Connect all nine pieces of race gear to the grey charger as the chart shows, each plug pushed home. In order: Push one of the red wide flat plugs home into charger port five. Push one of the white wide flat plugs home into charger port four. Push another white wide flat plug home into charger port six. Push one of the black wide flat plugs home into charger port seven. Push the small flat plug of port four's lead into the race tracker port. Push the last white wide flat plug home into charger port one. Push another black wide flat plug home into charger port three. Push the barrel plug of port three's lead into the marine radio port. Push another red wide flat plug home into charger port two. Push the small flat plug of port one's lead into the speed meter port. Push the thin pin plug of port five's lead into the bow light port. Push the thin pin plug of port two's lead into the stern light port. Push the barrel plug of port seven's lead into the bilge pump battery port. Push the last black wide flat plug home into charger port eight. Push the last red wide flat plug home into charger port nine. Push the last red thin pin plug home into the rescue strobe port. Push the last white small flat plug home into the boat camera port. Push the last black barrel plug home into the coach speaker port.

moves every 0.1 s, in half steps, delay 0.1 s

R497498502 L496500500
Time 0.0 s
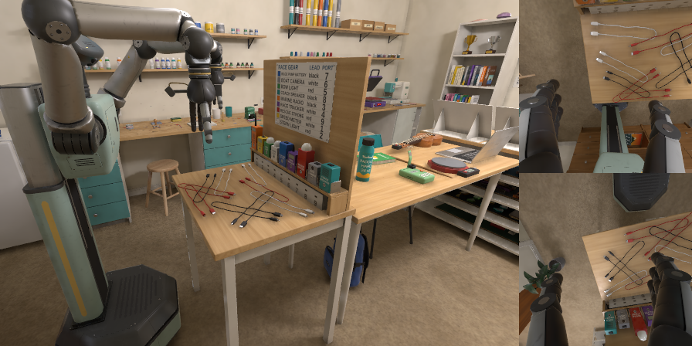C523 R456545441500600501465499594126t500425645i523574647m500574647r477574647e388477406 L446544571500600500534500406126t500576645i523426647m500426647r477426647e369481568

Li500498499r500498499
L497498502i500490495r500490495
L497498502i500486493r500486493
Li500480489r500480489
Li500485491r500485491
Li500487491r500487491
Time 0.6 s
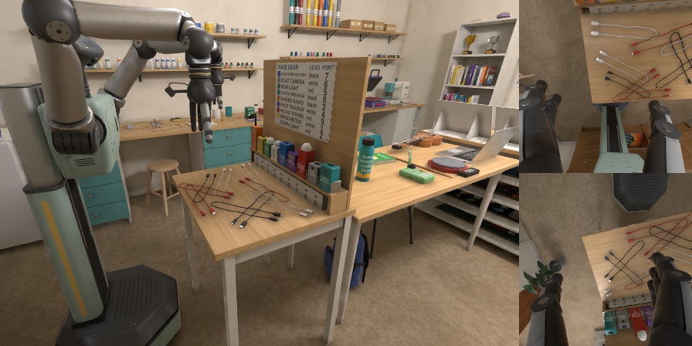C523 R456545441500600501465499594126t500425645i523574647m500574647r477574647e388477406 L446544571500600500534501406126t500576645i523409638m500426647r477409638e369481567

Li500490492r500490492
hold
hold
R497494499 L497496502i500499499r500499499
R497486499e504488502 L497488502e504492500
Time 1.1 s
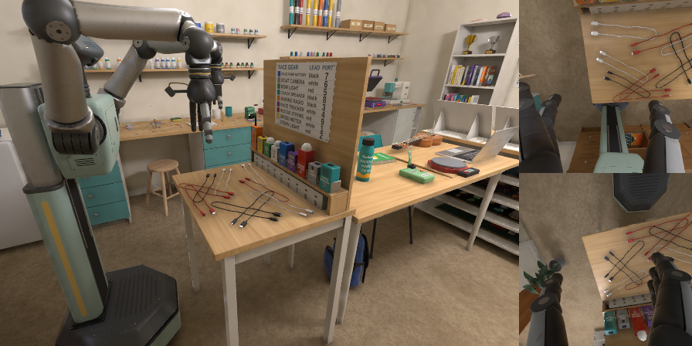C523 R456545441500600501465499594126t500425645i523574647m500574647r477574647e388477406 L446544571500600500534501406126t500576645i523397629m500426647r477397629e369481567

R497476502e506476501 L496476500e504478502
R497464502e506466501 L496466500e504468502
R497454502e503458505 L496456500e506462494
R497446502e501452509 L497448502e505458485
R496446500e502454511 L497446502e504458483
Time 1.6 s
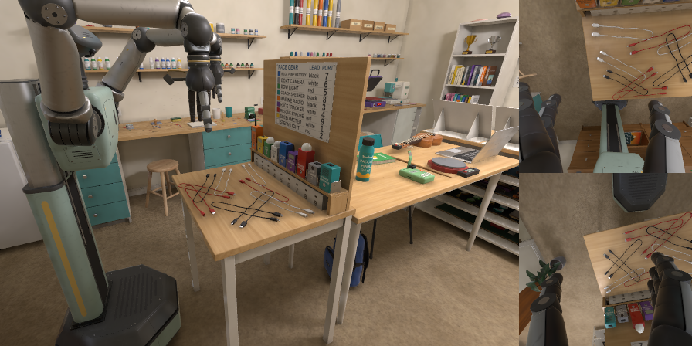C523 R456535441500600501465499594126t500425645i523574647m500574647r477574647e388470407 L446535571500600500534501406126t500576645i523398629m500426647r477398629e369474567

R496454500e504458507 L496454500e505462492
R498458501e505460504 L497458499e505464497
R498458501e505460504 L497460502e506462499
R497456502e505458504 L497458502e505462497
R497456502e504458502 L497458502e503462498
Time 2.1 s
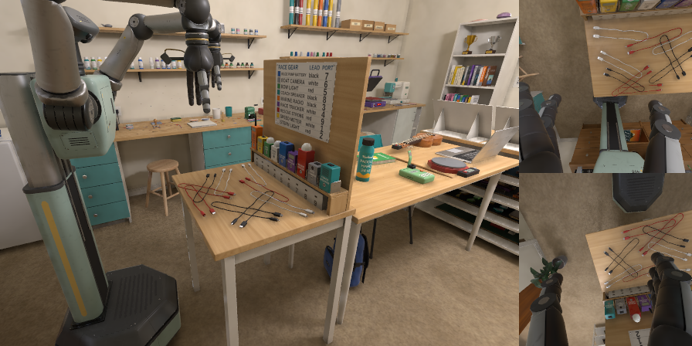C523 R456523441500600501465499594126t500425645i523574647m500574647r477574647e388458408 L446522571500600500534501406126t500576645i523398629m500426647r477398629e369462565

R497456502e504458502 L496458500e503462498
R496456500e504458502 L496458500e504462500
R496458500e504460502 L496460500e506462501
R497458502e505460504 L497458502e503462498
R497456502e505458504 L497458502e504462495
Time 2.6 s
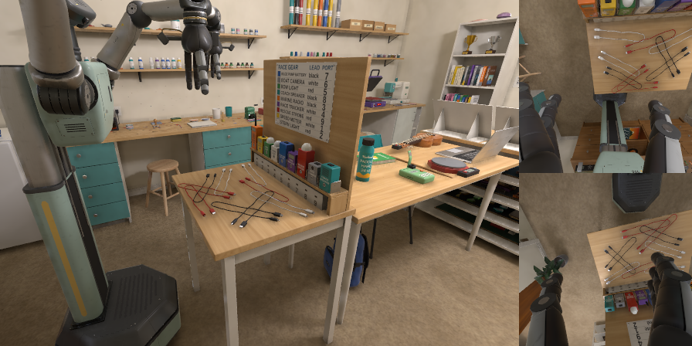C523 R456512441500600501465499594126t500425645i523574647m500574647r477574647e388446407 L446511571500600500534500406126t500576645i523398629m500426647r477398629e369451566

R497456502e505458504 L496456500e505462497
R497456502e505458504 L496458500e504462500
R496460500e506460501 L497462502e504462502
R496466500e507464496 L495468503e504464510
R497476502e507472496 L496478500e505472511
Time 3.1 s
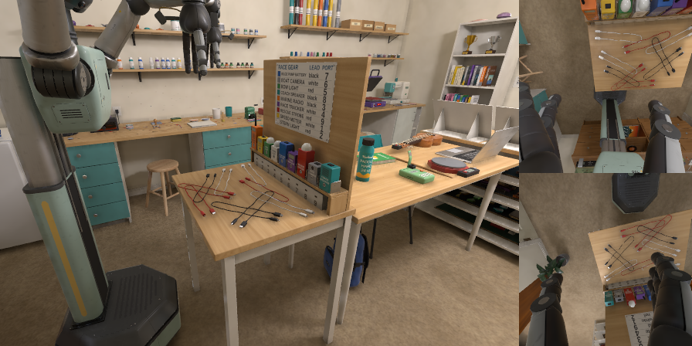C523 R456500441500600501465499594126t500425645i523574647m500574647r477574647e388434407 L446499571500600500534501406126t500576645i523398629m500426647r477398629e369439566

R497488502e507486500 L496490500
L497496502
hold
hold
hold
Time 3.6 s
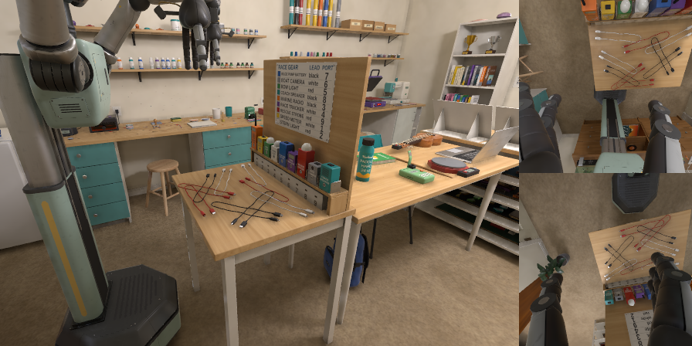C523 R456499441500600501465499594126t500425645i523574647m500574647r477574647e389431406 L446497571500600500534501406126t500576645i523398629m500426647r477398629e369435568

hold
B502496498
B505489495
B509480491
B514471487
B518462483
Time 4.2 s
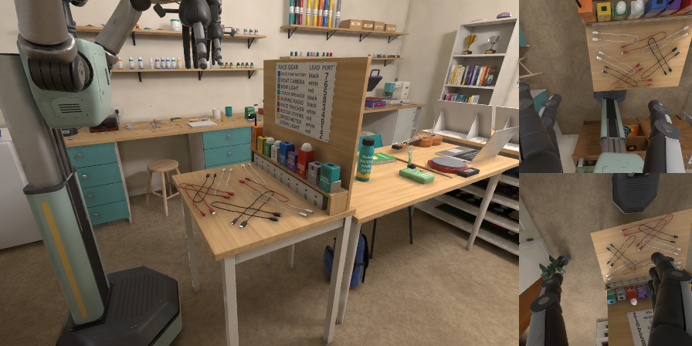C523 R457498437500600500466500594126t500425645i523574647m500574647r477574647e391431402 L449497567500600500533500406126t500576645i523398629m500426647r477398629e374435563

B521455480
B523450477
R496498498 B525445475
B526442473
B527439472
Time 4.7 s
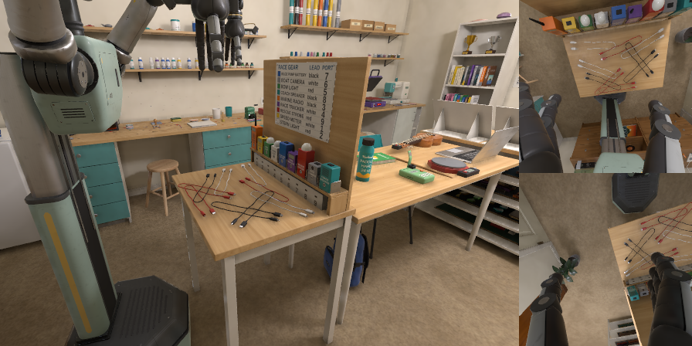C523 R473499405500600501474499596126t500425645i523574647m500574647r477574647e403431376 L476497535500600500525500403126t500576645i523398629m500426647r477398629e398435539

B527438472
B527439473
B526442474
B524446475
B522452477
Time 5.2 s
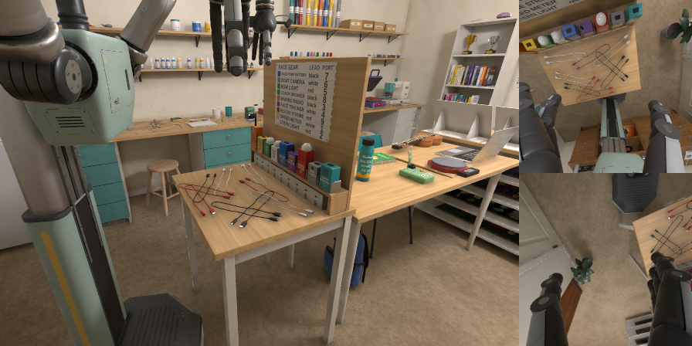C523 R488499362500600501484499599126t500425645i523574647m500574647r477574647e415431341 L504497491500600501515501401126t500576645i523398629m500426647r477398629e427435503

B520458480
B516465484
B512473488
B509482492
B505491496
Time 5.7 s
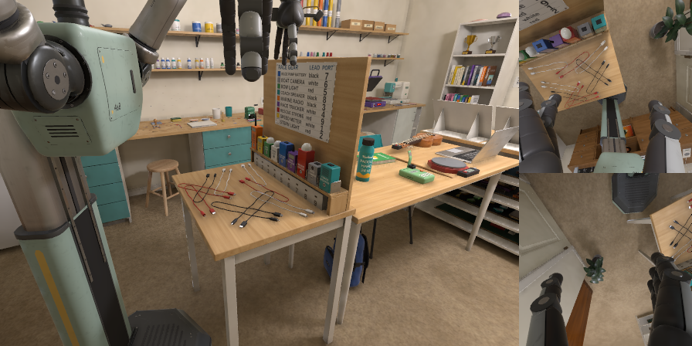C523 R495499333500600501491499600126t500425645i523574647m500574647r477574647e420431318 L520497461500600501508501400126t500576645i523398629m500426647r477398629e444435479

hold
hold
hold
hold
hold
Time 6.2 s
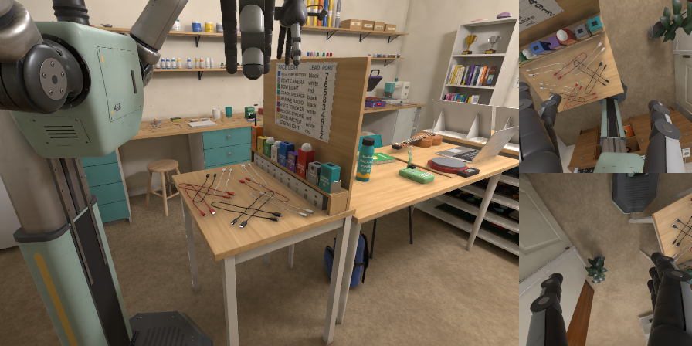C523 R495498332500600500492500600126t500425645i523574647m500574647r477574647e421431316 L521497459500600500507500400126t500576645i523398629m500426647r477398629e446435477

hold
hold
hold
hold
L494500506500498500500
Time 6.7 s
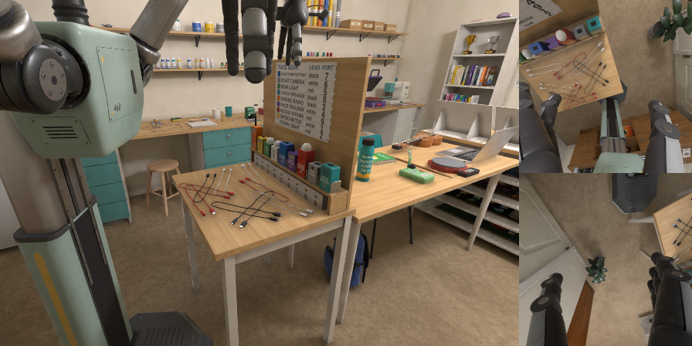C523 R496499330500600501492499600126t500425645i523574647m500574647r477574647e421431315 L521497458500600501507501400126t500576645i523398629m500426647r477398629e446435476

L492512510500484500500t500496500m500504500e502502515
L487524517500468500500t500493500m500508500e497498537
L484528527501458502500t500490500m500510500e495498545
L481530530498452501500t500489500m500510500e495496545
L481536533498444501500t500491500m500510500e494502551
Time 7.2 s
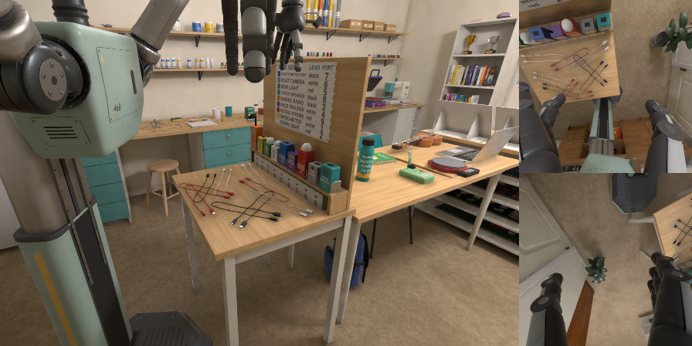C523 R495498330500600501492499600126t500425645i523574647m500574647r477574647e421431315 L519501461499600501528501404118t500569645i523398629m500434647r477398629e445434483

R497498502 L478542537500438500500t500492500m500511500e501512558
L478544537501436502500t500494500m500511500e502516560
L478544537499434503500t500494500m500511500e500516557
L478544537498434501500t500494499m500511498
L477542538498434501500t500493499m500511493
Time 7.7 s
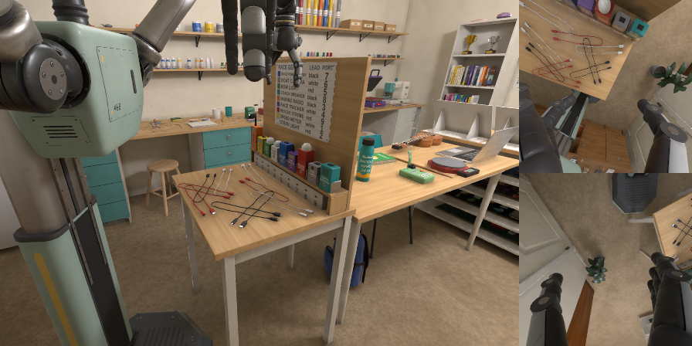C523 R495498331500600501492499600126t500425645i523574647m500574647r477574647e421431315 L514513471498600499577501436091t500558646i523398629m500449647r477398629e444436500

L477542538498434501500t500492499m500511489
L477544538500434500500t500491500m500511487
L478544537501434502500t500491497m500510490
L480544536499434503500t500491493m500510494
L480544536498434501500t500491490m500510497e493532549
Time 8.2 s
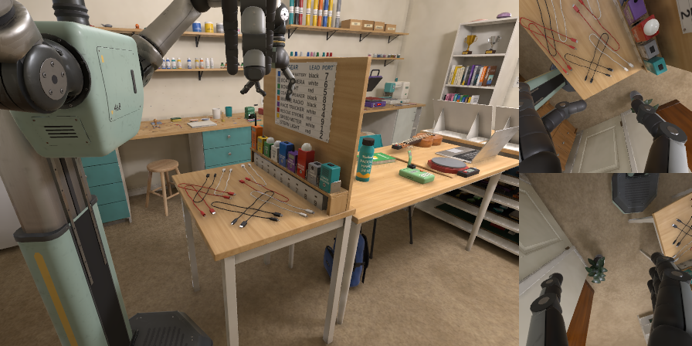C523 R495498331500600501492499600126t500425645i523574647m500574647r477574647e421431315 L509525481499600497600501494062t500547645i523398629m500468633r477398629e443445518

L477544535500434500500t500491488m500510499e487530548
L475544536500434500500t500490489m500510500e489534547
L477542535500434500500t500490493m500505500e488536545
L478542537500434500500t500492497m500505500e486536542
L478544537500434500500t500493499e485536540
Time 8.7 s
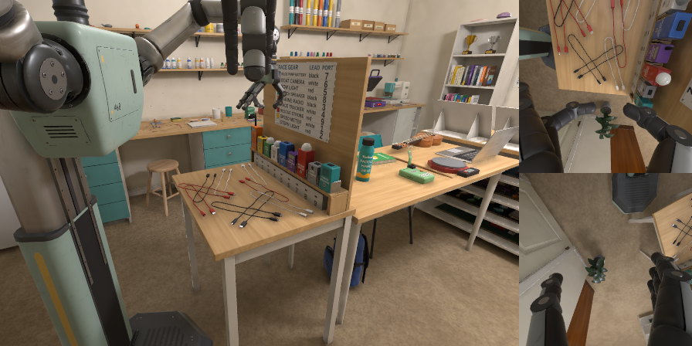C523 R495498331500600501492499600126t500425645i523574647m500574647r477574647e421431315 L504538490501600496584501554033t500532630i523398629m500481631r477398629e440455532

L479544534499434498500t500494500m500502500e485536537
L479544534499434498500t500493500e484534536
L477544535500434500500
L477542535500434500500t500495500
L479544534501434497500t500496500
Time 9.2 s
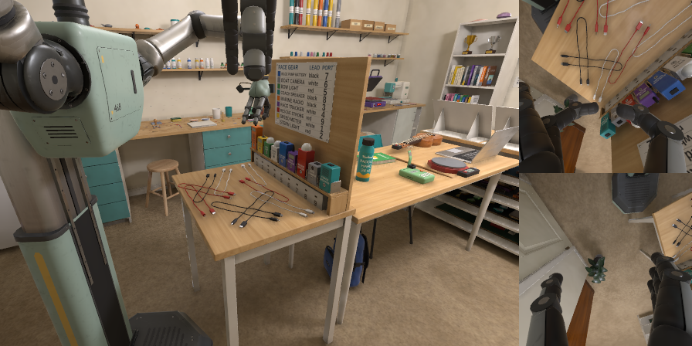C523 R495498331500600501492499600126t500425645i523574647m500574647r477574647e421431316 L499550500504600496535502594022t500523629i523398629m500483631r477398629e435464543

L479542534501434497500t500500499m500502499
L479542534500434500500t500498498i500503502m500506497r500503502e485526521
L479542534500434500500t500498500i500499500m500499500r500499500e487524517
L479544534502434499500t500498500i500500501m500502500r500500501e487528517
L479544534502434499500i500498499m500497502r500498499e487530517
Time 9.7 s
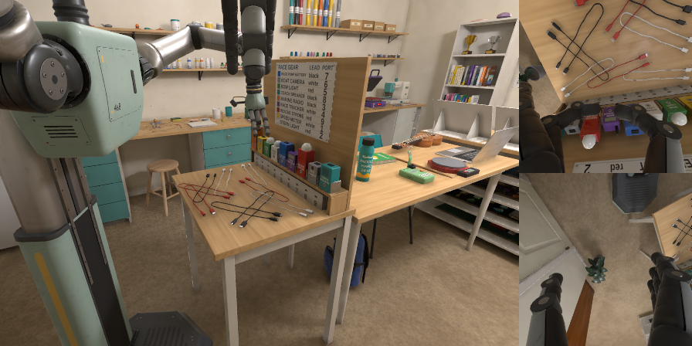C523 R495498331500600501492499600126t500425645i523574647m500574647r477574647e421431315 L493563510507600500472502596015t500520628i523399630m500487629r477399630e429473550

L479542534502434499500t500499501m500498501e490526514
L479544534502434499500e489532516
L479544534502436499500
L479542534502434499500
L479542534503434498500
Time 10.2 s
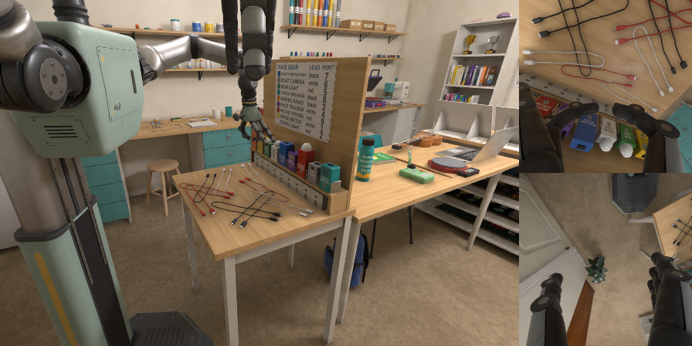C523 R495498331500600501492499600126t500425645i523574647m500574647r477574647e421431315 L488575520506600504421502561017t500518629i523398629m500484631r477398629e425482555

L479542534503434498500
L479542534502434499500
L479542534502434499500e494520506
L479542534503436501500e499514503
L479544534503434501500e499516503
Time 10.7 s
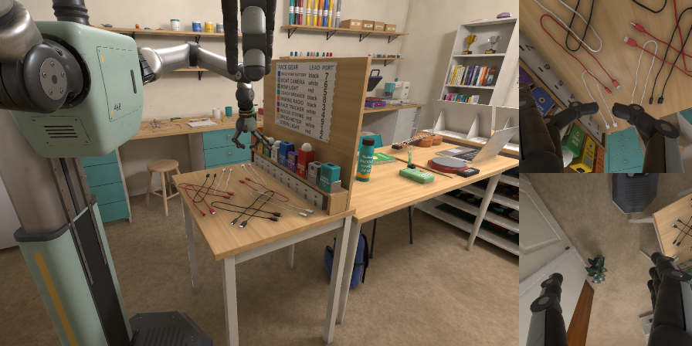C523 R495498331500600501492499600126t500425645i523574647m500574647r477574647e421431315 L483588530503600509400502501017t500518629i523398629m500483631r477398629e422489558

L481542533502436499500
L481540530502440499500e493532507
L484530524502450499500
L487522517500464500500
L493510507500482500500
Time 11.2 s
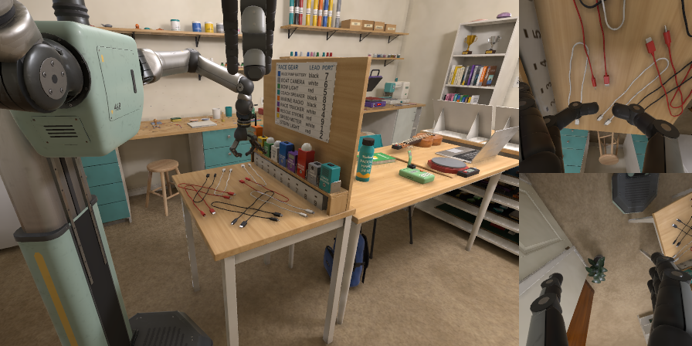C523 R495498331500600501492499600126t500425645i523574647m500574647r477574647e421430315 L478599539497599510416502446017t500518629i523398629m500483631r477398629e420496559

hold
hold
L499496498
hold
hold
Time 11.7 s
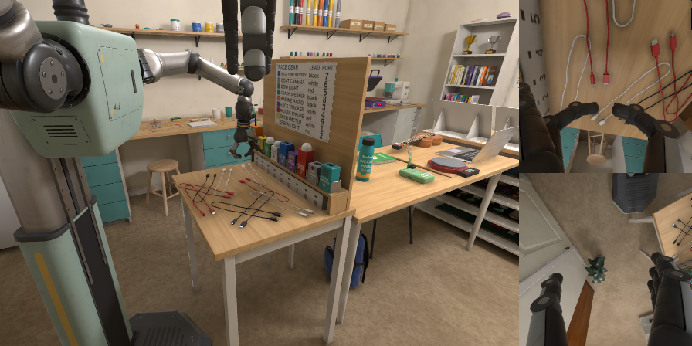C523 R495498331500600501492499600126t500425645i523574647m500574647r477574647e421431315 L477600540496599509420502439017t500518629i523398629m500483631r477398629e420496560

hold
hold
hold
L498498497
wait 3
L499516498
L500540496
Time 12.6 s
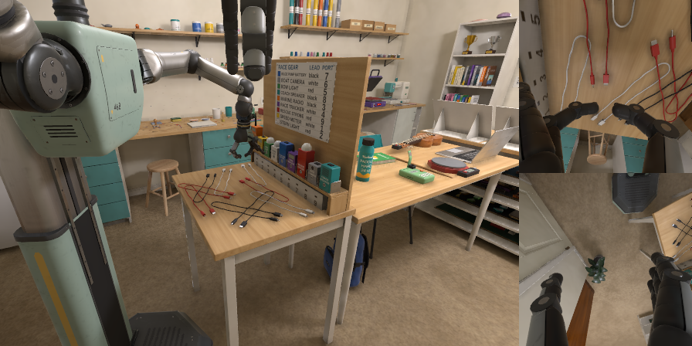C523 R495498331500600501492499600126t500425645i523574647m500574647r477574647e421431315 L477600540496599509420502440017t500518629i523398629m500483631r477398629e420496559

L503562493e525538494
L506574494502500499500e524548490
L504566495
L502546496
L498522497
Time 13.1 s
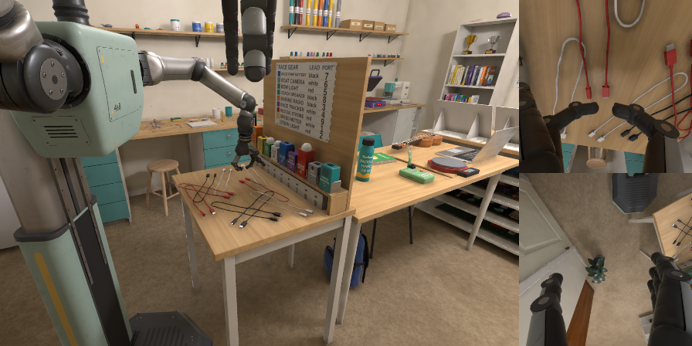C523 R496498331500600501492499600126t500425645i523574647m500574647r477574647e421431316 L478617539495599510420502440017t500518629i523398629m500483631r477398629e426505557

hold
hold
hold
hold
L500512500500498500500
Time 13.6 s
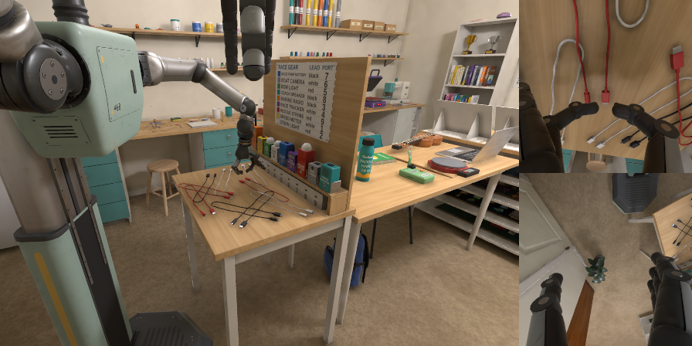C523 R495498331500600501492499600126t500425645i523574647m500574647r477574647e421431316 L478620539496599510420503439017t500518629i523398629m500483631r477398629e427506557

L498526501500496500500
L495540503500494500500e509528495
L496548505500492500500e506536494
L498544504
L497534502
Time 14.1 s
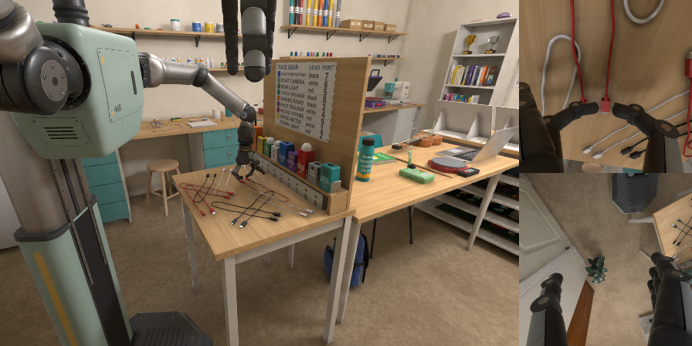C523 R495498331500600501492499600126t500425645i523574647m500574647r477574647e421431316 L478628540495599510423502436017t500518629i523398629m500483631r477398629e428511556

L497524499
L497516499
L499508498499498498500
hold
Lt500497500m500503500
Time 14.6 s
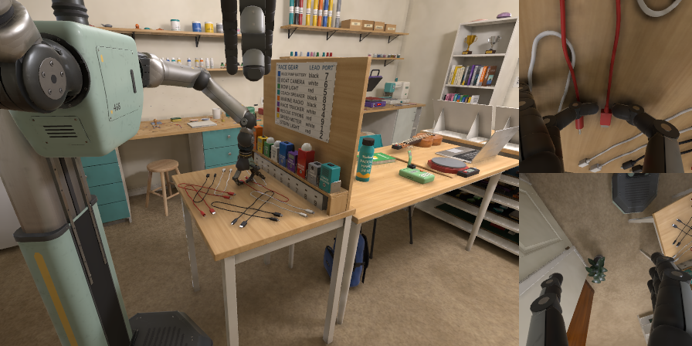C523 R495498331500600501492499600126t500425645i523574647m500574647r477574647e421431315 L478634540496599510424503435016t500518628i523397629m500483630r477398629e430514555

Lt500496501m500504501
hold
Lt500497501m500504501
L496506500t500497501m500504501
Lm500504501
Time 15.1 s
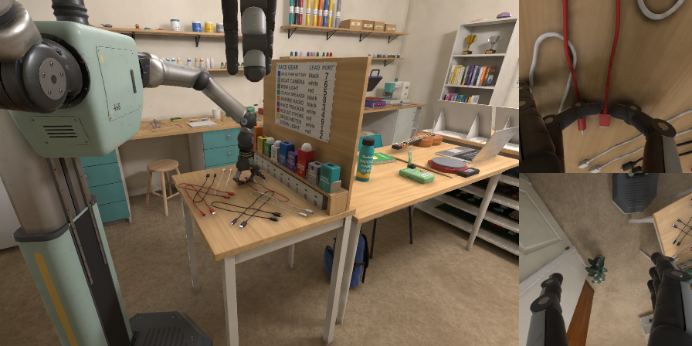C523 R495498331500600501492499600126t500425645i523574647m500574647r477574647e421431315 L478634540496599510424503435009t500514628i523397629m500487630r477398629e430514555

Lt500497501m500504501
Lt500497501m500505501
Lt500497501
Lt500500499m500503499
Lt500496498i500503503m500508496r500503502
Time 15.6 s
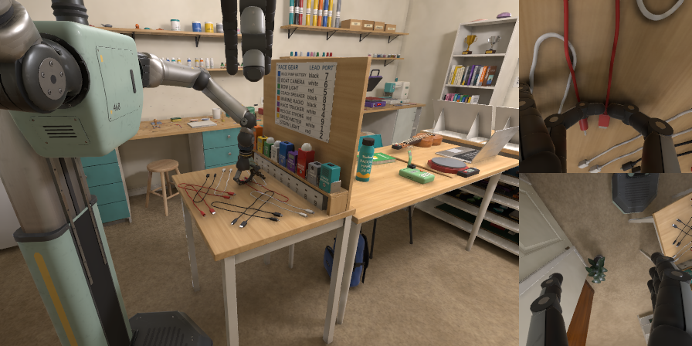C523 R495498331500600501492499600126t500425645i523574647m500574647r477574647e421431315 L478634540496599509424503435001t500511629i523397629m500492631r477398629e430514555

Lt500498498i500504504m500505497r500504503
Lt500497499r500504504
Li500504504r500505504
hold
hold
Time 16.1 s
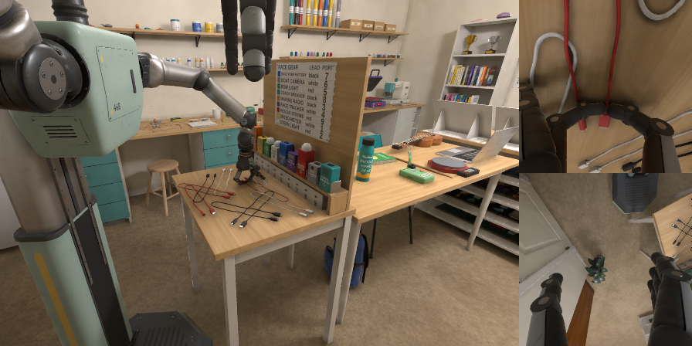C523 R495498331500600501492499600126t500425645i523574647m500574647r477574647e421431315 L478634540496599510424503435000t500511628i523399630m500493630r477402633e430514555

hold
Li500504503r500502502
hold
L496496500499502503500
L498482497499506503500i500506505r500499499
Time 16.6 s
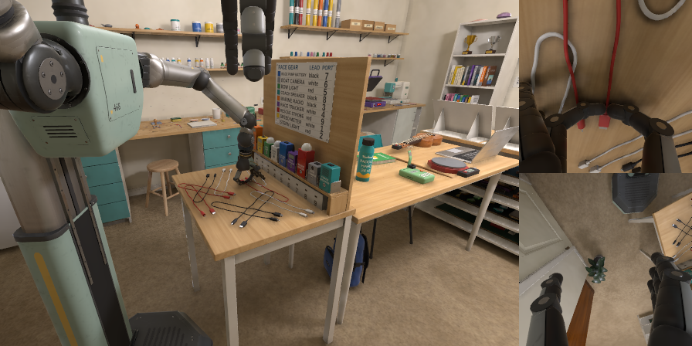C523 R495498331500600501492499600126t500425645i523574647m500574647r477574647e421431315 L478634540496599510424503435000t500511628i523399631m500493630r477404635e430514555

L503464493501518502500i500506505
L505448492500538500500i500505504
L504440491500554500500
L505436490500562500500
L511442488500562500500e491474505
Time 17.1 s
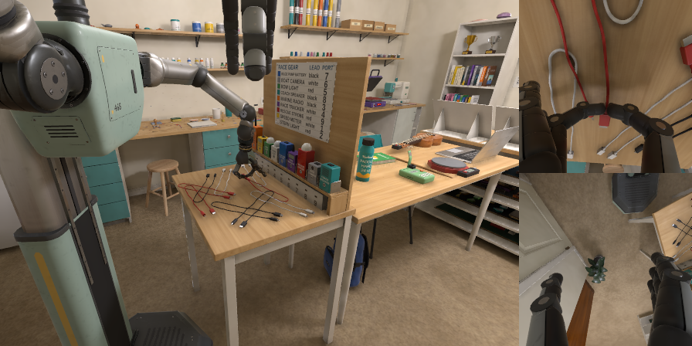C523 R495498331500600501492499600126t500425645i523574647m500574647r477574647e421431315 L479624539498599511410503458000t500511628i523406636m500493630r477406636e427510557

L520454487500562500500e503476501
L529468487500564500500e516480495
L539482483500564500500e523492488
L548494479500562500500e535494485
L555508478501562497500
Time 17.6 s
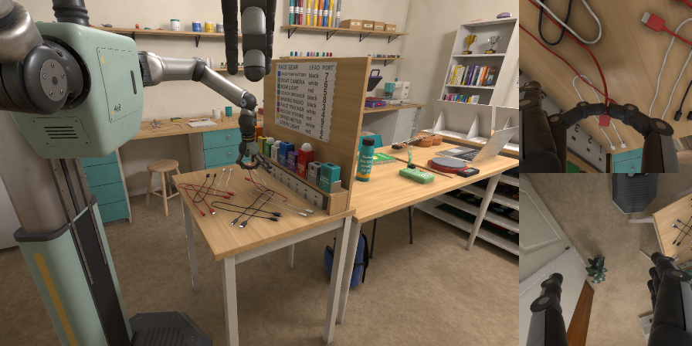C523 R495498331500600501492499600126t500425645i523574647m500574647r477574647e421431316 L487613535505599510401503517000t500511628i523406636m500493630r477406636e427504557

L557514481501564497500
L554520488499564498500
L548528498499562498500
L541534510499562498500
L535532514498552497500
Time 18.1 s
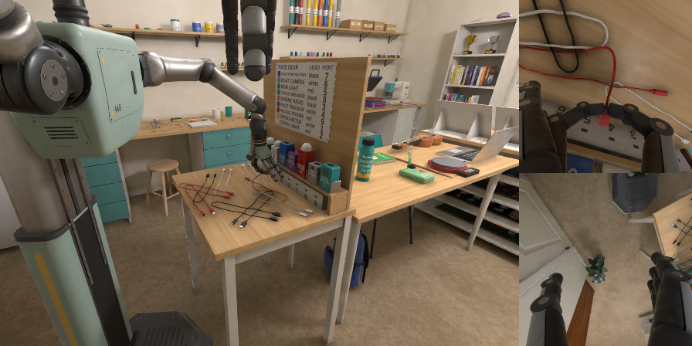C523 R495498331500600501492499600126t500425645i523574647m500574647r477574647e421431316 L502619531510599506429503570000t500511628i523406636m500493630r477406636e438506551

L523526511500538496500
L512516509501524497500
Le501510497
hold
L497498499500500500500i500502501r500498498
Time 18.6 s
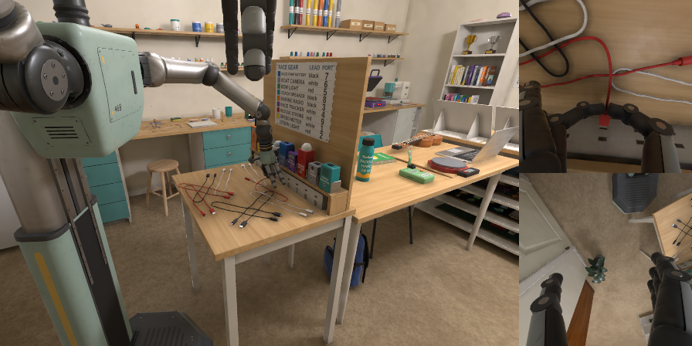C523 R495498331500600501492499600126t500425645i523574647m500574647r477574647e421431315 L508625534513599501454505589000t500511628i523406636m500493630r477406636e441509549

hold
Li500503502r500498499
hold
L497498499
hold
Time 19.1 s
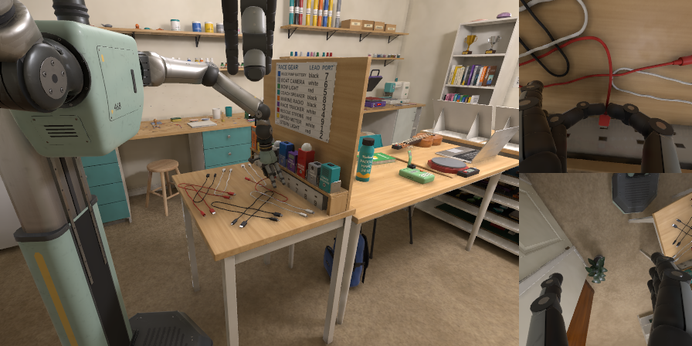C523 R495498331500600501492499600126t500425645i523574647m500574647r477574647e421430315 L508625534513599501454505589000t500511628i523409638m500493630r477406637e441509549

Li500501501r500501500
L500498500
L508492505r500502501
L512484509499502503500i500500499r500505503
L515484509498502504500
L514488508
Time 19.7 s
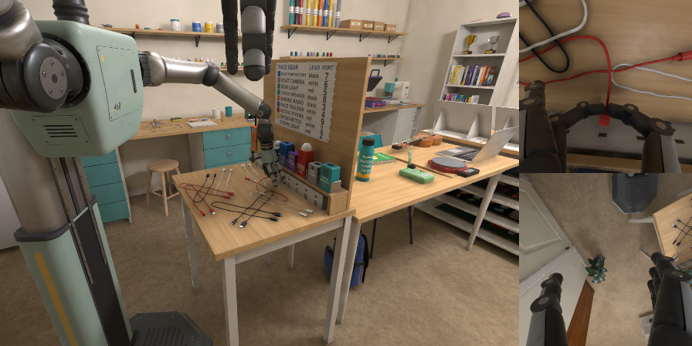C523 R495498331500600501492499600126t500425645i523574647m500574647r477574647e421430315 L509624535512599501454504589000t500511628i523411639m500493630r477408637e442509549

L510496505i500501501
L510502505i500502502r500502501
L508504505
L504502502i500502501r500502501
L501500502
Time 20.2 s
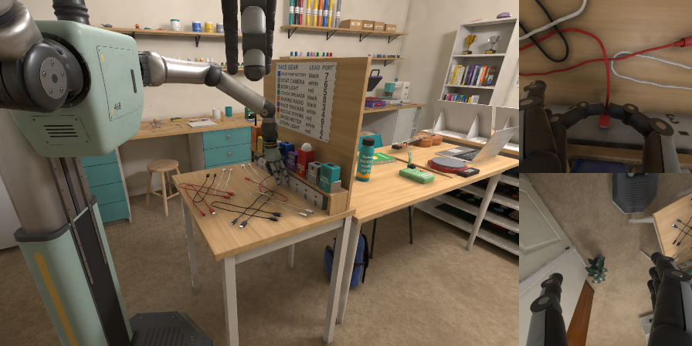C523 R495498331500600501492499600126t500425645i523574647m500574647r477574647e421430315 L513623537511599500455505589000t500511628i523412640m500493630r477412640e444509547

hold
Li500502501m500506497r500502502
Lt500496498m500507496r500503502
L500498500i500503502
Lt500495497i500502501m500508495
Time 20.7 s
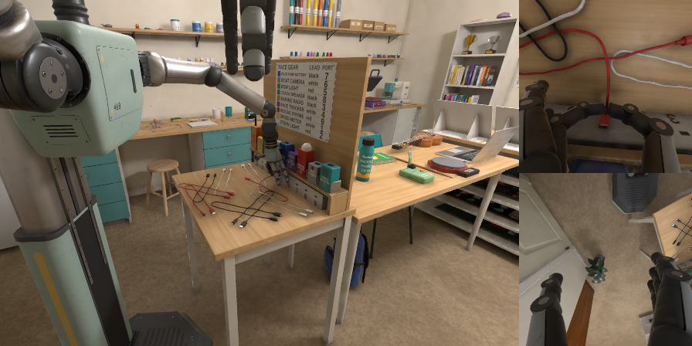C523 R495498331500600501492499600126t500425645i523574647m500574647r477574647e421430315 L513623537511599500455505589000t500511628i523414641m500493630r477415641e445509546

Li500501500m500509495
L503496498t500494497m500510495
L505494497m500511494
L509494499t500493496i500500501m500511493
L511494503t500492495i500501501m500512492r500501501
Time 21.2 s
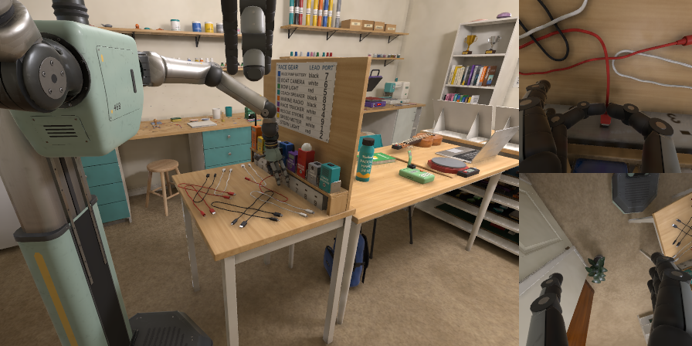C523 R495498331500600501492499600126t500425645i523574647m500574647r477574647e421430315 L514623537510599500455505589000t500511629i523416641m500493630r477416642e445509546

L515494505t500491495i500503502m500513492r500502501
L521496508i500504502r500503502
L525496510i500504502m500514491r500504502
L528496511
hold
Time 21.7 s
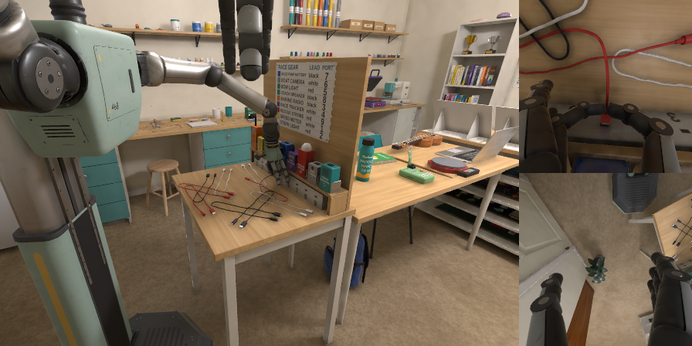C523 R495498330500600501492499600126t500425645i523574647m500574647r477574647e421430315 L514623537509600500454504589000t500511629i523419644m500493630r477419644e446510545

L528498511i500502501r500502501
hold
hold
hold
L518498506
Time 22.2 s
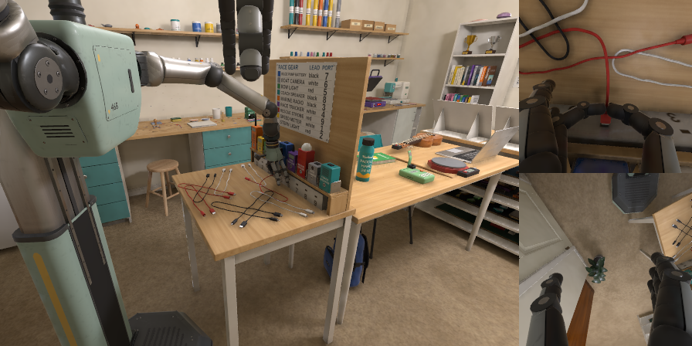C523 R495498330500600501492499600126t500425645i523574647m500574647r477574647e422430316 L514623537509600500454504589000t500511628i523421645m500493630r477421645e447510544

L504498500
L489500493
L473500486501500497500
L463498483502500496500i500501500m500512492r500501500
L468496482501500494500t500495497i500502501m500508495r500502500
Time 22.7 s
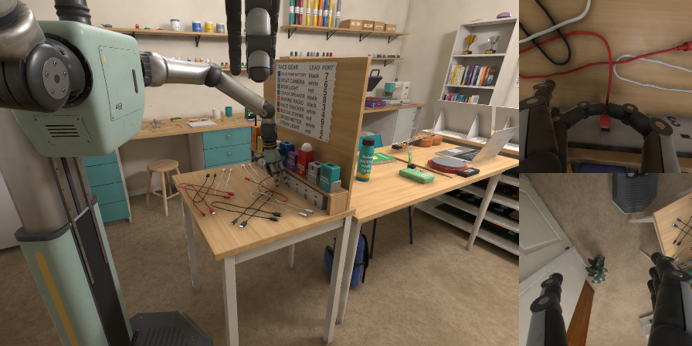C523 R496499331500600500492499600126t500425645i523574647m500574647r477574647e422430315 L511624535512599501454504589000t500510628i523421645m500494630r477421645e443509548

L481496488500500496500t500496498m500507496
hold
hold
Lr500499500
hold
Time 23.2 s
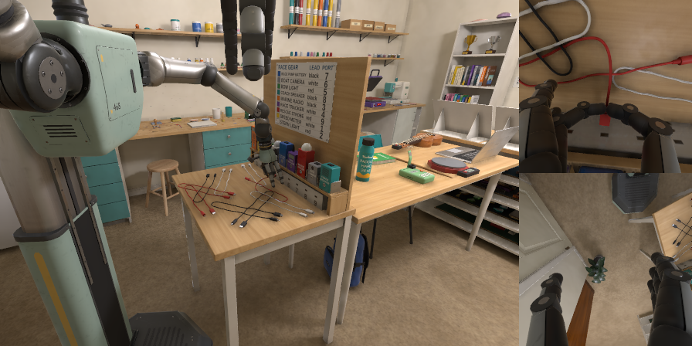C523 R495498331500600501492499600126t500425645i523574647m500574647r477574647e421430315 L508623533514599501454505589000t500510629i523423646m500493631r477423645e439509550

hold
hold
hold
L506496506499500503500
L515494512496500505500
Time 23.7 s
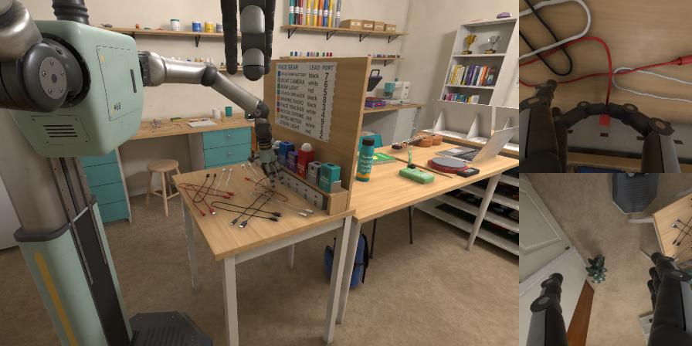C523 R495498331500600501492499600126t500425645i523574647m500574647r477574647e421430315 L508623534514599501454505589000t500510629i523423646m500493631r477422645e439509550

L516492511496500505500
L511494507498500504500
L510498505
L509502506
L507504503
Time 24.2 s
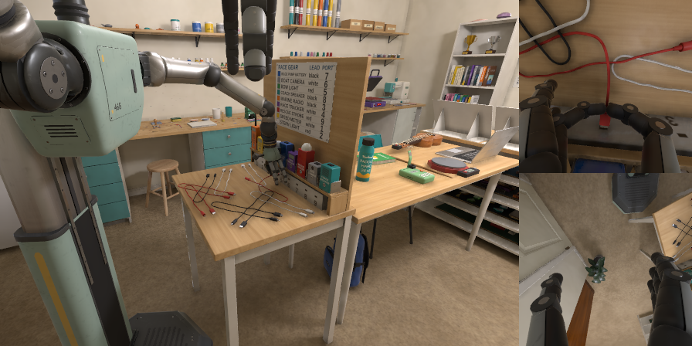C523 R495498331500600501492499600126t500425645i523574647m500574647r477574647e421430315 L512623536510599499454506589000t500510629i523423646m500493631r477422645e443509548

L507502503
hold
hold
hold
L493496497
L490496495
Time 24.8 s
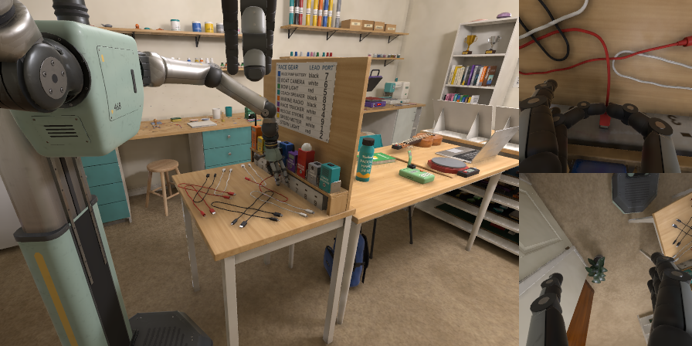C523 R495498331500600501492499600126t500425645i523574647m500574647r477574647e421430315 L513623537510599499454506589000t500510629i523423646m500493631r477422645e444510547

L494500499e505496497
L504504502
L507504503
L506502501
L503498501
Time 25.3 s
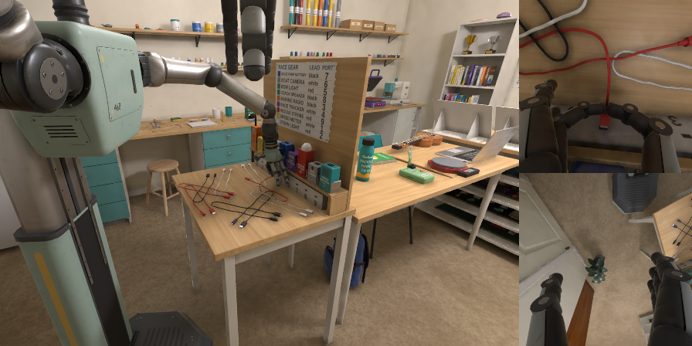C523 R495498331500600501492499600126t500425645i523574647m500574647r477574647e421431315 L513624537510599499454506589000t500510629i523423646m500493631r477422645e445510546

Lt500495497i500499499m500509495
Lt500494497m500510494
Lt500493496m500511493
Lt500492496m500513492
Lt500491495m500514491
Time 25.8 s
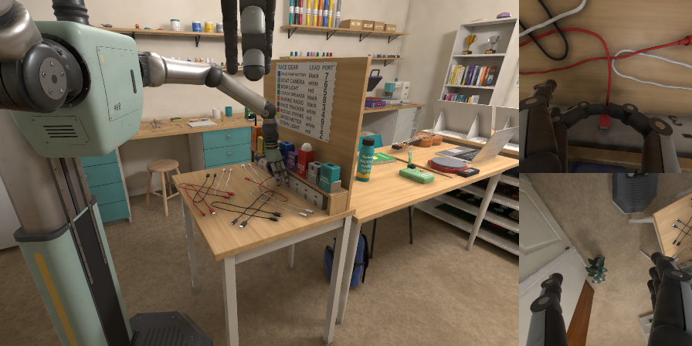C523 R495498331500600501492499600126t500425645i523574647m500574647r477574647e421431315 L514624537510599499454506589000t500510629i523423645m500494631r477422645e445510546

Lt500491494m500515490
L502492499
L504486500t500491494
L507488500
L513492502499500498500
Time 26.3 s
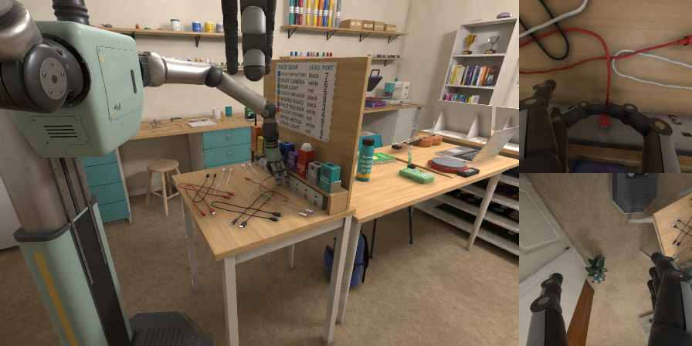C523 R495498331500600501492499600126t500425645i523574647m500574647r477574647e421431315 L514623537510599499454506589000t500510629i523422645m500494631r477422645e445509546

L517494504
L519494507
L521492508
L524492509
L520494506
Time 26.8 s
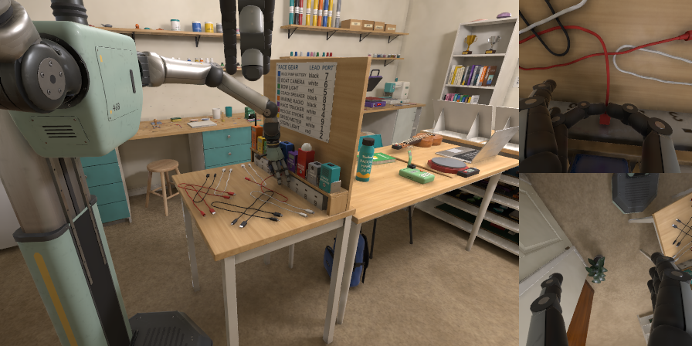C523 R495498331500600501492499600126t500425645i523574647m500574647r477574647e421431315 L515623538510600498454506589000t500510629i523422645m500493631r477422645e447510545

L518496506
hold
hold
hold
L508492502
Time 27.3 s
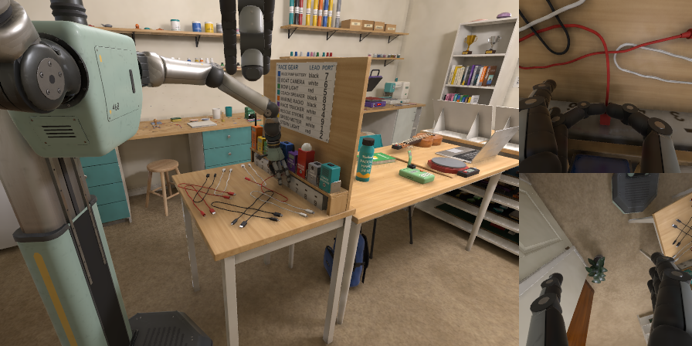C523 R495498331500600501492499600126t500425645i523574647m500574647r477574647e422431316 L516623538510600498454506589000t500510629i523422645m500493631r477422645e447510544

L499490498
L495492496
L495494496
L495494496
hold
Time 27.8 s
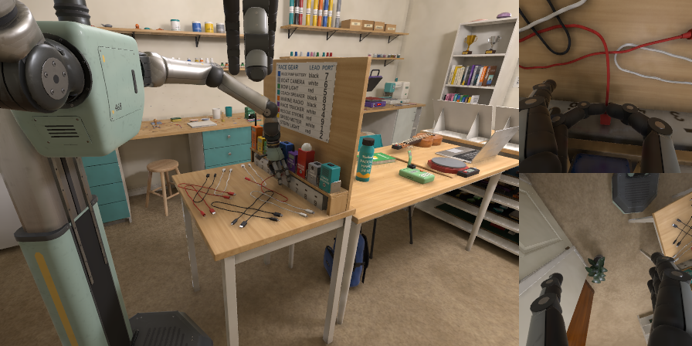C523 R496498331500600500492499600126t500425645i523574647m500574647r477574647e421431315 L516623538511599498454506589000t500510629i523422645m500494631r477422645e446509546

L498494497
L499496498t500490494
Lt500494496i500494497m500510493r500494497
Lt500502498i500486492m500499497r500484491
Lt500507500i500481489m500491500r500484491
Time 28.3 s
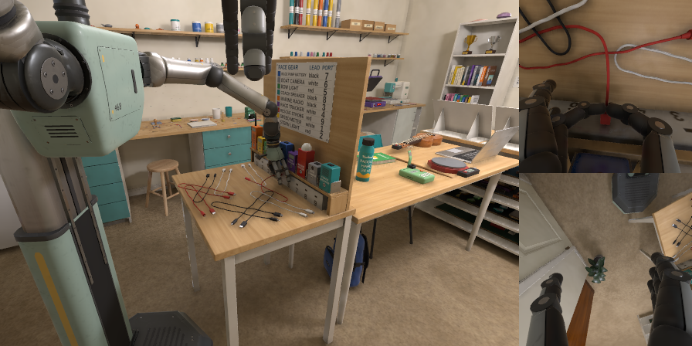C523 R495498331500600501492499600126t500425645i523574647m500574647r477574647e421431315 L515623537511599498454507589000t500510629i523421644m500494631r477422645e446510546

Lt500508500i500485490m500489500r500483489
Lt500508500i500489492r500487490
Lt500504500i500492494m500495500
Li500495496m500499500
Li500497498
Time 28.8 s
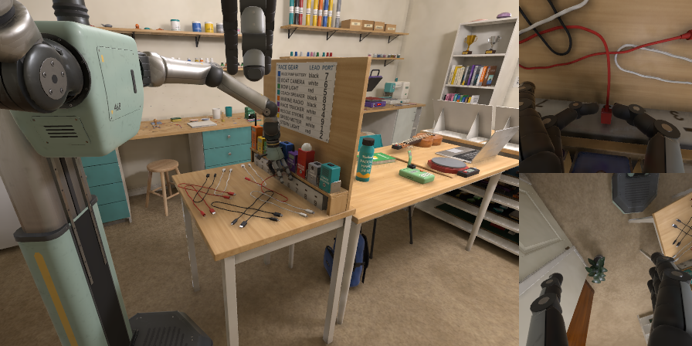C523 R495498331500600501492499600126t500425645i523574647m500574647r477574647e421431315 L515622537511599498454507589017t500518629i523400631m500483631r477399631e445509546

hold
hold
L487480494500498500500
L477466489500492500500
L464466480502472499500
L448476473502452499500e467486523
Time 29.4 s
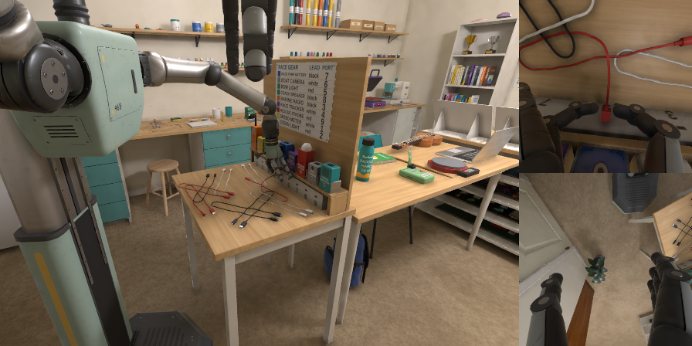C523 R496498331500600501492499600126t500425645i523574647m500574647r477574647e421431315 L513619536511599499452507587018t500519629i523397629m500483631r477397629e443508548

L444482471503442498500e476492518
L445486473504436500500
L448490481503436501500
L451492493503434501500
L457490510503434501500
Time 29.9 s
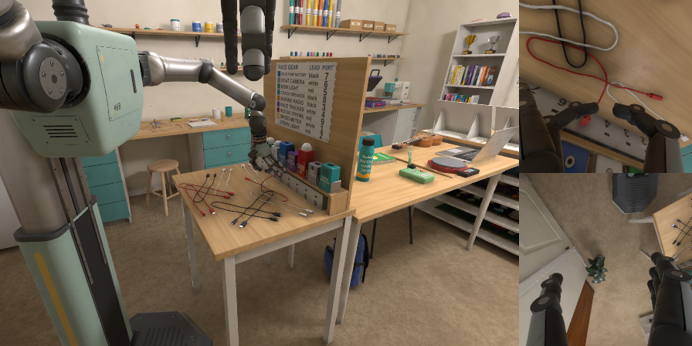C523 R495498331500600501492499600126t500425645i523574647m500574647r477574647e421431315 L499614530511599507414506550018t500519629i523397629m500483631r477397629e434506553

L462490526503434501500
L464492541504434502500
L468492548504436502500
L471496548504436502500e493494504
L475502544504436502500
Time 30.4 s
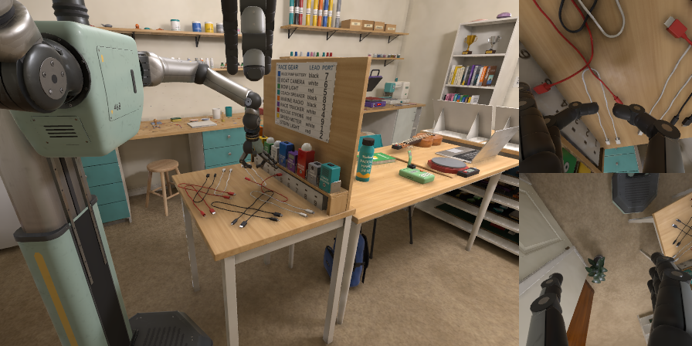C523 R495498331500600501492499600126t500425645i523574647m500574647r477574647e421431315 L489612538503599515401505489018t500519629i523397629m500483631r477397629e429507556

L481512533504436502500
L486526523502438503500
L493528511501452502500
L495524503503466501500
L496512500503482501500
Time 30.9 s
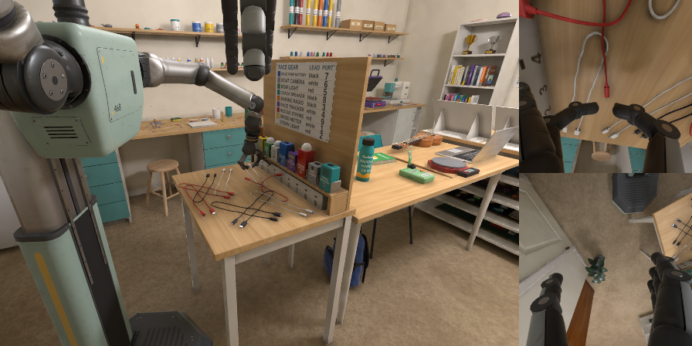C523 R495498331500600501492499600126t500425645i523574647m500574647r477574647e421431316 L485617547492599515422503438018t500519629i523397629m500483631r477397629e430509555

hold
L499498498
hold
hold
hold
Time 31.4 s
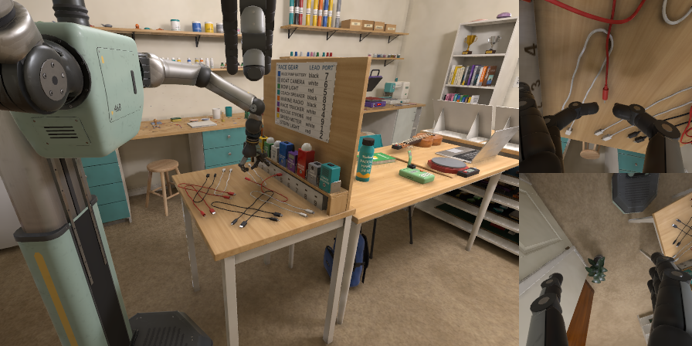C523 R495498331500600501492499600126t500425645i523574647m500574647r477574647e421431316 L484619547491598516427504432018t500519629i523397629m500483631r477397629e432510555

L498512501
L498526501499498498500
L497542502
L496550505
L498548504
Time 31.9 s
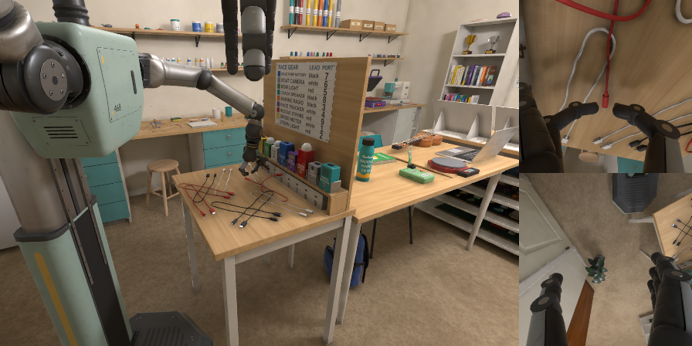C523 R495498331500600501492499600126t500425645i523574647m500574647r477574647e421431316 L484626547491598515428504431018t500519629i523397629m500483631r477397629e433513554

L498536501e514514489
L498524501e515508491
L499516498
L499508498
L497506499t500500501
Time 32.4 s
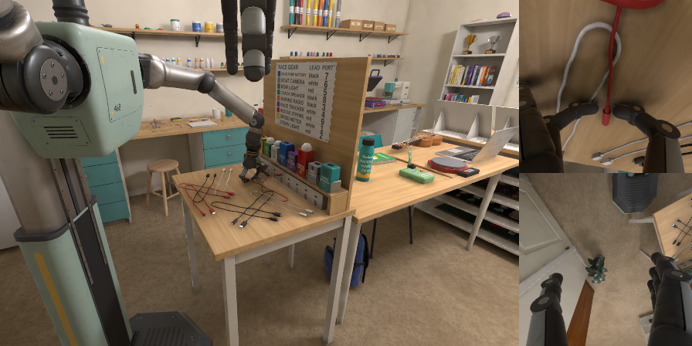C523 R495498331500600501492499600126t500425645i523574647m500574647r477574647e421431316 L484634548491598515428504431017t500518628i523397629m500483630r477397629e435517552

Lt500498501m500503500
Lt500496501m500504500
hold
Lm500504501
Lt500497502m500504501
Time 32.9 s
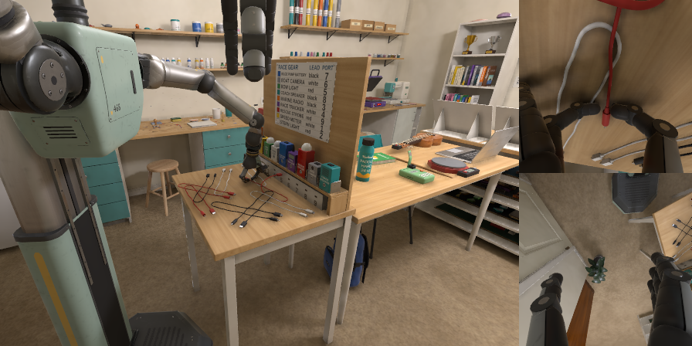C523 R495498331500600501492499600126t500425645i523574647m500574647r477574647e421431316 L484634548491598515428504431011t500515627i523397629m500486630r477397629e435517552

Lm500504501
Lt500497501m500504500
L497506499t500497501m500504501
Lt500497501m500504501
Lt500497501m500504501
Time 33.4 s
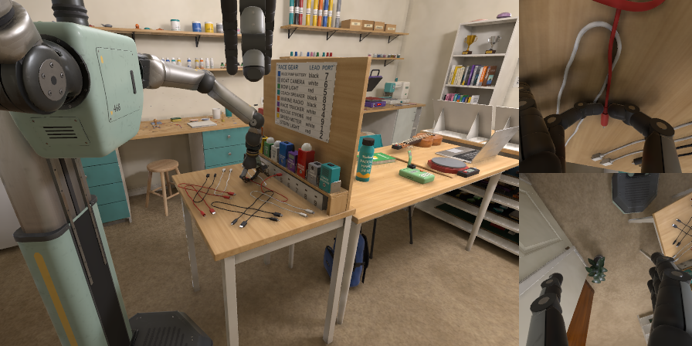C523 R495498331500600501492499600126t500425645i523574647m500574647r477574647e421431316 L484634548491598515428504431004t500512628i523397629m500490630r477397629e435517552

Lt500501500m500502499
Lt500497498i500502502m500508496r500504503
Lt500493496i500506505m500513492r500506505
Lt500492496i500507506m500514492r500506505
Li500507506r500506505
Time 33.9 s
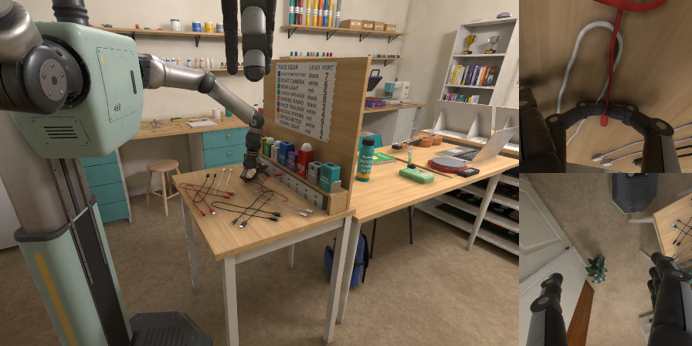C523 R495498331500600501492499600126t500425645i523574647m500574647r477574647e421431316 L484634548491598515428504431000t500510627i523398630m500493629r477401632e435517552

L494504499r500506505
Li500508506r500507505
Li500509507r500507504
Li500508506r500507504
L496496498i500506505r500507504
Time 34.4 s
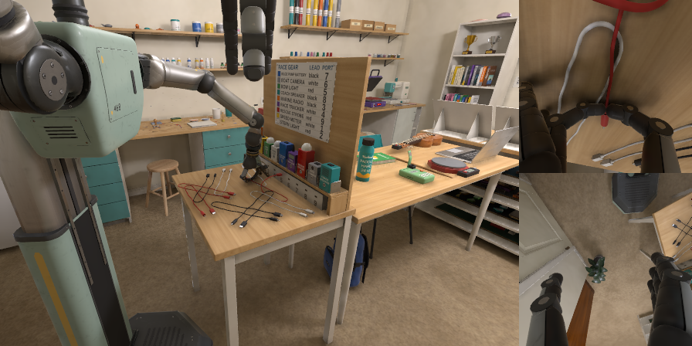C523 R495498331500600501492499600126t500425645i523574647m500574647r477574647e421431316 L484634548492598516428505431000t500510627i523400632m500493629r477410638e435517552

L499482494
L503460486i500506505m500513492r500507504
L509436476t500494497i500507505m500511494r500507504
L498438454502504499500i500506504m500510495r500507503
L479462428503510498500t500495498m500509495
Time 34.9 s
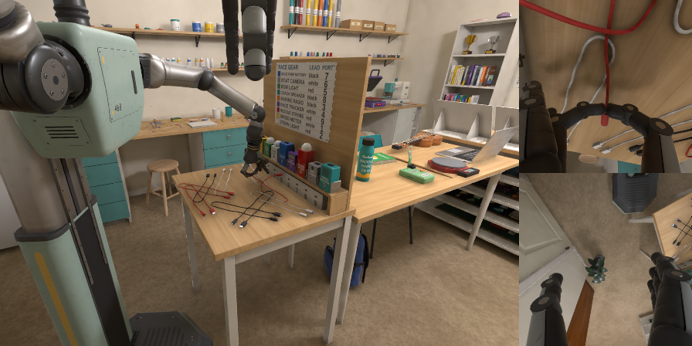C523 R495498331500600501492499600126t500425645i523574647m500574647r477574647e421431316 L486624544492599515427505431000t500510628i523408638m500493630r477419643e434514553

L464488412505514497500t500494497i500504502m500510494r500503501e510498494
L458502406507516496500t500495498i500504503m500509495e519504488
L462518415506516494500t500497499i500505503m500506497e520512487
L468540433504516495500
L481548458502514496500i500497498m500505498r500497499
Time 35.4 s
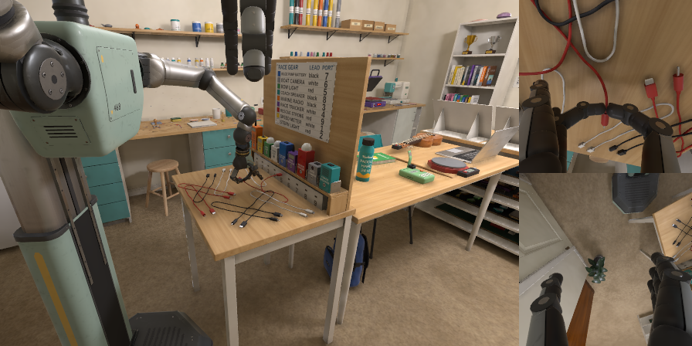C523 R495498331500600501492499600126t500425645i523574647m500574647r477574647e421431315 L477625521499598521419512443000t500510628i523415642m500493630r477423645e436513552

L489544483502510496500i500491494r500495498
L495534496i500489493m500505497r500494497
L497520499499502498500
L497510499t500498499i500490493m500505497r500495497
Lt500502500i500493495m500499499r500490495
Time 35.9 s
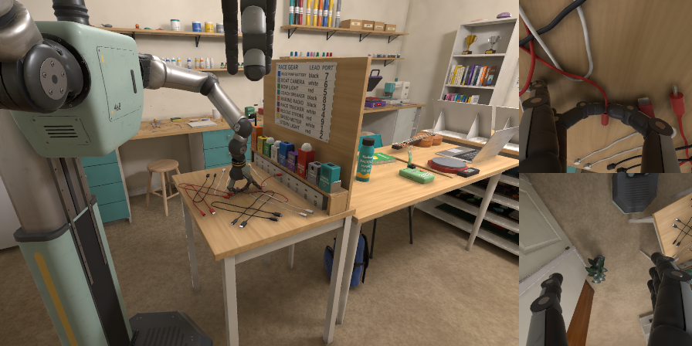C523 R495498331500600501492499600126t500425645i523574647m500574647r477574647e421431315 L475634517503597522416514448000t500510628i523410640m500492631r477417642e439519549

L498504501t500507502i500490492m500493500r500485490
Lt500508502i500495496m500492500r500487491
Lt500509502i500496497m500492500
Lt500510503i500496497m500496500
Lt500510504i500496496r500497497
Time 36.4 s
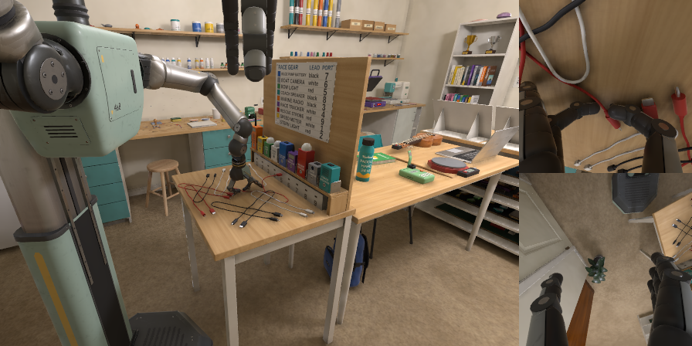C523 R496498331500600501492499600126t500425645i523574647m500574647r477574647e421431315 L476634517503598522416514448012t500513626i523402633m500484630r477404635e439519549

Lt500509504i500496496
Lt500509505
Li500498498r500496497
Lt500508505r500495496
Lt500508505
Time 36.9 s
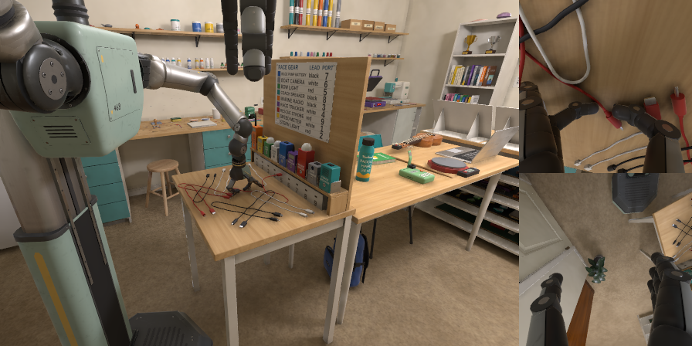C523 R495498331500600501492499600126t500425645i523574647m500574647r477574647e421431315 L476634517503598522416514448017t500518627i523402633m500483631r477404635e439519549

Lt500508506i500497498r500496496
Lr500496496
L494498499t500511506i500496497m500497500
L493480500t500516505i500496496m500493500
L494458506502502499500t500520504m500490500
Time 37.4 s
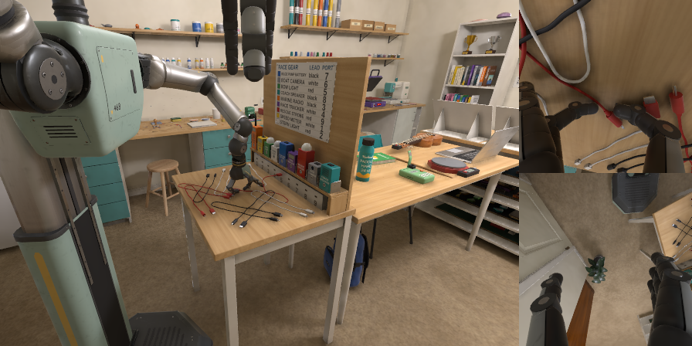C523 R495498331500600501492499600126t500425645i523574647m500574647r477574647e421431315 L476633517503598522416514448022t500522630i523400631m500482631r477401633e439519549

L494436520502508499500t500512500i500497497m500489500
L488432541501516502500t500503498
L481454568499528503500t500498498e433464539
L477478587499536503500t500496498e415474541
L476486595500538500500t500497498i500496496e404484536
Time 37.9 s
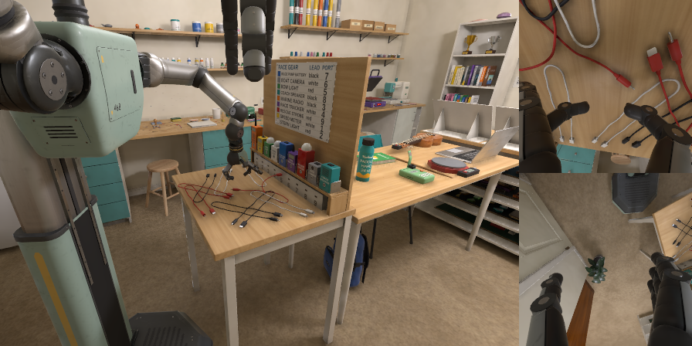C523 R495498331500600501492499600126t500425645i523574647m500574647r477574647e421431315 L473619529505597522408513463046t500534630i523400632m500471631r477401633e428511556

L477488596500540500500t500498499e405486528
L475488596501540502500e409488521
L475488596501540502500
L477488592500540500500
L476486595500540500500
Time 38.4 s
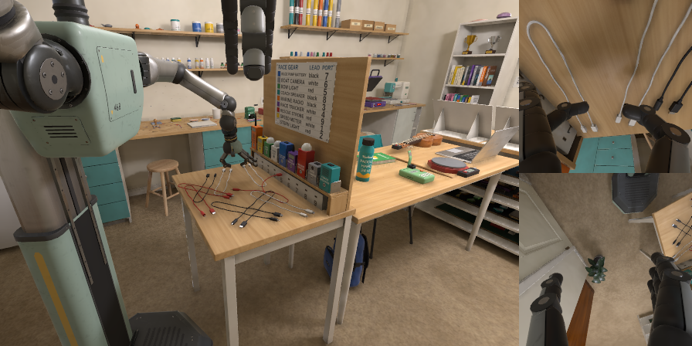C523 R495498331500600501492499600126t500425645i523574647m500574647r477574647e421431316 L466616556511597519401512500044t500532629i523400631m500470631r477401633e401507564

L476486595503540501500
L481490594503542501500
L494496593503544501500
L513504586503544501500
L540516565503540501500
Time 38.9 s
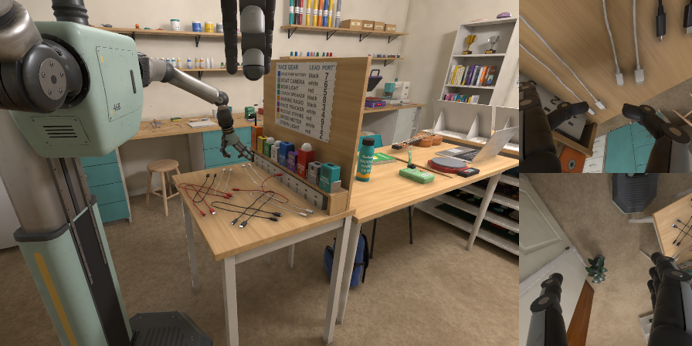C523 R495498331500600501492499600126t500425645i523574647m500574647r477574647e421431316 L462614583516597515408510538044t500532629i523400631m500470631r477401633e387506564

L555522543502534499500
L545520524502524499500
L527510514503514501500
L510502505
L499498498502502499500
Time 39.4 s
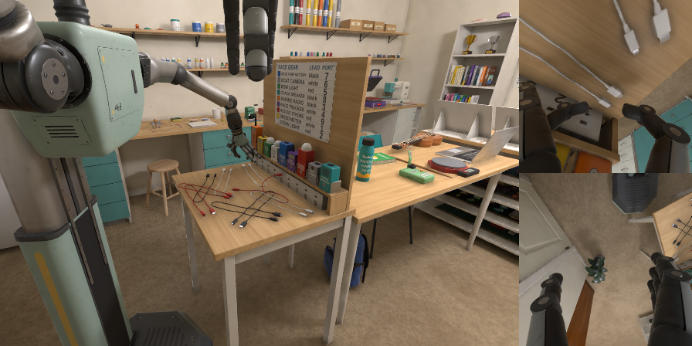C523 R496498331500600501492499600126t500425645i523574647m500574647r477574647e421431316 L474619592519597512420508559044t500532629i523400631m500470631r477401633e400508564

hold
hold
L499498498
hold
hold
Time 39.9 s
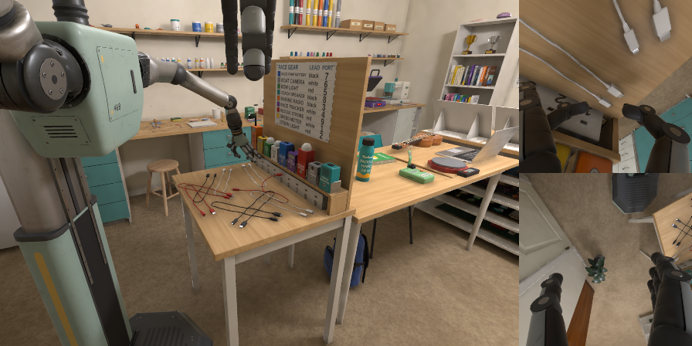C523 R495498331500600501492499600126t500425645i523574647m500574647r477574647e421431316 L473619592519597512420508560044t500532629i523400631m500470631r477401633e400508564

hold
L502502496502504499500t500496500i500497498m500503500
L507506493502508499500t500493500m500505500
L509508492503512501500m500505500
L509508492503512501500m500505500
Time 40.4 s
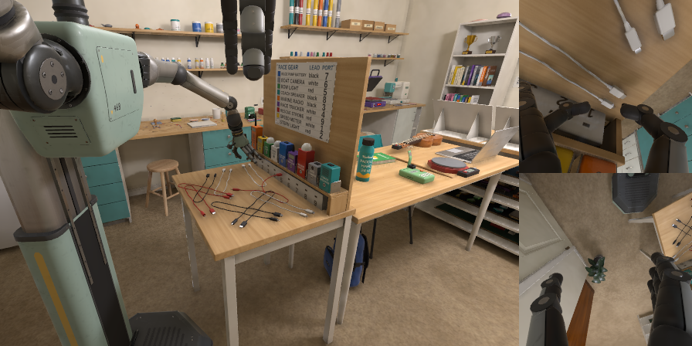C523 R495498331500600501492499600126t500425645i523574647m500574647r477574647e421431316 L475621591520597512423508563037t500528629i523398630m500473631r477401633e401508564

L509508492503512501500t500497500m500505500
L509508492503512501500m500505500
L509508492502510499500t500498500m500505500
L507508493502510499500t500497499m500505500e518496498
L507508493503512501500t500496499m500505500e520498497
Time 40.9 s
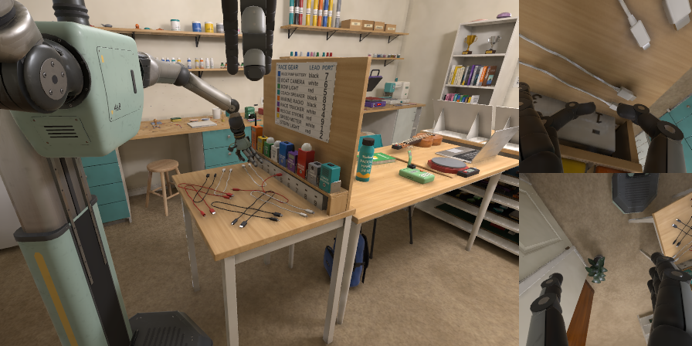C523 R495498331500600501492499600126t500425645i523574647m500574647r477574647e421431316 L477624590521597512430506571026t500524629i523397629m500480631r477401633e404510563

L512506493504512500500m500505500
L509510492504512500500t500496500m500505500
L509508492502512499500t500496500m500505500
L509510492502512499500t500496500m500505500
L509510492502510499500t500496500m500504500
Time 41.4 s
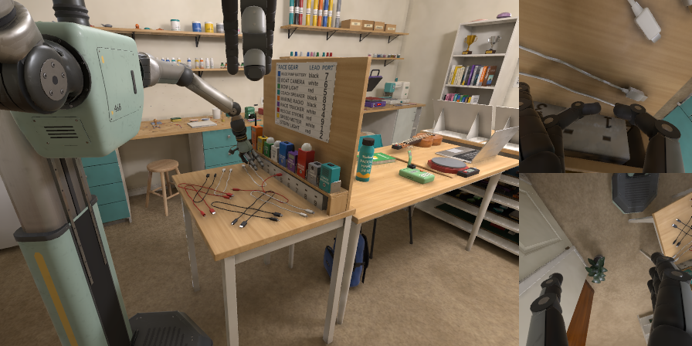C523 R495498331500600501492499600126t500425645i523574647m500574647r477574647e421431316 L481627588522597512439504579014t500519629i523397629m500487631r477401633e408510563

L507514493503510501500t500496500
L506520494503508501500t500496500
L500526493502504499500t500495500
L494526494t500495499
L480514487t500498498i500501501m500504498r500497497
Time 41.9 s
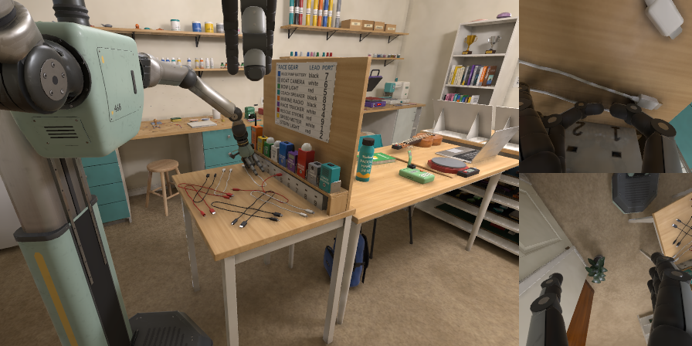C523 R495498331500600501492499600126t500425645i523574647m500574647r477574647e421431316 L482633587523597512444503583006t500514630i523397629m500490631r477401633e412512562

L466504476t500497498i500506505m500508496r500500499
L458504474t500497498m500510495r500503503
L458502474t500497499m500507497r500505504
L458502474t500500503i500499499m500495503r500493493
L459502476r500492493
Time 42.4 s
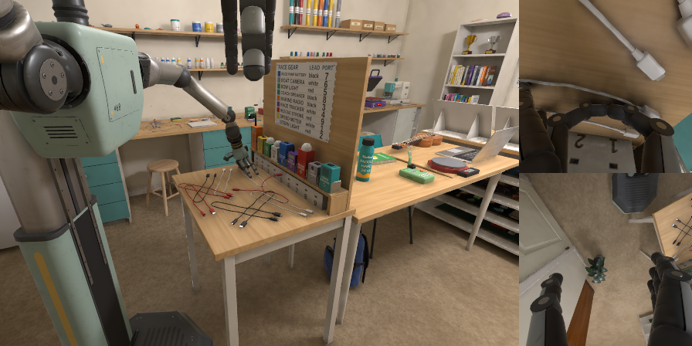C523 R495498331500600501492499600126t500425645i523574647m500574647r477574647e421431316 L474634581524596512444504583000t500510627i523399630m500497628r477405636e405511563

L458502474t500501502r500493494
L459500476t500503502m500496501
L474484485501498502500t500505502m500496500r500499499
L492466498499492503500t500504502
L501462506497480502500t500505501m500495500
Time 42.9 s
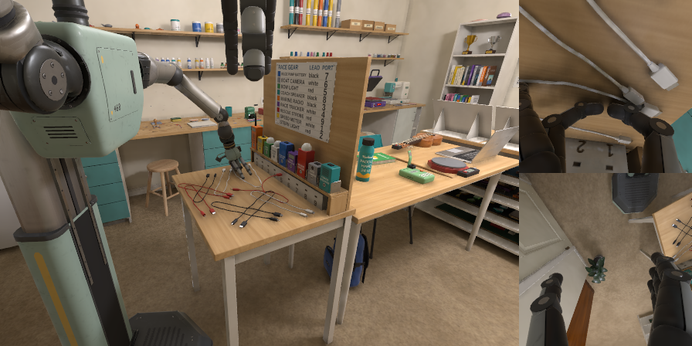C523 R495498331500600501492499600126t500425645i523574647m500574647r477574647e421431316 L466632576523597513443502582005t500512629i523397629m500489630r477398629e396510564

L501470509496470505500t500506500m500494500
L502478511494464506500
L499482510494464506500m500497500
L499482510496464505500t500501500
L499482510496464505500
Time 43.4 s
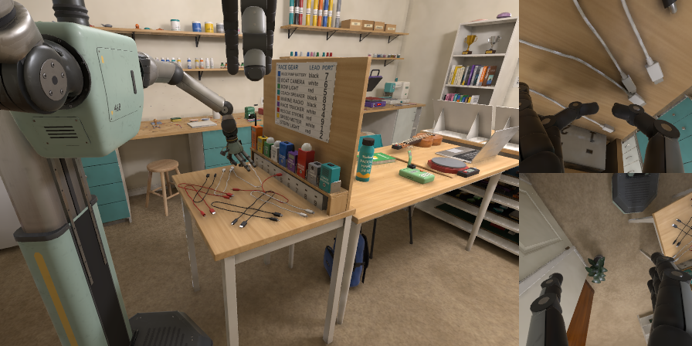C523 R495498331500600501492499600126t500425645i523574647m500574647r477574647e421431316 L466625579515598514421503561017t500518629i523397629m500483630r477397629e397509564

L499482510494466506500
L499482510493466504500
L499480510493464504500
L499482510495464503500
L500486507495470503500
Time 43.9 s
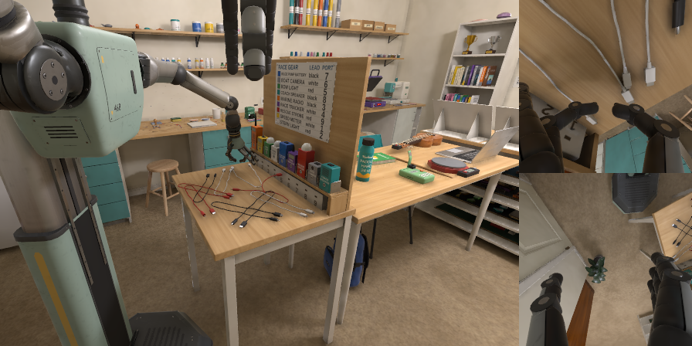C523 R495498331500600501492499600126t500425645i523574647m500574647r477574647e421431316 L467621583507599511405503531017t500518629i523397629m500483630r477397629e400508564

L499488506497478502500
L499492503498488501500
L497496499
hold
hold
hold
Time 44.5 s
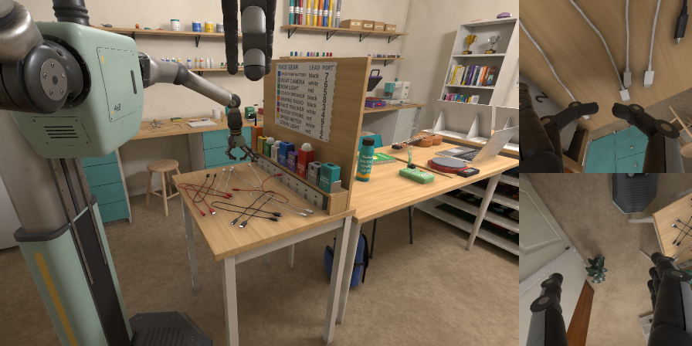C523 R495498331500600501492499600126t500425645i523574647m500574647r477574647e421431316 L467619584504599510402502518017t500518629i523397629m500483630r477397629e402508564

L490508504500494500500t500504500m500497500
L480520510500486500500m500496500
L468532517500480500500t500504500
L463538523502474499500e500502500
L468540520502478499500e506502499
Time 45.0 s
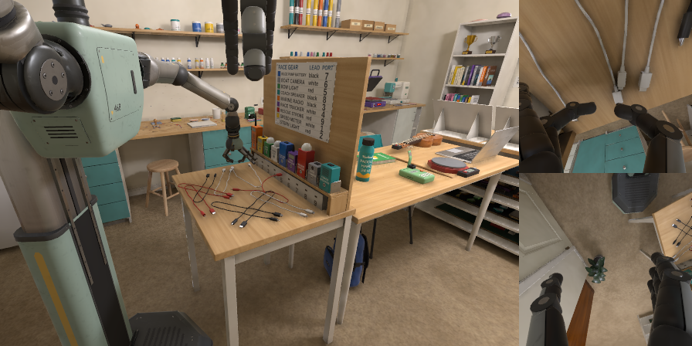C523 R495498331500600501492499600126t500425645i523574647m500574647r477574647e421431316 L462625587503599510400502506024t500521629i523397629m500480631r477397629e402509564

L478536514501484497500
L489530505
R498500497 L498524501500498500500
L512514500
L522504501
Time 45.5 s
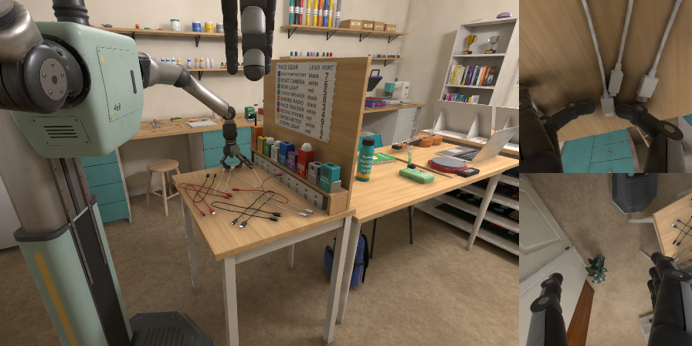C523 R495498331500600501492499600126t500425645i523574647m500574647r477574647e421431316 L458634590502599510400503496025t500522628i523397629m500479630r477397629e405511563

L527502502t500501501
L529502501t500498501m500501500
L524500492t500500501
L514502482t500496499i500503502m500505498r500502502
L507504477t500493498i500506505m500511495r500506505
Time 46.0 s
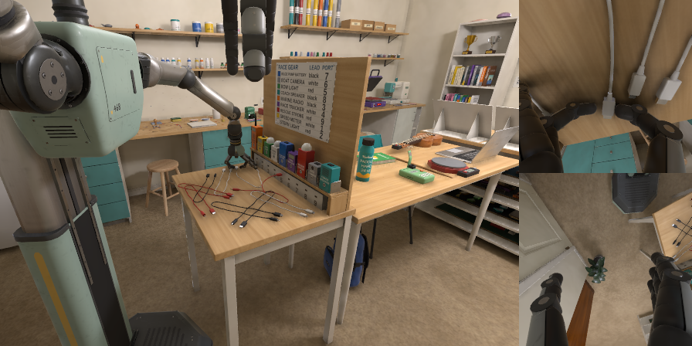C523 R495498331500600501492499600126t500425645i523574647m500574647r477574647e421431316 L465634590502599511400503496023t500521628i523397629m500481630r477397629e411513562

L501504476t500491497i500506505m500514493
L498504482t500492498i500506505m500511495r500506505
L499502491t500494499i500506505m500507498r500506505
Lt500495499i500506505m500506498r500506505
Lt500493498i500506505m500510496r500507505
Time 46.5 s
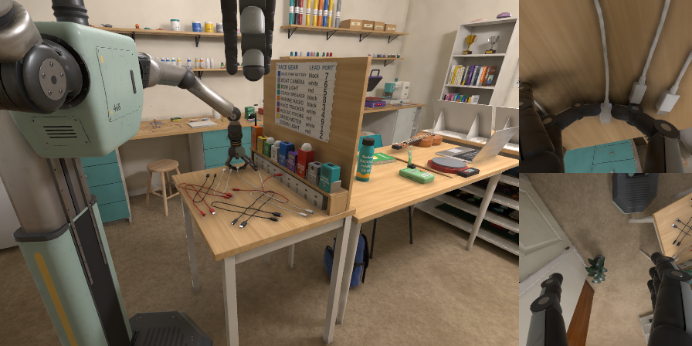C523 R495498331500600501492499600126t500425645i523574647m500574647r477574647e421431316 L466634586503599511400504495011t500516627i523401632m500487628r477404635e410513562

Lt500492498i500506505m500511495
Lt500492497i500506505r500507505
Lt500492497i500506505m500512494r500507504
Lt500492497m500513494r500507504
Li500506505r500507504
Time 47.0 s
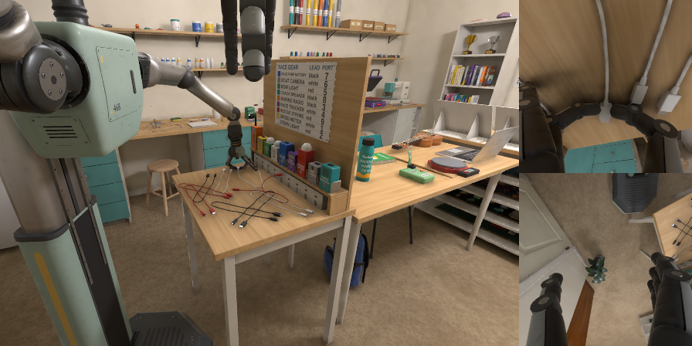C523 R495498331500600501492499600126t500425645i523574647m500574647r477574647e421431316 L466634586504599511400505495011t500515627i523402634m500487629r477407637e410512562

Li500508506r500507504
L494504501
L495504510
L493502519t500491496i500508505m500514493r500507504
L491502524
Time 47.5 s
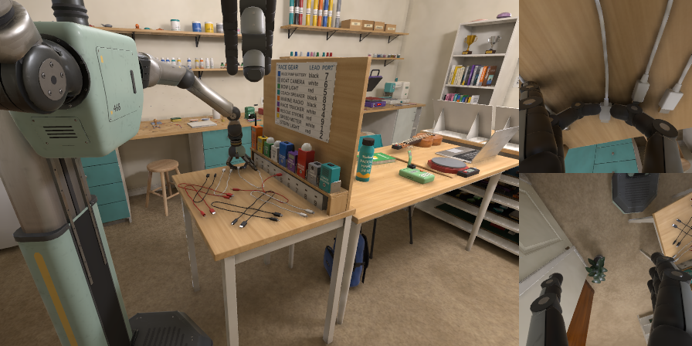C523 R495498331500600501492499600126t500425645i523574647m500574647r477574647e421431316 L466634587505599510400505496011t500515628i523404635m500487629r477410639e410512562

L493502519t500492496i500503503m500513493r500504503
L493502511t500496498i500499500m500507496r500497499
Lt500502500i500496497m500499500r500490493
Lt500504501i500496497m500496501r500490493
Lt500505501i500496497m500496501r500490492
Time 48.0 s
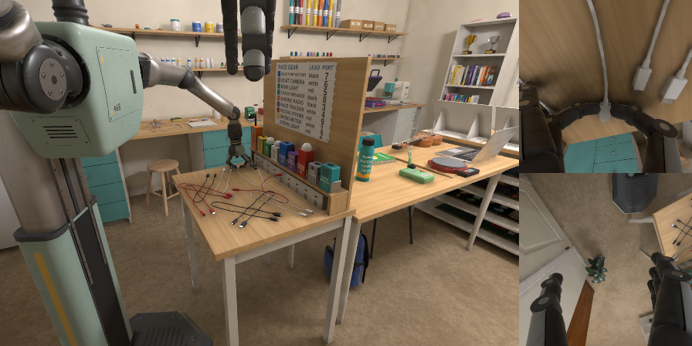C523 R495498331500600501492499600126t500425645i523574647m500574647r477574647e421431316 L465634591504599510400505496013t500516628i523403634m500485630r477406636e410513562

Li500496496m500496501r500493494
L496500498t500504501i500497497r500498499
Lt500504502i500497497r500497498
L497500495t500504502i500497498
L497502488r500497497
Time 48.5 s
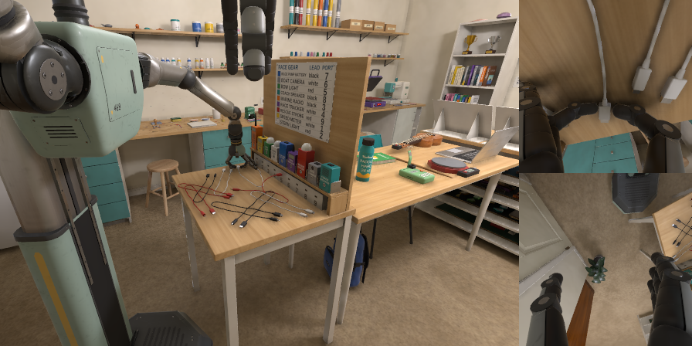C523 R495498331500600501492499600126t500425645i523574647m500574647r477574647e421431316 L465634591503599511400503496019t500519628i523400632m500482630r477400632e411513562

L497504480t500503502i500497497r500494494
L498506478i500498498r500497497
L498506482t500501502i500499499m500500501r500498498
Lt500496502m500504501
L497506492
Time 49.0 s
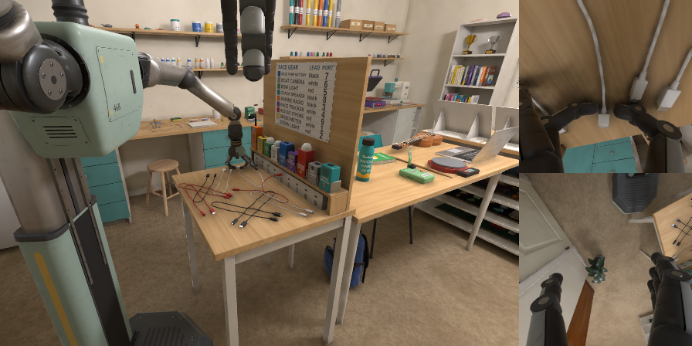C523 R495498331500600501492499600126t500425645i523574647m500574647r477574647e421431316 L465634587503599511400503495019t500520628i523397629m500482630r477399631e411513562

Lt500496501m500504500
Lt500497501m500504501
Lm500504501
Lt500498501m500504501
Lt500498501m500504501
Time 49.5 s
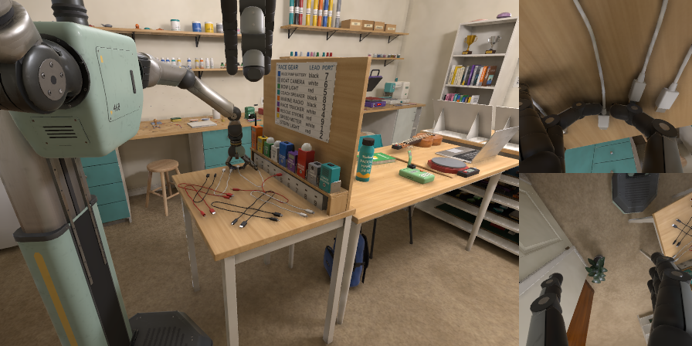C523 R495498331500600501492499600126t500425645i523574647m500574647r477574647e421431316 L465634587502599511400503495009t500515628i523397629m500488630r477400631e411513562

Lt500497501m500504501
Lm500504501
Lt500497501m500504501
Lt500497501m500501501
Lt500499500i500501501m500504498r500498498
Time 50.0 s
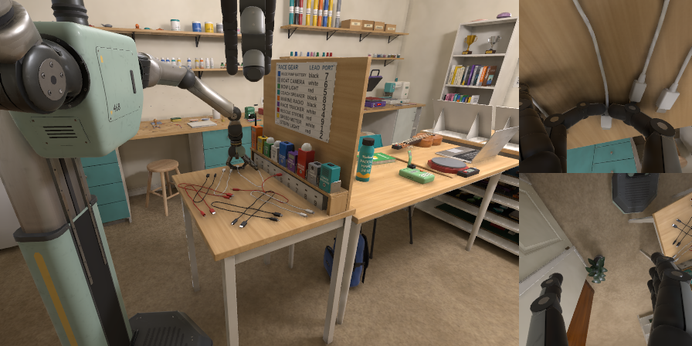C523 R495498331500600501492499600126t500425645i523574647m500574647r477574647e421431316 L465634587503599511400503496001t500512628i523397629m500493630r477400631e411513562

Lt500495498i500506505m500509495r500501501
Lm500510494r500504503
L499504498t500496499i500506505m500508496r500505504
Lt500499500i500506505m500504499r500503502
Li500506505r500503502
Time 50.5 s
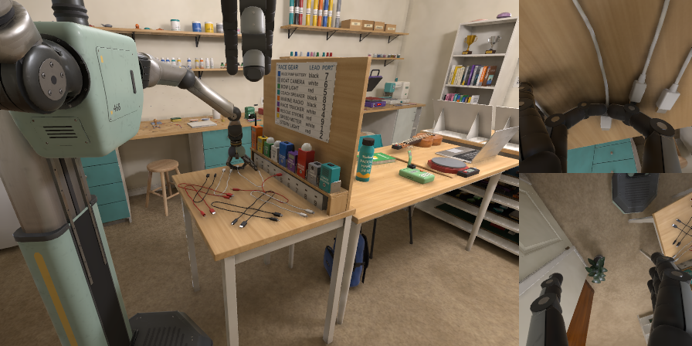C523 R495498331500600501492499600126t500425645i523574647m500574647r477574647e421431316 L465634587503599510400503496000t500511627i523400631m500494629r477404635e410513562

Lt500498500i500506505r500502501
Li500505504r500503502
L497492495i500504503r500502501
L497476492501504502500i500503502m500504498
L498452489501514502500i500503502
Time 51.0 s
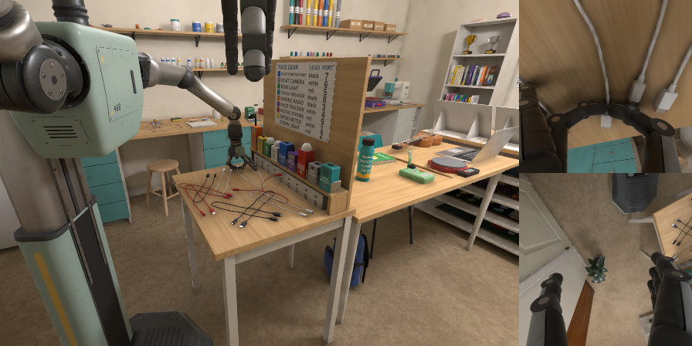C523 R495498331500600501492499600126t500425645i523574647m500574647r477574647e421431316 L465633586503599510400504496000t500512628i523403634m500494630r477407636e410513562

L498432485500524500500t500497499i500503502m500505497r500501501
L501418478500534500500i500505504r500503502
L509414469502542499500i500505504
L526438451502546499500
L543470433500546500500i500500499
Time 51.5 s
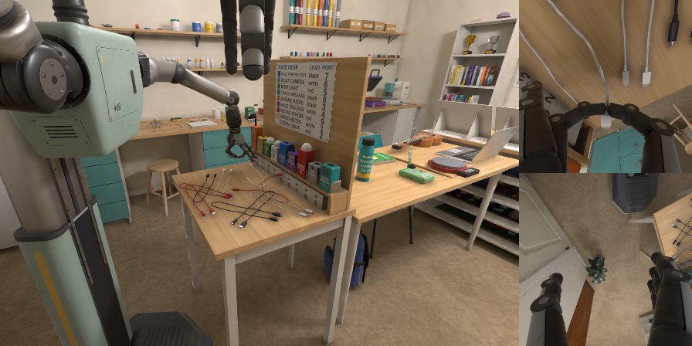C523 R495498331500600501492499600126t500425645i523574647m500574647r477574647e421431316 L467614580507599510403504526000t500512628i523409638m500494630r477410638e399507564

L553494422500542500500i500498498r500499500
L555504419500540500500i500498499e555496494
L555508419500540500500i500502501r500501501
L555506421499540498500
L555510421499540498500i500501501
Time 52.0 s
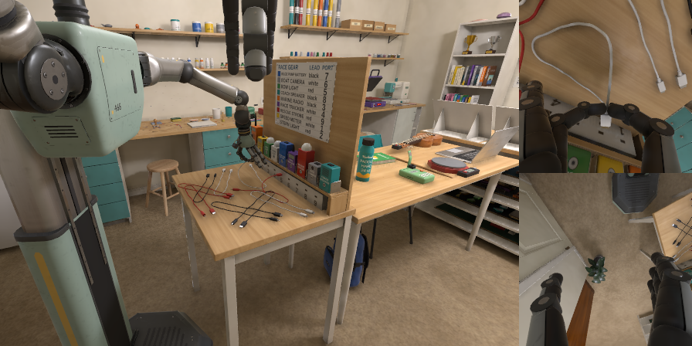C523 R496498331500600501492499600126t500425645i523574647m500574647r477574647e421431316 L483614559510599507421504562000t500512628i523409639m500494630r477409638e410506563

L556512428501540497500i500502501r500502501
L555526456501540497500
L552540489499536498500i500501500r500502501
L539538506499528498500i500501500
L525526510499518498500
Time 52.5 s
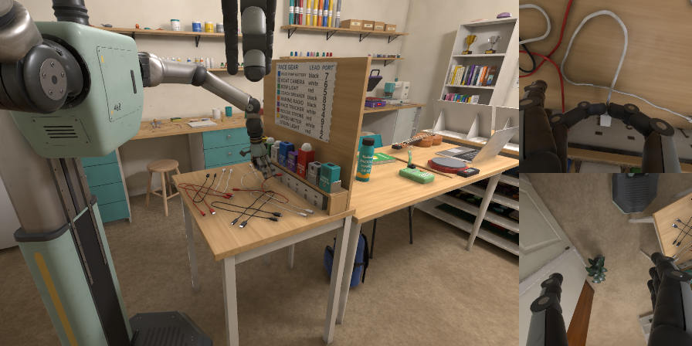C523 R495498331500600501492499600126t500425645i523574647m500574647r477574647e421431316 L498621548512599502449504586000t500512629i523412640m500494630r477412640e426509557

L510512508499508498500i500499500r500499499
Li500499500r500499500
L497498499502500499500i500501500r500501500
Li500502501
hold
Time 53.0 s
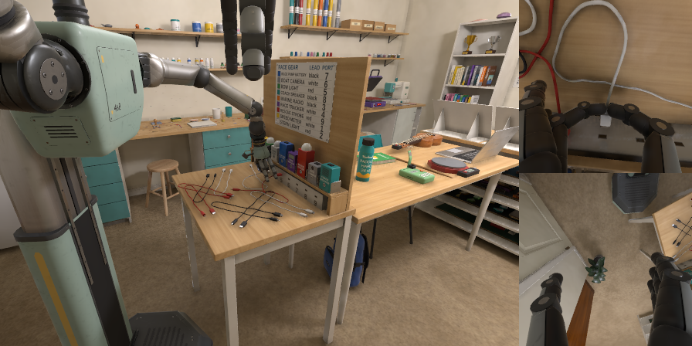C523 R495498331500600501492499600126t500425645i523574647m500574647r477574647e421431315 L500624549513599502454505589000t500512629i523413640m500494630r477412640e429511555

hold
hold
hold
L507492503500502500500
L515486505
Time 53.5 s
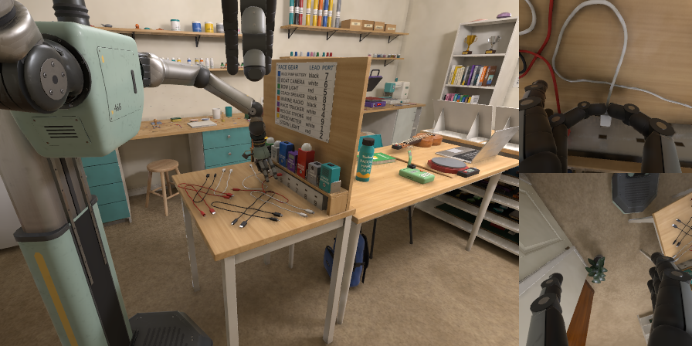C523 R495498331500600501492499600126t500425645i523574647m500574647r477574647e421431315 L501624549513599502454505589000t500512629i523413640m500494630r477414640e430511555

L517488504499500503500e523494488
L514492503e523494488
L513498506
L509504506
L507502503
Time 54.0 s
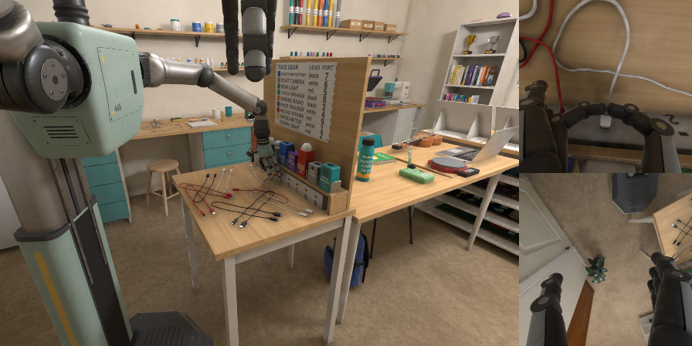C523 R496498331500600501492499600126t500425645i523574647m500574647r477574647e421431316 L505623551512599501454505589000t500512629i523413640m500494630r477414640e434510553

L506500501
Lt500497498i500502501m500506497r500501501
Lt500496498i500503502r500502502
Li500503502m500507496r500503502
Lt500495497m500508495
Lm500509495
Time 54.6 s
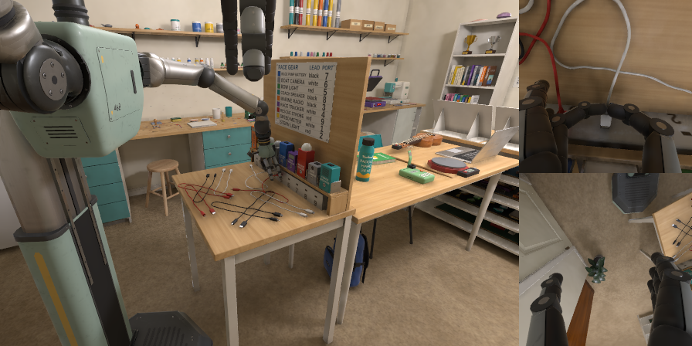C523 R495498331500600501492499600126t500425645i523574647m500574647r477574647e421431316 L506623551512599501454504589000t500512628i523415642m500494630r477415641e435511553

Lt500494497m500510494
L503498501r500499500
L507496503t500493496m500511493
L512494504m500512493r500501500
L518494506
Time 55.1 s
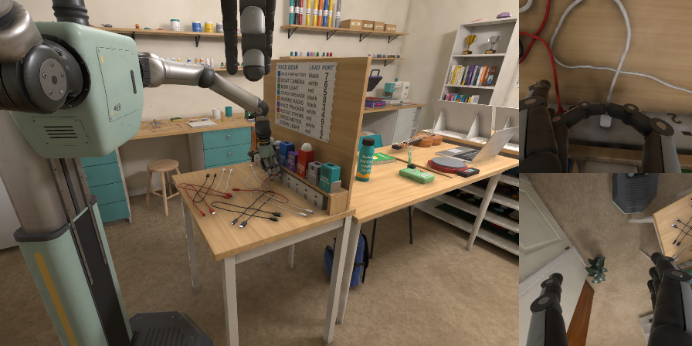C523 R495498331500600501492499600126t500425645i523574647m500574647r477574647e421431316 L506624551511599501454504589000t500511628i523416642m500495630r477415642e436511552

L520494506t500492495i500502501m500513491r500502501
L523494507t500491495m500514491r500503501
L526494508
L520494506i500503501m500515490r500504502
L519494507
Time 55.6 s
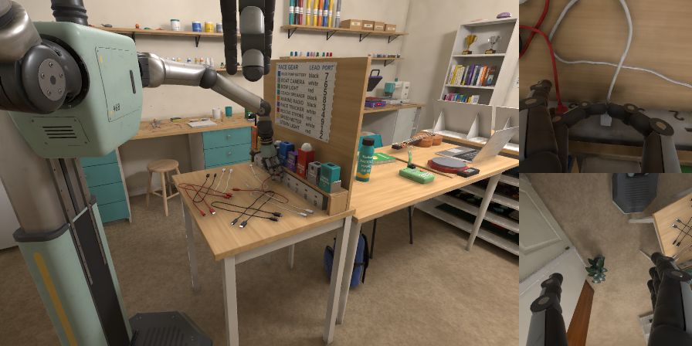C523 R495498331500600501492499600126t500425645i523574647m500574647r477574647e421431316 L508624552510599501454504589000t500511629i523418643m500495631r477419643e438512551

Li500503501
hold
Lt500490494i500502501
hold
L518494506
L509492504
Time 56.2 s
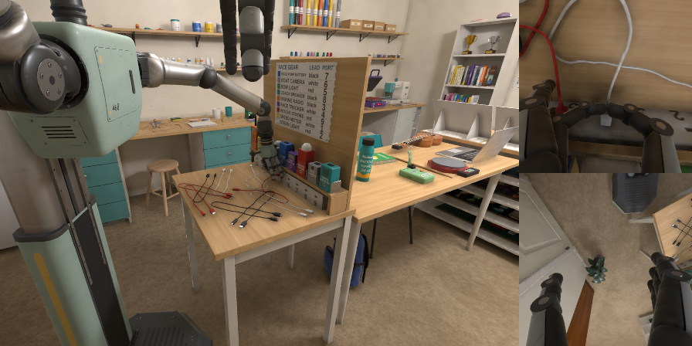C523 R495498331500600501492499600126t500425645i523574647m500574647r477574647e422431316 L508624552511599501454504589000t500511629i523422645m500495631r477420644e438512551

L501492497
L498492497501502497500
L495494496
hold
L495494496500500500500
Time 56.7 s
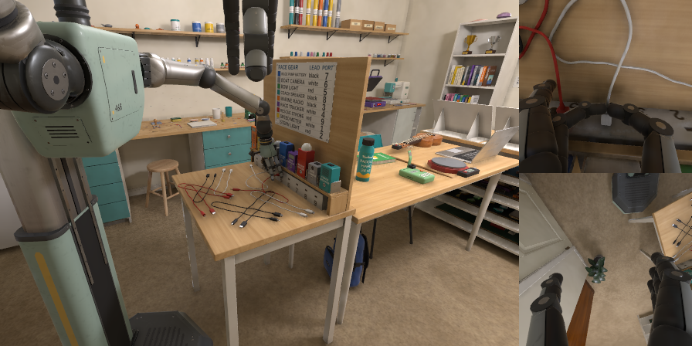C523 R496498331500600500492499600126t500425645i523574647m500574647r477574647e421431316 L508623552512599501455504589000t500511629i523422645m500495631r477421644e436511552

L498494497
L499496498t500490494
L499496498t500493495i500495497m500510492r500496498
L499496498t500501499i500484491m500499497r500488494
Lt500506500i500482489m500490500r500482489
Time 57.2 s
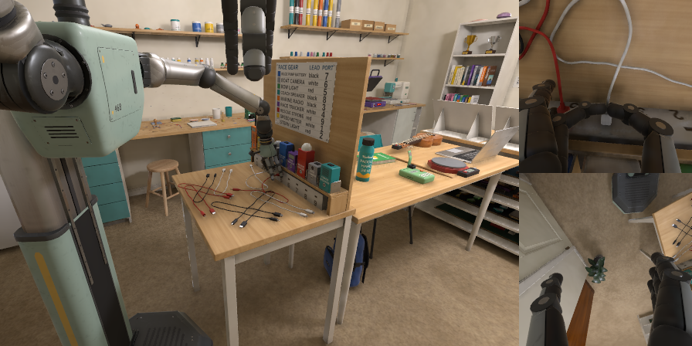C523 R495498331500600501492499600126t500425645i523574647m500574647r477574647e421431316 L508623552512599501455504589000t500511629i523420644m500495631r477419644e436511552

Lt500507500i500485491m500488500r500483488
Lt500507500i500489492r500487490
Li500492494m500495500
Lt500502500m500499500
Lr500499499
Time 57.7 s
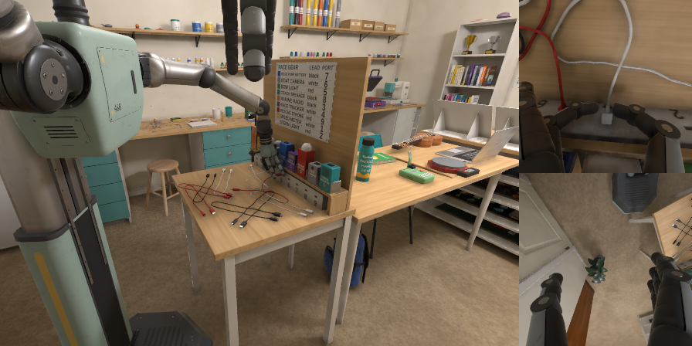C523 R495498331500600501492499600126t500425645i523574647m500574647r477574647e421431316 L508623552512599501455504589017t500519629i523399631m500483630r477398630e436511552

Li500499499
hold
Lt500499500
hold
L497496499t500501500m500498500
L490484495t500505500m500495500
L481468488
L466460472500508500500
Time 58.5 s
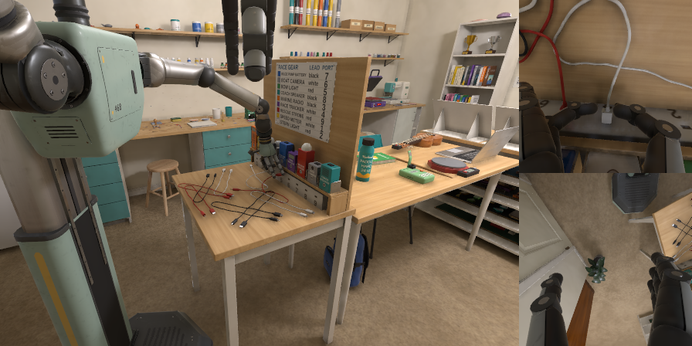C523 R496498331500600501492499600126t500425645i523574647m500574647r477574647e421431316 L507621551512599501455504589022t500520629i523399630m500481630r477398629e435510553

L457460454499516498500
L485474434498520501500e500486500
L525492419498522501500e545496477
L550502413498522501500e567502463
L554506412498520501500e570504457
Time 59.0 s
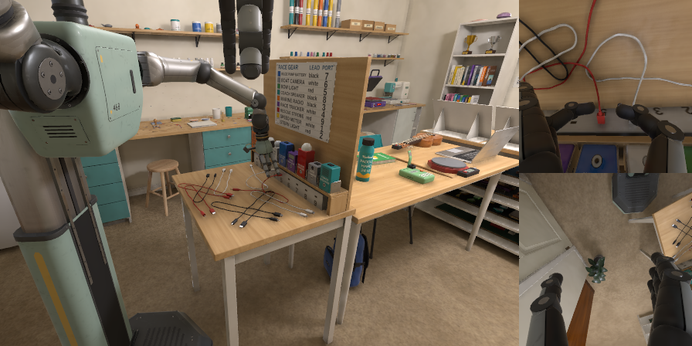C523 R495498331500600501492499600126t500425645i523574647m500574647r477574647e421431315 L505615534512599498470506595027t500523629i523399631m500479630r477398629e433507554

L553504415499520498500e570504454
L550502413499522498500
L551502415499520498500
L552504413498520501500
L552504413498522501500
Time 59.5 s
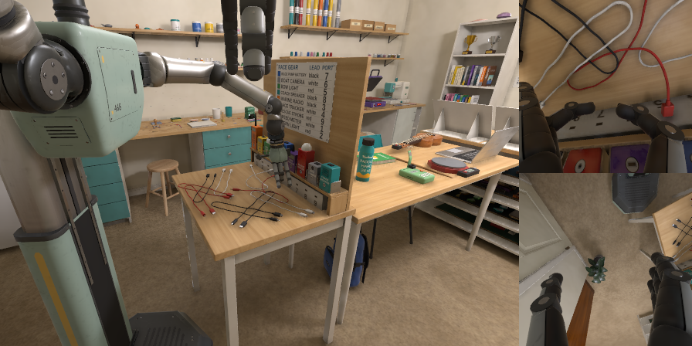C523 R495498331500600501492499600126t500425645i523574647m500574647r477574647e421431315 L521616511512599495489507599027t500523629i523399631m500479630r477398629e451508542

L553504415499520498500
L552504413499520498500
L552504416499522498500
L548502418497520499500
L545502428497518499500e543510414
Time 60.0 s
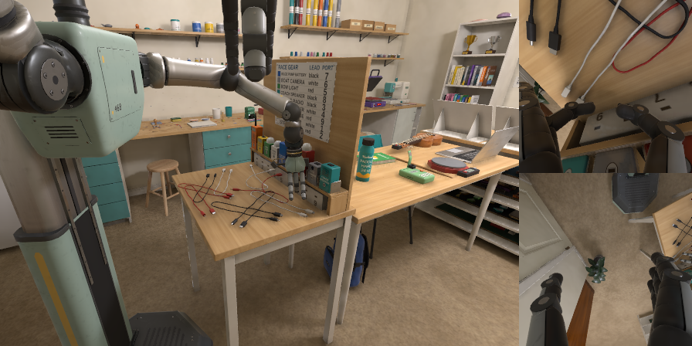C523 R495498331500600501492499600126t500425645i523574647m500574647r477574647e421431315 L536618487510599491510508599027t500523629i523399631m500479630r477398629e466511522

L535500443499514498500e535506427
L523498462502508499500e519504443
L508500483500504500500
L500500496
hold
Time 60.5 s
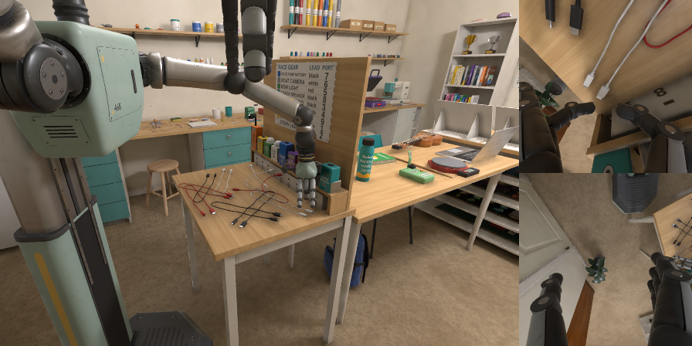C523 R495498330500600501492499600126t500425645i523574647m500574647r477574647e421431315 L543619475508599490519509598027t500523629i523399631m500479630r477398629e474513506

hold
hold
L498498501
hold
hold
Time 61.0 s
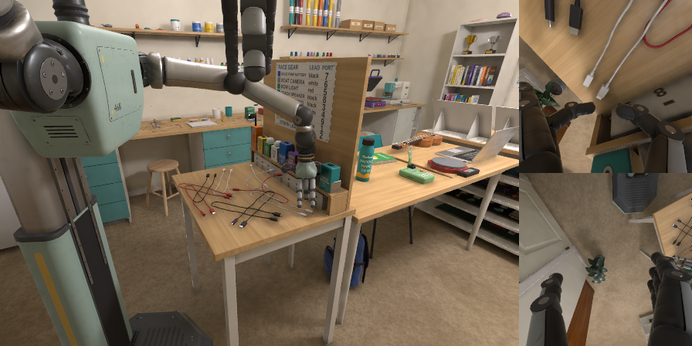C523 R495498331500600501492499600126t500425645i523574647m500574647r477574647e421431315 L543619475508599489519509598027t500523629i523399631m500479630r477398629e474513506

hold
hold
L497498502
L496498505
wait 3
L496512500500504500500
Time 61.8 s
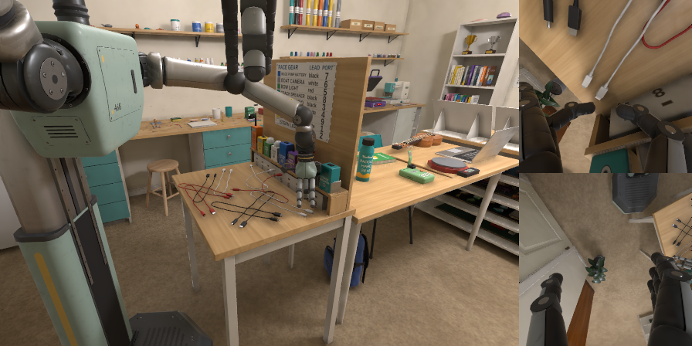C523 R495498331500600501492499600126t500425645i523574647m500574647r477574647e421431315 L543619476508599489519509598027t500523629i523399631m500479630r477398629e474513506

L494526499502506499500
L493542500502508499500
L491550501499510498500
L491546501499508498500
L496534500499506498500
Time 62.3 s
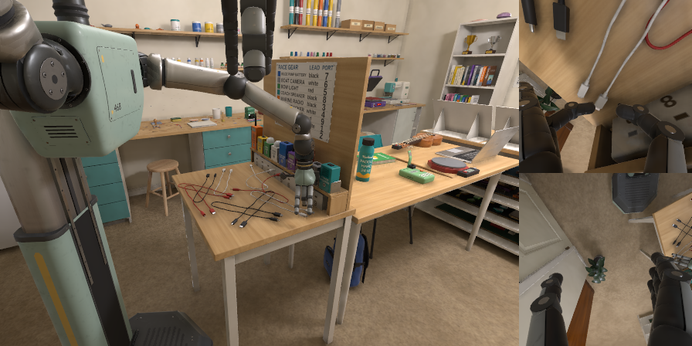C523 R495498331500600501492499600126t500425645i523574647m500574647r477574647e421431315 L542628476508599489525508597027t500523629i523399631m500479630r477398629e474518503

L498524501
L497518499
L496510500
Lm500499501
hold
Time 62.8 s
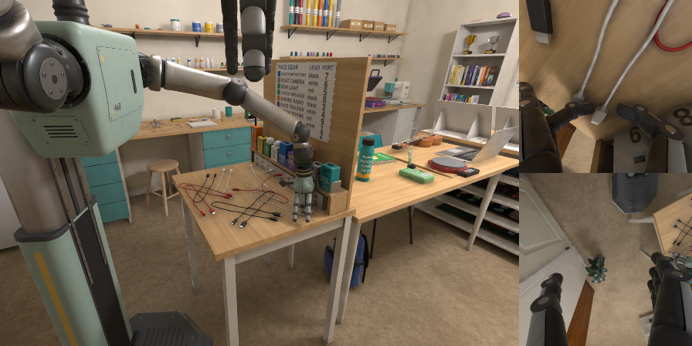C523 R495498331500600501492499600126t500425645i523574647m500574647r477574647e421431315 L541634476508599488527509596026t500523628i523399631m500479629r477398629e473522501

Lt500498500m500500501
Lt500495500m500504501
Lt500495501
hold
Lt500497501m500504501
Lm500504501
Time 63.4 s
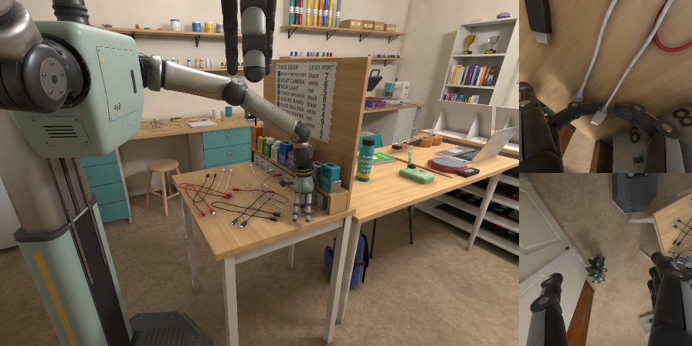C523 R495498331500600501492499600126t500425645i523574647m500574647r477574647e421431315 L542634476508599488527509596018t500519628i523399631m500483630r477398629e473523501

Lt500497500m500504500
Lt500497500m500505500
Lt500496500m500505500
Lm500505500
Lt500496500m500505500
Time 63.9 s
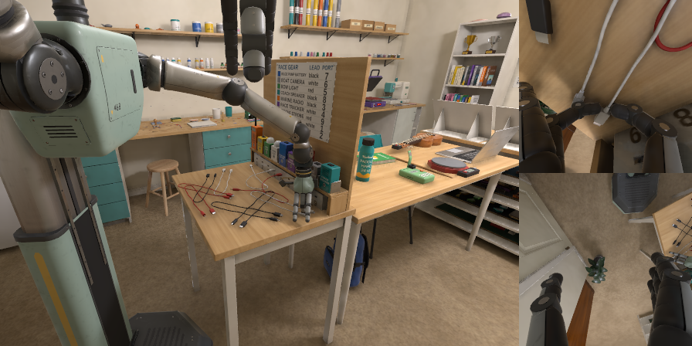C523 R495498330500600501492499600126t500425645i523574647m500574647r477574647e421431315 L541634475508599488527509596010t500516629i523399631m500487630r477398629e473523501

Lt500496500m500505500
Lt500496500m500505500
Lt500496500m500505500
Lt500498500m500501501
Lt500497498i500500499m500505497r500502501
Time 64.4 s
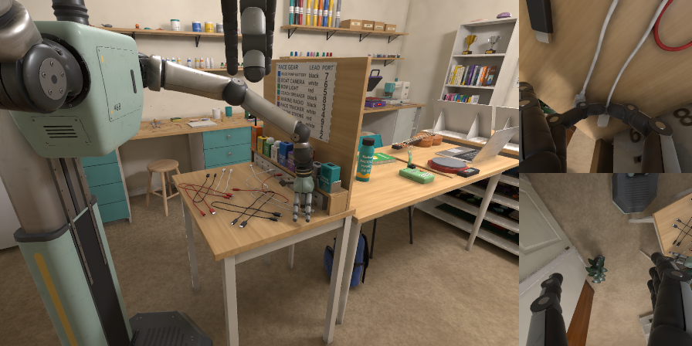C523 R495498331500600501492499600126t500425645i523574647m500574647r477574647e421431315 L542634476508599488527509596001t500511629i523399631m500493630r477398629e473523501

Lt500493495i500503502m500511493r500506505
Lt500490493i500506505m500515490r500506505
Lt500491494i500506505r500506505
Li500505503r500506505
Li500504502r500507505
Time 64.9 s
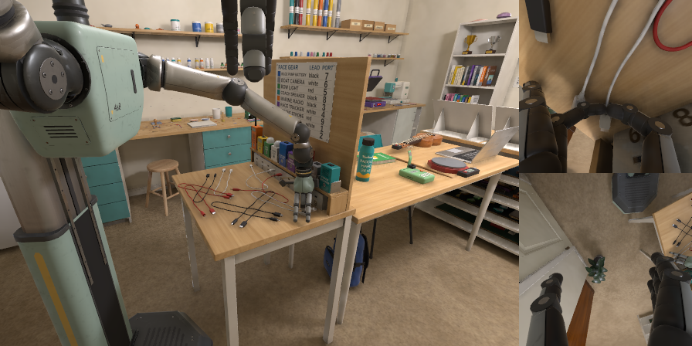C523 R495498331500600501492499600126t500425645i523574647m500574647r477574647e421431315 L542634476508599488527509596000t500510629i523406637m500494630r477403634e473523501

Li500503502r500507504
Li500507504r500507504
L494502501r500507504
L492490503i500506503r500507504
L490474506503496501500i500506503r500507504
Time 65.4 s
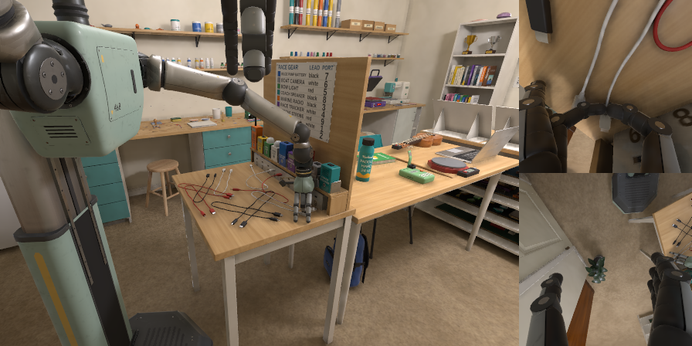C523 R495498331500600501492499600126t500425645i523574647m500574647r477574647e421431315 L542634476508599488527509596000t500510629i523412640m500494630r477413640e473523501

L488450507502490499500t500492495i500506503m500513492r500507503
L485430509500484500500t500495497i500506503m500508495r500506503
L479418515500476500500t500496498i500505502m500507496
L471418525500472500500r500501501e482452558
L457444545500472500500e468462569
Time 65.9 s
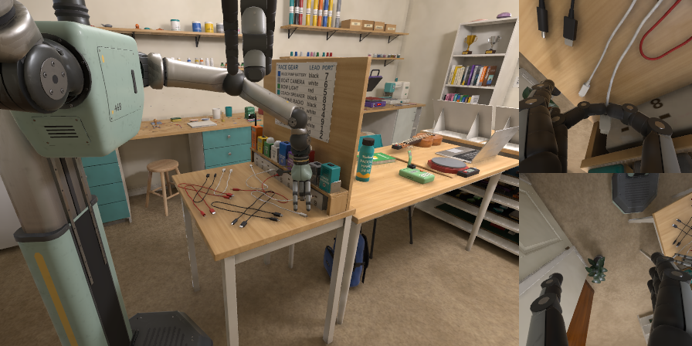C523 R495498331500600501492499600126t500425645i523574647m500574647r477574647e421431315 L539620478510599490515508599000t500510629i523421645m500494630r477422645e471513513

L444472565500470500500e454480578
L438494574498470501500t500495497m500508495
L435506578498474501500m500507496
L434510576500474500500
L436508575499474498500t500496498
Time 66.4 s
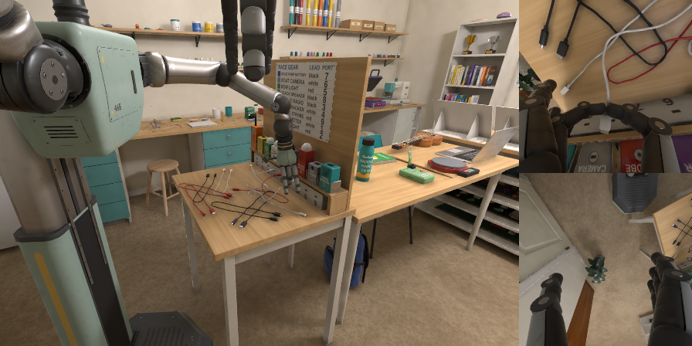C523 R495498331500600501492499600126t500425645i523574647m500574647r477574647e421431315 L524612495513599493488509599000t500510629i523422645m500494630r477422645e458508534

L439510576499474498500
L446514576500472500500e447502544
Re507500503 L477530561500474500500
L511540545500476500500
L526538526500482500500
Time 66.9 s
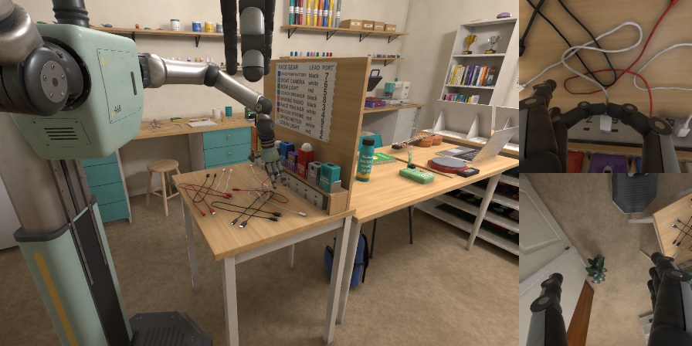C523 R495498331500600501492499600126t500425645i523574647m500574647r477574647e421431316 L511617515516599496463510593000t500510629i523422645m500494630r477422645e443509548

L521528515500488500500t500495497
L510510505
hold
L497498499
hold
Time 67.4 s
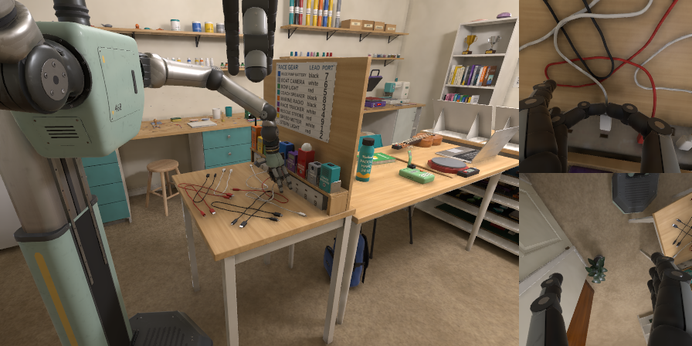C523 R496498331500600501492499600126t500425645i523574647m500574647r477574647e421431315 L516624519516599497454510588000t500510629i523422645m500494630r477422645e446513545

hold
hold
hold
hold
L497496499
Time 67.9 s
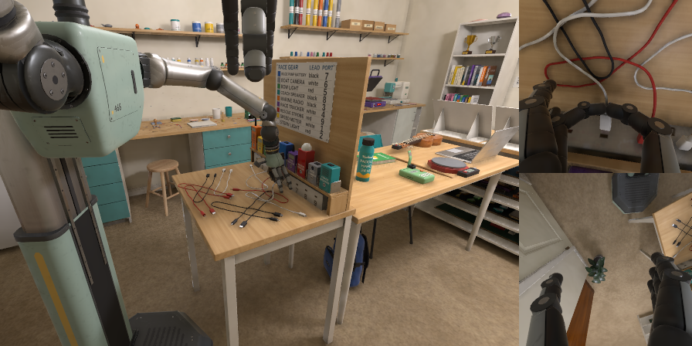C523 R496498331500600501492499600126t500425645i523574647m500574647r477574647e421431315 L516624519516599497454510588000t500510629i523422645m500494630r477422645e446513545

L499496498
hold
hold
hold
L507502503489502497500
L516506507481504495500
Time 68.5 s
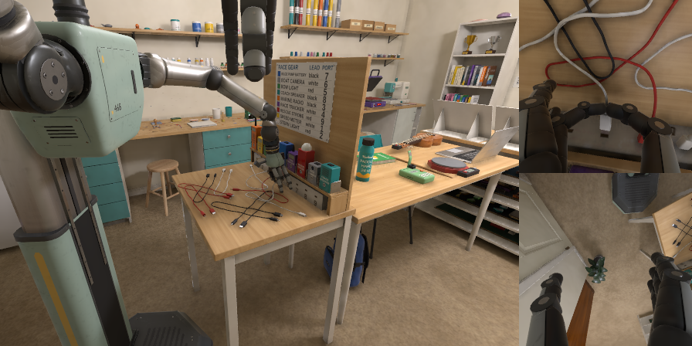C523 R495498331500600501492499600126t500425645i523574647m500574647r477574647e421431315 L516623519516599497454510588000t500510629i523422645m500494630r477422645e446513545

L518506510482504497500m500508496
L517502508486504497500t500496498m500507496
L513504506
L510504505
L507502503
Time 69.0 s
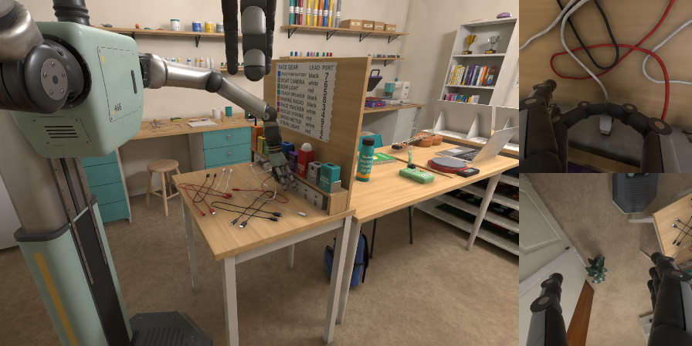C523 R495498331500600501492499600126t500425645i523574647m500574647r477574647e421431315 L521625521518597484457523588000t500510629i523422645m500494631r477422645e445515545

L505500504
hold
Lt500495497m500508495
Lt500494496m500510494
Lt500493496m500511493
Lt500492495m500513492
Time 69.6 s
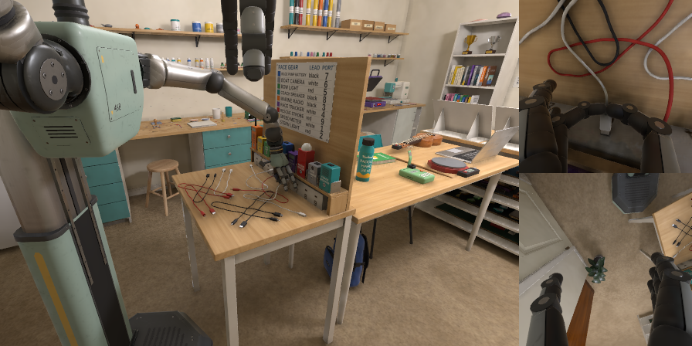C523 R495498331500600501492499600126t500425645i523574647m500574647r477574647e421431315 L522626522518597484458523588000t500510629i523422645m500494631r477422645e446516544

Lt500491495m500514491
Lt500491494m500515490
L496484500t500490494
L494474501
L497478502
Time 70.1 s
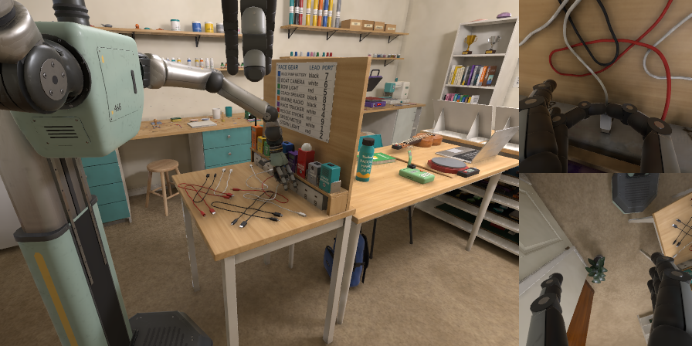C523 R495498331500600501492499600126t500425645i523574647m500574647r477574647e421431315 L521624522518597484457522588000t500510629i523422645m500494631r477422645e446515545

L502488503
L507494503
L511494503
L513494506
L517492508
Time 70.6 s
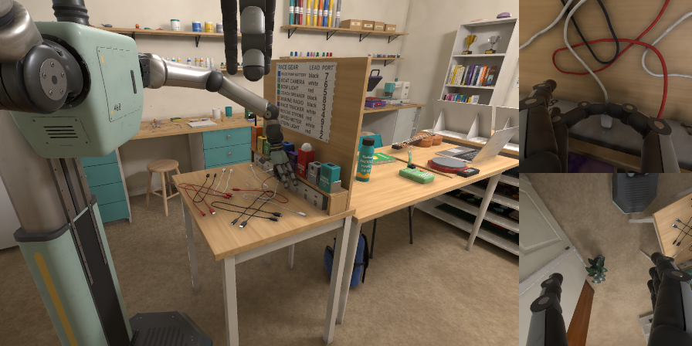C523 R495498331500600501492499600126t500425645i523574647m500574647r477574647e421431315 L522623522517597483458522588000t500510630i523422645m500494631r477422645e446514545

L521492511
L523492511
hold
L517494508
hold
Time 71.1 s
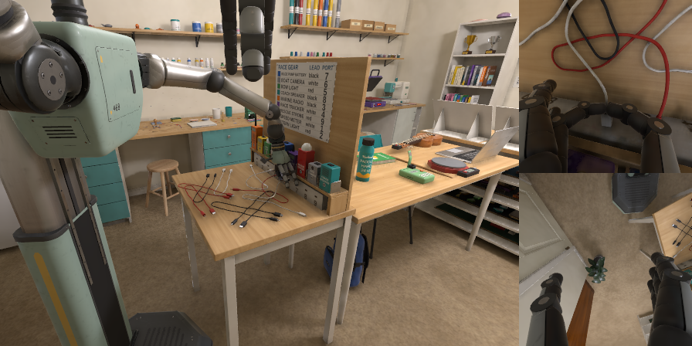C523 R495498331500600501492499600126t500425645i523574647m500574647r477574647e421431316 L523623523516597483458522588000t500510630i523422645m500494631r477422645e447515543

hold
hold
L516488507
L516484507
L515488509
L515492509
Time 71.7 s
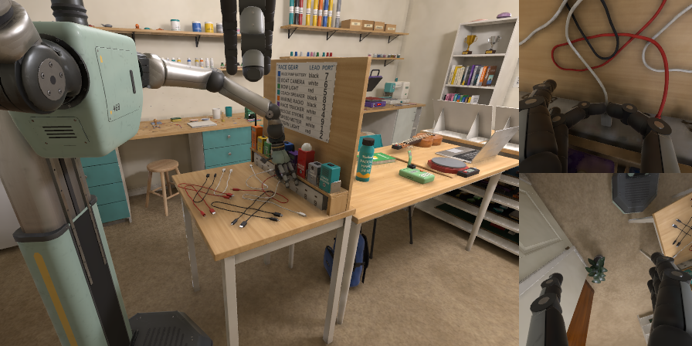C523 R495498331500600501492499600126t500425645i523574647m500574647r477574647e421431316 L523623523516597484458522588000t500510630i523422645m500494631r477422645e447515543

L516496507
L518496506
L517492504
L517490504
hold
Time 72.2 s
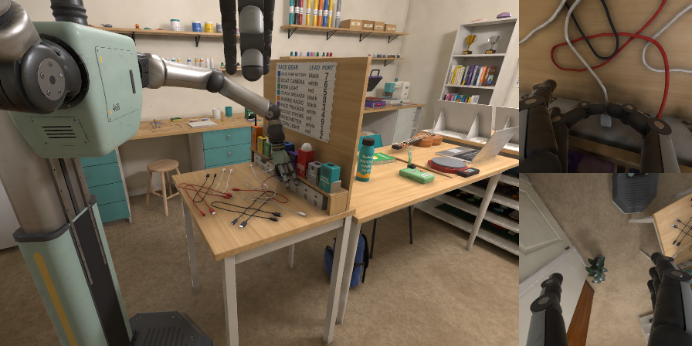C523 R495498331500600501492499600126t500425645i523574647m500574647r477574647e421431316 L523623523517597484457522588000t500510630i523422645m500494631r477422645e448515543

L516490507
hold
hold
L507488503
L499488498
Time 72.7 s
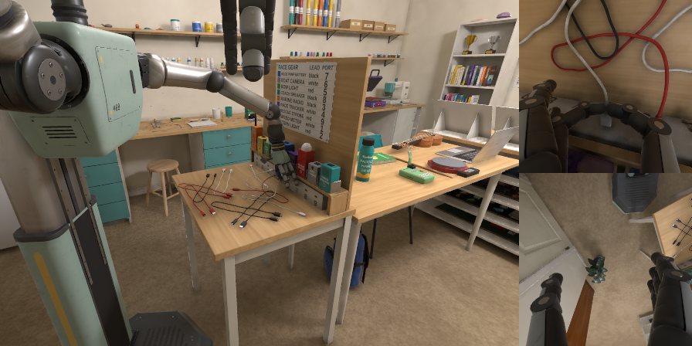C523 R495498331500600501492499600126t500425645i523574647m500574647r477574647e421431316 L523623523517597484458522588000t500510630i523422645m500494631r477422645e447515543

L496490498
L495492496
hold
L495494496
L496494498
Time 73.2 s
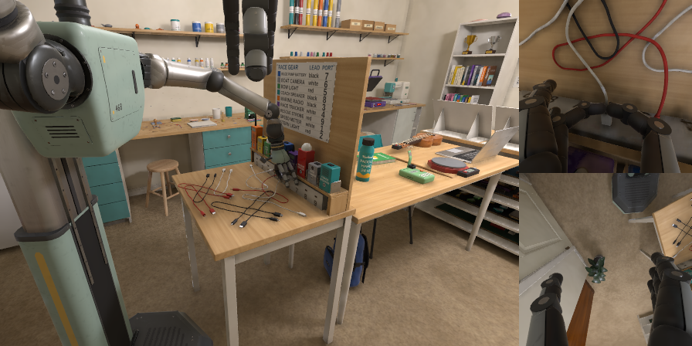C523 R496498331500600501492499600126t500425645i523574647m500574647r477574647e421431315 L523622523518597484457523588000t500510630i523422645m500494631r477422645e446514545

L499496498m500516489
Lt500493494i500493497m500510492r500494496
Lt500502497i500483491m500499497r500486492
Lt500508499i500481489m500490499r500478486
Lt500509500i500485490m500489500r500483489
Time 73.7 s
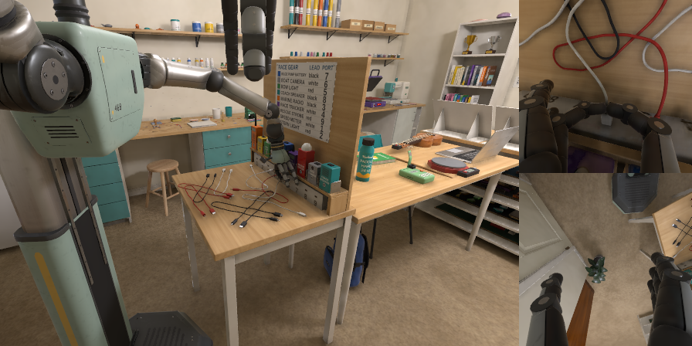C523 R495498331500600501492499600126t500425645i523574647m500574647r477574647e421431315 L523622523518597484457523588000t500511630i523416642m500494631r477417643e446514545

Lt500508500i500490492m500490501r500488491
Lt500504500i500493494r500494495
Lt500501499m500499500
Lt500499500
hold
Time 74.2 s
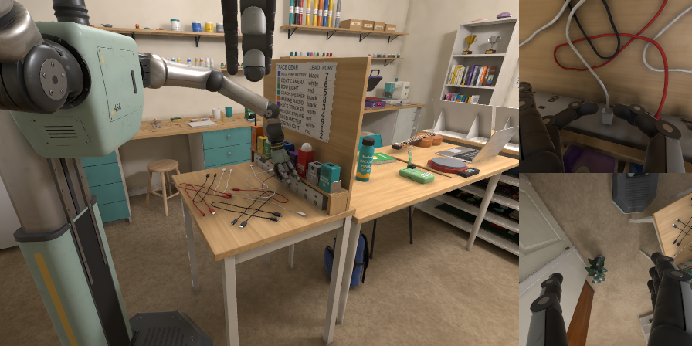C523 R495498331500600501492499600126t500425645i523574647m500574647r477574647e421431315 L523622523518597484458523588018t500519629i523398630m500483630r477398630e446514545

hold
L487482494
L475464487500504500500
L459460471503518501500
L447466453507530503500
L457482428509540504500e517478489
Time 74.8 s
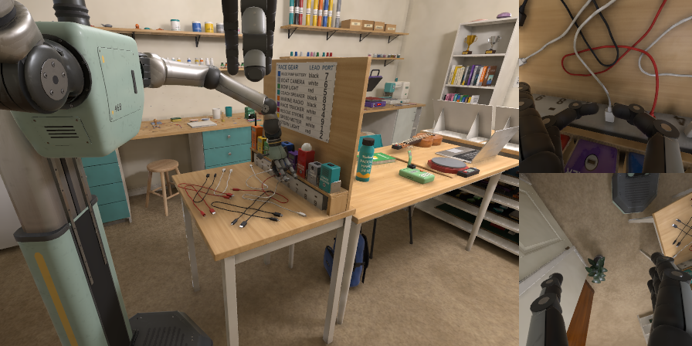C523 R495498331500600501492499600126t500425645i523574647m500574647r477574647e421431315 L518617520517597484463522590017t500518629i523398629m500484630r477398630e442511548

L476498409511544503500
L489508399510544501500
L492510397510544501500
L492510399512544500500
L490510400511542498500
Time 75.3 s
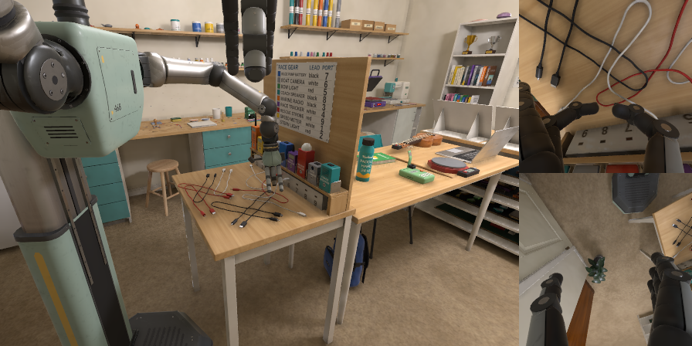C523 R496499331500600501492499600126t500425645i523574647m500574647r477574647e421431316 L512616495510599488501512599017t500518629i523398629m500484630r477398630e451509541

L491510406510540496500e552500440
L493508417508538497500
L495504435506528499500
L495504458503518498500
L496502479
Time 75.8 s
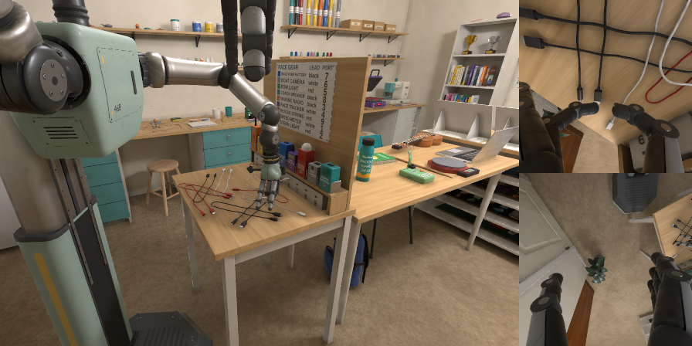C523 R495498331500600501492499600126t500425645i523574647m500574647r477574647e421431316 L510619471508599493536503593017t500518629i523398629m500484630r477398630e464509526

hold
L498498501500500500500
hold
hold
hold
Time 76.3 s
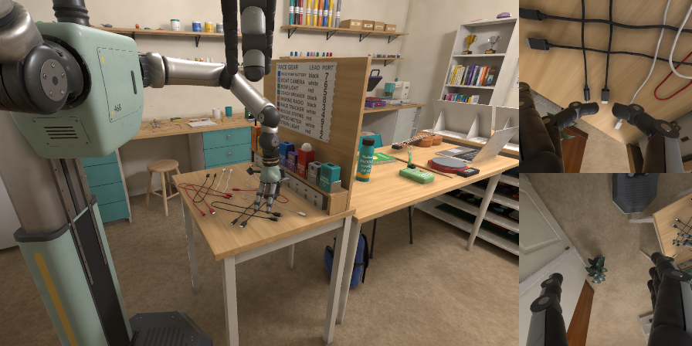C523 R495498331500600501492499600126t500425645i523574647m500574647r477574647e421431316 L510619468508599494540502592017t500518629i523398629m500484630r477398630e465510524

L497510499
L497526499
L497542499
L500550500
L500546500499500498500
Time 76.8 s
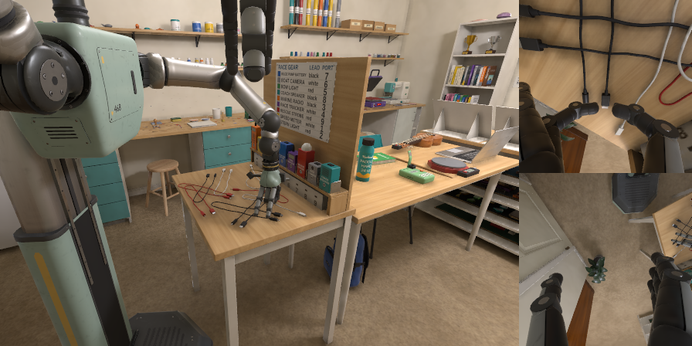C523 R495498331500600501492499600126t500425645i523574647m500574647r477574647e421431316 L510625468508599494540503592017t500518629i523398629m500484630r477398630e466513522

L500536500
L497526499
L497516499e504506491
L498508501
L499506503500498500500
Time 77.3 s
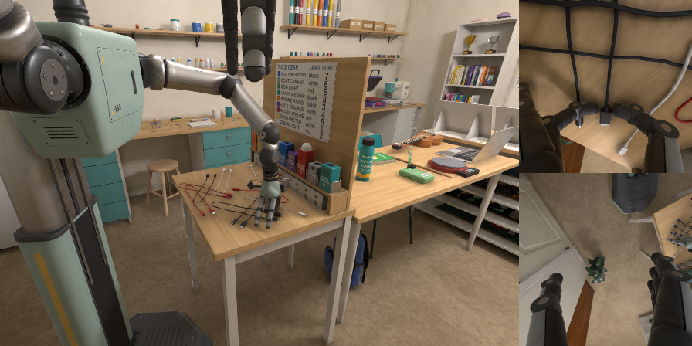C523 R495498331500600501492499600126t500425645i523574647m500574647r477574647e421431316 L510634468509599493540503592016t500518629i523398629m500484630r477398630e466518520

Lm500500501
Lt500497500m500503501
L498504501t500496500m500504500
Lm500504500
Lt500496500m500504500
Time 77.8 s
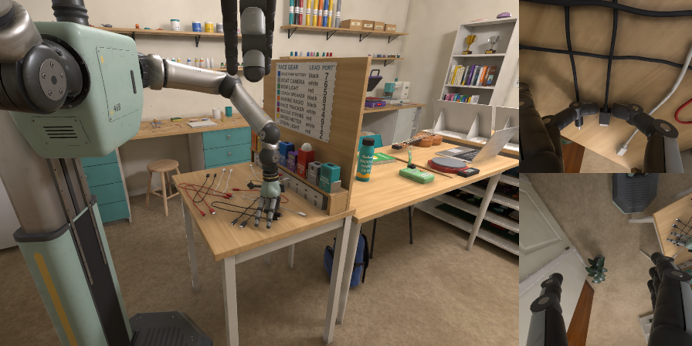C523 R495498331500600501492499600126t500425645i523574647m500574647r477574647e421431316 L510634468508599493540504592013t500516629i523398629m500485630r477398630e466518520

Lm500504501
Lt500497500
Lt500501500m500504501
Lt500498498i500501501m500504498r500501501
L497504499t500494497i500505504m500509495r500506505
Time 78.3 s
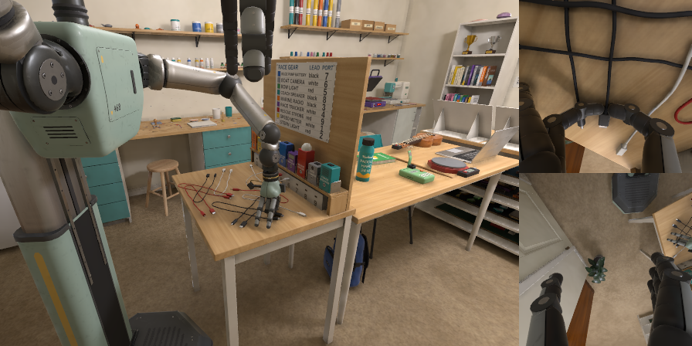C523 R495498331500600501492499600126t500425645i523574647m500574647r477574647e421431316 L510634468509599493540503592003t500512628i523398629m500491630r477398630e466518520

Lt500491496i500506505m500513492
Li500506505m500511493r500506505
Lt500495498i500506505m500507496r500506505
Lt500497500i500506505m500504499r500507505
Lt500498500i500506505m500503499r500503502
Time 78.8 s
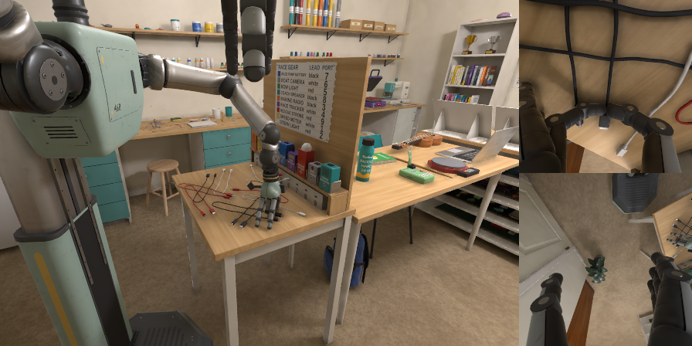C523 R495498331500600501492499600126t500425645i523574647m500574647r477574647e421431315 L510634468508599493539503592000t500510627i523401632m500493629r477404635e466519520

Li500504503r500499499
L495494503t500497499i500502501r500500499
L491478505502498499500
L490454506502488499500
L485428507502476499500m500504498r500501501
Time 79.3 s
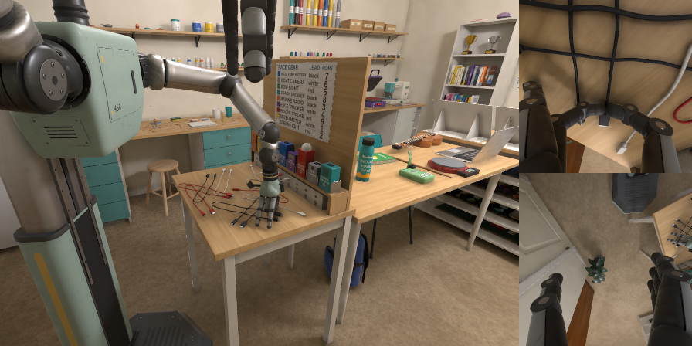C523 R496499331500600501492499600126t500425645i523574647m500574647r477574647e421431315 L510632468508599493539503592000t500510628i523406637m500493630r477407636e466517521

L486414516499464498500i500496497r500502502
L491412534499454498500i500497497r500503502e478454540
L504436559500452500500r500503502
L518476583500454500500
L528506598500456500500
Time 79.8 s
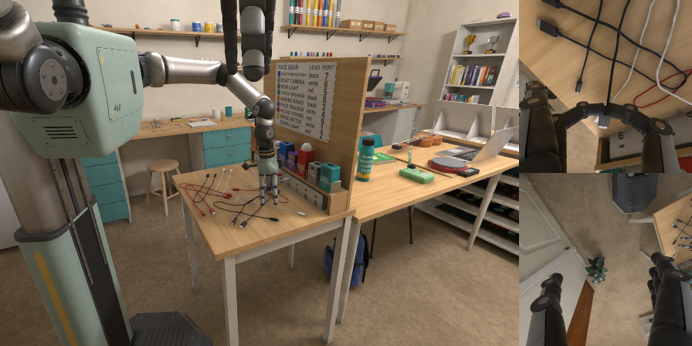C523 R495498331500600501492499600126t500425645i523574647m500574647r477574647e421431316 L508612476512599496505504600000t500510628i523408638m500493630r477410638e460507531

L533514602499458498500
L538522592499460498500
L543536570499462498500i500496497r500502501
L544542548501466497500
L536534527501476497500
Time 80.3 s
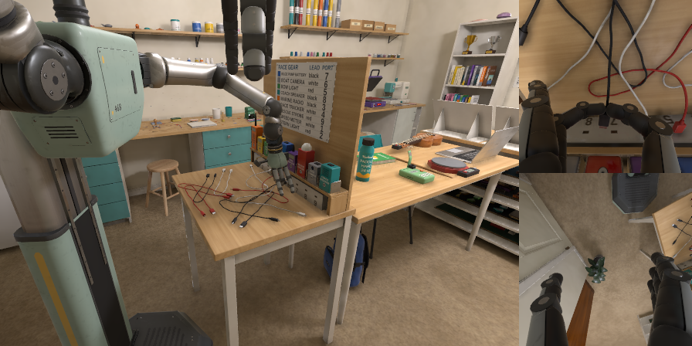C523 R495498331500600501492499600126t500425645i523574647m500574647r477574647e421431316 L518618501513599500465505594000t500510628i523409639m500493630r477410639e455511537

L521520511501486497500
L507508503r500499500
Lr500500501
Lr500501501
L498498501i500498498
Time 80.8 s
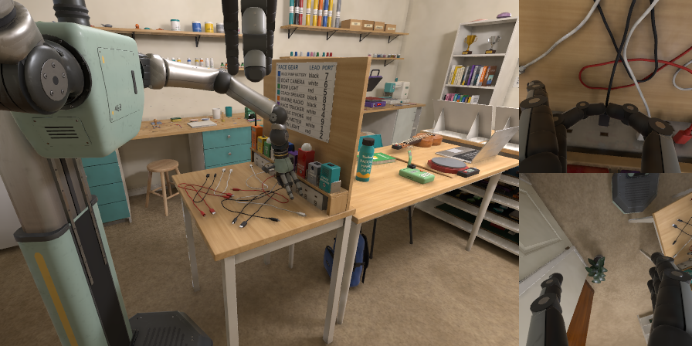C523 R495498331500600501492499600126t500425645i523574647m500574647r477574647e421431316 L524623505514599502454505589000t500510628i523409638m500493630r477411639e457515534

Lr500501500e507494493
hold
hold
Lr500501500
hold
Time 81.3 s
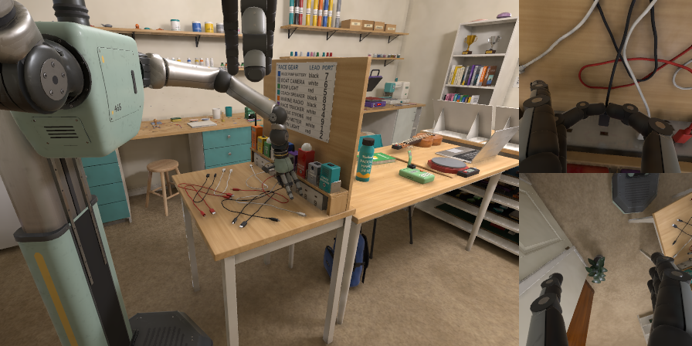C523 R495498331500600501492499600126t500425645i523574647m500574647r477574647e421431315 L524623505514599502454505589000t500510628i523411640m500493630r477413640e457514534

L498498501
L504496507498500504500
L512494511497502507500
L514494510497502507500
L512496509
L511498507
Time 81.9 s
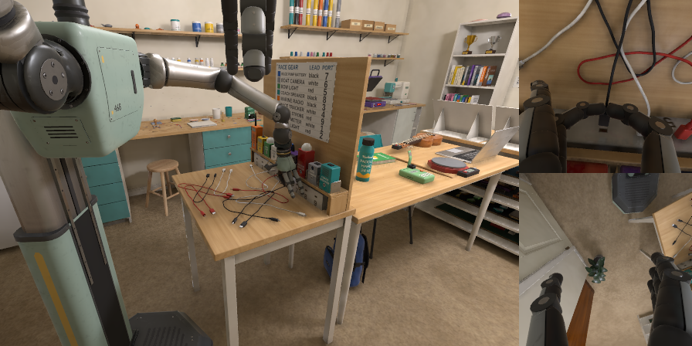C523 R495498331500600501492499600126t500425645i523574647m500574647r477574647e421431315 L526623507511599500455505589000t500510628i523411640m500493630r477414640e459514532

L509502506
L506504506
L504502502500500500500
L501500502
hold
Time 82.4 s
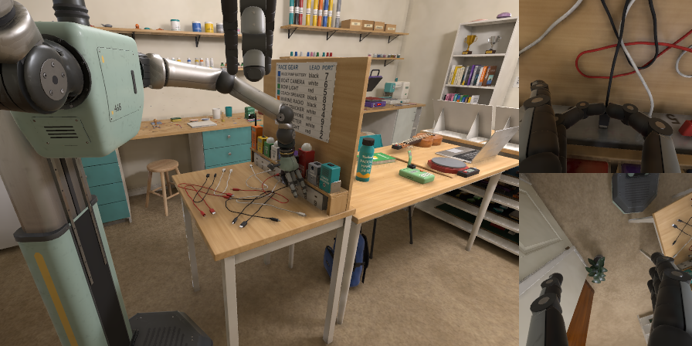C523 R495498331500600501492499600126t500425645i523574647m500574647r477574647e421431315 L529623508510600500455505589000t500510628i523411640m500492630r477414640e460515530

Lt500496498i500497498m500506497r500503502
Li500498499m500507496r500504502
Li500499499r500504503
Lm500506496r500505503
L500498500r500505503
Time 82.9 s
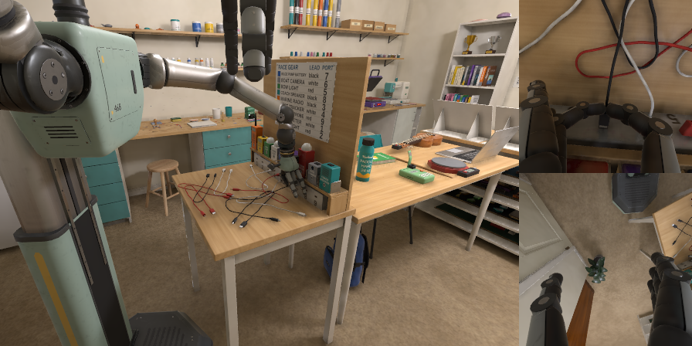C523 R495498331500600501492499600126t500425645i523574647m500574647r477574647e421431315 L529624509510600500454505589000t500510628i523410640m500493630r477417642e460515530

L502496499t500495498i500504502m500508496
L505494497t500494497i500505503m500509495
L509494499i500506503m500511494
L511494503t500492495i500505503m500512492
L513496506m500513492
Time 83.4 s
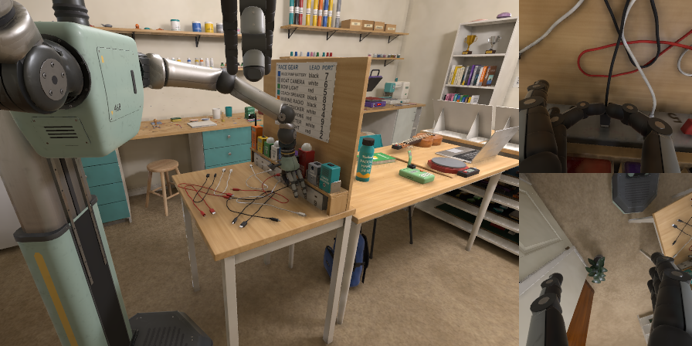C523 R495498331500600501492499600126t500425645i523574647m500574647r477574647e421431315 L529623508510600500455505589000t500510629i523415642m500493630r477421645e461515529

L517496508t500491494i500503502m500514491
L520496509i500502501
L522494510
L521494511
L518496510
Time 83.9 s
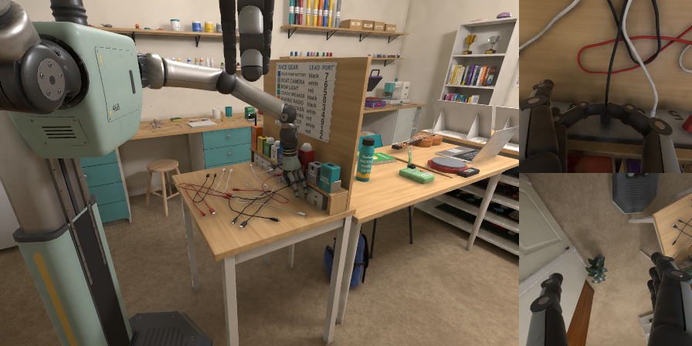C523 R495498330500600501492499600126t500425645i523574647m500574647r477574647e421431316 L531623509509600500455504589000t500510629i523419644m500493630r477422645e463515527

hold
hold
L507492503
L497492499
L496494498
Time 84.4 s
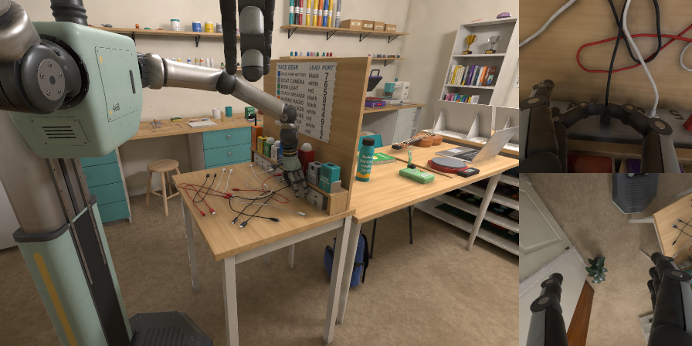C523 R495498330500600501492499600126t500425645i523574647m500574647r477574647e421431316 L531623509509600500454504589000t500510629i523419644m500493630r477422645e462515527

L493494497
hold
hold
hold
L499496498t500490494
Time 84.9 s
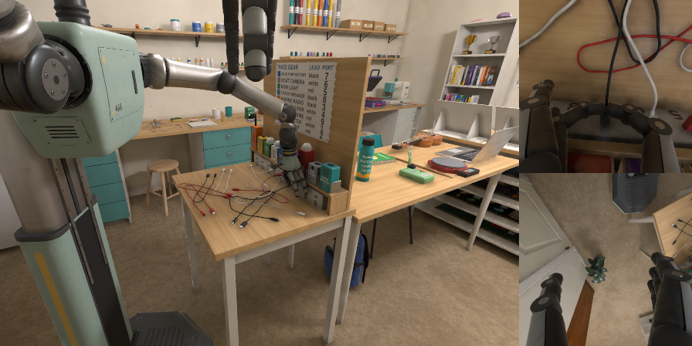C523 R496498331500600501492499600126t500425645i523574647m500574647r477574647e421431315 L531623509510599500454505589000t500510629i523419644m500493630r477422645e461515529

Lt500494496i500495497m500509494r500494497
L499496498500500500500t500502499i500485490m500499498r500486492
Lt500508500i500484490m500491500r500483490
L497496499t500509500i500487491m500490500r500481487
Lt500509500i500489492m500491501
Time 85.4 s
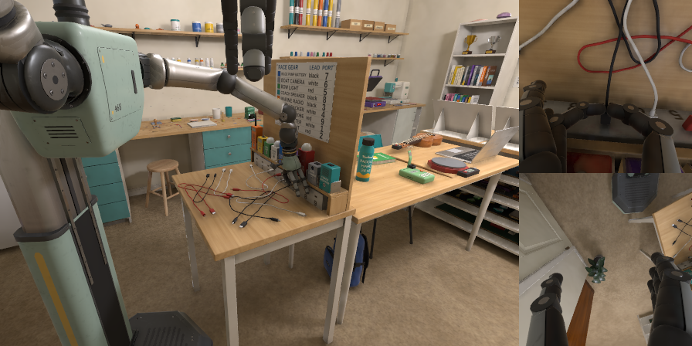C523 R495498331500600501492499600126t500425645i523574647m500574647r477574647e421431315 L531623509510600500454505589002t500512629i523408638m500492629r477410639e462515528

Lt500504500
Lt500501500i500496497m500499500r500497497
Li500496496
hold
Li500498498r500497497
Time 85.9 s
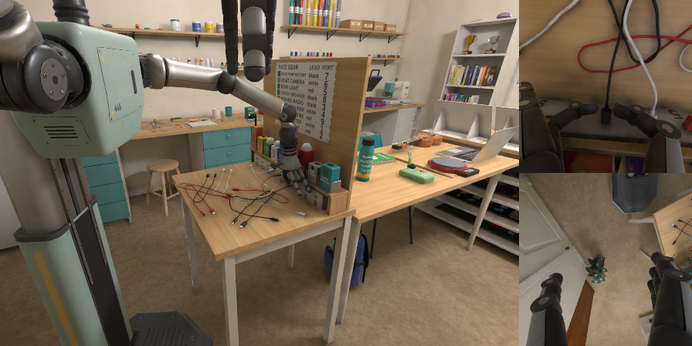C523 R495498331500600501492499600126t500425645i523574647m500574647r477574647e421431315 L531623509510600500454505589018t500519629i523400631m500483630r477399631e462515528

hold
hold
L488482496t500497500m500503500r500498498
L475466490t500498499i500501501m500503498
L451460490502502499500t500499500i500499500m500501500r500498498
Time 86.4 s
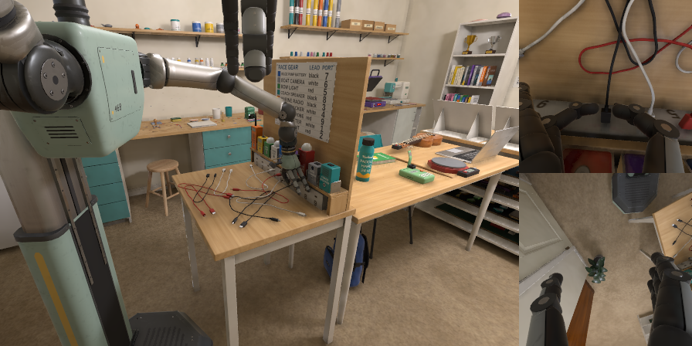C523 R496498331500600501492499600126t500425645i523574647m500574647r477574647e421431315 L529620508510600500454505589015t500518629i523397629m500484630r477400631e461514529

L433464499502502496500m500501500
L435480536502502496500t500497499i500503503m500506498r500499499e448482556
L448498572502504496500t500500501i500501501m500500501r500497497e447488552
L455508591502504496500t500499500m500502500e443498549
L457508595501504494500t500496498i500501501m500505498r500499499e438498548
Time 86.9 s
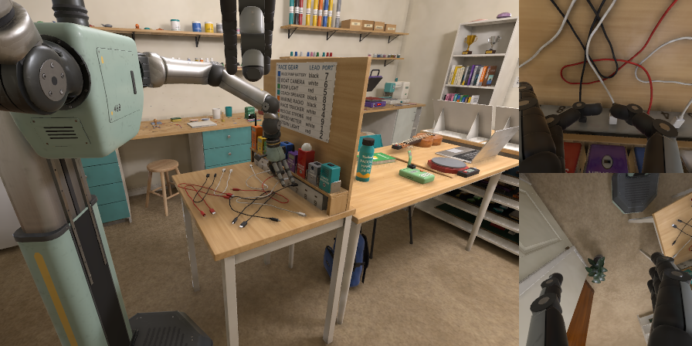C523 R495498331500600501492499600126t500425645i523574647m500574647r477574647e421431316 L514615517513599502457504590010t500516629i523399630m500488630r477401632e448509543

L459506594501504494500t500499500i500499499m500499501r500497498
L458508592502504496500
L456508593504502495500r500496496
L458506592503502493500i500498498
L458506592501504494500
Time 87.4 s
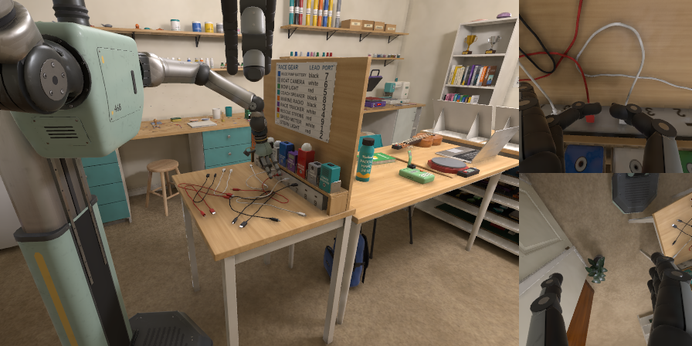C523 R495498331500600501492499600126t500425645i523574647m500574647r477574647e421431316 L504617544518598504460503592010t500515629i523399631m500487631r477399630e430508555

L459506594501504494500
L460506591504504495500e456496516
L460506591504502495500e461498513
L460506588503502493500e462500512
L461506581501502494500
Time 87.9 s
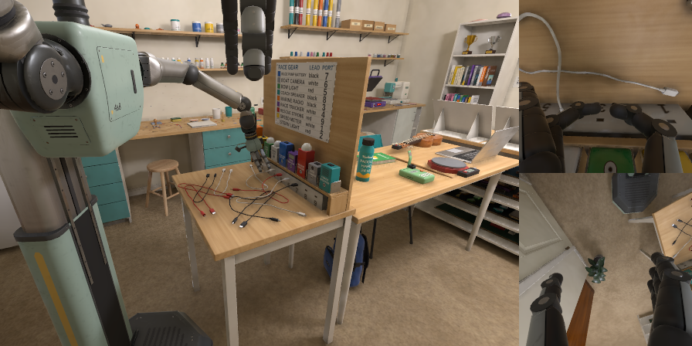C523 R495498331500600501492499600126t500425645i523574647m500574647r477574647e421431315 L493620570522597506463503593010t500515629i523399631m500487631r477398629e415508561

L471502560502502496500
L480502540502502496500
L491498520
L496498505
hold
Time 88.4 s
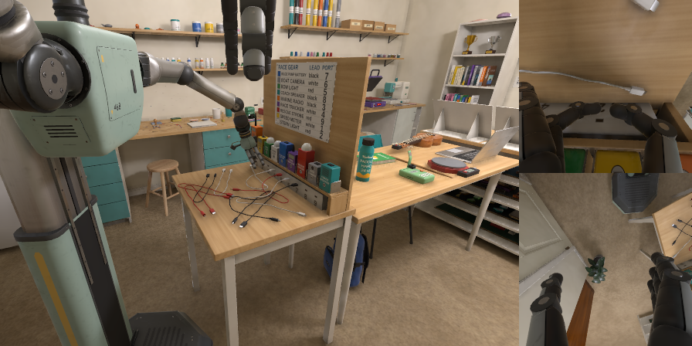C523 R495498331500600501492499600126t500425645i523574647m500574647r477574647e421431315 L487621583525597506465503594010t500515629i523399631m500487631r477398629e408508563

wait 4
L498496497
hold
hold
hold
L508512502t500496500i500498498m500504500
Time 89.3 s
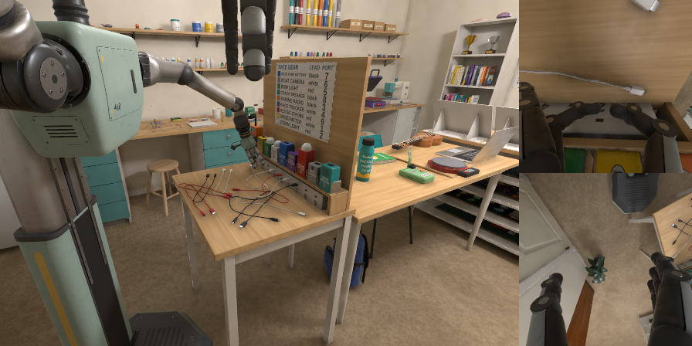C523 R495498331500600501492499600126t500425645i523574647m500574647r477574647e421431315 L487621583525597507465503593010t500515629i523399631m500487631r477398629e408508563

L517528508t500498500i500499499m500503499r500500501
L519538512t500495498i500501500m500507496r500503503
L518540510t500498500i500498498m500502500r500499500
L510538505t500499499i500498498m500503499r500501501
L500532500t500496498i500499499m500507497r500503503
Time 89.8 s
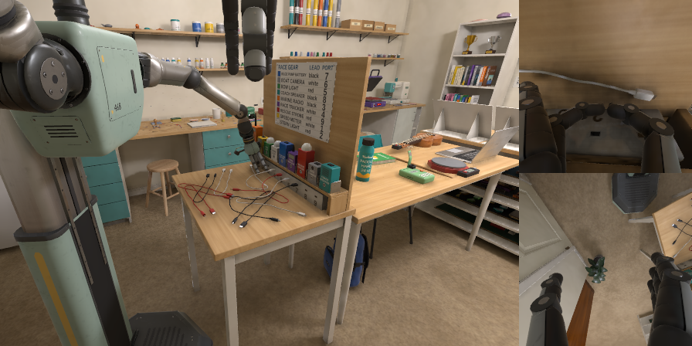C523 R496498331500600501492499600126t500425645i523574647m500574647r477574647e421431315 L491630585525597506465503593002t500511628i523402633m500492629r477398630e417512560

L485520491t500501501i500496496m500500501r500500499
L472508485t500500501i500496497m500497502r500497498
L460506480i500496497
L456504478i500497497m500498501
L455502476i500500499
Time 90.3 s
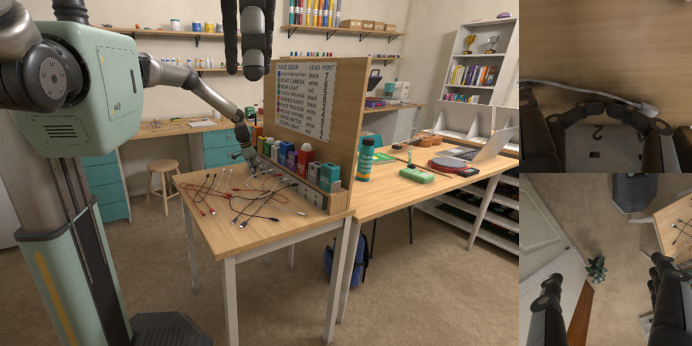C523 R495498331500600501492499600126t500425645i523574647m500574647r477574647e421431315 L486634582526596506464503593001t500510628i523398630m500491630r477398629e415514561

L455502476t500501502i500501500
L455502476i500501501
L454504475t500504502i500502501m500497501
L452504476t500505502m500497500
L456500478502500503500t500506502i500500499
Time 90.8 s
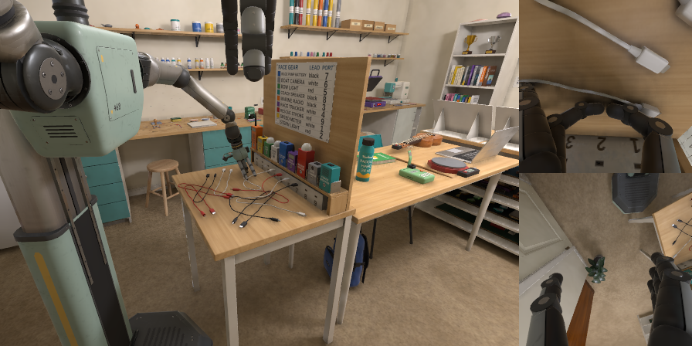C523 R495498331500600501492499600126t500425645i523574647m500574647r477574647e421431315 L476633576526596506464504593003t500511628i523400631m500490631r477398629e404511563

L471486487502496503500i500500499
L490472499501488502500t500504501i500499498m500499500
L500470504501476502500t500504500i500496496m500495500
L500476504501468502500t500503499i500496497
L498484504499464503500i500497497
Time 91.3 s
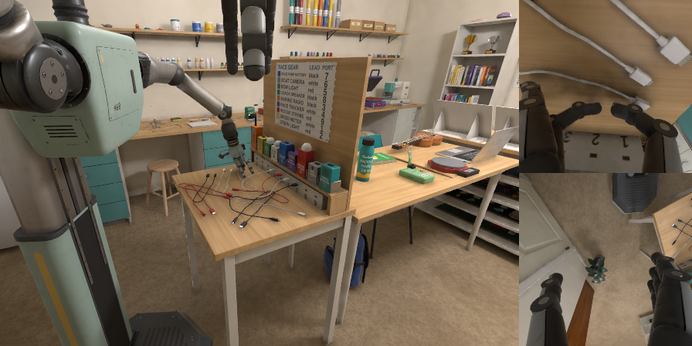C523 R495498331500600501492499600126t500425645i523574647m500574647r477574647e421431315 L471629575523597510452503588013t500517630i523403634m500486630r477398629e398509564

L496488505499462503500
L496490505499462503500i500496496
L495490503498462501500i500498498
L495490503500462500500i500497497
L495492503499462503500
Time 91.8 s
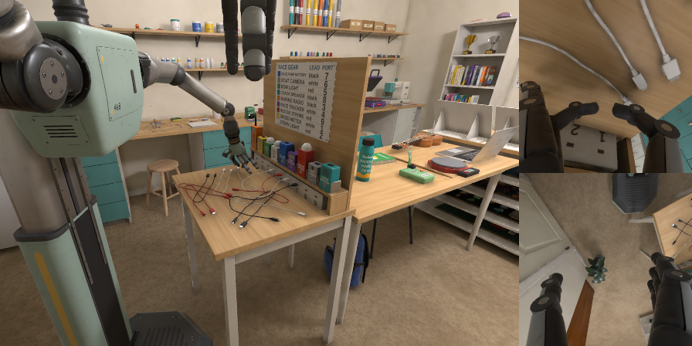C523 R495498331500600501492499600126t500425645i523574647m500574647r477574647e421431315 L470626577517597516424503565017t500518629i523404635m500484630r477398629e399509564

L497490502499462503500i500496496
L498490504498462501500
L496490505498462501500e519494500
L495490503498464501500
L498488504500464500500
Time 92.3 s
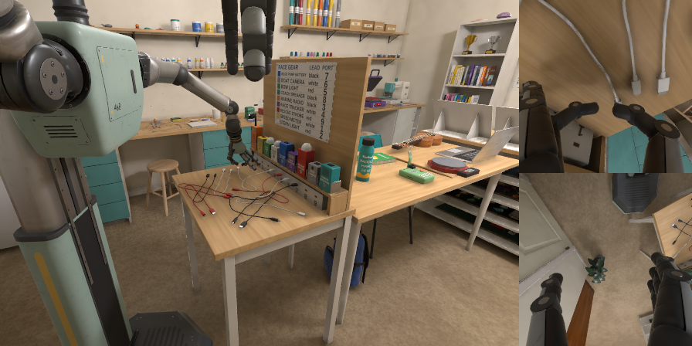C523 R495498331500600501492499600126t500425645i523574647m500574647r477574647e421431315 L470624578510598519406503533017t500518629i523405636m500483630r477398629e403509564

L495492503498462501500
L496492505498462501500
L496490505498462501500
L497490502500464500500
L495490503500464500500
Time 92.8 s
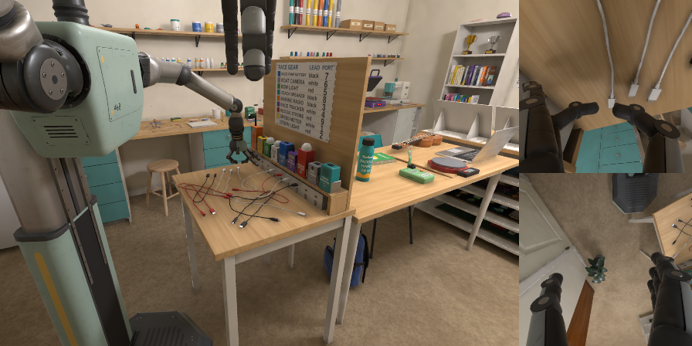C523 R495498331500600501492499600126t500425645i523574647m500574647r477574647e421431315 L469622580503598520400503498017t500519629i523405636m500483630r477397629e406509563

L495490503498462501500
L498490504497462499500
L496490505499462498500
L495490503500464500500
L497492502500470500500
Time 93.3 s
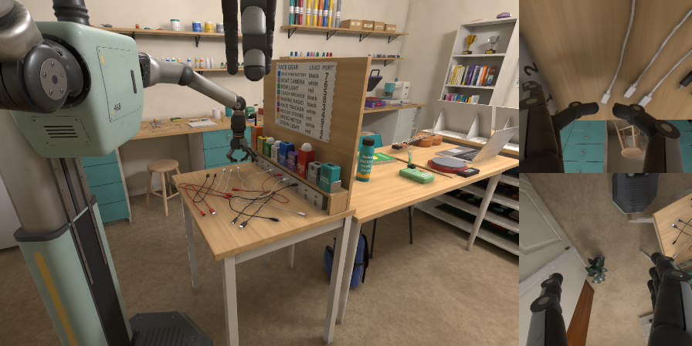C523 R495498331500600501492499600126t500425645i523574647m500574647r477574647e421431315 L468620581497598518407504462017t500519629i523405636m500483630r477397629e408509563

L497494502500476500500
L498494501500486500500
hold
hold
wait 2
L497498499499520498500t500503500m500496500
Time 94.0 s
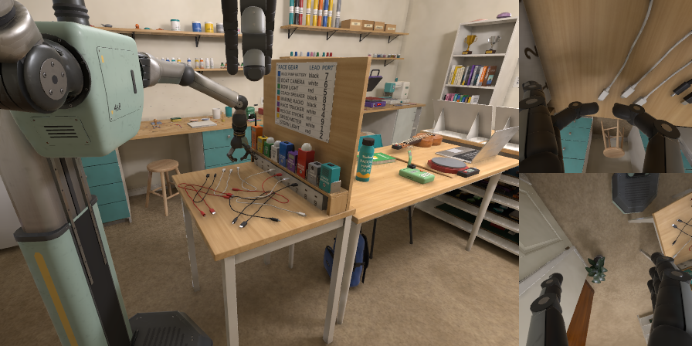C523 R495498331500600501492499600126t500425645i523574647m500574647r477574647e421431315 L468619582494598517414504449017t500519629i523405636m500483630r477397629e410509562

L494498501499540498500t500505500m500495500
L490498504499554498500
L492500503499562498500
L490500504499566498500
L492498503499566498500
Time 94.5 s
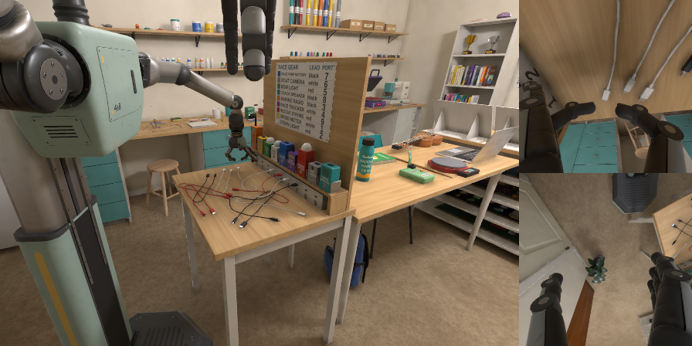C523 R495498331500600501492499600126t500425645i523574647m500574647r477574647e421431315 L467619583501598517401504485026t500523629i523405636m500479631r477397629e404509563

L493498504501556497500
L495498503501542497500
L496498500500524500500
hold
hold
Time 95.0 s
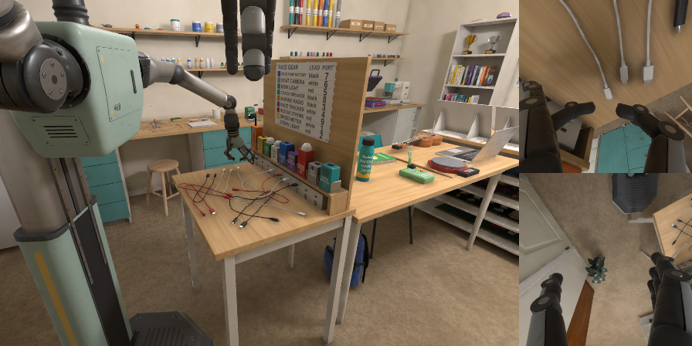C523 R495498331500600501492499600126t500425645i523574647m500574647r477574647e421431315 L465620584509598515405504530027t500523629i523405636m500479631r477397629e398508564

hold
hold
L502518496
L507540496
L509554495e542512495
L507556496
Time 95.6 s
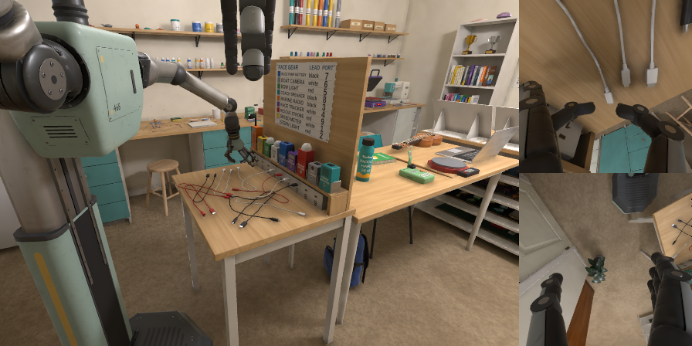C523 R495498331500600501492499600126t500425645i523574647m500574647r477574647e421431316 L466624584509598515405504530027t500523629i523405636m500479631r477397629e401509564

L505542497502500499500
L498528497
L496512498i500495496
Lt500498501i500494495m500502500
Lt500495501m500505500
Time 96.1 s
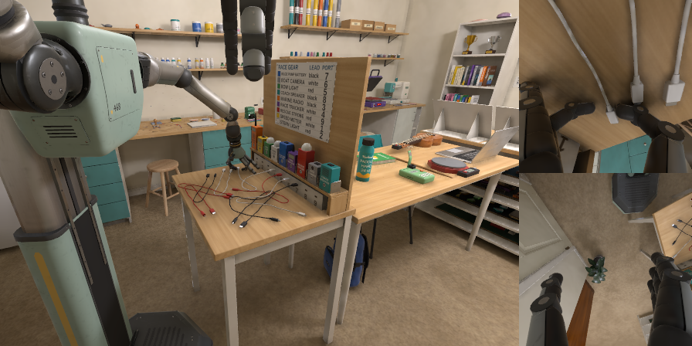C523 R495498331500600501492499600126t500425645i523574647m500574647r477574647e421431315 L468634583510598515405505530026t500522628i523402633m500479631r477397629e407512563

Li500497497
Lt500497502m500505501
Lt500498502m500504501
Lm500504501
L499506498t500498502m500504501
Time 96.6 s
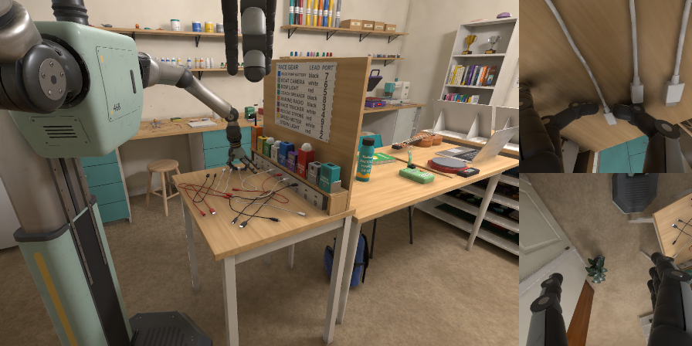C523 R495498331500600501492499600126t500425645i523574647m500574647r477574647e422431316 L468634583509598516405504530016t500518627i523398630m500484630r477397629e407512563

Lt500497501m500505500
Lm500505500
Lt500497501m500505500
Lt500497502m500504501
Lt500501501m500501500
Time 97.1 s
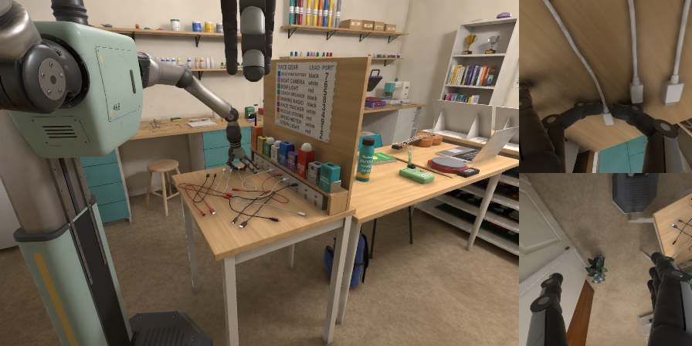C523 R495498331500600501492499600126t500425645i523574647m500574647r477574647e422431316 L467634583508598516405503530008t500516627i523398629m500490630r477397629e408512563

Lt500498499i500504503m500506497r500504503
Lt500493497i500506505m500512493r500506505
Lt500491497i500506505m500514492r500506505
Li500506505m500510495r500506505
Li500506505m500511494r500506505
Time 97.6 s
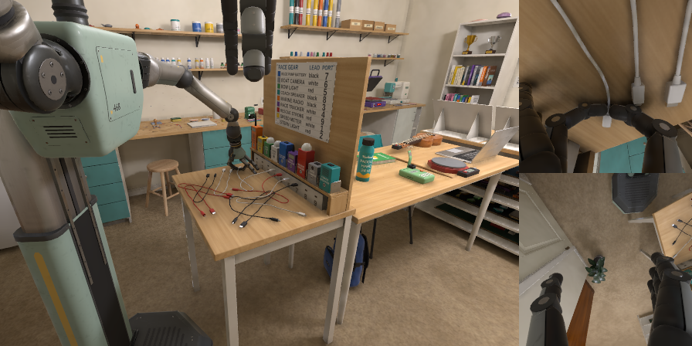C523 R495498331500600501492499600126t500425645i523574647m500574647r477574647e422431316 L468634583509598515405504530000t500513626i523399631m500495628r477402633e408512563

Lt500492497i500506505m500512493r500507505
Li500506505r500507504
L496502498t500491497r500507504
L497490495i500506505m500513492r500507504
L497472492501502502500i500506505r500507504
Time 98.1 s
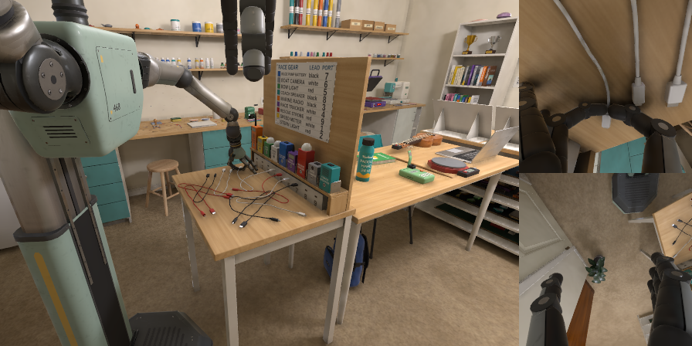C523 R495498331500600501492499600126t500425645i523574647m500574647r477574647e421431316 L468634583510598515405505530000t500512627i523401632m500495629r477410639e407512563

L497446488501510502500t500491496i500506505m500514491r500507504
L499424484500516500500t500494497i500507505m500510494r500507504
L505414474500520500500t500495498m500509495r500506503
L514414461500522500500t500494497m500511494
L530440442500524500500t500493496m500512492
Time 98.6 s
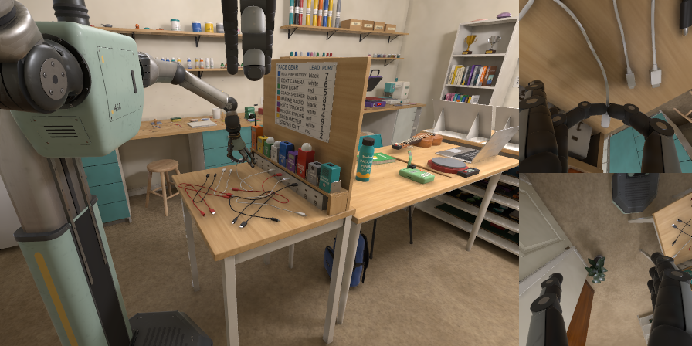C523 R495498331500600501492499600126t500425645i523574647m500574647r477574647e421431315 L468619579511598514408504540000t500512628i523410639m500495630r477420644e398508564

L545466425500524500500t500492495m500514491
L554484417501522502500t500492496m500512492
L556490416500522500500t500495498m500508496r500501500
L555492414498522501500m500507496e565496490
L551492415500520500500e569496486
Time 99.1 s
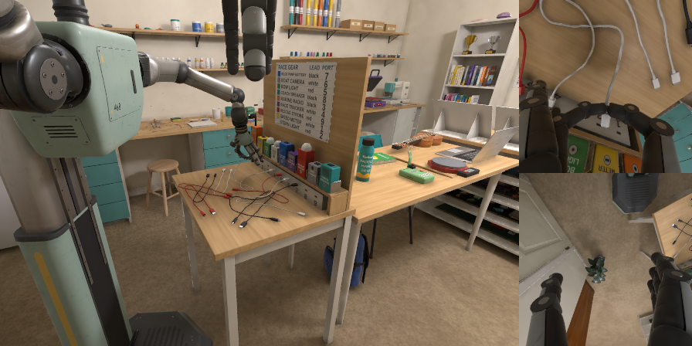C523 R496498331500600501492499600126t500425645i523574647m500574647r477574647e421431316 L481610560514598512419504559000t500512629i523411640m500495631r477423645e406507563

L553490415500520500500m500508495e569496483
L552494416500522500500r500499500e573496478
L554492417500522500500e573498474
L555492414499522498500
L552492416499522498500
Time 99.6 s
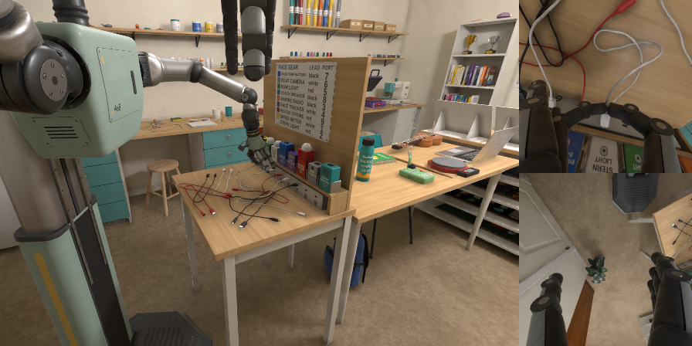C523 R495498331500600501492499600126t500425645i523574647m500574647r477574647e421431316 L497608536516598508433504574000t500512629i523411640m500495631r477422645e425506558

L552492421500522500500
L558494434500520500500
L562496452499520498500
L549498481499516498500
L535500504499510498500
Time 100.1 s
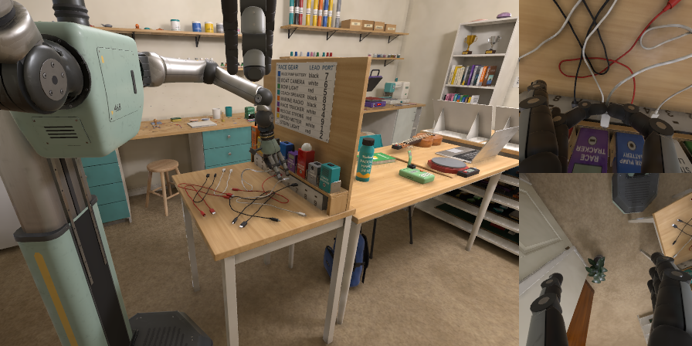C523 R495498331500600501492499600126t500425645i523574647m500574647r477574647e421431316 L513607517517598504450505586000t500512629i523411640m500495631r477422645e442507548

L517500508
L502498503500502500500
hold
hold
hold
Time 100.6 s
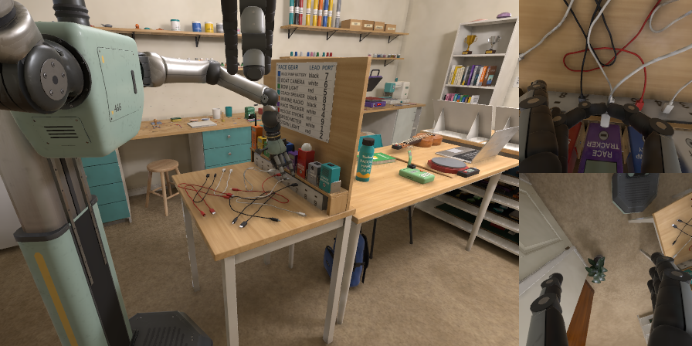C523 R495498331500600501492499600126t500425645i523574647m500574647r477574647e421431315 L518607518517598503454505589000t500512629i523411640m500495631r477422645e445507546

hold
hold
hold
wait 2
L497500502
hold
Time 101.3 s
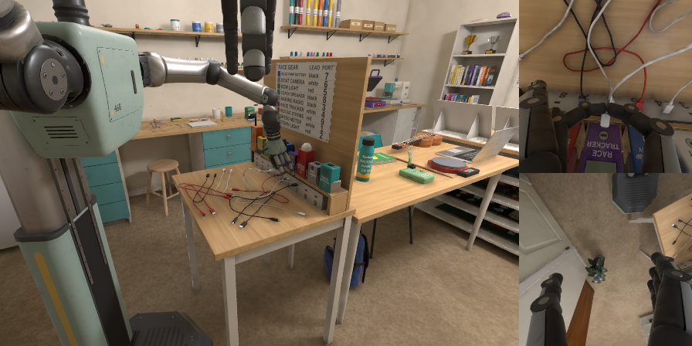C523 R495498331500600501492499600126t500425645i523574647m500574647r477574647e421431315 L518607518518598503454505589000t500512629i523411640m500495631r477422645e445507546

hold
hold
L508494505494500501500
L515492509490500504500
L517492508490502504500
L513494506494502501500e509496492
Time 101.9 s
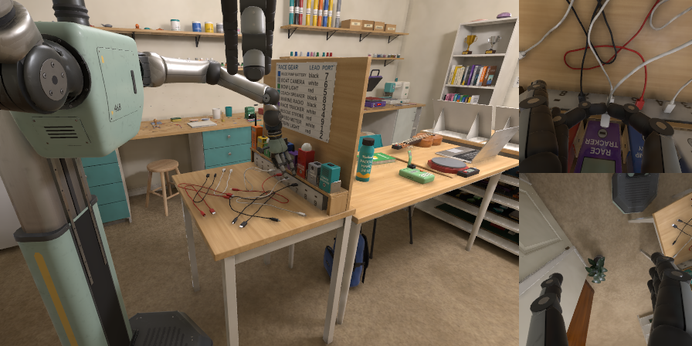C523 R495498331500600501492499600126t500425645i523574647m500574647r477574647e421431315 L519607519516599500454508588000t500512629i523411640m500495631r477422645e445507546

L510498505e511494491
L510502505
L508504505
L505502504
hold
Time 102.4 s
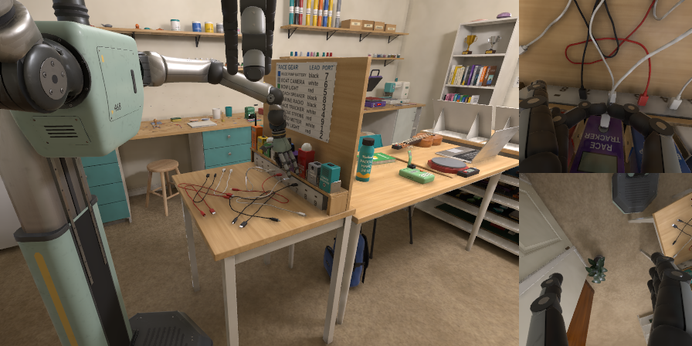C523 R495498331500600501492499600126t500425645i523574647m500574647r477574647e421431315 L523607521515599497455510589000t500512629i523411640m500495631r477422645e448506544

L501498502t500494497m500509494
Lt500493496m500511493
Lm500512492
Lt500492495m500514491
Lt500491495m500515490
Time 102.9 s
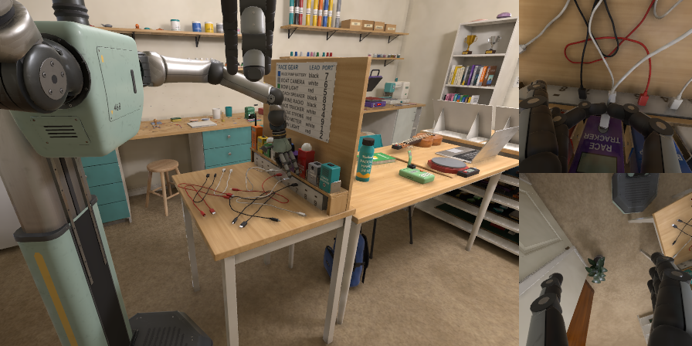C523 R495498331500600501492499600126t500425645i523574647m500574647r477574647e421431315 L523608521515599497455510589000t500511629i523411640m500495631r477422645e448507544

Lt500490494m500516489
L502490499
L506486499
L509486499
L513490502
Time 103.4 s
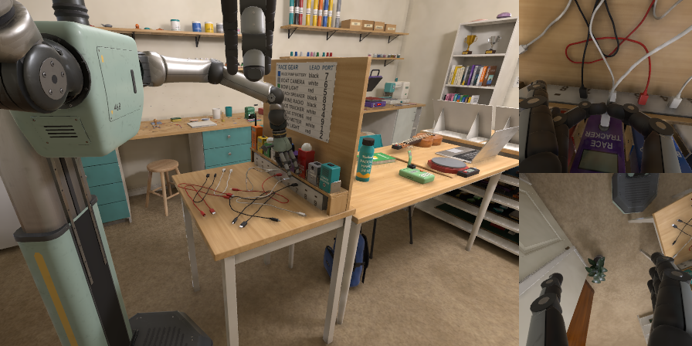C523 R495498331500600501492499600126t500425645i523574647m500574647r477574647e421431315 L523607521515599497455510589000t500511629i523411640m500495631r477422645e448506544

L515492505
L519492507
L521492508
L522492510
L520494509
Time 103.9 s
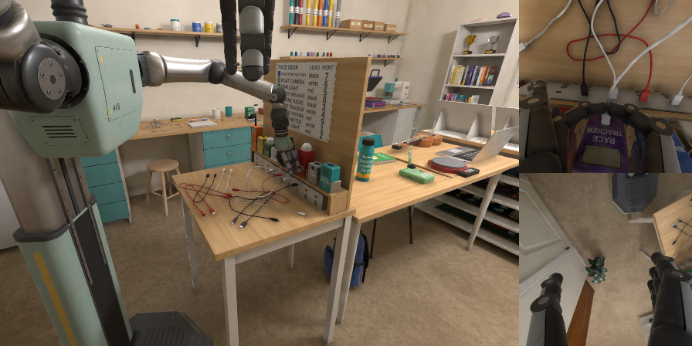C523 R495498331500600501492499600126t500425645i523574647m500574647r477574647e421431315 L525606521514599497455509589000t500511629i523411640m500495631r477422645e450506542

L517494508
hold
hold
L507494503
L499492498
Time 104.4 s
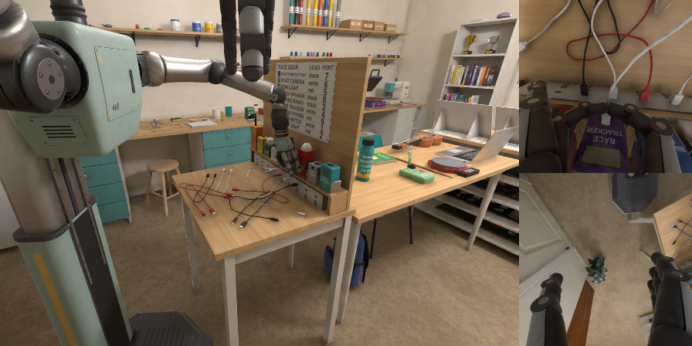C523 R495498330500600501492499600126t500425645i523574647m500574647r477574647e422431315 L525606521514599497455509589000t500511629i523411640m500495631r477422645e450506542

L496494498499500498500
L493494497
hold
hold
hold
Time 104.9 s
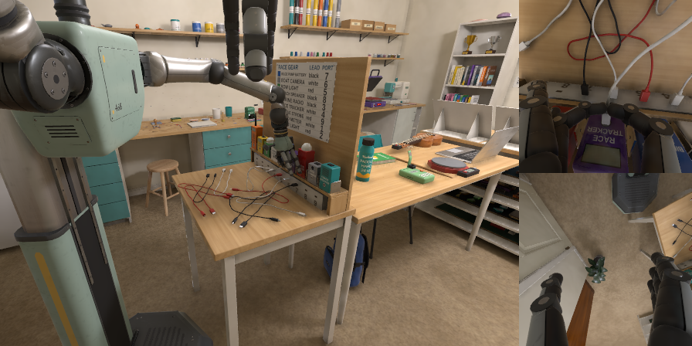C523 R496498331500600501492499600126t500425645i523574647m500574647r477574647e421431315 L525606521515599496454510588000t500511629i523411640m500495632r477422645e448506544

L499496498
Lt500494495i500497498m500510492r500494497
Lt500501498i500490493m500498497r500486492
Lt500506500m500490499r500477486
Lt500507500m500488500r500481487
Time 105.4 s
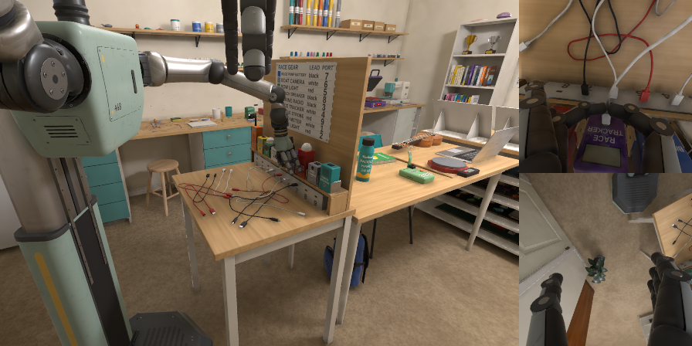C523 R495498331500600501492499600126t500425645i523574647m500574647r477574647e421431315 L525606521515599496455510588001t500512629i523407637m500494630r477414641e448506543

Lt500507500r500488491
Lt500503500i500496497m500495500r500496496
Lm500499500r500496496
Li500496497
Li500496496
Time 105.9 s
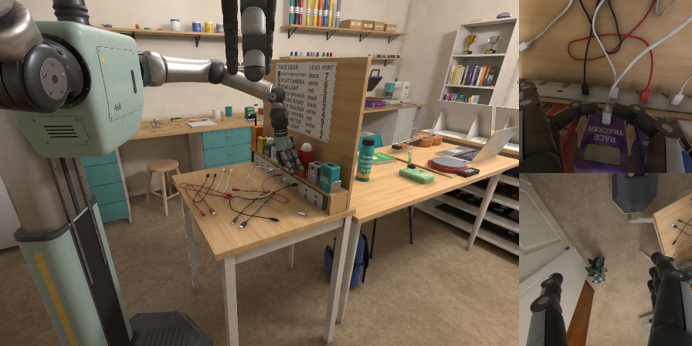C523 R495498331500600501492499600126t500425645i523574647m500574647r477574647e421431315 L525606521515599496455510589017t500518629i523401632m500483631r477401632e448506544

hold
Li500496497
Li500498498
L497496499i500496496
L490482495i500498498
L478468490500498500500
L453462485501488502500
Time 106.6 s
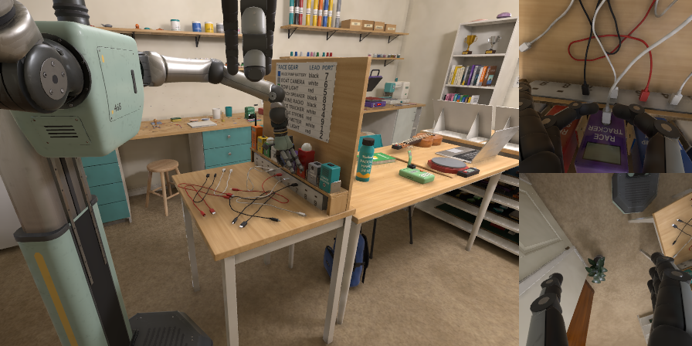C523 R495498331500600501492499600126t500425645i523574647m500574647r477574647e421431315 L524604520515599496455510589017t500518629i523398629m500483631r477401632e448505544

L431466487501478502500
L421488513501472502500
L421510544501468502500e443500538
L423522562502468503500
L427524564501470502500
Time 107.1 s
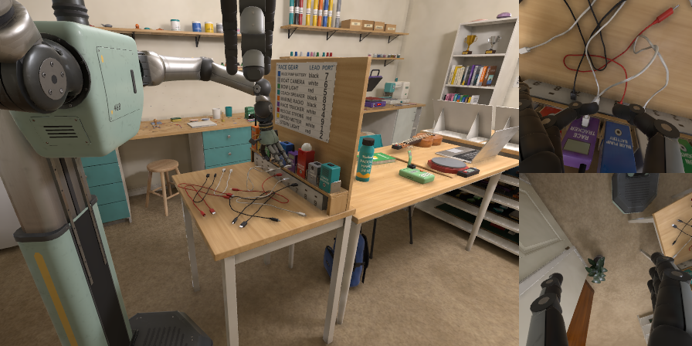C523 R495498331500600501492499600126t500425645i523574647m500574647r477574647e421431315 L507599523515599501437509577017t500518629i523397629m500483631r477401632e435504553

L427524564501470502500
L427522564501468502500
L424522564502468503500
L424524564500470504500
L427524564499470503500
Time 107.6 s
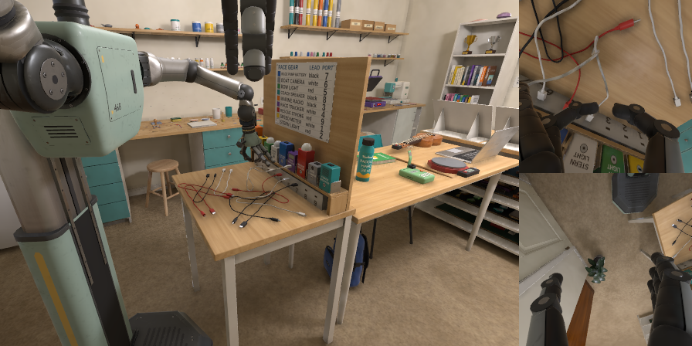C523 R495498331500600501492499600126t500425645i523574647m500574647r477574647e421431315 L487606541512599506417507555017t500518629i523397629m500483631r477401632e415506561

L429522563501470502500
L427524564501470502500
L426522562501470502500
L426522562501470502500
L427522564499470503500
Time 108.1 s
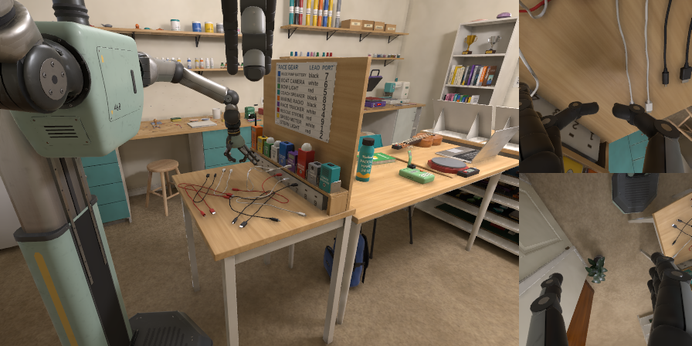C523 R495498331500600501492499600126t500425645i523574647m500574647r477574647e421431315 L467613559508599509404505529017t500518629i523397629m500483631r477401632e397507564

L431522559499472503500
L438520555501474502500
L453514541501480502500
L469508526500486500500
L483502511
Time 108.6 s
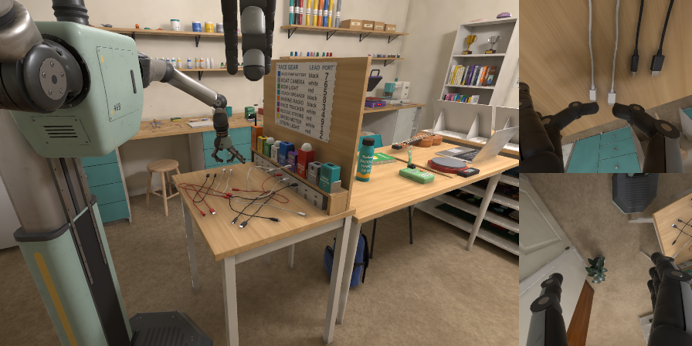C523 R495498331500600501492499600126t500425645i523574647m500574647r477574647e421431316 L449619575503599510400503504017t500518629i523397629m500483631r477401632e386506564

hold
hold
hold
L499498498
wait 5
L501498497
hold
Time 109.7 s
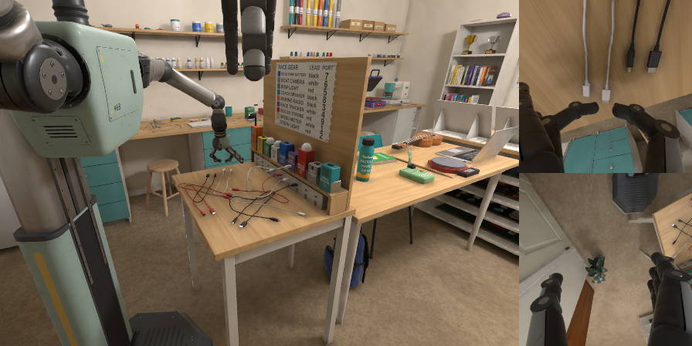C523 R495498331500600501492499600126t500425645i523574647m500574647r477574647e421431316 L447619577503599510400503502017t500518629i523397629m500483631r477401632e385505564

hold
hold
L498518497501498502500
L498540497
L498554497
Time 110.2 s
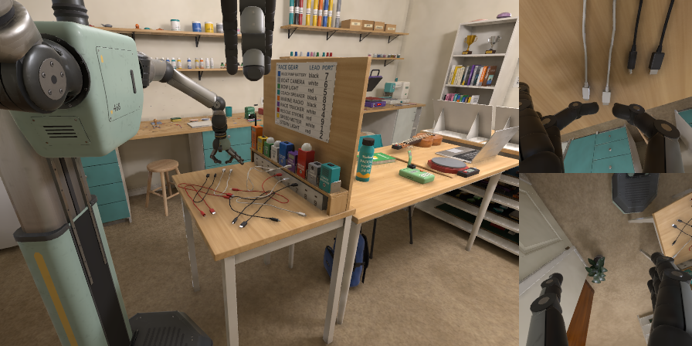C523 R495498331500600501492499600126t500425645i523574647m500574647r477574647e421431316 L447622577502599511400502501017t500518629i523397629m500483631r477401632e386506564

L498556497
L498546497
L499528498
L496514498
Lt500497500m500500503r500497497
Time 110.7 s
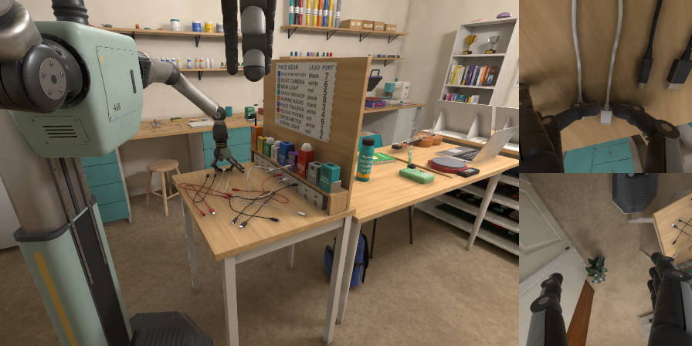C523 R495498331500600501492499600126t500425645i523574647m500574647r477574647e421431315 L448633576503599511400503501015t500518629i523397629m500486628r477401632e393509564

L494512499499500503500t500495500m500501503
Lm500501503
Lt500495500m500501503
Lt500498498i500502502m500501501r500497497
Lt500495496i500506505m500506498r500500499
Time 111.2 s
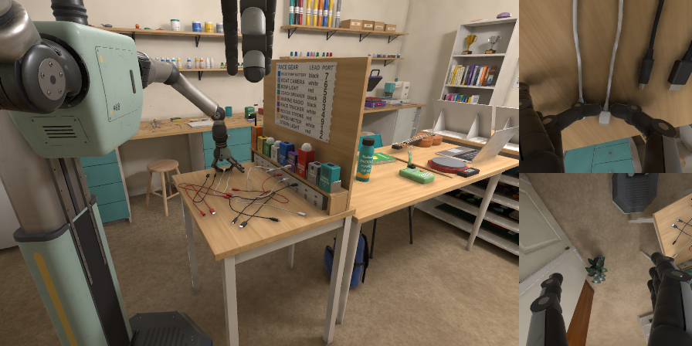C523 R495498331500600501492499600126t500425645i523574647m500574647r477574647e422431316 L448633576504599511400504500010t500515630i523397629m500487628r477401633e393509564

Lt500492494m500511495r500503503
Li500506505r500505504
Lt500491495i500506505m500511497r500505504
Li500506505r500505503
Li500507505r500504503
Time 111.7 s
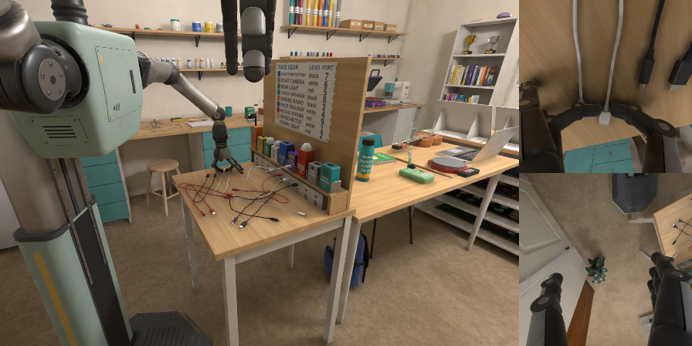C523 R495498331500600501492499600126t500425645i523574647m500574647r477574647e422431316 L448633576504599511400504500010t500515629i523404635m500487626r477407637e393509564

hold
hold
L492506495t500495497i500502502m500505498
L491500494t500500499i500501500m500500499
Lt500501500m500499500
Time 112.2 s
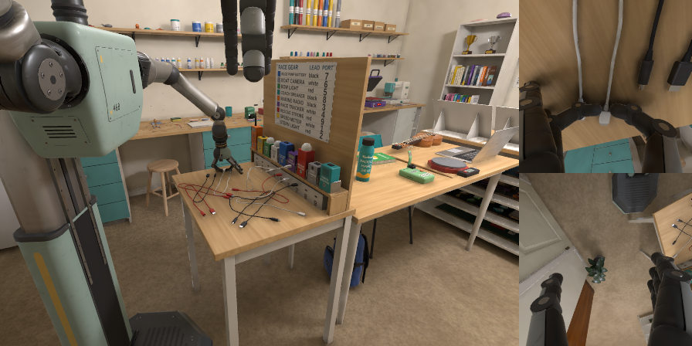C523 R495498331500600501492499600126t500425645i523574647m500574647r477574647e422431316 L448633576504599511400504500010t500515629i523406636m500487627r477410640e393509564

L496500498i500501501
Lt500502500i500502502m500499500
Lt500496499i500494495m500501502r500489491
Lt500493496i500497498m500506499r500492493
Lt500489495i500501500m500511496r500496497
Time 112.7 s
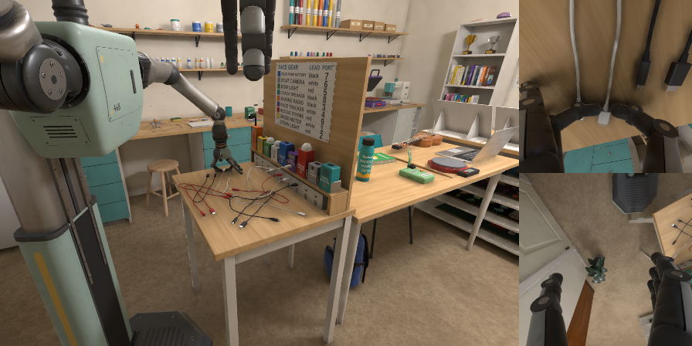C523 R495498331500600501492499600126t500425645i523574647m500574647r477574647e421431316 L448633576503599511400503500011t500515629i523403634m500487628r477406637e393509564

Li500504503m500511495r500502502
Lt500493497i500506505r500504503
Lt500494498i500507505m500506498r500504503
Lm500507498
Lt500494498r500503502
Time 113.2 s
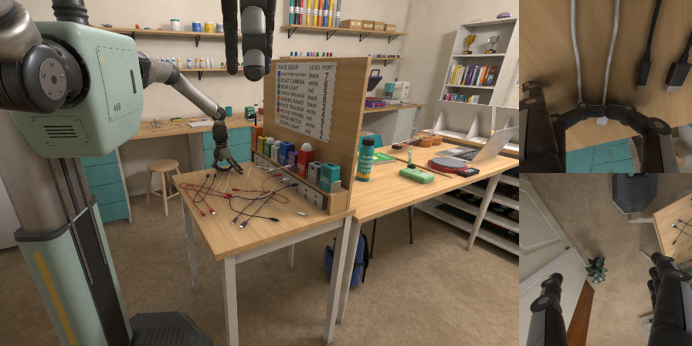C523 R495498331500600501492499600126t500425645i523574647m500574647r477574647e421431316 L448633575503599511400503500000t500507626i523406636m500494626r477409639e393509564

Lt500494498m500509497
hold
Lt500497499i500505503m500505499r500502501
Lt500500501i500506504m500498502r500504502
Lt500499500i500501501m500500501r500499499
Lt500498500i500498498m500501500
Lt500497499i500496497m500503499
Lt500499499m500501500r500498498
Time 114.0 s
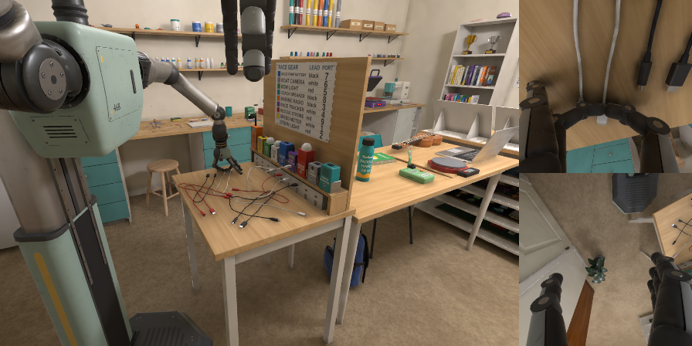C523 R495498331500600501492499600126t500425645i523574647m500574647r477574647e421431316 L448632575504599510400504500000t500507628i523408638m500493628r477411640e392508564

Lt500505500i500496497m500496501r500493495
Lt500512502i500493494m500491502r500489491
Lt500513501i500494495m500489503r500488491
Lt500510501i500494495m500488504
Li500494495m500489504
Li500494495m500489505r500499499
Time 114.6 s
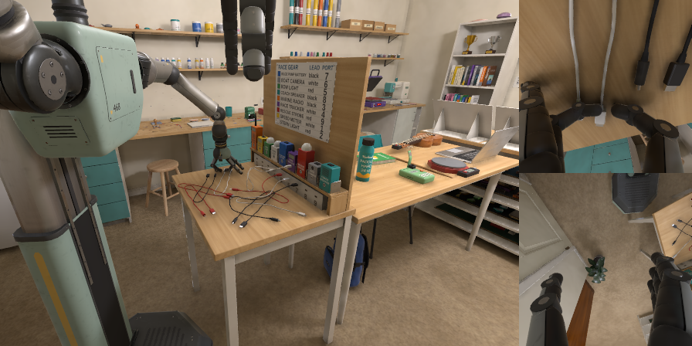C523 R495498331500600501492499600126t500425645i523574647m500574647r477574647e422431316 L447633575503599511400503500013t500518629i523404635m500487627r477399630e393509564

hold
hold
L499500498
L499492498m500497502
L499480498
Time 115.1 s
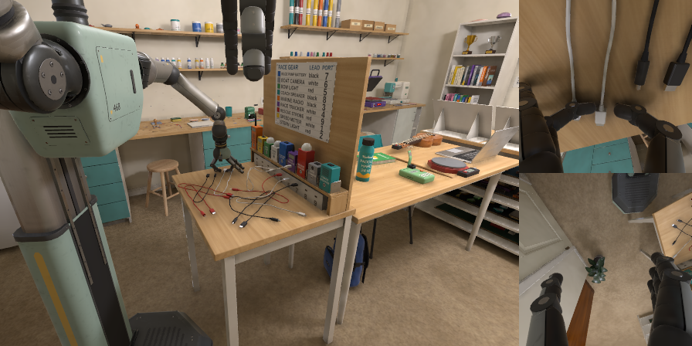C523 R495498331500600501492499600126t500425645i523574647m500574647r477574647e422431316 L447633576503599511400503500023t500520629i523398630m500479631r477398629e393509564

L499464498m500502500
L499448498m500504499
L501448497
L499460498m500503499
L499474498
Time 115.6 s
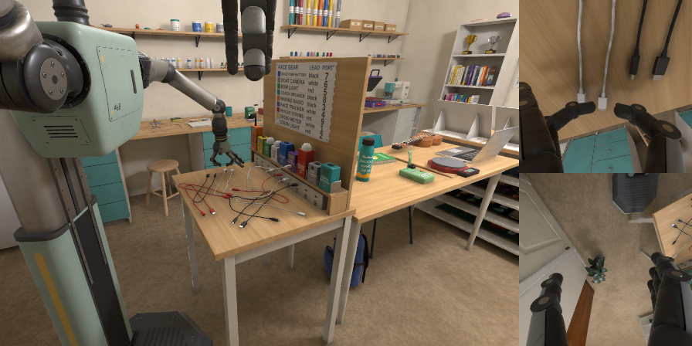C523 R495498331500600501492499600126t500425645i523574647m500574647r477574647e421431316 L448623576503599511400502501023t500521629i523398630m500480632r477398629e387506564

hold
hold
hold
hold
hold
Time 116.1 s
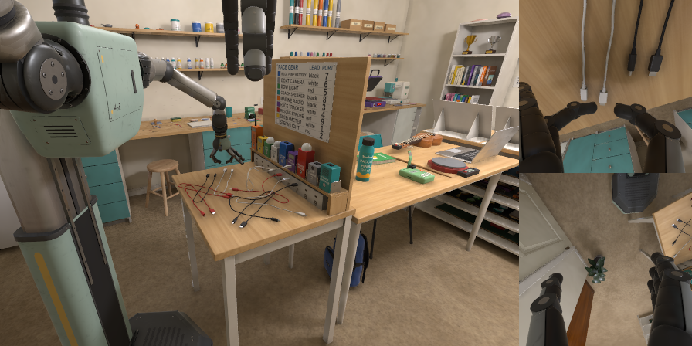C523 R495498331500600501492499600126t500425645i523574647m500574647r477574647e421431316 L448620576502599511400502501022t500521629i523398630m500481631r477398629e386506564

L501516497
L503534498
L504546500
L506548501501500497500
L502538499
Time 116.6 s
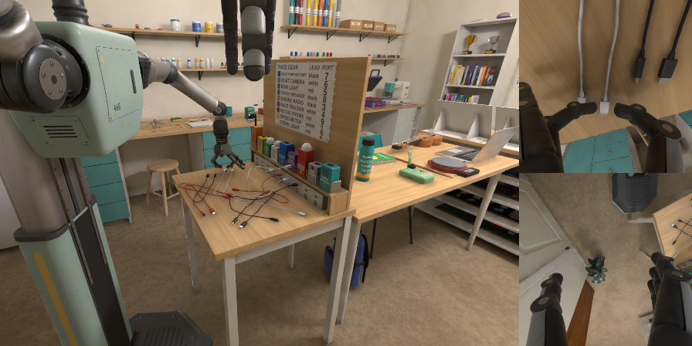C523 R495498331500600501492499600126t500425645i523574647m500574647r477574647e421431316 L449628576502599511400502501022t500521629i523398630m500481631r477398629e391507564

L497524499
L497510499
Lm500498501
L497504499t500497500m500502501
Lt500496500m500503501
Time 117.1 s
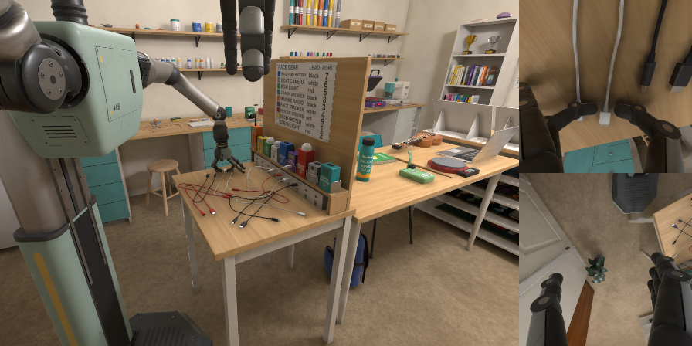C523 R495498331500600501492499600126t500425645i523574647m500574647r477574647e421431315 L449633575504599511400504501020t500521629i523398630m500483629r477398629e394509564

Lt500495499m500503501
Lt500495500m500503502
Lm500503502
Lt500497500m500504501
Lt500496500m500505500
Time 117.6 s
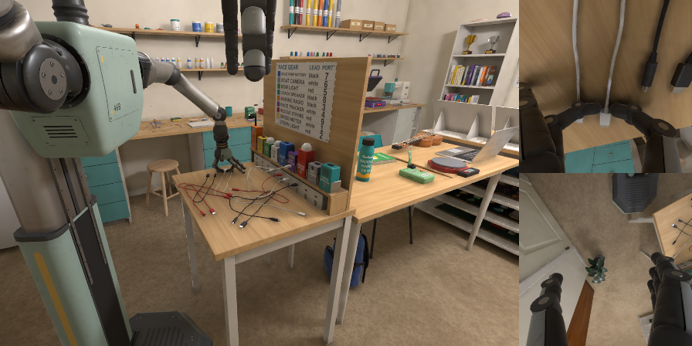C523 R495498331500600501492499600126t500425645i523574647m500574647r477574647e421431316 L449633576504599511400504501010t500515629i523398630m500487631r477398629e394509564

Lt500496500m500505500
Lt500496500m500505500
Lt500496500m500505500
Lt500501499m500501499
Lt500497497i500501501m500506496r500502502
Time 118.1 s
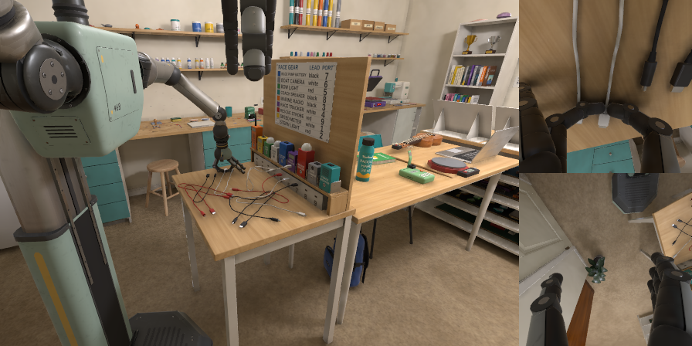C523 R495498331500600501492499600126t500425645i523574647m500574647r477574647e421431316 L449633576503599511400503501001t500511630i523398630m500492632r477398629e394509564

Li500502502m500507496r500505504
Lt500496498i500503503m500506497r500506505
Li500503503
Li500503502r500504503
hold
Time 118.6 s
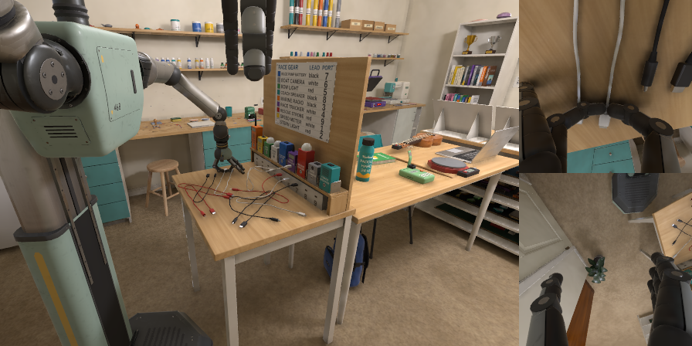C523 R495498331500600501492499600126t500425645i523574647m500574647r477574647e421431316 L449633576503599511400503501000t500511629i523400632m500493630r477403634e394509564

L498490497500502500500i500501501r500503502
L499476494
L498458489500512500500
L499438487500528500500
L503424486500542500500
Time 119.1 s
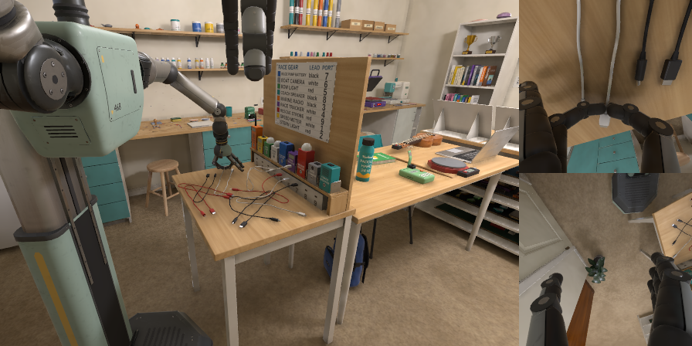C523 R495498331500600501492499600126t500425645i523574647m500574647r477574647e421431316 L449627574504599510400503508000t500511629i523403634m500493630r477406636e391507564

L512418493501552497500
L530436510501558497500
L552470534499560498500
L571500550499556498500
L581516558501556497500
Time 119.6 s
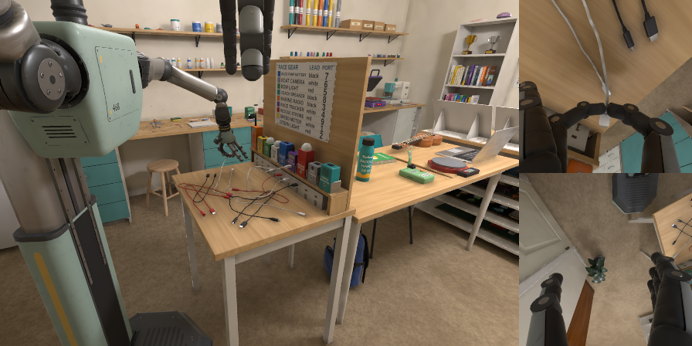C523 R495498331500600501492499600126t500425645i523574647m500574647r477574647e422431316 L458612578510599507417504556000t500511629i523402634m500493630r477406636e386504564

L573526553501552497500
L561538542501548497500
L546538528502540496500
L530528519502530496500e553512491
L515516509502516499500e535508492
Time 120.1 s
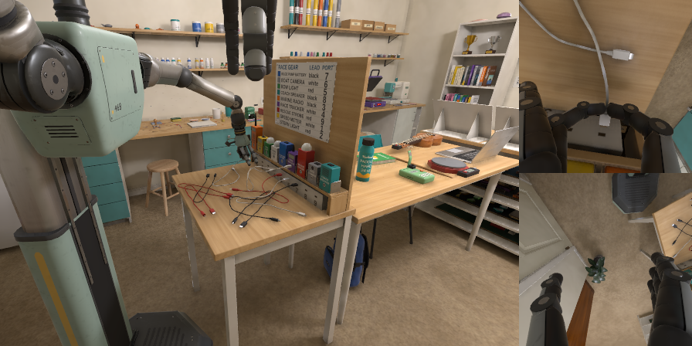C523 R495498331500600501492499600126t500425645i523574647m500574647r477574647e421431315 L475622590513599501449506586000t500511629i523402634m500493630r477406636e406511563

L508504502502506499500e516502495
Le503502498
hold
hold
hold
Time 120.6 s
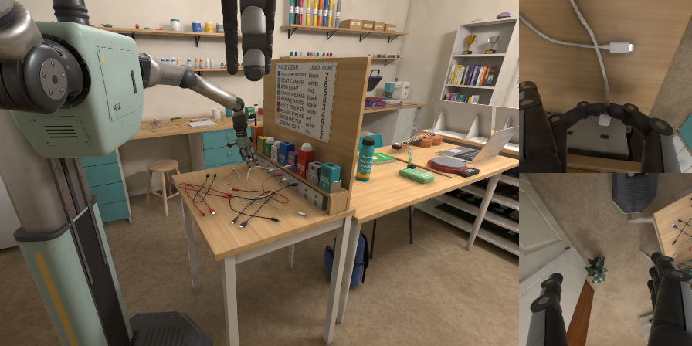C523 R495498331500600501492499600126t500425645i523574647m500574647r477574647e421431315 L477624591513599501454505589000t500511629i523402634m500493630r477406636e410512562

L506492506
L515488512499502503500
L516488511
L514492508
L511498507501500502500
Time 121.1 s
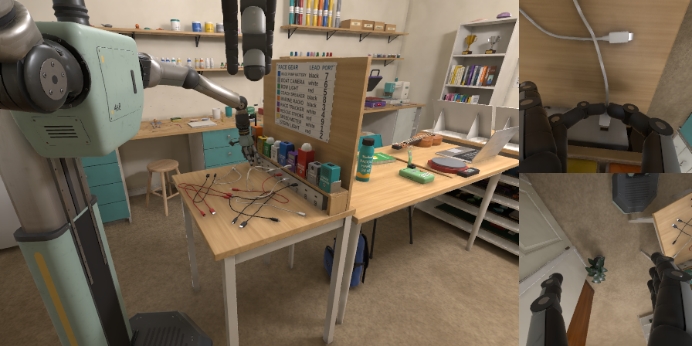C523 R495498331500600501492499600126t500425645i523574647m500574647r477574647e421431315 L480622593512599500455505589000t500511629i523402634m500493630r477406636e414512561

L509504504
L507504503
L504500502
L503498501
hold
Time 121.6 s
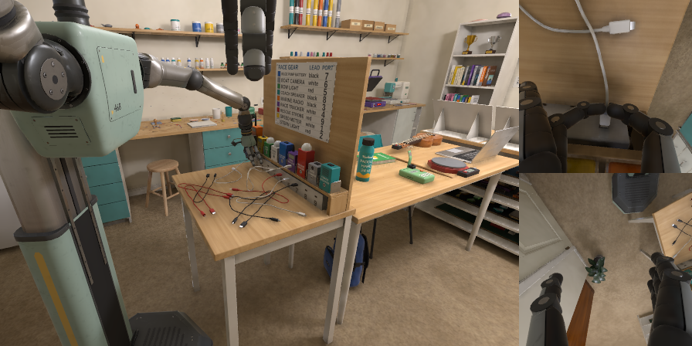C523 R495498331500600501492499600126t500425645i523574647m500574647r477574647e421431315 L482623595511599501454505589000t500511629i523402634m500493631r477406636e419514559

Lt500496498i500501501m500507496r500502502
Li500502501m500508496r500503502
Lt500495497i500503502m500509495r500504503
hold
Lt500494497i500505504m500510494r500504503
L502494496t500493496i500506504m500511493r500504502
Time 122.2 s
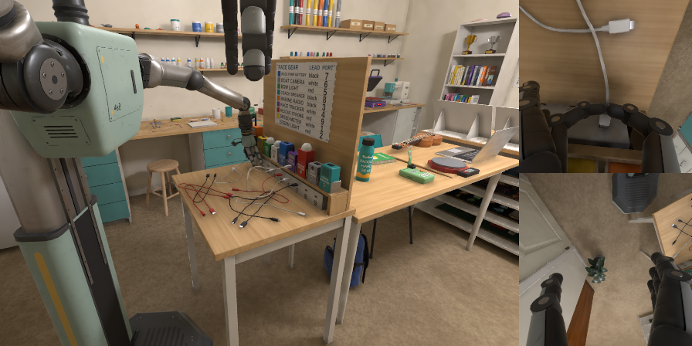C523 R495498331500600501492499600126t500425645i523574647m500574647r477574647e421431315 L482623595511599501454504589000t500511629i523405636m500494631r477410639e419514559

L505494497
L509494499i500502501m500513492r500502501
L513494502t500492495i500503502r500504502
L517494504i500505503m500514491r500505503
L519494505
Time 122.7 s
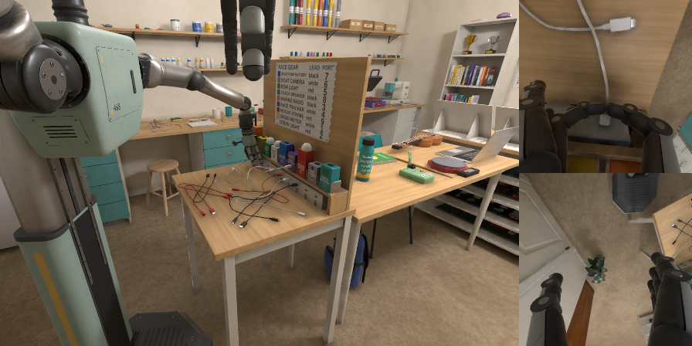C523 R495498331500600501492499600126t500425645i523574647m500574647r477574647e421431316 L483623595511599501454504589000t500510629i523412640m500494631r477415642e421514559

L524494504t500491494m500515490r500505502
L528494506i500503502
hold
L519494505i500503501r500502501
Li500501500
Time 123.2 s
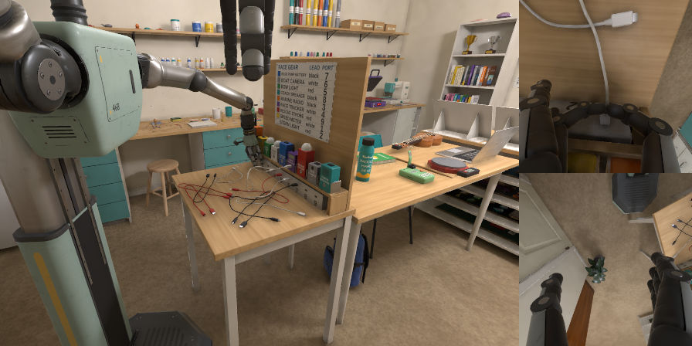C523 R495498331500600501492499600126t500425645i523574647m500574647r477574647e422431316 L484623596510600500454504589000t500510629i523417643m500493631r477421644e424515557

hold
Li500502501
hold
L517494504
L510494501
L501492497
L497492495
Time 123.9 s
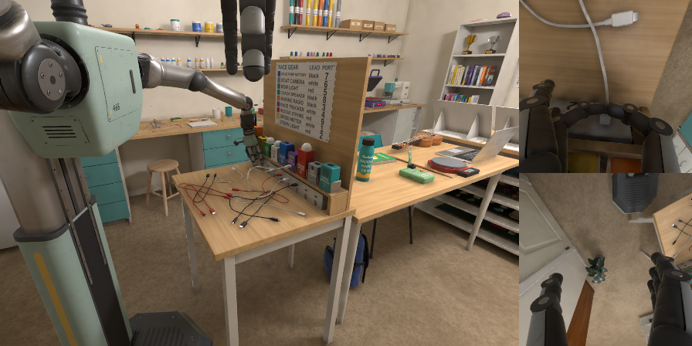C523 R495498331500600501492499600126t500425645i523574647m500574647r477574647e422431316 L484623596511599501454504589000t500511629i523420645m500494631r477422645e423515558

L497494495
L497494495
hold
L498494497
L499494498t500490494i500501500
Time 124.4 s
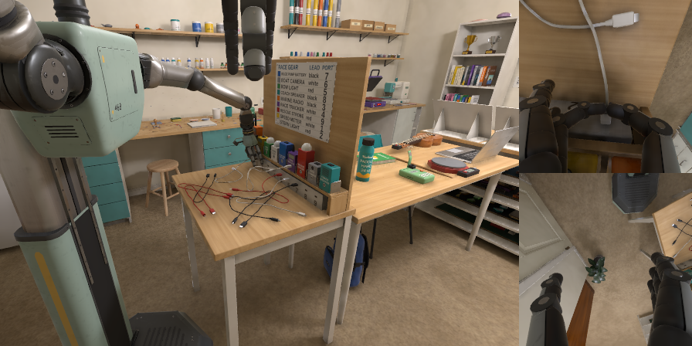C523 R495498331500600501492499600126t500425645i523574647m500574647r477574647e421431315 L484623595511599501454505589000t500511629i523420645m500494631r477422645e421514559

Lt500494496i500495497m500509493r500493497
Lt500502499i500486492m500498497r500483491
L499496498t500507501m500491500r500481489
Lt500508501i500487491m500489500r500483488
Lt500508501i500488491r500489491
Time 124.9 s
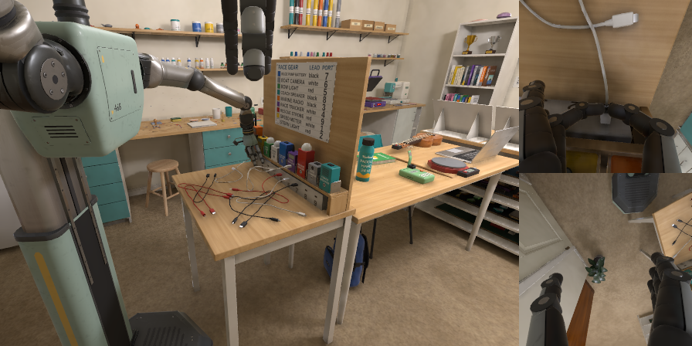C523 R495498331500600501492499600126t500425645i523574647m500574647r477574647e421431315 L484622595511599501454505589006t500513629i523409638m500490630r477406636e421514559

Lt500505500i500490492m500496501r500496496
Lt500502499m500499500r500496496
Lt500500499r500496496
Li500498498r500496496
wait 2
L489480493t500503501m500496500
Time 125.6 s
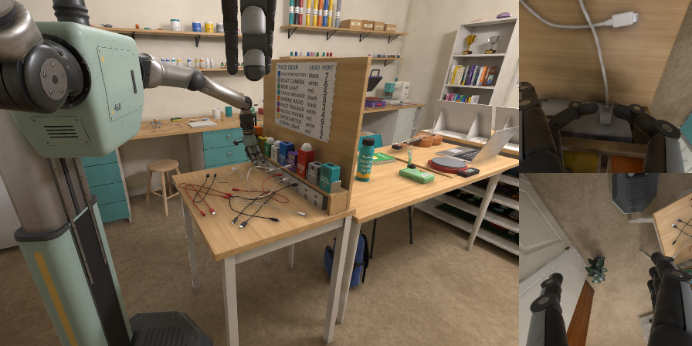C523 R495498331500600501492499600126t500425645i523574647m500574647r477574647e421431315 L484622595511599501455505589018t500519628i523399631m500483631r477402633e421514559

L478466488500506500500t500505500m500494500
L465462482499526498500m500495500r500494494
L455466476498544497500
L447480479498556497500t500502500
L447494486498560497500r500496496
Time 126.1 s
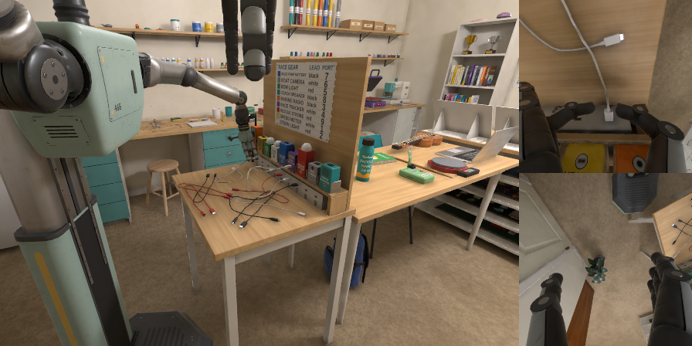C523 R495498331500600501492499600126t500425645i523574647m500574647r477574647e421431315 L478615592512599498472505596027t500523628i523399631m500478631r477401633e410510562

L446506493498560497500
L442512498496562498500
L443514500496562498500
L446512500496558498500
L458508500499544498500r500496496
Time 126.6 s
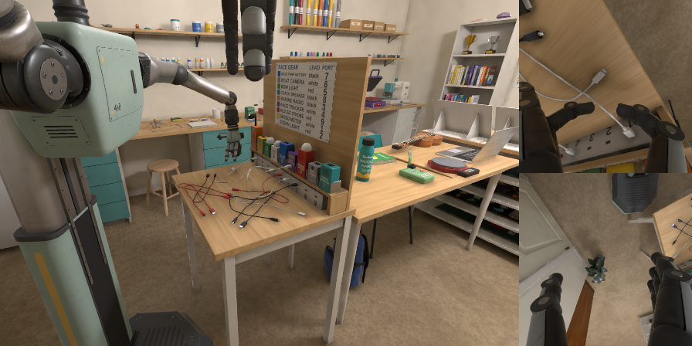C523 R495498331500600501492499600126t500425645i523574647m500574647r477574647e421431316 L463617590510599489529508595028t500524629i523399631m500478631r477402633e400508564

L469506500499530498500
L483502499500516500500
L494498499500506500500
Lr500496496
hold
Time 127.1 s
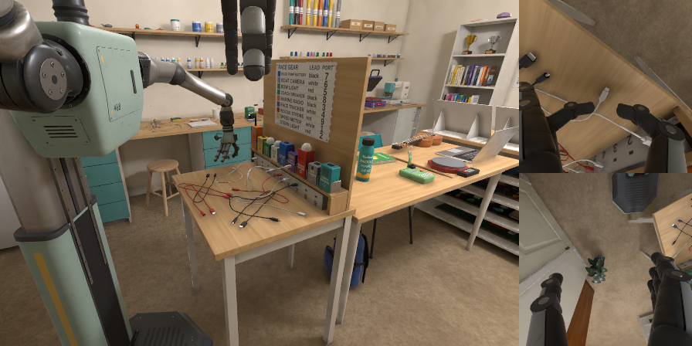C523 R495498331500600501492499600126t500425645i523574647m500574647r477574647e421431316 L456619591508599485553508585028t500524629i523399631m500478631r477402633e398508564

hold
L502512492
L508526486500498500500r500494494
L515540479
L517548478r500496496
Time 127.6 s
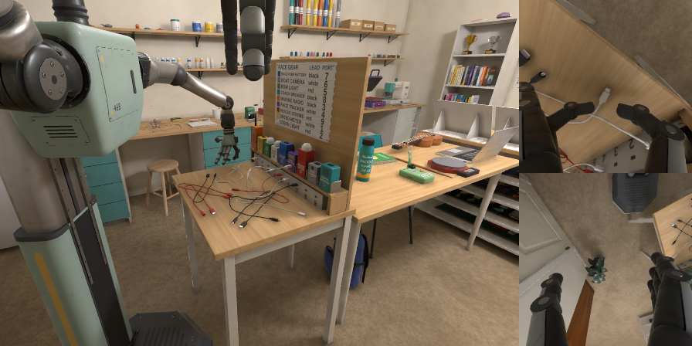C523 R495498331500600501492499600126t500425645i523574647m500574647r477574647e421431315 L457623589508599485552509585028t500524629i523399631m500478631r477402633e400509564

L511542484501500502500r500496496
L505532490e527510495
L501524494r500496496e521508496
L498516497e512506497
L496510498
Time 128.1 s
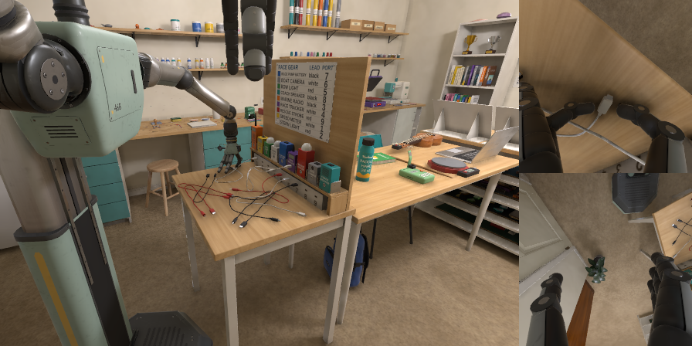C523 R495498331500600501492499600126t500425645i523574647m500574647r477574647e421431315 L460634586507599485552509585028t500524628i523399631m500478631r477402633e407513562

hold
Lt500498502i500498498m500504500
Lt500497502m500505500
Lt500497502m500505500
Lt500497502i500498498m500505500
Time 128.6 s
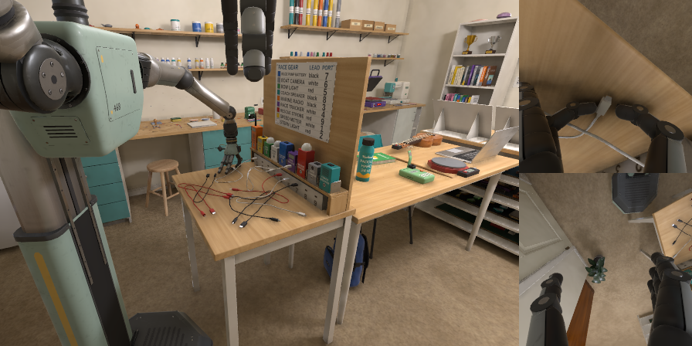C523 R495498331500600501492499600126t500425645i523574647m500574647r477574647e421431315 L461634586508599486552508585023t500522627i523399631m500481631r477402633e408513562

Lm500505500
Lt500498502m500505500
Lt500497502m500505500
Lt500497501m500505500
Lt500497501m500505500
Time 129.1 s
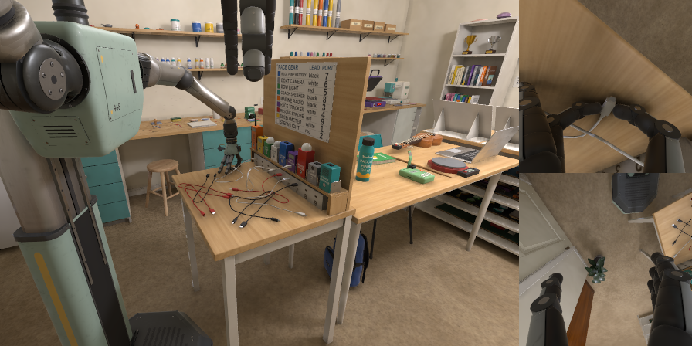C523 R495498331500600501492499600126t500425645i523574647m500574647r477574647e421431315 L461634586508599486552508585013t500519628i523400631m500488631r477402633e408513562

Lt500500501m500502499
Lt500497499i500500499m500507495r500498498
Lt500494497i500503503m500512491r500501501
Lt500492497i500506505m500514491r500504503
Lt500492497i500506505m500514492r500505504
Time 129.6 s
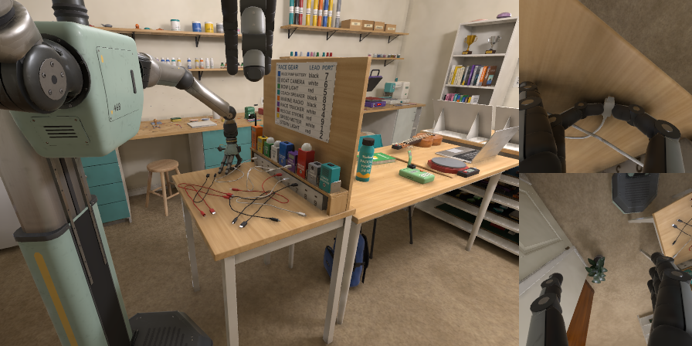C523 R495498331500600501492499600126t500425645i523574647m500574647r477574647e421431315 L460634586507599486552508585009t500517627i523403634m500491629r477404635e408513562

Li500506504r500505504
Li500505504r500506504
Lt500491497m500514492r500504503
L491500496i500506504
L481496493498504501500i500505503r500503502
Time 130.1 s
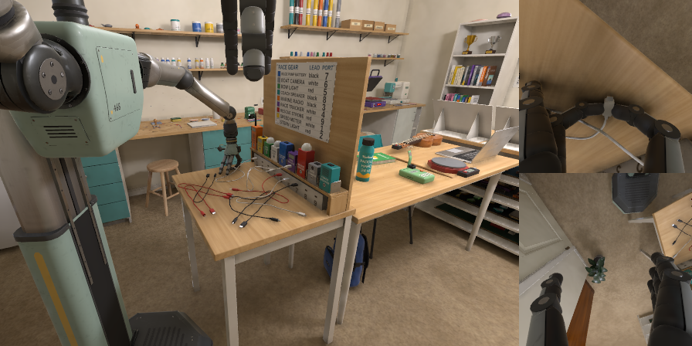C523 R495498331500600501492499600126t500425645i523574647m500574647r477574647e421431315 L460634586507599486552509585008t500517627i523407637m500491630r477410639e408513562

L470494490497508502500r500501501
L459494488497510502500i500504503m500515491
L456496485496510500500t500492497i500506503m500513492
L453498485496512500500t500495499i500505503m500509496
L457500484497512502500t500496499i500501501m500508496
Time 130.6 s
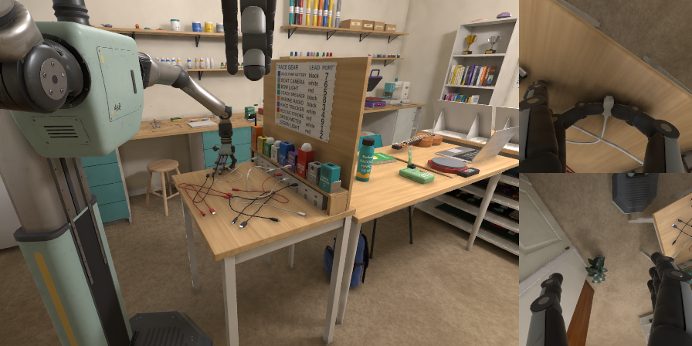C523 R495498331500600501492499600126t500425645i523574647m500574647r477574647e421431315 L451633583504598482558513580008t500516628i523415642m500491630r477412641e402512563

L467502488499508503500t500495498i500503501m500509495
L479502492498504501500t500498499i500501500m500505497
L488502496498502501500t500499500i500501500m500501500r500499500
Lt500501500m500500499
Lm500500499
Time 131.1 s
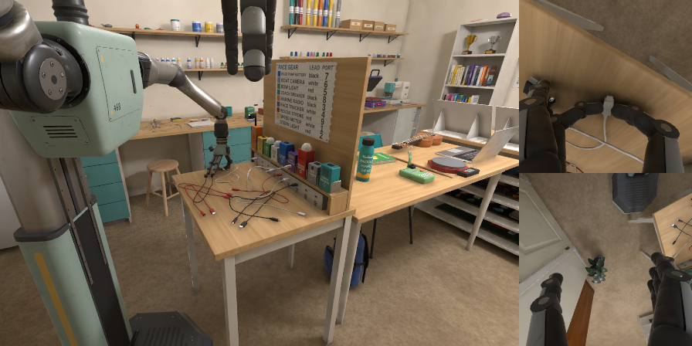C523 R495498331500600501492499600126t500425645i523574647m500574647r477574647e421431316 L445633581502598480563514577009t500517628i523416643m500490632r477412641e398511564

Lt500502500m500500499r500501501
Lm500499499r500502502
Lt500506501i500499500m500495499r500501501
Lt500509502i500491495m500490499r500497498
Lt500510503i500488492m500492500r500488491
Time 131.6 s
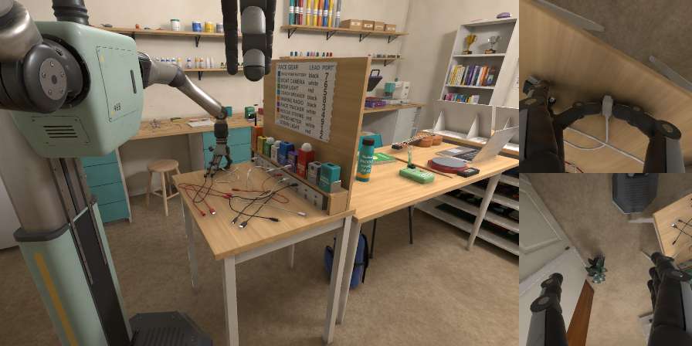C523 R495498331500600501492499600126t500425645i523574647m500574647r477574647e421431315 L445634581501598480563515577014t500518627i523415642m500486630r477413641e398511564

Lt500509503i500490493m500495500
Lt500508503m500499500r500489491
Li500495496r500493494
Lt500507504r500496496
Lr500496496
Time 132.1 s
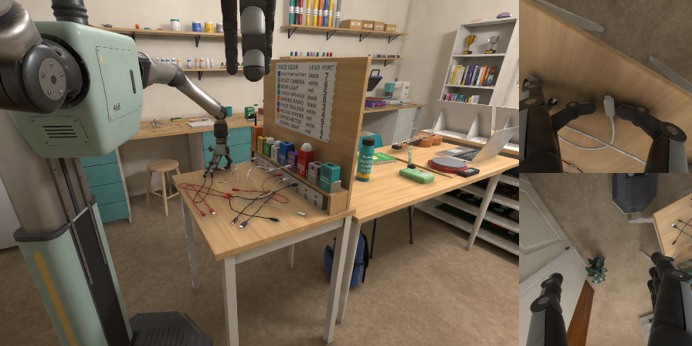C523 R495498331500600501492499600126t500425645i523574647m500574647r477574647e422431316 L445633581502598480562514577026t500524627i523405636m500480630r477401633e398511564

Lt500506505i500496497
Li500496497r500498498
Lt500505505i500496497
L500494500t500498502i500495496m500503500r500495495
L500476500t500495501r500494495
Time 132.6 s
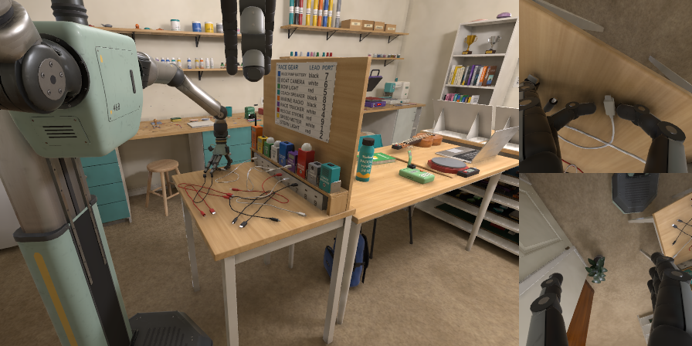C523 R495498331500600501492499600126t500425645i523574647m500574647r477574647e422431316 L445633581502598481562514577027t500525629i523401632m500480630r477403634e398511564

L498458497500490500500t500493499
L493444488500474500500t500497498m500502499
L486448481500458500500t500496497i500501500m500506497r500500499
L484466477503444501500t500499500i500498498m500501501r500499499
L482484476503438501500t500499500i500498498m500502500
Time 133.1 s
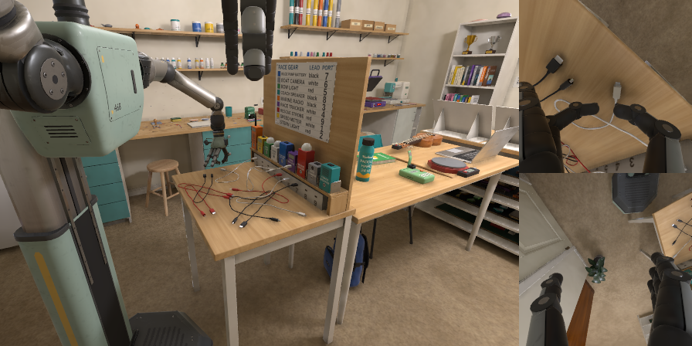C523 R495498331500600501492499600126t500425645i523574647m500574647r477574647e421431316 L443622579507598482542513590016t500519628i523400632m500485629r477399631e387506564

L484492474503438501500t500496499i500499499m500506498r500504503e450498496
L482496476503438501500t500499501i500496496m500498501r500499500
L484498474503436501500
L481498474502436503500t500501501i500496496
L481498474502438503500i500497498
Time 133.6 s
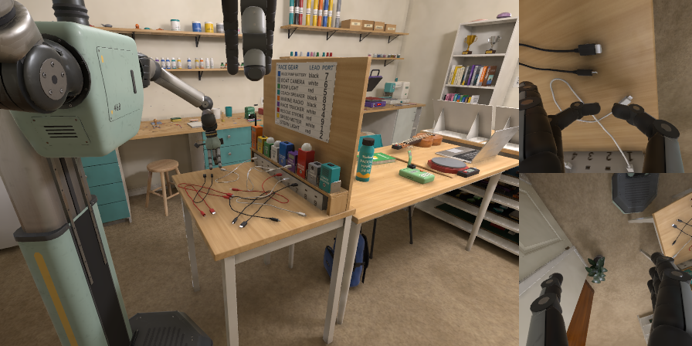C523 R495498331500600501492499600126t500425645i523574647m500574647r477574647e422431316 L439621572514599492483510598015t500518629i523401632m500485630r477399630e373504562

L482498476502438503500
L482498476502438503500i500496496e476508491
L482498476502436503500i500498498
L484498474502436503500
L481498477500438504500
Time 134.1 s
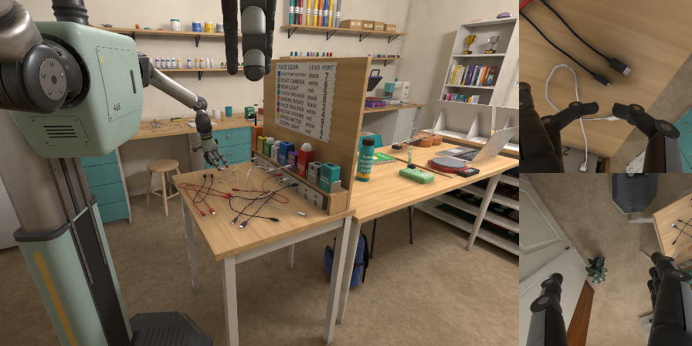C523 R495498331500600501492499600126t500425645i523574647m500574647r477574647e422431316 L435620566514599503429508570017t500518629i523398630m500483631r477398629e366505560

L482498476500438504500
L481498474500436504500
L482498476500438504500e501508502
L482496476500438504500
L482496476500436504500
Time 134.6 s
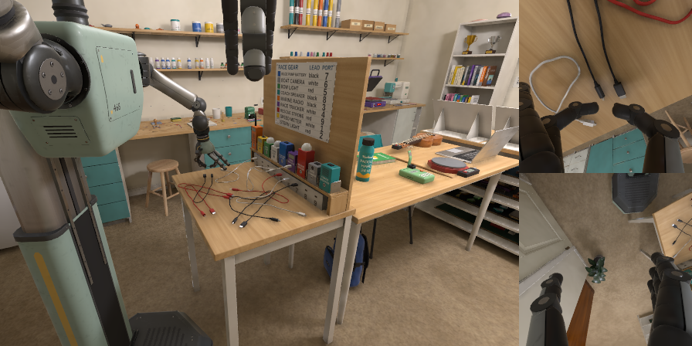C523 R495498331500600501492499600126t500425645i523574647m500574647r477574647e422431316 L430620560507599510402505519017t500518629i523398629m500483631r477398629e365506560

L485498479500442504500
L487498482499454503500
L490498487499470503500
hold
L499498498500498500500
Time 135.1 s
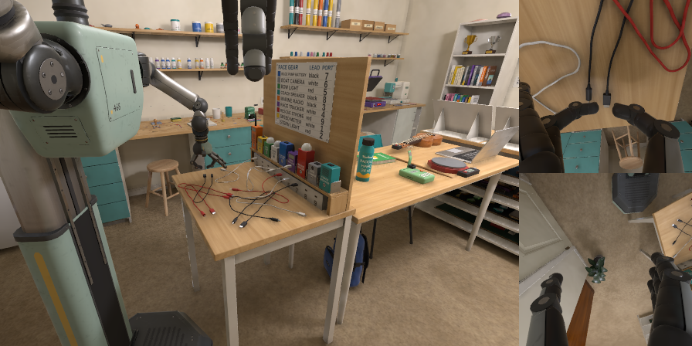C523 R495498331500600501492499600126t500425645i523574647m500574647r477574647e422431316 L427620555500599511403502477017t500518629i523398629m500483631r477398629e368506561

hold
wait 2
L498510501501502497500t500502500m500498500
L498524504501506494500
L494538506500508493500
L494548509502510492500
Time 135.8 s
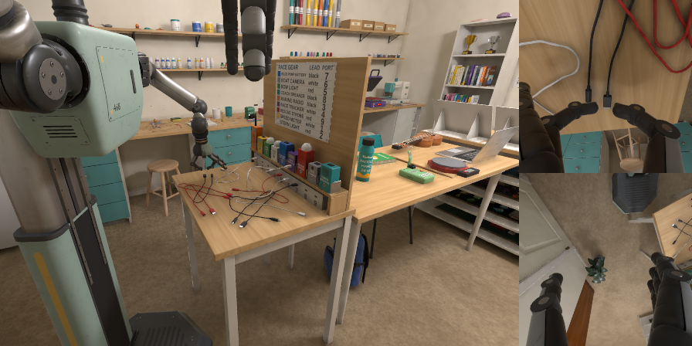C523 R495498331500600501492499600126t500425645i523574647m500574647r477574647e422431316 L427623556502599511402504479019t500519629i523398629m500482631r477398629e368506561

L495544508503508493500e522492510
L496534505501504494500e530490507
L497524499e522496505
L499518498e521502503
Lt500496500m500502502
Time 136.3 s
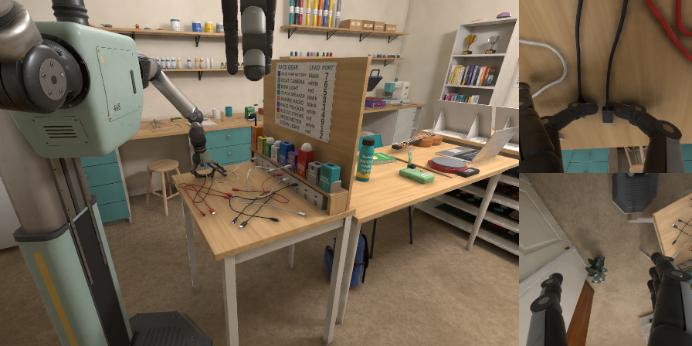C523 R495498331500600501492499600126t500425645i523574647m500574647r477574647e422431316 L426633558508599512402509484019t500520629i523398629m500483629r477398629e373505562

Lt500495500
hold
L497512499t500496501m500502503
Lt500497501
Lt500497501m500501503
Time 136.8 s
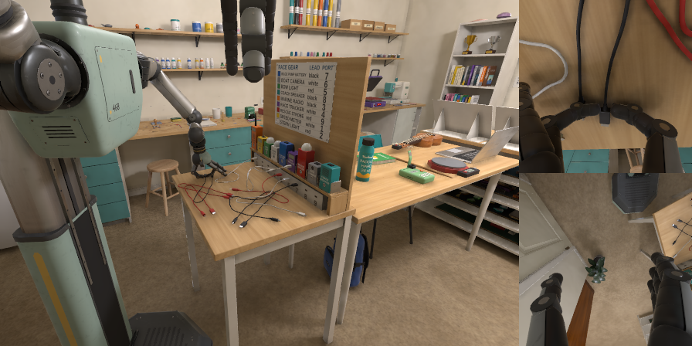C523 R495498331500600501492499600126t500425645i523574647m500574647r477574647e422431316 L427633558509599512402511484012t500515628i523398629m500486628r477398629e373504562

Lt500499499i500501501m500502500r500501501
Lt500496497i500506505m500507497r500505504
Lt500493495m500512494r500506505
Li500506505r500506505
Lt500492495i500506505m500512495r500506505
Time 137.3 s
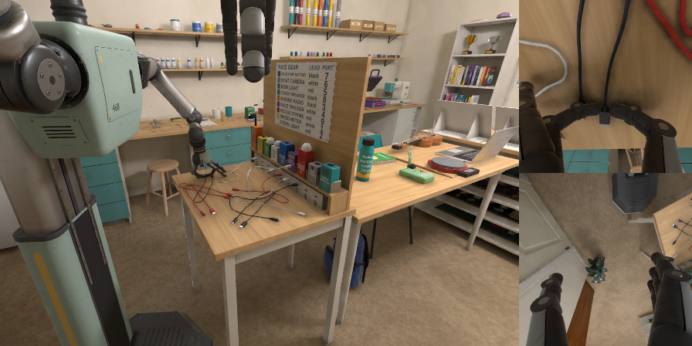C523 R495498331500600501492499600126t500425645i523574647m500574647r477574647e422431316 L427633558509599512402511484010t500515628i523402633m500486628r477401632e373504562

Li500507505r500506505
Li500507505r500507505
Li500507504r500507504
Li500507504r500507504
L494510499t500496498i500502501m500506498r500501501
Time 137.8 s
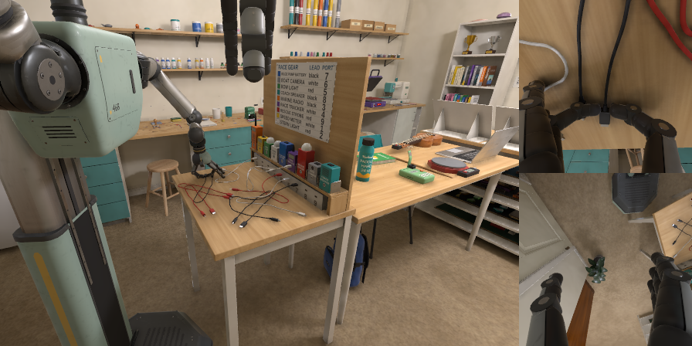C523 R495498331500600501492499600126t500425645i523574647m500574647r477574647e422431316 L427633558509599512402511484010t500514628i523411639m500486628r477410639e373504562

L495504496t500499500i500498499m500499500r500496498
L495500496t500501500i500498499r500495497
Lm500499500
Li500499499
hold
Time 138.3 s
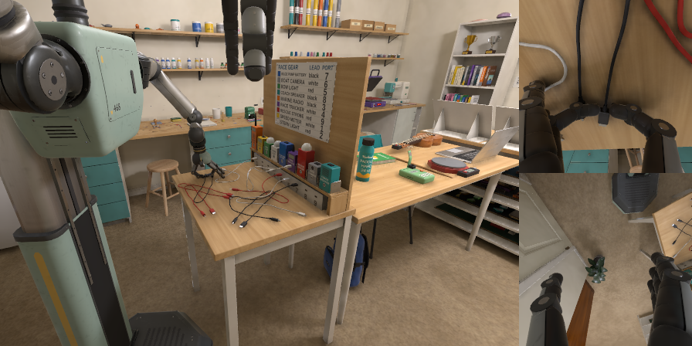C523 R495498331500600501492499600126t500425645i523574647m500574647r477574647e422431316 L427633558508599512402510484011t500515628i523410639m500485627r477409638e373504562

hold
L498502497
Lt500497500i500488491m500500503r500489491
Lt500495500m500501503
Li500490492m500501503
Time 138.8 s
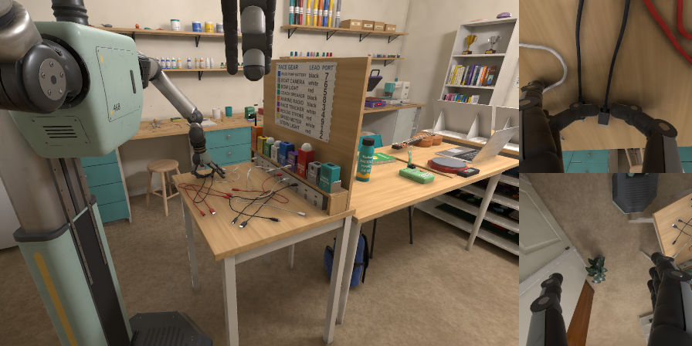C523 R495498331500600501492499600126t500425645i523574647m500574647r477574647e422431316 L427633557508599512402510484012t500515628i523408637m500485627r477407637e374504563

Lm500502502
Lt500497501m500503502
Lt500497500
Lt500497500m500503501
L494504499t500496500m500504501
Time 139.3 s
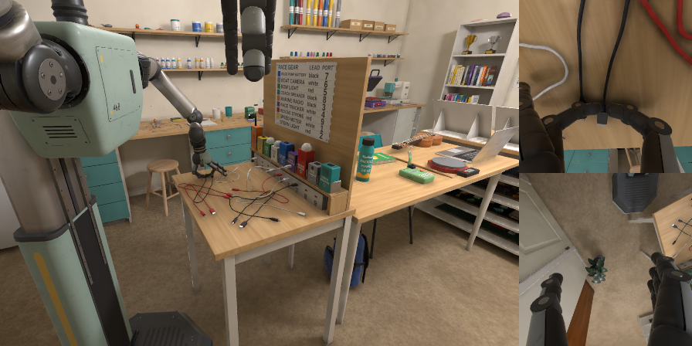C523 R495498331500600501492499600126t500425645i523574647m500574647r477574647e422431316 L427633557508599512402510484005t500510629i523398629m500487630r477398629e373504562

hold
Lm500504500
Lt500499499m500502499
Lt500496496i500504504m500508495r500504504
Lt500493494i500506505m500513492r500506505
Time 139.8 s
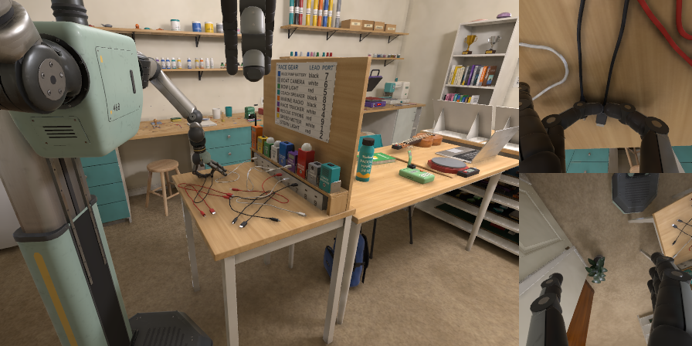C523 R495498331500600501492499600126t500425645i523574647m500574647r477574647e422431316 L427632557509599512402510484001t500507630i523398629m500489631r477397629e373504562

Lt500492493i500506505m500514491
Li500506505m500514492r500506505
Li500506505r500506505
Lt500491494i500507505r500507505
Lr500507505
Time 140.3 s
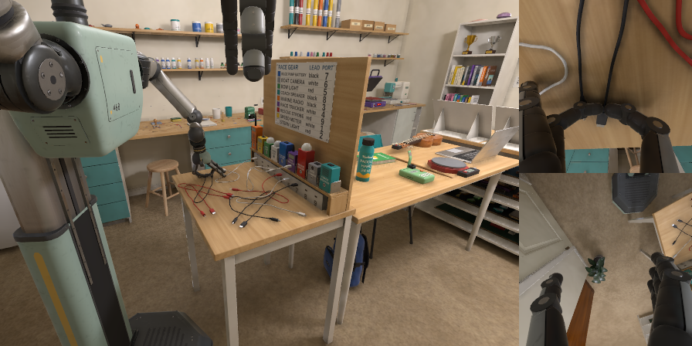C523 R495498331500600501492499600126t500425645i523574647m500574647r477574647e422431316 L427633557509599512402510484001t500508629i523405636m500489630r477404635e373504562

hold
L498496497499502503500i500505503r500505503
L499480494499504503500
L503454489499512503500t500492495i500505503m500512494
L504428483500524500500t500495496i500504502m500507496r500503502
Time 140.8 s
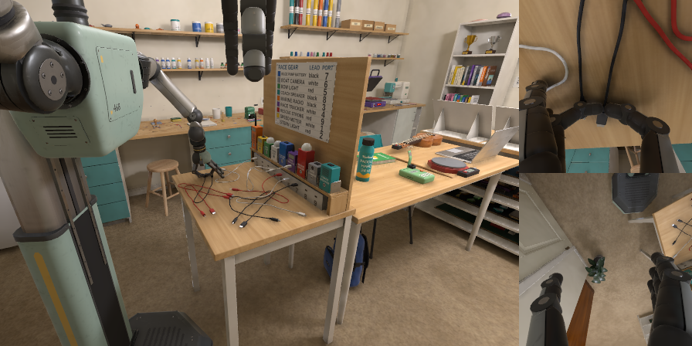C523 R495498331500600501492499600126t500425645i523574647m500574647r477574647e422431316 L427631557508599512402510485001t500508629i523413641m500489630r477414641e372504562

L516418483500536500500m500506497r500503501
L539422487500548500500i500503501m500508496r500502501
L568446496500552500500t500494495i500503501m500510495
L592478504500548500500t500493495i500503501m500511494r500503501
L604502508500544500500t500492494i500504502m500513492r500502501
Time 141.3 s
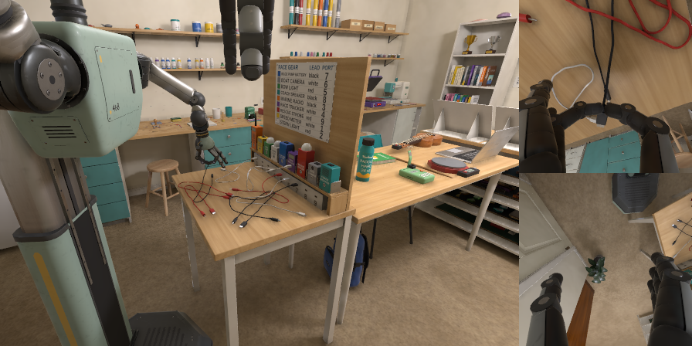C523 R495498331500600501492499600126t500425645i523574647m500574647r477574647e422431316 L435612554511599508403509522001t500508629i523419644m500489630r477417643e367501561

L607508509502544499500t500493495m500511493r500503501
L605506510501542497500t500496497i500503501m500507496r500503501
L602506510501542497500m500506497
L601506508501542497500r500502501
L604506508501542497500i500499500m500507496
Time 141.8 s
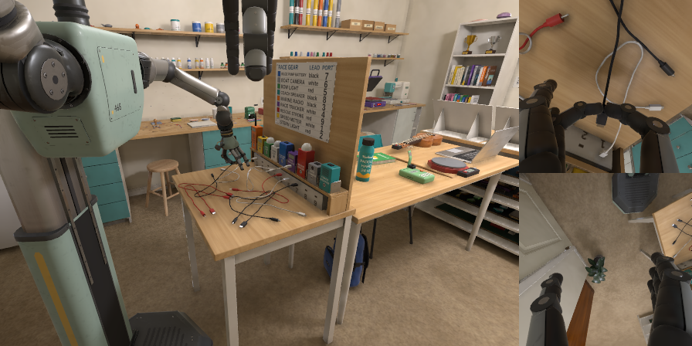C523 R495498331500600500492500600126t500425645i523574647m500574647r477574647e421431316 L465614557514599503420510559001t500508629i523423645m500489631r477422645e392506564

L596518514501542497500m500506497e599514488
L585534520501542497500m500507496e590514482
L566538523501534497500t500494496m500509495
L536536516502524499500m500511494
L518520510502514499500m500509495
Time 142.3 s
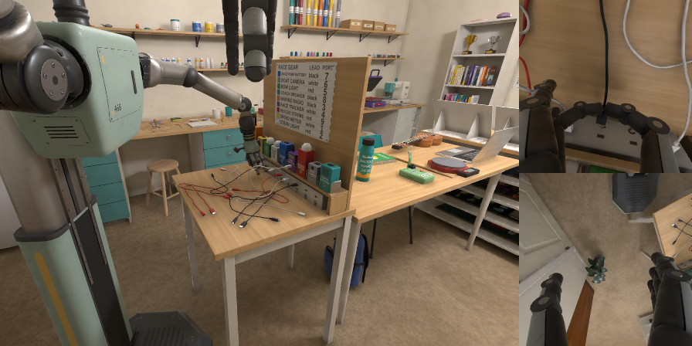C523 R496498331500600501492499600126t500425645i523574647m500574647r477574647e421431316 L490622561514599497448510585001t500508629i523422645m500489631r477422645e416511561

L505506504502506499500t500495497i500501500m500508496r500501500
Lt500496497m500507496
hold
Lr500499500
Li500499500
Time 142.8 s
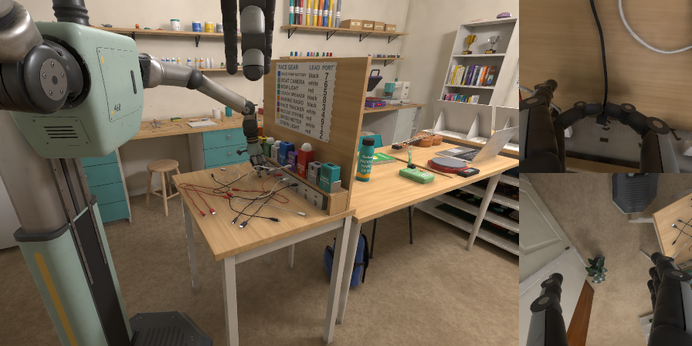C523 R495498331500600501492499600126t500425645i523574647m500574647r477574647e421431316 L493625562515599496454510588001t500508629i523423645m500489631r477423645e420513559

hold
hold
L504488510494500499500
L509480518489500497500
L511482517490500499500
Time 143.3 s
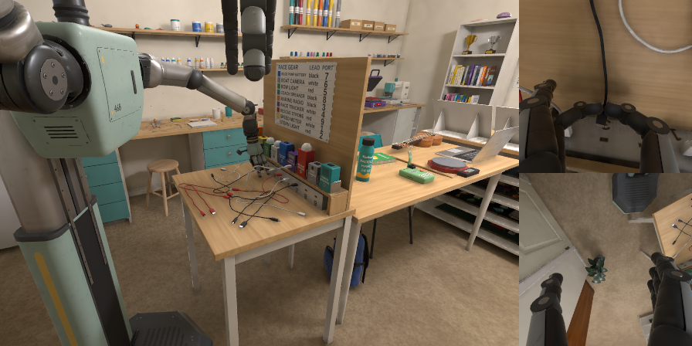C523 R495498331500600501492499600126t500425645i523574647m500574647r477574647e421431316 L493624563515599495454511588001t500508629i523422645m500489631r477422645e420513559

L511488514494500499500
L512496509497500499500
L512502504t500495497m500508496
L509504504t500494496m500509495
L505502504t500493496m500511494
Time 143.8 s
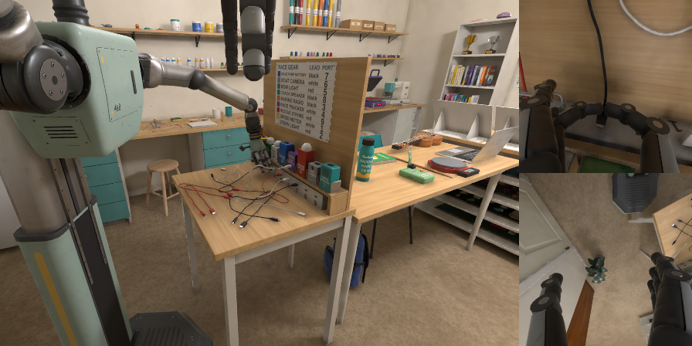C523 R495498331500600501492499600126t500425645i523574647m500574647r477574647e421431316 L496622567516598489455517588001t500508629i523422645m500489631r477421645e423513558

Lt500492495m500512493
Lt500492494m500514492
Lt500491494m500515491
hold
hold
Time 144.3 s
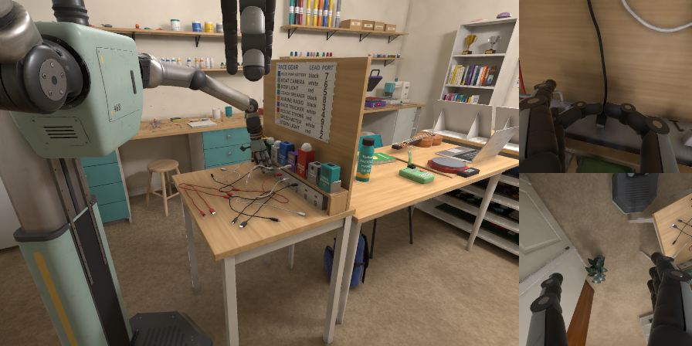C523 R495498331500600501492499600126t500425645i523574647m500574647r477574647e421431316 L497623567516598489455517588001t500507629i523422645m500489631r477420645e424514558

L503498498
L506498494
L510496496
L514496500
L517496504
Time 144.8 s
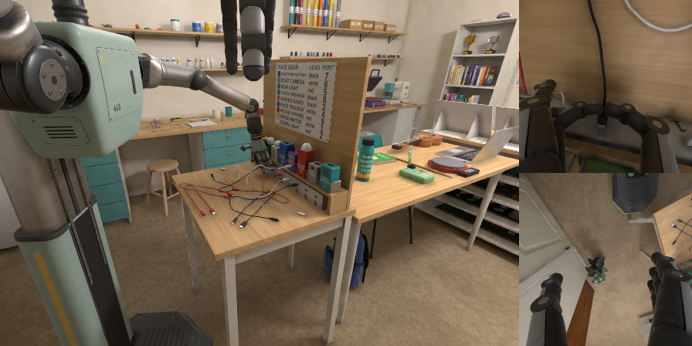C523 R495498331500600501492499600126t500425645i523574647m500574647r477574647e421431316 L497623567515598489455517588001t500508629i523422645m500489631r477421645e424514558

L520494509502500499500
L525494510
L528494511
L529496513
hold
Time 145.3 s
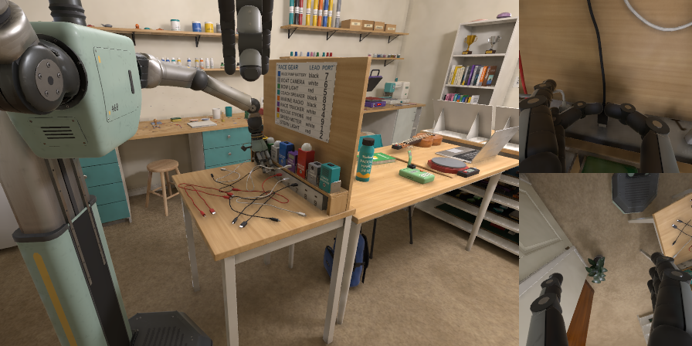C523 R495498330500600501492499600126t500425645i523574647m500574647r477574647e422431316 L498623567514598489455516588001t500508629i523422645m500489631r477421645e427514556

hold
L515496505
L500498500
L485500491503498498500
L471500480506498499500
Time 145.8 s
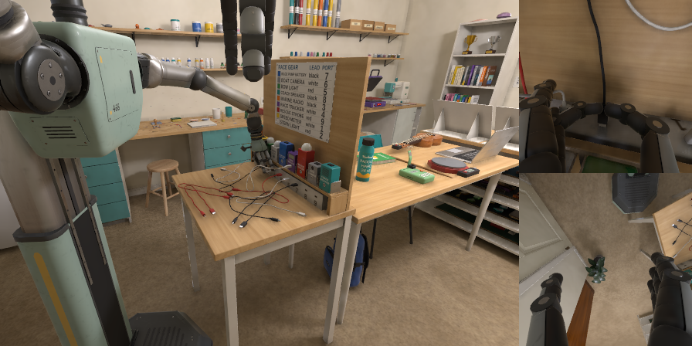C523 R496498331500600501492499600126t500425645i523574647m500574647r477574647e422431316 L498623566516598490455516588001t500508629i523422645m500489631r477421645e425514557

L467500478509500499500m500514492
L476498480509500499500t500493495i500501500m500511493
L487498487506498499500t500495497m500508496r500501500
hold
hold
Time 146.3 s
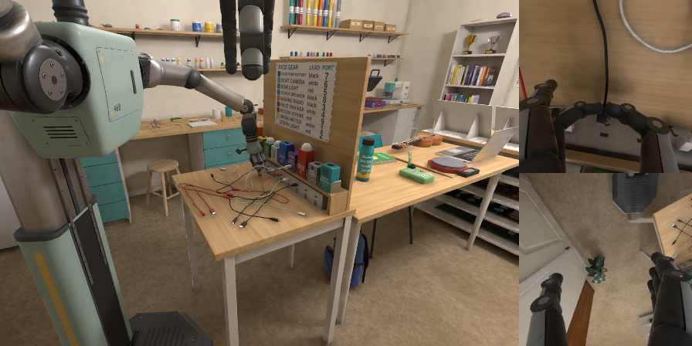C523 R495498331500600501492499600126t500425645i523574647m500574647r477574647e421431316 L492623562517598497454511588001t500508629i523423646m500489631r477423645e417513560

hold
hold
hold
hold
hold
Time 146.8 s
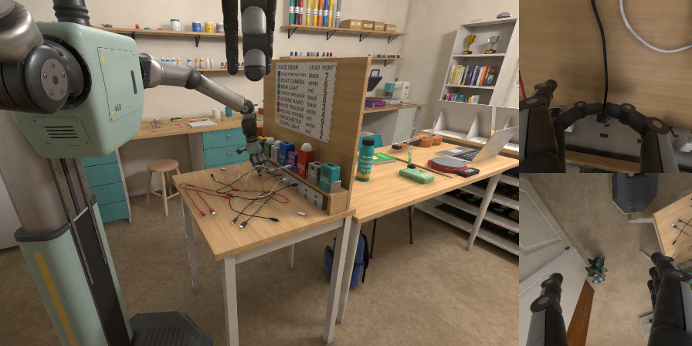C523 R495498331500600501492499600126t500425645i523574647m500574647r477574647e421431316 L493623563517599497454511588001t500508630i523423645m500489631r477423645e417513560

L504494507499500494500
L509492515497500488500
L509492518498500489500
L507492512497502492500
L509498506
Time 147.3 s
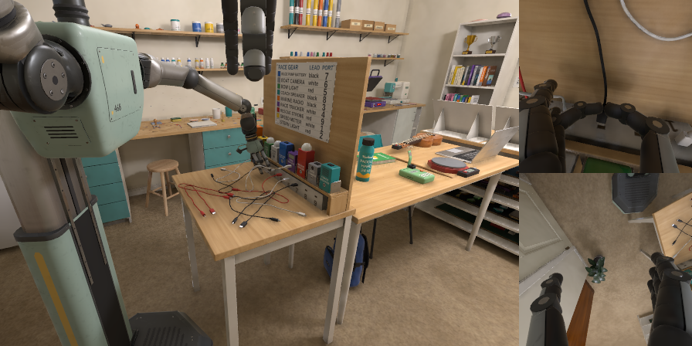C523 R495498331500600501492499600126t500425645i523574647m500574647r477574647e421431316 L495622566523597495455515588001t500508630i523423645m500489631r477423645e415512561

L509504504
L508504502
L507500503
Lt500494496i500499500m500509495
Lt500493495m500511493
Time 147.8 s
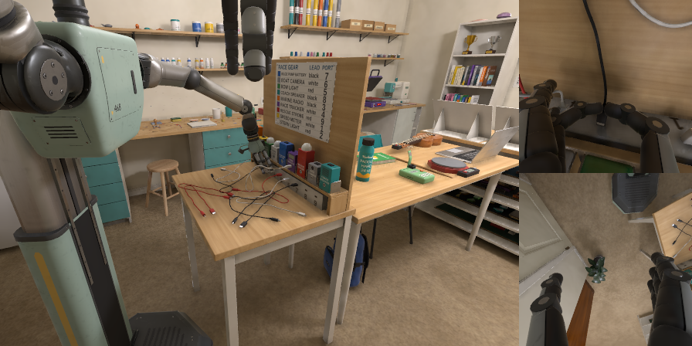C523 R495498331500600501492499600126t500425645i523574647m500574647r477574647e421431316 L497623567524597494456517588001t500508630i523423645m500489631r477422645e417513560

Lt500492495m500512493
L499500498t500491494m500514491
Li500501500m500515490
Lt500490493m500516490
L499498498
L502496496
L507494496
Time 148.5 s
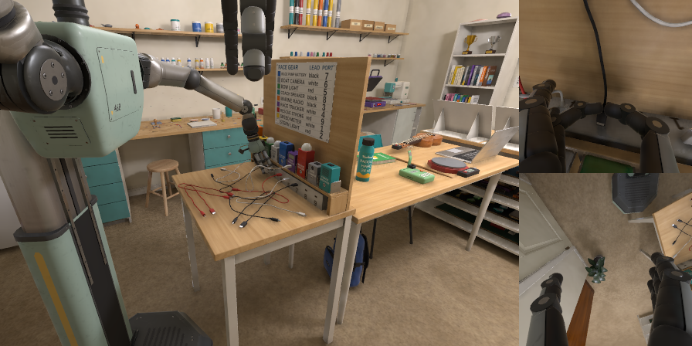C523 R495498331500600501492499600126t500425645i523574647m500574647r477574647e421431316 L497623567524597494456517588001t500507630i523422645m500489631r477422645e417513560

L508492497t500491494m500514491
L512492500t500492494m500513492
L517494504t500491494m500514491
L520494506t500490493m500516490
L525494506
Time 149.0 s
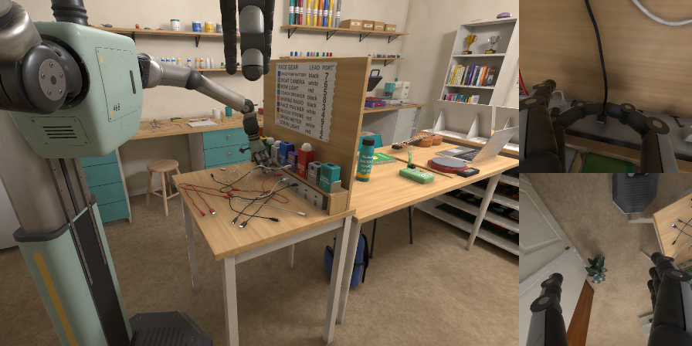C523 R495498331500600501492499600126t500425645i523574647m500574647r477574647e421431316 L498622567523597494455516588001t500508630i523422645m500489631r477422645e418513560

L530494507
hold
L529496508
L528496504m500511494
hold
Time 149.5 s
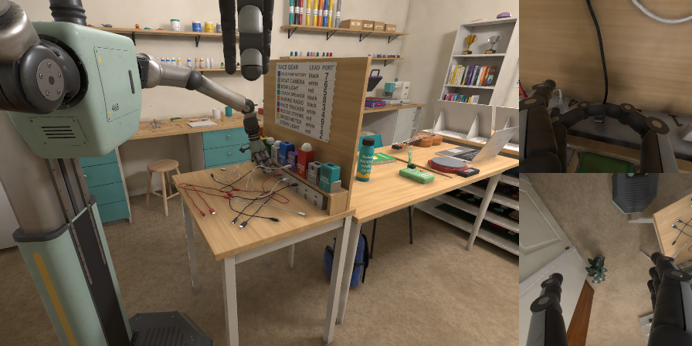C523 R495498331500600501492499600126t500425645i523574647m500574647r477574647e422431316 L498623568523597494455516588000t500507629i523421645m500494628r477422645e420514559

hold
hold
L517498494
L507500489
L505500490
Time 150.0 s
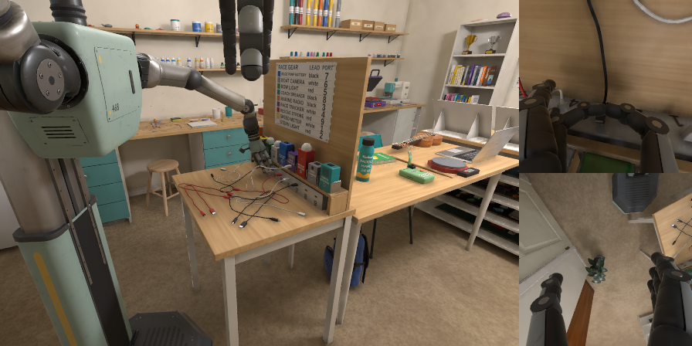C523 R495498331500600501492499600126t500425645i523574647m500574647r477574647e422431316 L498623568524597494455516588000t500507629i523422645m500494628r477422645e419514559

L509498495
L513494502
L517492504t500493496m500508496r500500501
L522492505t500495497i500497499m500504498r500497499e524496492
L526492505t500497498i500492496m500502499r500494497
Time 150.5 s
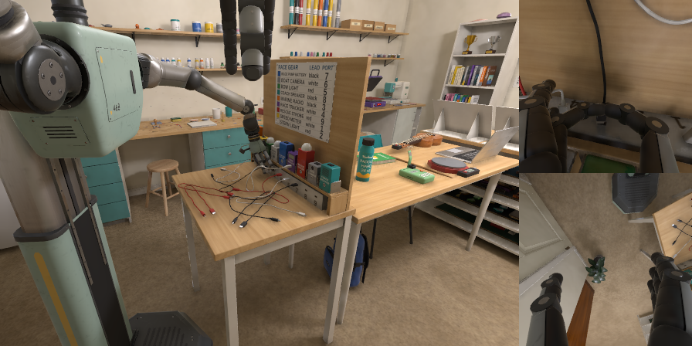C523 R495498331500600501492499600126t500425645i523574647m500574647r477574647e421431316 L498623567523597494455516588000t500507629i523422645m500494629r477420644e419514560

Lt500496498i500490495r500492495
L525494503m500503499r500492495
Lt500495498m500504499r500495497
Lt500495497m500505498r500498499
Lt500496499m500502500
Li500497498r500498499
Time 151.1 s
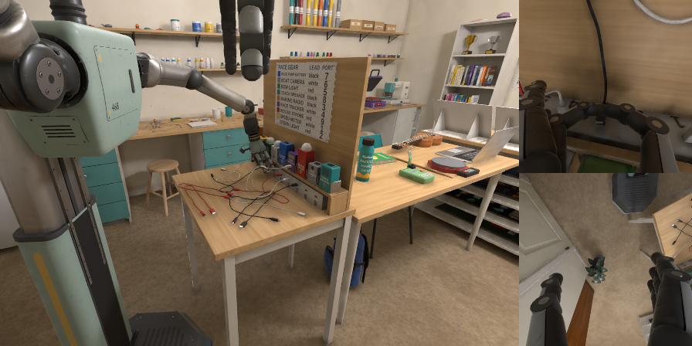C523 R495498331500600501492499600126t500425645i523574647m500574647r477574647e422431316 L498623568523597494455516588000t500507629i523412640m500494628r477411639e420513559

L523492502r500497498
L510494501i500496497r500497498
L498498497t500497498
L495498496t500500499i500495497m500499500r500496497
Lt500506500i500492494m500495501r500492494
Lt500510500i500491493m500492501r500490492
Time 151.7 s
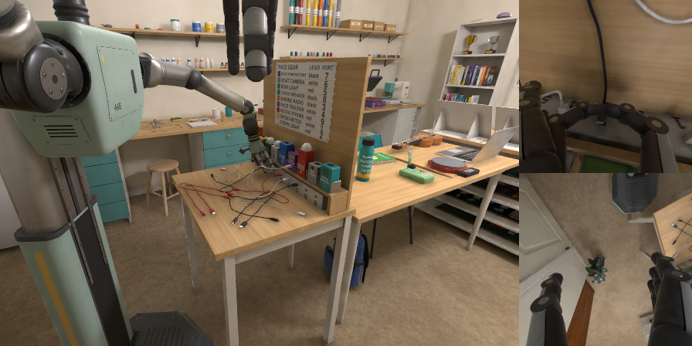C523 R496498331500600501492499600126t500425645i523574647m500574647r477574647e422431315 L498623567524597494456516588000t500507629i523405636m500492629r477407636e418513560

hold
Lt500508500i500493494m500493501
Lt500504500i500496496m500497501
Lt500501500i500496497m500499500
Lm500501500
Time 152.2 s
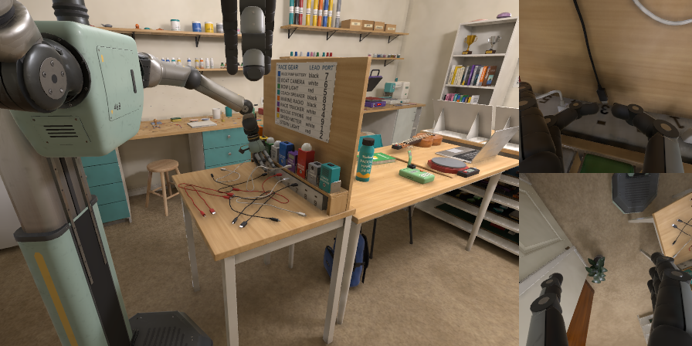C523 R495498331500600501492499600126t500425645i523574647m500574647r477574647e421431315 L498623567524597494455516588015t500517629i523399630m500484631r477398629e418513560

L500498496499500503500
L502496492497500507500
L501496490495500508500
L501496490497502507500
hold
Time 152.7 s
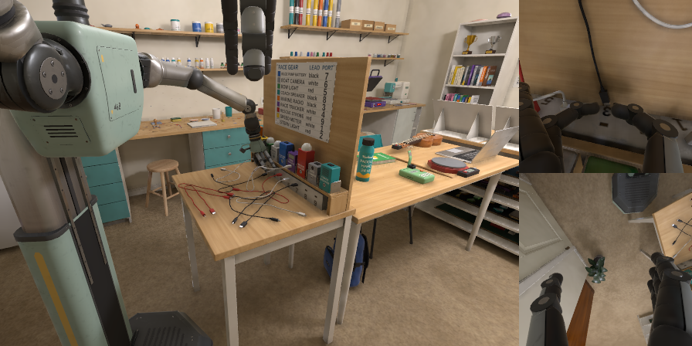C523 R495498331500600501492499600126t500425645i523574647m500574647r477574647e421431315 L498623566520598492455516588014t500517629i523398629m500485630r477398629e420513559

hold
hold
Lt500497500m500503500
Lt500495500m500505500
hold
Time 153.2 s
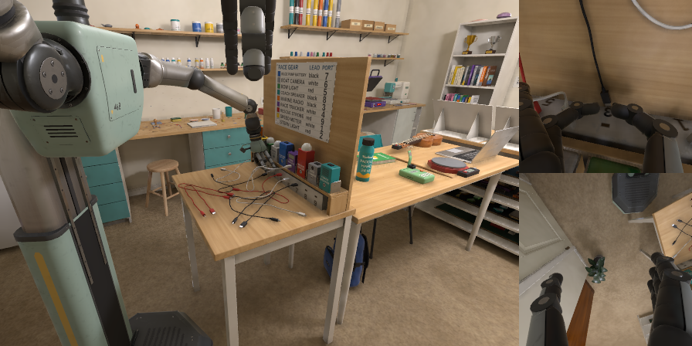C523 R495498331500600501492499600126t500425645i523574647m500574647r477574647e421431315 L498623566519598492455516588012t500516629i523398629m500486631r477398629e421513559

Lt500496500m500505500
Lt500496500m500505500
Lm500505500
Lt500496500m500505500
Lt500496500m500505500
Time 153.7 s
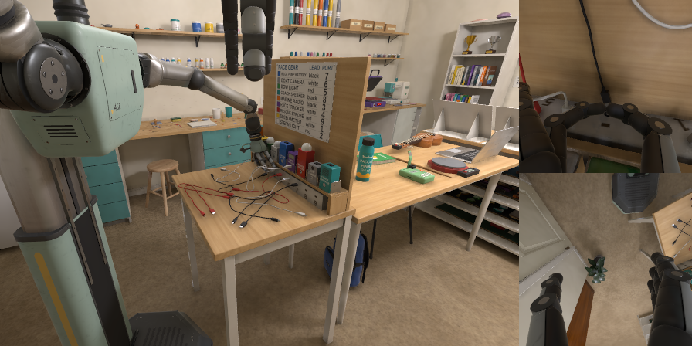C523 R495498331500600501492499600126t500425645i523574647m500574647r477574647e421431315 L498623566519598492455516588000t500510629i523398629m500493631r477398629e421513559

Lt500495500m500505500
Lt500495499m500506499
Lt500494499
Lt500494498
Lt500497497i500501500m500505496
L502498499t500494495i500504503m500511493r500504503
L509496504t500491493i500506505m500517489r500506505
L513496506t500489492i500506505m500519487r500506505
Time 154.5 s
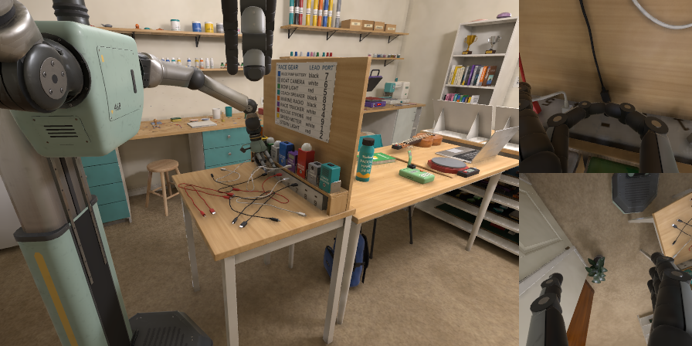C523 R495498331500600501492499600126t500425645i523574647m500574647r477574647e421431315 L498623566519598492455516588000t500507630i523399630m500495632r477398630e422513558

L513496506i500506505r500506505
L509498504i500506505r500506505
L508496502i500507505r500507505
L507496503500498500500i500507504
L507498503i500507504r500507505
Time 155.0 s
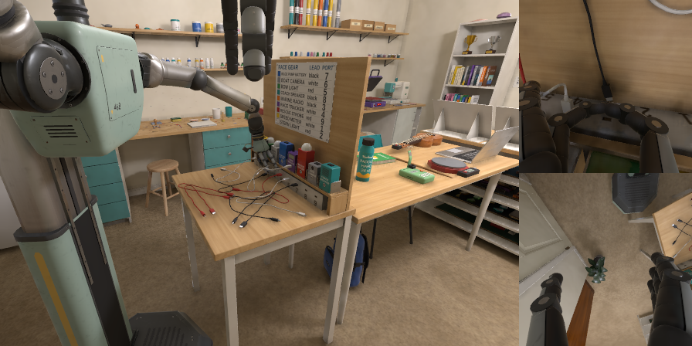C523 R495498331500600501492499600126t500425645i523574647m500574647r477574647e421431315 L501622567519598491456516588000t500507630i523407637m500495632r477405636e425514557

L505500504i500507504r500507504
Li500507504r500507504
Li500507504r500507504
Li500507504r500507504
Li500506503r500507504
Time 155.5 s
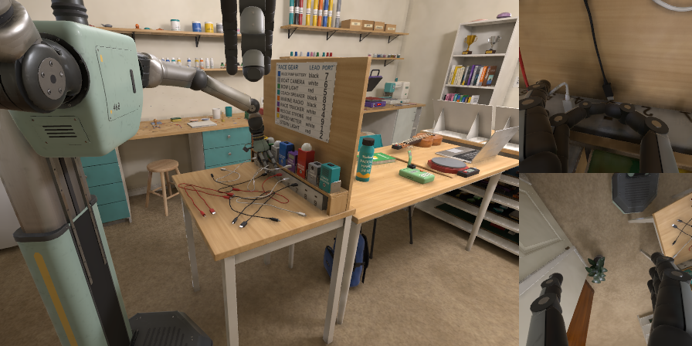C523 R495498331500600501492499600126t500425645i523574647m500574647r477574647e421431315 L502622567519598491457517589000t500507630i523417642m500495632r477409638e425514557

L503500505
L507502507r500507504
L509502511
L509502511
L512502511r500507504
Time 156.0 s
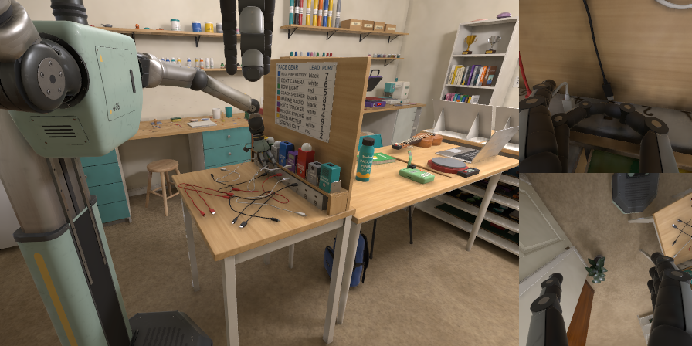C523 R495498331500600501492499600126t500425645i523574647m500574647r477574647e421431315 L502623567520598491458517589000t500507630i523422645m500495632r477410638e426514557

Lr500507504
Lr500507504
hold
L508500509
L504500507r500506504
L493498497
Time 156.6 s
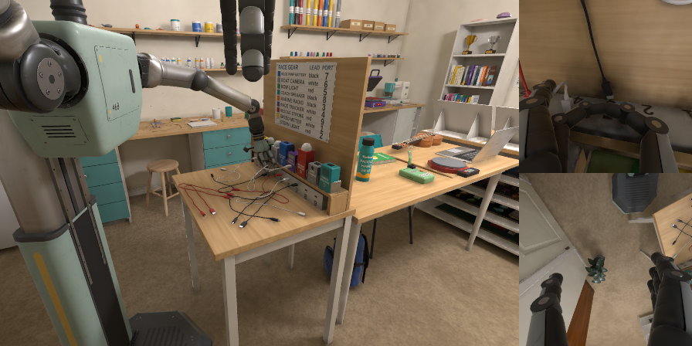C523 R495498331500600501492499600126t500425645i523574647m500574647r477574647e422431315 L502623567520598491459517590000t500507630i523422645m500495632r477409637e426514557

L479498489
L466500483500492500500r500506504
L457500480501494497500r500506503
L459498479500496496500r500506503
L468496482500496496500r500506503
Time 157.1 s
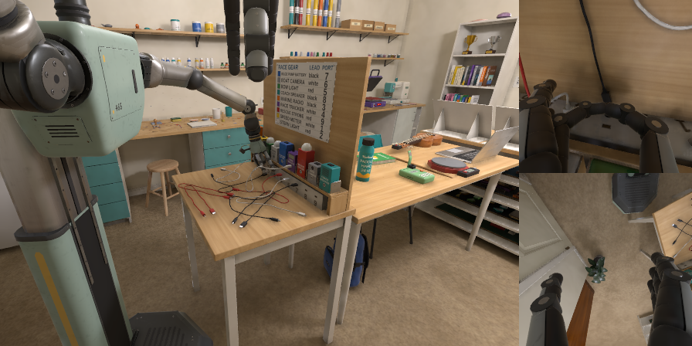C523 R496498331500600500492499600126t500425645i523574647m500574647r477574647e421431315 L497623565521597492456517588000t500507630i523422645m500495632r477416642e418513560

Lr500505502
L495500496t500496497i500498499m500506496r500501501
L501500497t500489493m500518488
Li500499499r500500501
hold
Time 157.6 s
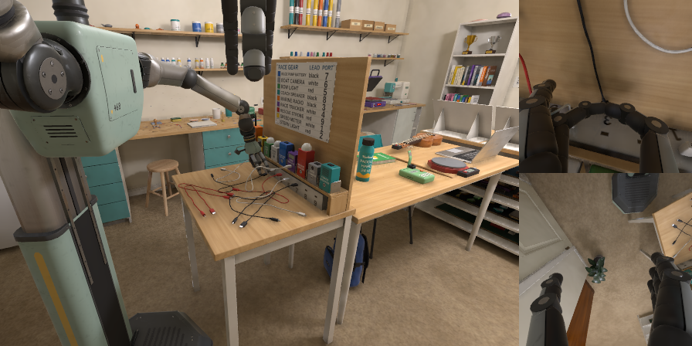C523 R496498331500600501492499600126t500425645i523574647m500574647r477574647e421431315 L493623562523597493454518587000t500507630i523421645m500495632r477421644e413512561

Li500501500
Lr500501500
Lt500497497i500498500m500505496r500498499
Lt500490492i500499500m500517487r500500499
Li500501500m500518487
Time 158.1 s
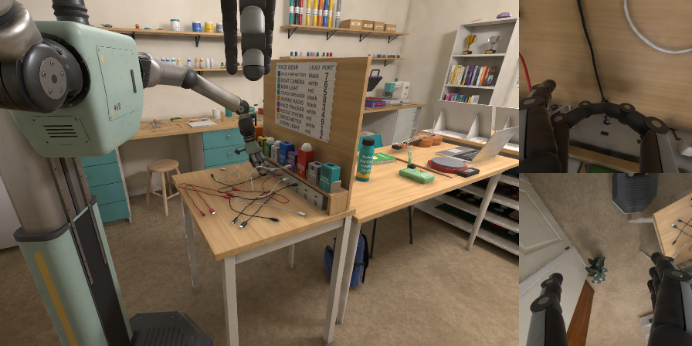C523 R495498331500600501492499600126t500425645i523574647m500574647r477574647e421431315 L493623562523597492454518587000t500507630i523421644m500495632r477422645e413512561

Li500502501m500518488r500501500
hold
Lt500494496i500501501m500510493r500501501
Lt500497498i500507503m500505496r500507503
Lt500500499i500500499m500501498r500500501
Li500492496r500492496
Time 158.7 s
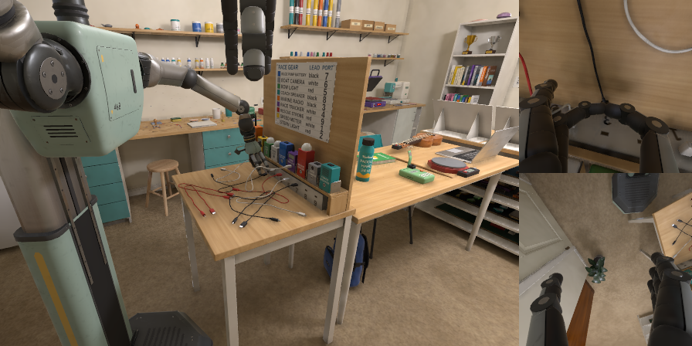C523 R495498331500600501492499600126t500425645i523574647m500574647r477574647e421431315 L493623562523597492454518587000t500507629i523425646m500494631r477425646e413512561

L497492499500502500500i500488494r500488494
L492474498498504501500t500503499i500488494m500498499r500488493
L489458497499510503500t500509500i500486492m500492500r500487492
L485448495499526503500t500512501i500487491m500489500r500487491
L482448490500544504500t500509500i500487490r500488491
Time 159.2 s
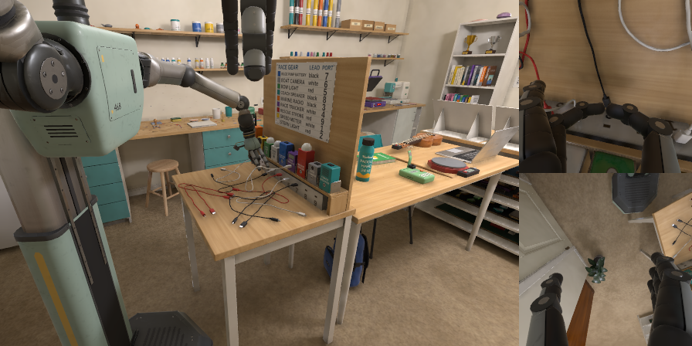C523 R495498331500600501492499600126t500425645i523574647m500574647r477574647e421431315 L491617562521597491460518590004t500512629i523408637m500490631r477409638e411511562

L485464488502556503500t500505500i500494495m500495500r500491493
L488480489502562503500i500497497
L488488489502566503500i500496496e529490494
L490490487504566502500i500496496m500501500
L488492489503564501500t500499501i500493494
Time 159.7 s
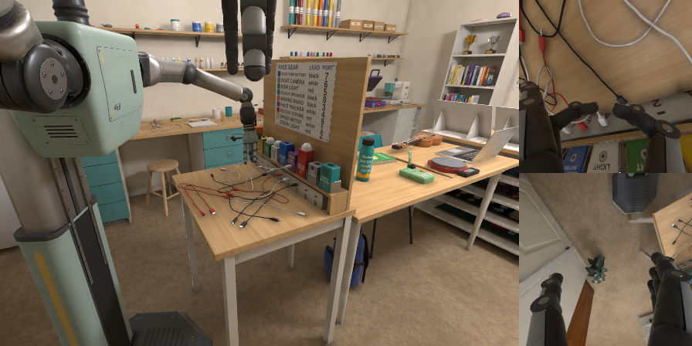C523 R495498331500600501492499600126t500425645i523574647m500574647r477574647e421431315 L487610559510598483514515598018t500519629i523403634m500483631r477398629e413508562

L487494487503566501500t500499500
L488494489504566500500t500498500i500496496m500501500
L488496489504566500500t500499500
L488496489504566500500
L488498489504564500500
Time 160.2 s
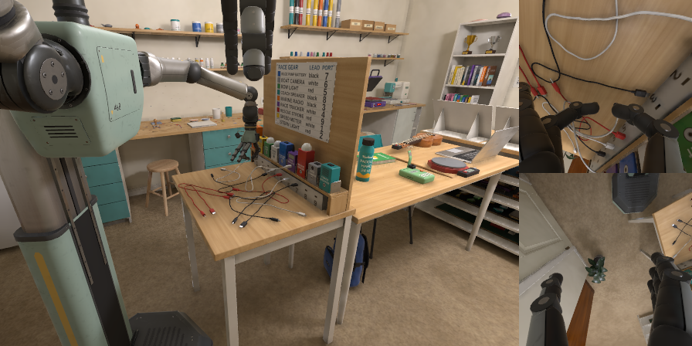C523 R495498331500600501492499600126t500425645i523574647m500574647r477574647e421431315 L484609556499599484570512571015t500518629i523398630m500484631r477398629e418506560

L490498487503564498500
L492498486502566496500
L491500489503564498500e517490494
L491502489503564498500
L494504487502566496500
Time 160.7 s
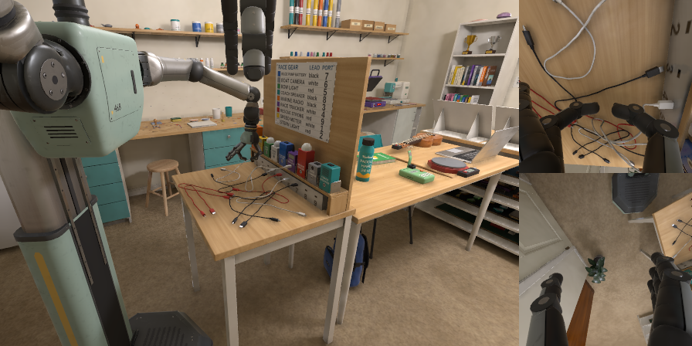C523 R495498331500600501492499600126t500425645i523574647m500574647r477574647e421431315 L482610554492599490598510517015t500517629i523398629m500484631r477398629e422505559

L497508488501564494500
L501514490500564496500
L505520490500564496500
L511526488499564494500
L513528490499560494500
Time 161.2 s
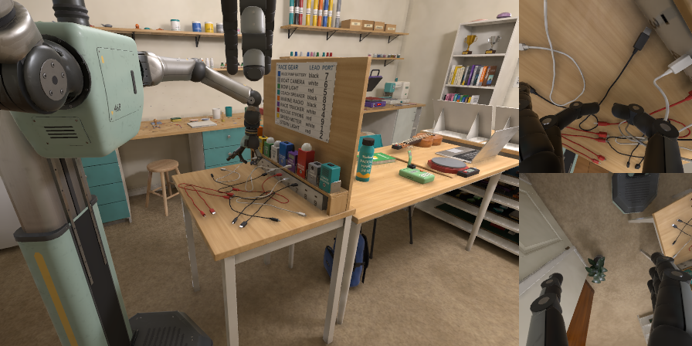C523 R495498331500600501492499600126t500425645i523574647m500574647r477574647e421431316 L483614551492600496590506456015t500517629i523398629m500484631r477398629e425505558

L509522492497548495500e521502492
L507516493498534497500e515500491
L502508496499520498500e513502494
L499502498499510498500e505498497
L501498497
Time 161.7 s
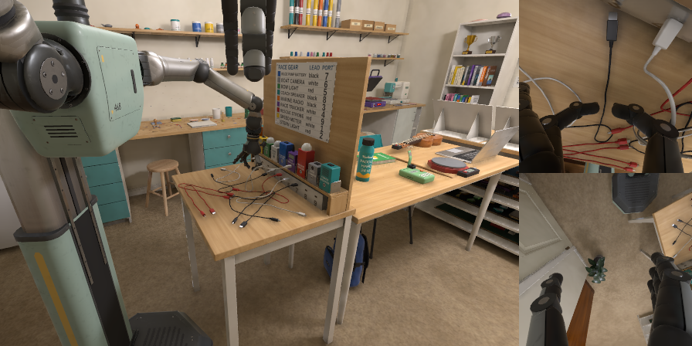C523 R495498331500600501492499600126t500425645i523574647m500574647r477574647e421431315 L485619549493600497569503428015t500517629i523398629m500484631r477398629e429506556

hold
hold
L500518500
L501540502
L501554502501498502500
L503558501
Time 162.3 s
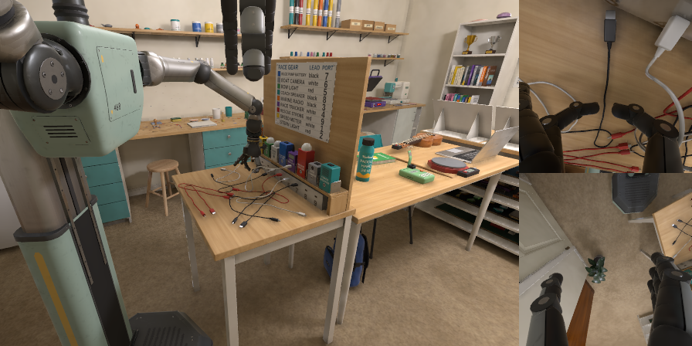C523 R495498331500600501492499600126t500425645i523574647m500574647r477574647e421431315 L486624549493600497569502427015t500517629i523398629m500484631r477398629e431507555

L501546502
L500528500
L497512499501500497500
L496502498
Lt500498500m500503500
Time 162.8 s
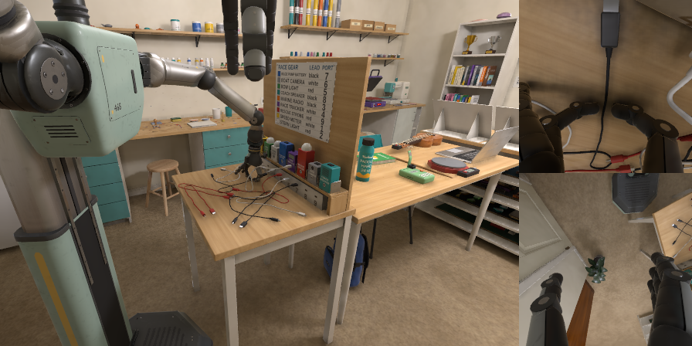C523 R495498331500600501492499600126t500425645i523574647m500574647r477574647e421431315 L487634550493600497569503428014t500517628i523398629m500485630r477398629e435513552

Lt500496500m500505500
hold
Lm500504501
Lt500497501m500504501
Lt500497501m500504501
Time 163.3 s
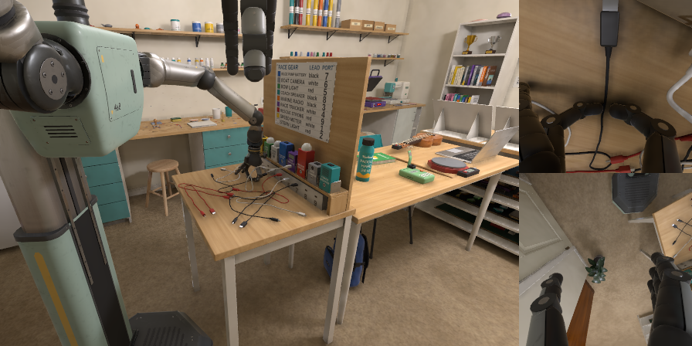C523 R495498331500600501492499600126t500425645i523574647m500574647r477574647e421431315 L487634550493600497569502428006t500514628i523398629m500489630r477398629e435513552

Lt500497501m500505501
Lt500496500m500505500
Lm500505500
Lt500496500m500505500
Lm500505500
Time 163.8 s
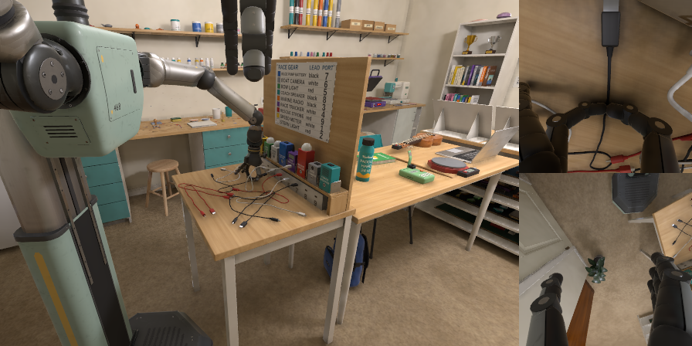C523 R495498331500600501492499600126t500425645i523574647m500574647r477574647e421431315 L486634550493600497569502428000t500510629i523398629m500495631r477398629e435513552

Lt500500499m500501499
Lt500496497i500502502m500507495r500502501
Lt500493495i500504504m500513491r500505504
Lt500490494i500506505m500516489r500506505
Li500506505m500516490r500506505
Li500506505r500506505
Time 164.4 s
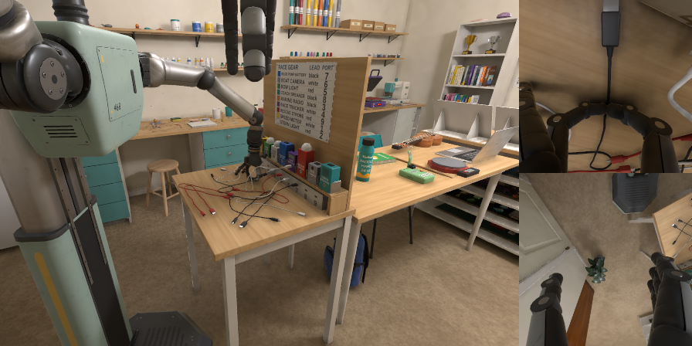C523 R495498331500600501492499600126t500425645i523574647m500574647r477574647e421431315 L486634550493600497569503428000t500510628i523400631m500495630r477401632e435513552

Li500506505r500507505
Li500506505r500507505
Li500506505
Li500507505r500507504
L496498500501500502500i500508506r500507504
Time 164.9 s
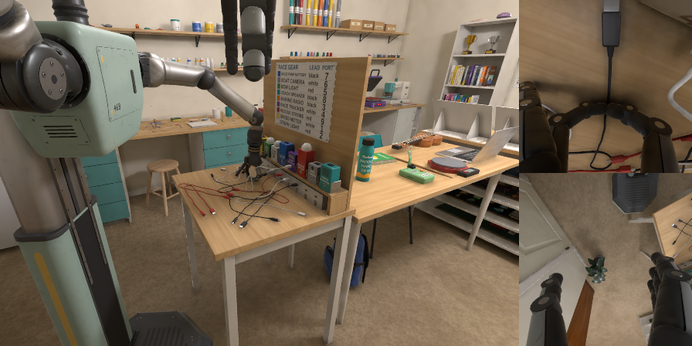C523 R495498331500600501492499600126t500425645i523574647m500574647r477574647e421431315 L486634550493600498569503428000t500510629i523402633m500496631r477407637e435513552

L491488501507498507500i500508506r500507504
L480484503512494511500r500507504
L463484509513492513500i500504503r500507504
L449486513512490511500r500507504
L442492512507488507500r500506503
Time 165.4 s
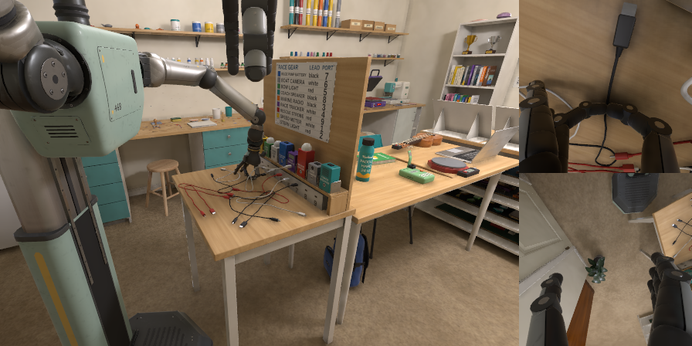C523 R496498331500600501492499600126t500425645i523574647m500574647r477574647e421431315 L482632551485599505571515431000t500510629i523410640m500496631r477416642e437512551

L441498515502488503500
L445502513501488502500r500503501
L451504512500490500500
L459506509500492500500e466506514
L471504506500494500500e477510509
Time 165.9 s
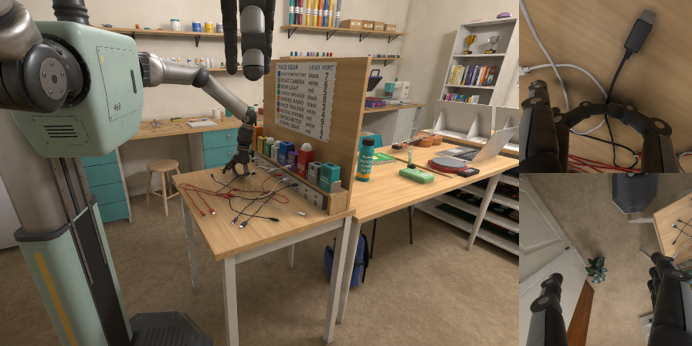C523 R495498331500600501492499600126t500425645i523574647m500574647r477574647e421431315 L467632555481598506577519440000t500510629i523411640m500496631r477422645e427511557

hold
hold
hold
Lt500492495i500499499m500513491r500497499
Lt500500498i500495497m500501496r500488494
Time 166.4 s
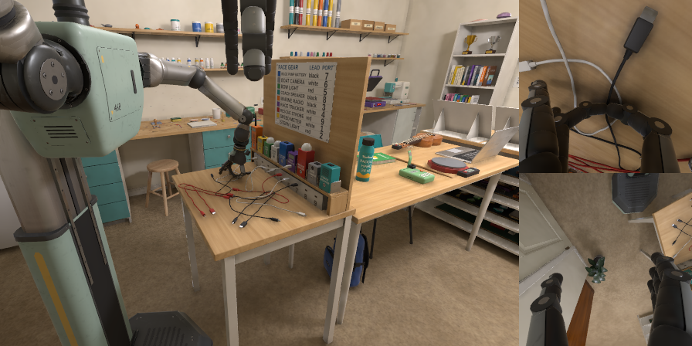C523 R495498331500600501492499600126t500425645i523574647m500574647r477574647e421431316 L464632556481598506579519442000t500510629i523411640m500496631r477423645e424512558

Lt500510500i500488491m500488499r500478487
Lt500513501m500483500
Lt500513502i500491493m500483501r500485489
Lt500508501i500496496m500491501
Li500496496
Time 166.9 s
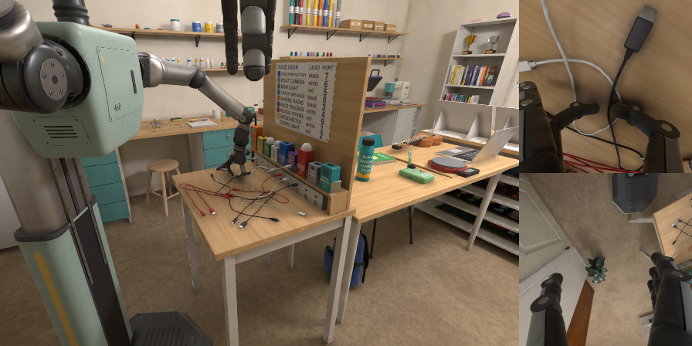C523 R495498331500600501492499600126t500425645i523574647m500574647r477574647e421431315 L464632556481598506579519442019t500519629i523401633m500482630r477401633e424512558

Lt500502500
Lt500502500
hold
L497490499t500501500
L497472499500498500500
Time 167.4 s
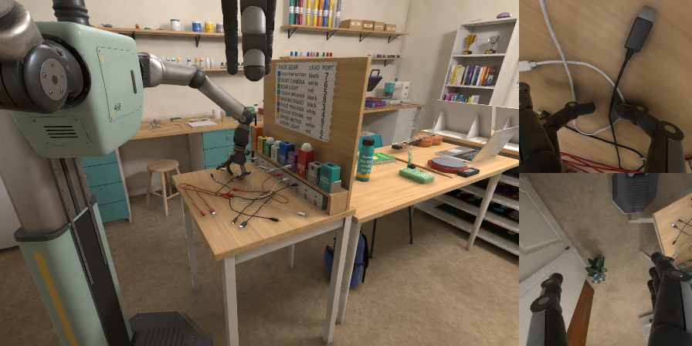C523 R495498331500600501492499600126t500425645i523574647m500574647r477574647e421431315 L464632556481598506579519442026t500523629i523398629m500479631r477398630e424512558

L499458498500486500500
L500450500499470498500t500499500
L499456503499454498500t500496500m500503500
L505470504498444497500t500498500m500502499
L505482504497438495500t500496498i500503503m500507497r500501501
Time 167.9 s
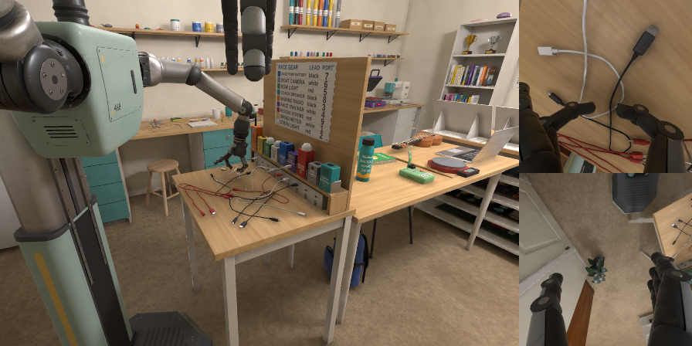C523 R495498331500600501492499600126t500425645i523574647m500574647r477574647e421431315 L464622557481598501590518460026t500523629i523397629m500479631r477398630e418509560

L504488507497436495500t500498500i500500501m500502500r500499499
L504488507499436494500t500499500m500502500
L503488505499436494500t500496499i500503502m500506498r500501501
L503490505500438493500t500499501i500500499m500500501r500499499
L506492506500438493500t500498499i500499499m500503499r500499499
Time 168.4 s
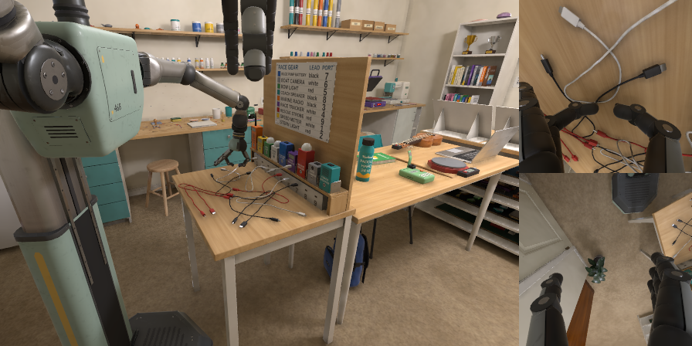C523 R495498331500600501492499600126t500425645i523574647m500574647r477574647e421431316 L466619558490599490598512519018t500520628i523399631m500484629r477399631e411508562

L506492506501436494500t500500501i500498498m500497502r500498498
L506494506502436496500
L507494507504436495500i500496496
L507494507504436495500i500493494r500497497
L507496507502438496500
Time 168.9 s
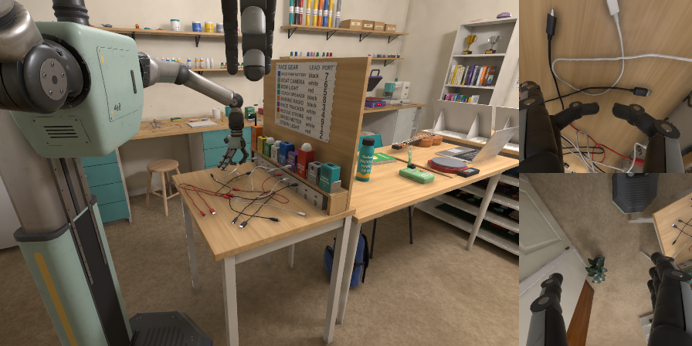C523 R495498331500600501492499600126t500425645i523574647m500574647r477574647e421431316 L468617561503599490569506572017t500518629i523403634m500484630r477399631e403508564

L509498511503438498500
L511500510502436499500i500498498
L514500510502436499500
L515500512503438501500e514496500
L515502512501436502500
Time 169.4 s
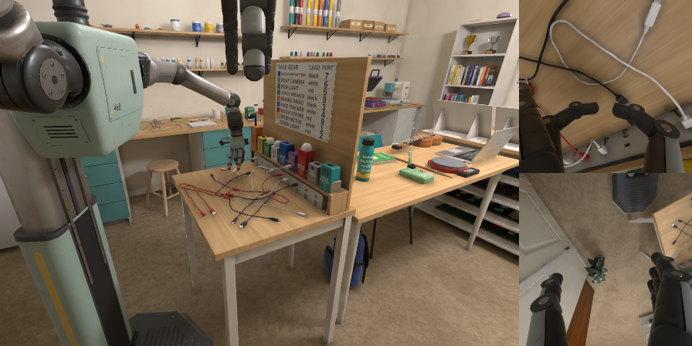C523 R495498331500600501492499600126t500425645i523574647m500574647r477574647e421431316 L472617564510599496516503599017t500518629i523397629m500484630r477399631e401508564

L517502513500436500500
L513506513500438500500
L515504512502444499500
L511502510501454502500
L506500506500468500500
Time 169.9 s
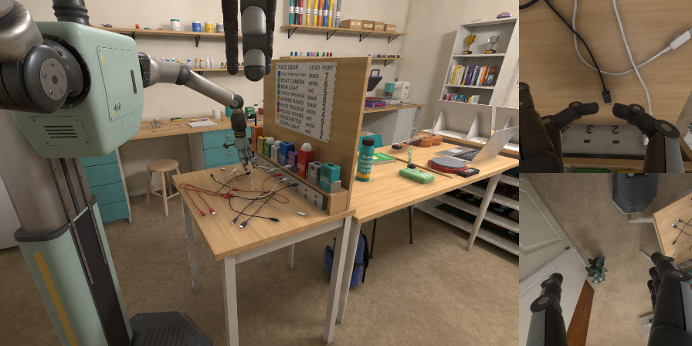C523 R495498331500600501492499600126t500425645i523574647m500574647r477574647e421431315 L476619568511599502458503591017t500518629i523397629m500484630r477399631e405509563

L503498501500482500500
hold
hold
L498498501502500499500
hold
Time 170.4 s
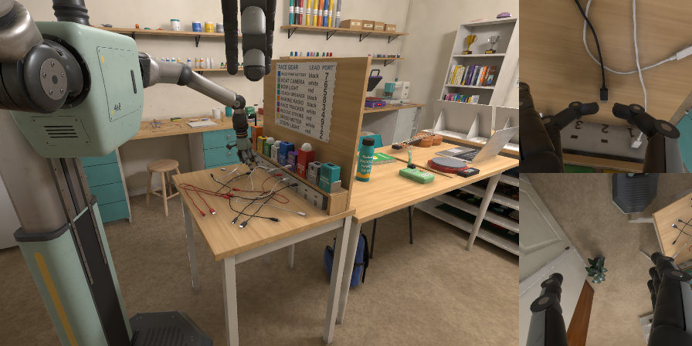C523 R495498331500600501492499600126t500425645i523574647m500574647r477574647e421431315 L477619569510599504444502583017t500518629i523397629m500484630r477399631e407509563

hold
hold
L500510496500498500500
L501526494500494500500
L501540494500490500500
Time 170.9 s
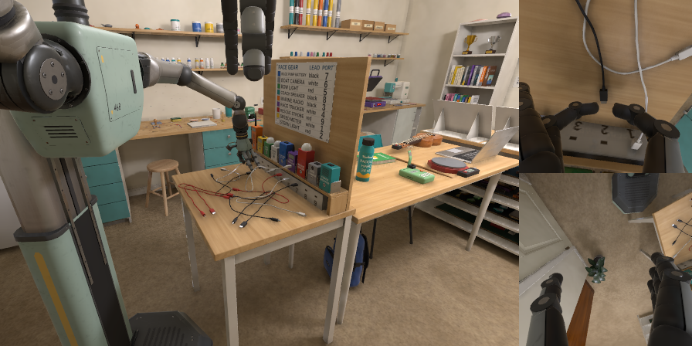C523 R495498331500600501492499600126t500425645i523574647m500574647r477574647e421431315 L478621569510599504443502582017t500518629i523397629m500484630r477399631e407509563

L503548493499488498500
L502544496500492500500
L500536496500496500500
L498526497
L499518498
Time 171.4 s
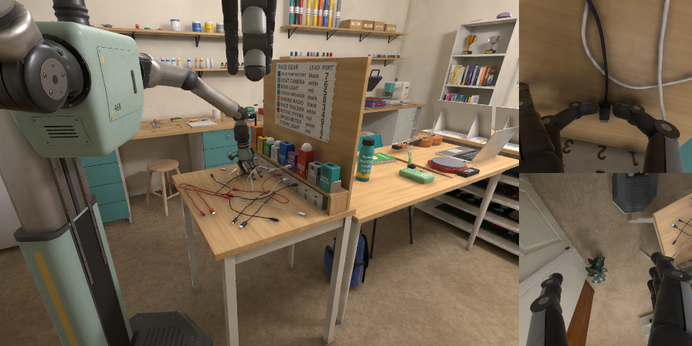C523 R495498331500600501492499600126t500425645i523574647m500574647r477574647e421431315 L478633568509599504437503578017t500518629i523397629m500484630r477399631e413514561

hold
L498504497
Lt500498501m500503500r500498498
Lt500496501m500505500
hold
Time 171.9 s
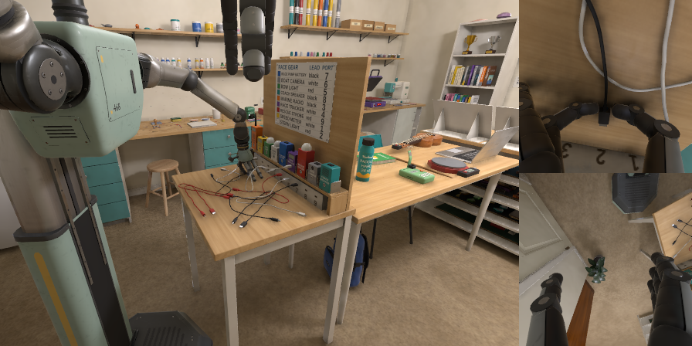C523 R495498331500600501492499600126t500425645i523574647m500574647r477574647e421431315 L478634568510599505437502578015t500517628i523397629m500485630r477400631e414515561

Lm500504500
Lt500499500i500502501m500504498r500498498
Lt500496498i500506505m500509495r500501501
Lt500493496i500506505m500514492r500505504
Li500506505r500507505
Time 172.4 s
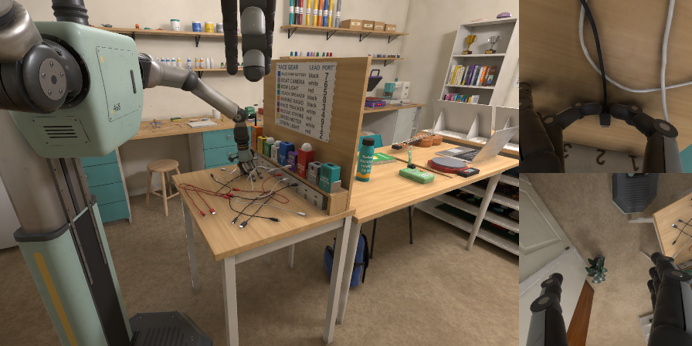C523 R495498331500600501492499600126t500425645i523574647m500574647r477574647e421431315 L478634568510599505437502578010t500515627i523400631m500487630r477401633e414515561

Lt500492496i500506505m500514492r500507505
Li500506505r500507505
Li500506505r500507504
Li500506505r500507504
L497504499
Li500507505m500514492r500507504
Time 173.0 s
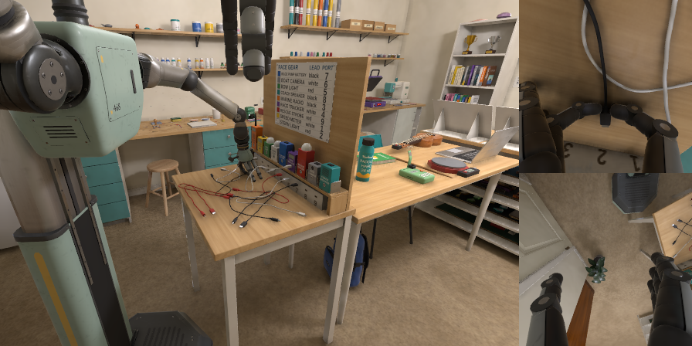C523 R495498331500600501492499600126t500425645i523574647m500574647r477574647e421431316 L479634568510599504437504578010t500515628i523403634m500487630r477409638e414515561

L496500500i500508506
L496500500
Lr500507504
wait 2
Lr500507504
hold
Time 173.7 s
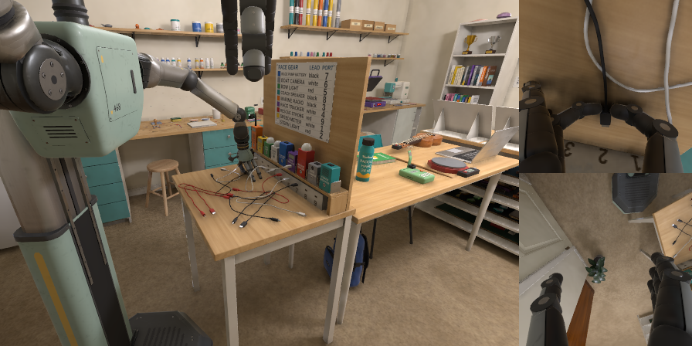C523 R495498331500600501492499600126t500425645i523574647m500574647r477574647e421431315 L479634568511599503437505578010t500515628i523406636m500488630r477413640e413515561

hold
L501502509e518498496
L507502512t500494497i500502501m500511494r500505503
L506500510t500498499i500501501m500504498r500502501
Lt500501500i500499499m500499500r500499499
L499502503504498502500
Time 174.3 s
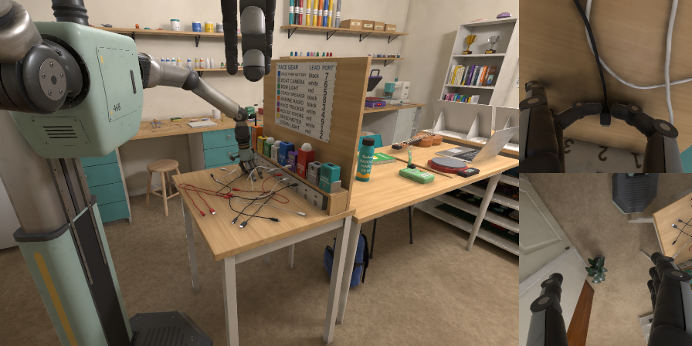C523 R495498331500600501492499600126t500425645i523574647m500574647r477574647e421431316 L480633569511599503438505578010t500516628i523407637m500488630r477414641e415514561

L498502501t500502500
Lm500498500
Lt500503500m500497500r500501501
Lm500497500
hold
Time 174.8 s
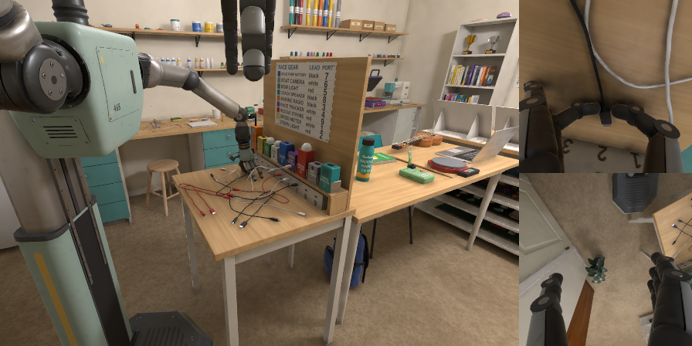C523 R495498331500600501492499600126t500425645i523574647m500574647r477574647e421431316 L480634569511599503437504578015t500518628i523406636m500485630r477412640e415514560

hold
L497502499
L493504497r500502501
L490506495
L491506494
L491506494
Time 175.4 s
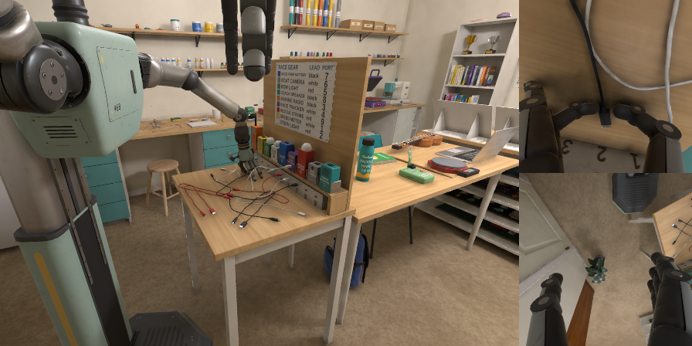C523 R495498331500600501492499600126t500425645i523574647m500574647r477574647e421431316 L480634569511599503437505577018t500519628i523406636m500484630r477412640e415514561

L492506495t500497501i500491493m500503500r500486490
Lt500495501m500505500r500485489
hold
Lm500504500
Lt500498502m500504501
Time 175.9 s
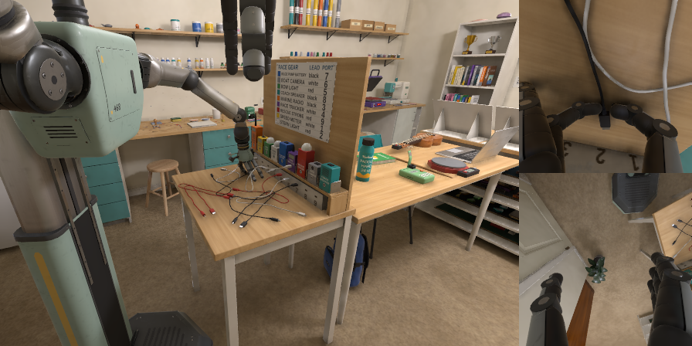C523 R495498331500600501492499600126t500425645i523574647m500574647r477574647e421431316 L479634569510599504437504577009t500515627i523400631m500488630r477398630e415514561

Lt500498502m500504501
Lt500497501m500504500
Lt500497501m500505500
Lt500496501
Lt500501501m500500501
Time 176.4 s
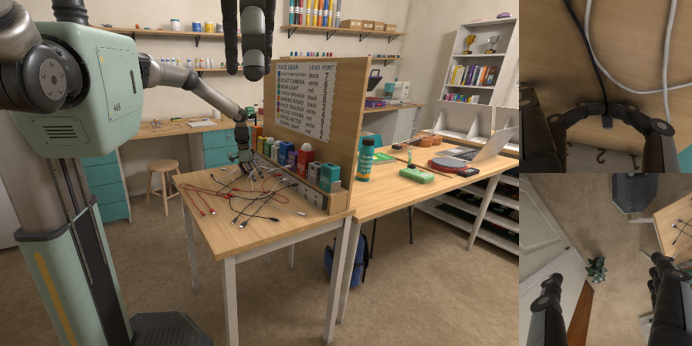C523 R495498331500600501492499600126t500425645i523574647m500574647r477574647e421431316 L479634569510599505437503577002t500512628i523399631m500493630r477397629e415514561

Lt500498499i500499499m500505497r500502502
Li500501501r500505504
Li500502502r500506505
Lr500506505
hold
hold
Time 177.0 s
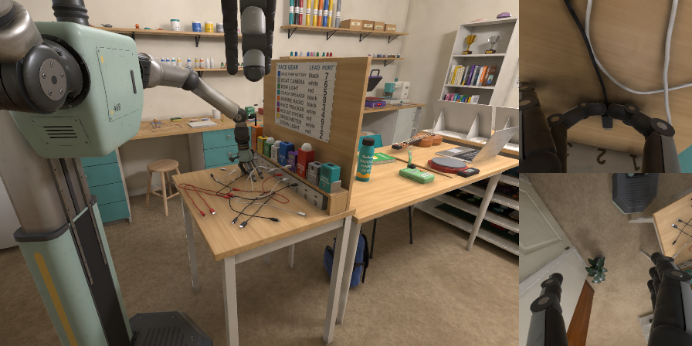C523 R495498331500600501492499600126t500425645i523574647m500574647r477574647e421431316 L479634569510599504437503578000t500512627i523400632m500494630r477403633e415514561

L492488495i500502502r500502502
L488470491
L477444486r500501500
L475428478500502500500i500502501r500499499
L505430466499510498500i500503502r500499499
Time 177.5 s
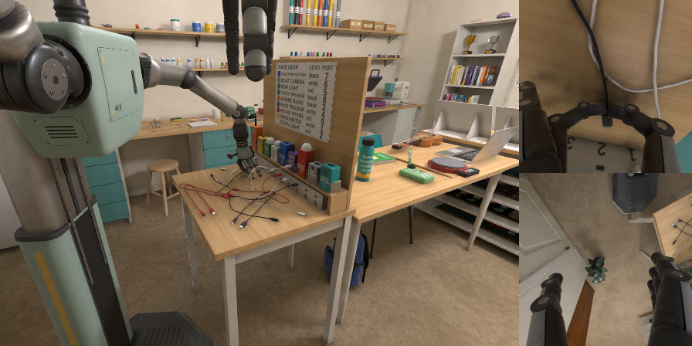C523 R496498331500600501492499600126t500425645i523574647m500574647r477574647e421431316 L477628567510599504437503578000t500512628i523402633m500494630r477405636e410512562

L547446462501518497500i500503502
L568484477501520497500i500505503
L572518495498520497500i500505504
L552530508499516498500i500506504r500498498
L529526513501512497500i500505503r500498499
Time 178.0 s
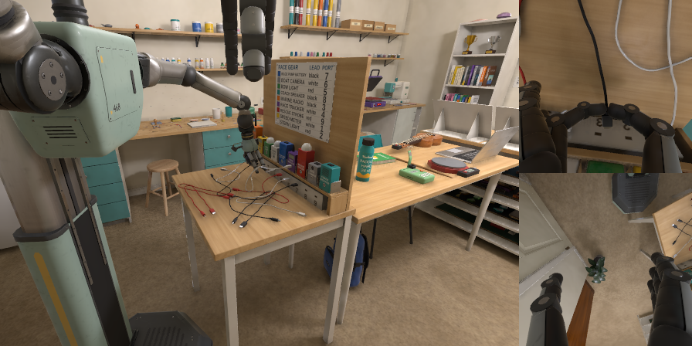C523 R496498331500600501492499600126t500425645i523574647m500574647r477574647e422431316 L488620561513599502449505586000t500512628i523408637m500494630r477407637e415511561

L510512508i500502501
Li500502501
L499498498
Lr500501500
Lr500501501
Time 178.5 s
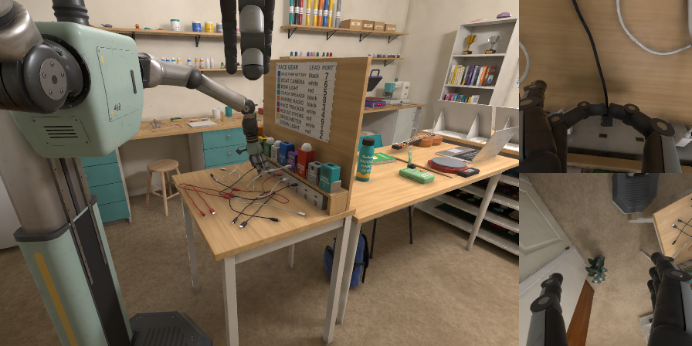C523 R495498331500600501492499600126t500425645i523574647m500574647r477574647e421431315 L492623563514599501454505589000t500512628i523412640m500494630r477406636e419513560

Lr500502501
Lr500504502
Lr500502501
Lr500503502
Lr500504502
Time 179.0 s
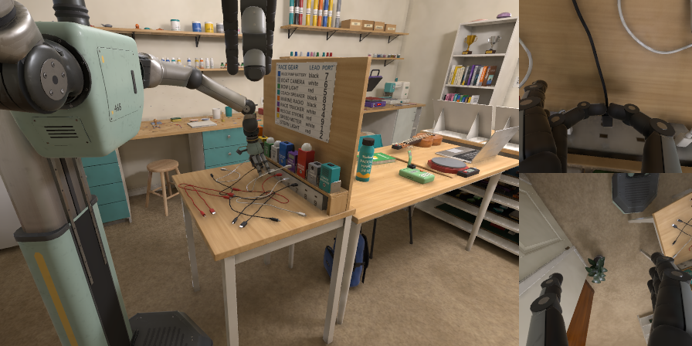C523 R495498331500600501492499600126t500425645i523574647m500574647r477574647e421431316 L492624563514599502454505589000t500512628i523413640m500494630r477409638e419513559

hold
L503496501502504503500
L510494505506512506500r500501501
L516492507509514506500e537496487
L518492506506512506500e538496486
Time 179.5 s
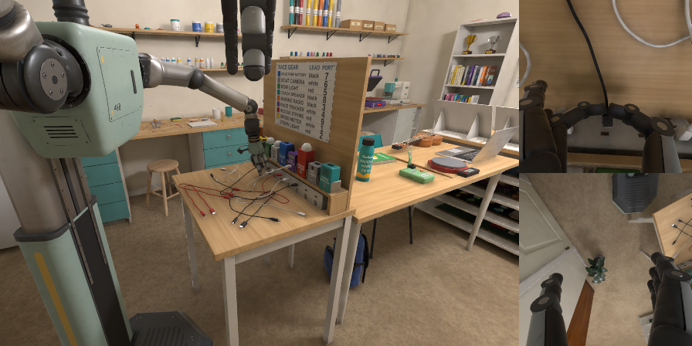C523 R495498331500600501492499600126t500425645i523574647m500574647r477574647e421431316 L494623564511599503459502591000t500512628i523413640m500494630r477412640e422513559

L515496505504508502500e526496489
L510502505e521504492
L508504505r500499500
L505502504r500500499
L504500502r500501500
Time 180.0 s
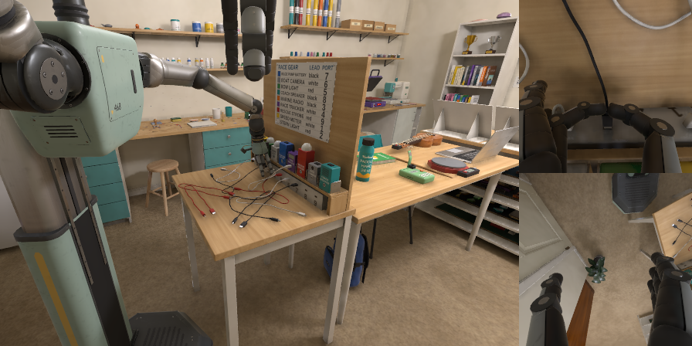C523 R495498331500600501492499600126t500425645i523574647m500574647r477574647e421431315 L498624565510599505463499593000t500512628i523413640m500494630r477412640e428512556

Lr500500499
Li500499500
Li500498499r500498499
Li500498498r500497499
Li500497498r500497499
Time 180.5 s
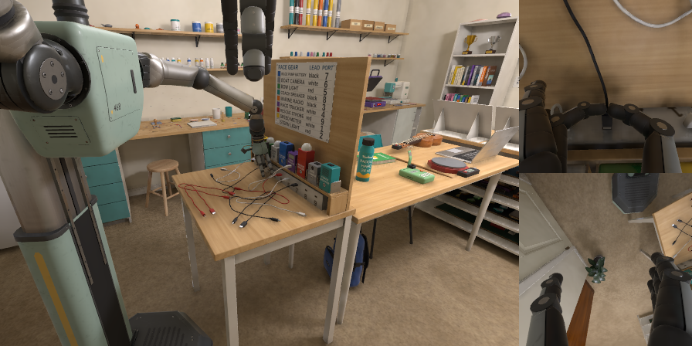C523 R495498331500600501492499600126t500425645i523574647m500574647r477574647e421431315 L498624566510599505463499593000t500512628i523411640m500494630r477411639e428513556

Li500497498r500497499
L502496499i500497498r500498499
L503492498i500498499r500498498
L506492499r500496497
L508492502
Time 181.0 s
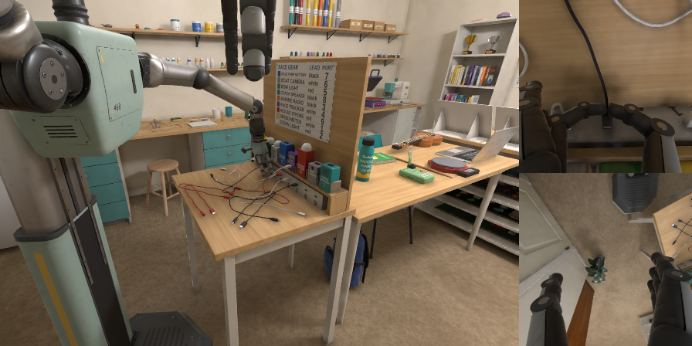C523 R495498331500600501492499600126t500425645i523574647m500574647r477574647e421431315 L498623566510599505463499593000t500512628i523407637m500494630r477408638e428512556

L511494503
L517496504
L519496505t500496498m500506497r500500499
L522494505
L522494505t500495498i500501501m500508496r500501501
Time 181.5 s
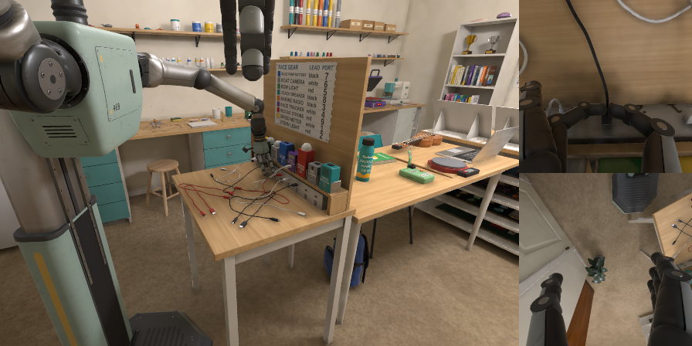C523 R495498331500600501492499600126t500425645i523574647m500574647r477574647e421431315 L499623567509599505463498593000t500512628i523407637m500494629r477405635e430513555

L521496503i500502501r500507504
Lt500494497m500509495r500507504
L520496502
Lt500493496i500504502m500511493r500505503
Li500506503
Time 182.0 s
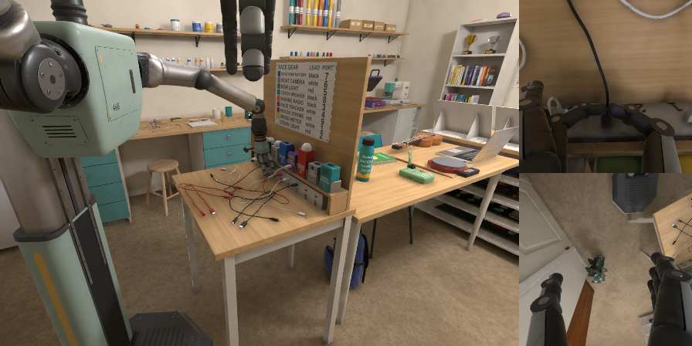C523 R495498331500600501492499600126t500425645i523574647m500574647r477574647e422431316 L500623567509599505463498593000t500512628i523409638m500494630r477411639e431513554

Lt500492496i500507504m500512493
L513494499i500506504m500513492r500505503
L507494496t500491495i500506503m500514491r500506503
L500494496i500505503r500506503
L497494495
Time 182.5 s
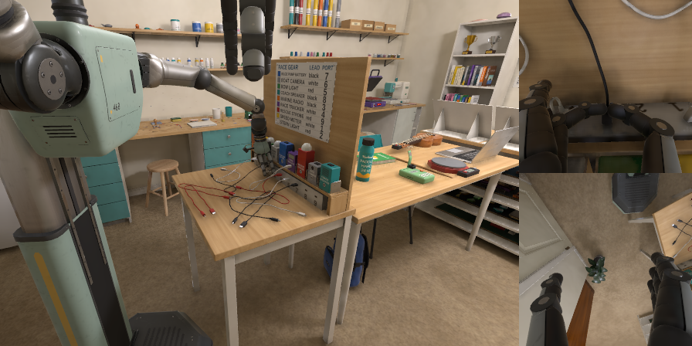C523 R495498331500600501492499600126t500425645i523574647m500574647r477574647e422431316 L500623567509599505463498593000t500512629i523418643m500495630r477417642e430513555

L497496495t500490495i500503501m500514491r500504502
L497496495
hold
L499496498
Li500499500
L499496498t500496496i500491495m500506495r500493496
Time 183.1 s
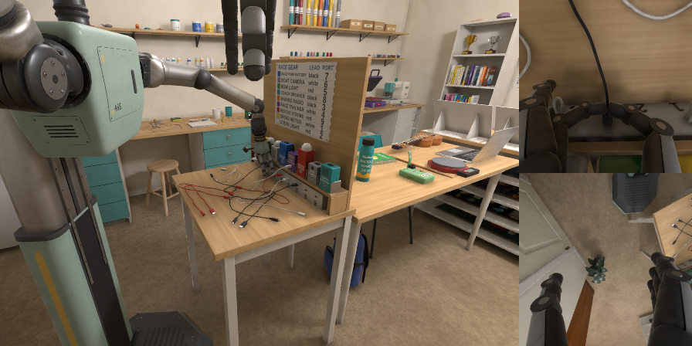C523 R495498331500600501492499600126t500425645i523574647m500574647r477574647e421431315 L500623567510599505463499593000t500512629i523422645m500495631r477420644e429513555

Lt500503500i500482490m500494499r500483490
Lt500507501i500482489m500489500r500483489
Lt500507501i500487491m500488501r500485489
Lt500507500i500490492r500487489
Lt500504499m500497500r500489491
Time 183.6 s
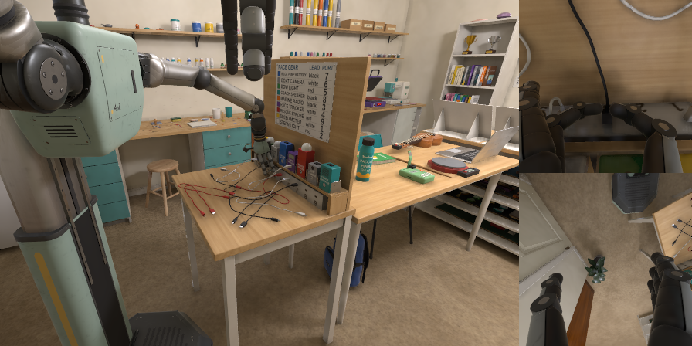C523 R495498331500600501492499600126t500425645i523574647m500574647r477574647e421431315 L500623566510599505463499593012t500516630i523404635m500487630r477404634e429513555

Lt500501499r500491492
Lt500499500
hold
Lr500499500
Lr500501501
Lr500502502
L495492496r500502502
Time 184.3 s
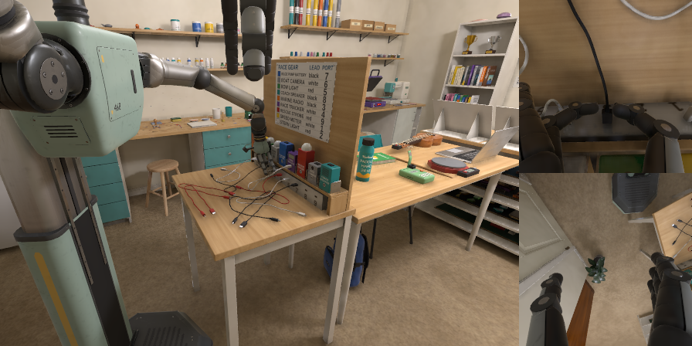C523 R495498331500600501492499600126t500425645i523574647m500574647r477574647e421431315 L500623567510599505463499593017t500518629i523398629m500483630r477393625e429513555

L487476494r500502502
L471462499500498500500r500502502
L444458516500492500500r500502502
L423464524500482500500
L411480515499464498500
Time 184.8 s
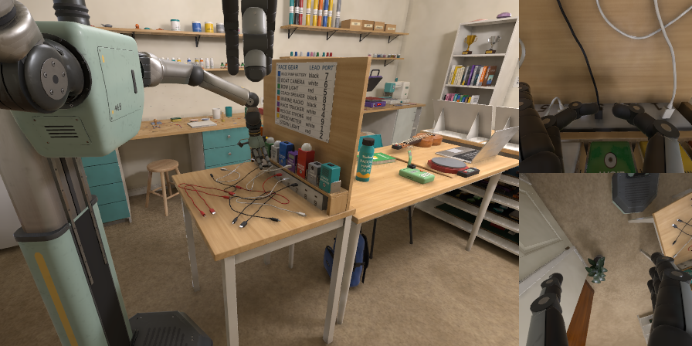C523 R496498331500600501492499600126t500425645i523574647m500574647r477574647e421431315 L491615569510599506459498591017t500518629i523398629m500483630r477397628e421509559

L413492500499448498500
L419502487499440498500
L424508476499436498500
L428510474502436499500
L426510475502436499500
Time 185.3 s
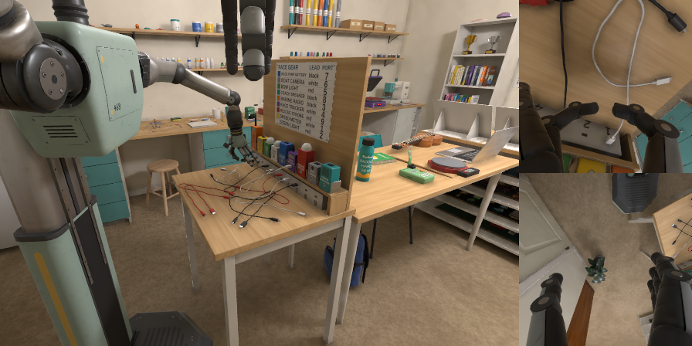C523 R495498331500600501492499600126t500425645i523574647m500574647r477574647e421431315 L469615567508599511419500558017t500518629i523398629m500483630r477397629e400507564

L424508476501436497500
L424508476502434499500
L424508476502434499500
L428508479503436498500
L430508478504438500500
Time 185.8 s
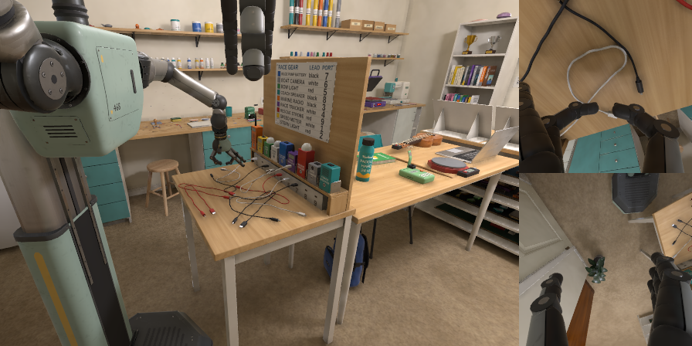C523 R495498331500600501492499600126t500425645i523574647m500574647r477574647e421431315 L448617561503599516400503500017t500518629i523398629m500483630r477397629e388506564

L440506479503446501500e475500497
L452504483500460500500e482502497
L470502490500474500500e492500498
L483502496e497500499
Le500504500
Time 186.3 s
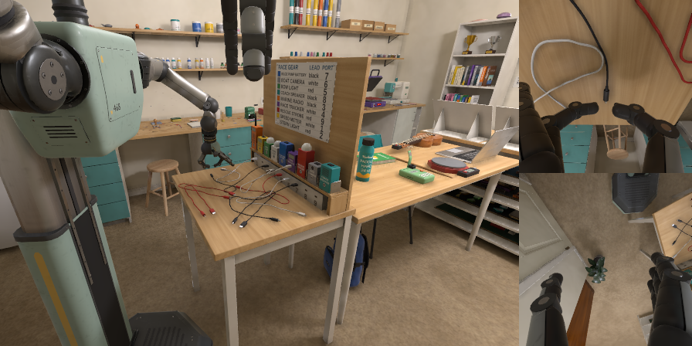C523 R495498331500600501492499600126t500425645i523574647m500574647r477574647e422431316 L436619557497598517407503462017t500518629i523398629m500483630r477397629e382505564

L499498498500500500500
L499498498
hold
hold
L498510501
L498526504
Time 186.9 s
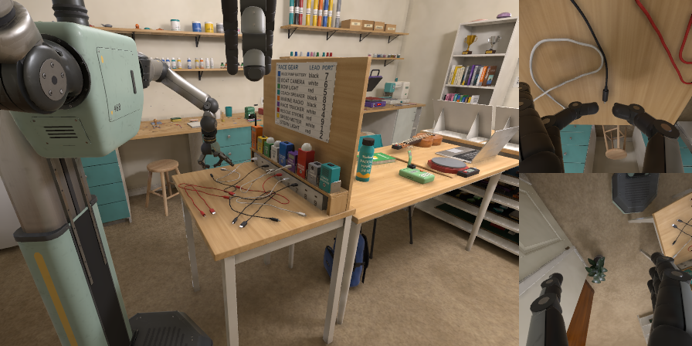C523 R495498331500600501492499600126t500425645i523574647m500574647r477574647e421431316 L436619557497598517408503462017t500518629i523398629m500483630r477397629e382505564

L499542506502500499500
L497550507
L497544507
L497534502
L497524499
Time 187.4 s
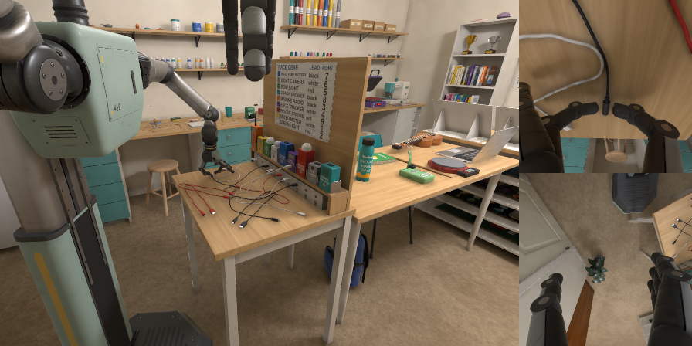C523 R495498331500600501492499600126t500425645i523574647m500574647r477574647e421431316 L436630559496598518408504462017t500518629i523398629m500483630r477397629e388507564

L499518498
hold
L500506500t500498501m500503501
Lt500497501m500504501
L500506500
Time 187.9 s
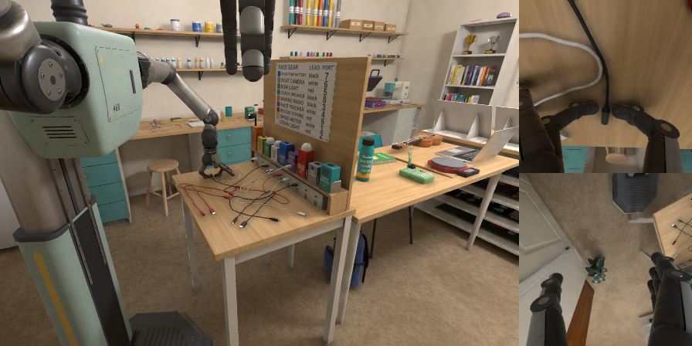C523 R495498331500600501492499600126t500425645i523574647m500574647r477574647e422431316 L435634559497598518408504462016t500517628i523397629m500484630r477397629e390508564

Lt500497501m500504501
Lm500504501
Lt500498502m500504501
Lt500497502m500504501
Lt500500501m500501500
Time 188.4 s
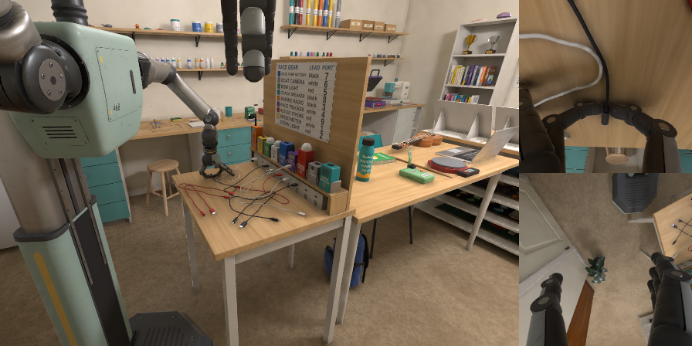C523 R495498331500600501492499600126t500425645i523574647m500574647r477574647e422431316 L435634559497598518408504462007t500514628i523397629m500490630r477397629e390508564

Lt500497498i500505504m500507496r500503502
Lt500493497i500506505m500512493r500506505
Lt500492497i500506505m500513493r500506505
Li500506505r500506505
Li500506505m500511494r500506505
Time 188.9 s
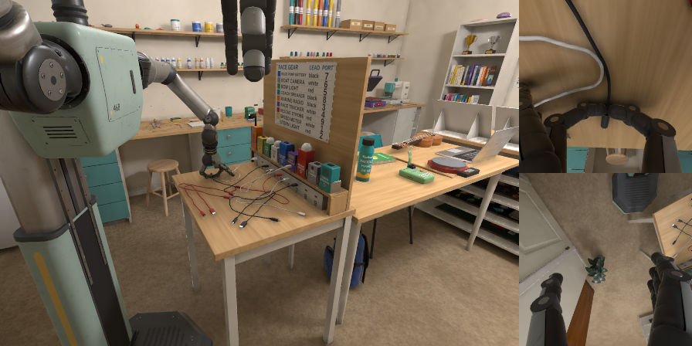C523 R495498331500600501492499600126t500425645i523574647m500574647r477574647e422431316 L436634559497598518408504462000t500512627i523398630m500494628r477402633e390508564

Lt500492497i500506505m500512494r500507505
Lr500507505
Li500506505m500512493r500507504
L497498499i500506505r500507504
L497484495499502503500
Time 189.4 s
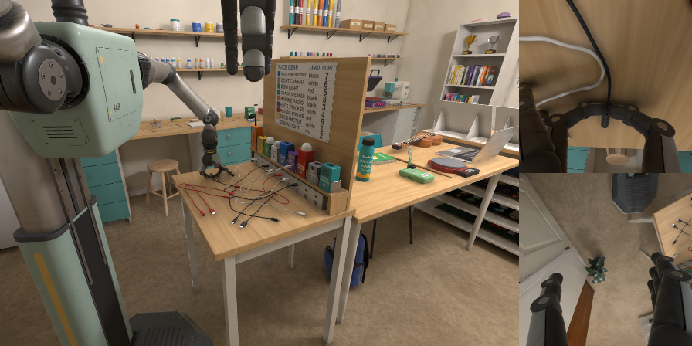C523 R495498331500600501492499600126t500425645i523574647m500574647r477574647e422431316 L436634559498598518408505462000t500512627i523400631m500494629r477408638e390508564

L499464491499510503500t500492496i500506505r500507504
L503442489500524500500t500494498i500506505m500509496r500506503
L506424487500540500500t500497499i500507505m500505498
L509414492500550500500t500497499i500504503m500504498r500501500
L522422512499556498500i500500499r500497498
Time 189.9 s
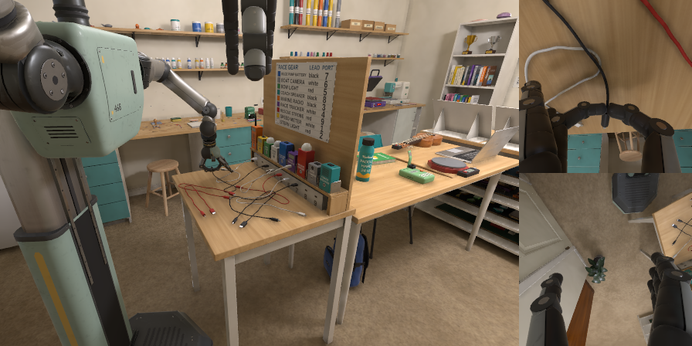C523 R495498331500600501492499600126t500425645i523574647m500574647r477574647e421431316 L437622557501598518402504479000t500511628i523408638m500494630r477418643e382505564

L538448542499558498500i500498498m500505497r500494497e471498495
L548470567500558500500i500497498r500493497
L553484578500556500500i500501500r500494497
L555488581499554498500i500501500r500496497
L553490582499554498500i500499499r500497498
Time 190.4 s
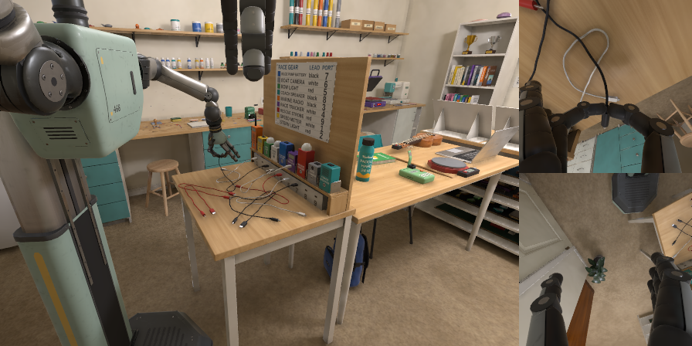C523 R495498331500600501492499600126t500425645i523574647m500574647r477574647e422431316 L448609570510598515406504533000t500512629i523407637m500494630r477410639e376504563

L553488582501554497500i500498498r500497498
L552488581501554497500i500498499
L554490575501552497500
L557492566501548497500
L552496550502540499500
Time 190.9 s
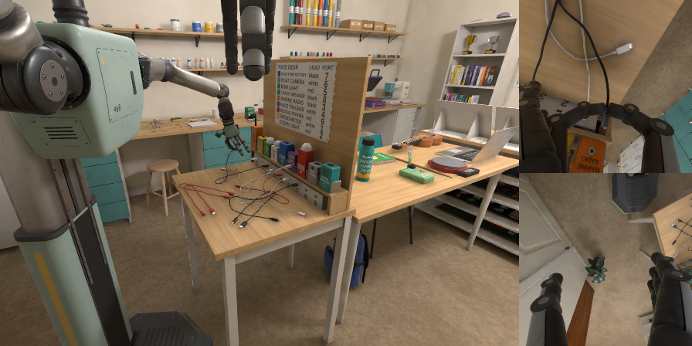C523 R495498331500600501492499600126t500425645i523574647m500574647r477574647e421431316 L463607592516598507434506575000t500512629i523407636m500494630r477407637e388505564

L539498532502530499500e559504501
L523500514502518499500
L510496505
Li500501501
Li500503502r500501501
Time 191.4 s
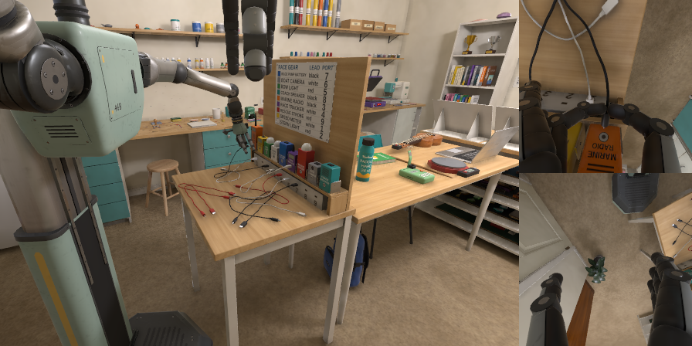C523 R496498331500600501492499600126t500425645i523574647m500574647r477574647e421431315 L472607600517598503454506588000t500512629i523407637m500494630r477407637e401507564

Lr500502501
hold
Li500503502
Li500503502r500503502
hold
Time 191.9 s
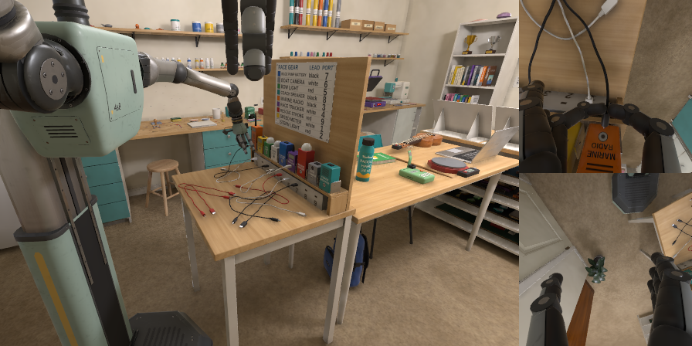C523 R495498331500600501492499600126t500425645i523574647m500574647r477574647e421431315 L472607601517598503453506588000t500512629i523410639m500494630r477409638e401507564

L501496502501500502500
L510492505499502506500
L518490506495504508500
L519490507497502507500
L513494506
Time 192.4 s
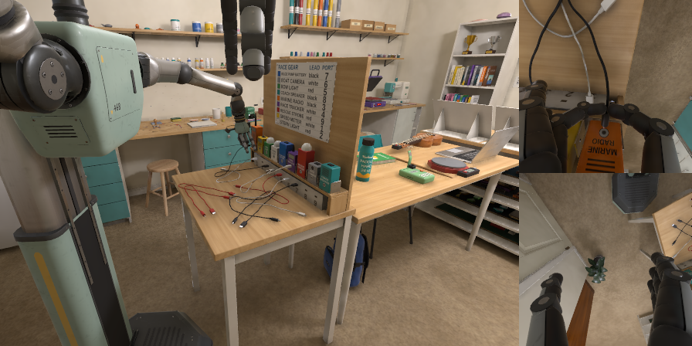C523 R495498331500600501492499600126t500425645i523574647m500574647r477574647e421431315 L475606602514599501455506589000t500512629i523412640m500494630r477412640e407508563

L509500504
L507502503
L507500503
L504500502
hold
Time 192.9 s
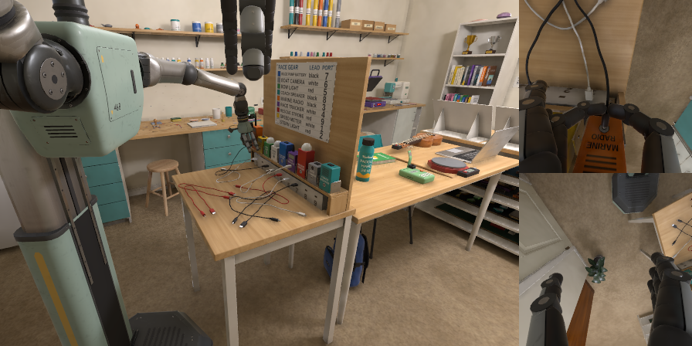C523 R495498331500600501492499600126t500425645i523574647m500574647r477574647e421431315 L478607604513599501454505589000t500512629i523412640m500494630r477412640e413508562

hold
L499496498
hold
hold
hold
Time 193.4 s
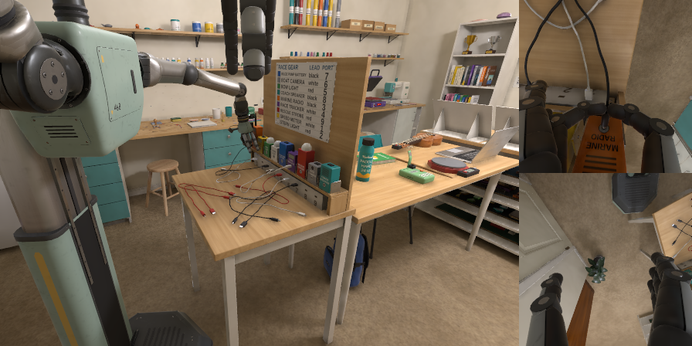C523 R495498331500600501492499600126t500425645i523574647m500574647r477574647e421431315 L478607604513599501454505589000t500512629i523412640m500494630r477412640e413509562

L502492496
L505486497
L508488497
L510492501t500496498m500506497
L513496502m500507496
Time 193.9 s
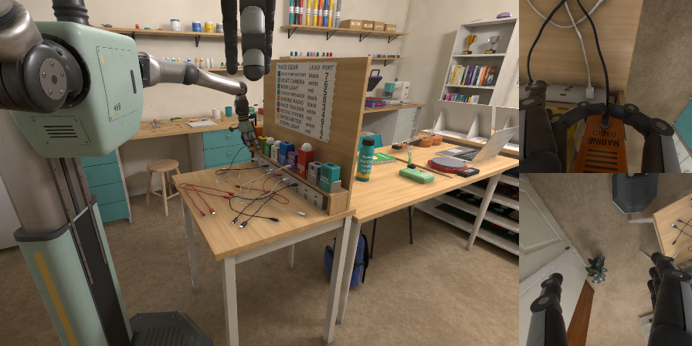C523 R495498331500600501492499600126t500425645i523574647m500574647r477574647e421431315 L478606604512599501454505589000t500512629i523412640m500494630r477412640e414508561

L515496502t500495498i500501500r500501500
L519494505t500495497m500508495
L524494504t500494497m500509495
L528494504m500510494r500501500
L531492504t500493496i500501501m500511493r500501501
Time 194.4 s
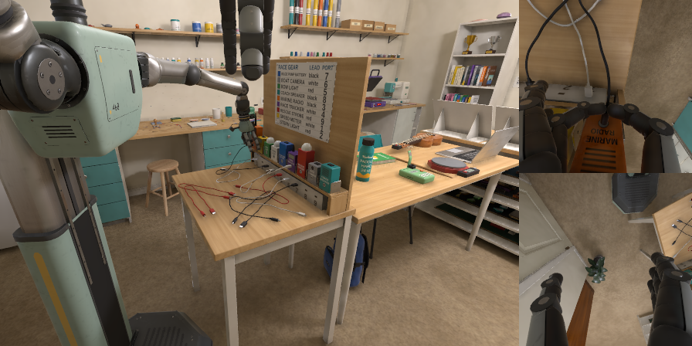C523 R495498331500600501492499600126t500425645i523574647m500574647r477574647e422431316 L480606605511599501454505589000t500511629i523413640m500494631r477413640e418509560

L525494503t500492496i500502501r500502501
L525496503i500503502m500513492r500502502
Lt500491495i500503502m500513491r500503502
Li500503502m500514491r500504502
Lt500491495i500504502m500515490r500503501
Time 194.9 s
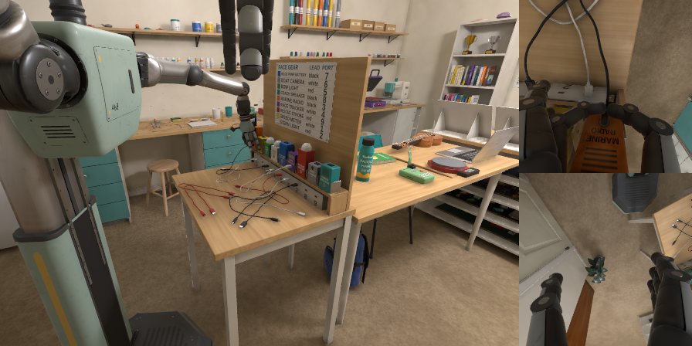C523 R495498331500600501492499600126t500425645i523574647m500574647r477574647e422431316 L480606605511599501453505588000t500511629i523416642m500493631r477416642e420510560

Lt500490494m500516489r500503501
L523494502i500503501r500503501
L512492497i500503501
L500492493
L497494492
L496494493
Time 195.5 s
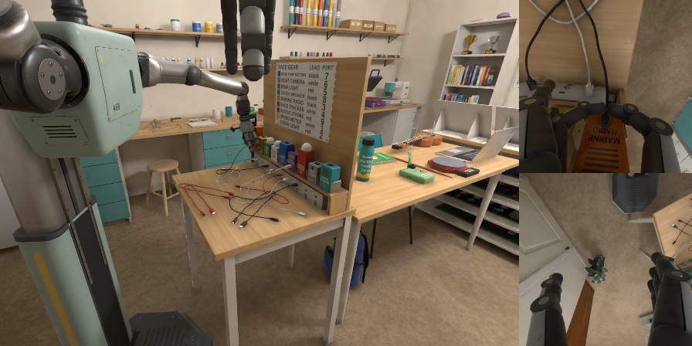C523 R495498331500600501492499600126t500425645i523574647m500574647r477574647e422431316 L480606604512599501454505589000t500511629i523421645m500494631r477421644e416509561

L496492493r500501501
hold
L497494495
L500496496
Lt500494496i500494497m500509493r500494497
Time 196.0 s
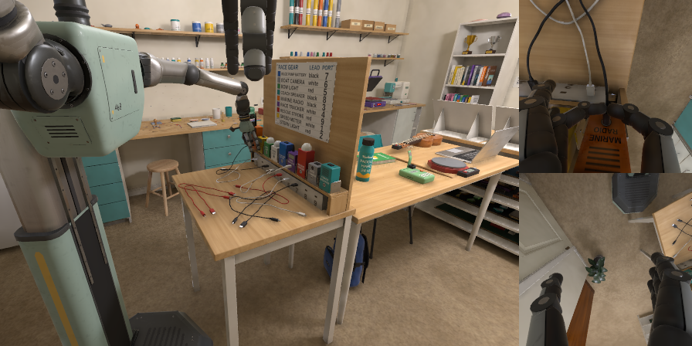C523 R495498331500600501492499600126t500425645i523574647m500574647r477574647e421431315 L480606604513599501454505589000t500511629i523422645m500494631r477422645e415509561

Lt500501499i500486492m500498497r500486492
Lt500507500i500481489m500490499r500482489
Lt500508501m500489500r500483489
Lt500507500i500489492r500488491
Lt500503500i500493494r500492494
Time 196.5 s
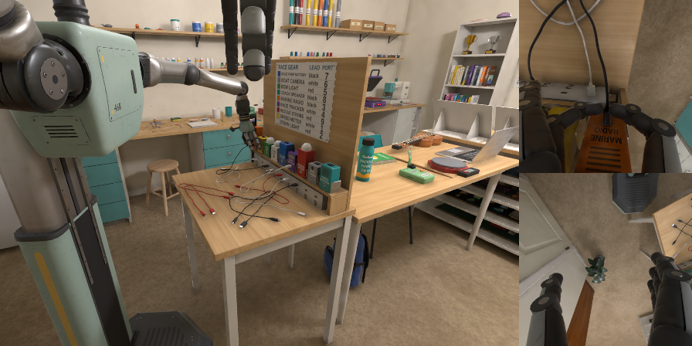C523 R495498331500600501492499600126t500425645i523574647m500574647r477574647e421431315 L480606604513599501454505589010t500515629i523404635m500487630r477405635e415509561

Lm500499500
hold
Li500499499
hold
Lr500498498
hold
L496494498
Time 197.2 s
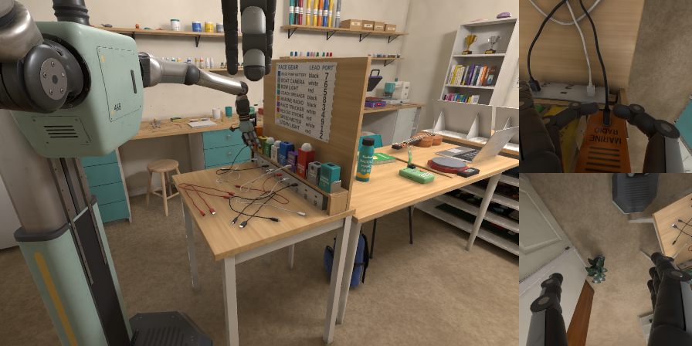C523 R495498331500600501492499600126t500425645i523574647m500574647r477574647e421431315 L480606604513599501454505589017t500518629i523397629m500483631r477399631e415509561

L489480493500502500500
L476464484500504500500
L457462465500514500500
L442468444500526500500
L452490422500534500500
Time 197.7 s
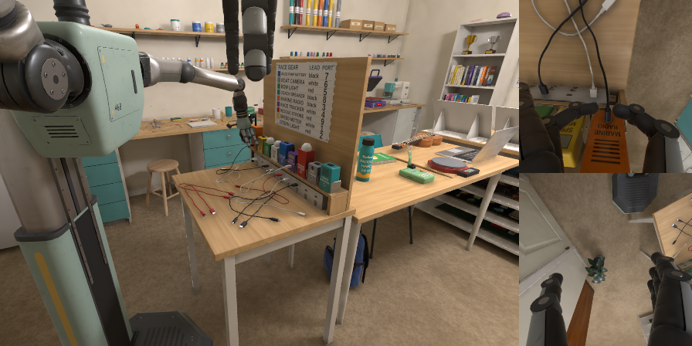C523 R496498331500600501492499600126t500425645i523574647m500574647r477574647e421431315 L475600600512599500459505591017t500518629i523397629m500483631r477399631e406506563

L473512404500536500500
L487524395498536501500
L490526396498536501500
L488524397500536500500
L483524397500536500500
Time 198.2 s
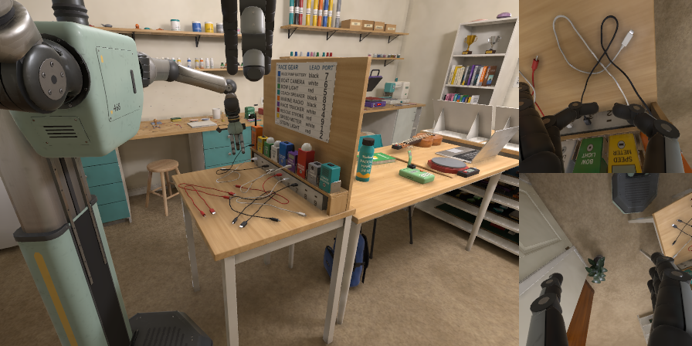C523 R495498331500600501492499600126t500425645i523574647m500574647r477574647e422431316 L468603575512599497491504600017t500518629i523397629m500483630r477399631e392505564

L485524396500536500500
L486524398500536500500
L488524397500536500500
L488524397500536500500
L489524399500534500500
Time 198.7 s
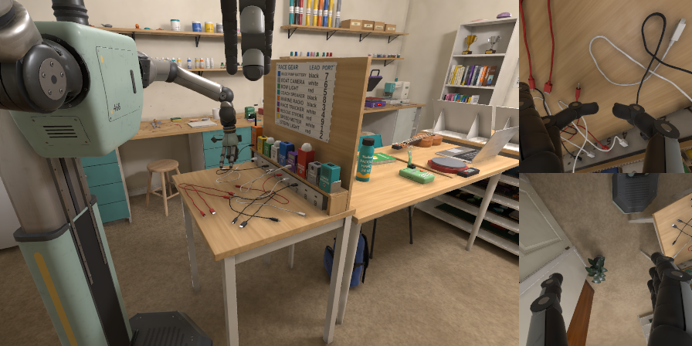C523 R495498331500600501492499600126t500425645i523574647m500574647r477574647e421431315 L464610547510599494526503597017t500518629i523397629m500483630r477399631e393506564

L486524398500534500500e546510498
L487524402500534500500e553508495
L490520412500532500500
L490516431500524500500
L492510453500516500500
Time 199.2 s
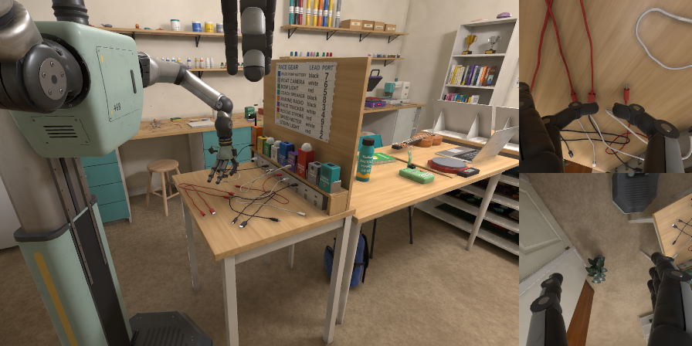C523 R495498331500600501492499600126t500425645i523574647m500574647r477574647e421431315 L462617520507599492555503583017t500518629i523397629m500483630r477399631e405509563

L495504477
hold
L497498499
hold
hold
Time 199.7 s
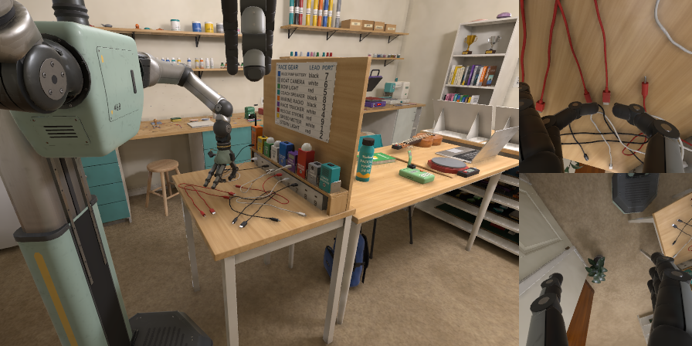C523 R495498331500600501492499600126t500425645i523574647m500574647r477574647e421431315 L461619513506599492561503579017t500518629i523397629m500483630r477399631e409510562

hold
hold
L498500501
hold
hold
L500498500
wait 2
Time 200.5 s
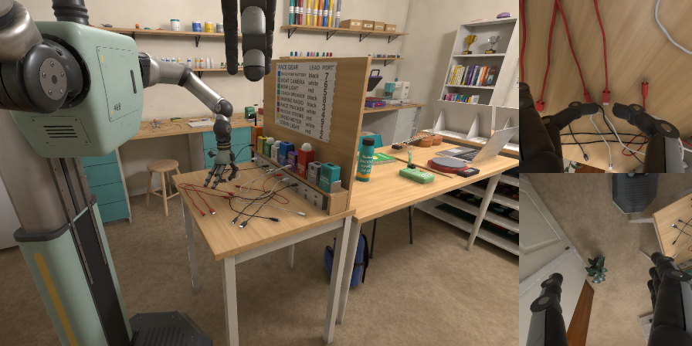C523 R495498331500600501492499600126t500425645i523574647m500574647r477574647e421431315 L461619514506599491561503579017t500518629i523397629m500483630r477399631e409510562

L499512498
L501526497499498498500
L504542495499494498500
L503550493500492500500
L501546494
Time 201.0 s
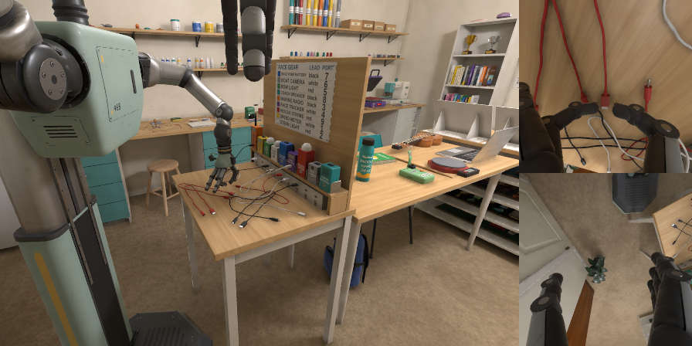C523 R495498331500600501492499600126t500425645i523574647m500574647r477574647e421431315 L462625513507599491559503581017t500518629i523397629m500483630r477399631e411512562

L501536497501498497500
L499526498501498497500
L496518498
L499508498
L497506499
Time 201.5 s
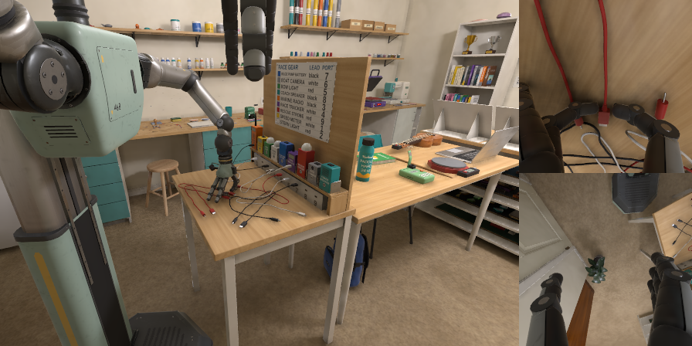C523 R495498331500600501492499600126t500425645i523574647m500574647r477574647e421431315 L462634513508599492557502582017t500518628i523397629m500483630r477399631e415516560

Lt500498501m500503500r500498498
Lt500497501m500504500
hold
Lt500497502m500504501r500498498
Lm500504501
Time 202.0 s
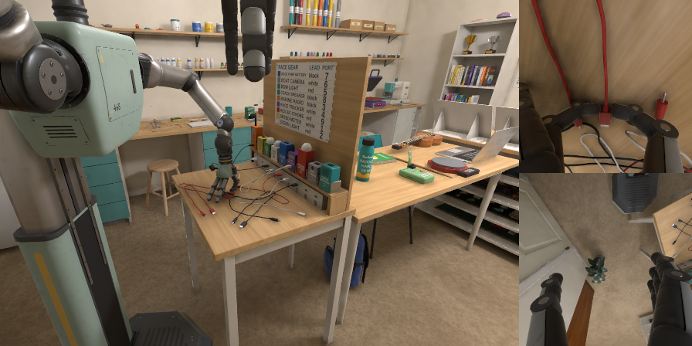C523 R495498331500600501492499600126t500425645i523574647m500574647r477574647e421431315 L463634513508599492557502582012t500516627i523397629m500486630r477399631e415516560

Lt500498502m500504501
Lt500497501m500504500
Lt500500499m500502499r500498498
Lt500496498i500504504m500508496r500501500
Lt500492496i500506505m500514492r500504503
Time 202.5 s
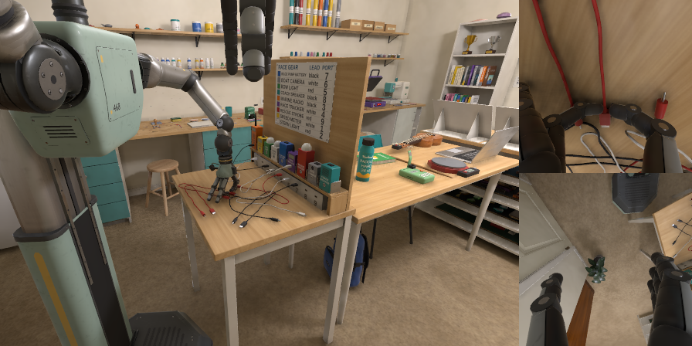C523 R495498331500600501492499600126t500425645i523574647m500574647r477574647e421431315 L463634513508599492557502582007t500514628i523397629m500490630r477400631e415516560

Li500506505m500514492r500506504
Li500506505r500505504
Lt500492497i500506505m500511494r500504503
Li500506505
Li500506505r500504503
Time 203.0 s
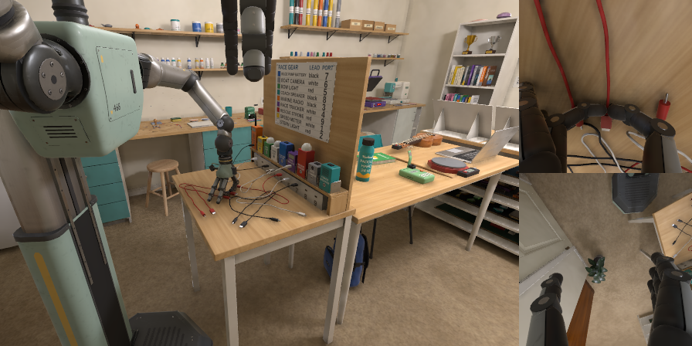C523 R495498331500600501492499600126t500425645i523574647m500574647r477574647e421431315 L462634512507599491557503582000t500512627i523401632m500494628r477407637e415516560

L497496502i500507506m500512493
L493482504502498499500t500492496i500509506
L491458505502492499500
L489434505502482499500t500493497i500507504m500511494r500502501
L487418513502472499500t500496499i500507504m500507497
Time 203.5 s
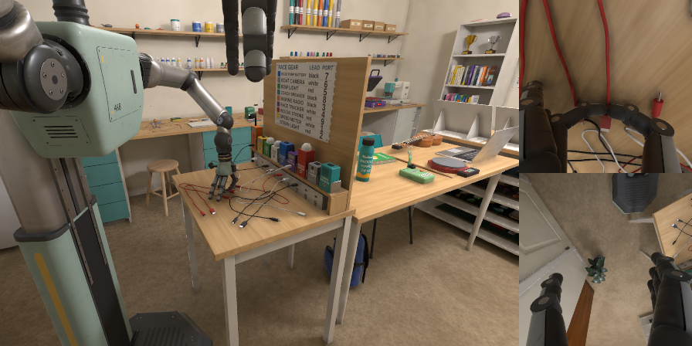C523 R496498331500600501492499600126t500425645i523574647m500574647r477574647e421431315 L462630513508599491555503584000t500511627i523410639m500494629r477410640e412514561

L489412523500466500500t500495498i500507504m500509496
L500430545498462501500t500493497i500507504m500510494r500502501
L516462572500462500500t500492496i500506503m500512492r500504502
L525490590500464500500t500491495m500513491
L528502595500466500500t500494497i500503501m500510494r500504502
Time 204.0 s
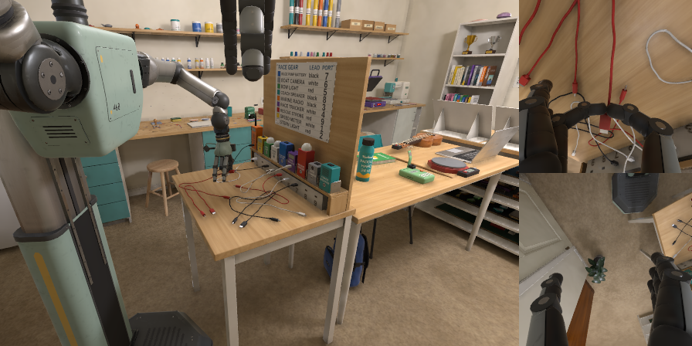C523 R495498331500600501492499600126t500425645i523574647m500574647r477574647e421431315 L461611524511599494526503597000t500510628i523419644m500494630r477413641e399508564

L530504594499468498500t500496498i500503501m500507496r500504502
L530504594499466498500r500504502
L527504594500466500500r500504502
L529504593502468499500
L530506594501468497500
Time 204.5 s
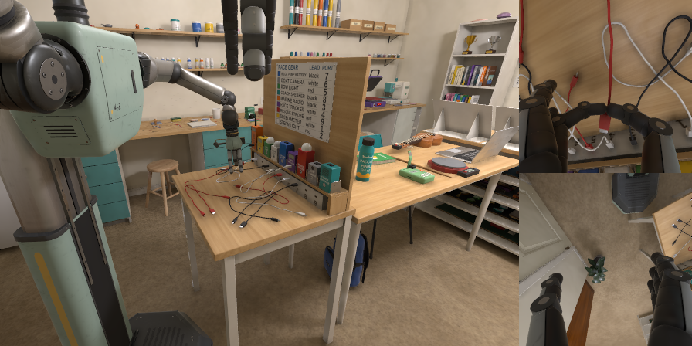C523 R495498331500600501492499600126t500425645i523574647m500574647r477574647e421431315 L470613551512599497493504600000t500511629i523423645m500494631r477419644e397507564

L532508593501466497500
L536516581502466499500t500495497m500508495r500501500e545506496
L542532564502468499500t500496498m500507496e563510492
L542536542502474499500t500495497m500508495r500501500
L532532520502482499500t500494497i500499500m500509494r500501500
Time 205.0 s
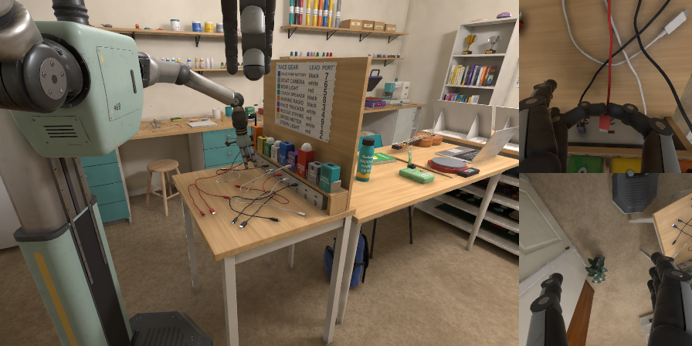C523 R495498331500600501492499600126t500425645i523574647m500574647r477574647e421431315 L480618574514599501463505593000t500511629i523423645m500494631r477421645e407509563

L519518507502490499500t500493496m500511493
L506506501t500494497m500509494
Lt500496498i500501500m500507496
hold
hold
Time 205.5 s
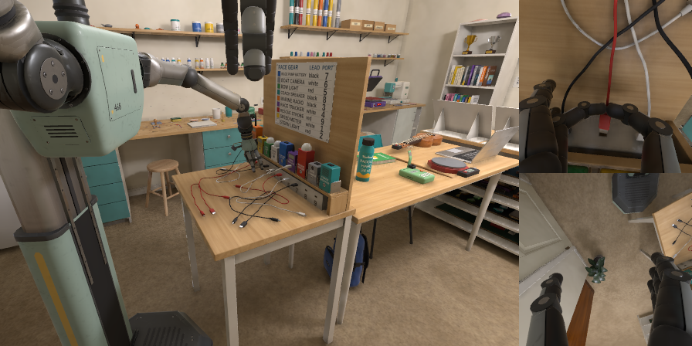C523 R495498331500600501492499600126t500425645i523574647m500574647r477574647e421431315 L485623578514599502454504589000t500510629i523422645m500494631r477423645e413511561

hold
hold
hold
L498496497
L498496497500498500500
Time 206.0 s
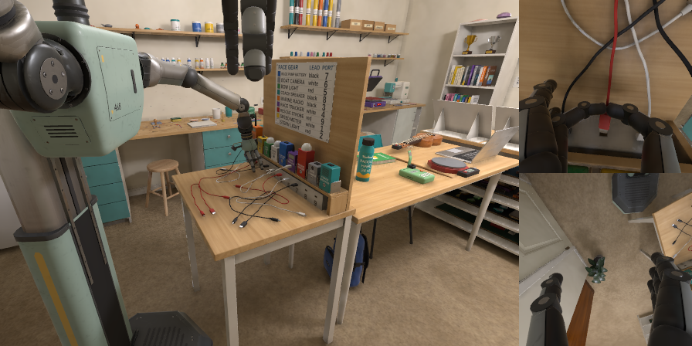C523 R495498331500600501492499600126t500425645i523574647m500574647r477574647e421431315 L485623578514599502454504589000t500510629i523423645m500494631r477423645e413511561

hold
hold
hold
L508502505493502500500
L518506510483502499500
L519506512486502500500
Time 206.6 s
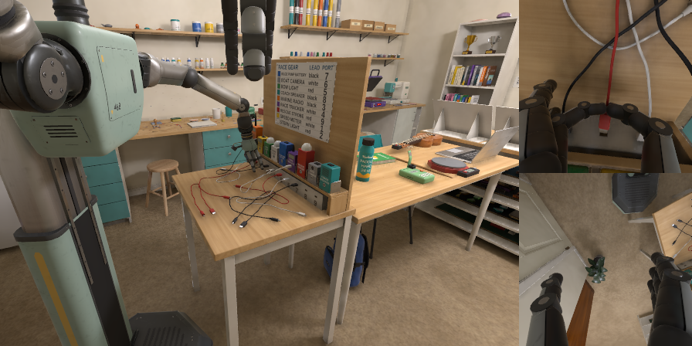C523 R495498331500600501492499600126t500425645i523574647m500574647r477574647e421431315 L485623578514599500454506589000t500510629i523423645m500494631r477423645e415512561

L517504508490502499500
L513504506t500495497m500508495
L512502509t500494497i500499500m500509494
L512502509t500493496m500511493
L508504505
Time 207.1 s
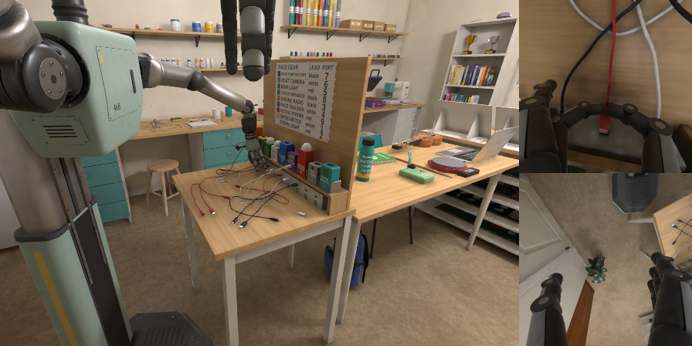C523 R495498331500600501492499600126t500425645i523574647m500574647r477574647e421431315 L490625580515599491456514589000t500510629i523423645m500494631r477420644e422515558

Lt500492495m500512492
Lt500491495m500514491
Lt500491494m500515490
hold
Lt500490494
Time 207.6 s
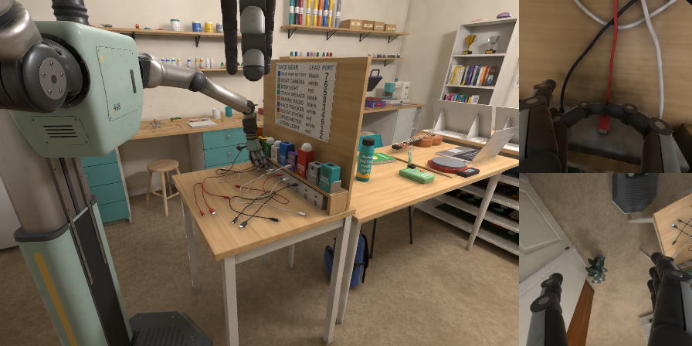C523 R495498331500600501492499600126t500425645i523574647m500574647r477574647e421431315 L490626580514599491456514588000t500510629i523422645m500494631r477419643e423515558

hold
L503494501
L502484499
L500474496
L501476497
L506486501
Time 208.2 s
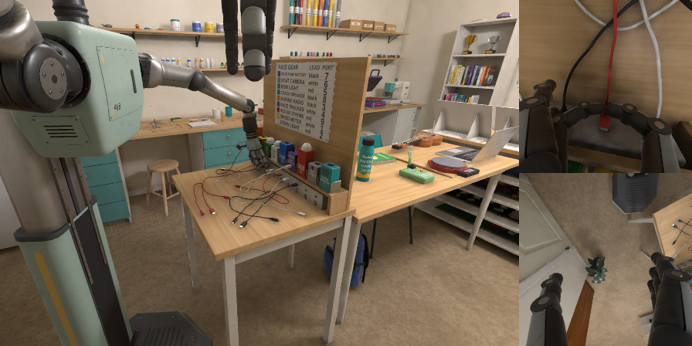C523 R495498331500600501492499600126t500425645i523574647m500574647r477574647e421431315 L490624580514599491455514588000t500510629i523422645m500494631r477421644e422514558

L511492503
L515492502
L519492505
L522492505
L526492508
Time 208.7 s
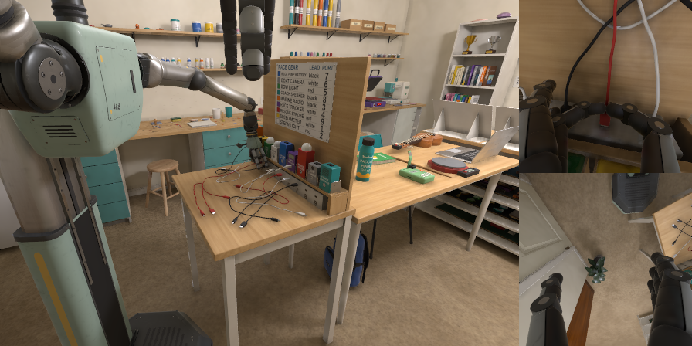C523 R495498331500600501492499600126t500425645i523574647m500574647r477574647e421431315 L491623581513599491455514588000t500510630i523422645m500494631r477422645e424514558

L523494507
hold
L520494506
hold
hold
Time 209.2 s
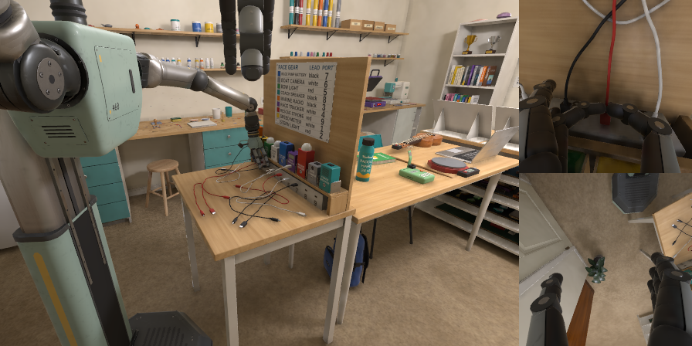C523 R495498331500600501492499600126t500425645i523574647m500574647r477574647e422431315 L492623581513599491455514588000t500510630i523422645m500493632r477422645e426515556

L519490505
L520488506
L520490506
L519494507m500517489
L520496506
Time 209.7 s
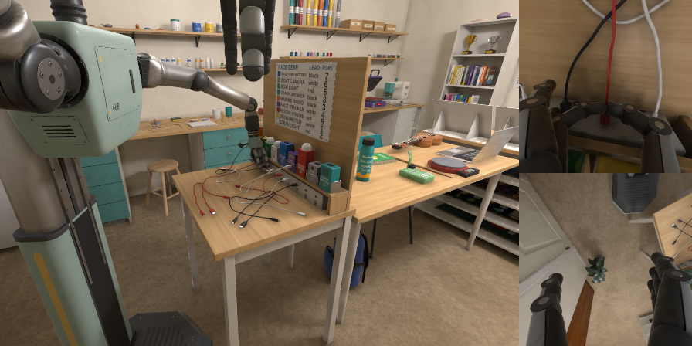C523 R495498331500600501492499600126t500425645i523574647m500574647r477574647e422431316 L492623581512599491455514588000t500510630i523422645m500493632r477422645e426515556

L521498503
L523494502
L523492502
L521490503
hold
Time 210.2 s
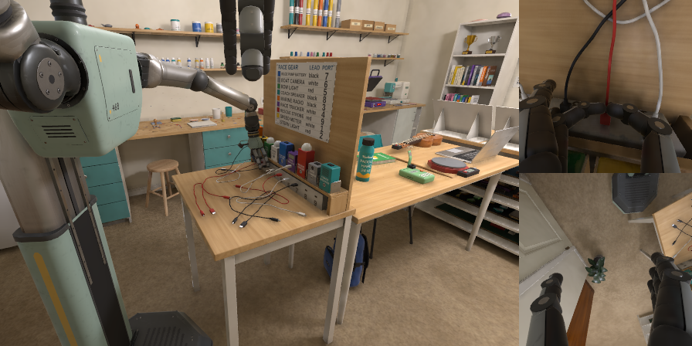C523 R495498331500600501492499600126t500425645i523574647m500574647r477574647e422431316 L492623581513599491455514588000t500510630i523422645m500493632r477422645e426515556

hold
L508494502
L499498498
L496498498t500493495i500494497m500511492r500494497
Lt500501498i500486492m500500497r500484491
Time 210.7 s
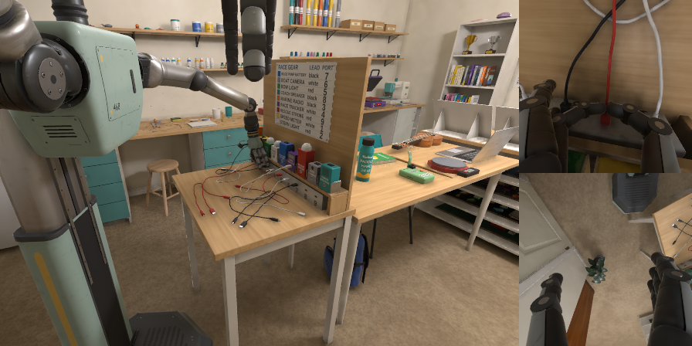C523 R495498331500600501492499600126t500425645i523574647m500574647r477574647e422431316 L492623581514599492455514588000t500510630i523422645m500494632r477422645e424515557

Lt500506499i500481489m500492499r500480488
Lt500507499i500483489m500491499r500482489
Lt500507500i500487490m500491500r500488491
Lt500505500m500496500
Lt500502500
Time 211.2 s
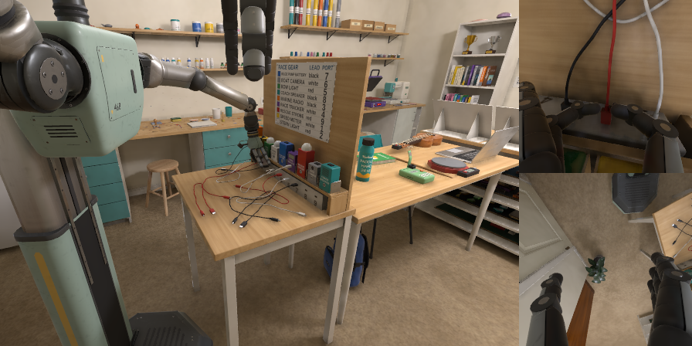C523 R495498331500600501492499600126t500425645i523574647m500574647r477574647e421431315 L492623581514599491455514588014t500517629i523400631m500485630r477399631e424514558

L496498498t500499500i500497497r500497497
L495498496502500499500t500499500
L492498495502500496500
L491498494503498493500i500496497
L492496495
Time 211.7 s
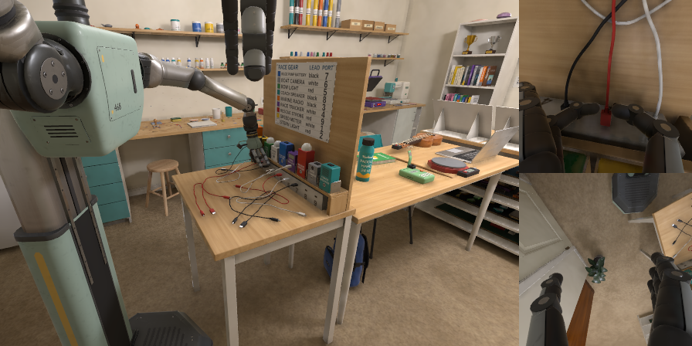C523 R495498331500600501492499600126t500425645i523574647m500574647r477574647e421431315 L492623581516598493455514588015t500517629i523400631m500485630r477400631e422514558

L495496496501500497500i500498498
hold
hold
Lt500499500m500501500r500498498
Lt500495500m500504500
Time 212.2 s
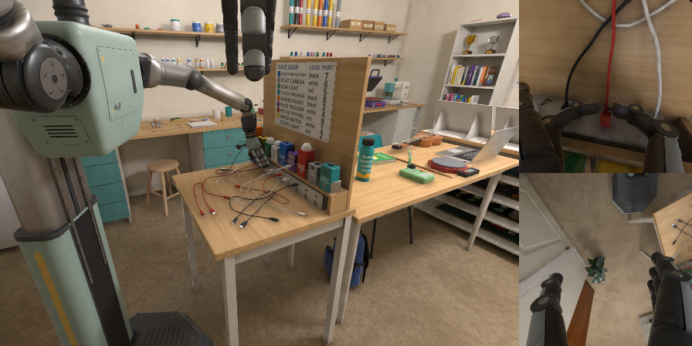C523 R495498331500600501492499600126t500425645i523574647m500574647r477574647e421431315 L491623580518598493455514588015t500517629i523397629m500485630r477400631e419514560

hold
Lm500504500r500497497
Lt500496500m500504500
Lm500504500
Lt500497500m500504500
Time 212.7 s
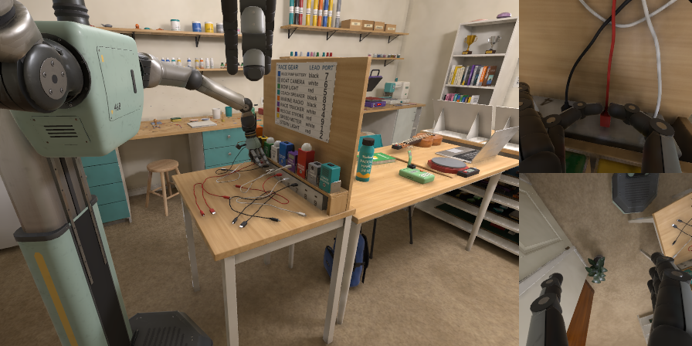C523 R495498331500600501492499600126t500425645i523574647m500574647r477574647e421431315 L491623580518598493455514588004t500512629i523397629m500490630r477401632e419514560

Lt500496500m500505500
Lt500496500
Lt500500499m500501499
Lt500495496i500504503m500508495r500499499
Lt500492494i500506505m500513491r500502502
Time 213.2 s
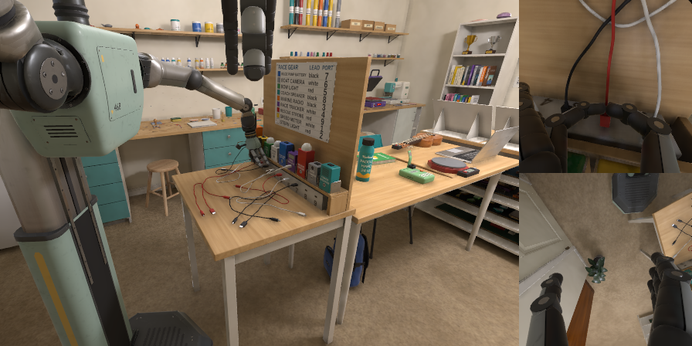C523 R495498331500600501492499600126t500425645i523574647m500574647r477574647e421431315 L491623580518598493455514588000t500510629i523398629m500493631r477401632e419514560

Lt500490494i500506505m500515491r500505504
Li500506505r500506504
Lt500492495i500506505m500512492r500506504
Lt500495497i500507505m500508495r500506504
Li500507504m500507496r500507504
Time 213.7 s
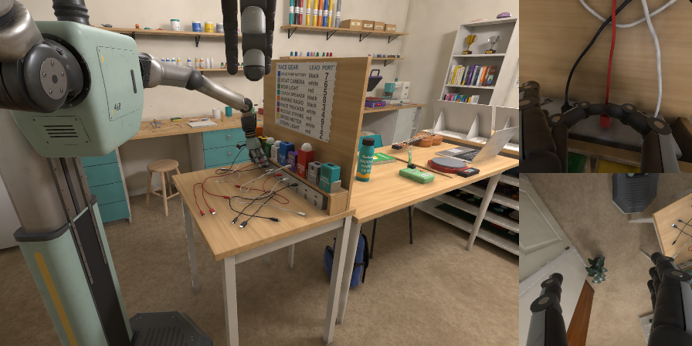C523 R495498331500600501492499600126t500425645i523574647m500574647r477574647e421431315 L491623580518598493455514588000t500509629i523406636m500494631r477409638e419514560

Li500507504r500507504
L503496501i500507504r500506503
L508496502i500507504r500506503
L511494503i500507504m500508495r500506503
L515494505t500494496m500510494r500505502
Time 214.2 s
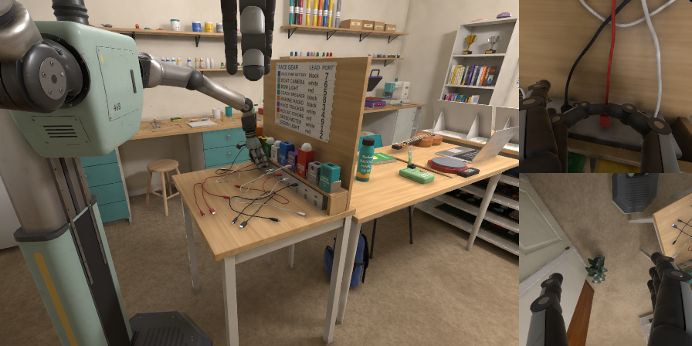C523 R495498331500600501492499600126t500425645i523574647m500574647r477574647e421431315 L491623580517598493455514588000t500509629i523417643m500494631r477418643e419514559

L518494506t500493496i500504501m500511493
L520494506t500492495m500513492r500502501
L520494506t500491494i500502501m500514491
Lt500490494m500515490
L520494506
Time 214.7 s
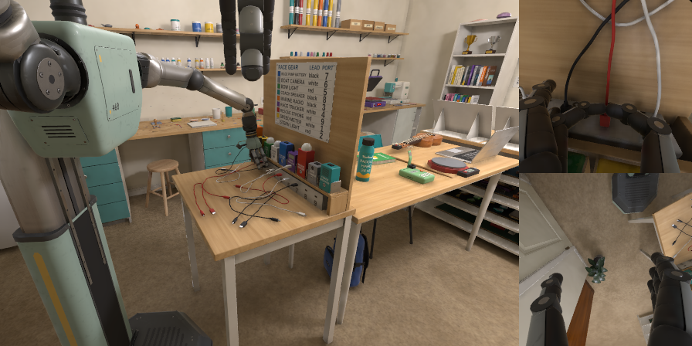C523 R495498331500600501492499600126t500425645i523574647m500574647r477574647e422431315 L491623581516598493455514588000t500509629i523422645m500494631r477422645e421514558

hold
hold
L520488506
L520484506
L520488506
L520494509
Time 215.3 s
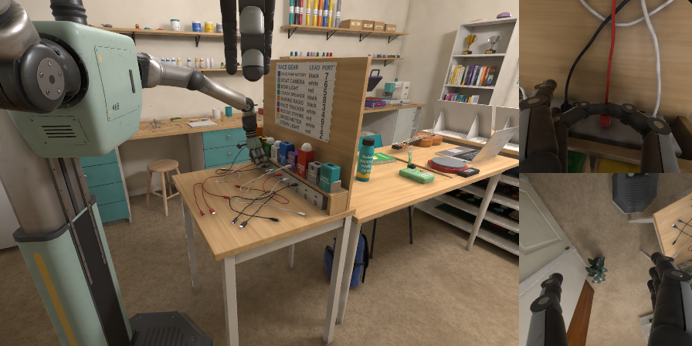C523 R495498331500600501492499600126t500425645i523574647m500574647r477574647e422431316 L491623581516598493455513588000t500509629i523422645m500494631r477422645e421514559

L520496506
L522498505
L523494502
L523490502
L522488505
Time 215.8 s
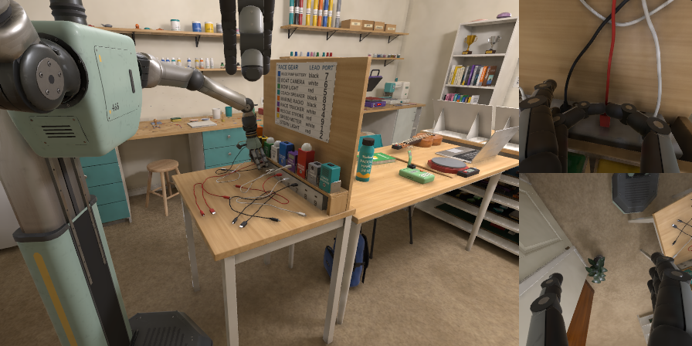C523 R495498331500600501492499600126t500425645i523574647m500574647r477574647e422431316 L491623581516598493455513588000t500509629i523422645m500494631r477422645e421514558

hold
hold
L510490501
L501490497
L497492495
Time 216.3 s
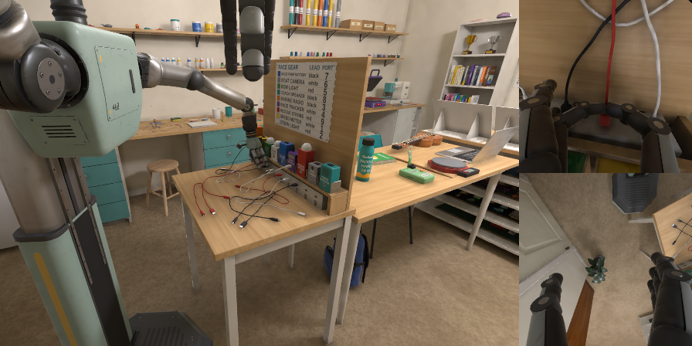C523 R495498331500600501492499600126t500425645i523574647m500574647r477574647e422431316 L491623581517598493455514588000t500509630i523422645m500494631r477422645e420514559

L497492495
L497492495
hold
L501494497t500490493m500516489
L502496499m500515489
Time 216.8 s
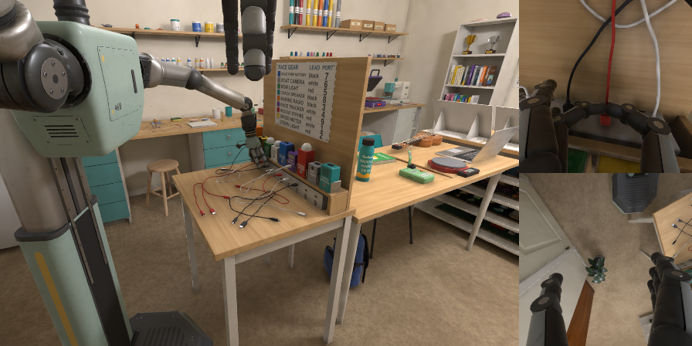C523 R495498331500600501492499600126t500425645i523574647m500574647r477574647e421431315 L491622580518598493455514588000t500509630i523422645m500494631r477422645e418513560

Lt500494495i500493496m500509493r500494497
Lt500503498i500483490m500498497r500485491
Lt500509500i500483490m500490499r500481489
Lt500510500i500487491m500489500r500484489
Lt500509500i500488491m500490501r500488491
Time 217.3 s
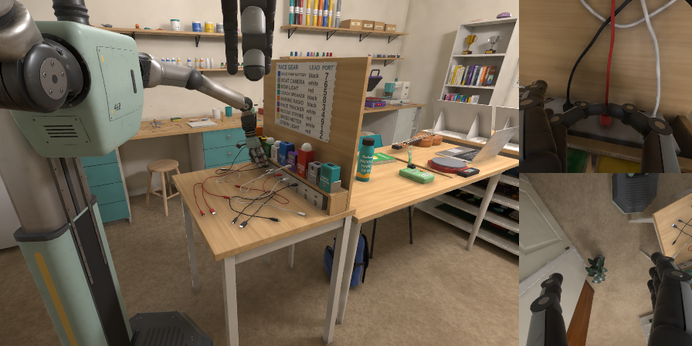C523 R495498331500600501492499600126t500425645i523574647m500574647r477574647e421431315 L491622580518598493455514588001t500511629i523409638m500492629r477410639e418513560

Lt500504500m500496501
Lr500496496
Lr500496496
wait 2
Lr500496496
hold
L496494498m500499500
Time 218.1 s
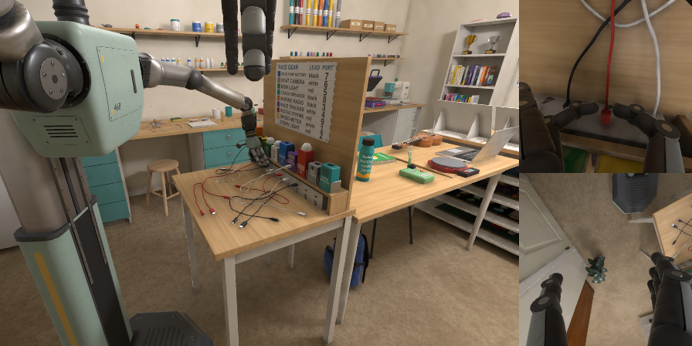C523 R495498331500600501492499600126t500425645i523574647m500574647r477574647e421431315 L491622580518598493455514588018t500519629i523397629m500483631r477402633e418513560

L489482493r500493494
L478466488500496500500
L457454477500484500500r500496496
L439450467501470502500
L428456464501458502500
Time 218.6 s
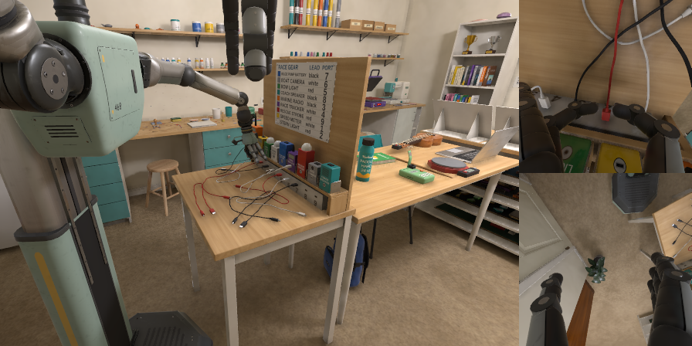C523 R496498331500600501492499600126t500425645i523574647m500574647r477574647e421431315 L485614577518598495448514584018t500519629i523397629m500483631r477398630e410510562

L431466468501448502500r500496497
L441480478502440503500r500496496
L452490487502438503500
L459496495500438504500r500497497
L463498497500436504500r500498498
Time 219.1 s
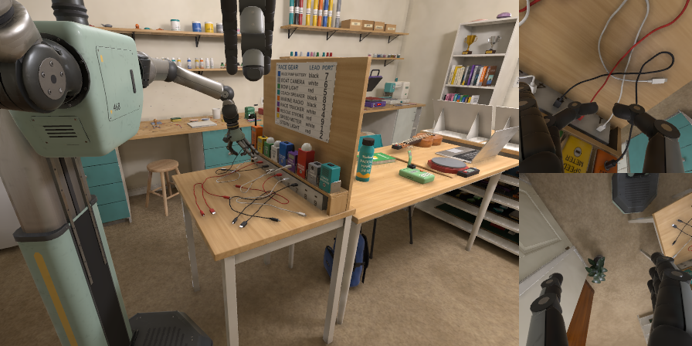C523 R495498331500600501492499600126t500425645i523574647m500574647r477574647e421431315 L469608571516598507412511547018t500519629i523397629m500482631r477401632e391505564

L462498500502436503500
L462500500502436503500
L461500498500436504500
L464500499499436503500r500498498
L462500500500436504500
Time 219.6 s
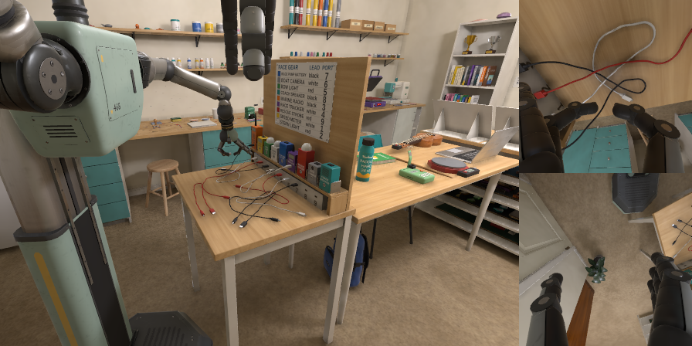C523 R495498331500600501492499600126t500425645i523574647m500574647r477574647e421431315 L459608572507599515401509488018t500519629i523397629m500482631r477401633e388505564

L462500500499436506500
L466502502498436504500
L470504505499436503500r500495495
L476510510499438503500
L484518517499438503500
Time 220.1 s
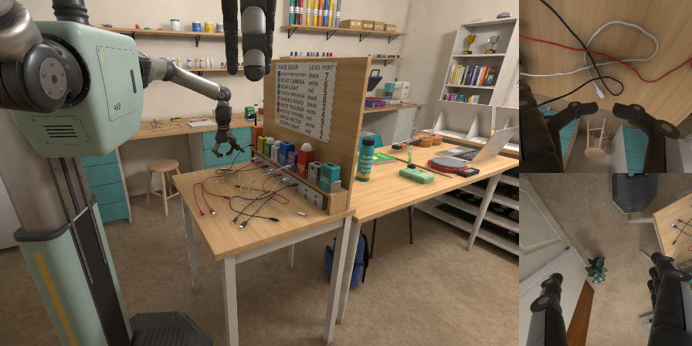C523 R495498331500600501492499600126t500425645i523574647m500574647r477574647e421431315 L450609573495599514426506433018t500519629i523397629m500482631r477403634e388504564

L498530527498442504500
L510538536499448503500
L513532532500460500500
Re503502501 L512522523500474500500e534506498
L505510511500488500500
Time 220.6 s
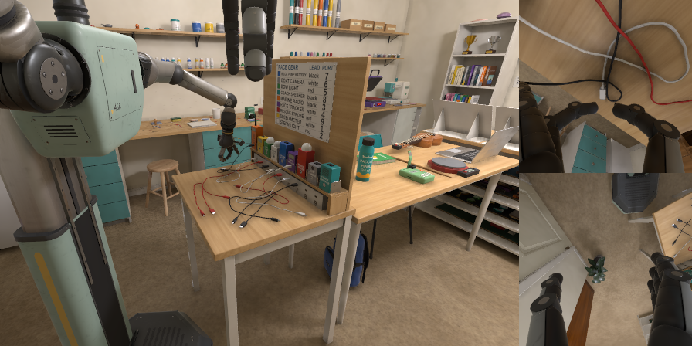C523 R496498331500600501492499600126t500425645i523574647m500574647r477574647e421431315 L450618581488599508465504406018t500519629i523397629m500482631r477402633e397508564

hold
hold
hold
hold
hold
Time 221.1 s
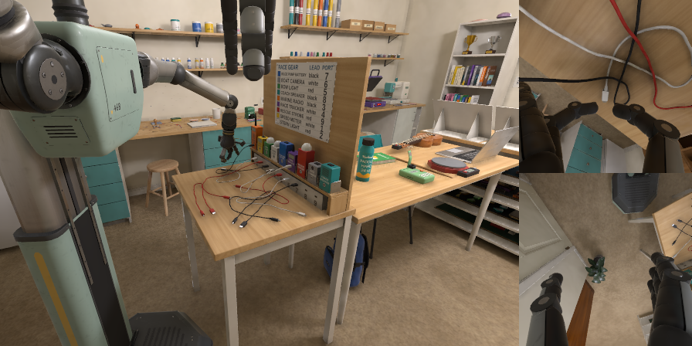C523 R495498331500600501492499600126t500425645i523574647m500574647r477574647e421431315 L451619582488599508468504405018t500519629i523397629m500482631r477402633e399508564

L497510499m500501500
L497526502
L495540503501502502500
L495548503
L497544502501502502500
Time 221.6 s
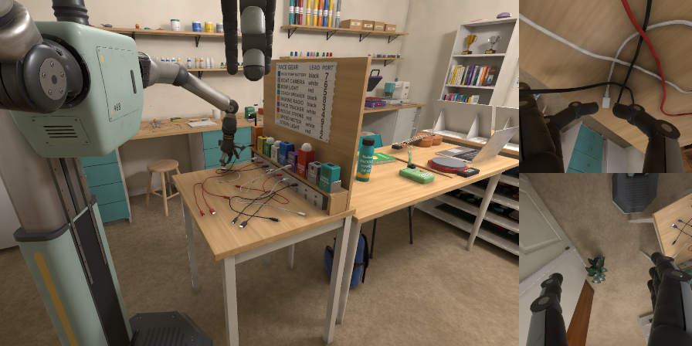C523 R495498331500600501492499600126t500425645i523574647m500574647r477574647e421431315 L450626583487599508467504406018t500519629i523397629m500483631r477402633e402510564

L497534502
L498524501
L497516499
L499508498
Lt500501501m500504500
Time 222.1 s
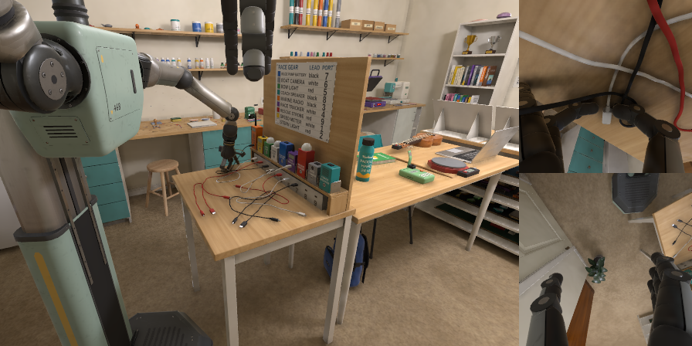C523 R495498331500600501492499600126t500425645i523574647m500574647r477574647e421431315 L450634583486599509467504406017t500518628i523397629m500483630r477402633e407513563

Lm500505500
hold
Lm500504501
Lm500504501
Lm500504501
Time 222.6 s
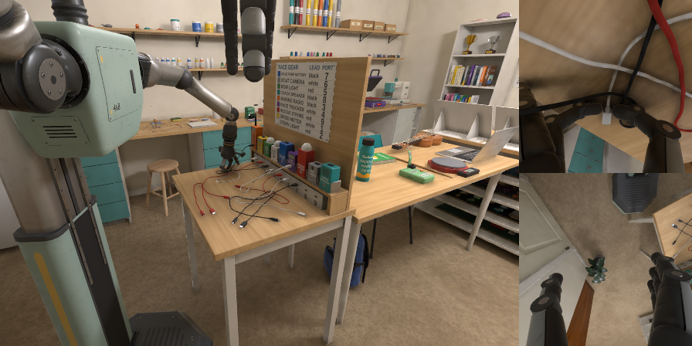C523 R495498331500600501492499600126t500425645i523574647m500574647r477574647e422431315 L450634583486599508467504406012t500518627i523397629m500489630r477402633e407513562

L499506498m500504501
L499506498500500500500m500505501
hold
Lt500499501m500501500
Lt500495500i500502501m500506497r500497497
Lt500491498i500505504m500511493r500499500
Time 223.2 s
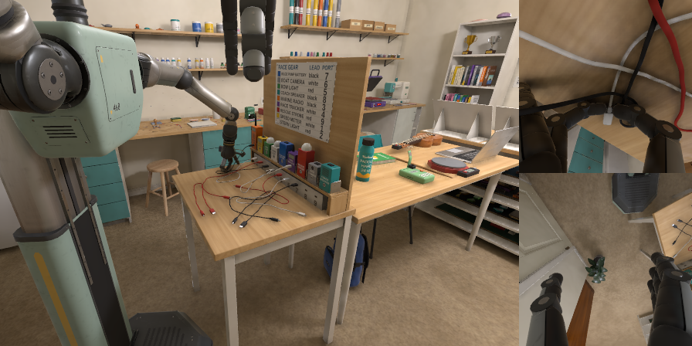C523 R495498331500600501492499600126t500425645i523574647m500574647r477574647e422431315 L450634583486599508467503406007t500519628i523397629m500494630r477402633e407513562

Lt500489496i500506505m500515490r500503502
Lt500491497i500506505m500511493r500505504
Lt500491497i500506505m500511493r500506505
Li500506505m500512493r500507505
Lt500491497r500505503
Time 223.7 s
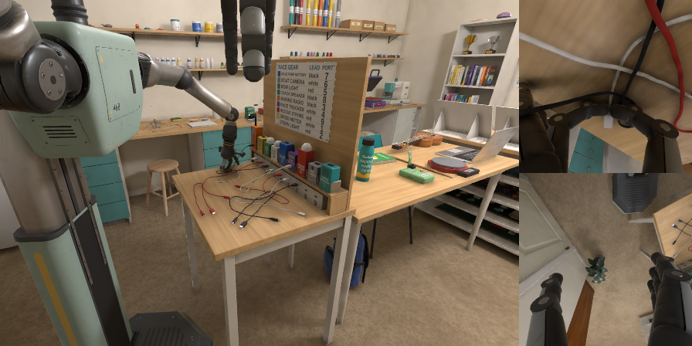C523 R495498331500600501492499600126t500425645i523574647m500574647r477574647e422431315 L450634583487599509467504406000t500515627i523398630m500498629r477406637e407513562

Li500506505r500503502
Li500506505m500513492r500504502
L497500502t500490496r500505503
L492488503
L481474500i500506505m500514491r500505503
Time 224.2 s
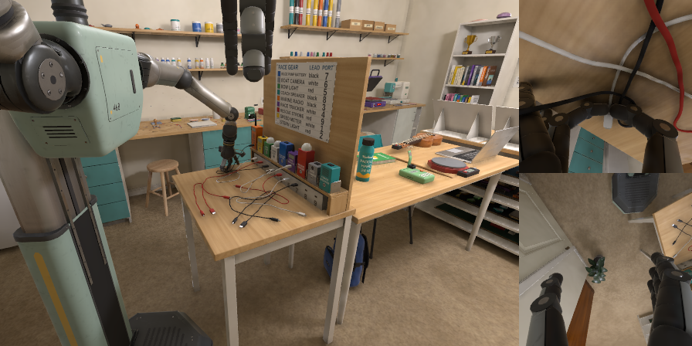C523 R495498331500600501492499600126t500425645i523574647m500574647r477574647e422431315 L450634583487599509467504406000t500514628i523400631m500498630r477413641e407513563

L467456497t500491496i500506505m500512492
L458444493500504500500t500494498i500507505m500509495
L453438489500508500500t500495498i500507505m500507496
L461440486499516498500m500509495
L473448486499524498500t500493497i500504503m500510494
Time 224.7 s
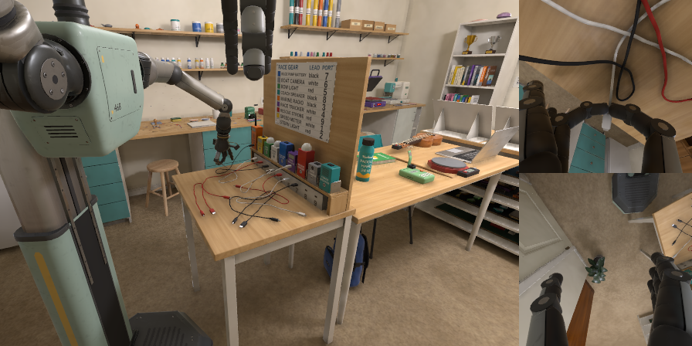C523 R495498331500600501492499600126t500425645i523574647m500574647r477574647e421431315 L442622582487599509464504407000t500513629i523409639m500497631r477417643e393507564

L479454485499530498500t500494497m500509494
L483460484499532498500t500495498i500501500m500508495
L489468486500528500500i500499499
L491476489500520500500
L496484493499512498500
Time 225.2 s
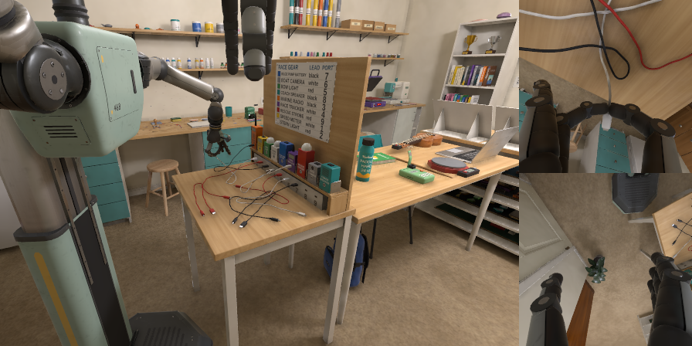C523 R495498331500600501492499600126t500425645i523574647m500574647r477574647e422431315 L436610579491599512441504420000t500513629i523415642m500497631r477417643e380503564

L498492497
hold
hold
hold
L500496493502514499500e496504500
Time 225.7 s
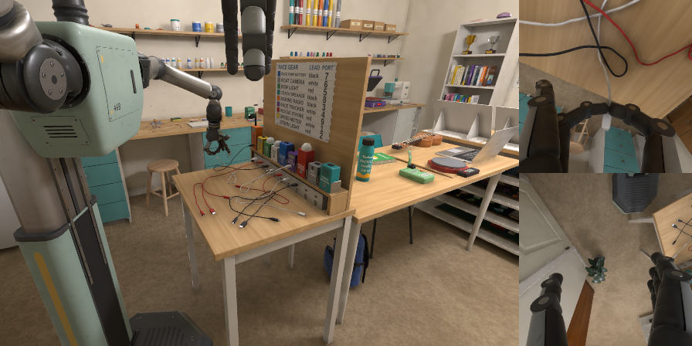C523 R495498331500600501492499600126t500425645i523574647m500574647r477574647e422431315 L436608578492599512436504423000t500513629i523416643m500497631r477417643e378503563

L503494489502532499500
L506492487499544498500
L509492485499550498500t500494497m500509494
L513494483501554497500t500493496m500511493
L513494483501554497500t500492496m500512492e488502500
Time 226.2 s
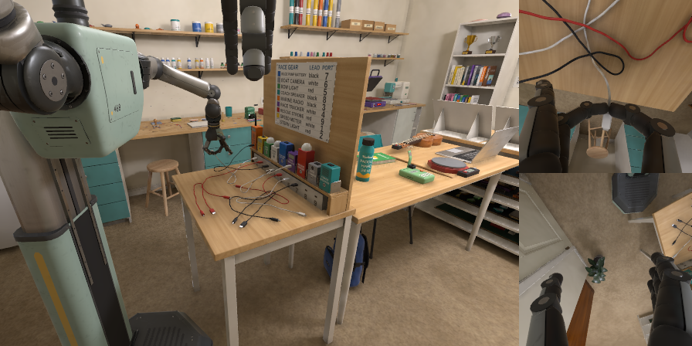C523 R495498331500600501492499600126t500425645i523574647m500574647r477574647e422431316 L438607576497599514416505445000t500513629i523416643m500497631r477417643e376502563

L512492485501552497500t500491495m500514491e487502498
L515492486499554498500m500515489e493500500
L515494486499554498500t500490494m500517488
L519494488499552498500
L523494491501554497500
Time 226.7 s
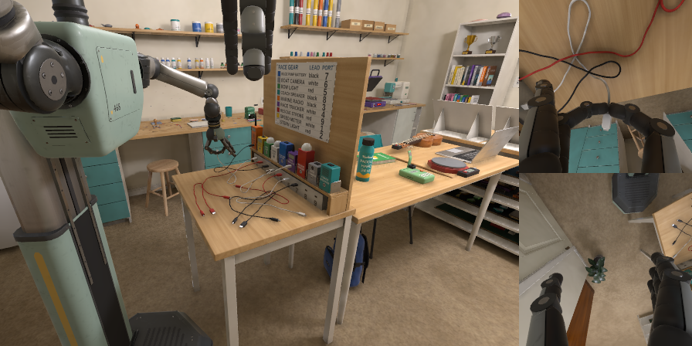C523 R495498331500600501492499600126t500425645i523574647m500574647r477574647e422431316 L442606572505599513400506494000t500513629i523416643m500497632r477417644e373502562

L526494493501554497500
L532496499500554500500
L538496505502552499500
L548498513502552499500
L554500516502554499500
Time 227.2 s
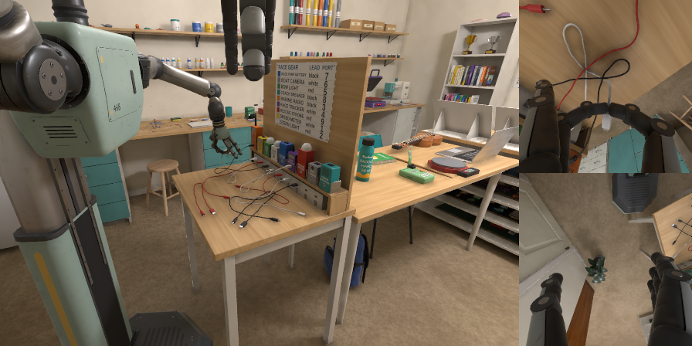C523 R495498331500600501492499600126t500425645i523574647m500574647r477574647e422431315 L451605572511599510410506544000t500513629i523416643m500497632r477417644e377502563

L558500518503554498500
L557500519503552498500
L559498520503548498500
L560498521502540496500
L557500524502526499500
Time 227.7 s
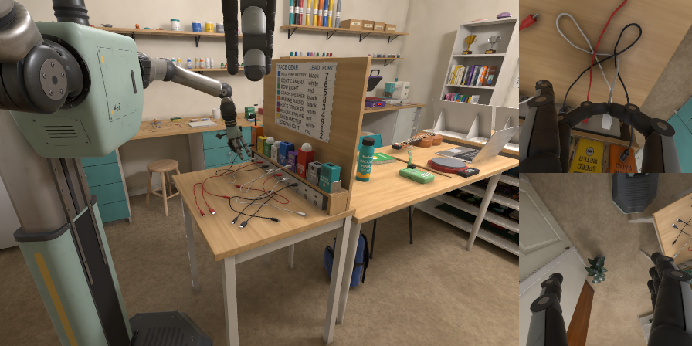C523 R495498331500600501492499600126t500425645i523574647m500574647r477574647e422431315 L467606577515599505442505582000t500513629i523416643m500497632r477417644e390505564

L554502526502514499500
L547502523t500492496m500513492
L532500518t500494497m500509494r500501500
L517498508e528496499
Le513494499
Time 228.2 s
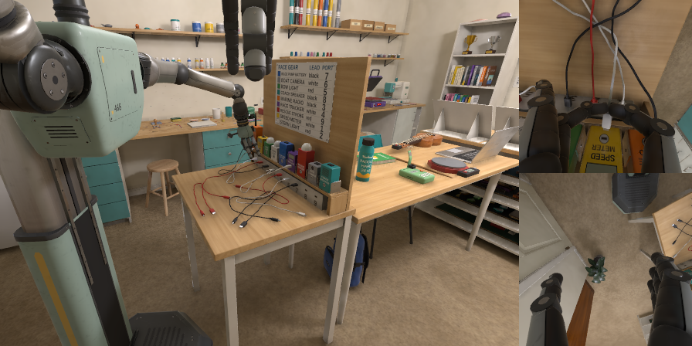C523 R496498331500600501492499600126t500425645i523574647m500574647r477574647e421431315 L481607584516599503454505589000t500513630i523416643m500497632r477418644e403508564

Lr500502501
hold
hold
hold
L508500505497502502500
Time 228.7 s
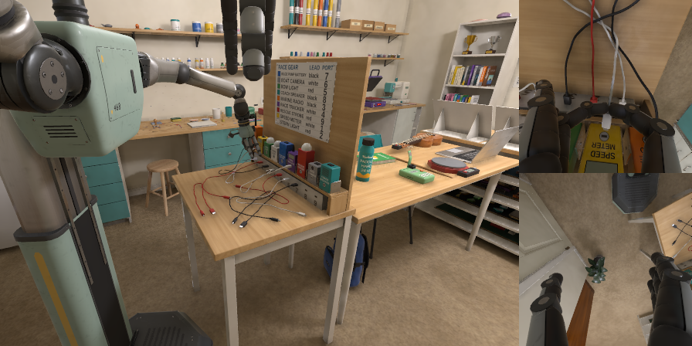C523 R495498331500600501492499600126t500425645i523574647m500574647r477574647e421431315 L482607584516599503454505589000t500513630i523416643m500497632r477420645e405507563

L518500510490502504500
L521500508490500504500
L519498507494500501500
L512500504
L508502505
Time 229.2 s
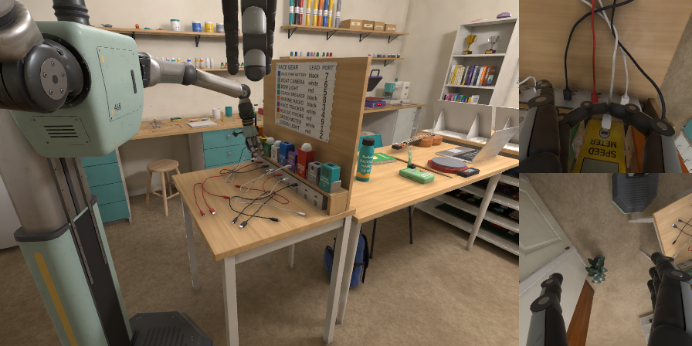C523 R496498331500600501492499600126t500425645i523574647m500574647r477574647e421431315 L486608586514599497455509589000t500513630i523416643m500497632r477420645e413509562

L507502503
L506500501
L506498501t500493496m500511493r500501500
Lt500492496m500512492
Lt500491495m500514491
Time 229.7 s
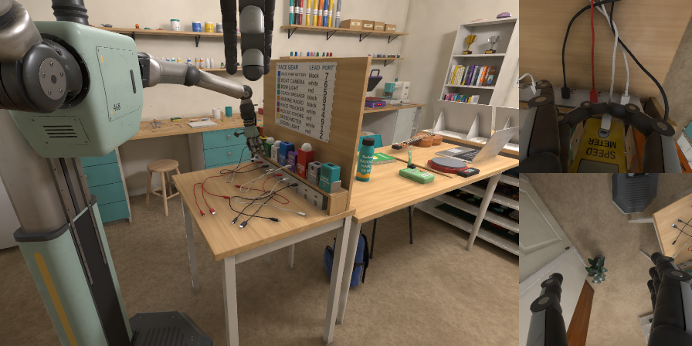C523 R495498331500600501492499600126t500425645i523574647m500574647r477574647e421431315 L487609587514599497454509589000t500513630i523416643m500497632r477421645e415510561

Lt500490494m500515489r500501500
Lt500489493m500516488
Lm500517487
hold
L500494496499500498500
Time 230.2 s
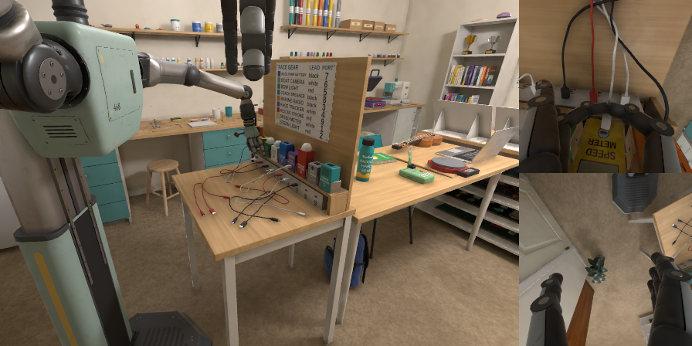C523 R495498331500600501492499600126t500425645i523574647m500574647r477574647e422431315 L487609587514599497454509589000t500513630i523416643m500497632r477423645e415510561

L495492491496500498500
L498496497496500498500
L503502501t500490494m500515489
L506504501t500493496m500511493r500501500
L508500502m500512492
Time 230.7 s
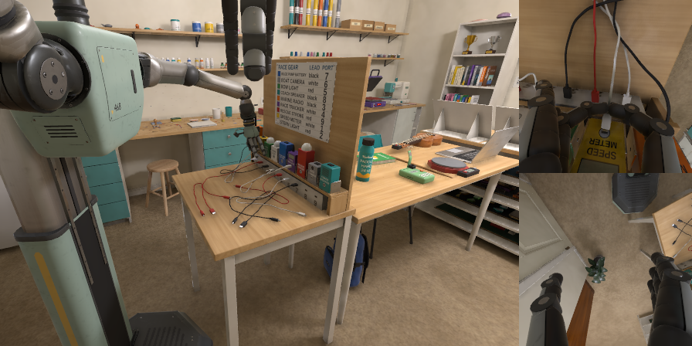C523 R495498331500600501492499600126t500425645i523574647m500574647r477574647e421431315 L488609587515599495454512588000t500513630i523416643m500497632r477423645e415510561

Lt500491495m500514491r500499500
Lt500490494m500515489r500499500
Lt500489493m500517488
Lm500517487
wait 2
L498490497
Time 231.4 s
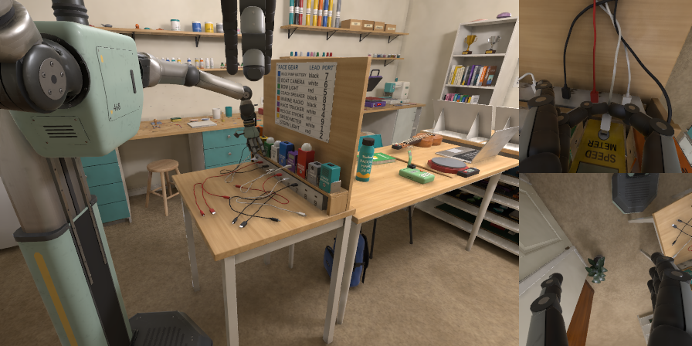C523 R495498331500600501492499600126t500425645i523574647m500574647r477574647e422431315 L488610587515599495454512588000t500513630i523416643m500497632r477422645e416510561

L494486494502502499500
L498492497
L503502501t500490494m500515489
L507504503t500491495m500514491
L508500502t500490494m500515489
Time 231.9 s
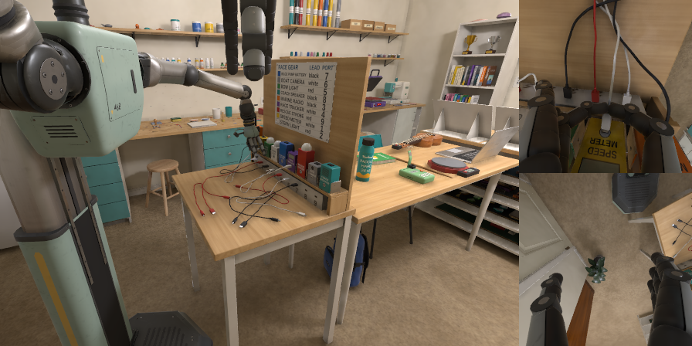C523 R495498331500600501492499600126t500425645i523574647m500574647r477574647e421431315 L488609587515599495455511589000t500512630i523416643m500497632r477422645e415510561

Lm500517488
Lt500489493m500517487
L504496500
hold
hold
L503492498
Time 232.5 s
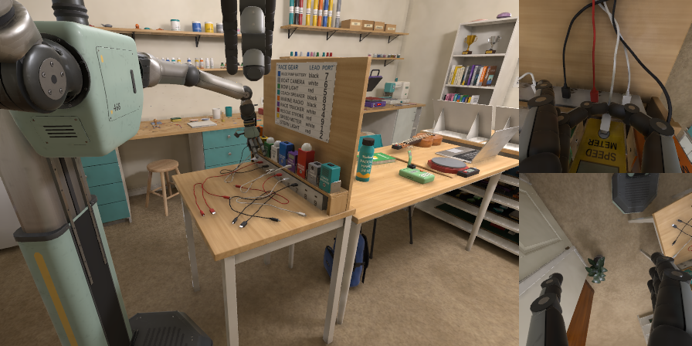C523 R495498331500600501492499600126t500425645i523574647m500574647r477574647e422431315 L488610587515599495455511589000t500513630i523416643m500497632r477422645e416510561

L501488497
L501484497
L501482497
L503482498
L504482500
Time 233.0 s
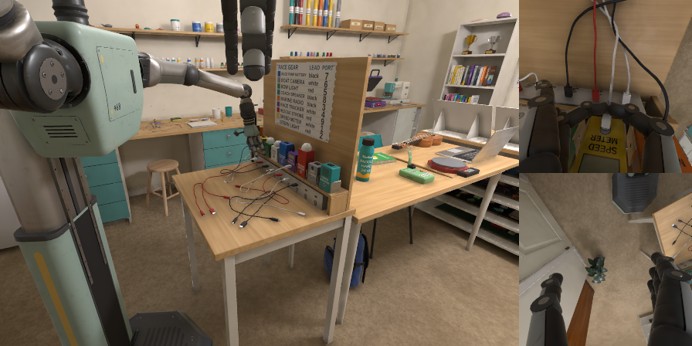C523 R495498331500600501492499600126t500425645i523574647m500574647r477574647e422431315 L488608587515599495455511589000t500512630i523416643m500497632r477422645e415509561

L504484500
L506484499
hold
hold
L507490500
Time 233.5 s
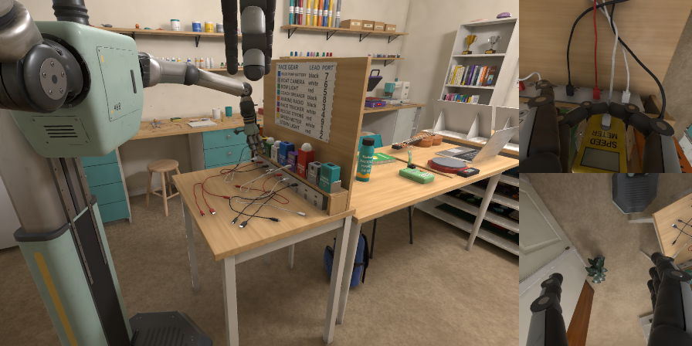C523 R495498331500600501492499600126t500425645i523574647m500574647r477574647e421431315 L487606587514599495455511589000t500513630i523416643m500497632r477422645e414509561

hold
hold
hold
L513492502
L519492505
L525492506
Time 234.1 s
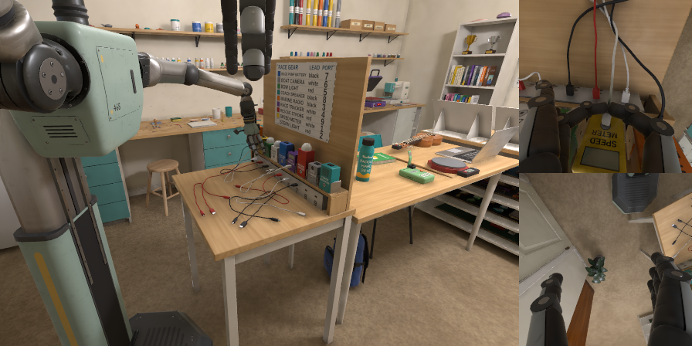C523 R495498331500600501492499600126t500425645i523574647m500574647r477574647e422431315 L488606587514599495455511589000t500513630i523416643m500497633r477422645e415509561

L528490506
L526492505502500496500
hold
L518494506
hold
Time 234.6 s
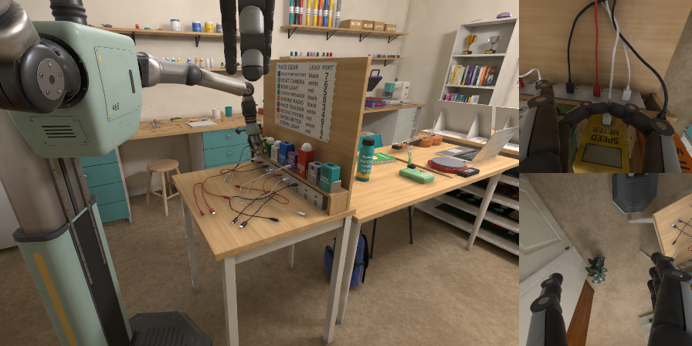C523 R495498331500600501492499600126t500425645i523574647m500574647r477574647e422431315 L489606587513599495454510588000t500513630i523416643m500496633r477422645e418509560

hold
L508494502
L499492498
L495494496
L495494496
L495494496
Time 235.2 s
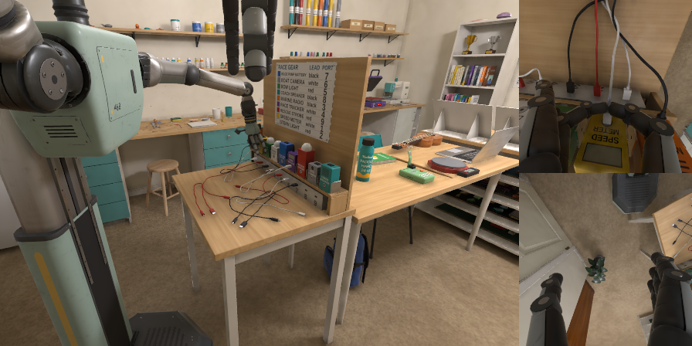C523 R496498331500600500492499600126t500425645i523574647m500574647r477574647e422431315 L489606587515599496455511589000t500513631i523416643m500497633r477422645e415509561

hold
L498494497500500500500
Lt500488492m500518487
L499496498t500492494m500511491r500494497
Lt500500498i500489493m500498496r500484491
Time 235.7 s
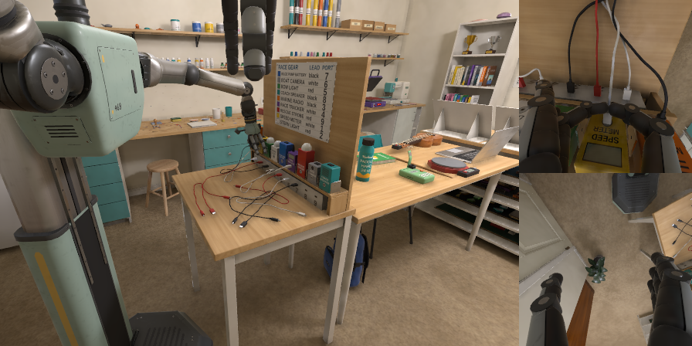C523 R495498331500600501492499600126t500425645i523574647m500574647r477574647e421431315 L489605587515599495455511589000t500513631i523416643m500497633r477422645e415509561

Lt500505500i500483487m500488498r500482489
Lt500506499i500485489m500487498r500483489
Lt500506499i500489491m500488500r500487491
Lt500503499i500493494m500494501
hold
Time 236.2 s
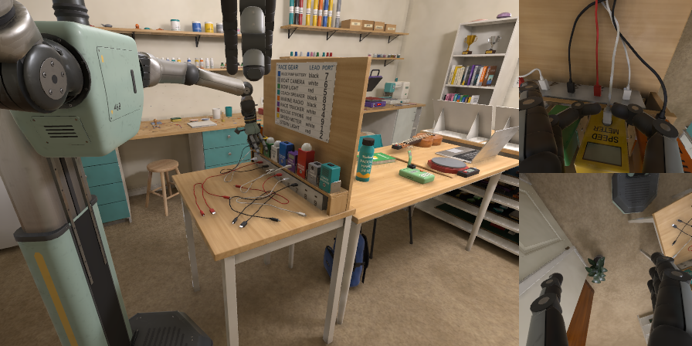C523 R495498331500600501492499600126t500425645i523574647m500574647r477574647e421431315 L489605587515599495455511589015t500518630i523402634m500485630r477401632e415509561

hold
Li500496496r500498498
L498496497m500501500
hold
Lt500499500
L496494498t500501500m500498500
L489480493500498500500t500504500m500495500
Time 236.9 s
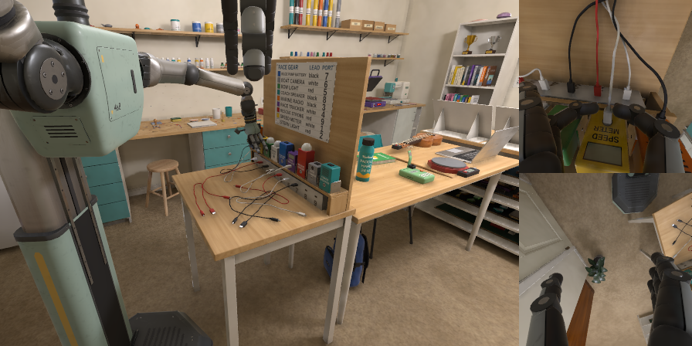C523 R495498331500600501492499600126t500425645i523574647m500574647r477574647e421431315 L489605587515599496455511589017t500519629i523401632m500484631r477399631e415509561

L477466486500492500500
L459462471500472500500t500504500
L449470459503452501500
L459492445504440502500
L476512430504434502500
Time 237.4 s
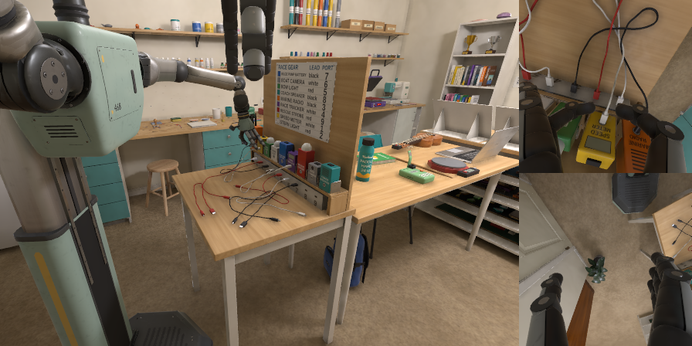C523 R495498331500600501492499600126t500425645i523574647m500574647r477574647e421431315 L480598581516599501433510574026t500523629i523401632m500479631r477399631e402506564

L490526424502432503500
L496532422502432503500
L497532419504432502500
L493530420504432502500
L493530420502432503500e557510490
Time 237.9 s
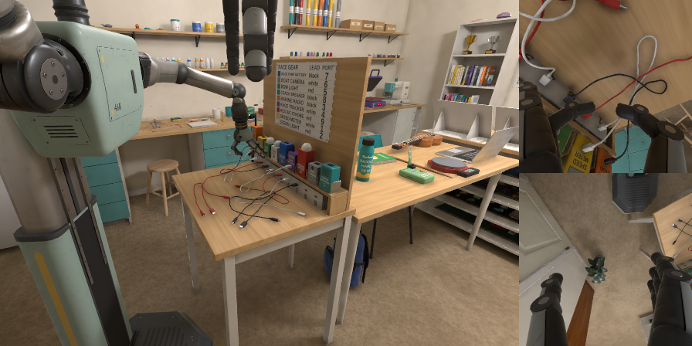C523 R496498331500600501492499600126t500425645i523574647m500574647r477574647e422431315 L478606560510599513402507519027t500523629i523401632m500479631r477399631e403508564

L494530422502432503500
L496528422502432503500
L495532420502432503500
L496530425502434503500
L495526430500438504500
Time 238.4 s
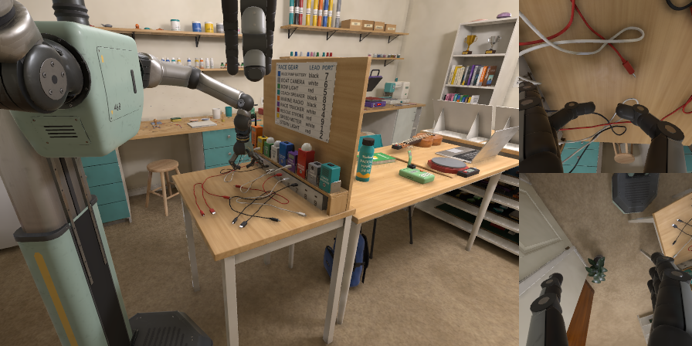C523 R495498331500600501492499600126t500425645i523574647m500574647r477574647e421431315 L477615538498599517410505456027t500523629i523401632m500479631r477399631e420513559

L496520444500452504500
L495514461501466502500e538506481
L497506480500482500500
hold
hold
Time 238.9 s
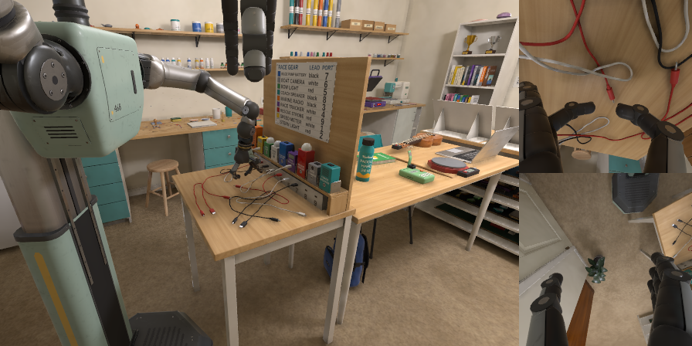C523 R495498331500600501492499600126t500425645i523574647m500574647r477574647e421431315 L476619527490598515430504429027t500523629i523401632m500479631r477399631e431516554

hold
hold
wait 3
L497498502
hold
hold
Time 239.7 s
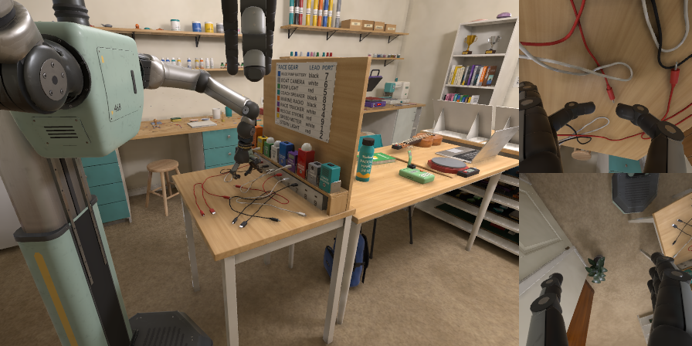C523 R495498331500600501492499600126t500425645i523574647m500574647r477574647e421431315 L476619527490598515429504429027t500523629i523401632m500479631r477399631e431516554

L499498498
hold
L499506498500502500500t500501500m500499500
L499518498500504500500
L497532499500508500500
L497546499500510500500
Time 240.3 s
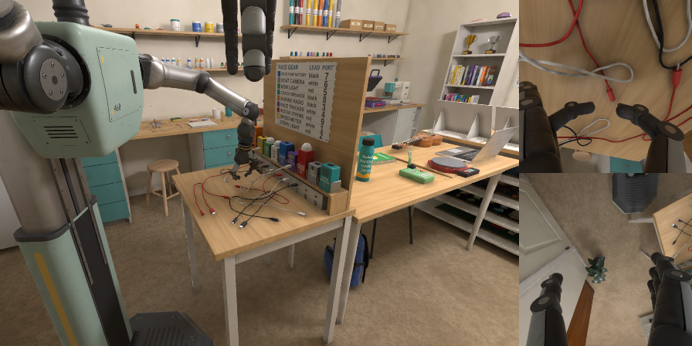C523 R495498331500600501492499600126t500425645i523574647m500574647r477574647e421431315 L476621527491598515428503430028t500524629i523401632m500478631r477399631e431517554

L497548499502510499500
L497540499
L497530499500504500500
L497524499500502500500
L499514498
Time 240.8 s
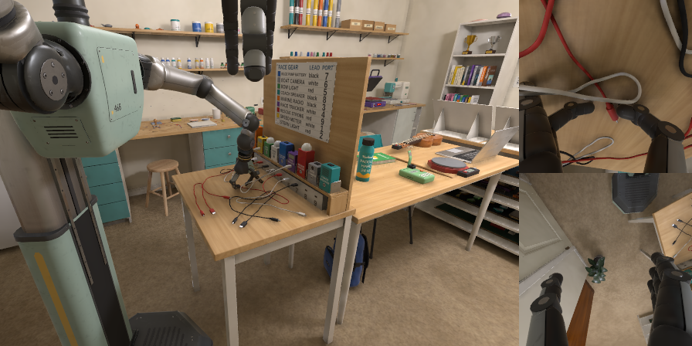C523 R495498331500600501492499600126t500425645i523574647m500574647r477574647e421431315 L476633528491598516424503436028t500524629i523401632m500478631r477399631e433522552

Li500495496m500499500
Lt500497501i500498498m500504500r500498498
Lt500496501m500505500
hold
Lm500504500r500498498
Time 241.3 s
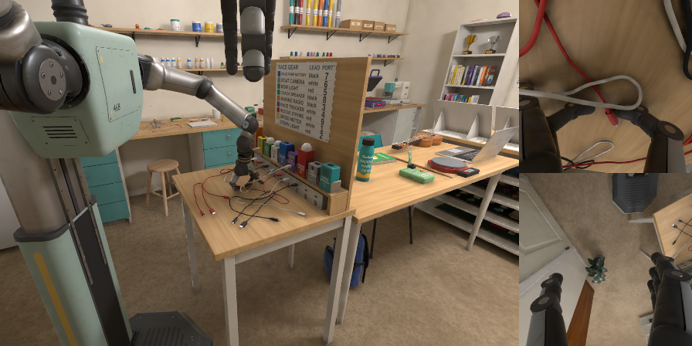C523 R495498331500600501492499600126t500425645i523574647m500574647r477574647e422431315 L476634527492598516424504436024t500522628i523399630m500480630r477399631e433523551

Lt500498501m500504500
Lt500498501m500504501
Lt500497501m500504501
Lt500497501m500504500
Lt500497501m500504500
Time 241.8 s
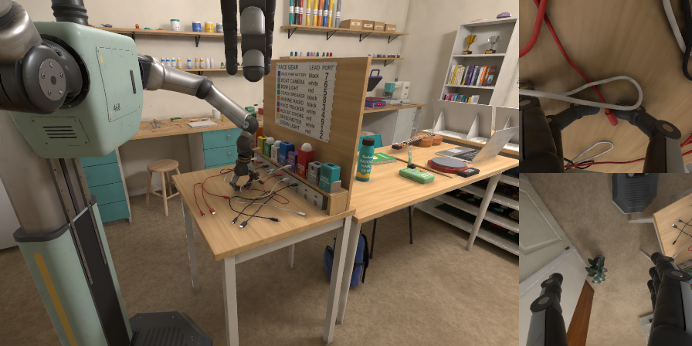C523 R495498331500600501492499600126t500425645i523574647m500574647r477574647e421431315 L476634527492598516424504435016t500519628i523399630m500486630r477400631e433523551

Lt500497501m500504500
Lt500497501m500504501
Lt500497501m500504501
Lt500497501m500504500
Lt500496501m500505500
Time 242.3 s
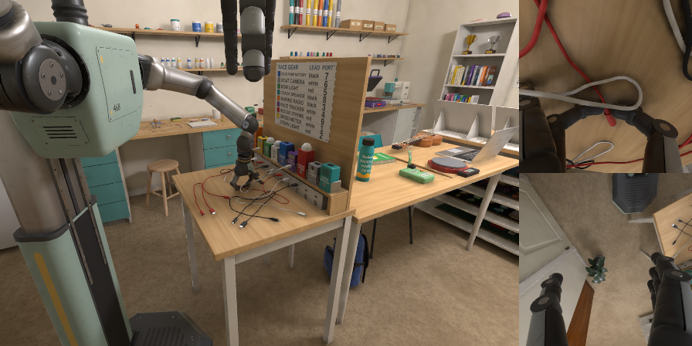C523 R495498331500600501492499600126t500425645i523574647m500574647r477574647e422431315 L476634527492598516424504435006t500515628i523399631m500491630r477400631e433523551

hold
Lt500501501m500501500
Lt500497499i500500499m500506497r500499499
Lt500494497i500503502m500511493r500502502
Lt500491496i500506505m500514491r500506505
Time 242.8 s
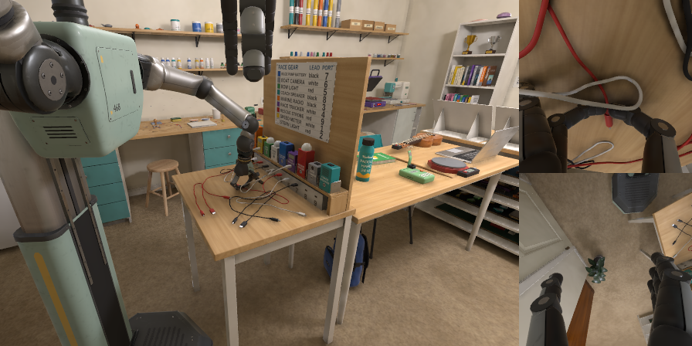C523 R495498331500600501492499600126t500425645i523574647m500574647r477574647e421431315 L476634527492598516424504435002t500513628i523399631m500494630r477400631e433523551

Li500508507r500507506
Li500509507m500513491r500507505
Lt500492496i500510507r500506504
Li500508506m500514491r500504503
Li500506505r500506504
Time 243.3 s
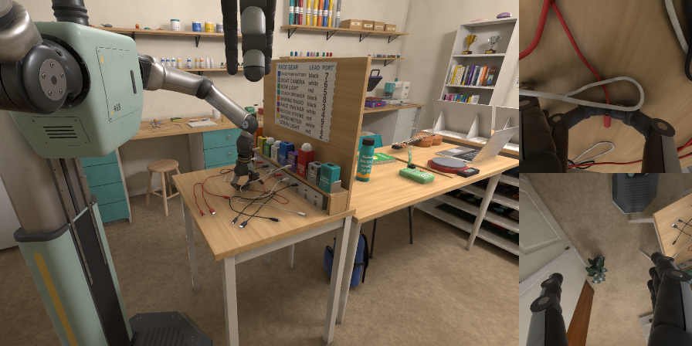C523 R495498331500600501492499600126t500425645i523574647m500574647r477574647e421431315 L477634527493598517424505435000t500512627i523401632m500495629r477409638e433523552

Lt500493497m500511493r500505503
L496498500t500496499m500508496r500501500
L494484501498502504500t500498500m500505498r500499499
L482472513498506504500t500497499i500504503r500499499
L463462532498510501500i500501501m500506497
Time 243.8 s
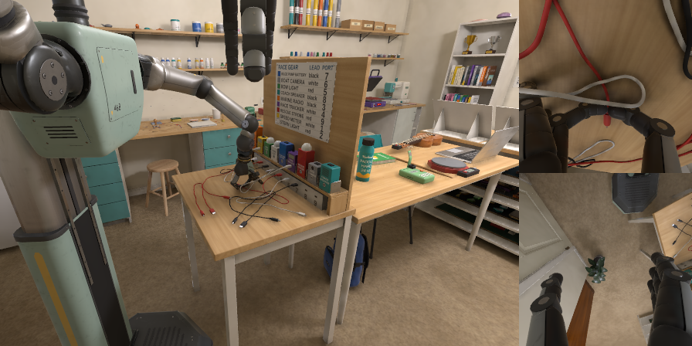C523 R495498331500600501492499600126t500425645i523574647m500574647r477574647e421431315 L476633528492598516423505436000t500512628i523404635m500495630r477411639e433522552

L456456544498520501500
L460456549498532501500i500499499r500501501
L472460546499542498500r500502501
L486464539499550498500
L497468533498552501500r500501500
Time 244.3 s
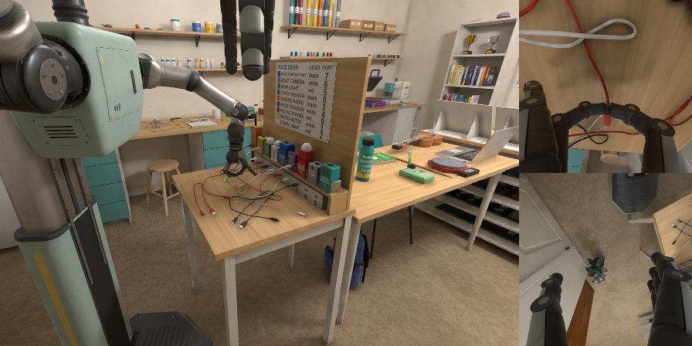C523 R495498331500600501492499600126t500425645i523574647m500574647r477574647e421431315 L467622539496598517410504457000t500513629i523407637m500495631r477411639e417515560

L502470529498552501500i500496497r500498499
L502470529499554498500r500497498
L500472531499554498500i500495496r500497498
L502472529499554498500r500497498
L508476528499552498500i500496497
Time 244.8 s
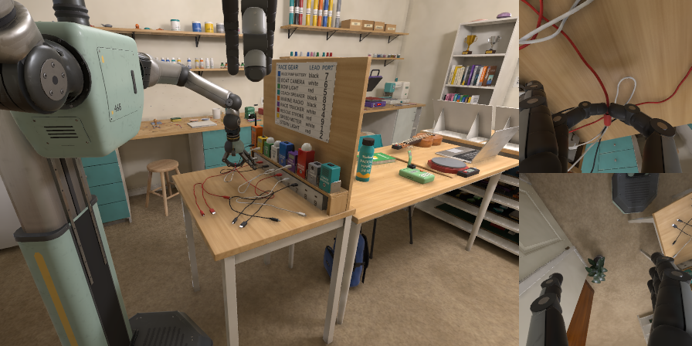C523 R495498331500600501492499600126t500425645i523574647m500574647r477574647e421431315 L468614548505599516400504506000t500513629i523407637m500495631r477410638e405510563

L512480528499552498500
L517482527499552498500
L520484525499554498500
L526488524499554498500
L529492524499552498500
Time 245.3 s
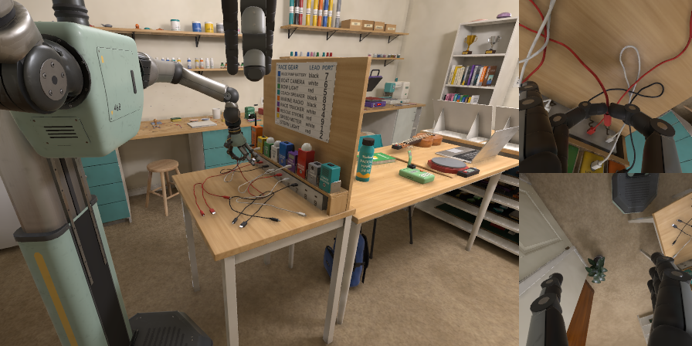C523 R495498331500600501492499600126t500425645i523574647m500574647r477574647e422431315 L472609556512599511416505554000t500513629i523404635m500495631r477407637e398507564

L535494526499552498500
L541496529499548498500e528498499
L552500531499540498500
L552502531501528497500
L543504523502514499500
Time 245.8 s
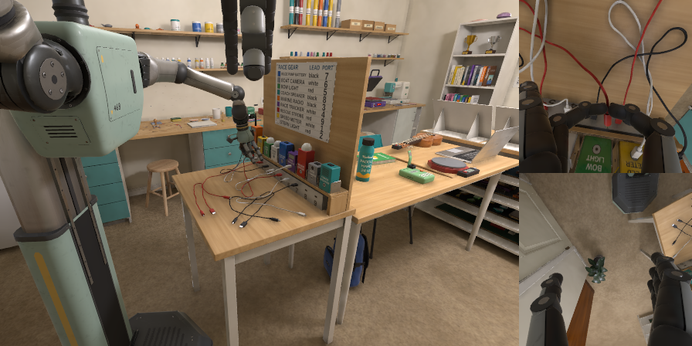C523 R495498331500600501492499600126t500425645i523574647m500574647r477574647e421431315 L483608564516599503448506585000t500513629i523403634m500495631r477407637e404507563

L526500512
L509498504i500501500r500501501
Li500502501r500503502
Li500502501r500504503
Li500506504r500503502
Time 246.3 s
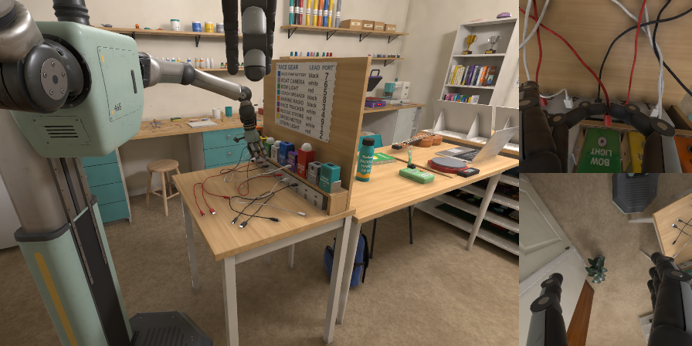C523 R495498331500600501492499600126t500425645i523574647m500574647r477574647e421431315 L490609568516599502454505588000t500513629i523405635m500495631r477408638e410508562

hold
L499498498500502500500i500507504
hold
hold
L504492500500504500500i500501501r500501500
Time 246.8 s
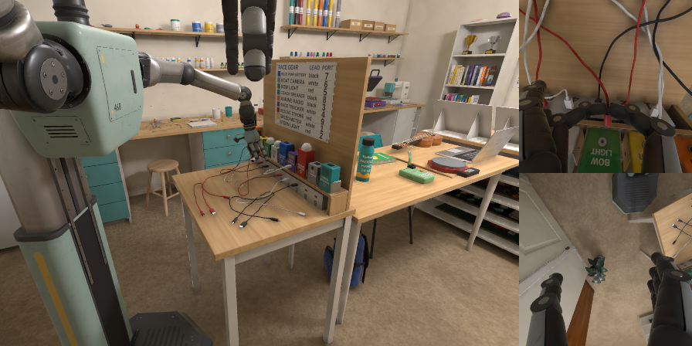C523 R495498331500600501492499600126t500425645i523574647m500574647r477574647e421431315 L490609568516599502454505589000t500513629i523413640m500495631r477411640e410508562

L510484501500508500500
L513482502500508500500r500502501
L513482502500508500500
L510488501500506500500
L506494501
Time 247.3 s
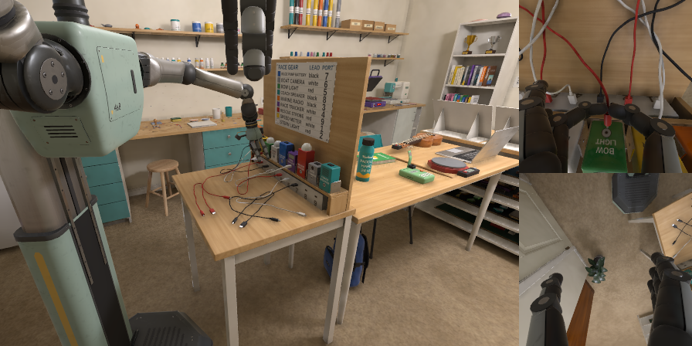C523 R495498331500600501492499600126t500425645i523574647m500574647r477574647e421431315 L493606568516599501460506591000t500513629i523413641m500495631r477413640e413508562

L507500503
L509502504
L509504504
L508502505
L504498502
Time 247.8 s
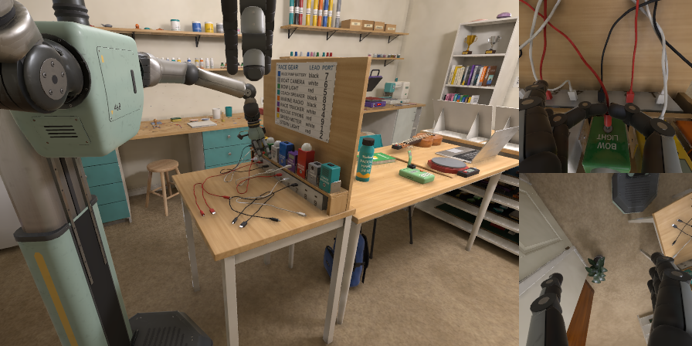C523 R495498331500600501492499600126t500425645i523574647m500574647r477574647e421431315 L495606569516599501461506592000t500513629i523413641m500495631r477413641e415509561

Li500499499r500499500
Li500498499r500498499
Li500497498r500497498
Li500496498r500497498
Li500497498r500497498
Li500497498r500497498
L507494500i500498498
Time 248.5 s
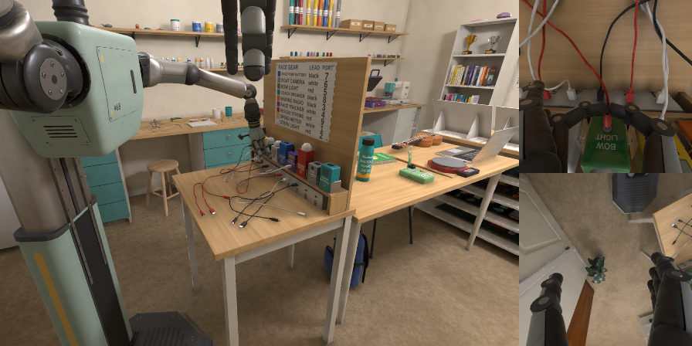C523 R495498331500600501492499600126t500425645i523574647m500574647r477574647e421431315 L496607570516599501461506592000t500513629i523409638m500495631r477410639e416509561

L513492502r500498498
L517494504
L517496504
L518494506501500497500t500495498i500501501m500508496r500501501
L520494506t500494497i500502502m500508495r500502502
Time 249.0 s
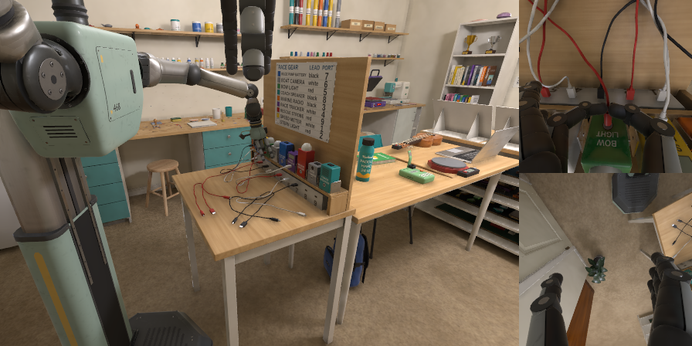C523 R495498331500600501492499600126t500425645i523574647m500574647r477574647e422431315 L497606570515599501461505592000t500513629i523408637m500495631r477408637e418509560

L525494506i500503503m500509495r500504503
L525494506t500493497i500504503m500510494r500504503
L522494505
Lt500493496i500501500m500512493r500503502
L522496505t500492495i500502501m500513492
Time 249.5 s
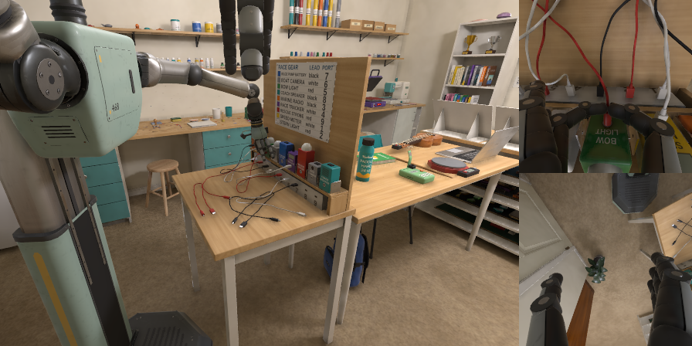C523 R495498331500600501492499600126t500425645i523574647m500574647r477574647e422431315 L498606571515599501460505592000t500512629i523411640m500495631r477411640e420509559

Li500503501m500513491r500502501
Lt500491495i500505503m500514491r500503501
Li500505503m500515490r500503502
L521494503t500490494i500506503r500504502
L512494500m500516489r500505503
L500494496
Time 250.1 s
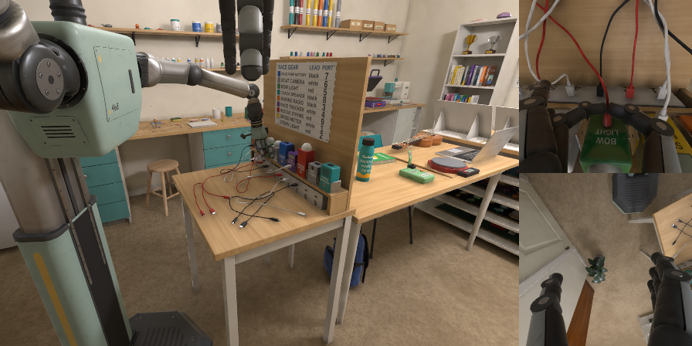C523 R495498331500600501492499600126t500425645i523574647m500574647r477574647e422431315 L498606571515599501460505592000t500512629i523417643m500495631r477416642e420509559

L497494495i500503501
L496494493
hold
hold
hold
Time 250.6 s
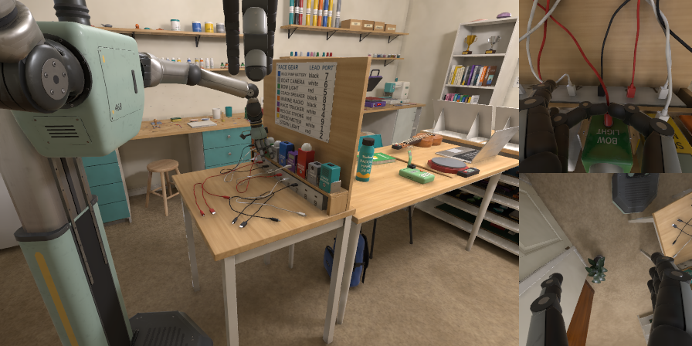C523 R496498331500600500492500600126t500425645i523574647m500574647r477574647e421431315 L498606571516599501461506592000t500512629i523422645m500496631r477420645e418509560

L498496497m500515490
L498496497t500493495i500494497m500509493r500494497
Lt500501499i500483491m500497498r500484490
Lt500506501i500480488m500489500r500484490
Lt500506500i500484489m500487500r500487491
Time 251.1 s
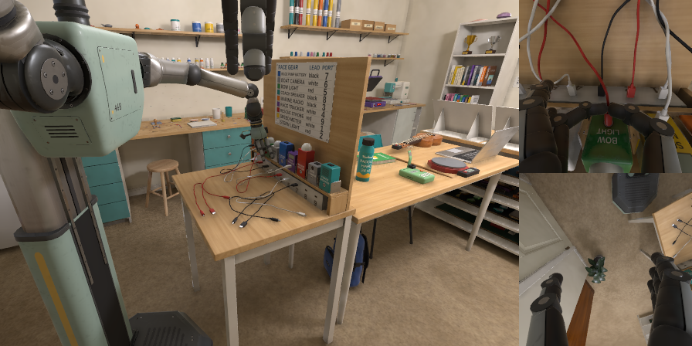C523 R495498331500600501492499600126t500425645i523574647m500574647r477574647e421431315 L498606571516599501461506592000t500513629i523416642m500495630r477415642e418509560

Lt500506500i500489491r500490492
Lt500503499m500495500r500493494
hold
hold
hold
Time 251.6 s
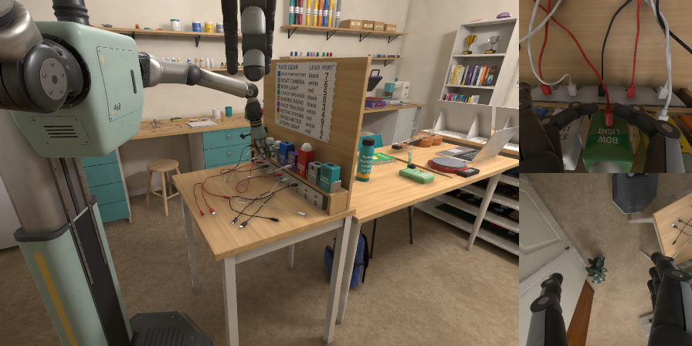C523 R495498331500600501492499600126t500425645i523574647m500574647r477574647e421431315 L498606570517599501461506592017t500518628i523398629m500483630r477398630e418509560

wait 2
L489480493
L478466483500502500500
L461466460500506500500
L447476437500512500500
L441486424500518500500
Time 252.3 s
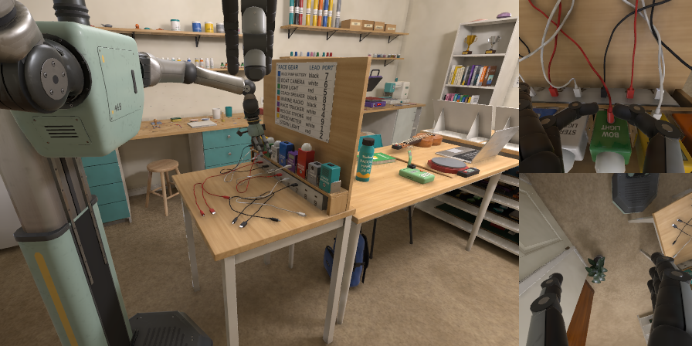C523 R495498331500600501492499600126t500425645i523574647m500574647r477574647e421431315 L493601566517599501463506593018t500519628i523398629m500483630r477398629e412507562

L443496415500522500500
L450504411500530500500
L455510408500536500500
L455512408500538500500
L454512406500538500500
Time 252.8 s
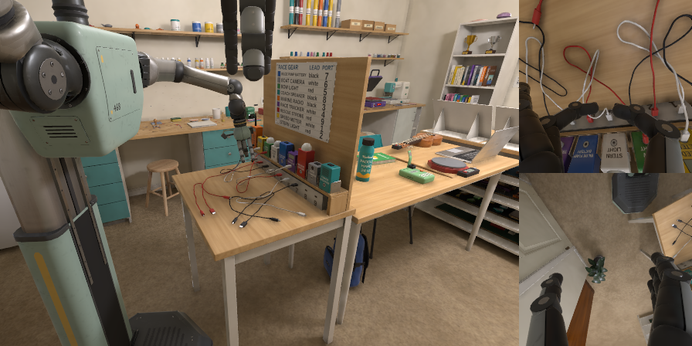C523 R495498331500600501492499600126t500425645i523574647m500574647r477574647e422431315 L479600543517599498486505599018t500519628i523398629m500483630r477398629e401506564

L455516408500538500500
L454522411500538500500
L451536417499534498500
L454546425499530498500e521506499
L455550431500526500500e527512498
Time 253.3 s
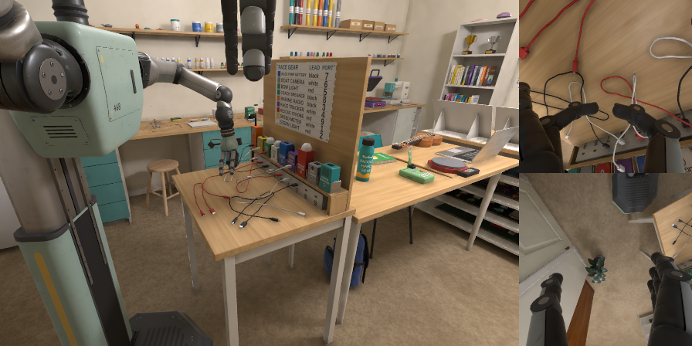C523 R495498331500600501492499600126t500425645i523574647m500574647r477574647e421431315 L467607518516598493522504598018t500519628i523398629m500483630r477398629e401508564

L459548438499524498500e526516496
L464540454500518500500e523516495
L478524469499512498500
L488512484
L494502494500502500500
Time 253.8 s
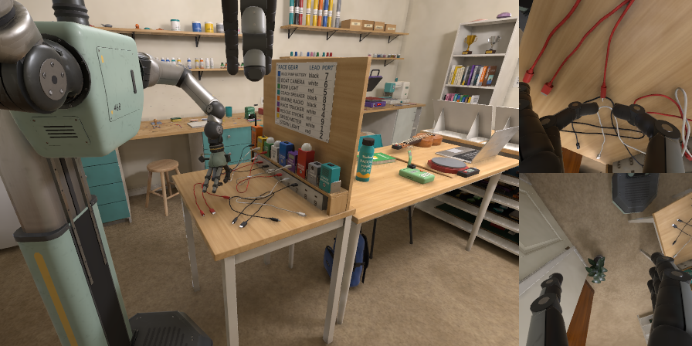C523 R495498331500600501492499600126t500425645i523574647m500574647r477574647e422431315 L458619504514598490540504591018t500519628i523398629m500483630r477398629e407512563

hold
hold
hold
L499520498
L499542498
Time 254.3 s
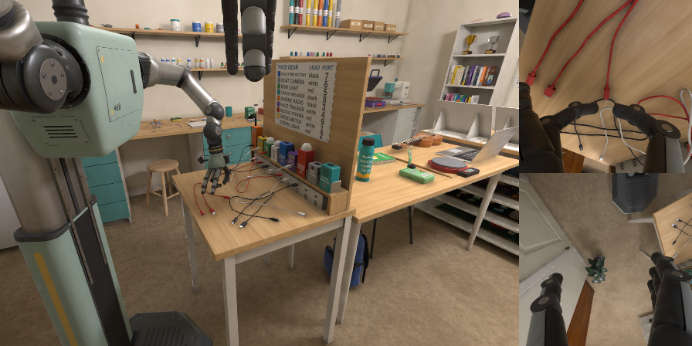C523 R495498331500600501492499600126t500425645i523574647m500574647r477574647e421431315 L457620503514598490541504591018t500519628i523398629m500483630r477398629e408512563

L499556498500498500500
L501558497
L499546498
L497528499499500498500
L497514499
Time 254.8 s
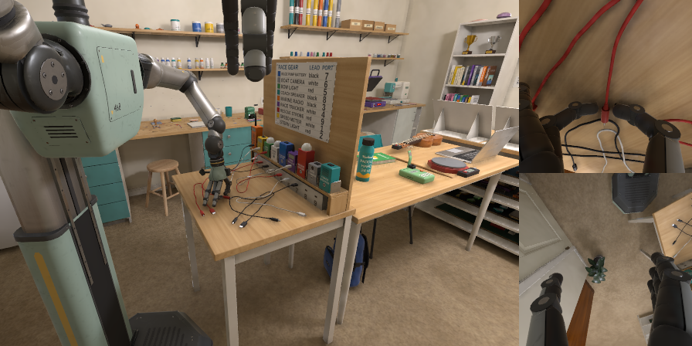C523 R496498331500600501492499600126t500425645i523574647m500574647r477574647e422431315 L458633503514598490540504591018t500519628i523398629m500483630r477398629e413518561

Lt500499502m500501501
Lt500496502m500504501
hold
Lm500504501
Lt500498502m500504501
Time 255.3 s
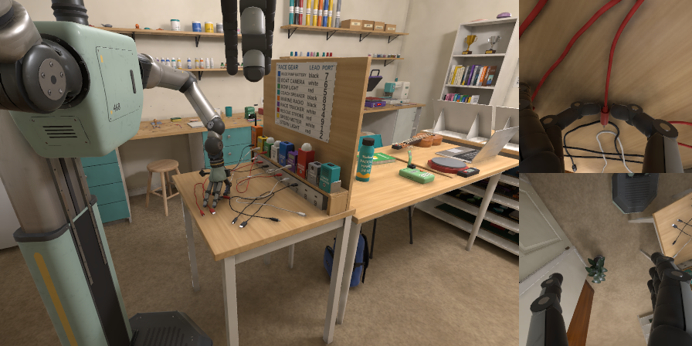C523 R495498331500600501492499600126t500425645i523574647m500574647r477574647e422431315 L458634503515598490540503591011t500515627i523398629m500486630r477398629e413518561

Lt500498502m500504501
Lm500504501
Lt500497501m500504500
Lm500505500
Lt500501500m500502499
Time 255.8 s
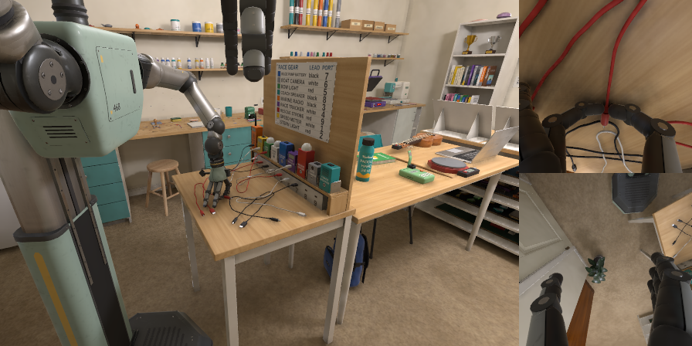C523 R495498331500600501492499600126t500425645i523574647m500574647r477574647e422431315 L458634503515598490540503591004t500513628i523398629m500491630r477398629e413518561

Lt500498499i500503503m500506496r500503502
Lt500494497i500505504m500511493r500506505
Lt500493497i500506505m500512493r500506505
Lt500492497i500506505m500512493r500506505
Li500506505r500506505
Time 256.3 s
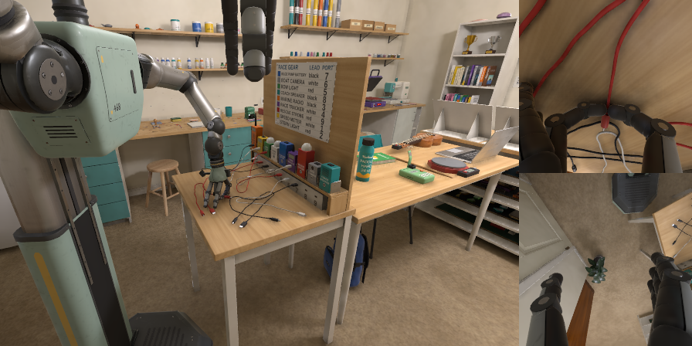C523 R495498331500600501492499600126t500425645i523574647m500574647r477574647e422431315 L458634503515598489540504591000t500512626i523400631m500494628r477402633e413518561

Li500506505r500506505
Lm500512493r500507505
L497502499i500506505r500505503
L497490502
L494474506502498499500t500492497i500506505r500504502
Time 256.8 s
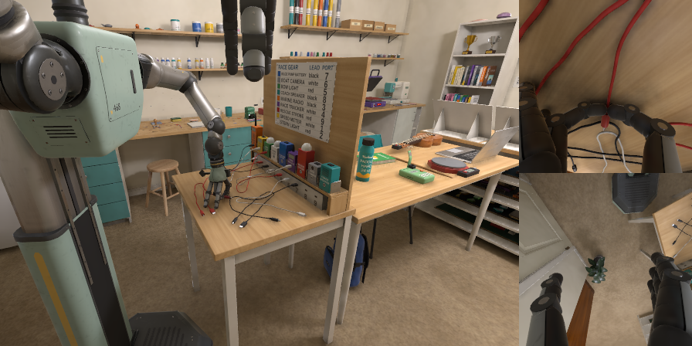C523 R495498331500600501492499600126t500425645i523574647m500574647r477574647e422431315 L457634503514598489540505591000t500512627i523402633m500494629r477410639e413518561

L496450517502492499500t500494498i500506505m500509495r500505503
L501434528500486500500t500497499i500505504m500506497r500505503
L506426536500480500500t500498500i500502502m500504499r500503502
L510426543500474500500i500499499r500500499
L522436550498464501500t500497499i500497498m500505498r500497498
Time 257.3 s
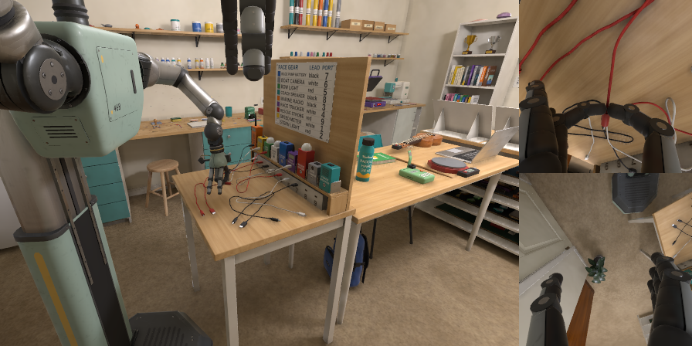C523 R495498331500600501492499600126t500425645i523574647m500574647r477574647e421431315 L458618510516598491528504596000t500512628i523410639m500494630r477416643e404512563

L531450558499456503500r500495497
L536458562501450502500r500494496
L541462562501450502500i500498498
L545466561500450500500i500499499r500499499
L551470563500454500500
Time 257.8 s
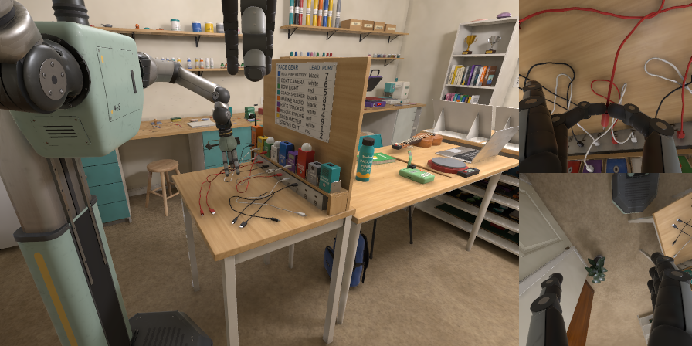C523 R495498331500600501492499600126t500425645i523574647m500574647r477574647e422431315 L468605527518598497485505599000t500512629i523407637m500494631r477410639e397507564

L557484561500462500500r500502501
L564496554502470499500
L567506548503478501500i500498498r500502501e555502494
L569510547502484499500r500501501e559504489
L566510542502490499500e552506489
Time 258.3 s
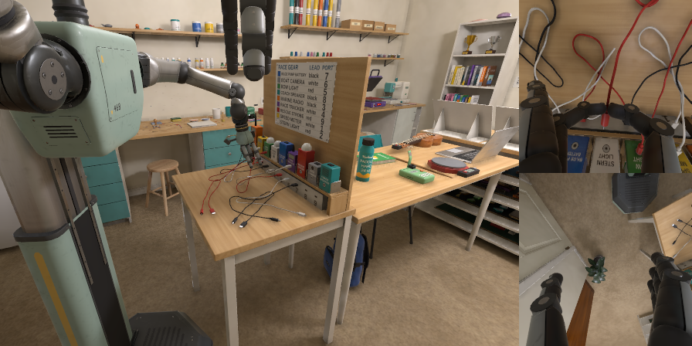C523 R495498331500600501492499600126t500425645i523574647m500574647r477574647e422431315 L485604543518598503456505590000t500512629i523409639m500494631r477412640e406507563

L554514535500496500500e551506487
L544512525
L532508518
L517504508
hold
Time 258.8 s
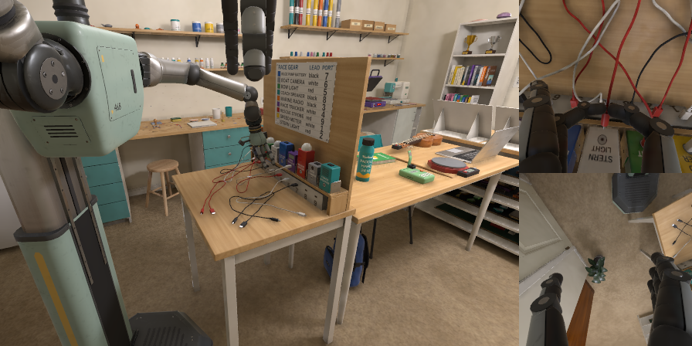C523 R495498331500600501492499600126t500425645i523574647m500574647r477574647e421431315 L498608551517598503453506588000t500512629i523411640m500494631r477413640e418509560

hold
hold
hold
hold
L508492505499502503500
L518486510497502507500
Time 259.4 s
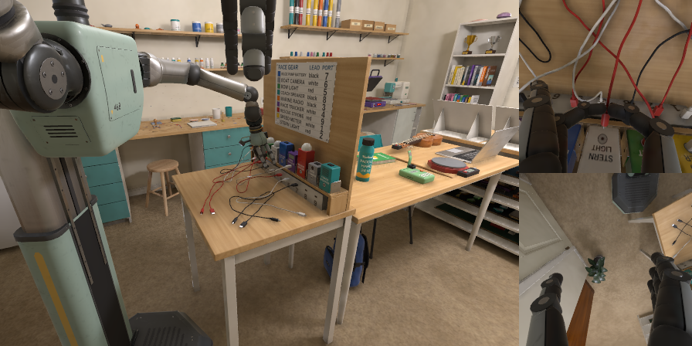C523 R495498331500600501492499600126t500425645i523574647m500574647r477574647e421431315 L498608550517598503453505588000t500512629i523411640m500494631r477413640e419509560

L520484509497502507500
L516490507498502504500
L510498505
L508502505
L508502505
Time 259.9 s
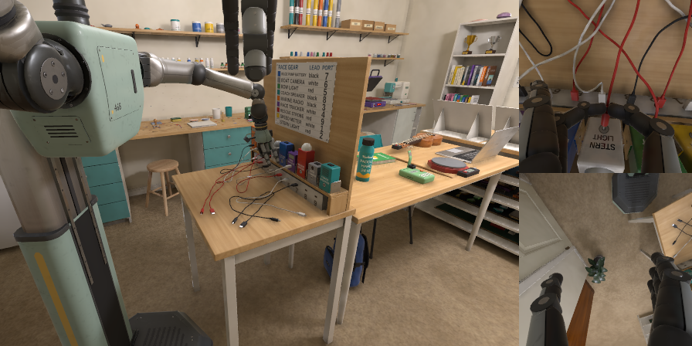C523 R496498331500600501492499600126t500425645i523574647m500574647r477574647e421431315 L503606553513599501455506589000t500512629i523411640m500494631r477413640e425509558

L508502505
hold
L502498499
hold
Li500495496r500499499
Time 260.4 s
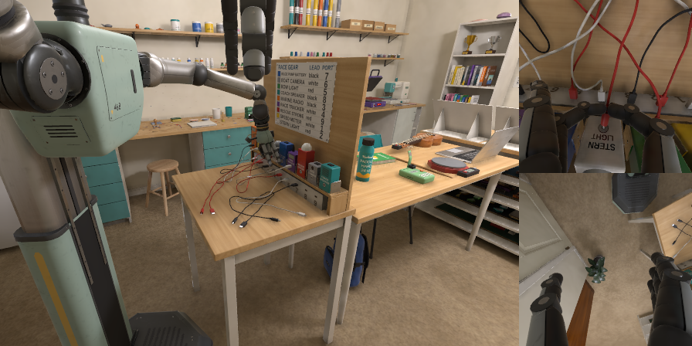C523 R495498331500600501492499600126t500425645i523574647m500574647r477574647e421431315 L504607554513599501455505589000t500512629i523411640m500494631r477413640e426509557

Li500494496r500498499
Li500493495r500497498
L502496499r500496498
L503490498i500495496r500497498
L508486497r500497498
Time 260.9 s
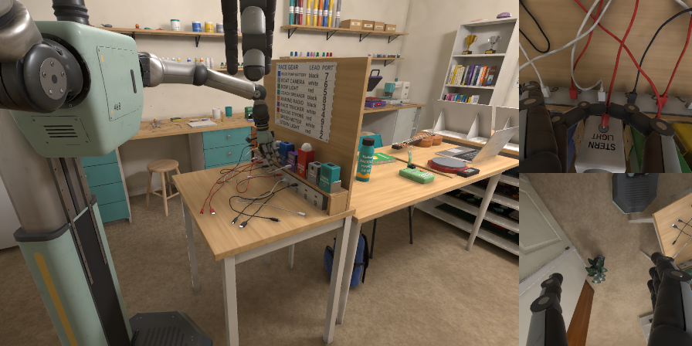C523 R495498331500600501492499600126t500425645i523574647m500574647r477574647e421431315 L505607554513599501455505589000t500512629i523405636m500494631r477409638e427509557

L511488498
L512492500
L514496503
L517494504t500495498m500506496
L520492506i500499499m500507496r500501501
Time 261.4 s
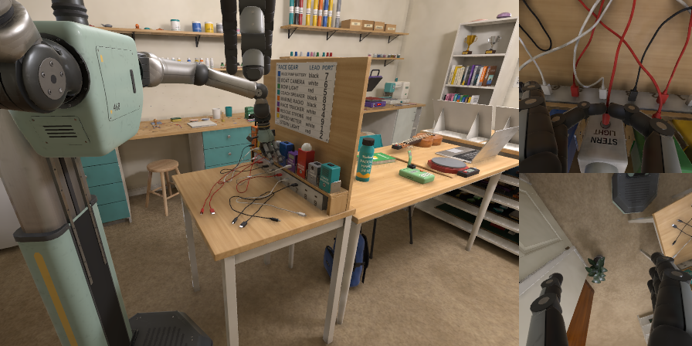C523 R495498331500600501492499600126t500425645i523574647m500574647r477574647e421431315 L506606554512599501455505589000t500512629i523405636m500494631r477407637e428509556

L523492507t500494497m500508495r500503502
L529492508i500500499m500509495r500504502
L531492509t500493496i500499499m500510494r500504502
L529494508i500499499m500511493r500504502
hold
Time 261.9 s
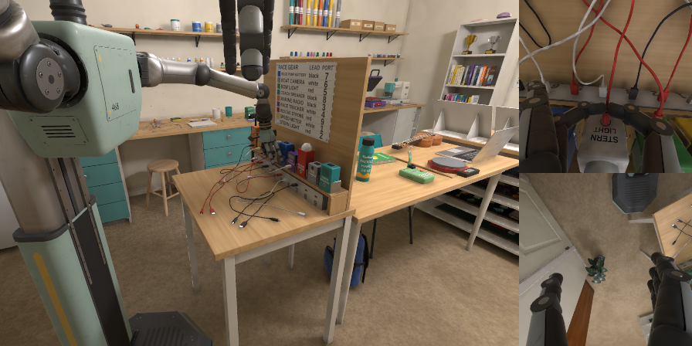C523 R495498331500600501492499600126t500425645i523574647m500574647r477574647e422431315 L507606555511599500454505589000t500512629i523409639m500494631r477412639e431509555

Lt500492495i500498499m500513492r500504502
hold
Lt500491495i500499499m500514491r500504502
Lt500490494m500515490r500503502
L520492506i500502501m500516489r500503502
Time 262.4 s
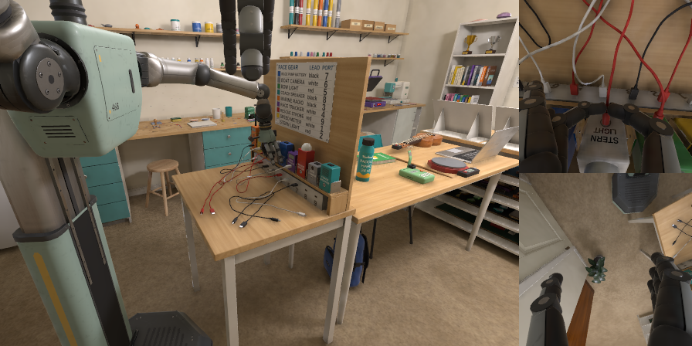C523 R495498331500600501492499600126t500425645i523574647m500574647r477574647e422431315 L507606555511599501454505589000t500512629i523409638m500494631r477416642e431509555

L511492503t500489494i500505503r500504502
L501490497i500506504r500504502
L498492497
L497492495
L497492495
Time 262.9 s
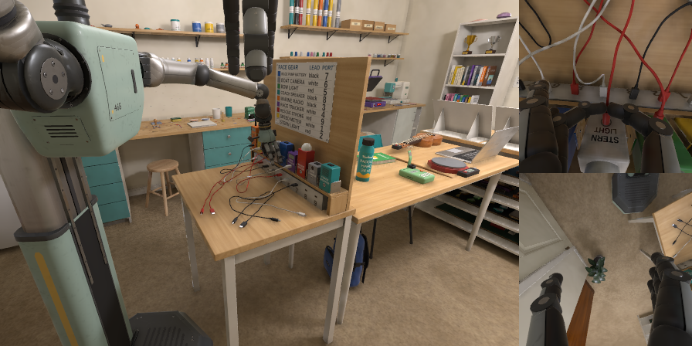C523 R496498331500600500492499600126t500425645i523574647m500574647r477574647e422431315 L507606554513599501455505589000t500511630i523414642m500494632r477421644e429509556

hold
L498494497t500489493i500500499r500501501
L499494498i500499499
Lt500493495i500495496m500510492r500495498
Lt500501498i500487491m500498497r500485491
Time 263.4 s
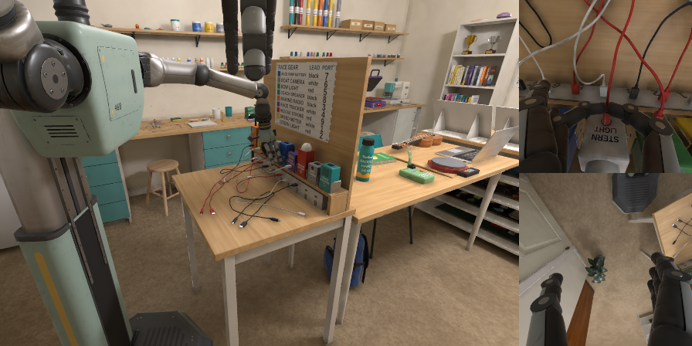C523 R495498331500600501492499600126t500425645i523574647m500574647r477574647e421431315 L507605554513599501455506589000t500511630i523415642m500494632r477421645e428509556

Lt500507500i500484489m500490499r500483490
Lt500508500m500489499r500484489
Lt500507500i500492494m500490501r500488491
Lt500504499m500495500r500492493
Lt500501499m500499500r500495496
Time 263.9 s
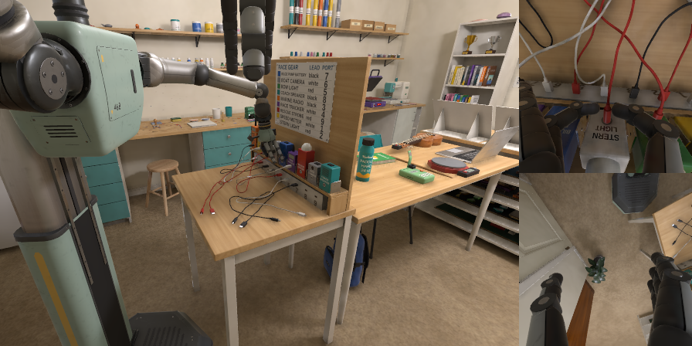C523 R495498331500600501492499600126t500425645i523574647m500574647r477574647e421431315 L507605554513599501455506589017t500518630i523398630m500484630r477401632e428509556

hold
hold
hold
hold
L489482493
L478466483
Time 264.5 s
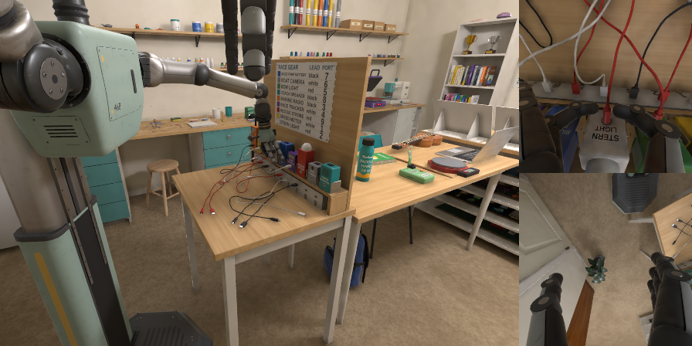C523 R495498331500600501492499600126t500425645i523574647m500574647r477574647e421431315 L507605554513599501455506589017t500519629i523398630m500484630r477397629e428509556

L462466462500504500500
L448474438500510500500
L444482422500514500500
L451490413500516500500
L470502406500522500500e512496497
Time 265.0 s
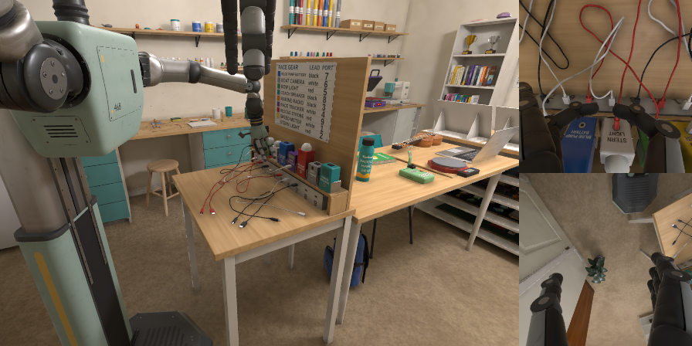C523 R495498331500600501492499600126t500425645i523574647m500574647r477574647e421431315 L497598542514599500461505592017t500519629i523398630m500484630r477397629e419507560

L486508401500528500500
L499510400502530499500
L501514398502530499500
L501514398500530500500
L500512401499530498500
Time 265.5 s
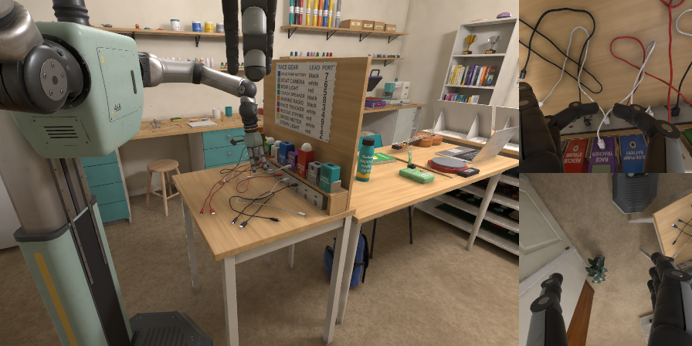C523 R496498331500600501492499600126t500425645i523574647m500574647r477574647e421431315 L493600515514599498485504599017t500519629i523398630m500484630r477397629e427508557

L499514400499530498500
L503516402501530497500e565510460
L513522403501530497500e569512452
L523528408499528498500e570516445
L531536413499524498500
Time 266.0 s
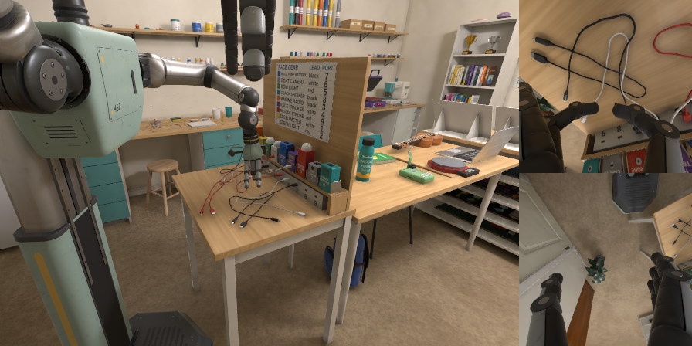C523 R495498331500600501492499600126t500425645i523574647m500574647r477574647e421431315 L495605487515599494513504599017t500519629i523398630m500484630r477397629e444511547

L538540417499524498500
L537540423499522498500
L534536430501520497500
L526526446501516497500
L517518463499510498500
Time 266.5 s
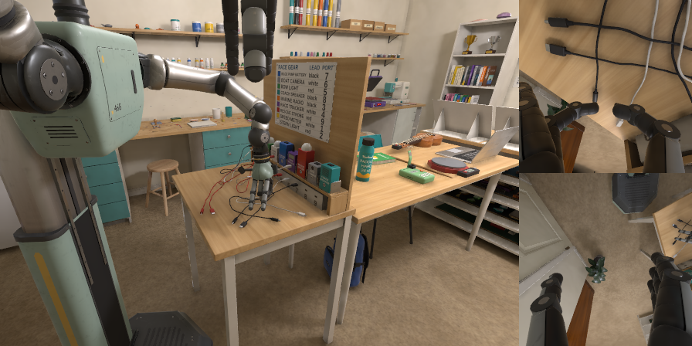C523 R496498331500600501492499600126t500425645i523574647m500574647r477574647e421431315 L505616465514599491535504594017t500519629i523398630m500484630r477397629e460518530

L508508483499504498500
L501500497499502498500
hold
hold
hold
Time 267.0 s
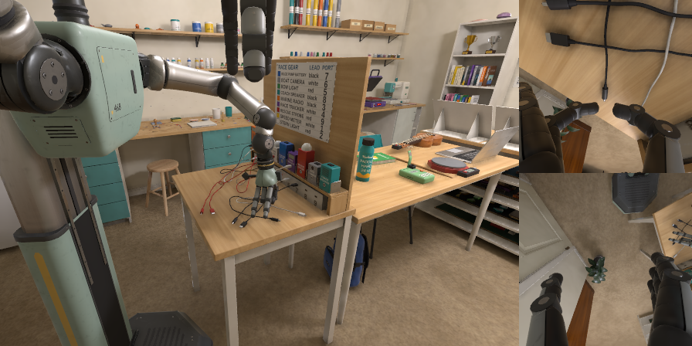C523 R495498331500600501492499600126t500425645i523574647m500574647r477574647e421431315 L508619460514599490539504592017t500519629i523398630m500484630r477397629e463520525

hold
L497512499
L499528498
L498544497
L498550497499498498500
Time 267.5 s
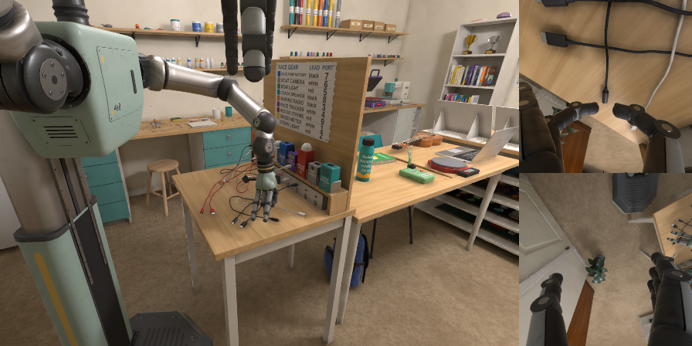C523 R495498331500600501492499600126t500425645i523574647m500574647r477574647e421431315 L508623459514598490539504592017t500519629i523398630m500484630r477397629e463522525

L498548497
L499536498e505514485
L498526501e504508488
L498516501
L498508501
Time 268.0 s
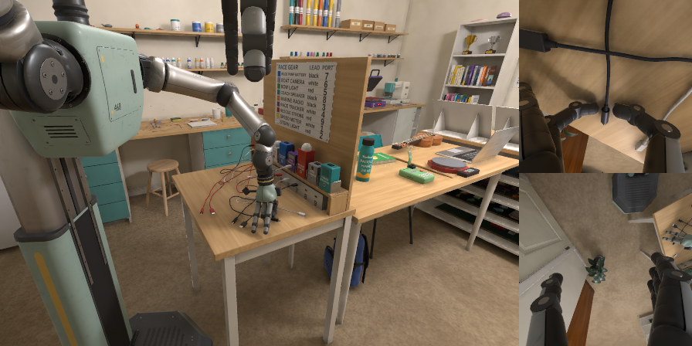C523 R495498331500600501492499600126t500425645i523574647m500574647r477574647e421431315 L508634459514598490538504592017t500518628i523398630m500484630r477397629e463527522

L497506499
Lt500497501m500503500
Lt500496502m500504501
Lm500504501
Lt500497502m500504501
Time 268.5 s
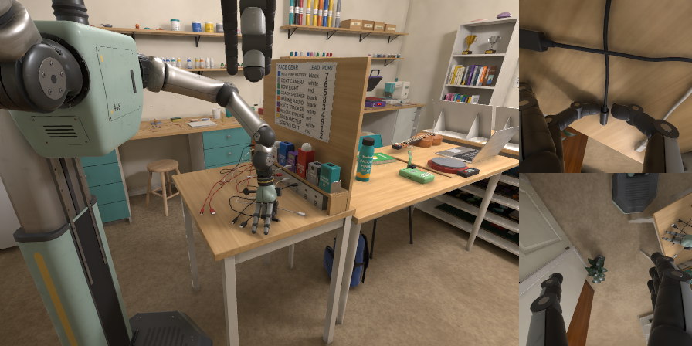C523 R495498331500600501492499600126t500425645i523574647m500574647r477574647e421431315 L508634459515598490538504592012t500516627i523398630m500486630r477397629e463527521

Lt500497502m500504501
Lm500505500
Lt500502501m500500501
Lt500499499i500501500m500505497r500501501
Lt500496497i500503503m500510494r500504504
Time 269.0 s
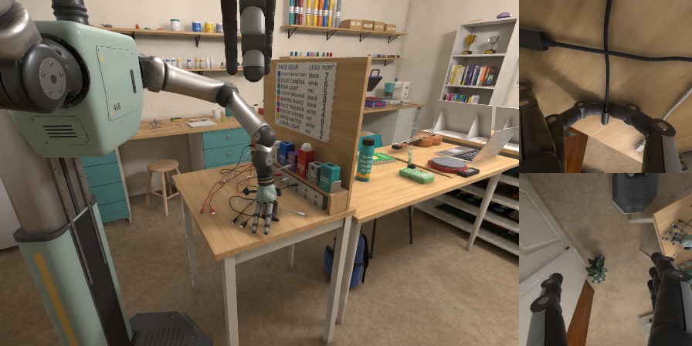C523 R495498331500600501492499600126t500425645i523574647m500574647r477574647e421431315 L508634459515598490538504592006t500514628i523398630m500490630r477397629e463527521

Lt500493496i500506505m500513492r500507506
Li500508506r500507506
Lt500492497m500511494r500506505
Li500506505r500506505
Li500506505r500506505
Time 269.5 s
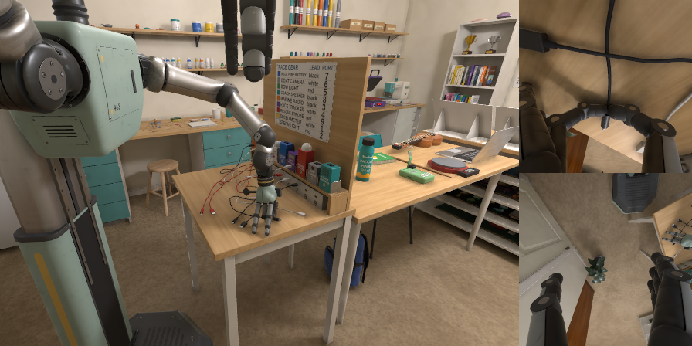C523 R495498331500600501492499600126t500425645i523574647m500574647r477574647e421431315 L508634458514598489538505592000t500512627i523401632m500494628r477405636e463528521

Lt500492497m500511494
Li500508506
L493496504i500509507m500512493r500502501
L490482506502498499500
L479460511500496500500
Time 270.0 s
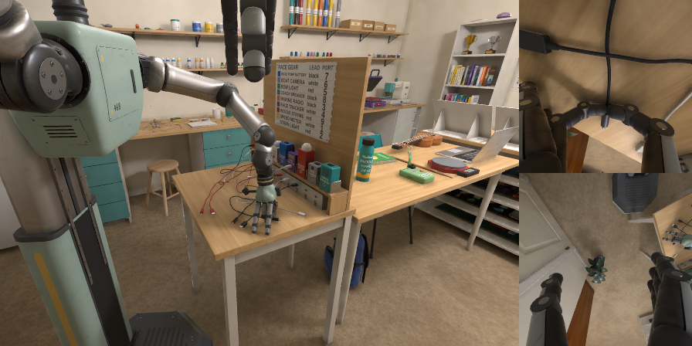C523 R495498331500600501492499600126t500425645i523574647m500574647r477574647e421431315 L507633459514598489538505592000t500511627i523404635m500494629r477412641e463527522

L465440515496492500500t500493497i500505504m500511494
L452428521492488503500t500496499i500503502m500507497r500497498
L446426527490486504500t500497499m500505498
L449432539490482504500t500497499i500498499m500504498r500493496
L454444559492474503500i500496497m500505498r500491494
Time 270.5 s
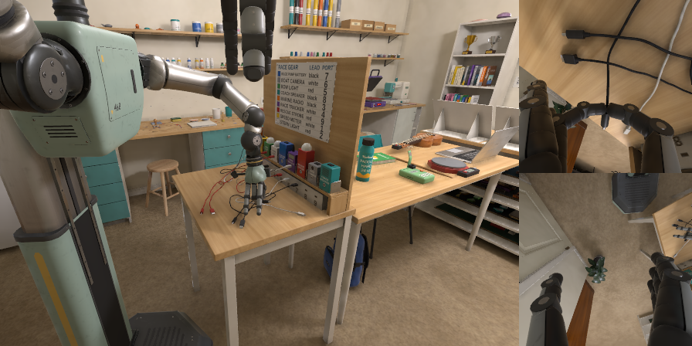C523 R495498331500600501492499600126t500425645i523574647m500574647r477574647e421431315 L497616464514598484528511595000t500511628i523411640m500493630r477415643e455521534

L461456574492468503500i500495496r500491494
L462464580492466503500i500495496r500494495e425472561
L464468583494464501500i500494495m500505497r500496497
L464470583494464501500m500505497
L470472584493464500500t500496498i500496497m500506496r500498499
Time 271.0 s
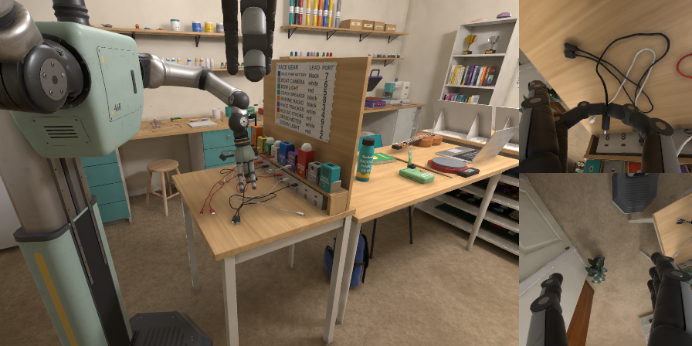C523 R495498331500600501492499600126t500425645i523574647m500574647r477574647e421431315 L486605485519597483497518598000t500511629i523409639m500494630r477407637e434513553

L481474587493466500500i500499499m500507496r500501501
L498482588493468500500i500501500r500504503
L522492585493472497500r500504503
L537498583493476497500
L543500584493476497500i500498498r500503502
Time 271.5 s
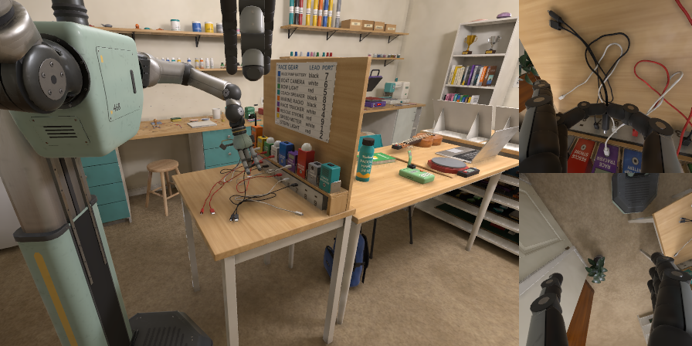C523 R495498331500600501492499600126t500425645i523574647m500574647r477574647e421431315 L486601510525595482469525592000t500511629i523414642m500494630r477409639e412509562

L545504580493480497500
L547508572495484496500
L550512558496488498500
L553516545e543506490
L551518532e546504488
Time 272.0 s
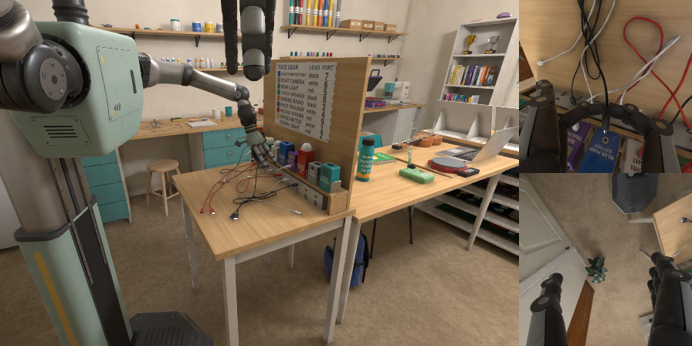C523 R495498331500600501492499600126t500425645i523574647m500574647r477574647e421431315 L500603530530594482455531584000t500511629i523416643m500494630r477411640e411510562

L544514522501502497500
L527510514
L509502506502500499500
L498498501
hold
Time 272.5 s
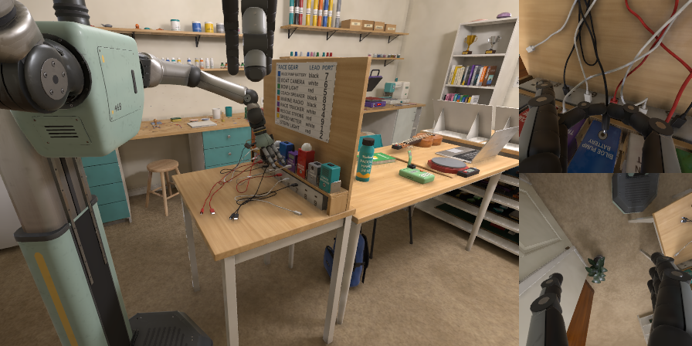C523 R495498331500600501492499600126t500425645i523574647m500574647r477574647e421431315 L508607534530594482456531584000t500511629i523416643m500494630r477411640e419511560

hold
hold
hold
hold
L497502499
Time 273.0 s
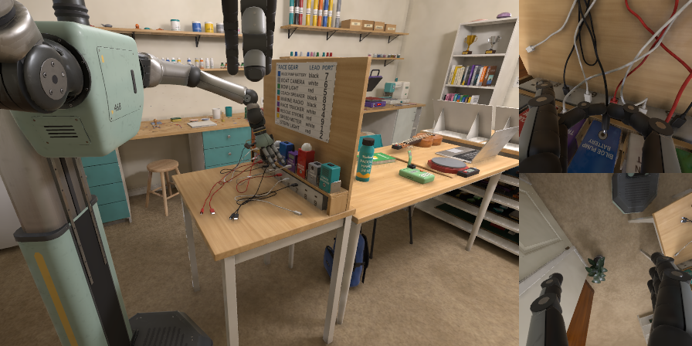C523 R495498331500600501492499600126t500425645i523574647m500574647r477574647e421431315 L508607534530594482456530584000t500511629i523416643m500494630r477411640e419511560

L497506499
L499510498
L498508497
L498504497
L497500499
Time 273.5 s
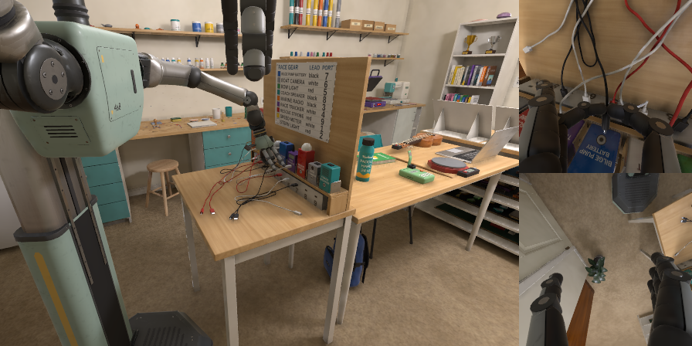C523 R495498331500600501492499600126t500425645i523574647m500574647r477574647e421431315 L508609534530594482456530584000t500511629i523416643m500494630r477411640e419512560

hold
hold
hold
L511496503498504504500
L522492505497506507500
L522492505497506507500
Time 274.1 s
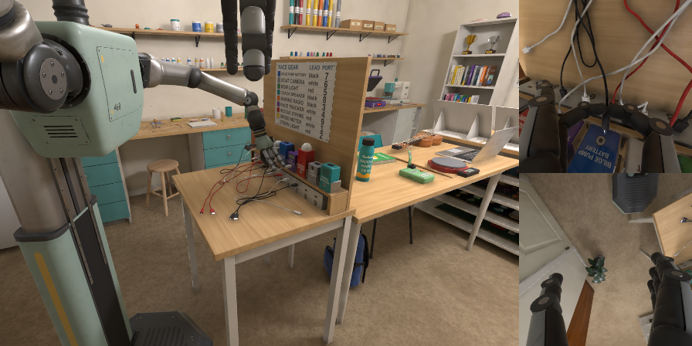C523 R495498331500600501492499600126t500425645i523574647m500574647r477574647e421431315 L509609535529594481457531585000t500511629i523416643m500494630r477411640e421512559

L518496506499504506500
L513500506
L509502504500500500500
L507502503
L505500504
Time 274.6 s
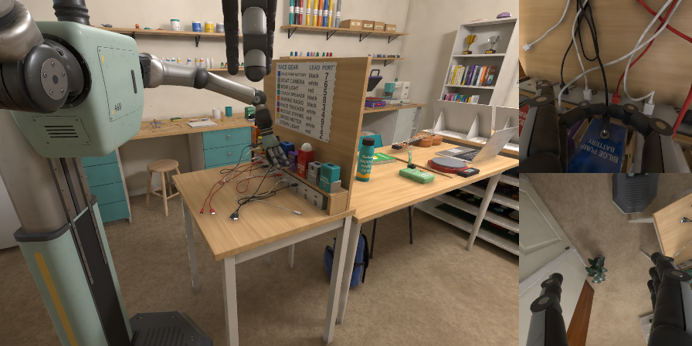C523 R495498331500600501492499600126t500425645i523574647m500574647r477574647e421431315 L514609536524595478458530586000t500511629i523416643m500494630r477411640e428512556

hold
Lt500495497r500501500
L502498499t500494497m500509495
Lt500493496m500510493r500502501
Lm500512492r500504502
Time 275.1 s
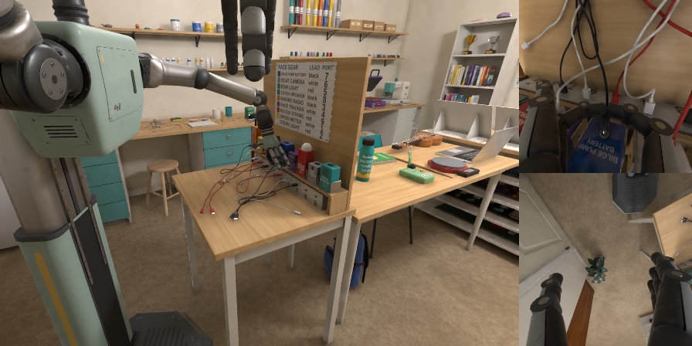C523 R495498331500600501492499600126t500425645i523574647m500574647r477574647e421431315 L515610537524595478458530586000t500511629i523416643m500494631r477413641e428513556

Lt500492495m500513491r500505503
L500496500t500491494m500515490
L500492500r500504502
L501486502
L501484502t500490494
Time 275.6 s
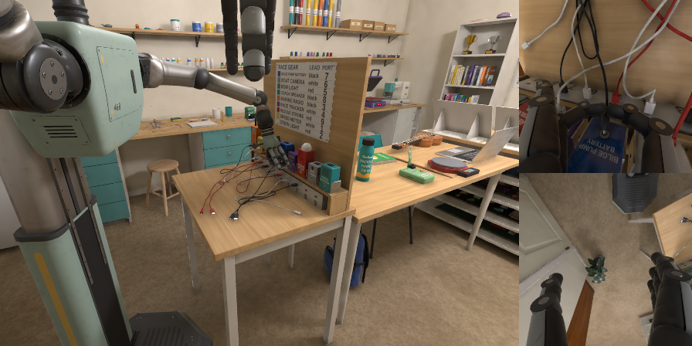C523 R495498331500600501492499600126t500425645i523574647m500574647r477574647e421431315 L515609536524595478458530586000t500511629i523416643m500494631r477416643e428512556

L501484502
L500484504r500503501
L500482504
L502484503
L504486502r500502501
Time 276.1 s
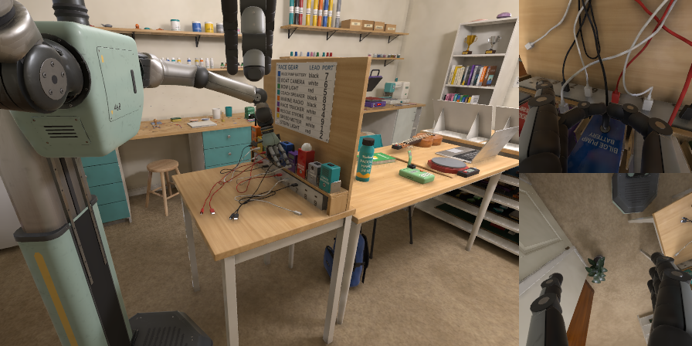C523 R495498331500600501492499600126t500425645i523574647m500574647r477574647e421431315 L514607537524595478458530586000t500511629i523416643m500494631r477421644e428511556

hold
hold
L504492502
hold
hold
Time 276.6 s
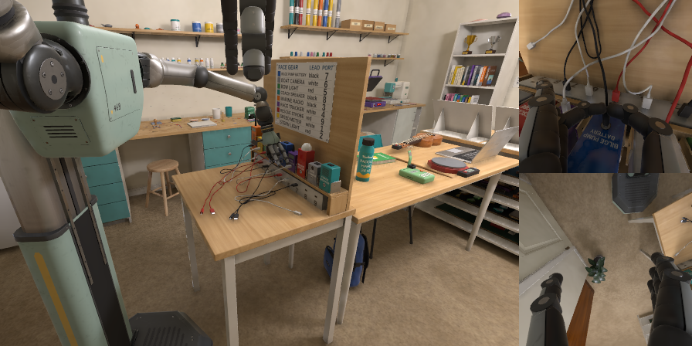C523 R495498331500600501492499600126t500425645i523574647m500574647r477574647e421431315 L514606537524595478458530586000t500511629i523416643m500494631r477422645e428511556

hold
L507494503
L509494504
L513494506
L517494508
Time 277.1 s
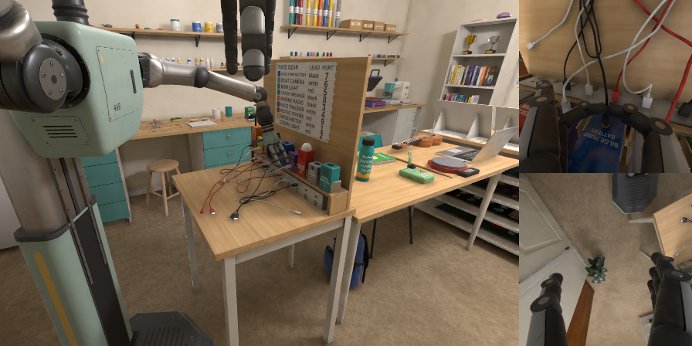C523 R495498331500600501492499600126t500425645i523574647m500574647r477574647e421431315 L515606537523595478458530586000t500511630i523416643m500494631r477422645e428511556

L520492509
L521492508
L518494506
hold
hold
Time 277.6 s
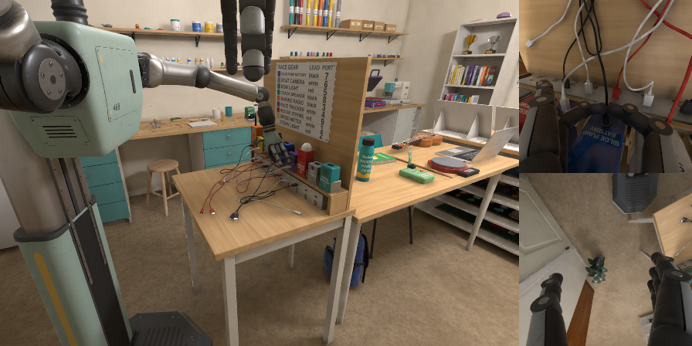C523 R495498331500600501492499600126t500425645i523574647m500574647r477574647e422431315 L516606538523595478458530586000t500511630i523416643m500494631r477422645e430512555

L506490501
L499490498
L495492496
L495492496
L495492496
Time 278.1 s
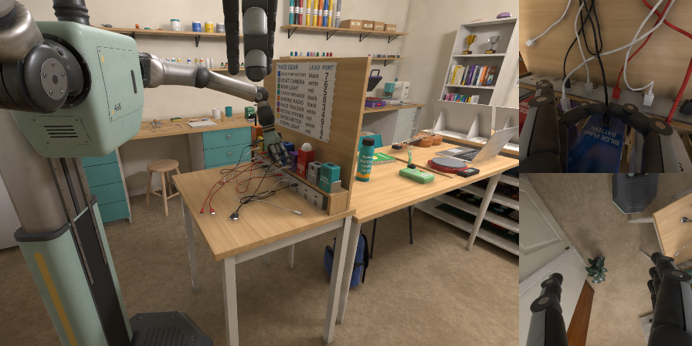C523 R496498331500600501492499600126t500425645i523574647m500574647r477574647e422431315 L516606538524595479458530586000t500511630i523416643m500494631r477423645e429511556

hold
hold
L499494498t500489493i500495497
Lt500493495m500510493r500493497
Lt500501498i500490493m500499497r500485491
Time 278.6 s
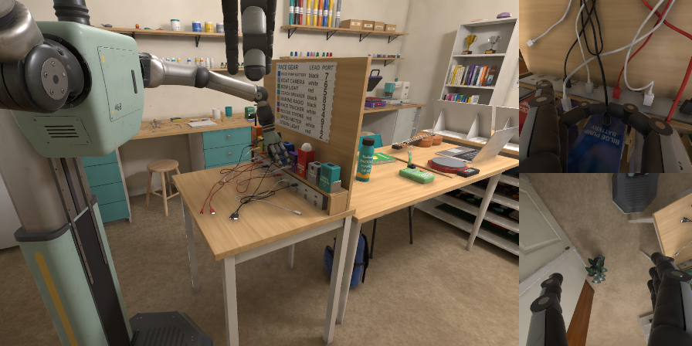C523 R495498331500600501492499600126t500425645i523574647m500574647r477574647e421431315 L516605538524595478458530586000t500511630i523416643m500494631r477422645e428511556

Lt500507500i500488491m500491499r500477485
Lt500508500m500489499r500483488
Lt500507499i500491493m500490501r500489492
Lt500503499m500495501r500495496
L497500499
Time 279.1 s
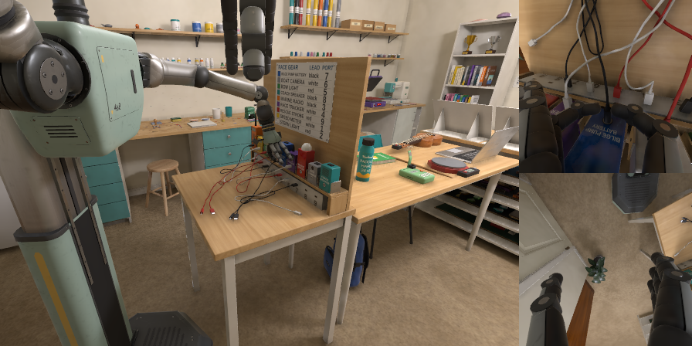C523 R495498331500600501492499600126t500425645i523574647m500574647r477574647e421431315 L516605538525594478458530586015t500517630i523405636m500485630r477401632e428511556

Li500496497
Li500496496
hold
Li500497497
Li500497498
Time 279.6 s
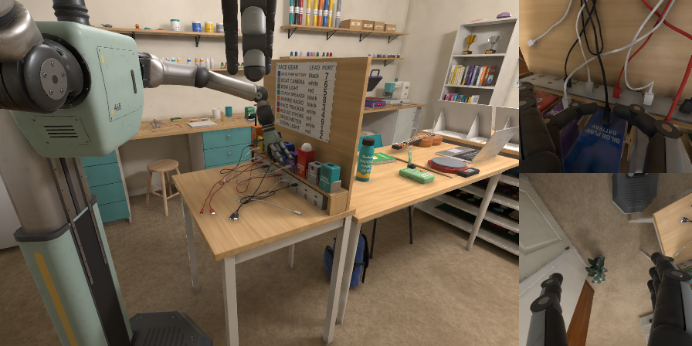C523 R495498331500600501492499600126t500425645i523574647m500574647r477574647e421431315 L516605538524595478458530586017t500518628i523400631m500483631r477398629e428511556

L497496499
L489482502
L479464501
L456458490500502500500
L433464476501504502500
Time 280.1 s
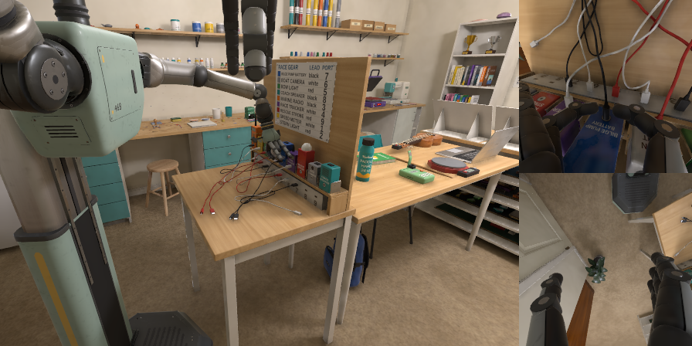C523 R496498331500600501492499600126t500425645i523574647m500574647r477574647e421431315 L514601538524595479458530586017t500518629i523397629m500483631r477398629e426510557

L420480462504506502500
L418494447504510502500t500498500m500502500
L429504431505514504500t500495500m500505500
L445510419506516506500e504498500
L457514411509518506500m500505500e531498493
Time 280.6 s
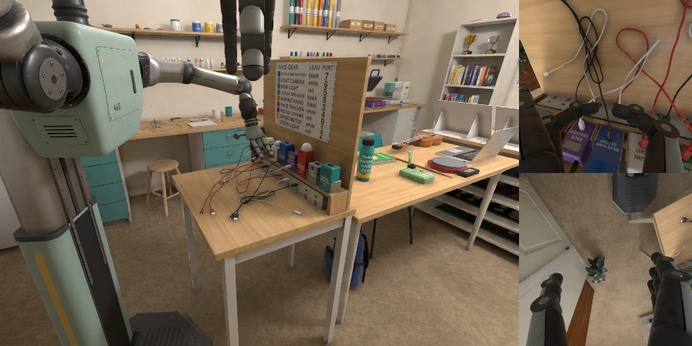C523 R495498331500600501492499600126t500425645i523574647m500574647r477574647e421431315 L494597526521596480464526590015t500517629i523397629m500485631r477398629e412508562

L464518407509520506500t500497500m500504500
L465518406510522505500t500497500
L465518406510520505500t500500499m500502499
L465518406510520505500t500497498i500503502m500507497r500502502
L468522407510520505500t500498500i500501500m500501500r500500499
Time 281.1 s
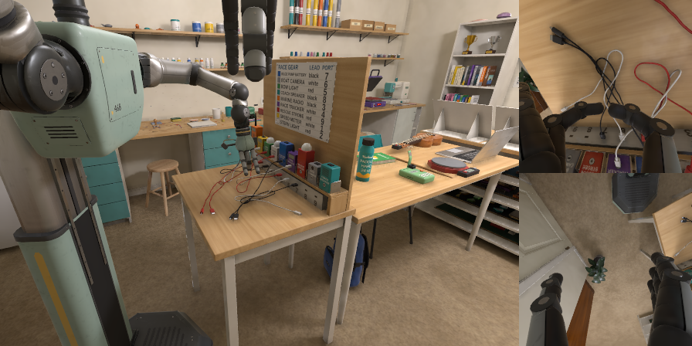C523 R495498331500600501492499600126t500425645i523574647m500574647r477574647e421431315 L484602501513598486481517597005t500513629i523397629m500490630r477398629e423509558

L472528409509518504500t500499500i500501501m500503499r500501500
L476534409508516502500t500499501i500498498m500497501r500499499e584524446
L480538411508514502500r500496496e585526436
L480542411508514502500r500496496e582532428
L482542417507512500500m500499501r500496496e571536425
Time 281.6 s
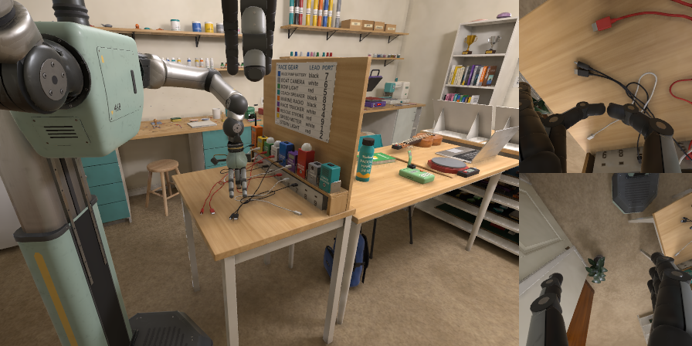C523 R495498331500600501492499600126t500425645i523574647m500574647r477574647e421431315 L478611476508599492496508600001t500511629i523398629m500492630r477400632e446516545

L484536425507510500500r500498498e560534430
L486528443504508500500e545524439
L491518463502506499500e530506458
L493508481500504500500e517498478
hold
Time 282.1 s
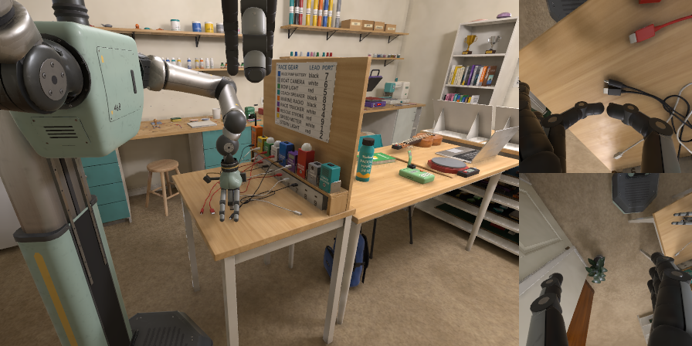C523 R495499330500600501492499600126t500425645i523574647m500574647r477574647e421431315 L474620457507600497505503600002t500511629i523398629m500491631r477401632e460523527

L499500503
Lr500497498
hold
Lr500496496
hold
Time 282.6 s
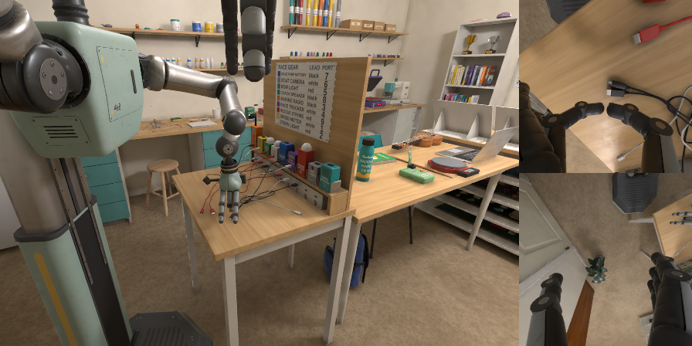C523 R495498331500600501492499600126t500425645i523574647m500574647r477574647e421431315 L474621457507600497506503600002t500511629i523398629m500491631r477400631e461522526

Lr500498498
hold
hold
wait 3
L495512503500508500500t500497500m500504500
L492526503500518500500t500495500m500505500
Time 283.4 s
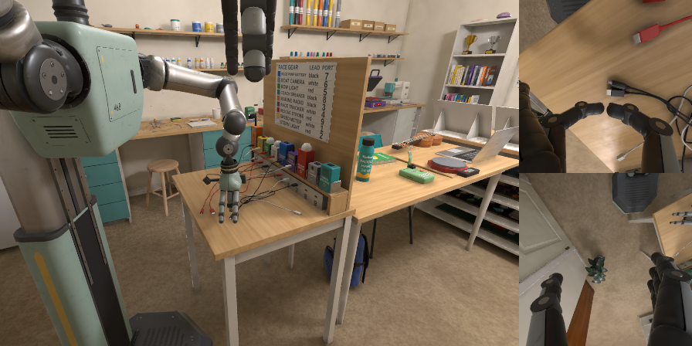C523 R495498331500600501492499600126t500425645i523574647m500574647r477574647e421431315 L474620457507600497506503600002t500511629i523398629m500491631r477397629e461522527

L492538503500526500500
L491542501500528500500t500499499i500500501m500503498r500501501
L494538501500520500500t500498498i500502502m500504497r500505504
L498532501500510500500i500504504r500506505
L507520500499500498500t500498499i500506505m500504498r500506505
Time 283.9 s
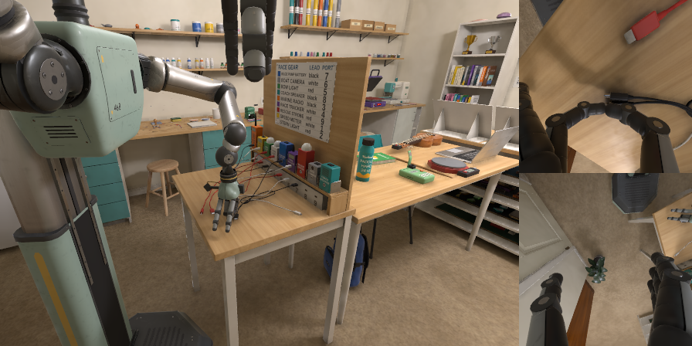C523 R495498331500600501492499600126t500425645i523574647m500574647r477574647e421431315 L472630457506600496526502597000t500508629i523397629m500494631r477398630e460527526

L513514499499492498500t500498500i500506505m500506497r500505504
L526514500500486500500t500495499i500506505m500511494r500506504
L536512501500482500500t500493497i500506505m500516491r500507505
L540512504500480500500i500507505m500515491r500507504
L539512509498480501500r500507504
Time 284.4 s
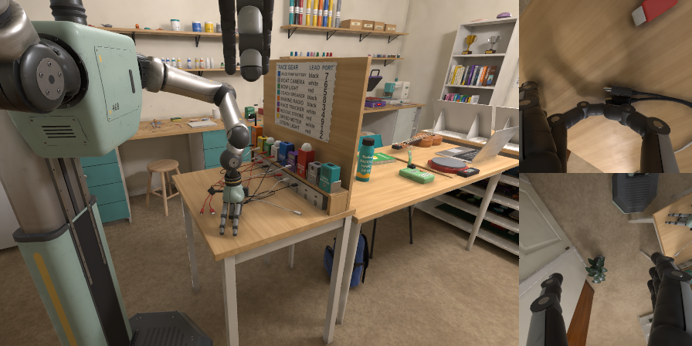C523 R495498330500600501492499600126t500425645i523574647m500574647r477574647e422431315 L477632457507600497519502598000t500506626i523405636m500493629r477407637e460529524

L536506513498480501500t500495497i500507505m500511493r500507504e503496498
L534500517502480499500t500498498i500504503m500507495r500504503
L527492514503484498500t500500499i500503502m500503497r500501501
L515484509t500503501i500499499m500498500r500496497
L503476505503508498500t500509501i500492493m500490501r500487491
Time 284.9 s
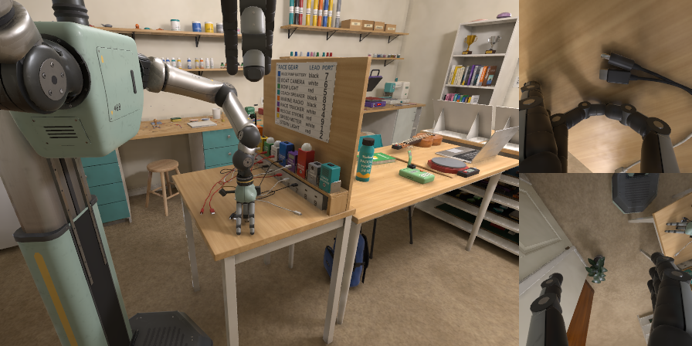C523 R495498331500600501492499600126t500425645i523574647m500574647r477574647e421431315 L487633459507600496503504600000t500508627i523407637m500495629r477411639e461528524

L494470506502522499500t500512502m500487501r500487491
L492474510500530500500t500511501i500492493m500489501
L492482510500536500500t500507501
L493488511499538498500t500503500i500498498m500498500
L494488513499538498500
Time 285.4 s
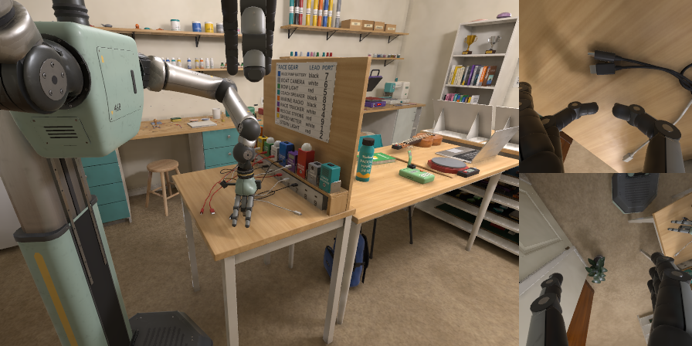C523 R495498331500600501492499600126t500425645i523574647m500574647r477574647e421431315 L487627461506600496523503597019t500519628i523398630m500482631r477398630e461524527

L496488512500536500500t500499500m500501500
L497488511500536500500e500480507
L496488512499536498500
L493488511499538498500
L495488510499538498500m500501500
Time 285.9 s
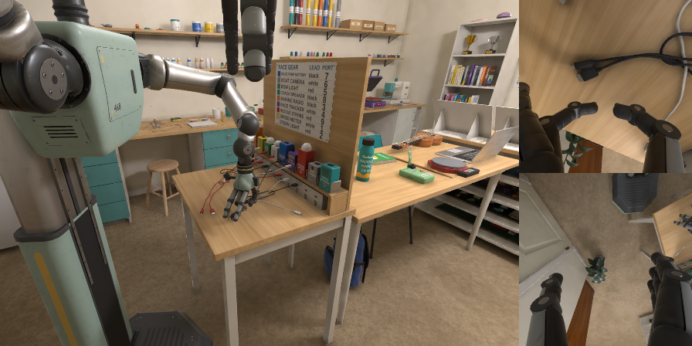C523 R495498331500600501492499600126t500425645i523574647m500574647r477574647e421431315 L486624464506600493556502583019t500519628i523398629m500482631r477398629e459519531

L496490512497536499500
L494490513498536501500
L494488513500538500500
L496488512499538498500
L495488510497536499500
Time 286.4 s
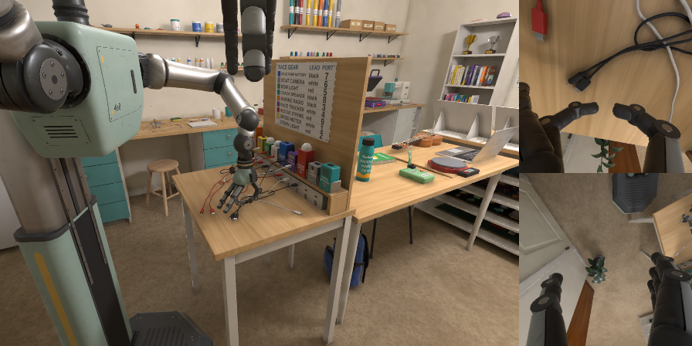C523 R495498331500600501492499600126t500425645i523574647m500574647r477574647e421431315 L485621468503600491582502557018t500519628i523398629m500483630r477398629e457516534

L495490510498530501500
L495492508500522500500e501486502
L498496504500512500500
L498498501500504500500
hold
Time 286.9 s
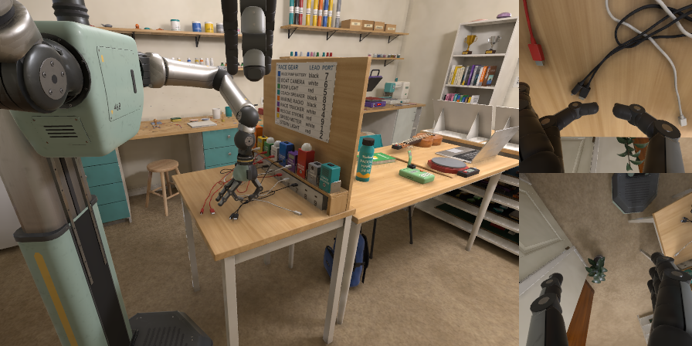C523 R495498331500600501492499600126t500425645i523574647m500574647r477574647e421431315 L484619470501599490593503536018t500519628i523398629m500483630r477398629e456513536

hold
hold
L494504490500506500500t500502500m500498500
L487510480500514500500
L481516469500522500500m500498500
L477522460500530500500
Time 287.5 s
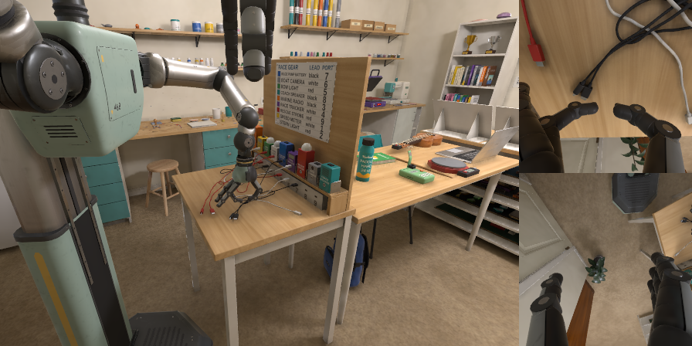C523 R495498331500600501492499600126t500425645i523574647m500574647r477574647e421431315 L483621468500599490595503530020t500520628i523398629m500482631r477398629e457514534

L474526455502532499500m500499500
L473526456502532499500
L475526459500530500500
L479528466500526500500
L486532481500516500500
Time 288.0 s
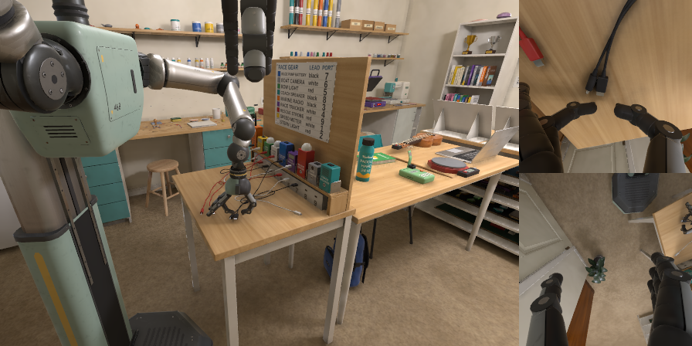C523 R495498331500600501492499600126t500425645i523574647m500574647r477574647e421431315 L477628456498600491600503502022t500521628i523398629m500481631r477398629e463519524

L493532497500506500500
L497518511
L498506520
L499500524e493490516
L500500526t500500501
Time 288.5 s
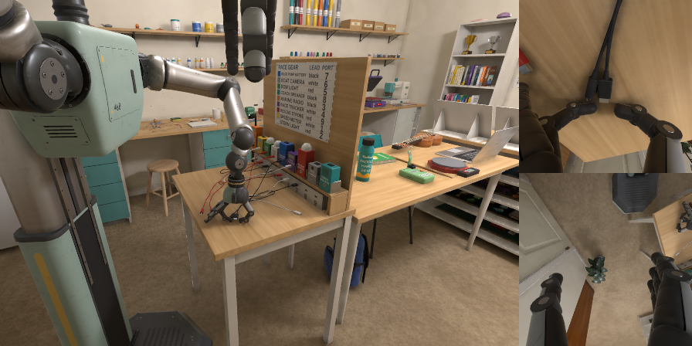C523 R495498331500600501492499600126t500425645i523574647m500574647r477574647e421431315 L475634455497600491600503494022t500521628i523398629m500481631r477398629e464523522

L501500525
L500500523
hold
L499500506t500501501
Lt500501502
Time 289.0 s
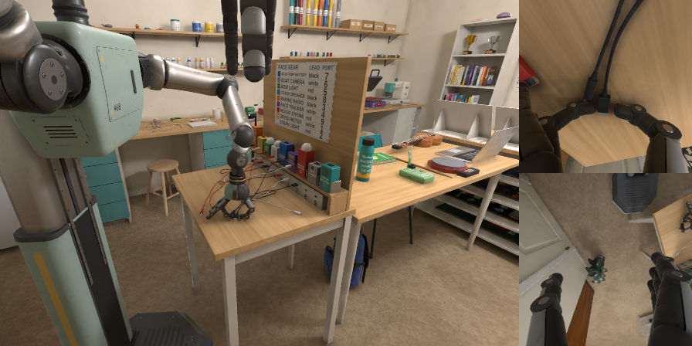C523 R495498331500600501492499600126t500425645i523574647m500574647r477574647e421431315 L476634461497600491600502494021t500520628i523398629m500481631r477398629e462521526

hold
Lt500502502
hold
L497502502
L497502507498492504500
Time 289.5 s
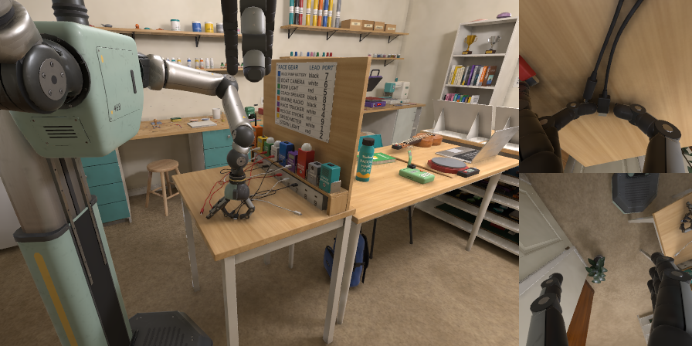C523 R495498331500600501492499600126t500425645i523574647m500574647r477574647e421431315 L476634461497600492600502494021t500520629i523398629m500481631r477398629e462521526

L497500514497484507500
L497502521497482507500
L499502524497486507500t500502501
L496506524499492506500
L494508518
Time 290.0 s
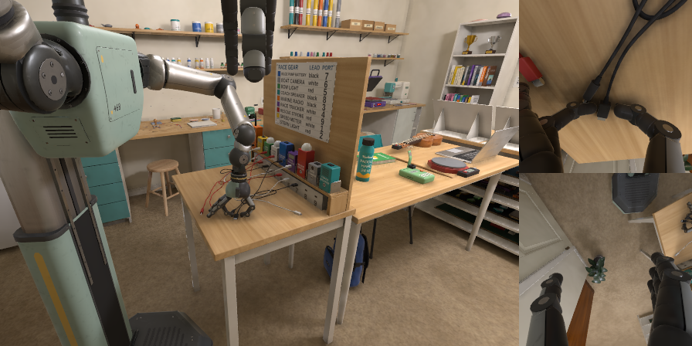C523 R495498331500600501492499600126t500425645i523574647m500574647r477574647e421431315 L475634464494599489600507505022t500520629i523398629m500481631r477398629e459521530

L493508511t500501501m500501500
Lt500497501m500505500
hold
Lt500497501m500505500
Lt500497501m500505500
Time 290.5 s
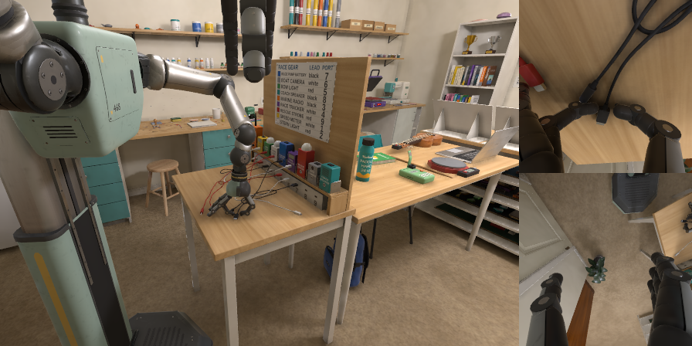C523 R495499330500600501492499600126t500425645i523574647m500574647r477574647e421431315 L475634466494599489600507506017t500519628i523397629m500484630r477398629e458521531

Lm500505500
Lt500498501m500505500
Lt500501501i500501501m500502499
Lt500497499i500502502m500508495r500503503
Lt500494497i500505504m500513492r500506505
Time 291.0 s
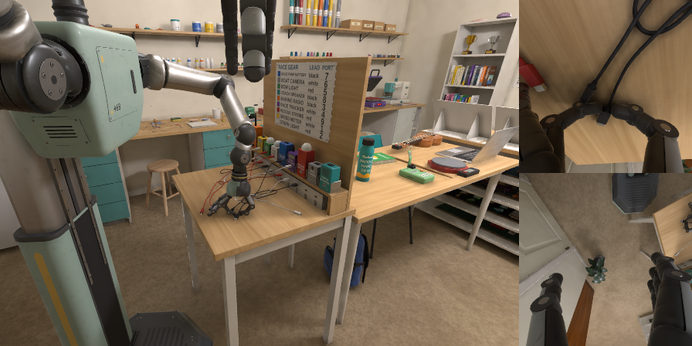C523 R495498331500600501492499600126t500425645i523574647m500574647r477574647e421431315 L475634466493599489600507507011t500517628i523397629m500488631r477398629e458521532

L495506503t500493497i500506505m500513492r500506505
Lt500491497i500506505m500514492r500506505
Li500506505r500506505
Li500506505r500506505
Lr500506504
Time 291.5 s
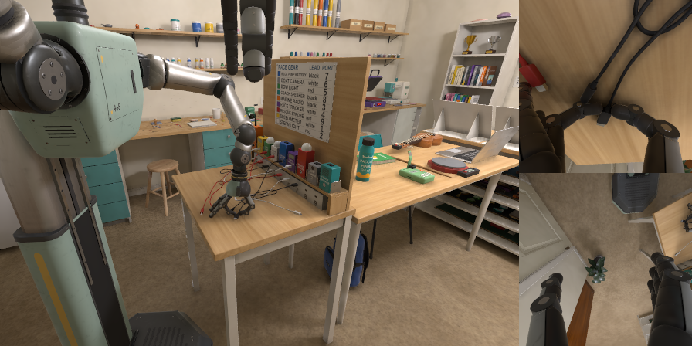C523 R495498331500600501492499600126t500425645i523574647m500574647r477574647e421431315 L475634466493599489599508507010t500517628i523399631m500488630r477405635e458521531

hold
L496506498i500506505r500503502
L495502489t500492497i500504503m500513493r500504502
L496502486t500497499i500502502m500506497r500501501
Lt500501500i500498498m500501500r500499499
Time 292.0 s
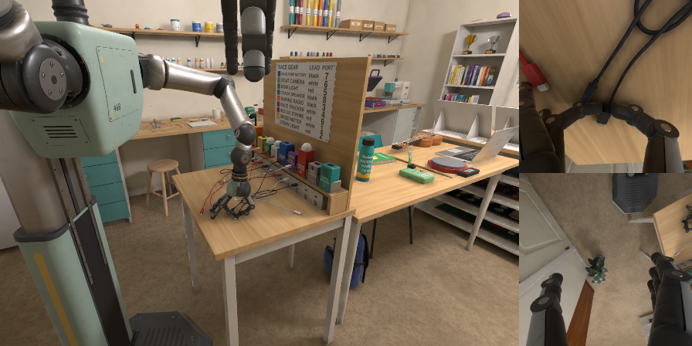C523 R495498331500600501492499600126t500425645i523574647m500574647r477574647e421431315 L475634466493599489599508507010t500516628i523402633m500488631r477412640e458521531

Lm500499500
Lt500502500i500498498
Lt500502500
Lt500503500m500498499r500502501
Lt500505501m500496500r500501501
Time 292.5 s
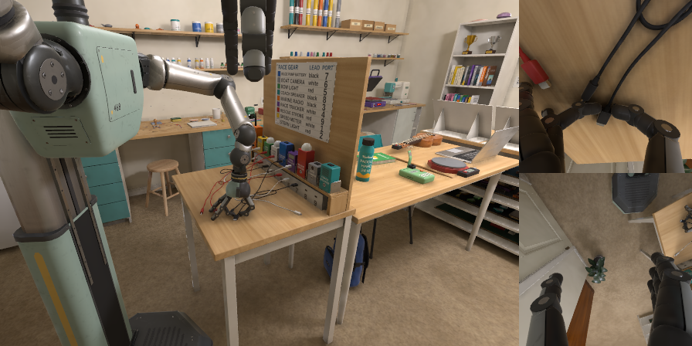C523 R495498331500600501492499600126t500425645i523574647m500574647r477574647e421431315 L475634465493599489599508507012t500517627i523400631m500487631r477414642e459521530

Lt500505501m500497500
Lt500505501r500496497
Lr500496497
L499504503r500495497
L498506508t500501503i500497498m500501500r500492494
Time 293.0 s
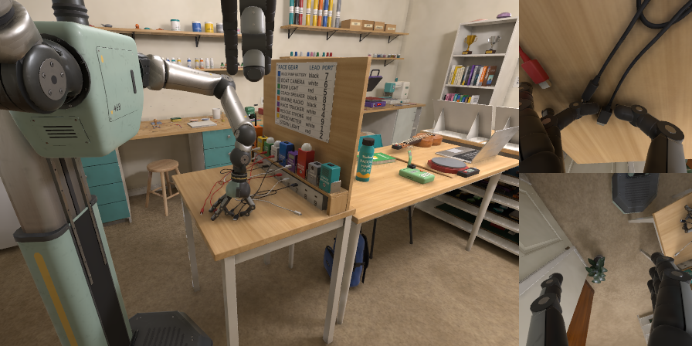C523 R495498331500600501492499600126t500425645i523574647m500574647r477574647e421431315 L475634465492599489599508506019t500521627i523400631m500484631r477414642e459521530

L496506509t500496503m500504500r500483487
L495506508m500505500r500485488
Lt500496502m500505500
Lt500497502m500505500r500495495
Lm500505500
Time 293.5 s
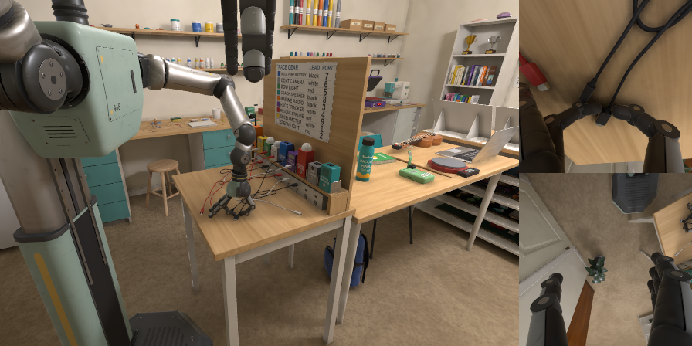C523 R495498330500600501492499600126t500425645i523574647m500574647r477574647e421431315 L476634466493599489600507506011t500517627i523397629m500488630r477400632e458521531

Lt500498502m500505500
Lt500497502m500505500
Lm500504500
Lt500497501
Lt500499500i500501501m500503498r500496497
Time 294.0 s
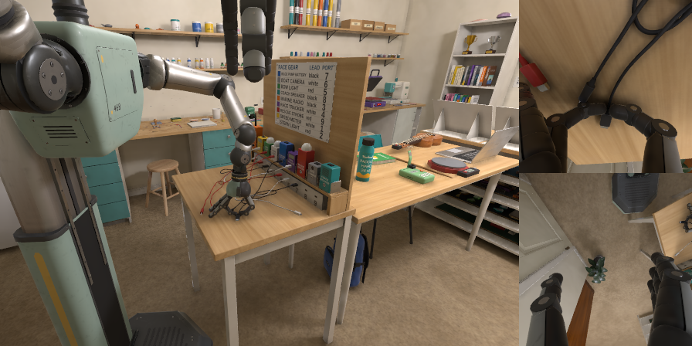C523 R495498331500600501492499600126t500425645i523574647m500574647r477574647e421431315 L476634466494599489600507507002t500514628i523397629m500494630r477402633e458521531

Lt500498500i500503502m500505497r500498498
Li500504503r500499499
Li500503503m500505498r500501501
L494506501i500505504r500504503
hold
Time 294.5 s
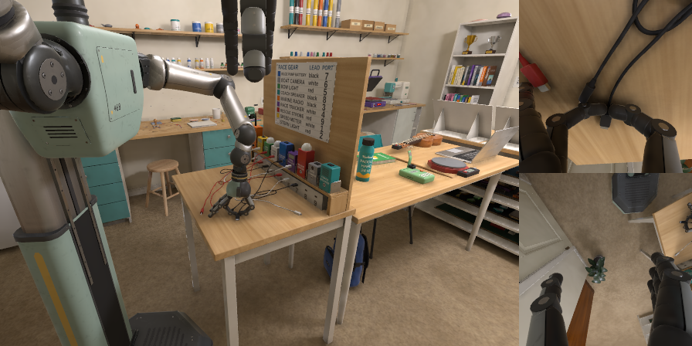C523 R495498331500600501492499600126t500425645i523574647m500574647r477574647e421431315 L476634466493599489600507507001t500513627i523400632m500495630r477400632e458521531

hold
Li500504503r500503502
hold
L494502499
L494492494
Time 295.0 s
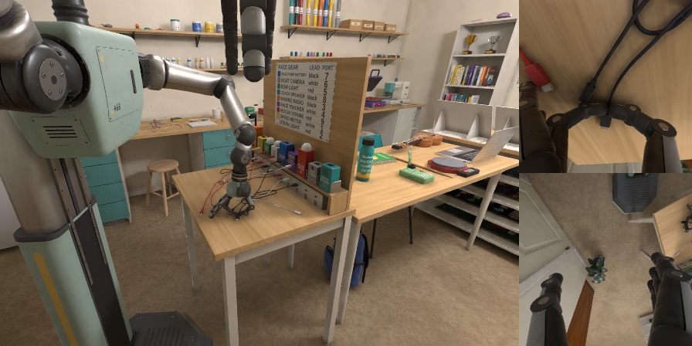C523 R495498331500600501492499600126t500425645i523574647m500574647r477574647e421431315 L475634466493599489599508507001t500513627i523404635m500495630r477406636e458521531

L496482479500498500500
L501480448
L501486422499496498500t500496499i500502501m500506497r500501501
L502490412t500496498i500505503m500507496r500505503e542506434
L504490411500496500500i500507504r500507504
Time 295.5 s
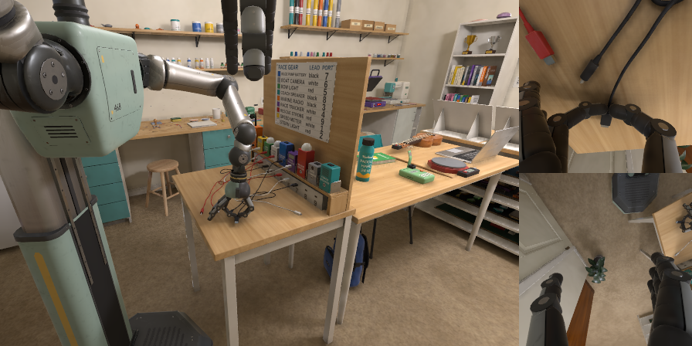C523 R495498331500600501492499600126t500425645i523574647m500574647r477574647e421431315 L475631456494599488599507509000t500513628i523406636m500496630r477406636e463521525

L506488411500492500500t500496498i500507504r500507504
L512486424499482498500i500507504m500507496r500507504
L529486456501464497500i500506503r500506503
L543486490499450498500i500506503r500506503
L550486512499444498500t500495498i500505503m500508496r500505503
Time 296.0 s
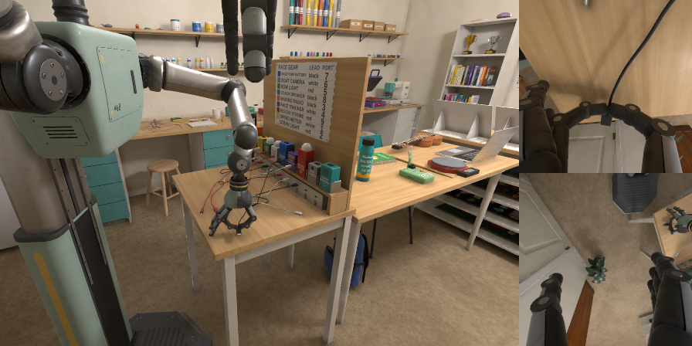C523 R495498330500600501492499600126t500425645i523574647m500574647r477574647e421431315 L480628435496599487597507525000t500513628i523416642m500496631r477416642e470523509

L551486522500444500500i500504502r500504502
L551486525500444500500t500494497i500503502m500509494r500503502
L551486525501442497500t500493497m500511493
L549486526501442497500t500492496m500513492e498494508
L548488532502444499500t500491495m500514490
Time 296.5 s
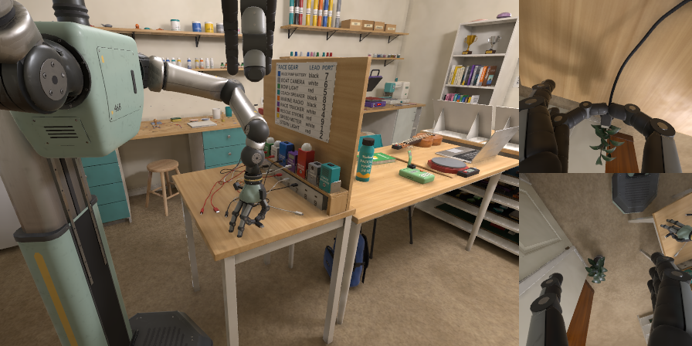C523 R495498331500600501492499600126t500425645i523574647m500574647r477574647e421431315 L494624440504599487570507571000t500513629i523421645m500496631r477421645e469524513

L544488541502444499500t500490494m500516489r500501500
L541490555501444497500
L534492571499444498500
L531492580500444500500
L531492584502444499500t500491495i500501500m500514490
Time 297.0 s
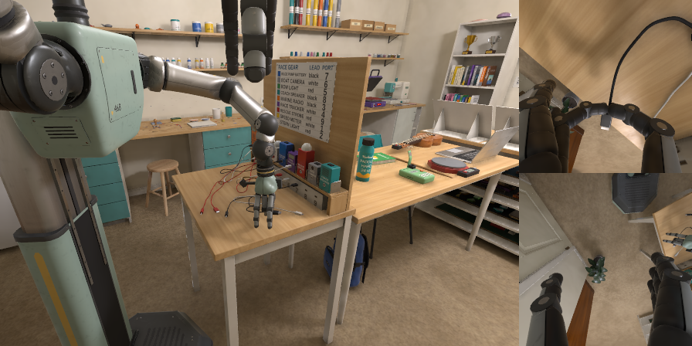C523 R495498330500600501492499600126t500425645i523574647m500574647r477574647e421431315 L507622453511599491523506597000t500512629i523422645m500496631r477422645e466523519

L532494582502444499500t500490494m500516489
L531496584502444499500
L534496578502450499500e488492519
L539500570500462500500
L546506563500472500500t500492495m500513491
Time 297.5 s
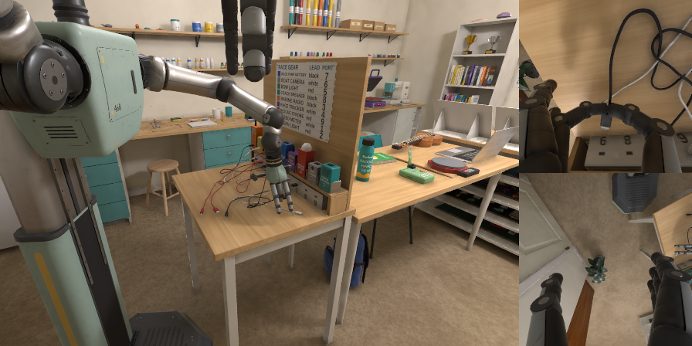C523 R495498331500600501492499600126t500425645i523574647m500574647r477574647e421431315 L516621476514599499471505596000t500512629i523423645m500496631r477422645e461522527

L547512553502482499500t500495497m500509494r500501501
L548512543502488499500m500508495
L541510536499492498500
L529506524499494498500
L513502513
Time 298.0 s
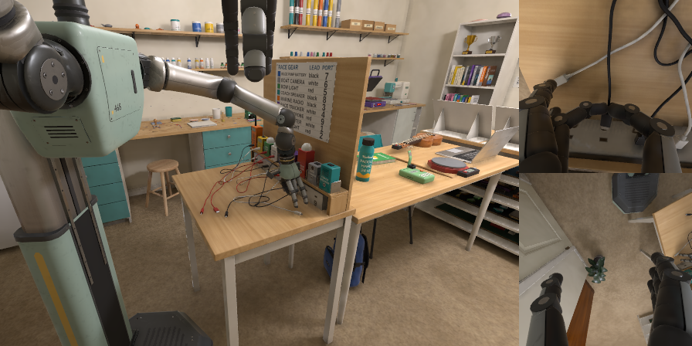C523 R496498331500600501492499600126t500425645i523574647m500574647r477574647e421431315 L529624490513599501455505589000t500512629i523423645m500496631r477423646e462523525

hold
hold
L498498501
hold
hold
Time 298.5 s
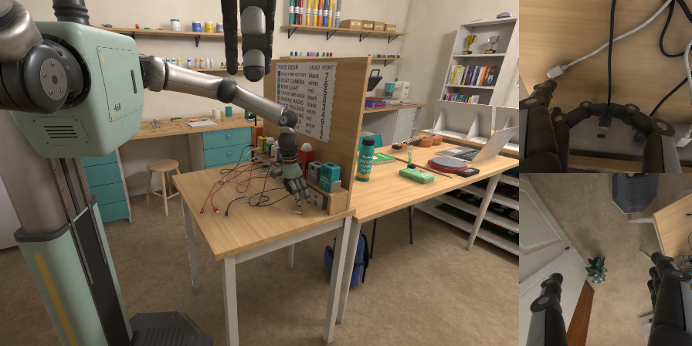C523 R495498331500600501492499600126t500425645i523574647m500574647r477574647e421431315 L531624492514599501453505588000t500512629i523423645m500496631r477423646e462523524

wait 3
L497498499
hold
L497498499
hold
hold
L508496502494502501500
L518494506489502502500
L519494505490502499500
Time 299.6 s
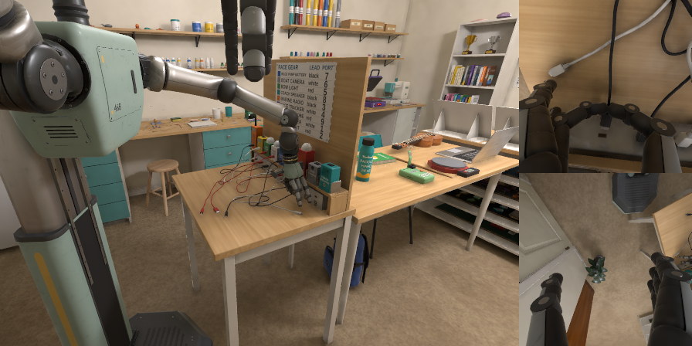C523 R495498331500600501492499600126t500425645i523574647m500574647r477574647e421431315 L532624492513599498454507589000t500512629i523423645m500496631r477423646e463523524

L517496504493502500500
L512500504
L509502506499500498500
L506504506
L503502505
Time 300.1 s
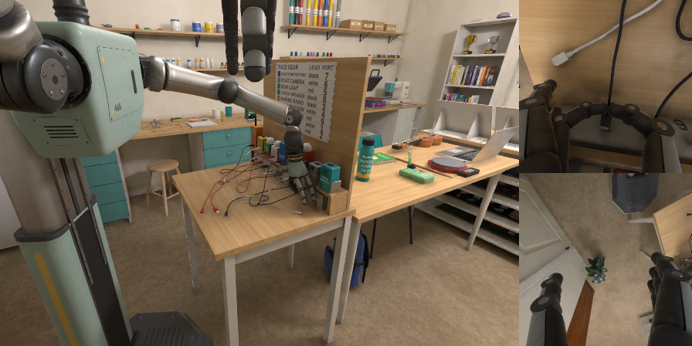C523 R495498331500600501492499600126t500425645i523574647m500574647r477574647e421431315 L537625494513599494455511589000t500512629i523423645m500496631r477423646e464524522

L504498502
Lt500494497m500510494r500499499
Lt500493496m500511492
Lt500492496m500513492
Lt500491495m500514490
Lt500490494m500515489
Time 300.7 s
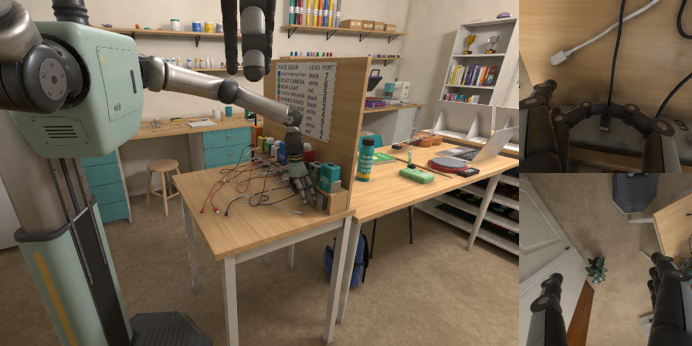C523 R495498331500600501492499600126t500425645i523574647m500574647r477574647e421431315 L537625494513599494455511589000t500512629i523423645m500496631r477423645e464524521

Lm500516489
L502488499
L501482497
L502484499
L506490501
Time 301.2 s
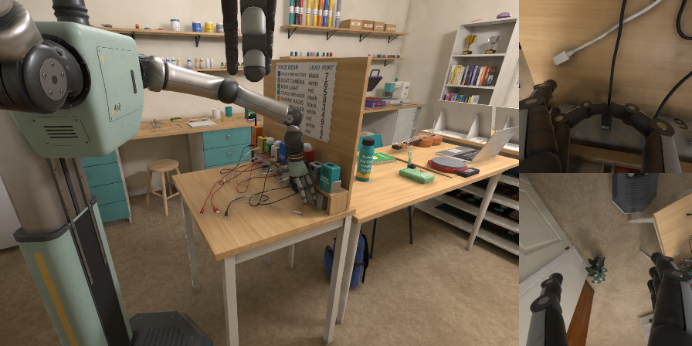C523 R495498331500600501492499600126t500425645i523574647m500574647r477574647e421431315 L537624493513599494455511589000t500512629i523423645m500496632r477422645e464523522

L509494504
L513494506
L516494507
L519494507
L522494510
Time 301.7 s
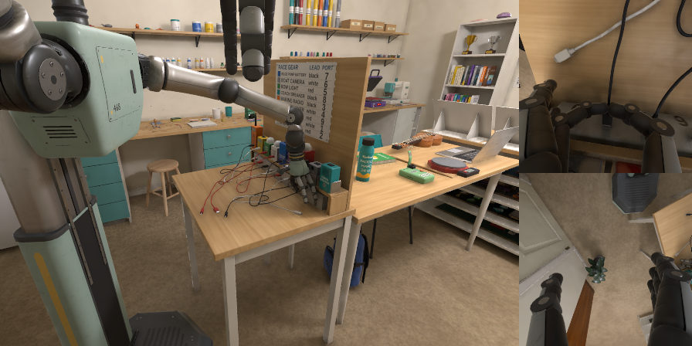C523 R495498331500600501492499600126t500425645i523574647m500574647r477574647e421431315 L538623494512599494455511589000t500513630i523423645m500496632r477422645e465523520

L523494511
L521494508
L519494507
hold
hold
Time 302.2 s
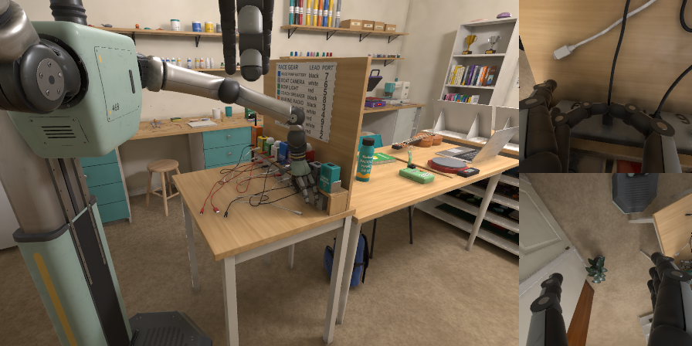C523 R495498330500600501492499600126t500425645i523574647m500574647r477574647e421431315 L539623494512599494455511589000t500513630i523423645m500497632r477422645e466523518

L509494504
L499492498
L496492498
L493494497
hold
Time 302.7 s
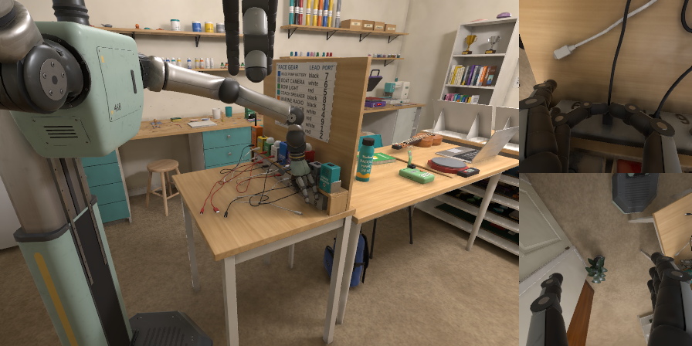C523 R496499331500600501492499600126t500425645i523574647m500574647r477574647e422431315 L539623494513599494455511588000t500513630i523423645m500497632r477422645e465523520

hold
L498494497
L499496498t500489493i500499500m500516488
L499496498500500500500t500492495i500493497m500509492r500493497
Lt500500498i500483491m500497497r500483491
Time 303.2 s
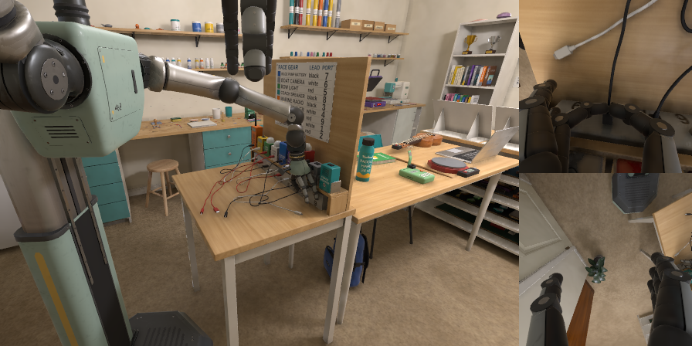C523 R495498331500600501492499600126t500425645i523574647m500574647r477574647e421431315 L539623494513599494455511588000t500513630i523423645m500497632r477422645e465523520

Lt500505499i500481488m500488499r500481489
Lt500506499i500483488m500486499r500485490
Li500489491r500490492
Lt500504500i500493494m500495501r500493494
Lt500501500
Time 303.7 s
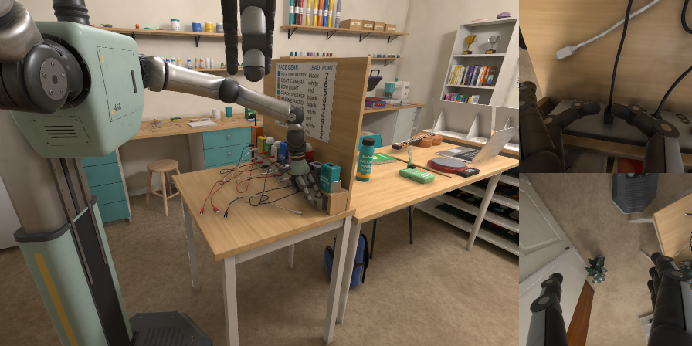C523 R495498331500600501492499600126t500425645i523574647m500574647r477574647e421431315 L539623494513599494455512588015t500518629i523401632m500485630r477402633e465523520

hold
hold
hold
L488482496500502500500
L478468490500508500500
L466464483502526499500e490474525
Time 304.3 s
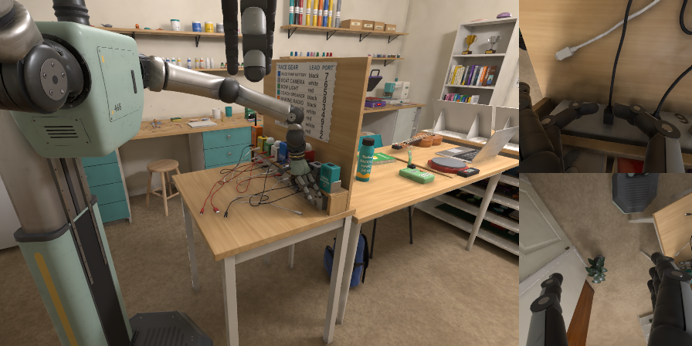C523 R495498331500600501492499600126t500425645i523574647m500574647r477574647e421431315 L538621493513599494455511589018t500519629i523398629m500483631r477398629e465522521

L459468479505544497500
L464480473505554497500
L477494467505560497500
L490506461504562495500
L499512456504562495500
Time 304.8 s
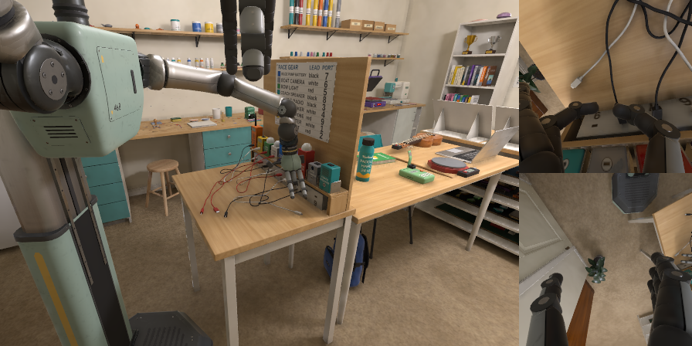C523 R495498331500600501492499600126t500425645i523574647m500574647r477574647e421431315 L530615486513599492495508600018t500519629i523398629m500483631r477398629e462517527

L504514453503562493500
L507514454501558494500
L507512465501546494500e519496470
L502508477500532496500
L500502488499516498500
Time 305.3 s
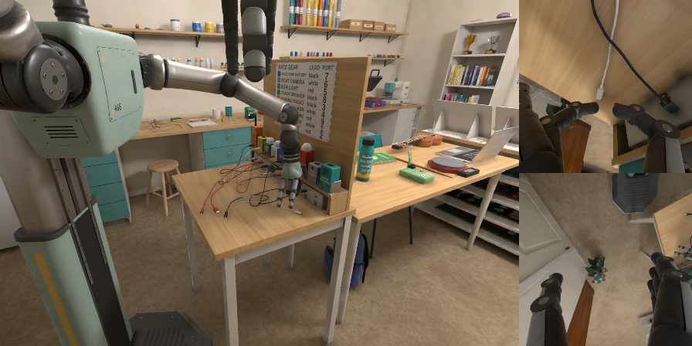C523 R495498331500600501492499600126t500425645i523574647m500574647r477574647e421431315 L532619474512599488548504588018t500519629i523398629m500483631r477398629e467517520

hold
hold
hold
hold
L496512500502502499500
L494526499502504499500
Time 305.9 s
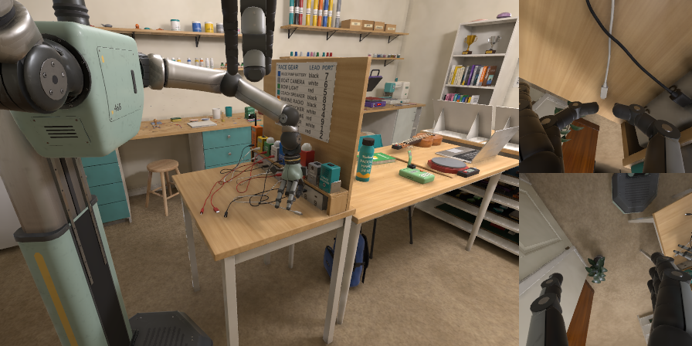C523 R495498331500600501492499600126t500425645i523574647m500574647r477574647e421431315 L532620473512598487554504584018t500519629i523398629m500483631r477398629e467516519

L493540497500506500500
L493548497499508498500
L494544501499506498500
L496534500
L496526500500502500500
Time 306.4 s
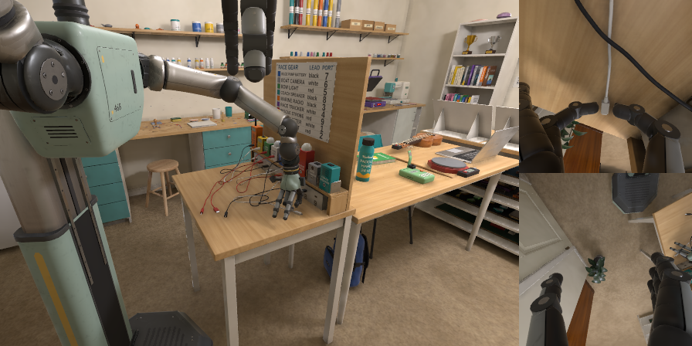C523 R495498331500600501492499600126t500425645i523574647m500574647r477574647e421431315 L531631472512598487559504581018t500519629i523398629m500483631r477398629e467522516

L497518499
L498508501
Lt500500501
Lt500497501m500503500
Lt500496501m500505500
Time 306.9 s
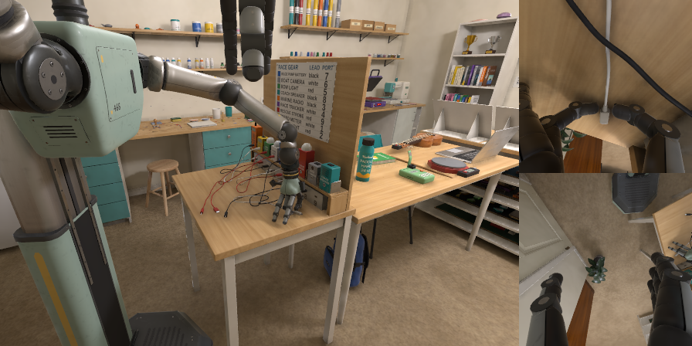C523 R495498331500600501492499600126t500425645i523574647m500574647r477574647e421431315 L531634472512598487559503580017t500518628i523398629m500484630r477398629e468525515

Lt500496501
Lt500497501m500505500
Lt500497501m500504500
Lm500504500
Lt500501500m500502499
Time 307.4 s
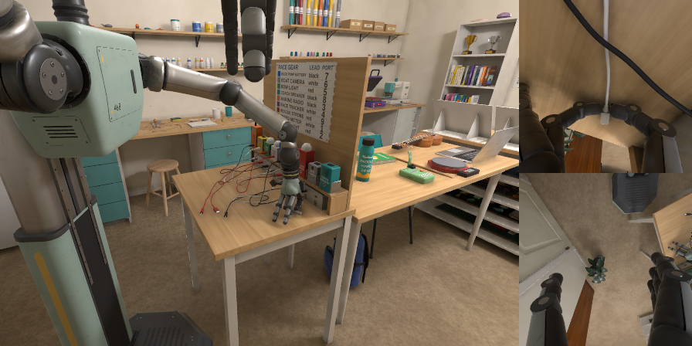C523 R495498331500600501492499600126t500425645i523574647m500574647r477574647e421431315 L531634472512598487559503580007t500514628i523398629m500489630r477398629e468525515

Lt500497498i500503503m500508496r500504503
Lt500494496i500505504m500513492r500506505
Lt500492496i500506505m500514492r500506505
Li500506505r500506505
Lt500491496i500506505m500515491r500506505
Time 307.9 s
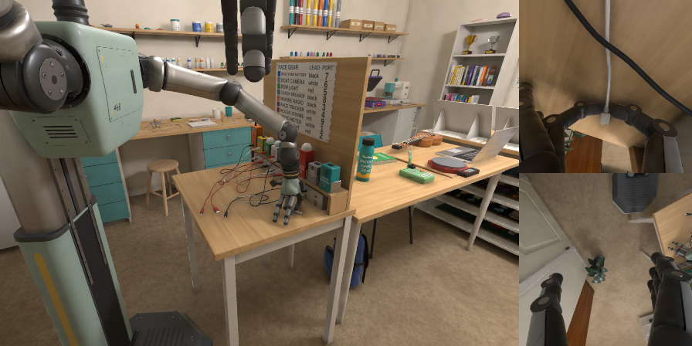C523 R495498331500600501492499600126t500425645i523574647m500574647r477574647e421431315 L531634472512598487559503580007t500514628i523400631m500490630r477403634e468525515

Li500506505r500507505
Li500506505r500507504
hold
Li500506505r500506503
L497502502i500506505r500507504
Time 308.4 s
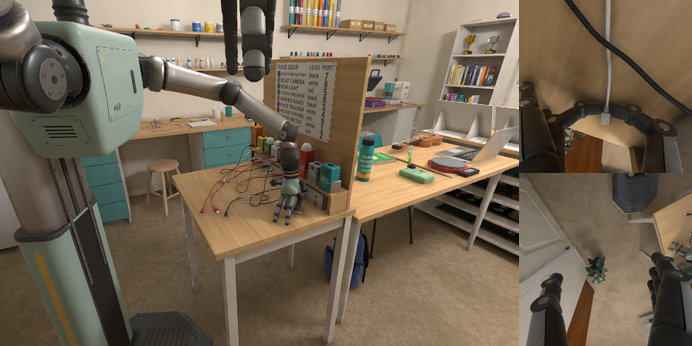C523 R495498331500600501492499600126t500425645i523574647m500574647r477574647e421431315 L531634472512598486559504580007t500514628i523402633m500490630r477411639e468525515

hold
L497502502i500508506r500507504
hold
L498502504
hold
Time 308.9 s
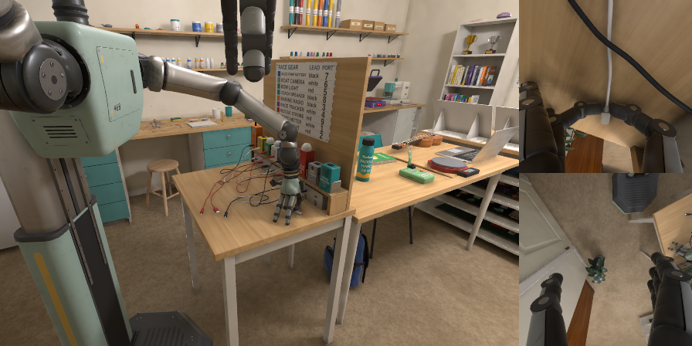C523 R495498331500600501492499600126t500425645i523574647m500574647r477574647e421431315 L530634472511598486560505580007t500514628i523404635m500490631r477415642e468525515

hold
L506502499
L513500494t500493496i500504503m500511493r500504502
Lt500498499i500502501m500504498r500501501
L503502498t500501500i500499500m500499500r500499500
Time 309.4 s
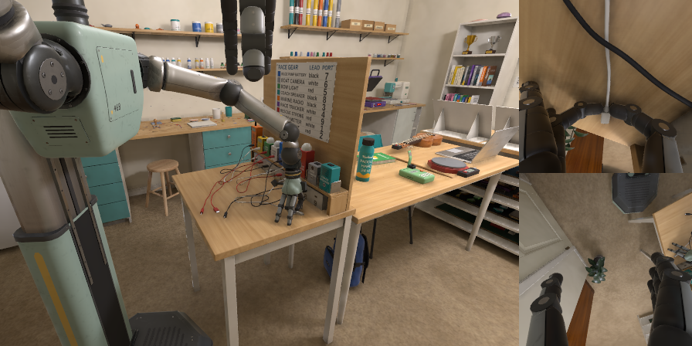C523 R495498331500600501492499600126t500425645i523574647m500574647r477574647e421431315 L532634471511598486560505580007t500514629i523405636m500490631r477416642e468525513

hold
Lt500502500i500501501
Li500501501m500498500r500499499
Lt500504500m500496500
Lt500503500i500501501
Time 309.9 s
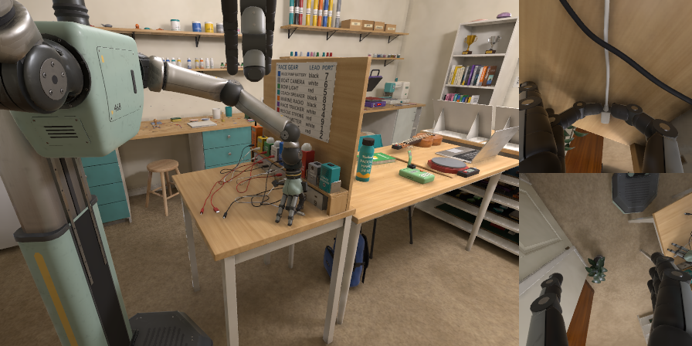C523 R495498331500600501492499600126t500425645i523574647m500574647r477574647e421431315 L533634471511598486560505580010t500516628i523403634m500488631r477414641e469525512

Lr500502501
Lr500503501
L496502500i500502502
L491504505r500503502
L488506507
L488506507r500503502
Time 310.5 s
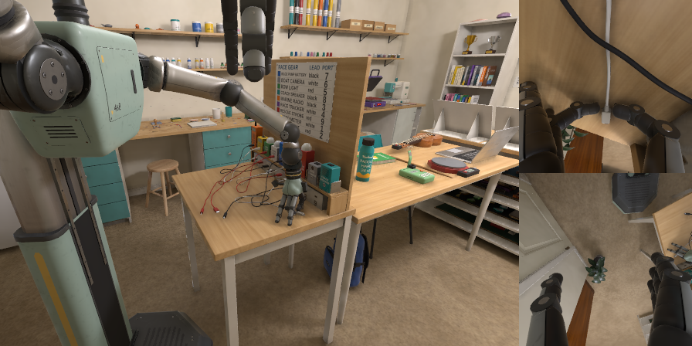C523 R495498331500600501492499600126t500425645i523574647m500574647r477574647e421431315 L532634471511598486559505580015t500518628i523403634m500485631r477414641e468525513

Li500503502
Li500503503r500504502
Lt500498501i500496496m500502500r500484489
Lt500495501i500495495m500505500r500483488
hold
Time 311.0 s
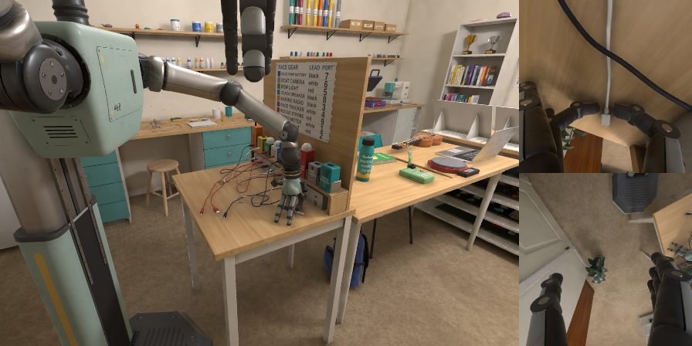C523 R495498330500600501492499600126t500425645i523574647m500574647r477574647e421431315 L532634471512598486559505581015t500518628i523402634m500485631r477413640e468525514

Lt500496501m500505500
Lt500497501m500505500
Lt500497501m500505500
Lt500497501m500505500
Lt500496501
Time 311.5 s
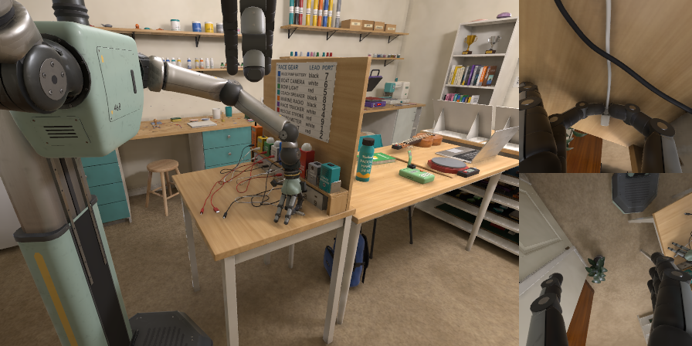C523 R495498331500600501492499600126t500425645i523574647m500574647r477574647e421431315 L532634472512598487559504581002t500513628i523401633m500492631r477398630e468525514

Lt500499499m500504498
Lt500498498i500498499m500506496r500502501
Lt500498498i500499500r500503502
Li500501500m500506497r500503503
Lr500505504
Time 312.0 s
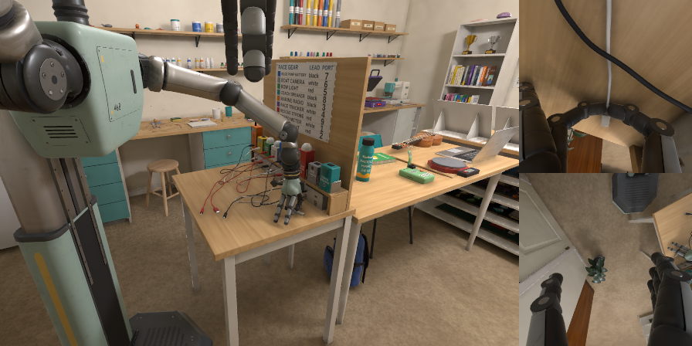C523 R495498331500600501492499600126t500425645i523574647m500574647r477574647e421431315 L532634472512598487559504580000t500512628i523400632m500494630r477400631e468525514

hold
hold
L483502503502506499500i500501501r500503502
L470500505502514499500
L459500506502522499500
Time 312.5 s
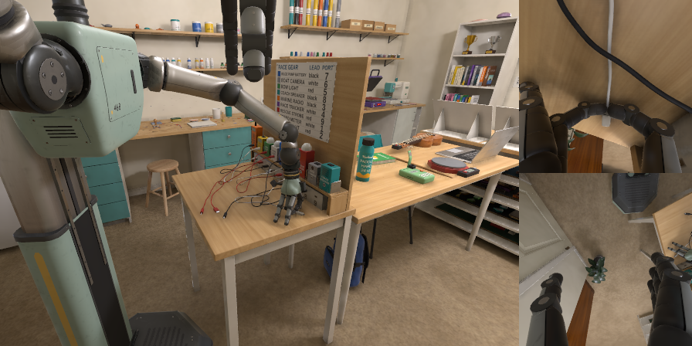C523 R495498330500600501492499600126t500425645i523574647m500574647r477574647e421431315 L530634471511598486561504579000t500512628i523402633m500494630r477405635e468525515

L452500506502526499500
L450500507502528499500
L453502508499528498500
L460504508499524498500e491490520
L471504506502516499500t500497499i500499499
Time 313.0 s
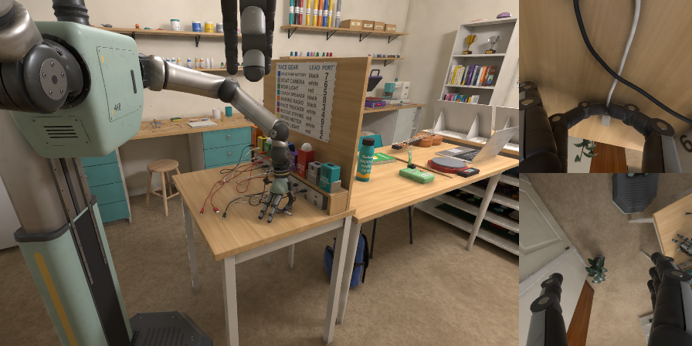C523 R495498331500600501492499600126t500425645i523574647m500574647r477574647e421431315 L519634473508598484577504563000t500512628i523402633m500494630r477406636e464523523

L482504504502510499500t500499499m500501498r500498499
Lt500503500i500498499m500494499r500494496
Lt500506501i500498498m500490500r500492494
L495504503t500507502i500501501m500489501r500494495
Lt500507502i500498498m500493501
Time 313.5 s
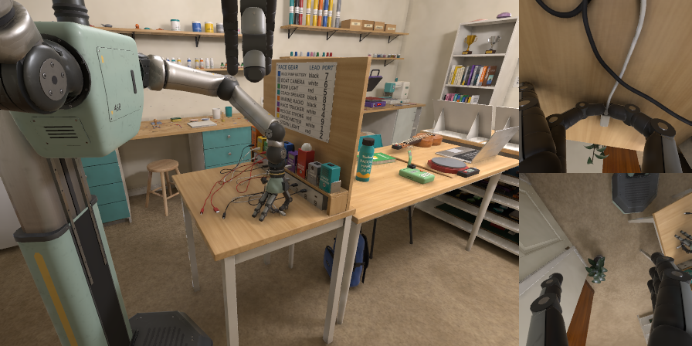C523 R495498331500600501492499600126t500425645i523574647m500574647r477574647e421431315 L516634473507598483582504557005t500513627i523400632m500490630r477401632e463521524

Lt500507502i500496497m500495501r500498498
Lt500506503i500494495
L498500504t500506503i500494494m500497501
L498488504i500499499r500498498
L498472504t500505503i500501501m500499501
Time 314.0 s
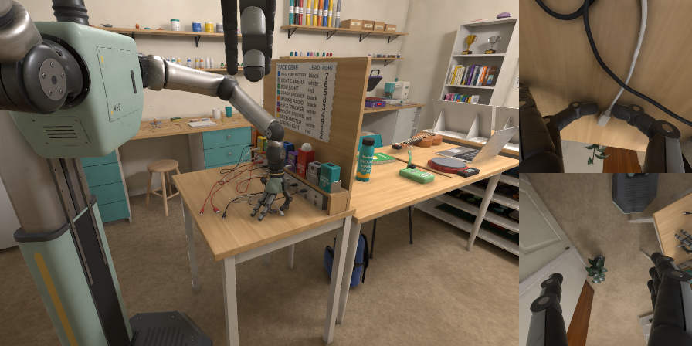C523 R495498331500600501492499600126t500425645i523574647m500574647r477574647e421431315 L515634473507598484582504557017t500518628i523396627m500483630r477399631e463521524

L498452501t500501501m500501500
L497442499502500499500t500498500
L497448499t500497499i500501500
L497466502502500499500t500497499
L498482501i500500499
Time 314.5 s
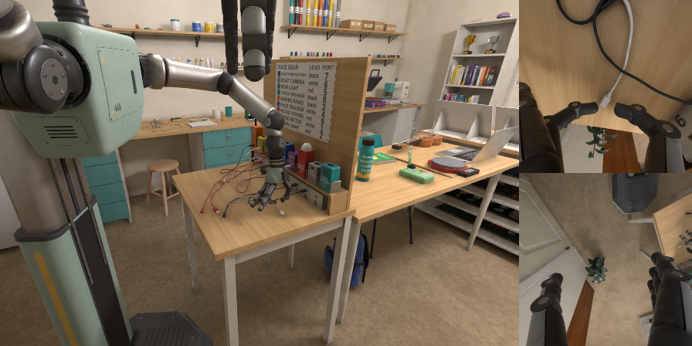C523 R495498331500600501492499600126t500425645i523574647m500574647r477574647e421431315 L515623473508598484582502557020t500520630i523397629m500483631r477399631e462515528

Li500496497
Li500496496
hold
L497498499i500499499
hold
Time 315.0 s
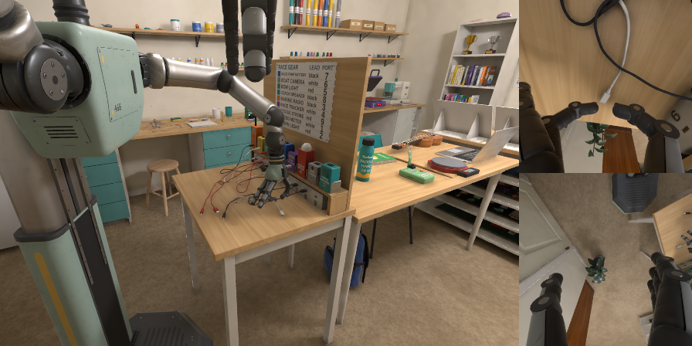C523 R495498331500600501492499600126t500425645i523574647m500574647r477574647e421431315 L516621473508598485582502557018t500519629i523398629m500483631r477399631e462514528

hold
hold
L478498502
L455498504501502502500
L433498509
L414498509501504502500
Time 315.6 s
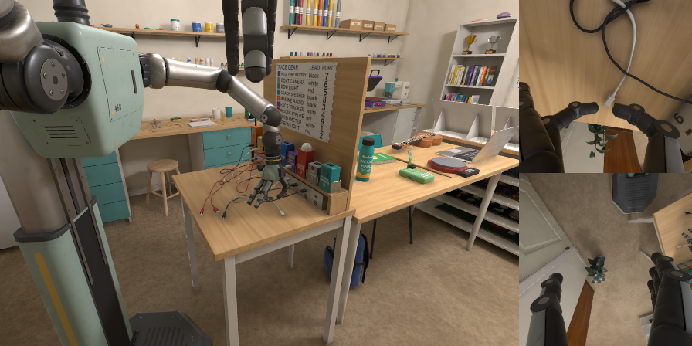C523 R496498331500600501492499600126t500425645i523574647m500574647r477574647e421431315 L511621474508599485583502556018t500519629i523397629m500483631r477399631e460514531

L400498510504504502500e468494536
L400498510504504502500e467494534
L400498510501504502500e463498535
L398500509502506503500
L396500510
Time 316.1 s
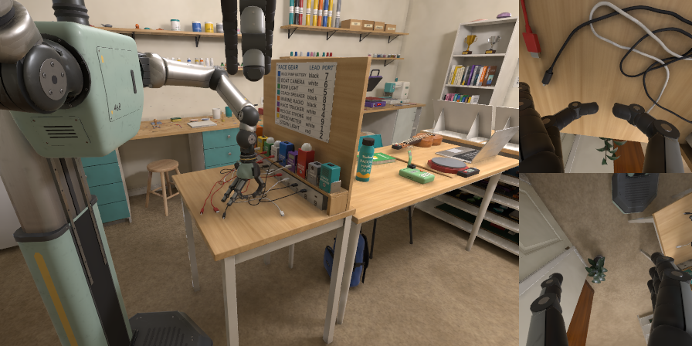C523 R495498331500600501492499600126t500425645i523574647m500574647r477574647e421431315 L485620476506599487584502554018t500519629i523397629m500483631r477399631e450513542

L398498509502504503500
L402498509502504503500
L408498507502504503500
L430498505503504501500e479500515
L453500503
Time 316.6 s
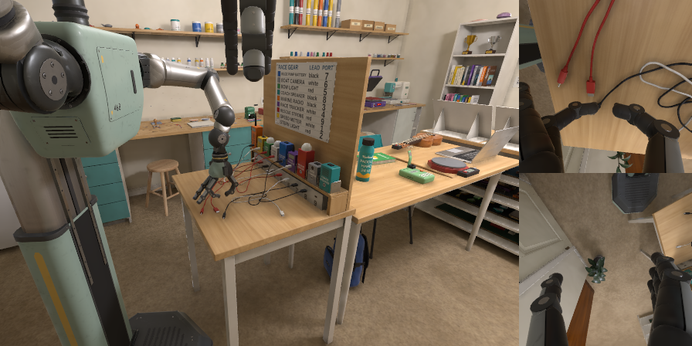C523 R495498331500600501492499600126t500425645i523574647m500574647r477574647e421431315 L459620479503599489586503550018t500519629i523397629m500483631r477399631e439514550

L475500501
hold
hold
hold
hold
L497518499
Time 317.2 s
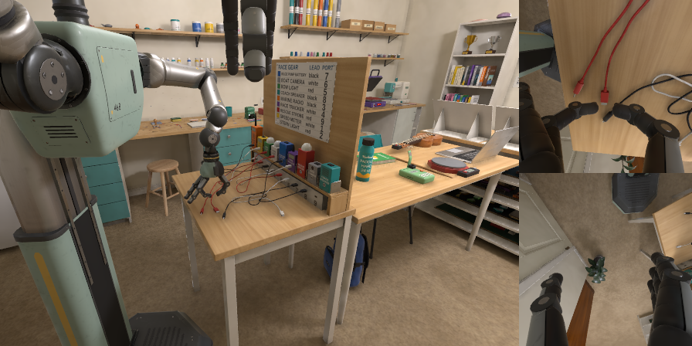C523 R495498331500600501492499600126t500425645i523574647m500574647r477574647e421431315 L452620479503599490587502549018t500519629i523397629m500483631r477399631e437514551

L496540498
L498554497498498501500
L498556497
L496544498500498500500
L497530499
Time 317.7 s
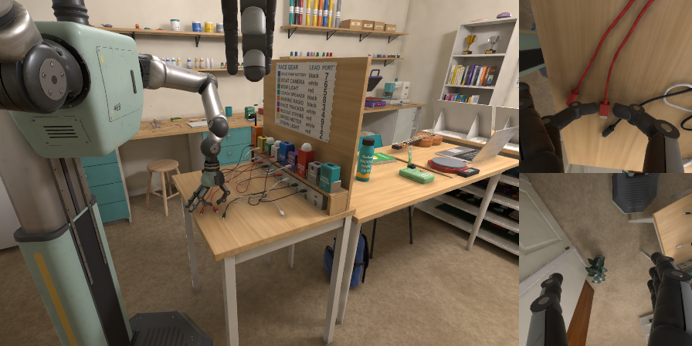C523 R495498331500600501492499600126t500425645i523574647m500574647r477574647e421431315 L452631479502599489586503550018t500519629i523397629m500483631r477399631e438520549

hold
L497506499t500500501m500502500r500498498
Lt500497501m500504500
Lm500504501
Lm500504501
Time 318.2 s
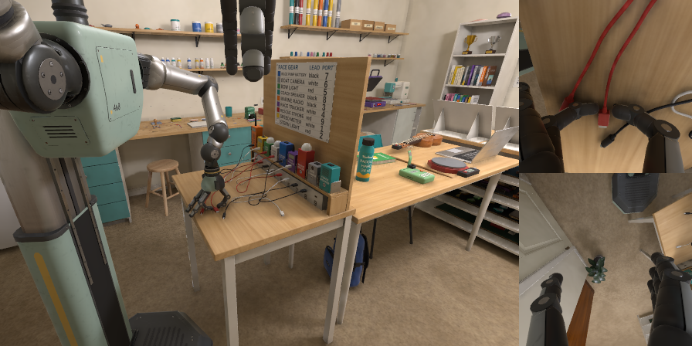C523 R495498331500600501492499600126t500425645i523574647m500574647r477574647e421431315 L452634479503599490586502551015t500517627i523397629m500485630r477399631e438522549

Lt500498502m500504501
Lt500498502m500504501
Lt500498502m500504501
Lt500497502m500504501
Lm500504501
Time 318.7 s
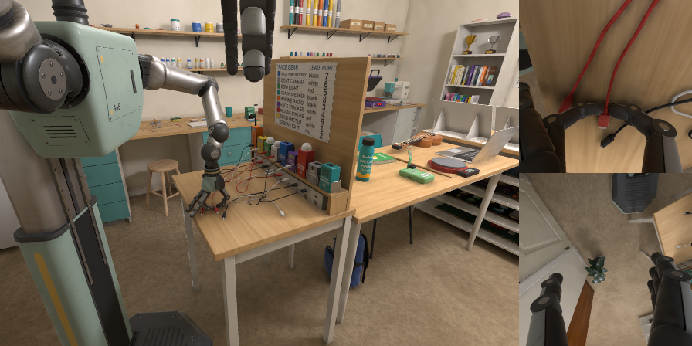C523 R495498331500600501492499600126t500425645i523574647m500574647r477574647e421431315 L452634479503599490586502551006t500514628i523397629m500491630r477399631e438522549

Lt500497502m500504501
Lt500501500m500501499r500498498
Lt500497498i500504503m500507496r500501500
Lt500498499i500506505m500505497r500502502
Li500506505
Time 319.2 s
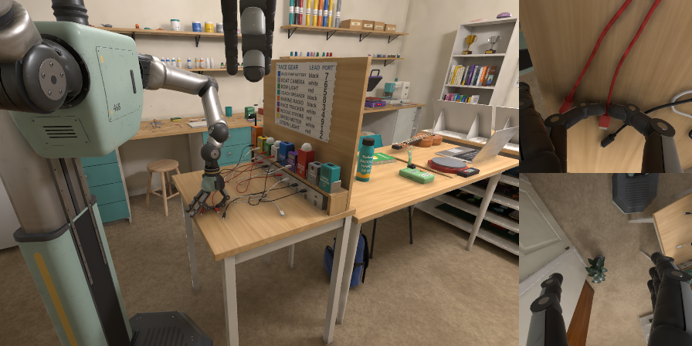C523 R495498331500600501492499600126t500425645i523574647m500574647r477574647e421431315 L452634478503599490586503551001t500512627i523398630m500493629r477400632e438523548

Li500505504m500504499
Li500504503
hold
L496502500
L496488498
L499472494500502500500e511482498
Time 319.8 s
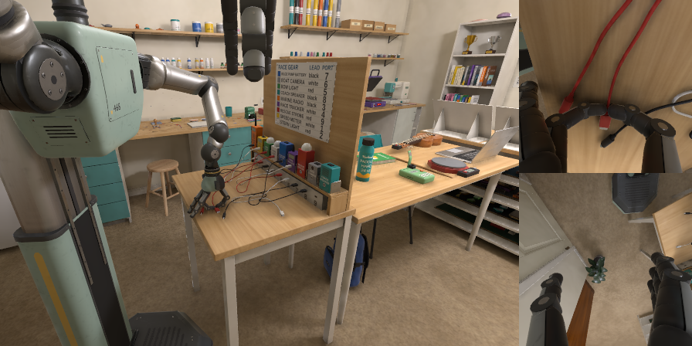C523 R495498331500600501492499600126t500425645i523574647m500574647r477574647e421431315 L452634478503599490586503551000t500512627i523404634m500494629r477402633e438522548

L507458481498504501500r500501500
L514452465499506503500i500502502m500505498r500501501
L518452456499508503500t500497499i500504503r500502502
L522458451499508503500i500505503r500501501
L526466446499506503500i500502501
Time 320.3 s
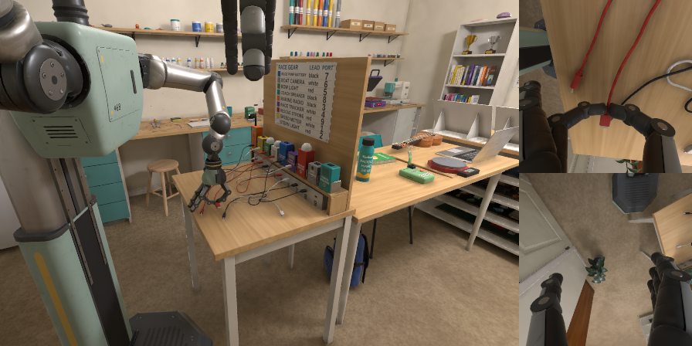C523 R495498331500600501492499600126t500425645i523574647m500574647r477574647e421431315 L455624472501599488588505547000t500512628i523407637m500494630r477404635e445518545

L526476444501506502500i500502501r500501501
L530482442500506500500i500503502
L531486443500504500500e550494443
L530486442500504500500e549488442
L530486442500506500500e543494440
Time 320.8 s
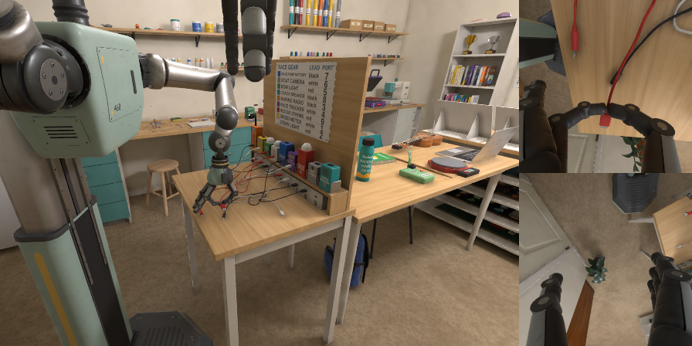C523 R495498331500600501492499600126t500425645i523574647m500574647r477574647e421431315 L463617456499599488591506542000t500512628i523412640m500494631r477406636e459516531

L531488441e539496441
L531488441499504498500e534498444
L531486443499506498500
L529486444
L526488451500504500500
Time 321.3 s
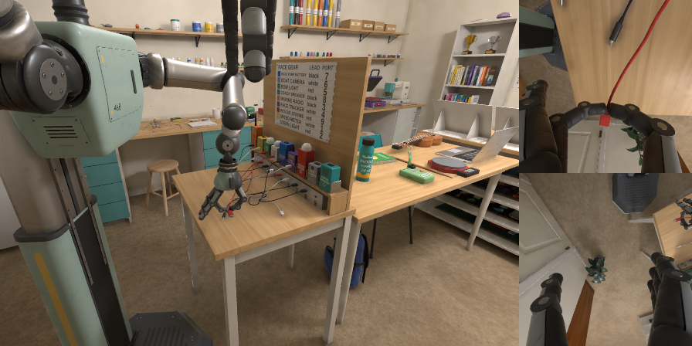C523 R495498331500600501492499600126t500425645i523574647m500574647r477574647e421431315 L472614439498599488593506537000t500512628i523413641m500494631r477406636e469514515

L519490462
L509494480499502498500
hold
hold
hold
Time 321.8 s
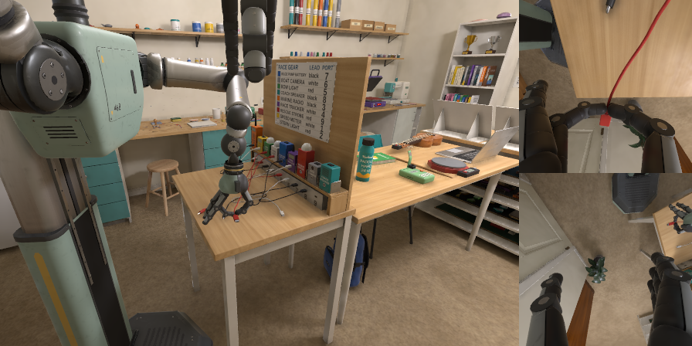C523 R495498330500600501492499600126t500425645i523574647m500574647r477574647e421431315 L477612431498599488593506535000t500512628i523413641m500494631r477406636e473514507

hold
hold
hold
L499500503
hold
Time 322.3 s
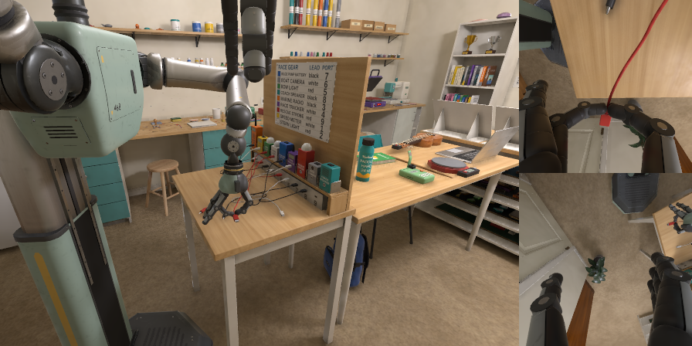C523 R495498330500600501492499600126t500425645i523574647m500574647r477574647e421431315 L477612431499599488593506535000t500512628i523413641m500494631r477406636e473514507

hold
hold
L510494505500490500500
L524488509500478500500
L541480512502466499500
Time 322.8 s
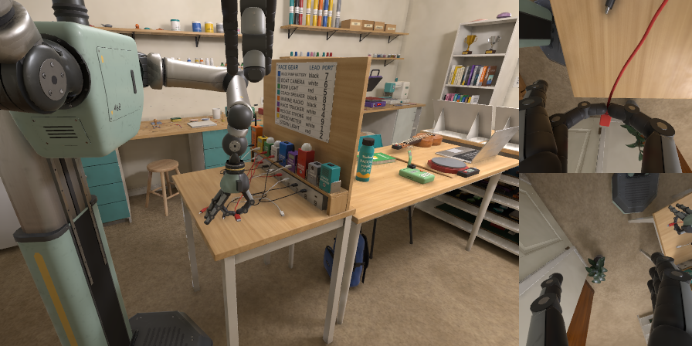C523 R495498330500600501492499600126t500425645i523574647m500574647r477574647e421431315 L479612432499599488591506540000t500512628i523413641m500494631r477406636e473514508

L554476516501458497500
L564474519499450498500
L566474523499448498500
L563480527499448498500r500501500e499488506
L561486530501446497500
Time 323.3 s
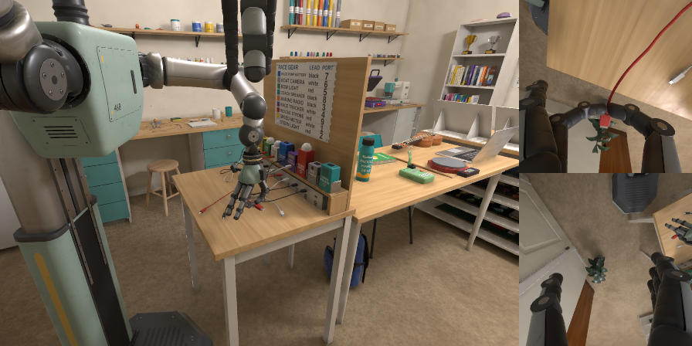C523 R495498331500600501492499600126t500425645i523574647m500574647r477574647e421431315 L495606437505599488566505575000t500512628i523413641m500494631r477406636e472511511

L555494536501446497500
L553500540499448498500i500499499r500503502
L552504543499448498500i500498498r500504502
L551504544501448497500i500497498r500503502
L552506546502448499500i500499499r500502502
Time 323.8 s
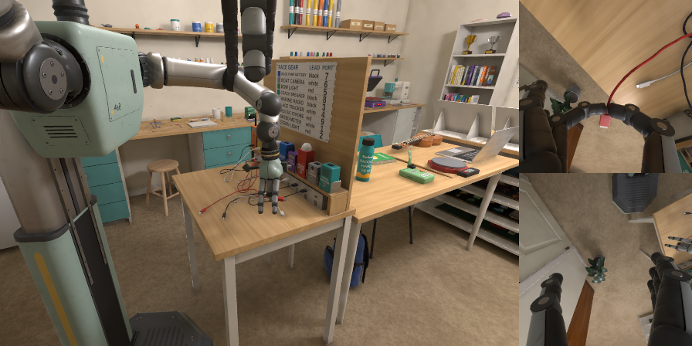C523 R495498331500600501492499600126t500425645i523574647m500574647r477574647e421431315 L511606447511599492521505598000t500512628i523412640m500494631r477410639e471511514

L552510546502452499500r500502501
L547516546501458497500i500502501
L545522545501466497500r500501500
L540528546499472498500r500501500
L537530545499476498500
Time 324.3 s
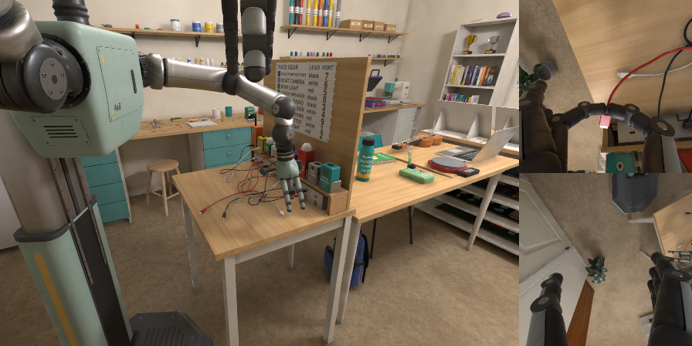C523 R495498331500600501492499600126t500425645i523574647m500574647r477574647e421431315 L525611460513599498481505598000t500512628i523413640m500494631r477412640e470514514

L536530543501478497500e504514488
L534532543502480499500e503512486
L534532543500480500500e504516483
L534530543499480498500
L528522534499484498500
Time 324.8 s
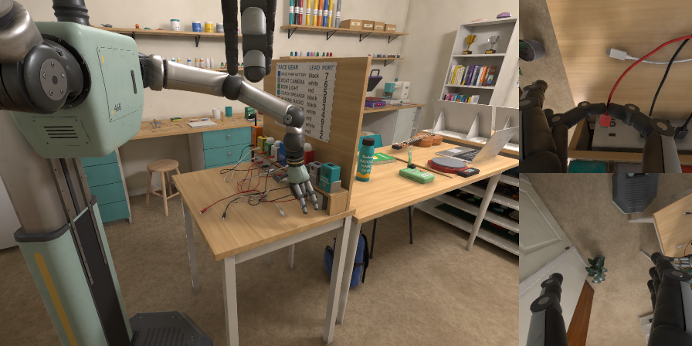C523 R495498331500600501492499600126t500425645i523574647m500574647r477574647e421431315 L535620472514599501461505592000t500512628i523413640m500494631r477414640e471519511

L519518526500488500500
L511508514
L503500505501498497500
hold
L496498500
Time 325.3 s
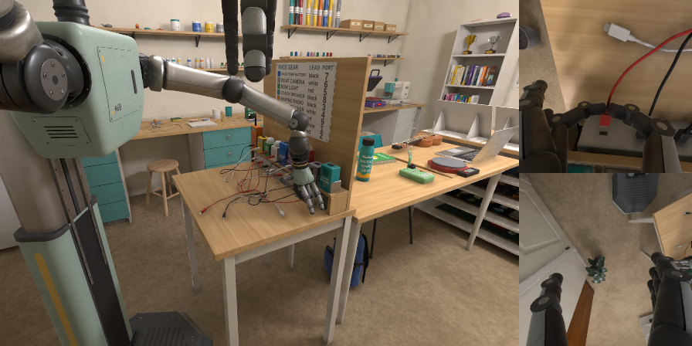C523 R495498331500600501492499600126t500425645i523574647m500574647r477574647e421431315 L539624477514599502454505588000t500512628i523413640m500494631r477413640e471521509

hold
hold
hold
L506498506499500503500
L514496510498502504500
L515496509497502502500
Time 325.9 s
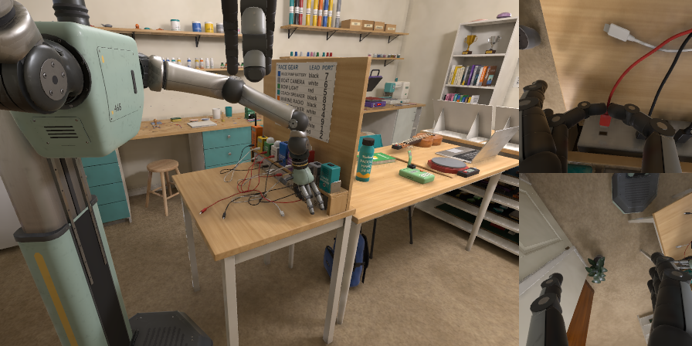C523 R495498331500600501492499600126t500425645i523574647m500574647r477574647e421431315 L540624478513599502454505589000t500512628i523413640m500494631r477413640e471521508

L514496510
L510500508498500501500
L509504506
L508504505
L505500504
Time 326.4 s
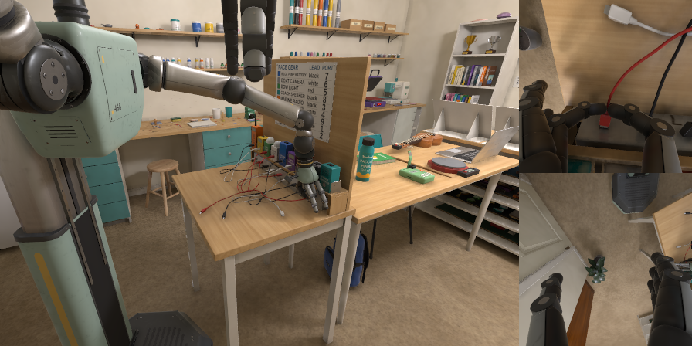C523 R495498331500600501492499600126t500425645i523574647m500574647r477574647e421431315 L544624480511599500454506589000t500512628i523413640m500494631r477413640e473522504

L502498503
Li500499500r500499500
Li500498499m500505497r500498499
Li500497499r500497499
Li500497498r500497498
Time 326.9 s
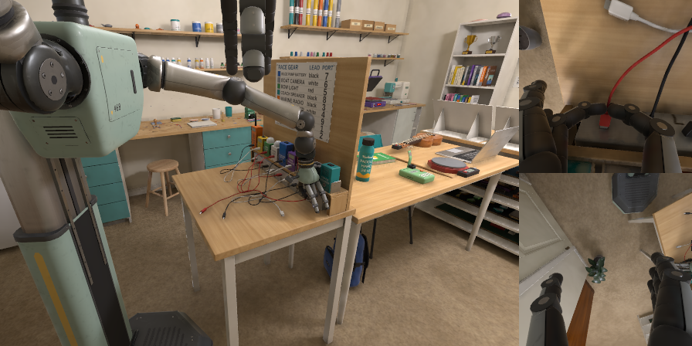C523 R495498330500600501492499600126t500425645i523574647m500574647r477574647e421431315 L544624480511599500454505589000t500512628i523412640m500494630r477412640e473522503

Li500497498r500496498
Lr500497498
L503496501i500498498
L506494499r500499499
L510494501
L513494506
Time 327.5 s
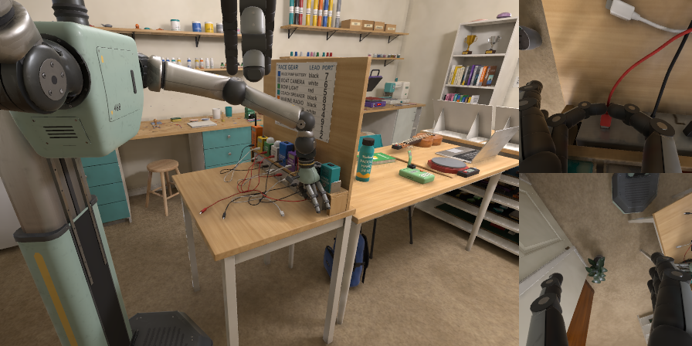C523 R495498331500600501492499600126t500425645i523574647m500574647r477574647e421431315 L545624479511599500454505589000t500512628i523408637m500495630r477408637e473522502

L517494508
L520494509t500495498i500501501m500506496r500501501
L522496512i500502502m500507496r500502502
L521496511m500508495r500503502
L521496511t500494497i500504503r500504502
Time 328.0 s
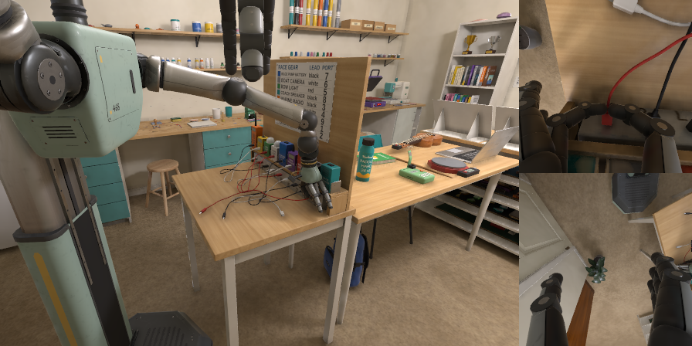C523 R495498330500600501492499600126t500425645i523574647m500574647r477574647e421431315 L547624480510599500454505589000t500513628i523408637m500495630r477408637e474522498

L521496511500500496500t500493497i500504503m500509495
Li500505503m500510494r500504502
Lt500492496r500504502
L519496512t500491496m500511493r500504503
Lt500491495i500503502m500512492r500504503
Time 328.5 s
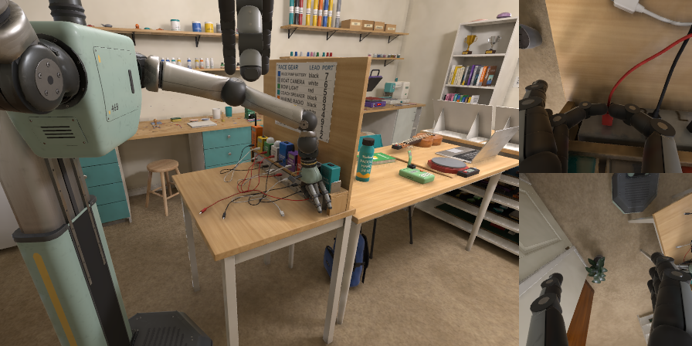C523 R495498330500600501492499600126t500425645i523574647m500574647r477574647e422431316 L547624480511599500454505589000t500513629i523414641m500495630r477413640e474523497

L518496510t500490495i500504502r500504502
L509496506i500504502m500513491r500504502
L499496503
L496496500i500504502r500503501
L494494499
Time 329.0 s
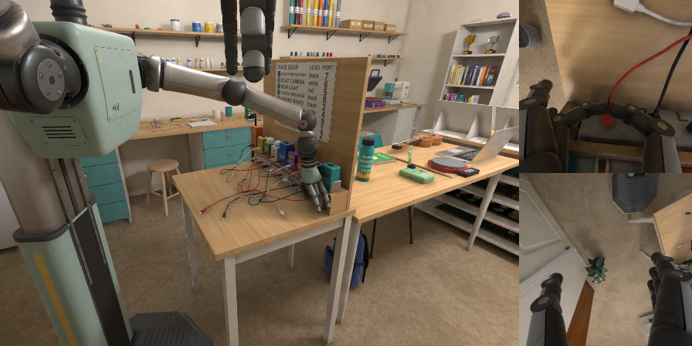C523 R495499330500600501492499600126t500425645i523574647m500574647r477574647e422431316 L547624480512599500454506589000t500512629i523418643m500495630r477419643e474522500

hold
Lt500490494i500502501m500514490r500501501
hold
L500496500i500501500m500514490
Lt500494496i500494497m500508493r500495497
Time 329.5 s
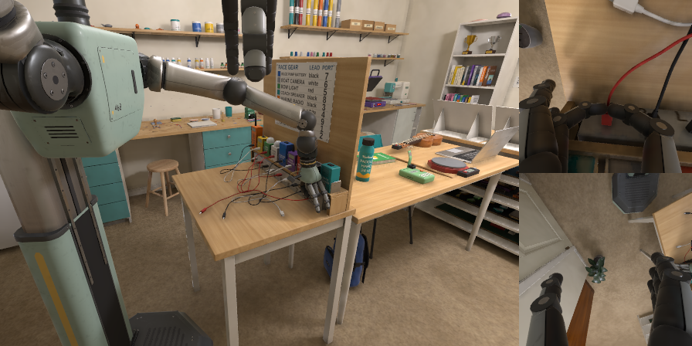C523 R495498331500600501492499600126t500425645i523574647m500574647r477574647e421431315 L547624480512599500454506589000t500512629i523421645m500495630r477421645e473522502

Lt500501499i500486492m500497498r500486492
Lt500506501i500482489m500489500r500481488
Lt500507501i500484490m500488500r500484489
Lt500507501i500488491m500490502r500488491
Li500492493
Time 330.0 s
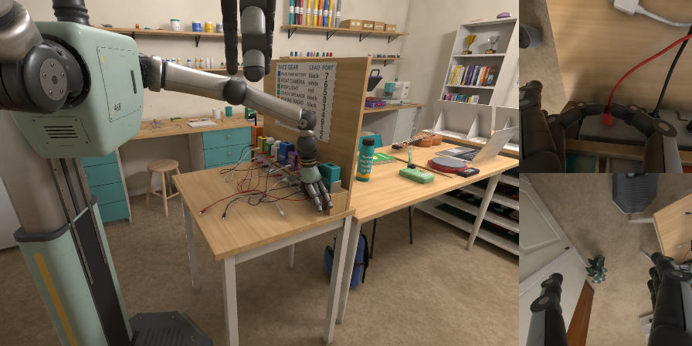C523 R495498331500600501492499600126t500425645i523574647m500574647r477574647e421431315 L547624480512599499454506589010t500515629i523405636m500488630r477405635e474522501

Lt500504500m500499500r500495496
hold
Li500499499r500499499
Lt500499500
Lt500498500
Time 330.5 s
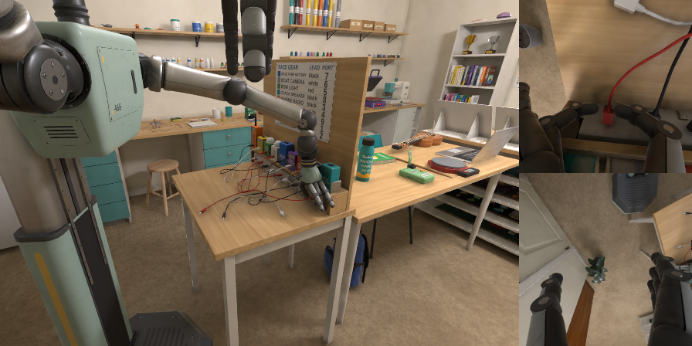C523 R495498331500600501492499600126t500425645i523574647m500574647r477574647e421431315 L547624480512599500454506589018t500520629i523398629m500484630r477398629e474522501

hold
Lt500498500
hold
L496498500
hold
L496498500
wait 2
L486482497500502500500
L475466490500506500500
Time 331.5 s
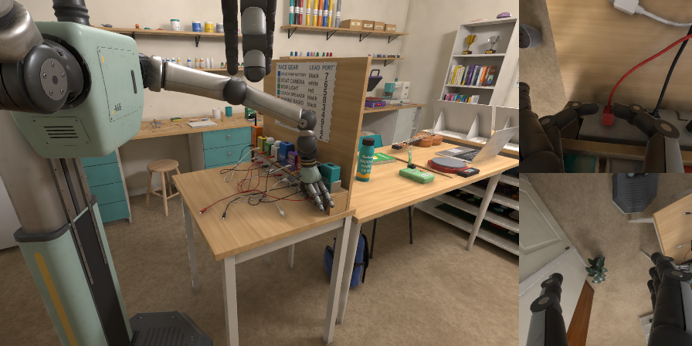C523 R495498331500600501492499600126t500425645i523574647m500574647r477574647e421431315 L546623479512599500455506589017t500518629i523398629m500484630r477398629e473522501

L458460481500522500500
L437464478500540500500
L421478486502554499500e475474565
L412492495500562500500e472480562
L407502501500564500500e469488559
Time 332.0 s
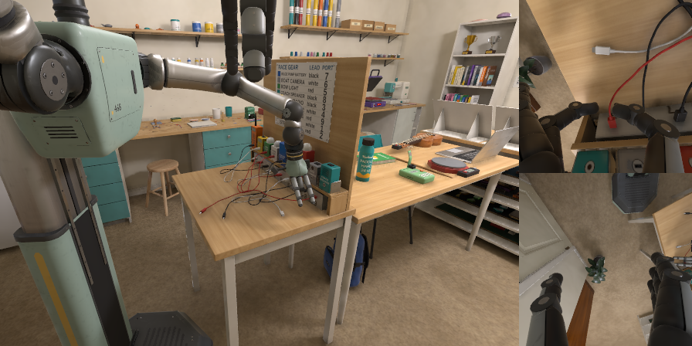C523 R495498331500600501492499600126t500425645i523574647m500574647r477574647e421431315 L531615475513599497487505599017t500518629i523398629m500484630r477398629e469515516

L408504503500564500500e463492558
L407506506498564501500e463494554
L409504505497564499500e466488547
L409506505499564498500e465492543
L409504505499562498500e464494541
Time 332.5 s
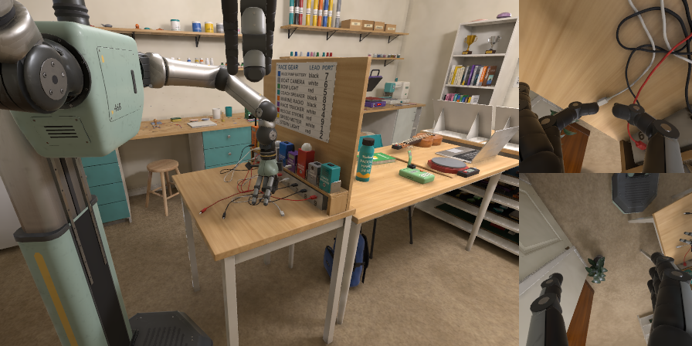C523 R495498331500600501492499600126t500425645i523574647m500574647r477574647e421431315 L506616475510599490547505588017t500518629i523398629m500484630r477398629e458512533

L406506504498564501500
L406504504498564501500
L409504505497562499500
L409504505497564499500
L409504505497564499500
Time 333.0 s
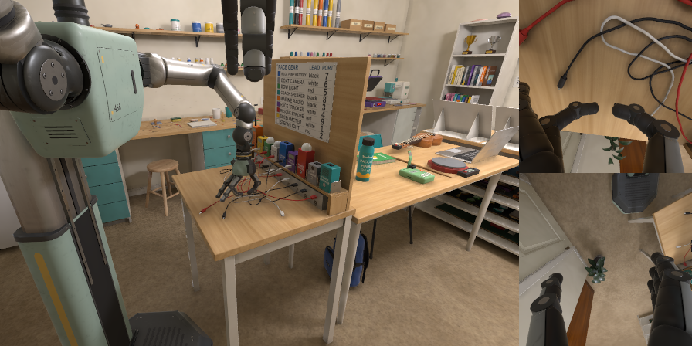C523 R495498331500600501492499600126t500425645i523574647m500574647r477574647e421431315 L481618476503599485589504545017t500518629i523398629m500484630r477398629e448511543

L409504505497562499500e476496518
L406506504498564501500
L411504504498564501500
L413504504497560502500
L422504504496552500500
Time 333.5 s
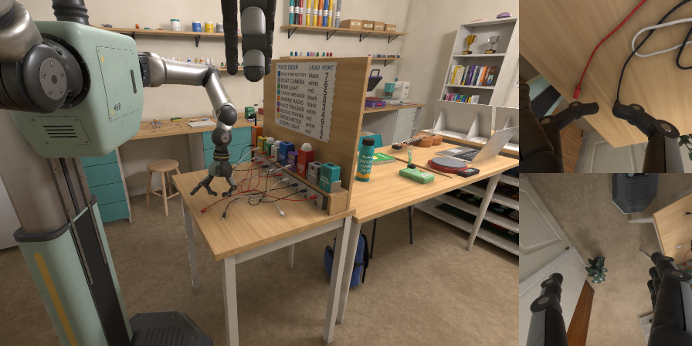C523 R495498331500600501492499600126t500425645i523574647m500574647r477574647e421431315 L456619477494599485599504486017t500518629i523398629m500484630r477398629e441511549

L440502502497540499500
L459500502500528500500
L479500501500514500500
hold
hold
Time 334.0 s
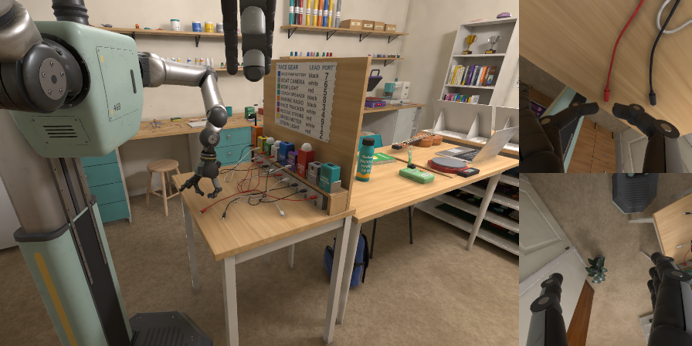C523 R495498331500600501492499600126t500425645i523574647m500574647r477574647e421431315 L444620478490598486591504459017t500518629i523398629m500484630r477398629e438512551

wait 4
L499500498
hold
hold
L500498500
hold
L497502499
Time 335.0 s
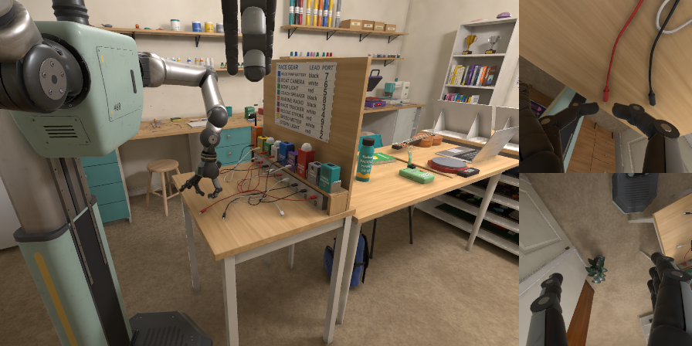C523 R495498331500600501492499600126t500425645i523574647m500574647r477574647e421431315 L445620478490598486591504459017t500518629i523398629m500484630r477398629e438512551

L496520498e513506490
L495540496
L497552495
L495556496
L496544498
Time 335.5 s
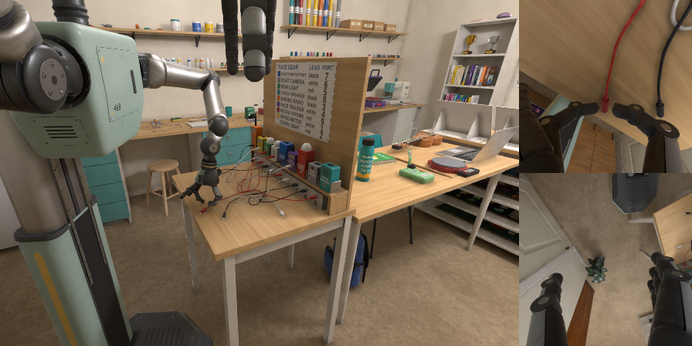C523 R495498331500600501492499600126t500425645i523574647m500574647r477574647e421431315 L444629477489598486591504459017t500518629i523398629m500484630r477398629e440516549

L497528499
L500514500
Lt500500501m500501500
Lt500498502m500504501
hold
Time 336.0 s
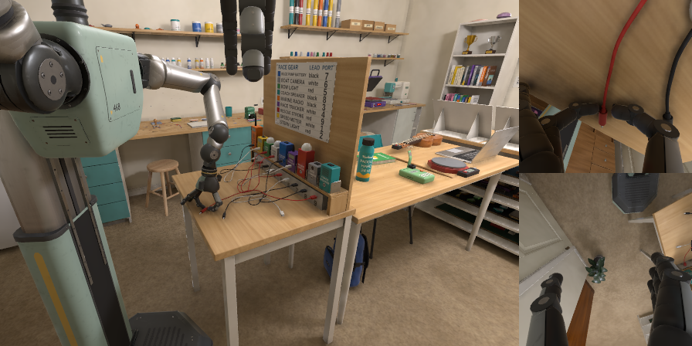C523 R495498331500600501492499600126t500425645i523574647m500574647r477574647e421431315 L444634476490598486591503459015t500517627i523398629m500484630r477398629e441520547

Lt500498502m500504501
Lt500498502m500504501
Lt500498502m500504501
Lt500498502m500504501
L493506504t500497502m500504501
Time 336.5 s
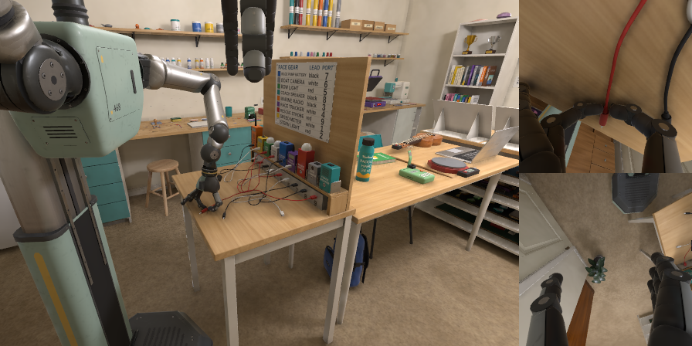C523 R495498331500600501492499600126t500425645i523574647m500574647r477574647e421431315 L445634476490598486591503459006t500514627i523398629m500490630r477398629e441520547

Lm500504501
Lt500497501m500504500
Lt500499500i500501501m500505498r500501501
Lt500495497i500503503m500510494r500505504
Lt500492496i500505504m500514491r500506505
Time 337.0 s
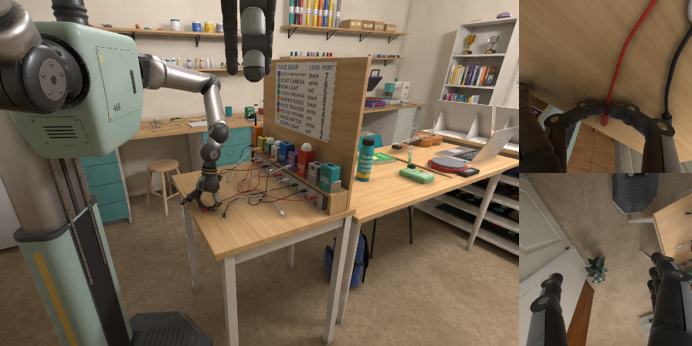C523 R495498331500600501492499600126t500425645i523574647m500574647r477574647e421431315 L444634476490598486591503459001t500512628i523398629m500493630r477398629e441520547

Li500506505r500506505
Li500506505r500506505
Li500506505r500506505
Li500506505r500507505
L497502502500498500500r500507504
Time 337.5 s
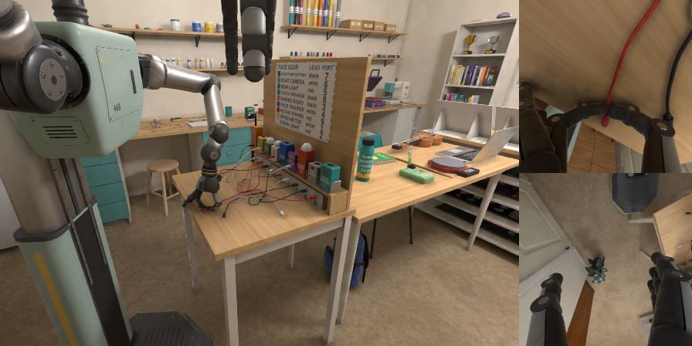C523 R495498331500600501492499600126t500425645i523574647m500574647r477574647e421431315 L444634476490598486591504459000t500511627i523400631m500494629r477407637e441520547

L499490503500496500500i500506505r500507504
L506474499500492500500i500506505m500513492r500507504
L519456488500480500500i500506505m500512493r500507504
L531446478500466500500t500496499i500507505m500508497r500507504
L540438473500458500500t500497499i500507504m500506497e516466495
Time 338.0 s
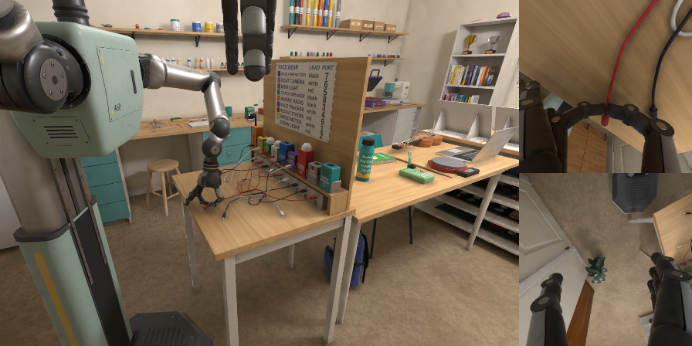C523 R495498331500600501492499600126t500425645i523574647m500574647r477574647e421431315 L447627475491598485595504470000t500511628i523407637m500494630r477417643e441518548

L543436471501454502500t500496498i500504503m500508495
L550440474501450502500t500494497i500504502m500510494
L552450482501448502500t500493497i500505502m500512493
L554460492500446500500i500500499m500511494
L556470499500444500500i500495496r500499499
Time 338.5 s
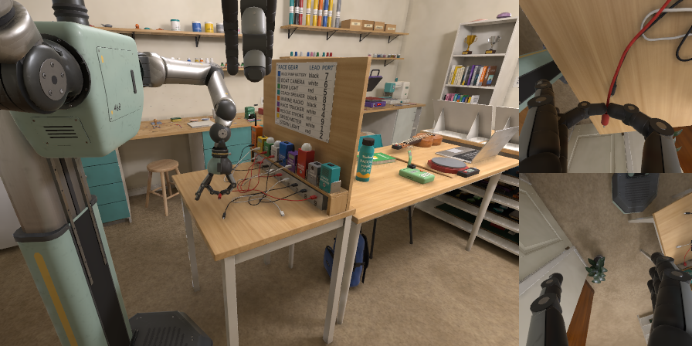C523 R495498331500600501492499600126t500425645i523574647m500574647r477574647e421431315 L461612469498598482598505516000t500511628i523418644m500494631r477421645e445510546

L558476502502444499500t500493496i500491494m500512492r500498499
L559476504502446499500t500495497i500491494m500508495r500496498
L557476505500448500500t500497499i500490493m500506497r500493496e513482490
L557476505500446500500i500490493r500491495
L557478505502444499500i500490493r500491495
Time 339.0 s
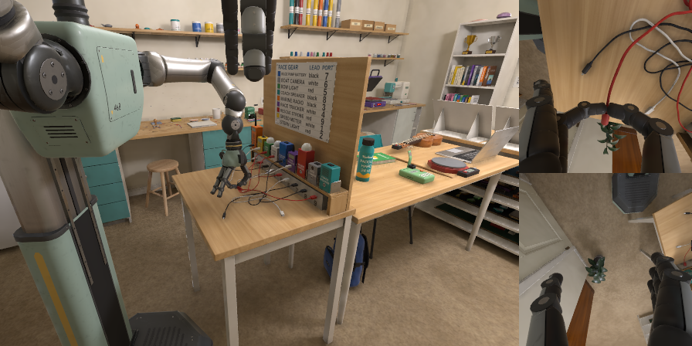C523 R495498331500600501492499600126t500425645i523574647m500574647r477574647e421431315 L478605470507598483577505563000t500511629i523413641m500494631r477416642e447506545

L556480507502446499500
L557484512500446500500t500496498r500496497
L555490520500446500500
L551496529502446499500
L548504536502446499500i500498498r500498499
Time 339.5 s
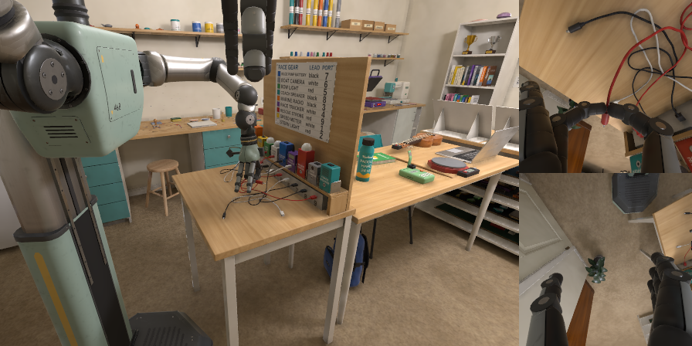C523 R495498331500600501492499600126t500425645i523574647m500574647r477574647e421431315 L494601473514598489534506594000t500512629i523404635m500494631r477408637e451505542

L549508540500446500500e507500493
L551508544500446500500
L552508546502448499500r500499499
L552510546502450499500r500498498
L553510547499458498500i500497497r500498499
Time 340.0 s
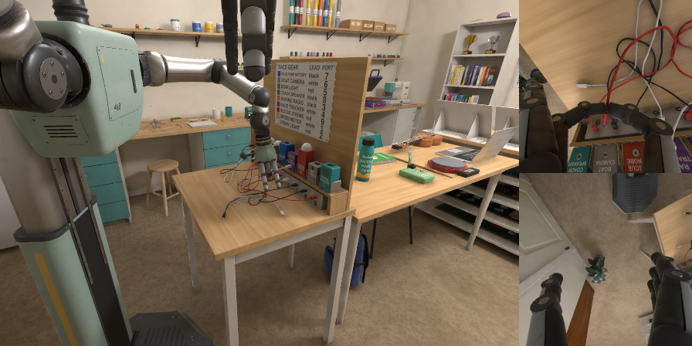C523 R495498331500600501492499600126t500425645i523574647m500574647r477574647e421431315 L508604486517599498484505599000t500512629i523406637m500494631r477406636e452506540

L550510547499468498500r500501501
L547510546502474499500i500497498r500503502
L546510544502478499500i500498498r500503502
L537508536501484497500
L527506528499488498500i500499499r500503502
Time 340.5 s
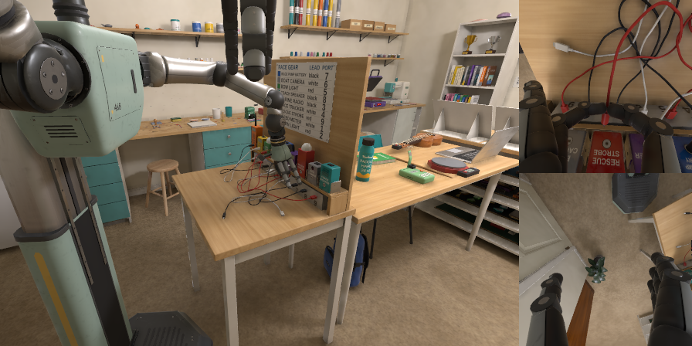C523 R495498331500600501492499600126t500425645i523574647m500574647r477574647e421431315 L522608498517598502457505590000t500512629i523407637m500494631r477408637e455508537

L513502513500494500500
Li500497498r500504502
hold
L498498501r500503501
L498498501
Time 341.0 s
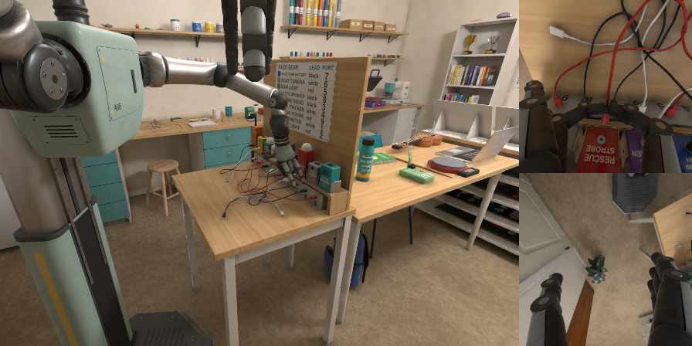C523 R495498331500600501492499600126t500425645i523574647m500574647r477574647e421431315 L525608501517598503454505589000t500512629i523407637m500494631r477412640e456509536

hold
hold
L508490502
L518480506499500503500
L519480507498500504500
L516488507
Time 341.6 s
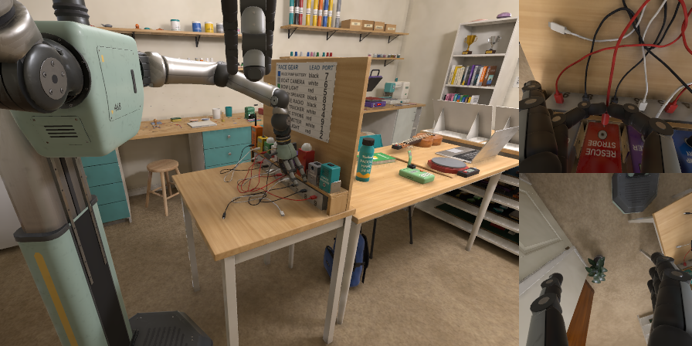C523 R495498331500600501492499600126t500425645i523574647m500574647r477574647e421431315 L527606502516599503454505589000t500512629i523406637m500494631r477413640e457508535

L511496507
L509502506
L508504505
L508502505
hold
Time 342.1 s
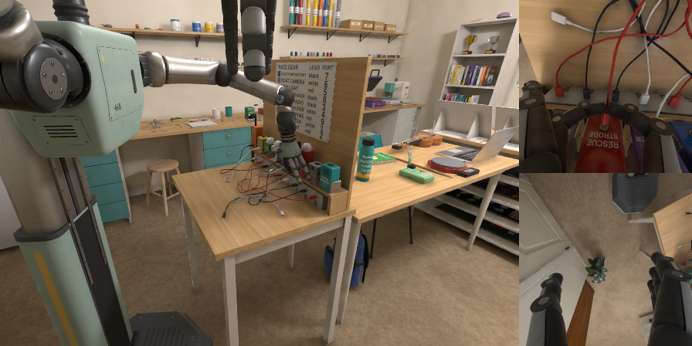C523 R495498331500600501492499600126t500425645i523574647m500574647r477574647e421431315 L531606504515599502454505589000t500512629i523406637m500494631r477413640e459508533

L501498502
Lr500499500
Li500499499r500498499
L501498502i500498499r500497499
Li500498498r500497498
Li500497497r500497498
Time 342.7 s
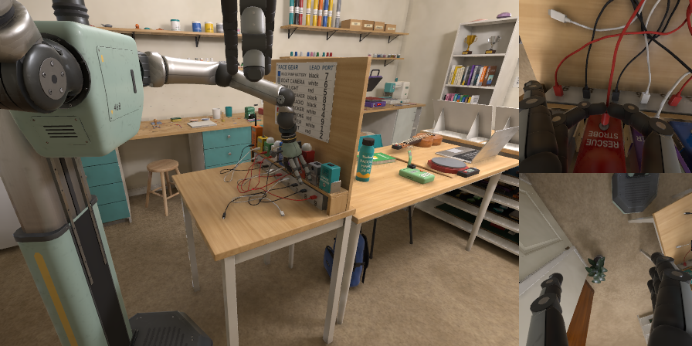C523 R495498331500600501492499600126t500425645i523574647m500574647r477574647e421431315 L531606504515599502454505589000t500512629i523407637m500494631r477411639e459508533

L507494500i500498498r500497498
L514492500i500502501
L517494504e514492484
L516496507
L517494508t500495497i500502502m500508495r500501501
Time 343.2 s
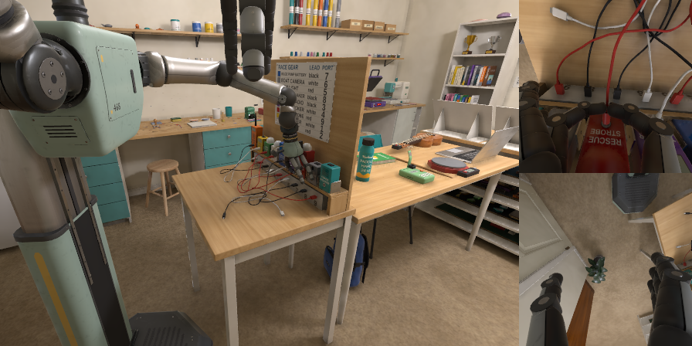C523 R495498331500600501492499600126t500425645i523574647m500574647r477574647e421431315 L533606504515599502454505589000t500512629i523406636m500494631r477407637e460507531

L520494509
L522494510t500494496i500503502m500509494r500503502
L522494510
Lt500493496m500511493r500503502
L522494510i500504502r500504502
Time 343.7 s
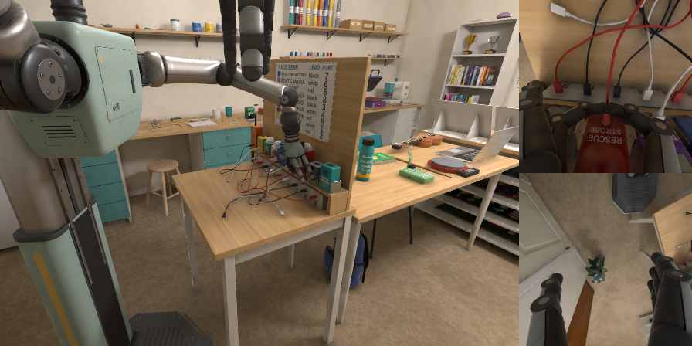C523 R495498330500600501492499600126t500425645i523574647m500574647r477574647e422431315 L534606504514599502454505589000t500512629i523410638m500494631r477409638e462508529

Lt500492495i500505503m500512492r500504502
Li500505503m500513491r500504502
Lt500491495i500505503m500514491r500504502
Li500504502m500514490r500504502
L521492508t500490494i500504502m500515490r500505503
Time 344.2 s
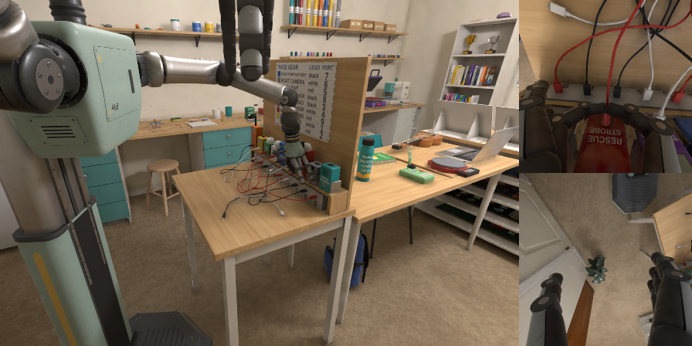C523 R495498330500600501492499600126t500425645i523574647m500574647r477574647e422431315 L534606504514599502454505589000t500511629i523415642m500494631r477415641e462508529

L509492504i500504502m500516489r500504502
L500490500i500504502r500504502
L496492498
L495492496
hold
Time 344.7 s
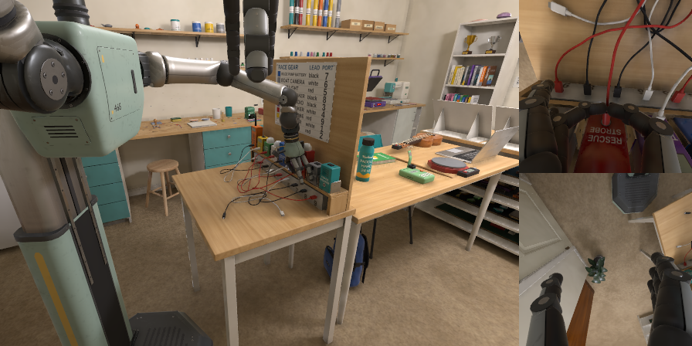C523 R496499331500600501492499600126t500425645i523574647m500574647r477574647e422431315 L534606504515599502453505588000t500512629i523421644m500495631r477420644e461507531

hold
hold
L499494498t500489493i500501500r500501501
Lt500493495i500495497m500509492r500495498
Lt500501499i500484491m500498497r500486492
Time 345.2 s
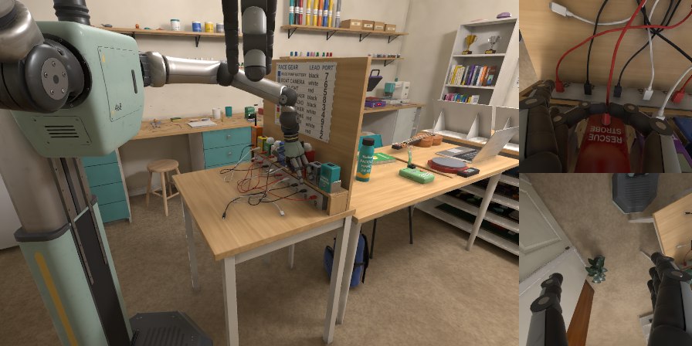C523 R495498331500600501492499600126t500425645i523574647m500574647r477574647e421431315 L534606504515599502454505588000t500512629i523421645m500495631r477421644e460507531

Lt500506500i500482489m500490499r500482488
Lt500507501i500486491m500488500r500483488
Lt500507500i500489492r500488491
Lt500503499m500495500
Lt500501499i500495496m500499500r500496497
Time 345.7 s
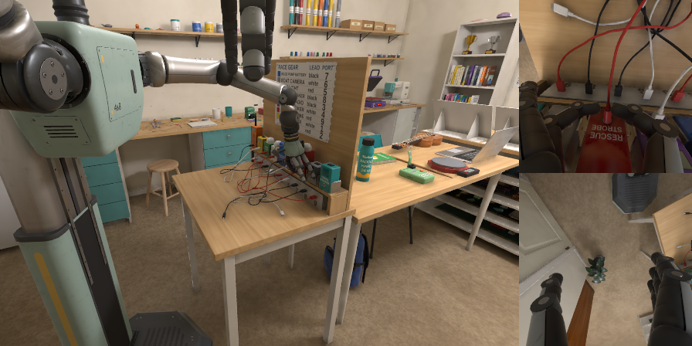C523 R495498331500600501492499600126t500425645i523574647m500574647r477574647e421431315 L534605504516599502454506589015t500517630i523402633m500484631r477401632e460507531

L497500502
hold
Li500499499
hold
hold
L490482495500502500500
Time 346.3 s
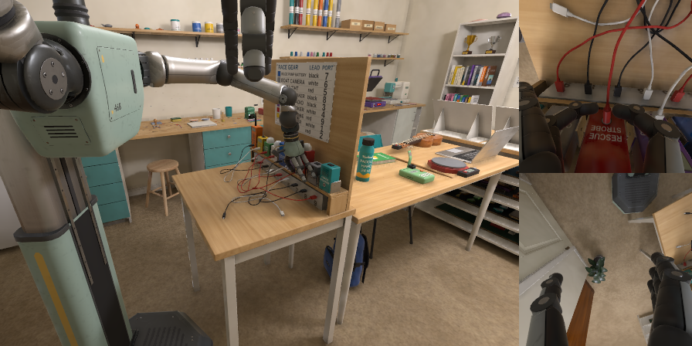C523 R495498331500600501492499600126t500425645i523574647m500574647r477574647e421431315 L534605504516599502454505589017t500518629i523399630m500483631r477397629e460507531

L477466486500504500500i500498498
L460458466500512500500
L446462447500522500500
L443472439500536500500
L450482439500548500500
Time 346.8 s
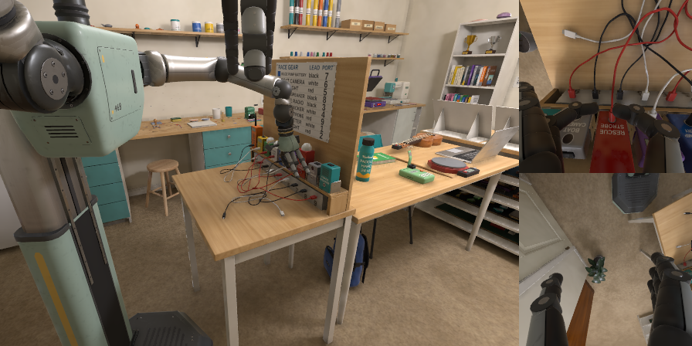C523 R495498331500600501492499600126t500425645i523574647m500574647r477574647e421431315 L526598497516599501463506593017t500518629i523399631m500483631r477397629e457503535

L467494450500558500500e501488502
L479504462500562500500e503490498
L485508469500564500500
L489510474500564500500
L492510476499564498500
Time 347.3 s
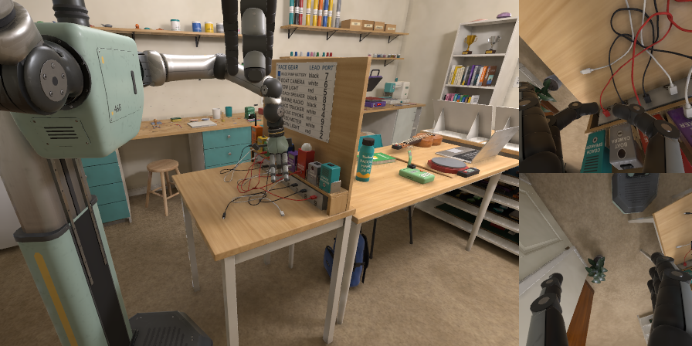C523 R495499331500600501492499600126t500425645i523574647m500574647r477574647e421431315 L518597484515599493516505599017t500518629i523399631m500483631r477397629e456501536

L491514477499564498500
L494518478499564498500
L496522479499564498500e517500482
L497530480499564498500e520500476
L501540483499562498500
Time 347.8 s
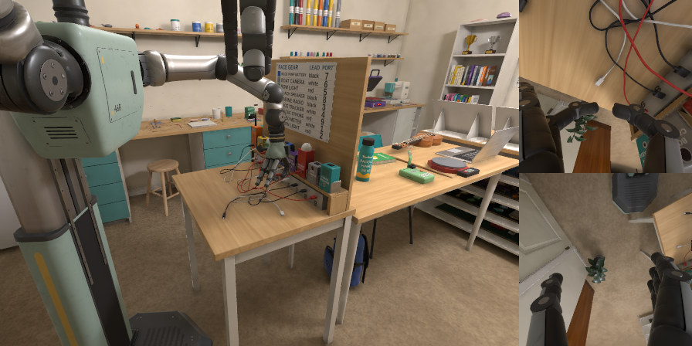C523 R495498331500600501492499600126t500425645i523574647m500574647r477574647e421431315 L516602477509599485570504571017t500518629i523399631m500483631r477397629e459502533

L505558490499556498500
L509568495499550498500
L508558497499538498500
L506536499499524498500
L500518500500512500500
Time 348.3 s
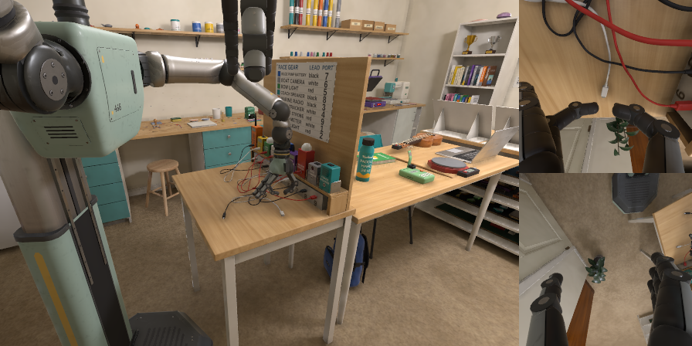C523 R496498331500600501492499600126t500425645i523574647m500574647r477574647e421431315 L518617474501598482596504529017t500518629i523399631m500483631r477397629e465507524

hold
hold
hold
hold
L497520499
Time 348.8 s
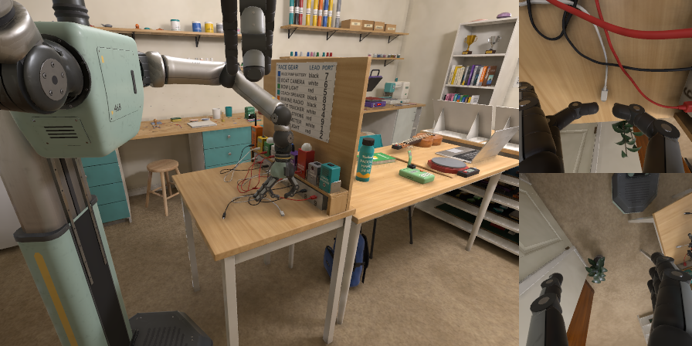C523 R495498331500600501492499600126t500425645i523574647m500574647r477574647e421431315 L518620474500598482597504524017t500518629i523399631m500483631r477397629e466508523

L495542496499502498500
L494556494499504498500
L495556496500506500500
L496546498
L497530499
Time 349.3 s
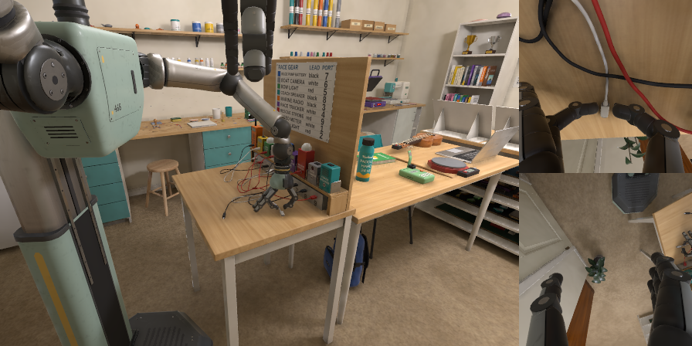C523 R495498331500600501492499600126t500425645i523574647m500574647r477574647e421431315 L518632473499598482598504521017t500518629i523399631m500483631r477397629e467515520

L497514499
hold
Lt500498501i500498498m500503500
Lt500496501m500505500
hold
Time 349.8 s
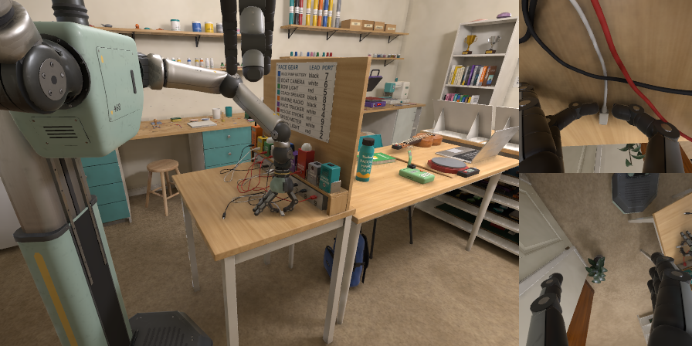C523 R495498331500600501492499600126t500425645i523574647m500574647r477574647e421431315 L518634473500598482598503521015t500517628i523399631m500485630r477397629e467518518

Lm500504500
Lt500497501m500504500
Lm500504501
Lt500497501m500504500
Lt500497501m500504500
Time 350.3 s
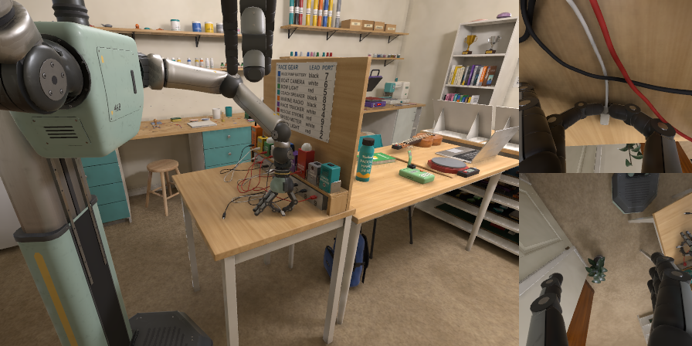C523 R495498331500600501492499600126t500425645i523574647m500574647r477574647e421431315 L518634473500598482598503521004t500513628i523399631m500491630r477397629e467518518

Lt500497501m500505500
Lt500499500i500499499m500503499
Lt500498499i500501500m500505497r500502502
Li500501501m500505497r500504503
Li500502501r500504504
Li500502501
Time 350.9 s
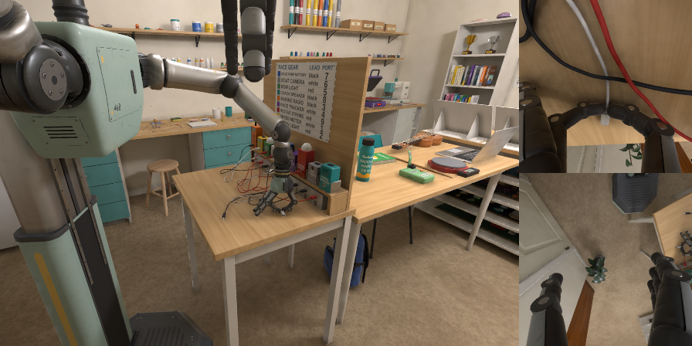C523 R495498331500600501492499600126t500425645i523574647m500574647r477574647e421431315 L518634473500598482598504521001t500512628i523400632m500493630r477400632e467518518

Lr500504503
Li500506504r500503502
Li500504503
L494494501r500503502
L494478501500498500500
L496458493499494498500e501470509
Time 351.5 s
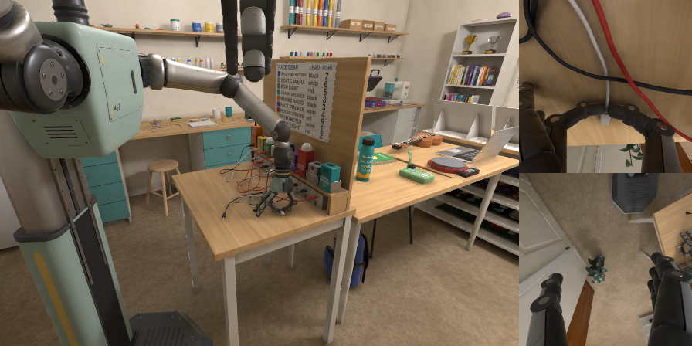C523 R495498331500600501492499600126t500425645i523574647m500574647r477574647e421431315 L518634473499598482598504521001t500512628i523402633m500493630r477405635e467518518

L495442480500486500500i500503502e500464507
L497440472500474500500i500504503r500503502
L505446471500458500500i500504503r500504503
L510454475499446503500i500504503r500505503
L512462478499444503500i500504503r500503502
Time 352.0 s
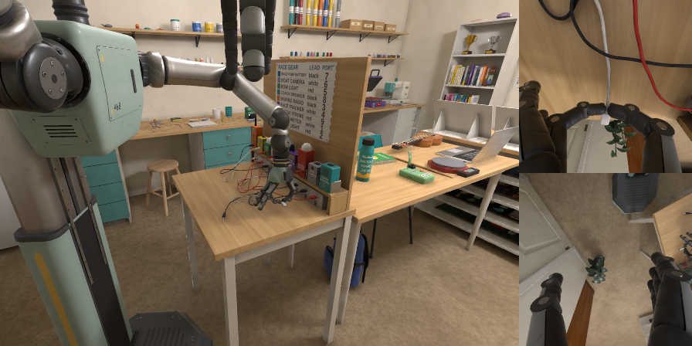C523 R495498331500600501492499600126t500425645i523574647m500574647r477574647e421431315 L518621467504598482591504541001t500512628i523407636m500493630r477408637e466511522

L514468482500444500500i500502502r500501500
L513470487500444500500t500497499m500505498r500499499
L512472493500444500500m500506497
L513476499500444500500t500496498m500507496r500499500
L511482507500444500500t500497499i500499499m500505497r500499500e502498496
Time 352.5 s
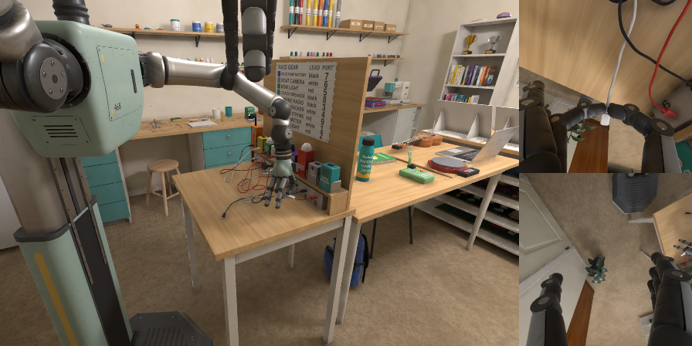C523 R495498331500600501492499600126t500425645i523574647m500574647r477574647e421431315 L522612463512598486557505582000t500512628i523410639m500494630r477410639e466511522

L512486516500442500500t500496499m500506497
L514486522500442500500t500496498i500500499m500507496
L511490526500444500500t500495498i500501501m500508496r500501501
L514492534500444500500
L517492539500444500500t500494497i500503502m500510494r500502501
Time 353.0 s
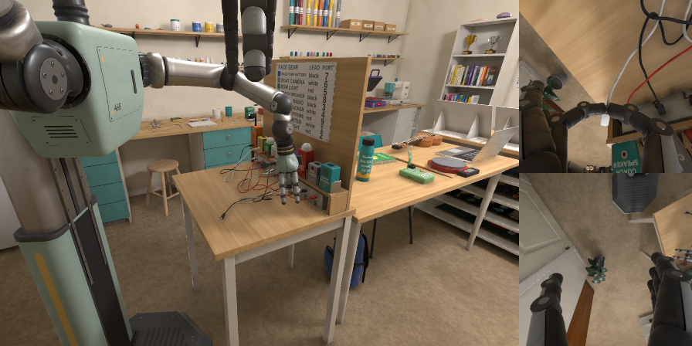C523 R495498331500600501492499600126t500425645i523574647m500574647r477574647e421431315 L527608468518598494506505600000t500511629i523410638m500494630r477409638e466511522

L522494547500446500500
L528496556500452500500t500493496i500502501m500511493
L529496555500462500500i500503501m500512492r500504502
L522496543500474500500t500492496i500504502m500513492r500505503
L512496528502486499500t500495497i500506503m500509495r500507504
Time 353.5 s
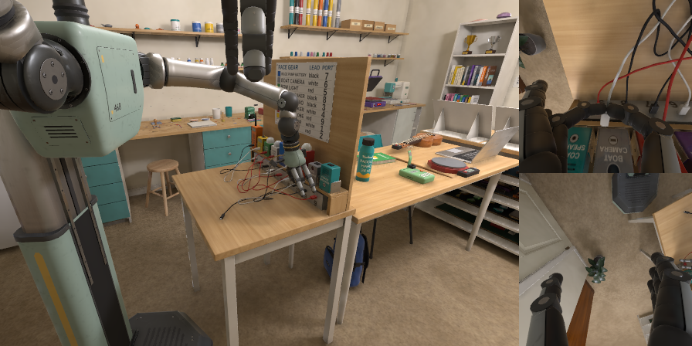C523 R495498331500600501492499600126t500425645i523574647m500574647r477574647e421431315 L534607481518598502460506591000t500511629i523413641m500494631r477412640e466513523

L503496512502494499500t500496498i500506503m500507496r500507503
L499498503i500505503
Li500504502r500504502
hold
L497498499
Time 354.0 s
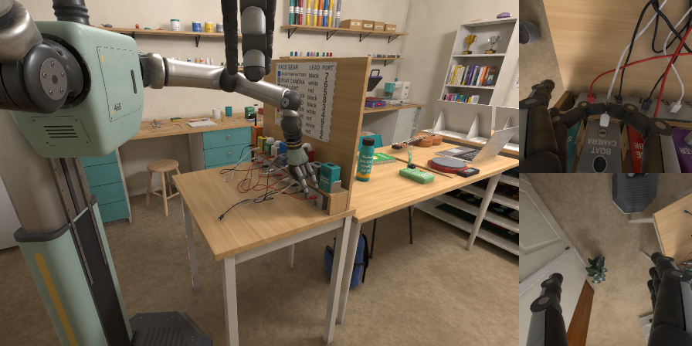C523 R495498331500600501492499600126t500425645i523574647m500574647r477574647e421431315 L536607485518598503454506588000t500511629i523421645m500494631r477421644e466513523

hold
hold
L508496505496500505500
L516496511493502507500
L518496510494502506500
L514496508496502505500
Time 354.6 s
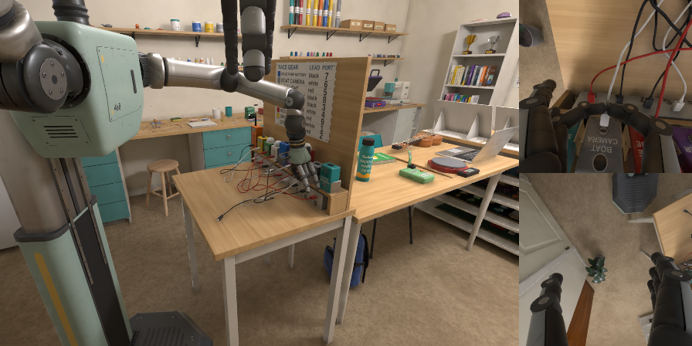C523 R495498331500600501492499600126t500425645i523574647m500574647r477574647e421431315 L538607486515599500454507589000t500511629i523422645m500494631r477422645e467512521

L511498507
L510504508
L506504506
L505502504
Li500498499r500498499
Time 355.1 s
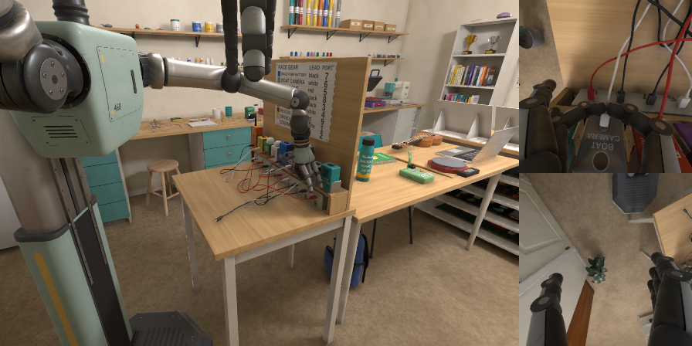C523 R495498331500600501492499600126t500425645i523574647m500574647r477574647e421431315 L541607488513599499455507589000t500511629i523422645m500494631r477422645e468513518

L502498503i500496498r500496498
Lt500495497i500495498m500508495r500495497
Li500495498m500509494r500495498
Lt500494497m500510494r500496498
Li500498499
Lt500493496m500511493
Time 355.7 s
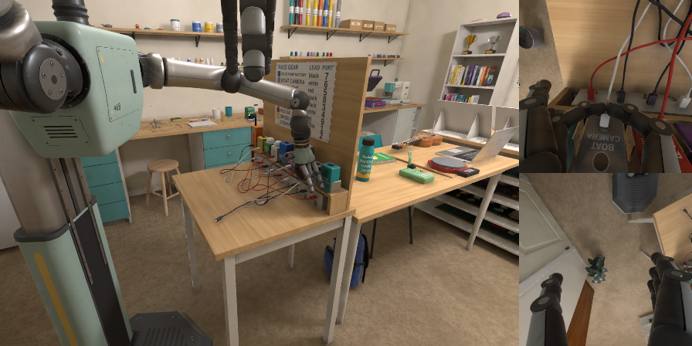C523 R495498331500600501492499600126t500425645i523574647m500574647r477574647e421431315 L541608488513599499455507589000t500511629i523416642m500494631r477416642e469513517

L500498504m500512492
L501496506t500492496i500501500m500513492r500501501
L504490502e505490492
L506484499t500491495i500502501m500514491r500503501
L509486499t500491494i500503502m500516489r500502501
L512492504t500490494i500504502r500502501
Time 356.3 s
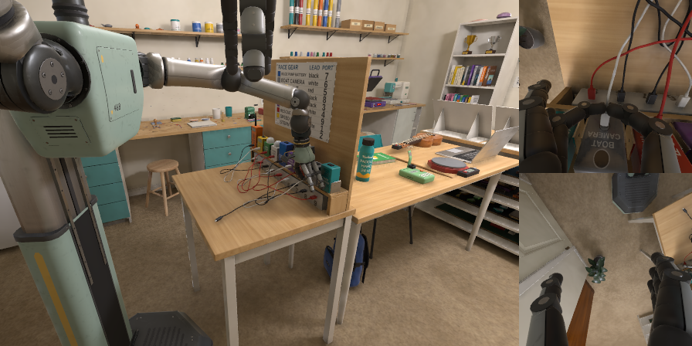C523 R495498331500600501492499600126t500425645i523574647m500574647r477574647e421431315 L541606487513599499455507589000t500511629i523417642m500494631r477416643e469511517

L516494507i500504502r500504502
L520494509
L521494508
L519494507
L520494509
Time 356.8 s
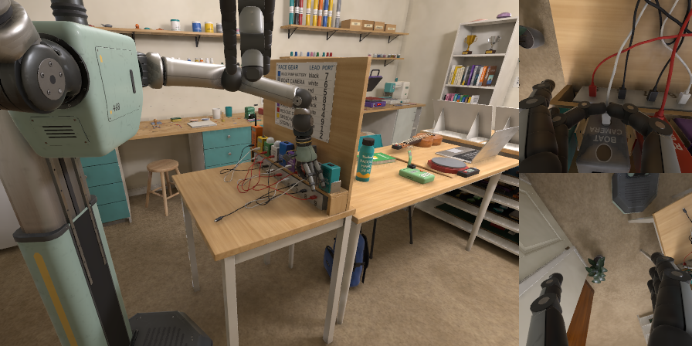C523 R495498330500600501492499600126t500425645i523574647m500574647r477574647e421431315 L543606488512599499455506589000t500511630i523421645m500494631r477421645e470511515

Li500502500r500501500
hold
L519494507
hold
hold
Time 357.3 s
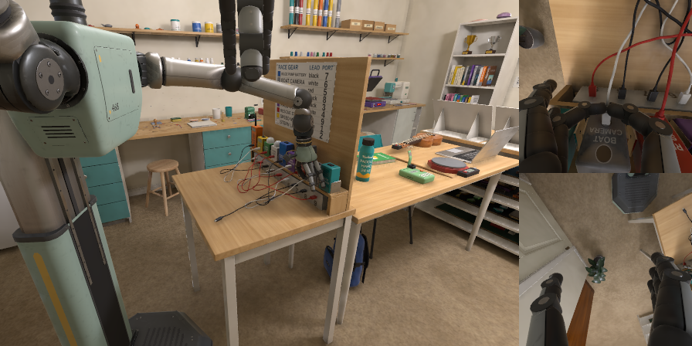C523 R495498330500600501492499600126t500425645i523574647m500574647r477574647e422431315 L543606488512599499455506589000t500511630i523423645m500494631r477423645e470512514

L509492504
L500492500
L496492498
L495494496
L495494496
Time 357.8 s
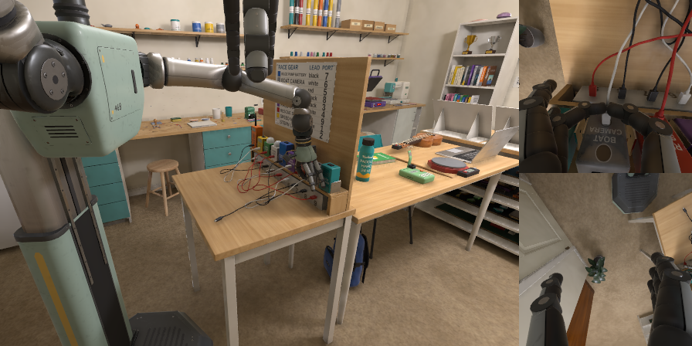C523 R496499331500600501492499600126t500425645i523574647m500574647r477574647e422431315 L543606488513599499455507589000t500511630i523423645m500494631r477422645e469511516

hold
L498494497
L499494498i500499500
Lt500493495i500494497m500510492r500493497
Lt500501498i500482491m500498497r500486492
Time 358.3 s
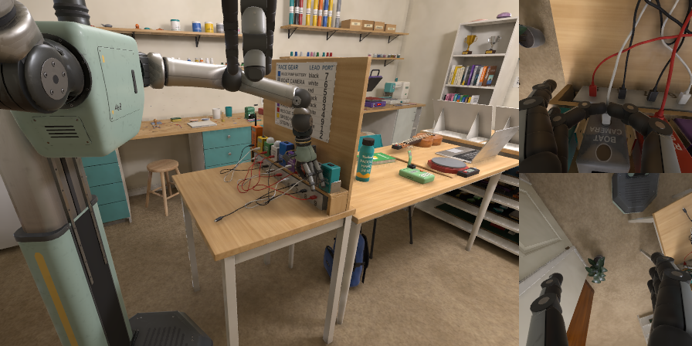C523 R495498331500600501492499600126t500425645i523574647m500574647r477574647e421431315 L542606488513599499455507589000t500511630i523422645m500494631r477422645e469511517

L499496498t500507499i500482489m500490499r500479487
Lt500508499i500483488m500489499
Lt500507499i500489491m500490501r500489492
Lt500504500m500495501r500493495
Lt500501500
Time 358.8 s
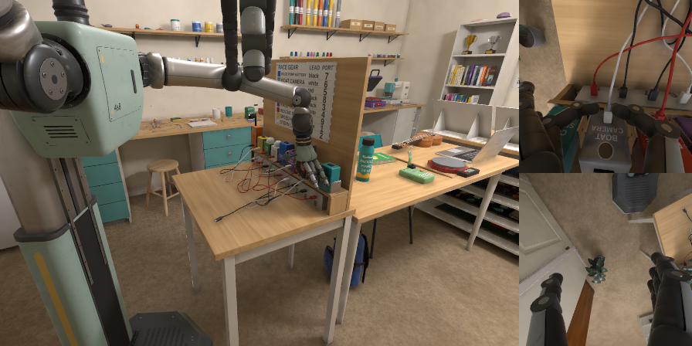C523 R495498331500600501492499600126t500425645i523574647m500574647r477574647e421431315 L543605487513599499455507589016t500518629i523400631m500484630r477401632e469511516

hold
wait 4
L497498502
hold
L496498500
hold
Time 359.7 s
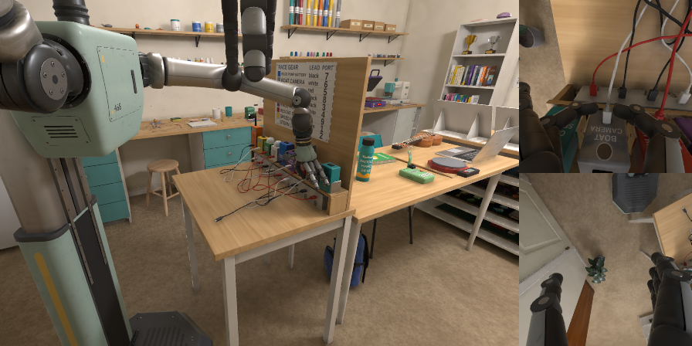C523 R495498331500600501492499600126t500425645i523574647m500574647r477574647e421431315 L543606488513599499455507589018t500519629i523398629m500483631r477398629e469511517

hold
L489482497
L478466490500506500500
L461462482500524500500
L448468476500544500500
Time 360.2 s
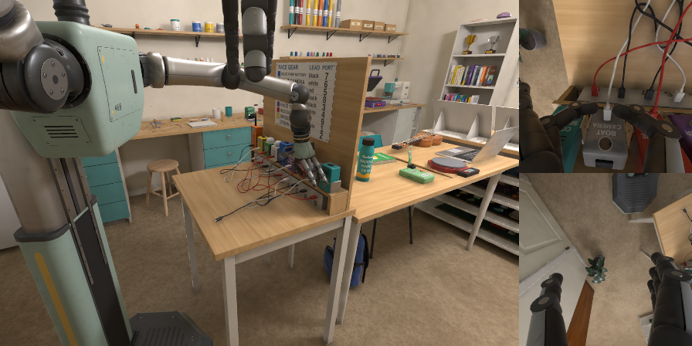C523 R496498331500600501492499600126t500425645i523574647m500574647r477574647e421431315 L539601486513599498459507591018t500519629i523398629m500483631r477398629e468509519

L441484478502556499500
L440500479502562499500e480486529
L439512481500564500500
L437516482499564498500
L435520482497562499500
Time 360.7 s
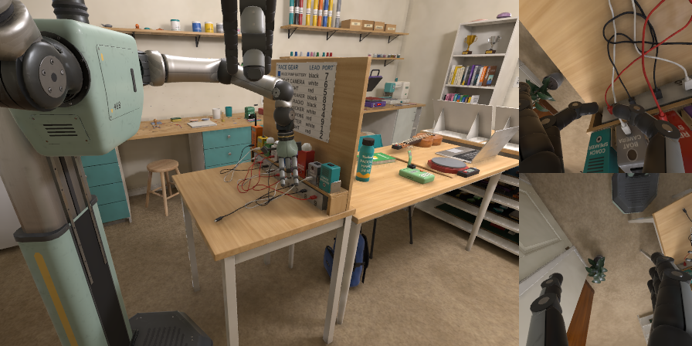C523 R495498331500600501492499600126t500425645i523574647m500574647r477574647e421430315 L524600479512599493513506599018t500519629i523398629m500483631r477398629e462505528

L436520483500562500500
L436520483500562500500
L437518482499562498500
L437518482499562498500
L437520482497564499500e492500510
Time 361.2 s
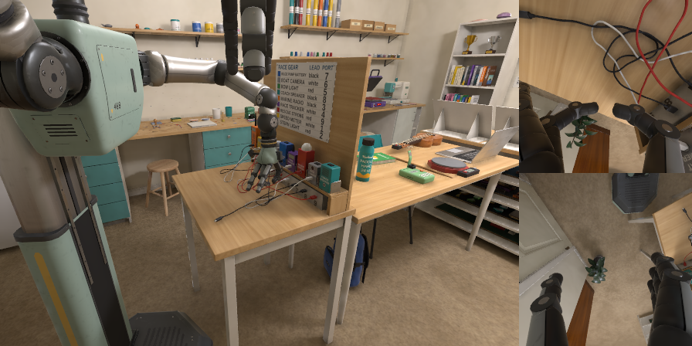C523 R495498331500600501492499600126t500425645i523574647m500574647r477574647e421430315 L506605474507599487567505574018t500519629i523398629m500483631r477398629e457507535

L437520482497564499500e496500505
L437518482499562498500e498504501
L437518482497562499500e500502500
L436520483498562501500
L436518483497564499500
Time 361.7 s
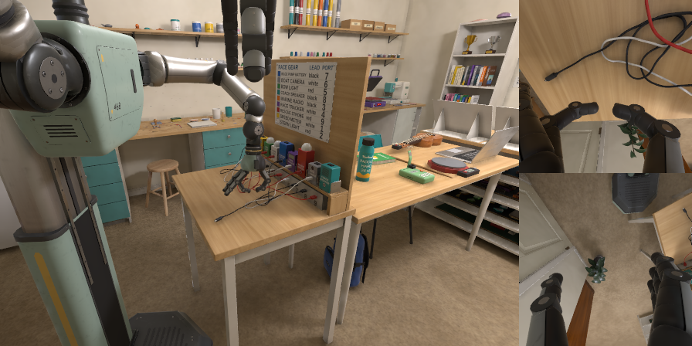C523 R495499331500600501492499600126t500425645i523574647m500574647r477574647e421431315 L489611469499599484597505522018t500519629i523398629m500483631r477398629e455507537

L437520482497562499500
L437520482497562499500
L437518482497564499500
L440518483498562501500
L441518485500556500500e520504476
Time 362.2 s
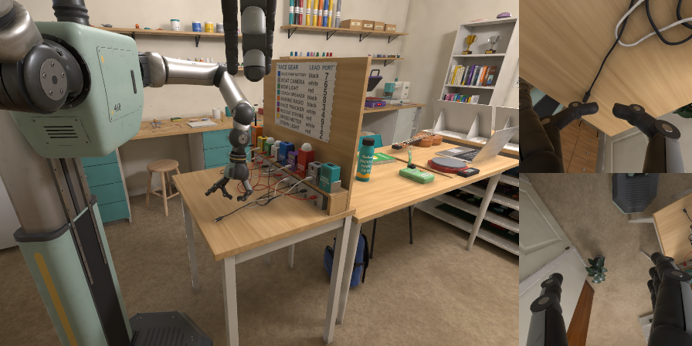C523 R495498331500600501492499600126t500425645i523574647m500574647r477574647e421431315 L472617464490598486593504463018t500519629i523398629m500483631r477398629e457510535

L455514488500544500500
L470510493498530501500
L482504497498516501500
hold
hold
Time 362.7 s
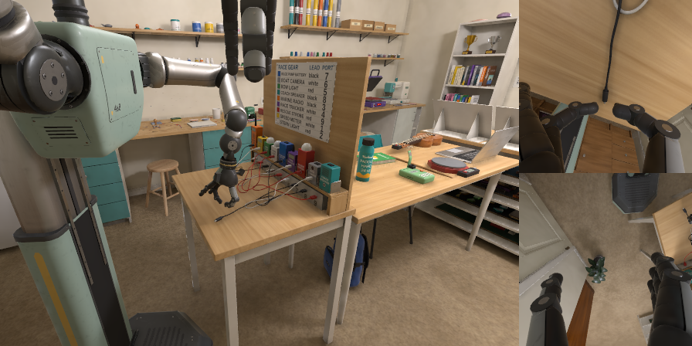C523 R495498331500600501492499600126t500425645i523574647m500574647r477574647e421431315 L463620461486598489577504436018t500519629i523398629m500483631r477398629e460511531

hold
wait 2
L496520498
L493542497
L493554497
L496556498499502498500
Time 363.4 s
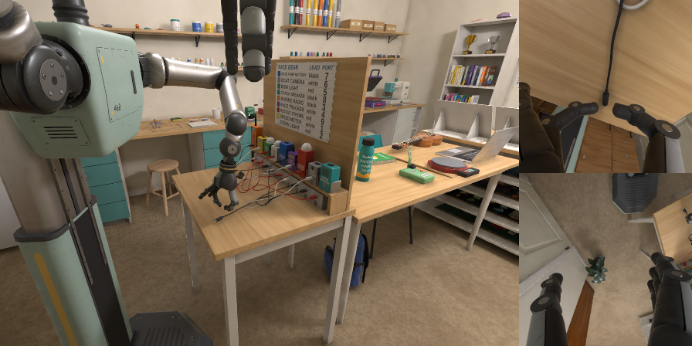C523 R495498331500600501492499600126t500425645i523574647m500574647r477574647e421431315 L463624461486598489577504436018t500519629i523398629m500483631r477398629e460514530

L496546498
L497530499
L497512499
L497506502
Lt500498502m500503501
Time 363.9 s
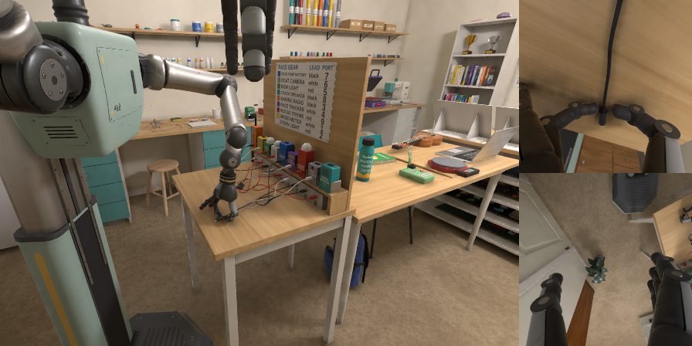C523 R495498331500600501492499600126t500425645i523574647m500574647r477574647e421431315 L463634460486598489576503436017t500518627i523398629m500483630r477398629e461520528

Lt500496502m500504501
Lm500504501
Lm500504500
Lt500497501m500505500
hold
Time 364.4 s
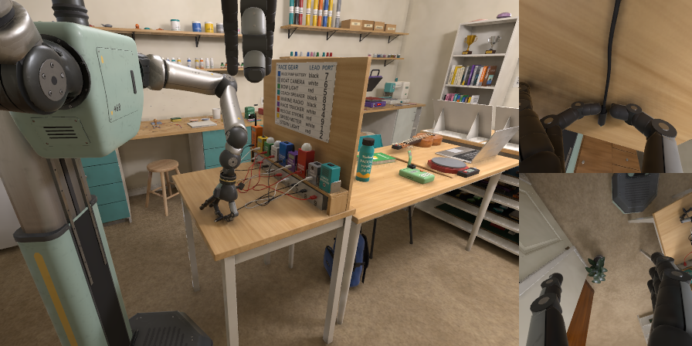C523 R495499330500600501492499600126t500425645i523574647m500574647r477574647e421431315 L463634460487598488576503436009t500514628i523398629m500487630r477398629e461520528

Lt500498501m500504500
Lt500498502m500504501
Lt500498502m500504501
Lt500501501m500501500
Lt500496498i500503503m500508496r500504503
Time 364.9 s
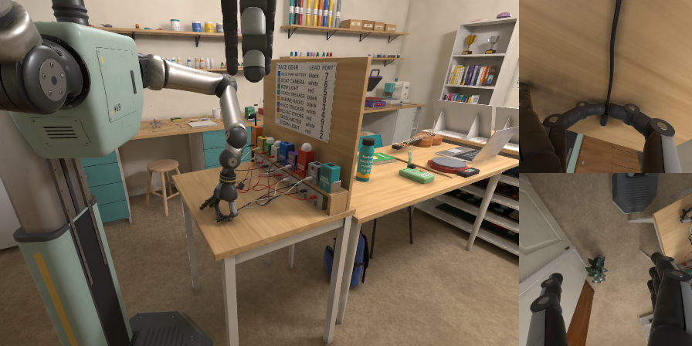C523 R495498330500600501492499600126t500425645i523574647m500574647r477574647e421431315 L463634460487598488576503436002t500512628i523398629m500492630r477398629e461520528

Lt500493496i500506505m500513492r500506505
Lt500491496m500514491r500506505
Li500506505m500513492r500506505
Li500506505r500506505
Lr500507505
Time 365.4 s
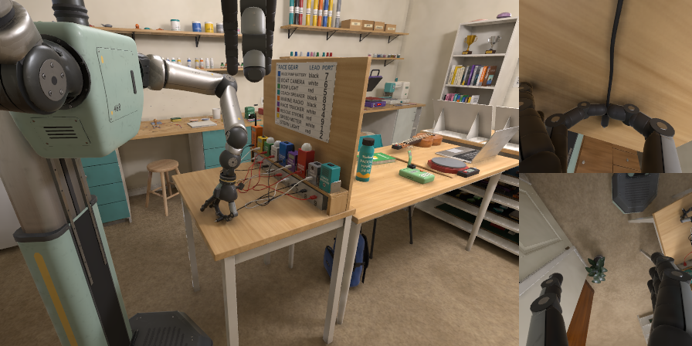C523 R495498331500600501492499600126t500425645i523574647m500574647r477574647e421431315 L463634460486598489576503436000t500511627i523400631m500494629r477404634e461520528

Li500506505r500507504
L496496500500498500500r500506504
L498482497500494500500i500506505m500513492r500507504
L505470481500480500500t500492496i500506505r500507504e505486497
L508466464500464500500t500494498i500507505m500510495e510488489
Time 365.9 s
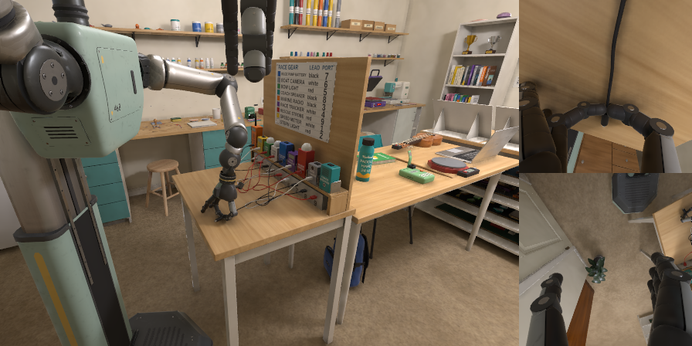C523 R495498331500600501492499600126t500425645i523574647m500574647r477574647e421431315 L462633460486598489578504437000t500511628i523404635m500494630r477413641e461520528

L514464451500452500500t500495498i500507505m500509495r500504502
L518464446500448500500t500494497i500504503m500510494r500504502
L525466449500446500500t500495497i500503502m500510494
L535468455501446502500t500497499i500498499m500506497r500499499
L547468459500446500500i500495497m500505497r500494496
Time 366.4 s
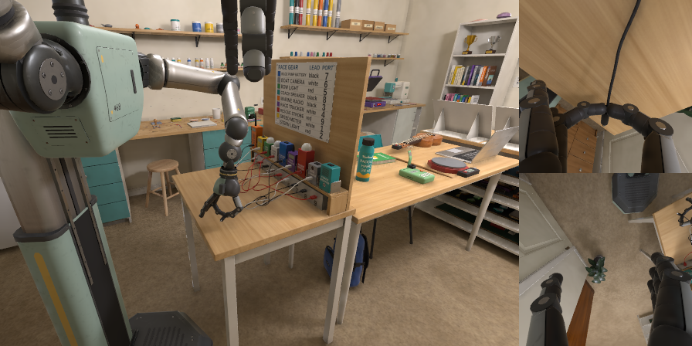C523 R495498331500600501492499600126t500425645i523574647m500574647r477574647e421431315 L468623447492598484597504477000t500511628i523411640m500494630r477420644e464518524

L555470464502446499500i500493495r500490495
L561472465502446499500r500491495
L562472464500446500500i500496497m500506497r500493496e519490467
L559472466500448500500e520488464
L557472467500450500500
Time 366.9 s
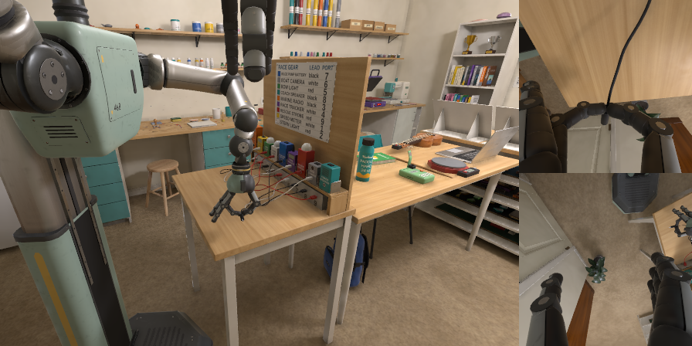C523 R495498331500600501492499600126t500425645i523574647m500574647r477574647e421431315 L484615437500598482596505528000t500511629i523405636m500493631r477410639e469517516

L550476474500456500500
L535482481501468497500i500499499r500498499
L520488490501482497500
L508494497500492500500
Li500499499r500498498
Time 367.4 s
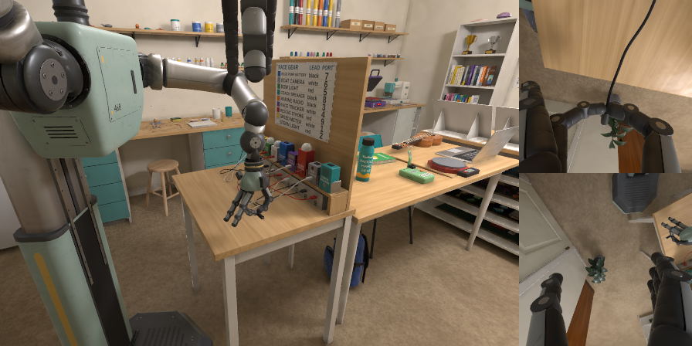C523 R495498330500600501492499600126t500425645i523574647m500574647r477574647e421431315 L496610430506598483581505559000t500511629i523405635m500493631r477406637e472515509

Li500499500r500499499
hold
L505498504499494498500r500499499
L519496507499484498500i500502501
L533494512500470500500i500504503
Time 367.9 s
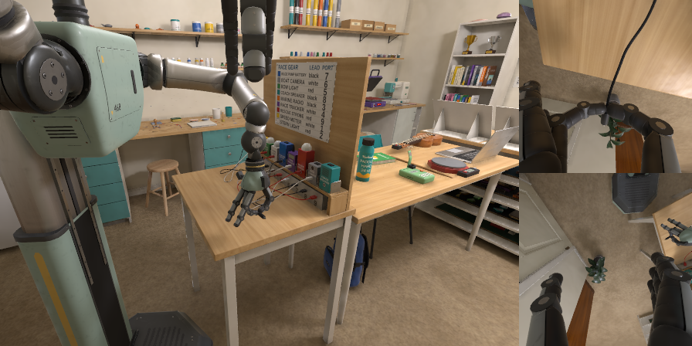C523 R495498330500600501492499600126t500425645i523574647m500574647r477574647e421431315 L497610430507598483579505561000t500511629i523406636m500493631r477408638e472515509

L550490516500458500500i500505503
L561488519500450500500
L565490521500446500500
L561490523499444498500i500503502
L560490529501444497500i500502501
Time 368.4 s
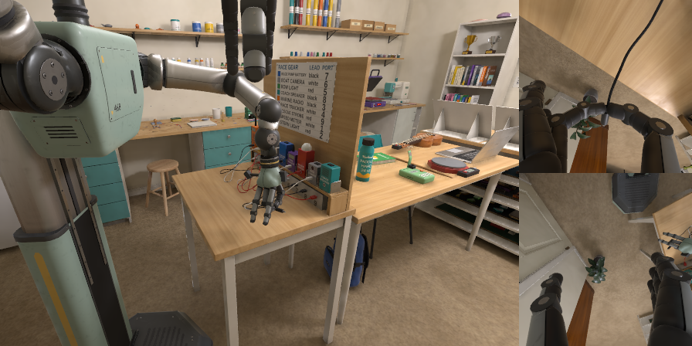C523 R495498331500600501492499600126t500425645i523574647m500574647r477574647e421431315 L511608434512598487548506587000t500511629i523411639m500493631r477410639e473516507

L556492538502446499500i500501501
L551494548500446500500i500499500r500495497e502494496
L545496554499446498500i500499500
L544496560501444497500i500501500
L542498561502450499500i500498499
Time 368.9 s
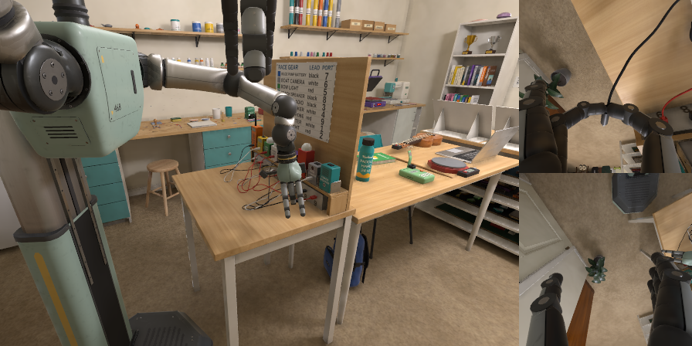C523 R495498330500600501492499600126t500425645i523574647m500574647r477574647e421431315 L527607446518598494497506600000t500511629i523411640m500493631r477407638e473515507

L544498560500458500500i500498498r500501500
L545498557499466498500i500499499
L544498555501474497500i500499499r500503502
L537498548502482499500i500502501r500505503
L530498538500486500500r500505503
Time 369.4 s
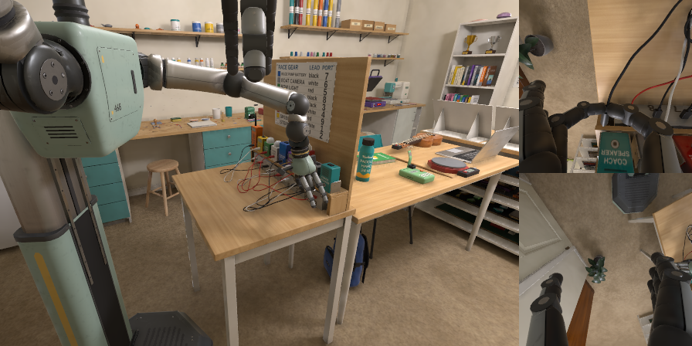C523 R495498331500600501492499600126t500425645i523574647m500574647r477574647e421431315 L540607462519598502460506592000t500511629i523411639m500493631r477408637e473516507

L520498525500492500500
hold
hold
hold
hold
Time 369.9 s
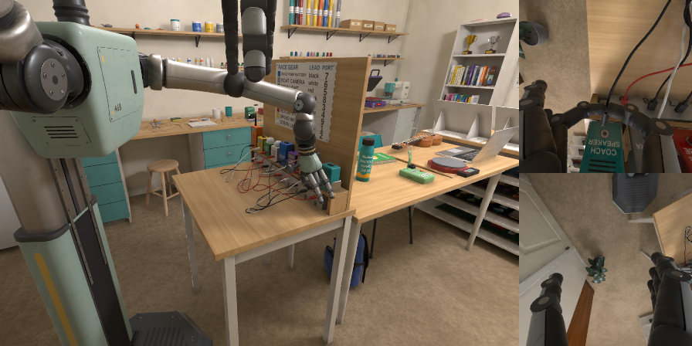C523 R495498331500600501492499600126t500425645i523574647m500574647r477574647e421431315 L544607468518598503454506589000t500511629i523412640m500493631r477412640e474516505

hold
L506494510498500501500
L514490515496500505500
L516490514496500505500
L512494511498500504500
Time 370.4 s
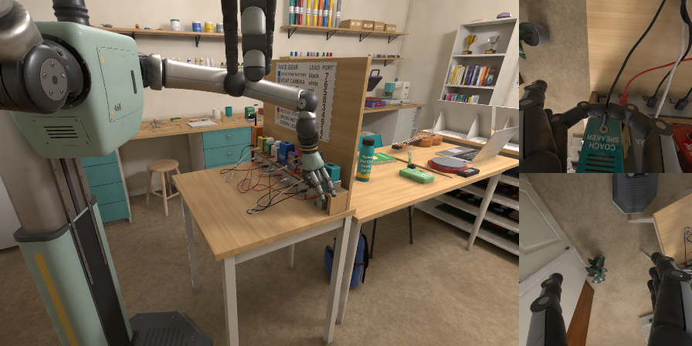C523 R495498331500600501492499600126t500425645i523574647m500574647r477574647e421431315 L547606470516599501454506589000t500511629i523412640m500493631r477412640e474515504

L508500509
L507504507
L507504507
L506500506
Lt500496498i500502501m500507496r500502501
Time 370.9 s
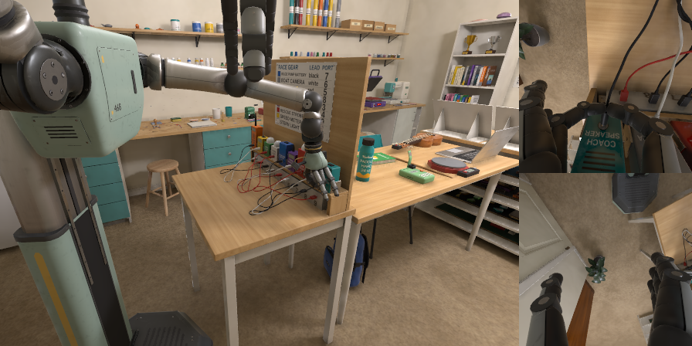C523 R495498331500600501492499600126t500425645i523574647m500574647r477574647e421431315 L549607472514599501454506589000t500511629i523412640m500493631r477412640e475515500

L502498503i500503502r500503502
Lt500495497m500508495
Lm500509495
Lt500494497m500510494
Lt500494496
Lt500493496m500511493
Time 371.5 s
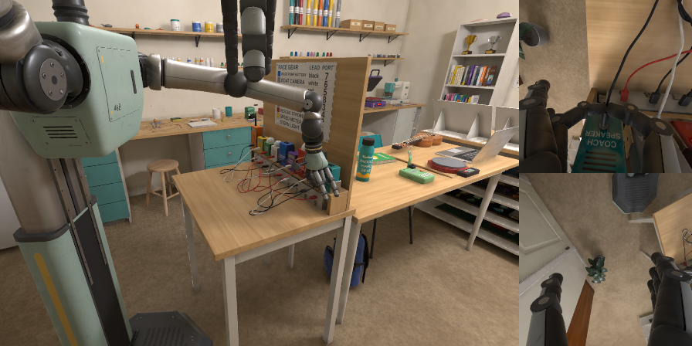C523 R495498330500600501492499600126t500425645i523574647m500574647r477574647e421431315 L550607471514599501454506589000t500511629i523415642m500494631r477415642e475515499

L503494501m500512492
L504492500t500492496i500501500m500513492r500501501
L508492502t500491495i500502501m500513491r500502501
L513492506i500503501m500514490r500503501
L517494508t500490494i500503502m500515490
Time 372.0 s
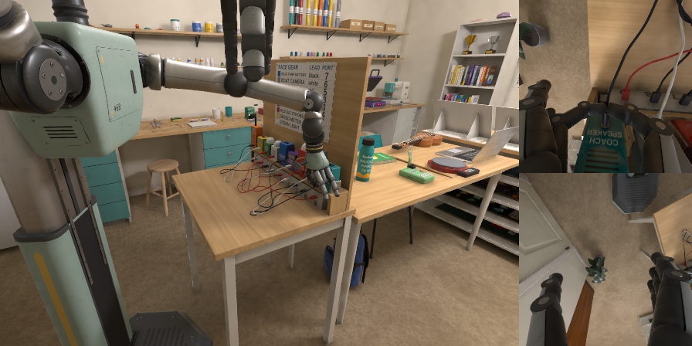C523 R495498330500600501492499600126t500425645i523574647m500574647r477574647e421431315 L550606471514599501454506589000t500511629i523417642m500494631r477416643e476515498

L520494509i500504502r500504502
L522494512
L522492512
L522492512
L522494512t500489493i500502501m500515489r500502501
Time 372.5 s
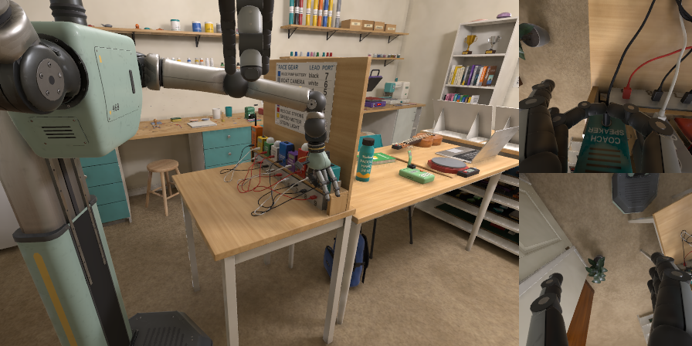C523 R495498330500600501492499600126t500425645i523574647m500574647r477574647e421431315 L551607471513599501454505589000t500511630i523421644m500494631r477421645e477515494

hold
hold
hold
hold
L509492506
L498492501
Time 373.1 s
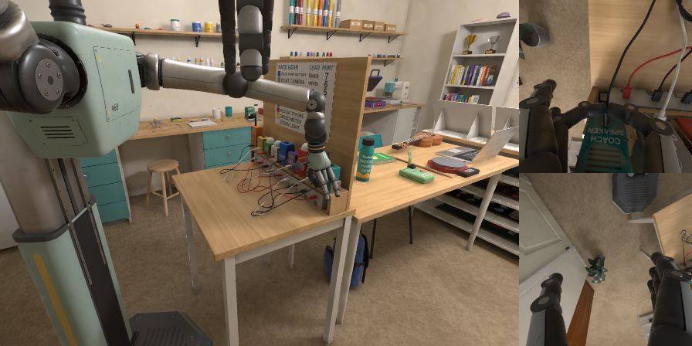C523 R495498330500600501492499600126t500425645i523574647m500574647r477574647e422431316 L551607471513599501454505589000t500511630i523422645m500494631r477422645e477515493

L496494500
L494494499
L494492499
hold
hold
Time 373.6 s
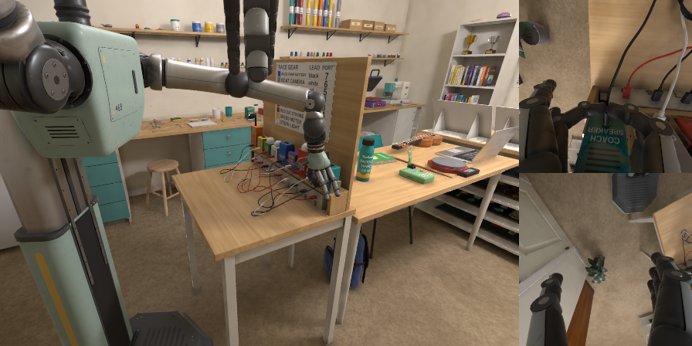C523 R496498331500600501492499600126t500425645i523574647m500574647r477574647e421431315 L551606471514599501454506589000t500511630i523422645m500494631r477422645e476515498

L497496499
Lt500493495i500494497m500509493r500494497
Lt500501498i500486492m500498497r500486492
Lt500507500i500477485m500490499r500477485
Lt500508501m500489500r500481487
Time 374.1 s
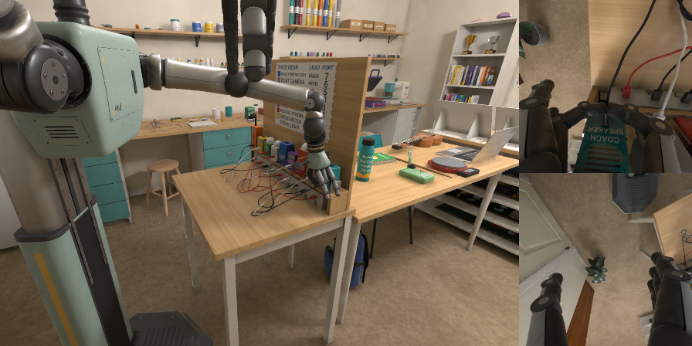C523 R495498331500600501492499600126t500425645i523574647m500574647r477574647e421431315 L551606471514599501454506589000t500512630i523417643m500494631r477417643e476515498

Lt500507500i500488491
Lt500503500i500495496r500494495
Lm500499500
Li500499499
hold
hold
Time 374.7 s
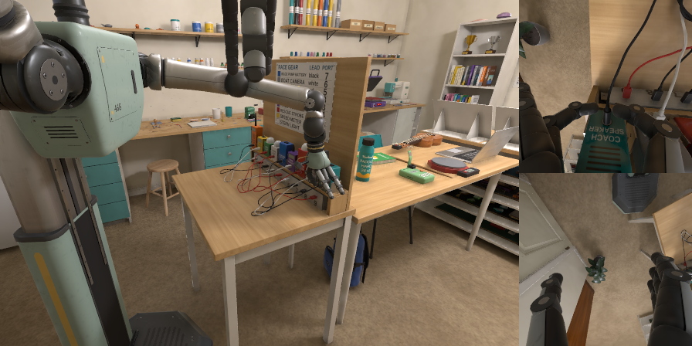C523 R495498331500600501492499600126t500425645i523574647m500574647r477574647e421431315 L551606471514599501454506589018t500519629i523398630m500483631r477397629e476515498

L489484497
L479468492t500501500m500498500
L463456485t500505500m500495500
L448450476t500501500m500498500e493468535
L435448472t500504500m500496500e495448534
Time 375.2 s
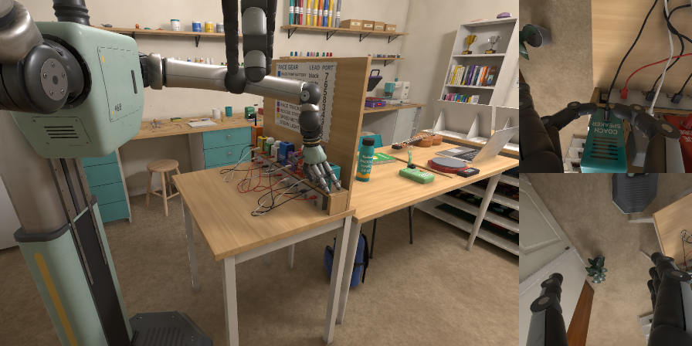C523 R495498331500600501492499600126t500425645i523574647m500574647r477574647e421431315 L546599468515599501454506589022t500520629i523398629m500481631r477397629e475512503

L425452471501500502500t500506500m500494500e491438531
L417458476t500510500m500491500e487436532
L414460483t500512501m500489500e485430526
L414462487t500511503m500490503e483428522
L413464488501498502500e481432519
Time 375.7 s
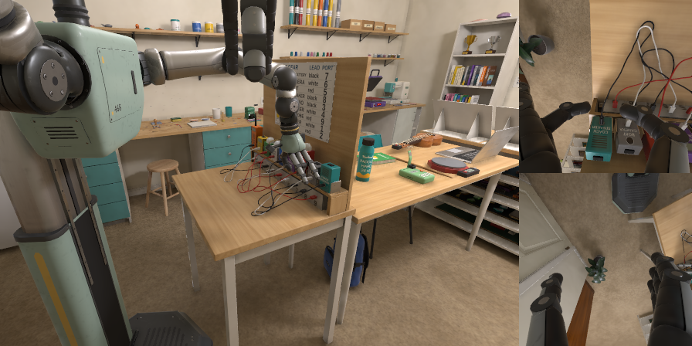C523 R495498331500600501492499600126t500425645i523574647m500574647r477574647e421431315 L525586461515599501455506589041t500530629i523398629m500471631r477397629e471495513

L415468489e484450512
L425470490e485458509
L443478491e488460503
L462486495
L480492498
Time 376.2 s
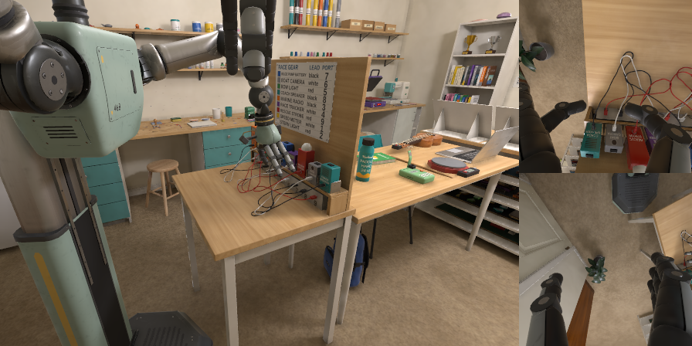C523 R495498331500600501492499600126t500425645i523574647m500574647r477574647e421431315 L506579457515599501454506589052t500536632i523398629m500466634r477397629e466480517

hold
hold
hold
hold
hold
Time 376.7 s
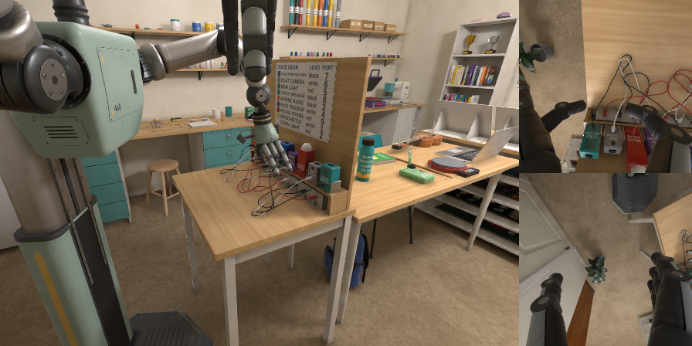C523 R495498331500600501492499600126t500425645i523574647m500574647r477574647e421431315 L505579457515599501454506589052t500536632i523398629m500466634r477397629e465480518

hold
L498498501
hold
hold
hold
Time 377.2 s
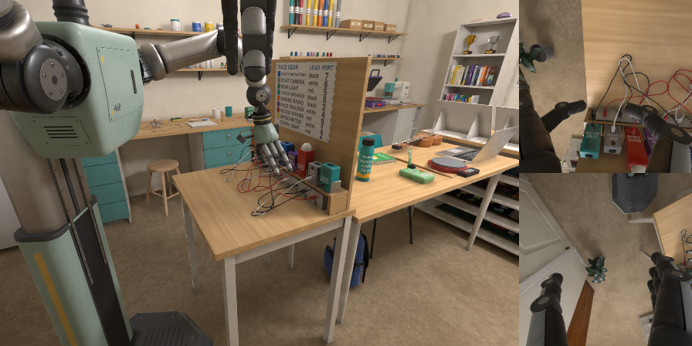C523 R495498331500600501492499600126t500425645i523574647m500574647r477574647e421431315 L505579457515599501454506589052t500536632i523398629m500466634r477397629e465480518

done
